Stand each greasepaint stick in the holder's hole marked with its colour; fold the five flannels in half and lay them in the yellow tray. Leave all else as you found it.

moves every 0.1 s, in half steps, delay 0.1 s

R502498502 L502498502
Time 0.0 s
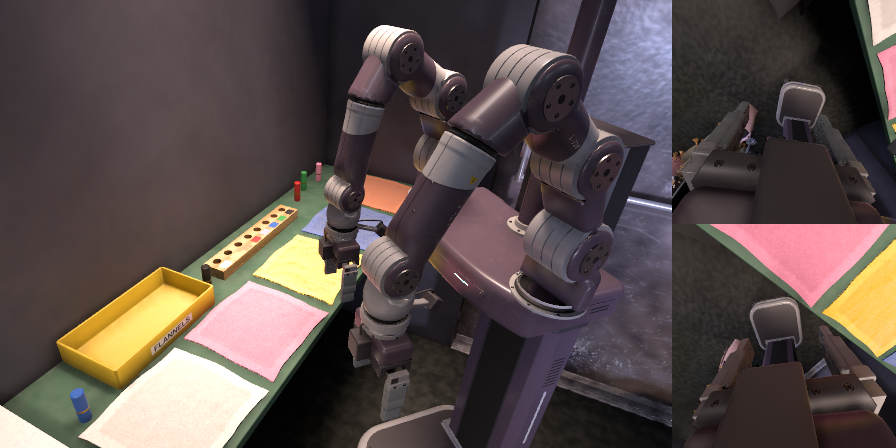C531 R508656448499600499465500594094e527533462 L522641367501600500465500594094e559528384

B501499497
B504496489
B508492478
B511488466
B514485456
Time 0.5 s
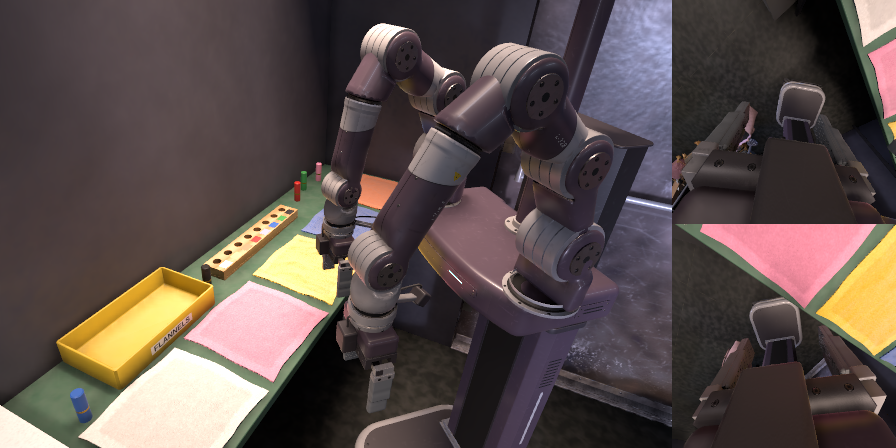C531 R505656453499600500469500595094e525533466 L515641371501600501469500595094e554528386

B517482447
B520478439
B522476433
B523474428
R502500502 L502498502 B524473425
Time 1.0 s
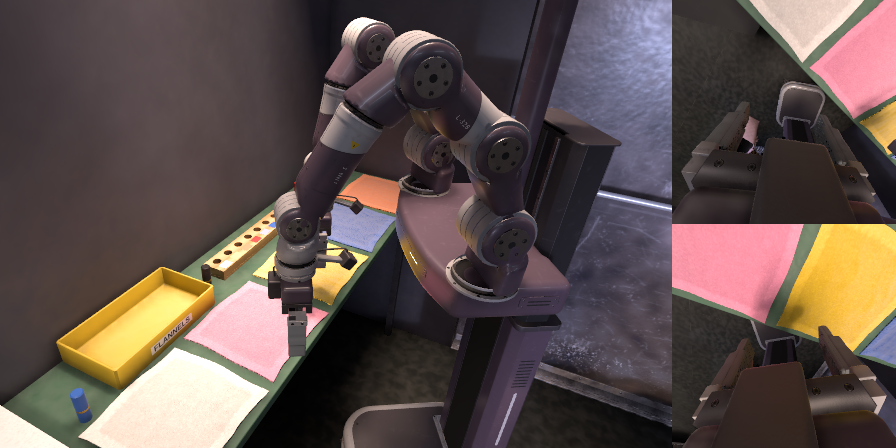C531 R494656481499600500491500600094e517533488 L485641399501600500492500600094e529528404

B525472423
B525472423
B524473424
B523475428
B521476433
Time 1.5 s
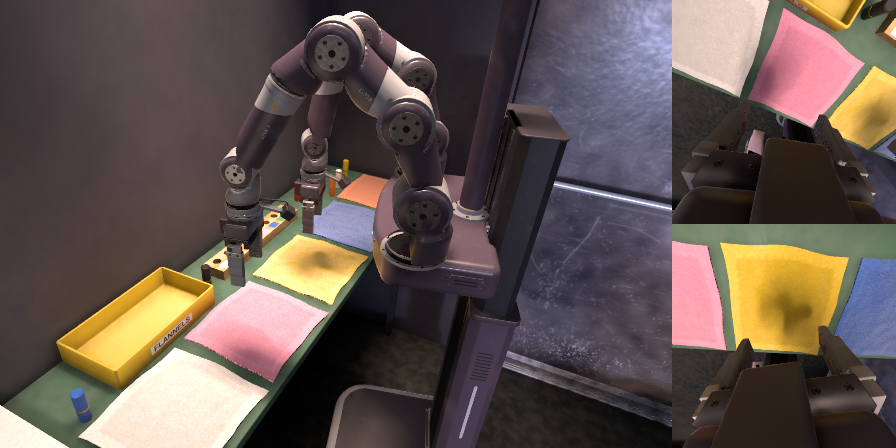C531 R490657520499600500521500598094e514533520 L458641445501600500521500598094e501528436

B519478439
B517481447
B515485457
B511489467
B507493477
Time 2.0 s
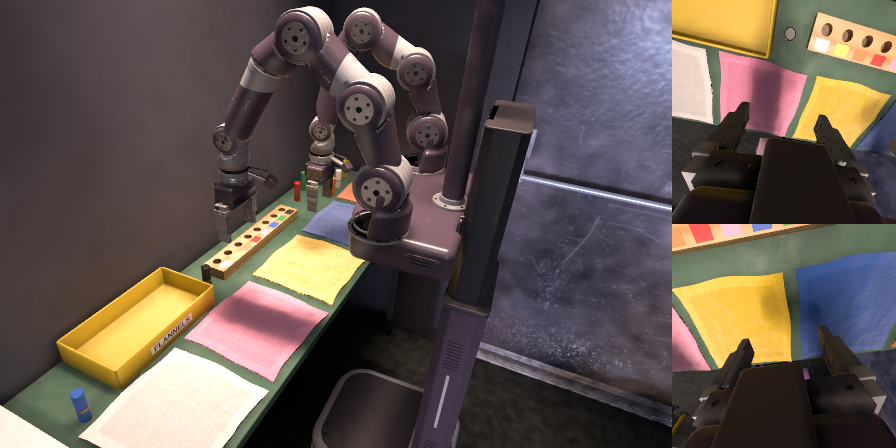C531 R494657548499600500540501592094e518533543 L447641480501600499540500592094e487528464

B504496488
hold
hold
hold
hold
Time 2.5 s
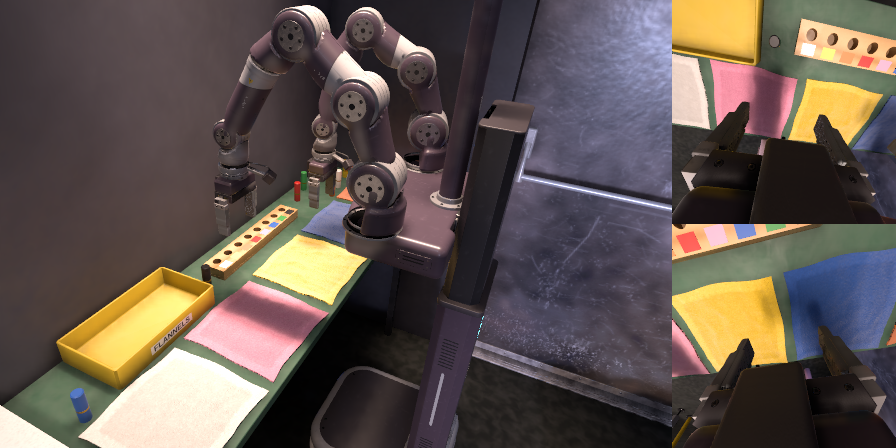C531 R495656551499600500543500590094e519533548 L446641485501600500543500590094e484528471

hold
hold
hold
R502498502500500500460 L502500498500500500460
R506500515502502502460 L498504500502500502460
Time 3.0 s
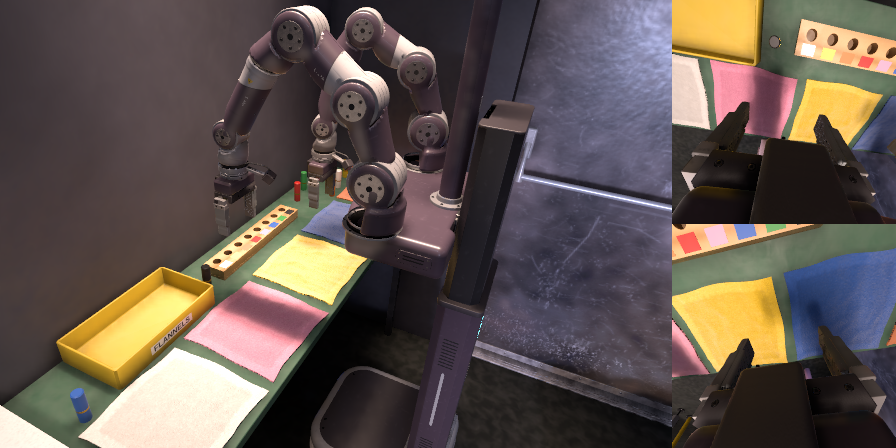C531 R495657551499600500543500590094e519533548 L446641485501600500543500590093e484528470

R510502534501504504460 L492510501501500504460
R512504558503506506500 L488518500503500506484
R515504581507510507500 L484526500505500509500
R519504594507512509500 L480532497505500511500
R521504600507512509500 L476534497504500513500
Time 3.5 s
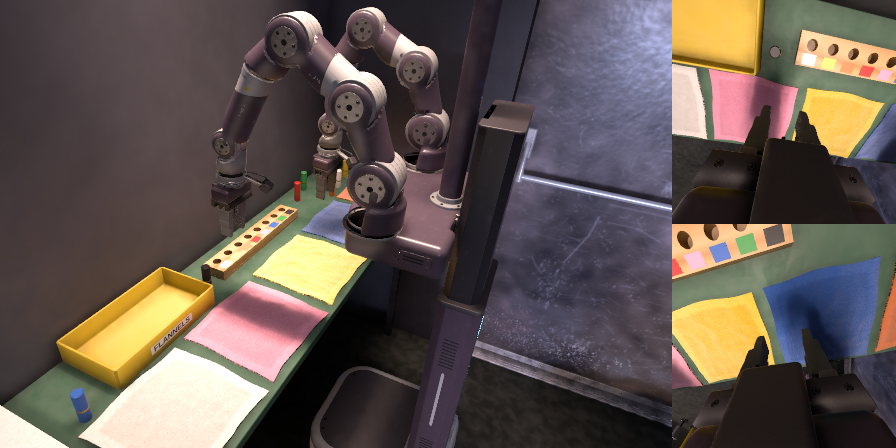C531 R498658566495600503548500588050e521534556 L443647485496600503543499590037e481530471

R522504602509512509500 L476534499504500513500
R522504604509512509500 L478532499506500513500
R520502604509510509500 L478532497506500513500
R520500606509510509500 L476534499504500513500
R519500608509512509500 L476534499506500513500
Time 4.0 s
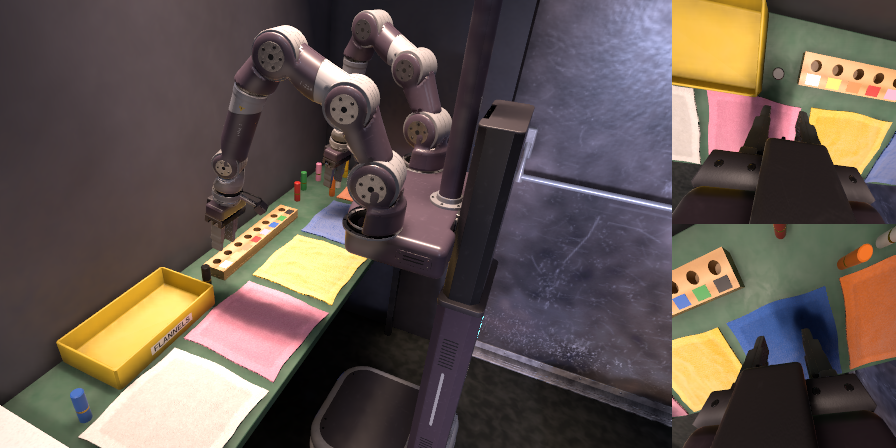C531 R503660593487598511557499582050e526536573 L436657485485599507543500590037e475537471

R519500610509512509500 L476532499507500511500
R521500610509512509500 L478532497504498513500
R520504606509512509500 L478532497504500513500
R511520594509512511500 L478530497507500511500
R501536579509512511500 L480526497507500511500
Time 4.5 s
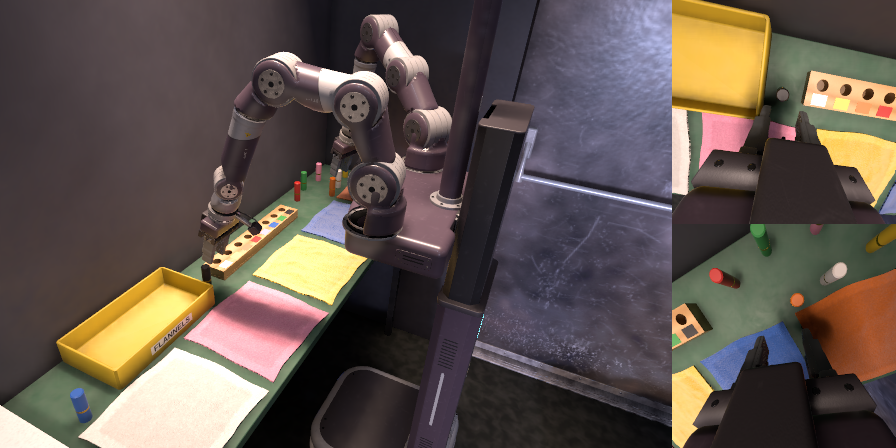C531 R508663621479596519566500575050e532540591 L429667485474596512543500590037e475548469

R495538552507510507500 L486520498503500508500
R492530525505508505500 L492514499501500506500
R492516511 L496506497
hold
hold
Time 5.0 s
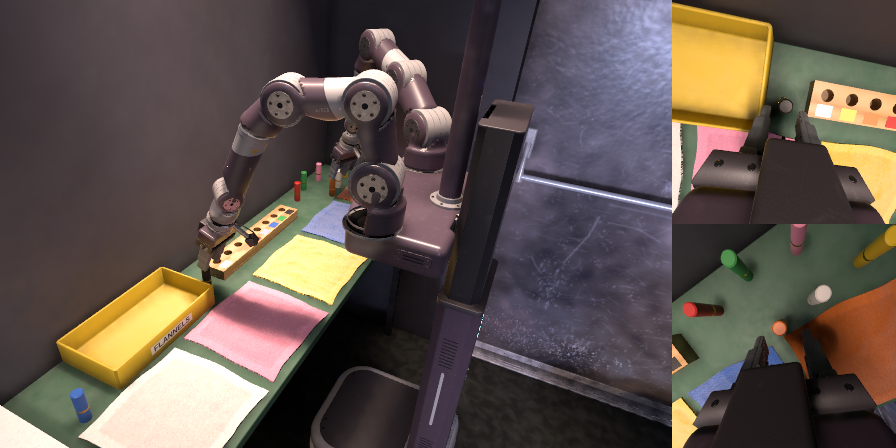C531 R507671631476594524571500570050e533550599 L425671484469594514543500590037e479557467

R502496498
hold
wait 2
R501496496
hold
hold
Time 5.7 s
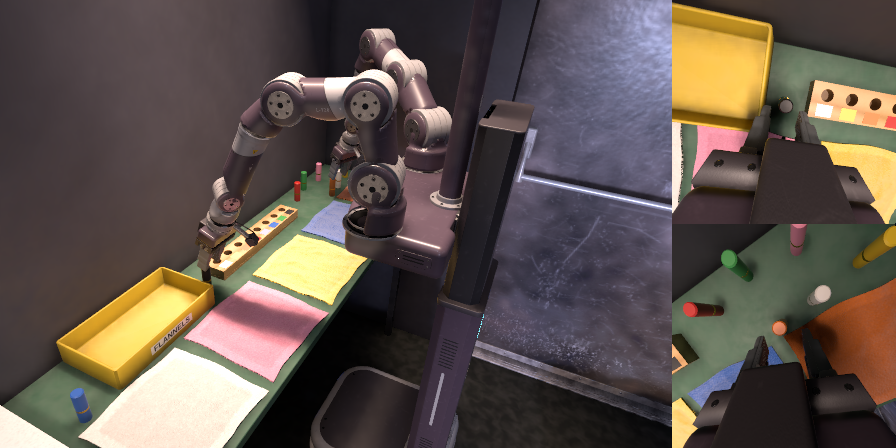C531 R507671631476594524571500570050e533550599 L426671484469594514543500590037e479557467

hold
R498504502 L498504500
R495512503 L496512501
R491520505 L494524503
R487528506 L491532505
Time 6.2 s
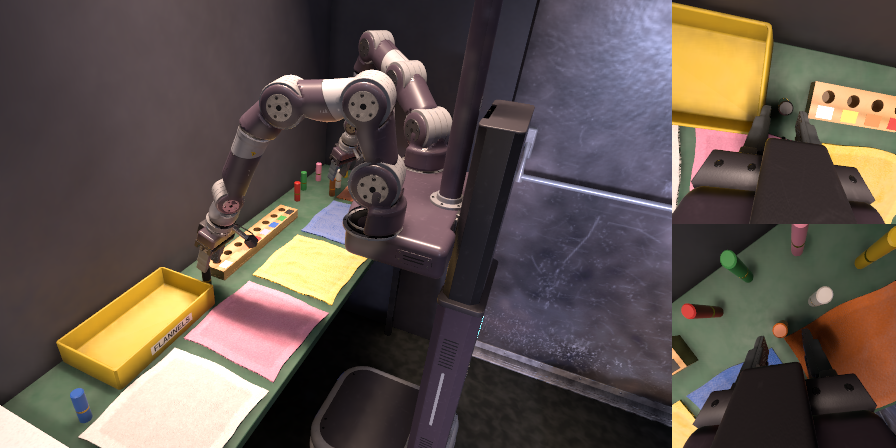C531 R506673631476594524571500570050e532551599 L425673485469594514543500590037e478559467

R487530508 L489534507
R487530508 L489532507
R491524505 L491524505
R495514503 L496516501
R498504502 L498506500
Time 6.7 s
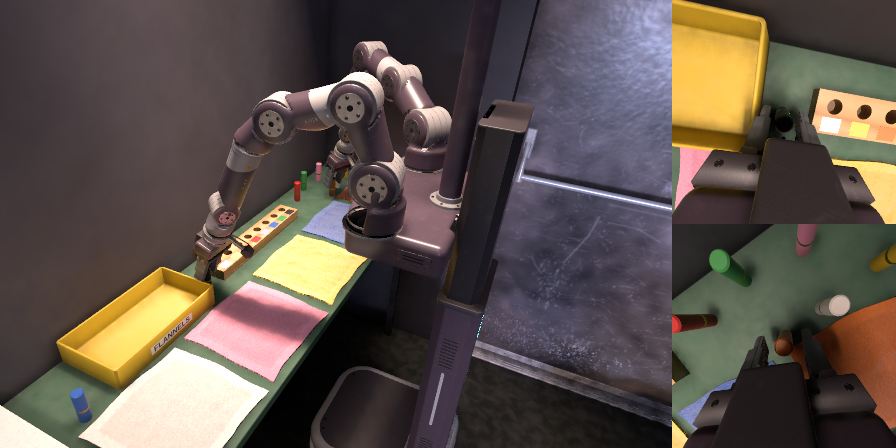C531 R503681634476594524571500570050e529559602 L422682487469594514543500590037e474567469

R500500498
hold
hold
R502498498500500500496 L502500498502500500496
hold
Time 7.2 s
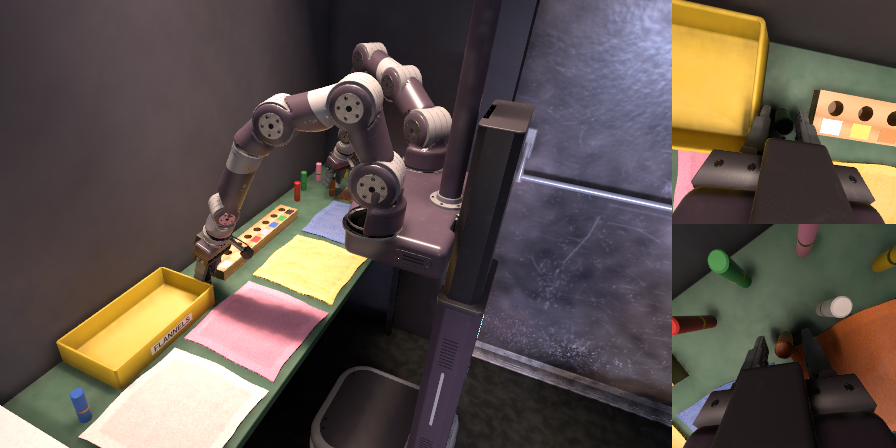C531 R503682634476594524571500570047e528560602 L422682487469594514543500590037e474568469

R502498498500500500496
L500498498500500500496
R500498498500500500496
L500498498500500500496
R500498498500500500496
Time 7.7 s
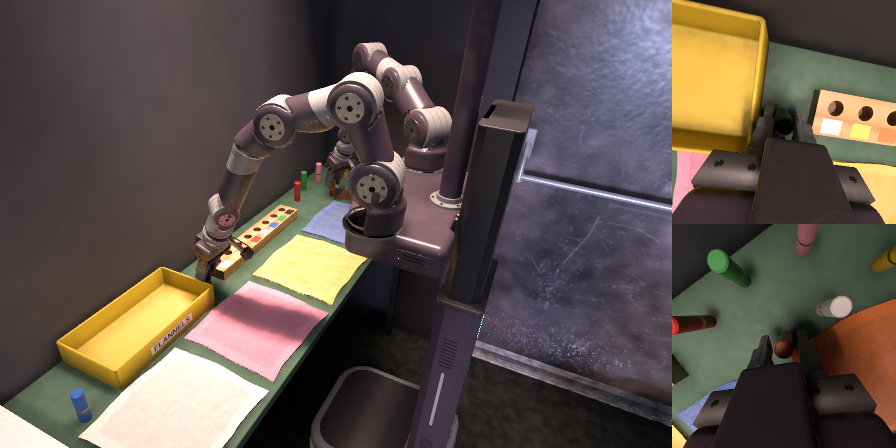C531 R503682634476594524571500570038e528560602 L422683487469594515543500590025e475569469

L502498498500500500496
R502498498502500500496
L502498498500500500496
R500496498500500500496
R500496500
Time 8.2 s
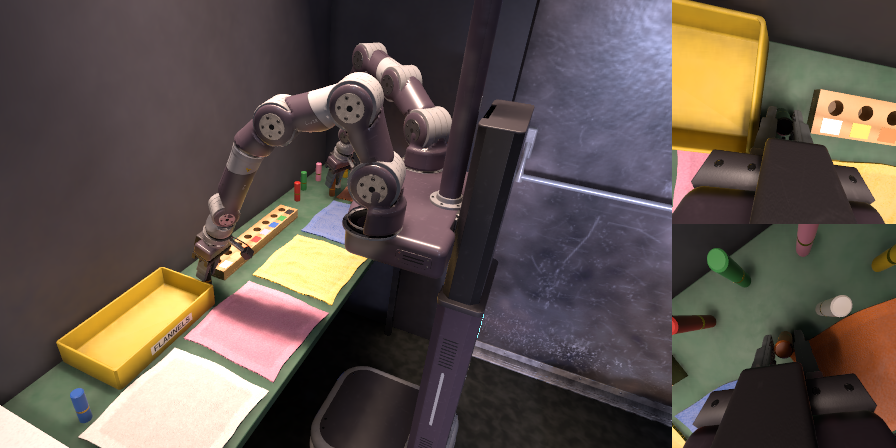C531 R503682634476594525571500570025e528561602 L422682487469594515543500590022e474568469

R500498498500500500496
hold
R502498498500500500496
hold
hold
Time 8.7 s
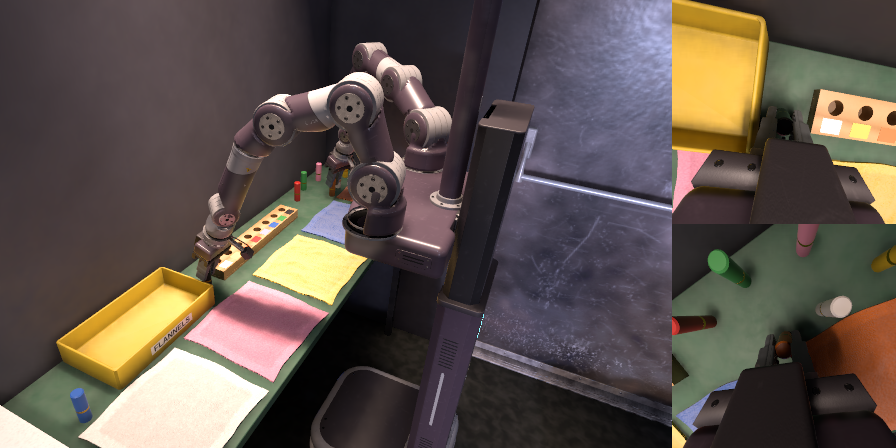C531 R503681634476594524571500570022e528560602 L422682487469594515543500590022e474568469

hold
L500482498
L500464500
L504440503
L509426511
L519440541500502500500
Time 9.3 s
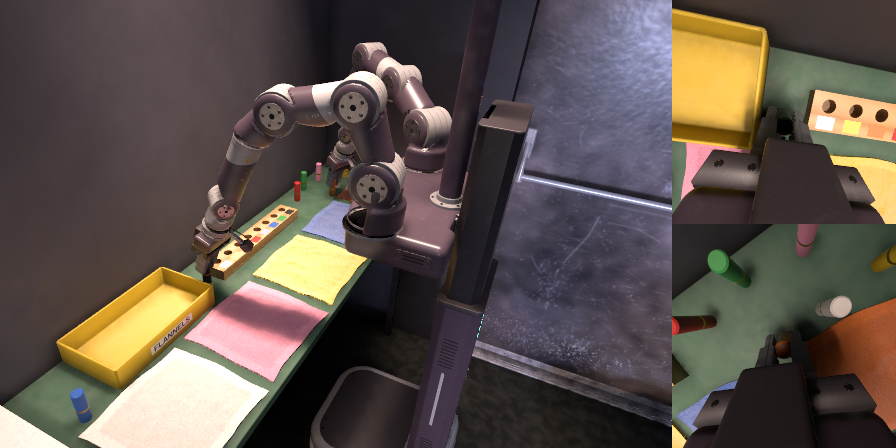C531 R503681634476594524571500570022e528560602 L422675487469594515543500590022e475561469

L528464573500506500500
L534484589500508500500
L538492594502508498500
L538496594502508498500
L538496594502508500500
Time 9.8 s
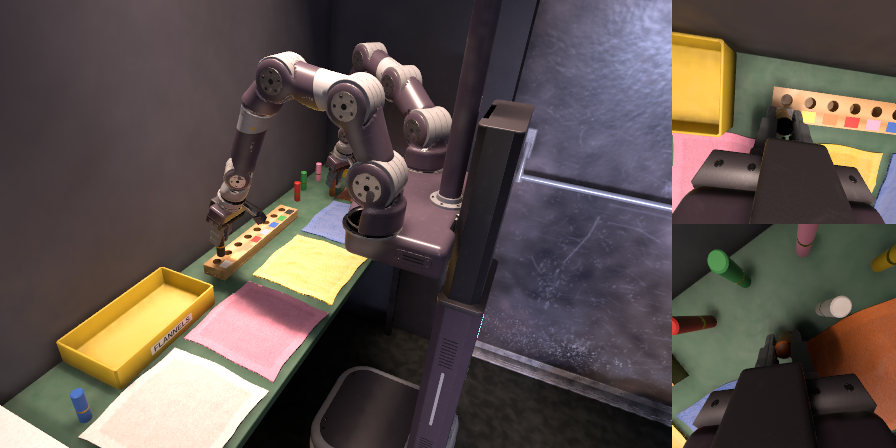C531 R503681634476594524571500570022e528560602 L429666506469594516547501588022e475549481

L537496596502508500500
L537494596502508500500
L534496591500508500500
L533496585500506500500
L532496579502506498500
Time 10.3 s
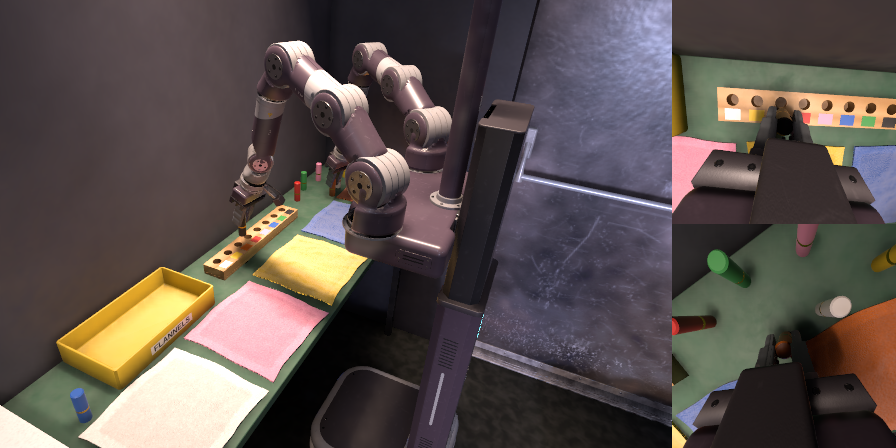C531 R503681634476594524571500570022e528560602 L439665531470594518553501585022e477547501

L530496577502506498500
L530496579500506498500
L533494583498506498500
L538496590500508498500
L540496592502508500500
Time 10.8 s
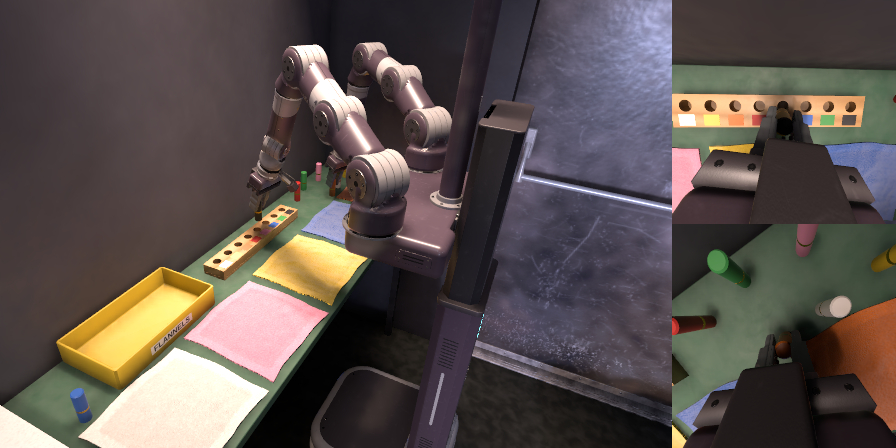C531 R503681634476594524571500570022e528560602 L447665553471594519557501582022e485551512

L540496590502508500500
L538496590502508500500
L537500586502508500500
L532516575502506498500
L524532558502504498500
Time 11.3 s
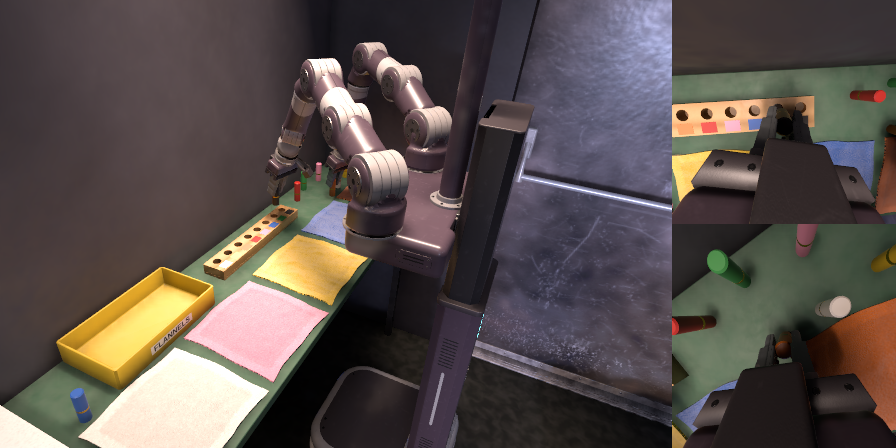C531 R503681634476594524571500570022e528560602 L458665579473594521563501578022e494560522

L512538530
L503532506
L498516498
L499502496500500502500
hold
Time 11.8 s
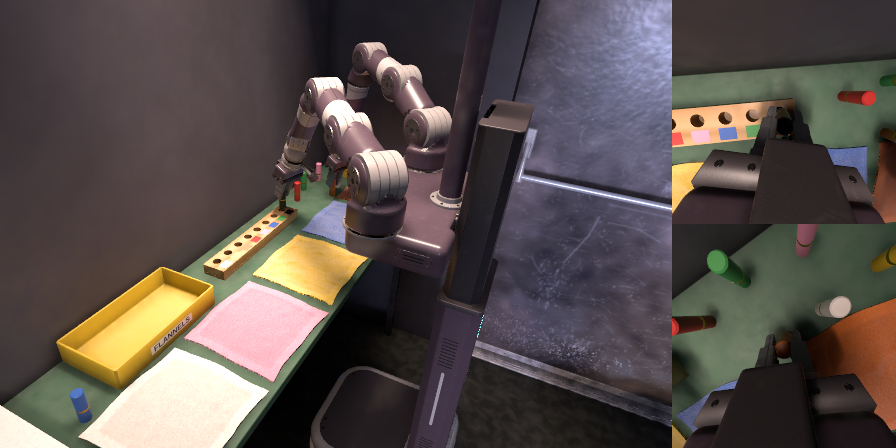C531 R503681634476594524571500570022e528560602 L461673588474594522565500576022e496571527

hold
hold
hold
L501496496
hold
L501498496
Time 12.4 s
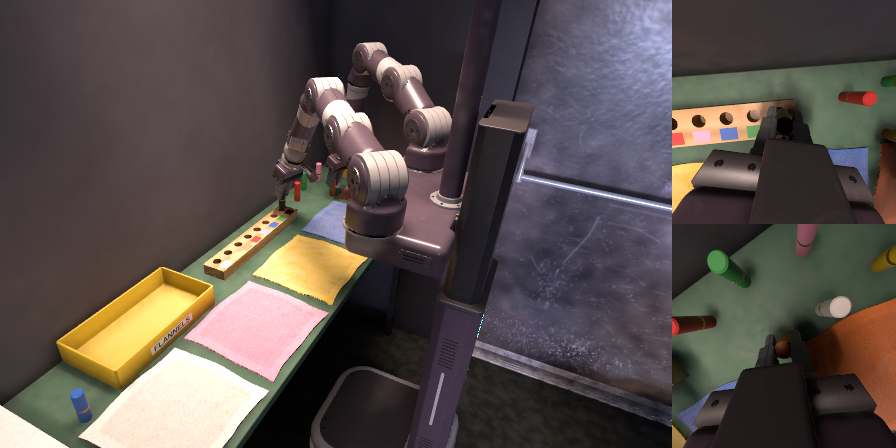C531 R503681634476594524571500570022e528560602 L461673587473594522565500576022e496571527

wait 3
L501500496
L499502494
L499506494
L499506496
L498506498
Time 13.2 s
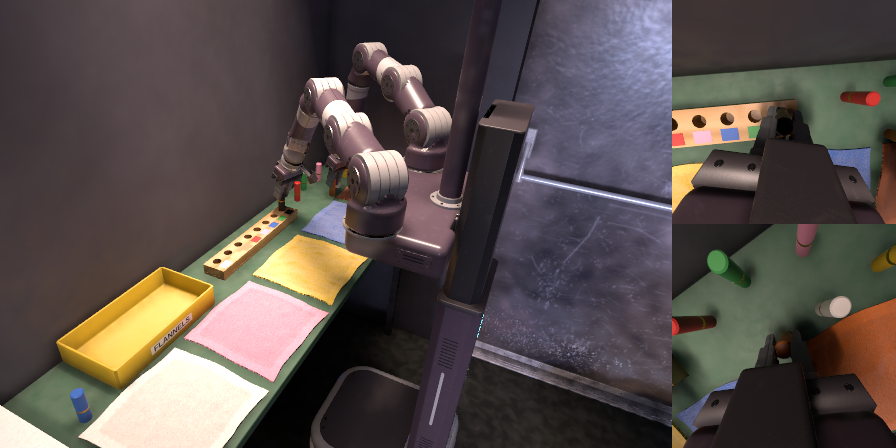C531 R503681634476594524571500570022e528560602 L461674587473594522565500576022e495571527

L501508496
L503508496
L500498498
hold
hold
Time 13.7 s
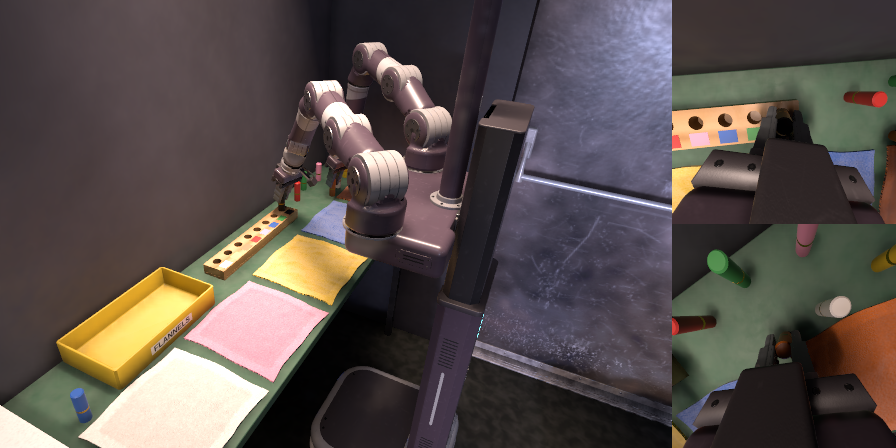C531 R503681634476594524571500570022e528560602 L460676587473594522565501576022e495573527

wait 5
L500496498
L500498498
L500504498
L500508498
L500510498
L500508498
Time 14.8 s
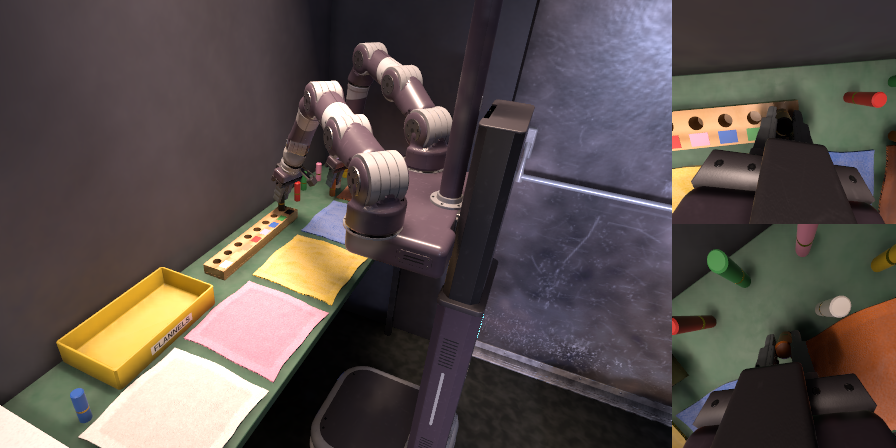C531 R503681634476594524571500570022e528560602 L460676587473594522565501576022e495573527

L500508498
L500506498
L500508498
L500508498
L500506498
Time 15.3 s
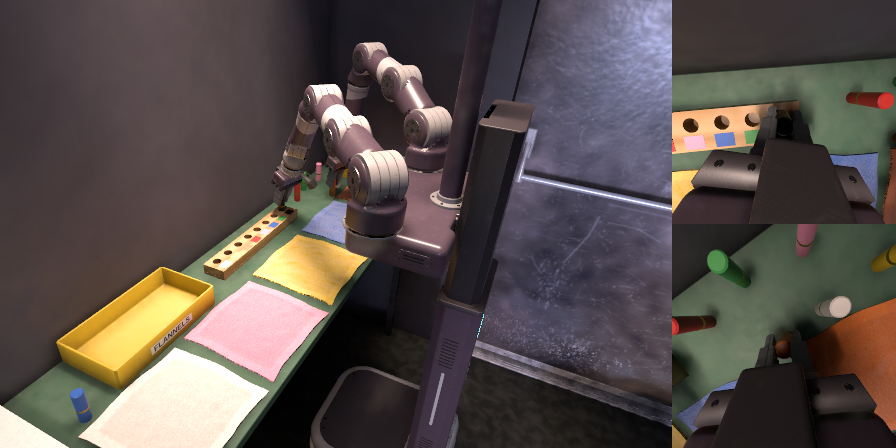C531 R503681634476594524571500570022e528560602 L460679587473594522565500576022e495576528

L500506498
L501508496
L501508496
L500498498
hold
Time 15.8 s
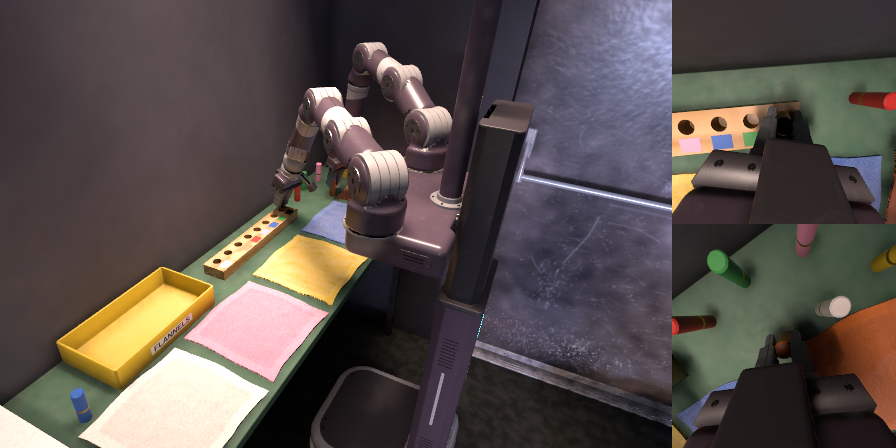C531 R503681634476594524571500570022e528560602 L460681587473594522565500576022e495577528

hold
hold
hold
hold
L501498496500500500520
hold
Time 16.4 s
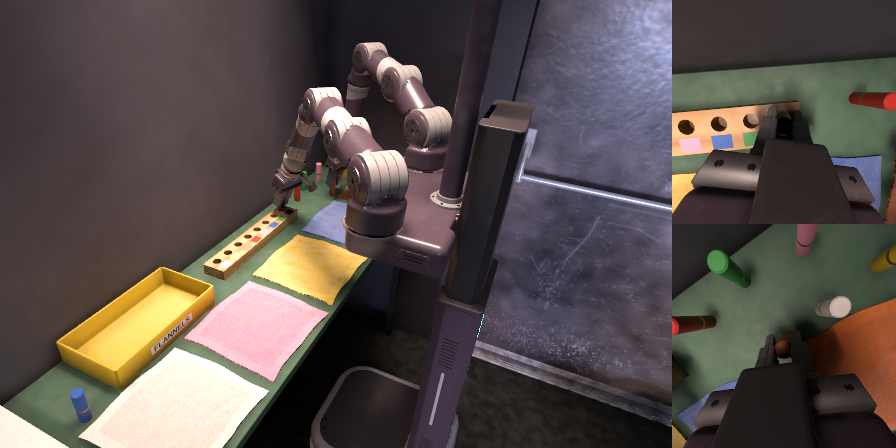C531 R503681634476594524571500570022e528560602 L460681587474594522565500576027e495577528

hold
hold
R500496498 L502496498
R501486496 L503482496
R503472496 L505462493
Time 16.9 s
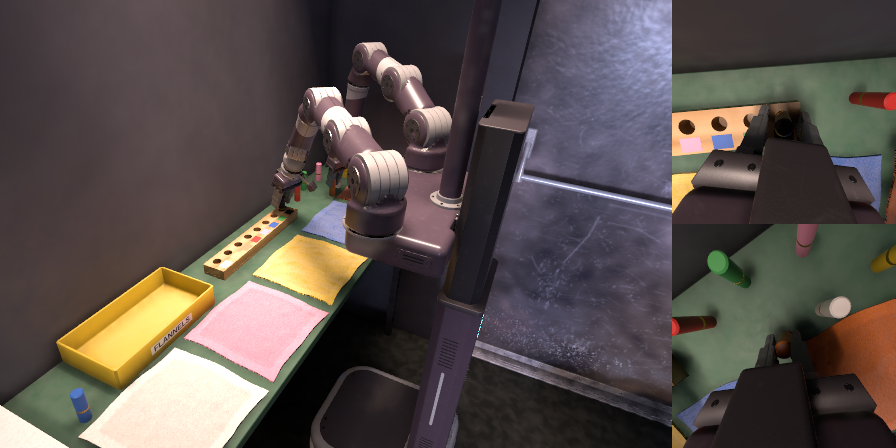C531 R503681634476594524571500570022e528560602 L460680587474594522565501576042e495577528

R503454496 L507438481
R503440496 L507426465500498500500
R503432496 L503436438500492500500
R499430496 L496454411500486500500
R492436485 L492466398500484500500
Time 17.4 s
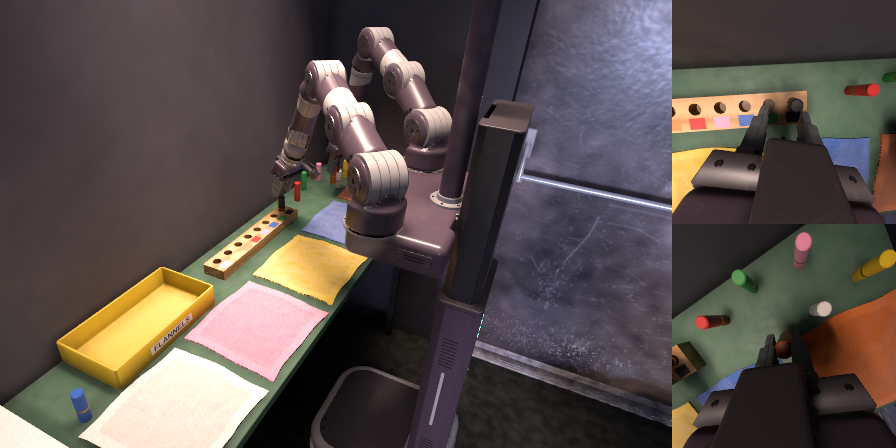C531 R503666634476594524571500570022e531549598 L461665577472594521562500579042e496560523

R482448469500498498500 L490472394500484500500
R470470453500496500500 L484480393498482500500
R464492441498494500500 L477488392498482500500
R460500436498492500500 L470496393498484500500
R461502434500494502500 L466500394500484500500
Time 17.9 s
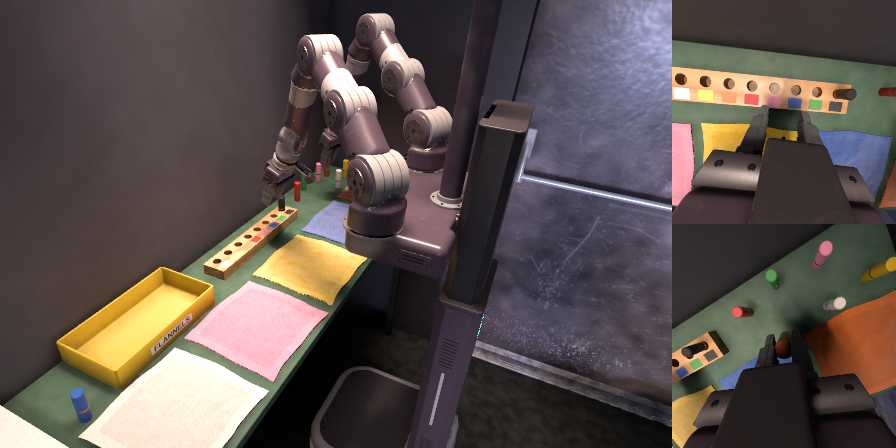C531 R495657623476594523569500573022e529539588 L456659549470594517549500587042e492544511

R461502432502494502500e471500464 L464502394500484500500e468484455
R461500430502494502500e466498467 L464502392500484500500e466490451
R461500434502494500500e462496469 L464502394498484500500e473496444
R460502436500494500500e462500467 L462502396498484500500e480500437
R458500436500494500500e467500463 L462504394500484500500e483504435
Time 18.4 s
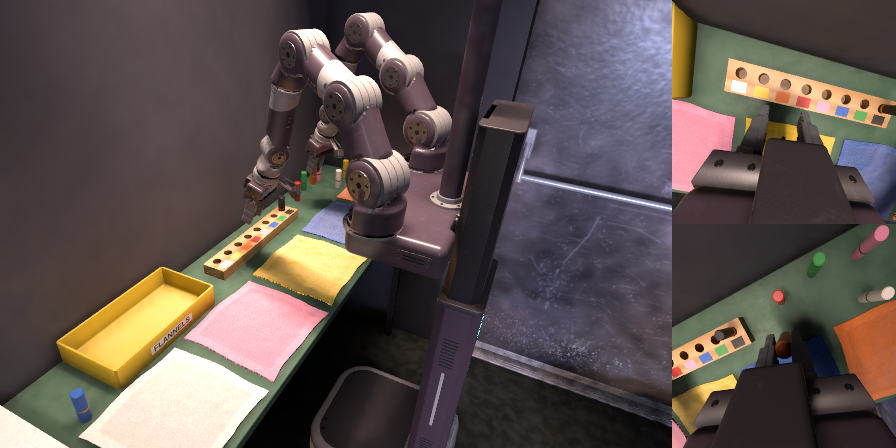C531 R484658607474594522564500576022e521538579 L446659521468594513536500593042e485540496

R456496435500494502500e469500459 L464502394500484502500e483504435
R458496436500494502500e471502460 L464500394498484502500e484504439
R458496438500494502500 L464502394498482500500
R458498440498494500500 L464502396498482500500
R458498440498494500500 L464502396498484502500
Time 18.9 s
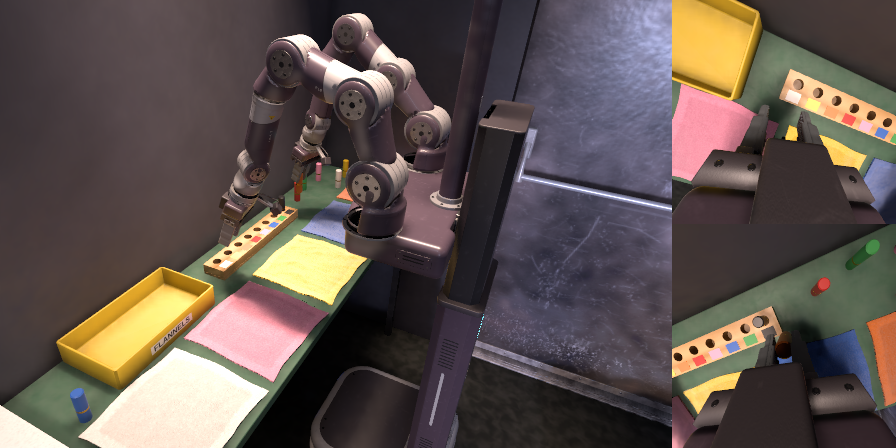C531 R474658591473594521561499580022e513538568 L437659496467594508523499597042e481541478

R458496440500494502500 L462502396498484502500
R458494440500494502500 L464500396500484500500
R458496440498494502500 L466500396500484500500
R458498440498494500500 L464500396498484502500
R458496442500494500500 L464502396498484502500
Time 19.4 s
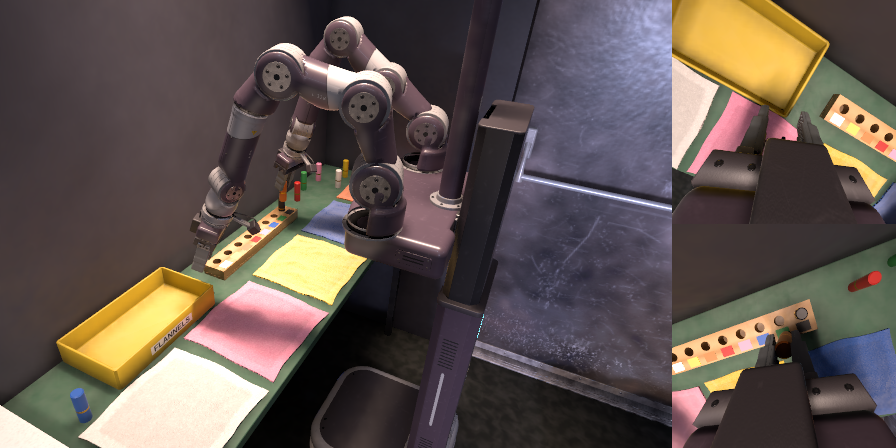C531 R462658573472594519556500583022e507540557 L425660466466594504507499600042e477543462

R460496442500494500500 L464502396498484500500
R460496440500494502500 L464500396498484500500
R460498440500494502500 L466500398498484502500
R462498442500494500500 L466500396498484502500
R462498442498494500500 L466500398498484502500
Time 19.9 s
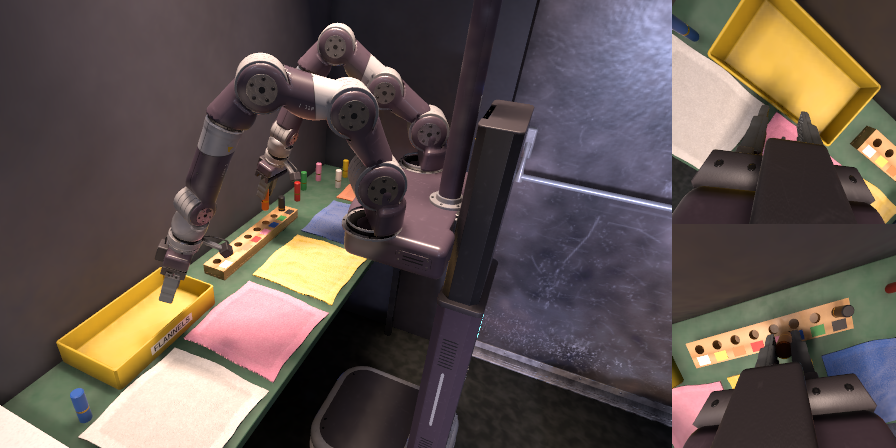C531 R450658556471594518551499586022e502543545 L415660438466594498493499600042e469545447

R462498442498494502500 L464500398498482502500
R462498442500494502500 L466500398498482500500
R462498442500494500500 L468500399500484500500
R462500442500494500500 L466500398500484502500
R465510445500494502500 L466500398498484502500
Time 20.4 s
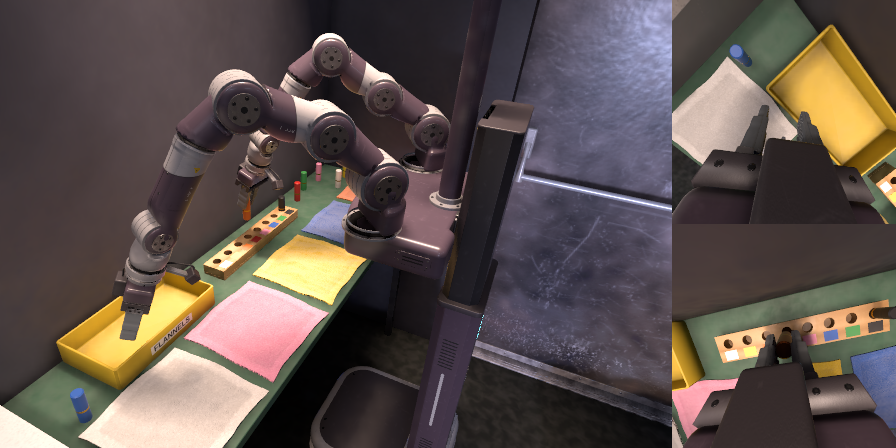C531 R438658539471594516546499589022e499547535 L404661411467594494478499597042e462549431

R470524453498496502500 L465504400498484502500
R482540471498498502500 L465524416498488502500
R494552487 L466542437498490500500
R498546498 L473544464
R502530502 L484536484
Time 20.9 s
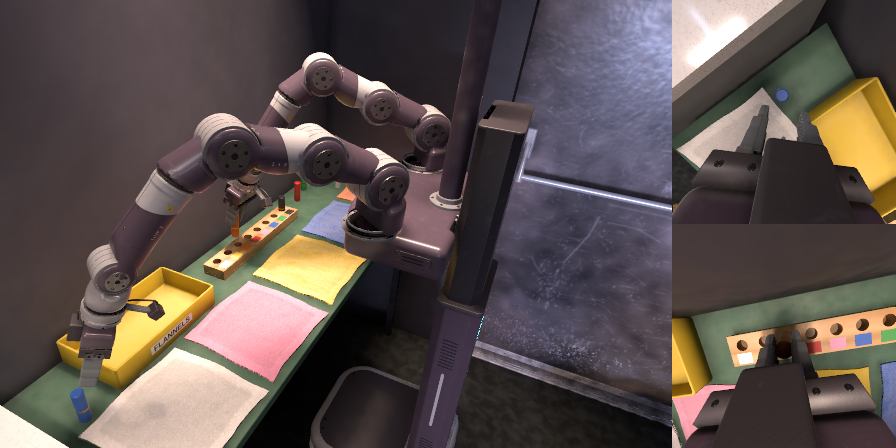C531 R433668530470594515543500590022e494558529 L394668389469595490466499594042e459564420

R504512503 L495518495
R506502501
hold
L502498500500500502500
hold
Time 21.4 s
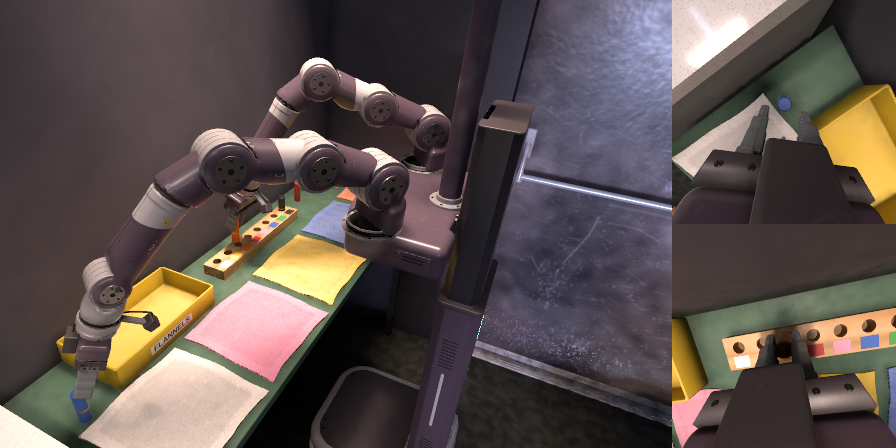C531 R433671530469594515543500590022e492561529 L393672388468594489466500594042e457570419

hold
L504496503
hold
R504498503
R506498503
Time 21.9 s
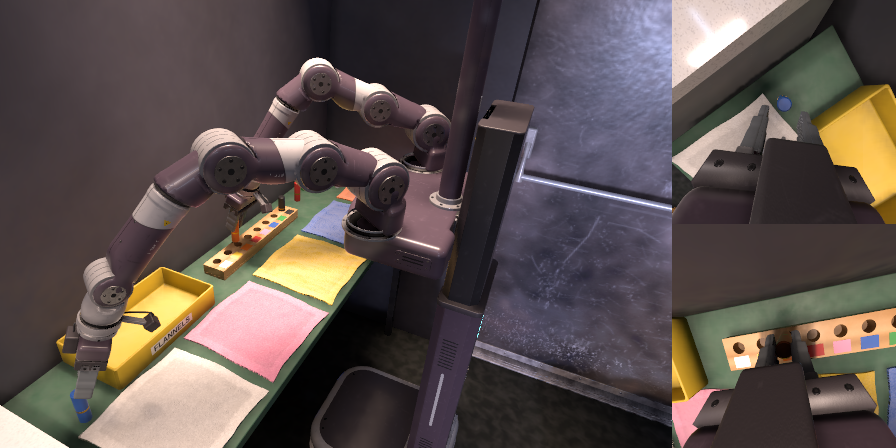C531 R433671530470594515543500590022e492561529 L393672388468594489466500594042e457570419

hold
hold
hold
L500504500
R504500501 L496510497
R506504499 L492520497
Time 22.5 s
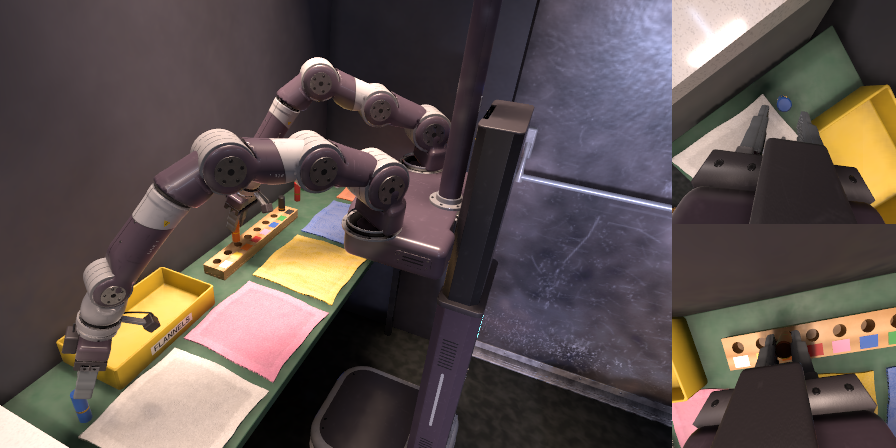C531 R433671531470594515543500590022e492561529 L392672388468594489466500594042e457571419

R508506499 L490526497
R510506499 L488530496
R510504499 L488528496
R508502499 L492522497
R506502499 L496514497
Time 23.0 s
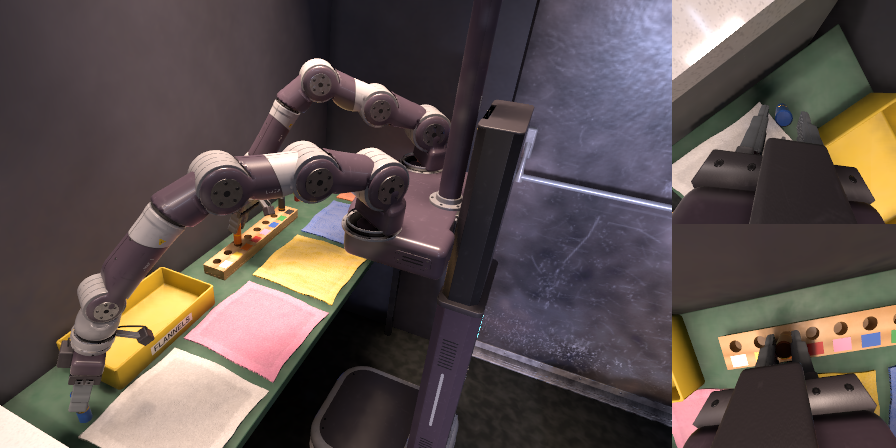C531 R434673530469594515543500590022e492561529 L389680386468594489466500594042e455580418

R506500501
hold
hold
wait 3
L504496503
L505496505
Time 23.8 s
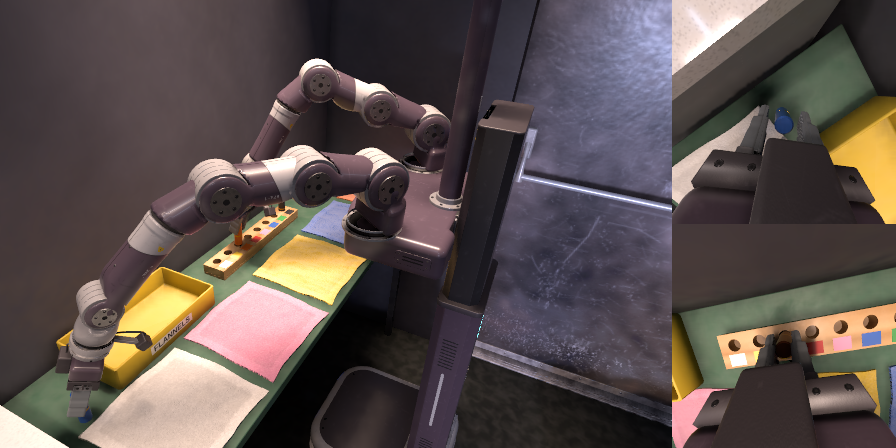C531 R435673530470594515543500590022e492561529 L388682386468594489466500594042e454583418

hold
hold
hold
L502498502500500500496
R502500502
R502502502 L504496501500500500496
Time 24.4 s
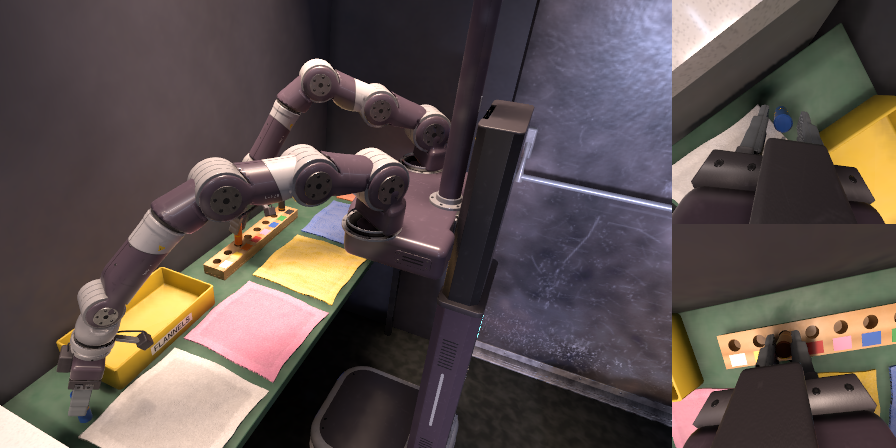C531 R435673530469594515543500590022e492561529 L388682387468594489466500594038e454583418

R502504502
R502504502 L502496500500500500496
R502506500
R502510500 L502496502500500502496
R502510502
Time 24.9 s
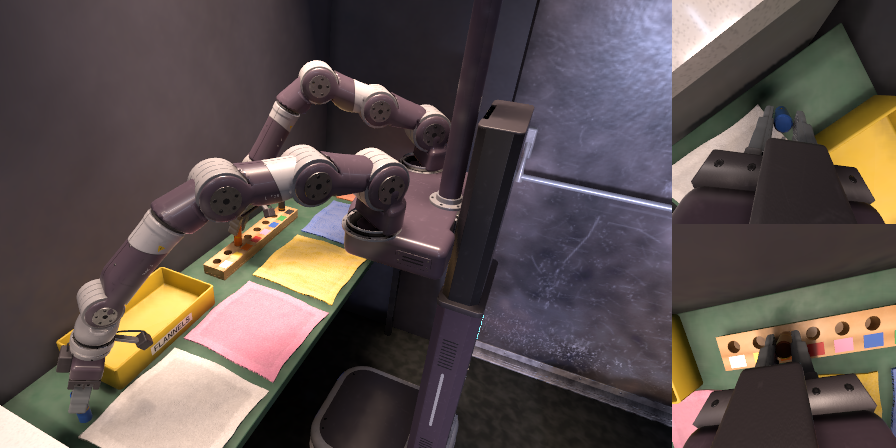C531 R434675530469594515543500590022e492563529 L388682386468594489466500594030e454583418

R504508503 L504498501500500500496
R504508501 L504498501
R504510501 L504498501500500500496
R504510501
R504510503
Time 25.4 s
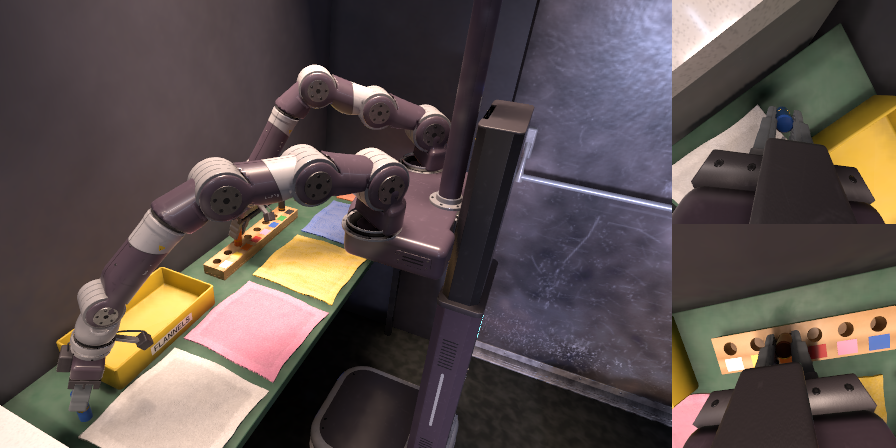C531 R434678530469594515543500590022e491565529 L388682387468594489466499594022e454582418

R504510503
R504508503
hold
R504498501
hold
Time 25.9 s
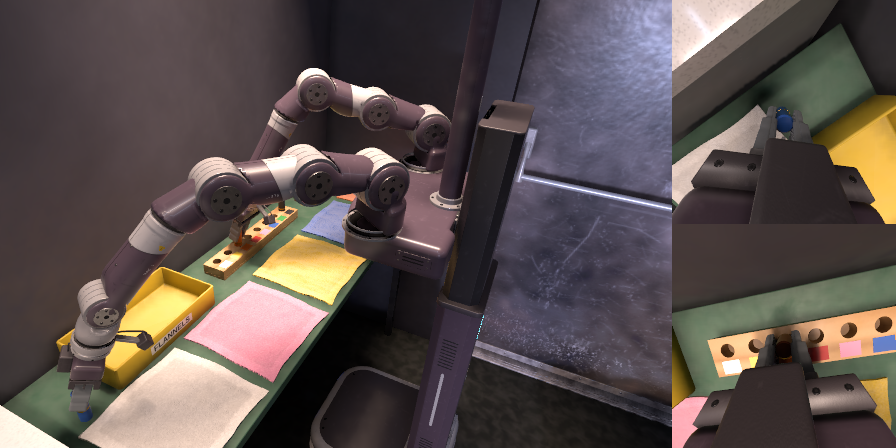C531 R434680530469594515544500590022e490567529 L388682387468594489466499594022e454583418

hold
hold
hold
hold
R504498503500500500517
hold
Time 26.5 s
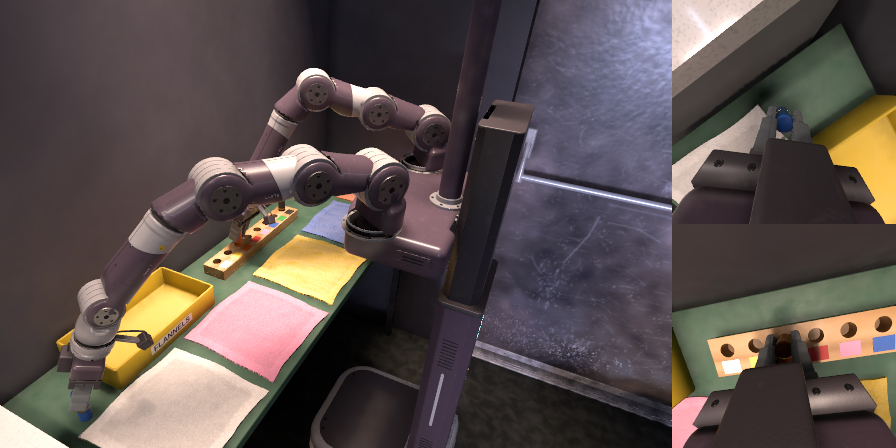C531 R434680530469594515543500590022e490567528 L388682387468594489466500594022e454582418

hold
hold
hold
hold
R504486499 L502480502
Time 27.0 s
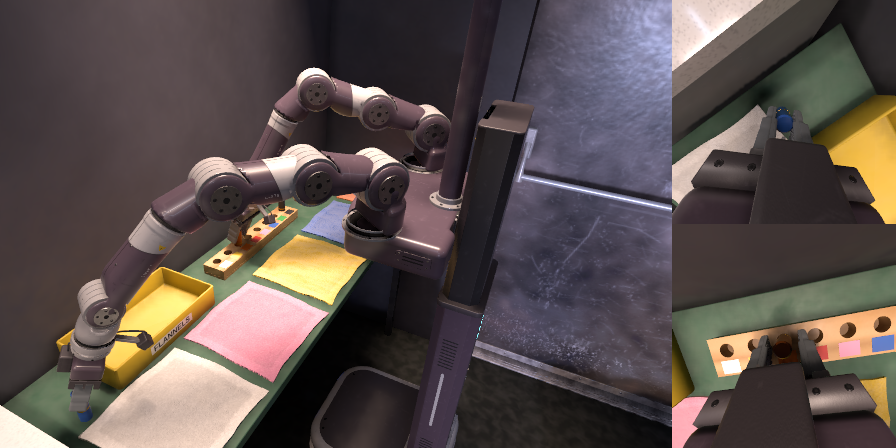C531 R434680530470594515543500590039e490567529 L388682387468594489466500594022e454582418

R506472499 L502460500
R510454499 L504436501
R516444504 L506416503
R526444518500502500500 L508408513500502500500
R538452535500504500500 L512416530500504500500
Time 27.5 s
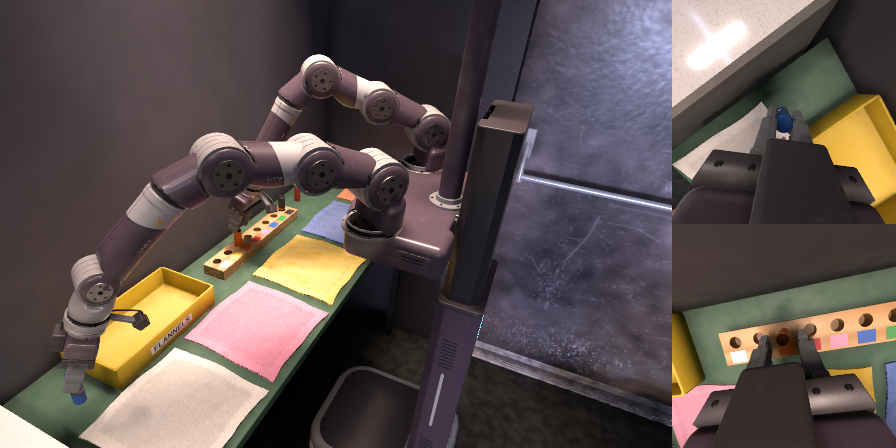C531 R436669531469594515543500590039e493559529 L389667387467594489466499594022e456572419

R544464546500506500500 L522446560500508500500
R547476555500506498500 L530478587500512498500
R548482559500506498500 L533494597500514498500
R548486559500508500500 L535498600502514500500
R548490559500508500500 L535500600502514500500
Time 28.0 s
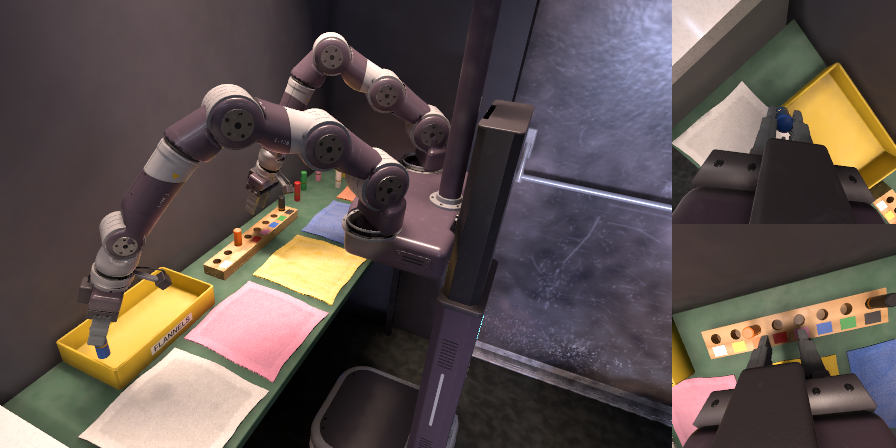C531 R447661545470594516548500588039e499547536 L395658406467594492475500597022e460554428

R548494561500508498500 L537498600500516498500
R548498563500508498500 L537498600500516498500
R548500563500506500500 L534498602502514500500
R546500563500506500500 L534498602502514500500
R546500563500508498500 L535498600500514500500
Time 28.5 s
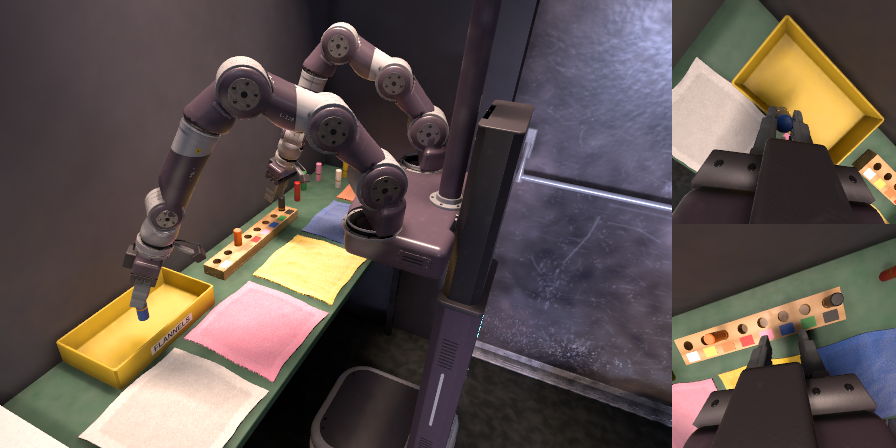C531 R459660561471594518554500584039e504542547 L405658433466594496488500599022e462546441

R546500563502508498500 L535498600500514500500
R544500563502506500500e521496539 L533498599502514500500
R546500563502506500500e525498540 L532496601502514498500e506488557
R546500563500508500500e529500538 L534496602500514498500e502488559
R544498563500508500500e531500537 L534496604500516500500
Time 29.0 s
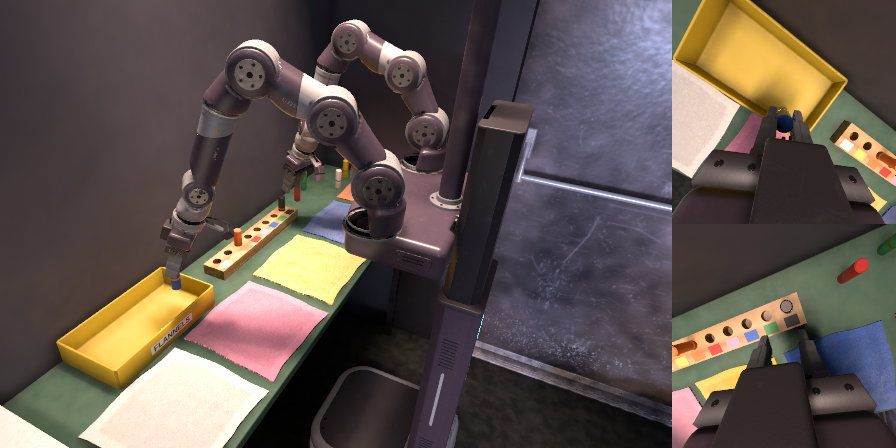C531 R471660579473594520559500581039e512541558 L414658460466594501501500600022e465541456

R544500563502506500500e529502536 L532496603500516500500e505496537
R544498563502506500500e530502534 L532496601502514500500e510498532
R544498561500508500500e532504533 L532496601500514500500e510500532
R544498561500508500500 L534496604500514500500e517498567
R544498563502506498500 L534496604500514500500
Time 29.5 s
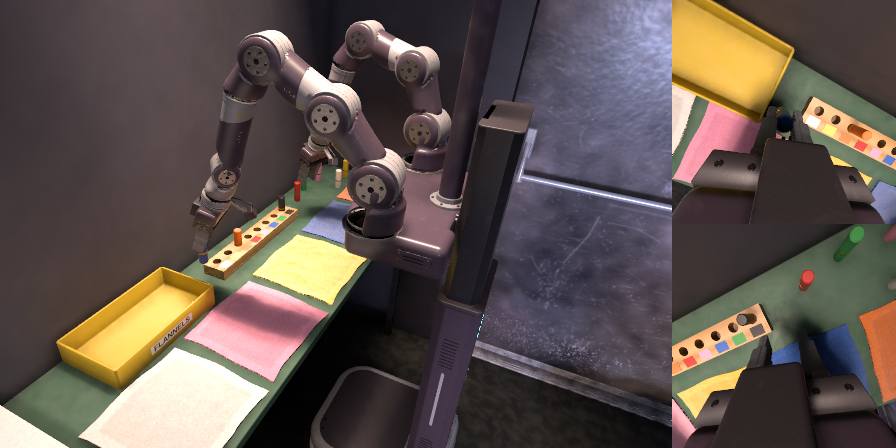C531 R482660596474594521564501576039e522542567 L423658486466594505515500599022e468539473

R544500563502506498500 L534498602500514500500
R542500560500506500500 L532498601502514500500
R542498560500508500500 L535496600502514500500
R544498561502508500500 L535496600502516498500
R544498561502506500500 L535498600502516498500
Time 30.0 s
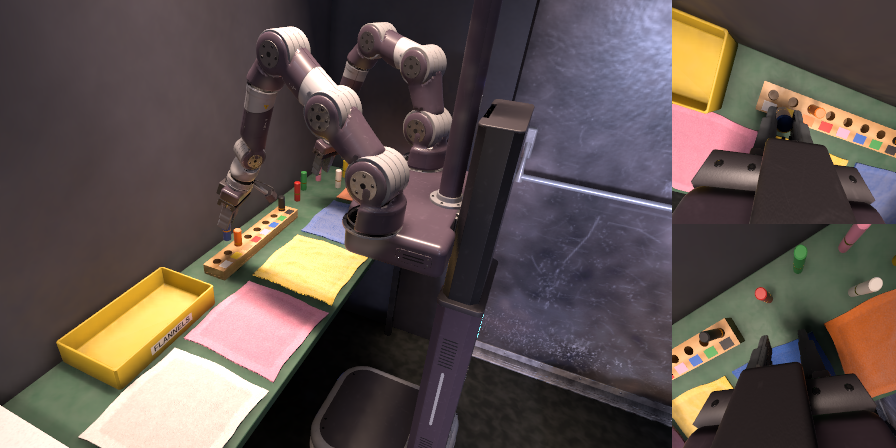C531 R493660614475594523569501572039e530544576 L433657513467594509527501596022e474539490

R542498560502506500500 L535498600502514500500
R542498560502508498500 L535496600500514500500
R542498558500508498500 L533496599500514498500
R542498558500508500500 L535498598502514498500
R542498560502508500500 L535498596502516500500
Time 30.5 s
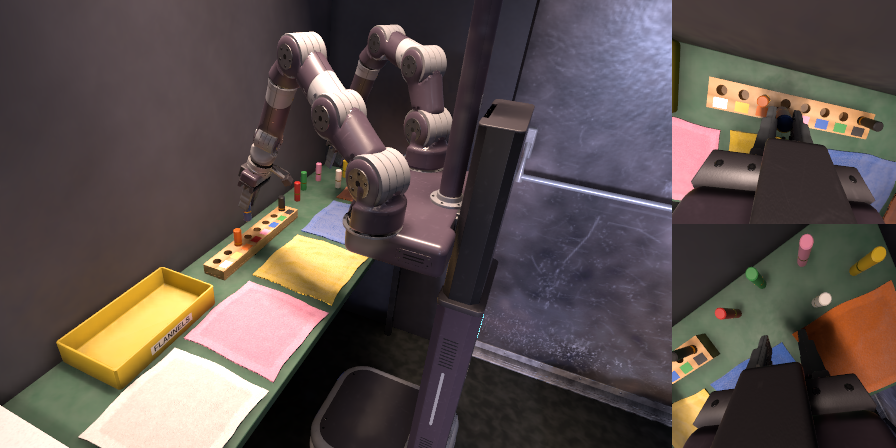C531 R505660631477594525573500568039e537546585 L442657541469594513540501592022e483543504

R540504560502506498500 L535500596502516500500
R535514557500506498500 L532510589502514500500
R522530547502506500500 L523536566502510500500
R507542535 L513560538
R499536520 L504560515502502500500
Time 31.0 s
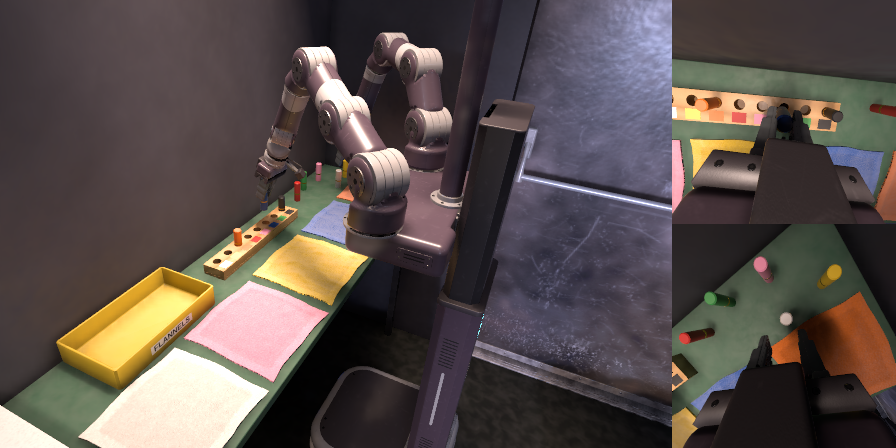C531 R513665647478594526577500564039e542552594 L450663563471594516550501587022e489552515

R495526507 L500542502
R496512499 L501520496
hold
R500496498500500500500
R500498498
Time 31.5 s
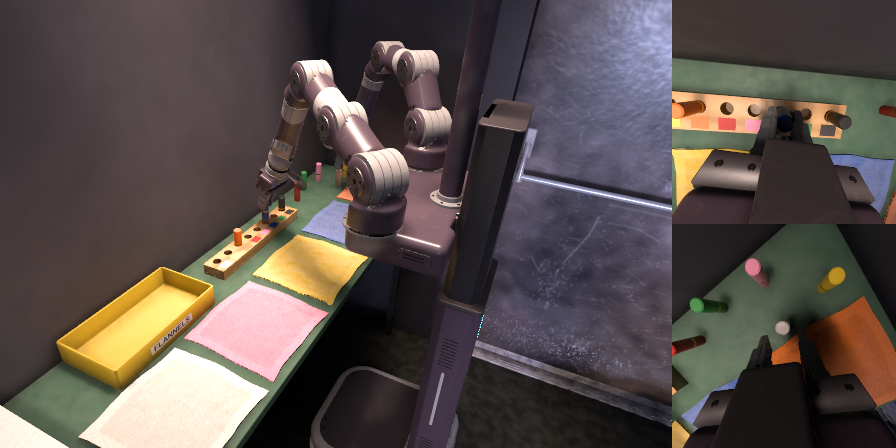C531 R512670649478594527577500564039e541558597 L450671564471594517551500586022e488560519

hold
hold
L501498496
R501496496 L501498494
R499496494 L499500492
hold
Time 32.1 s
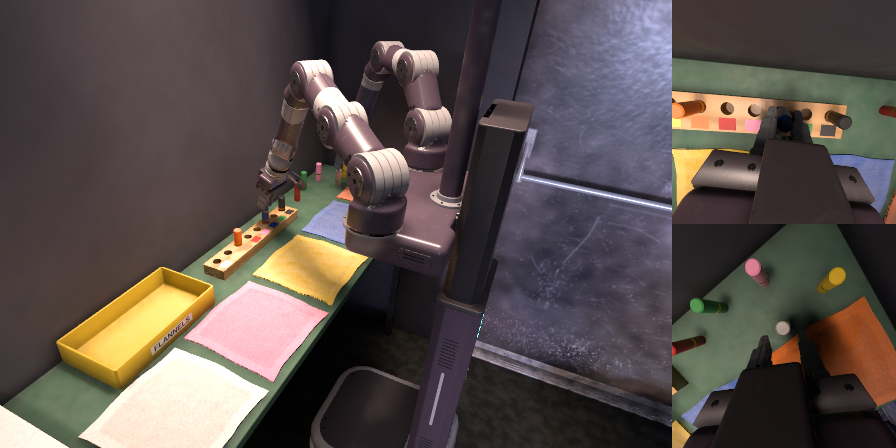C531 R512670649478594526577500564039e541558598 L450671564471594517551500586022e488560519

hold
hold
R500504500
R498512502 L501500496
R495522505 L503504496
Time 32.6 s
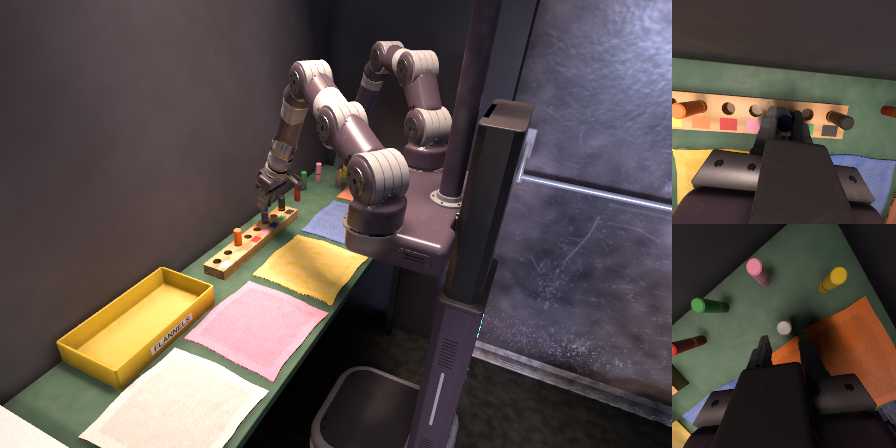C531 R512671649479594526577500564039e541558598 L450671564471594517550500586022e487560519

R493530507 L503506496
R492534511 L503506496
R493532509 L503506496
R495524505 L503504496
R497514504 L503502496
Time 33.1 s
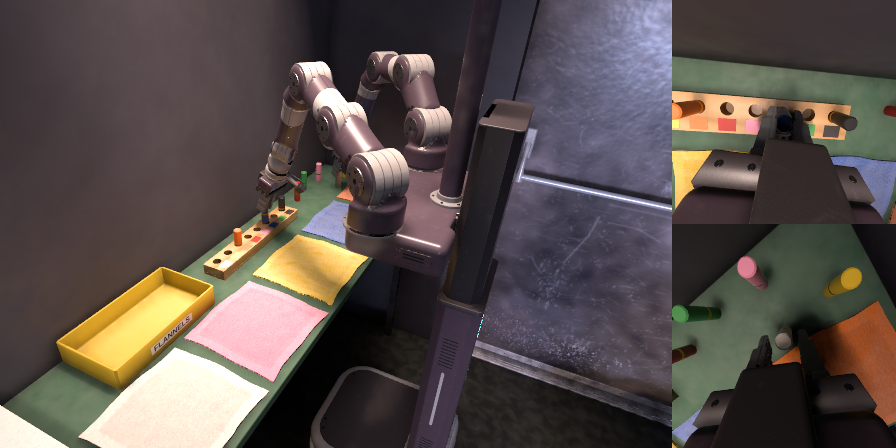C531 R510679652479594526577500564039e539567601 L450673563471594517551500586022e487561519

R498506500
L501500496
hold
hold
R502498498500500500496
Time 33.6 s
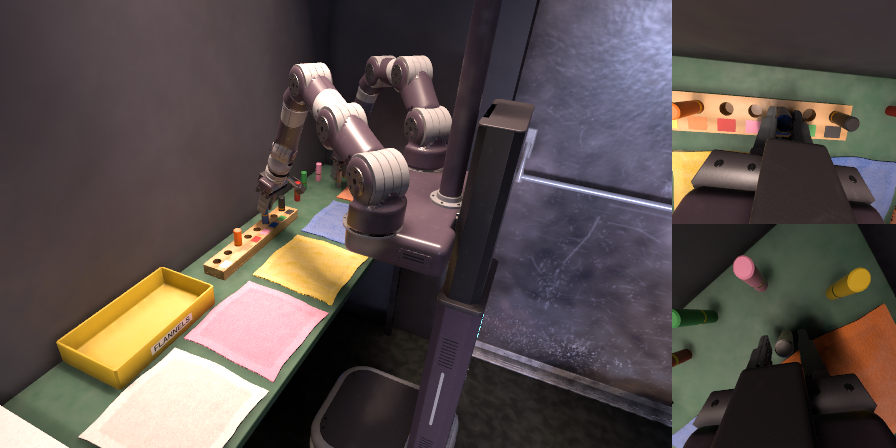C531 R509682653479594526577500564039e538569602 L450674563471594517551500586022e487561519

hold
R502498498500500500496 L500502498
hold
R501496496500500500496 L498502498
R500498498 L500498498
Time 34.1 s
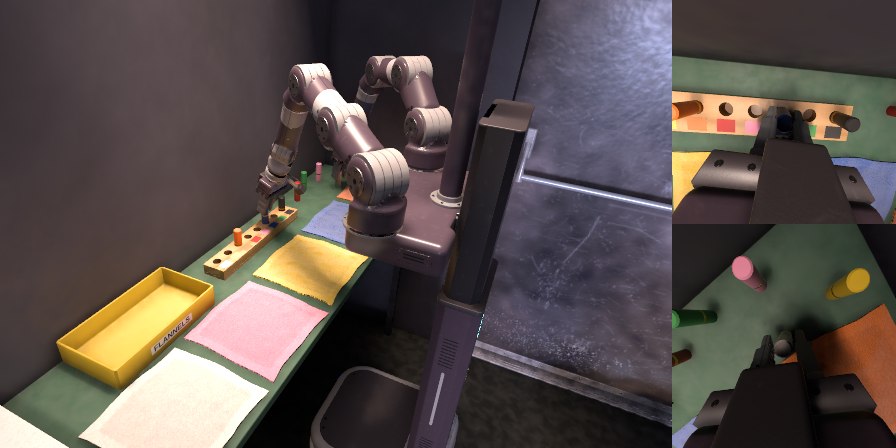C531 R509682653479594526577500564032e538569602 L450674563471594517551500586022e487562520

R500498498500500500496
L500498498
R502496498500500500496
hold
R501498496
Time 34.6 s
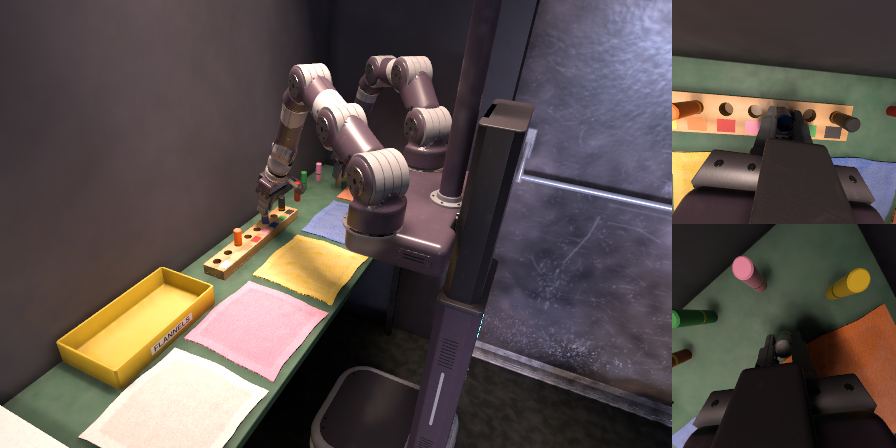C531 R509682653479594526577500564022e538569602 L450674563471594517551500586022e487562520

hold
R500498498502500500496 L500498500
L500500500
L500504500
L500508500
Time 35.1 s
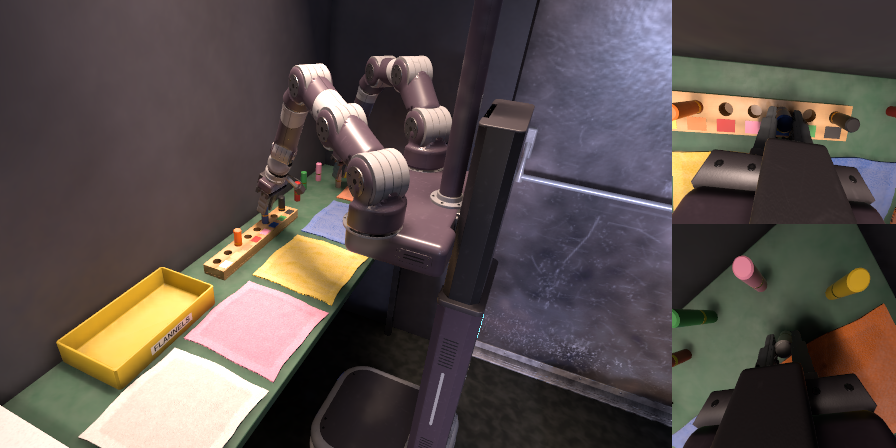C531 R509682653479594526577500564022e538569602 L450674563471594517550500586022e487562520

L500498498
hold
L500494498
hold
hold
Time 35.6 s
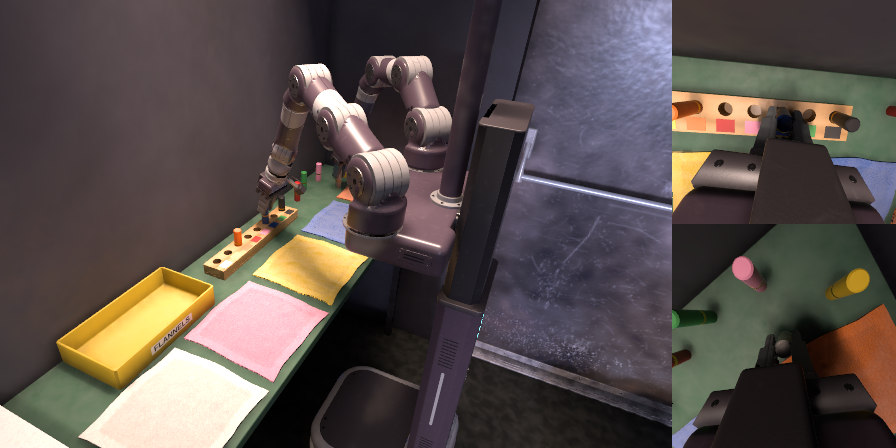C531 R509682653479594526577500564022e538569602 L450674563471594517551500586022e487562520

hold
hold
L498498500
hold
L498500500
L498504500
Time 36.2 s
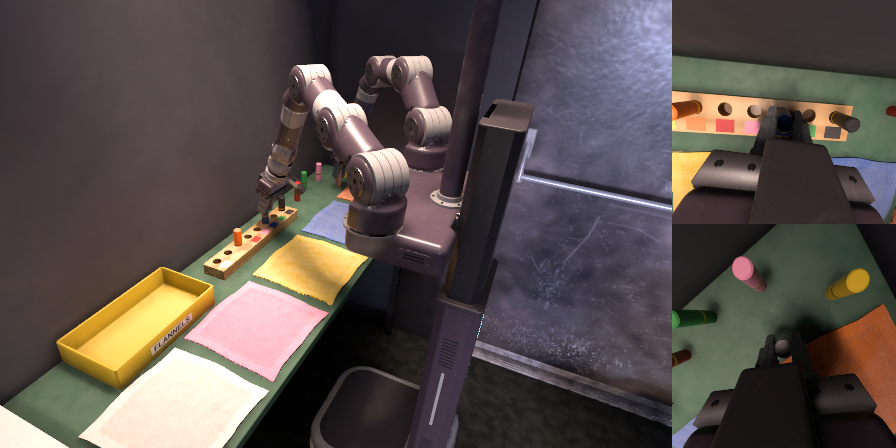C531 R509682653479594526577500564022e538569602 L450675564471594517551500586022e487562520

L498508500
L498508500
L498508500
L498508500
L498508498
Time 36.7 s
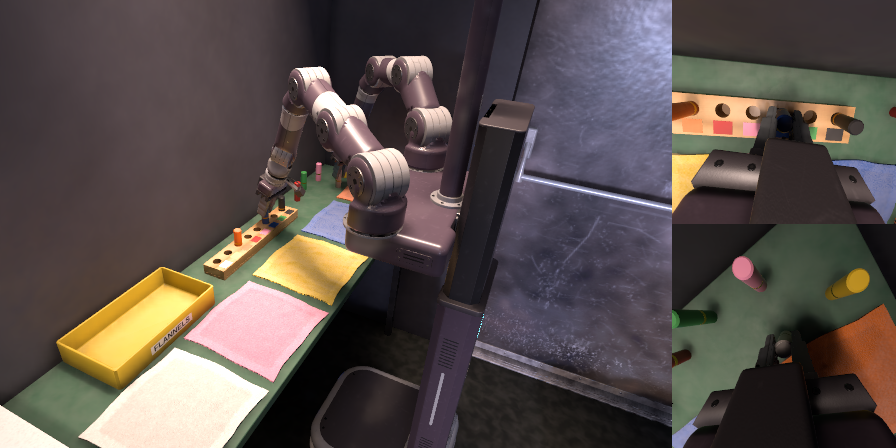C531 R509682653479594526577500564022e538569602 L450677564471594517551500586022e486564520

L500508498
L500508500
L500508500
L500508498
L498510498
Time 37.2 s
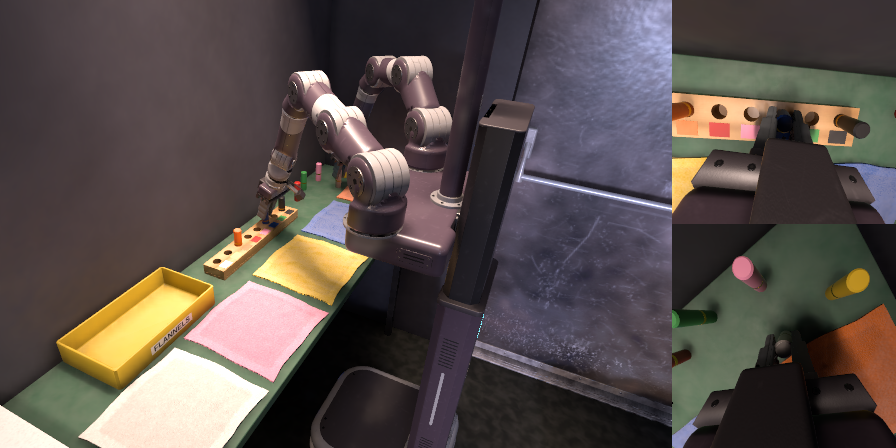C531 R509682653479594526577500564022e538569602 L450679564471594517550500586022e486566521

L500498498
hold
hold
hold
hold
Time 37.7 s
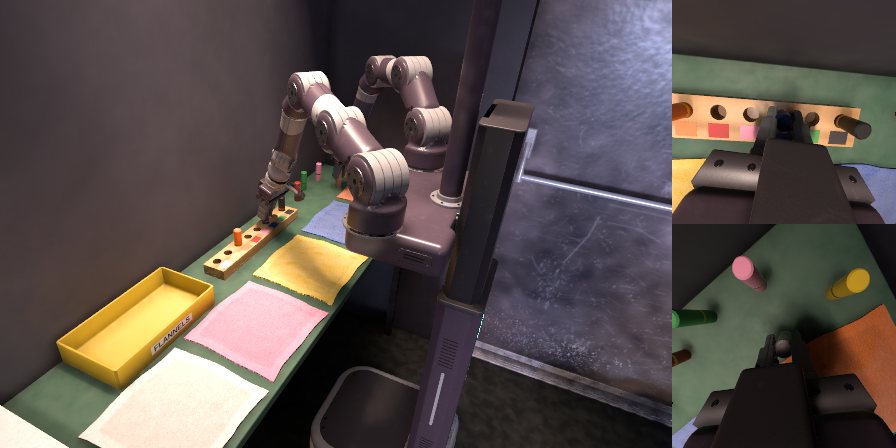C531 R509682653479594526577500564022e538569602 L450680564471594517551500586022e486567521

hold
L500498498500500500520
hold
hold
hold
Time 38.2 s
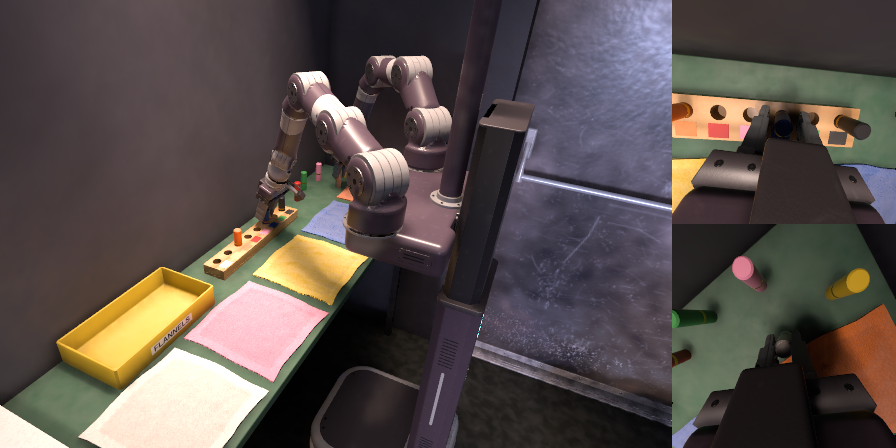C531 R509682653479594526577500564022e538569602 L450680564471594517550500586042e486567521

hold
hold
hold
hold
R500482498 L503482496
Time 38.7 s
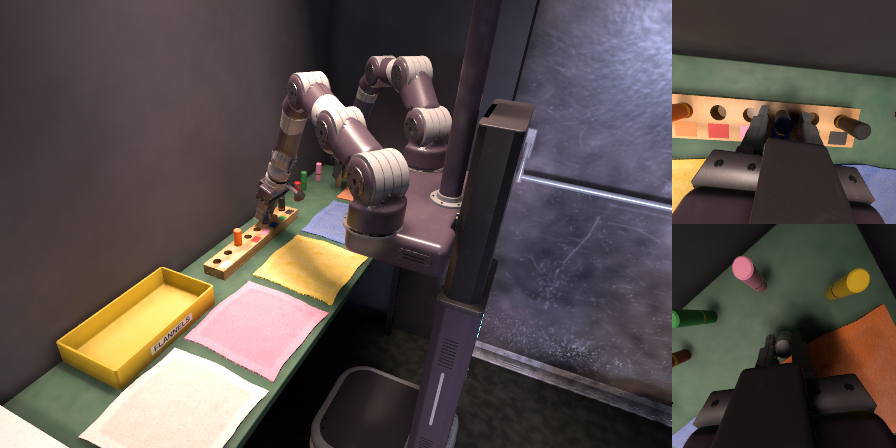C531 R509682653479594526577500564022e538569602 L450680564471594517551500586042e486567521

R500464498 L505464493
R503442496 L504442482
R503424494 L503432466500498500500
R499414490 L492446438500496500500
R493416481 L480468412500492500500
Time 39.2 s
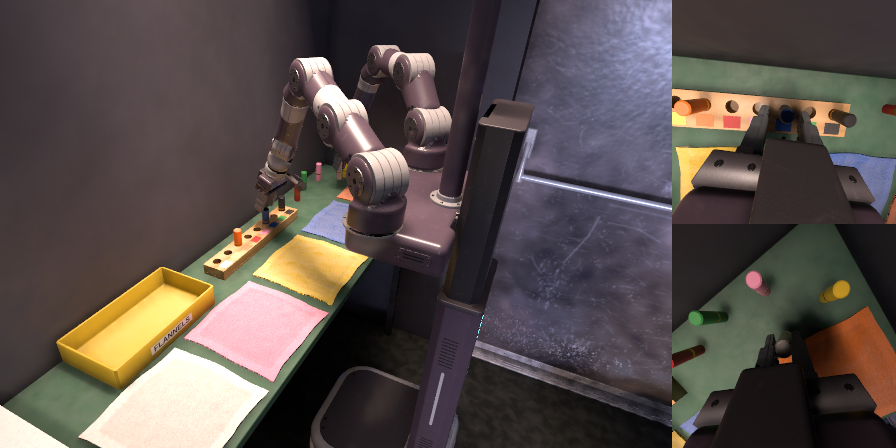C531 R509670653478594527577500564022e539559600 L450669561471594517550500587042e487556517

R476442456500496498500 L473482401500492500500
R461474432500492500500 L471488399500492500500
R454492421498490500500 L472490397500492500500
R453498417498490500500 L474488395498492500500
R453498417500490500500 L476488398498490500500
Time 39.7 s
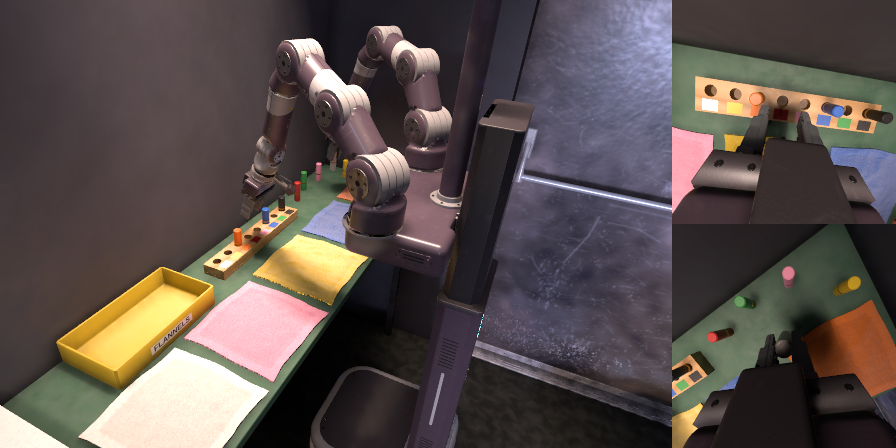C531 R501658640478594526574499567022e536547590 L443663536470594516544499590042e481546503

R453498415500490500500 L474490397500490502500
R453498417498490500500 L474488397500492502500
R453498417498490502500 L476488398498492500500
R451498417500490502500 L483492407496498499500
R449496418500490500500 L491494418496508499500
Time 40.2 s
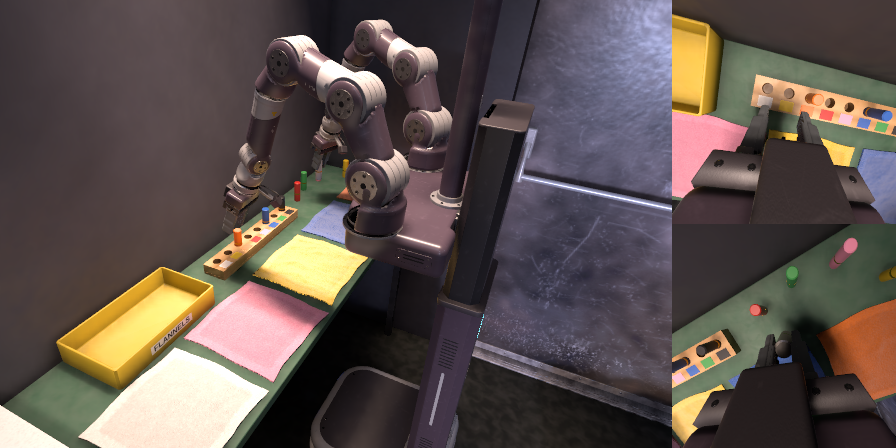C531 R489658617476594523568499574022e527543580 L436659509469594513537499593042e479542485

R451498419498490500500 L497496435494520499500
R451498419500490500500 L503498448492528499500
R449496418500490500500 L506498454490532499500
R449498418498490502500 L508498455490534497500
R451498419498490502500 L510500455492532497500
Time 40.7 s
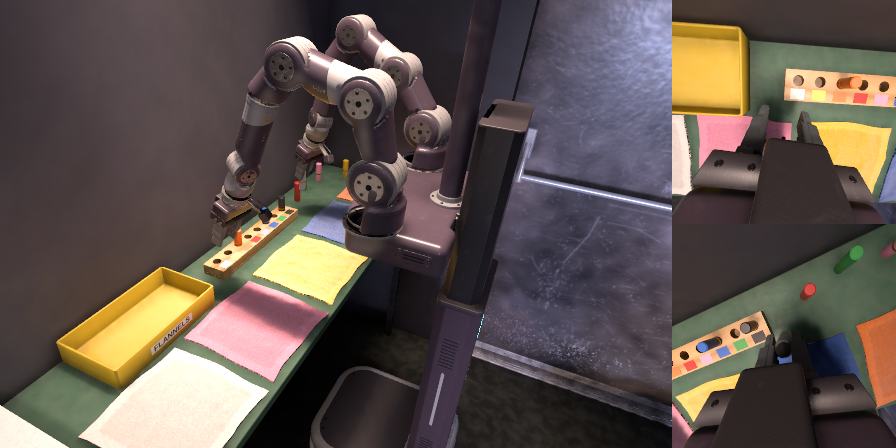C531 R475658595474594522561499579022e514539570 L435658492472595514555503583042e480541472

R451496419500490502500 L512500455492532497500
R451496419500490500500 L512498455492534497500
R449496418498490500500 L512500457490534497500
R449498418498490502500 L512500457490532497500
R448498420500490502500 L512500457492532497500
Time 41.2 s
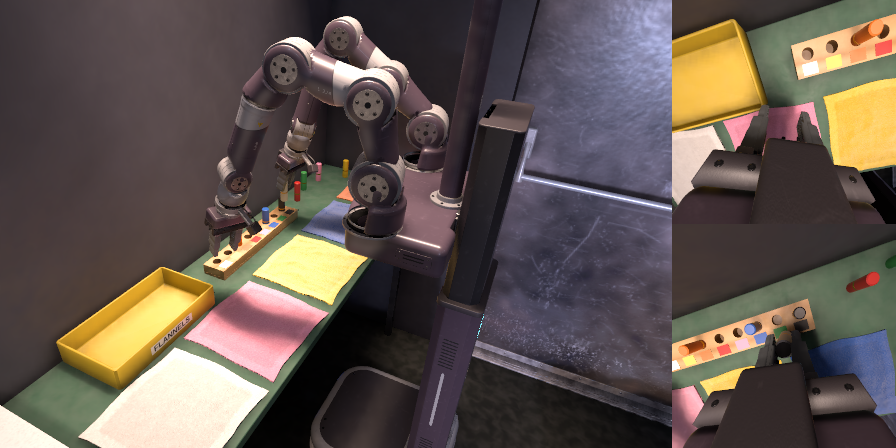C531 R464658575472594520554498584022e506540555 L437658481480597516577506563042e480541465

R450496420500490502500e488508470 L512498455492534499500e505504476
R451496419498490502500e491506477 L512498455490534499500e503502478
R453498419500492500500 L512498457490532497500
R452498421502492500500 L512500457492532497500
R452498421500490502500 L510500455492532497500
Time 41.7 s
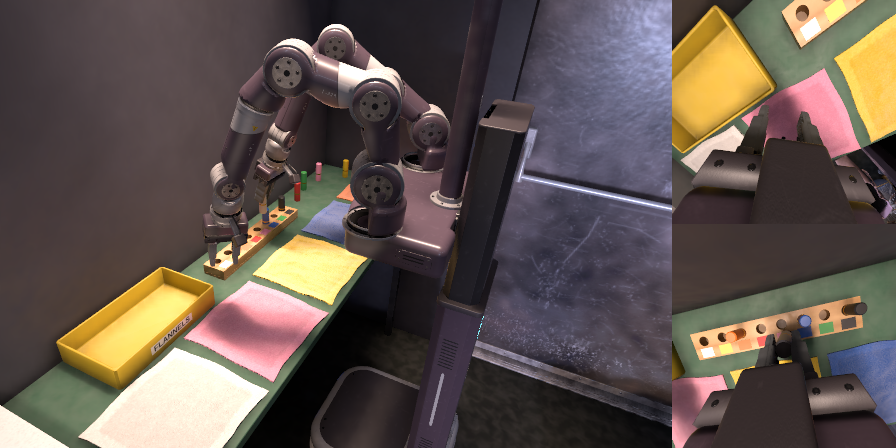C531 R449658550471594516546499589022e501544541 L440658468488598513594508532042e481541458

R452498421498490502500 L512498455490532497500
R454498421498490502500 L512498457490534497500
R454498421500490502500 L512498457490534497500
R454498423500492502500 L512496457492532497500
R454498423500492502500 L510496457492532497500
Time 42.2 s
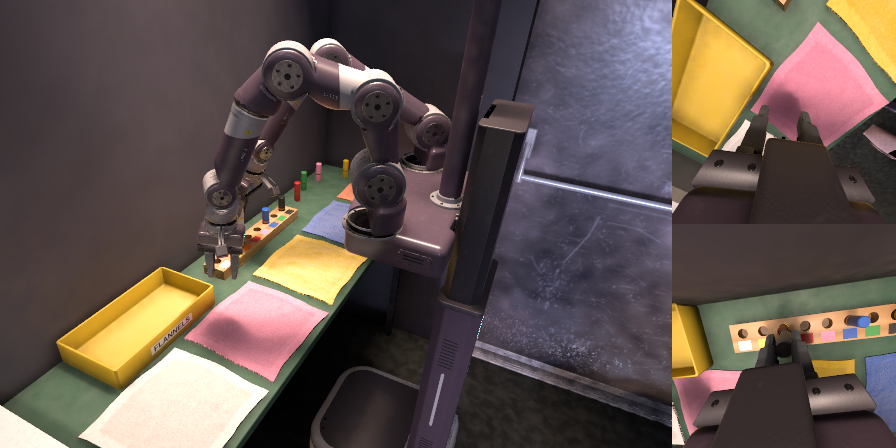C531 R435659528470594514538499593022e497551528 L442658456494599509600506500042e481541453

R454504423500490502500 L510498455490534499500
R457514428500490502500 L512498457490534499500
R472538452 L512498459492530497500
R487558476498498502500 L509498463492528497500
R495556493 L508498473494522497500
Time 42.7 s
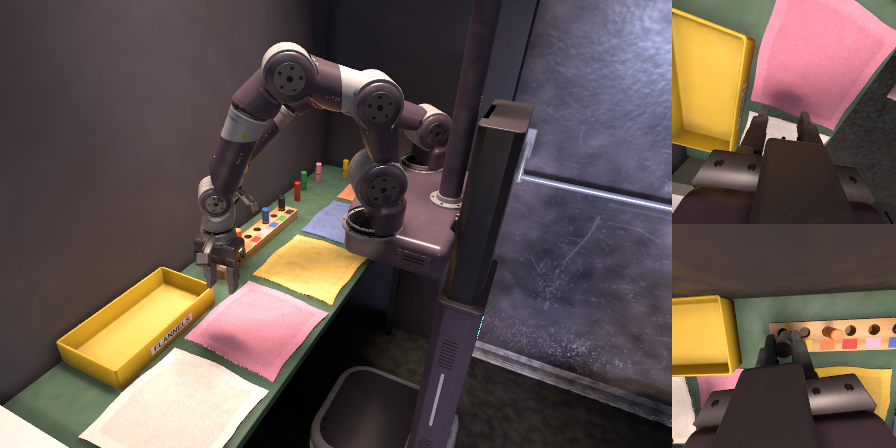C531 R424663508469594512531498595022e493564518 L445658444499600504595502469042e481540448

R500540502 L506498483496514499500
R503518505 L505498491496506499500
R504504503500500500500 L505496497498502500500
hold
hold
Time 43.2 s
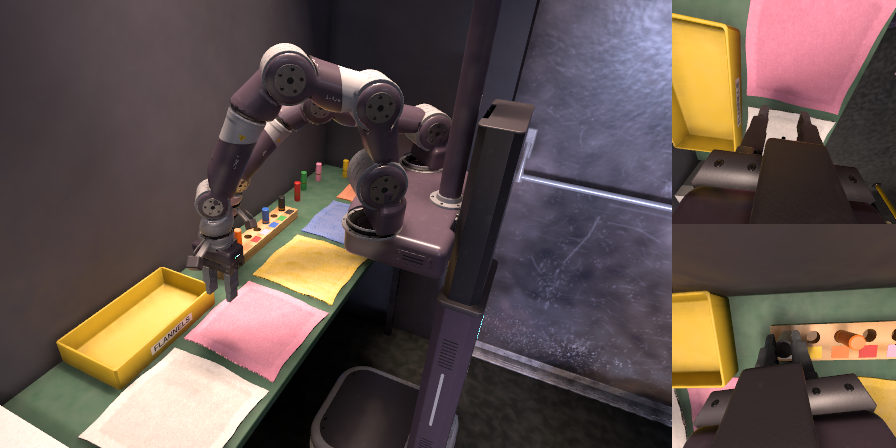C531 R423672507468594511530499595022e491571517 L445658439500600500590500457042e481540446

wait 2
R504498503 L503498505
R505498505 L505498507
hold
L504498503
hold
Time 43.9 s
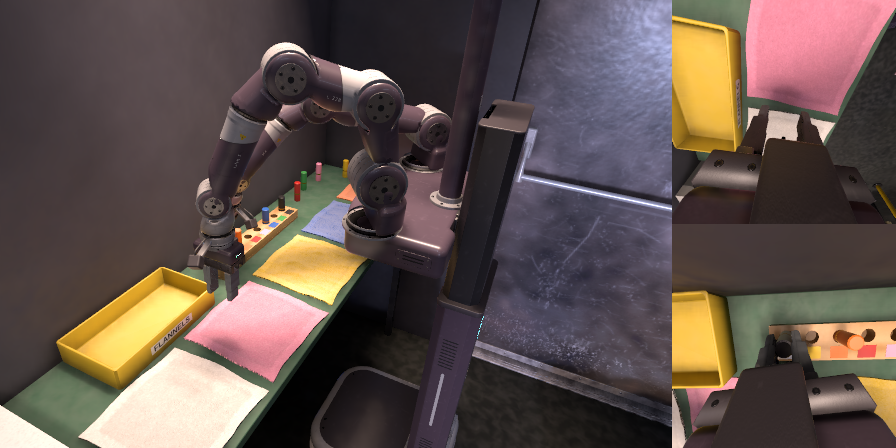C531 R423673507468594511530499595022e491571517 L446658440500600500590500457042e481540447

hold
R502500500
R504502501
R504504499
R504502499
R504500501
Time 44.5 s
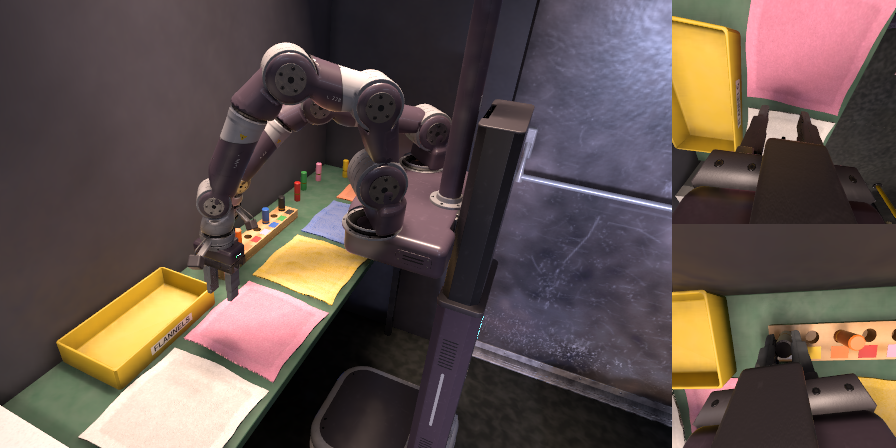C531 R424673507468594511530499595022e491572517 L446658440500600500590500457042e481540447

hold
hold
R504500501
R504502499
R502504498
R502506498
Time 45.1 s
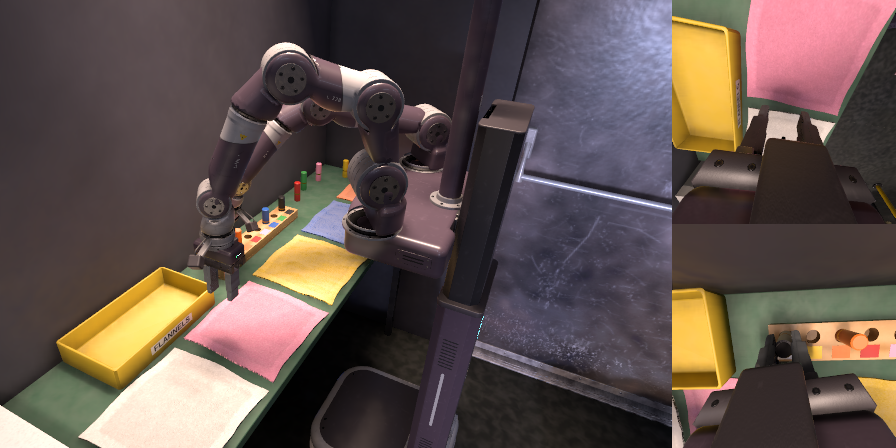C531 R424674507469594511530499595022e491572517 L446658440500600500590500457042e481540447

R502508500
R502510500
R502508500
R502508500
R502508502
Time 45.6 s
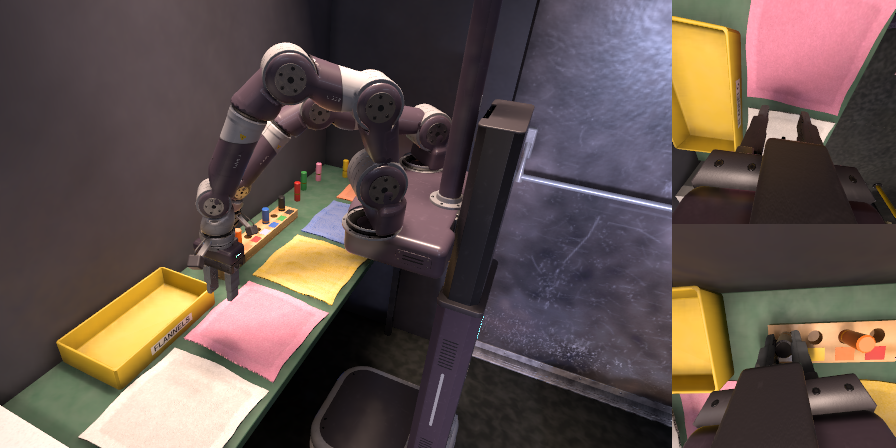C531 R424677507469594511530499595022e491575517 L446658440500600500590500457042e481540447

R504508503
R502508500
R502508500
R502508500
R502508500
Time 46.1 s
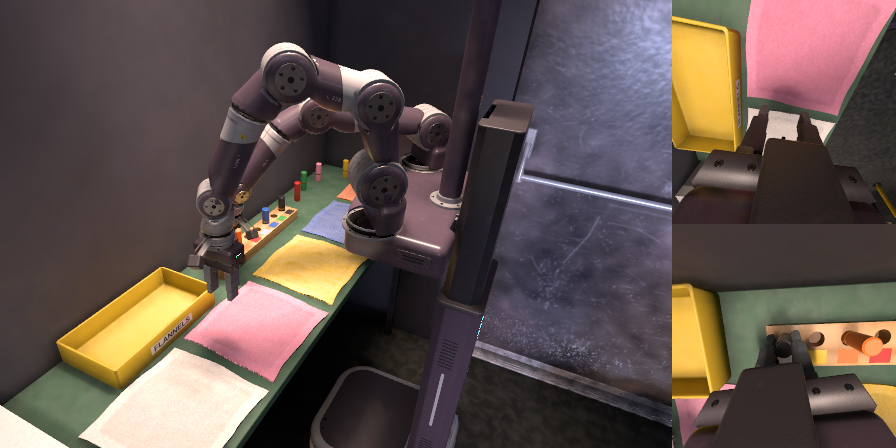C531 R424680507469594511530499595022e490577517 L446658440500600500590500457042e481540447

R502498500
hold
hold
hold
hold
hold
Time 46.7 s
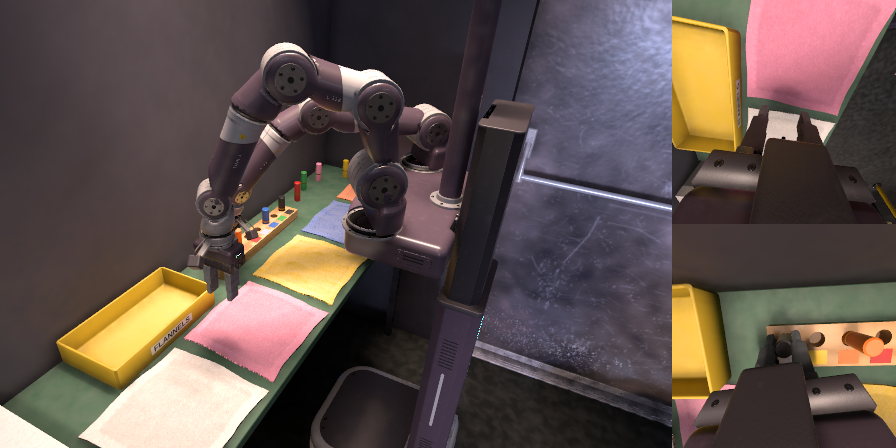C531 R424680507469594511530499595022e490577516 L446658440500600500590500457042e481540447

R504498501500500500517
hold
hold
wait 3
R504482501
R508462501
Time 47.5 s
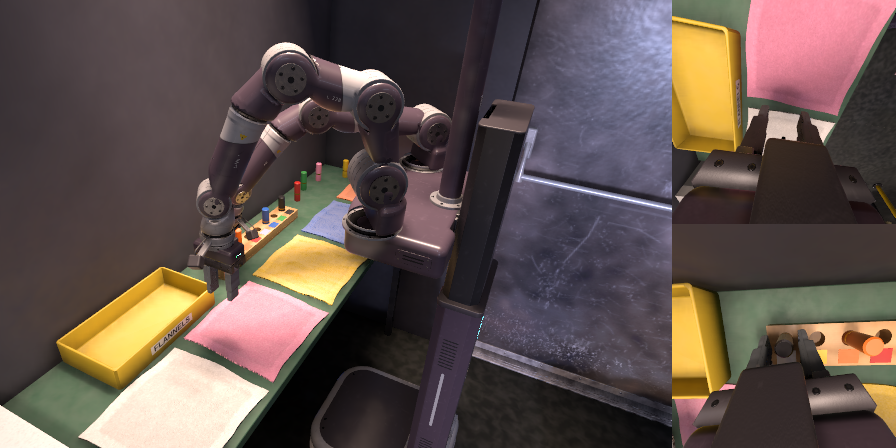C531 R424680507469594511530499595039e490577516 L446658440500600500590500457042e481540447

R515440506
R526426516500502500500
R543436540500506500500
R555454566500508500500
R562468581500510498500
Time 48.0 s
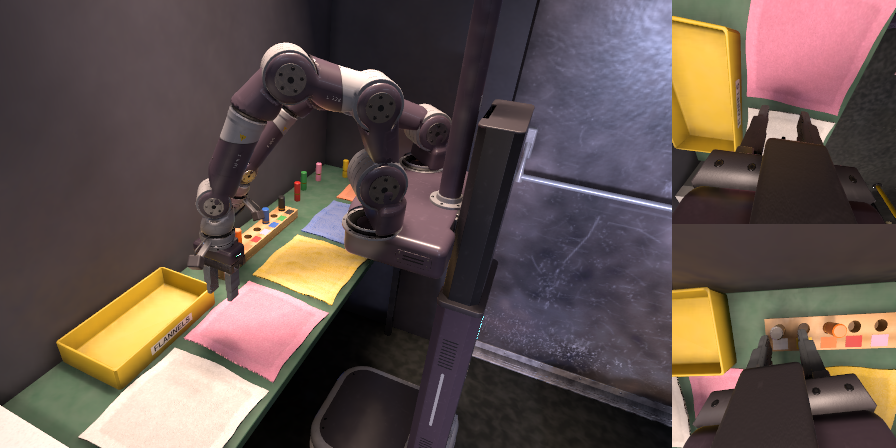C531 R429665511468594511532500595039e494561519 L446658440500600500590500457042e481540447

R563478585500512498500
R560488589500512498500
R558494591500512498500
R556498591500512498500
R556500592500510498500
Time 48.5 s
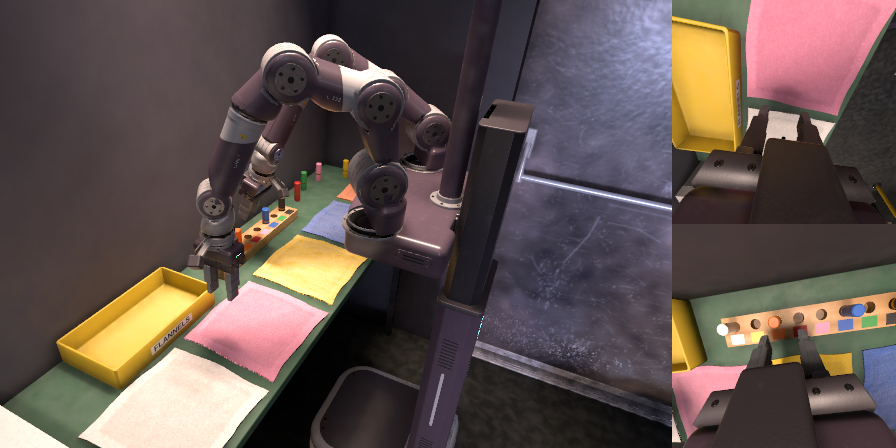C531 R444660534469594514541500591039e500547531 L446658440500600500590500457042e481540447

R558500593502510498500
R558500593502512500500
R556500591500512500500
R558500591500512498500
R558500593502510498500
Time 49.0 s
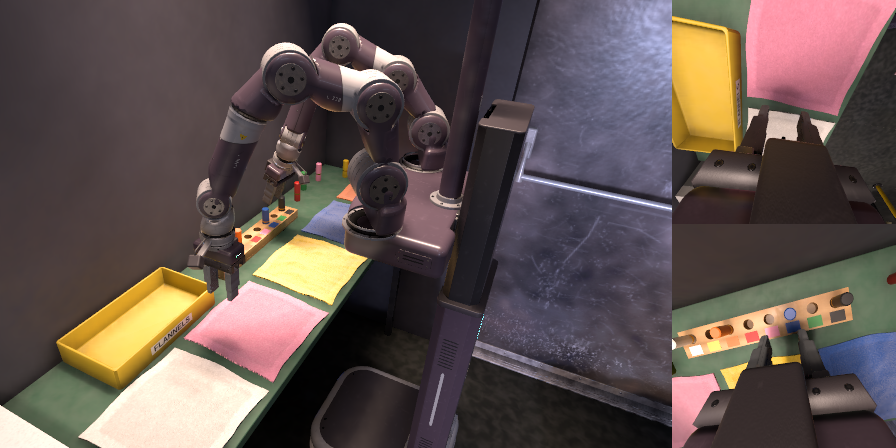C531 R458660559471594517550500587039e506542546 L446658440500600501590500457042e481540446

R556500592502510500500
R554498592500512500500
R554498592500512498500
R554500592502510498500
R554500592502510500500
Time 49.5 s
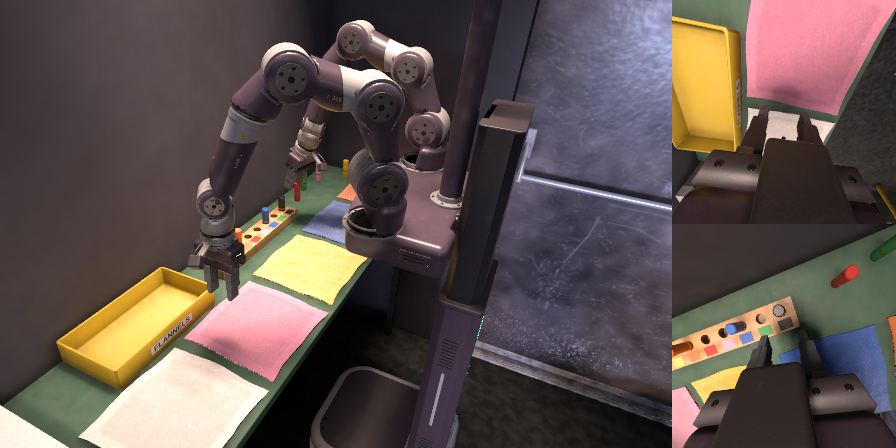C531 R472659584473594519558500581039e516542561 L446658440500600501590500457042e481540446

R554498592502512500500
R554498590502512500500
R554498592502512500500
R554498592502510500500
R552498592502510498500
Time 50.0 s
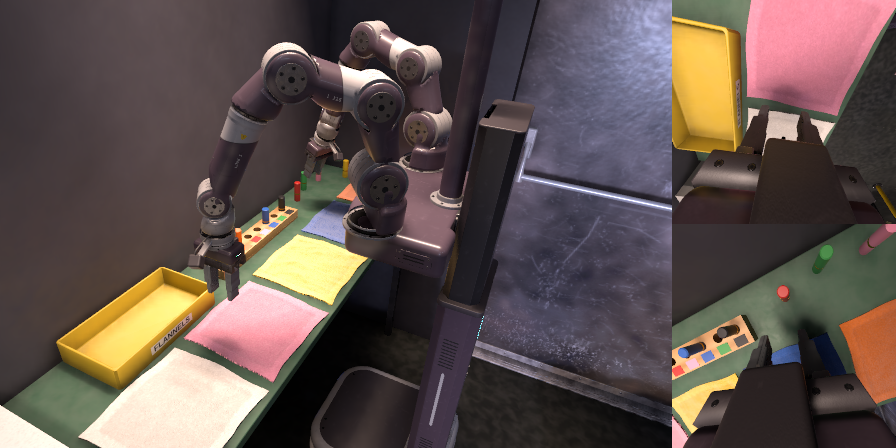C531 R487659608474594522566500575039e526543575 L446658440500600500590500457042e481540446

R552498592500512498500
R554500592502512500500
R554500592502512500500
R554496592502512500500
R554498590502510498500
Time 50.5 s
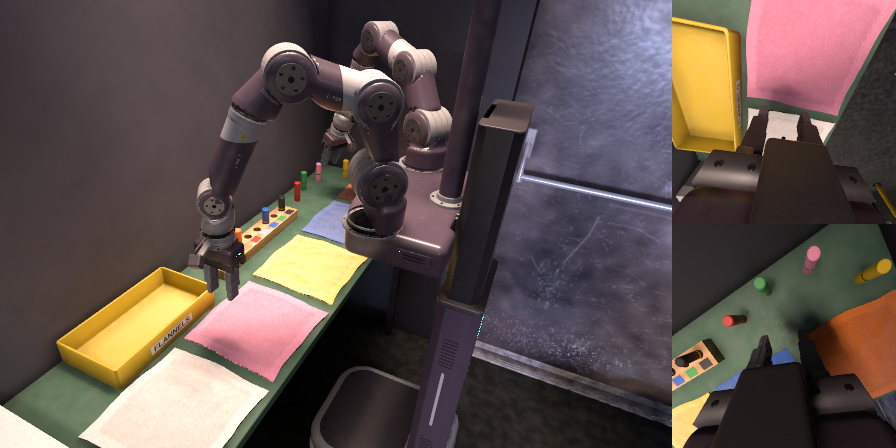C531 R501659634477594525573500568039e534544591 L446658440500600500590500457042e481540446

R554498592502510498500
R552498592502512500500
R552498592502512500500
R551504588500510500500
R538524578502508498500
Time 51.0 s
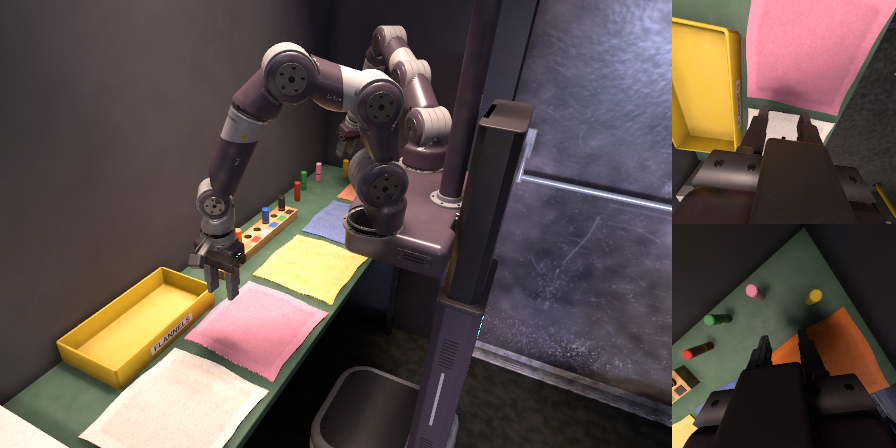C531 R515659659479594527580500561039e542549604 L446658440500600500590500457042e481540446

R521542566502506498500
R506544543502504500500
R497534522
R497518508
hold
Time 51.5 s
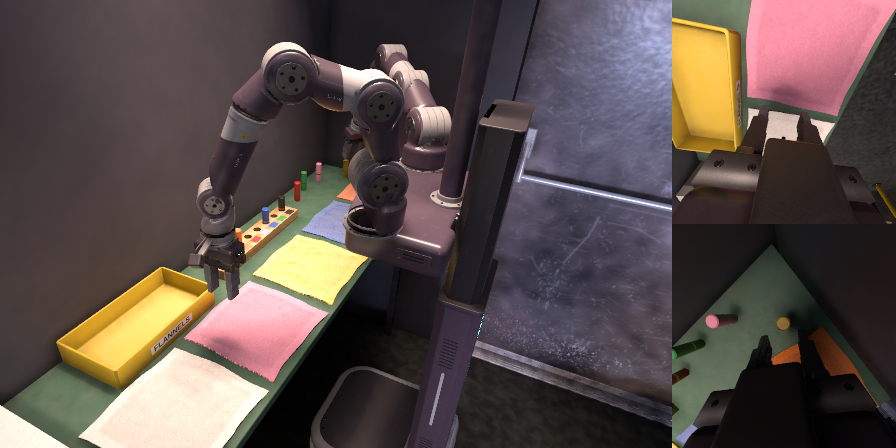C531 R520669674481594528582500557039e545563612 L446658440500600500590500457042e481540446

hold
hold
hold
hold
R498498498
R499498496
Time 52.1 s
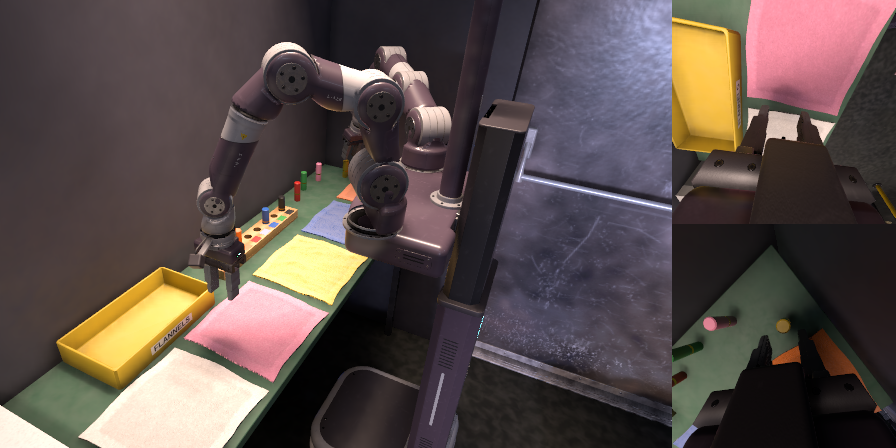C531 R519669674481594528582500557039e545564612 L446658440500600500590500457042e481540446

hold
hold
hold
R500504500
R497514504
R495524509
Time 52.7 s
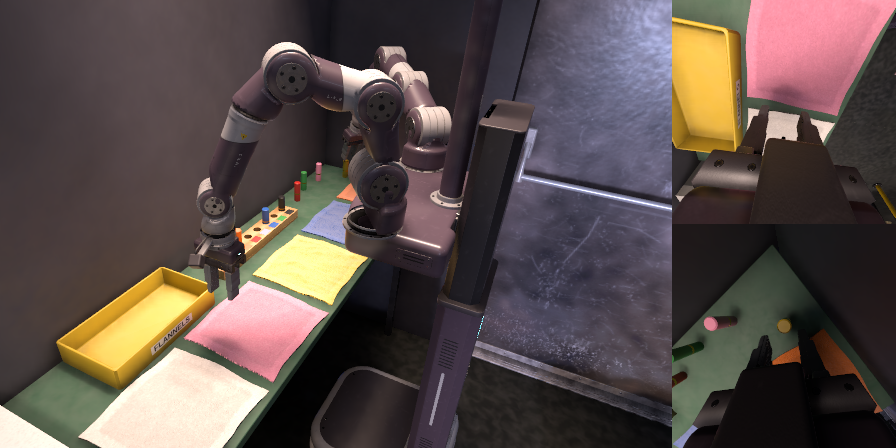C531 R519670674481594528582500557039e545564612 L446658440500600500590500457042e481540446

R492532513
R492536515
R492536515
R495528509
R495518505
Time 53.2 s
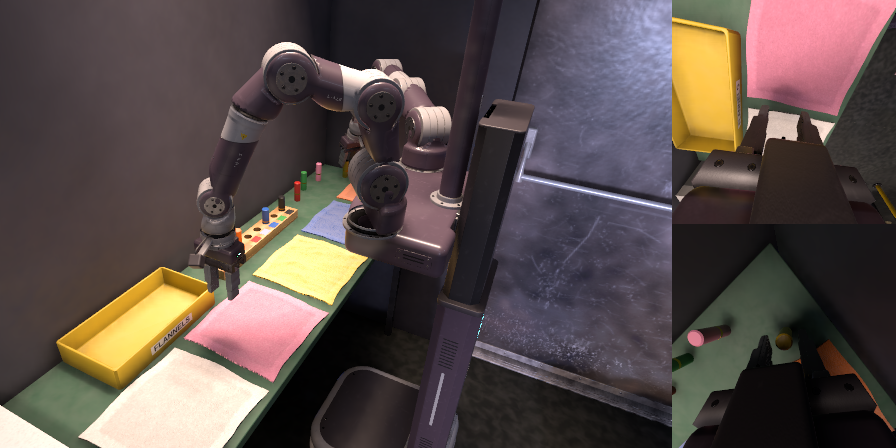C531 R517679678481594528582500557039e543575615 L446658440500600500590500457042e481540446

R498506502
hold
hold
hold
R502498498500500500496
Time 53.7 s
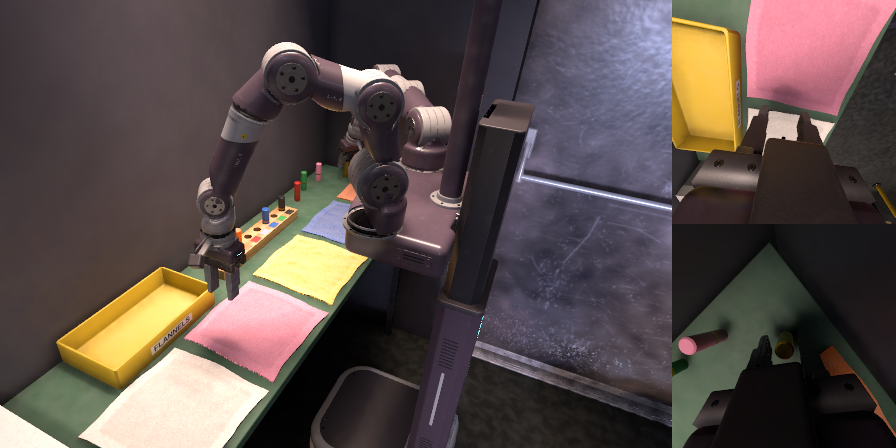C531 R516682678481594528582500557039e543578616 L446658440500600500590500457042e481540446

hold
R500498498500500500496
hold
R500496498500500500496
hold
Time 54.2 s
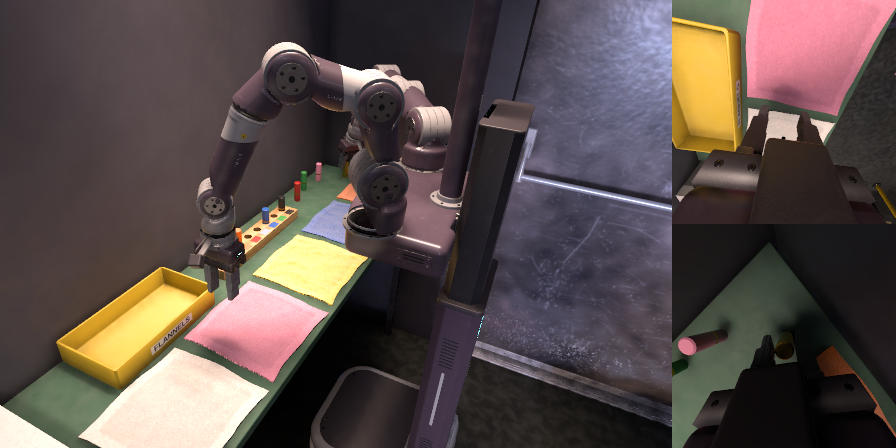C531 R516682678481594528582500557031e543578616 L446658440500600500590500457042e481540446

R502498498500500500496
R502498498
R500498498500500500496
hold
R500498498502500500496
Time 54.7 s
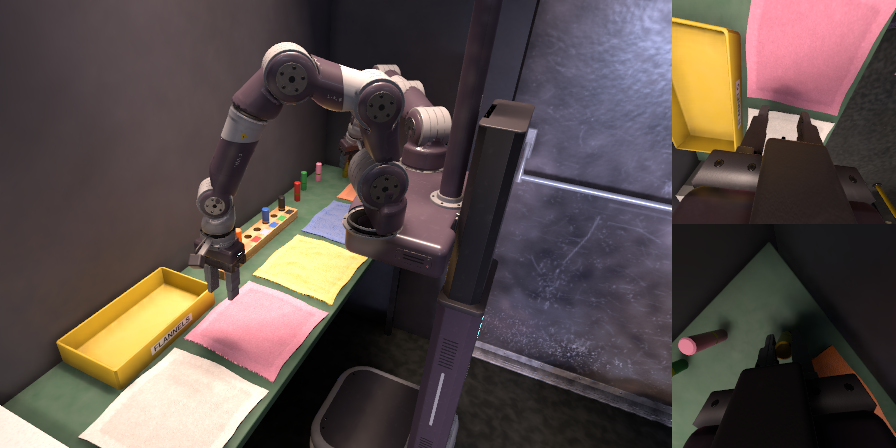C531 R516682679481594528582500557022e543578616 L446658440500600500590500457042e481540446

hold
hold
hold
R502480498
R502460498
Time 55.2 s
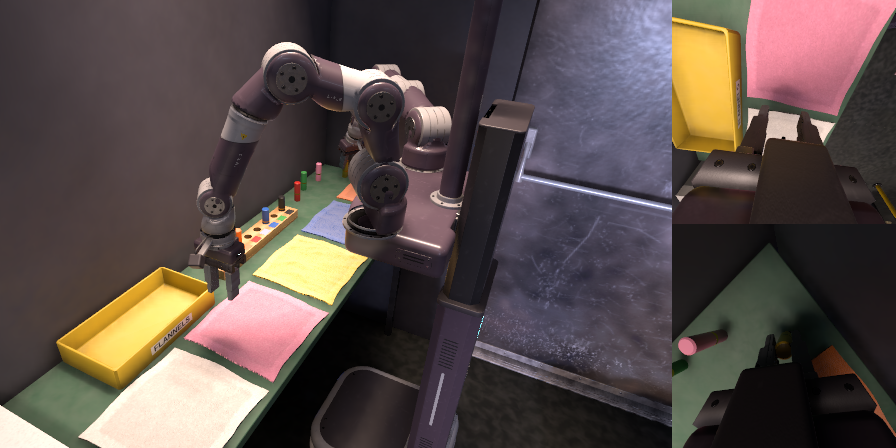C531 R516682678481594528582500557022e543578616 L446658440500600500590500457042e481540446

R502434498
R501416496
R494408485
R486414470498498500500
R470444441498494500500
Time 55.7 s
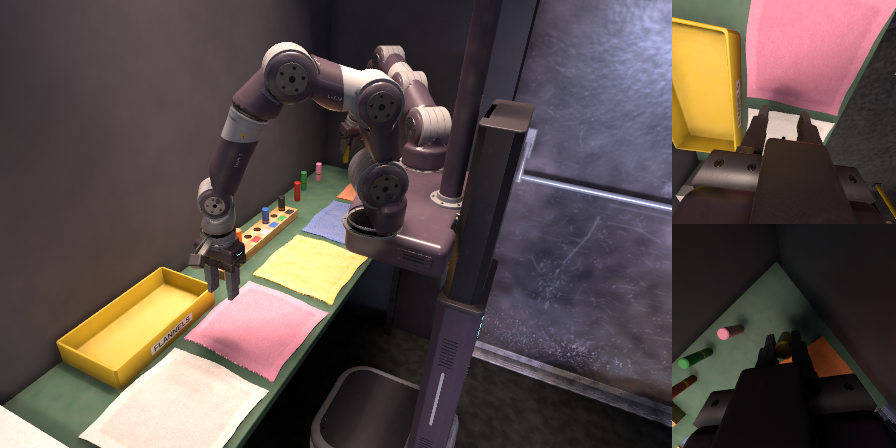C531 R515662677480594529582499557022e543563612 L446658440500600500590500457042e481540446

R455478417498490500500
R450496406500490500500
R449500404500490500500
R449498404498490500500
R451498404498490502500
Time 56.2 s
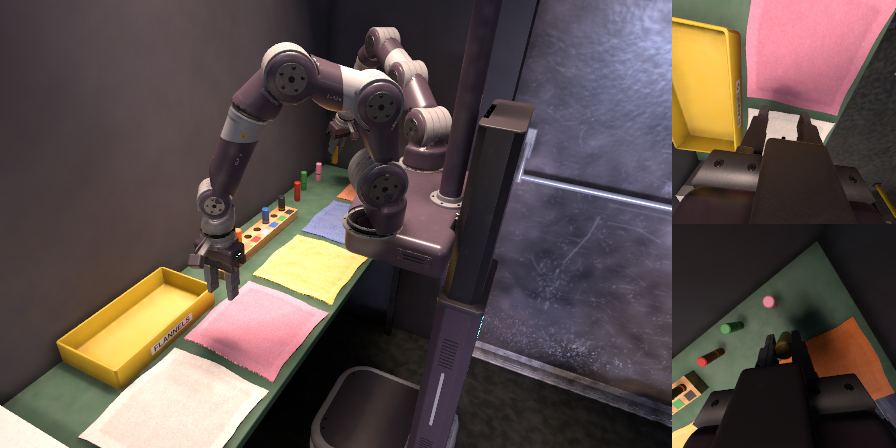C531 R502657654479594527577499564022e536549601 L446658440500600500590500457042e481540447

R451498404498490502500
R449498404498490500500
R448500406500490500500
R448500406500490500500
R448498406500490502500
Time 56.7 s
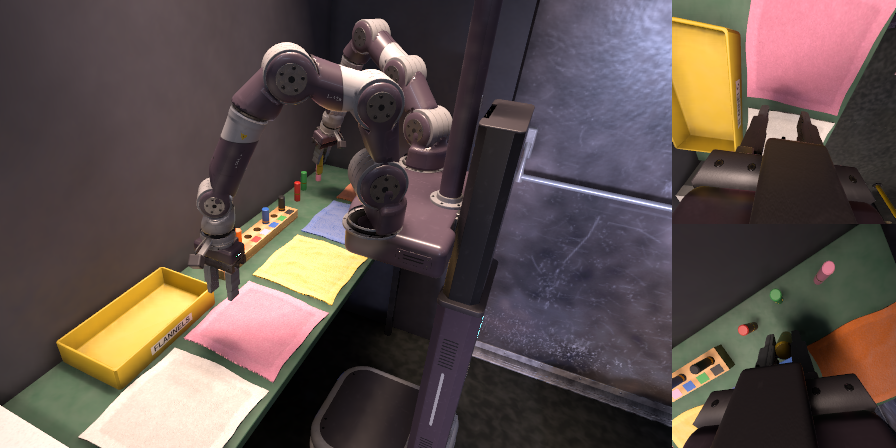C531 R489658628476594525571499570022e527543589 L446658440500600500590500457042e481540447

R448498406498490502500
R448496406498490500500
R446496406498490500500
R444498406500490500500
R444496406500490500500
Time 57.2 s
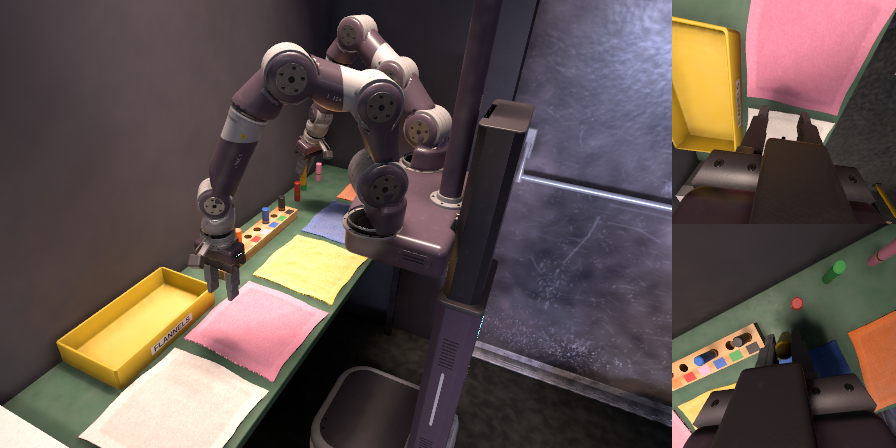C531 R475658603474594522564500577022e516540576 L446658440500600500590500457042e481540447

R446496406498490500500
R446496406498488500500
R446498406500488500500
R446496406500490500500
R446496406498490500500
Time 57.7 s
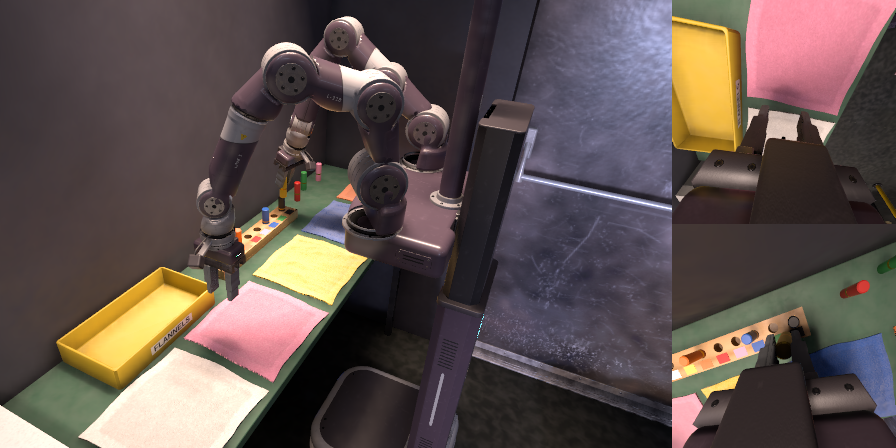C531 R461658577472594521557499582022e507540559 L446658440500600500590500457042e481540447

R448498408498490502500
R448498408500490502500
R448498408500490500500
R450498406498490500500
R450498406498490502500
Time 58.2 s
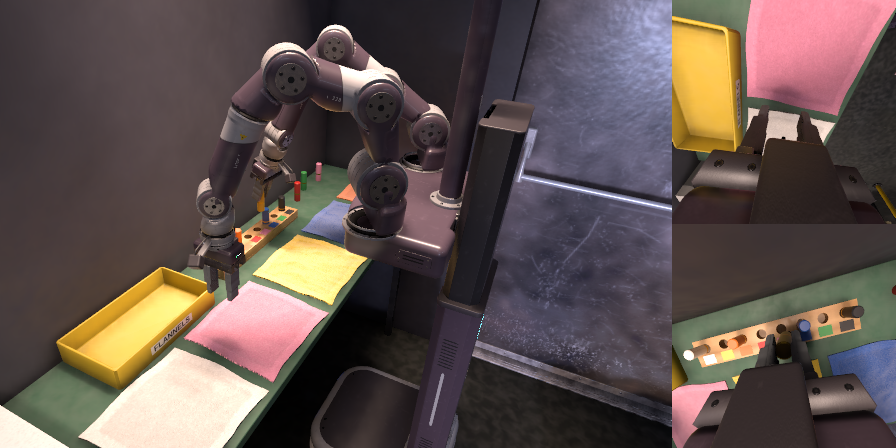C531 R447658551472594518549498587022e501543543 L446658440500600500590500457042e481540447

R450498408500490502500
R450498410500488502500
R450500408500488502500
R453508413498490502500
R468538437498494502500
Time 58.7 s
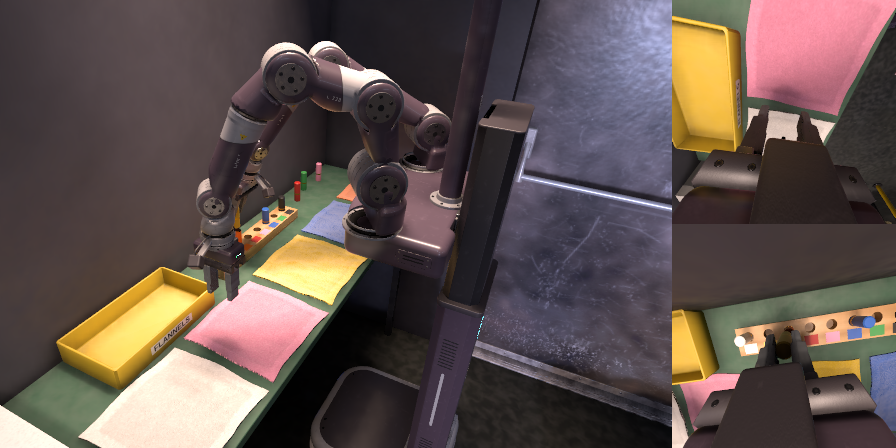C531 R433658525470594515540498591022e497551528 L446658440500600500590500457042e481540447

R483562465500496502500
R492560487
R498544500
R504522503
R504504503
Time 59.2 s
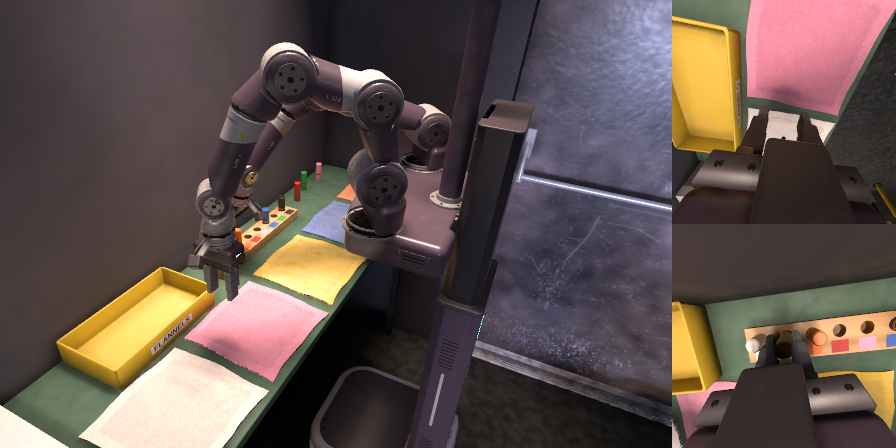C531 R429672518469594514538499592022e492564522 L446658440500600500590500457042e481540447

hold
hold
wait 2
R504498503
hold
R504498503
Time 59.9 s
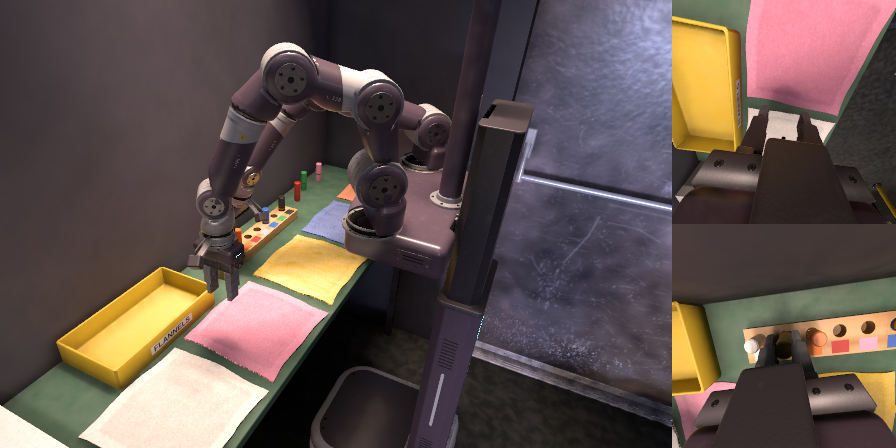C531 R429672519469594514538499592022e492565522 L446658440500600500590500457042e481540447

hold
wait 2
R502502500
R502506500
R502508500
R502506500
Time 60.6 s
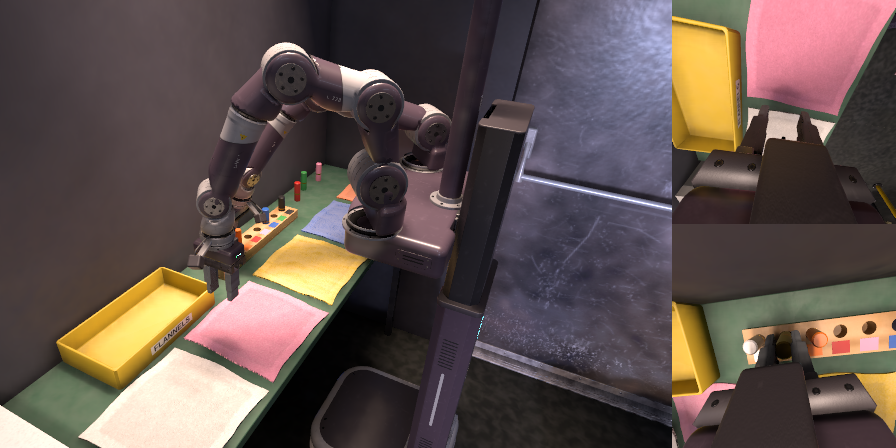C531 R429673519469594514538499592022e492566522 L446658440500600500590500457042e481540447

R502502500
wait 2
R502500500
R502504500
R502506500
R502508500
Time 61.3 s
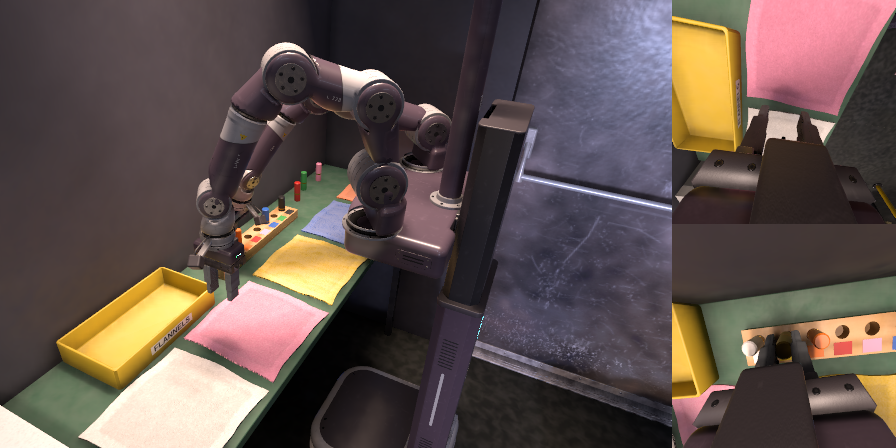C531 R429674518469594514538499592022e491567522 L446658440500600500590500457042e481540447

R502512500
R502496502
hold
hold
hold
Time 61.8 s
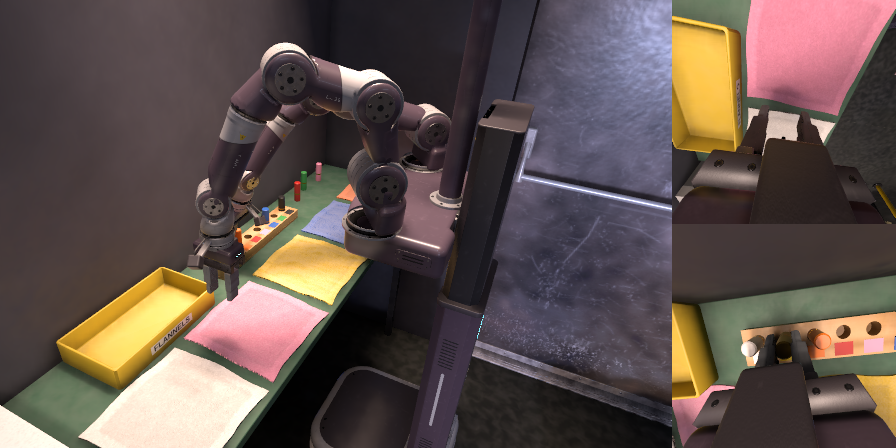C531 R429675518469594514538499592022e491567522 L446658440500600500590500457042e481540447

hold
hold
R500498500
hold
hold
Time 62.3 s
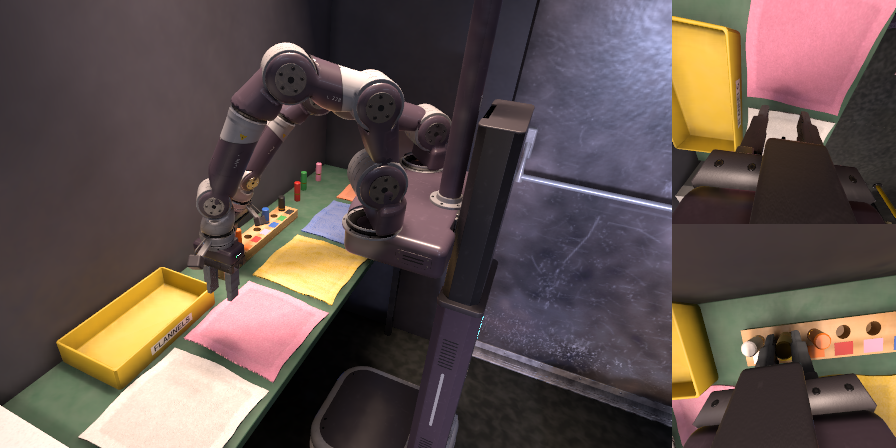C531 R429675518469594514538499592022e491567522 L446658440500600500590500457042e481540447

R500502500
R500506500
R502508502
R502508502
R502508500
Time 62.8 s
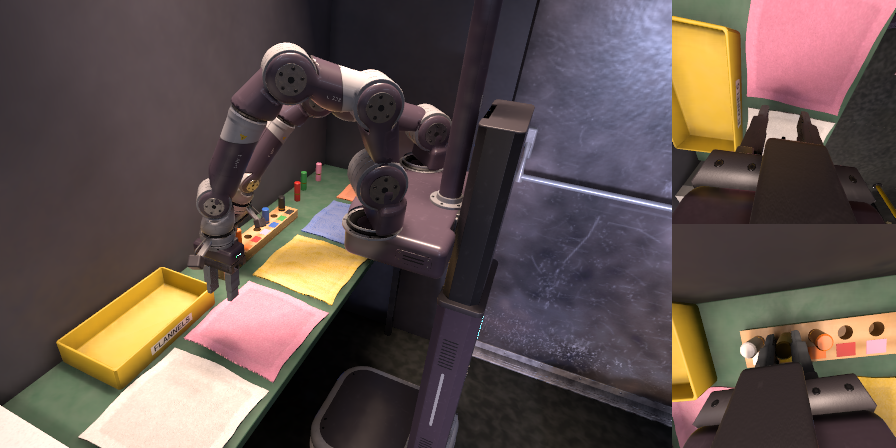C531 R429676518469594514538499592022e491569522 L446658440500600500590500457042e481540447

R502508500
R502508500
R502508500
R502508500
R502508502
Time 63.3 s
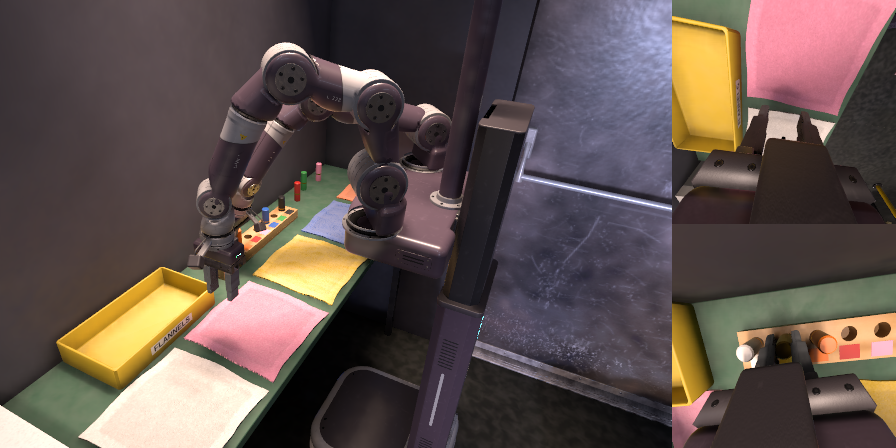C531 R429679518469594514538499592022e490571522 L446658440500600500590500457042e481540447

R502506502
R502506500
hold
R502498500
hold
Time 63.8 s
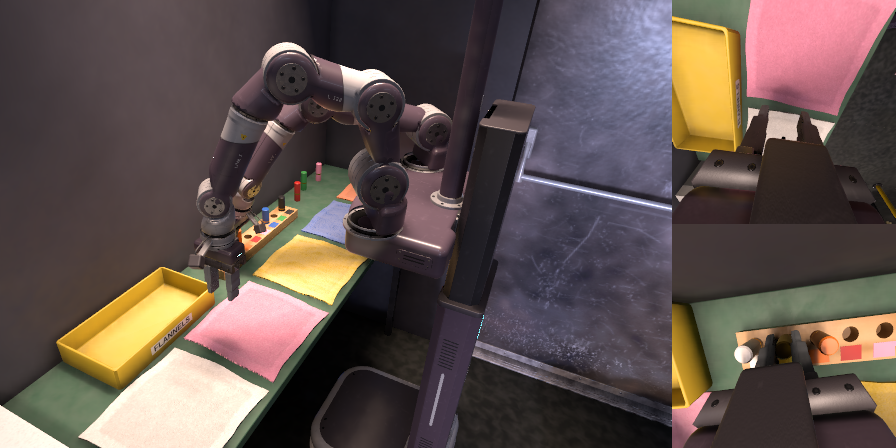C531 R429680518469594514538499592022e490572522 L446658440500600500590500457042e481540447

hold
hold
hold
hold
R502498502500500500514
hold
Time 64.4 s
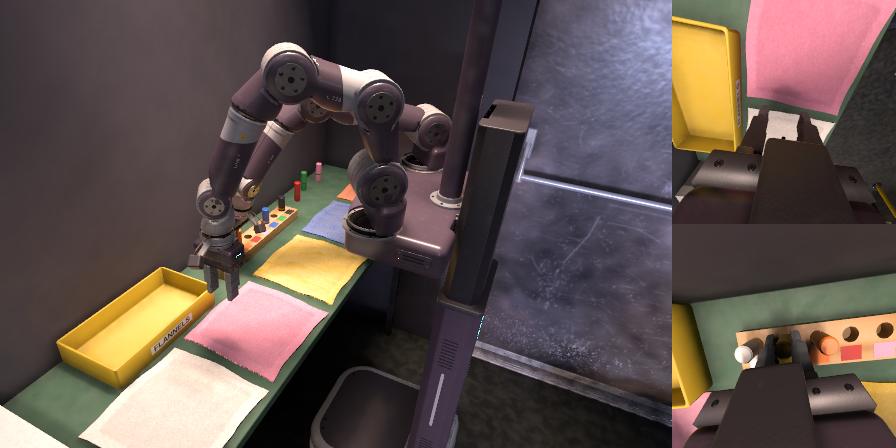C531 R429680518469594514538499592022e490572522 L446658440500600500590500457042e481540447

hold
hold
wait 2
R506482499
R508462499
R512436498
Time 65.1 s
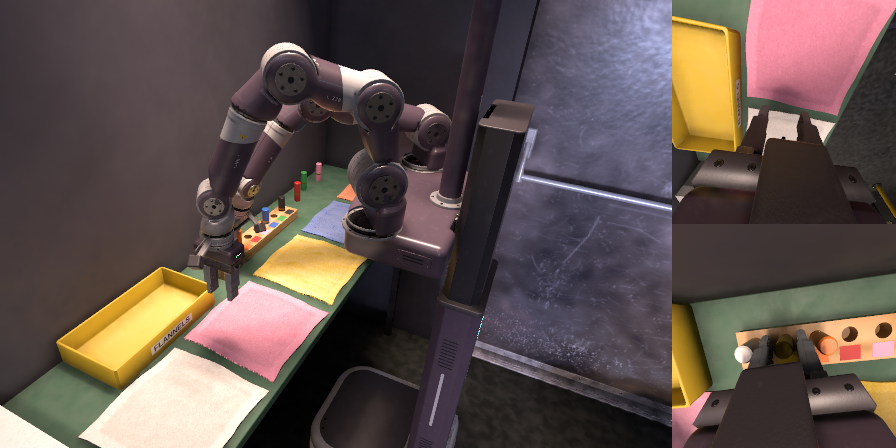C531 R429679518469594514538499592036e490571522 L446658440500600500590500457042e481540447

R518420502
R536430531500502500500
R554452562500506500500
R562472581498506498500
R562486589498506498500
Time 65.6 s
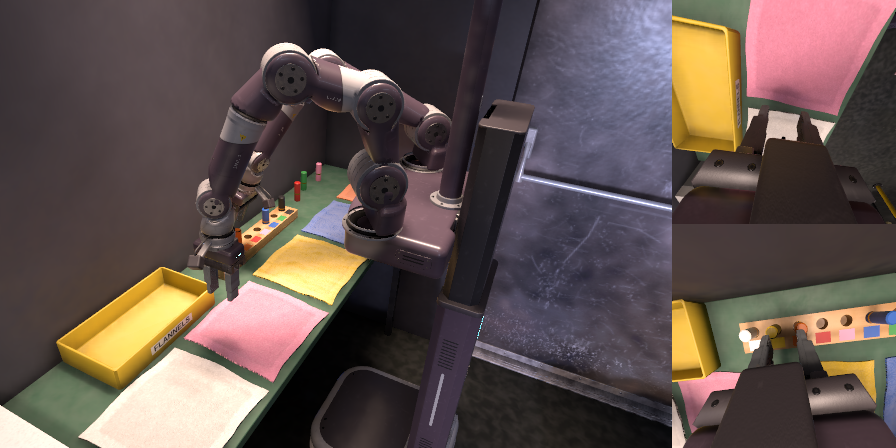C531 R436662524468594514540499592036e496553526 L446658440500600501590500457042e481540447

R558494595500508498500
R553496596500508498500
R551498600500506498500
R549500602502506498500
R547500601502508500500
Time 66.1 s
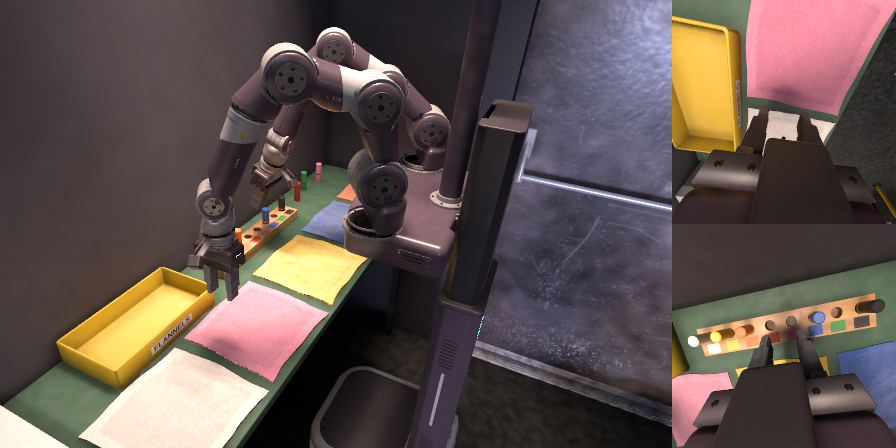C531 R450660550470594515545500589036e501544541 L446658440500600501590500457042e481540447

R545500601500508500500
R547500601500506498500
R547500599500506498500
R545500599502508500500
R543500599502508500500
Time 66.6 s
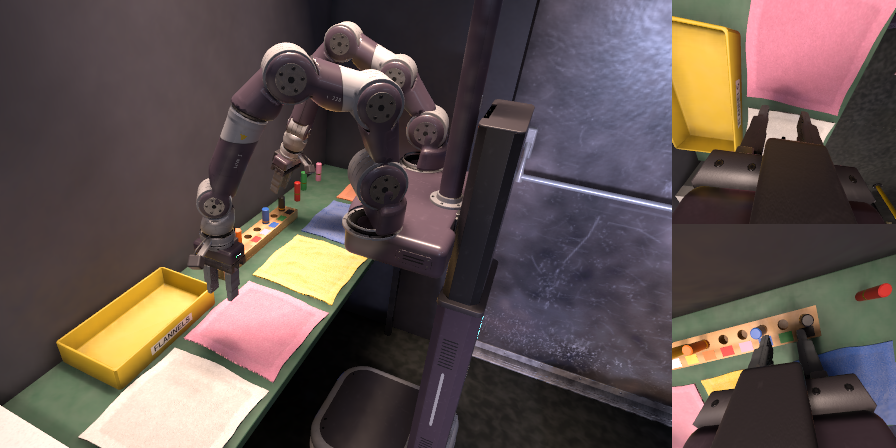C531 R461660577471594517550500587036e508543559 L446658440500600500590500457042e481540446

R545498599502506500500
R545498599500506500500
R543498601500506500500
R543500601502506500500
R543498599502508500500
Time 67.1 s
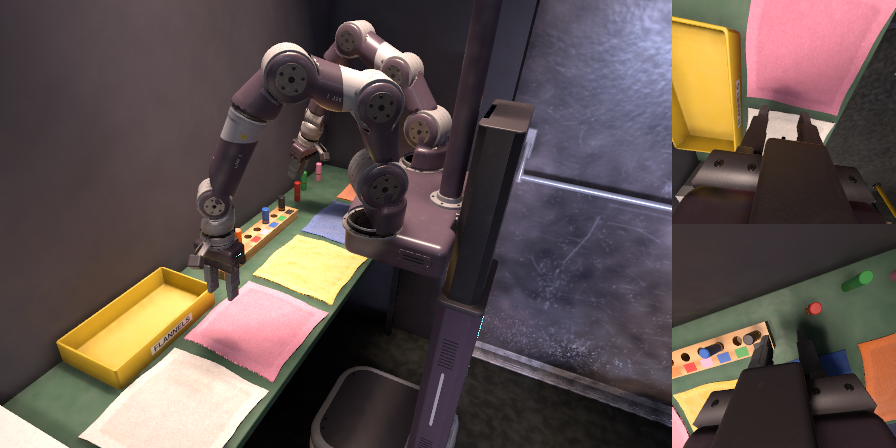C531 R472660605471594518555501584036e516543576 L446658440500600500590500457042e481540446

R543498599502508498500
R543500599500506498500
R543498599500506498500
R545498599502508498500
R543498597502508500500
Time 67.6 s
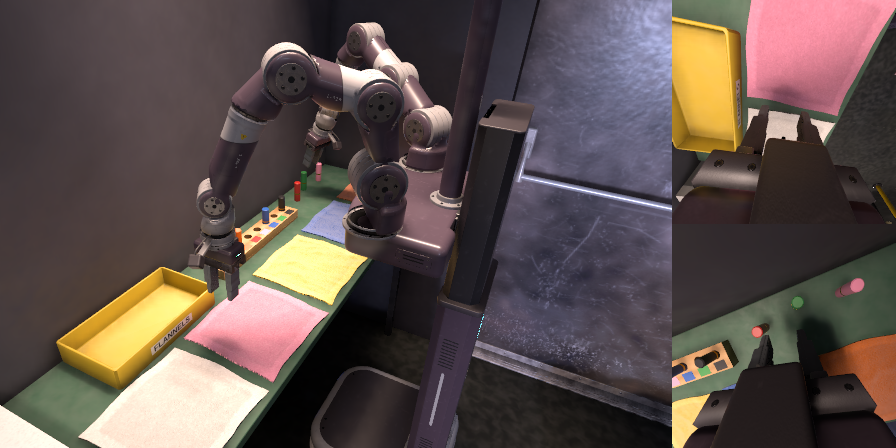C531 R483660632473594520559501580036e524546592 L446658440500600500590500457042e481540446

R541498597502506500500
R539504596502506500500
R526524586502506500500
R513542568
R500544542500502500500
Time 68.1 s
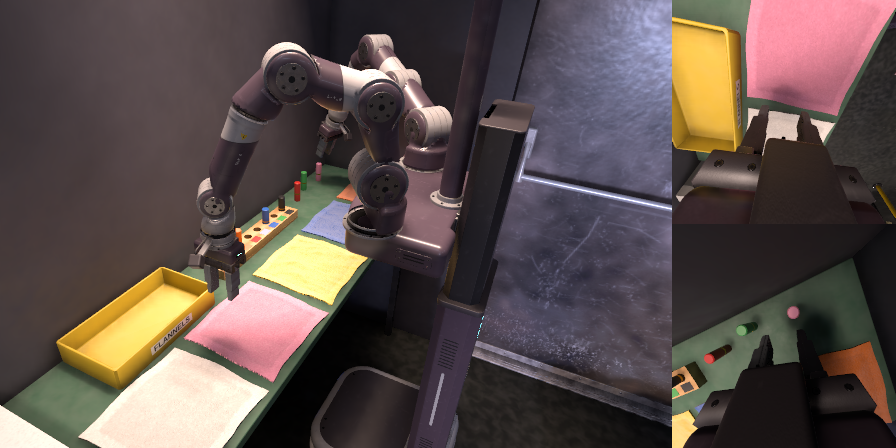C531 R494662658474594521564501577036e532557604 L446658440500600500590500457042e481540446

R493536519
R491520505
hold
R499498496502500500500
hold
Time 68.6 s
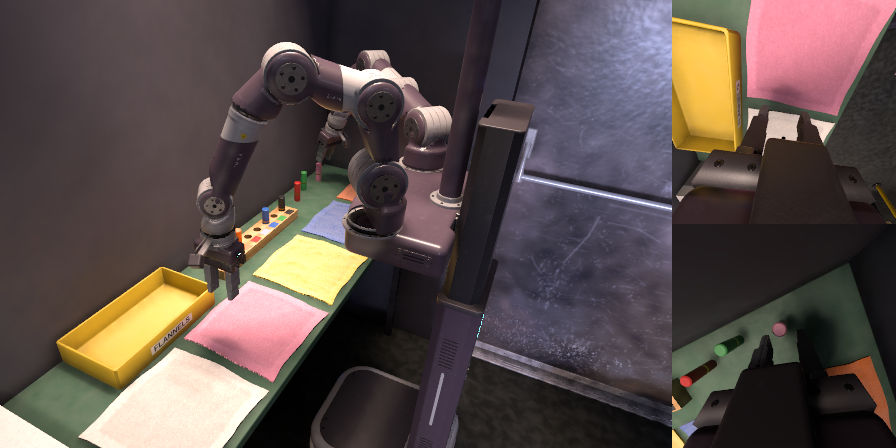C531 R493670665474594521565501576036e532567608 L446658440500600500590500457042e481540446

hold
hold
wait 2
R501496496
hold
hold
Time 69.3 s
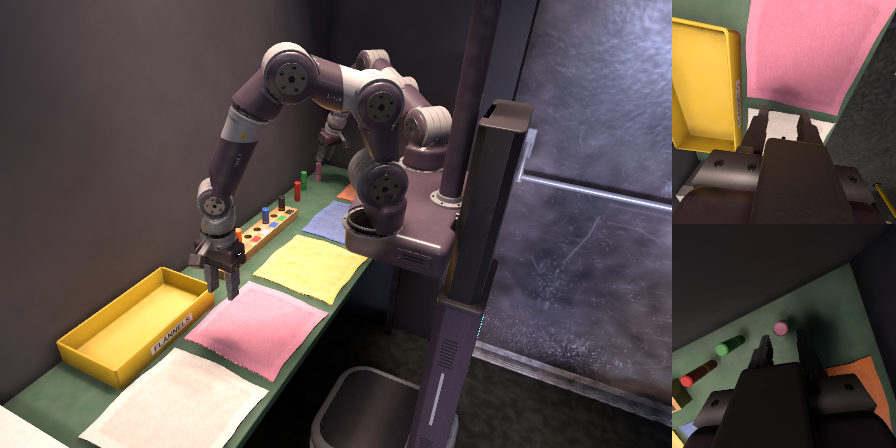C531 R493670664474594522565500576036e531566608 L446658440500600500590500457042e481540446

hold
R498504500
R496512501
R494522503
R489532505
R487534504
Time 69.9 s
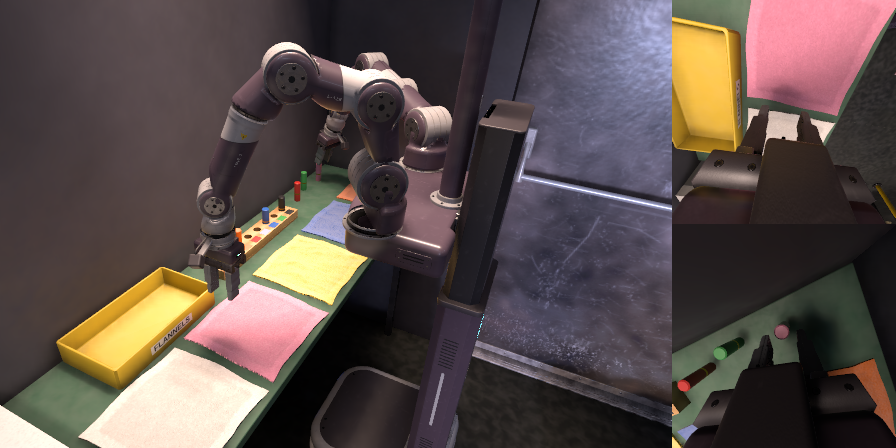C531 R492673665474594522565500576036e530569609 L446658440500600500590500457042e481540446

R489532505
R491524505
R494516503
R498506500
hold
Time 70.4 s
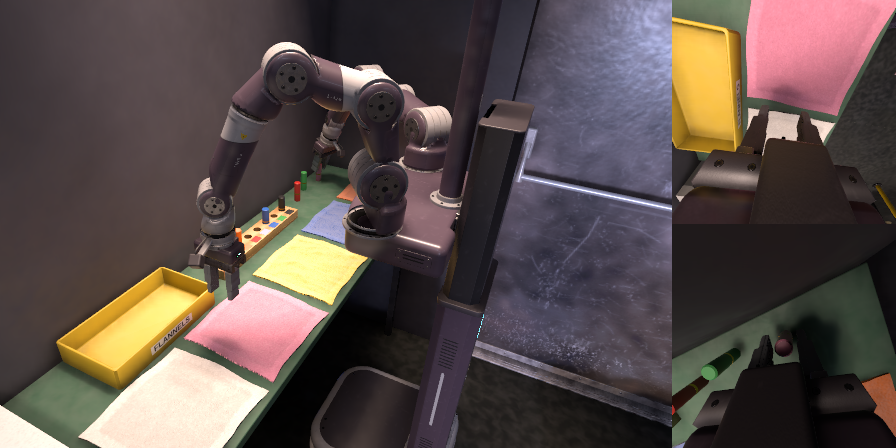C531 R489681666474594522565500576036e528578610 L446658440500600500590500457042e481540446

hold
hold
R500498498500500500496
hold
R502498498502500500496
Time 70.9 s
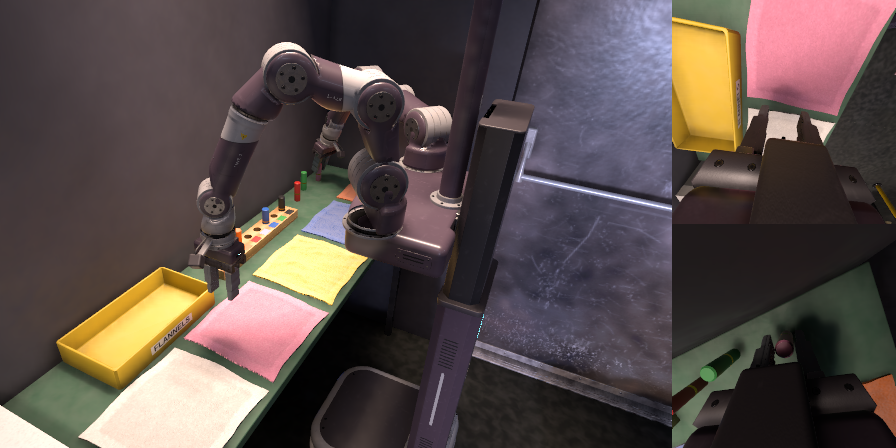C531 R488682666474594522565500576032e528579610 L446658440500600500590500457042e481540446

hold
R502498498500500500496
R500498498
R500498498500500500496
hold
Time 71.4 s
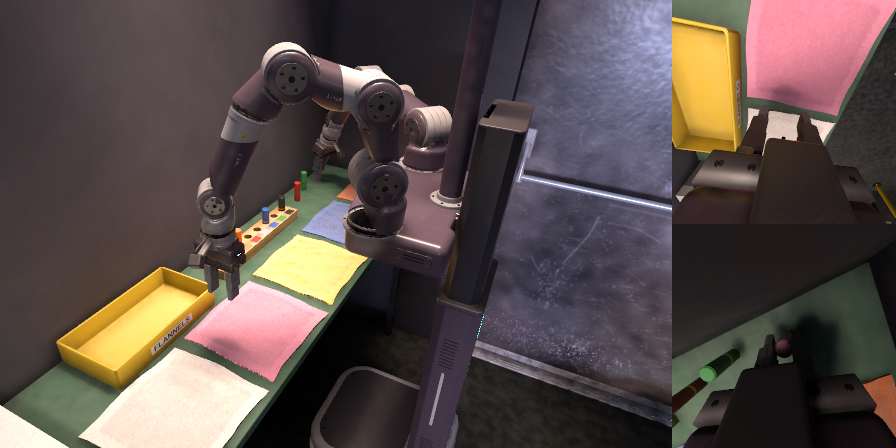C531 R488682666474594522565500576022e528579610 L446658440500600500590500457042e481540446

hold
hold
R502480498500500500496
R502460498
R502436498
R501416496
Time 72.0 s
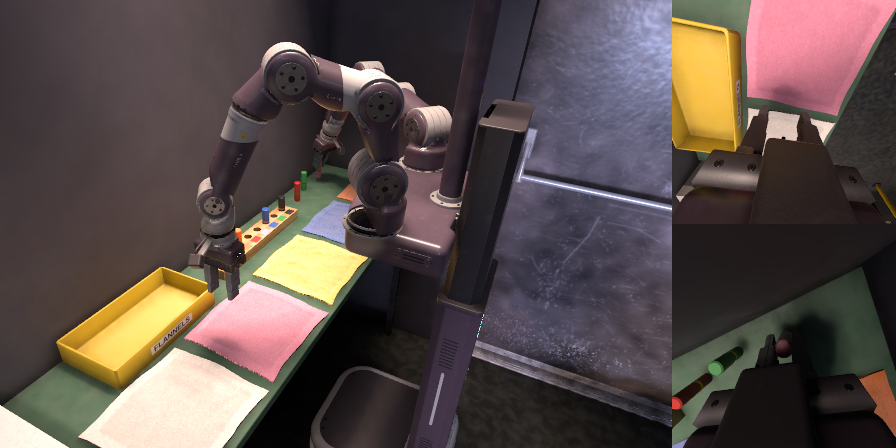C531 R488676666474594522565500576022e529575609 L446658440500600500590500457042e481540446

R498406488
R492414471
R478446440498496500500
R468480413498492500500
R463494402500492500500
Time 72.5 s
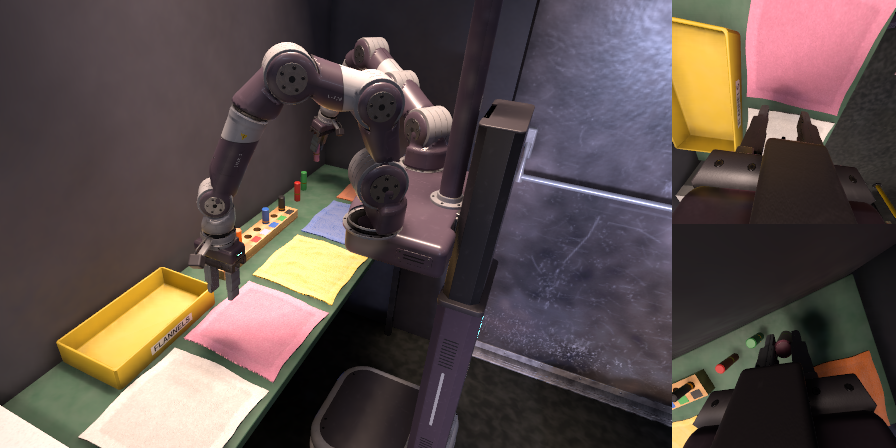C531 R485657657474594522563500577022e529557603 L446658440500600500590500457042e481540446

R463498400500494500500
R464498398498494500500
R464498398498492500500
R463498400498492500500
R463500402498494500500
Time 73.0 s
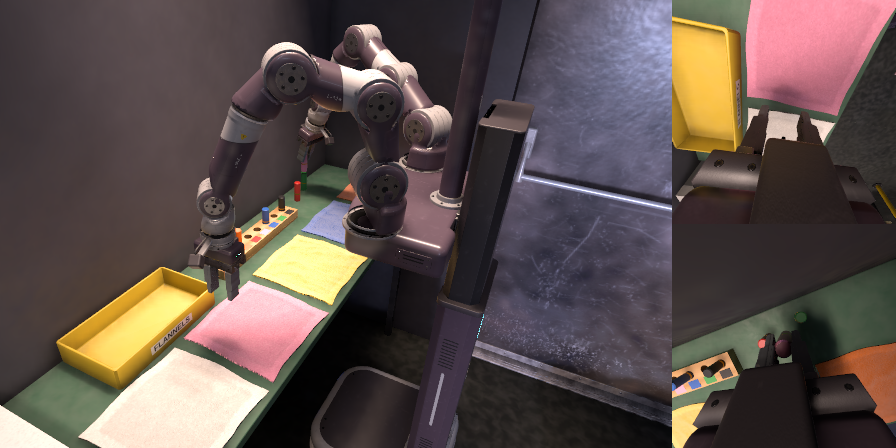C531 R475657630473594520558499581022e521547590 L446658440500600500590500457042e481540447

R463500402500494500500
R465498400500494500500
R463496402500494500500
R463498404500494500500
R463498404500494500500
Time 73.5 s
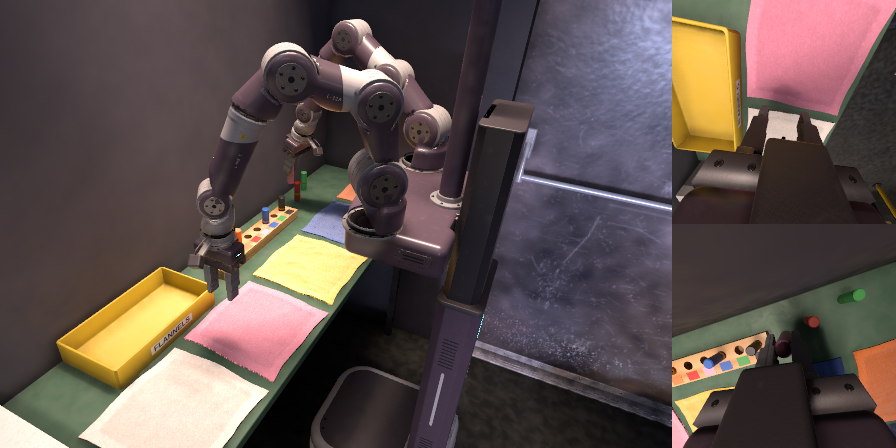C531 R464657603472594519553499585022e513543575 L446658440500600500590500457042e481540447

R463500400500494500500
R464500398500494500500e476504436
R465500400500492500500e478502438
R465500402500492502500e478504442
R465500402500494502500e478508442
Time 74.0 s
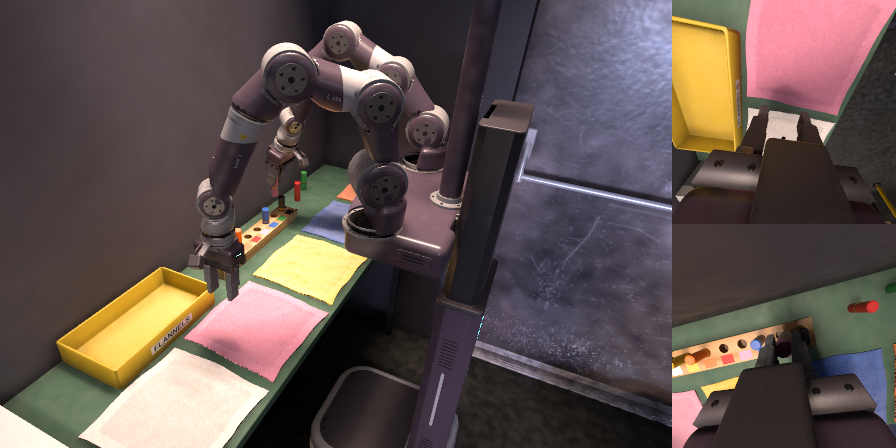C531 R454657576471594517548499588022e506542559 L446658440500600500590500457042e481540447

R465504402500494502500e480510441
R468512409500492500500e479518447
R477538434
R487564464498498502500
R496562487
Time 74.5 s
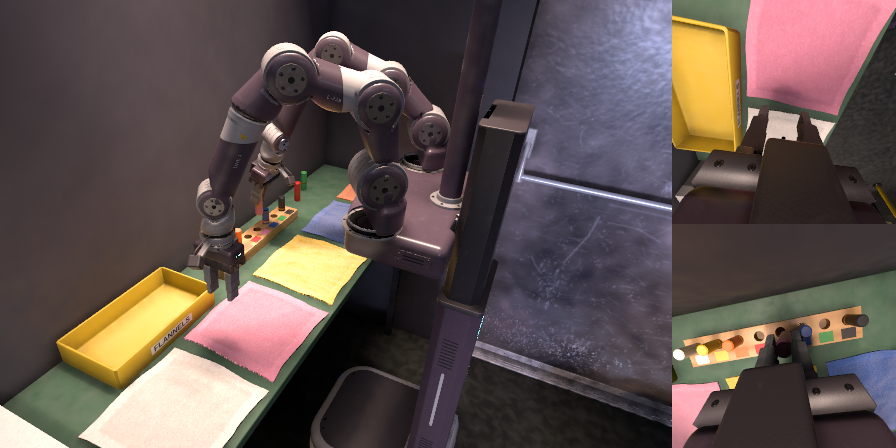C531 R445663553471594516543499590022e500547544 L446658440500600500590500457042e481540447

R500544500
R502520502
hold
R504498501
hold
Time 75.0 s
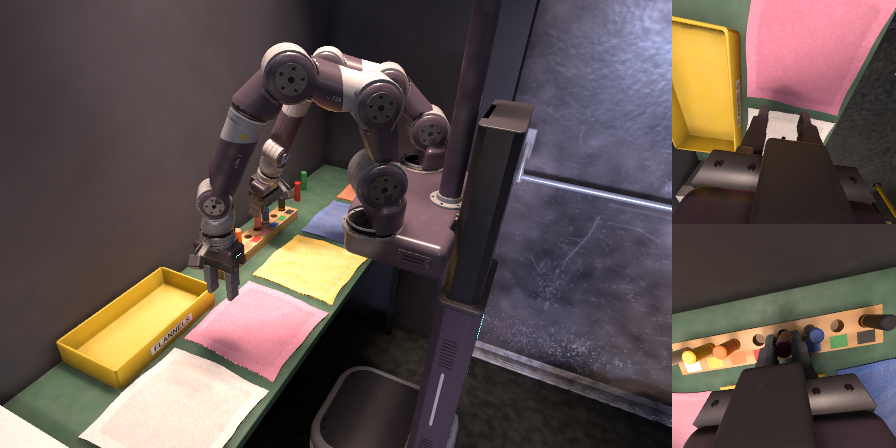C531 R445671552470594515543500590022e497556543 L446658440500600500590500457042e481540447

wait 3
R504498503
hold
R504498503
hold
hold
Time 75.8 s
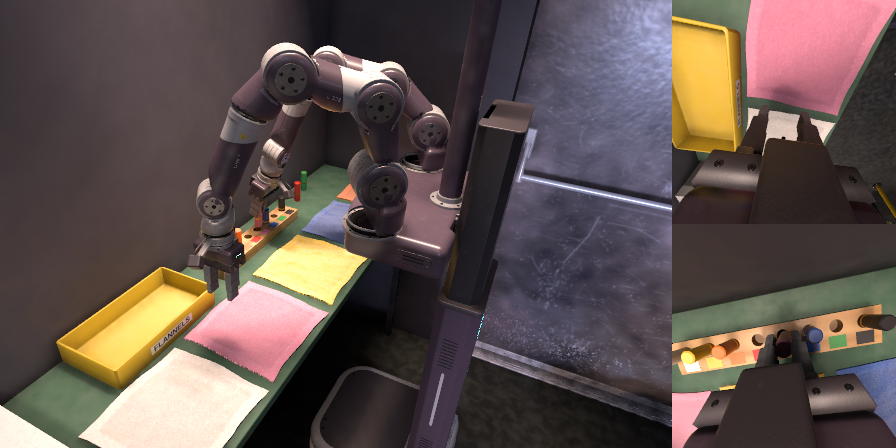C531 R445671552470594515543500590022e497556543 L446658440500600500590500457042e481540447

R498508498
R495516495
R495510495
hold
hold
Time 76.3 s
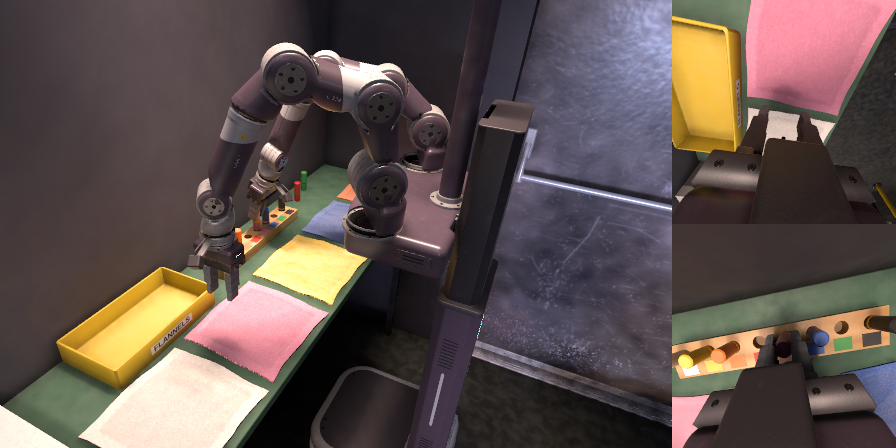C531 R444674551470594515543500590022e496558543 L446658440500600500590500457042e481540447

hold
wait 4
R504502501
R504506501
R502508500
R502510500
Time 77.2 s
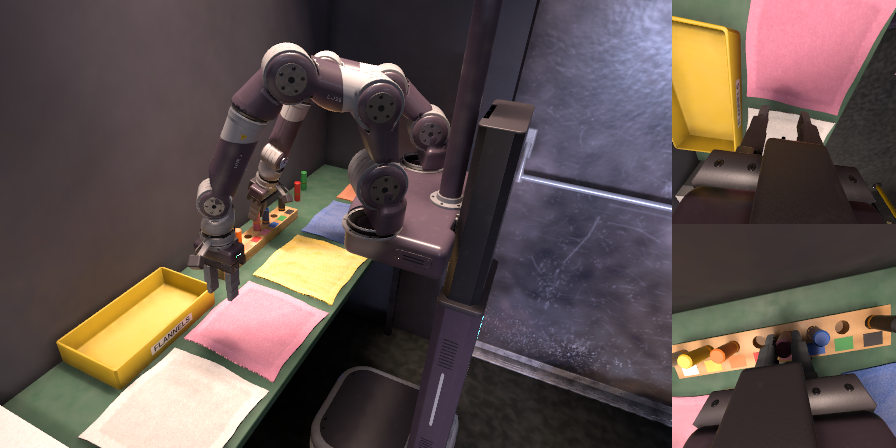C531 R444675551470594515543500590022e496559543 L446658440500600500590500457042e481540447

R502508500
R502508500
R502508502
R502508502
R502508502
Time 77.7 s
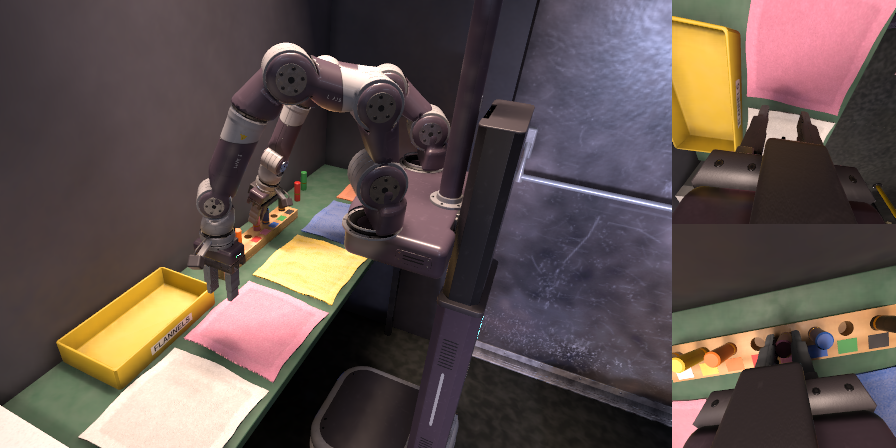C531 R444678551470594514543500590022e495562543 L446658440500600500590500457042e481540447

R502510500
R502510500
R502508500
R502498500
hold
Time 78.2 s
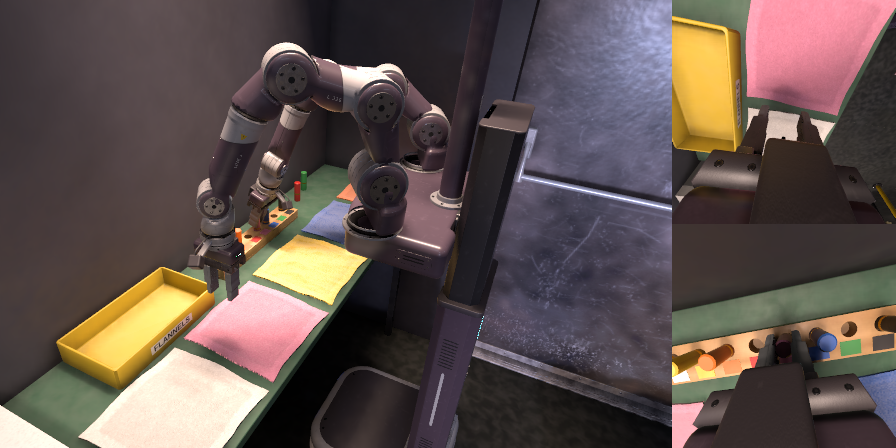C531 R444680551470594515543500590022e495564543 L446658440500600500590500457042e481540447

hold
hold
hold
hold
R502498502500500500513
hold
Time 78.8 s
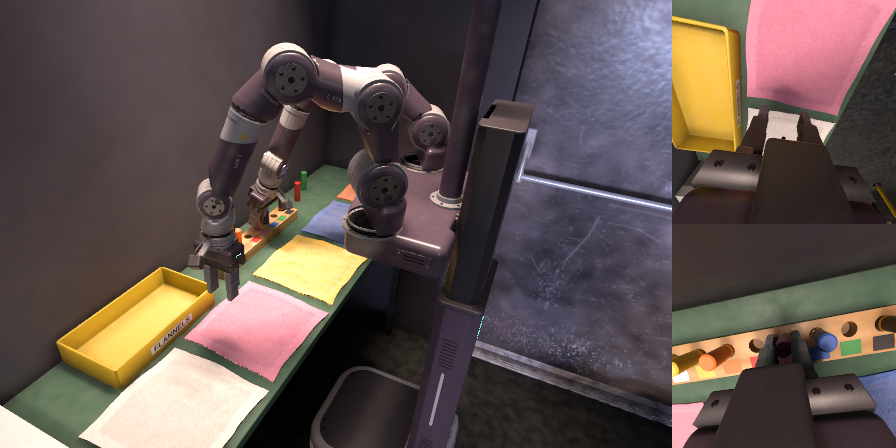C531 R444680551470594514543500590023e495564543 L446658440500600500590500457042e481540447

hold
hold
hold
R506482499
R508462499
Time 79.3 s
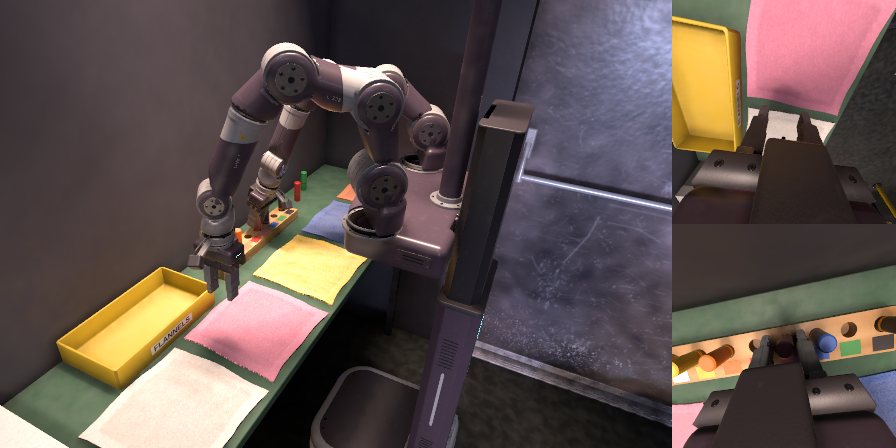C531 R444679551470594515543500590035e495564543 L446658440500600500590500457042e481540447

R510438497
R518424502
R537434527
R555454556500502500500
R562474575500504500500
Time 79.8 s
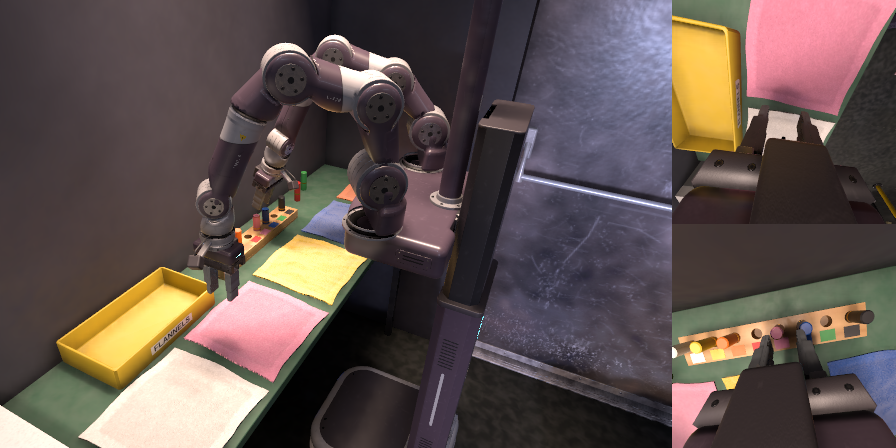C531 R449663555469594515543500590035e501549544 L446658440500600501590500457042e481540447

R563486585500504500500
R556492591500504500500
R549496596500504498500
R545498597502504498500
R541498599502504500500
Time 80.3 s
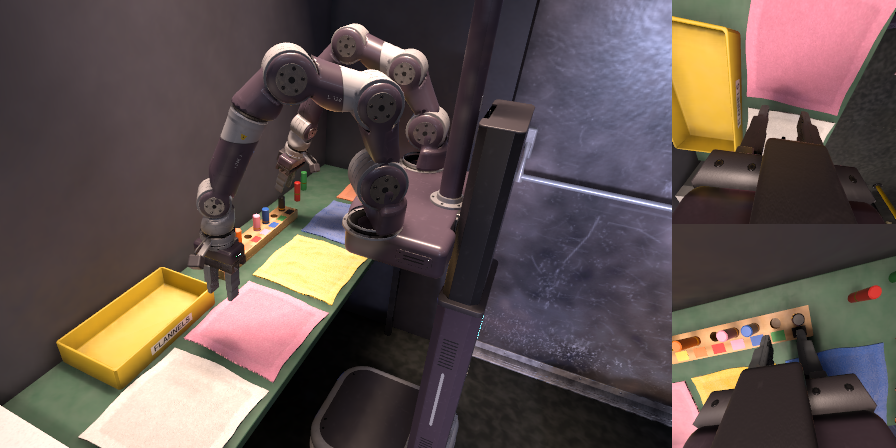C531 R463660579470594515546500589035e511544558 L446658440500600500590500457042e481540446

R541498599500504500500
R543498599500504498500
R541498599502506500500
R535504596
R522522586502504500500
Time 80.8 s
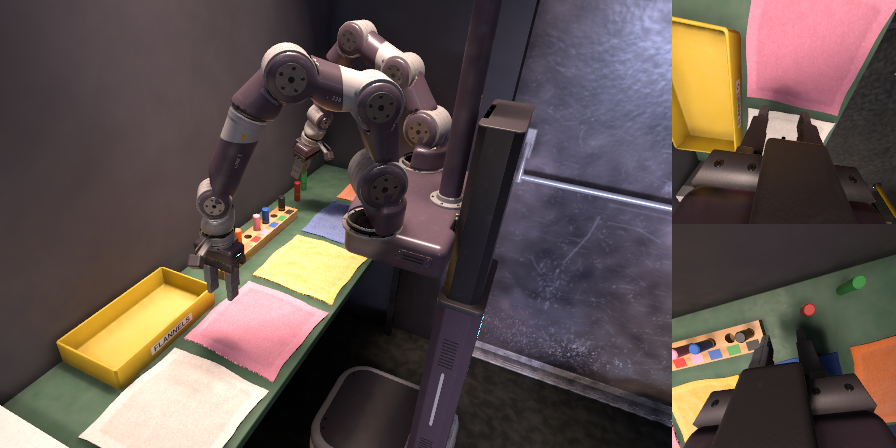C531 R474660606470594517549501587035e516543576 L446658440500600500590500457042e481540446

R511542570
R498544544
R493534521
R495516507
hold
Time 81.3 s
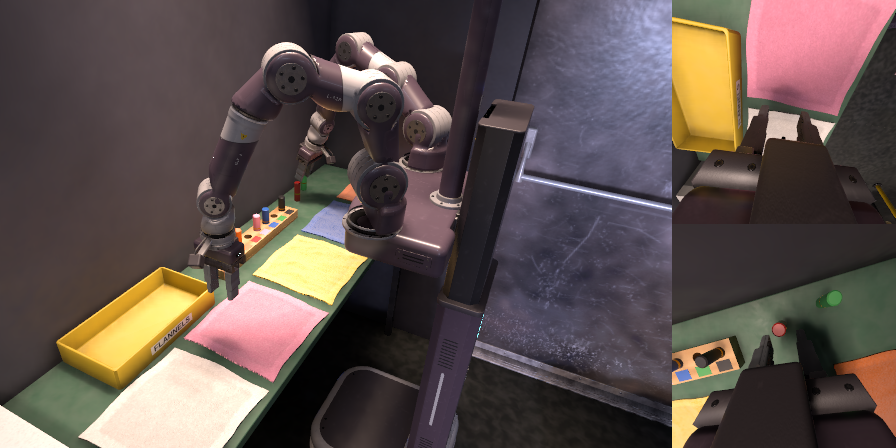C531 R475670619470594517550500586035e516552588 L446658440500600500590500457042e481540446

R500498500
hold
hold
hold
hold
R501498496
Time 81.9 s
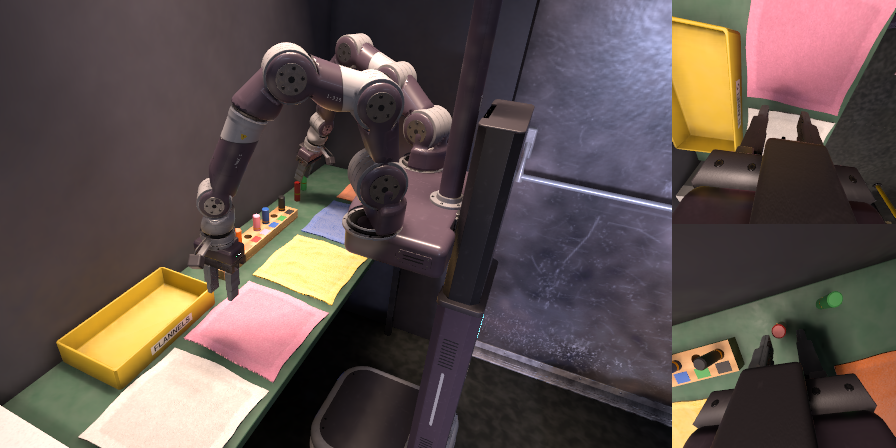C531 R475670619470594518550500586035e515553588 L446658440500600500590500457042e481540446

hold
hold
hold
R500506500
R498514500
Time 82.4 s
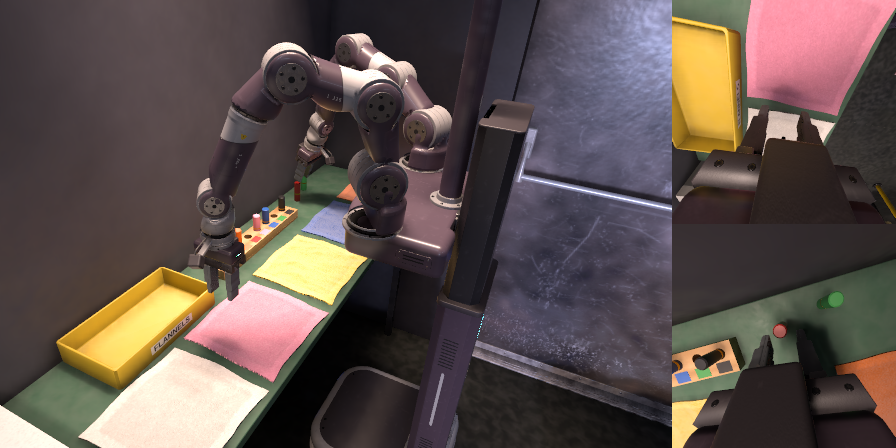C531 R474670618470594518550500586035e515553588 L446658440500600500590500457042e481540446

R494524499
R488532500500500500500
R488536502
R488532502500500500500
R490524501
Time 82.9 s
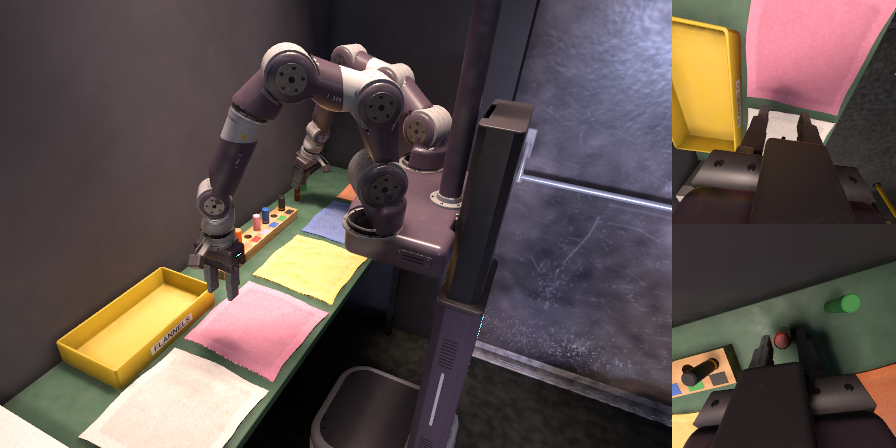C531 R472679619471594517550500586035e512560589 L446658440500600500590500457042e481540446

R494516499
R498508500
hold
hold
hold
R502498498500500500496
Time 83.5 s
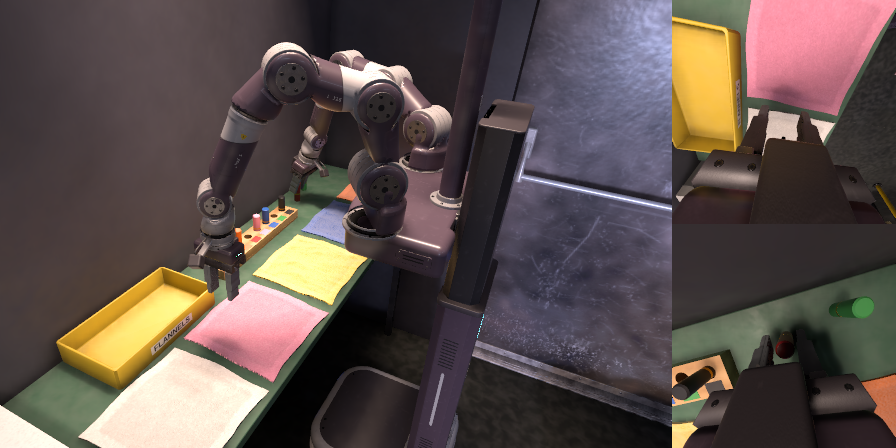C531 R470682619471594517551500586035e511565589 L446658440500600500590500457042e481540446

hold
R502498498500500500496
hold
R502498498500500500496
hold
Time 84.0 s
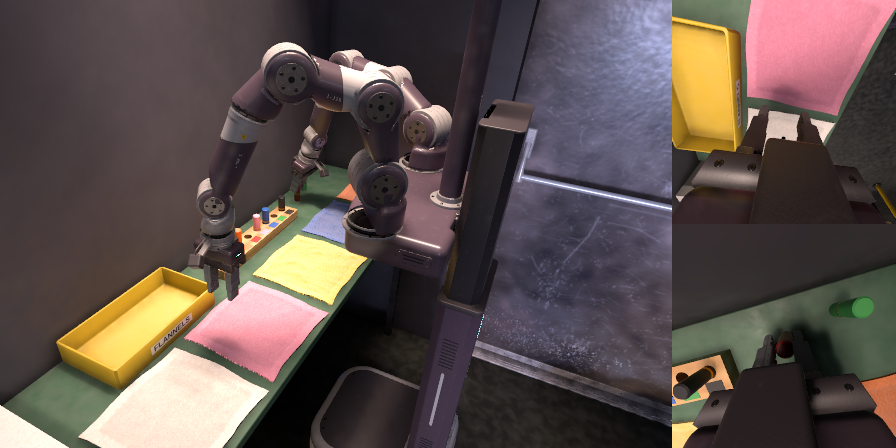C531 R470682619471594517551500586027e511565589 L446658440500600500590500457042e481540446

R502498500500500500496
hold
R502498500500500502496
hold
R502498498
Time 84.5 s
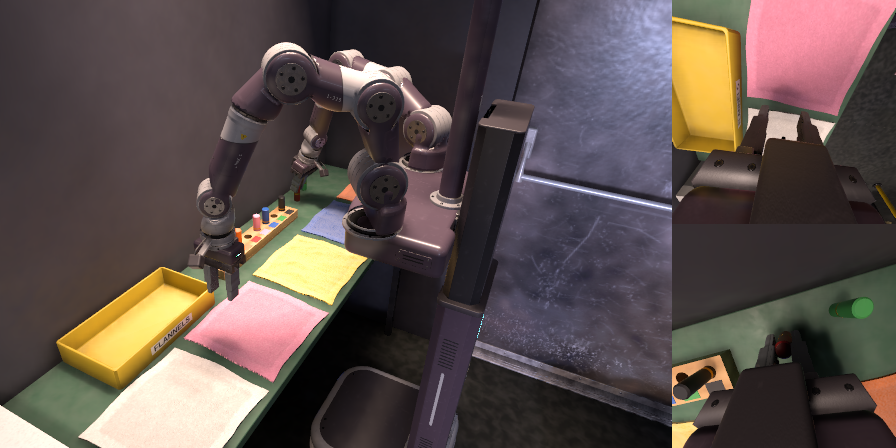C531 R470682619471594517551500586022e511565589 L446658440500600500590500457042e481540446

hold
hold
R502482498
R502464498
R502450500
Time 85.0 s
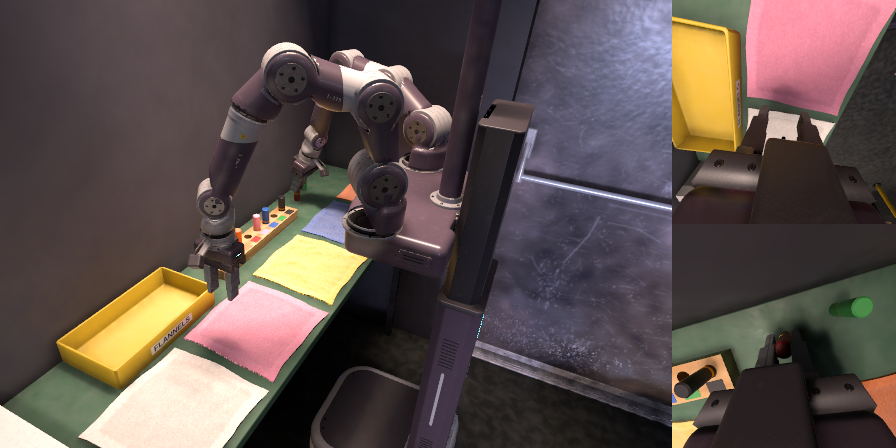C531 R470680619470594517551500586022e511563589 L446658440500600500590500457042e481540446

R500440500
R501436496500500500500e514448484 Le500500500
R498424488500498500500e522444471
R498412467500496500500
R497430433500492500500
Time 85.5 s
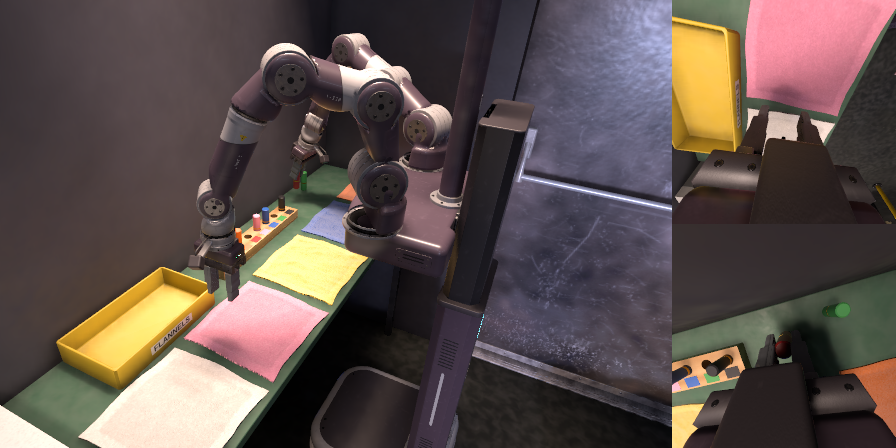C531 R469666618470594517550500587022e514551586 L446658440500600500590500457042e481541446

R492478408500490498500
R490498414500488498500
R494502428498490498500
R495502433498490500500
R491500420498488502500
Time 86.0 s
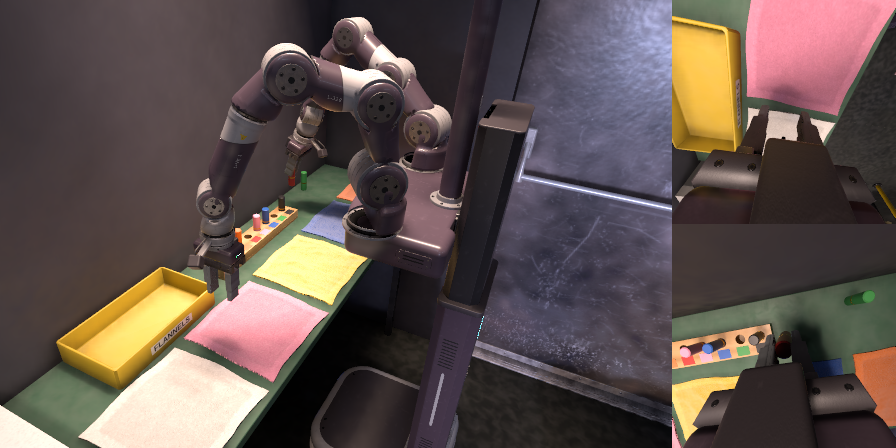C531 R467657598471594515543499590022e513541573 L446658440500600500590500457042e481541447

R483498407498488502500
R475498402498490500500
R467500403e472500442
R457500405e474506440
R452498409500504502500e480512437
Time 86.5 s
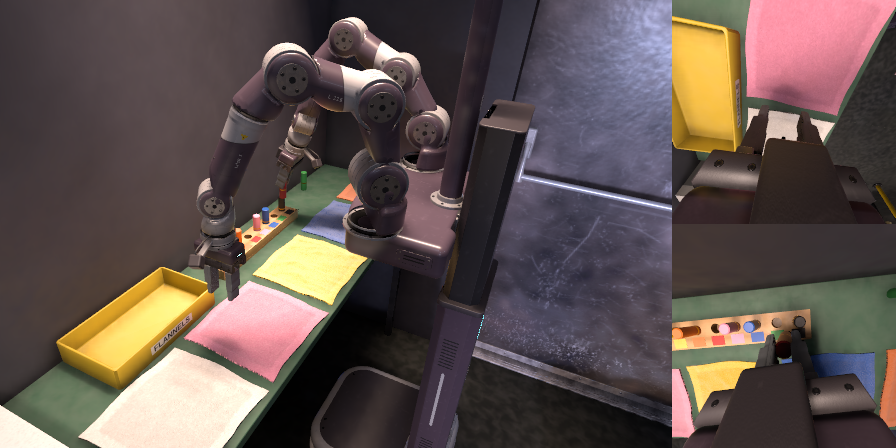C531 R461658574469594512535499594022e509541558 L446658440500600500590500457042e481541447

R448498408498508502500e475514436
R446498412498508502500
R443500417498508502500
R444510422498508500500
R459534444500506502500
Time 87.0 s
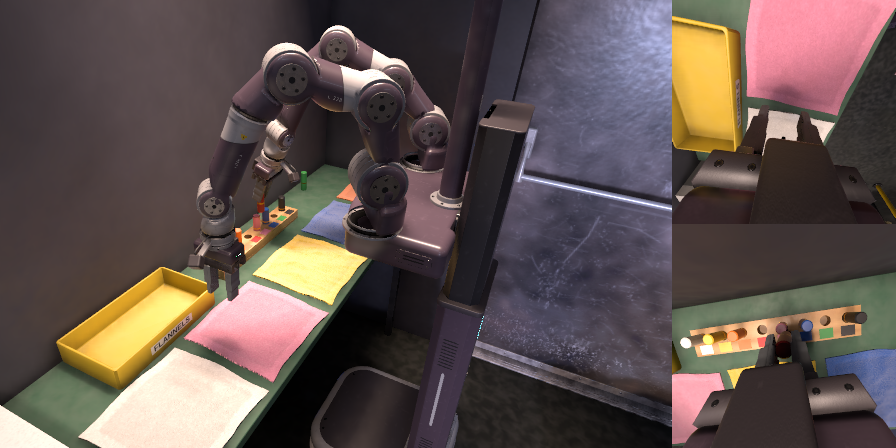C531 R446658549469594514540500592022e502545542 L446658440500600500590500457042e481541447

R478560469
R489560488
R498544498
R502522502
R504506503
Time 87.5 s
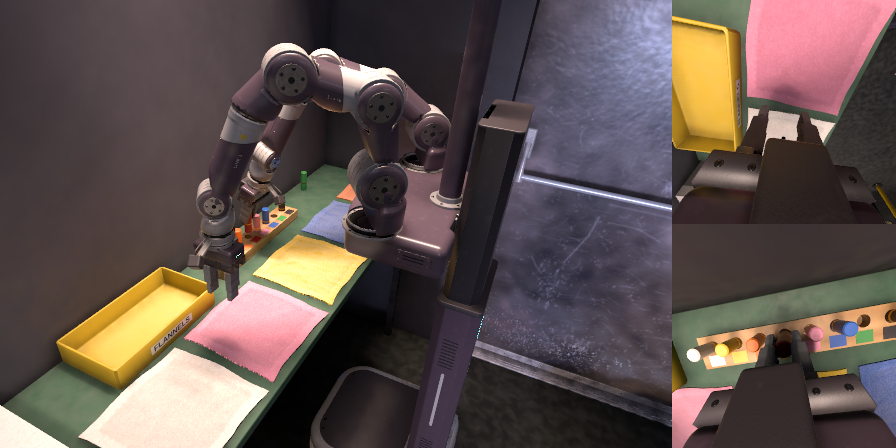C531 R439670540469594515543500590022e495557535 L446658440500600500590500457042e481540447

R504500503
hold
hold
R500508502
R496516499
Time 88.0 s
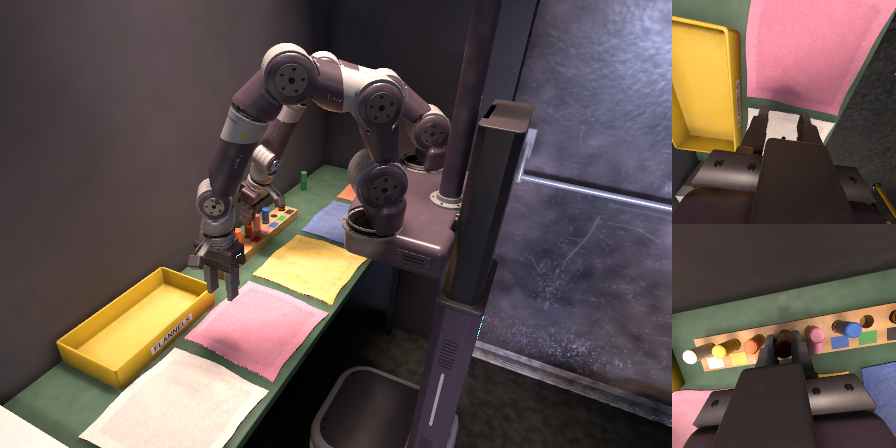C531 R439672540469594514543500590022e495558535 L446658440500600500590500457042e481541447

R498512500
hold
hold
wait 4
R504498503
hold
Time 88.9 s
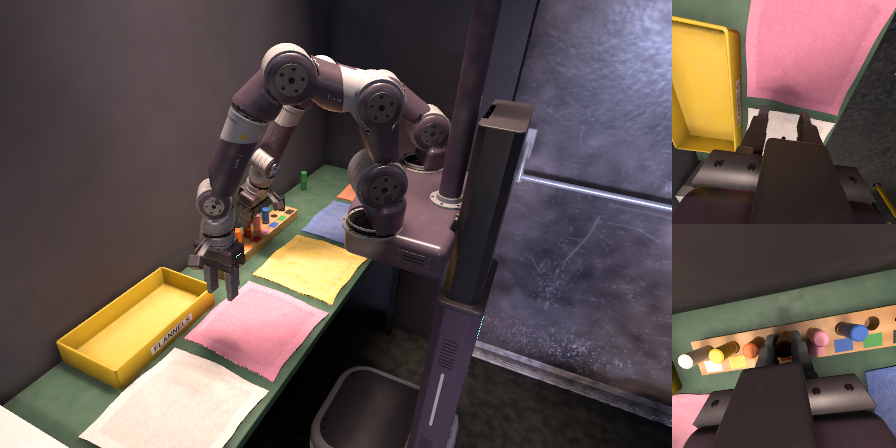C531 R439674540469594514543500590022e493560535 L446658440500600500590500457042e481541447

hold
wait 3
R502500498
R502504498
R504508501
R502510502
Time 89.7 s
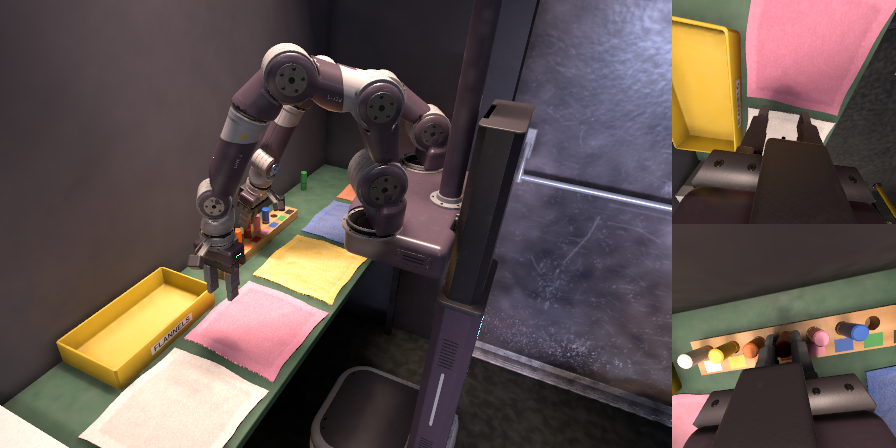C531 R439675540469594514543500590022e493561535 L446658440500600500590500457042e481541447

R502508502
R502508502
R502506500
R502508500
R502508500
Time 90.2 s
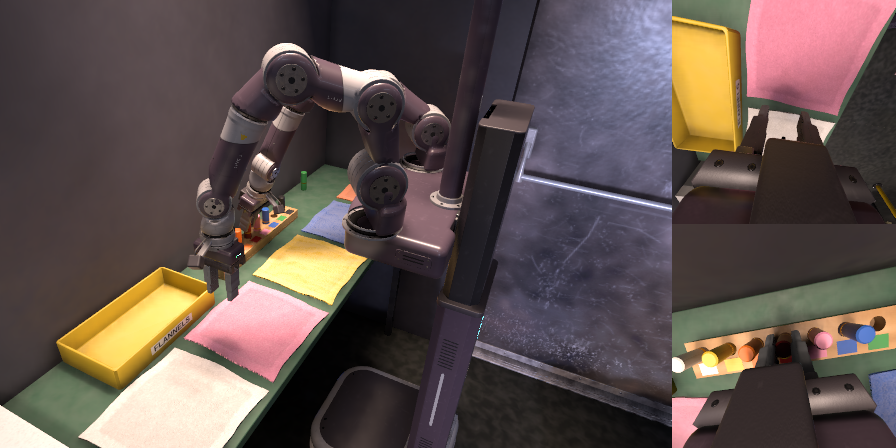C531 R439678540469594514543500590022e493563535 L446658440500600500590500457042e481541447

R502508500
R502508500
R502508502
R502506502
R502498500
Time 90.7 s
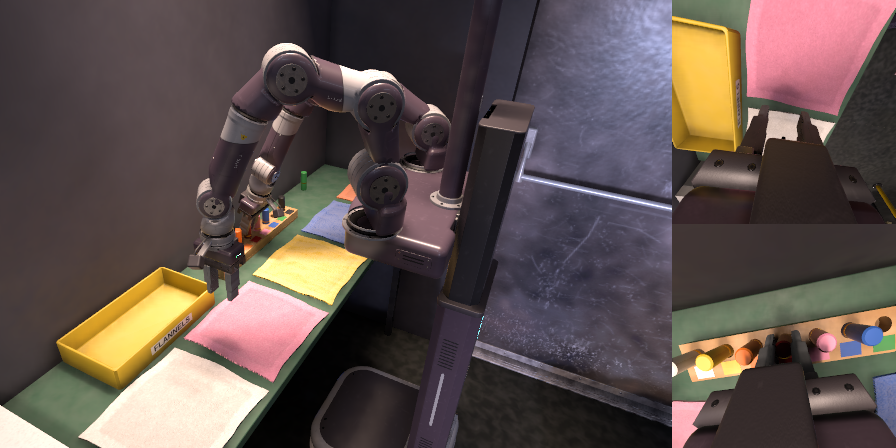C531 R439680540469594514543500590022e492566535 L446658440500600500590500457042e481541447

hold
hold
hold
hold
hold
R504498503500500500514
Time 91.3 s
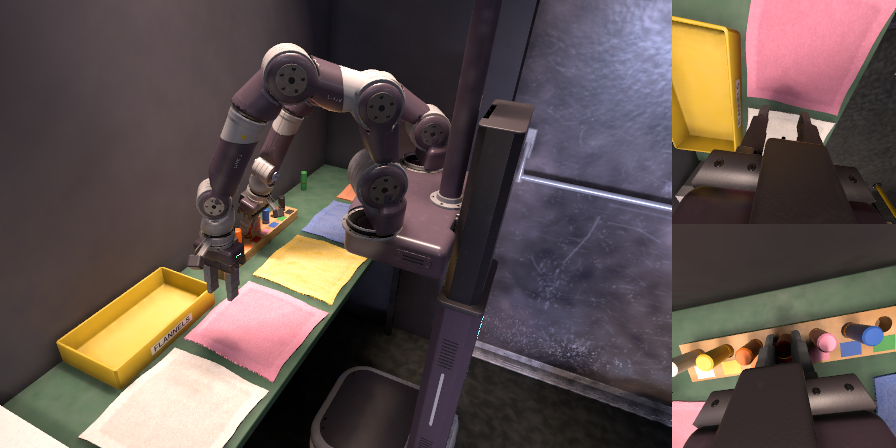C531 R439680540469594514543500590022e492566535 L446658440500600500590500457042e481541447

hold
hold
hold
hold
hold
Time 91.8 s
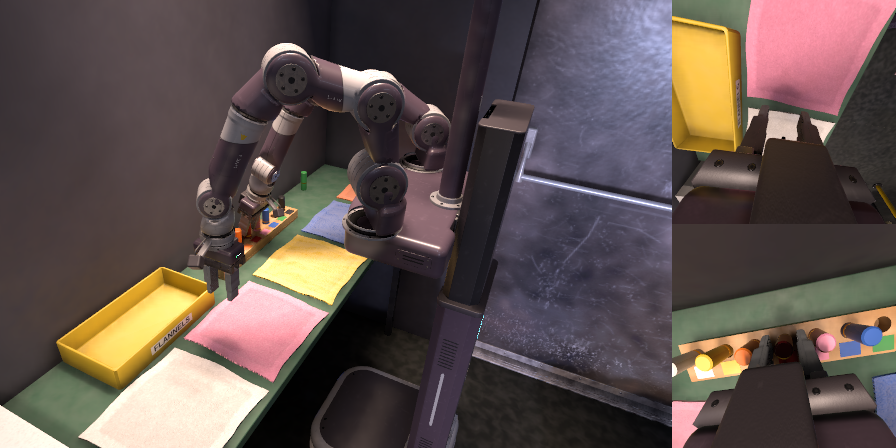C531 R439680540469594514543500590036e492565535 L446658440500600500590500457042e481541447

hold
R504482501
R508462499
R512438498
R520424503
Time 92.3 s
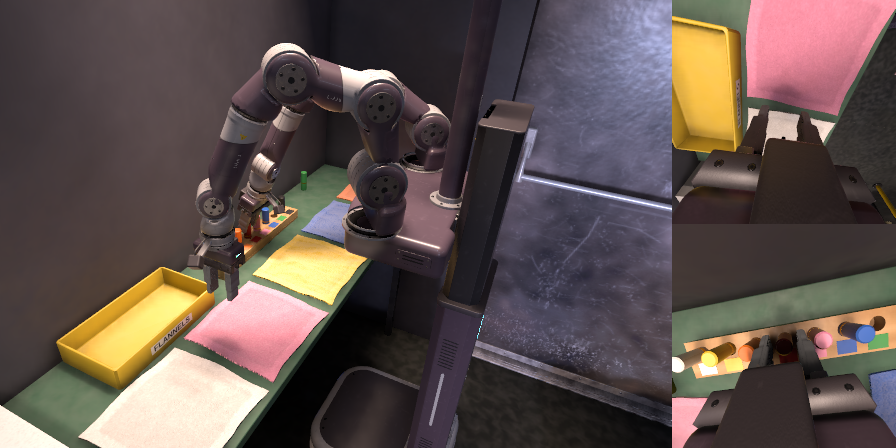C531 R439676540469594514543500590036e493562535 L446658440500600500590500457042e481541447

R537432527500502500500
R553452556500504500500
R560472577500504498500
R561486587500504498500
R554494592500504500500
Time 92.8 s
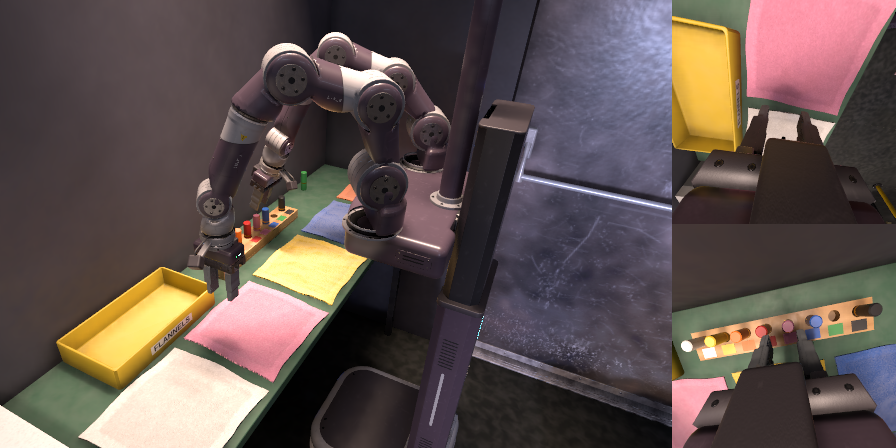C531 R449661550469594515544500590036e502547542 L446658440500600501590500457042e481541447

R547496595500504500500
R543496599500504498500
R539498600500506498500
R539500600
R537500600502504500500
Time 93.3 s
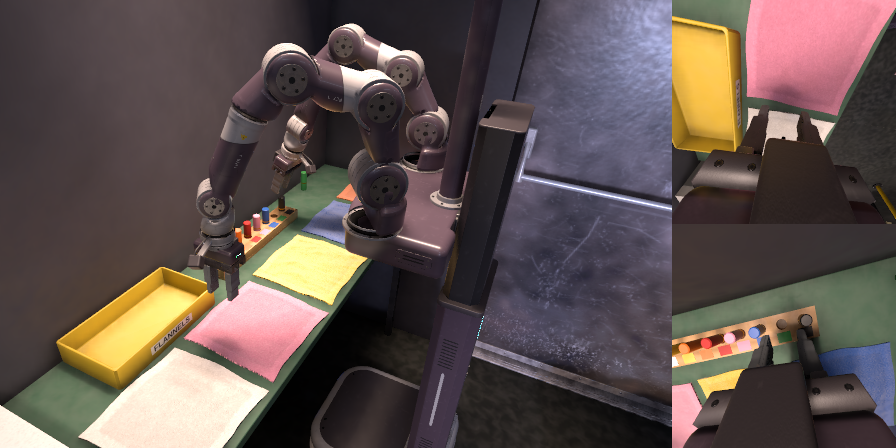C531 R461660577470594515548501588036e510544558 L446658440500600501590500457042e481541446

R537498600502504500500
R535496596502504500500
R531496583502504500500
R524498572502504498500
R521498566502504500500
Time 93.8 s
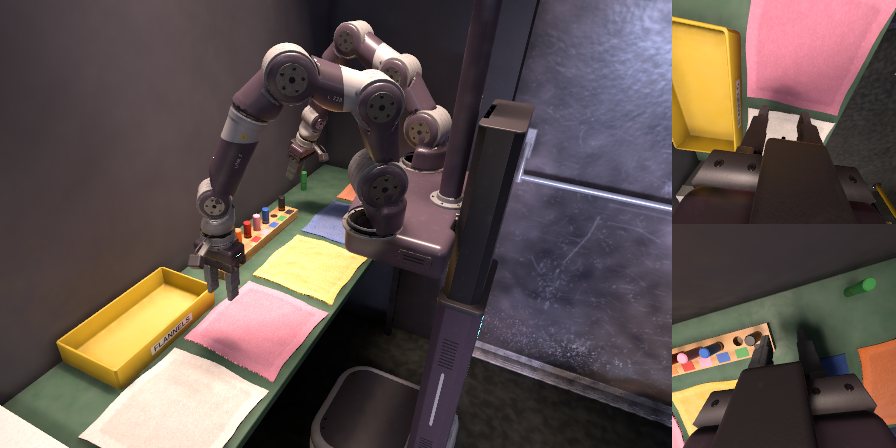C531 R470660602470594517550501586036e514543575 L446658440500600500590500457042e481541446

R521496569
R526494578500504500500e522510543 Le500500500
R526496586e531518541
R540494604500506498500
R541502611
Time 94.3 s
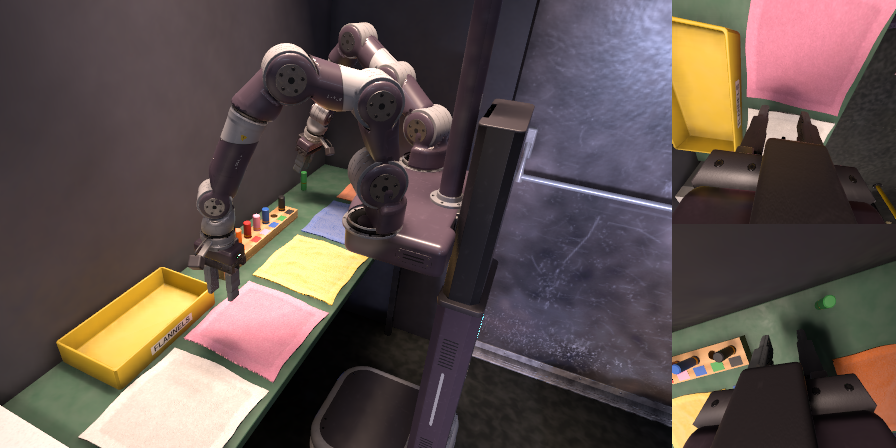C531 R475661620470594517552501585036e518546586 L446658440500600500590500457042e481541447

R522534586502504498500
R504548557
R494542531
R490528511
R496512499
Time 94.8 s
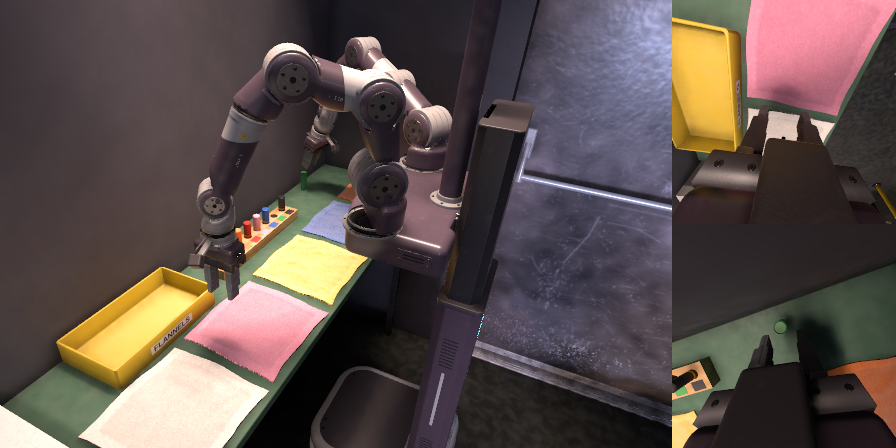C531 R480668641472594518555500583036e522557598 L446658440500600500590500457042e481541447

hold
hold
hold
hold
hold
R501498496
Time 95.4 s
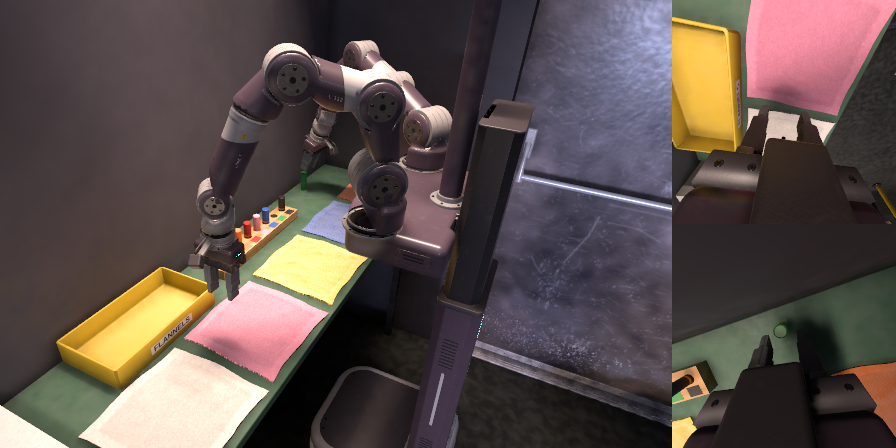C531 R479670641472594519555500583036e521559599 L446658440500600500590500457042e481541447

hold
R500498498
hold
hold
R500506500
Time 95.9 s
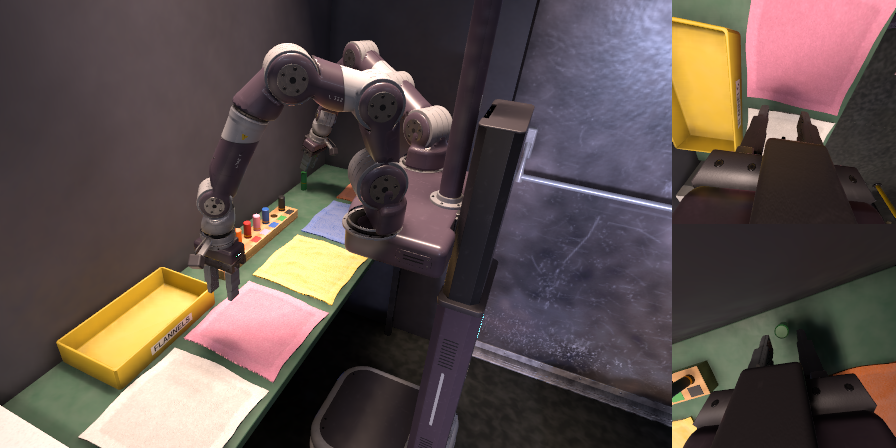C531 R479670641472594519555500583036e521559598 L446658440500600500590500457042e481541447

R498514500
R494524501
R492532503
R492536503
R492534503
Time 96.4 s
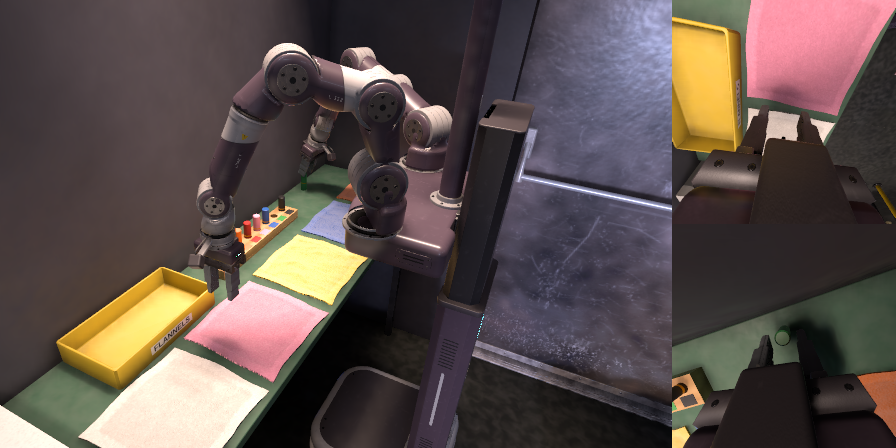C531 R477676642472594519555500583036e519564600 L446658440500600500590500457042e481541447

R494526501
R496516501
R498506500
hold
hold
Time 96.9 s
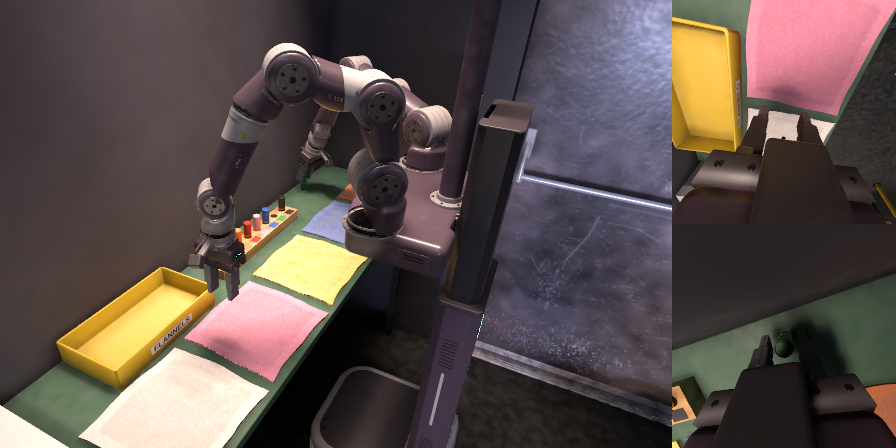C531 R475682642472594519555500583036e518570601 L446658440500600500590500457042e481541447

hold
R502498500500500500496
hold
R502498498500500500496
hold
R502498498500500502496
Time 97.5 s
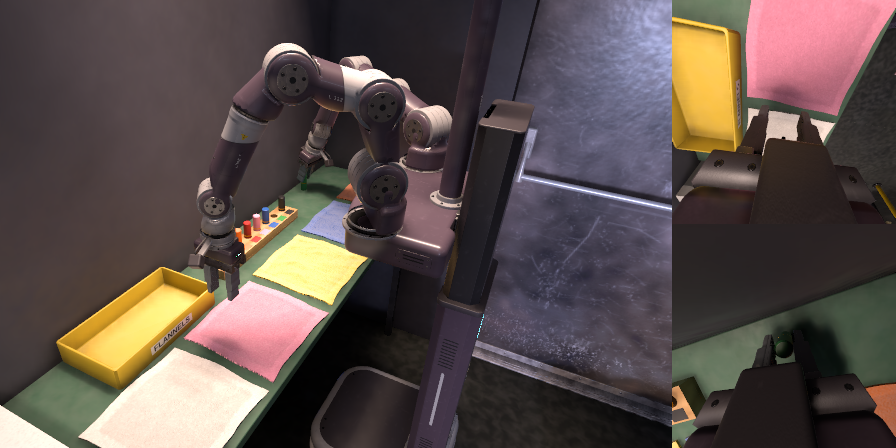C531 R475682643472594519555500583028e518570601 L446658440500600500590500457042e481541447

hold
R502498498500500500496
hold
R500498498500500500496
hold
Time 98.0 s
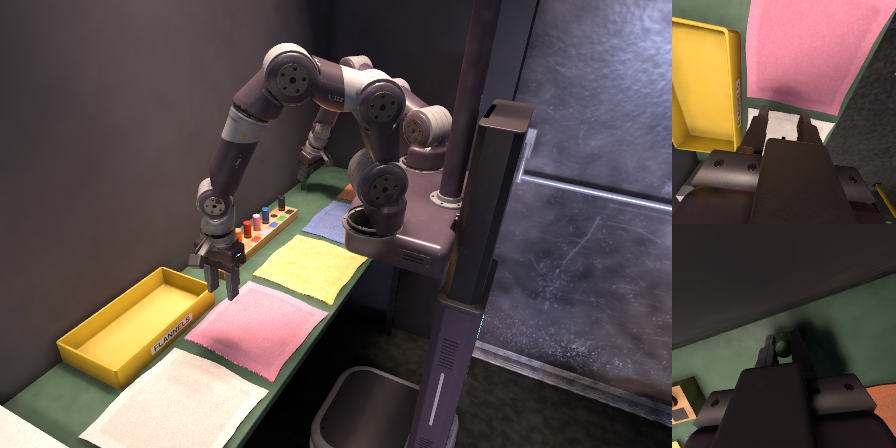C531 R475682642471594519555500583022e518570601 L446658440500600500590500457042e481541447

hold
hold
R502482498
R502462498
R502438498
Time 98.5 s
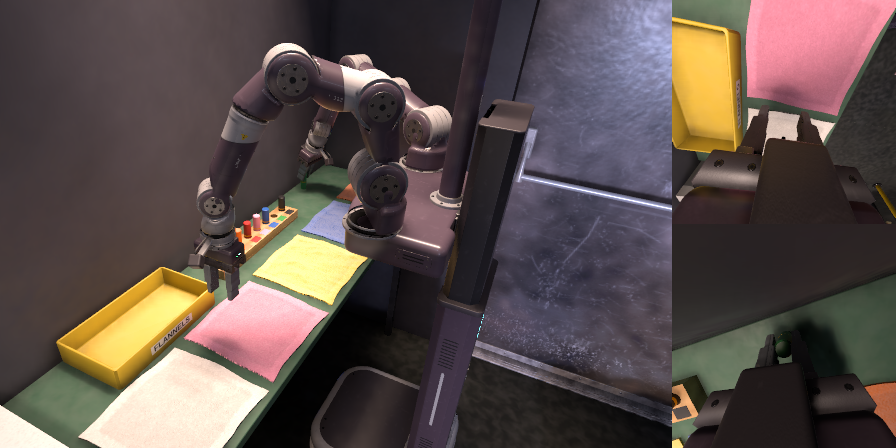C531 R475679642471594519555500583022e518569601 L446658440500600500590500457042e481541447

R503418496
R504408488
R502414474
R500444441
R498478411498502500500
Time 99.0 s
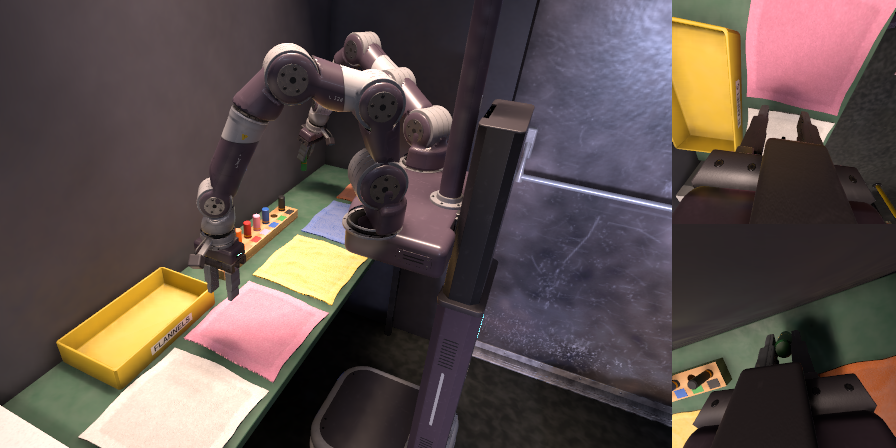C531 R475658638471594519555500583022e521552595 L446658440500600500590500457042e481541447

R496494398
R494498398500502500500
R490500398500502500500
R486500399
R477500402498496500500
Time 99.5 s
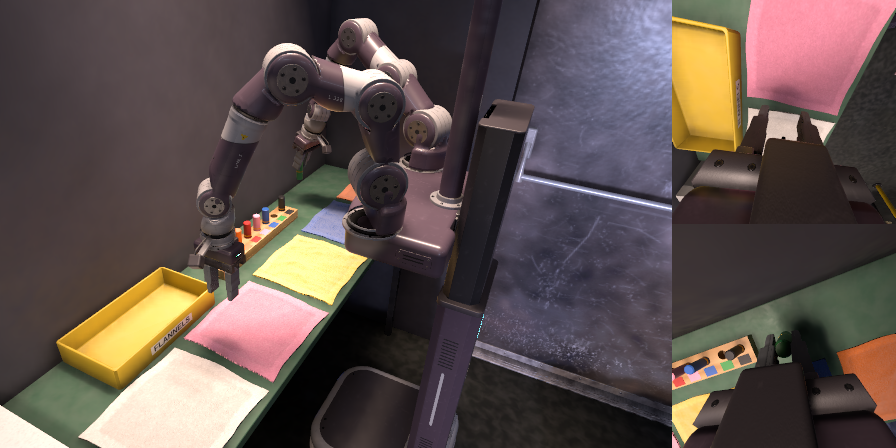C531 R473657611472594520557499582022e517542581 L446658440500600500590500457042e481541447

R467498405498490500500
R456498407498486500500
R450498410498486500500
R449500416500486500500
R450506422500486500500
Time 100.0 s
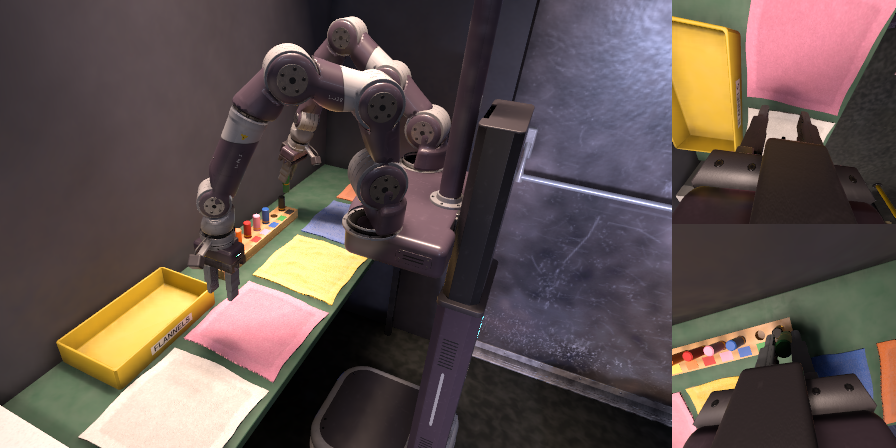C531 R464658588470594517550500587022e509540566 L446658440500600500590500457042e481541447

R460524442498490498500
R474544468498494500500
R484552486
R493546493
R500534498
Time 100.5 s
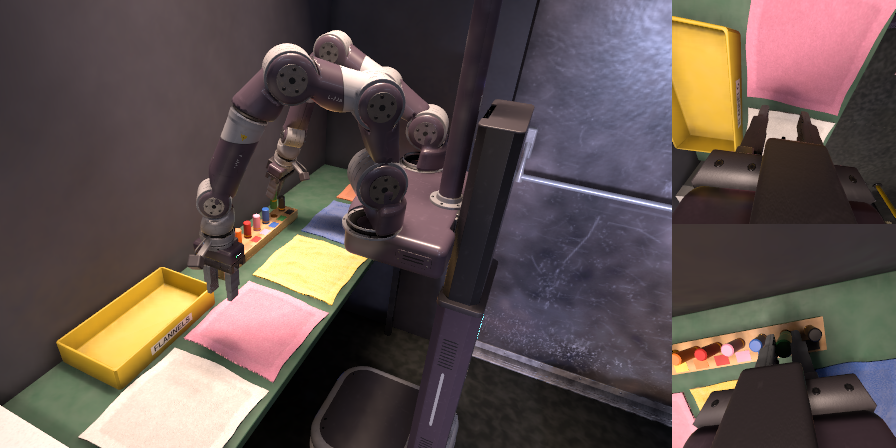C531 R455668574470594515543500590022e500549559 L446658440500600500590500457042e481541447

R504516501
Re521516497
hold
hold
hold
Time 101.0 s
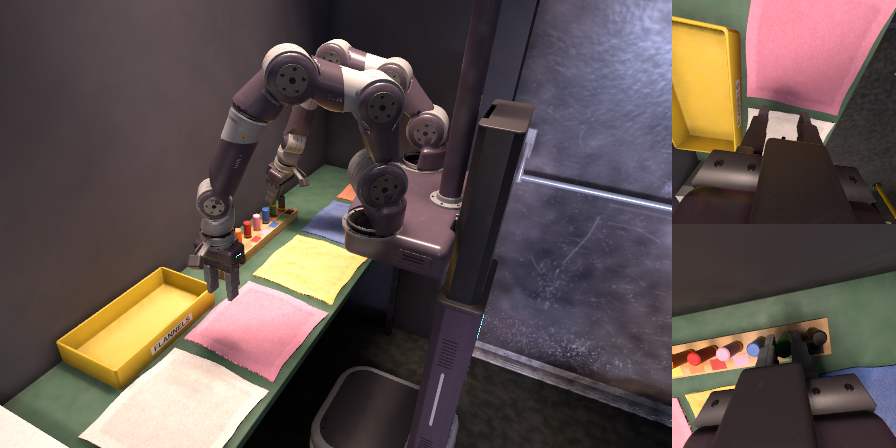C531 R454671574469594515543500590022e502554558 L446658440500600500590500457042e481541447

hold
hold
hold
hold
R506498501
hold
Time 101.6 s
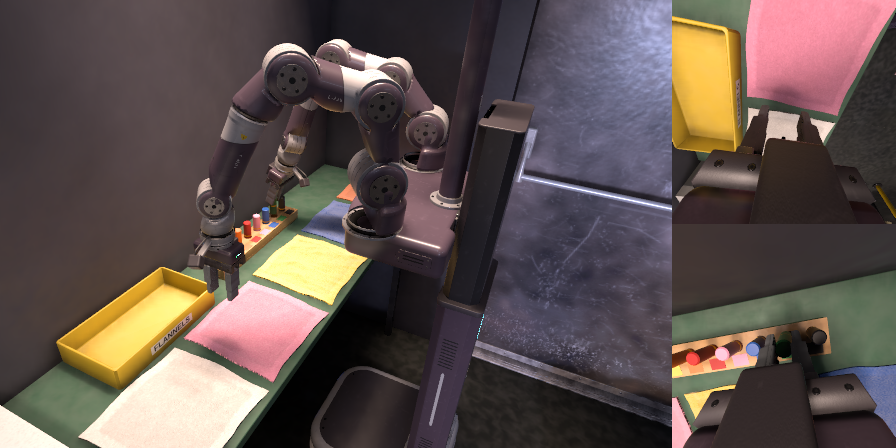C531 R455671574469594515543500590022e502554559 L446658440500600500590500457042e481541447

hold
hold
R502508500
R502516500
R502512500
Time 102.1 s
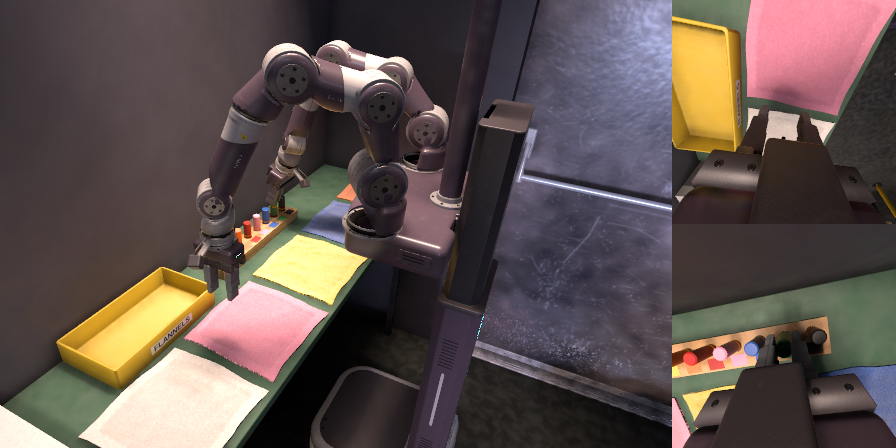C531 R455672574469594514543500590022e502555559 L446658440500600500590500457042e481541447

hold
hold
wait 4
R502498502
hold
R502498500
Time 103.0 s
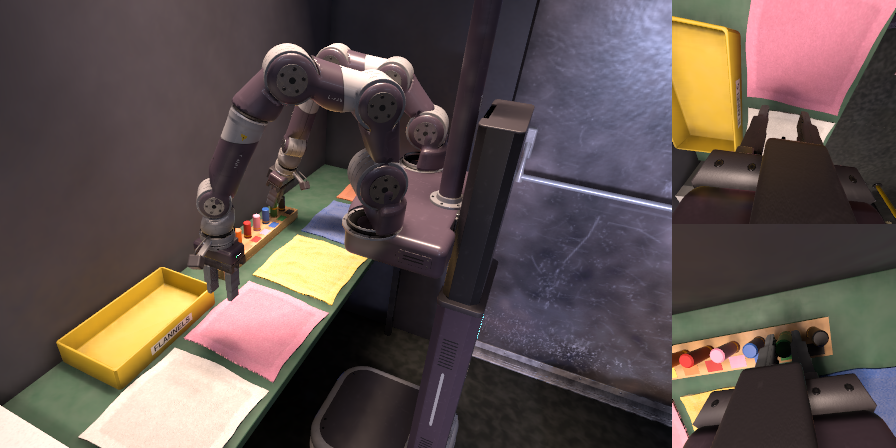C531 R455674574469594515543500590022e502556559 L446658440500600500590500457042e481541447

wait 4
R502500498
R500504498
R502508500
R502498500
hold
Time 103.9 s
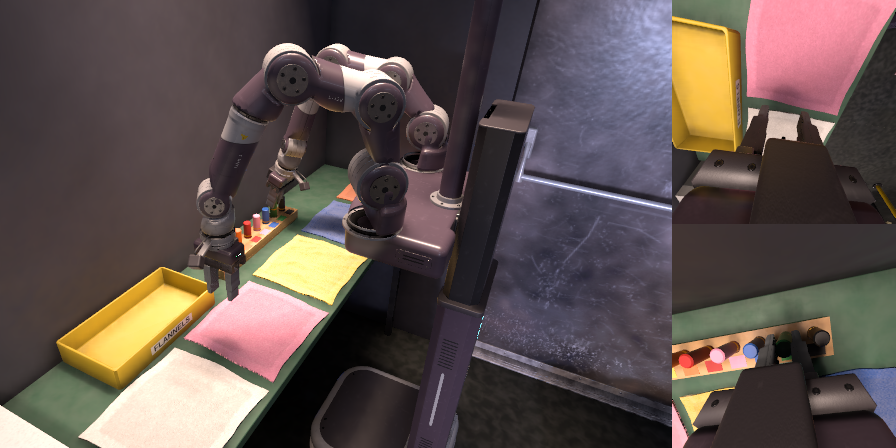C531 R455675574469594514543500590022e501557559 L446658440500600500590500457042e481541447

hold
hold
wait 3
R502498502
hold
R502502502
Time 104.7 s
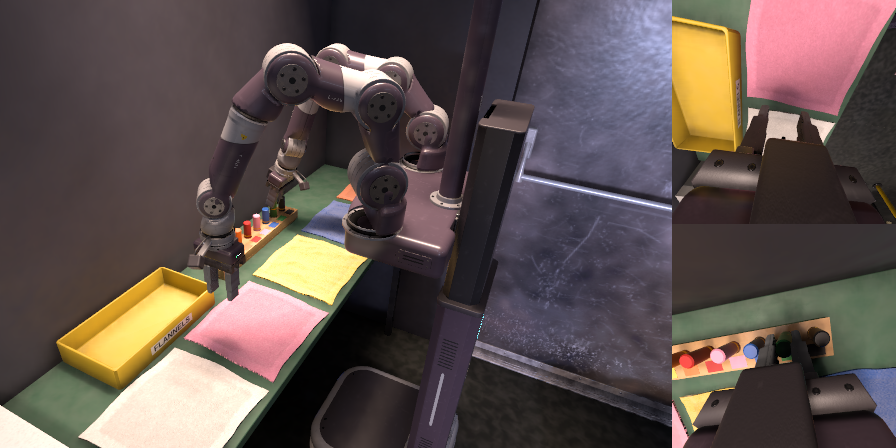C531 R455674574469594515543500590022e501557559 L446658440500600500590500457042e481541447

R502508500
R502510500
R502510502
R502508502
R500508500
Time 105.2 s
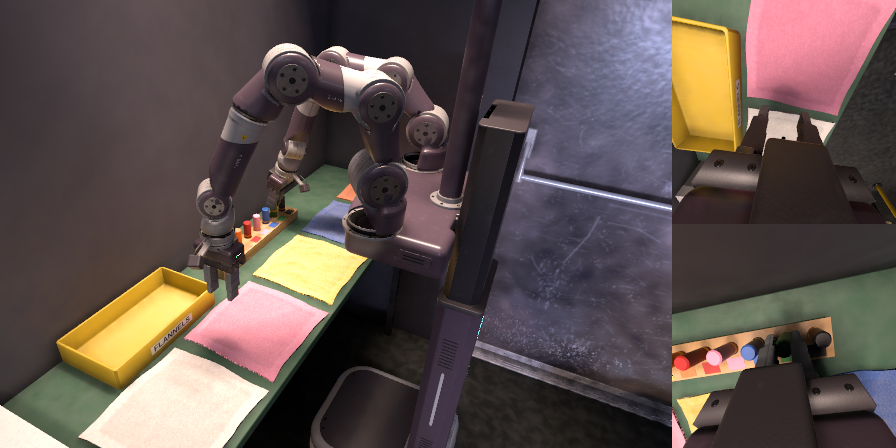C531 R455676574469594514543500590022e501559559 L446658440500600500590500457042e481541447

R500508500
R500508500
R500508502
R502508502
R502508502
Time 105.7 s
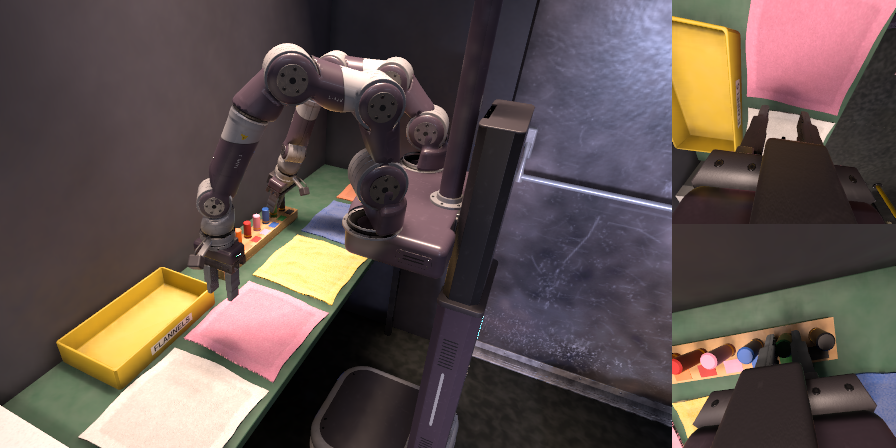C531 R455679574469594514543500590022e501561559 L446658440500600500590500457042e481541447

R500506500
R502498500
hold
hold
hold
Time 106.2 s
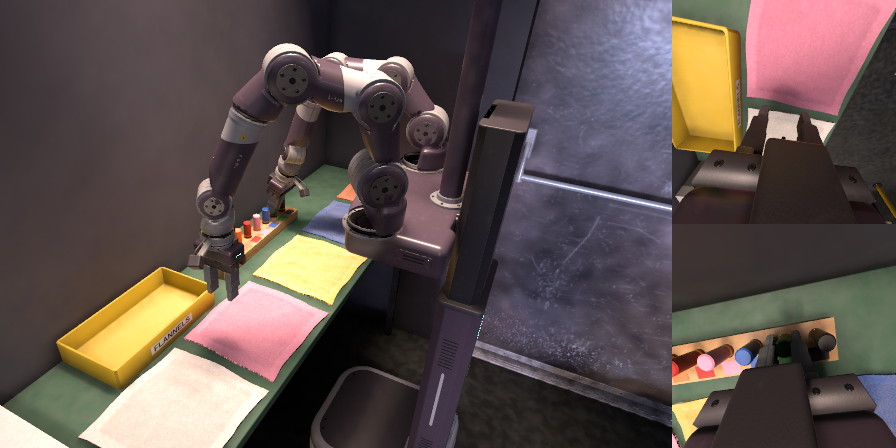C531 R455680574469594514543500590022e501562559 L446658440500600500590500457042e481541447

hold
hold
R500498500500500500513
hold
hold
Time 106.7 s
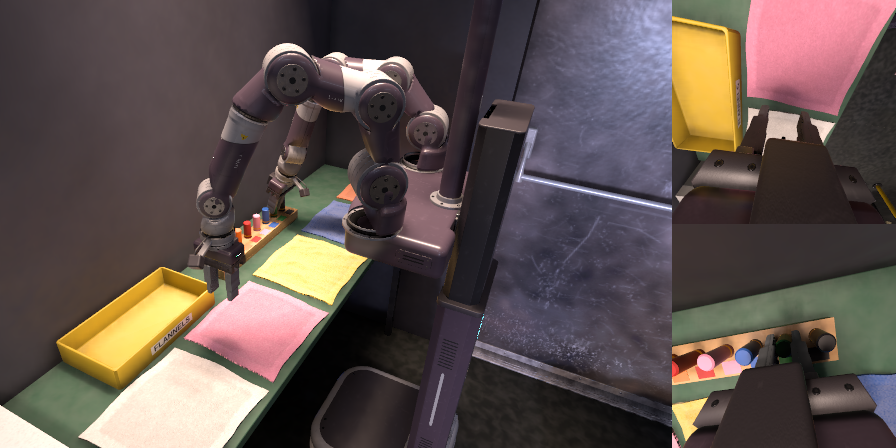C531 R455680574469594515543500590027e501562559 L446658440500600500590500457042e481541447

hold
hold
hold
R506484501 L510498514500500500509
R508464499 L518500529
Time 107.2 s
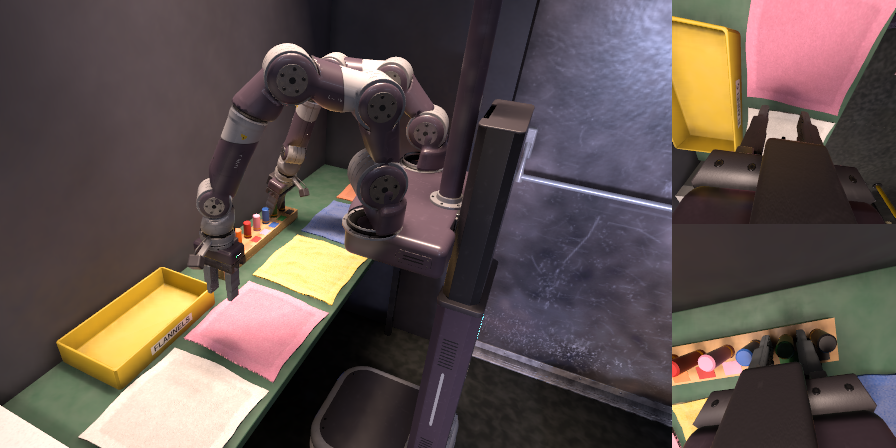C531 R455680574469594515543500590035e501562559 L446658440500600500590500457042e481541447

R510440497 L532502547
R517426496500498500500 L540502564
R530438502500488498500 L544504575
R543462508501478494500 L550504580
R550482515503472492500 L549504581
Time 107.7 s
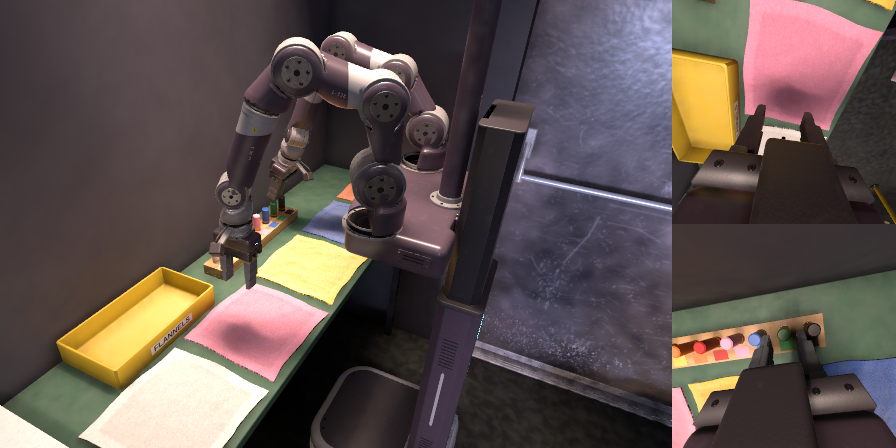C531 R458665574469594514540500592035e506548558 L454659454500600500590500457051e485539454

R556494518503470492500 L549504581
R556500516503468492500 L550504580
R559500514503466490500 L550504580
R559500514503466490500 L551504582
R556500516503468490500 L551506582504500499500
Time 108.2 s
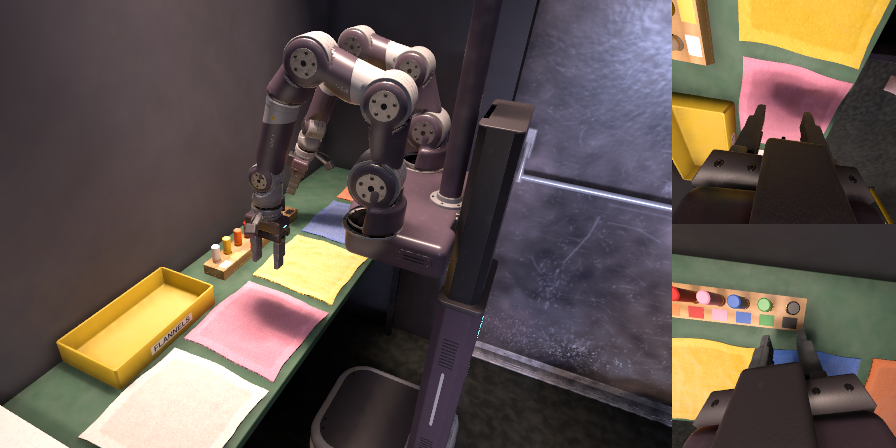C531 R472662578472596507511495599035e517545562 L467661475500600499590500457051e491538467

R556502518503468490500 L551506582
R556502516503468490500 L550504580
R556502516503468492500 L549504581
R556504516503468492500 L549506581
R556506516503468490500 L549508581
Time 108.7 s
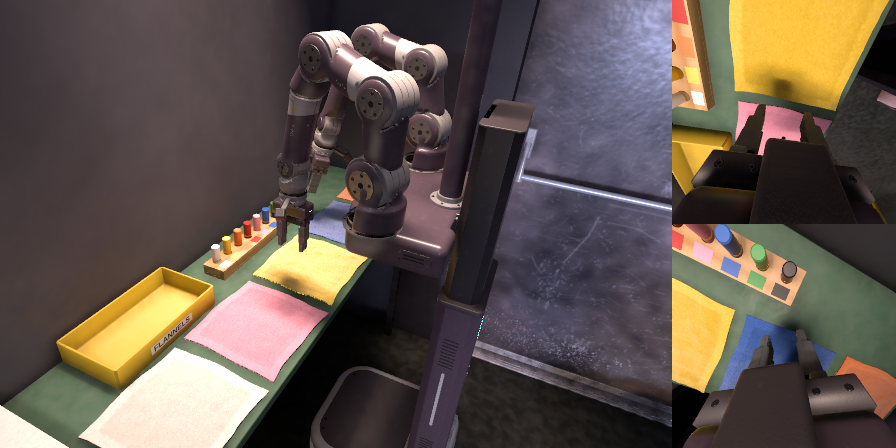C531 R487663583478597502479493598035e526544566 L480662497500600499590500457051e497539481

R557508514503468490500 L547508583
R557510514503468490500 L545510583
R554510516503468490500 L543510583
R556512516503468490500e511500524 L543512581
R557512514503468492500e509500525 L543512583
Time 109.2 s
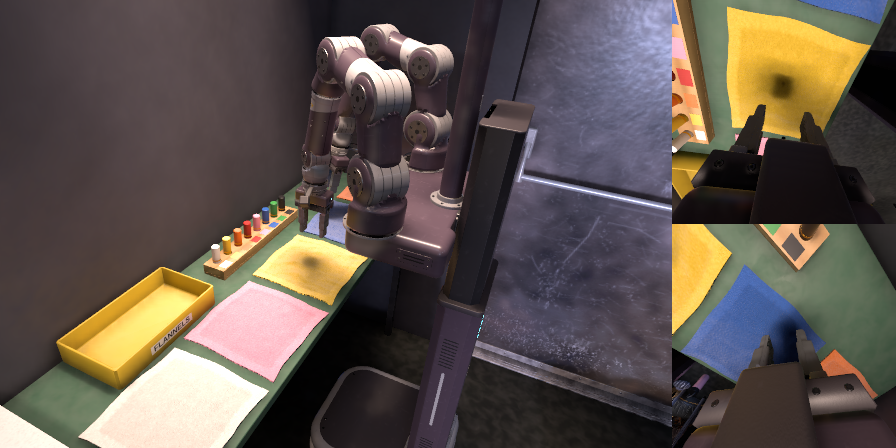C531 R502665588485599499449494586035e532544570 L492665519499600499590500457051e505543496

R555510514503466492500e506498529 L543512583e527532538
R554510516505466491500e506500529 L543512583e527534536
R555512514505468491500e508502529 L543512581e525532540
R555512514503468490500e502502514 L541512580e524530546
R551516513503468490500 L541512580502500498500
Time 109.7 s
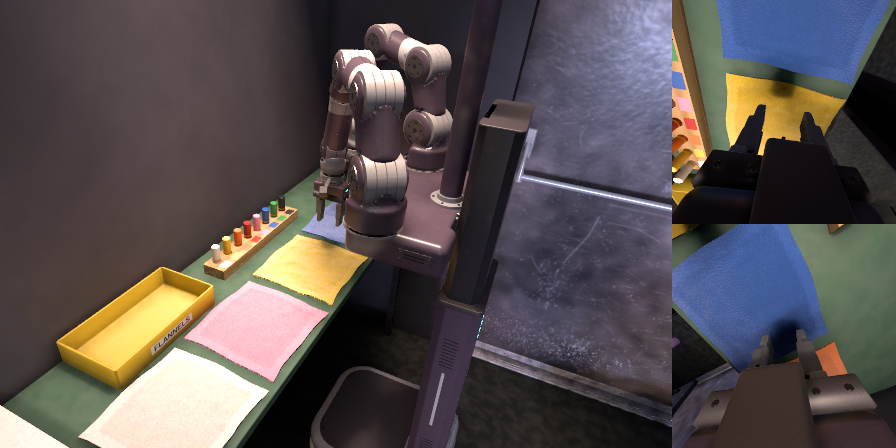C531 R517669593493600498424496565035e535544578 L504669542499600499590500457051e512551508

R547520512503470492500 L542516578
R541532510503474494500 L535530569
R533542507503482494500 L527542554
R520542503503492496500 L516542530
R510536499 L505534511
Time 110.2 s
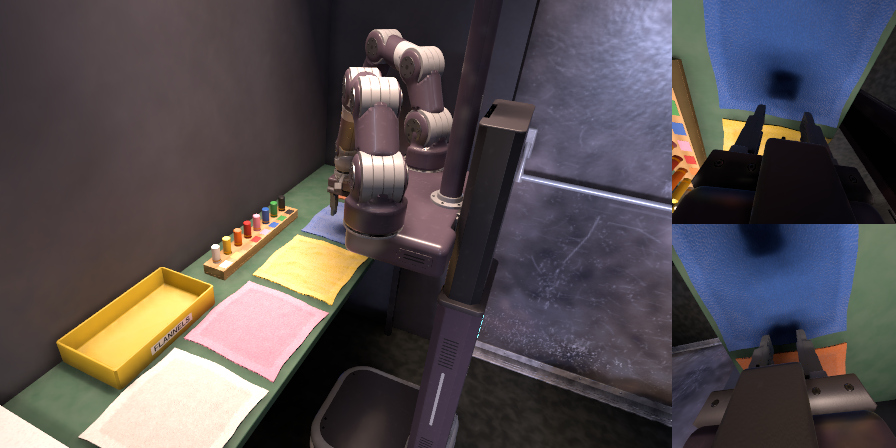C531 R529676596500600499410500544035e535550588 L514676561500600499590500457051e518564519

R505520497502500500500 L502518500
hold
hold
hold
hold
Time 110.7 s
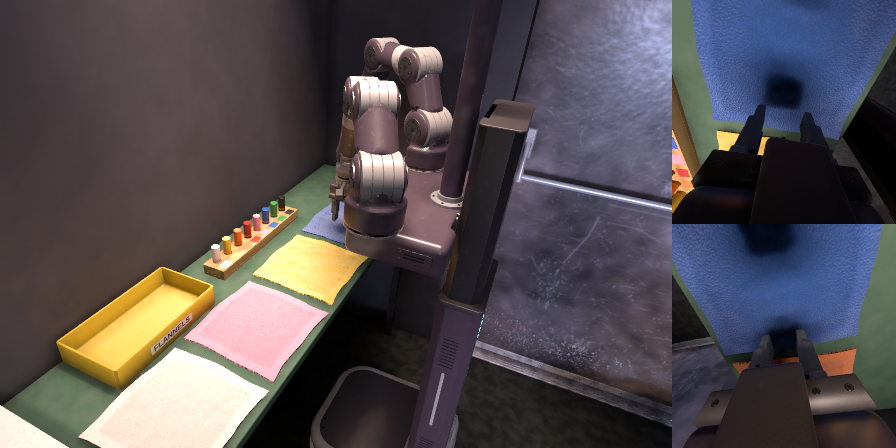C531 R530682596500600500410500543035e536555589 L514681563500600500590500457051e518568521

hold
R499496496 L499498496
R497496495
hold
hold
hold
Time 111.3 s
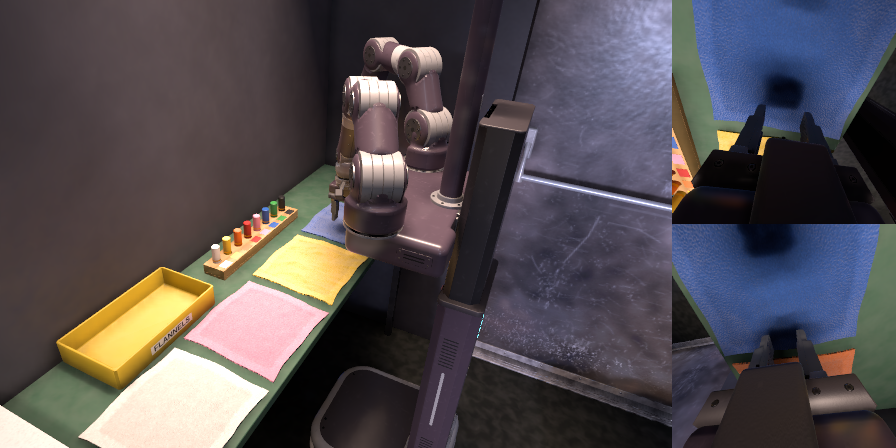C531 R530682596500600500410500543035e535555589 L514681563500600500590500457051e518568521

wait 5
R500500498
hold
Re500502500
R502498498502500498500e500500498
Re498502498
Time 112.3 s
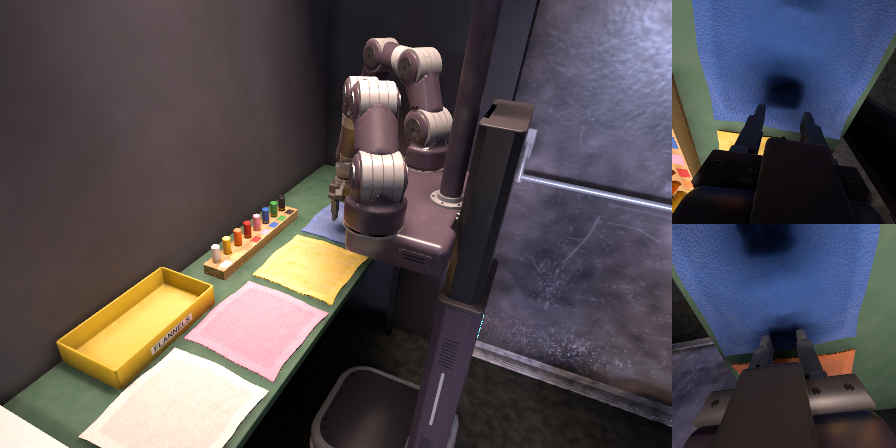C531 R530682596500600500410500543035e535555589 L514681563500600500590500457051e518568521

hold
R501500496
hold
R501500496
R501500496498500498500e502502498
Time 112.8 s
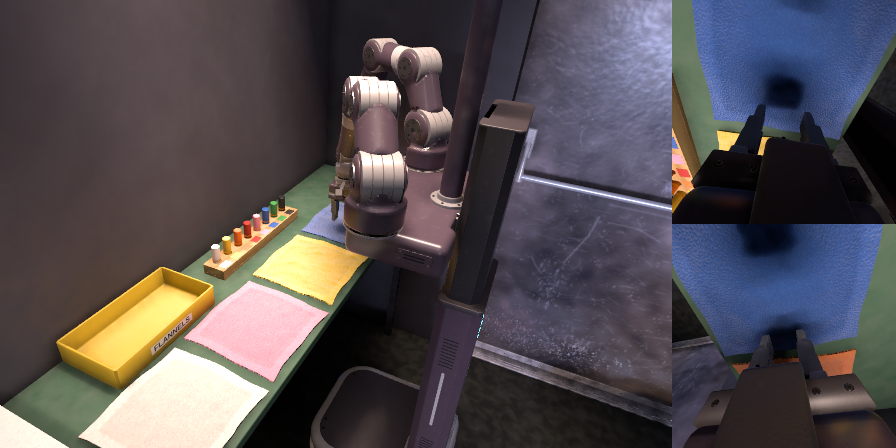C531 R529682596500600500410500543035e535555588 L514681563500600500590500457051e518568521

Re500502500
R501500496
R499500494
hold
R499498494
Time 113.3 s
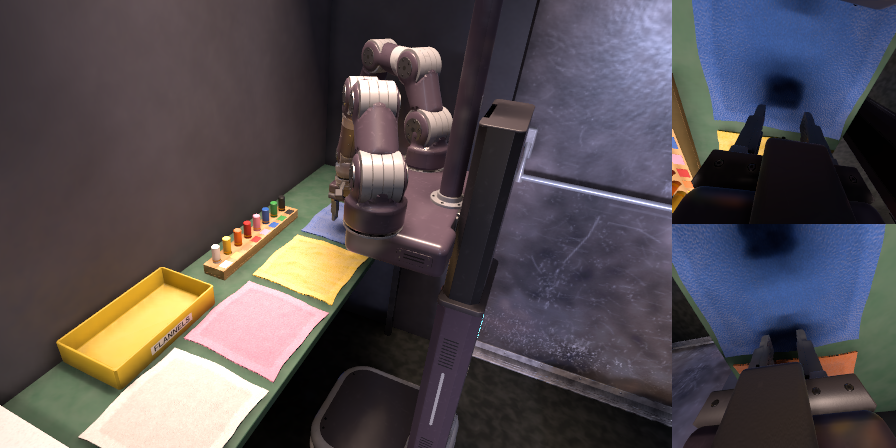C531 R529683596501600500410501543035e534556588 L514681563500600500590500457051e518568521

R499500494498500502500e504502499
Re504502499
Re502502498
R499498496e503502496
Re501502496
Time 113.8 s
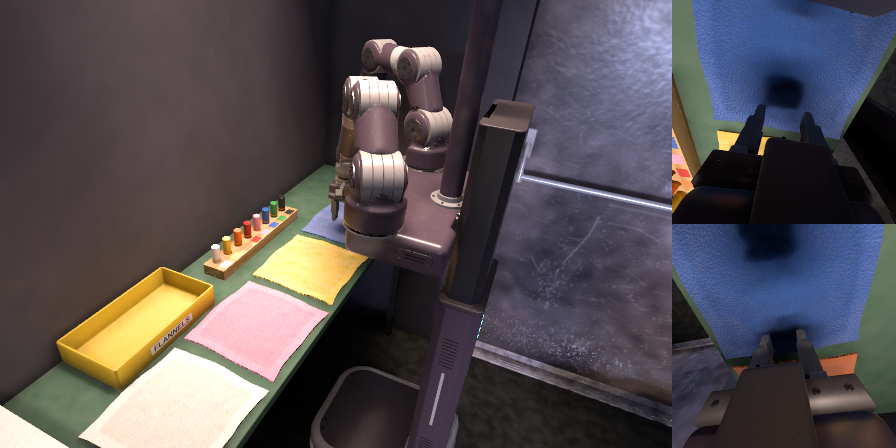C531 R529683595500600499410500543035e534556588 L514681563500600500590500457051e518568521

R499498496e502502498
Re502502498
Re504502499
Re504502499
Re504502499
Re504502499
Re504502499
Re504502499
Re504502499
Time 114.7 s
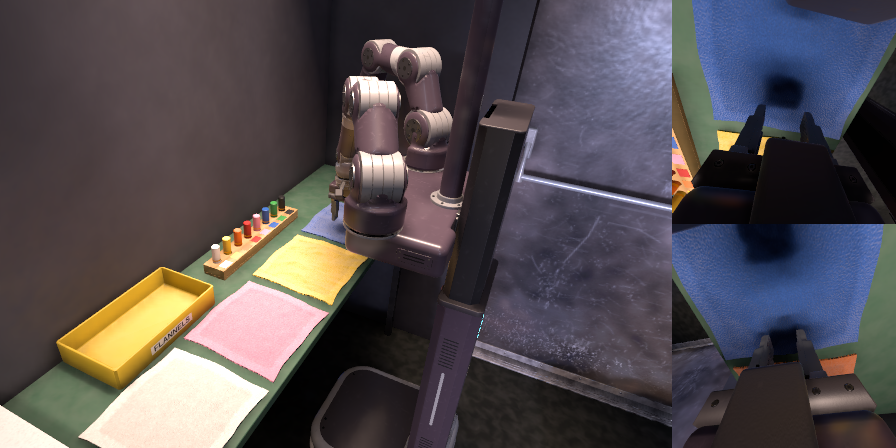C531 R528683595500600500410500543035e534556588 L514681563500600500590500457051e518568521

Re504502499
R502498500e506502501
Re504502503
R502498500e504502503
Re502502502
Re502502500
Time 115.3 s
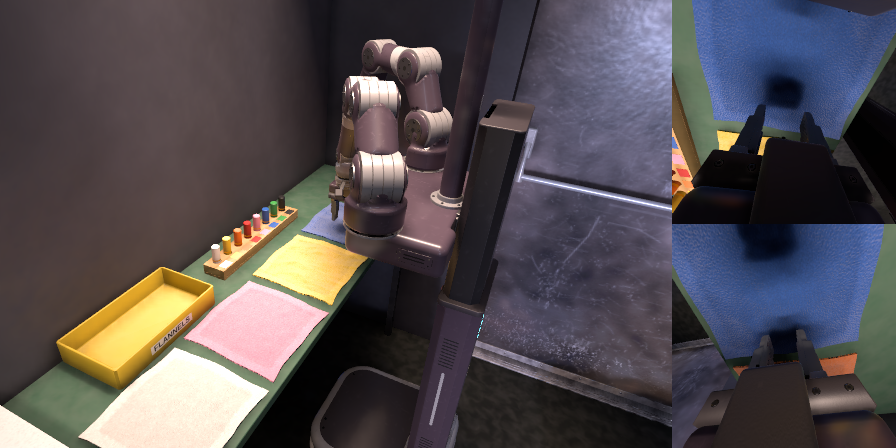C531 R528683596500600500410500543035e534556588 L514681563500600500590500457051e518568521

hold
hold
R501514496500500500516 L499516496
R501530496 L497534494
R500534498 L495540493
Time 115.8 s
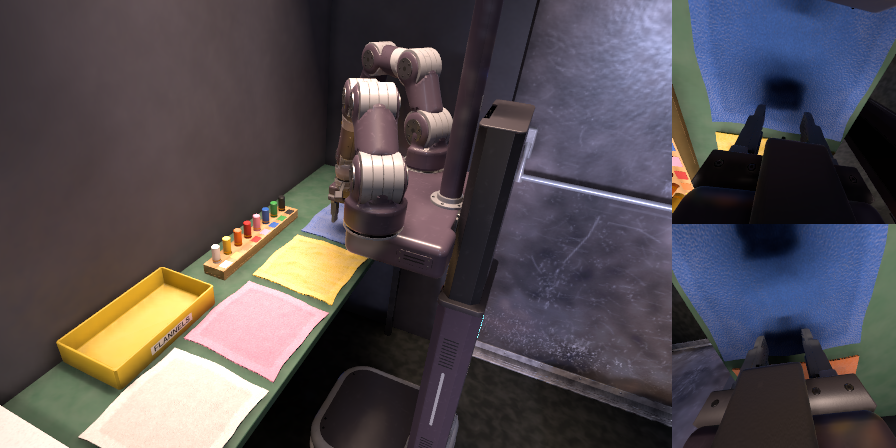C531 R529685596500600500410500543051e534557588 L514684562500600500590500457051e518569521

R500530498 L495538493
R502518498 L499522496
L501506496
hold
R501498496
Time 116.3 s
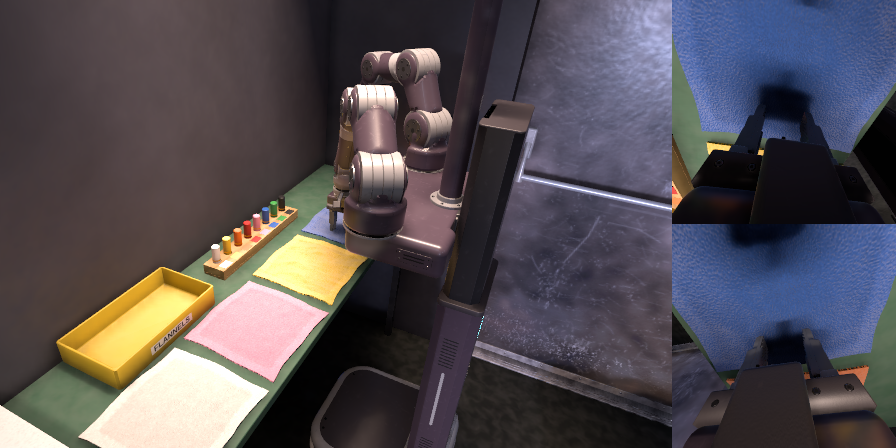C531 R529691596500600500410500543051e534564588 L513691562500600500590500457051e517575523

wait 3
R500498498
hold
R500500498 L500502498
R500502498 L500504498
R502504498 L500504498
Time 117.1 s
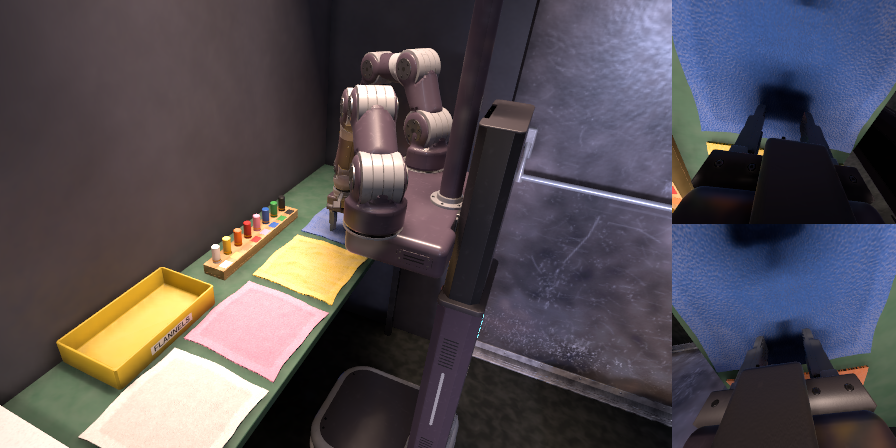C531 R528691596500600500410500543051e534564588 L513691562500600500590500457051e517575523

R502504498 L500504498
R500502498 L502504498
R500502498 L502504498
L500504498
R500502498 L500504498
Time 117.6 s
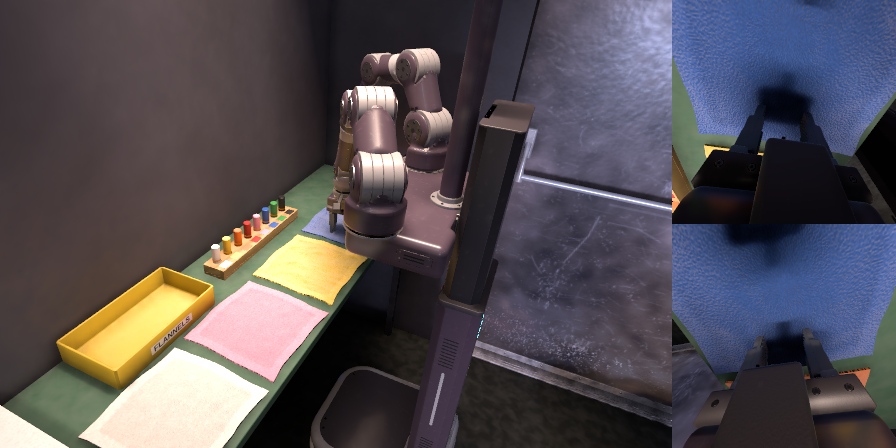C531 R529692596500600500410500543051e534565588 L513692562500600500590500457051e517577523

L500504498
hold
R500504498
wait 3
R500502498500500500497 L500504498500500500497
R500502498500500500496
L500504498500500500497
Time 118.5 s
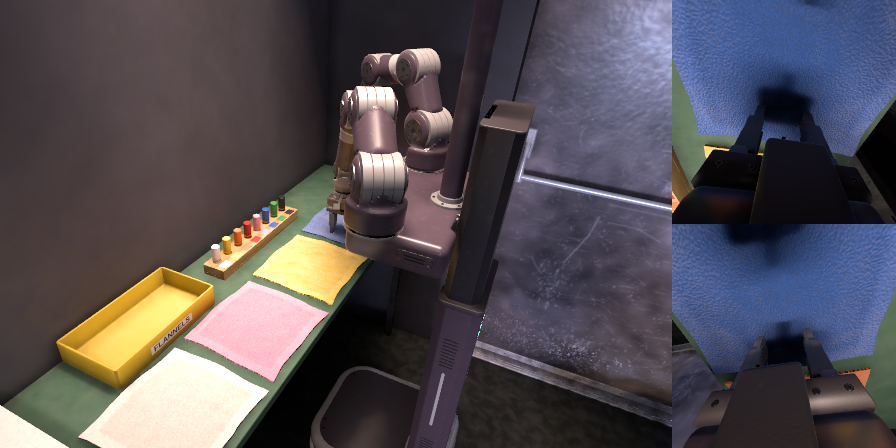C531 R529692596500600500410500543051e534565588 L513693562500600500590500457051e517577523

R501504496500500500497
L500504498500500500497
R503502496498500500497
L500502498502500500497
R500504498500500500497
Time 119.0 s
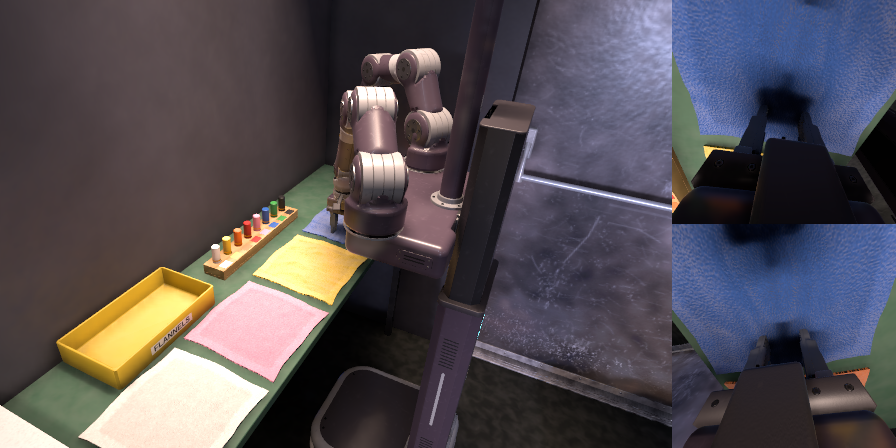C531 R529692596499600500410500543043e534565589 L513693562500600500590500457045e517577523

L500504498500500500497
R503502496500500500497
L500504498500500500497
R500504498500500498497
L500504498500500500497
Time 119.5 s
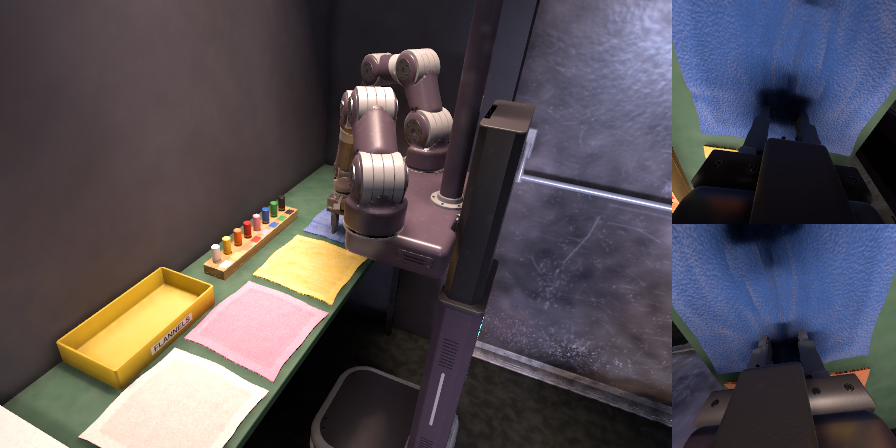C531 R529692596499600500410499543039e534565589 L513693562500600500590500457038e517577523

R500502498500500500497
L500502498500500500497
R500504498498500500497 L500504498
L500504498500500500497
R503502496500500500497
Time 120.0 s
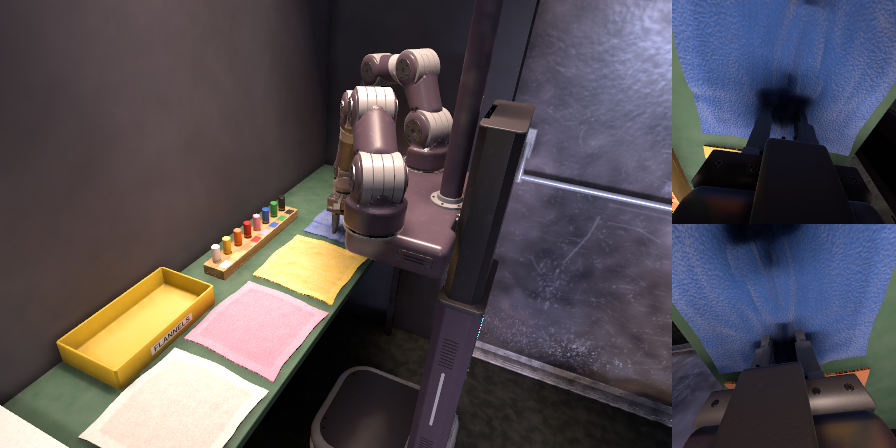C531 R528692596500600500410500543032e534565589 L513693562500600500590500457034e517577523

L500504498500500500497
R503504496500500500497
L500504498502500500497
R500502498500500498497
L500504498500500500497
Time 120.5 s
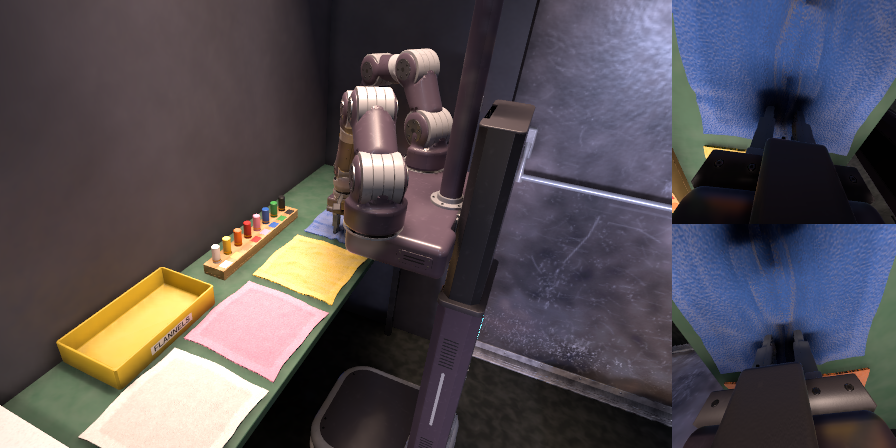C531 R528692596499600500410499543028e534565589 L513693562500600500590500457027e517577523

R500504498500500500497
L498504498500500500497
R503502496500500500497
L500504498500500500497
R500504498498500500497
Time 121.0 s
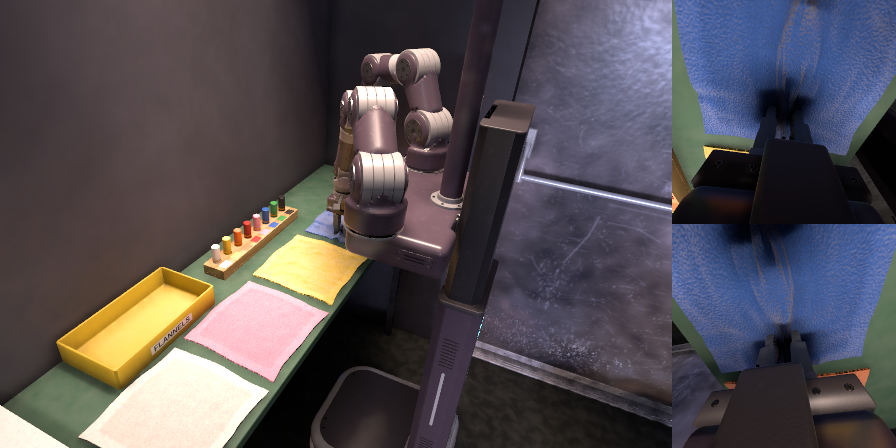C531 R528692596500600500410499543021e534565588 L513693562500600500590500457023e517577523

L500504498500500500497
R502504498500500500497
L498504498500500500497
R503502496500500498497
L500504498500500500497
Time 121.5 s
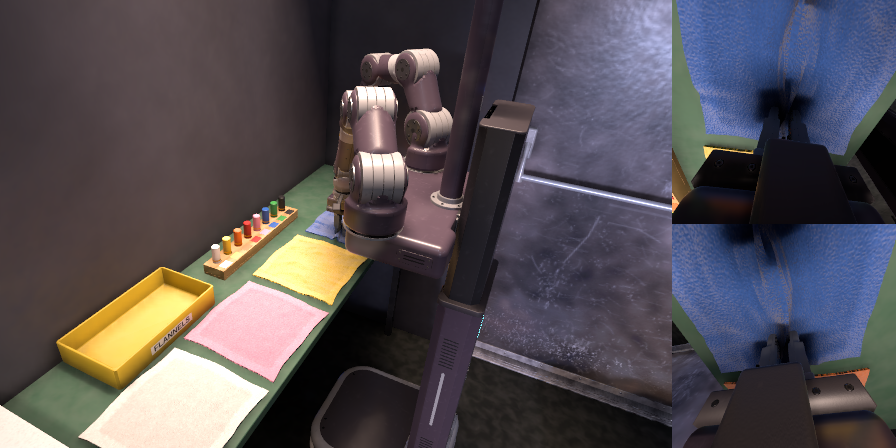C531 R528692596499600500409499543017e534565589 L513693562500600500590500457017e517577523

R500504498500500500497
L501504496500500500497
R500502498500500500497
L501504496500500500497
R503504496500500500497
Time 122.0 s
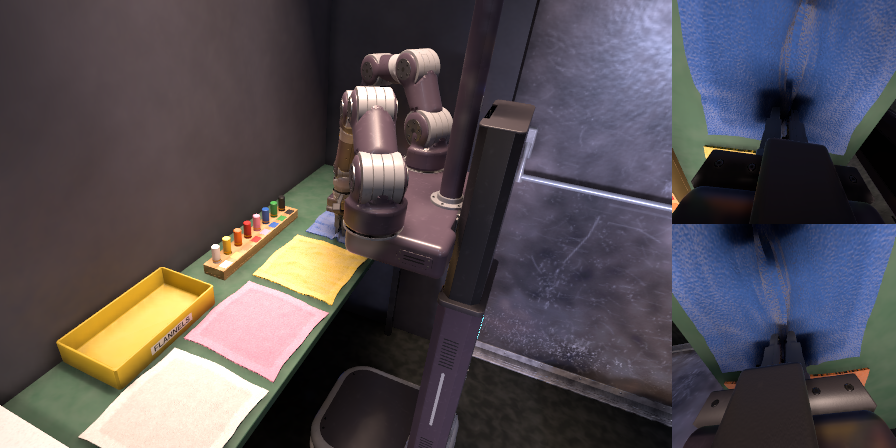C531 R528692596499600500409499542010e534565589 L513693562500600500590500457013e517577523

L501504496500500500497
hold
hold
R503502496
hold
R503504496
hold
L500506498
hold
L501504496
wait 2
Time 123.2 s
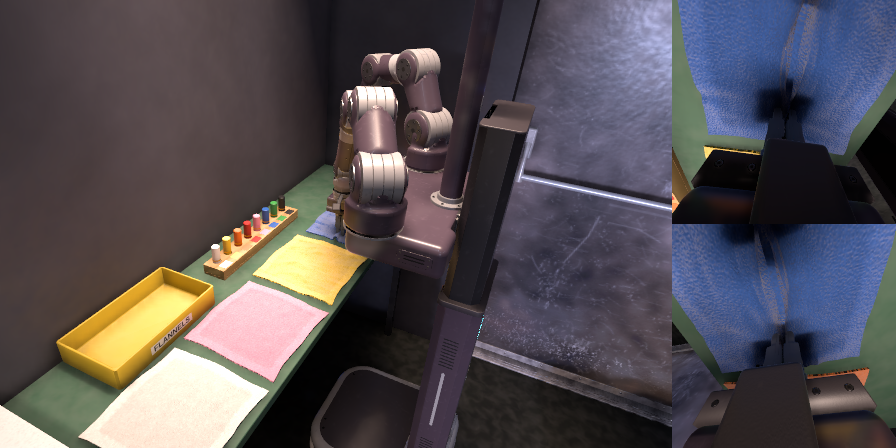C531 R528692596499600500410499543006e534565588 L513693562500600500590500457006e517577523

hold
hold
R503502496
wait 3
R503494496498500498497 L501496496500500500497
R503484496 L501486496
R503470496 L500470498
R500458498 L501458496
R500450498 L501450496
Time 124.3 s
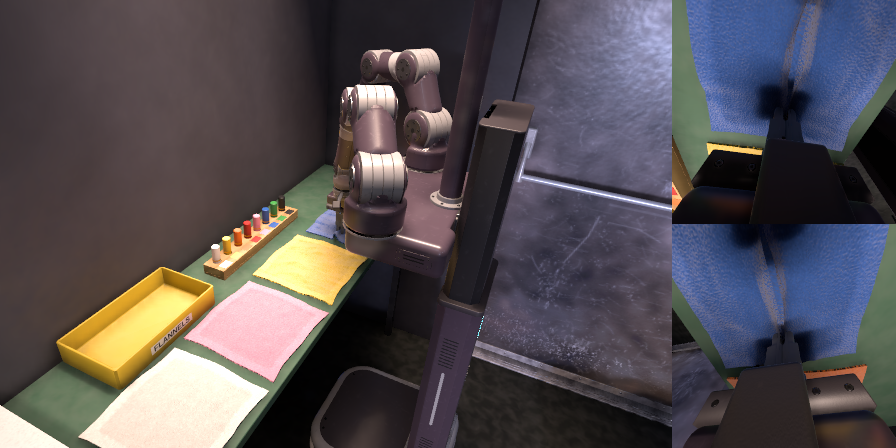C531 R529689596500600499410500543005e534562589 L513689562501600500590500457004e517574523

R503448496500500500504 L501448496500500502504
R502448498 L500446498
R500448498 L502446498
R500448498 L501448496
R500450498 L501450496
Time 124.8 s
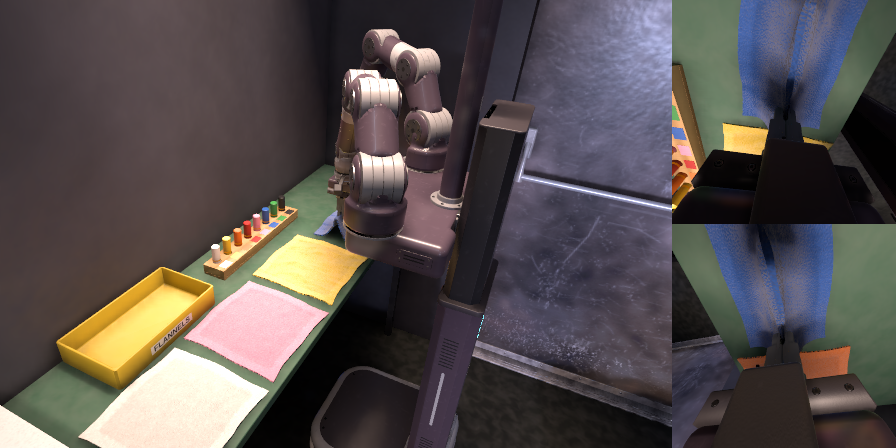C531 R528675596500600500410500543005e534548589 L513675562500600501590501457005e518562519

R502458498 L500456498
R502464498 L501464496
R502468498 L500468498
R502470498 L500470498
R501470496 L501470496
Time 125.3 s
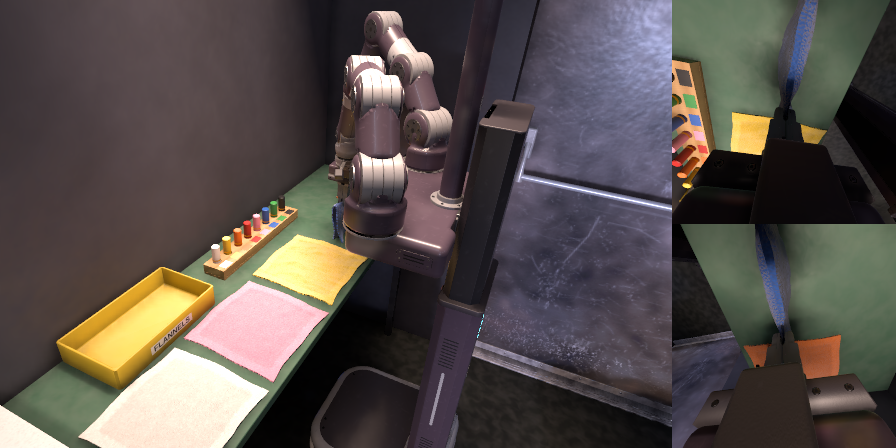C531 R529664596500600500410500543005e534537588 L513664562500600501590501457005e518554515

R499468496 L501468496
R501472496 L501470496
R503476496 L500476498
R500484498 L500484498
hold
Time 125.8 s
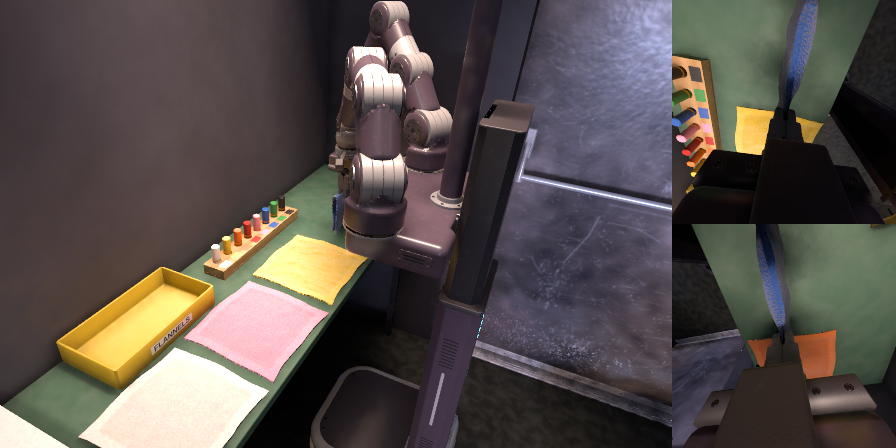C531 R529656596500600500409500543005e537530583 L513656562500600501590501457005e518550512

hold
hold
hold
hold
hold
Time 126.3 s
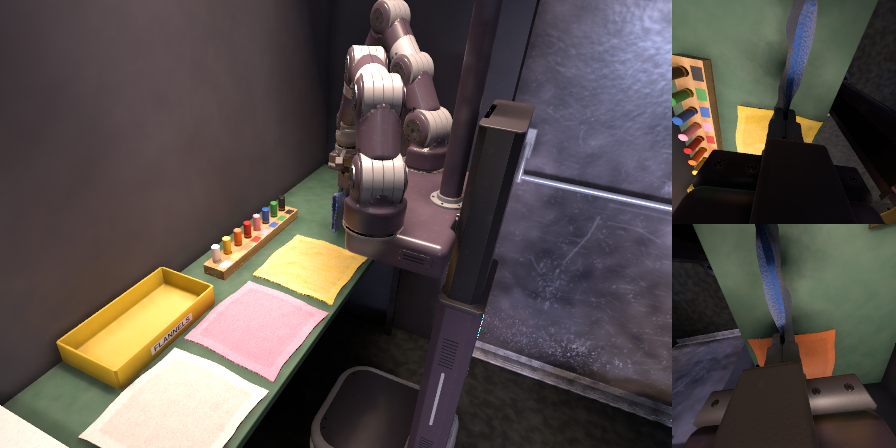C531 R528656596500600500410500543005e538530583 L513656562500600500590500457005e518549512

R501498496
R501498494
hold
hold
R500498498
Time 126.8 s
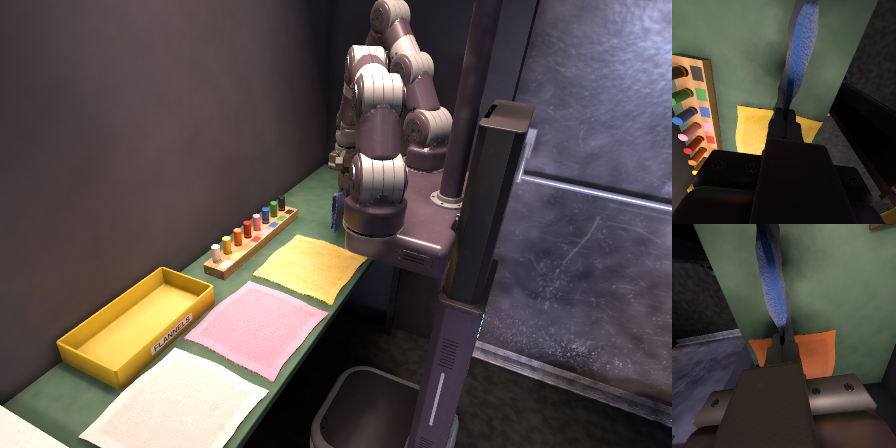C531 R528656595500600500410500543005e538530583 L513656562500600500590500457005e518549512

hold
hold
hold
hold
hold
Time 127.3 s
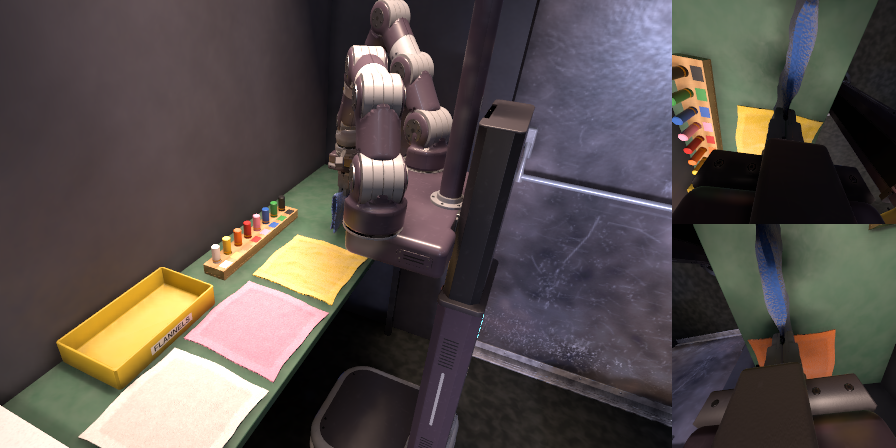C531 R528656596500600500410500543005e538530583 L513656562500600500590500457005e518549512

hold
hold
hold
hold
B500504500
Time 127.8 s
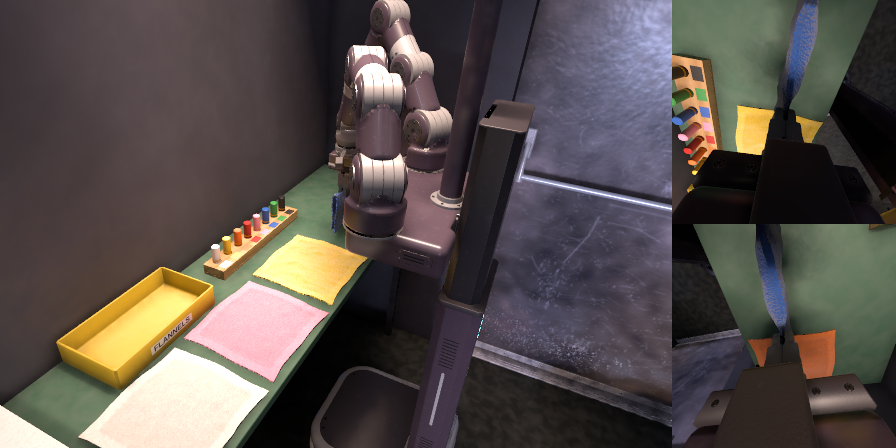C531 R528656596500600500410500543005e538530583 L513656562500600500590500457005e518549512

B499513500
B498525501
L499496490 B497536501
B496546501
B495553501
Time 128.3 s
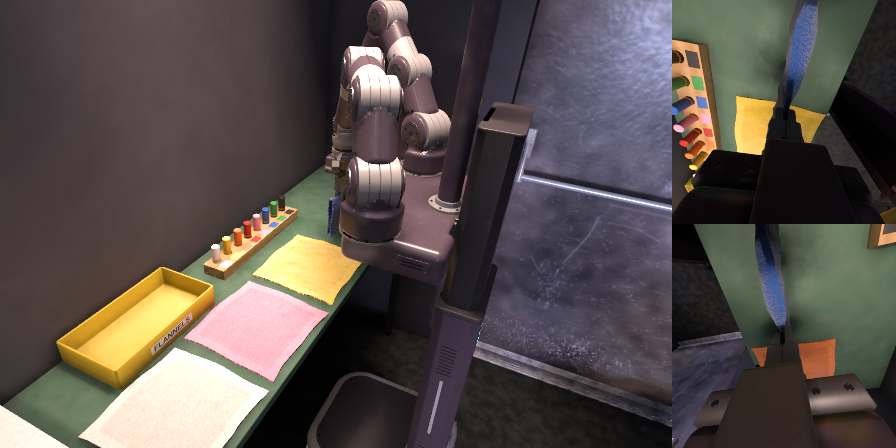C531 R525656587500600499409500542005e534529573 L509656553500600500590500457005e515549502

B495559502
B495562502
B495564502
B495563502
B495560502
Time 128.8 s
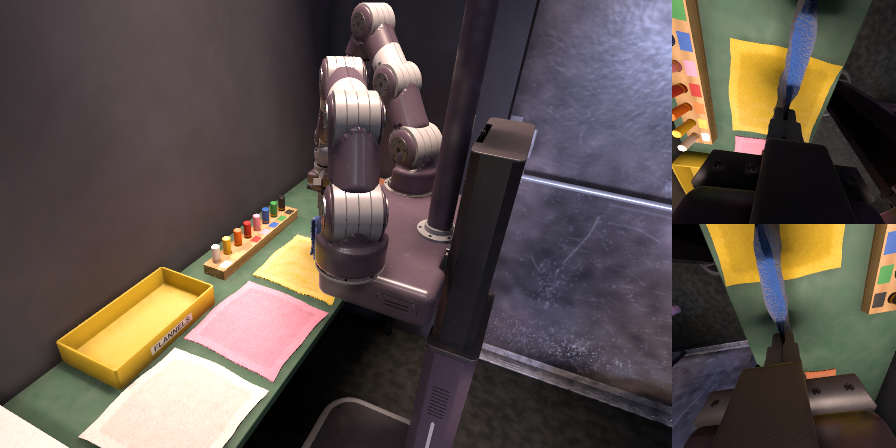C531 R512656555500600500409500542005e522530543 L497656521500600500591500458005e503549472

B495555501
B496548501
B497538501
B498528501
B499517500
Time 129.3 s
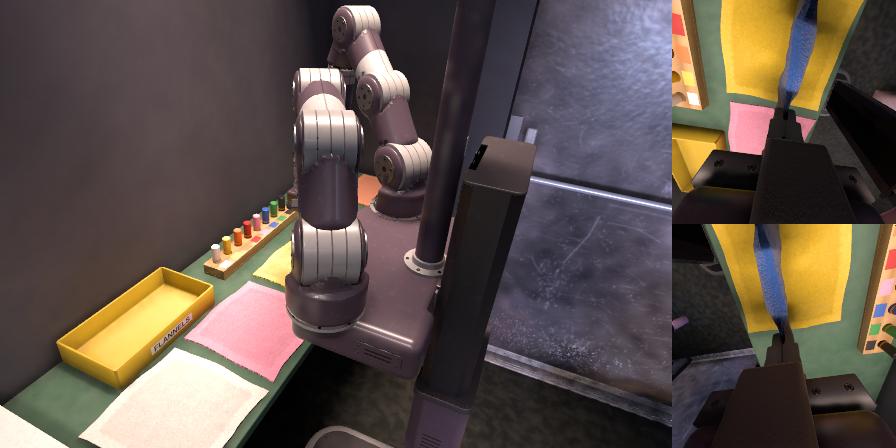C531 R502655528500600500409500541005e511530516 L487656494500600501591501458005e493549445

hold
hold
B500500500
hold
hold
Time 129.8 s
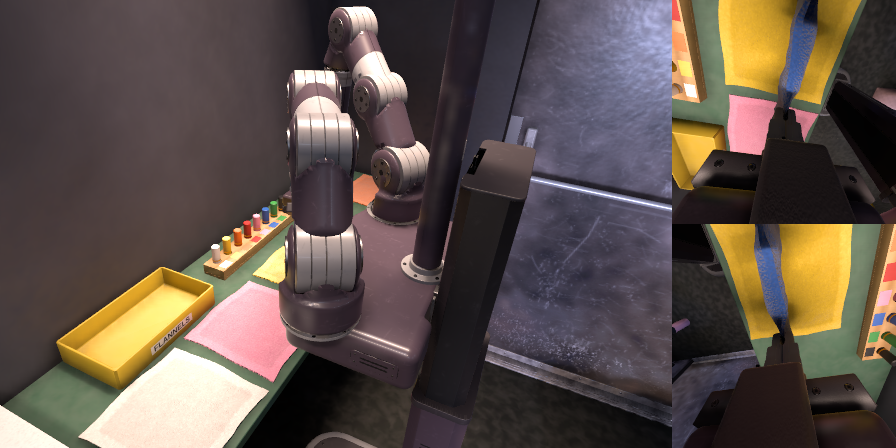C531 R500656525500600500409500541005e510530512 L486656491500600500591500458005e492549441

hold
hold
hold
hold
hold
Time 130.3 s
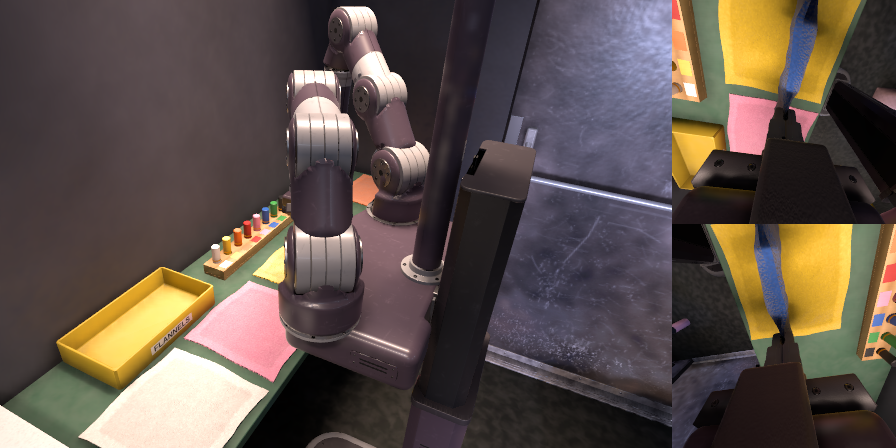C531 R500655524500600500409500541005e510530512 L485656490500600500591500458005e492549441

R499496494 L499498494
R492496487 L492496487
R483496475 L481494475
R469494461502500502500 L469492461502500502500
R457490448501500504500 L457492448501500504500
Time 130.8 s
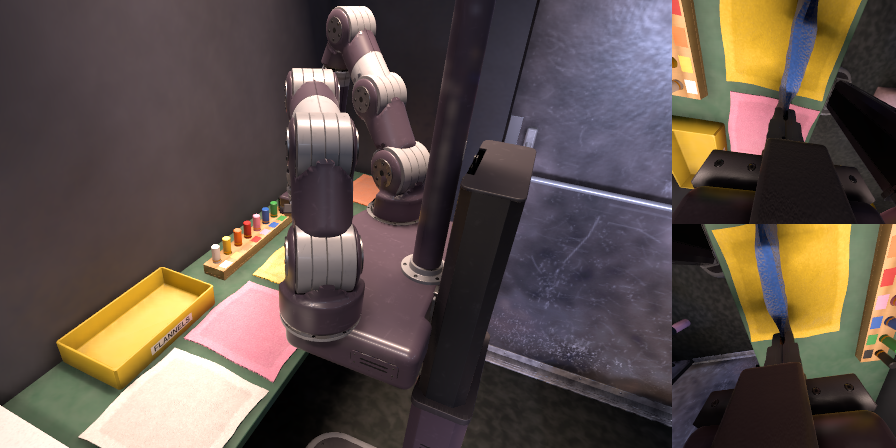C531 R498655522500600500409500541005e508529510 L483655488500600501591500458005e490548439

R450488439501500504500 L448490436501500504500
R446488436501500504500 L446490434501500504500
R444488436501500504500 L446490434499500506500
R444486436501502504500 L444490436499500506500
R444484438501502504500 L444488436
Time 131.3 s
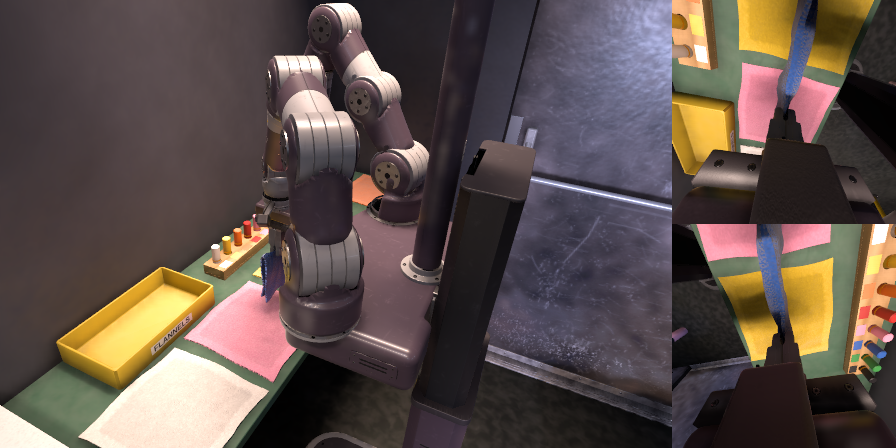C531 R485654506497600502409496541005e499528497 L469653472497600503591504458005e484541429

R442484438501500504500 L445488432499500504500
R442486436501500504500 L445490432501500506500
R445488434501500504500 L446490434501500506500
R446490434501500504500 L446490434499500506500
R446490436501500504500 L445488434499500506500
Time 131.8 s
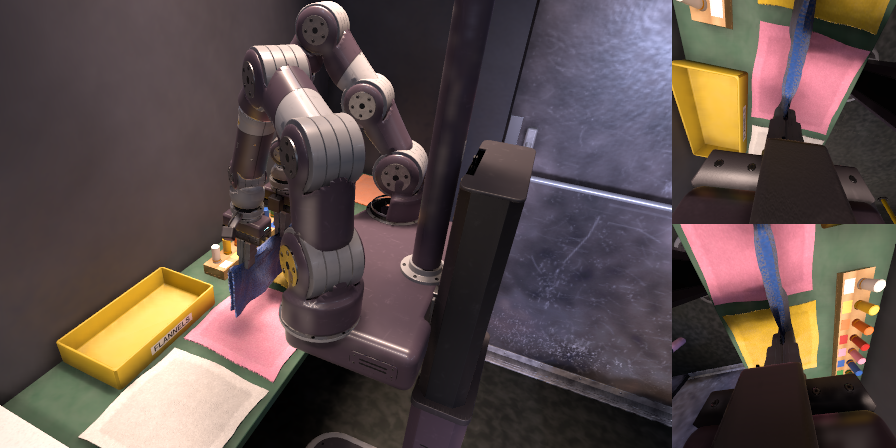C531 R471651491494600503410493542005e494526482 L455651457494600505590507458005e478536418

R444490438501502504500 L442488436499498506500
R443490442501502504500 L442490438499498506500
R439492447501500504500 L437490441499500506500
R434492453501500506500 L433490446499500506500
R429492460503500508500 L427492456499500508500
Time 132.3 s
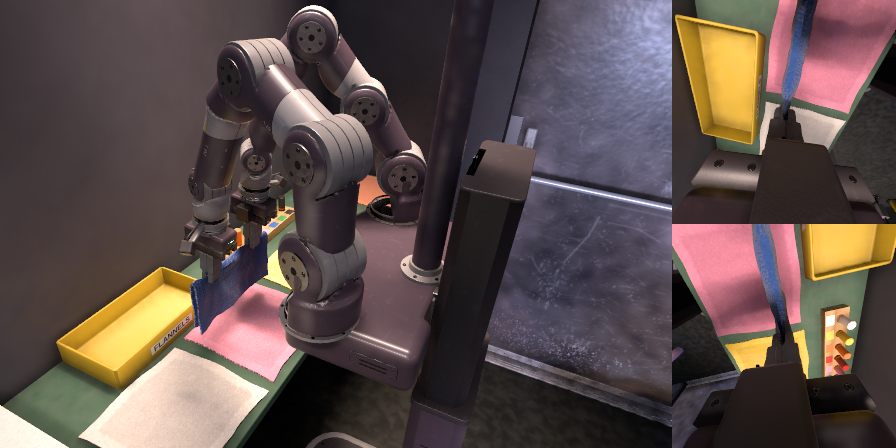C531 R453648472490599505410489542005e489528470 L438648438490599506590511458005e472533408

R426492468505500509500 L422492463500500512500
R420492477506502513500 L419492473504500515500
R417494487508502515500 L416492480506500517500
R416494494508500517500 L413492488505500519500
R415494502510500517500 L412494496505498519500
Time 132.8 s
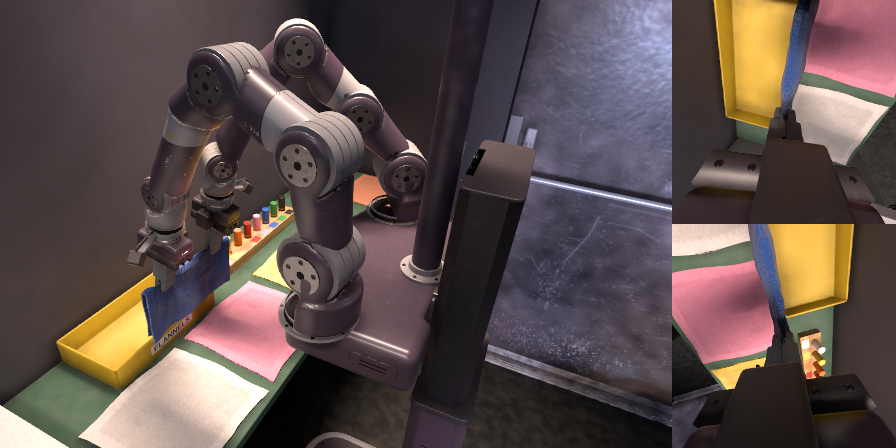C531 R431647463481598508412479542005e483533463 L416647430482598510588521458005e464535403

R414496508510500517500 L411494502505498519500
R415496513508500515500 L412494506506500517500
R419496515508502515500 L416494507506500517500
R425496514508502515500 L425494506506500517500
R444496512507500511500 L443494504504498513500
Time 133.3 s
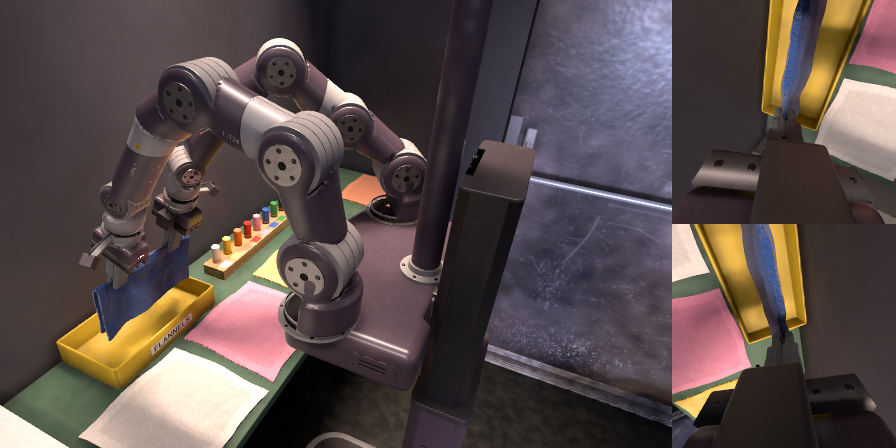C531 R410646463468594514415466540005e475542462 L395646430470594515585534460005e454540403

R466496511505500507500 L461494503503498510500
R484496510 L479496503
L494496501
hold
hold
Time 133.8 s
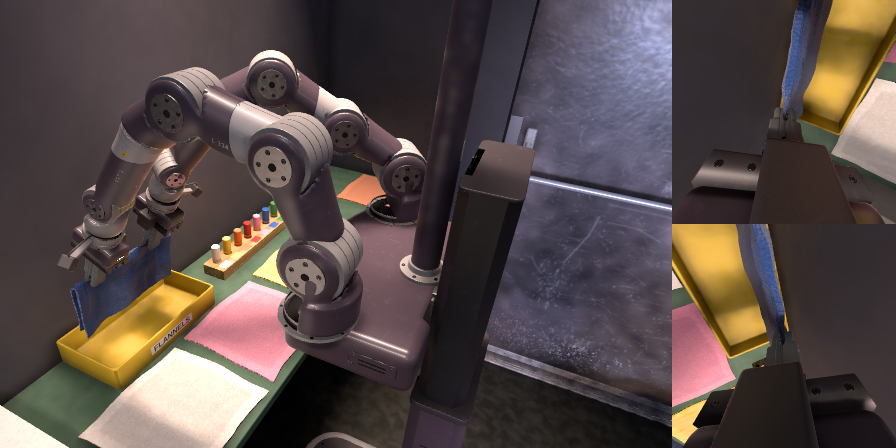C531 R398646464462591517418458539005e472546462 L383646431462591518582542461005e450543403

R505498507502502500500
hold
hold
hold
hold
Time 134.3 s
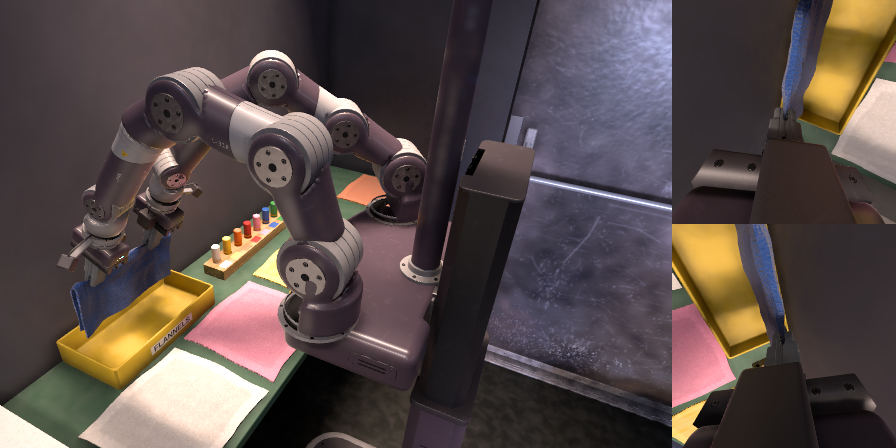C531 R398645464461591517418458539005e472546462 L383646431462591518582542461005e450543403

hold
hold
hold
hold
hold
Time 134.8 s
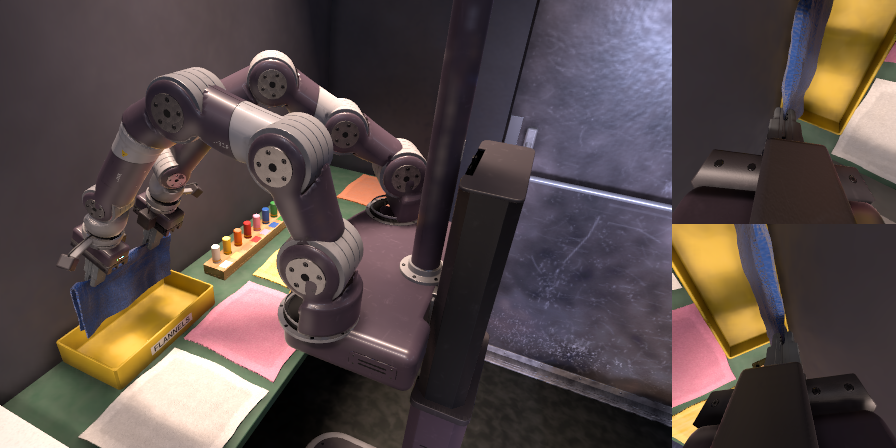C531 R398645464461591517418458539005e472546462 L383646431462591518582542461005e450543403

hold
hold
hold
hold
R503504508502500500500 L500502502502500502500
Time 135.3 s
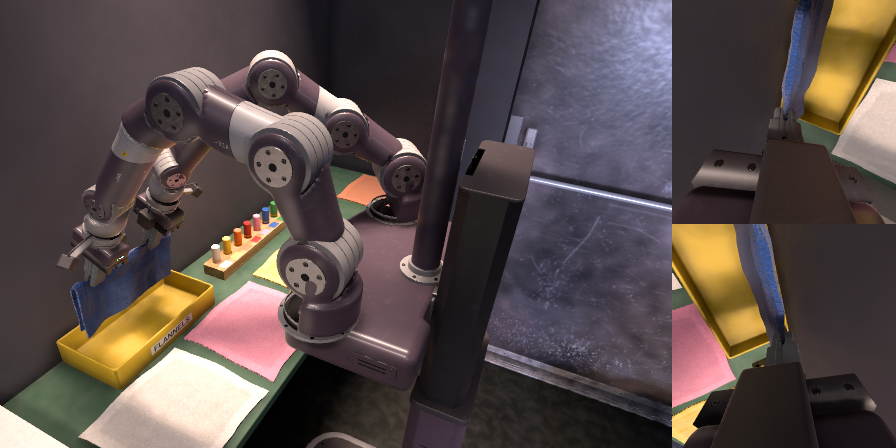C531 R398645464461591517418458539005e472546462 L383646431462591518582542461005e450543403

R499510510 L497508504
R494516511504502503500 L493514507501500504500
R490522511503502505500 L488520511501500506500
R488526511503500505500 L488524511501498506500
R486526512503500505500 L488526511501498506500
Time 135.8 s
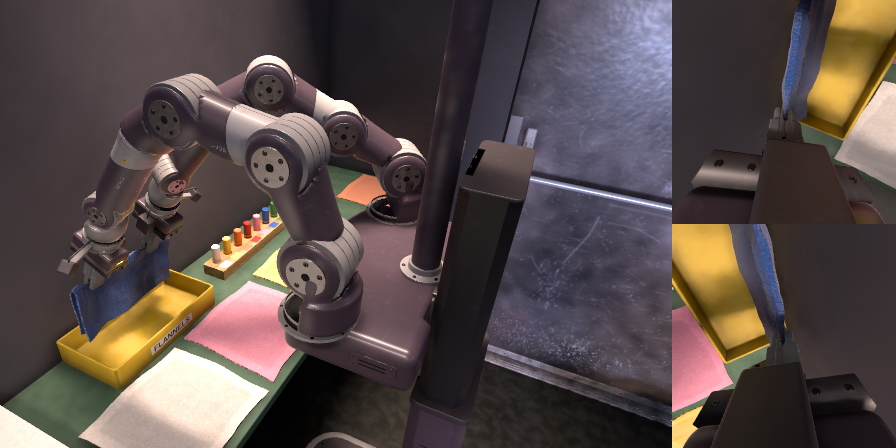C531 R396649465460590518419456539005e470549462 L381649432461590519581544461005e449546404

R486528510503502505500 L488526511503500506500
R486528510503502505500 L488526511
R488528511503500505500 L488526511501500504500
R488526511501500504500 L488526511501500504500
R493528509501500504500 L493526509501500504500
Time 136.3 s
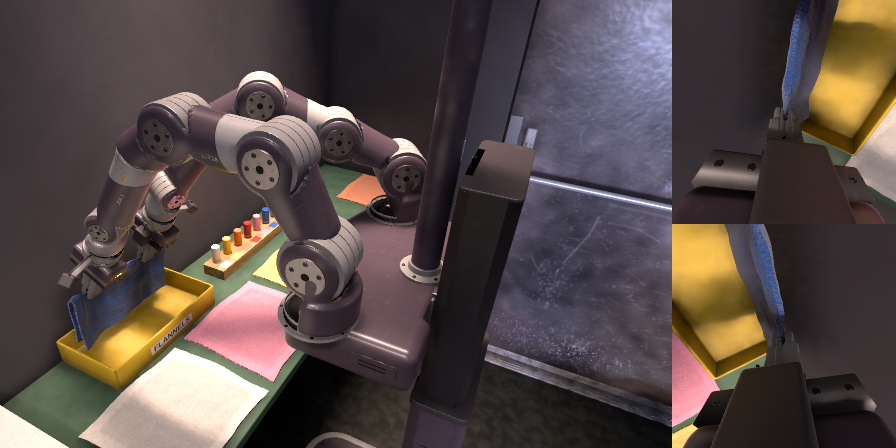C531 R392657467457588520420453538005e466557462 L377657434457588520580547462004e445554406

R497528506 L499528504
R510524499500500500500 L508524499500500500500
R521522493499500496500 L521522493498500498500
R526520489497500495500 L526518489499500496500
R525518491497500495500 L524516489499500494500
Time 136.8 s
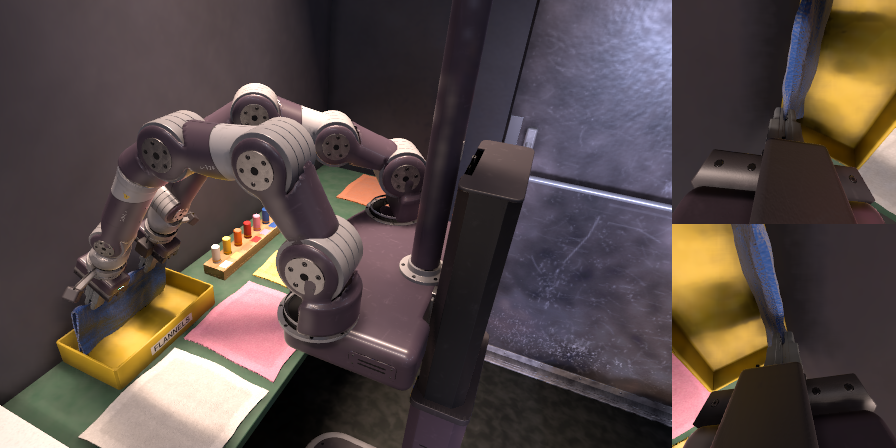C531 R392664467457588520421452538005e464562461 L377664435457588520579547462004e444560406

R519512495499500496500 L517512492499500496500
R513508496499500496500 L513508496498500498500
R508504499 L508504497
hold
R504498501
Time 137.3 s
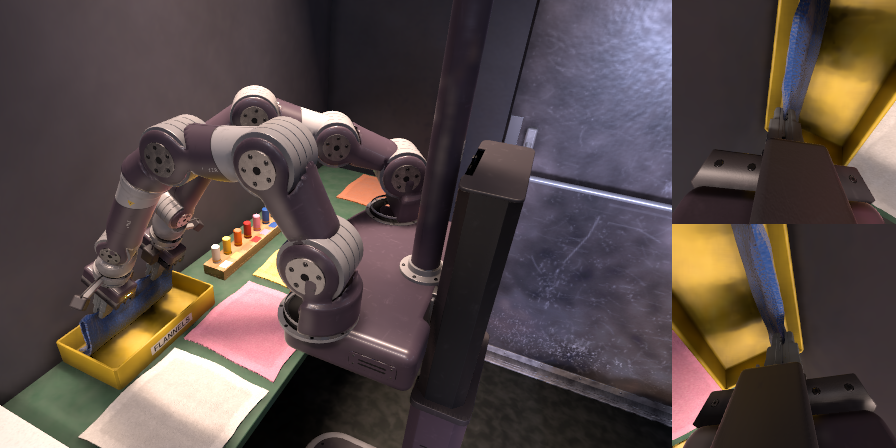C531 R396668465461590518419457539005e464563461 L382669432460590519581544462005e444561406

hold
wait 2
R504498503 L504498503
hold
R504498503
R504498503
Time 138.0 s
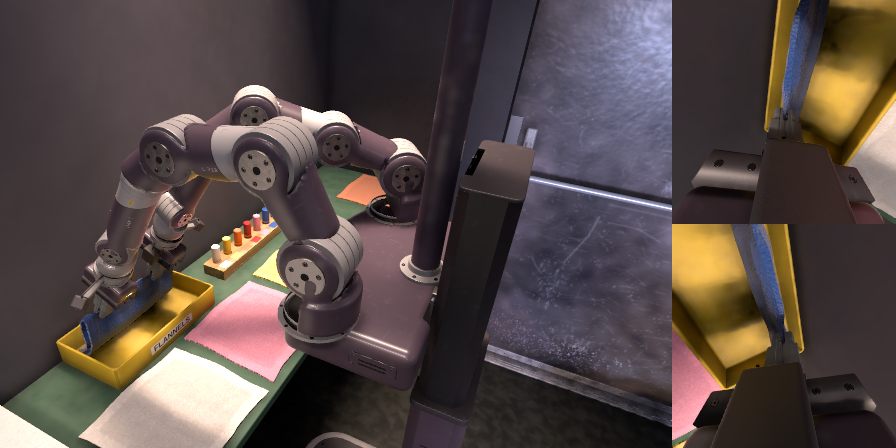C531 R396668465461590518419457539005e464563461 L382668433460590519581544462005e444561406

hold
hold
R506502499 L506502497498500500500
R512506498500500498500 L513506496498500498500
R517512494499500496500 L517512494497500495500
R523516491497500494500 L521516491497500494500
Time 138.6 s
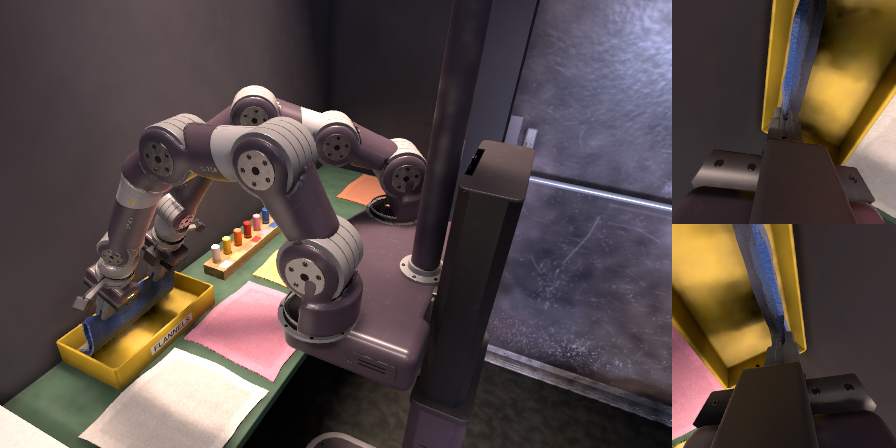C531 R398670465462591518418458539005e464563461 L383670432462591518582542461005e444561406

R526520489495500491500 L526520489497500492500
R528522488495500489500 L526520487495500491500
R528522488495500489500 L526522487493500489500
R528522490493500489500 L526524487494500487500
R528524490494500487500e500506502 L526524489494500487500e481506507
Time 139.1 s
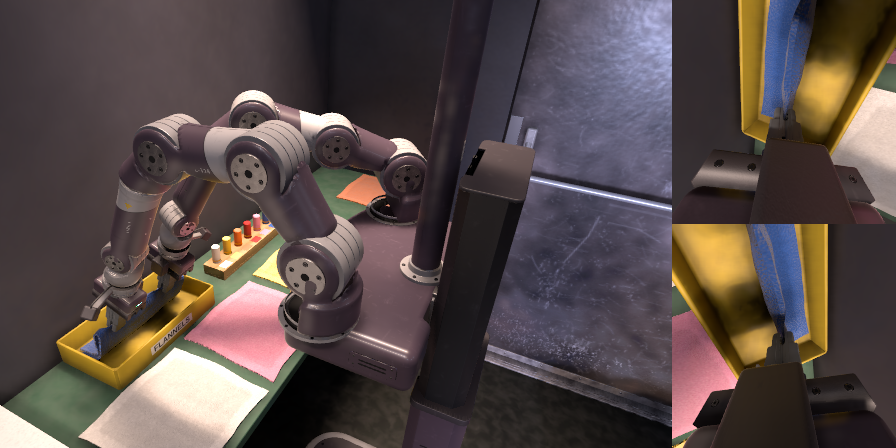C531 R404676462469594514415466540005e463565460 L389676429470594514585533460005e441561407

R528524490494500487500e498508502 L528524490494500487500e481508507
R526526489494500487500 L526524489493500489500
R524526489494500487500 L524526489495500489500
R521524491493500489500 L521524491495500489500
R521522493493500491500 L519522493495500489500
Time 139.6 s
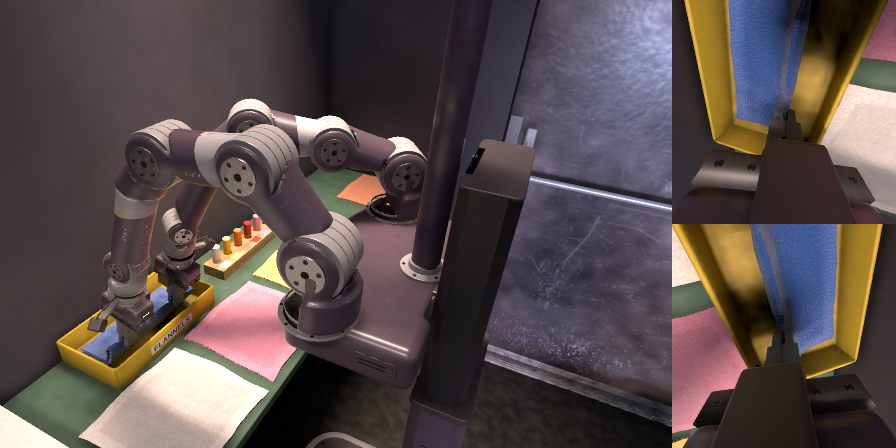C531 R410683459481598509412479542005e462569460 L396683426481598509588521458004e437564409

R515516494495500493500 L515516494495500491500
R511510495497500494500 L511510495497500495500
R508504499
hold
hold
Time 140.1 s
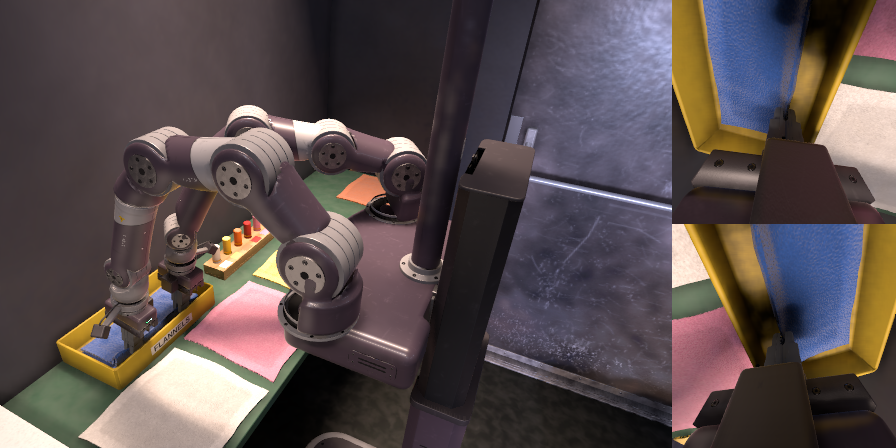C531 R413687458486599506411484542005e461572460 L398687425486599506589516458004e436567409

R504498501500500498518 L504498501498500498518
R506498499498500498500 L506498499499500496500
R504498499498500498500
hold
hold
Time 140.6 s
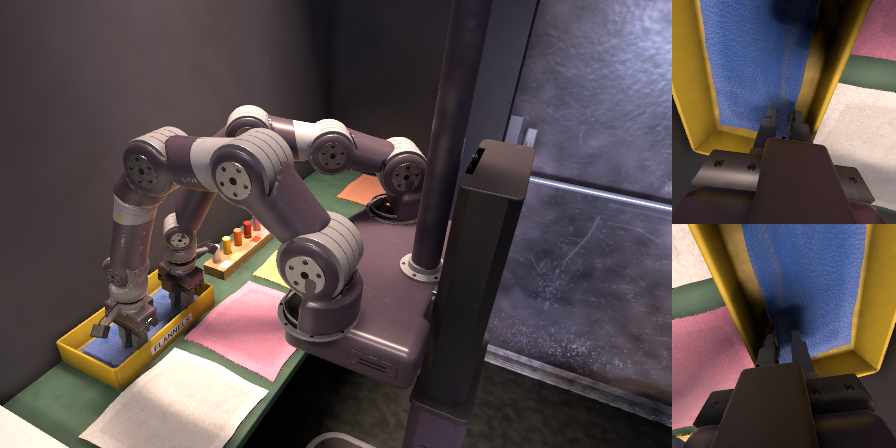C531 R413687457487599506411486542023e461572460 L399687425487599506589514457022e436567409

hold
R504490501 L504490501
R504480501498500498500 L504480501498500498500
R506468499 L506468499
R508460499499500496500 L506460499499500496500
R508452499499500496500 L508452499499500496500
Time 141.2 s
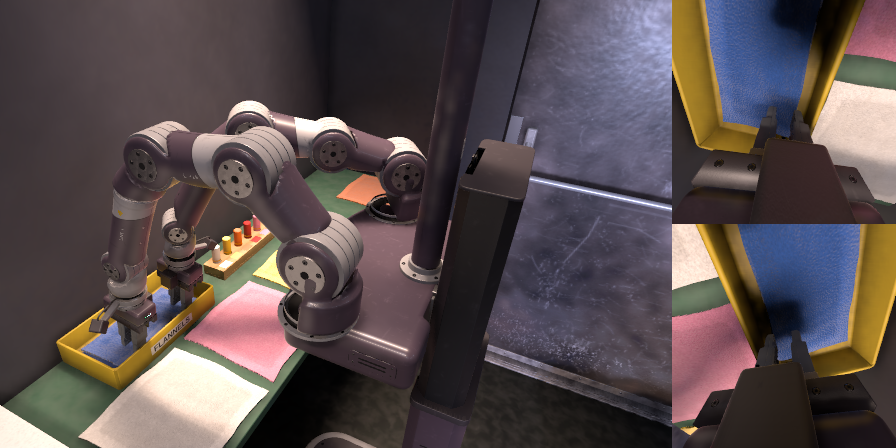C531 R413683457488599505410487543023e461569460 L399683424489599505590513457022e437564409

R510450497497500495500 L508450497497500495500
R512454498497500495500 L510452497497500495500
R510458497499500496500 L510456497499500496500
R508466497499500496500 L508466497499500496500
R506476497 L508478497
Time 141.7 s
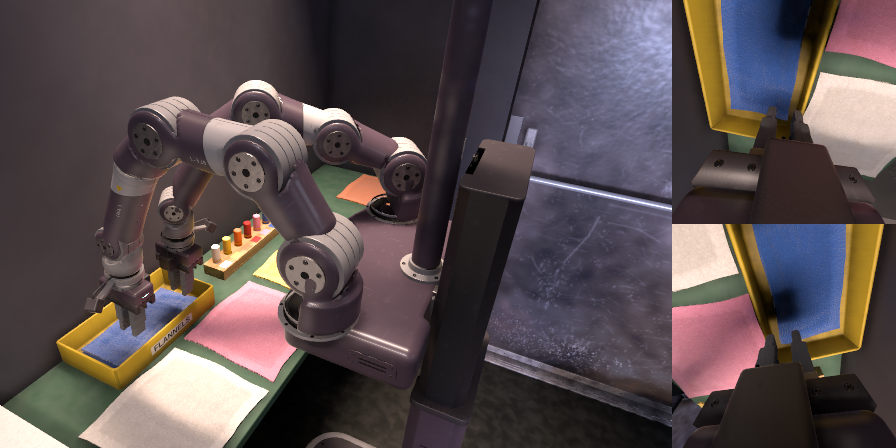C531 R416671457492600503410492543023e465560461 L401670424492600503590508457022e441554407

L504488501
R502496500
L502498500
hold
R506498503500500500529 L506498501500500500529
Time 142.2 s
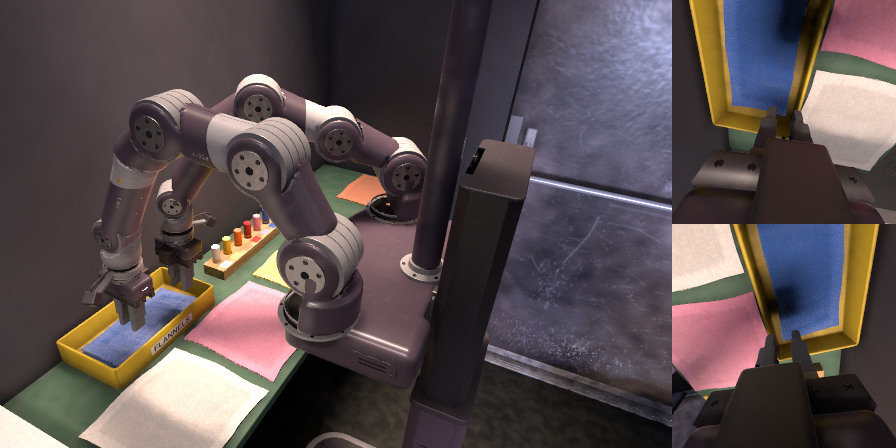C531 R416668456493600503410493543023e466557461 L401668423494600503590507457022e442552407

R516500504 L516500504
R529502508 L529502508
R550504515498500498500 L549504513498500498500
R568506519 L566506517
R578506523498500498500 L576506523498500498500
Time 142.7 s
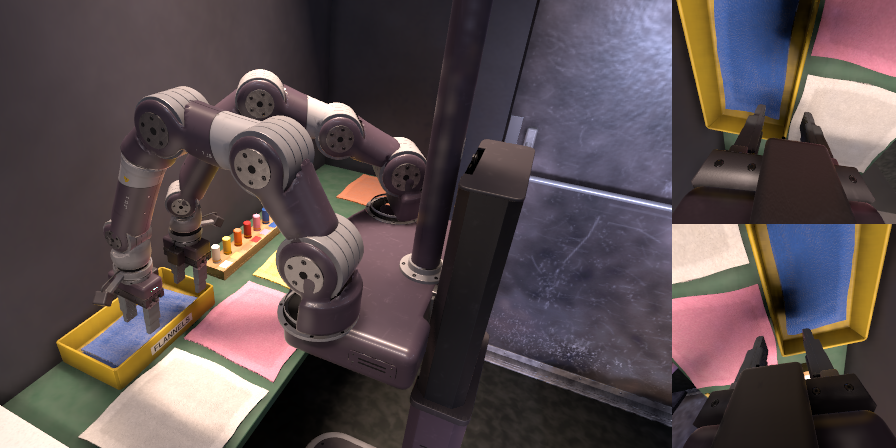C531 R422669458494600502410494543052e467555462 L408669425495600502590506457051e444551409

R584508524499500496500 L582508521
R586508524 L582508521501500496500
R584508524499500496500 L582508523501500496500
R584508524499500496500 L582508523499500496500
R584508524499500496500 L582510521499500496500
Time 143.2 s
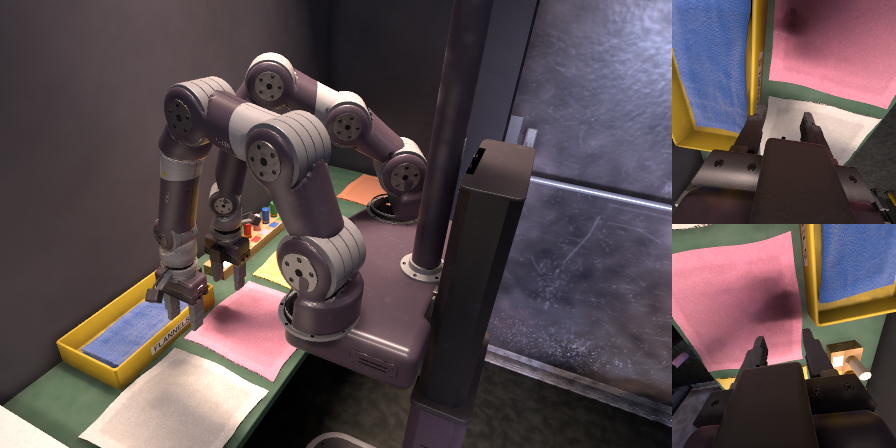C531 R444671464496600501410496543052e471548466 L429671431496600501590504457051e453548415

R584510522 L582510521499500496500
R582512521499500496500 L582512521
R572522518 L570522518501500496500
R557534512 L557536512
R534536505500500498500 L536538505
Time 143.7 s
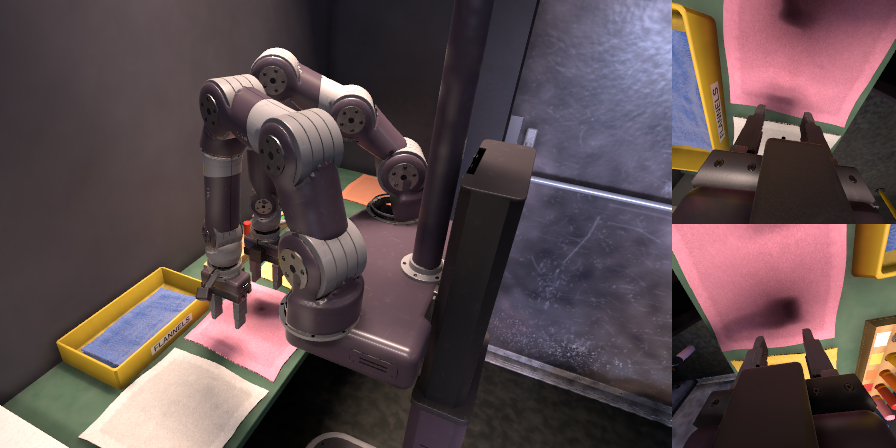C531 R466675471499600500410499543052e472548471 L450675436499600500590501457051e462550423

R516530500 L516530500e500528512
R506516497e496516499 L506516499e502516500
Re496504499
hold
R502500500
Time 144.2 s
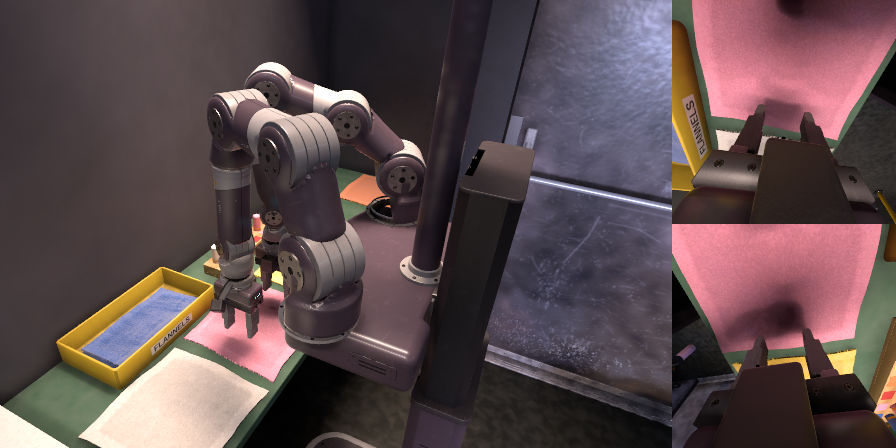C531 R470681471500600500410500543052e469554472 L455681436500600500590500457051e463555427

hold
hold
L502498498
hold
R500498498 L502498498
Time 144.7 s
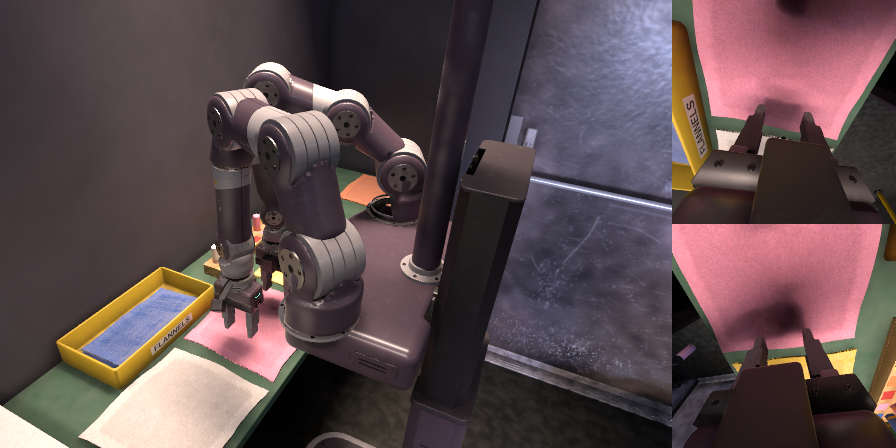C531 R470682471500600500410500543052e469554472 L455681436500600500590500457051e463555427

hold
hold
hold
R501518496 L498518500
R499538496 L496538499
R497544495 L496544499
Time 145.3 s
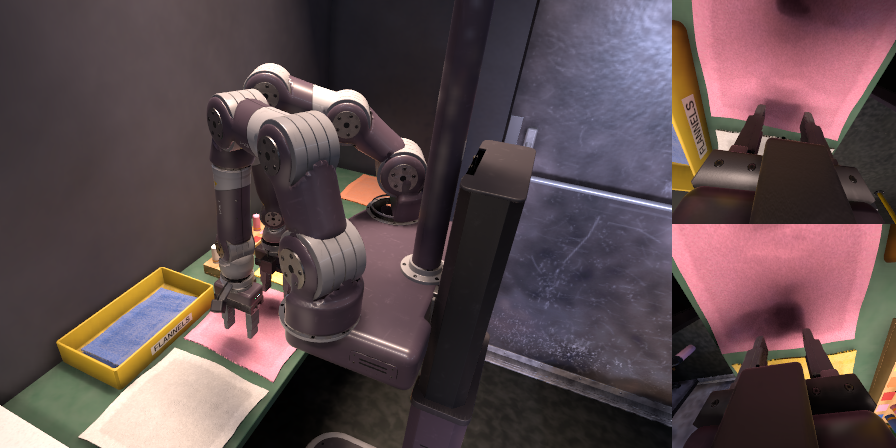C531 R470683471500600500410500543052e468556472 L454683436500600500590500457051e462557427

R497540495 L496540499
R500522498e490522499 L498524500e512530484
hold
R504498499
hold
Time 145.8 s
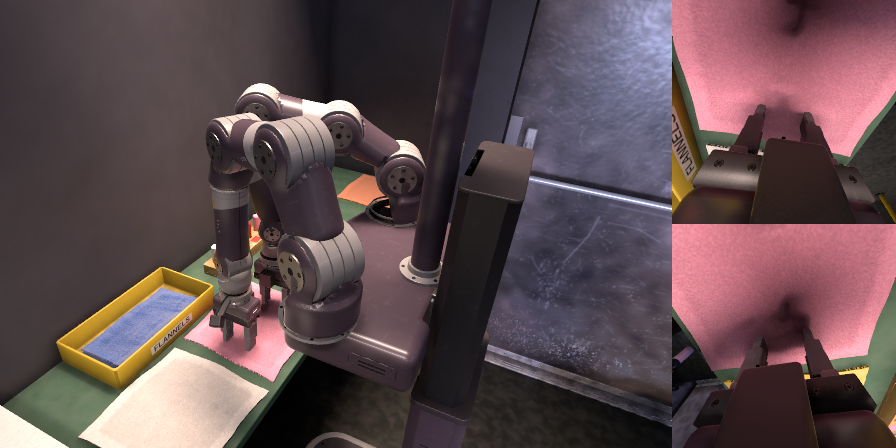C531 R469691470500600500410500543052e465564471 L453692436500600500590500457051e462565427

R500500500
hold
hold
L502498500
hold
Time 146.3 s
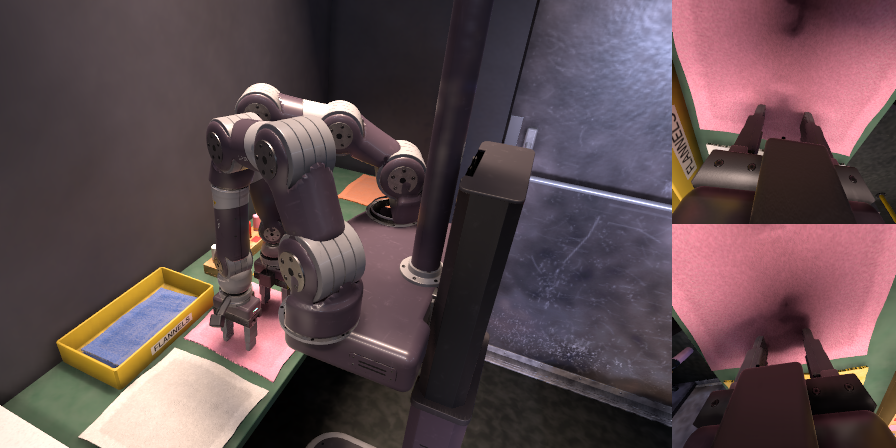C531 R469692470500600500410500543052e465564471 L453691436500600500590500457051e462565427

hold
L500500500
R502500500 L500502500
R502502500 L502502500
R500504498 L502502500
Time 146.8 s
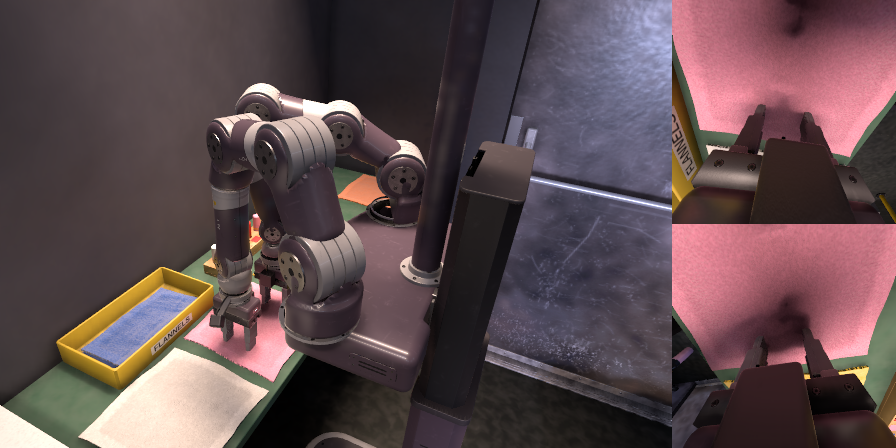C531 R469692470500600500410500543052e465564471 L453692437500600500590500457051e462566427

R500504498 L502504500
L502504500
R502504500
L502504500
hold
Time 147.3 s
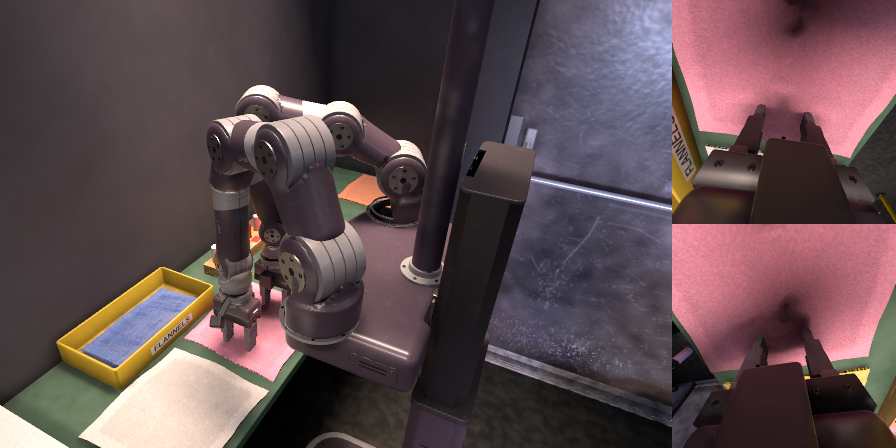C531 R469692470500600500410500543052e464565471 L453692437500600500590500457052e461566427

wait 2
R502502500500500500497 L502502500500500500497
L502504500500500500508
R502504500500500500497 L502504500500500500497
hold
R502502498500500500497 L502502498500500500497
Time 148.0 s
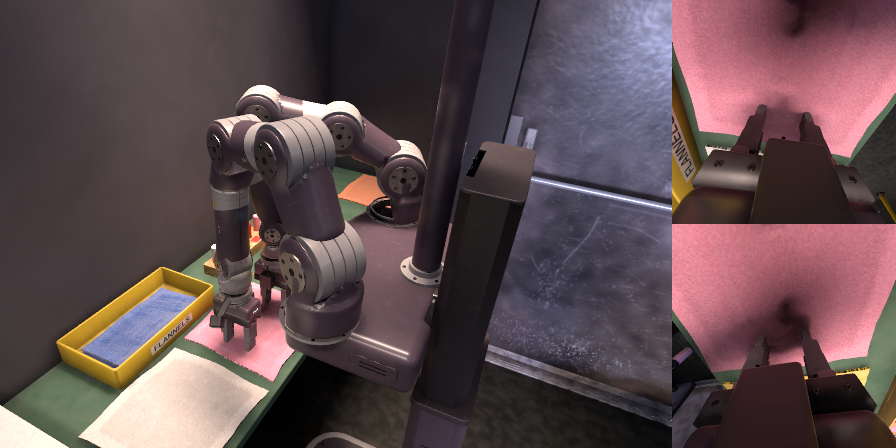C531 R469692470500600500410500543047e464565471 L453692437500600500590500457047e461566427

hold
R502504500500500500497 L502504500500500500497
hold
R502502500498500500497 L502504498500500500497
hold
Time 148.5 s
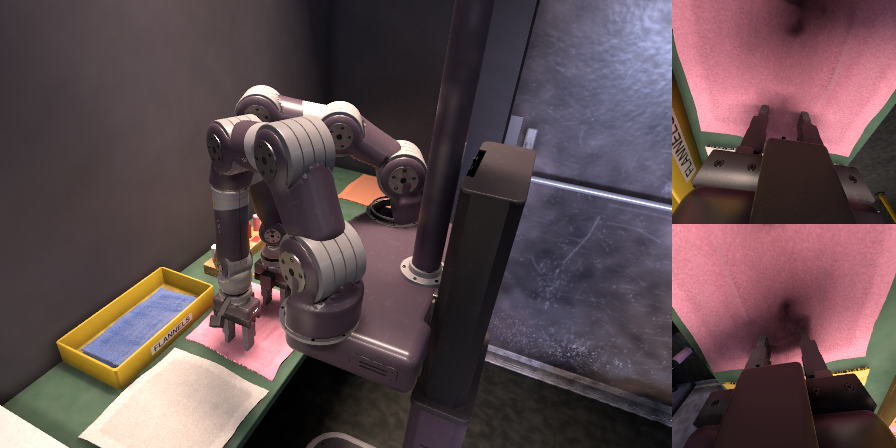C531 R469692470500600500409499542043e464565471 L453692437500600500590500457042e461566427

R502504500500500500497 L502502498500500500497
hold
R502502498500500498497 L502504498500500500497
hold
R502504500500500500497 L502504498500500500497
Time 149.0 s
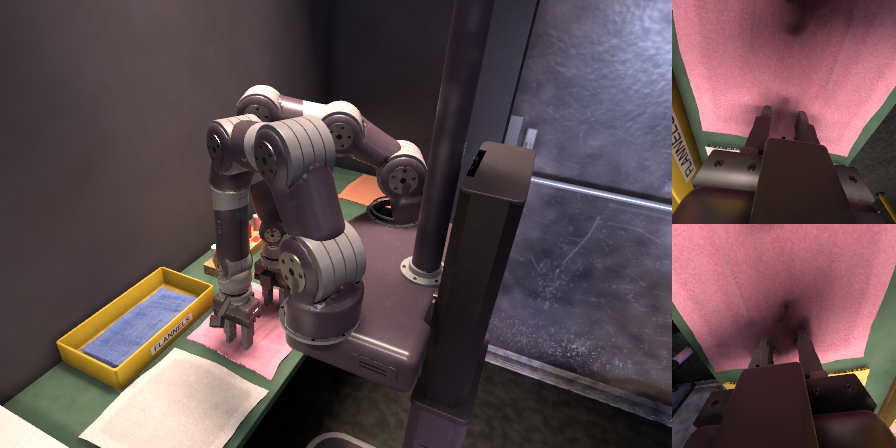C531 R469692470500600500409500543036e464565471 L453692437500600500590500457036e461566427

hold
R504504499500500500497 L502502498500500500497
hold
R504502499500500500497 L502504498500500500497
hold
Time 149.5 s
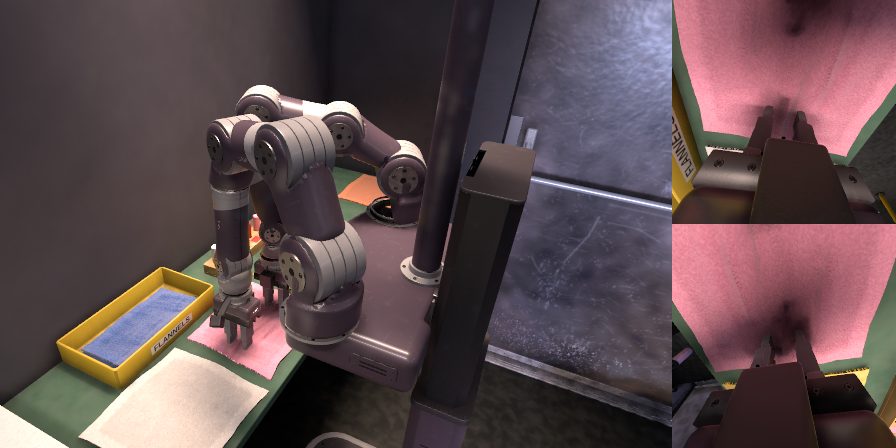C531 R469692470500600500410500543031e464565471 L453692437500600500590500457032e461566427

R502504498500500498497 L502504498500500500497
hold
R502504500500500500497 L502502498500500500497
hold
R502502498500500500497 L502504498500500500497
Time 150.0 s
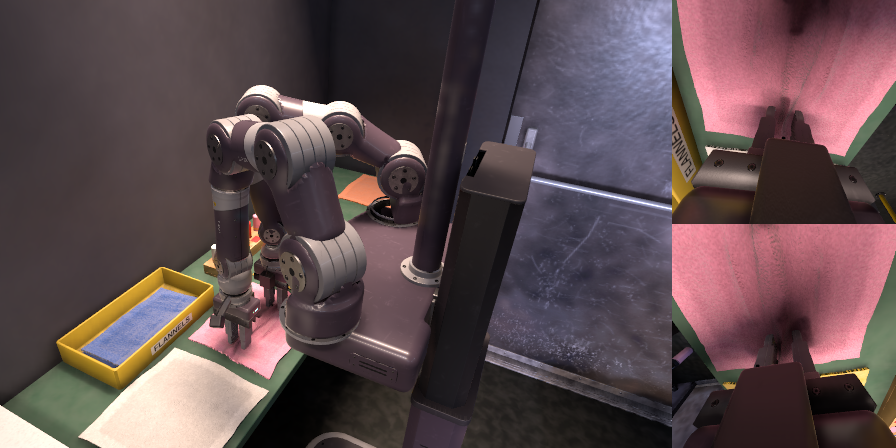C531 R469692470500600500410500543024e464565471 L453692437500600500590500457025e461566427

hold
R504504501500500500497 L502504498500500500497
hold
R504504499500500500497 L502504498500500500497
hold
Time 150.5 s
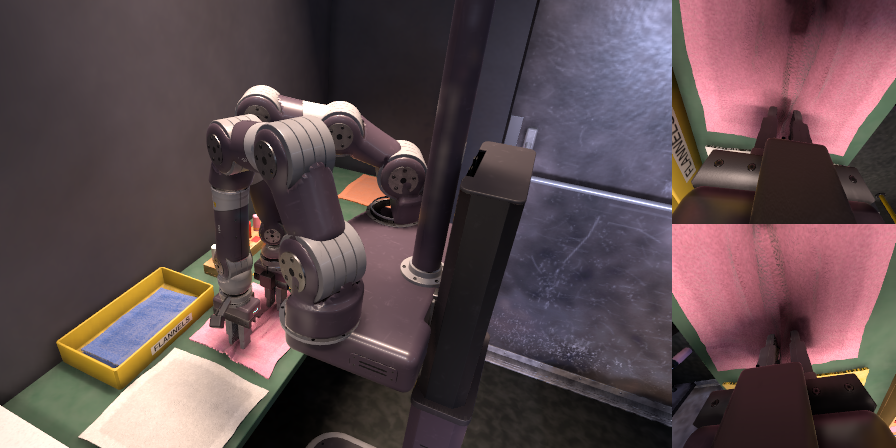C531 R469692470499600500409499542020e464565471 L453692437500600500590500457021e461566427

R502502500500500498497 L502502498500500500497
hold
R502504500500502500497 L502504498500500500497
hold
R502504500500500500497 L502504498500500500497
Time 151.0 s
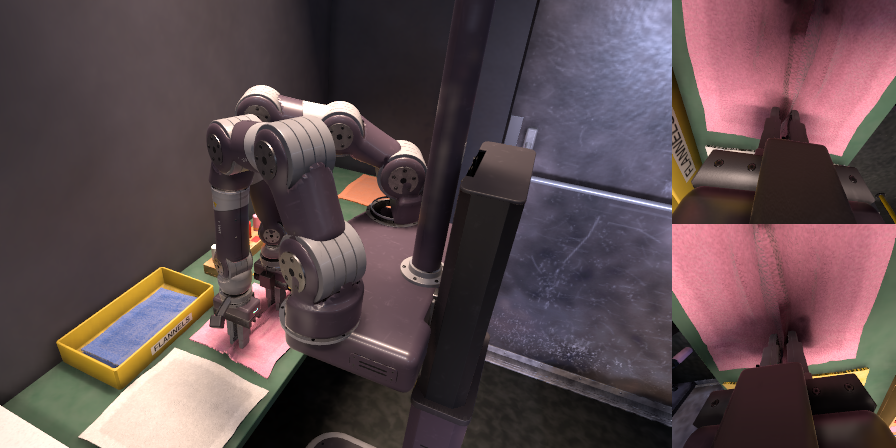C531 R469692470500600500409500542013e464565471 L453692437500600500591500457014e461566427

hold
R502504500500500500497 L502504498500500500497
hold
L500504498500500500497
R502502500
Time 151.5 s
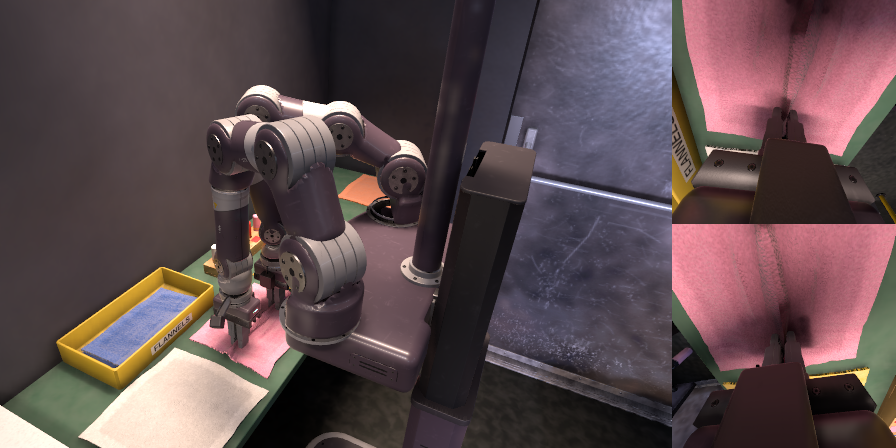C531 R469692470500600500410500543009e464565471 L453692437500600500591500457010e461566427

hold
R502504500
hold
hold
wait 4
R502492500500500500497 L502492498500500502497
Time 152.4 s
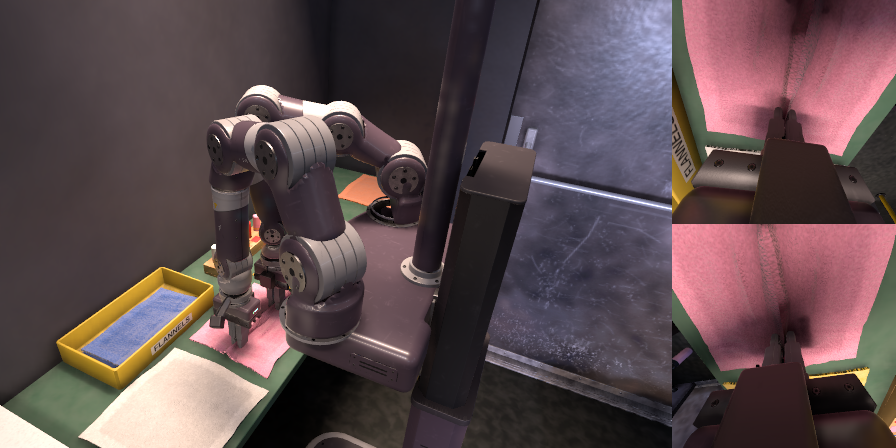C531 R469692470499600500410500543009e464565471 L453692437500600500590500457006e461566427

R502478500 L502476498
R502458498 L502456500
R503440496 L504438501
R502428498500500498497 L506428501
R502424498 L506426499
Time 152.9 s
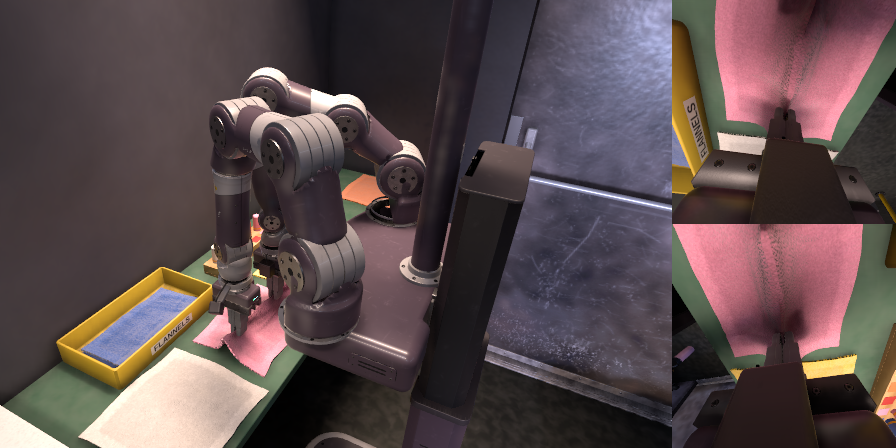C531 R469684470499600500410499543005e468556471 L453683437499600500590501457004e464558425

R498424500 L502424500498500498504
R496426499500500500504e542434500 L500424500498500498500
R487428492 L491428495500500500500
R476434485502500502500 L478434487501500504500
R461448476503500506500 L461446476501500506500
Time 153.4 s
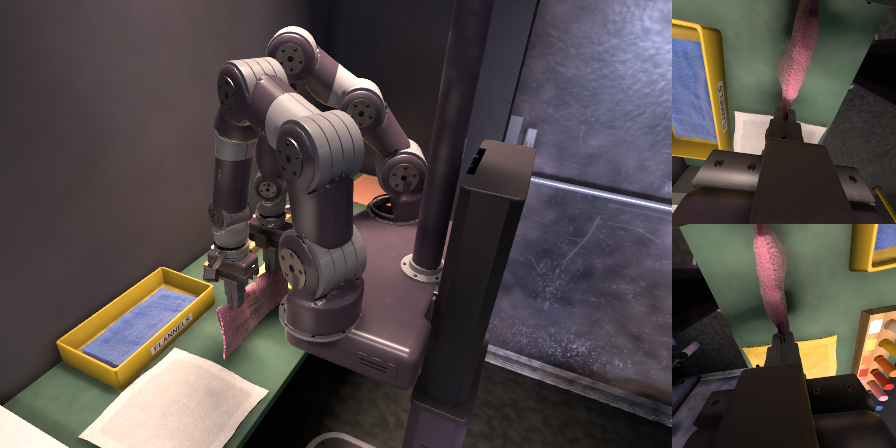C531 R467661469499600500410499543005e480537470 L452661436499600501590501457005e470541416

R445458472505500509500 L448456469503500508500
R438464469505500509500 L438464465503500508500
R438468469503500508500 L436468467503500510500
R437470473503500508500 L433470471503500510500
R432472479505500511500 L433472475503500510500e492494473
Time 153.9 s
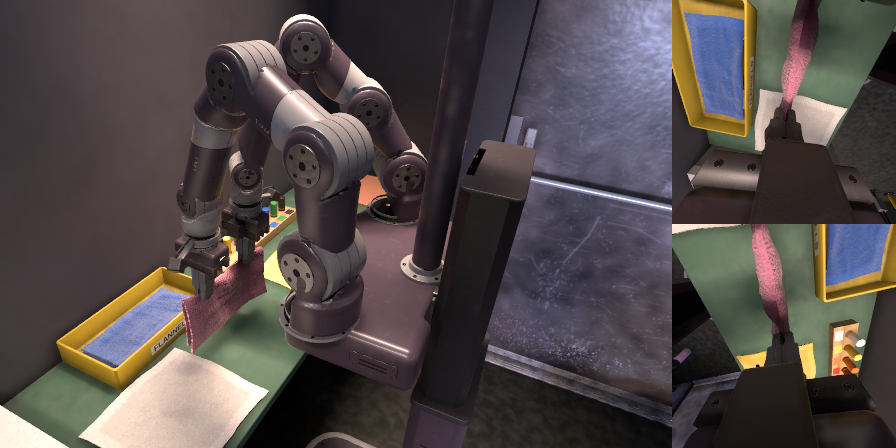C531 R453652462493600503410492543005e486531464 L438651429493600504590508457005e470534406

R429478484506500513500 L428476484504500513500e489500480
R426482492506500515500e495508493 L425480490504500515500e484506488
R423486500506500515500e478514495 L422486497506500515500
R422490507506500515500 L423490505506500515500
R424496512508500515500 L422494509506500517500
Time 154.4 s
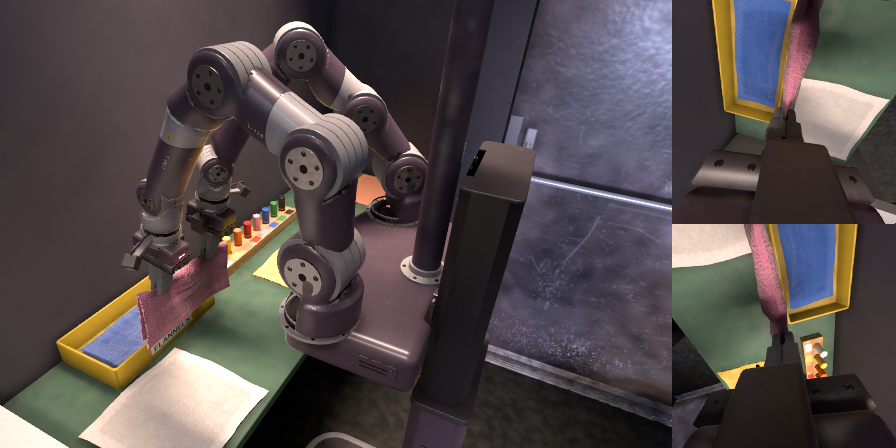C531 R430646458482598509412480542005e484534461 L416646426482598509588520458005e466534401

R423498514508500517500 L422496511508500517500
R423496516508500517500 L423496514508500517500
R425496516506500515500 L423496514506498517500
R425500516506500515500 L423500516506498515500
R427504518508500515500 L423504516508500515500
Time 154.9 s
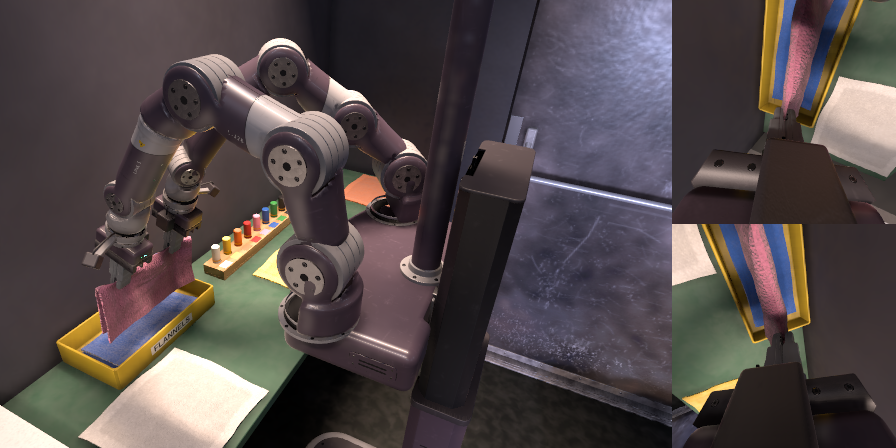C531 R409645462469594515415466541005e477541461 L395645429469594514585534460005e457539402

R433516519508500515500 L431516515508500515500
R443526516506500515500 L444526514506500515500
R462526513504498513500 L462526513504500513500
R481520509503498508500 L479520509503500508500
R495510507501500506500 L493510505501500506500
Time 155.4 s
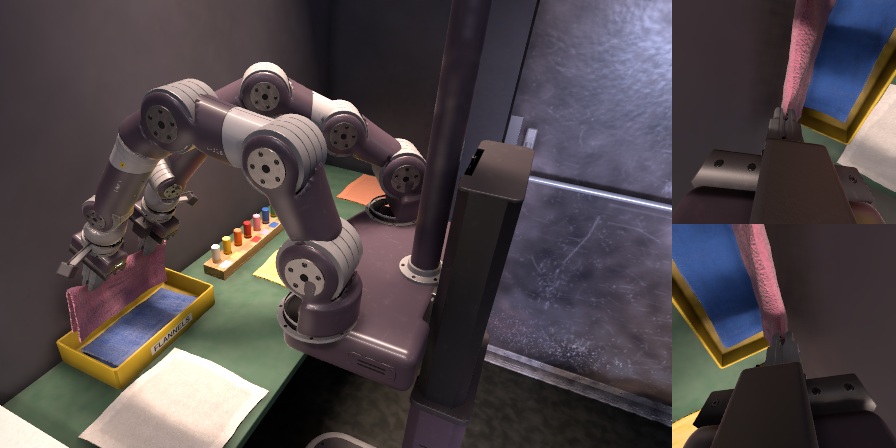C531 R393651465459589519419455538005e469552461 L379651433459589519581545462005e448547404

hold
R504500501
L502498500
hold
hold
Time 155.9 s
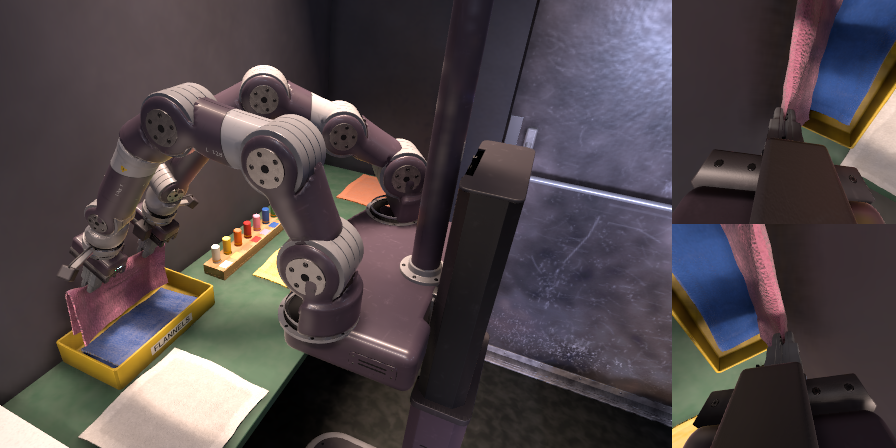C531 R393652466458588519420453538005e468553461 L379652433457588519580547462005e447549405

hold
hold
hold
hold
hold
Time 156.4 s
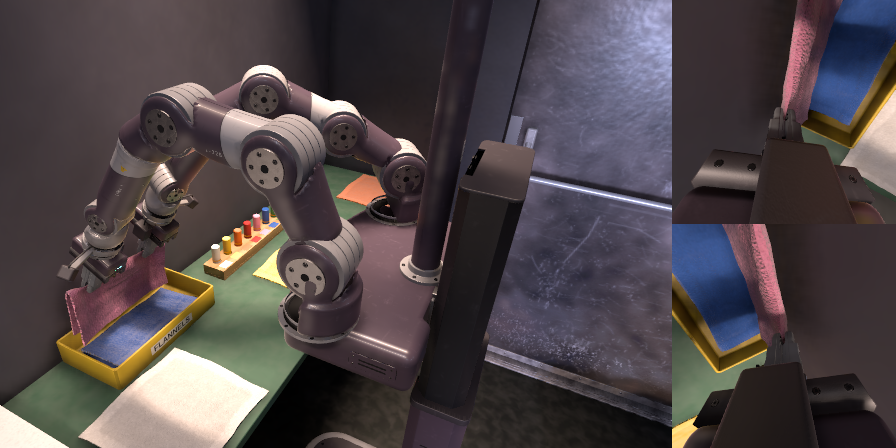C531 R393652466458589519420453538005e468553461 L378652433457588519580547462005e447549405

hold
hold
hold
hold
hold
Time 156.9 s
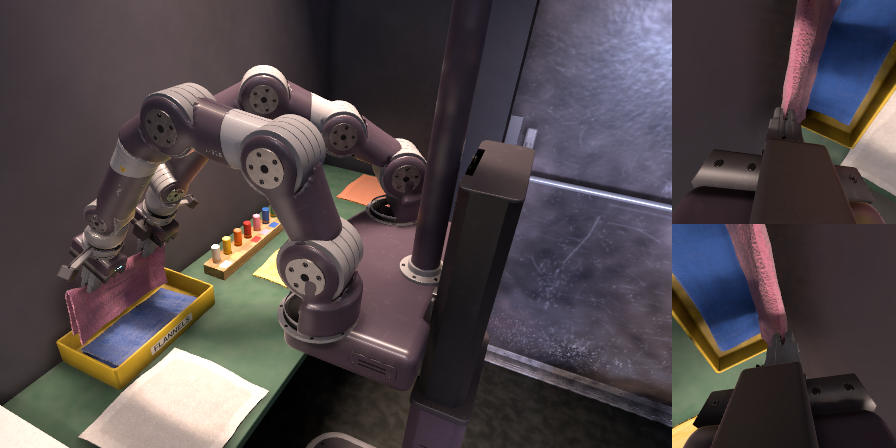C531 R393652466458589519420453538005e468553461 L378652433458588519580547462005e447549405

hold
hold
R502502502502500502500 L502502500
R500508502 L500508502502500502500
R497516504502500502500 L497518504
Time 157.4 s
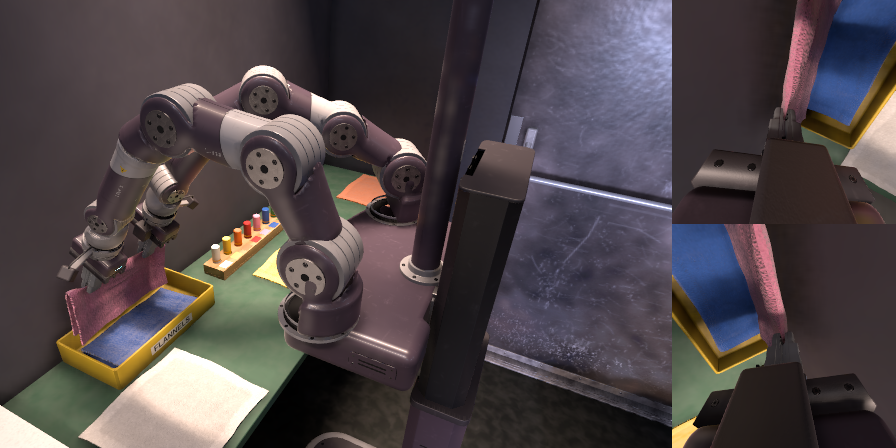C531 R393653466457588520420453538005e468553461 L378653434457588520580547462005e447549405

R493522505501500504500 L495524503501500504500
R491526507501500504500 L491524507
R491526505 L491524507501500504500
R500526502 L500526502
R510526497500500500500 L511526495500500498500
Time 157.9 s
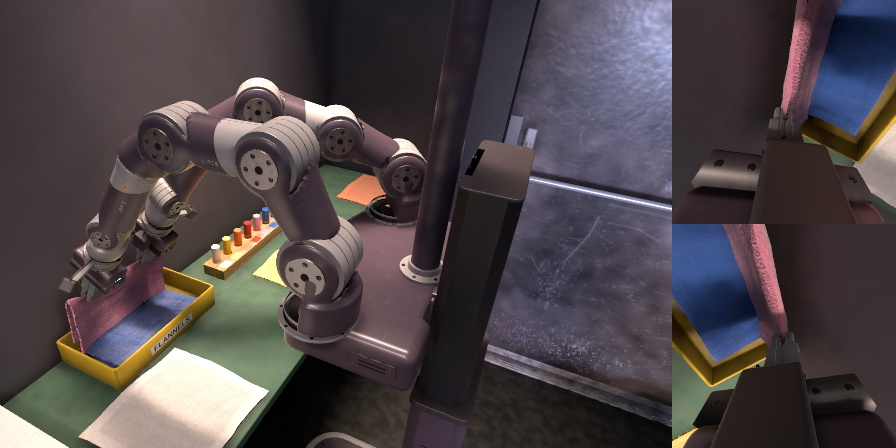C531 R391660467456587521421451537005e466559461 L376660435455587521579549463005e445556406

R519522493499500496500 L519522493499500496500
R526522489497500494500 L523520491497500495500
R528522490497500494500 L526520489497500494500
R526522489497500494500 L526522489497500492500
R526522487495500491500 L528522488495500491500
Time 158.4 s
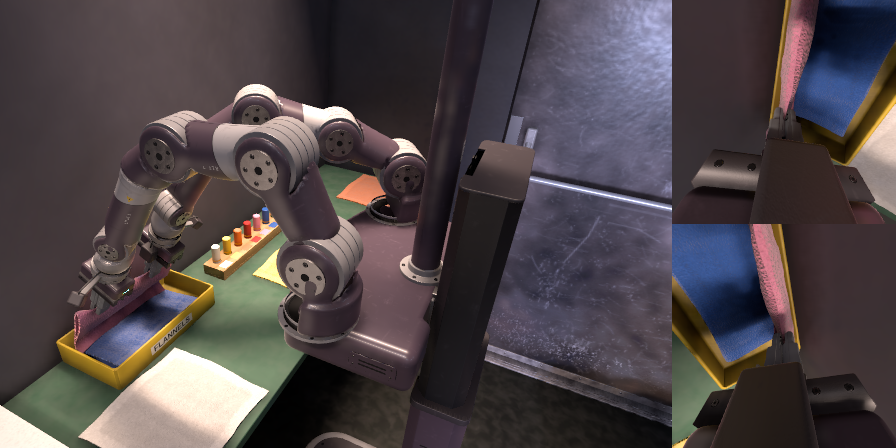C531 R396667465460590519419456538005e465562460 L381667432460590519581544462005e445560405

R528520488493500489500 L528522488495500491500
R528520490495500489500 L526520489495500489500
R528522490495500491500 L528522490495500489500
R528524488493500489500 L526522489495500489500
R528524490493500489500 L526522487493500489500
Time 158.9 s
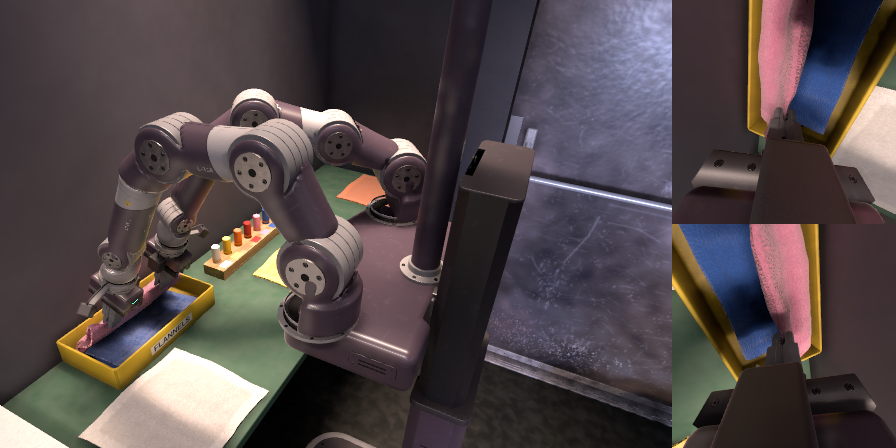C531 R402673461468594515415465540005e464564459 L388673429468594515585535460005e443560406

R528522490493500489500 L526524487493500489500
R528524490493500489500 L526524489495500489500
R526524489493500489500 L525524491495500489500
R524524489496500487500 L523524491493500489500
R523524491496500487500 L521522491493500489500
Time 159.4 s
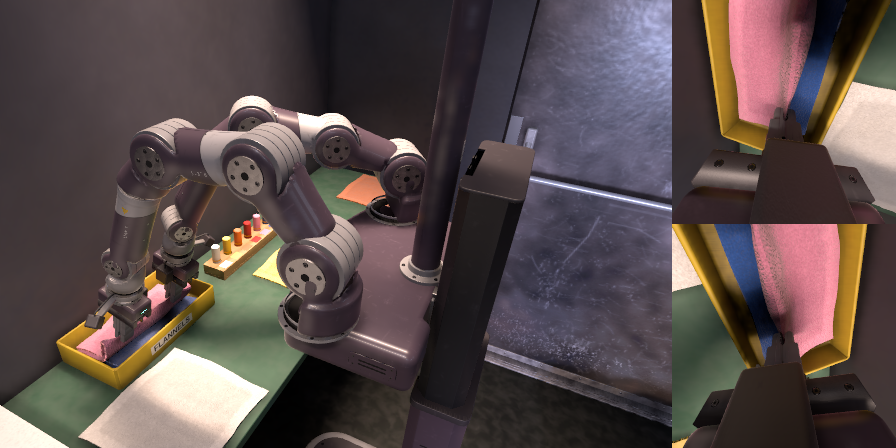C531 R409680458478597510412476542005e463567459 L394680426478597510588524459005e440563407

R521522493493498489500 L521522491495500489500
R517514494495500493500 L517516494497500492500
R513508496497500495500 L513510496497500494500
R508504497
hold
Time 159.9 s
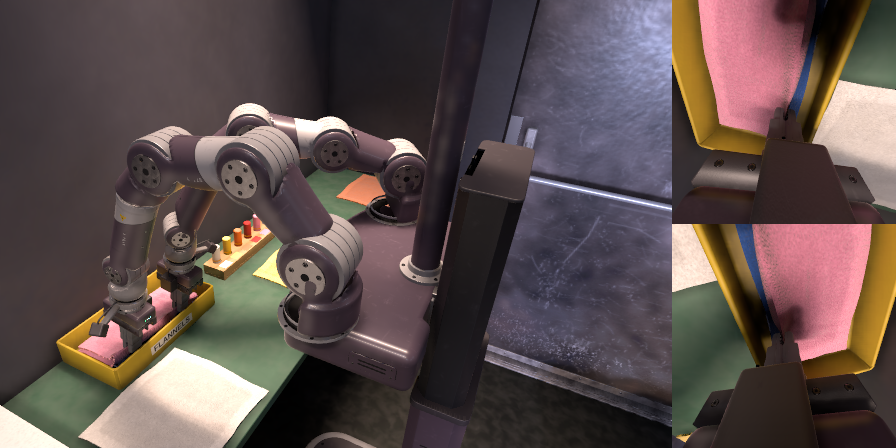C531 R413685457486599506411484542005e462571459 L398685424486599506589516458005e438567408

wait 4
R504498503 L504498501
hold
hold
hold
R504498501500500498518 L504498501500500498518
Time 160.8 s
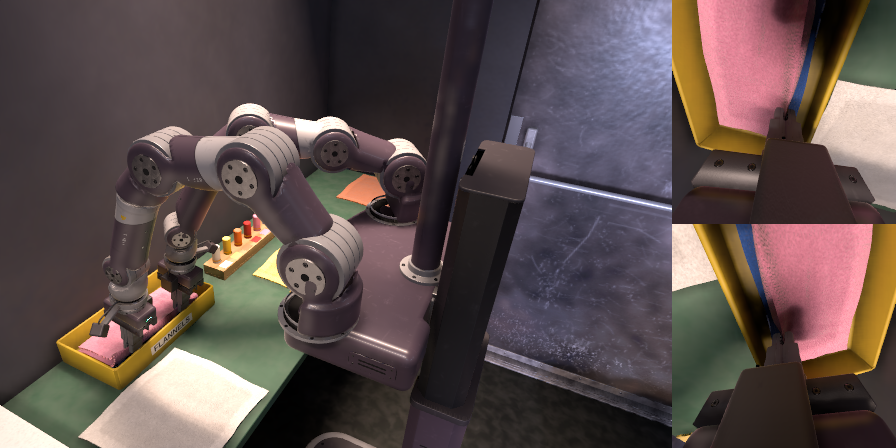C531 R413685457486599506411484542005e461571459 L398685424486599506589516458005e438567408

R506498499499500496500 L506498501498500498500
hold
hold
L502498500
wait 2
R504486501 L504484501500500498500
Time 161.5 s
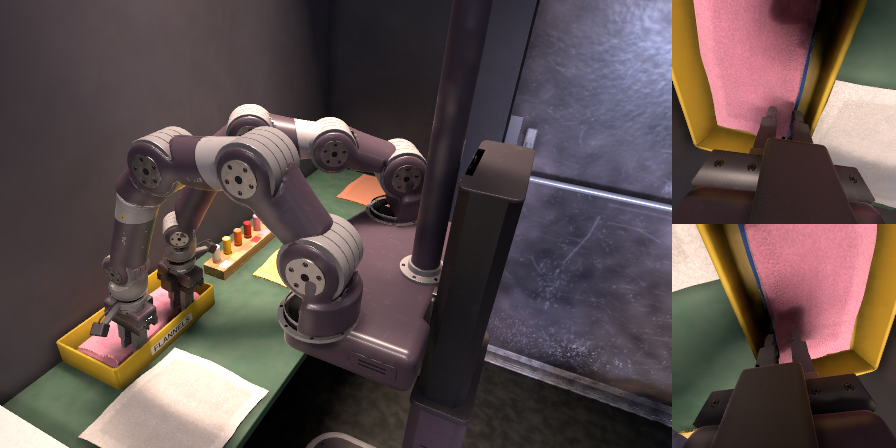C531 R413685457488599506410486542023e461572459 L399685424487599506589514458023e438567408

R506470501498500498500 L504470499499500496500
R508452497497500495500 L508450497497500495500
R513438494497500494500 L515436494497500495500
R527434483497500492500 L525434483497500494500
R534442470497500492500 L535442466497500492500
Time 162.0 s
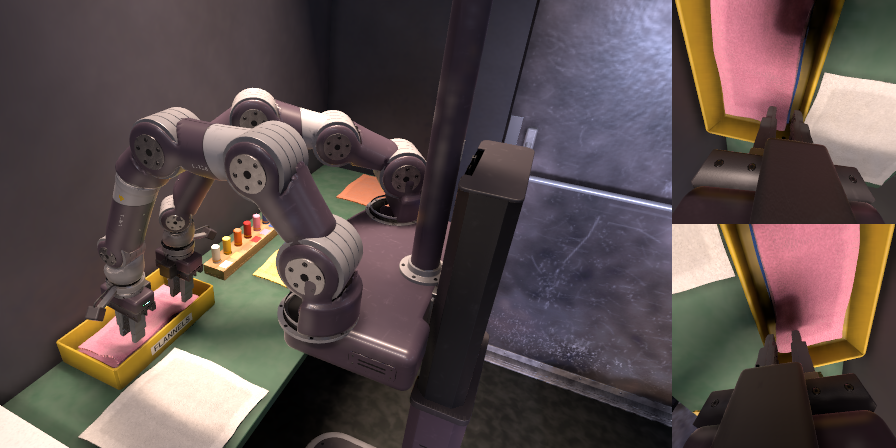C531 R415674455491600504410490542023e464564460 L401674423491599504590510457023e441559407

R537466451497500494500 L540466447497500494500
R537490434 L538492432497500495500
R538502429499500496500 L534504426499500496500
R536506428 L535506424499500496500
R536508428498500498500 L534506426496500497500
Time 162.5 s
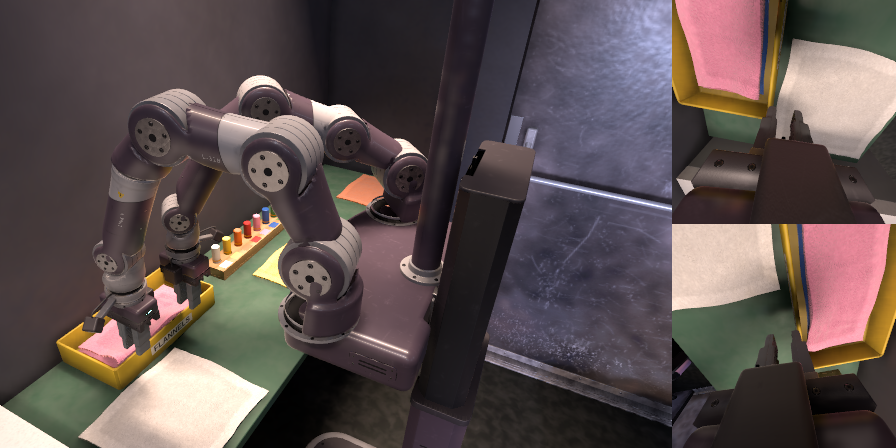C531 R425669440496600502410495542023e469556452 L410669406496600503590505457023e445550398

R536506428496500497500 L536506426496500497500
R536506430497500495500 L534506426496500497500
R534508428 L535508424497500495500
R534510428498500498500 L535510424
R534516432498500498500 L534518428496500497500
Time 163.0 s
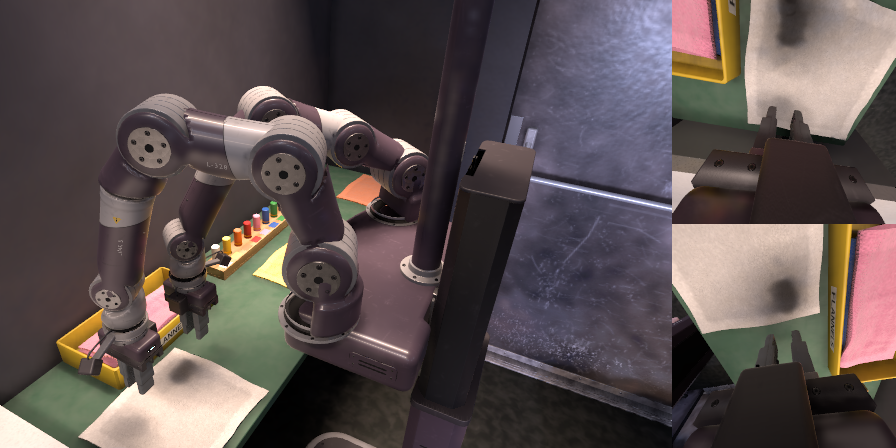C531 R434671419498600501410498543023e472558439 L419671386498600501590502457023e446548386

R530530446498500498500 L530532442496500497500
R523544463 L522544459
R513542478 L513542476
R508530489498500500500 L508530487
R505514497 L507514495
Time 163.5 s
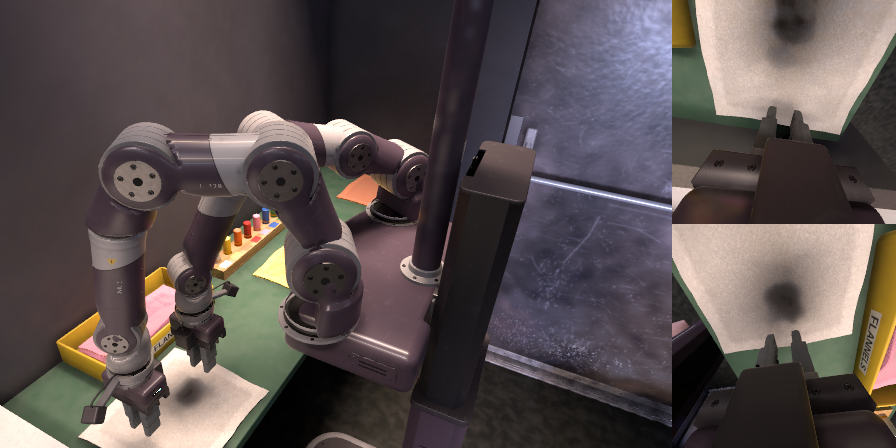C531 R440680408500600501410500543023e474565430 L424680374500600500590500457023e444555377

hold
hold
hold
R502504502500500500529 L500506502500500500529
R502510502 L500512502
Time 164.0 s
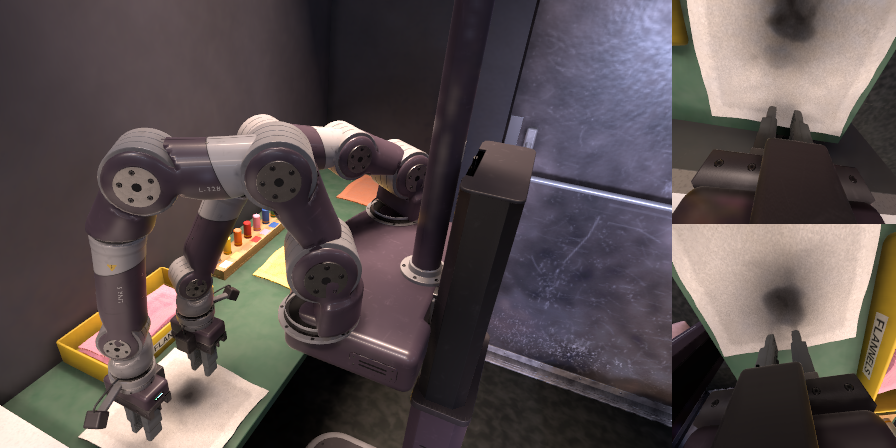C531 R440682407500600500410500543023e474567429 L425682373500600500590500457023e443557376

R500518500 L500518502
R500524500 L500524502
R502528500 L500528502
R502526500 L498528502
R504520501 L500520502
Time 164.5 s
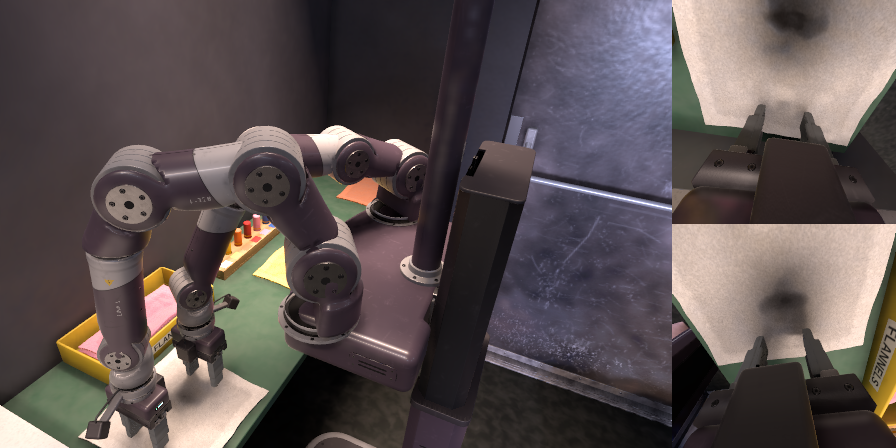C531 R440688407500600500410500543052e472572429 L424688373500600500590500457052e440562376

R504514501 L502512502
hold
hold
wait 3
R502500500 L502500500
R502504500 L502504500
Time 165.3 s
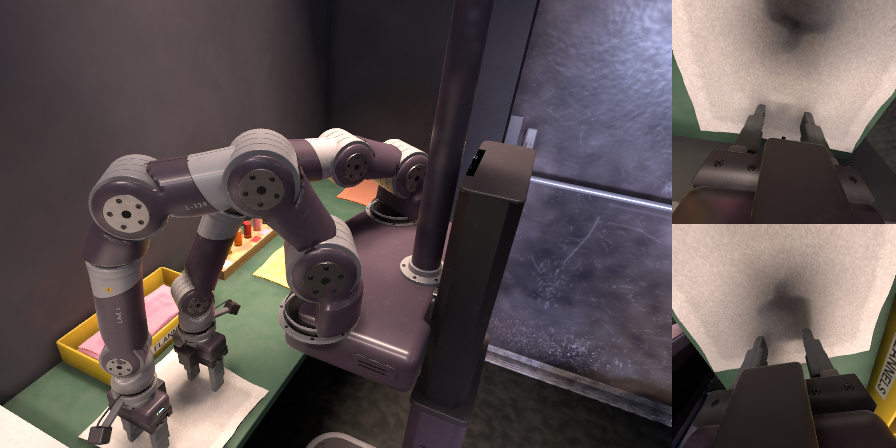C531 R440691407500600500410500543052e472575428 L424691374500600500590500457052e439565376

R502504502 L502504500
R502504502 L502502502
R502504500 L502504502
R502504502
hold
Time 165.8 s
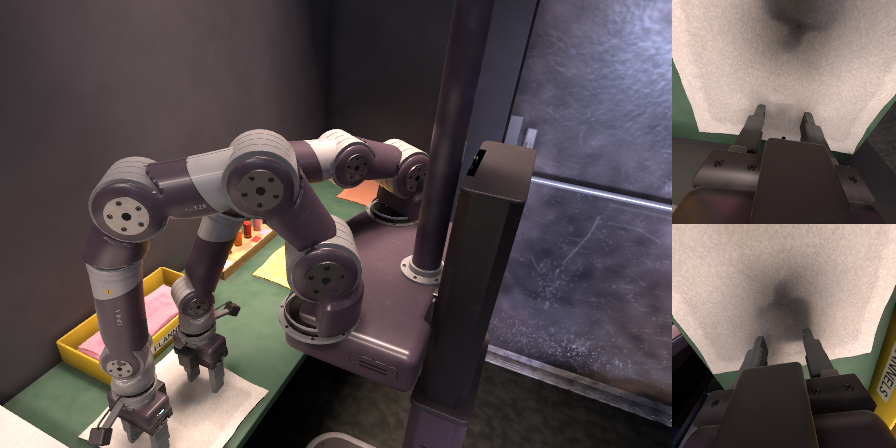C531 R440692407500600500410500543052e472576428 L424692374500600500590500457052e438566376

hold
hold
R502504500500500500497 L502502500500500500497
L502502500500500500508
R502504502500500500497 L502504502500500500497
hold
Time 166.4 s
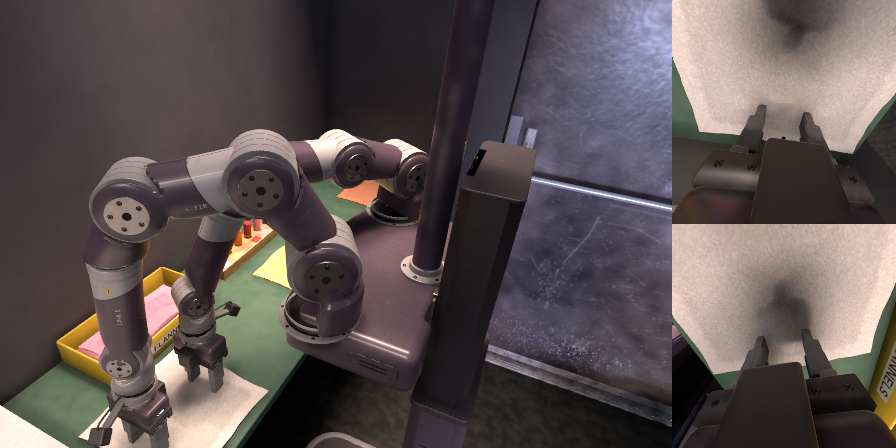C531 R440692407500600500410500543047e472576428 L424692374500600500590500457050e438566376

R504502503500500500497 L502502500500500500497
hold
R502504500500500500497 L502502502500500500497
hold
R502504502500500500497 L502504500500500502497
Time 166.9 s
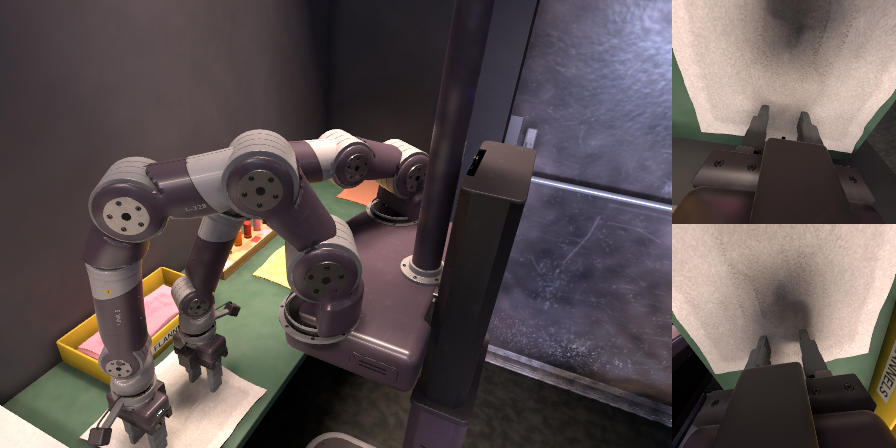C531 R440692407500600500410500543043e472576428 L424692374500600500590500457042e438566376

hold
R504504503500500500497 L502502500500500500497
hold
R504504501500500500497 L502504502500500500497
hold
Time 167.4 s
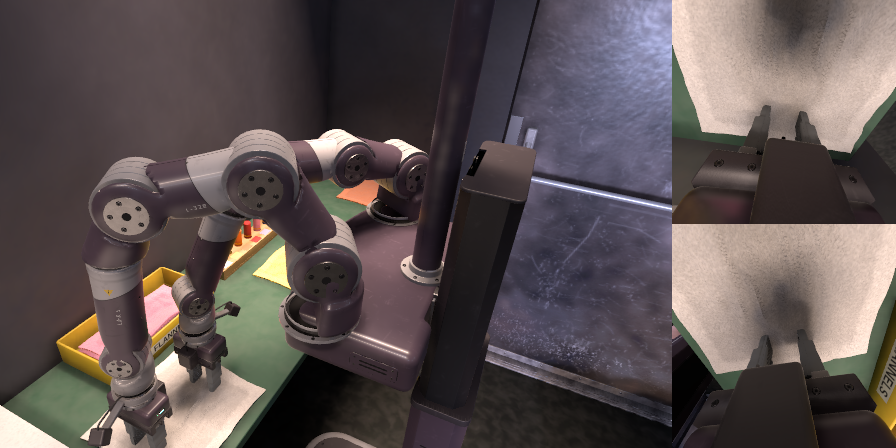C531 R440692407500600500410500543036e472576428 L424692374500600500590500457036e438566376

R502504502500500498497 L502504500500500500497
hold
R502504502500500500497 L502502502500500500497
hold
R504504501500500500497 L502504500500500500497
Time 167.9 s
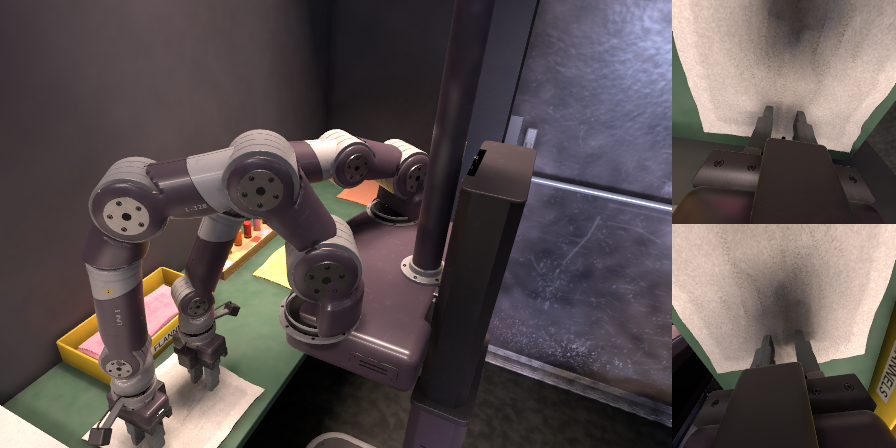C531 R440692407500600500410500543031e472576428 L424692374500600500591500458031e438566376

hold
R504504503500500500497 L502502500500500500497
hold
R504504503500500500497 L502504500500500502497
hold
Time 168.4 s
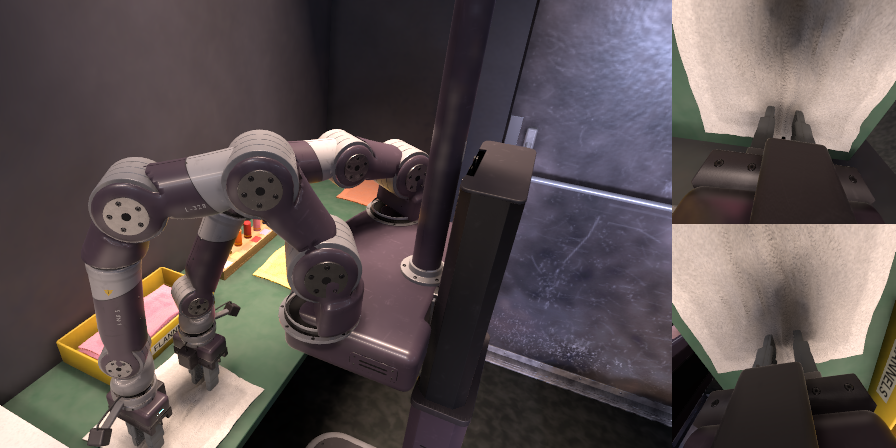C531 R440692407500600500410500543025e472576428 L424692374500600500591500457025e438566376

R504504503500500498497 L502502500500500500497
hold
R504504503500500500497 L502504502500500500497
hold
R504504501500500500497 L502502500500500500497
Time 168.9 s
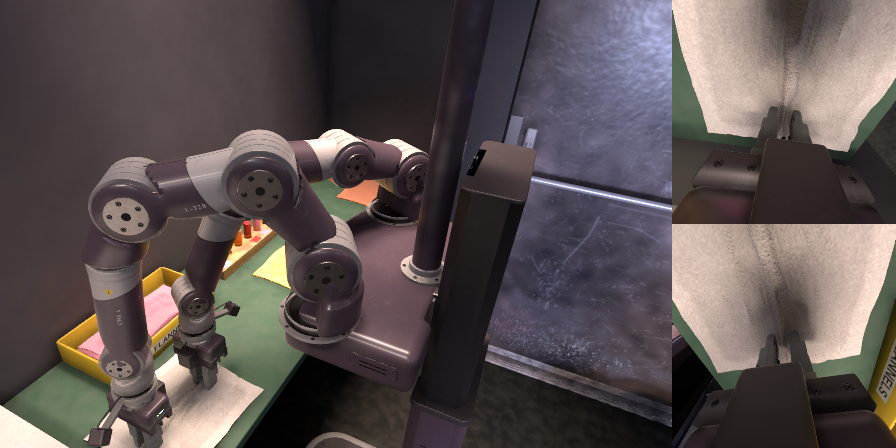C531 R440692407500600500409500543020e472576428 L424692374500600500590500457020e438566376

hold
R504504501500500498497 L502504502500500500497
hold
R504504503500500500497 L502504500500500500497
hold
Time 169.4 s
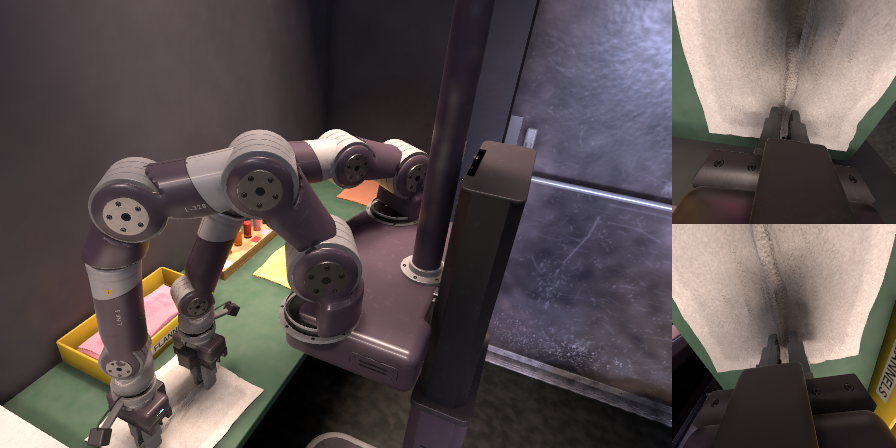C531 R440692407500600500409500542014e472576428 L424692374500600500590500457014e438566376

R504504501500500500497 L502502500500500502497
hold
R504504501500500498497 L502504500500500500497
hold
R504504503500500500497 L502504500500500500497
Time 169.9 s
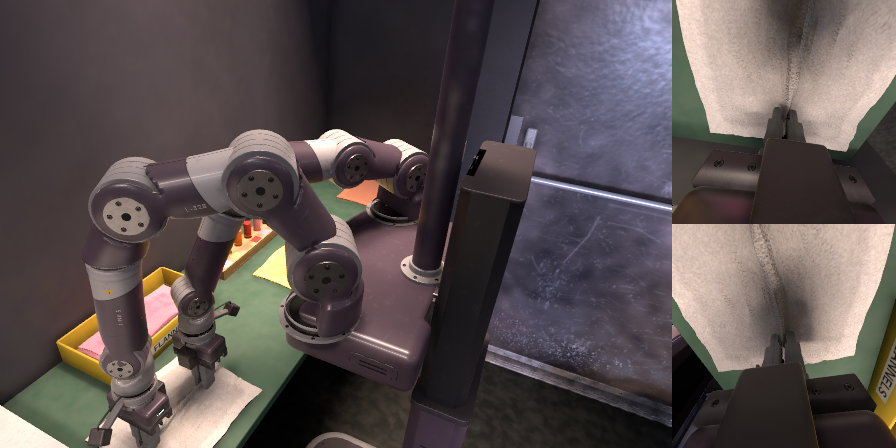C531 R440692407500600500409500542009e472576428 L424692374500600500591500457009e438566376

hold
L502502500
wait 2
R506506503500502500508 L502504500500500500508
hold
R504504503500500498500
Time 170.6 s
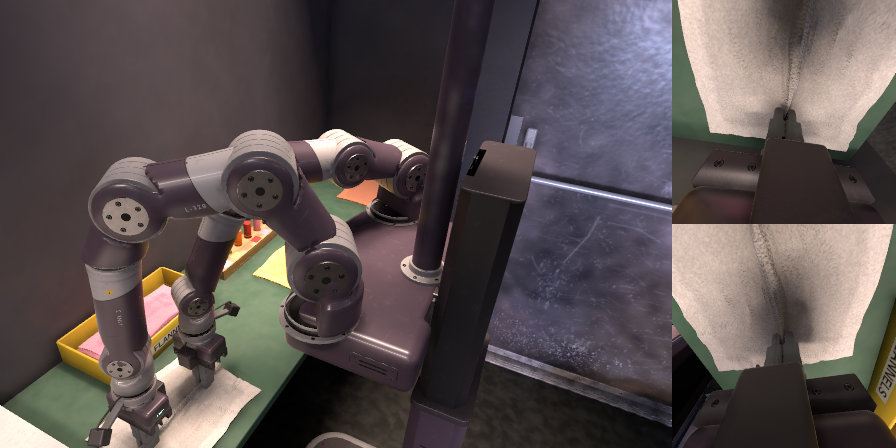C531 R440692407499600500410500543005e472576428 L424692374500600500590500457005e438566376

hold
hold
hold
hold
R504492501500500500504 L504490503500500500504
R504476501 L504474503
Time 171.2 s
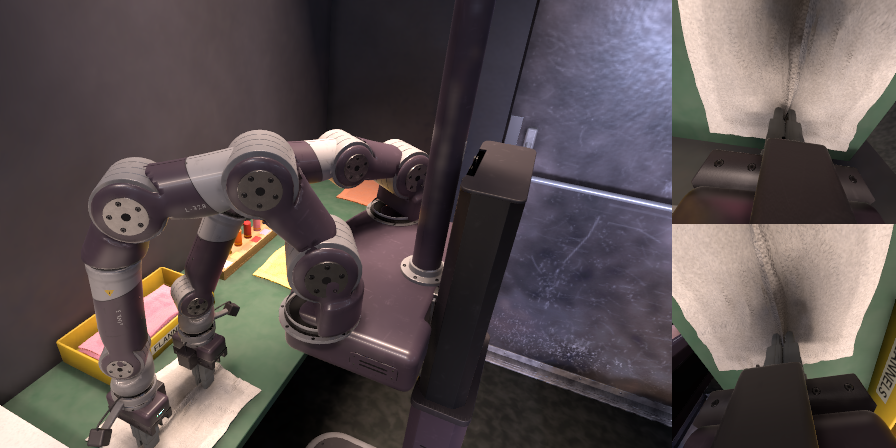C531 R440692407500600500409500542006e472576428 L424692374500600500591500457005e438566376

R504454501 L504452503
R502434502 L506434503
R502422502 L506424503
R502418500 L506420503
R502420500 L504418503
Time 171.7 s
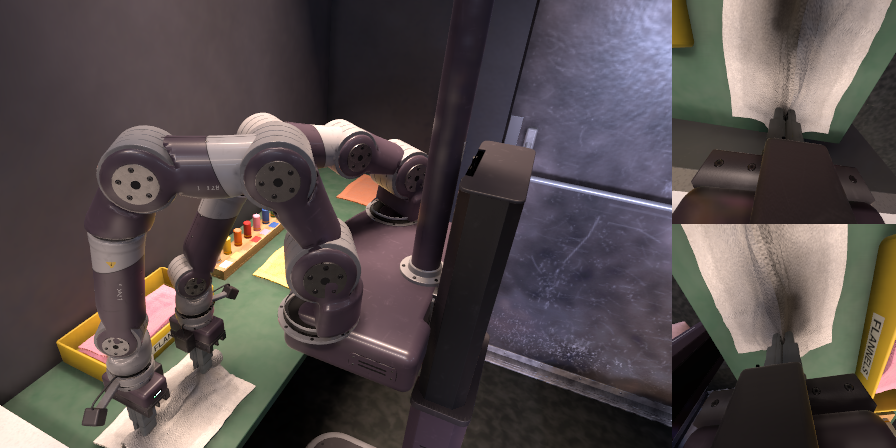C531 R440679407500600499409500542005e474564430 L424679374500600500590500457005e444554377

R499420504 L503418506500500500500
R493424519502502502500 L497424522502500502500
R489432537503502505500 L492432541503500505500
R486444555505500507500 L486442557503500506500
R483456566505500509500 L483452566505500509500
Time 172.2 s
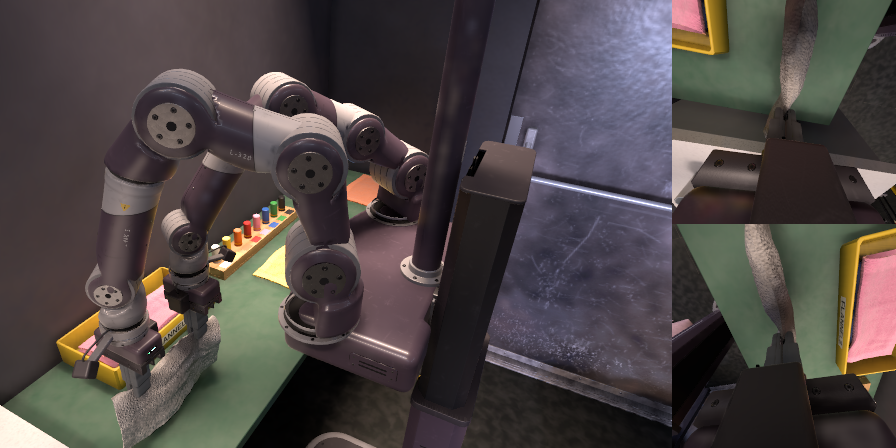C531 R438658411498600500410498543005e480549436 L423658379497600501590503457005e456538381

R478462570507500511500 L478460572507500509500
R474464569507500511500 L474462573507500509500
R468468570507500511500 L468468572507500511500
R462474569506500513500 L462472571508500513500
R455482566508500513500 L454480568508500515500
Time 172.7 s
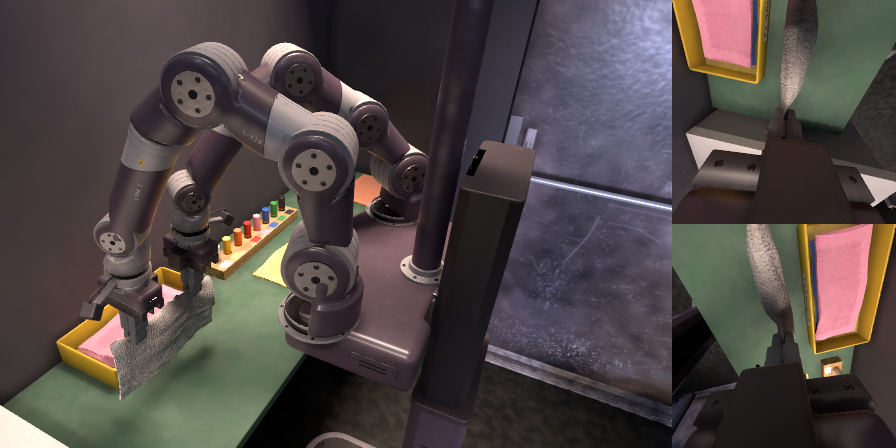C531 R431648430489599505410488543005e482540446 L416647397489599504590512458005e461532389

R449486566508500515500 L449486566508500515500
R445492563508500517500 L443490565508500515500
R441496561508500517500 L441494563510500516500
R439498558508500515500 L441496561510500516500
R439498558508500515500 L439496560508500517500
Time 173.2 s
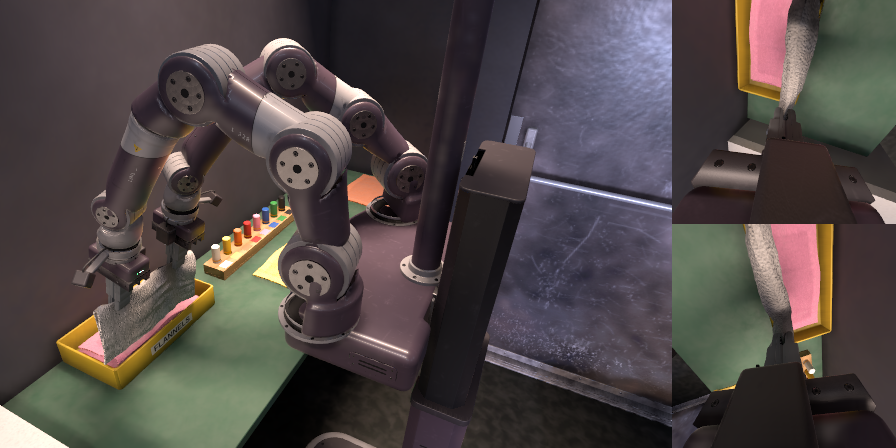C531 R417645447476597511413474541005e479540454 L402645414476597511587526459005e458535396

R439500558508500517500 L439496560508502517500
R440504556508500517500 L439500558508500515500
R443514551508500515500 L442510553508500515500
R448522541508500515500 L448520543508500517500
R460524527506500513500 L462522529506500515500
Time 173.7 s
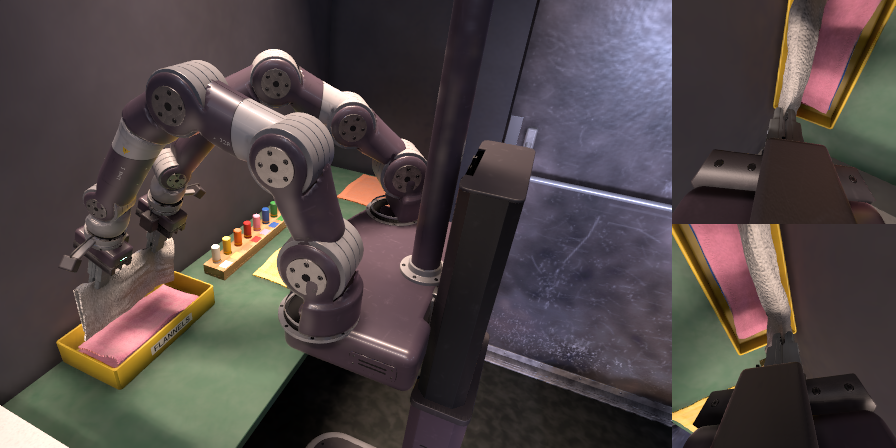C531 R400646462464592517417460539005e473547460 L385646430464592517583540461005e450542402

R476520515505500511500 L478520515
R489510505 L491510507503500505500
R500502500
L502496500500500502500
hold
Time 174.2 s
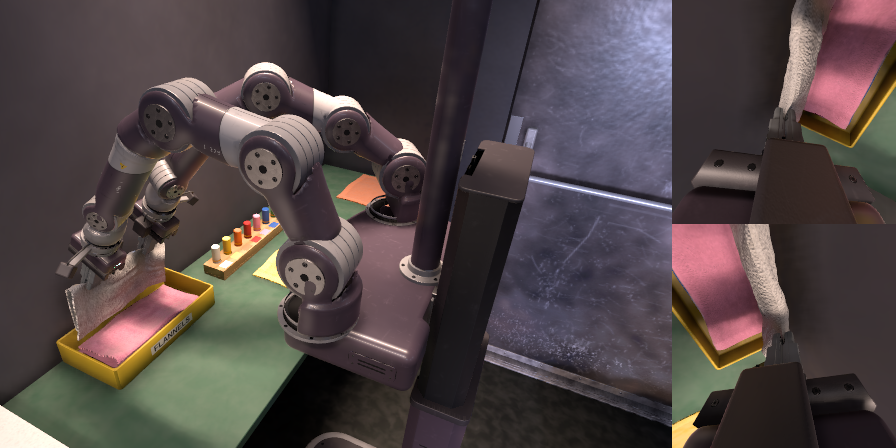C531 R393650466458589520420454538005e470552462 L379650434458588520580547463005e447547405

hold
hold
hold
hold
hold
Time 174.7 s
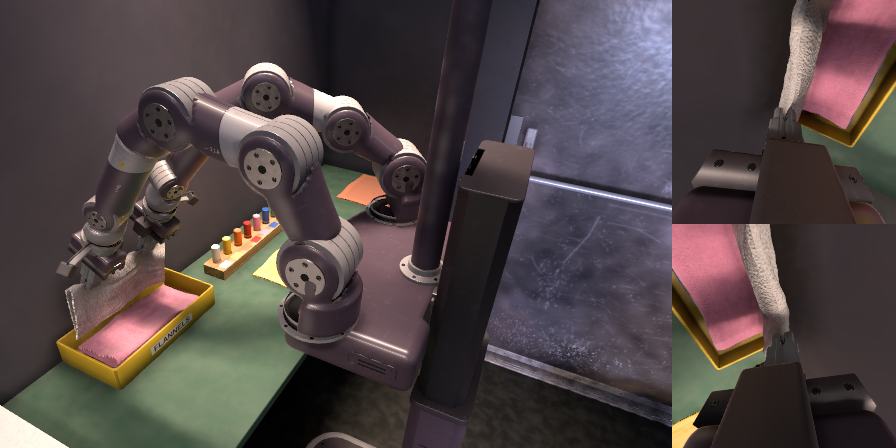C531 R394650466458589520420453538005e470552462 L378650434458588520580547462005e447547405

hold
hold
hold
hold
hold
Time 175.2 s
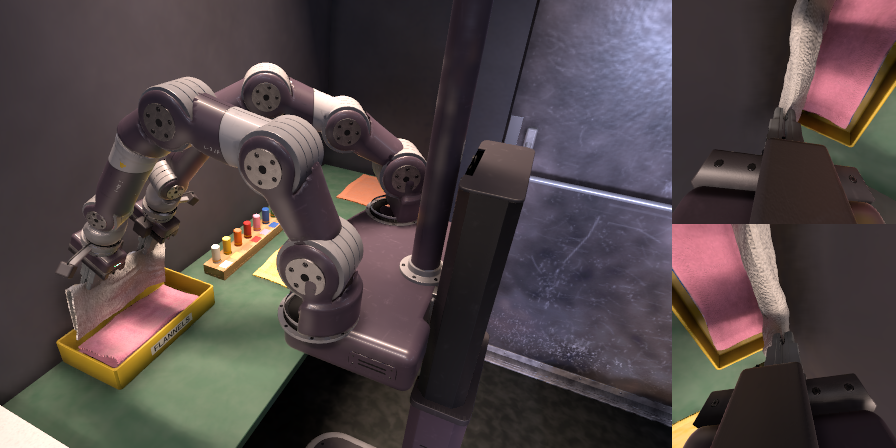C531 R394650466458589520420453538005e469552461 L379650434458588520580547462005e447547405

hold
hold
hold
hold
hold
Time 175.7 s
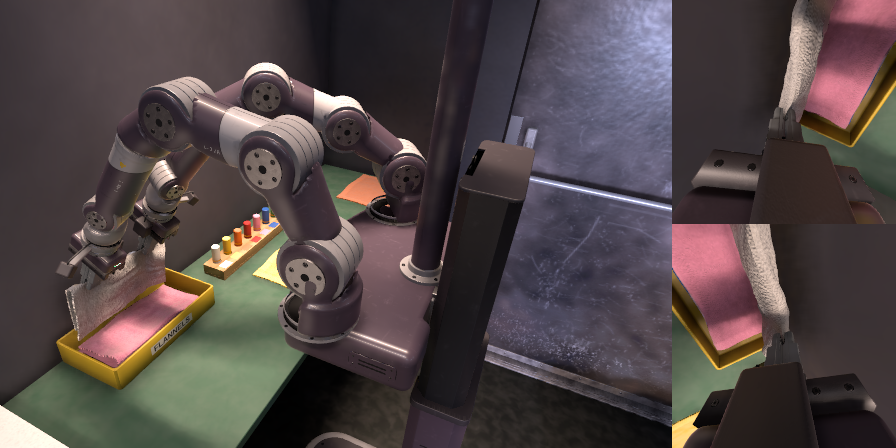C531 R394650466458589520420453538005e469552461 L379650434458588520580547462005e447547405

hold
R500504502502500502500 L502504502502500502500
R498510502 L500510502
R494516503501500504500 L498518502501500504500
R492522503 L495524503
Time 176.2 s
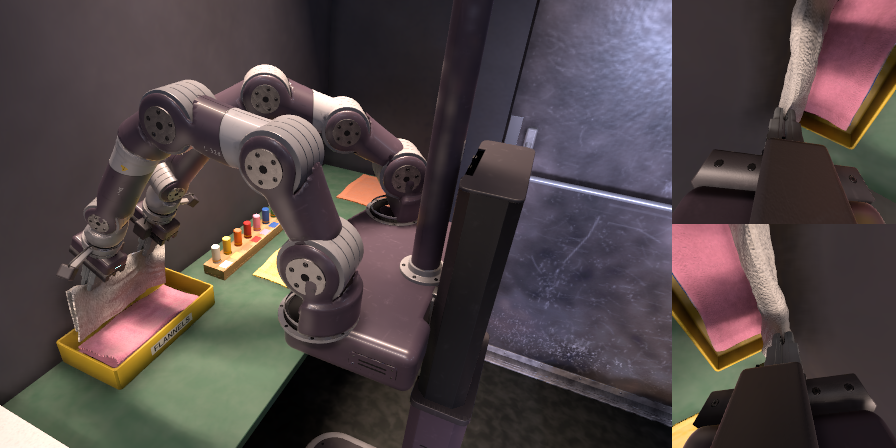C531 R393651466457588520420453538005e469553461 L378651434457588520580547463005e447548405

R491528505501500504500 L493528505501500504500
R495530503 L495530505
R508528499500500500500 L506528501500500500500
R519526493497500495500 L517526494499500496500
R526524489497500494500 L523524491497500494500
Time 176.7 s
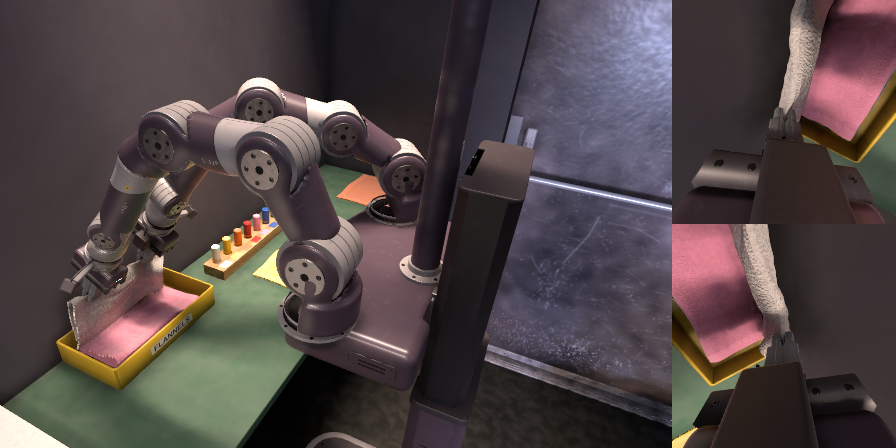C531 R392660467456587521421451538005e466559461 L377660435456587521579549463005e445556405

R528524488497500494500 L528524490497500494500
R528524488495500491500 L528524488495500493500
R530522488495500489500 L528524488495500491500
R530522490495498489500 L528524488495500489500
R530524488493500489500 L530524488495500489500
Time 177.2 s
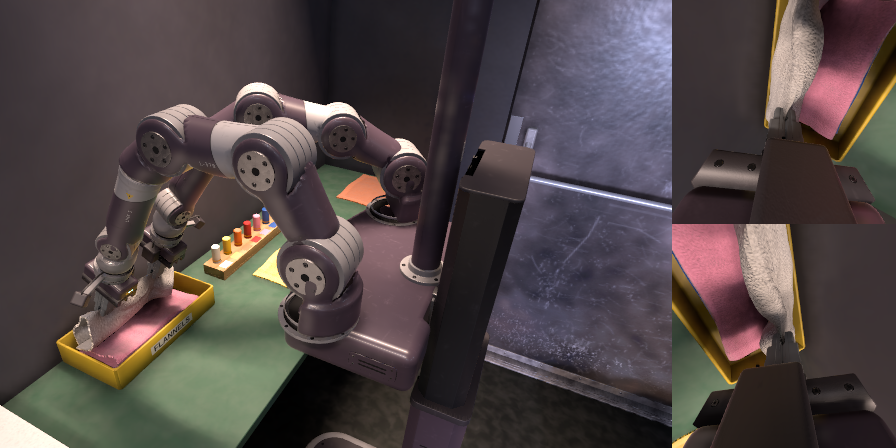C531 R398667463463591518418459539005e465561460 L384667432462591518582542461005e443558406

R528524488493500489500 L530524488493500489500
R528524488493500489500 L528524488494500487500
R528526490493500489500 L526526487494500487500
R528526490494500487500 L528526488494500487500
R528524488494500487500 L528524490495500489500
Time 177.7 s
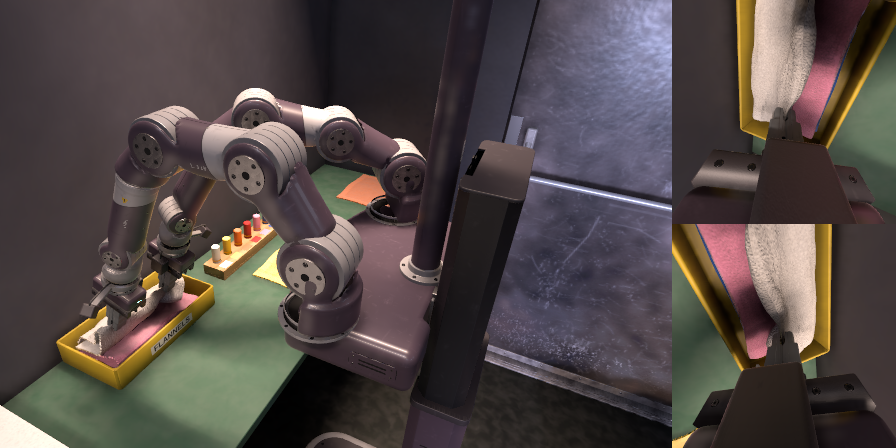C531 R405674460472595513414470541005e464564459 L391674428473595513586530459005e440559408

R528524488493500489500 L528524490495500489500
R528522490493500489500 L526524487494500487500
R525520491495500489500 L524522489494500487500
R519516493495500491500 L519514493495500491500
R515510494497500494500 L515508496497500495500
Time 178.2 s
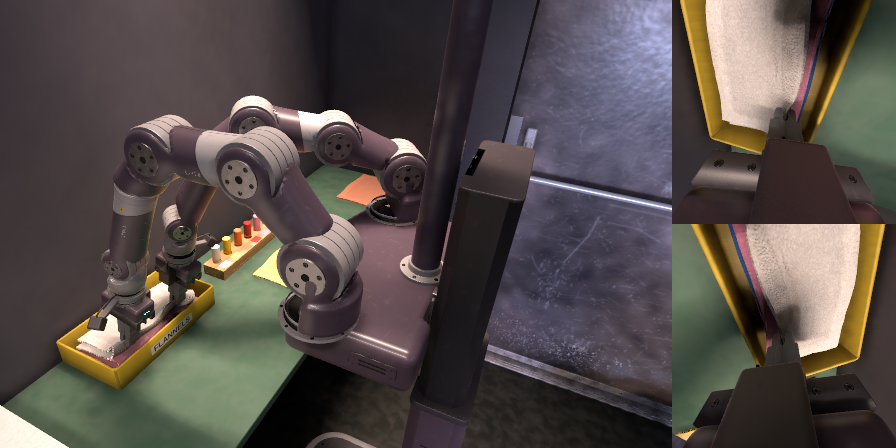C531 R412681457483598508411481542005e463568459 L397681425484598508589518458005e437563408

R510504499499500496500 L508502497498500498500
hold
R502498500
R502498500
R504498501500500500518 L504500501500500500518
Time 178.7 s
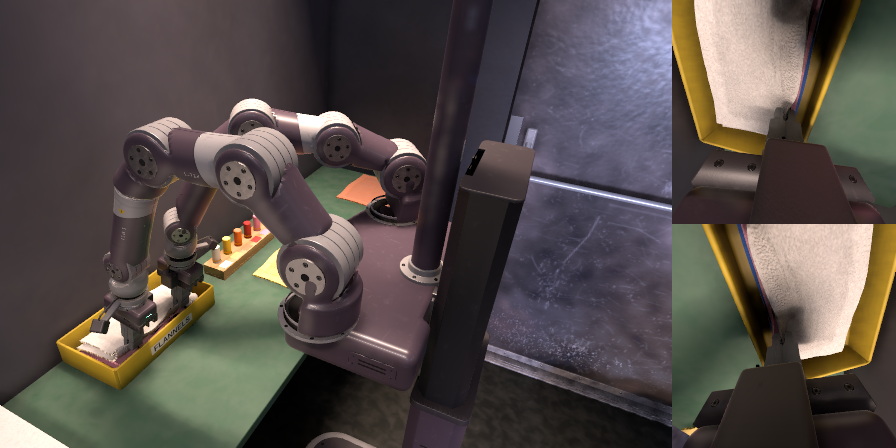C531 R413682456486599507411484542005e463569459 L399683424486599506589516458005e437563409

R506498501498500498500 L504500501500500498500
R504498499 L506498501499500496500
hold
hold
R504498501
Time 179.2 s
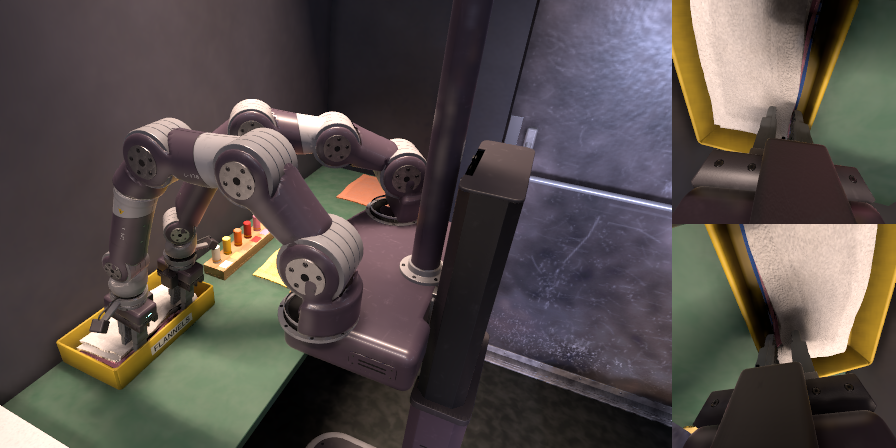C531 R414682456487599506411486542023e463569459 L399683424488599506590514458023e437564409

hold
hold
hold
R502484500498500498500 L502484498
R504468501499500496500 L504468499498500498500
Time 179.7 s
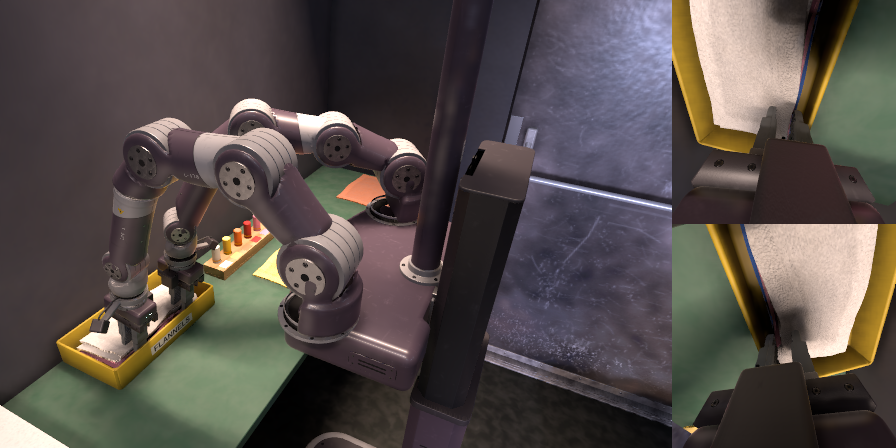C531 R414682456487599506411486542023e463569459 L399683424488599506590514458023e437564409

R510448497499500496500 L510448497497500495500
R519436497497500494500 L518436498497500494500
R538440505495500491500 L534440505497500494500
R556454518495500491500 L554454516497500492500
R566476531 L566474531497500494500
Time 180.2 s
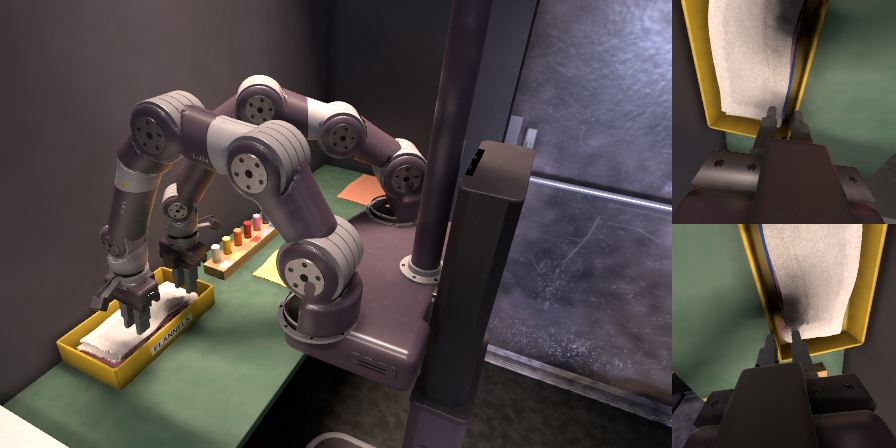C531 R420668457493600503410492543023e467558461 L405669424492600504590508458023e442553408

R571492544499500496500 L571492544499500496500
R572500550499500496500 L572500550499500496500
R572502550499500496500 L570502552
R572502548 L572502550499500496500
R572502548499500496500 L572502550
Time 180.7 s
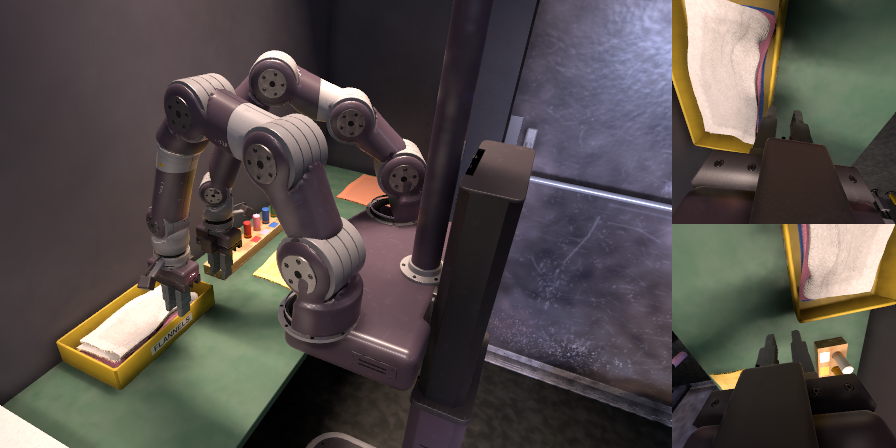C531 R438667469496600501410496543023e472548468 L423667436496600501591504458023e451548416

R572502548 L572502550501500496500
R572502550 L572502550
R570502550501500496500 L570502552501502496500
R568502552499500496500 L567502554
R563502555 L567502558501500496500
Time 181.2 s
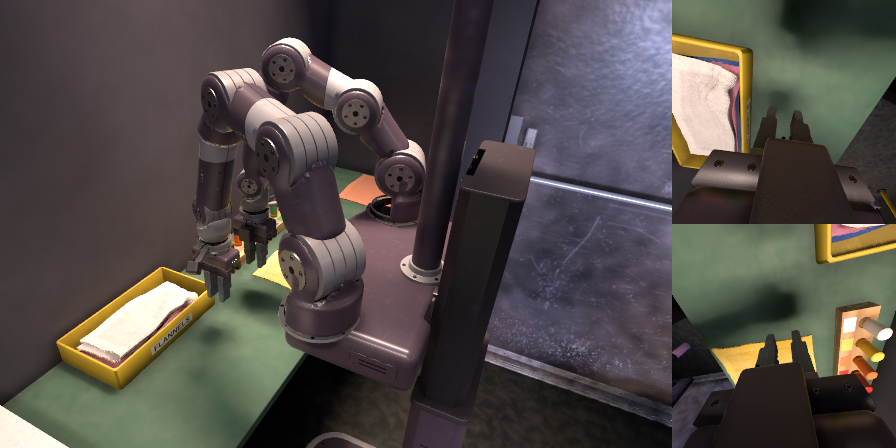C531 R457668483499600500410499543023e477543479 L442668450498600500590502457023e462547426

R563502557500500498500 L565504559
R561504559 L560504561
R558504561500500498500 L558504564500500498500
R554504564 L555504566
R550504565 L553506568
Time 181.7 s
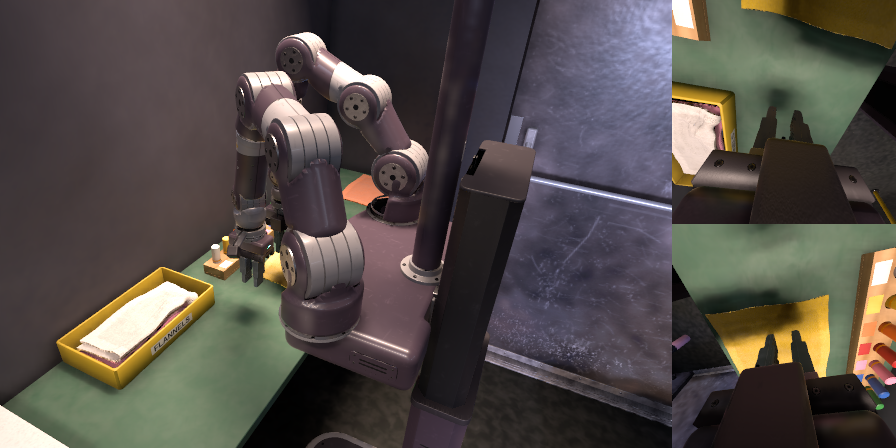C531 R472669498500600500410500543023e483542494 L457669464499600499590500457023e472550436

R549504567e529504569 L551506568e518514519
R547502569 L551504570e529522536
R545502569 L551506570
R545502571 L551506568
R545504571 L549508567
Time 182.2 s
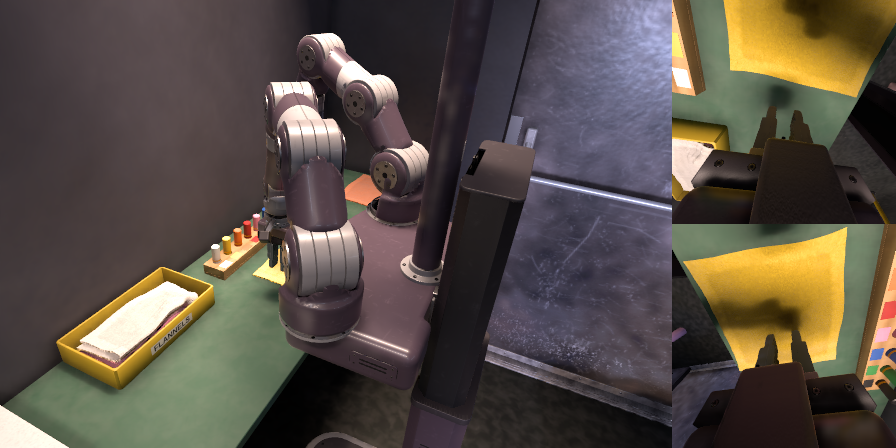C531 R488671518500600500410500543023e493544511 L472671485499600499591500457023e482556446

R543512567 L548518563
R539526556 L543532552
R532538543 L537542539
R522536527 L525540524
R514526516 L516530512
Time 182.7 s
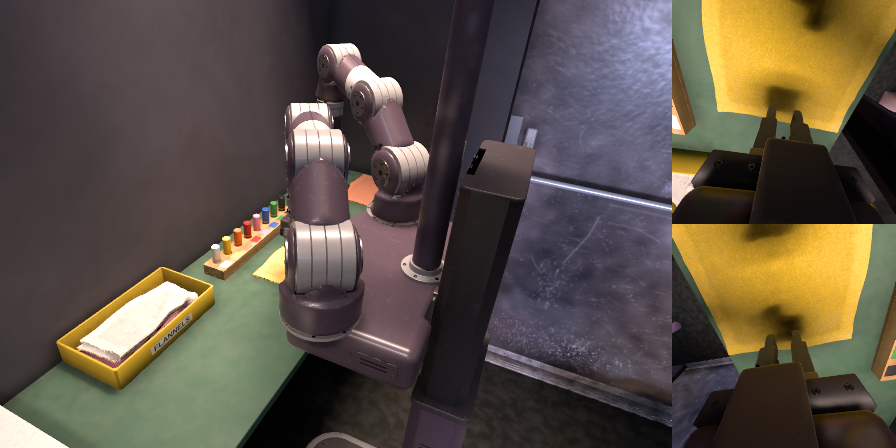C531 R499679533500600499410500543023e503551525 L483679499499600499591500457023e489567454

R507512507 L508516503
hold
R500498498500500500500
hold
R500498498
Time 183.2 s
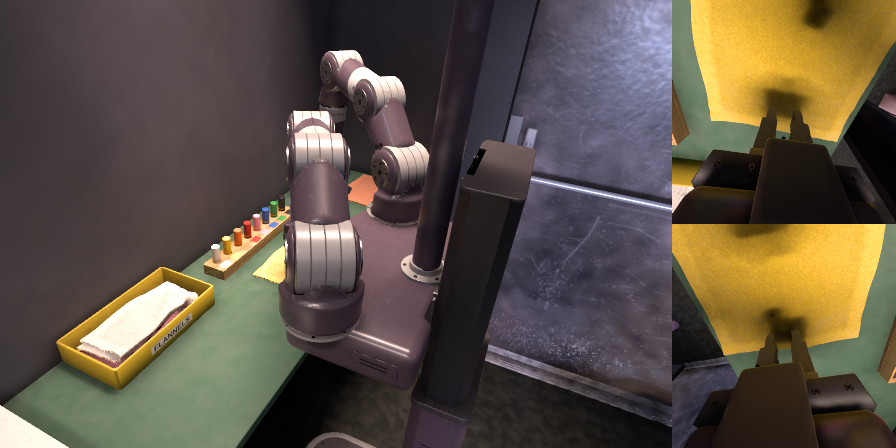C531 R500682534500600500410500543023e505555527 L485682500500600499590500457023e490571456

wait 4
R501498496 L501498496
hold
R501498496 L499498496
hold
hold
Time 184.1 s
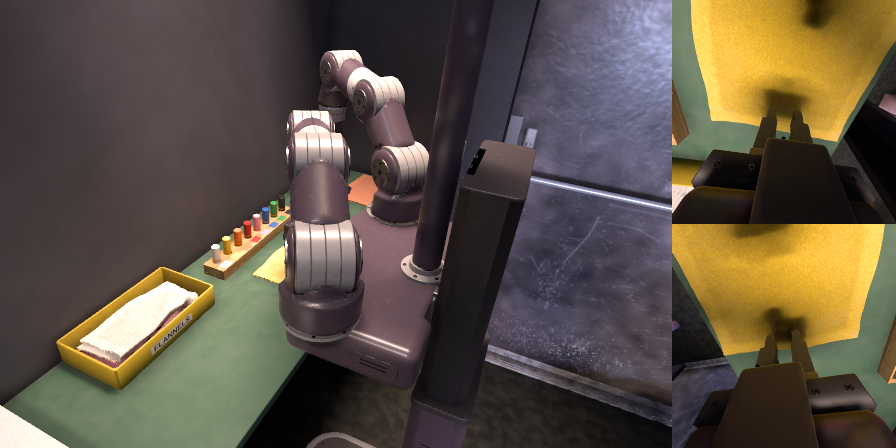C531 R500682534500600500410500543023e505554527 L484682500500600500590500457023e490571456

hold
R499504496500500500529 L500504498500500500529
R499512496 L501510496
R497520495 L497518495
R495526495 L495524495
R495528495 L495528495
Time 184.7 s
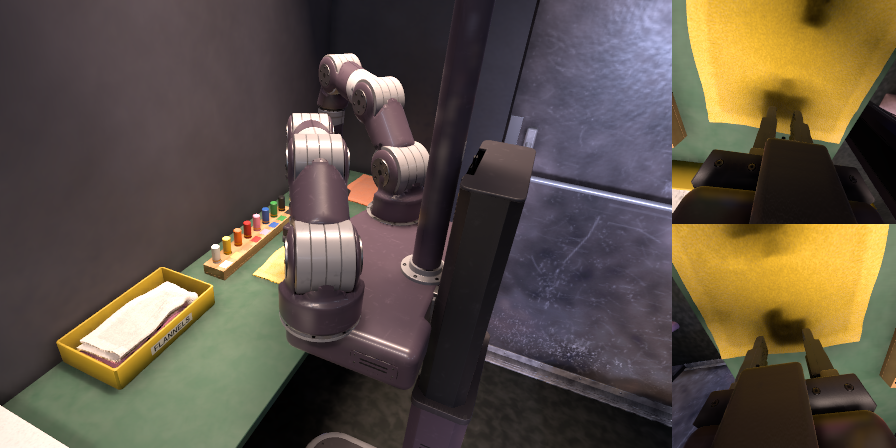C531 R499684534500600499410500543052e504557527 L484685500500600499590500457024e490573456

R497528495 L497526495502500500500
R497520495 L499520496
R499512496 L498512498
hold
R500500498
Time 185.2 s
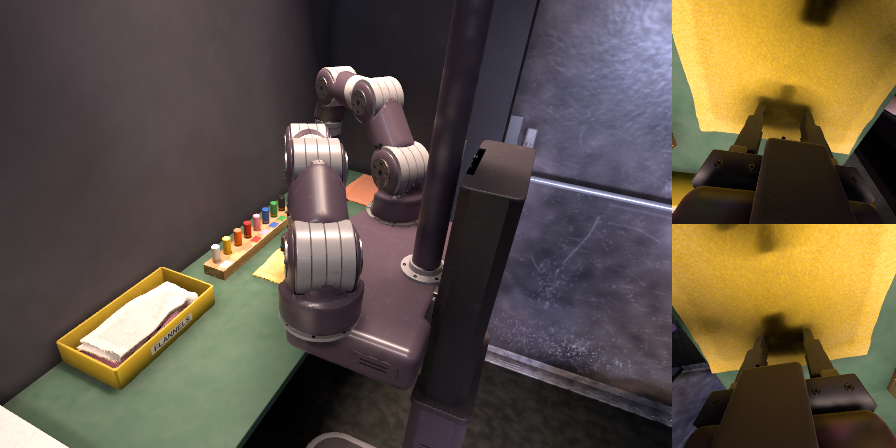C531 R498691533500600499410500543052e503564526 L483691499500600500590500457052e489578457

hold
hold
L501500496
R501500496 L501502496
R503502496 L500502498
R502502498 L500502500
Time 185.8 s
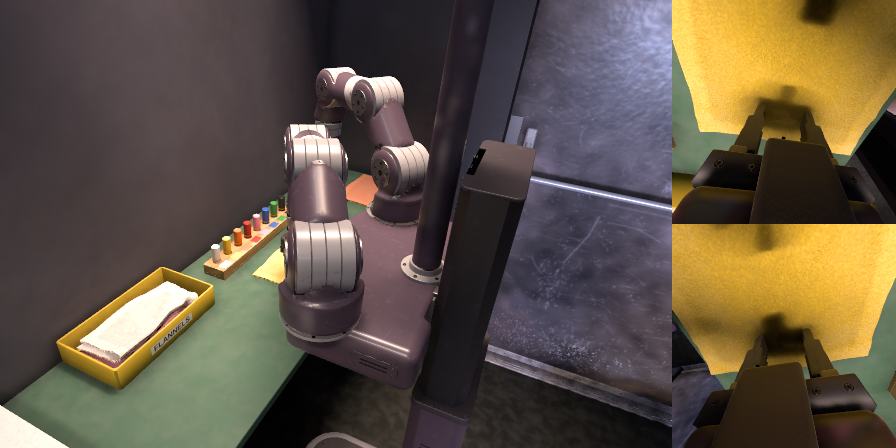C531 R498692533500600499410500543052e503565526 L483692499500600500590500457052e489578457

R500502498 L500504498
R500504498 L502504498
L502506498
hold
hold
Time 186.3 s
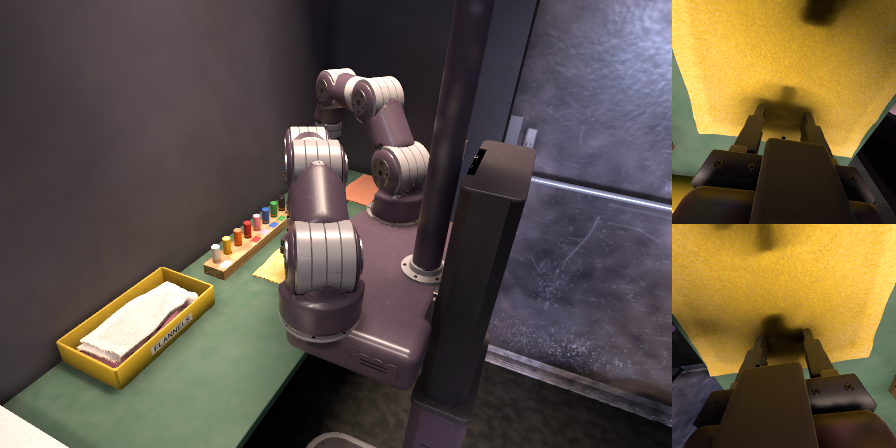C531 R498692533500600500410500543052e503565526 L483693499500600500590500457052e488579458

hold
R502502498500500500497 L500504498500500500497
R502502498500500500508 L500504498500500500496
R500502498500500500497
L501504496500500500497
hold
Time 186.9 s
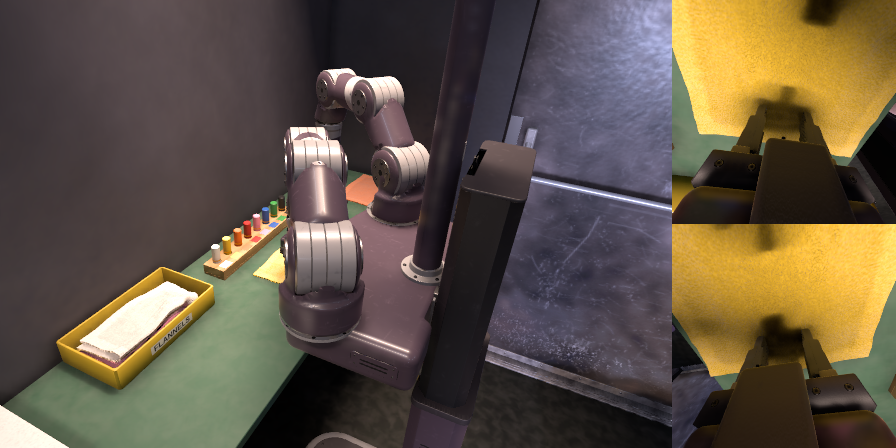C531 R498692533500600500410500543050e503565526 L483693499500600500590500457049e488580458

R502502498500500498508 L500504498500500500497
R502504498500500498497
L501504496500500500497
R502502498500500500497
L501504496500500500497
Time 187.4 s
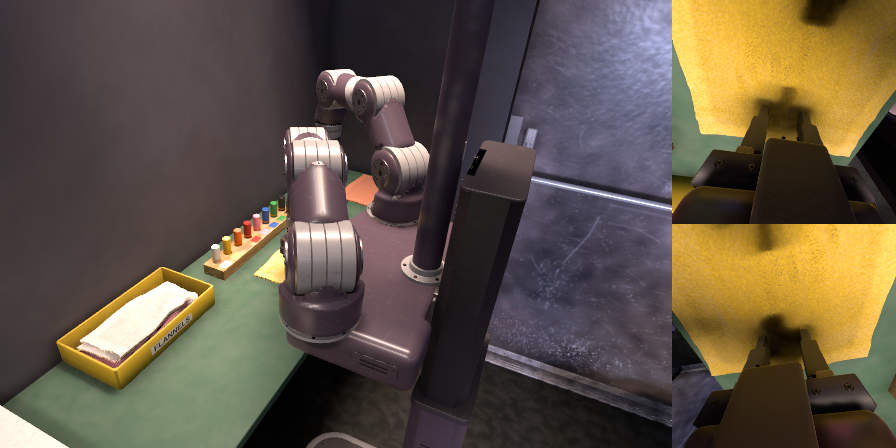C531 R498692533500600500410500543045e503565526 L483693499500600500590500457042e488580458

R500502498500500500497
L503504496500500500497
R502504498500500500497
L501504496500500500497
R502502498500500498497
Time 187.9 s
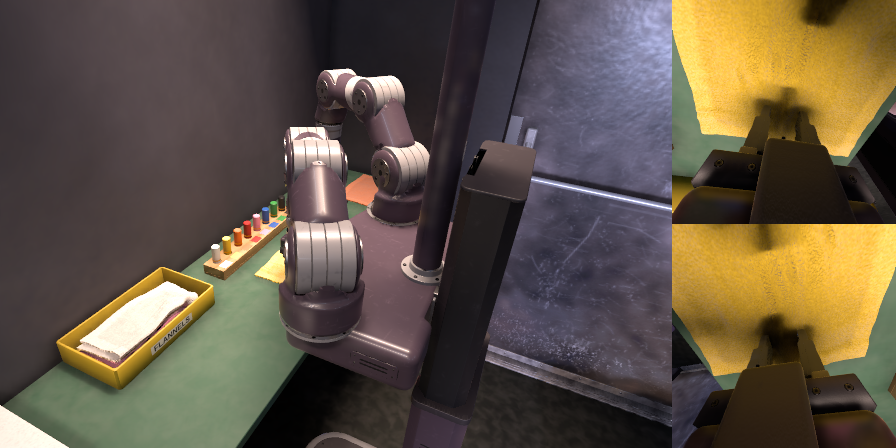C531 R498692533499600500410499543038e503565526 L483693499500600500590500457037e488579458

L501504496500500500497
R500502498500500500497
L501506496500500500497
R500504498500500500497
L501504496500500500497
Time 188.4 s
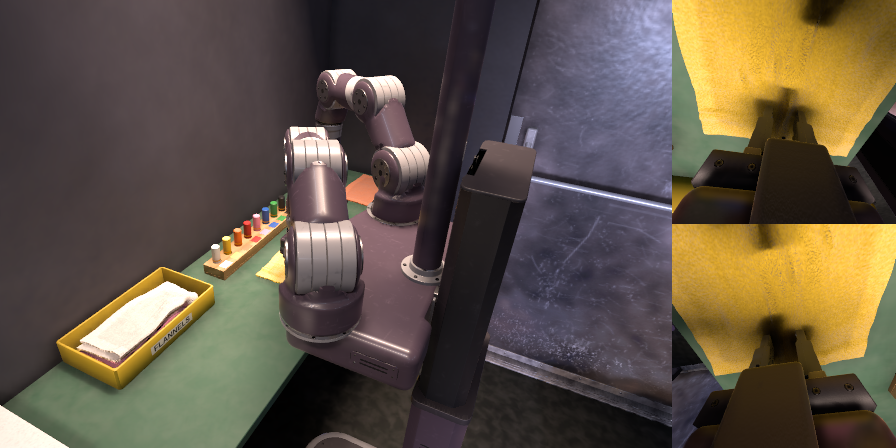C531 R498692533500600500410500543034e504565526 L483693499500600500590500457031e488579458

R500502498500500500497
L500504498500500500497
R502504498500500500497
L501504496500500500497
R503502496500500500497
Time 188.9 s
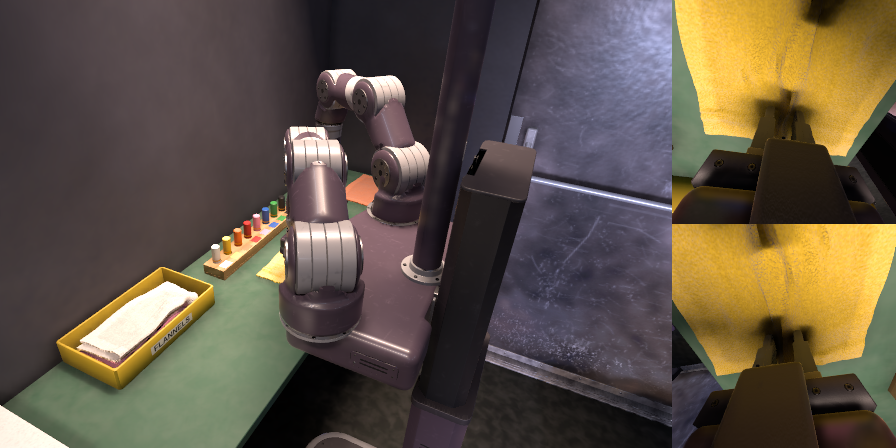C531 R498692533500600500410499543027e504565526 L483693499500600500591500458027e488579458

L501504496500500500497
R500504498500500498497
L501504496500500500497
R500502498500500500497
L501506496498500502497
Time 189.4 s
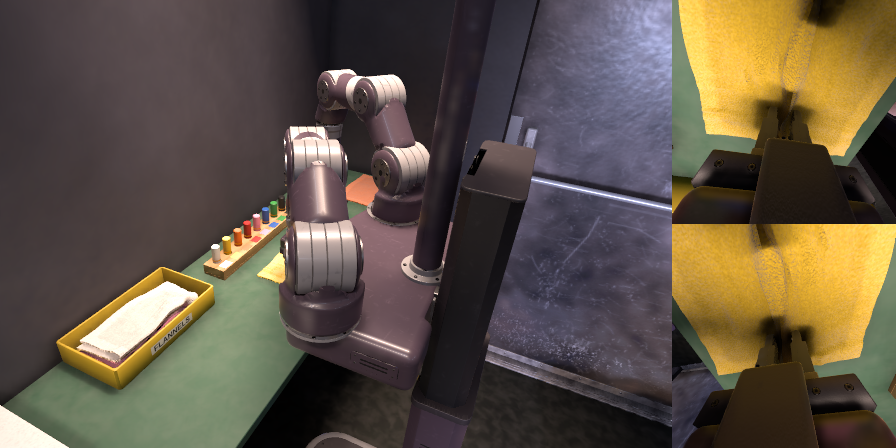C531 R498692533500600500410500543023e504566525 L483693499500600501591500458020e488579457

R500504498500500500497
L501504496500500500497
R500502498500500500497
L501504496500500500497
R502504498500500500497
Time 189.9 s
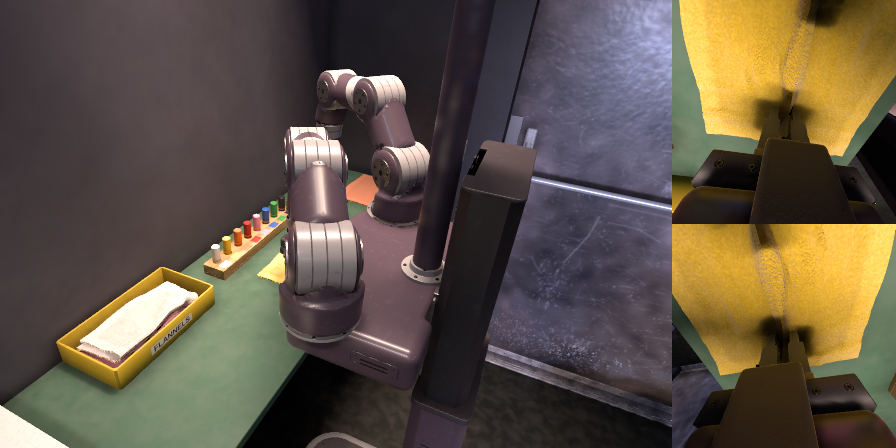C531 R498692533500600500409500543016e504565525 L483693499500600500591500458016e488579458

L501504496500500500497
R503502496498500500497
L500506498500500500497
R500504498500500498497
L501504496500500500497
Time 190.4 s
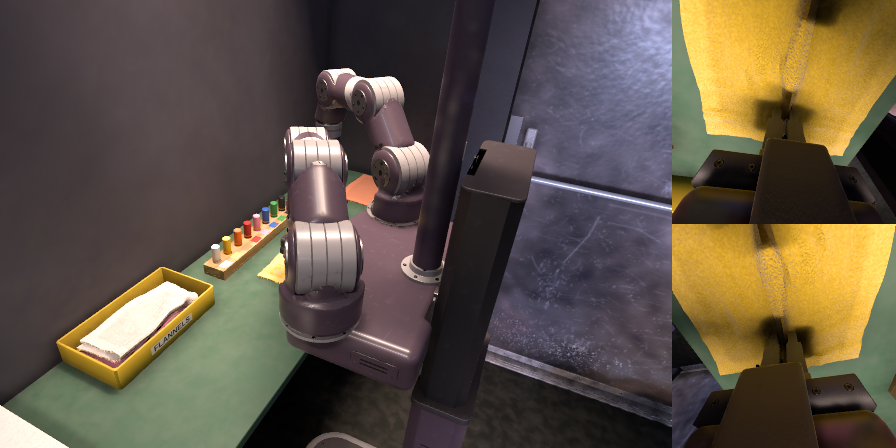C531 R498692533500600500409500542012e503565527 L483693499500600500591500458009e488579458

R500502498500500500497
L501504496
R500504498
hold
L501504496500500500508
R500504498500500500508
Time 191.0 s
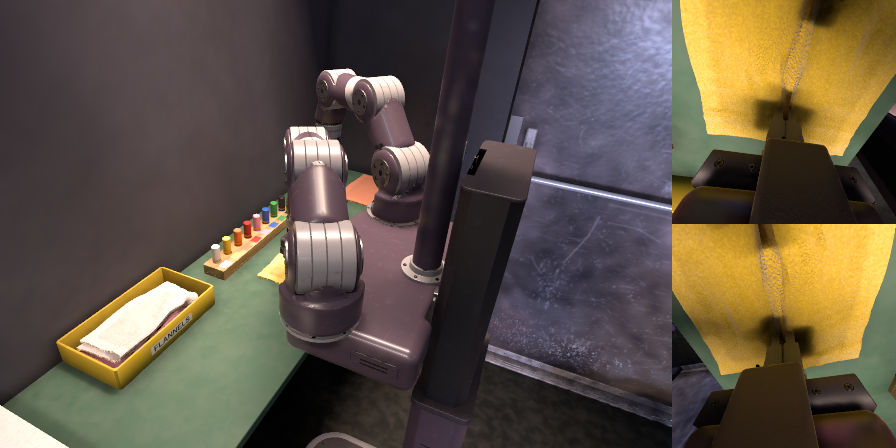C531 R498692533500600500410500543006e503565526 L483693499500600501591500458005e488579458

hold
L501506496
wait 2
R501490496500500500504 L501492496498500500504
R501474496 L502478498
R501454496 L502454498
R501438496 L503436496
R503434494 L502432498
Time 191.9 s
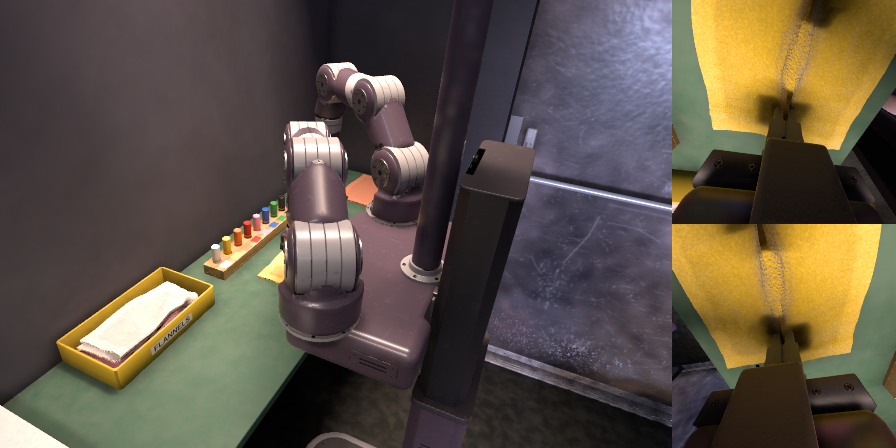C531 R498687533500600500410500543005e503560525 L483688500500600500591500458005e489575457

R501436494 L502436498
R501442496 L500440500
R501448494 L500446500
R501450492 L500448498
R496448487 L497446492
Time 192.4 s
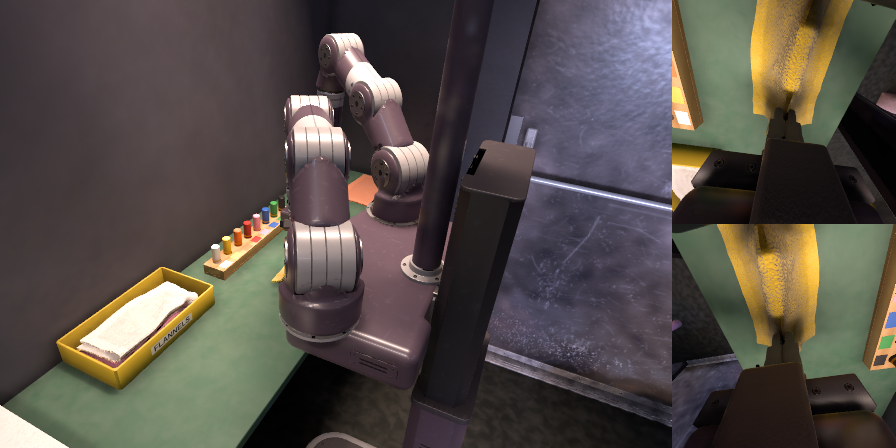C531 R498670533500600501410500543005e504543523 L483671500500600500591500458005e489562453

R485444474500500502500 L487442478
R472446458 L473446462500500502500
R461460446500500502500 L461460448501500504500
R456474441500500502500 L456472439
R454478439501500504500 L454478437501500504500
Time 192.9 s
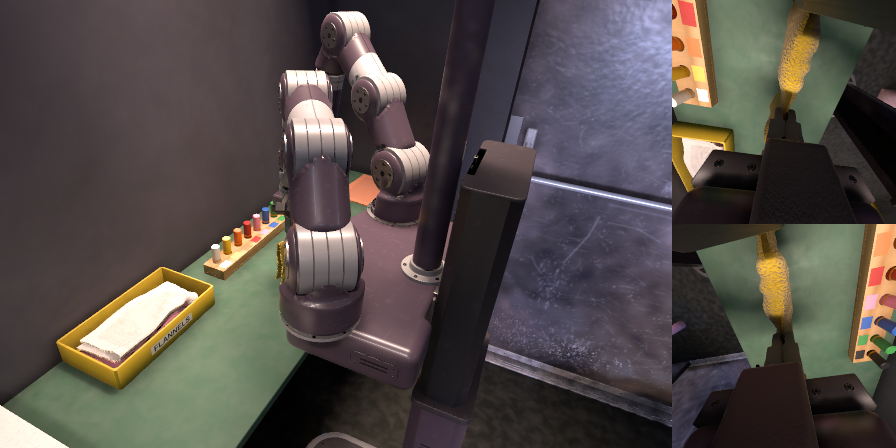C531 R492657525499600501410499543005e505532510 L477657493499600501591501458005e487549445

R454478439 L452480437
R454478439501500504500 L454478437499500504500
R452478437 L454478437499500504500
R452478437499500504500 L452480437499500504500
R452480439501500504500 L450482437501500504500
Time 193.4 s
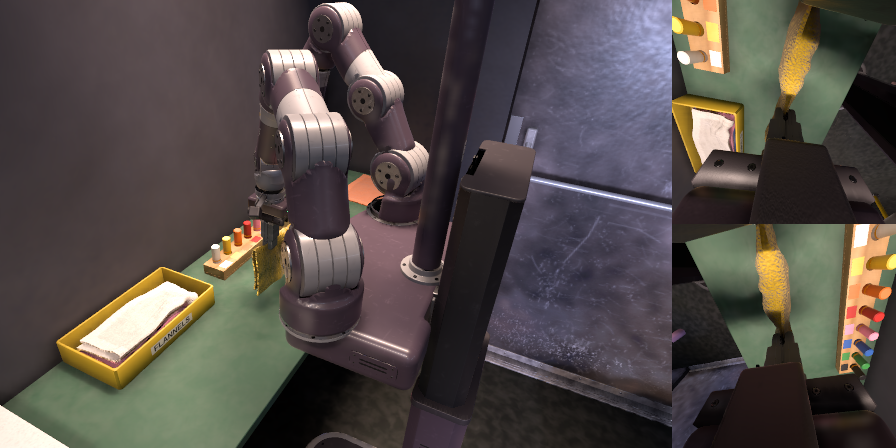C531 R479651509496600503410496543005e500527495 L465651476496600502590504458005e481540433

R450482439501500504500 L450482439501500506500
R448484438501500504500 L450484437501500506500
R448486440501500506500 L448486438501500506500
R445488442501500506500 L446488440501500506500
R445492442501500506500 L446490440501500506500
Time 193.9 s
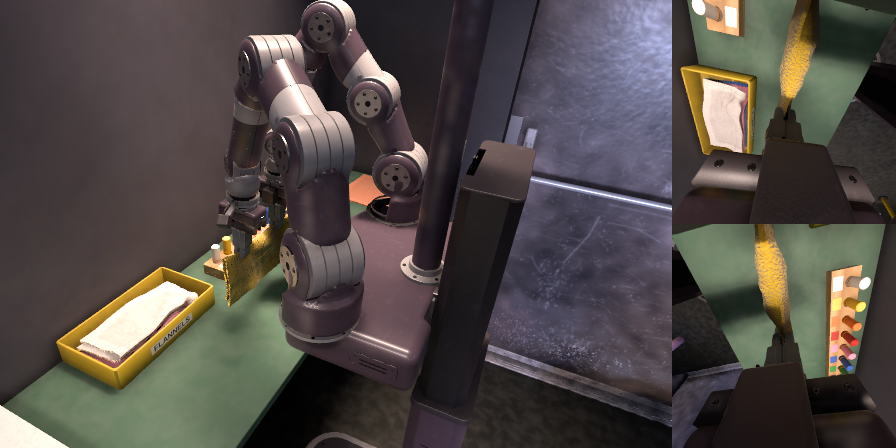C531 R465646492493600504410492542005e496525482 L451647460493600504590508458005e476533422

R444492440501500506500 L446492440501500506500
R445492442503500506500 L446494440501500508500
R445492442503500506500 L446492440501500508500
R445492442501500508500 L446492440501500506500
R445494444501500508500 L443492442501500506500
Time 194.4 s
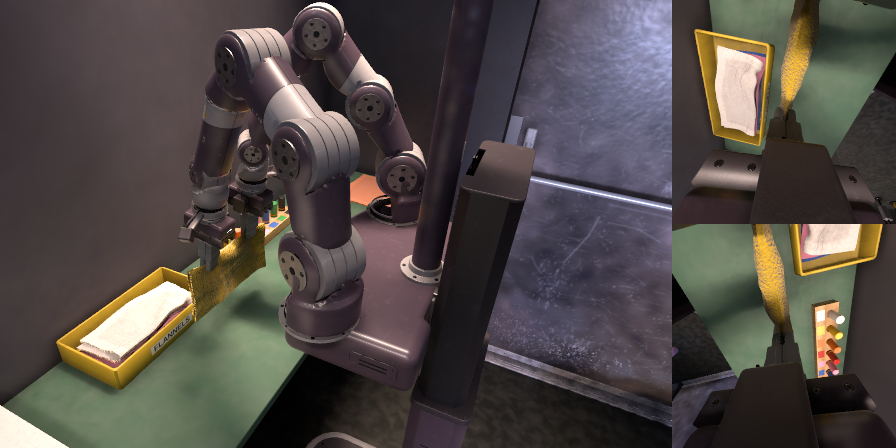C531 R450644476488599507410486542005e492526471 L436645444488599506590514458005e471530412

R443494446503500506500 L441492441501500508500
R438492449503500506500 L439492447501500508500
R435492457501500508500 L434492455501500508500
R430494468503500510500 L428494466503500510500
R424496483506500513500 L422496479504500515500
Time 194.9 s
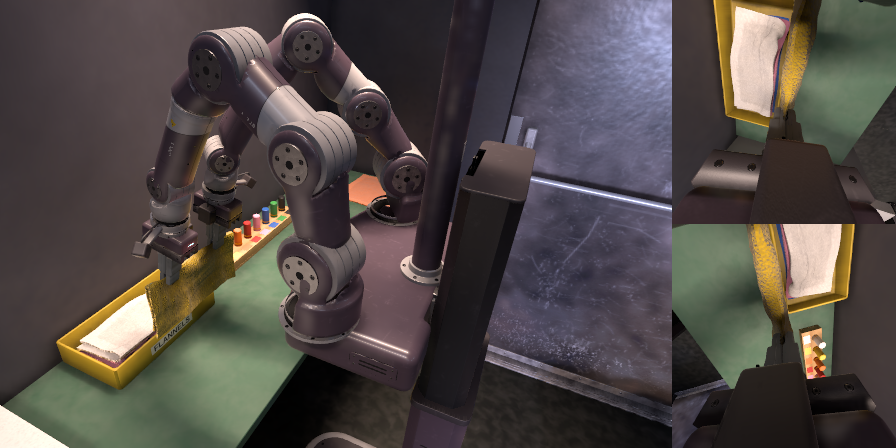C531 R434642462483598509411481542005e487531463 L419643430483598509589519458005e465530404

R420498495508500515504 L418496493506500517500
R420498507506500517500 L419496505508500517500
R419498515506500517500 L418498511508498517500
R421500519508500517500 L417500515506500517500
R425504520508500517500 L421504517506500515500
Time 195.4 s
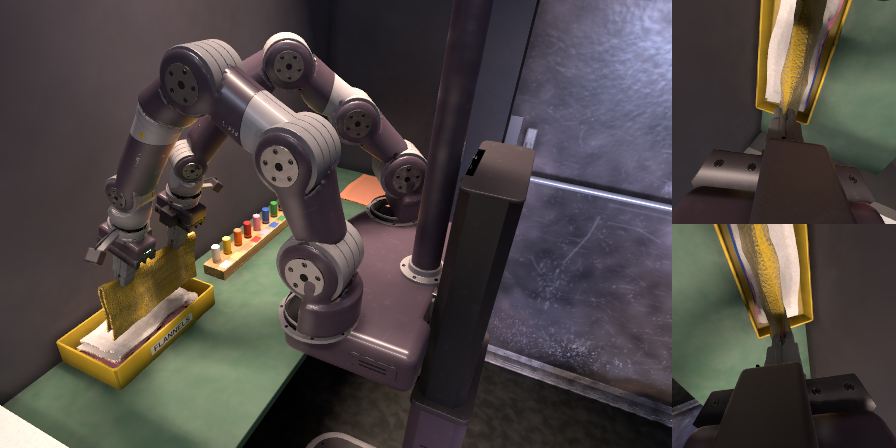C531 R412642460471595514414468541005e478539461 L397643428471595514586532460005e456534402

R429510520508500515500 L427510518508500515500
R441514520506500515500 L439514516508500515500
R459516517506500513500 L460516515506500515500
R478512513505500511500 L479514509503500510500
R493504507 L491506505
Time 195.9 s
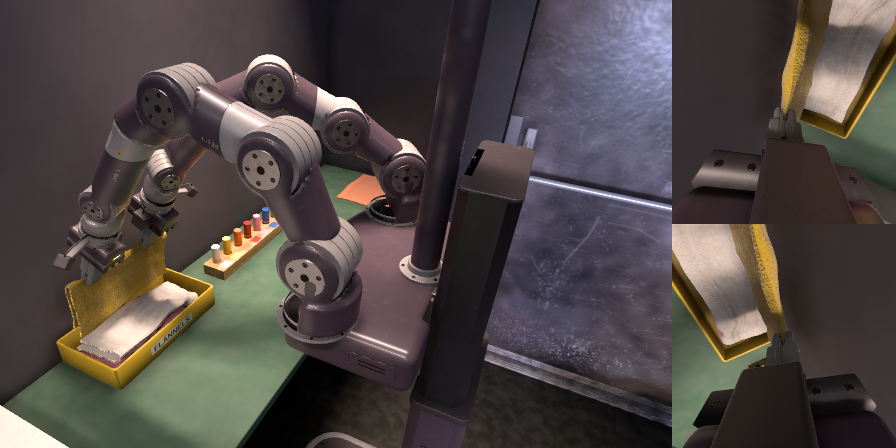C531 R394646465460590519419456538005e471549461 L380646433460589520581545462005e447543404

hold
hold
hold
hold
hold
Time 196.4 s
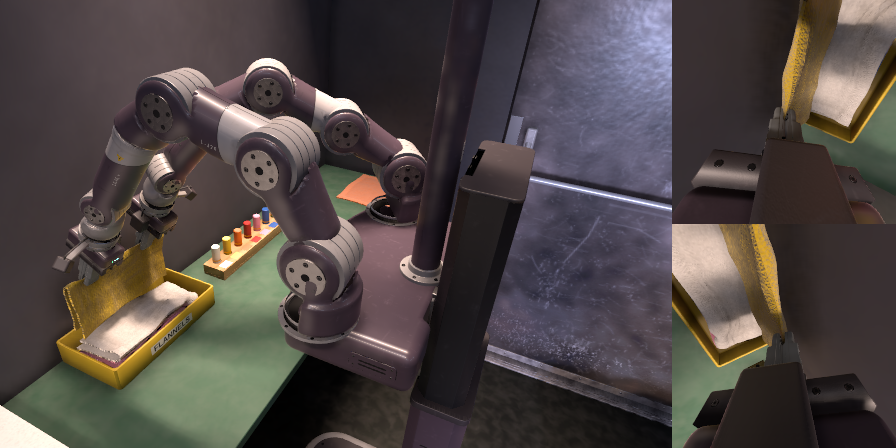C531 R393647465458588520420453538005e470550461 L378647433458589520580546462005e446544405

R503500505 L504498503
R505500507
hold
hold
hold
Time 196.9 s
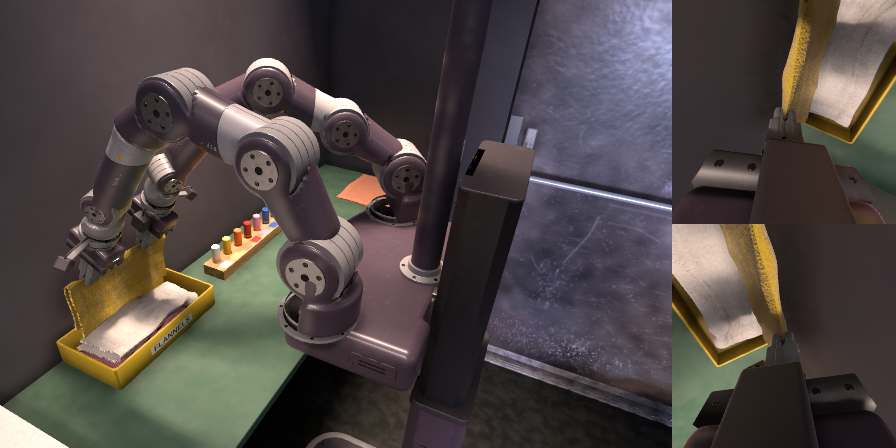C531 R393647466458588520420453538005e470550462 L378647434458589520580546462005e446544405

hold
hold
hold
hold
hold
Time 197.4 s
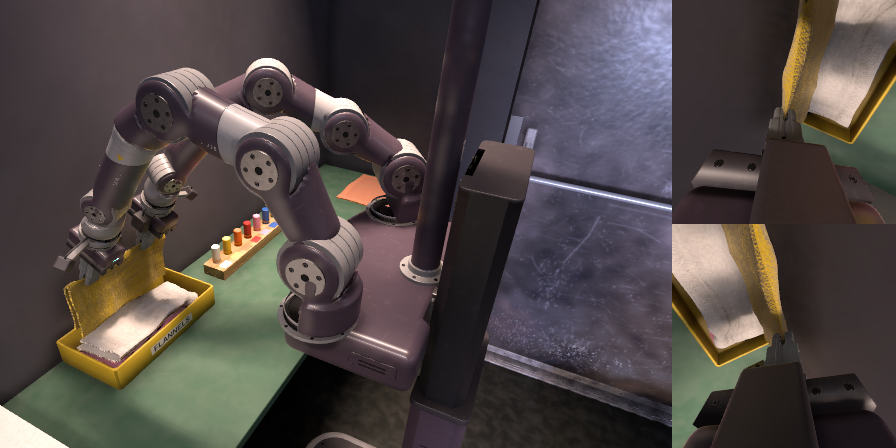C531 R393647466458588520420453538005e470550462 L378647434458589520580546462005e446544405

R502502502 L502502500502500502500
R500510502502500502500 L500510502501500504500
R498518502 L498518502501498504500
R495524503501500504500 L495524503501498504500
R493528505501500504500 L495528503
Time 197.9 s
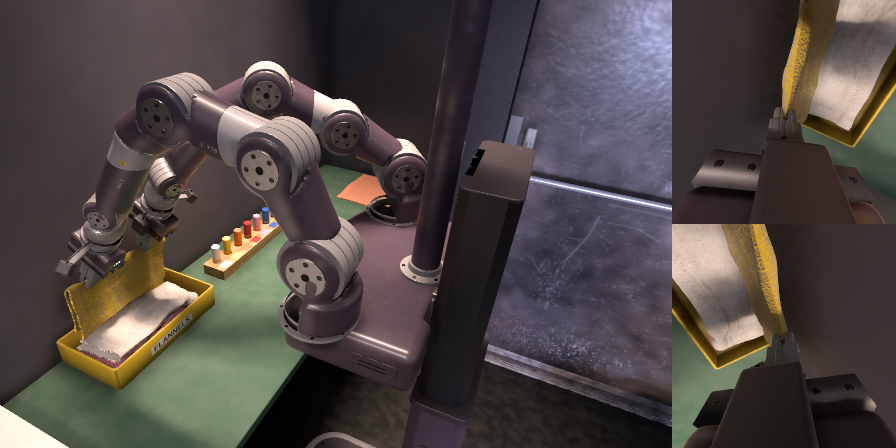C531 R393649466457588520420453538005e469552461 L378649434457588521579548462005e446546405

R497532504501500504500 L502528502
R508530499500500500500 L510528497498500500500
R517526492499500496500 L519526491497500495500
R524526489497500494500 L526524489497500494500
R528526490495500491500 L528524490497500492500
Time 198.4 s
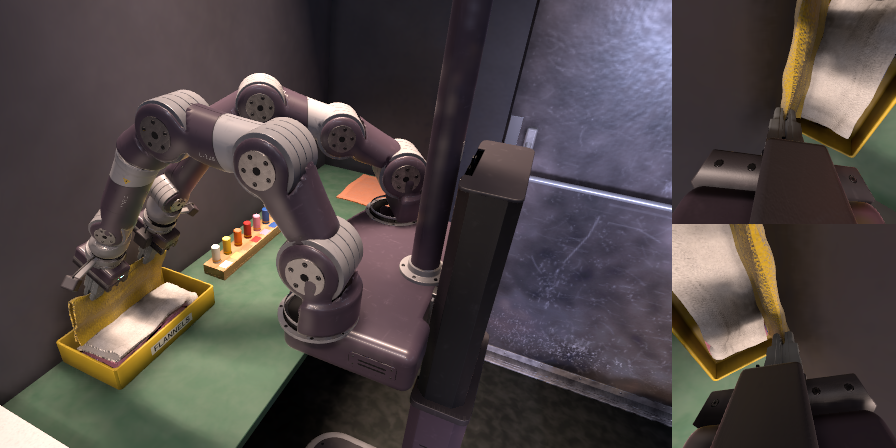C531 R393658466457588521420453538005e467557461 L379658434457588520580547462005e444552406

R528526490495500491500 L528524488495500491500
R528524488495500491500 L528524488495500491500
R530524488495500489500 L528524488495500489500
R530524488495500489500 L528524488495500489500
R530524488493500489500 L528524488495500489500
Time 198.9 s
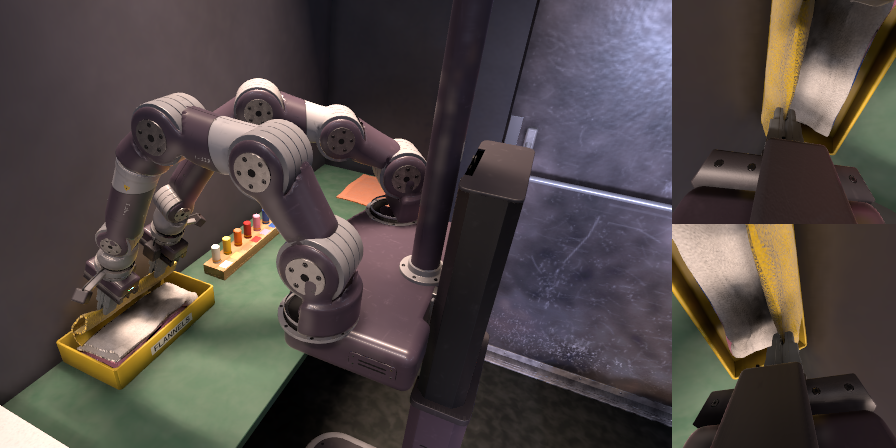C531 R400666463465592517417461540005e466559460 L386665430465592516584538461005e442553407

R530524488494500487500 L528524488493500489500
R530526488494500487500 L526524487494500487500
R528526488494500487500 L526524489494500487500
R528524488494500487500 L528524490494500487500
R528522488493500489500 L528524488495500489500
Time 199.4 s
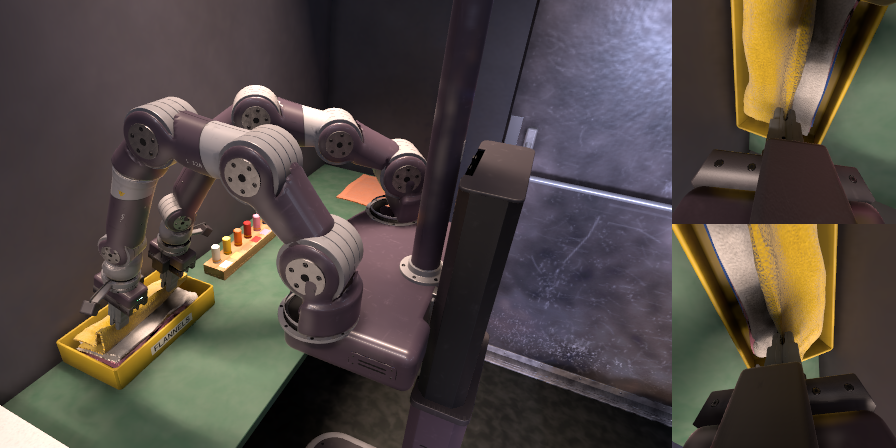C531 R407673459476596512413473541005e464563459 L393672427476596511587527459005e439556408

R530522490493500489500 L528522488495500489500
R528520490493500489500 L526518489495500489500
R521514493495500491500 L519512493495500493500
R515508496 L513508496497500495500
R508504497498500498500 L508504499
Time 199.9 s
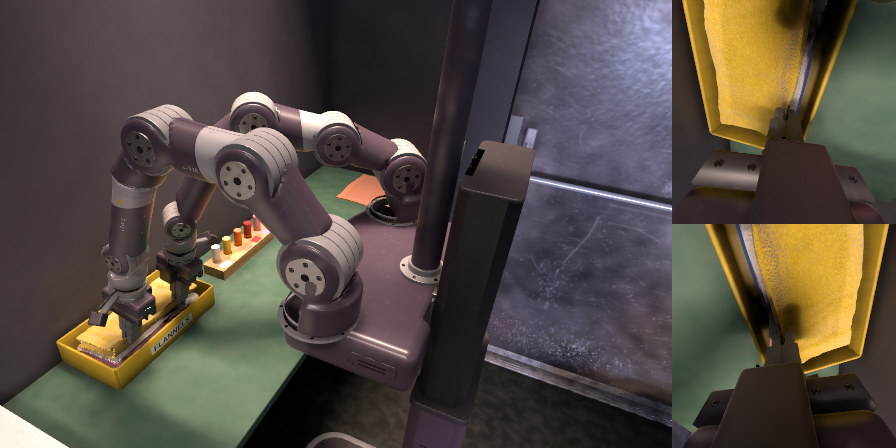C531 R413679456485599507411483542005e463566459 L399678424485599507589517458005e437559409

hold
hold
hold
R504498501500500498518 L504498499500500498518
R506498499499500496500 L506498499499500496500
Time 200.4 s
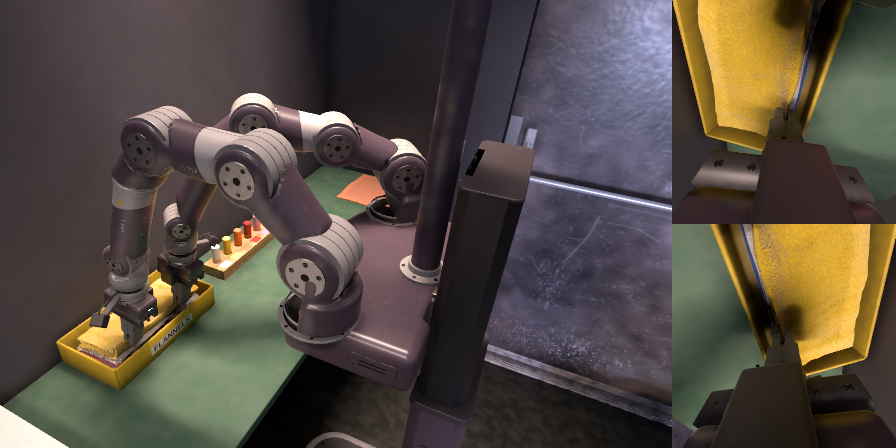C531 R414680456486599507411484542005e463566459 L400679424486599506589516458005e437559409

hold
hold
hold
hold
R504482501 L504490499
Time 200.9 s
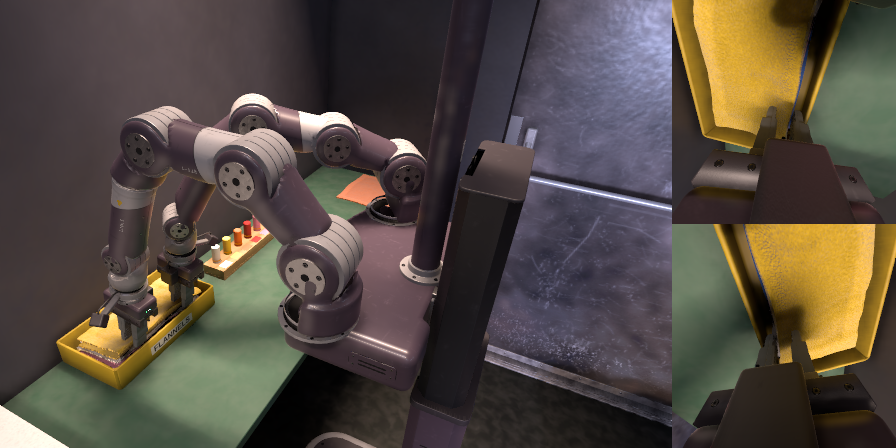C531 R415680456488599506411486543023e463566459 L400679424488599506590514458023e437559409

R506462499498500498500 L504482499
R513438496497500494500 L504472499498500498500
R521424497495502491500 L506464499499500496500
R529436506495512491500 L508460499499500496500
R536460517497524494500 L508458499497500495500
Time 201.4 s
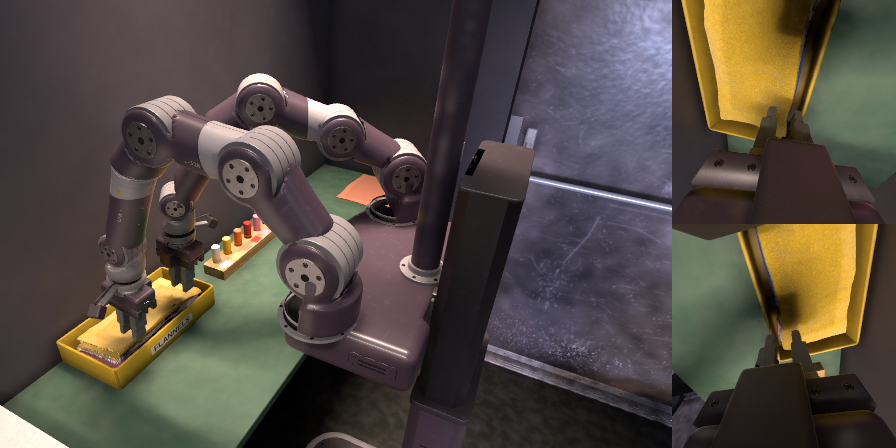C531 R417666455492600504411491544023e467557460 L401673423489599505590512458023e438555408

R539482526498532498500 L512458498497500495500
R540494532498536498500 L516460498497500495500
R540498534498538498500 L526468504499500496500
R538498533498538500500 L533476511499500496500
R538498533498536500500 L538486515
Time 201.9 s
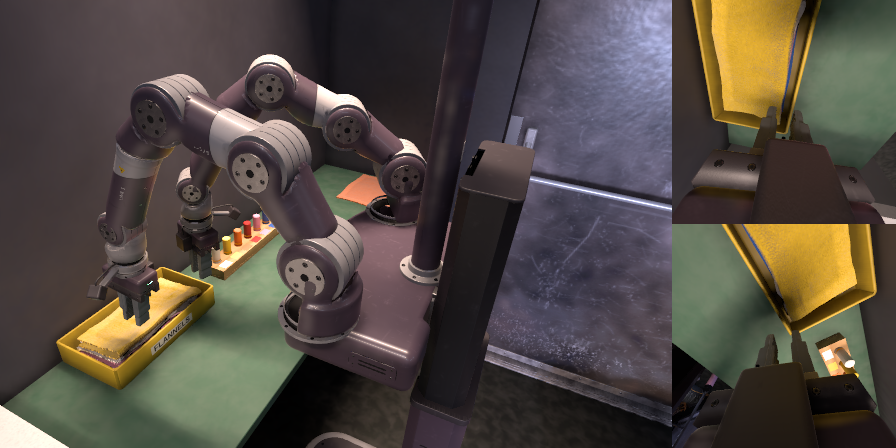C531 R427662463495600503429495571023e471549464 L405663423493600503590507458023e443547407

R538500533498536498500 L540492518498500498500
R538500533498536498500 L542498520
R536500533498536500500 L540500520500500498500
R538500533500536500500 L540500520501500496500
R538500531500538498500 L540500520
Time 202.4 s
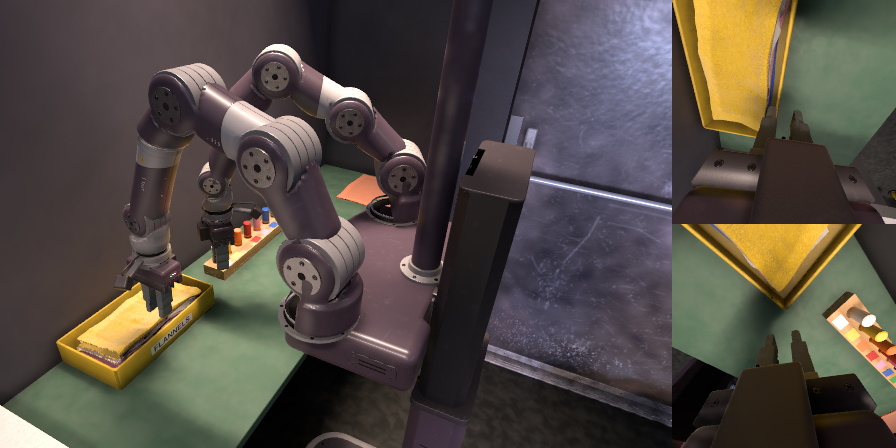C531 R436663471497600502455497589023e474545470 L415662428495600502590506458023e449543410

R538500531498538498500 L540500520498500498500
R538500533498536500500 L540500520
R538500533498536498500 L539500522500500498500
R536498531498536498500 L539500522
R538500531498536498500 L540500520501500496500
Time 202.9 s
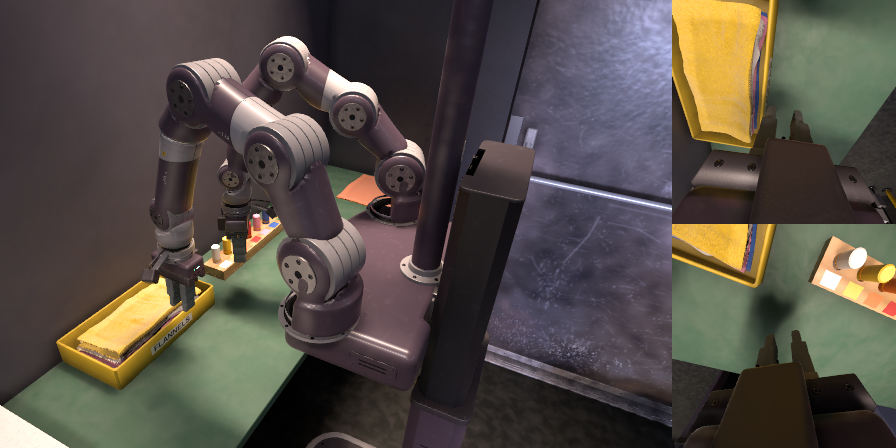C531 R447663482499600501493499600023e477542477 L426662434497600501591503458023e453542415

R538500531500536500500 L539500522
R536500531500536500500 L537500523498502498500
R536500529498536498500 L537500523
R533500527500538498500 L537502523500500498500
R527502522500534500500 L533502521
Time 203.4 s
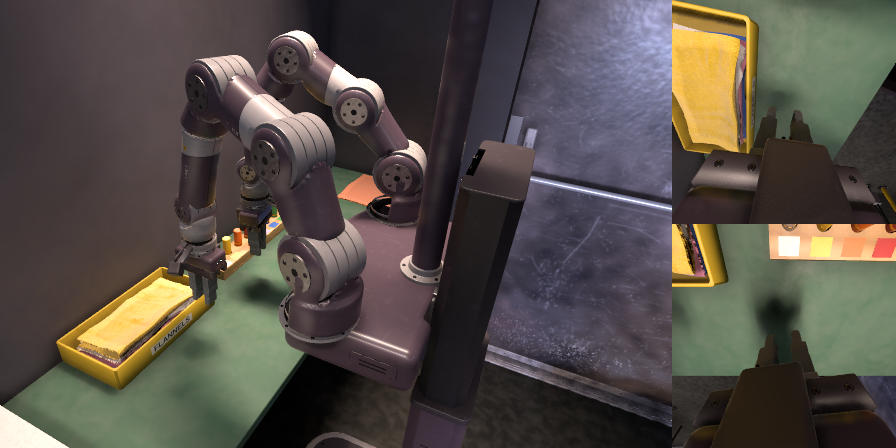C531 R456663490500600500528500596023e480540484 L436663440499600500590501457023e458542420

R516500512500520500500 L520500513500500498500
hold
hold
hold
hold
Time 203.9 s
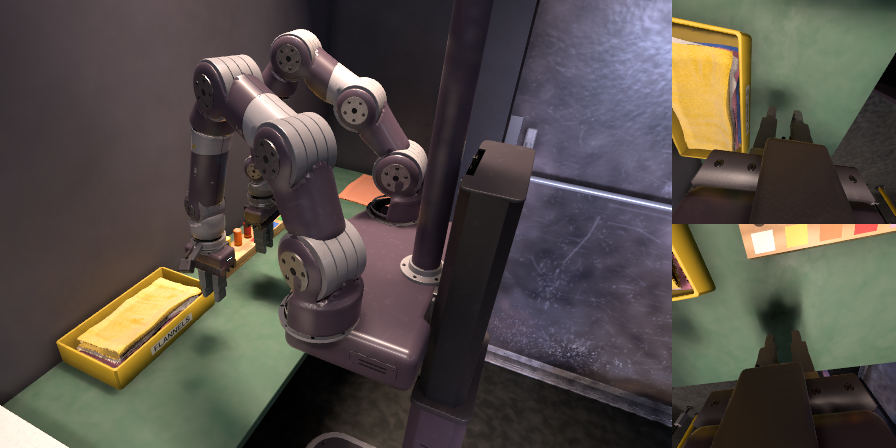C531 R459664493500600500540500592023e481540487 L440663442500600500590500457023e460542422

hold
R503498496
R501498496
hold
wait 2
R513500508500516500500 L515500510
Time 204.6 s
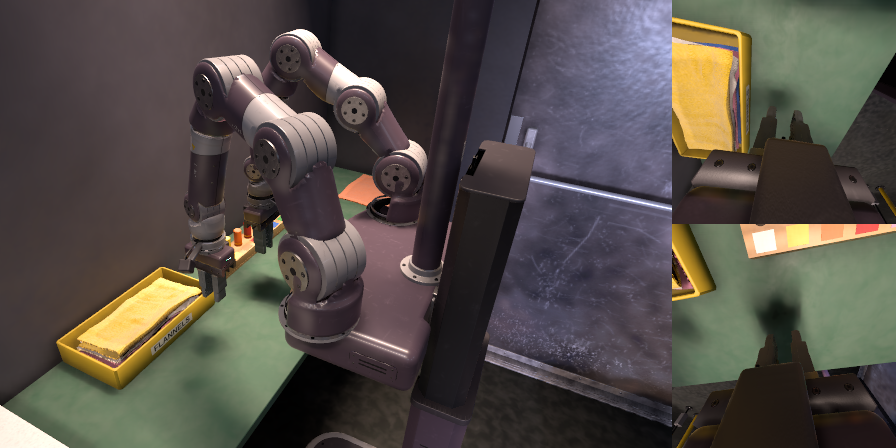C531 R459664492500600500539500592023e481540487 L440663442500600500590500457023e460542422

R524500519500532500500 L530500520
R529500524500538500500 L537502527
R529500522502538500500 L534502529
R527500522502538500500 L532502529
R526500520500536500500 L530502528
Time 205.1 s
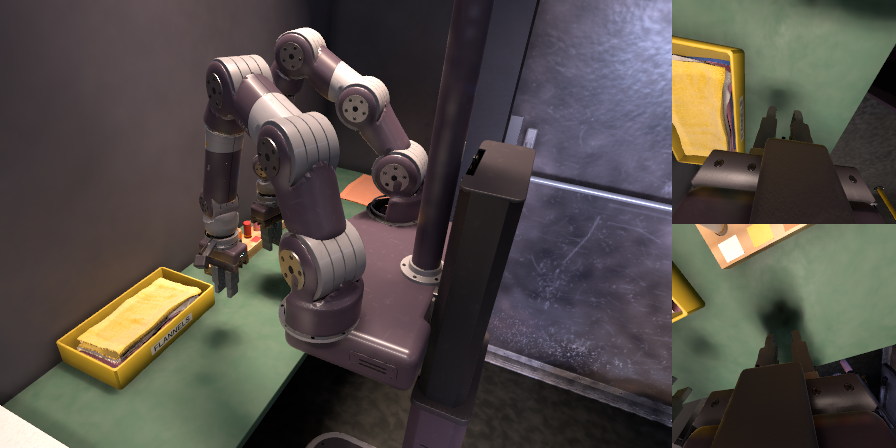C531 R464664497500600500562500578023e483539491 L446664448499600500590501457023e464542426

R526500520500536500500 L530502528
R527500522502538500500 L530502528
R529502522502536500500 L530502530
R527502522500536500500 L530502530
R528500520500536500500 L530502530500500498500
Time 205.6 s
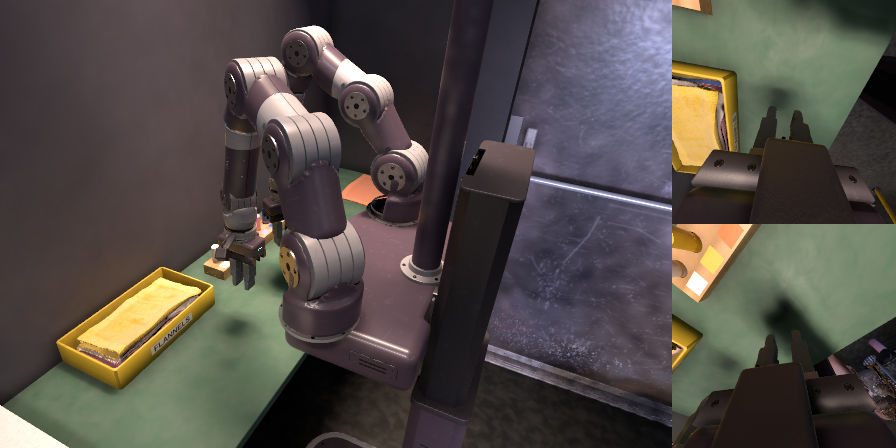C531 R471665504500600500586500552023e487539496 L454665456499600500590501457023e470543431

R528500520500536500500 L528502530
R529502522500538500500 L528502530
R529502522500538498500 L528502530
R530500520502536498500 L528502530
R528502520502536500500 L528504530
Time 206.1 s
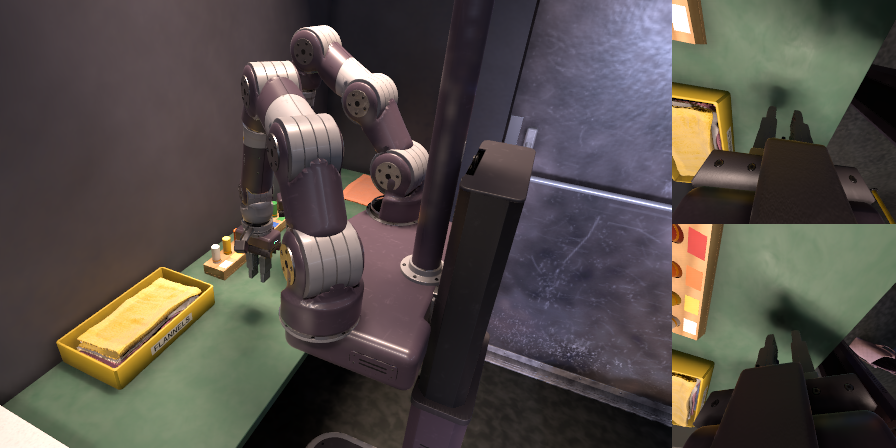C531 R479665510500600499598500518023e491539503 L462666465500600499590500457023e475546437

R528502520500536500500 L528502530
R530502520500536500500 L528502528
R531504520500536500500 L528502528
R531504520500536500500 L528502530
R531504520502536500500 L526502528
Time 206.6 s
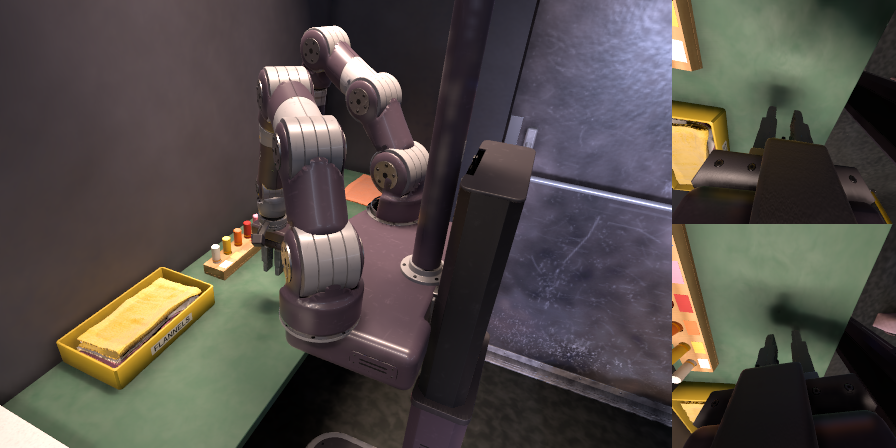C531 R487667517500600499599500483023e496540509 L469667474500600499590500457023e480548441

R530506516502532500500 L525502526
R523506511500524500500 L520502519
R515504506500516500500 L513500512
R508500501500508500500 L505498505
hold
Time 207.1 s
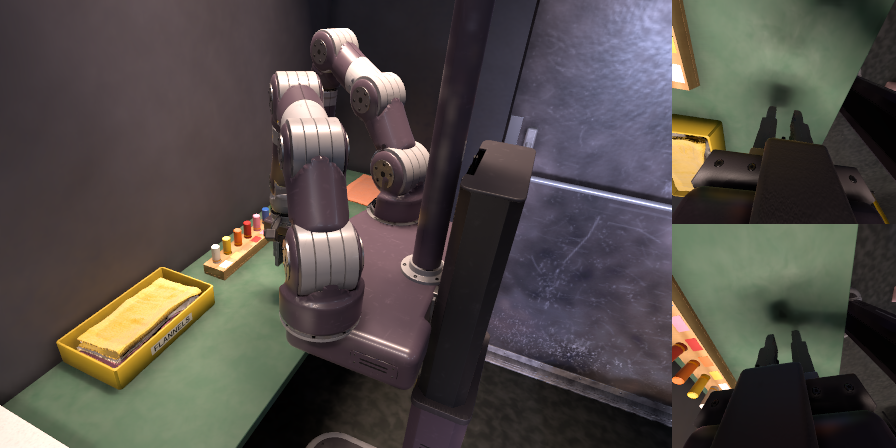C531 R494668522500600500591500458023e500541514 L475668481500600499590500457023e484551445

hold
hold
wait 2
R501498496 L501498496
hold
hold
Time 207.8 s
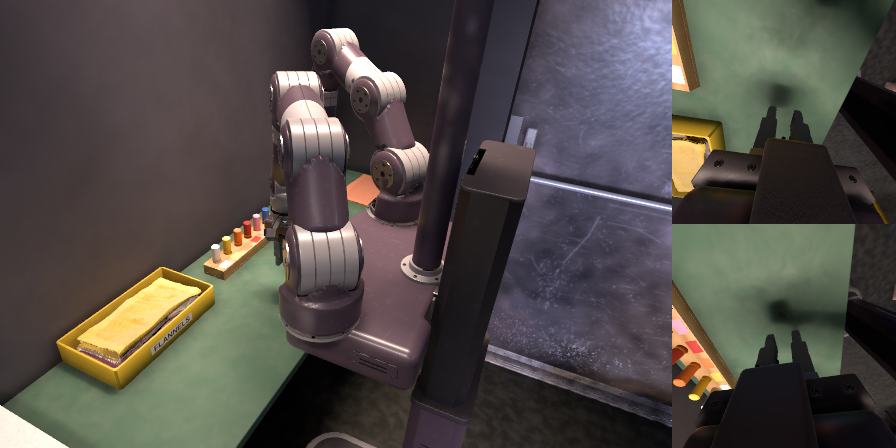C531 R494668522500600500590500457023e501541514 L475668481500600500590500457023e484551445

hold
B500498500
B500494500
L502500498 B500487500
B500479500
B500472499
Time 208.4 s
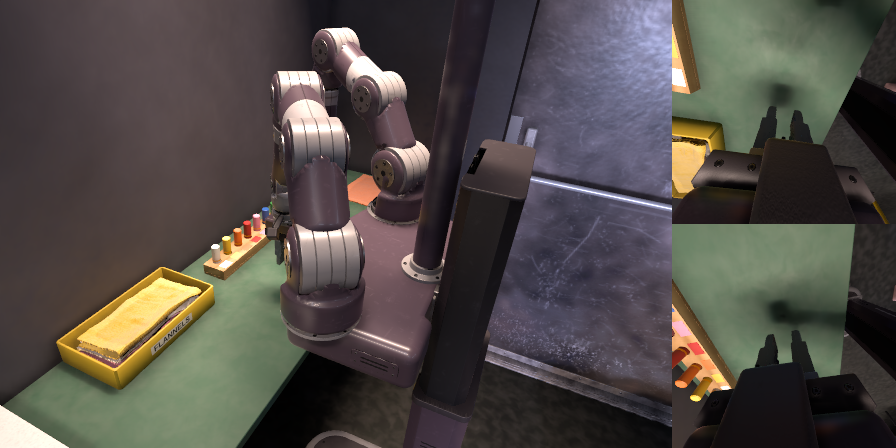C531 R495668523500600500590500457023e502541517 L476668483500600500590500457023e485551447

B499466499
B499460499
B500455499
B500450499
B499446499
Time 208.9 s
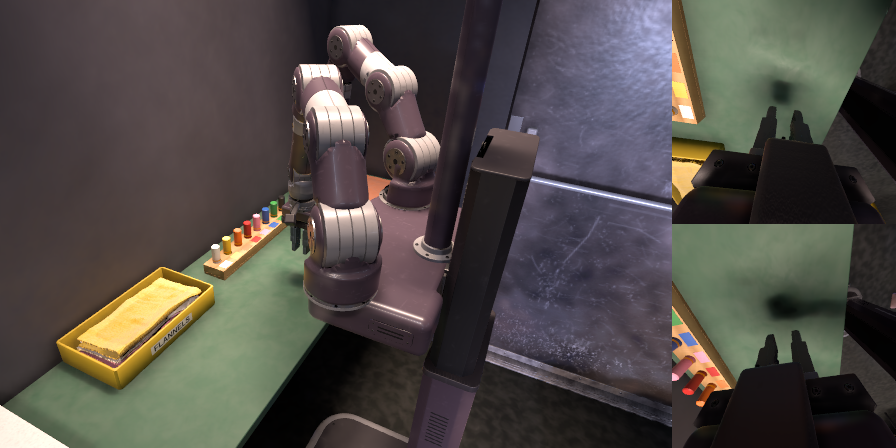C531 R504668542500600500590500457023e511541535 L485668501500600500590500457023e494551465

B499441499
B500438499
B500436499
B499434499
B499433499
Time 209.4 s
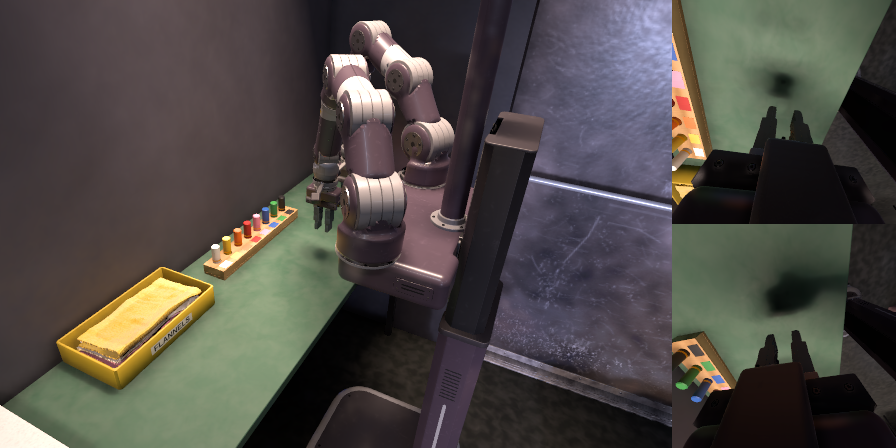C531 R519668572500600500590500457023e525541564 L500668531500600500590500456023e508551495

B499433499
B499433499
B500435499
B500437499
B499440499
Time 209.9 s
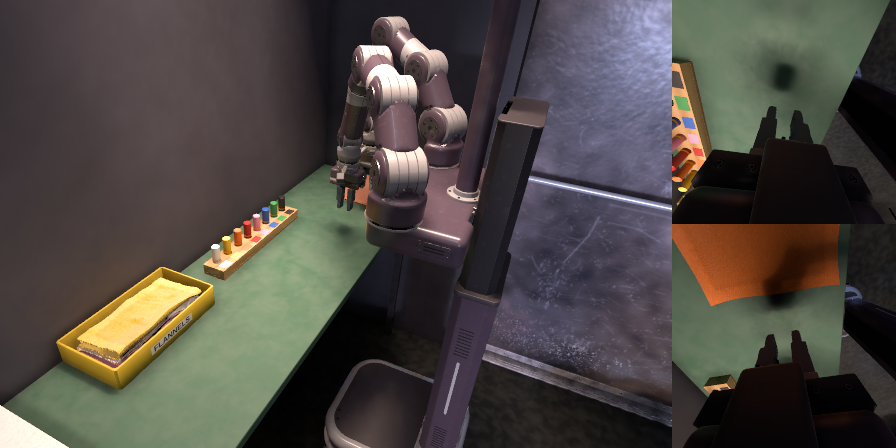C531 R535668605500600500590500456023e542541598 L516668564500600499590500456023e524551528

B499443499
B500447499
B500452499
B499457499
B499463499
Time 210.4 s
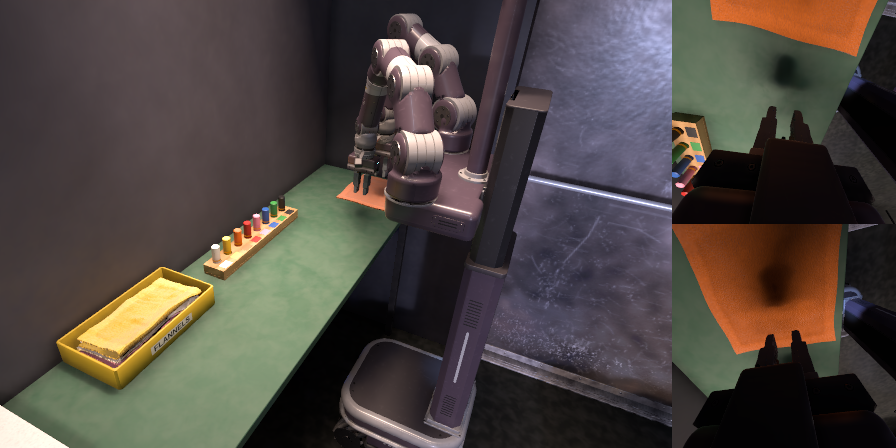C531 R549668633500600500590500456023e555541625 L530668592500600499590500456023e538551556

B500469500
B500476500
B500482500
B500489499
hold
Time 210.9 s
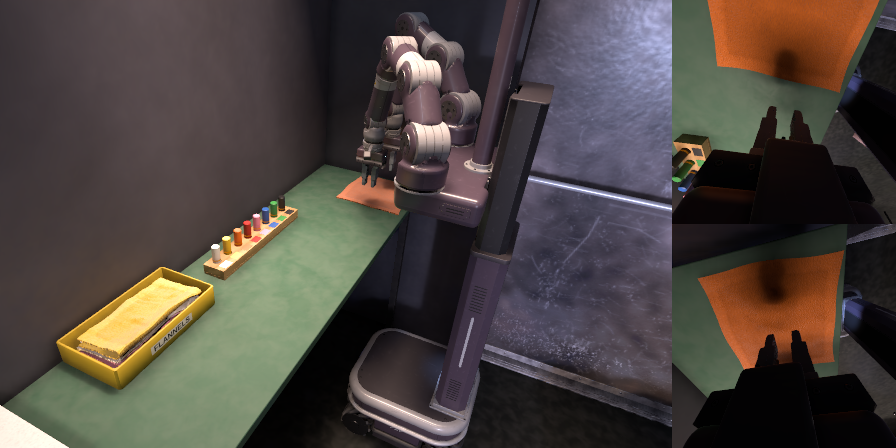C531 R556668647500600500590500456023e563541639 L537668606500600499590500456023e545551570

hold
hold
hold
hold
hold
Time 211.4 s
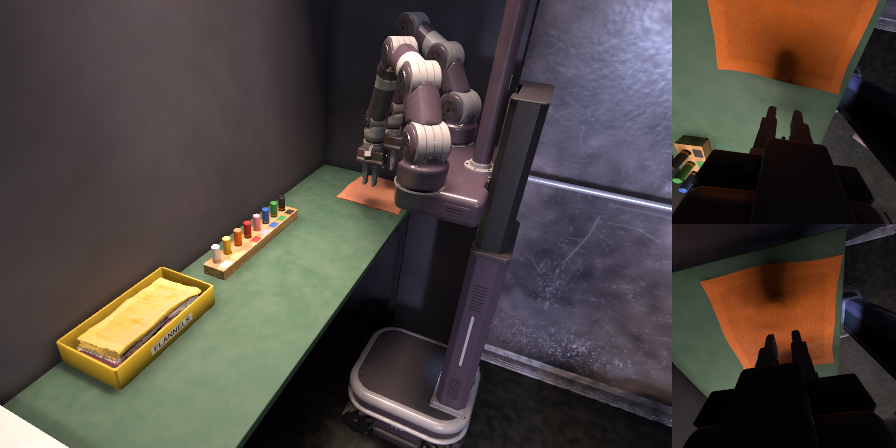C531 R557668647500600500590500456023e563541640 L537668607500600500590500456023e545551571

hold
hold
R500498498500500500529 L500500498500500500529
R503504508 L503504508
R505510519 L507510521
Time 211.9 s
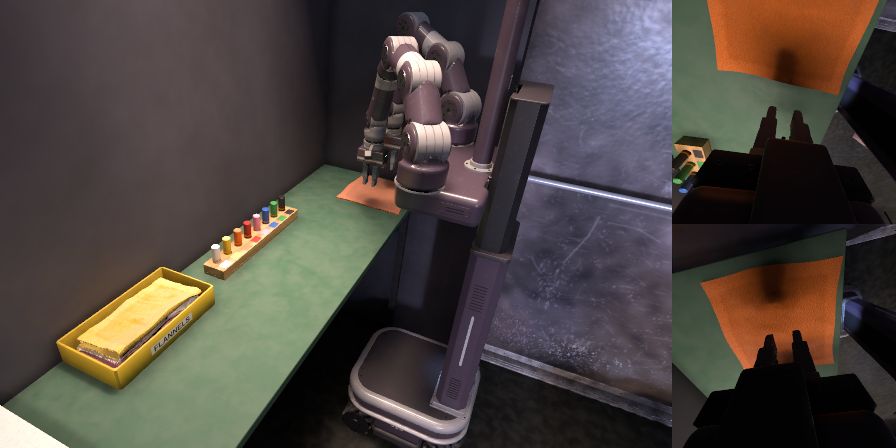C531 R557668648500600500590500456040e563541641 L537668607500600499590500456023e545551571

R510518534500498500500 L511518538502498500500
R512526546502496500500 L514528548502496500500
R510536544 L514536548
R508542533 L511542540
R506536517 L507538523502498500500
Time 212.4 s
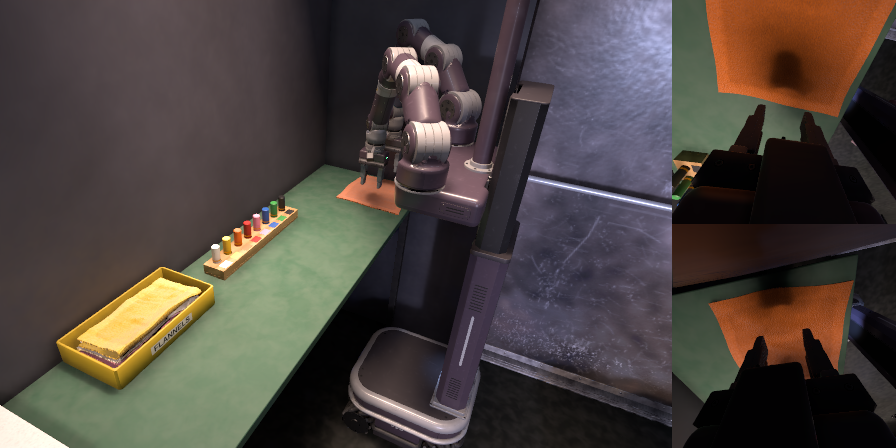C531 R559675658500600499590500457052e565548649 L540675618500600499590500457052e547560578

R503526505 L503530508
R502512498
L500502498
R501498496
hold
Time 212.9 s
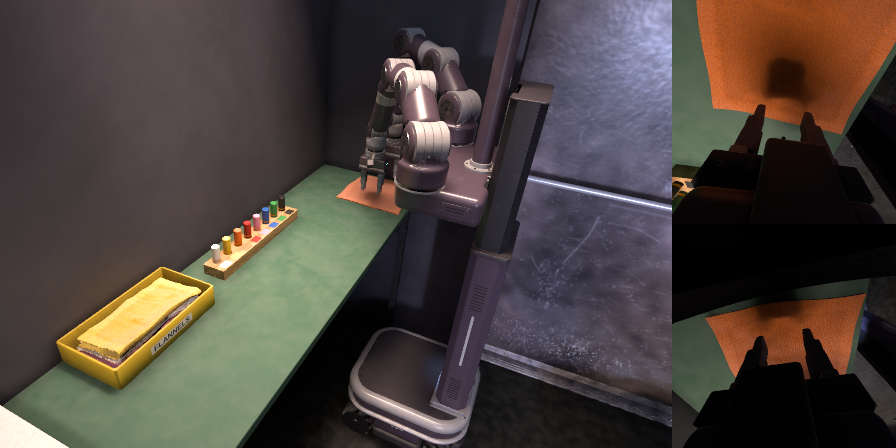C531 R560681661500600500590500457052e565554653 L541681621500600500591500458052e548567581

R500500498500498500500 L501500496
R500504498 L501504496
R500510498 L500510498
R500518498 L500520498
R500526498 L500528498
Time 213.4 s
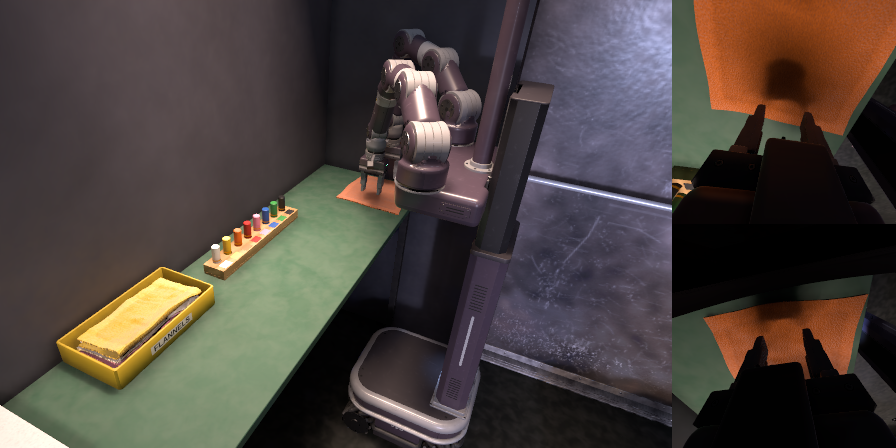C531 R559683660500600500591500458052e564556653 L541683621500600500591500458052e548568581

R500528498 L500530500
R498528498 L500528500
R498522498 L500522498
R500512498 L500514498
R502504498 L500506498
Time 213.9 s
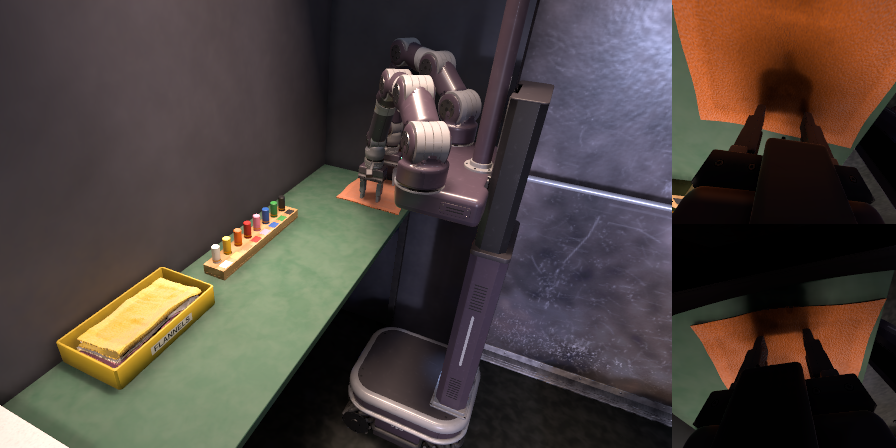C531 R559691660500600500591500458052e563563656 L541691622500600500591500458052e547575583

hold
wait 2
R500498498
R500500498 L501502496
R500502498 L501504496
R500504498 L500504498
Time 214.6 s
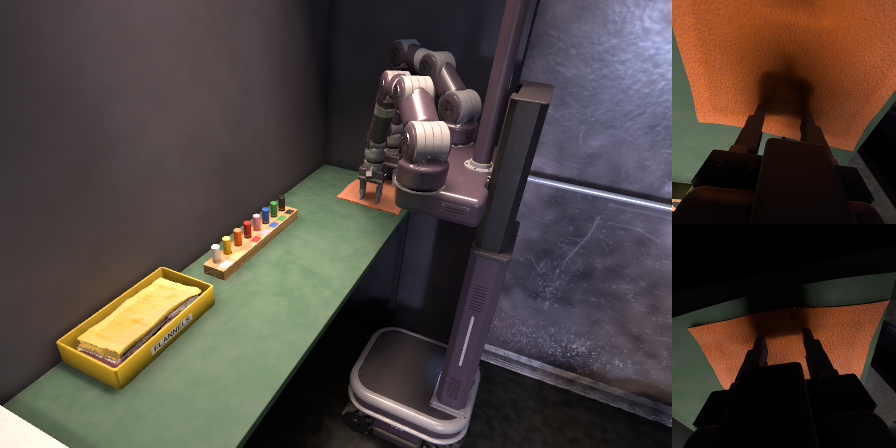C531 R559692661500600500591500458052e563564656 L541692622500600500591500458052e547576583

L500504498
R500502498 L500506498
R500504498
hold
L500504498
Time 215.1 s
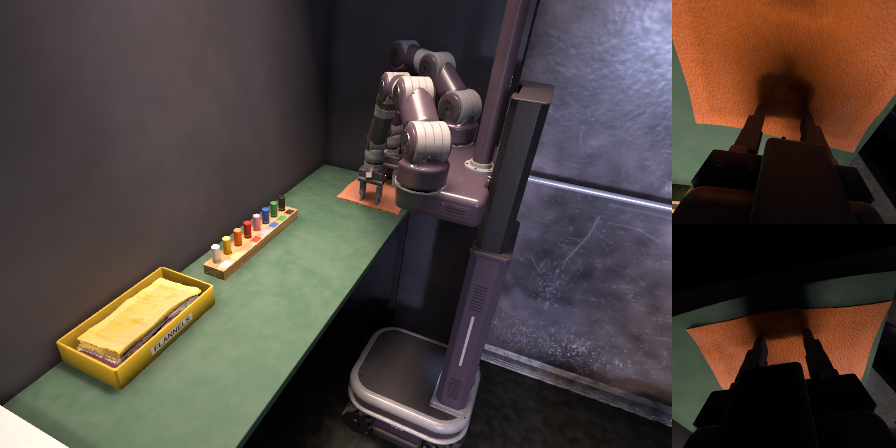C531 R559692661500600500591500458052e562565657 L541693622500600500591500458052e547577583

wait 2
R500502498500500500497 L500504498500500500497
hold
L500502498500500500497
R500502498500500500508
L500504498500500500497
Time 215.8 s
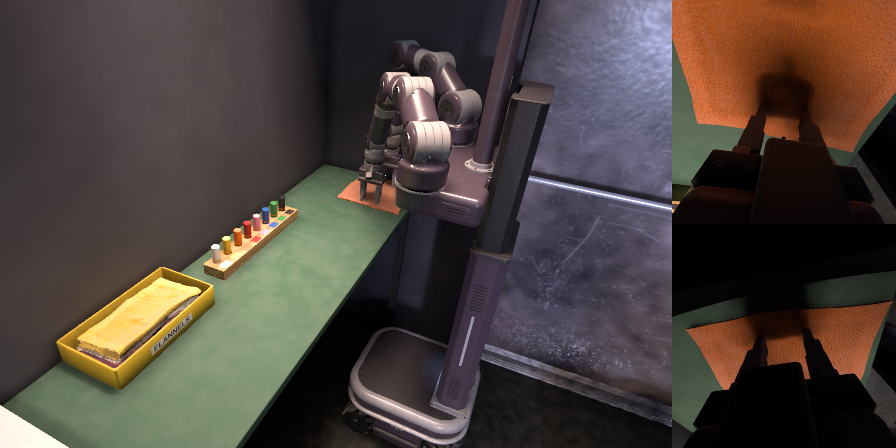C531 R559692661500600500591500458052e562565657 L541693622500600500591500458047e547577584

hold
R501504496500500500508 L500504498500500500497
hold
R503502496500500500508 L500502498502500500497
hold
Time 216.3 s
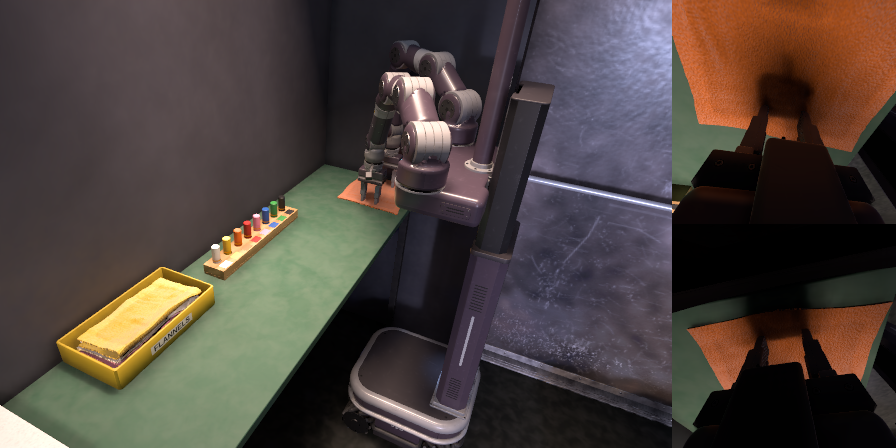C531 R559692661500600500591501458048e562565656 L541693622500600500591500458041e547577584

R503502496498500500508 L500504498500500500497
hold
R500504498500500500508 L500504498500500500497
hold
R502502498500500500508 L501502496500500500497
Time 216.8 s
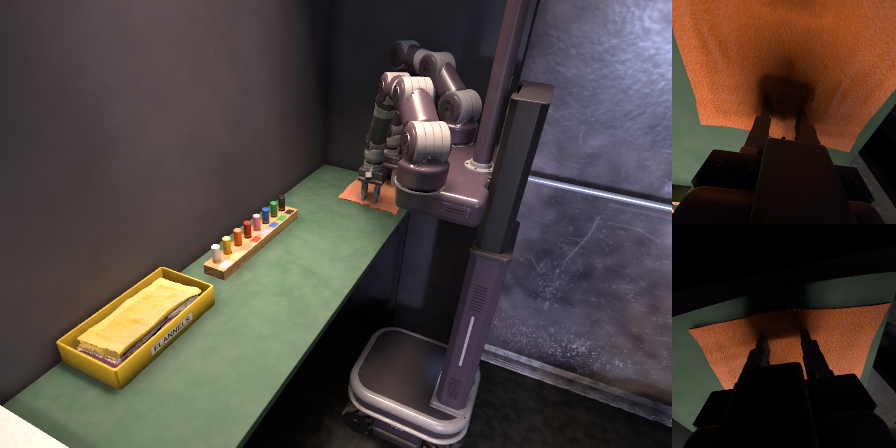C531 R559692661500600500591500458045e562565657 L541693622500600500591500458036e547577584

hold
R501502496500500498508 L500504498500500500497
hold
R503504496500500500508 L501504496500500500497
hold
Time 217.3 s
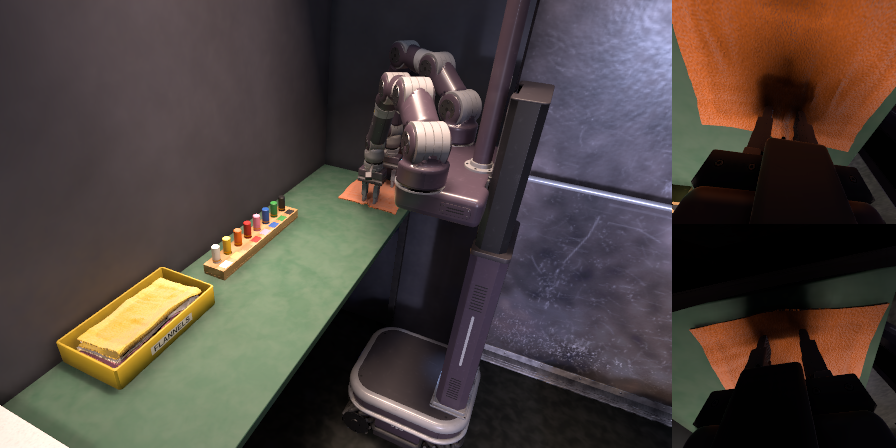C531 R559692661500600500591500458041e562565656 L541693622500600500590500457030e547577584

R503502496498500500508 L501504496500500500497
hold
R502504498500500500508 L501504496500500500497
hold
R501502496500500500508 L501504496500500500497
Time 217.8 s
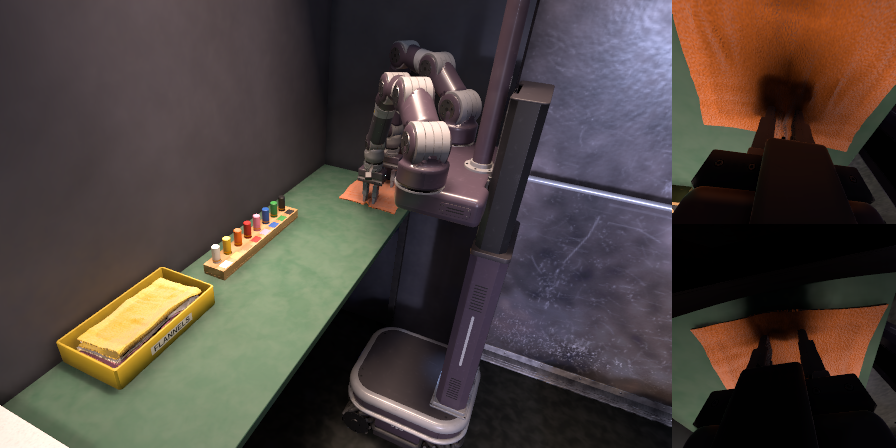C531 R559692661499600500591501458039e562565657 L540693622500600500590500457026e547577583

hold
R502504498500500498508 L501504496500498500497
hold
R503502496500500500508 L501504496500500500497
hold
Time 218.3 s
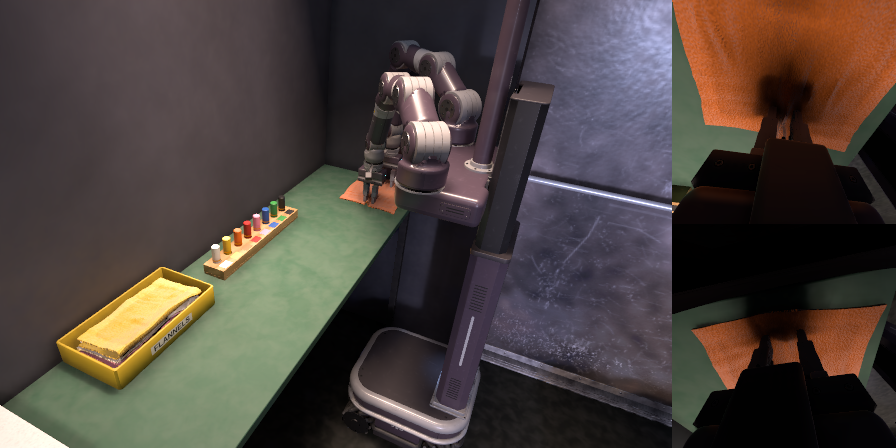C531 R559692661500600500591500458035e562565656 L540693622500600500591500458019e547577583

R503504496500500500508 L501504496500500500497
hold
R501502496498500500508 L501504496500500500497
hold
R502504498500500500508 L501504496500500500497
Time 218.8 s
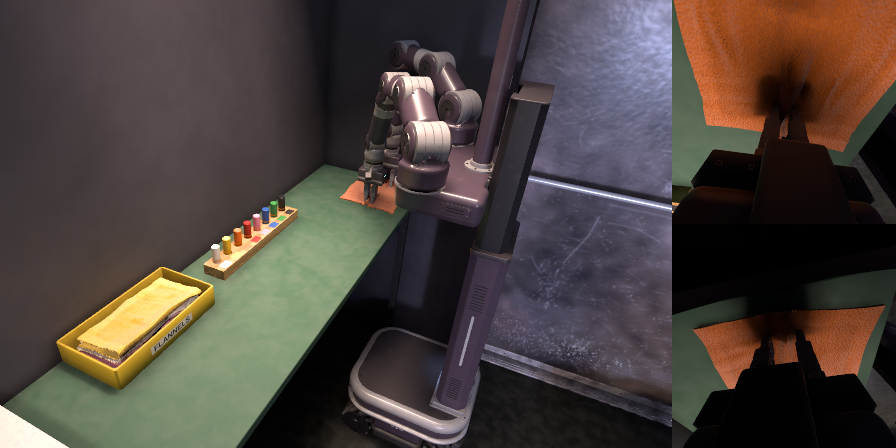C531 R559692661500600500591500458033e562565656 L541693622500600500591500457015e547577583

hold
R503502496500500500508 L501506496500500500497
hold
R500504498500500498508 L501504496498500500497
hold
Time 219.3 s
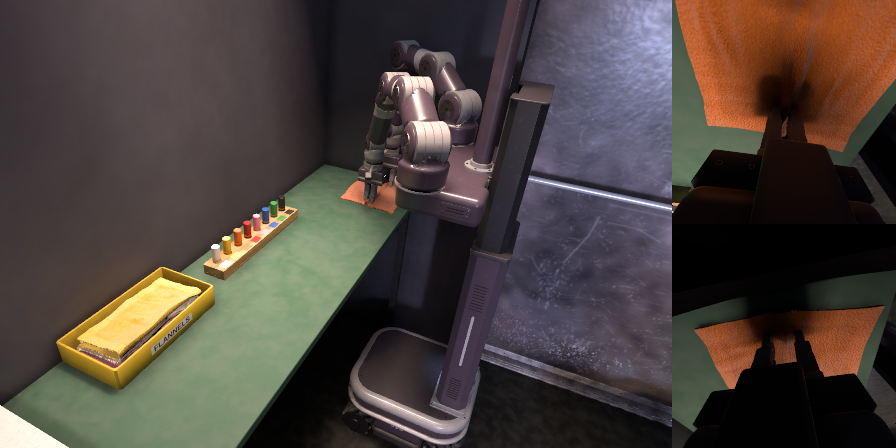C531 R559692661500600500591501458029e562565657 L540693622500600500590500457008e547577583

R502502498500500500508
hold
R503504496500500500508 L503504496500500500497
hold
R501502496500500500508
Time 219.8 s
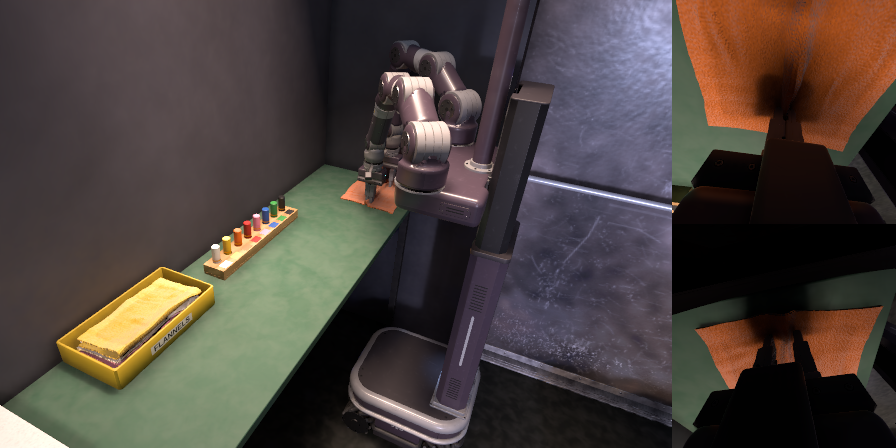C531 R559692661500600500591500458027e562565656 L540693622500600500590500457005e547577584

hold
R503504496498500500508
L503504496500498500508
R503502496500500500508
L503504496500500500500
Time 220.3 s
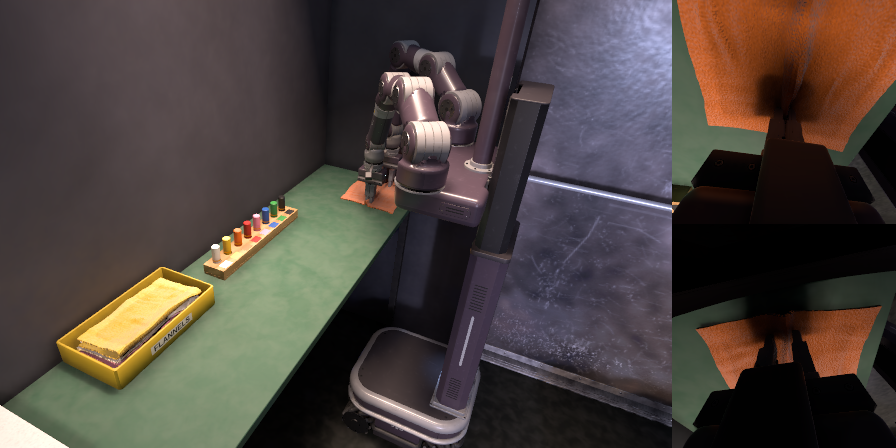C531 R559692661500600500591500458023e562565657 L540693622500600500591500458005e547577584

R503504496500500500508
hold
R502502498500500500508
hold
R500504498500500498508
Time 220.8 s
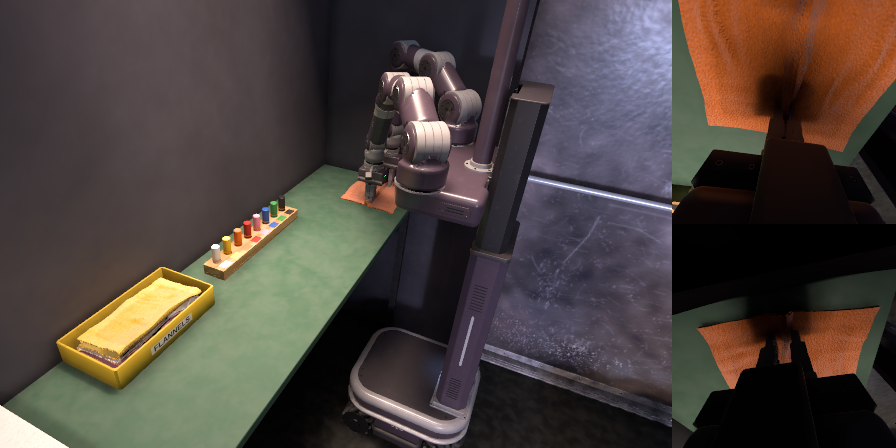C531 R559692661499600500591501458021e563565657 L540693622500600500591500457005e547577584

hold
R503502496500500500508
hold
R503504496498500500508
hold
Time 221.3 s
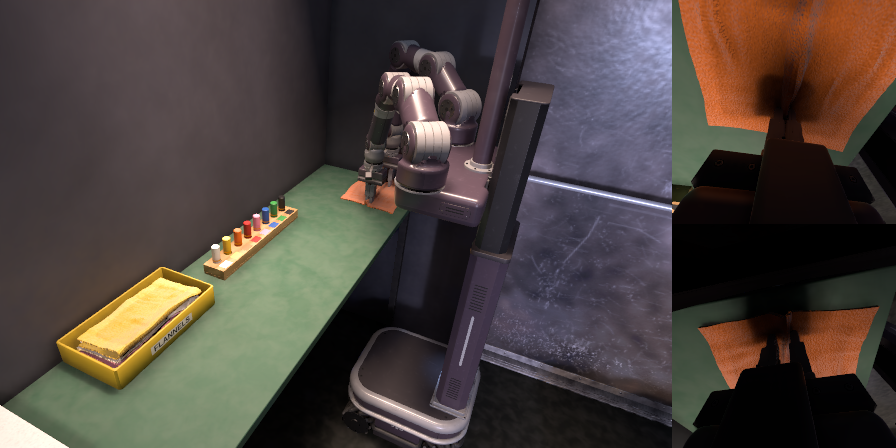C531 R559692661500600500591500458017e562565656 L540693622500600500591500457005e547577584

R500502498500500500508
hold
R502504498500500500508
R503504496500500500504 L503504496500500500504
R503502496
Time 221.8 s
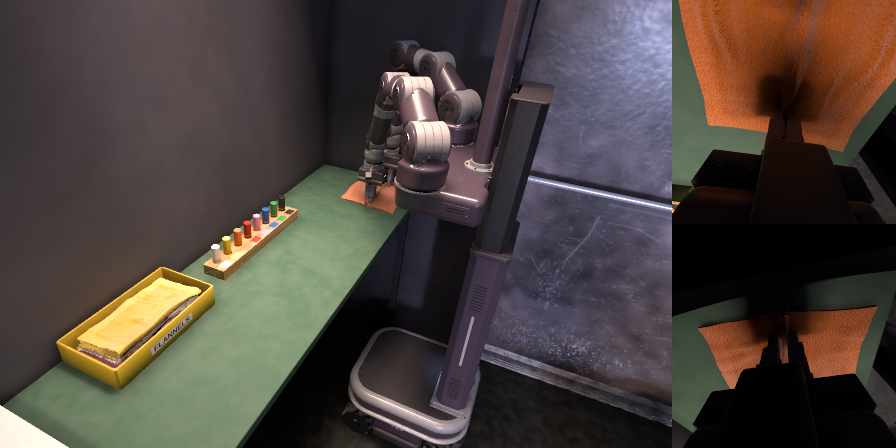C531 R559692661500600500591500458012e562565656 L540693622500600500591500457005e547577584

R503502496500500500504
hold
R502504498498500500504
hold
R503502496
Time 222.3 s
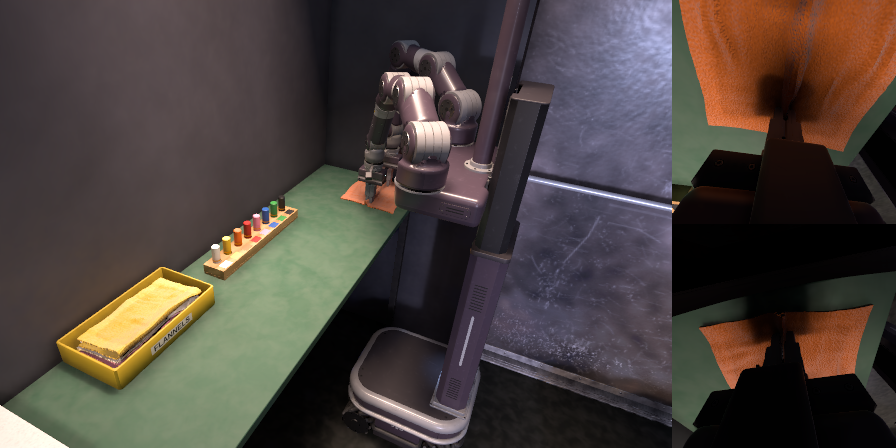C531 R559692661500600500591500458008e563565656 L540693622500600500590500457005e547577584

hold
R503504496500500500504
hold
R503502496
L501502496
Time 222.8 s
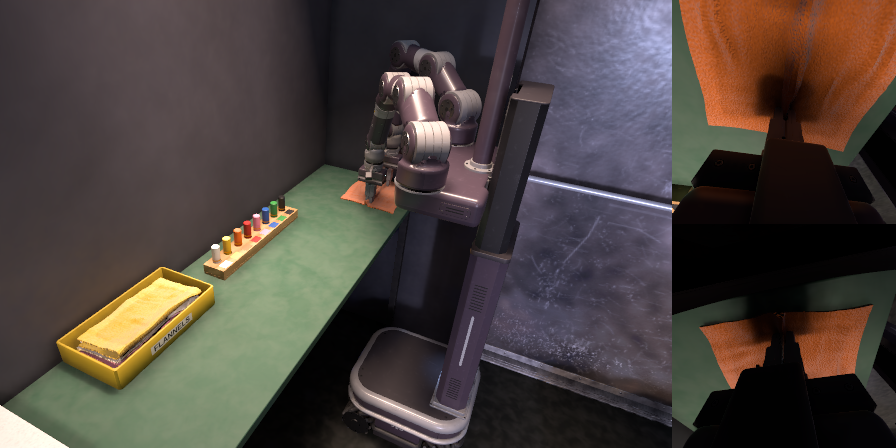C531 R559692661499600500591501458007e563565656 L540693622500600500590500457005e547577584

R503494496 L503494496
R503484496 L503484496
R501468496 L502466498
R501452496500500498504 L500450498
R501442494 L501442496
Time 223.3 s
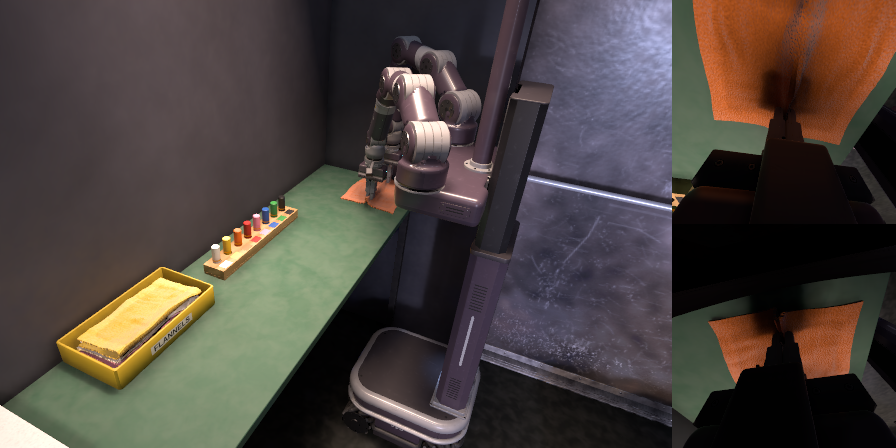C531 R559687661500600500591500458005e563561655 L541688622500600500590500457005e547573583

R501438494 L502438498
R501438496 L502438500
R501440496 L502438500
R501440496 L500438498
R499440494 L499438496
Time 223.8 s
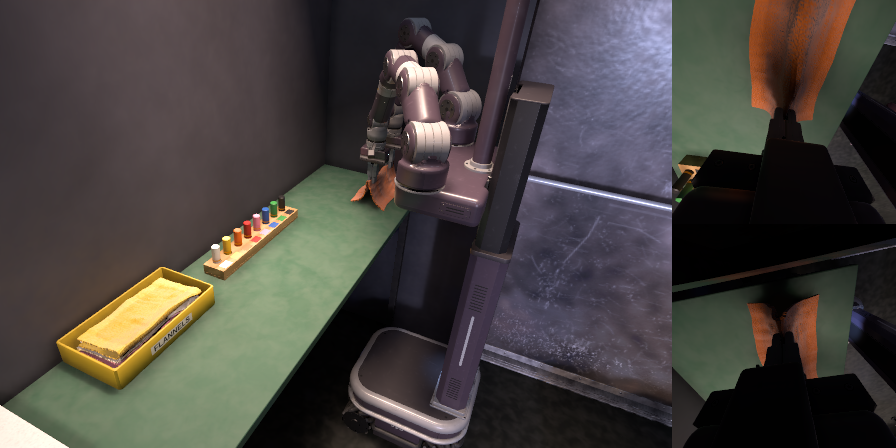C531 R559671660500600500591500458005e567546648 L541671622500600500591500457005e548561578

R492442485 L494442487
R487448476 L489446476
R482456469 L482456467
R480462467 L481464465
R484472472 L484472472
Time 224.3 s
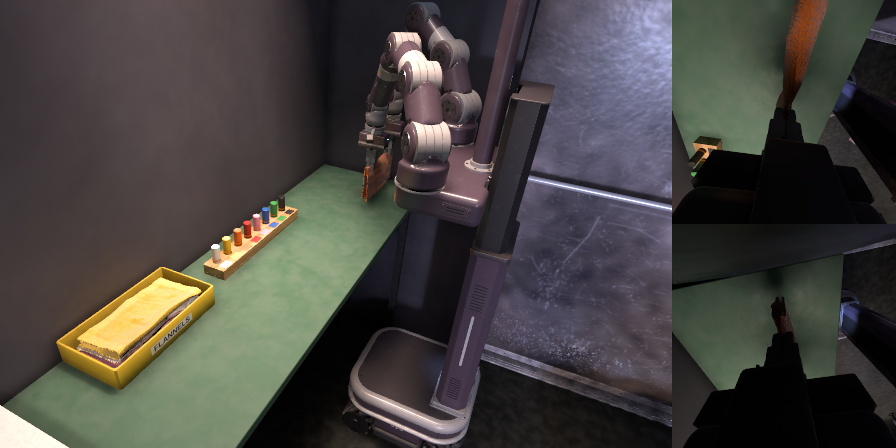C531 R555657655500600500591500458005e570534637 L538657617500600500590500457005e547548571

R491482479 L489480480
R495490489 L495490489
hold
hold
hold
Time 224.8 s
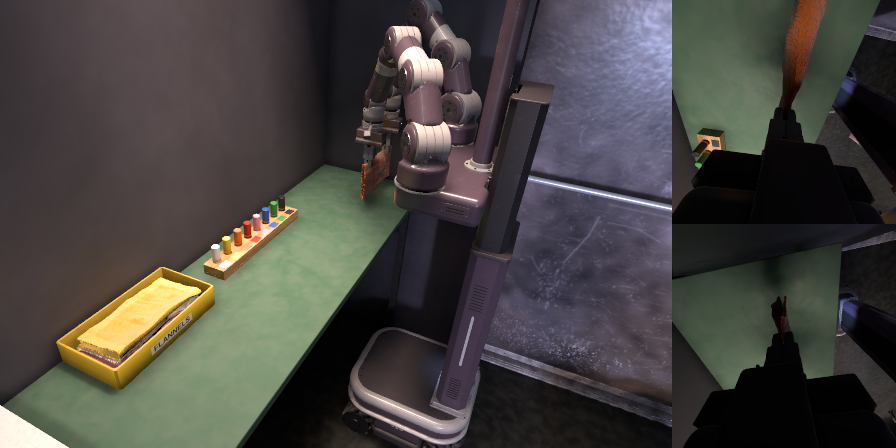C531 R553653651500600500591500458005e570530632 L535653614500600500591500457005e546544568

hold
hold
hold
B500501500
B500506500
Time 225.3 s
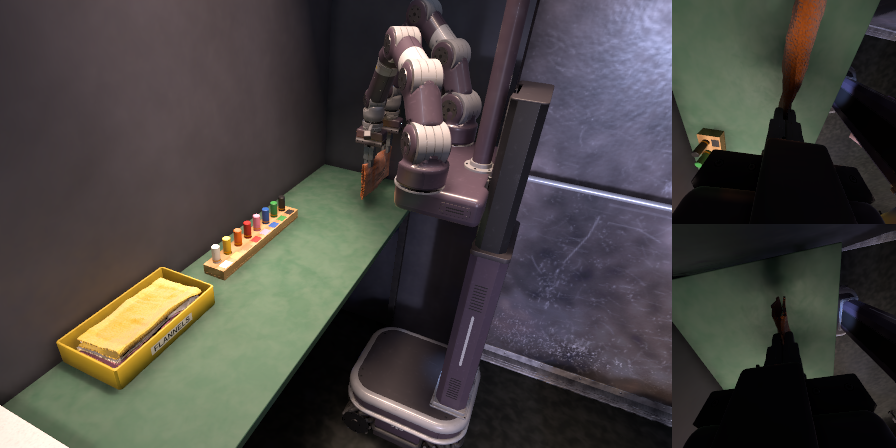C531 R553653651500600500591500458005e570530632 L536653614500600500591500457005e546544568

R501498496 B500513500
B500521500
B500529500
B500536501
B500542501
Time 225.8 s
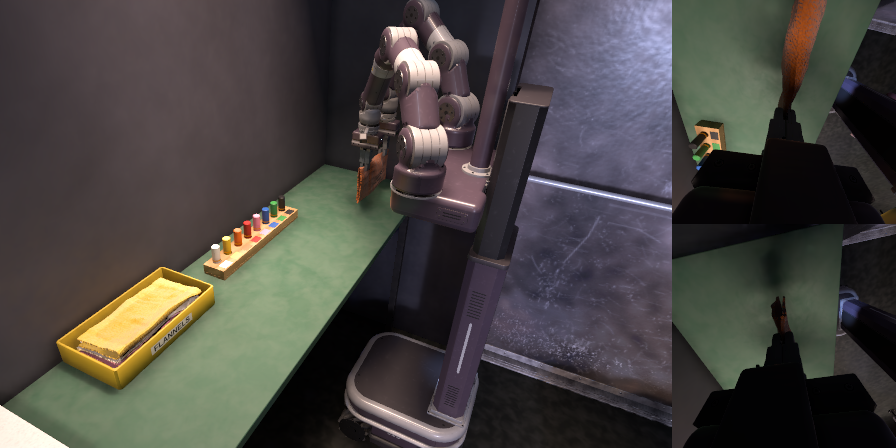C531 R548653642500600500591500458005e566530624 L531653604500600500590500457005e542544560

B500548501
B500553500
B500558500
B500562501
B500566501
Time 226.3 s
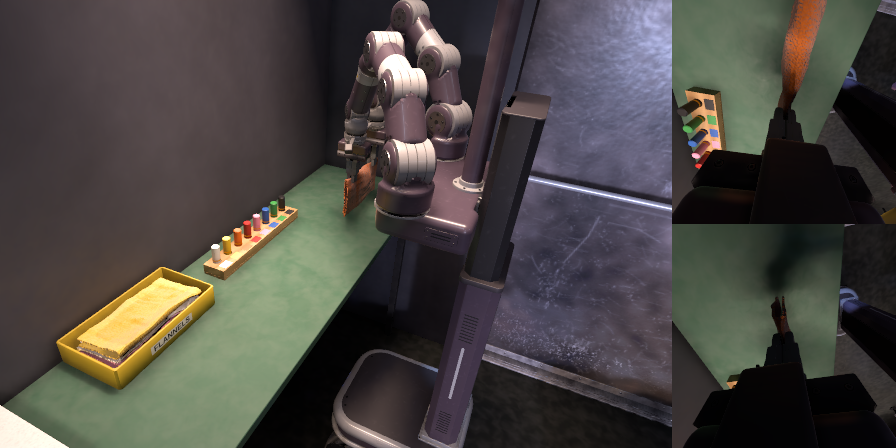C531 R536653616500600500591500458005e554530599 L518653578500600500591500458005e530544535

B501568501
B501570501
B500571501
B500570501
B500569501
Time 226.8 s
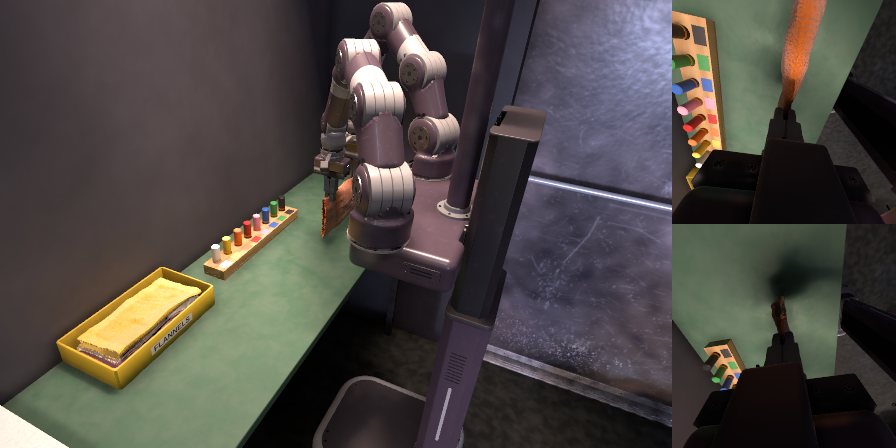C531 R518653581500600500591500459005e537530565 L501653543500600500591500458005e513544501

B500568501
B500565501
B500561501
B500557501
B500552501
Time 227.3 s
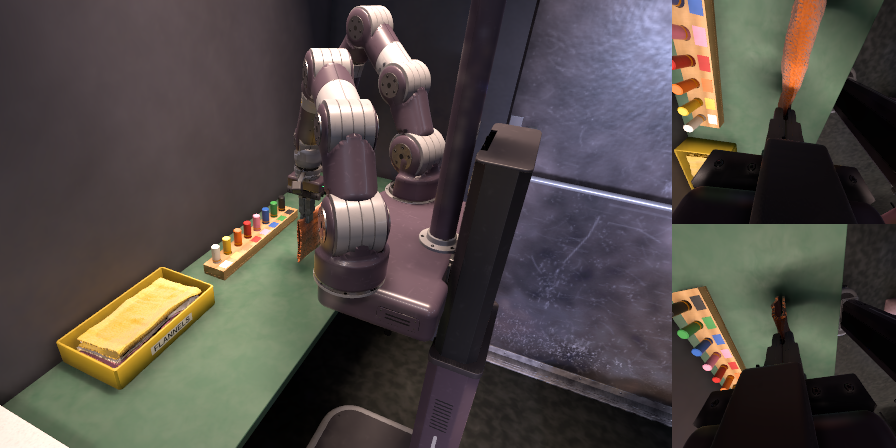C531 R502653548500600500591500459005e520530533 L485653511500600500591500458005e498544468

B500547500
B500540500
B500533500
B500527501
B500520501
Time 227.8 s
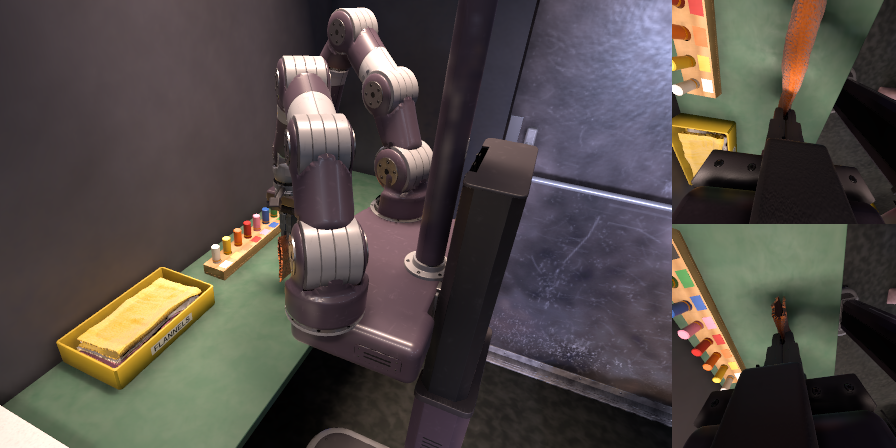C531 R492653528500600500591500459005e510530510 L475653490500600500591500458005e487544446

B500512500
hold
hold
B500500500
hold
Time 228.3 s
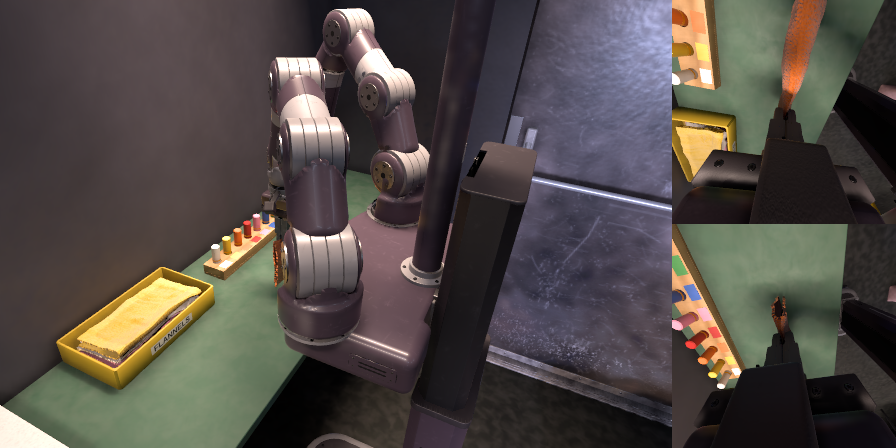C531 R491653524500600500591500459005e507530505 L474653486500600500591500459005e485544440

hold
hold
hold
hold
hold
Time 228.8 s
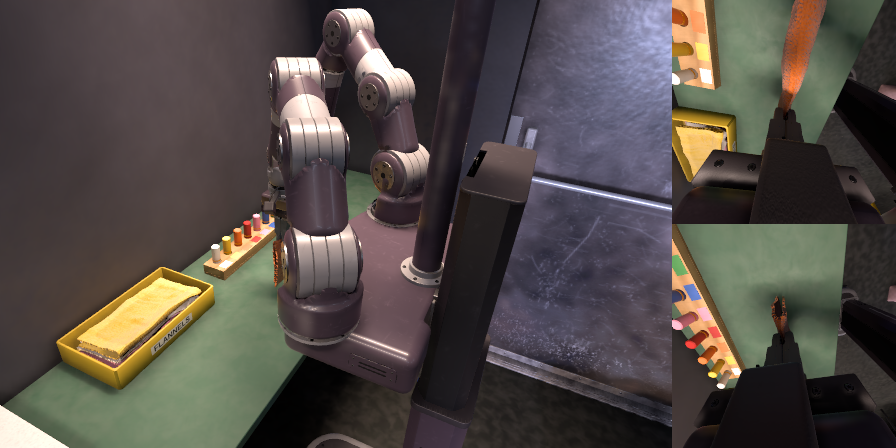C531 R491653524500600500591500459005e507530505 L473653486500600500591500459005e484544440

R493496489 L493496489
R483492475 L483492475
R471488462502500502500 L471490462502500502500
R462486452501500504500 L460488452501500504500
R457486446501500504500 L455484445
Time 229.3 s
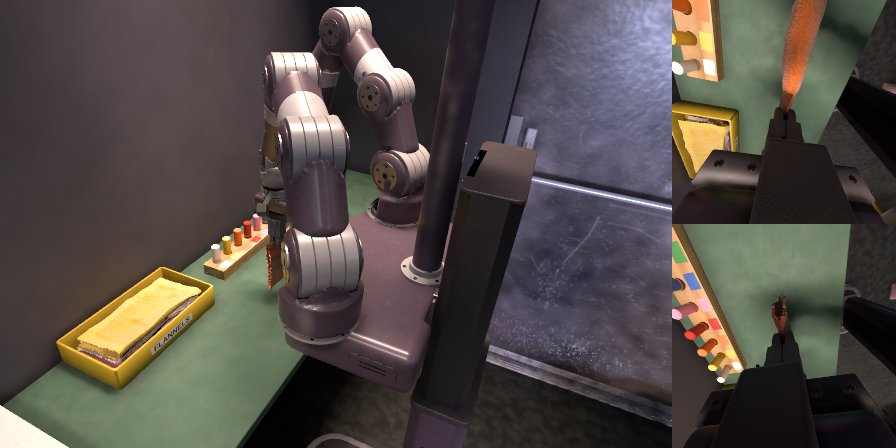C531 R486652518499600501591501459005e505529501 L469652481499600501591501459005e483542437

R454486441 L454484441499500504500
R452484441499502504500 L452484441501500504500
R450484441501502506500 L452484441501500504500
R450484441 L452484441499500504500
R452484441499500504500 L452484441499502506500
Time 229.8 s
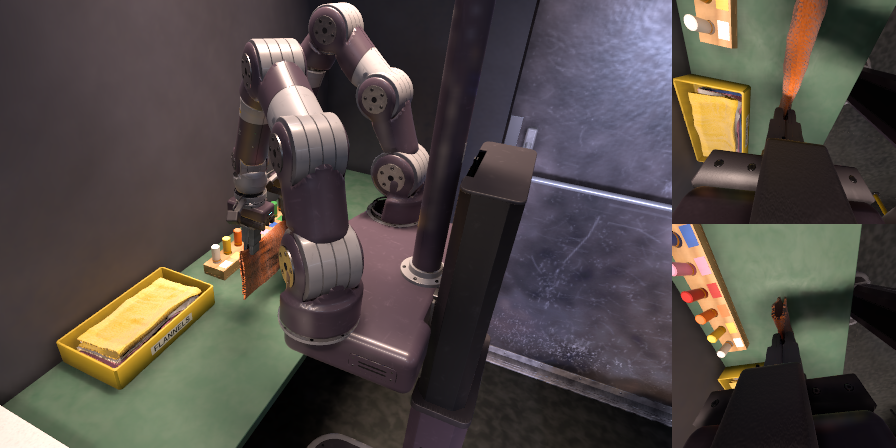C531 R474649504497600502591504458005e501527490 L457648467497600502591504459005e477535427

R449484443499500504500 L450486441
R449486443501502506500 L450486441501500504500
R449486443501502506500 L449486443501500506500
R449486443501500506500 L449488443501500508500
R447488444503500508500 L449488443501500508500
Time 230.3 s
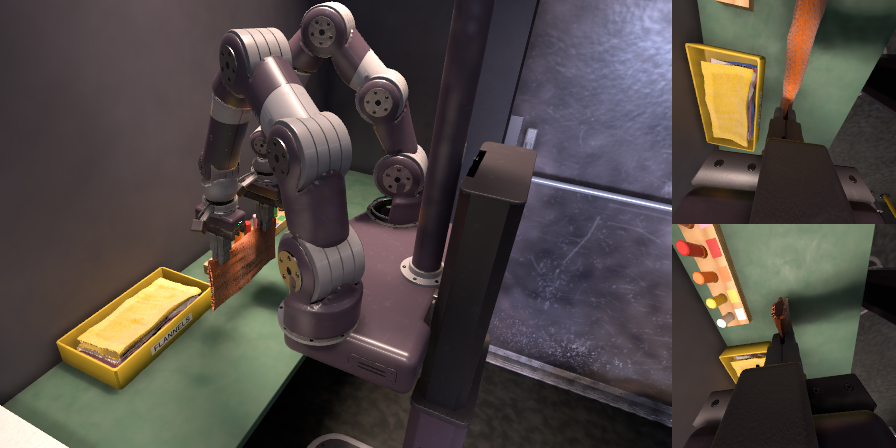C531 R460645489493600503590508458005e497526479 L443645451493600504590508458005e472531417

R447490444503500508500 L447488442501500508500
R445488444503500508500 L447488444501498508500
R445488446503500508500 L447488444503498508500
R447488446501500508500 L447490444503500508500
R445488448501500508500 L445490446501500508500
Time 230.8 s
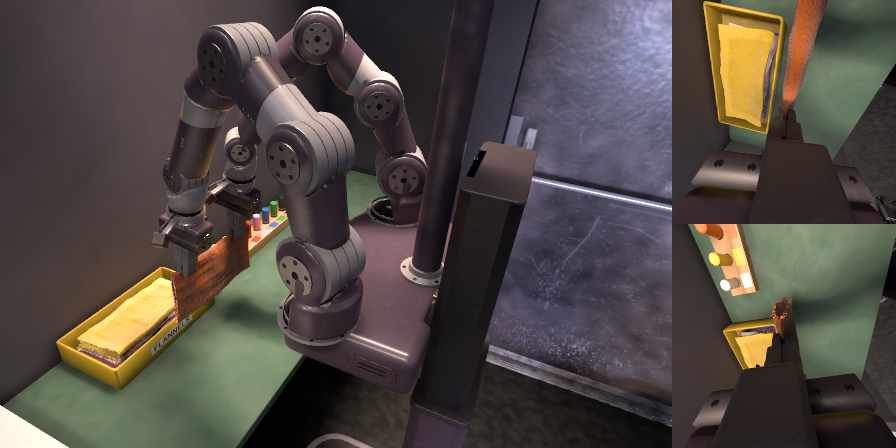C531 R444642472486599507590515458005e493528469 L427642435487599507590515459005e468528407

R440490455503500508500 L440488453501500508500
R434492463503500508500 L433490460503500508500
R429492474505500511500 L427492472504500513500
R425494486506500515500 L423494485504500515500
R423494500508500517500 L421494499506500517500
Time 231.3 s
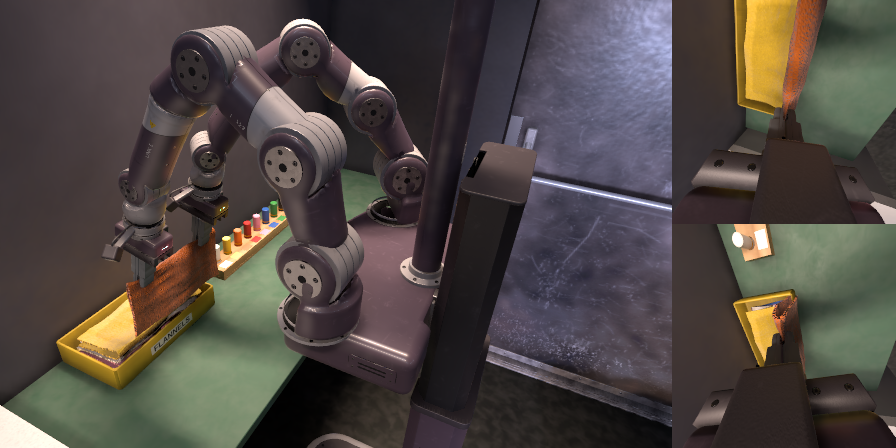C531 R426640462479597510588523459005e486533463 L409640424479597510588523459005e461529401

R422496509508500517500 L422494509506500517500
R423498516506500515500 L423496514506500515500
R425500520506500515500 L425500516506500515500
R428506522506500515500 L429506518506500515500
R436510522506500515500 L437510520506500515500
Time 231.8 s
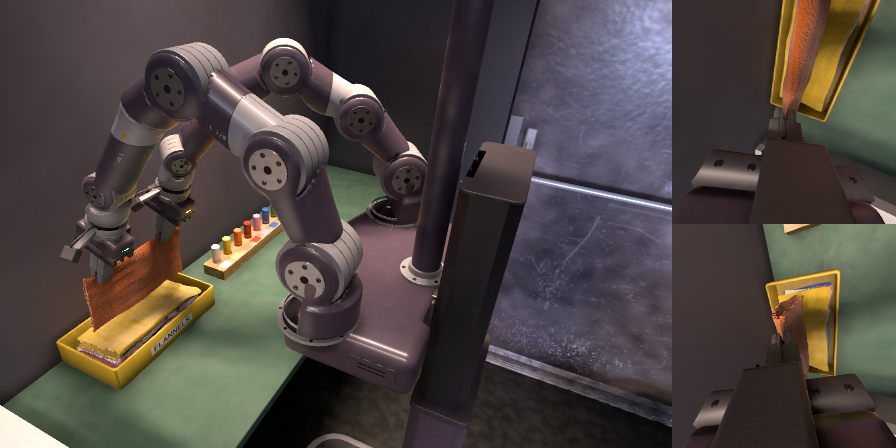C531 R404640464467593515584536460005e478541462 L387640427467593515584536460005e452535401

R453512518506498515500 L453512518506500515500
R472510512506500513500 L470510514507500511500
R489504509 L487504508503500506500
hold
hold
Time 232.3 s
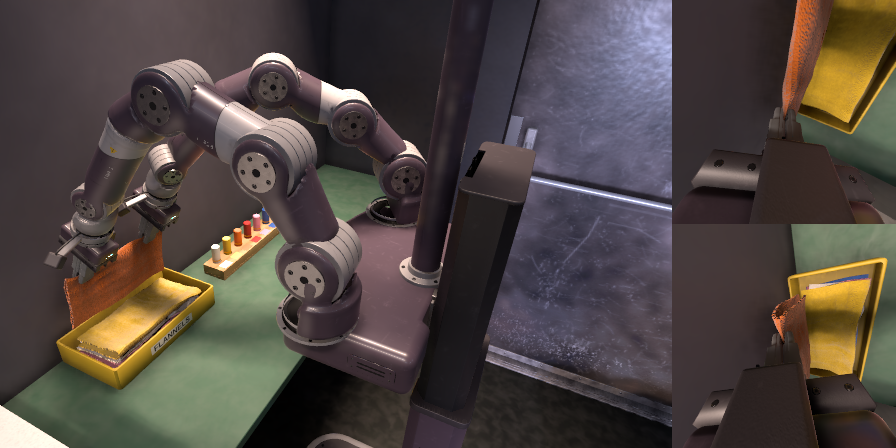C531 R395643467459589519581545462005e473548462 L378643430459589519581545462005e447541402

hold
hold
hold
R503498505 L504498503
R505498505 L505498505
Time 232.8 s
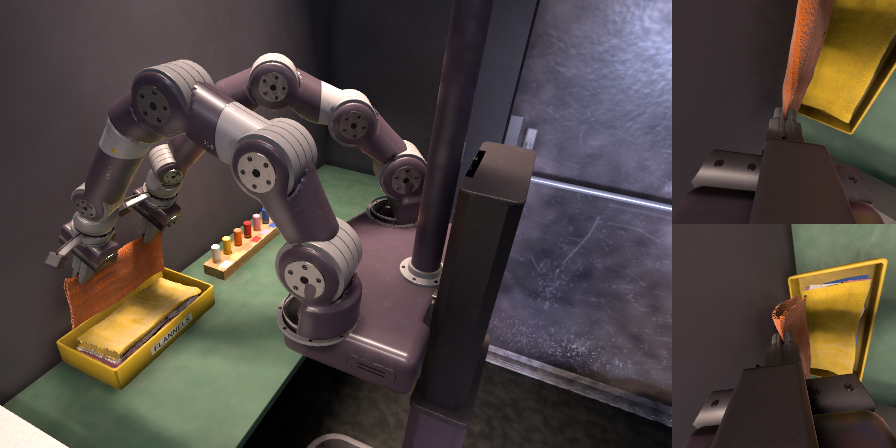C531 R395643467459589519581545462005e473548462 L378643430459589519581545462005e446541402

hold
hold
hold
hold
hold
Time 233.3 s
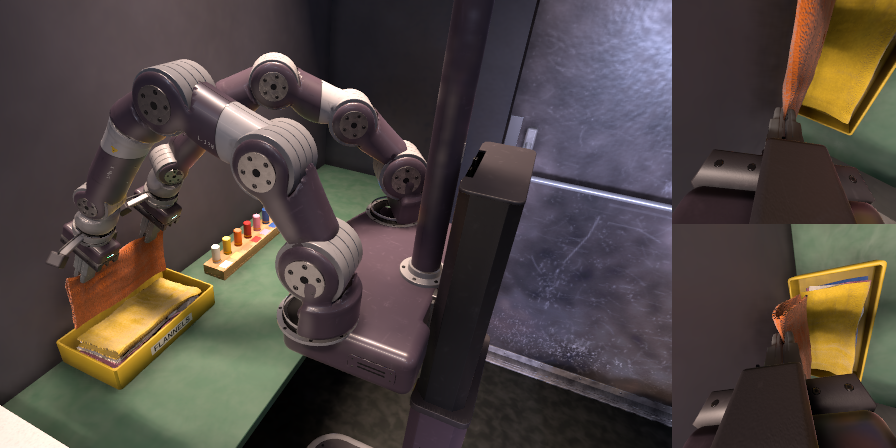C531 R395643468459589519581545462005e473548462 L378644431459589519581545462005e447541403

hold
hold
hold
hold
hold
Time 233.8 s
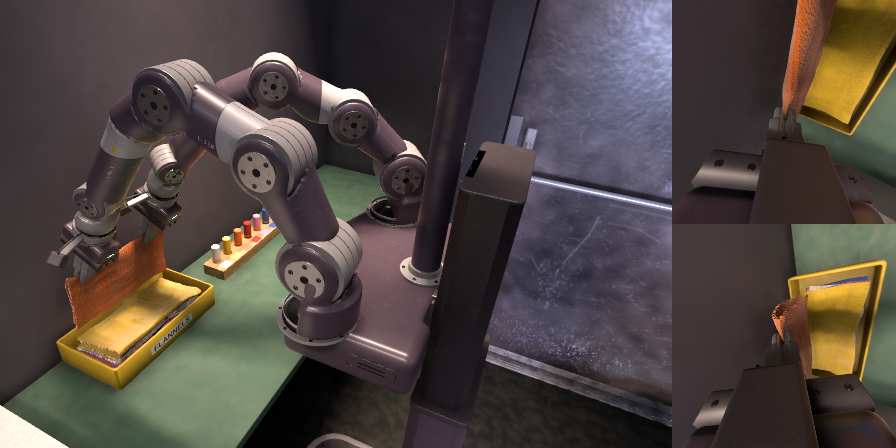C531 R395643468459589519581545462005e473548462 L378644431459589519581545462005e447541403

hold
R502504500 L500502500
R500510500 L498508498502500502500
R496518499 L496518497
R494526497 L496526497
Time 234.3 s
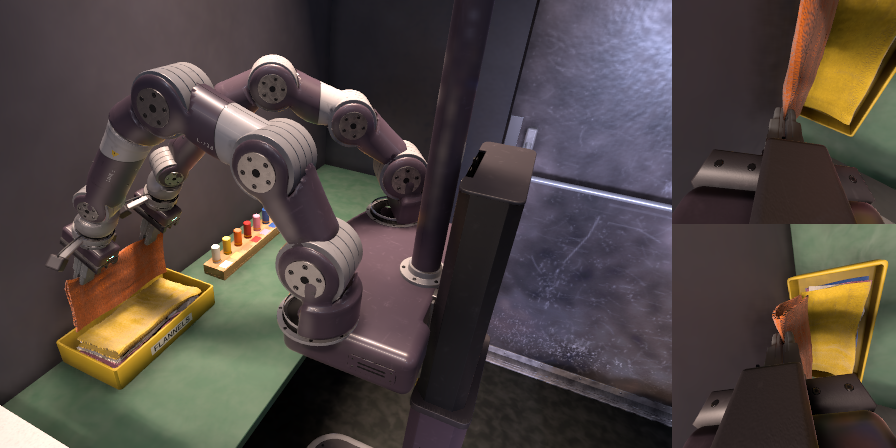C531 R395645468459589519581545462005e472549462 L378645431459589519581545462005e446542403

R496530499 L496530499
R500530500 L500530500
R508530497500498500500 L511528495498500498500
R519528495498498498500 L519526493497500495500
R523524491497500495500 L523526491497498495500
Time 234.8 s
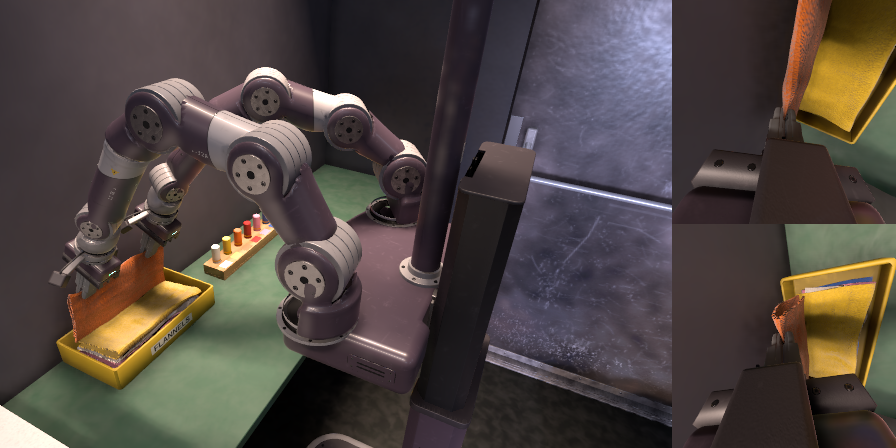C531 R395654467460590519581544463005e469554462 L378654430460590519581544462005e443547403

R526524489497500494500 L526526489497500495500
R528526490497500492500 L528524490497500494500
R530524490495500491500 L528522488497500492500
R530524490495500491500 L528522488497500492500
R528524488495500491500 L528524488495500491500
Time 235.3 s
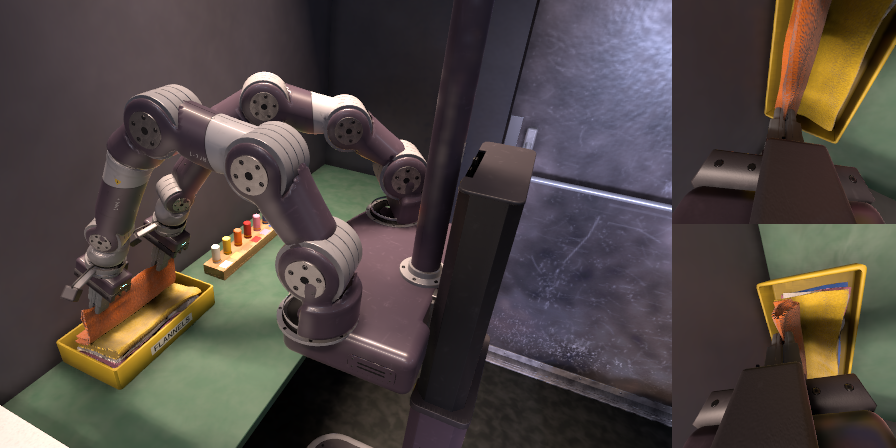C531 R401661464465592516584538461005e469556461 L384660427465592516584538461005e442550404

R528524488495500491500 L528524488495500489500
R528524490495500491500 L528526490495500489500
R528524490495500489500 L526526489495500489500
R528526488495500489500 L526526489495500489500
R528526488493500489500 L526524489495500489500
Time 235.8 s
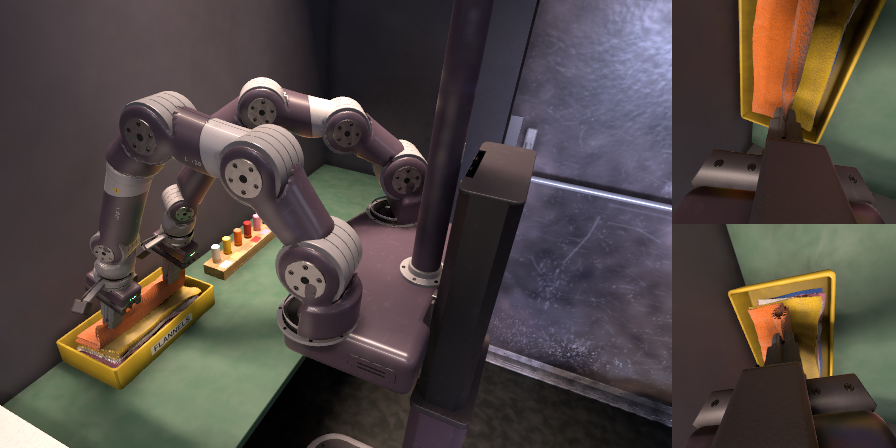C531 R408668461474596512587528460005e468559460 L391669424475596512587528460005e439552405

R528524490493500489500 L528524488493500489500
R526522489495500489500 L528522490493500489500
R526522489495500489500 L526520489495500491500
R519514493495500491500 L519514493497500494500
R515508496 L513508496499500494500
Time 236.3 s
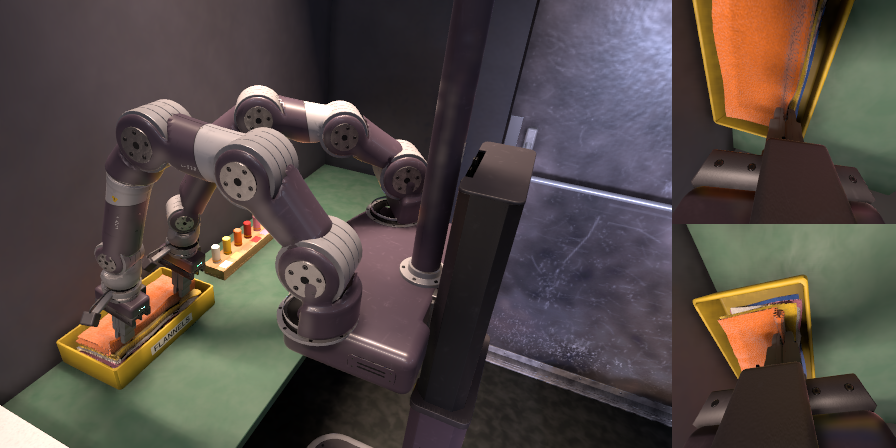C531 R415675458484598507589518459005e466562459 L398675421484598507589518458005e437556405

R508504497498500498500 L508504497
hold
hold
hold
R506498501498500498519 L504498501498500500520
R508498499 L506498499496500497500
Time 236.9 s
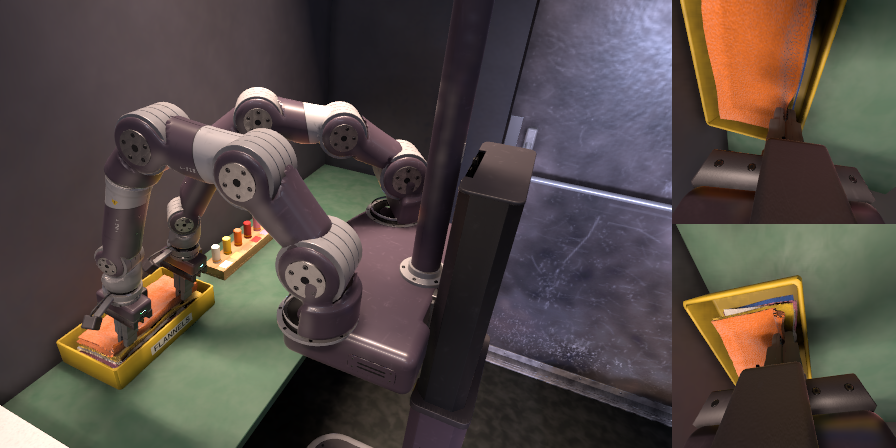C531 R416676457485599506590516458005e466563459 L399676420486599507590516458005e437557405

R506498499498500498500 L506498499
hold
hold
hold
hold
R506490499 L506488499
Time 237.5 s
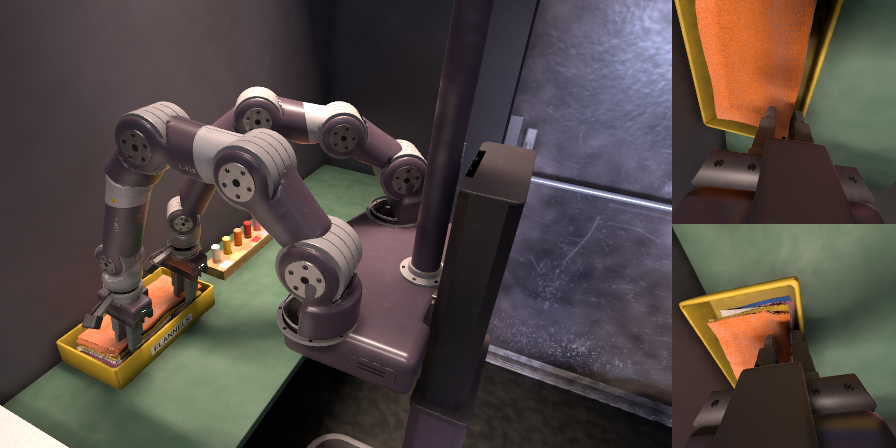C531 R416676457487599505590514458024e466563460 L399676420487599505590514458025e437557406

R510478497500500498500 L510476497500500498500
R517464494 L517464494
R521452491499500496500 L521454493499500496500
R528446490497500494500 L528446490497500494500
R532446488495500491500 L530446488495500491500
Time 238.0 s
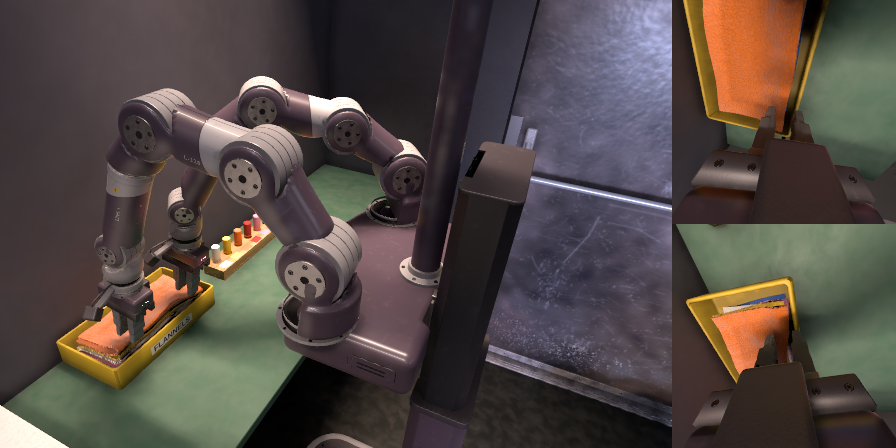C531 R419669455489599505590512458024e468557459 L402669418489599505590512458025e440550404

R540454485495500491500 L539454483495500491500
R547464480497500494500 L549464481497500494500
R554474477499500494500 L554474477497500495500
R558480476499500496500 L558480476497500495500
R558482476499500496500 L558482476499500494500
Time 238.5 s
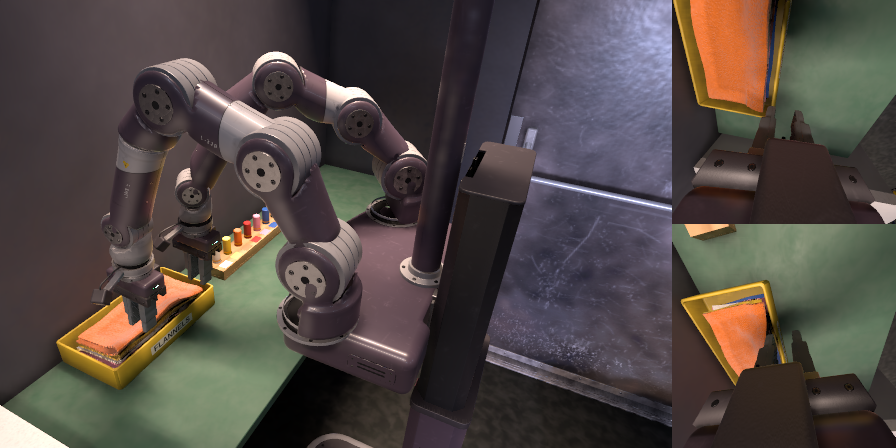C531 R430658451495600502591505458024e476546457 L413658413495600502590506458025e448539401

R558482476497500494500 L558482476499500494500
R554484475 L556484475497500495500
R549486479499500496500 L549486479497500495500
R539488483 L538488485
R528492490498500498500 L526492489
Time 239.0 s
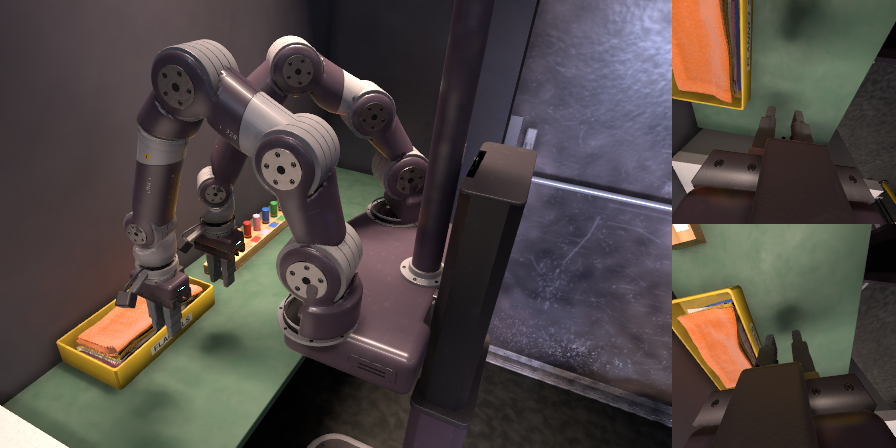C531 R445654444498600501591502458024e483538454 L428654407499600500591501458025e456533397

R515496496498500498500 L515496494
hold
hold
hold
hold
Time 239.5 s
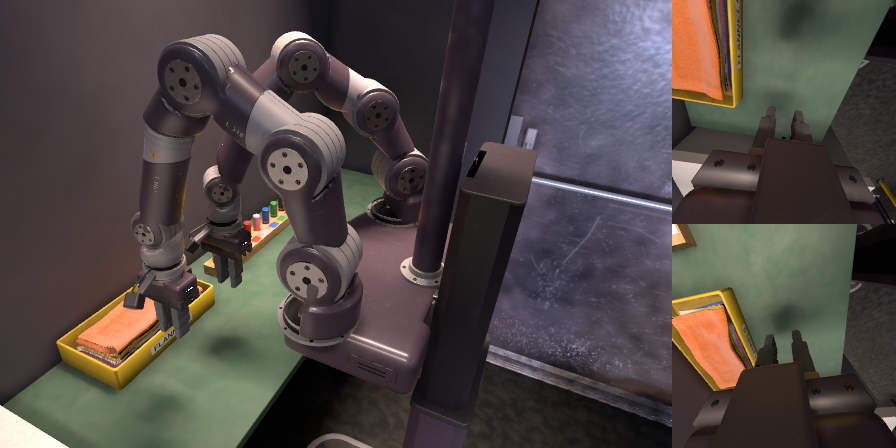C531 R448653442500600500591500458024e485537453 L431653405499600500591501458025e458531396

hold
hold
hold
hold
hold
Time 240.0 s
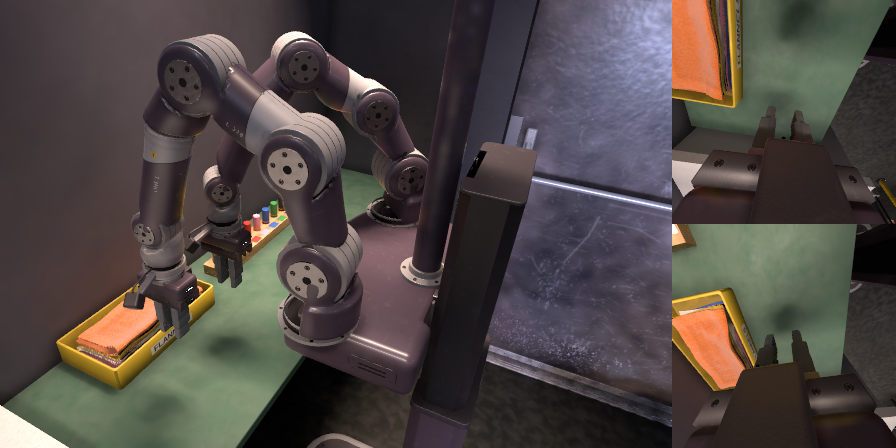C531 R448653442500600500591500458024e485537453 L431653405500600500591500458025e458531396

hold
hold
hold
hold
hold
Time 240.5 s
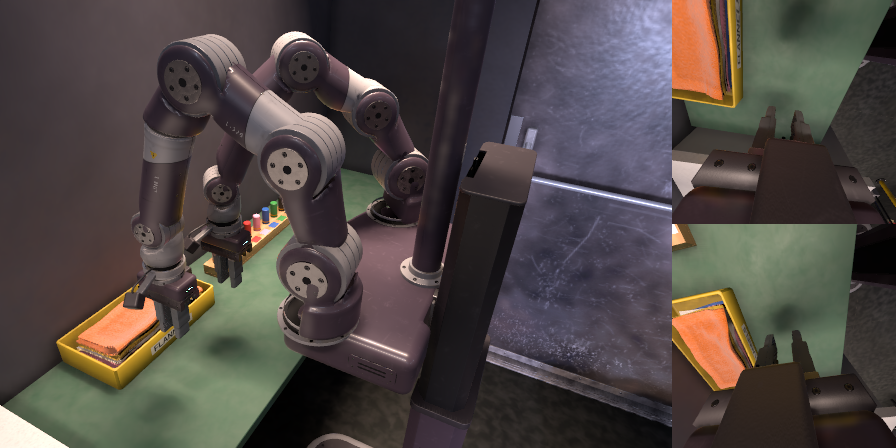C531 R448653442500600500591500458024e485537453 L431653405500600500591500458025e458531396

done
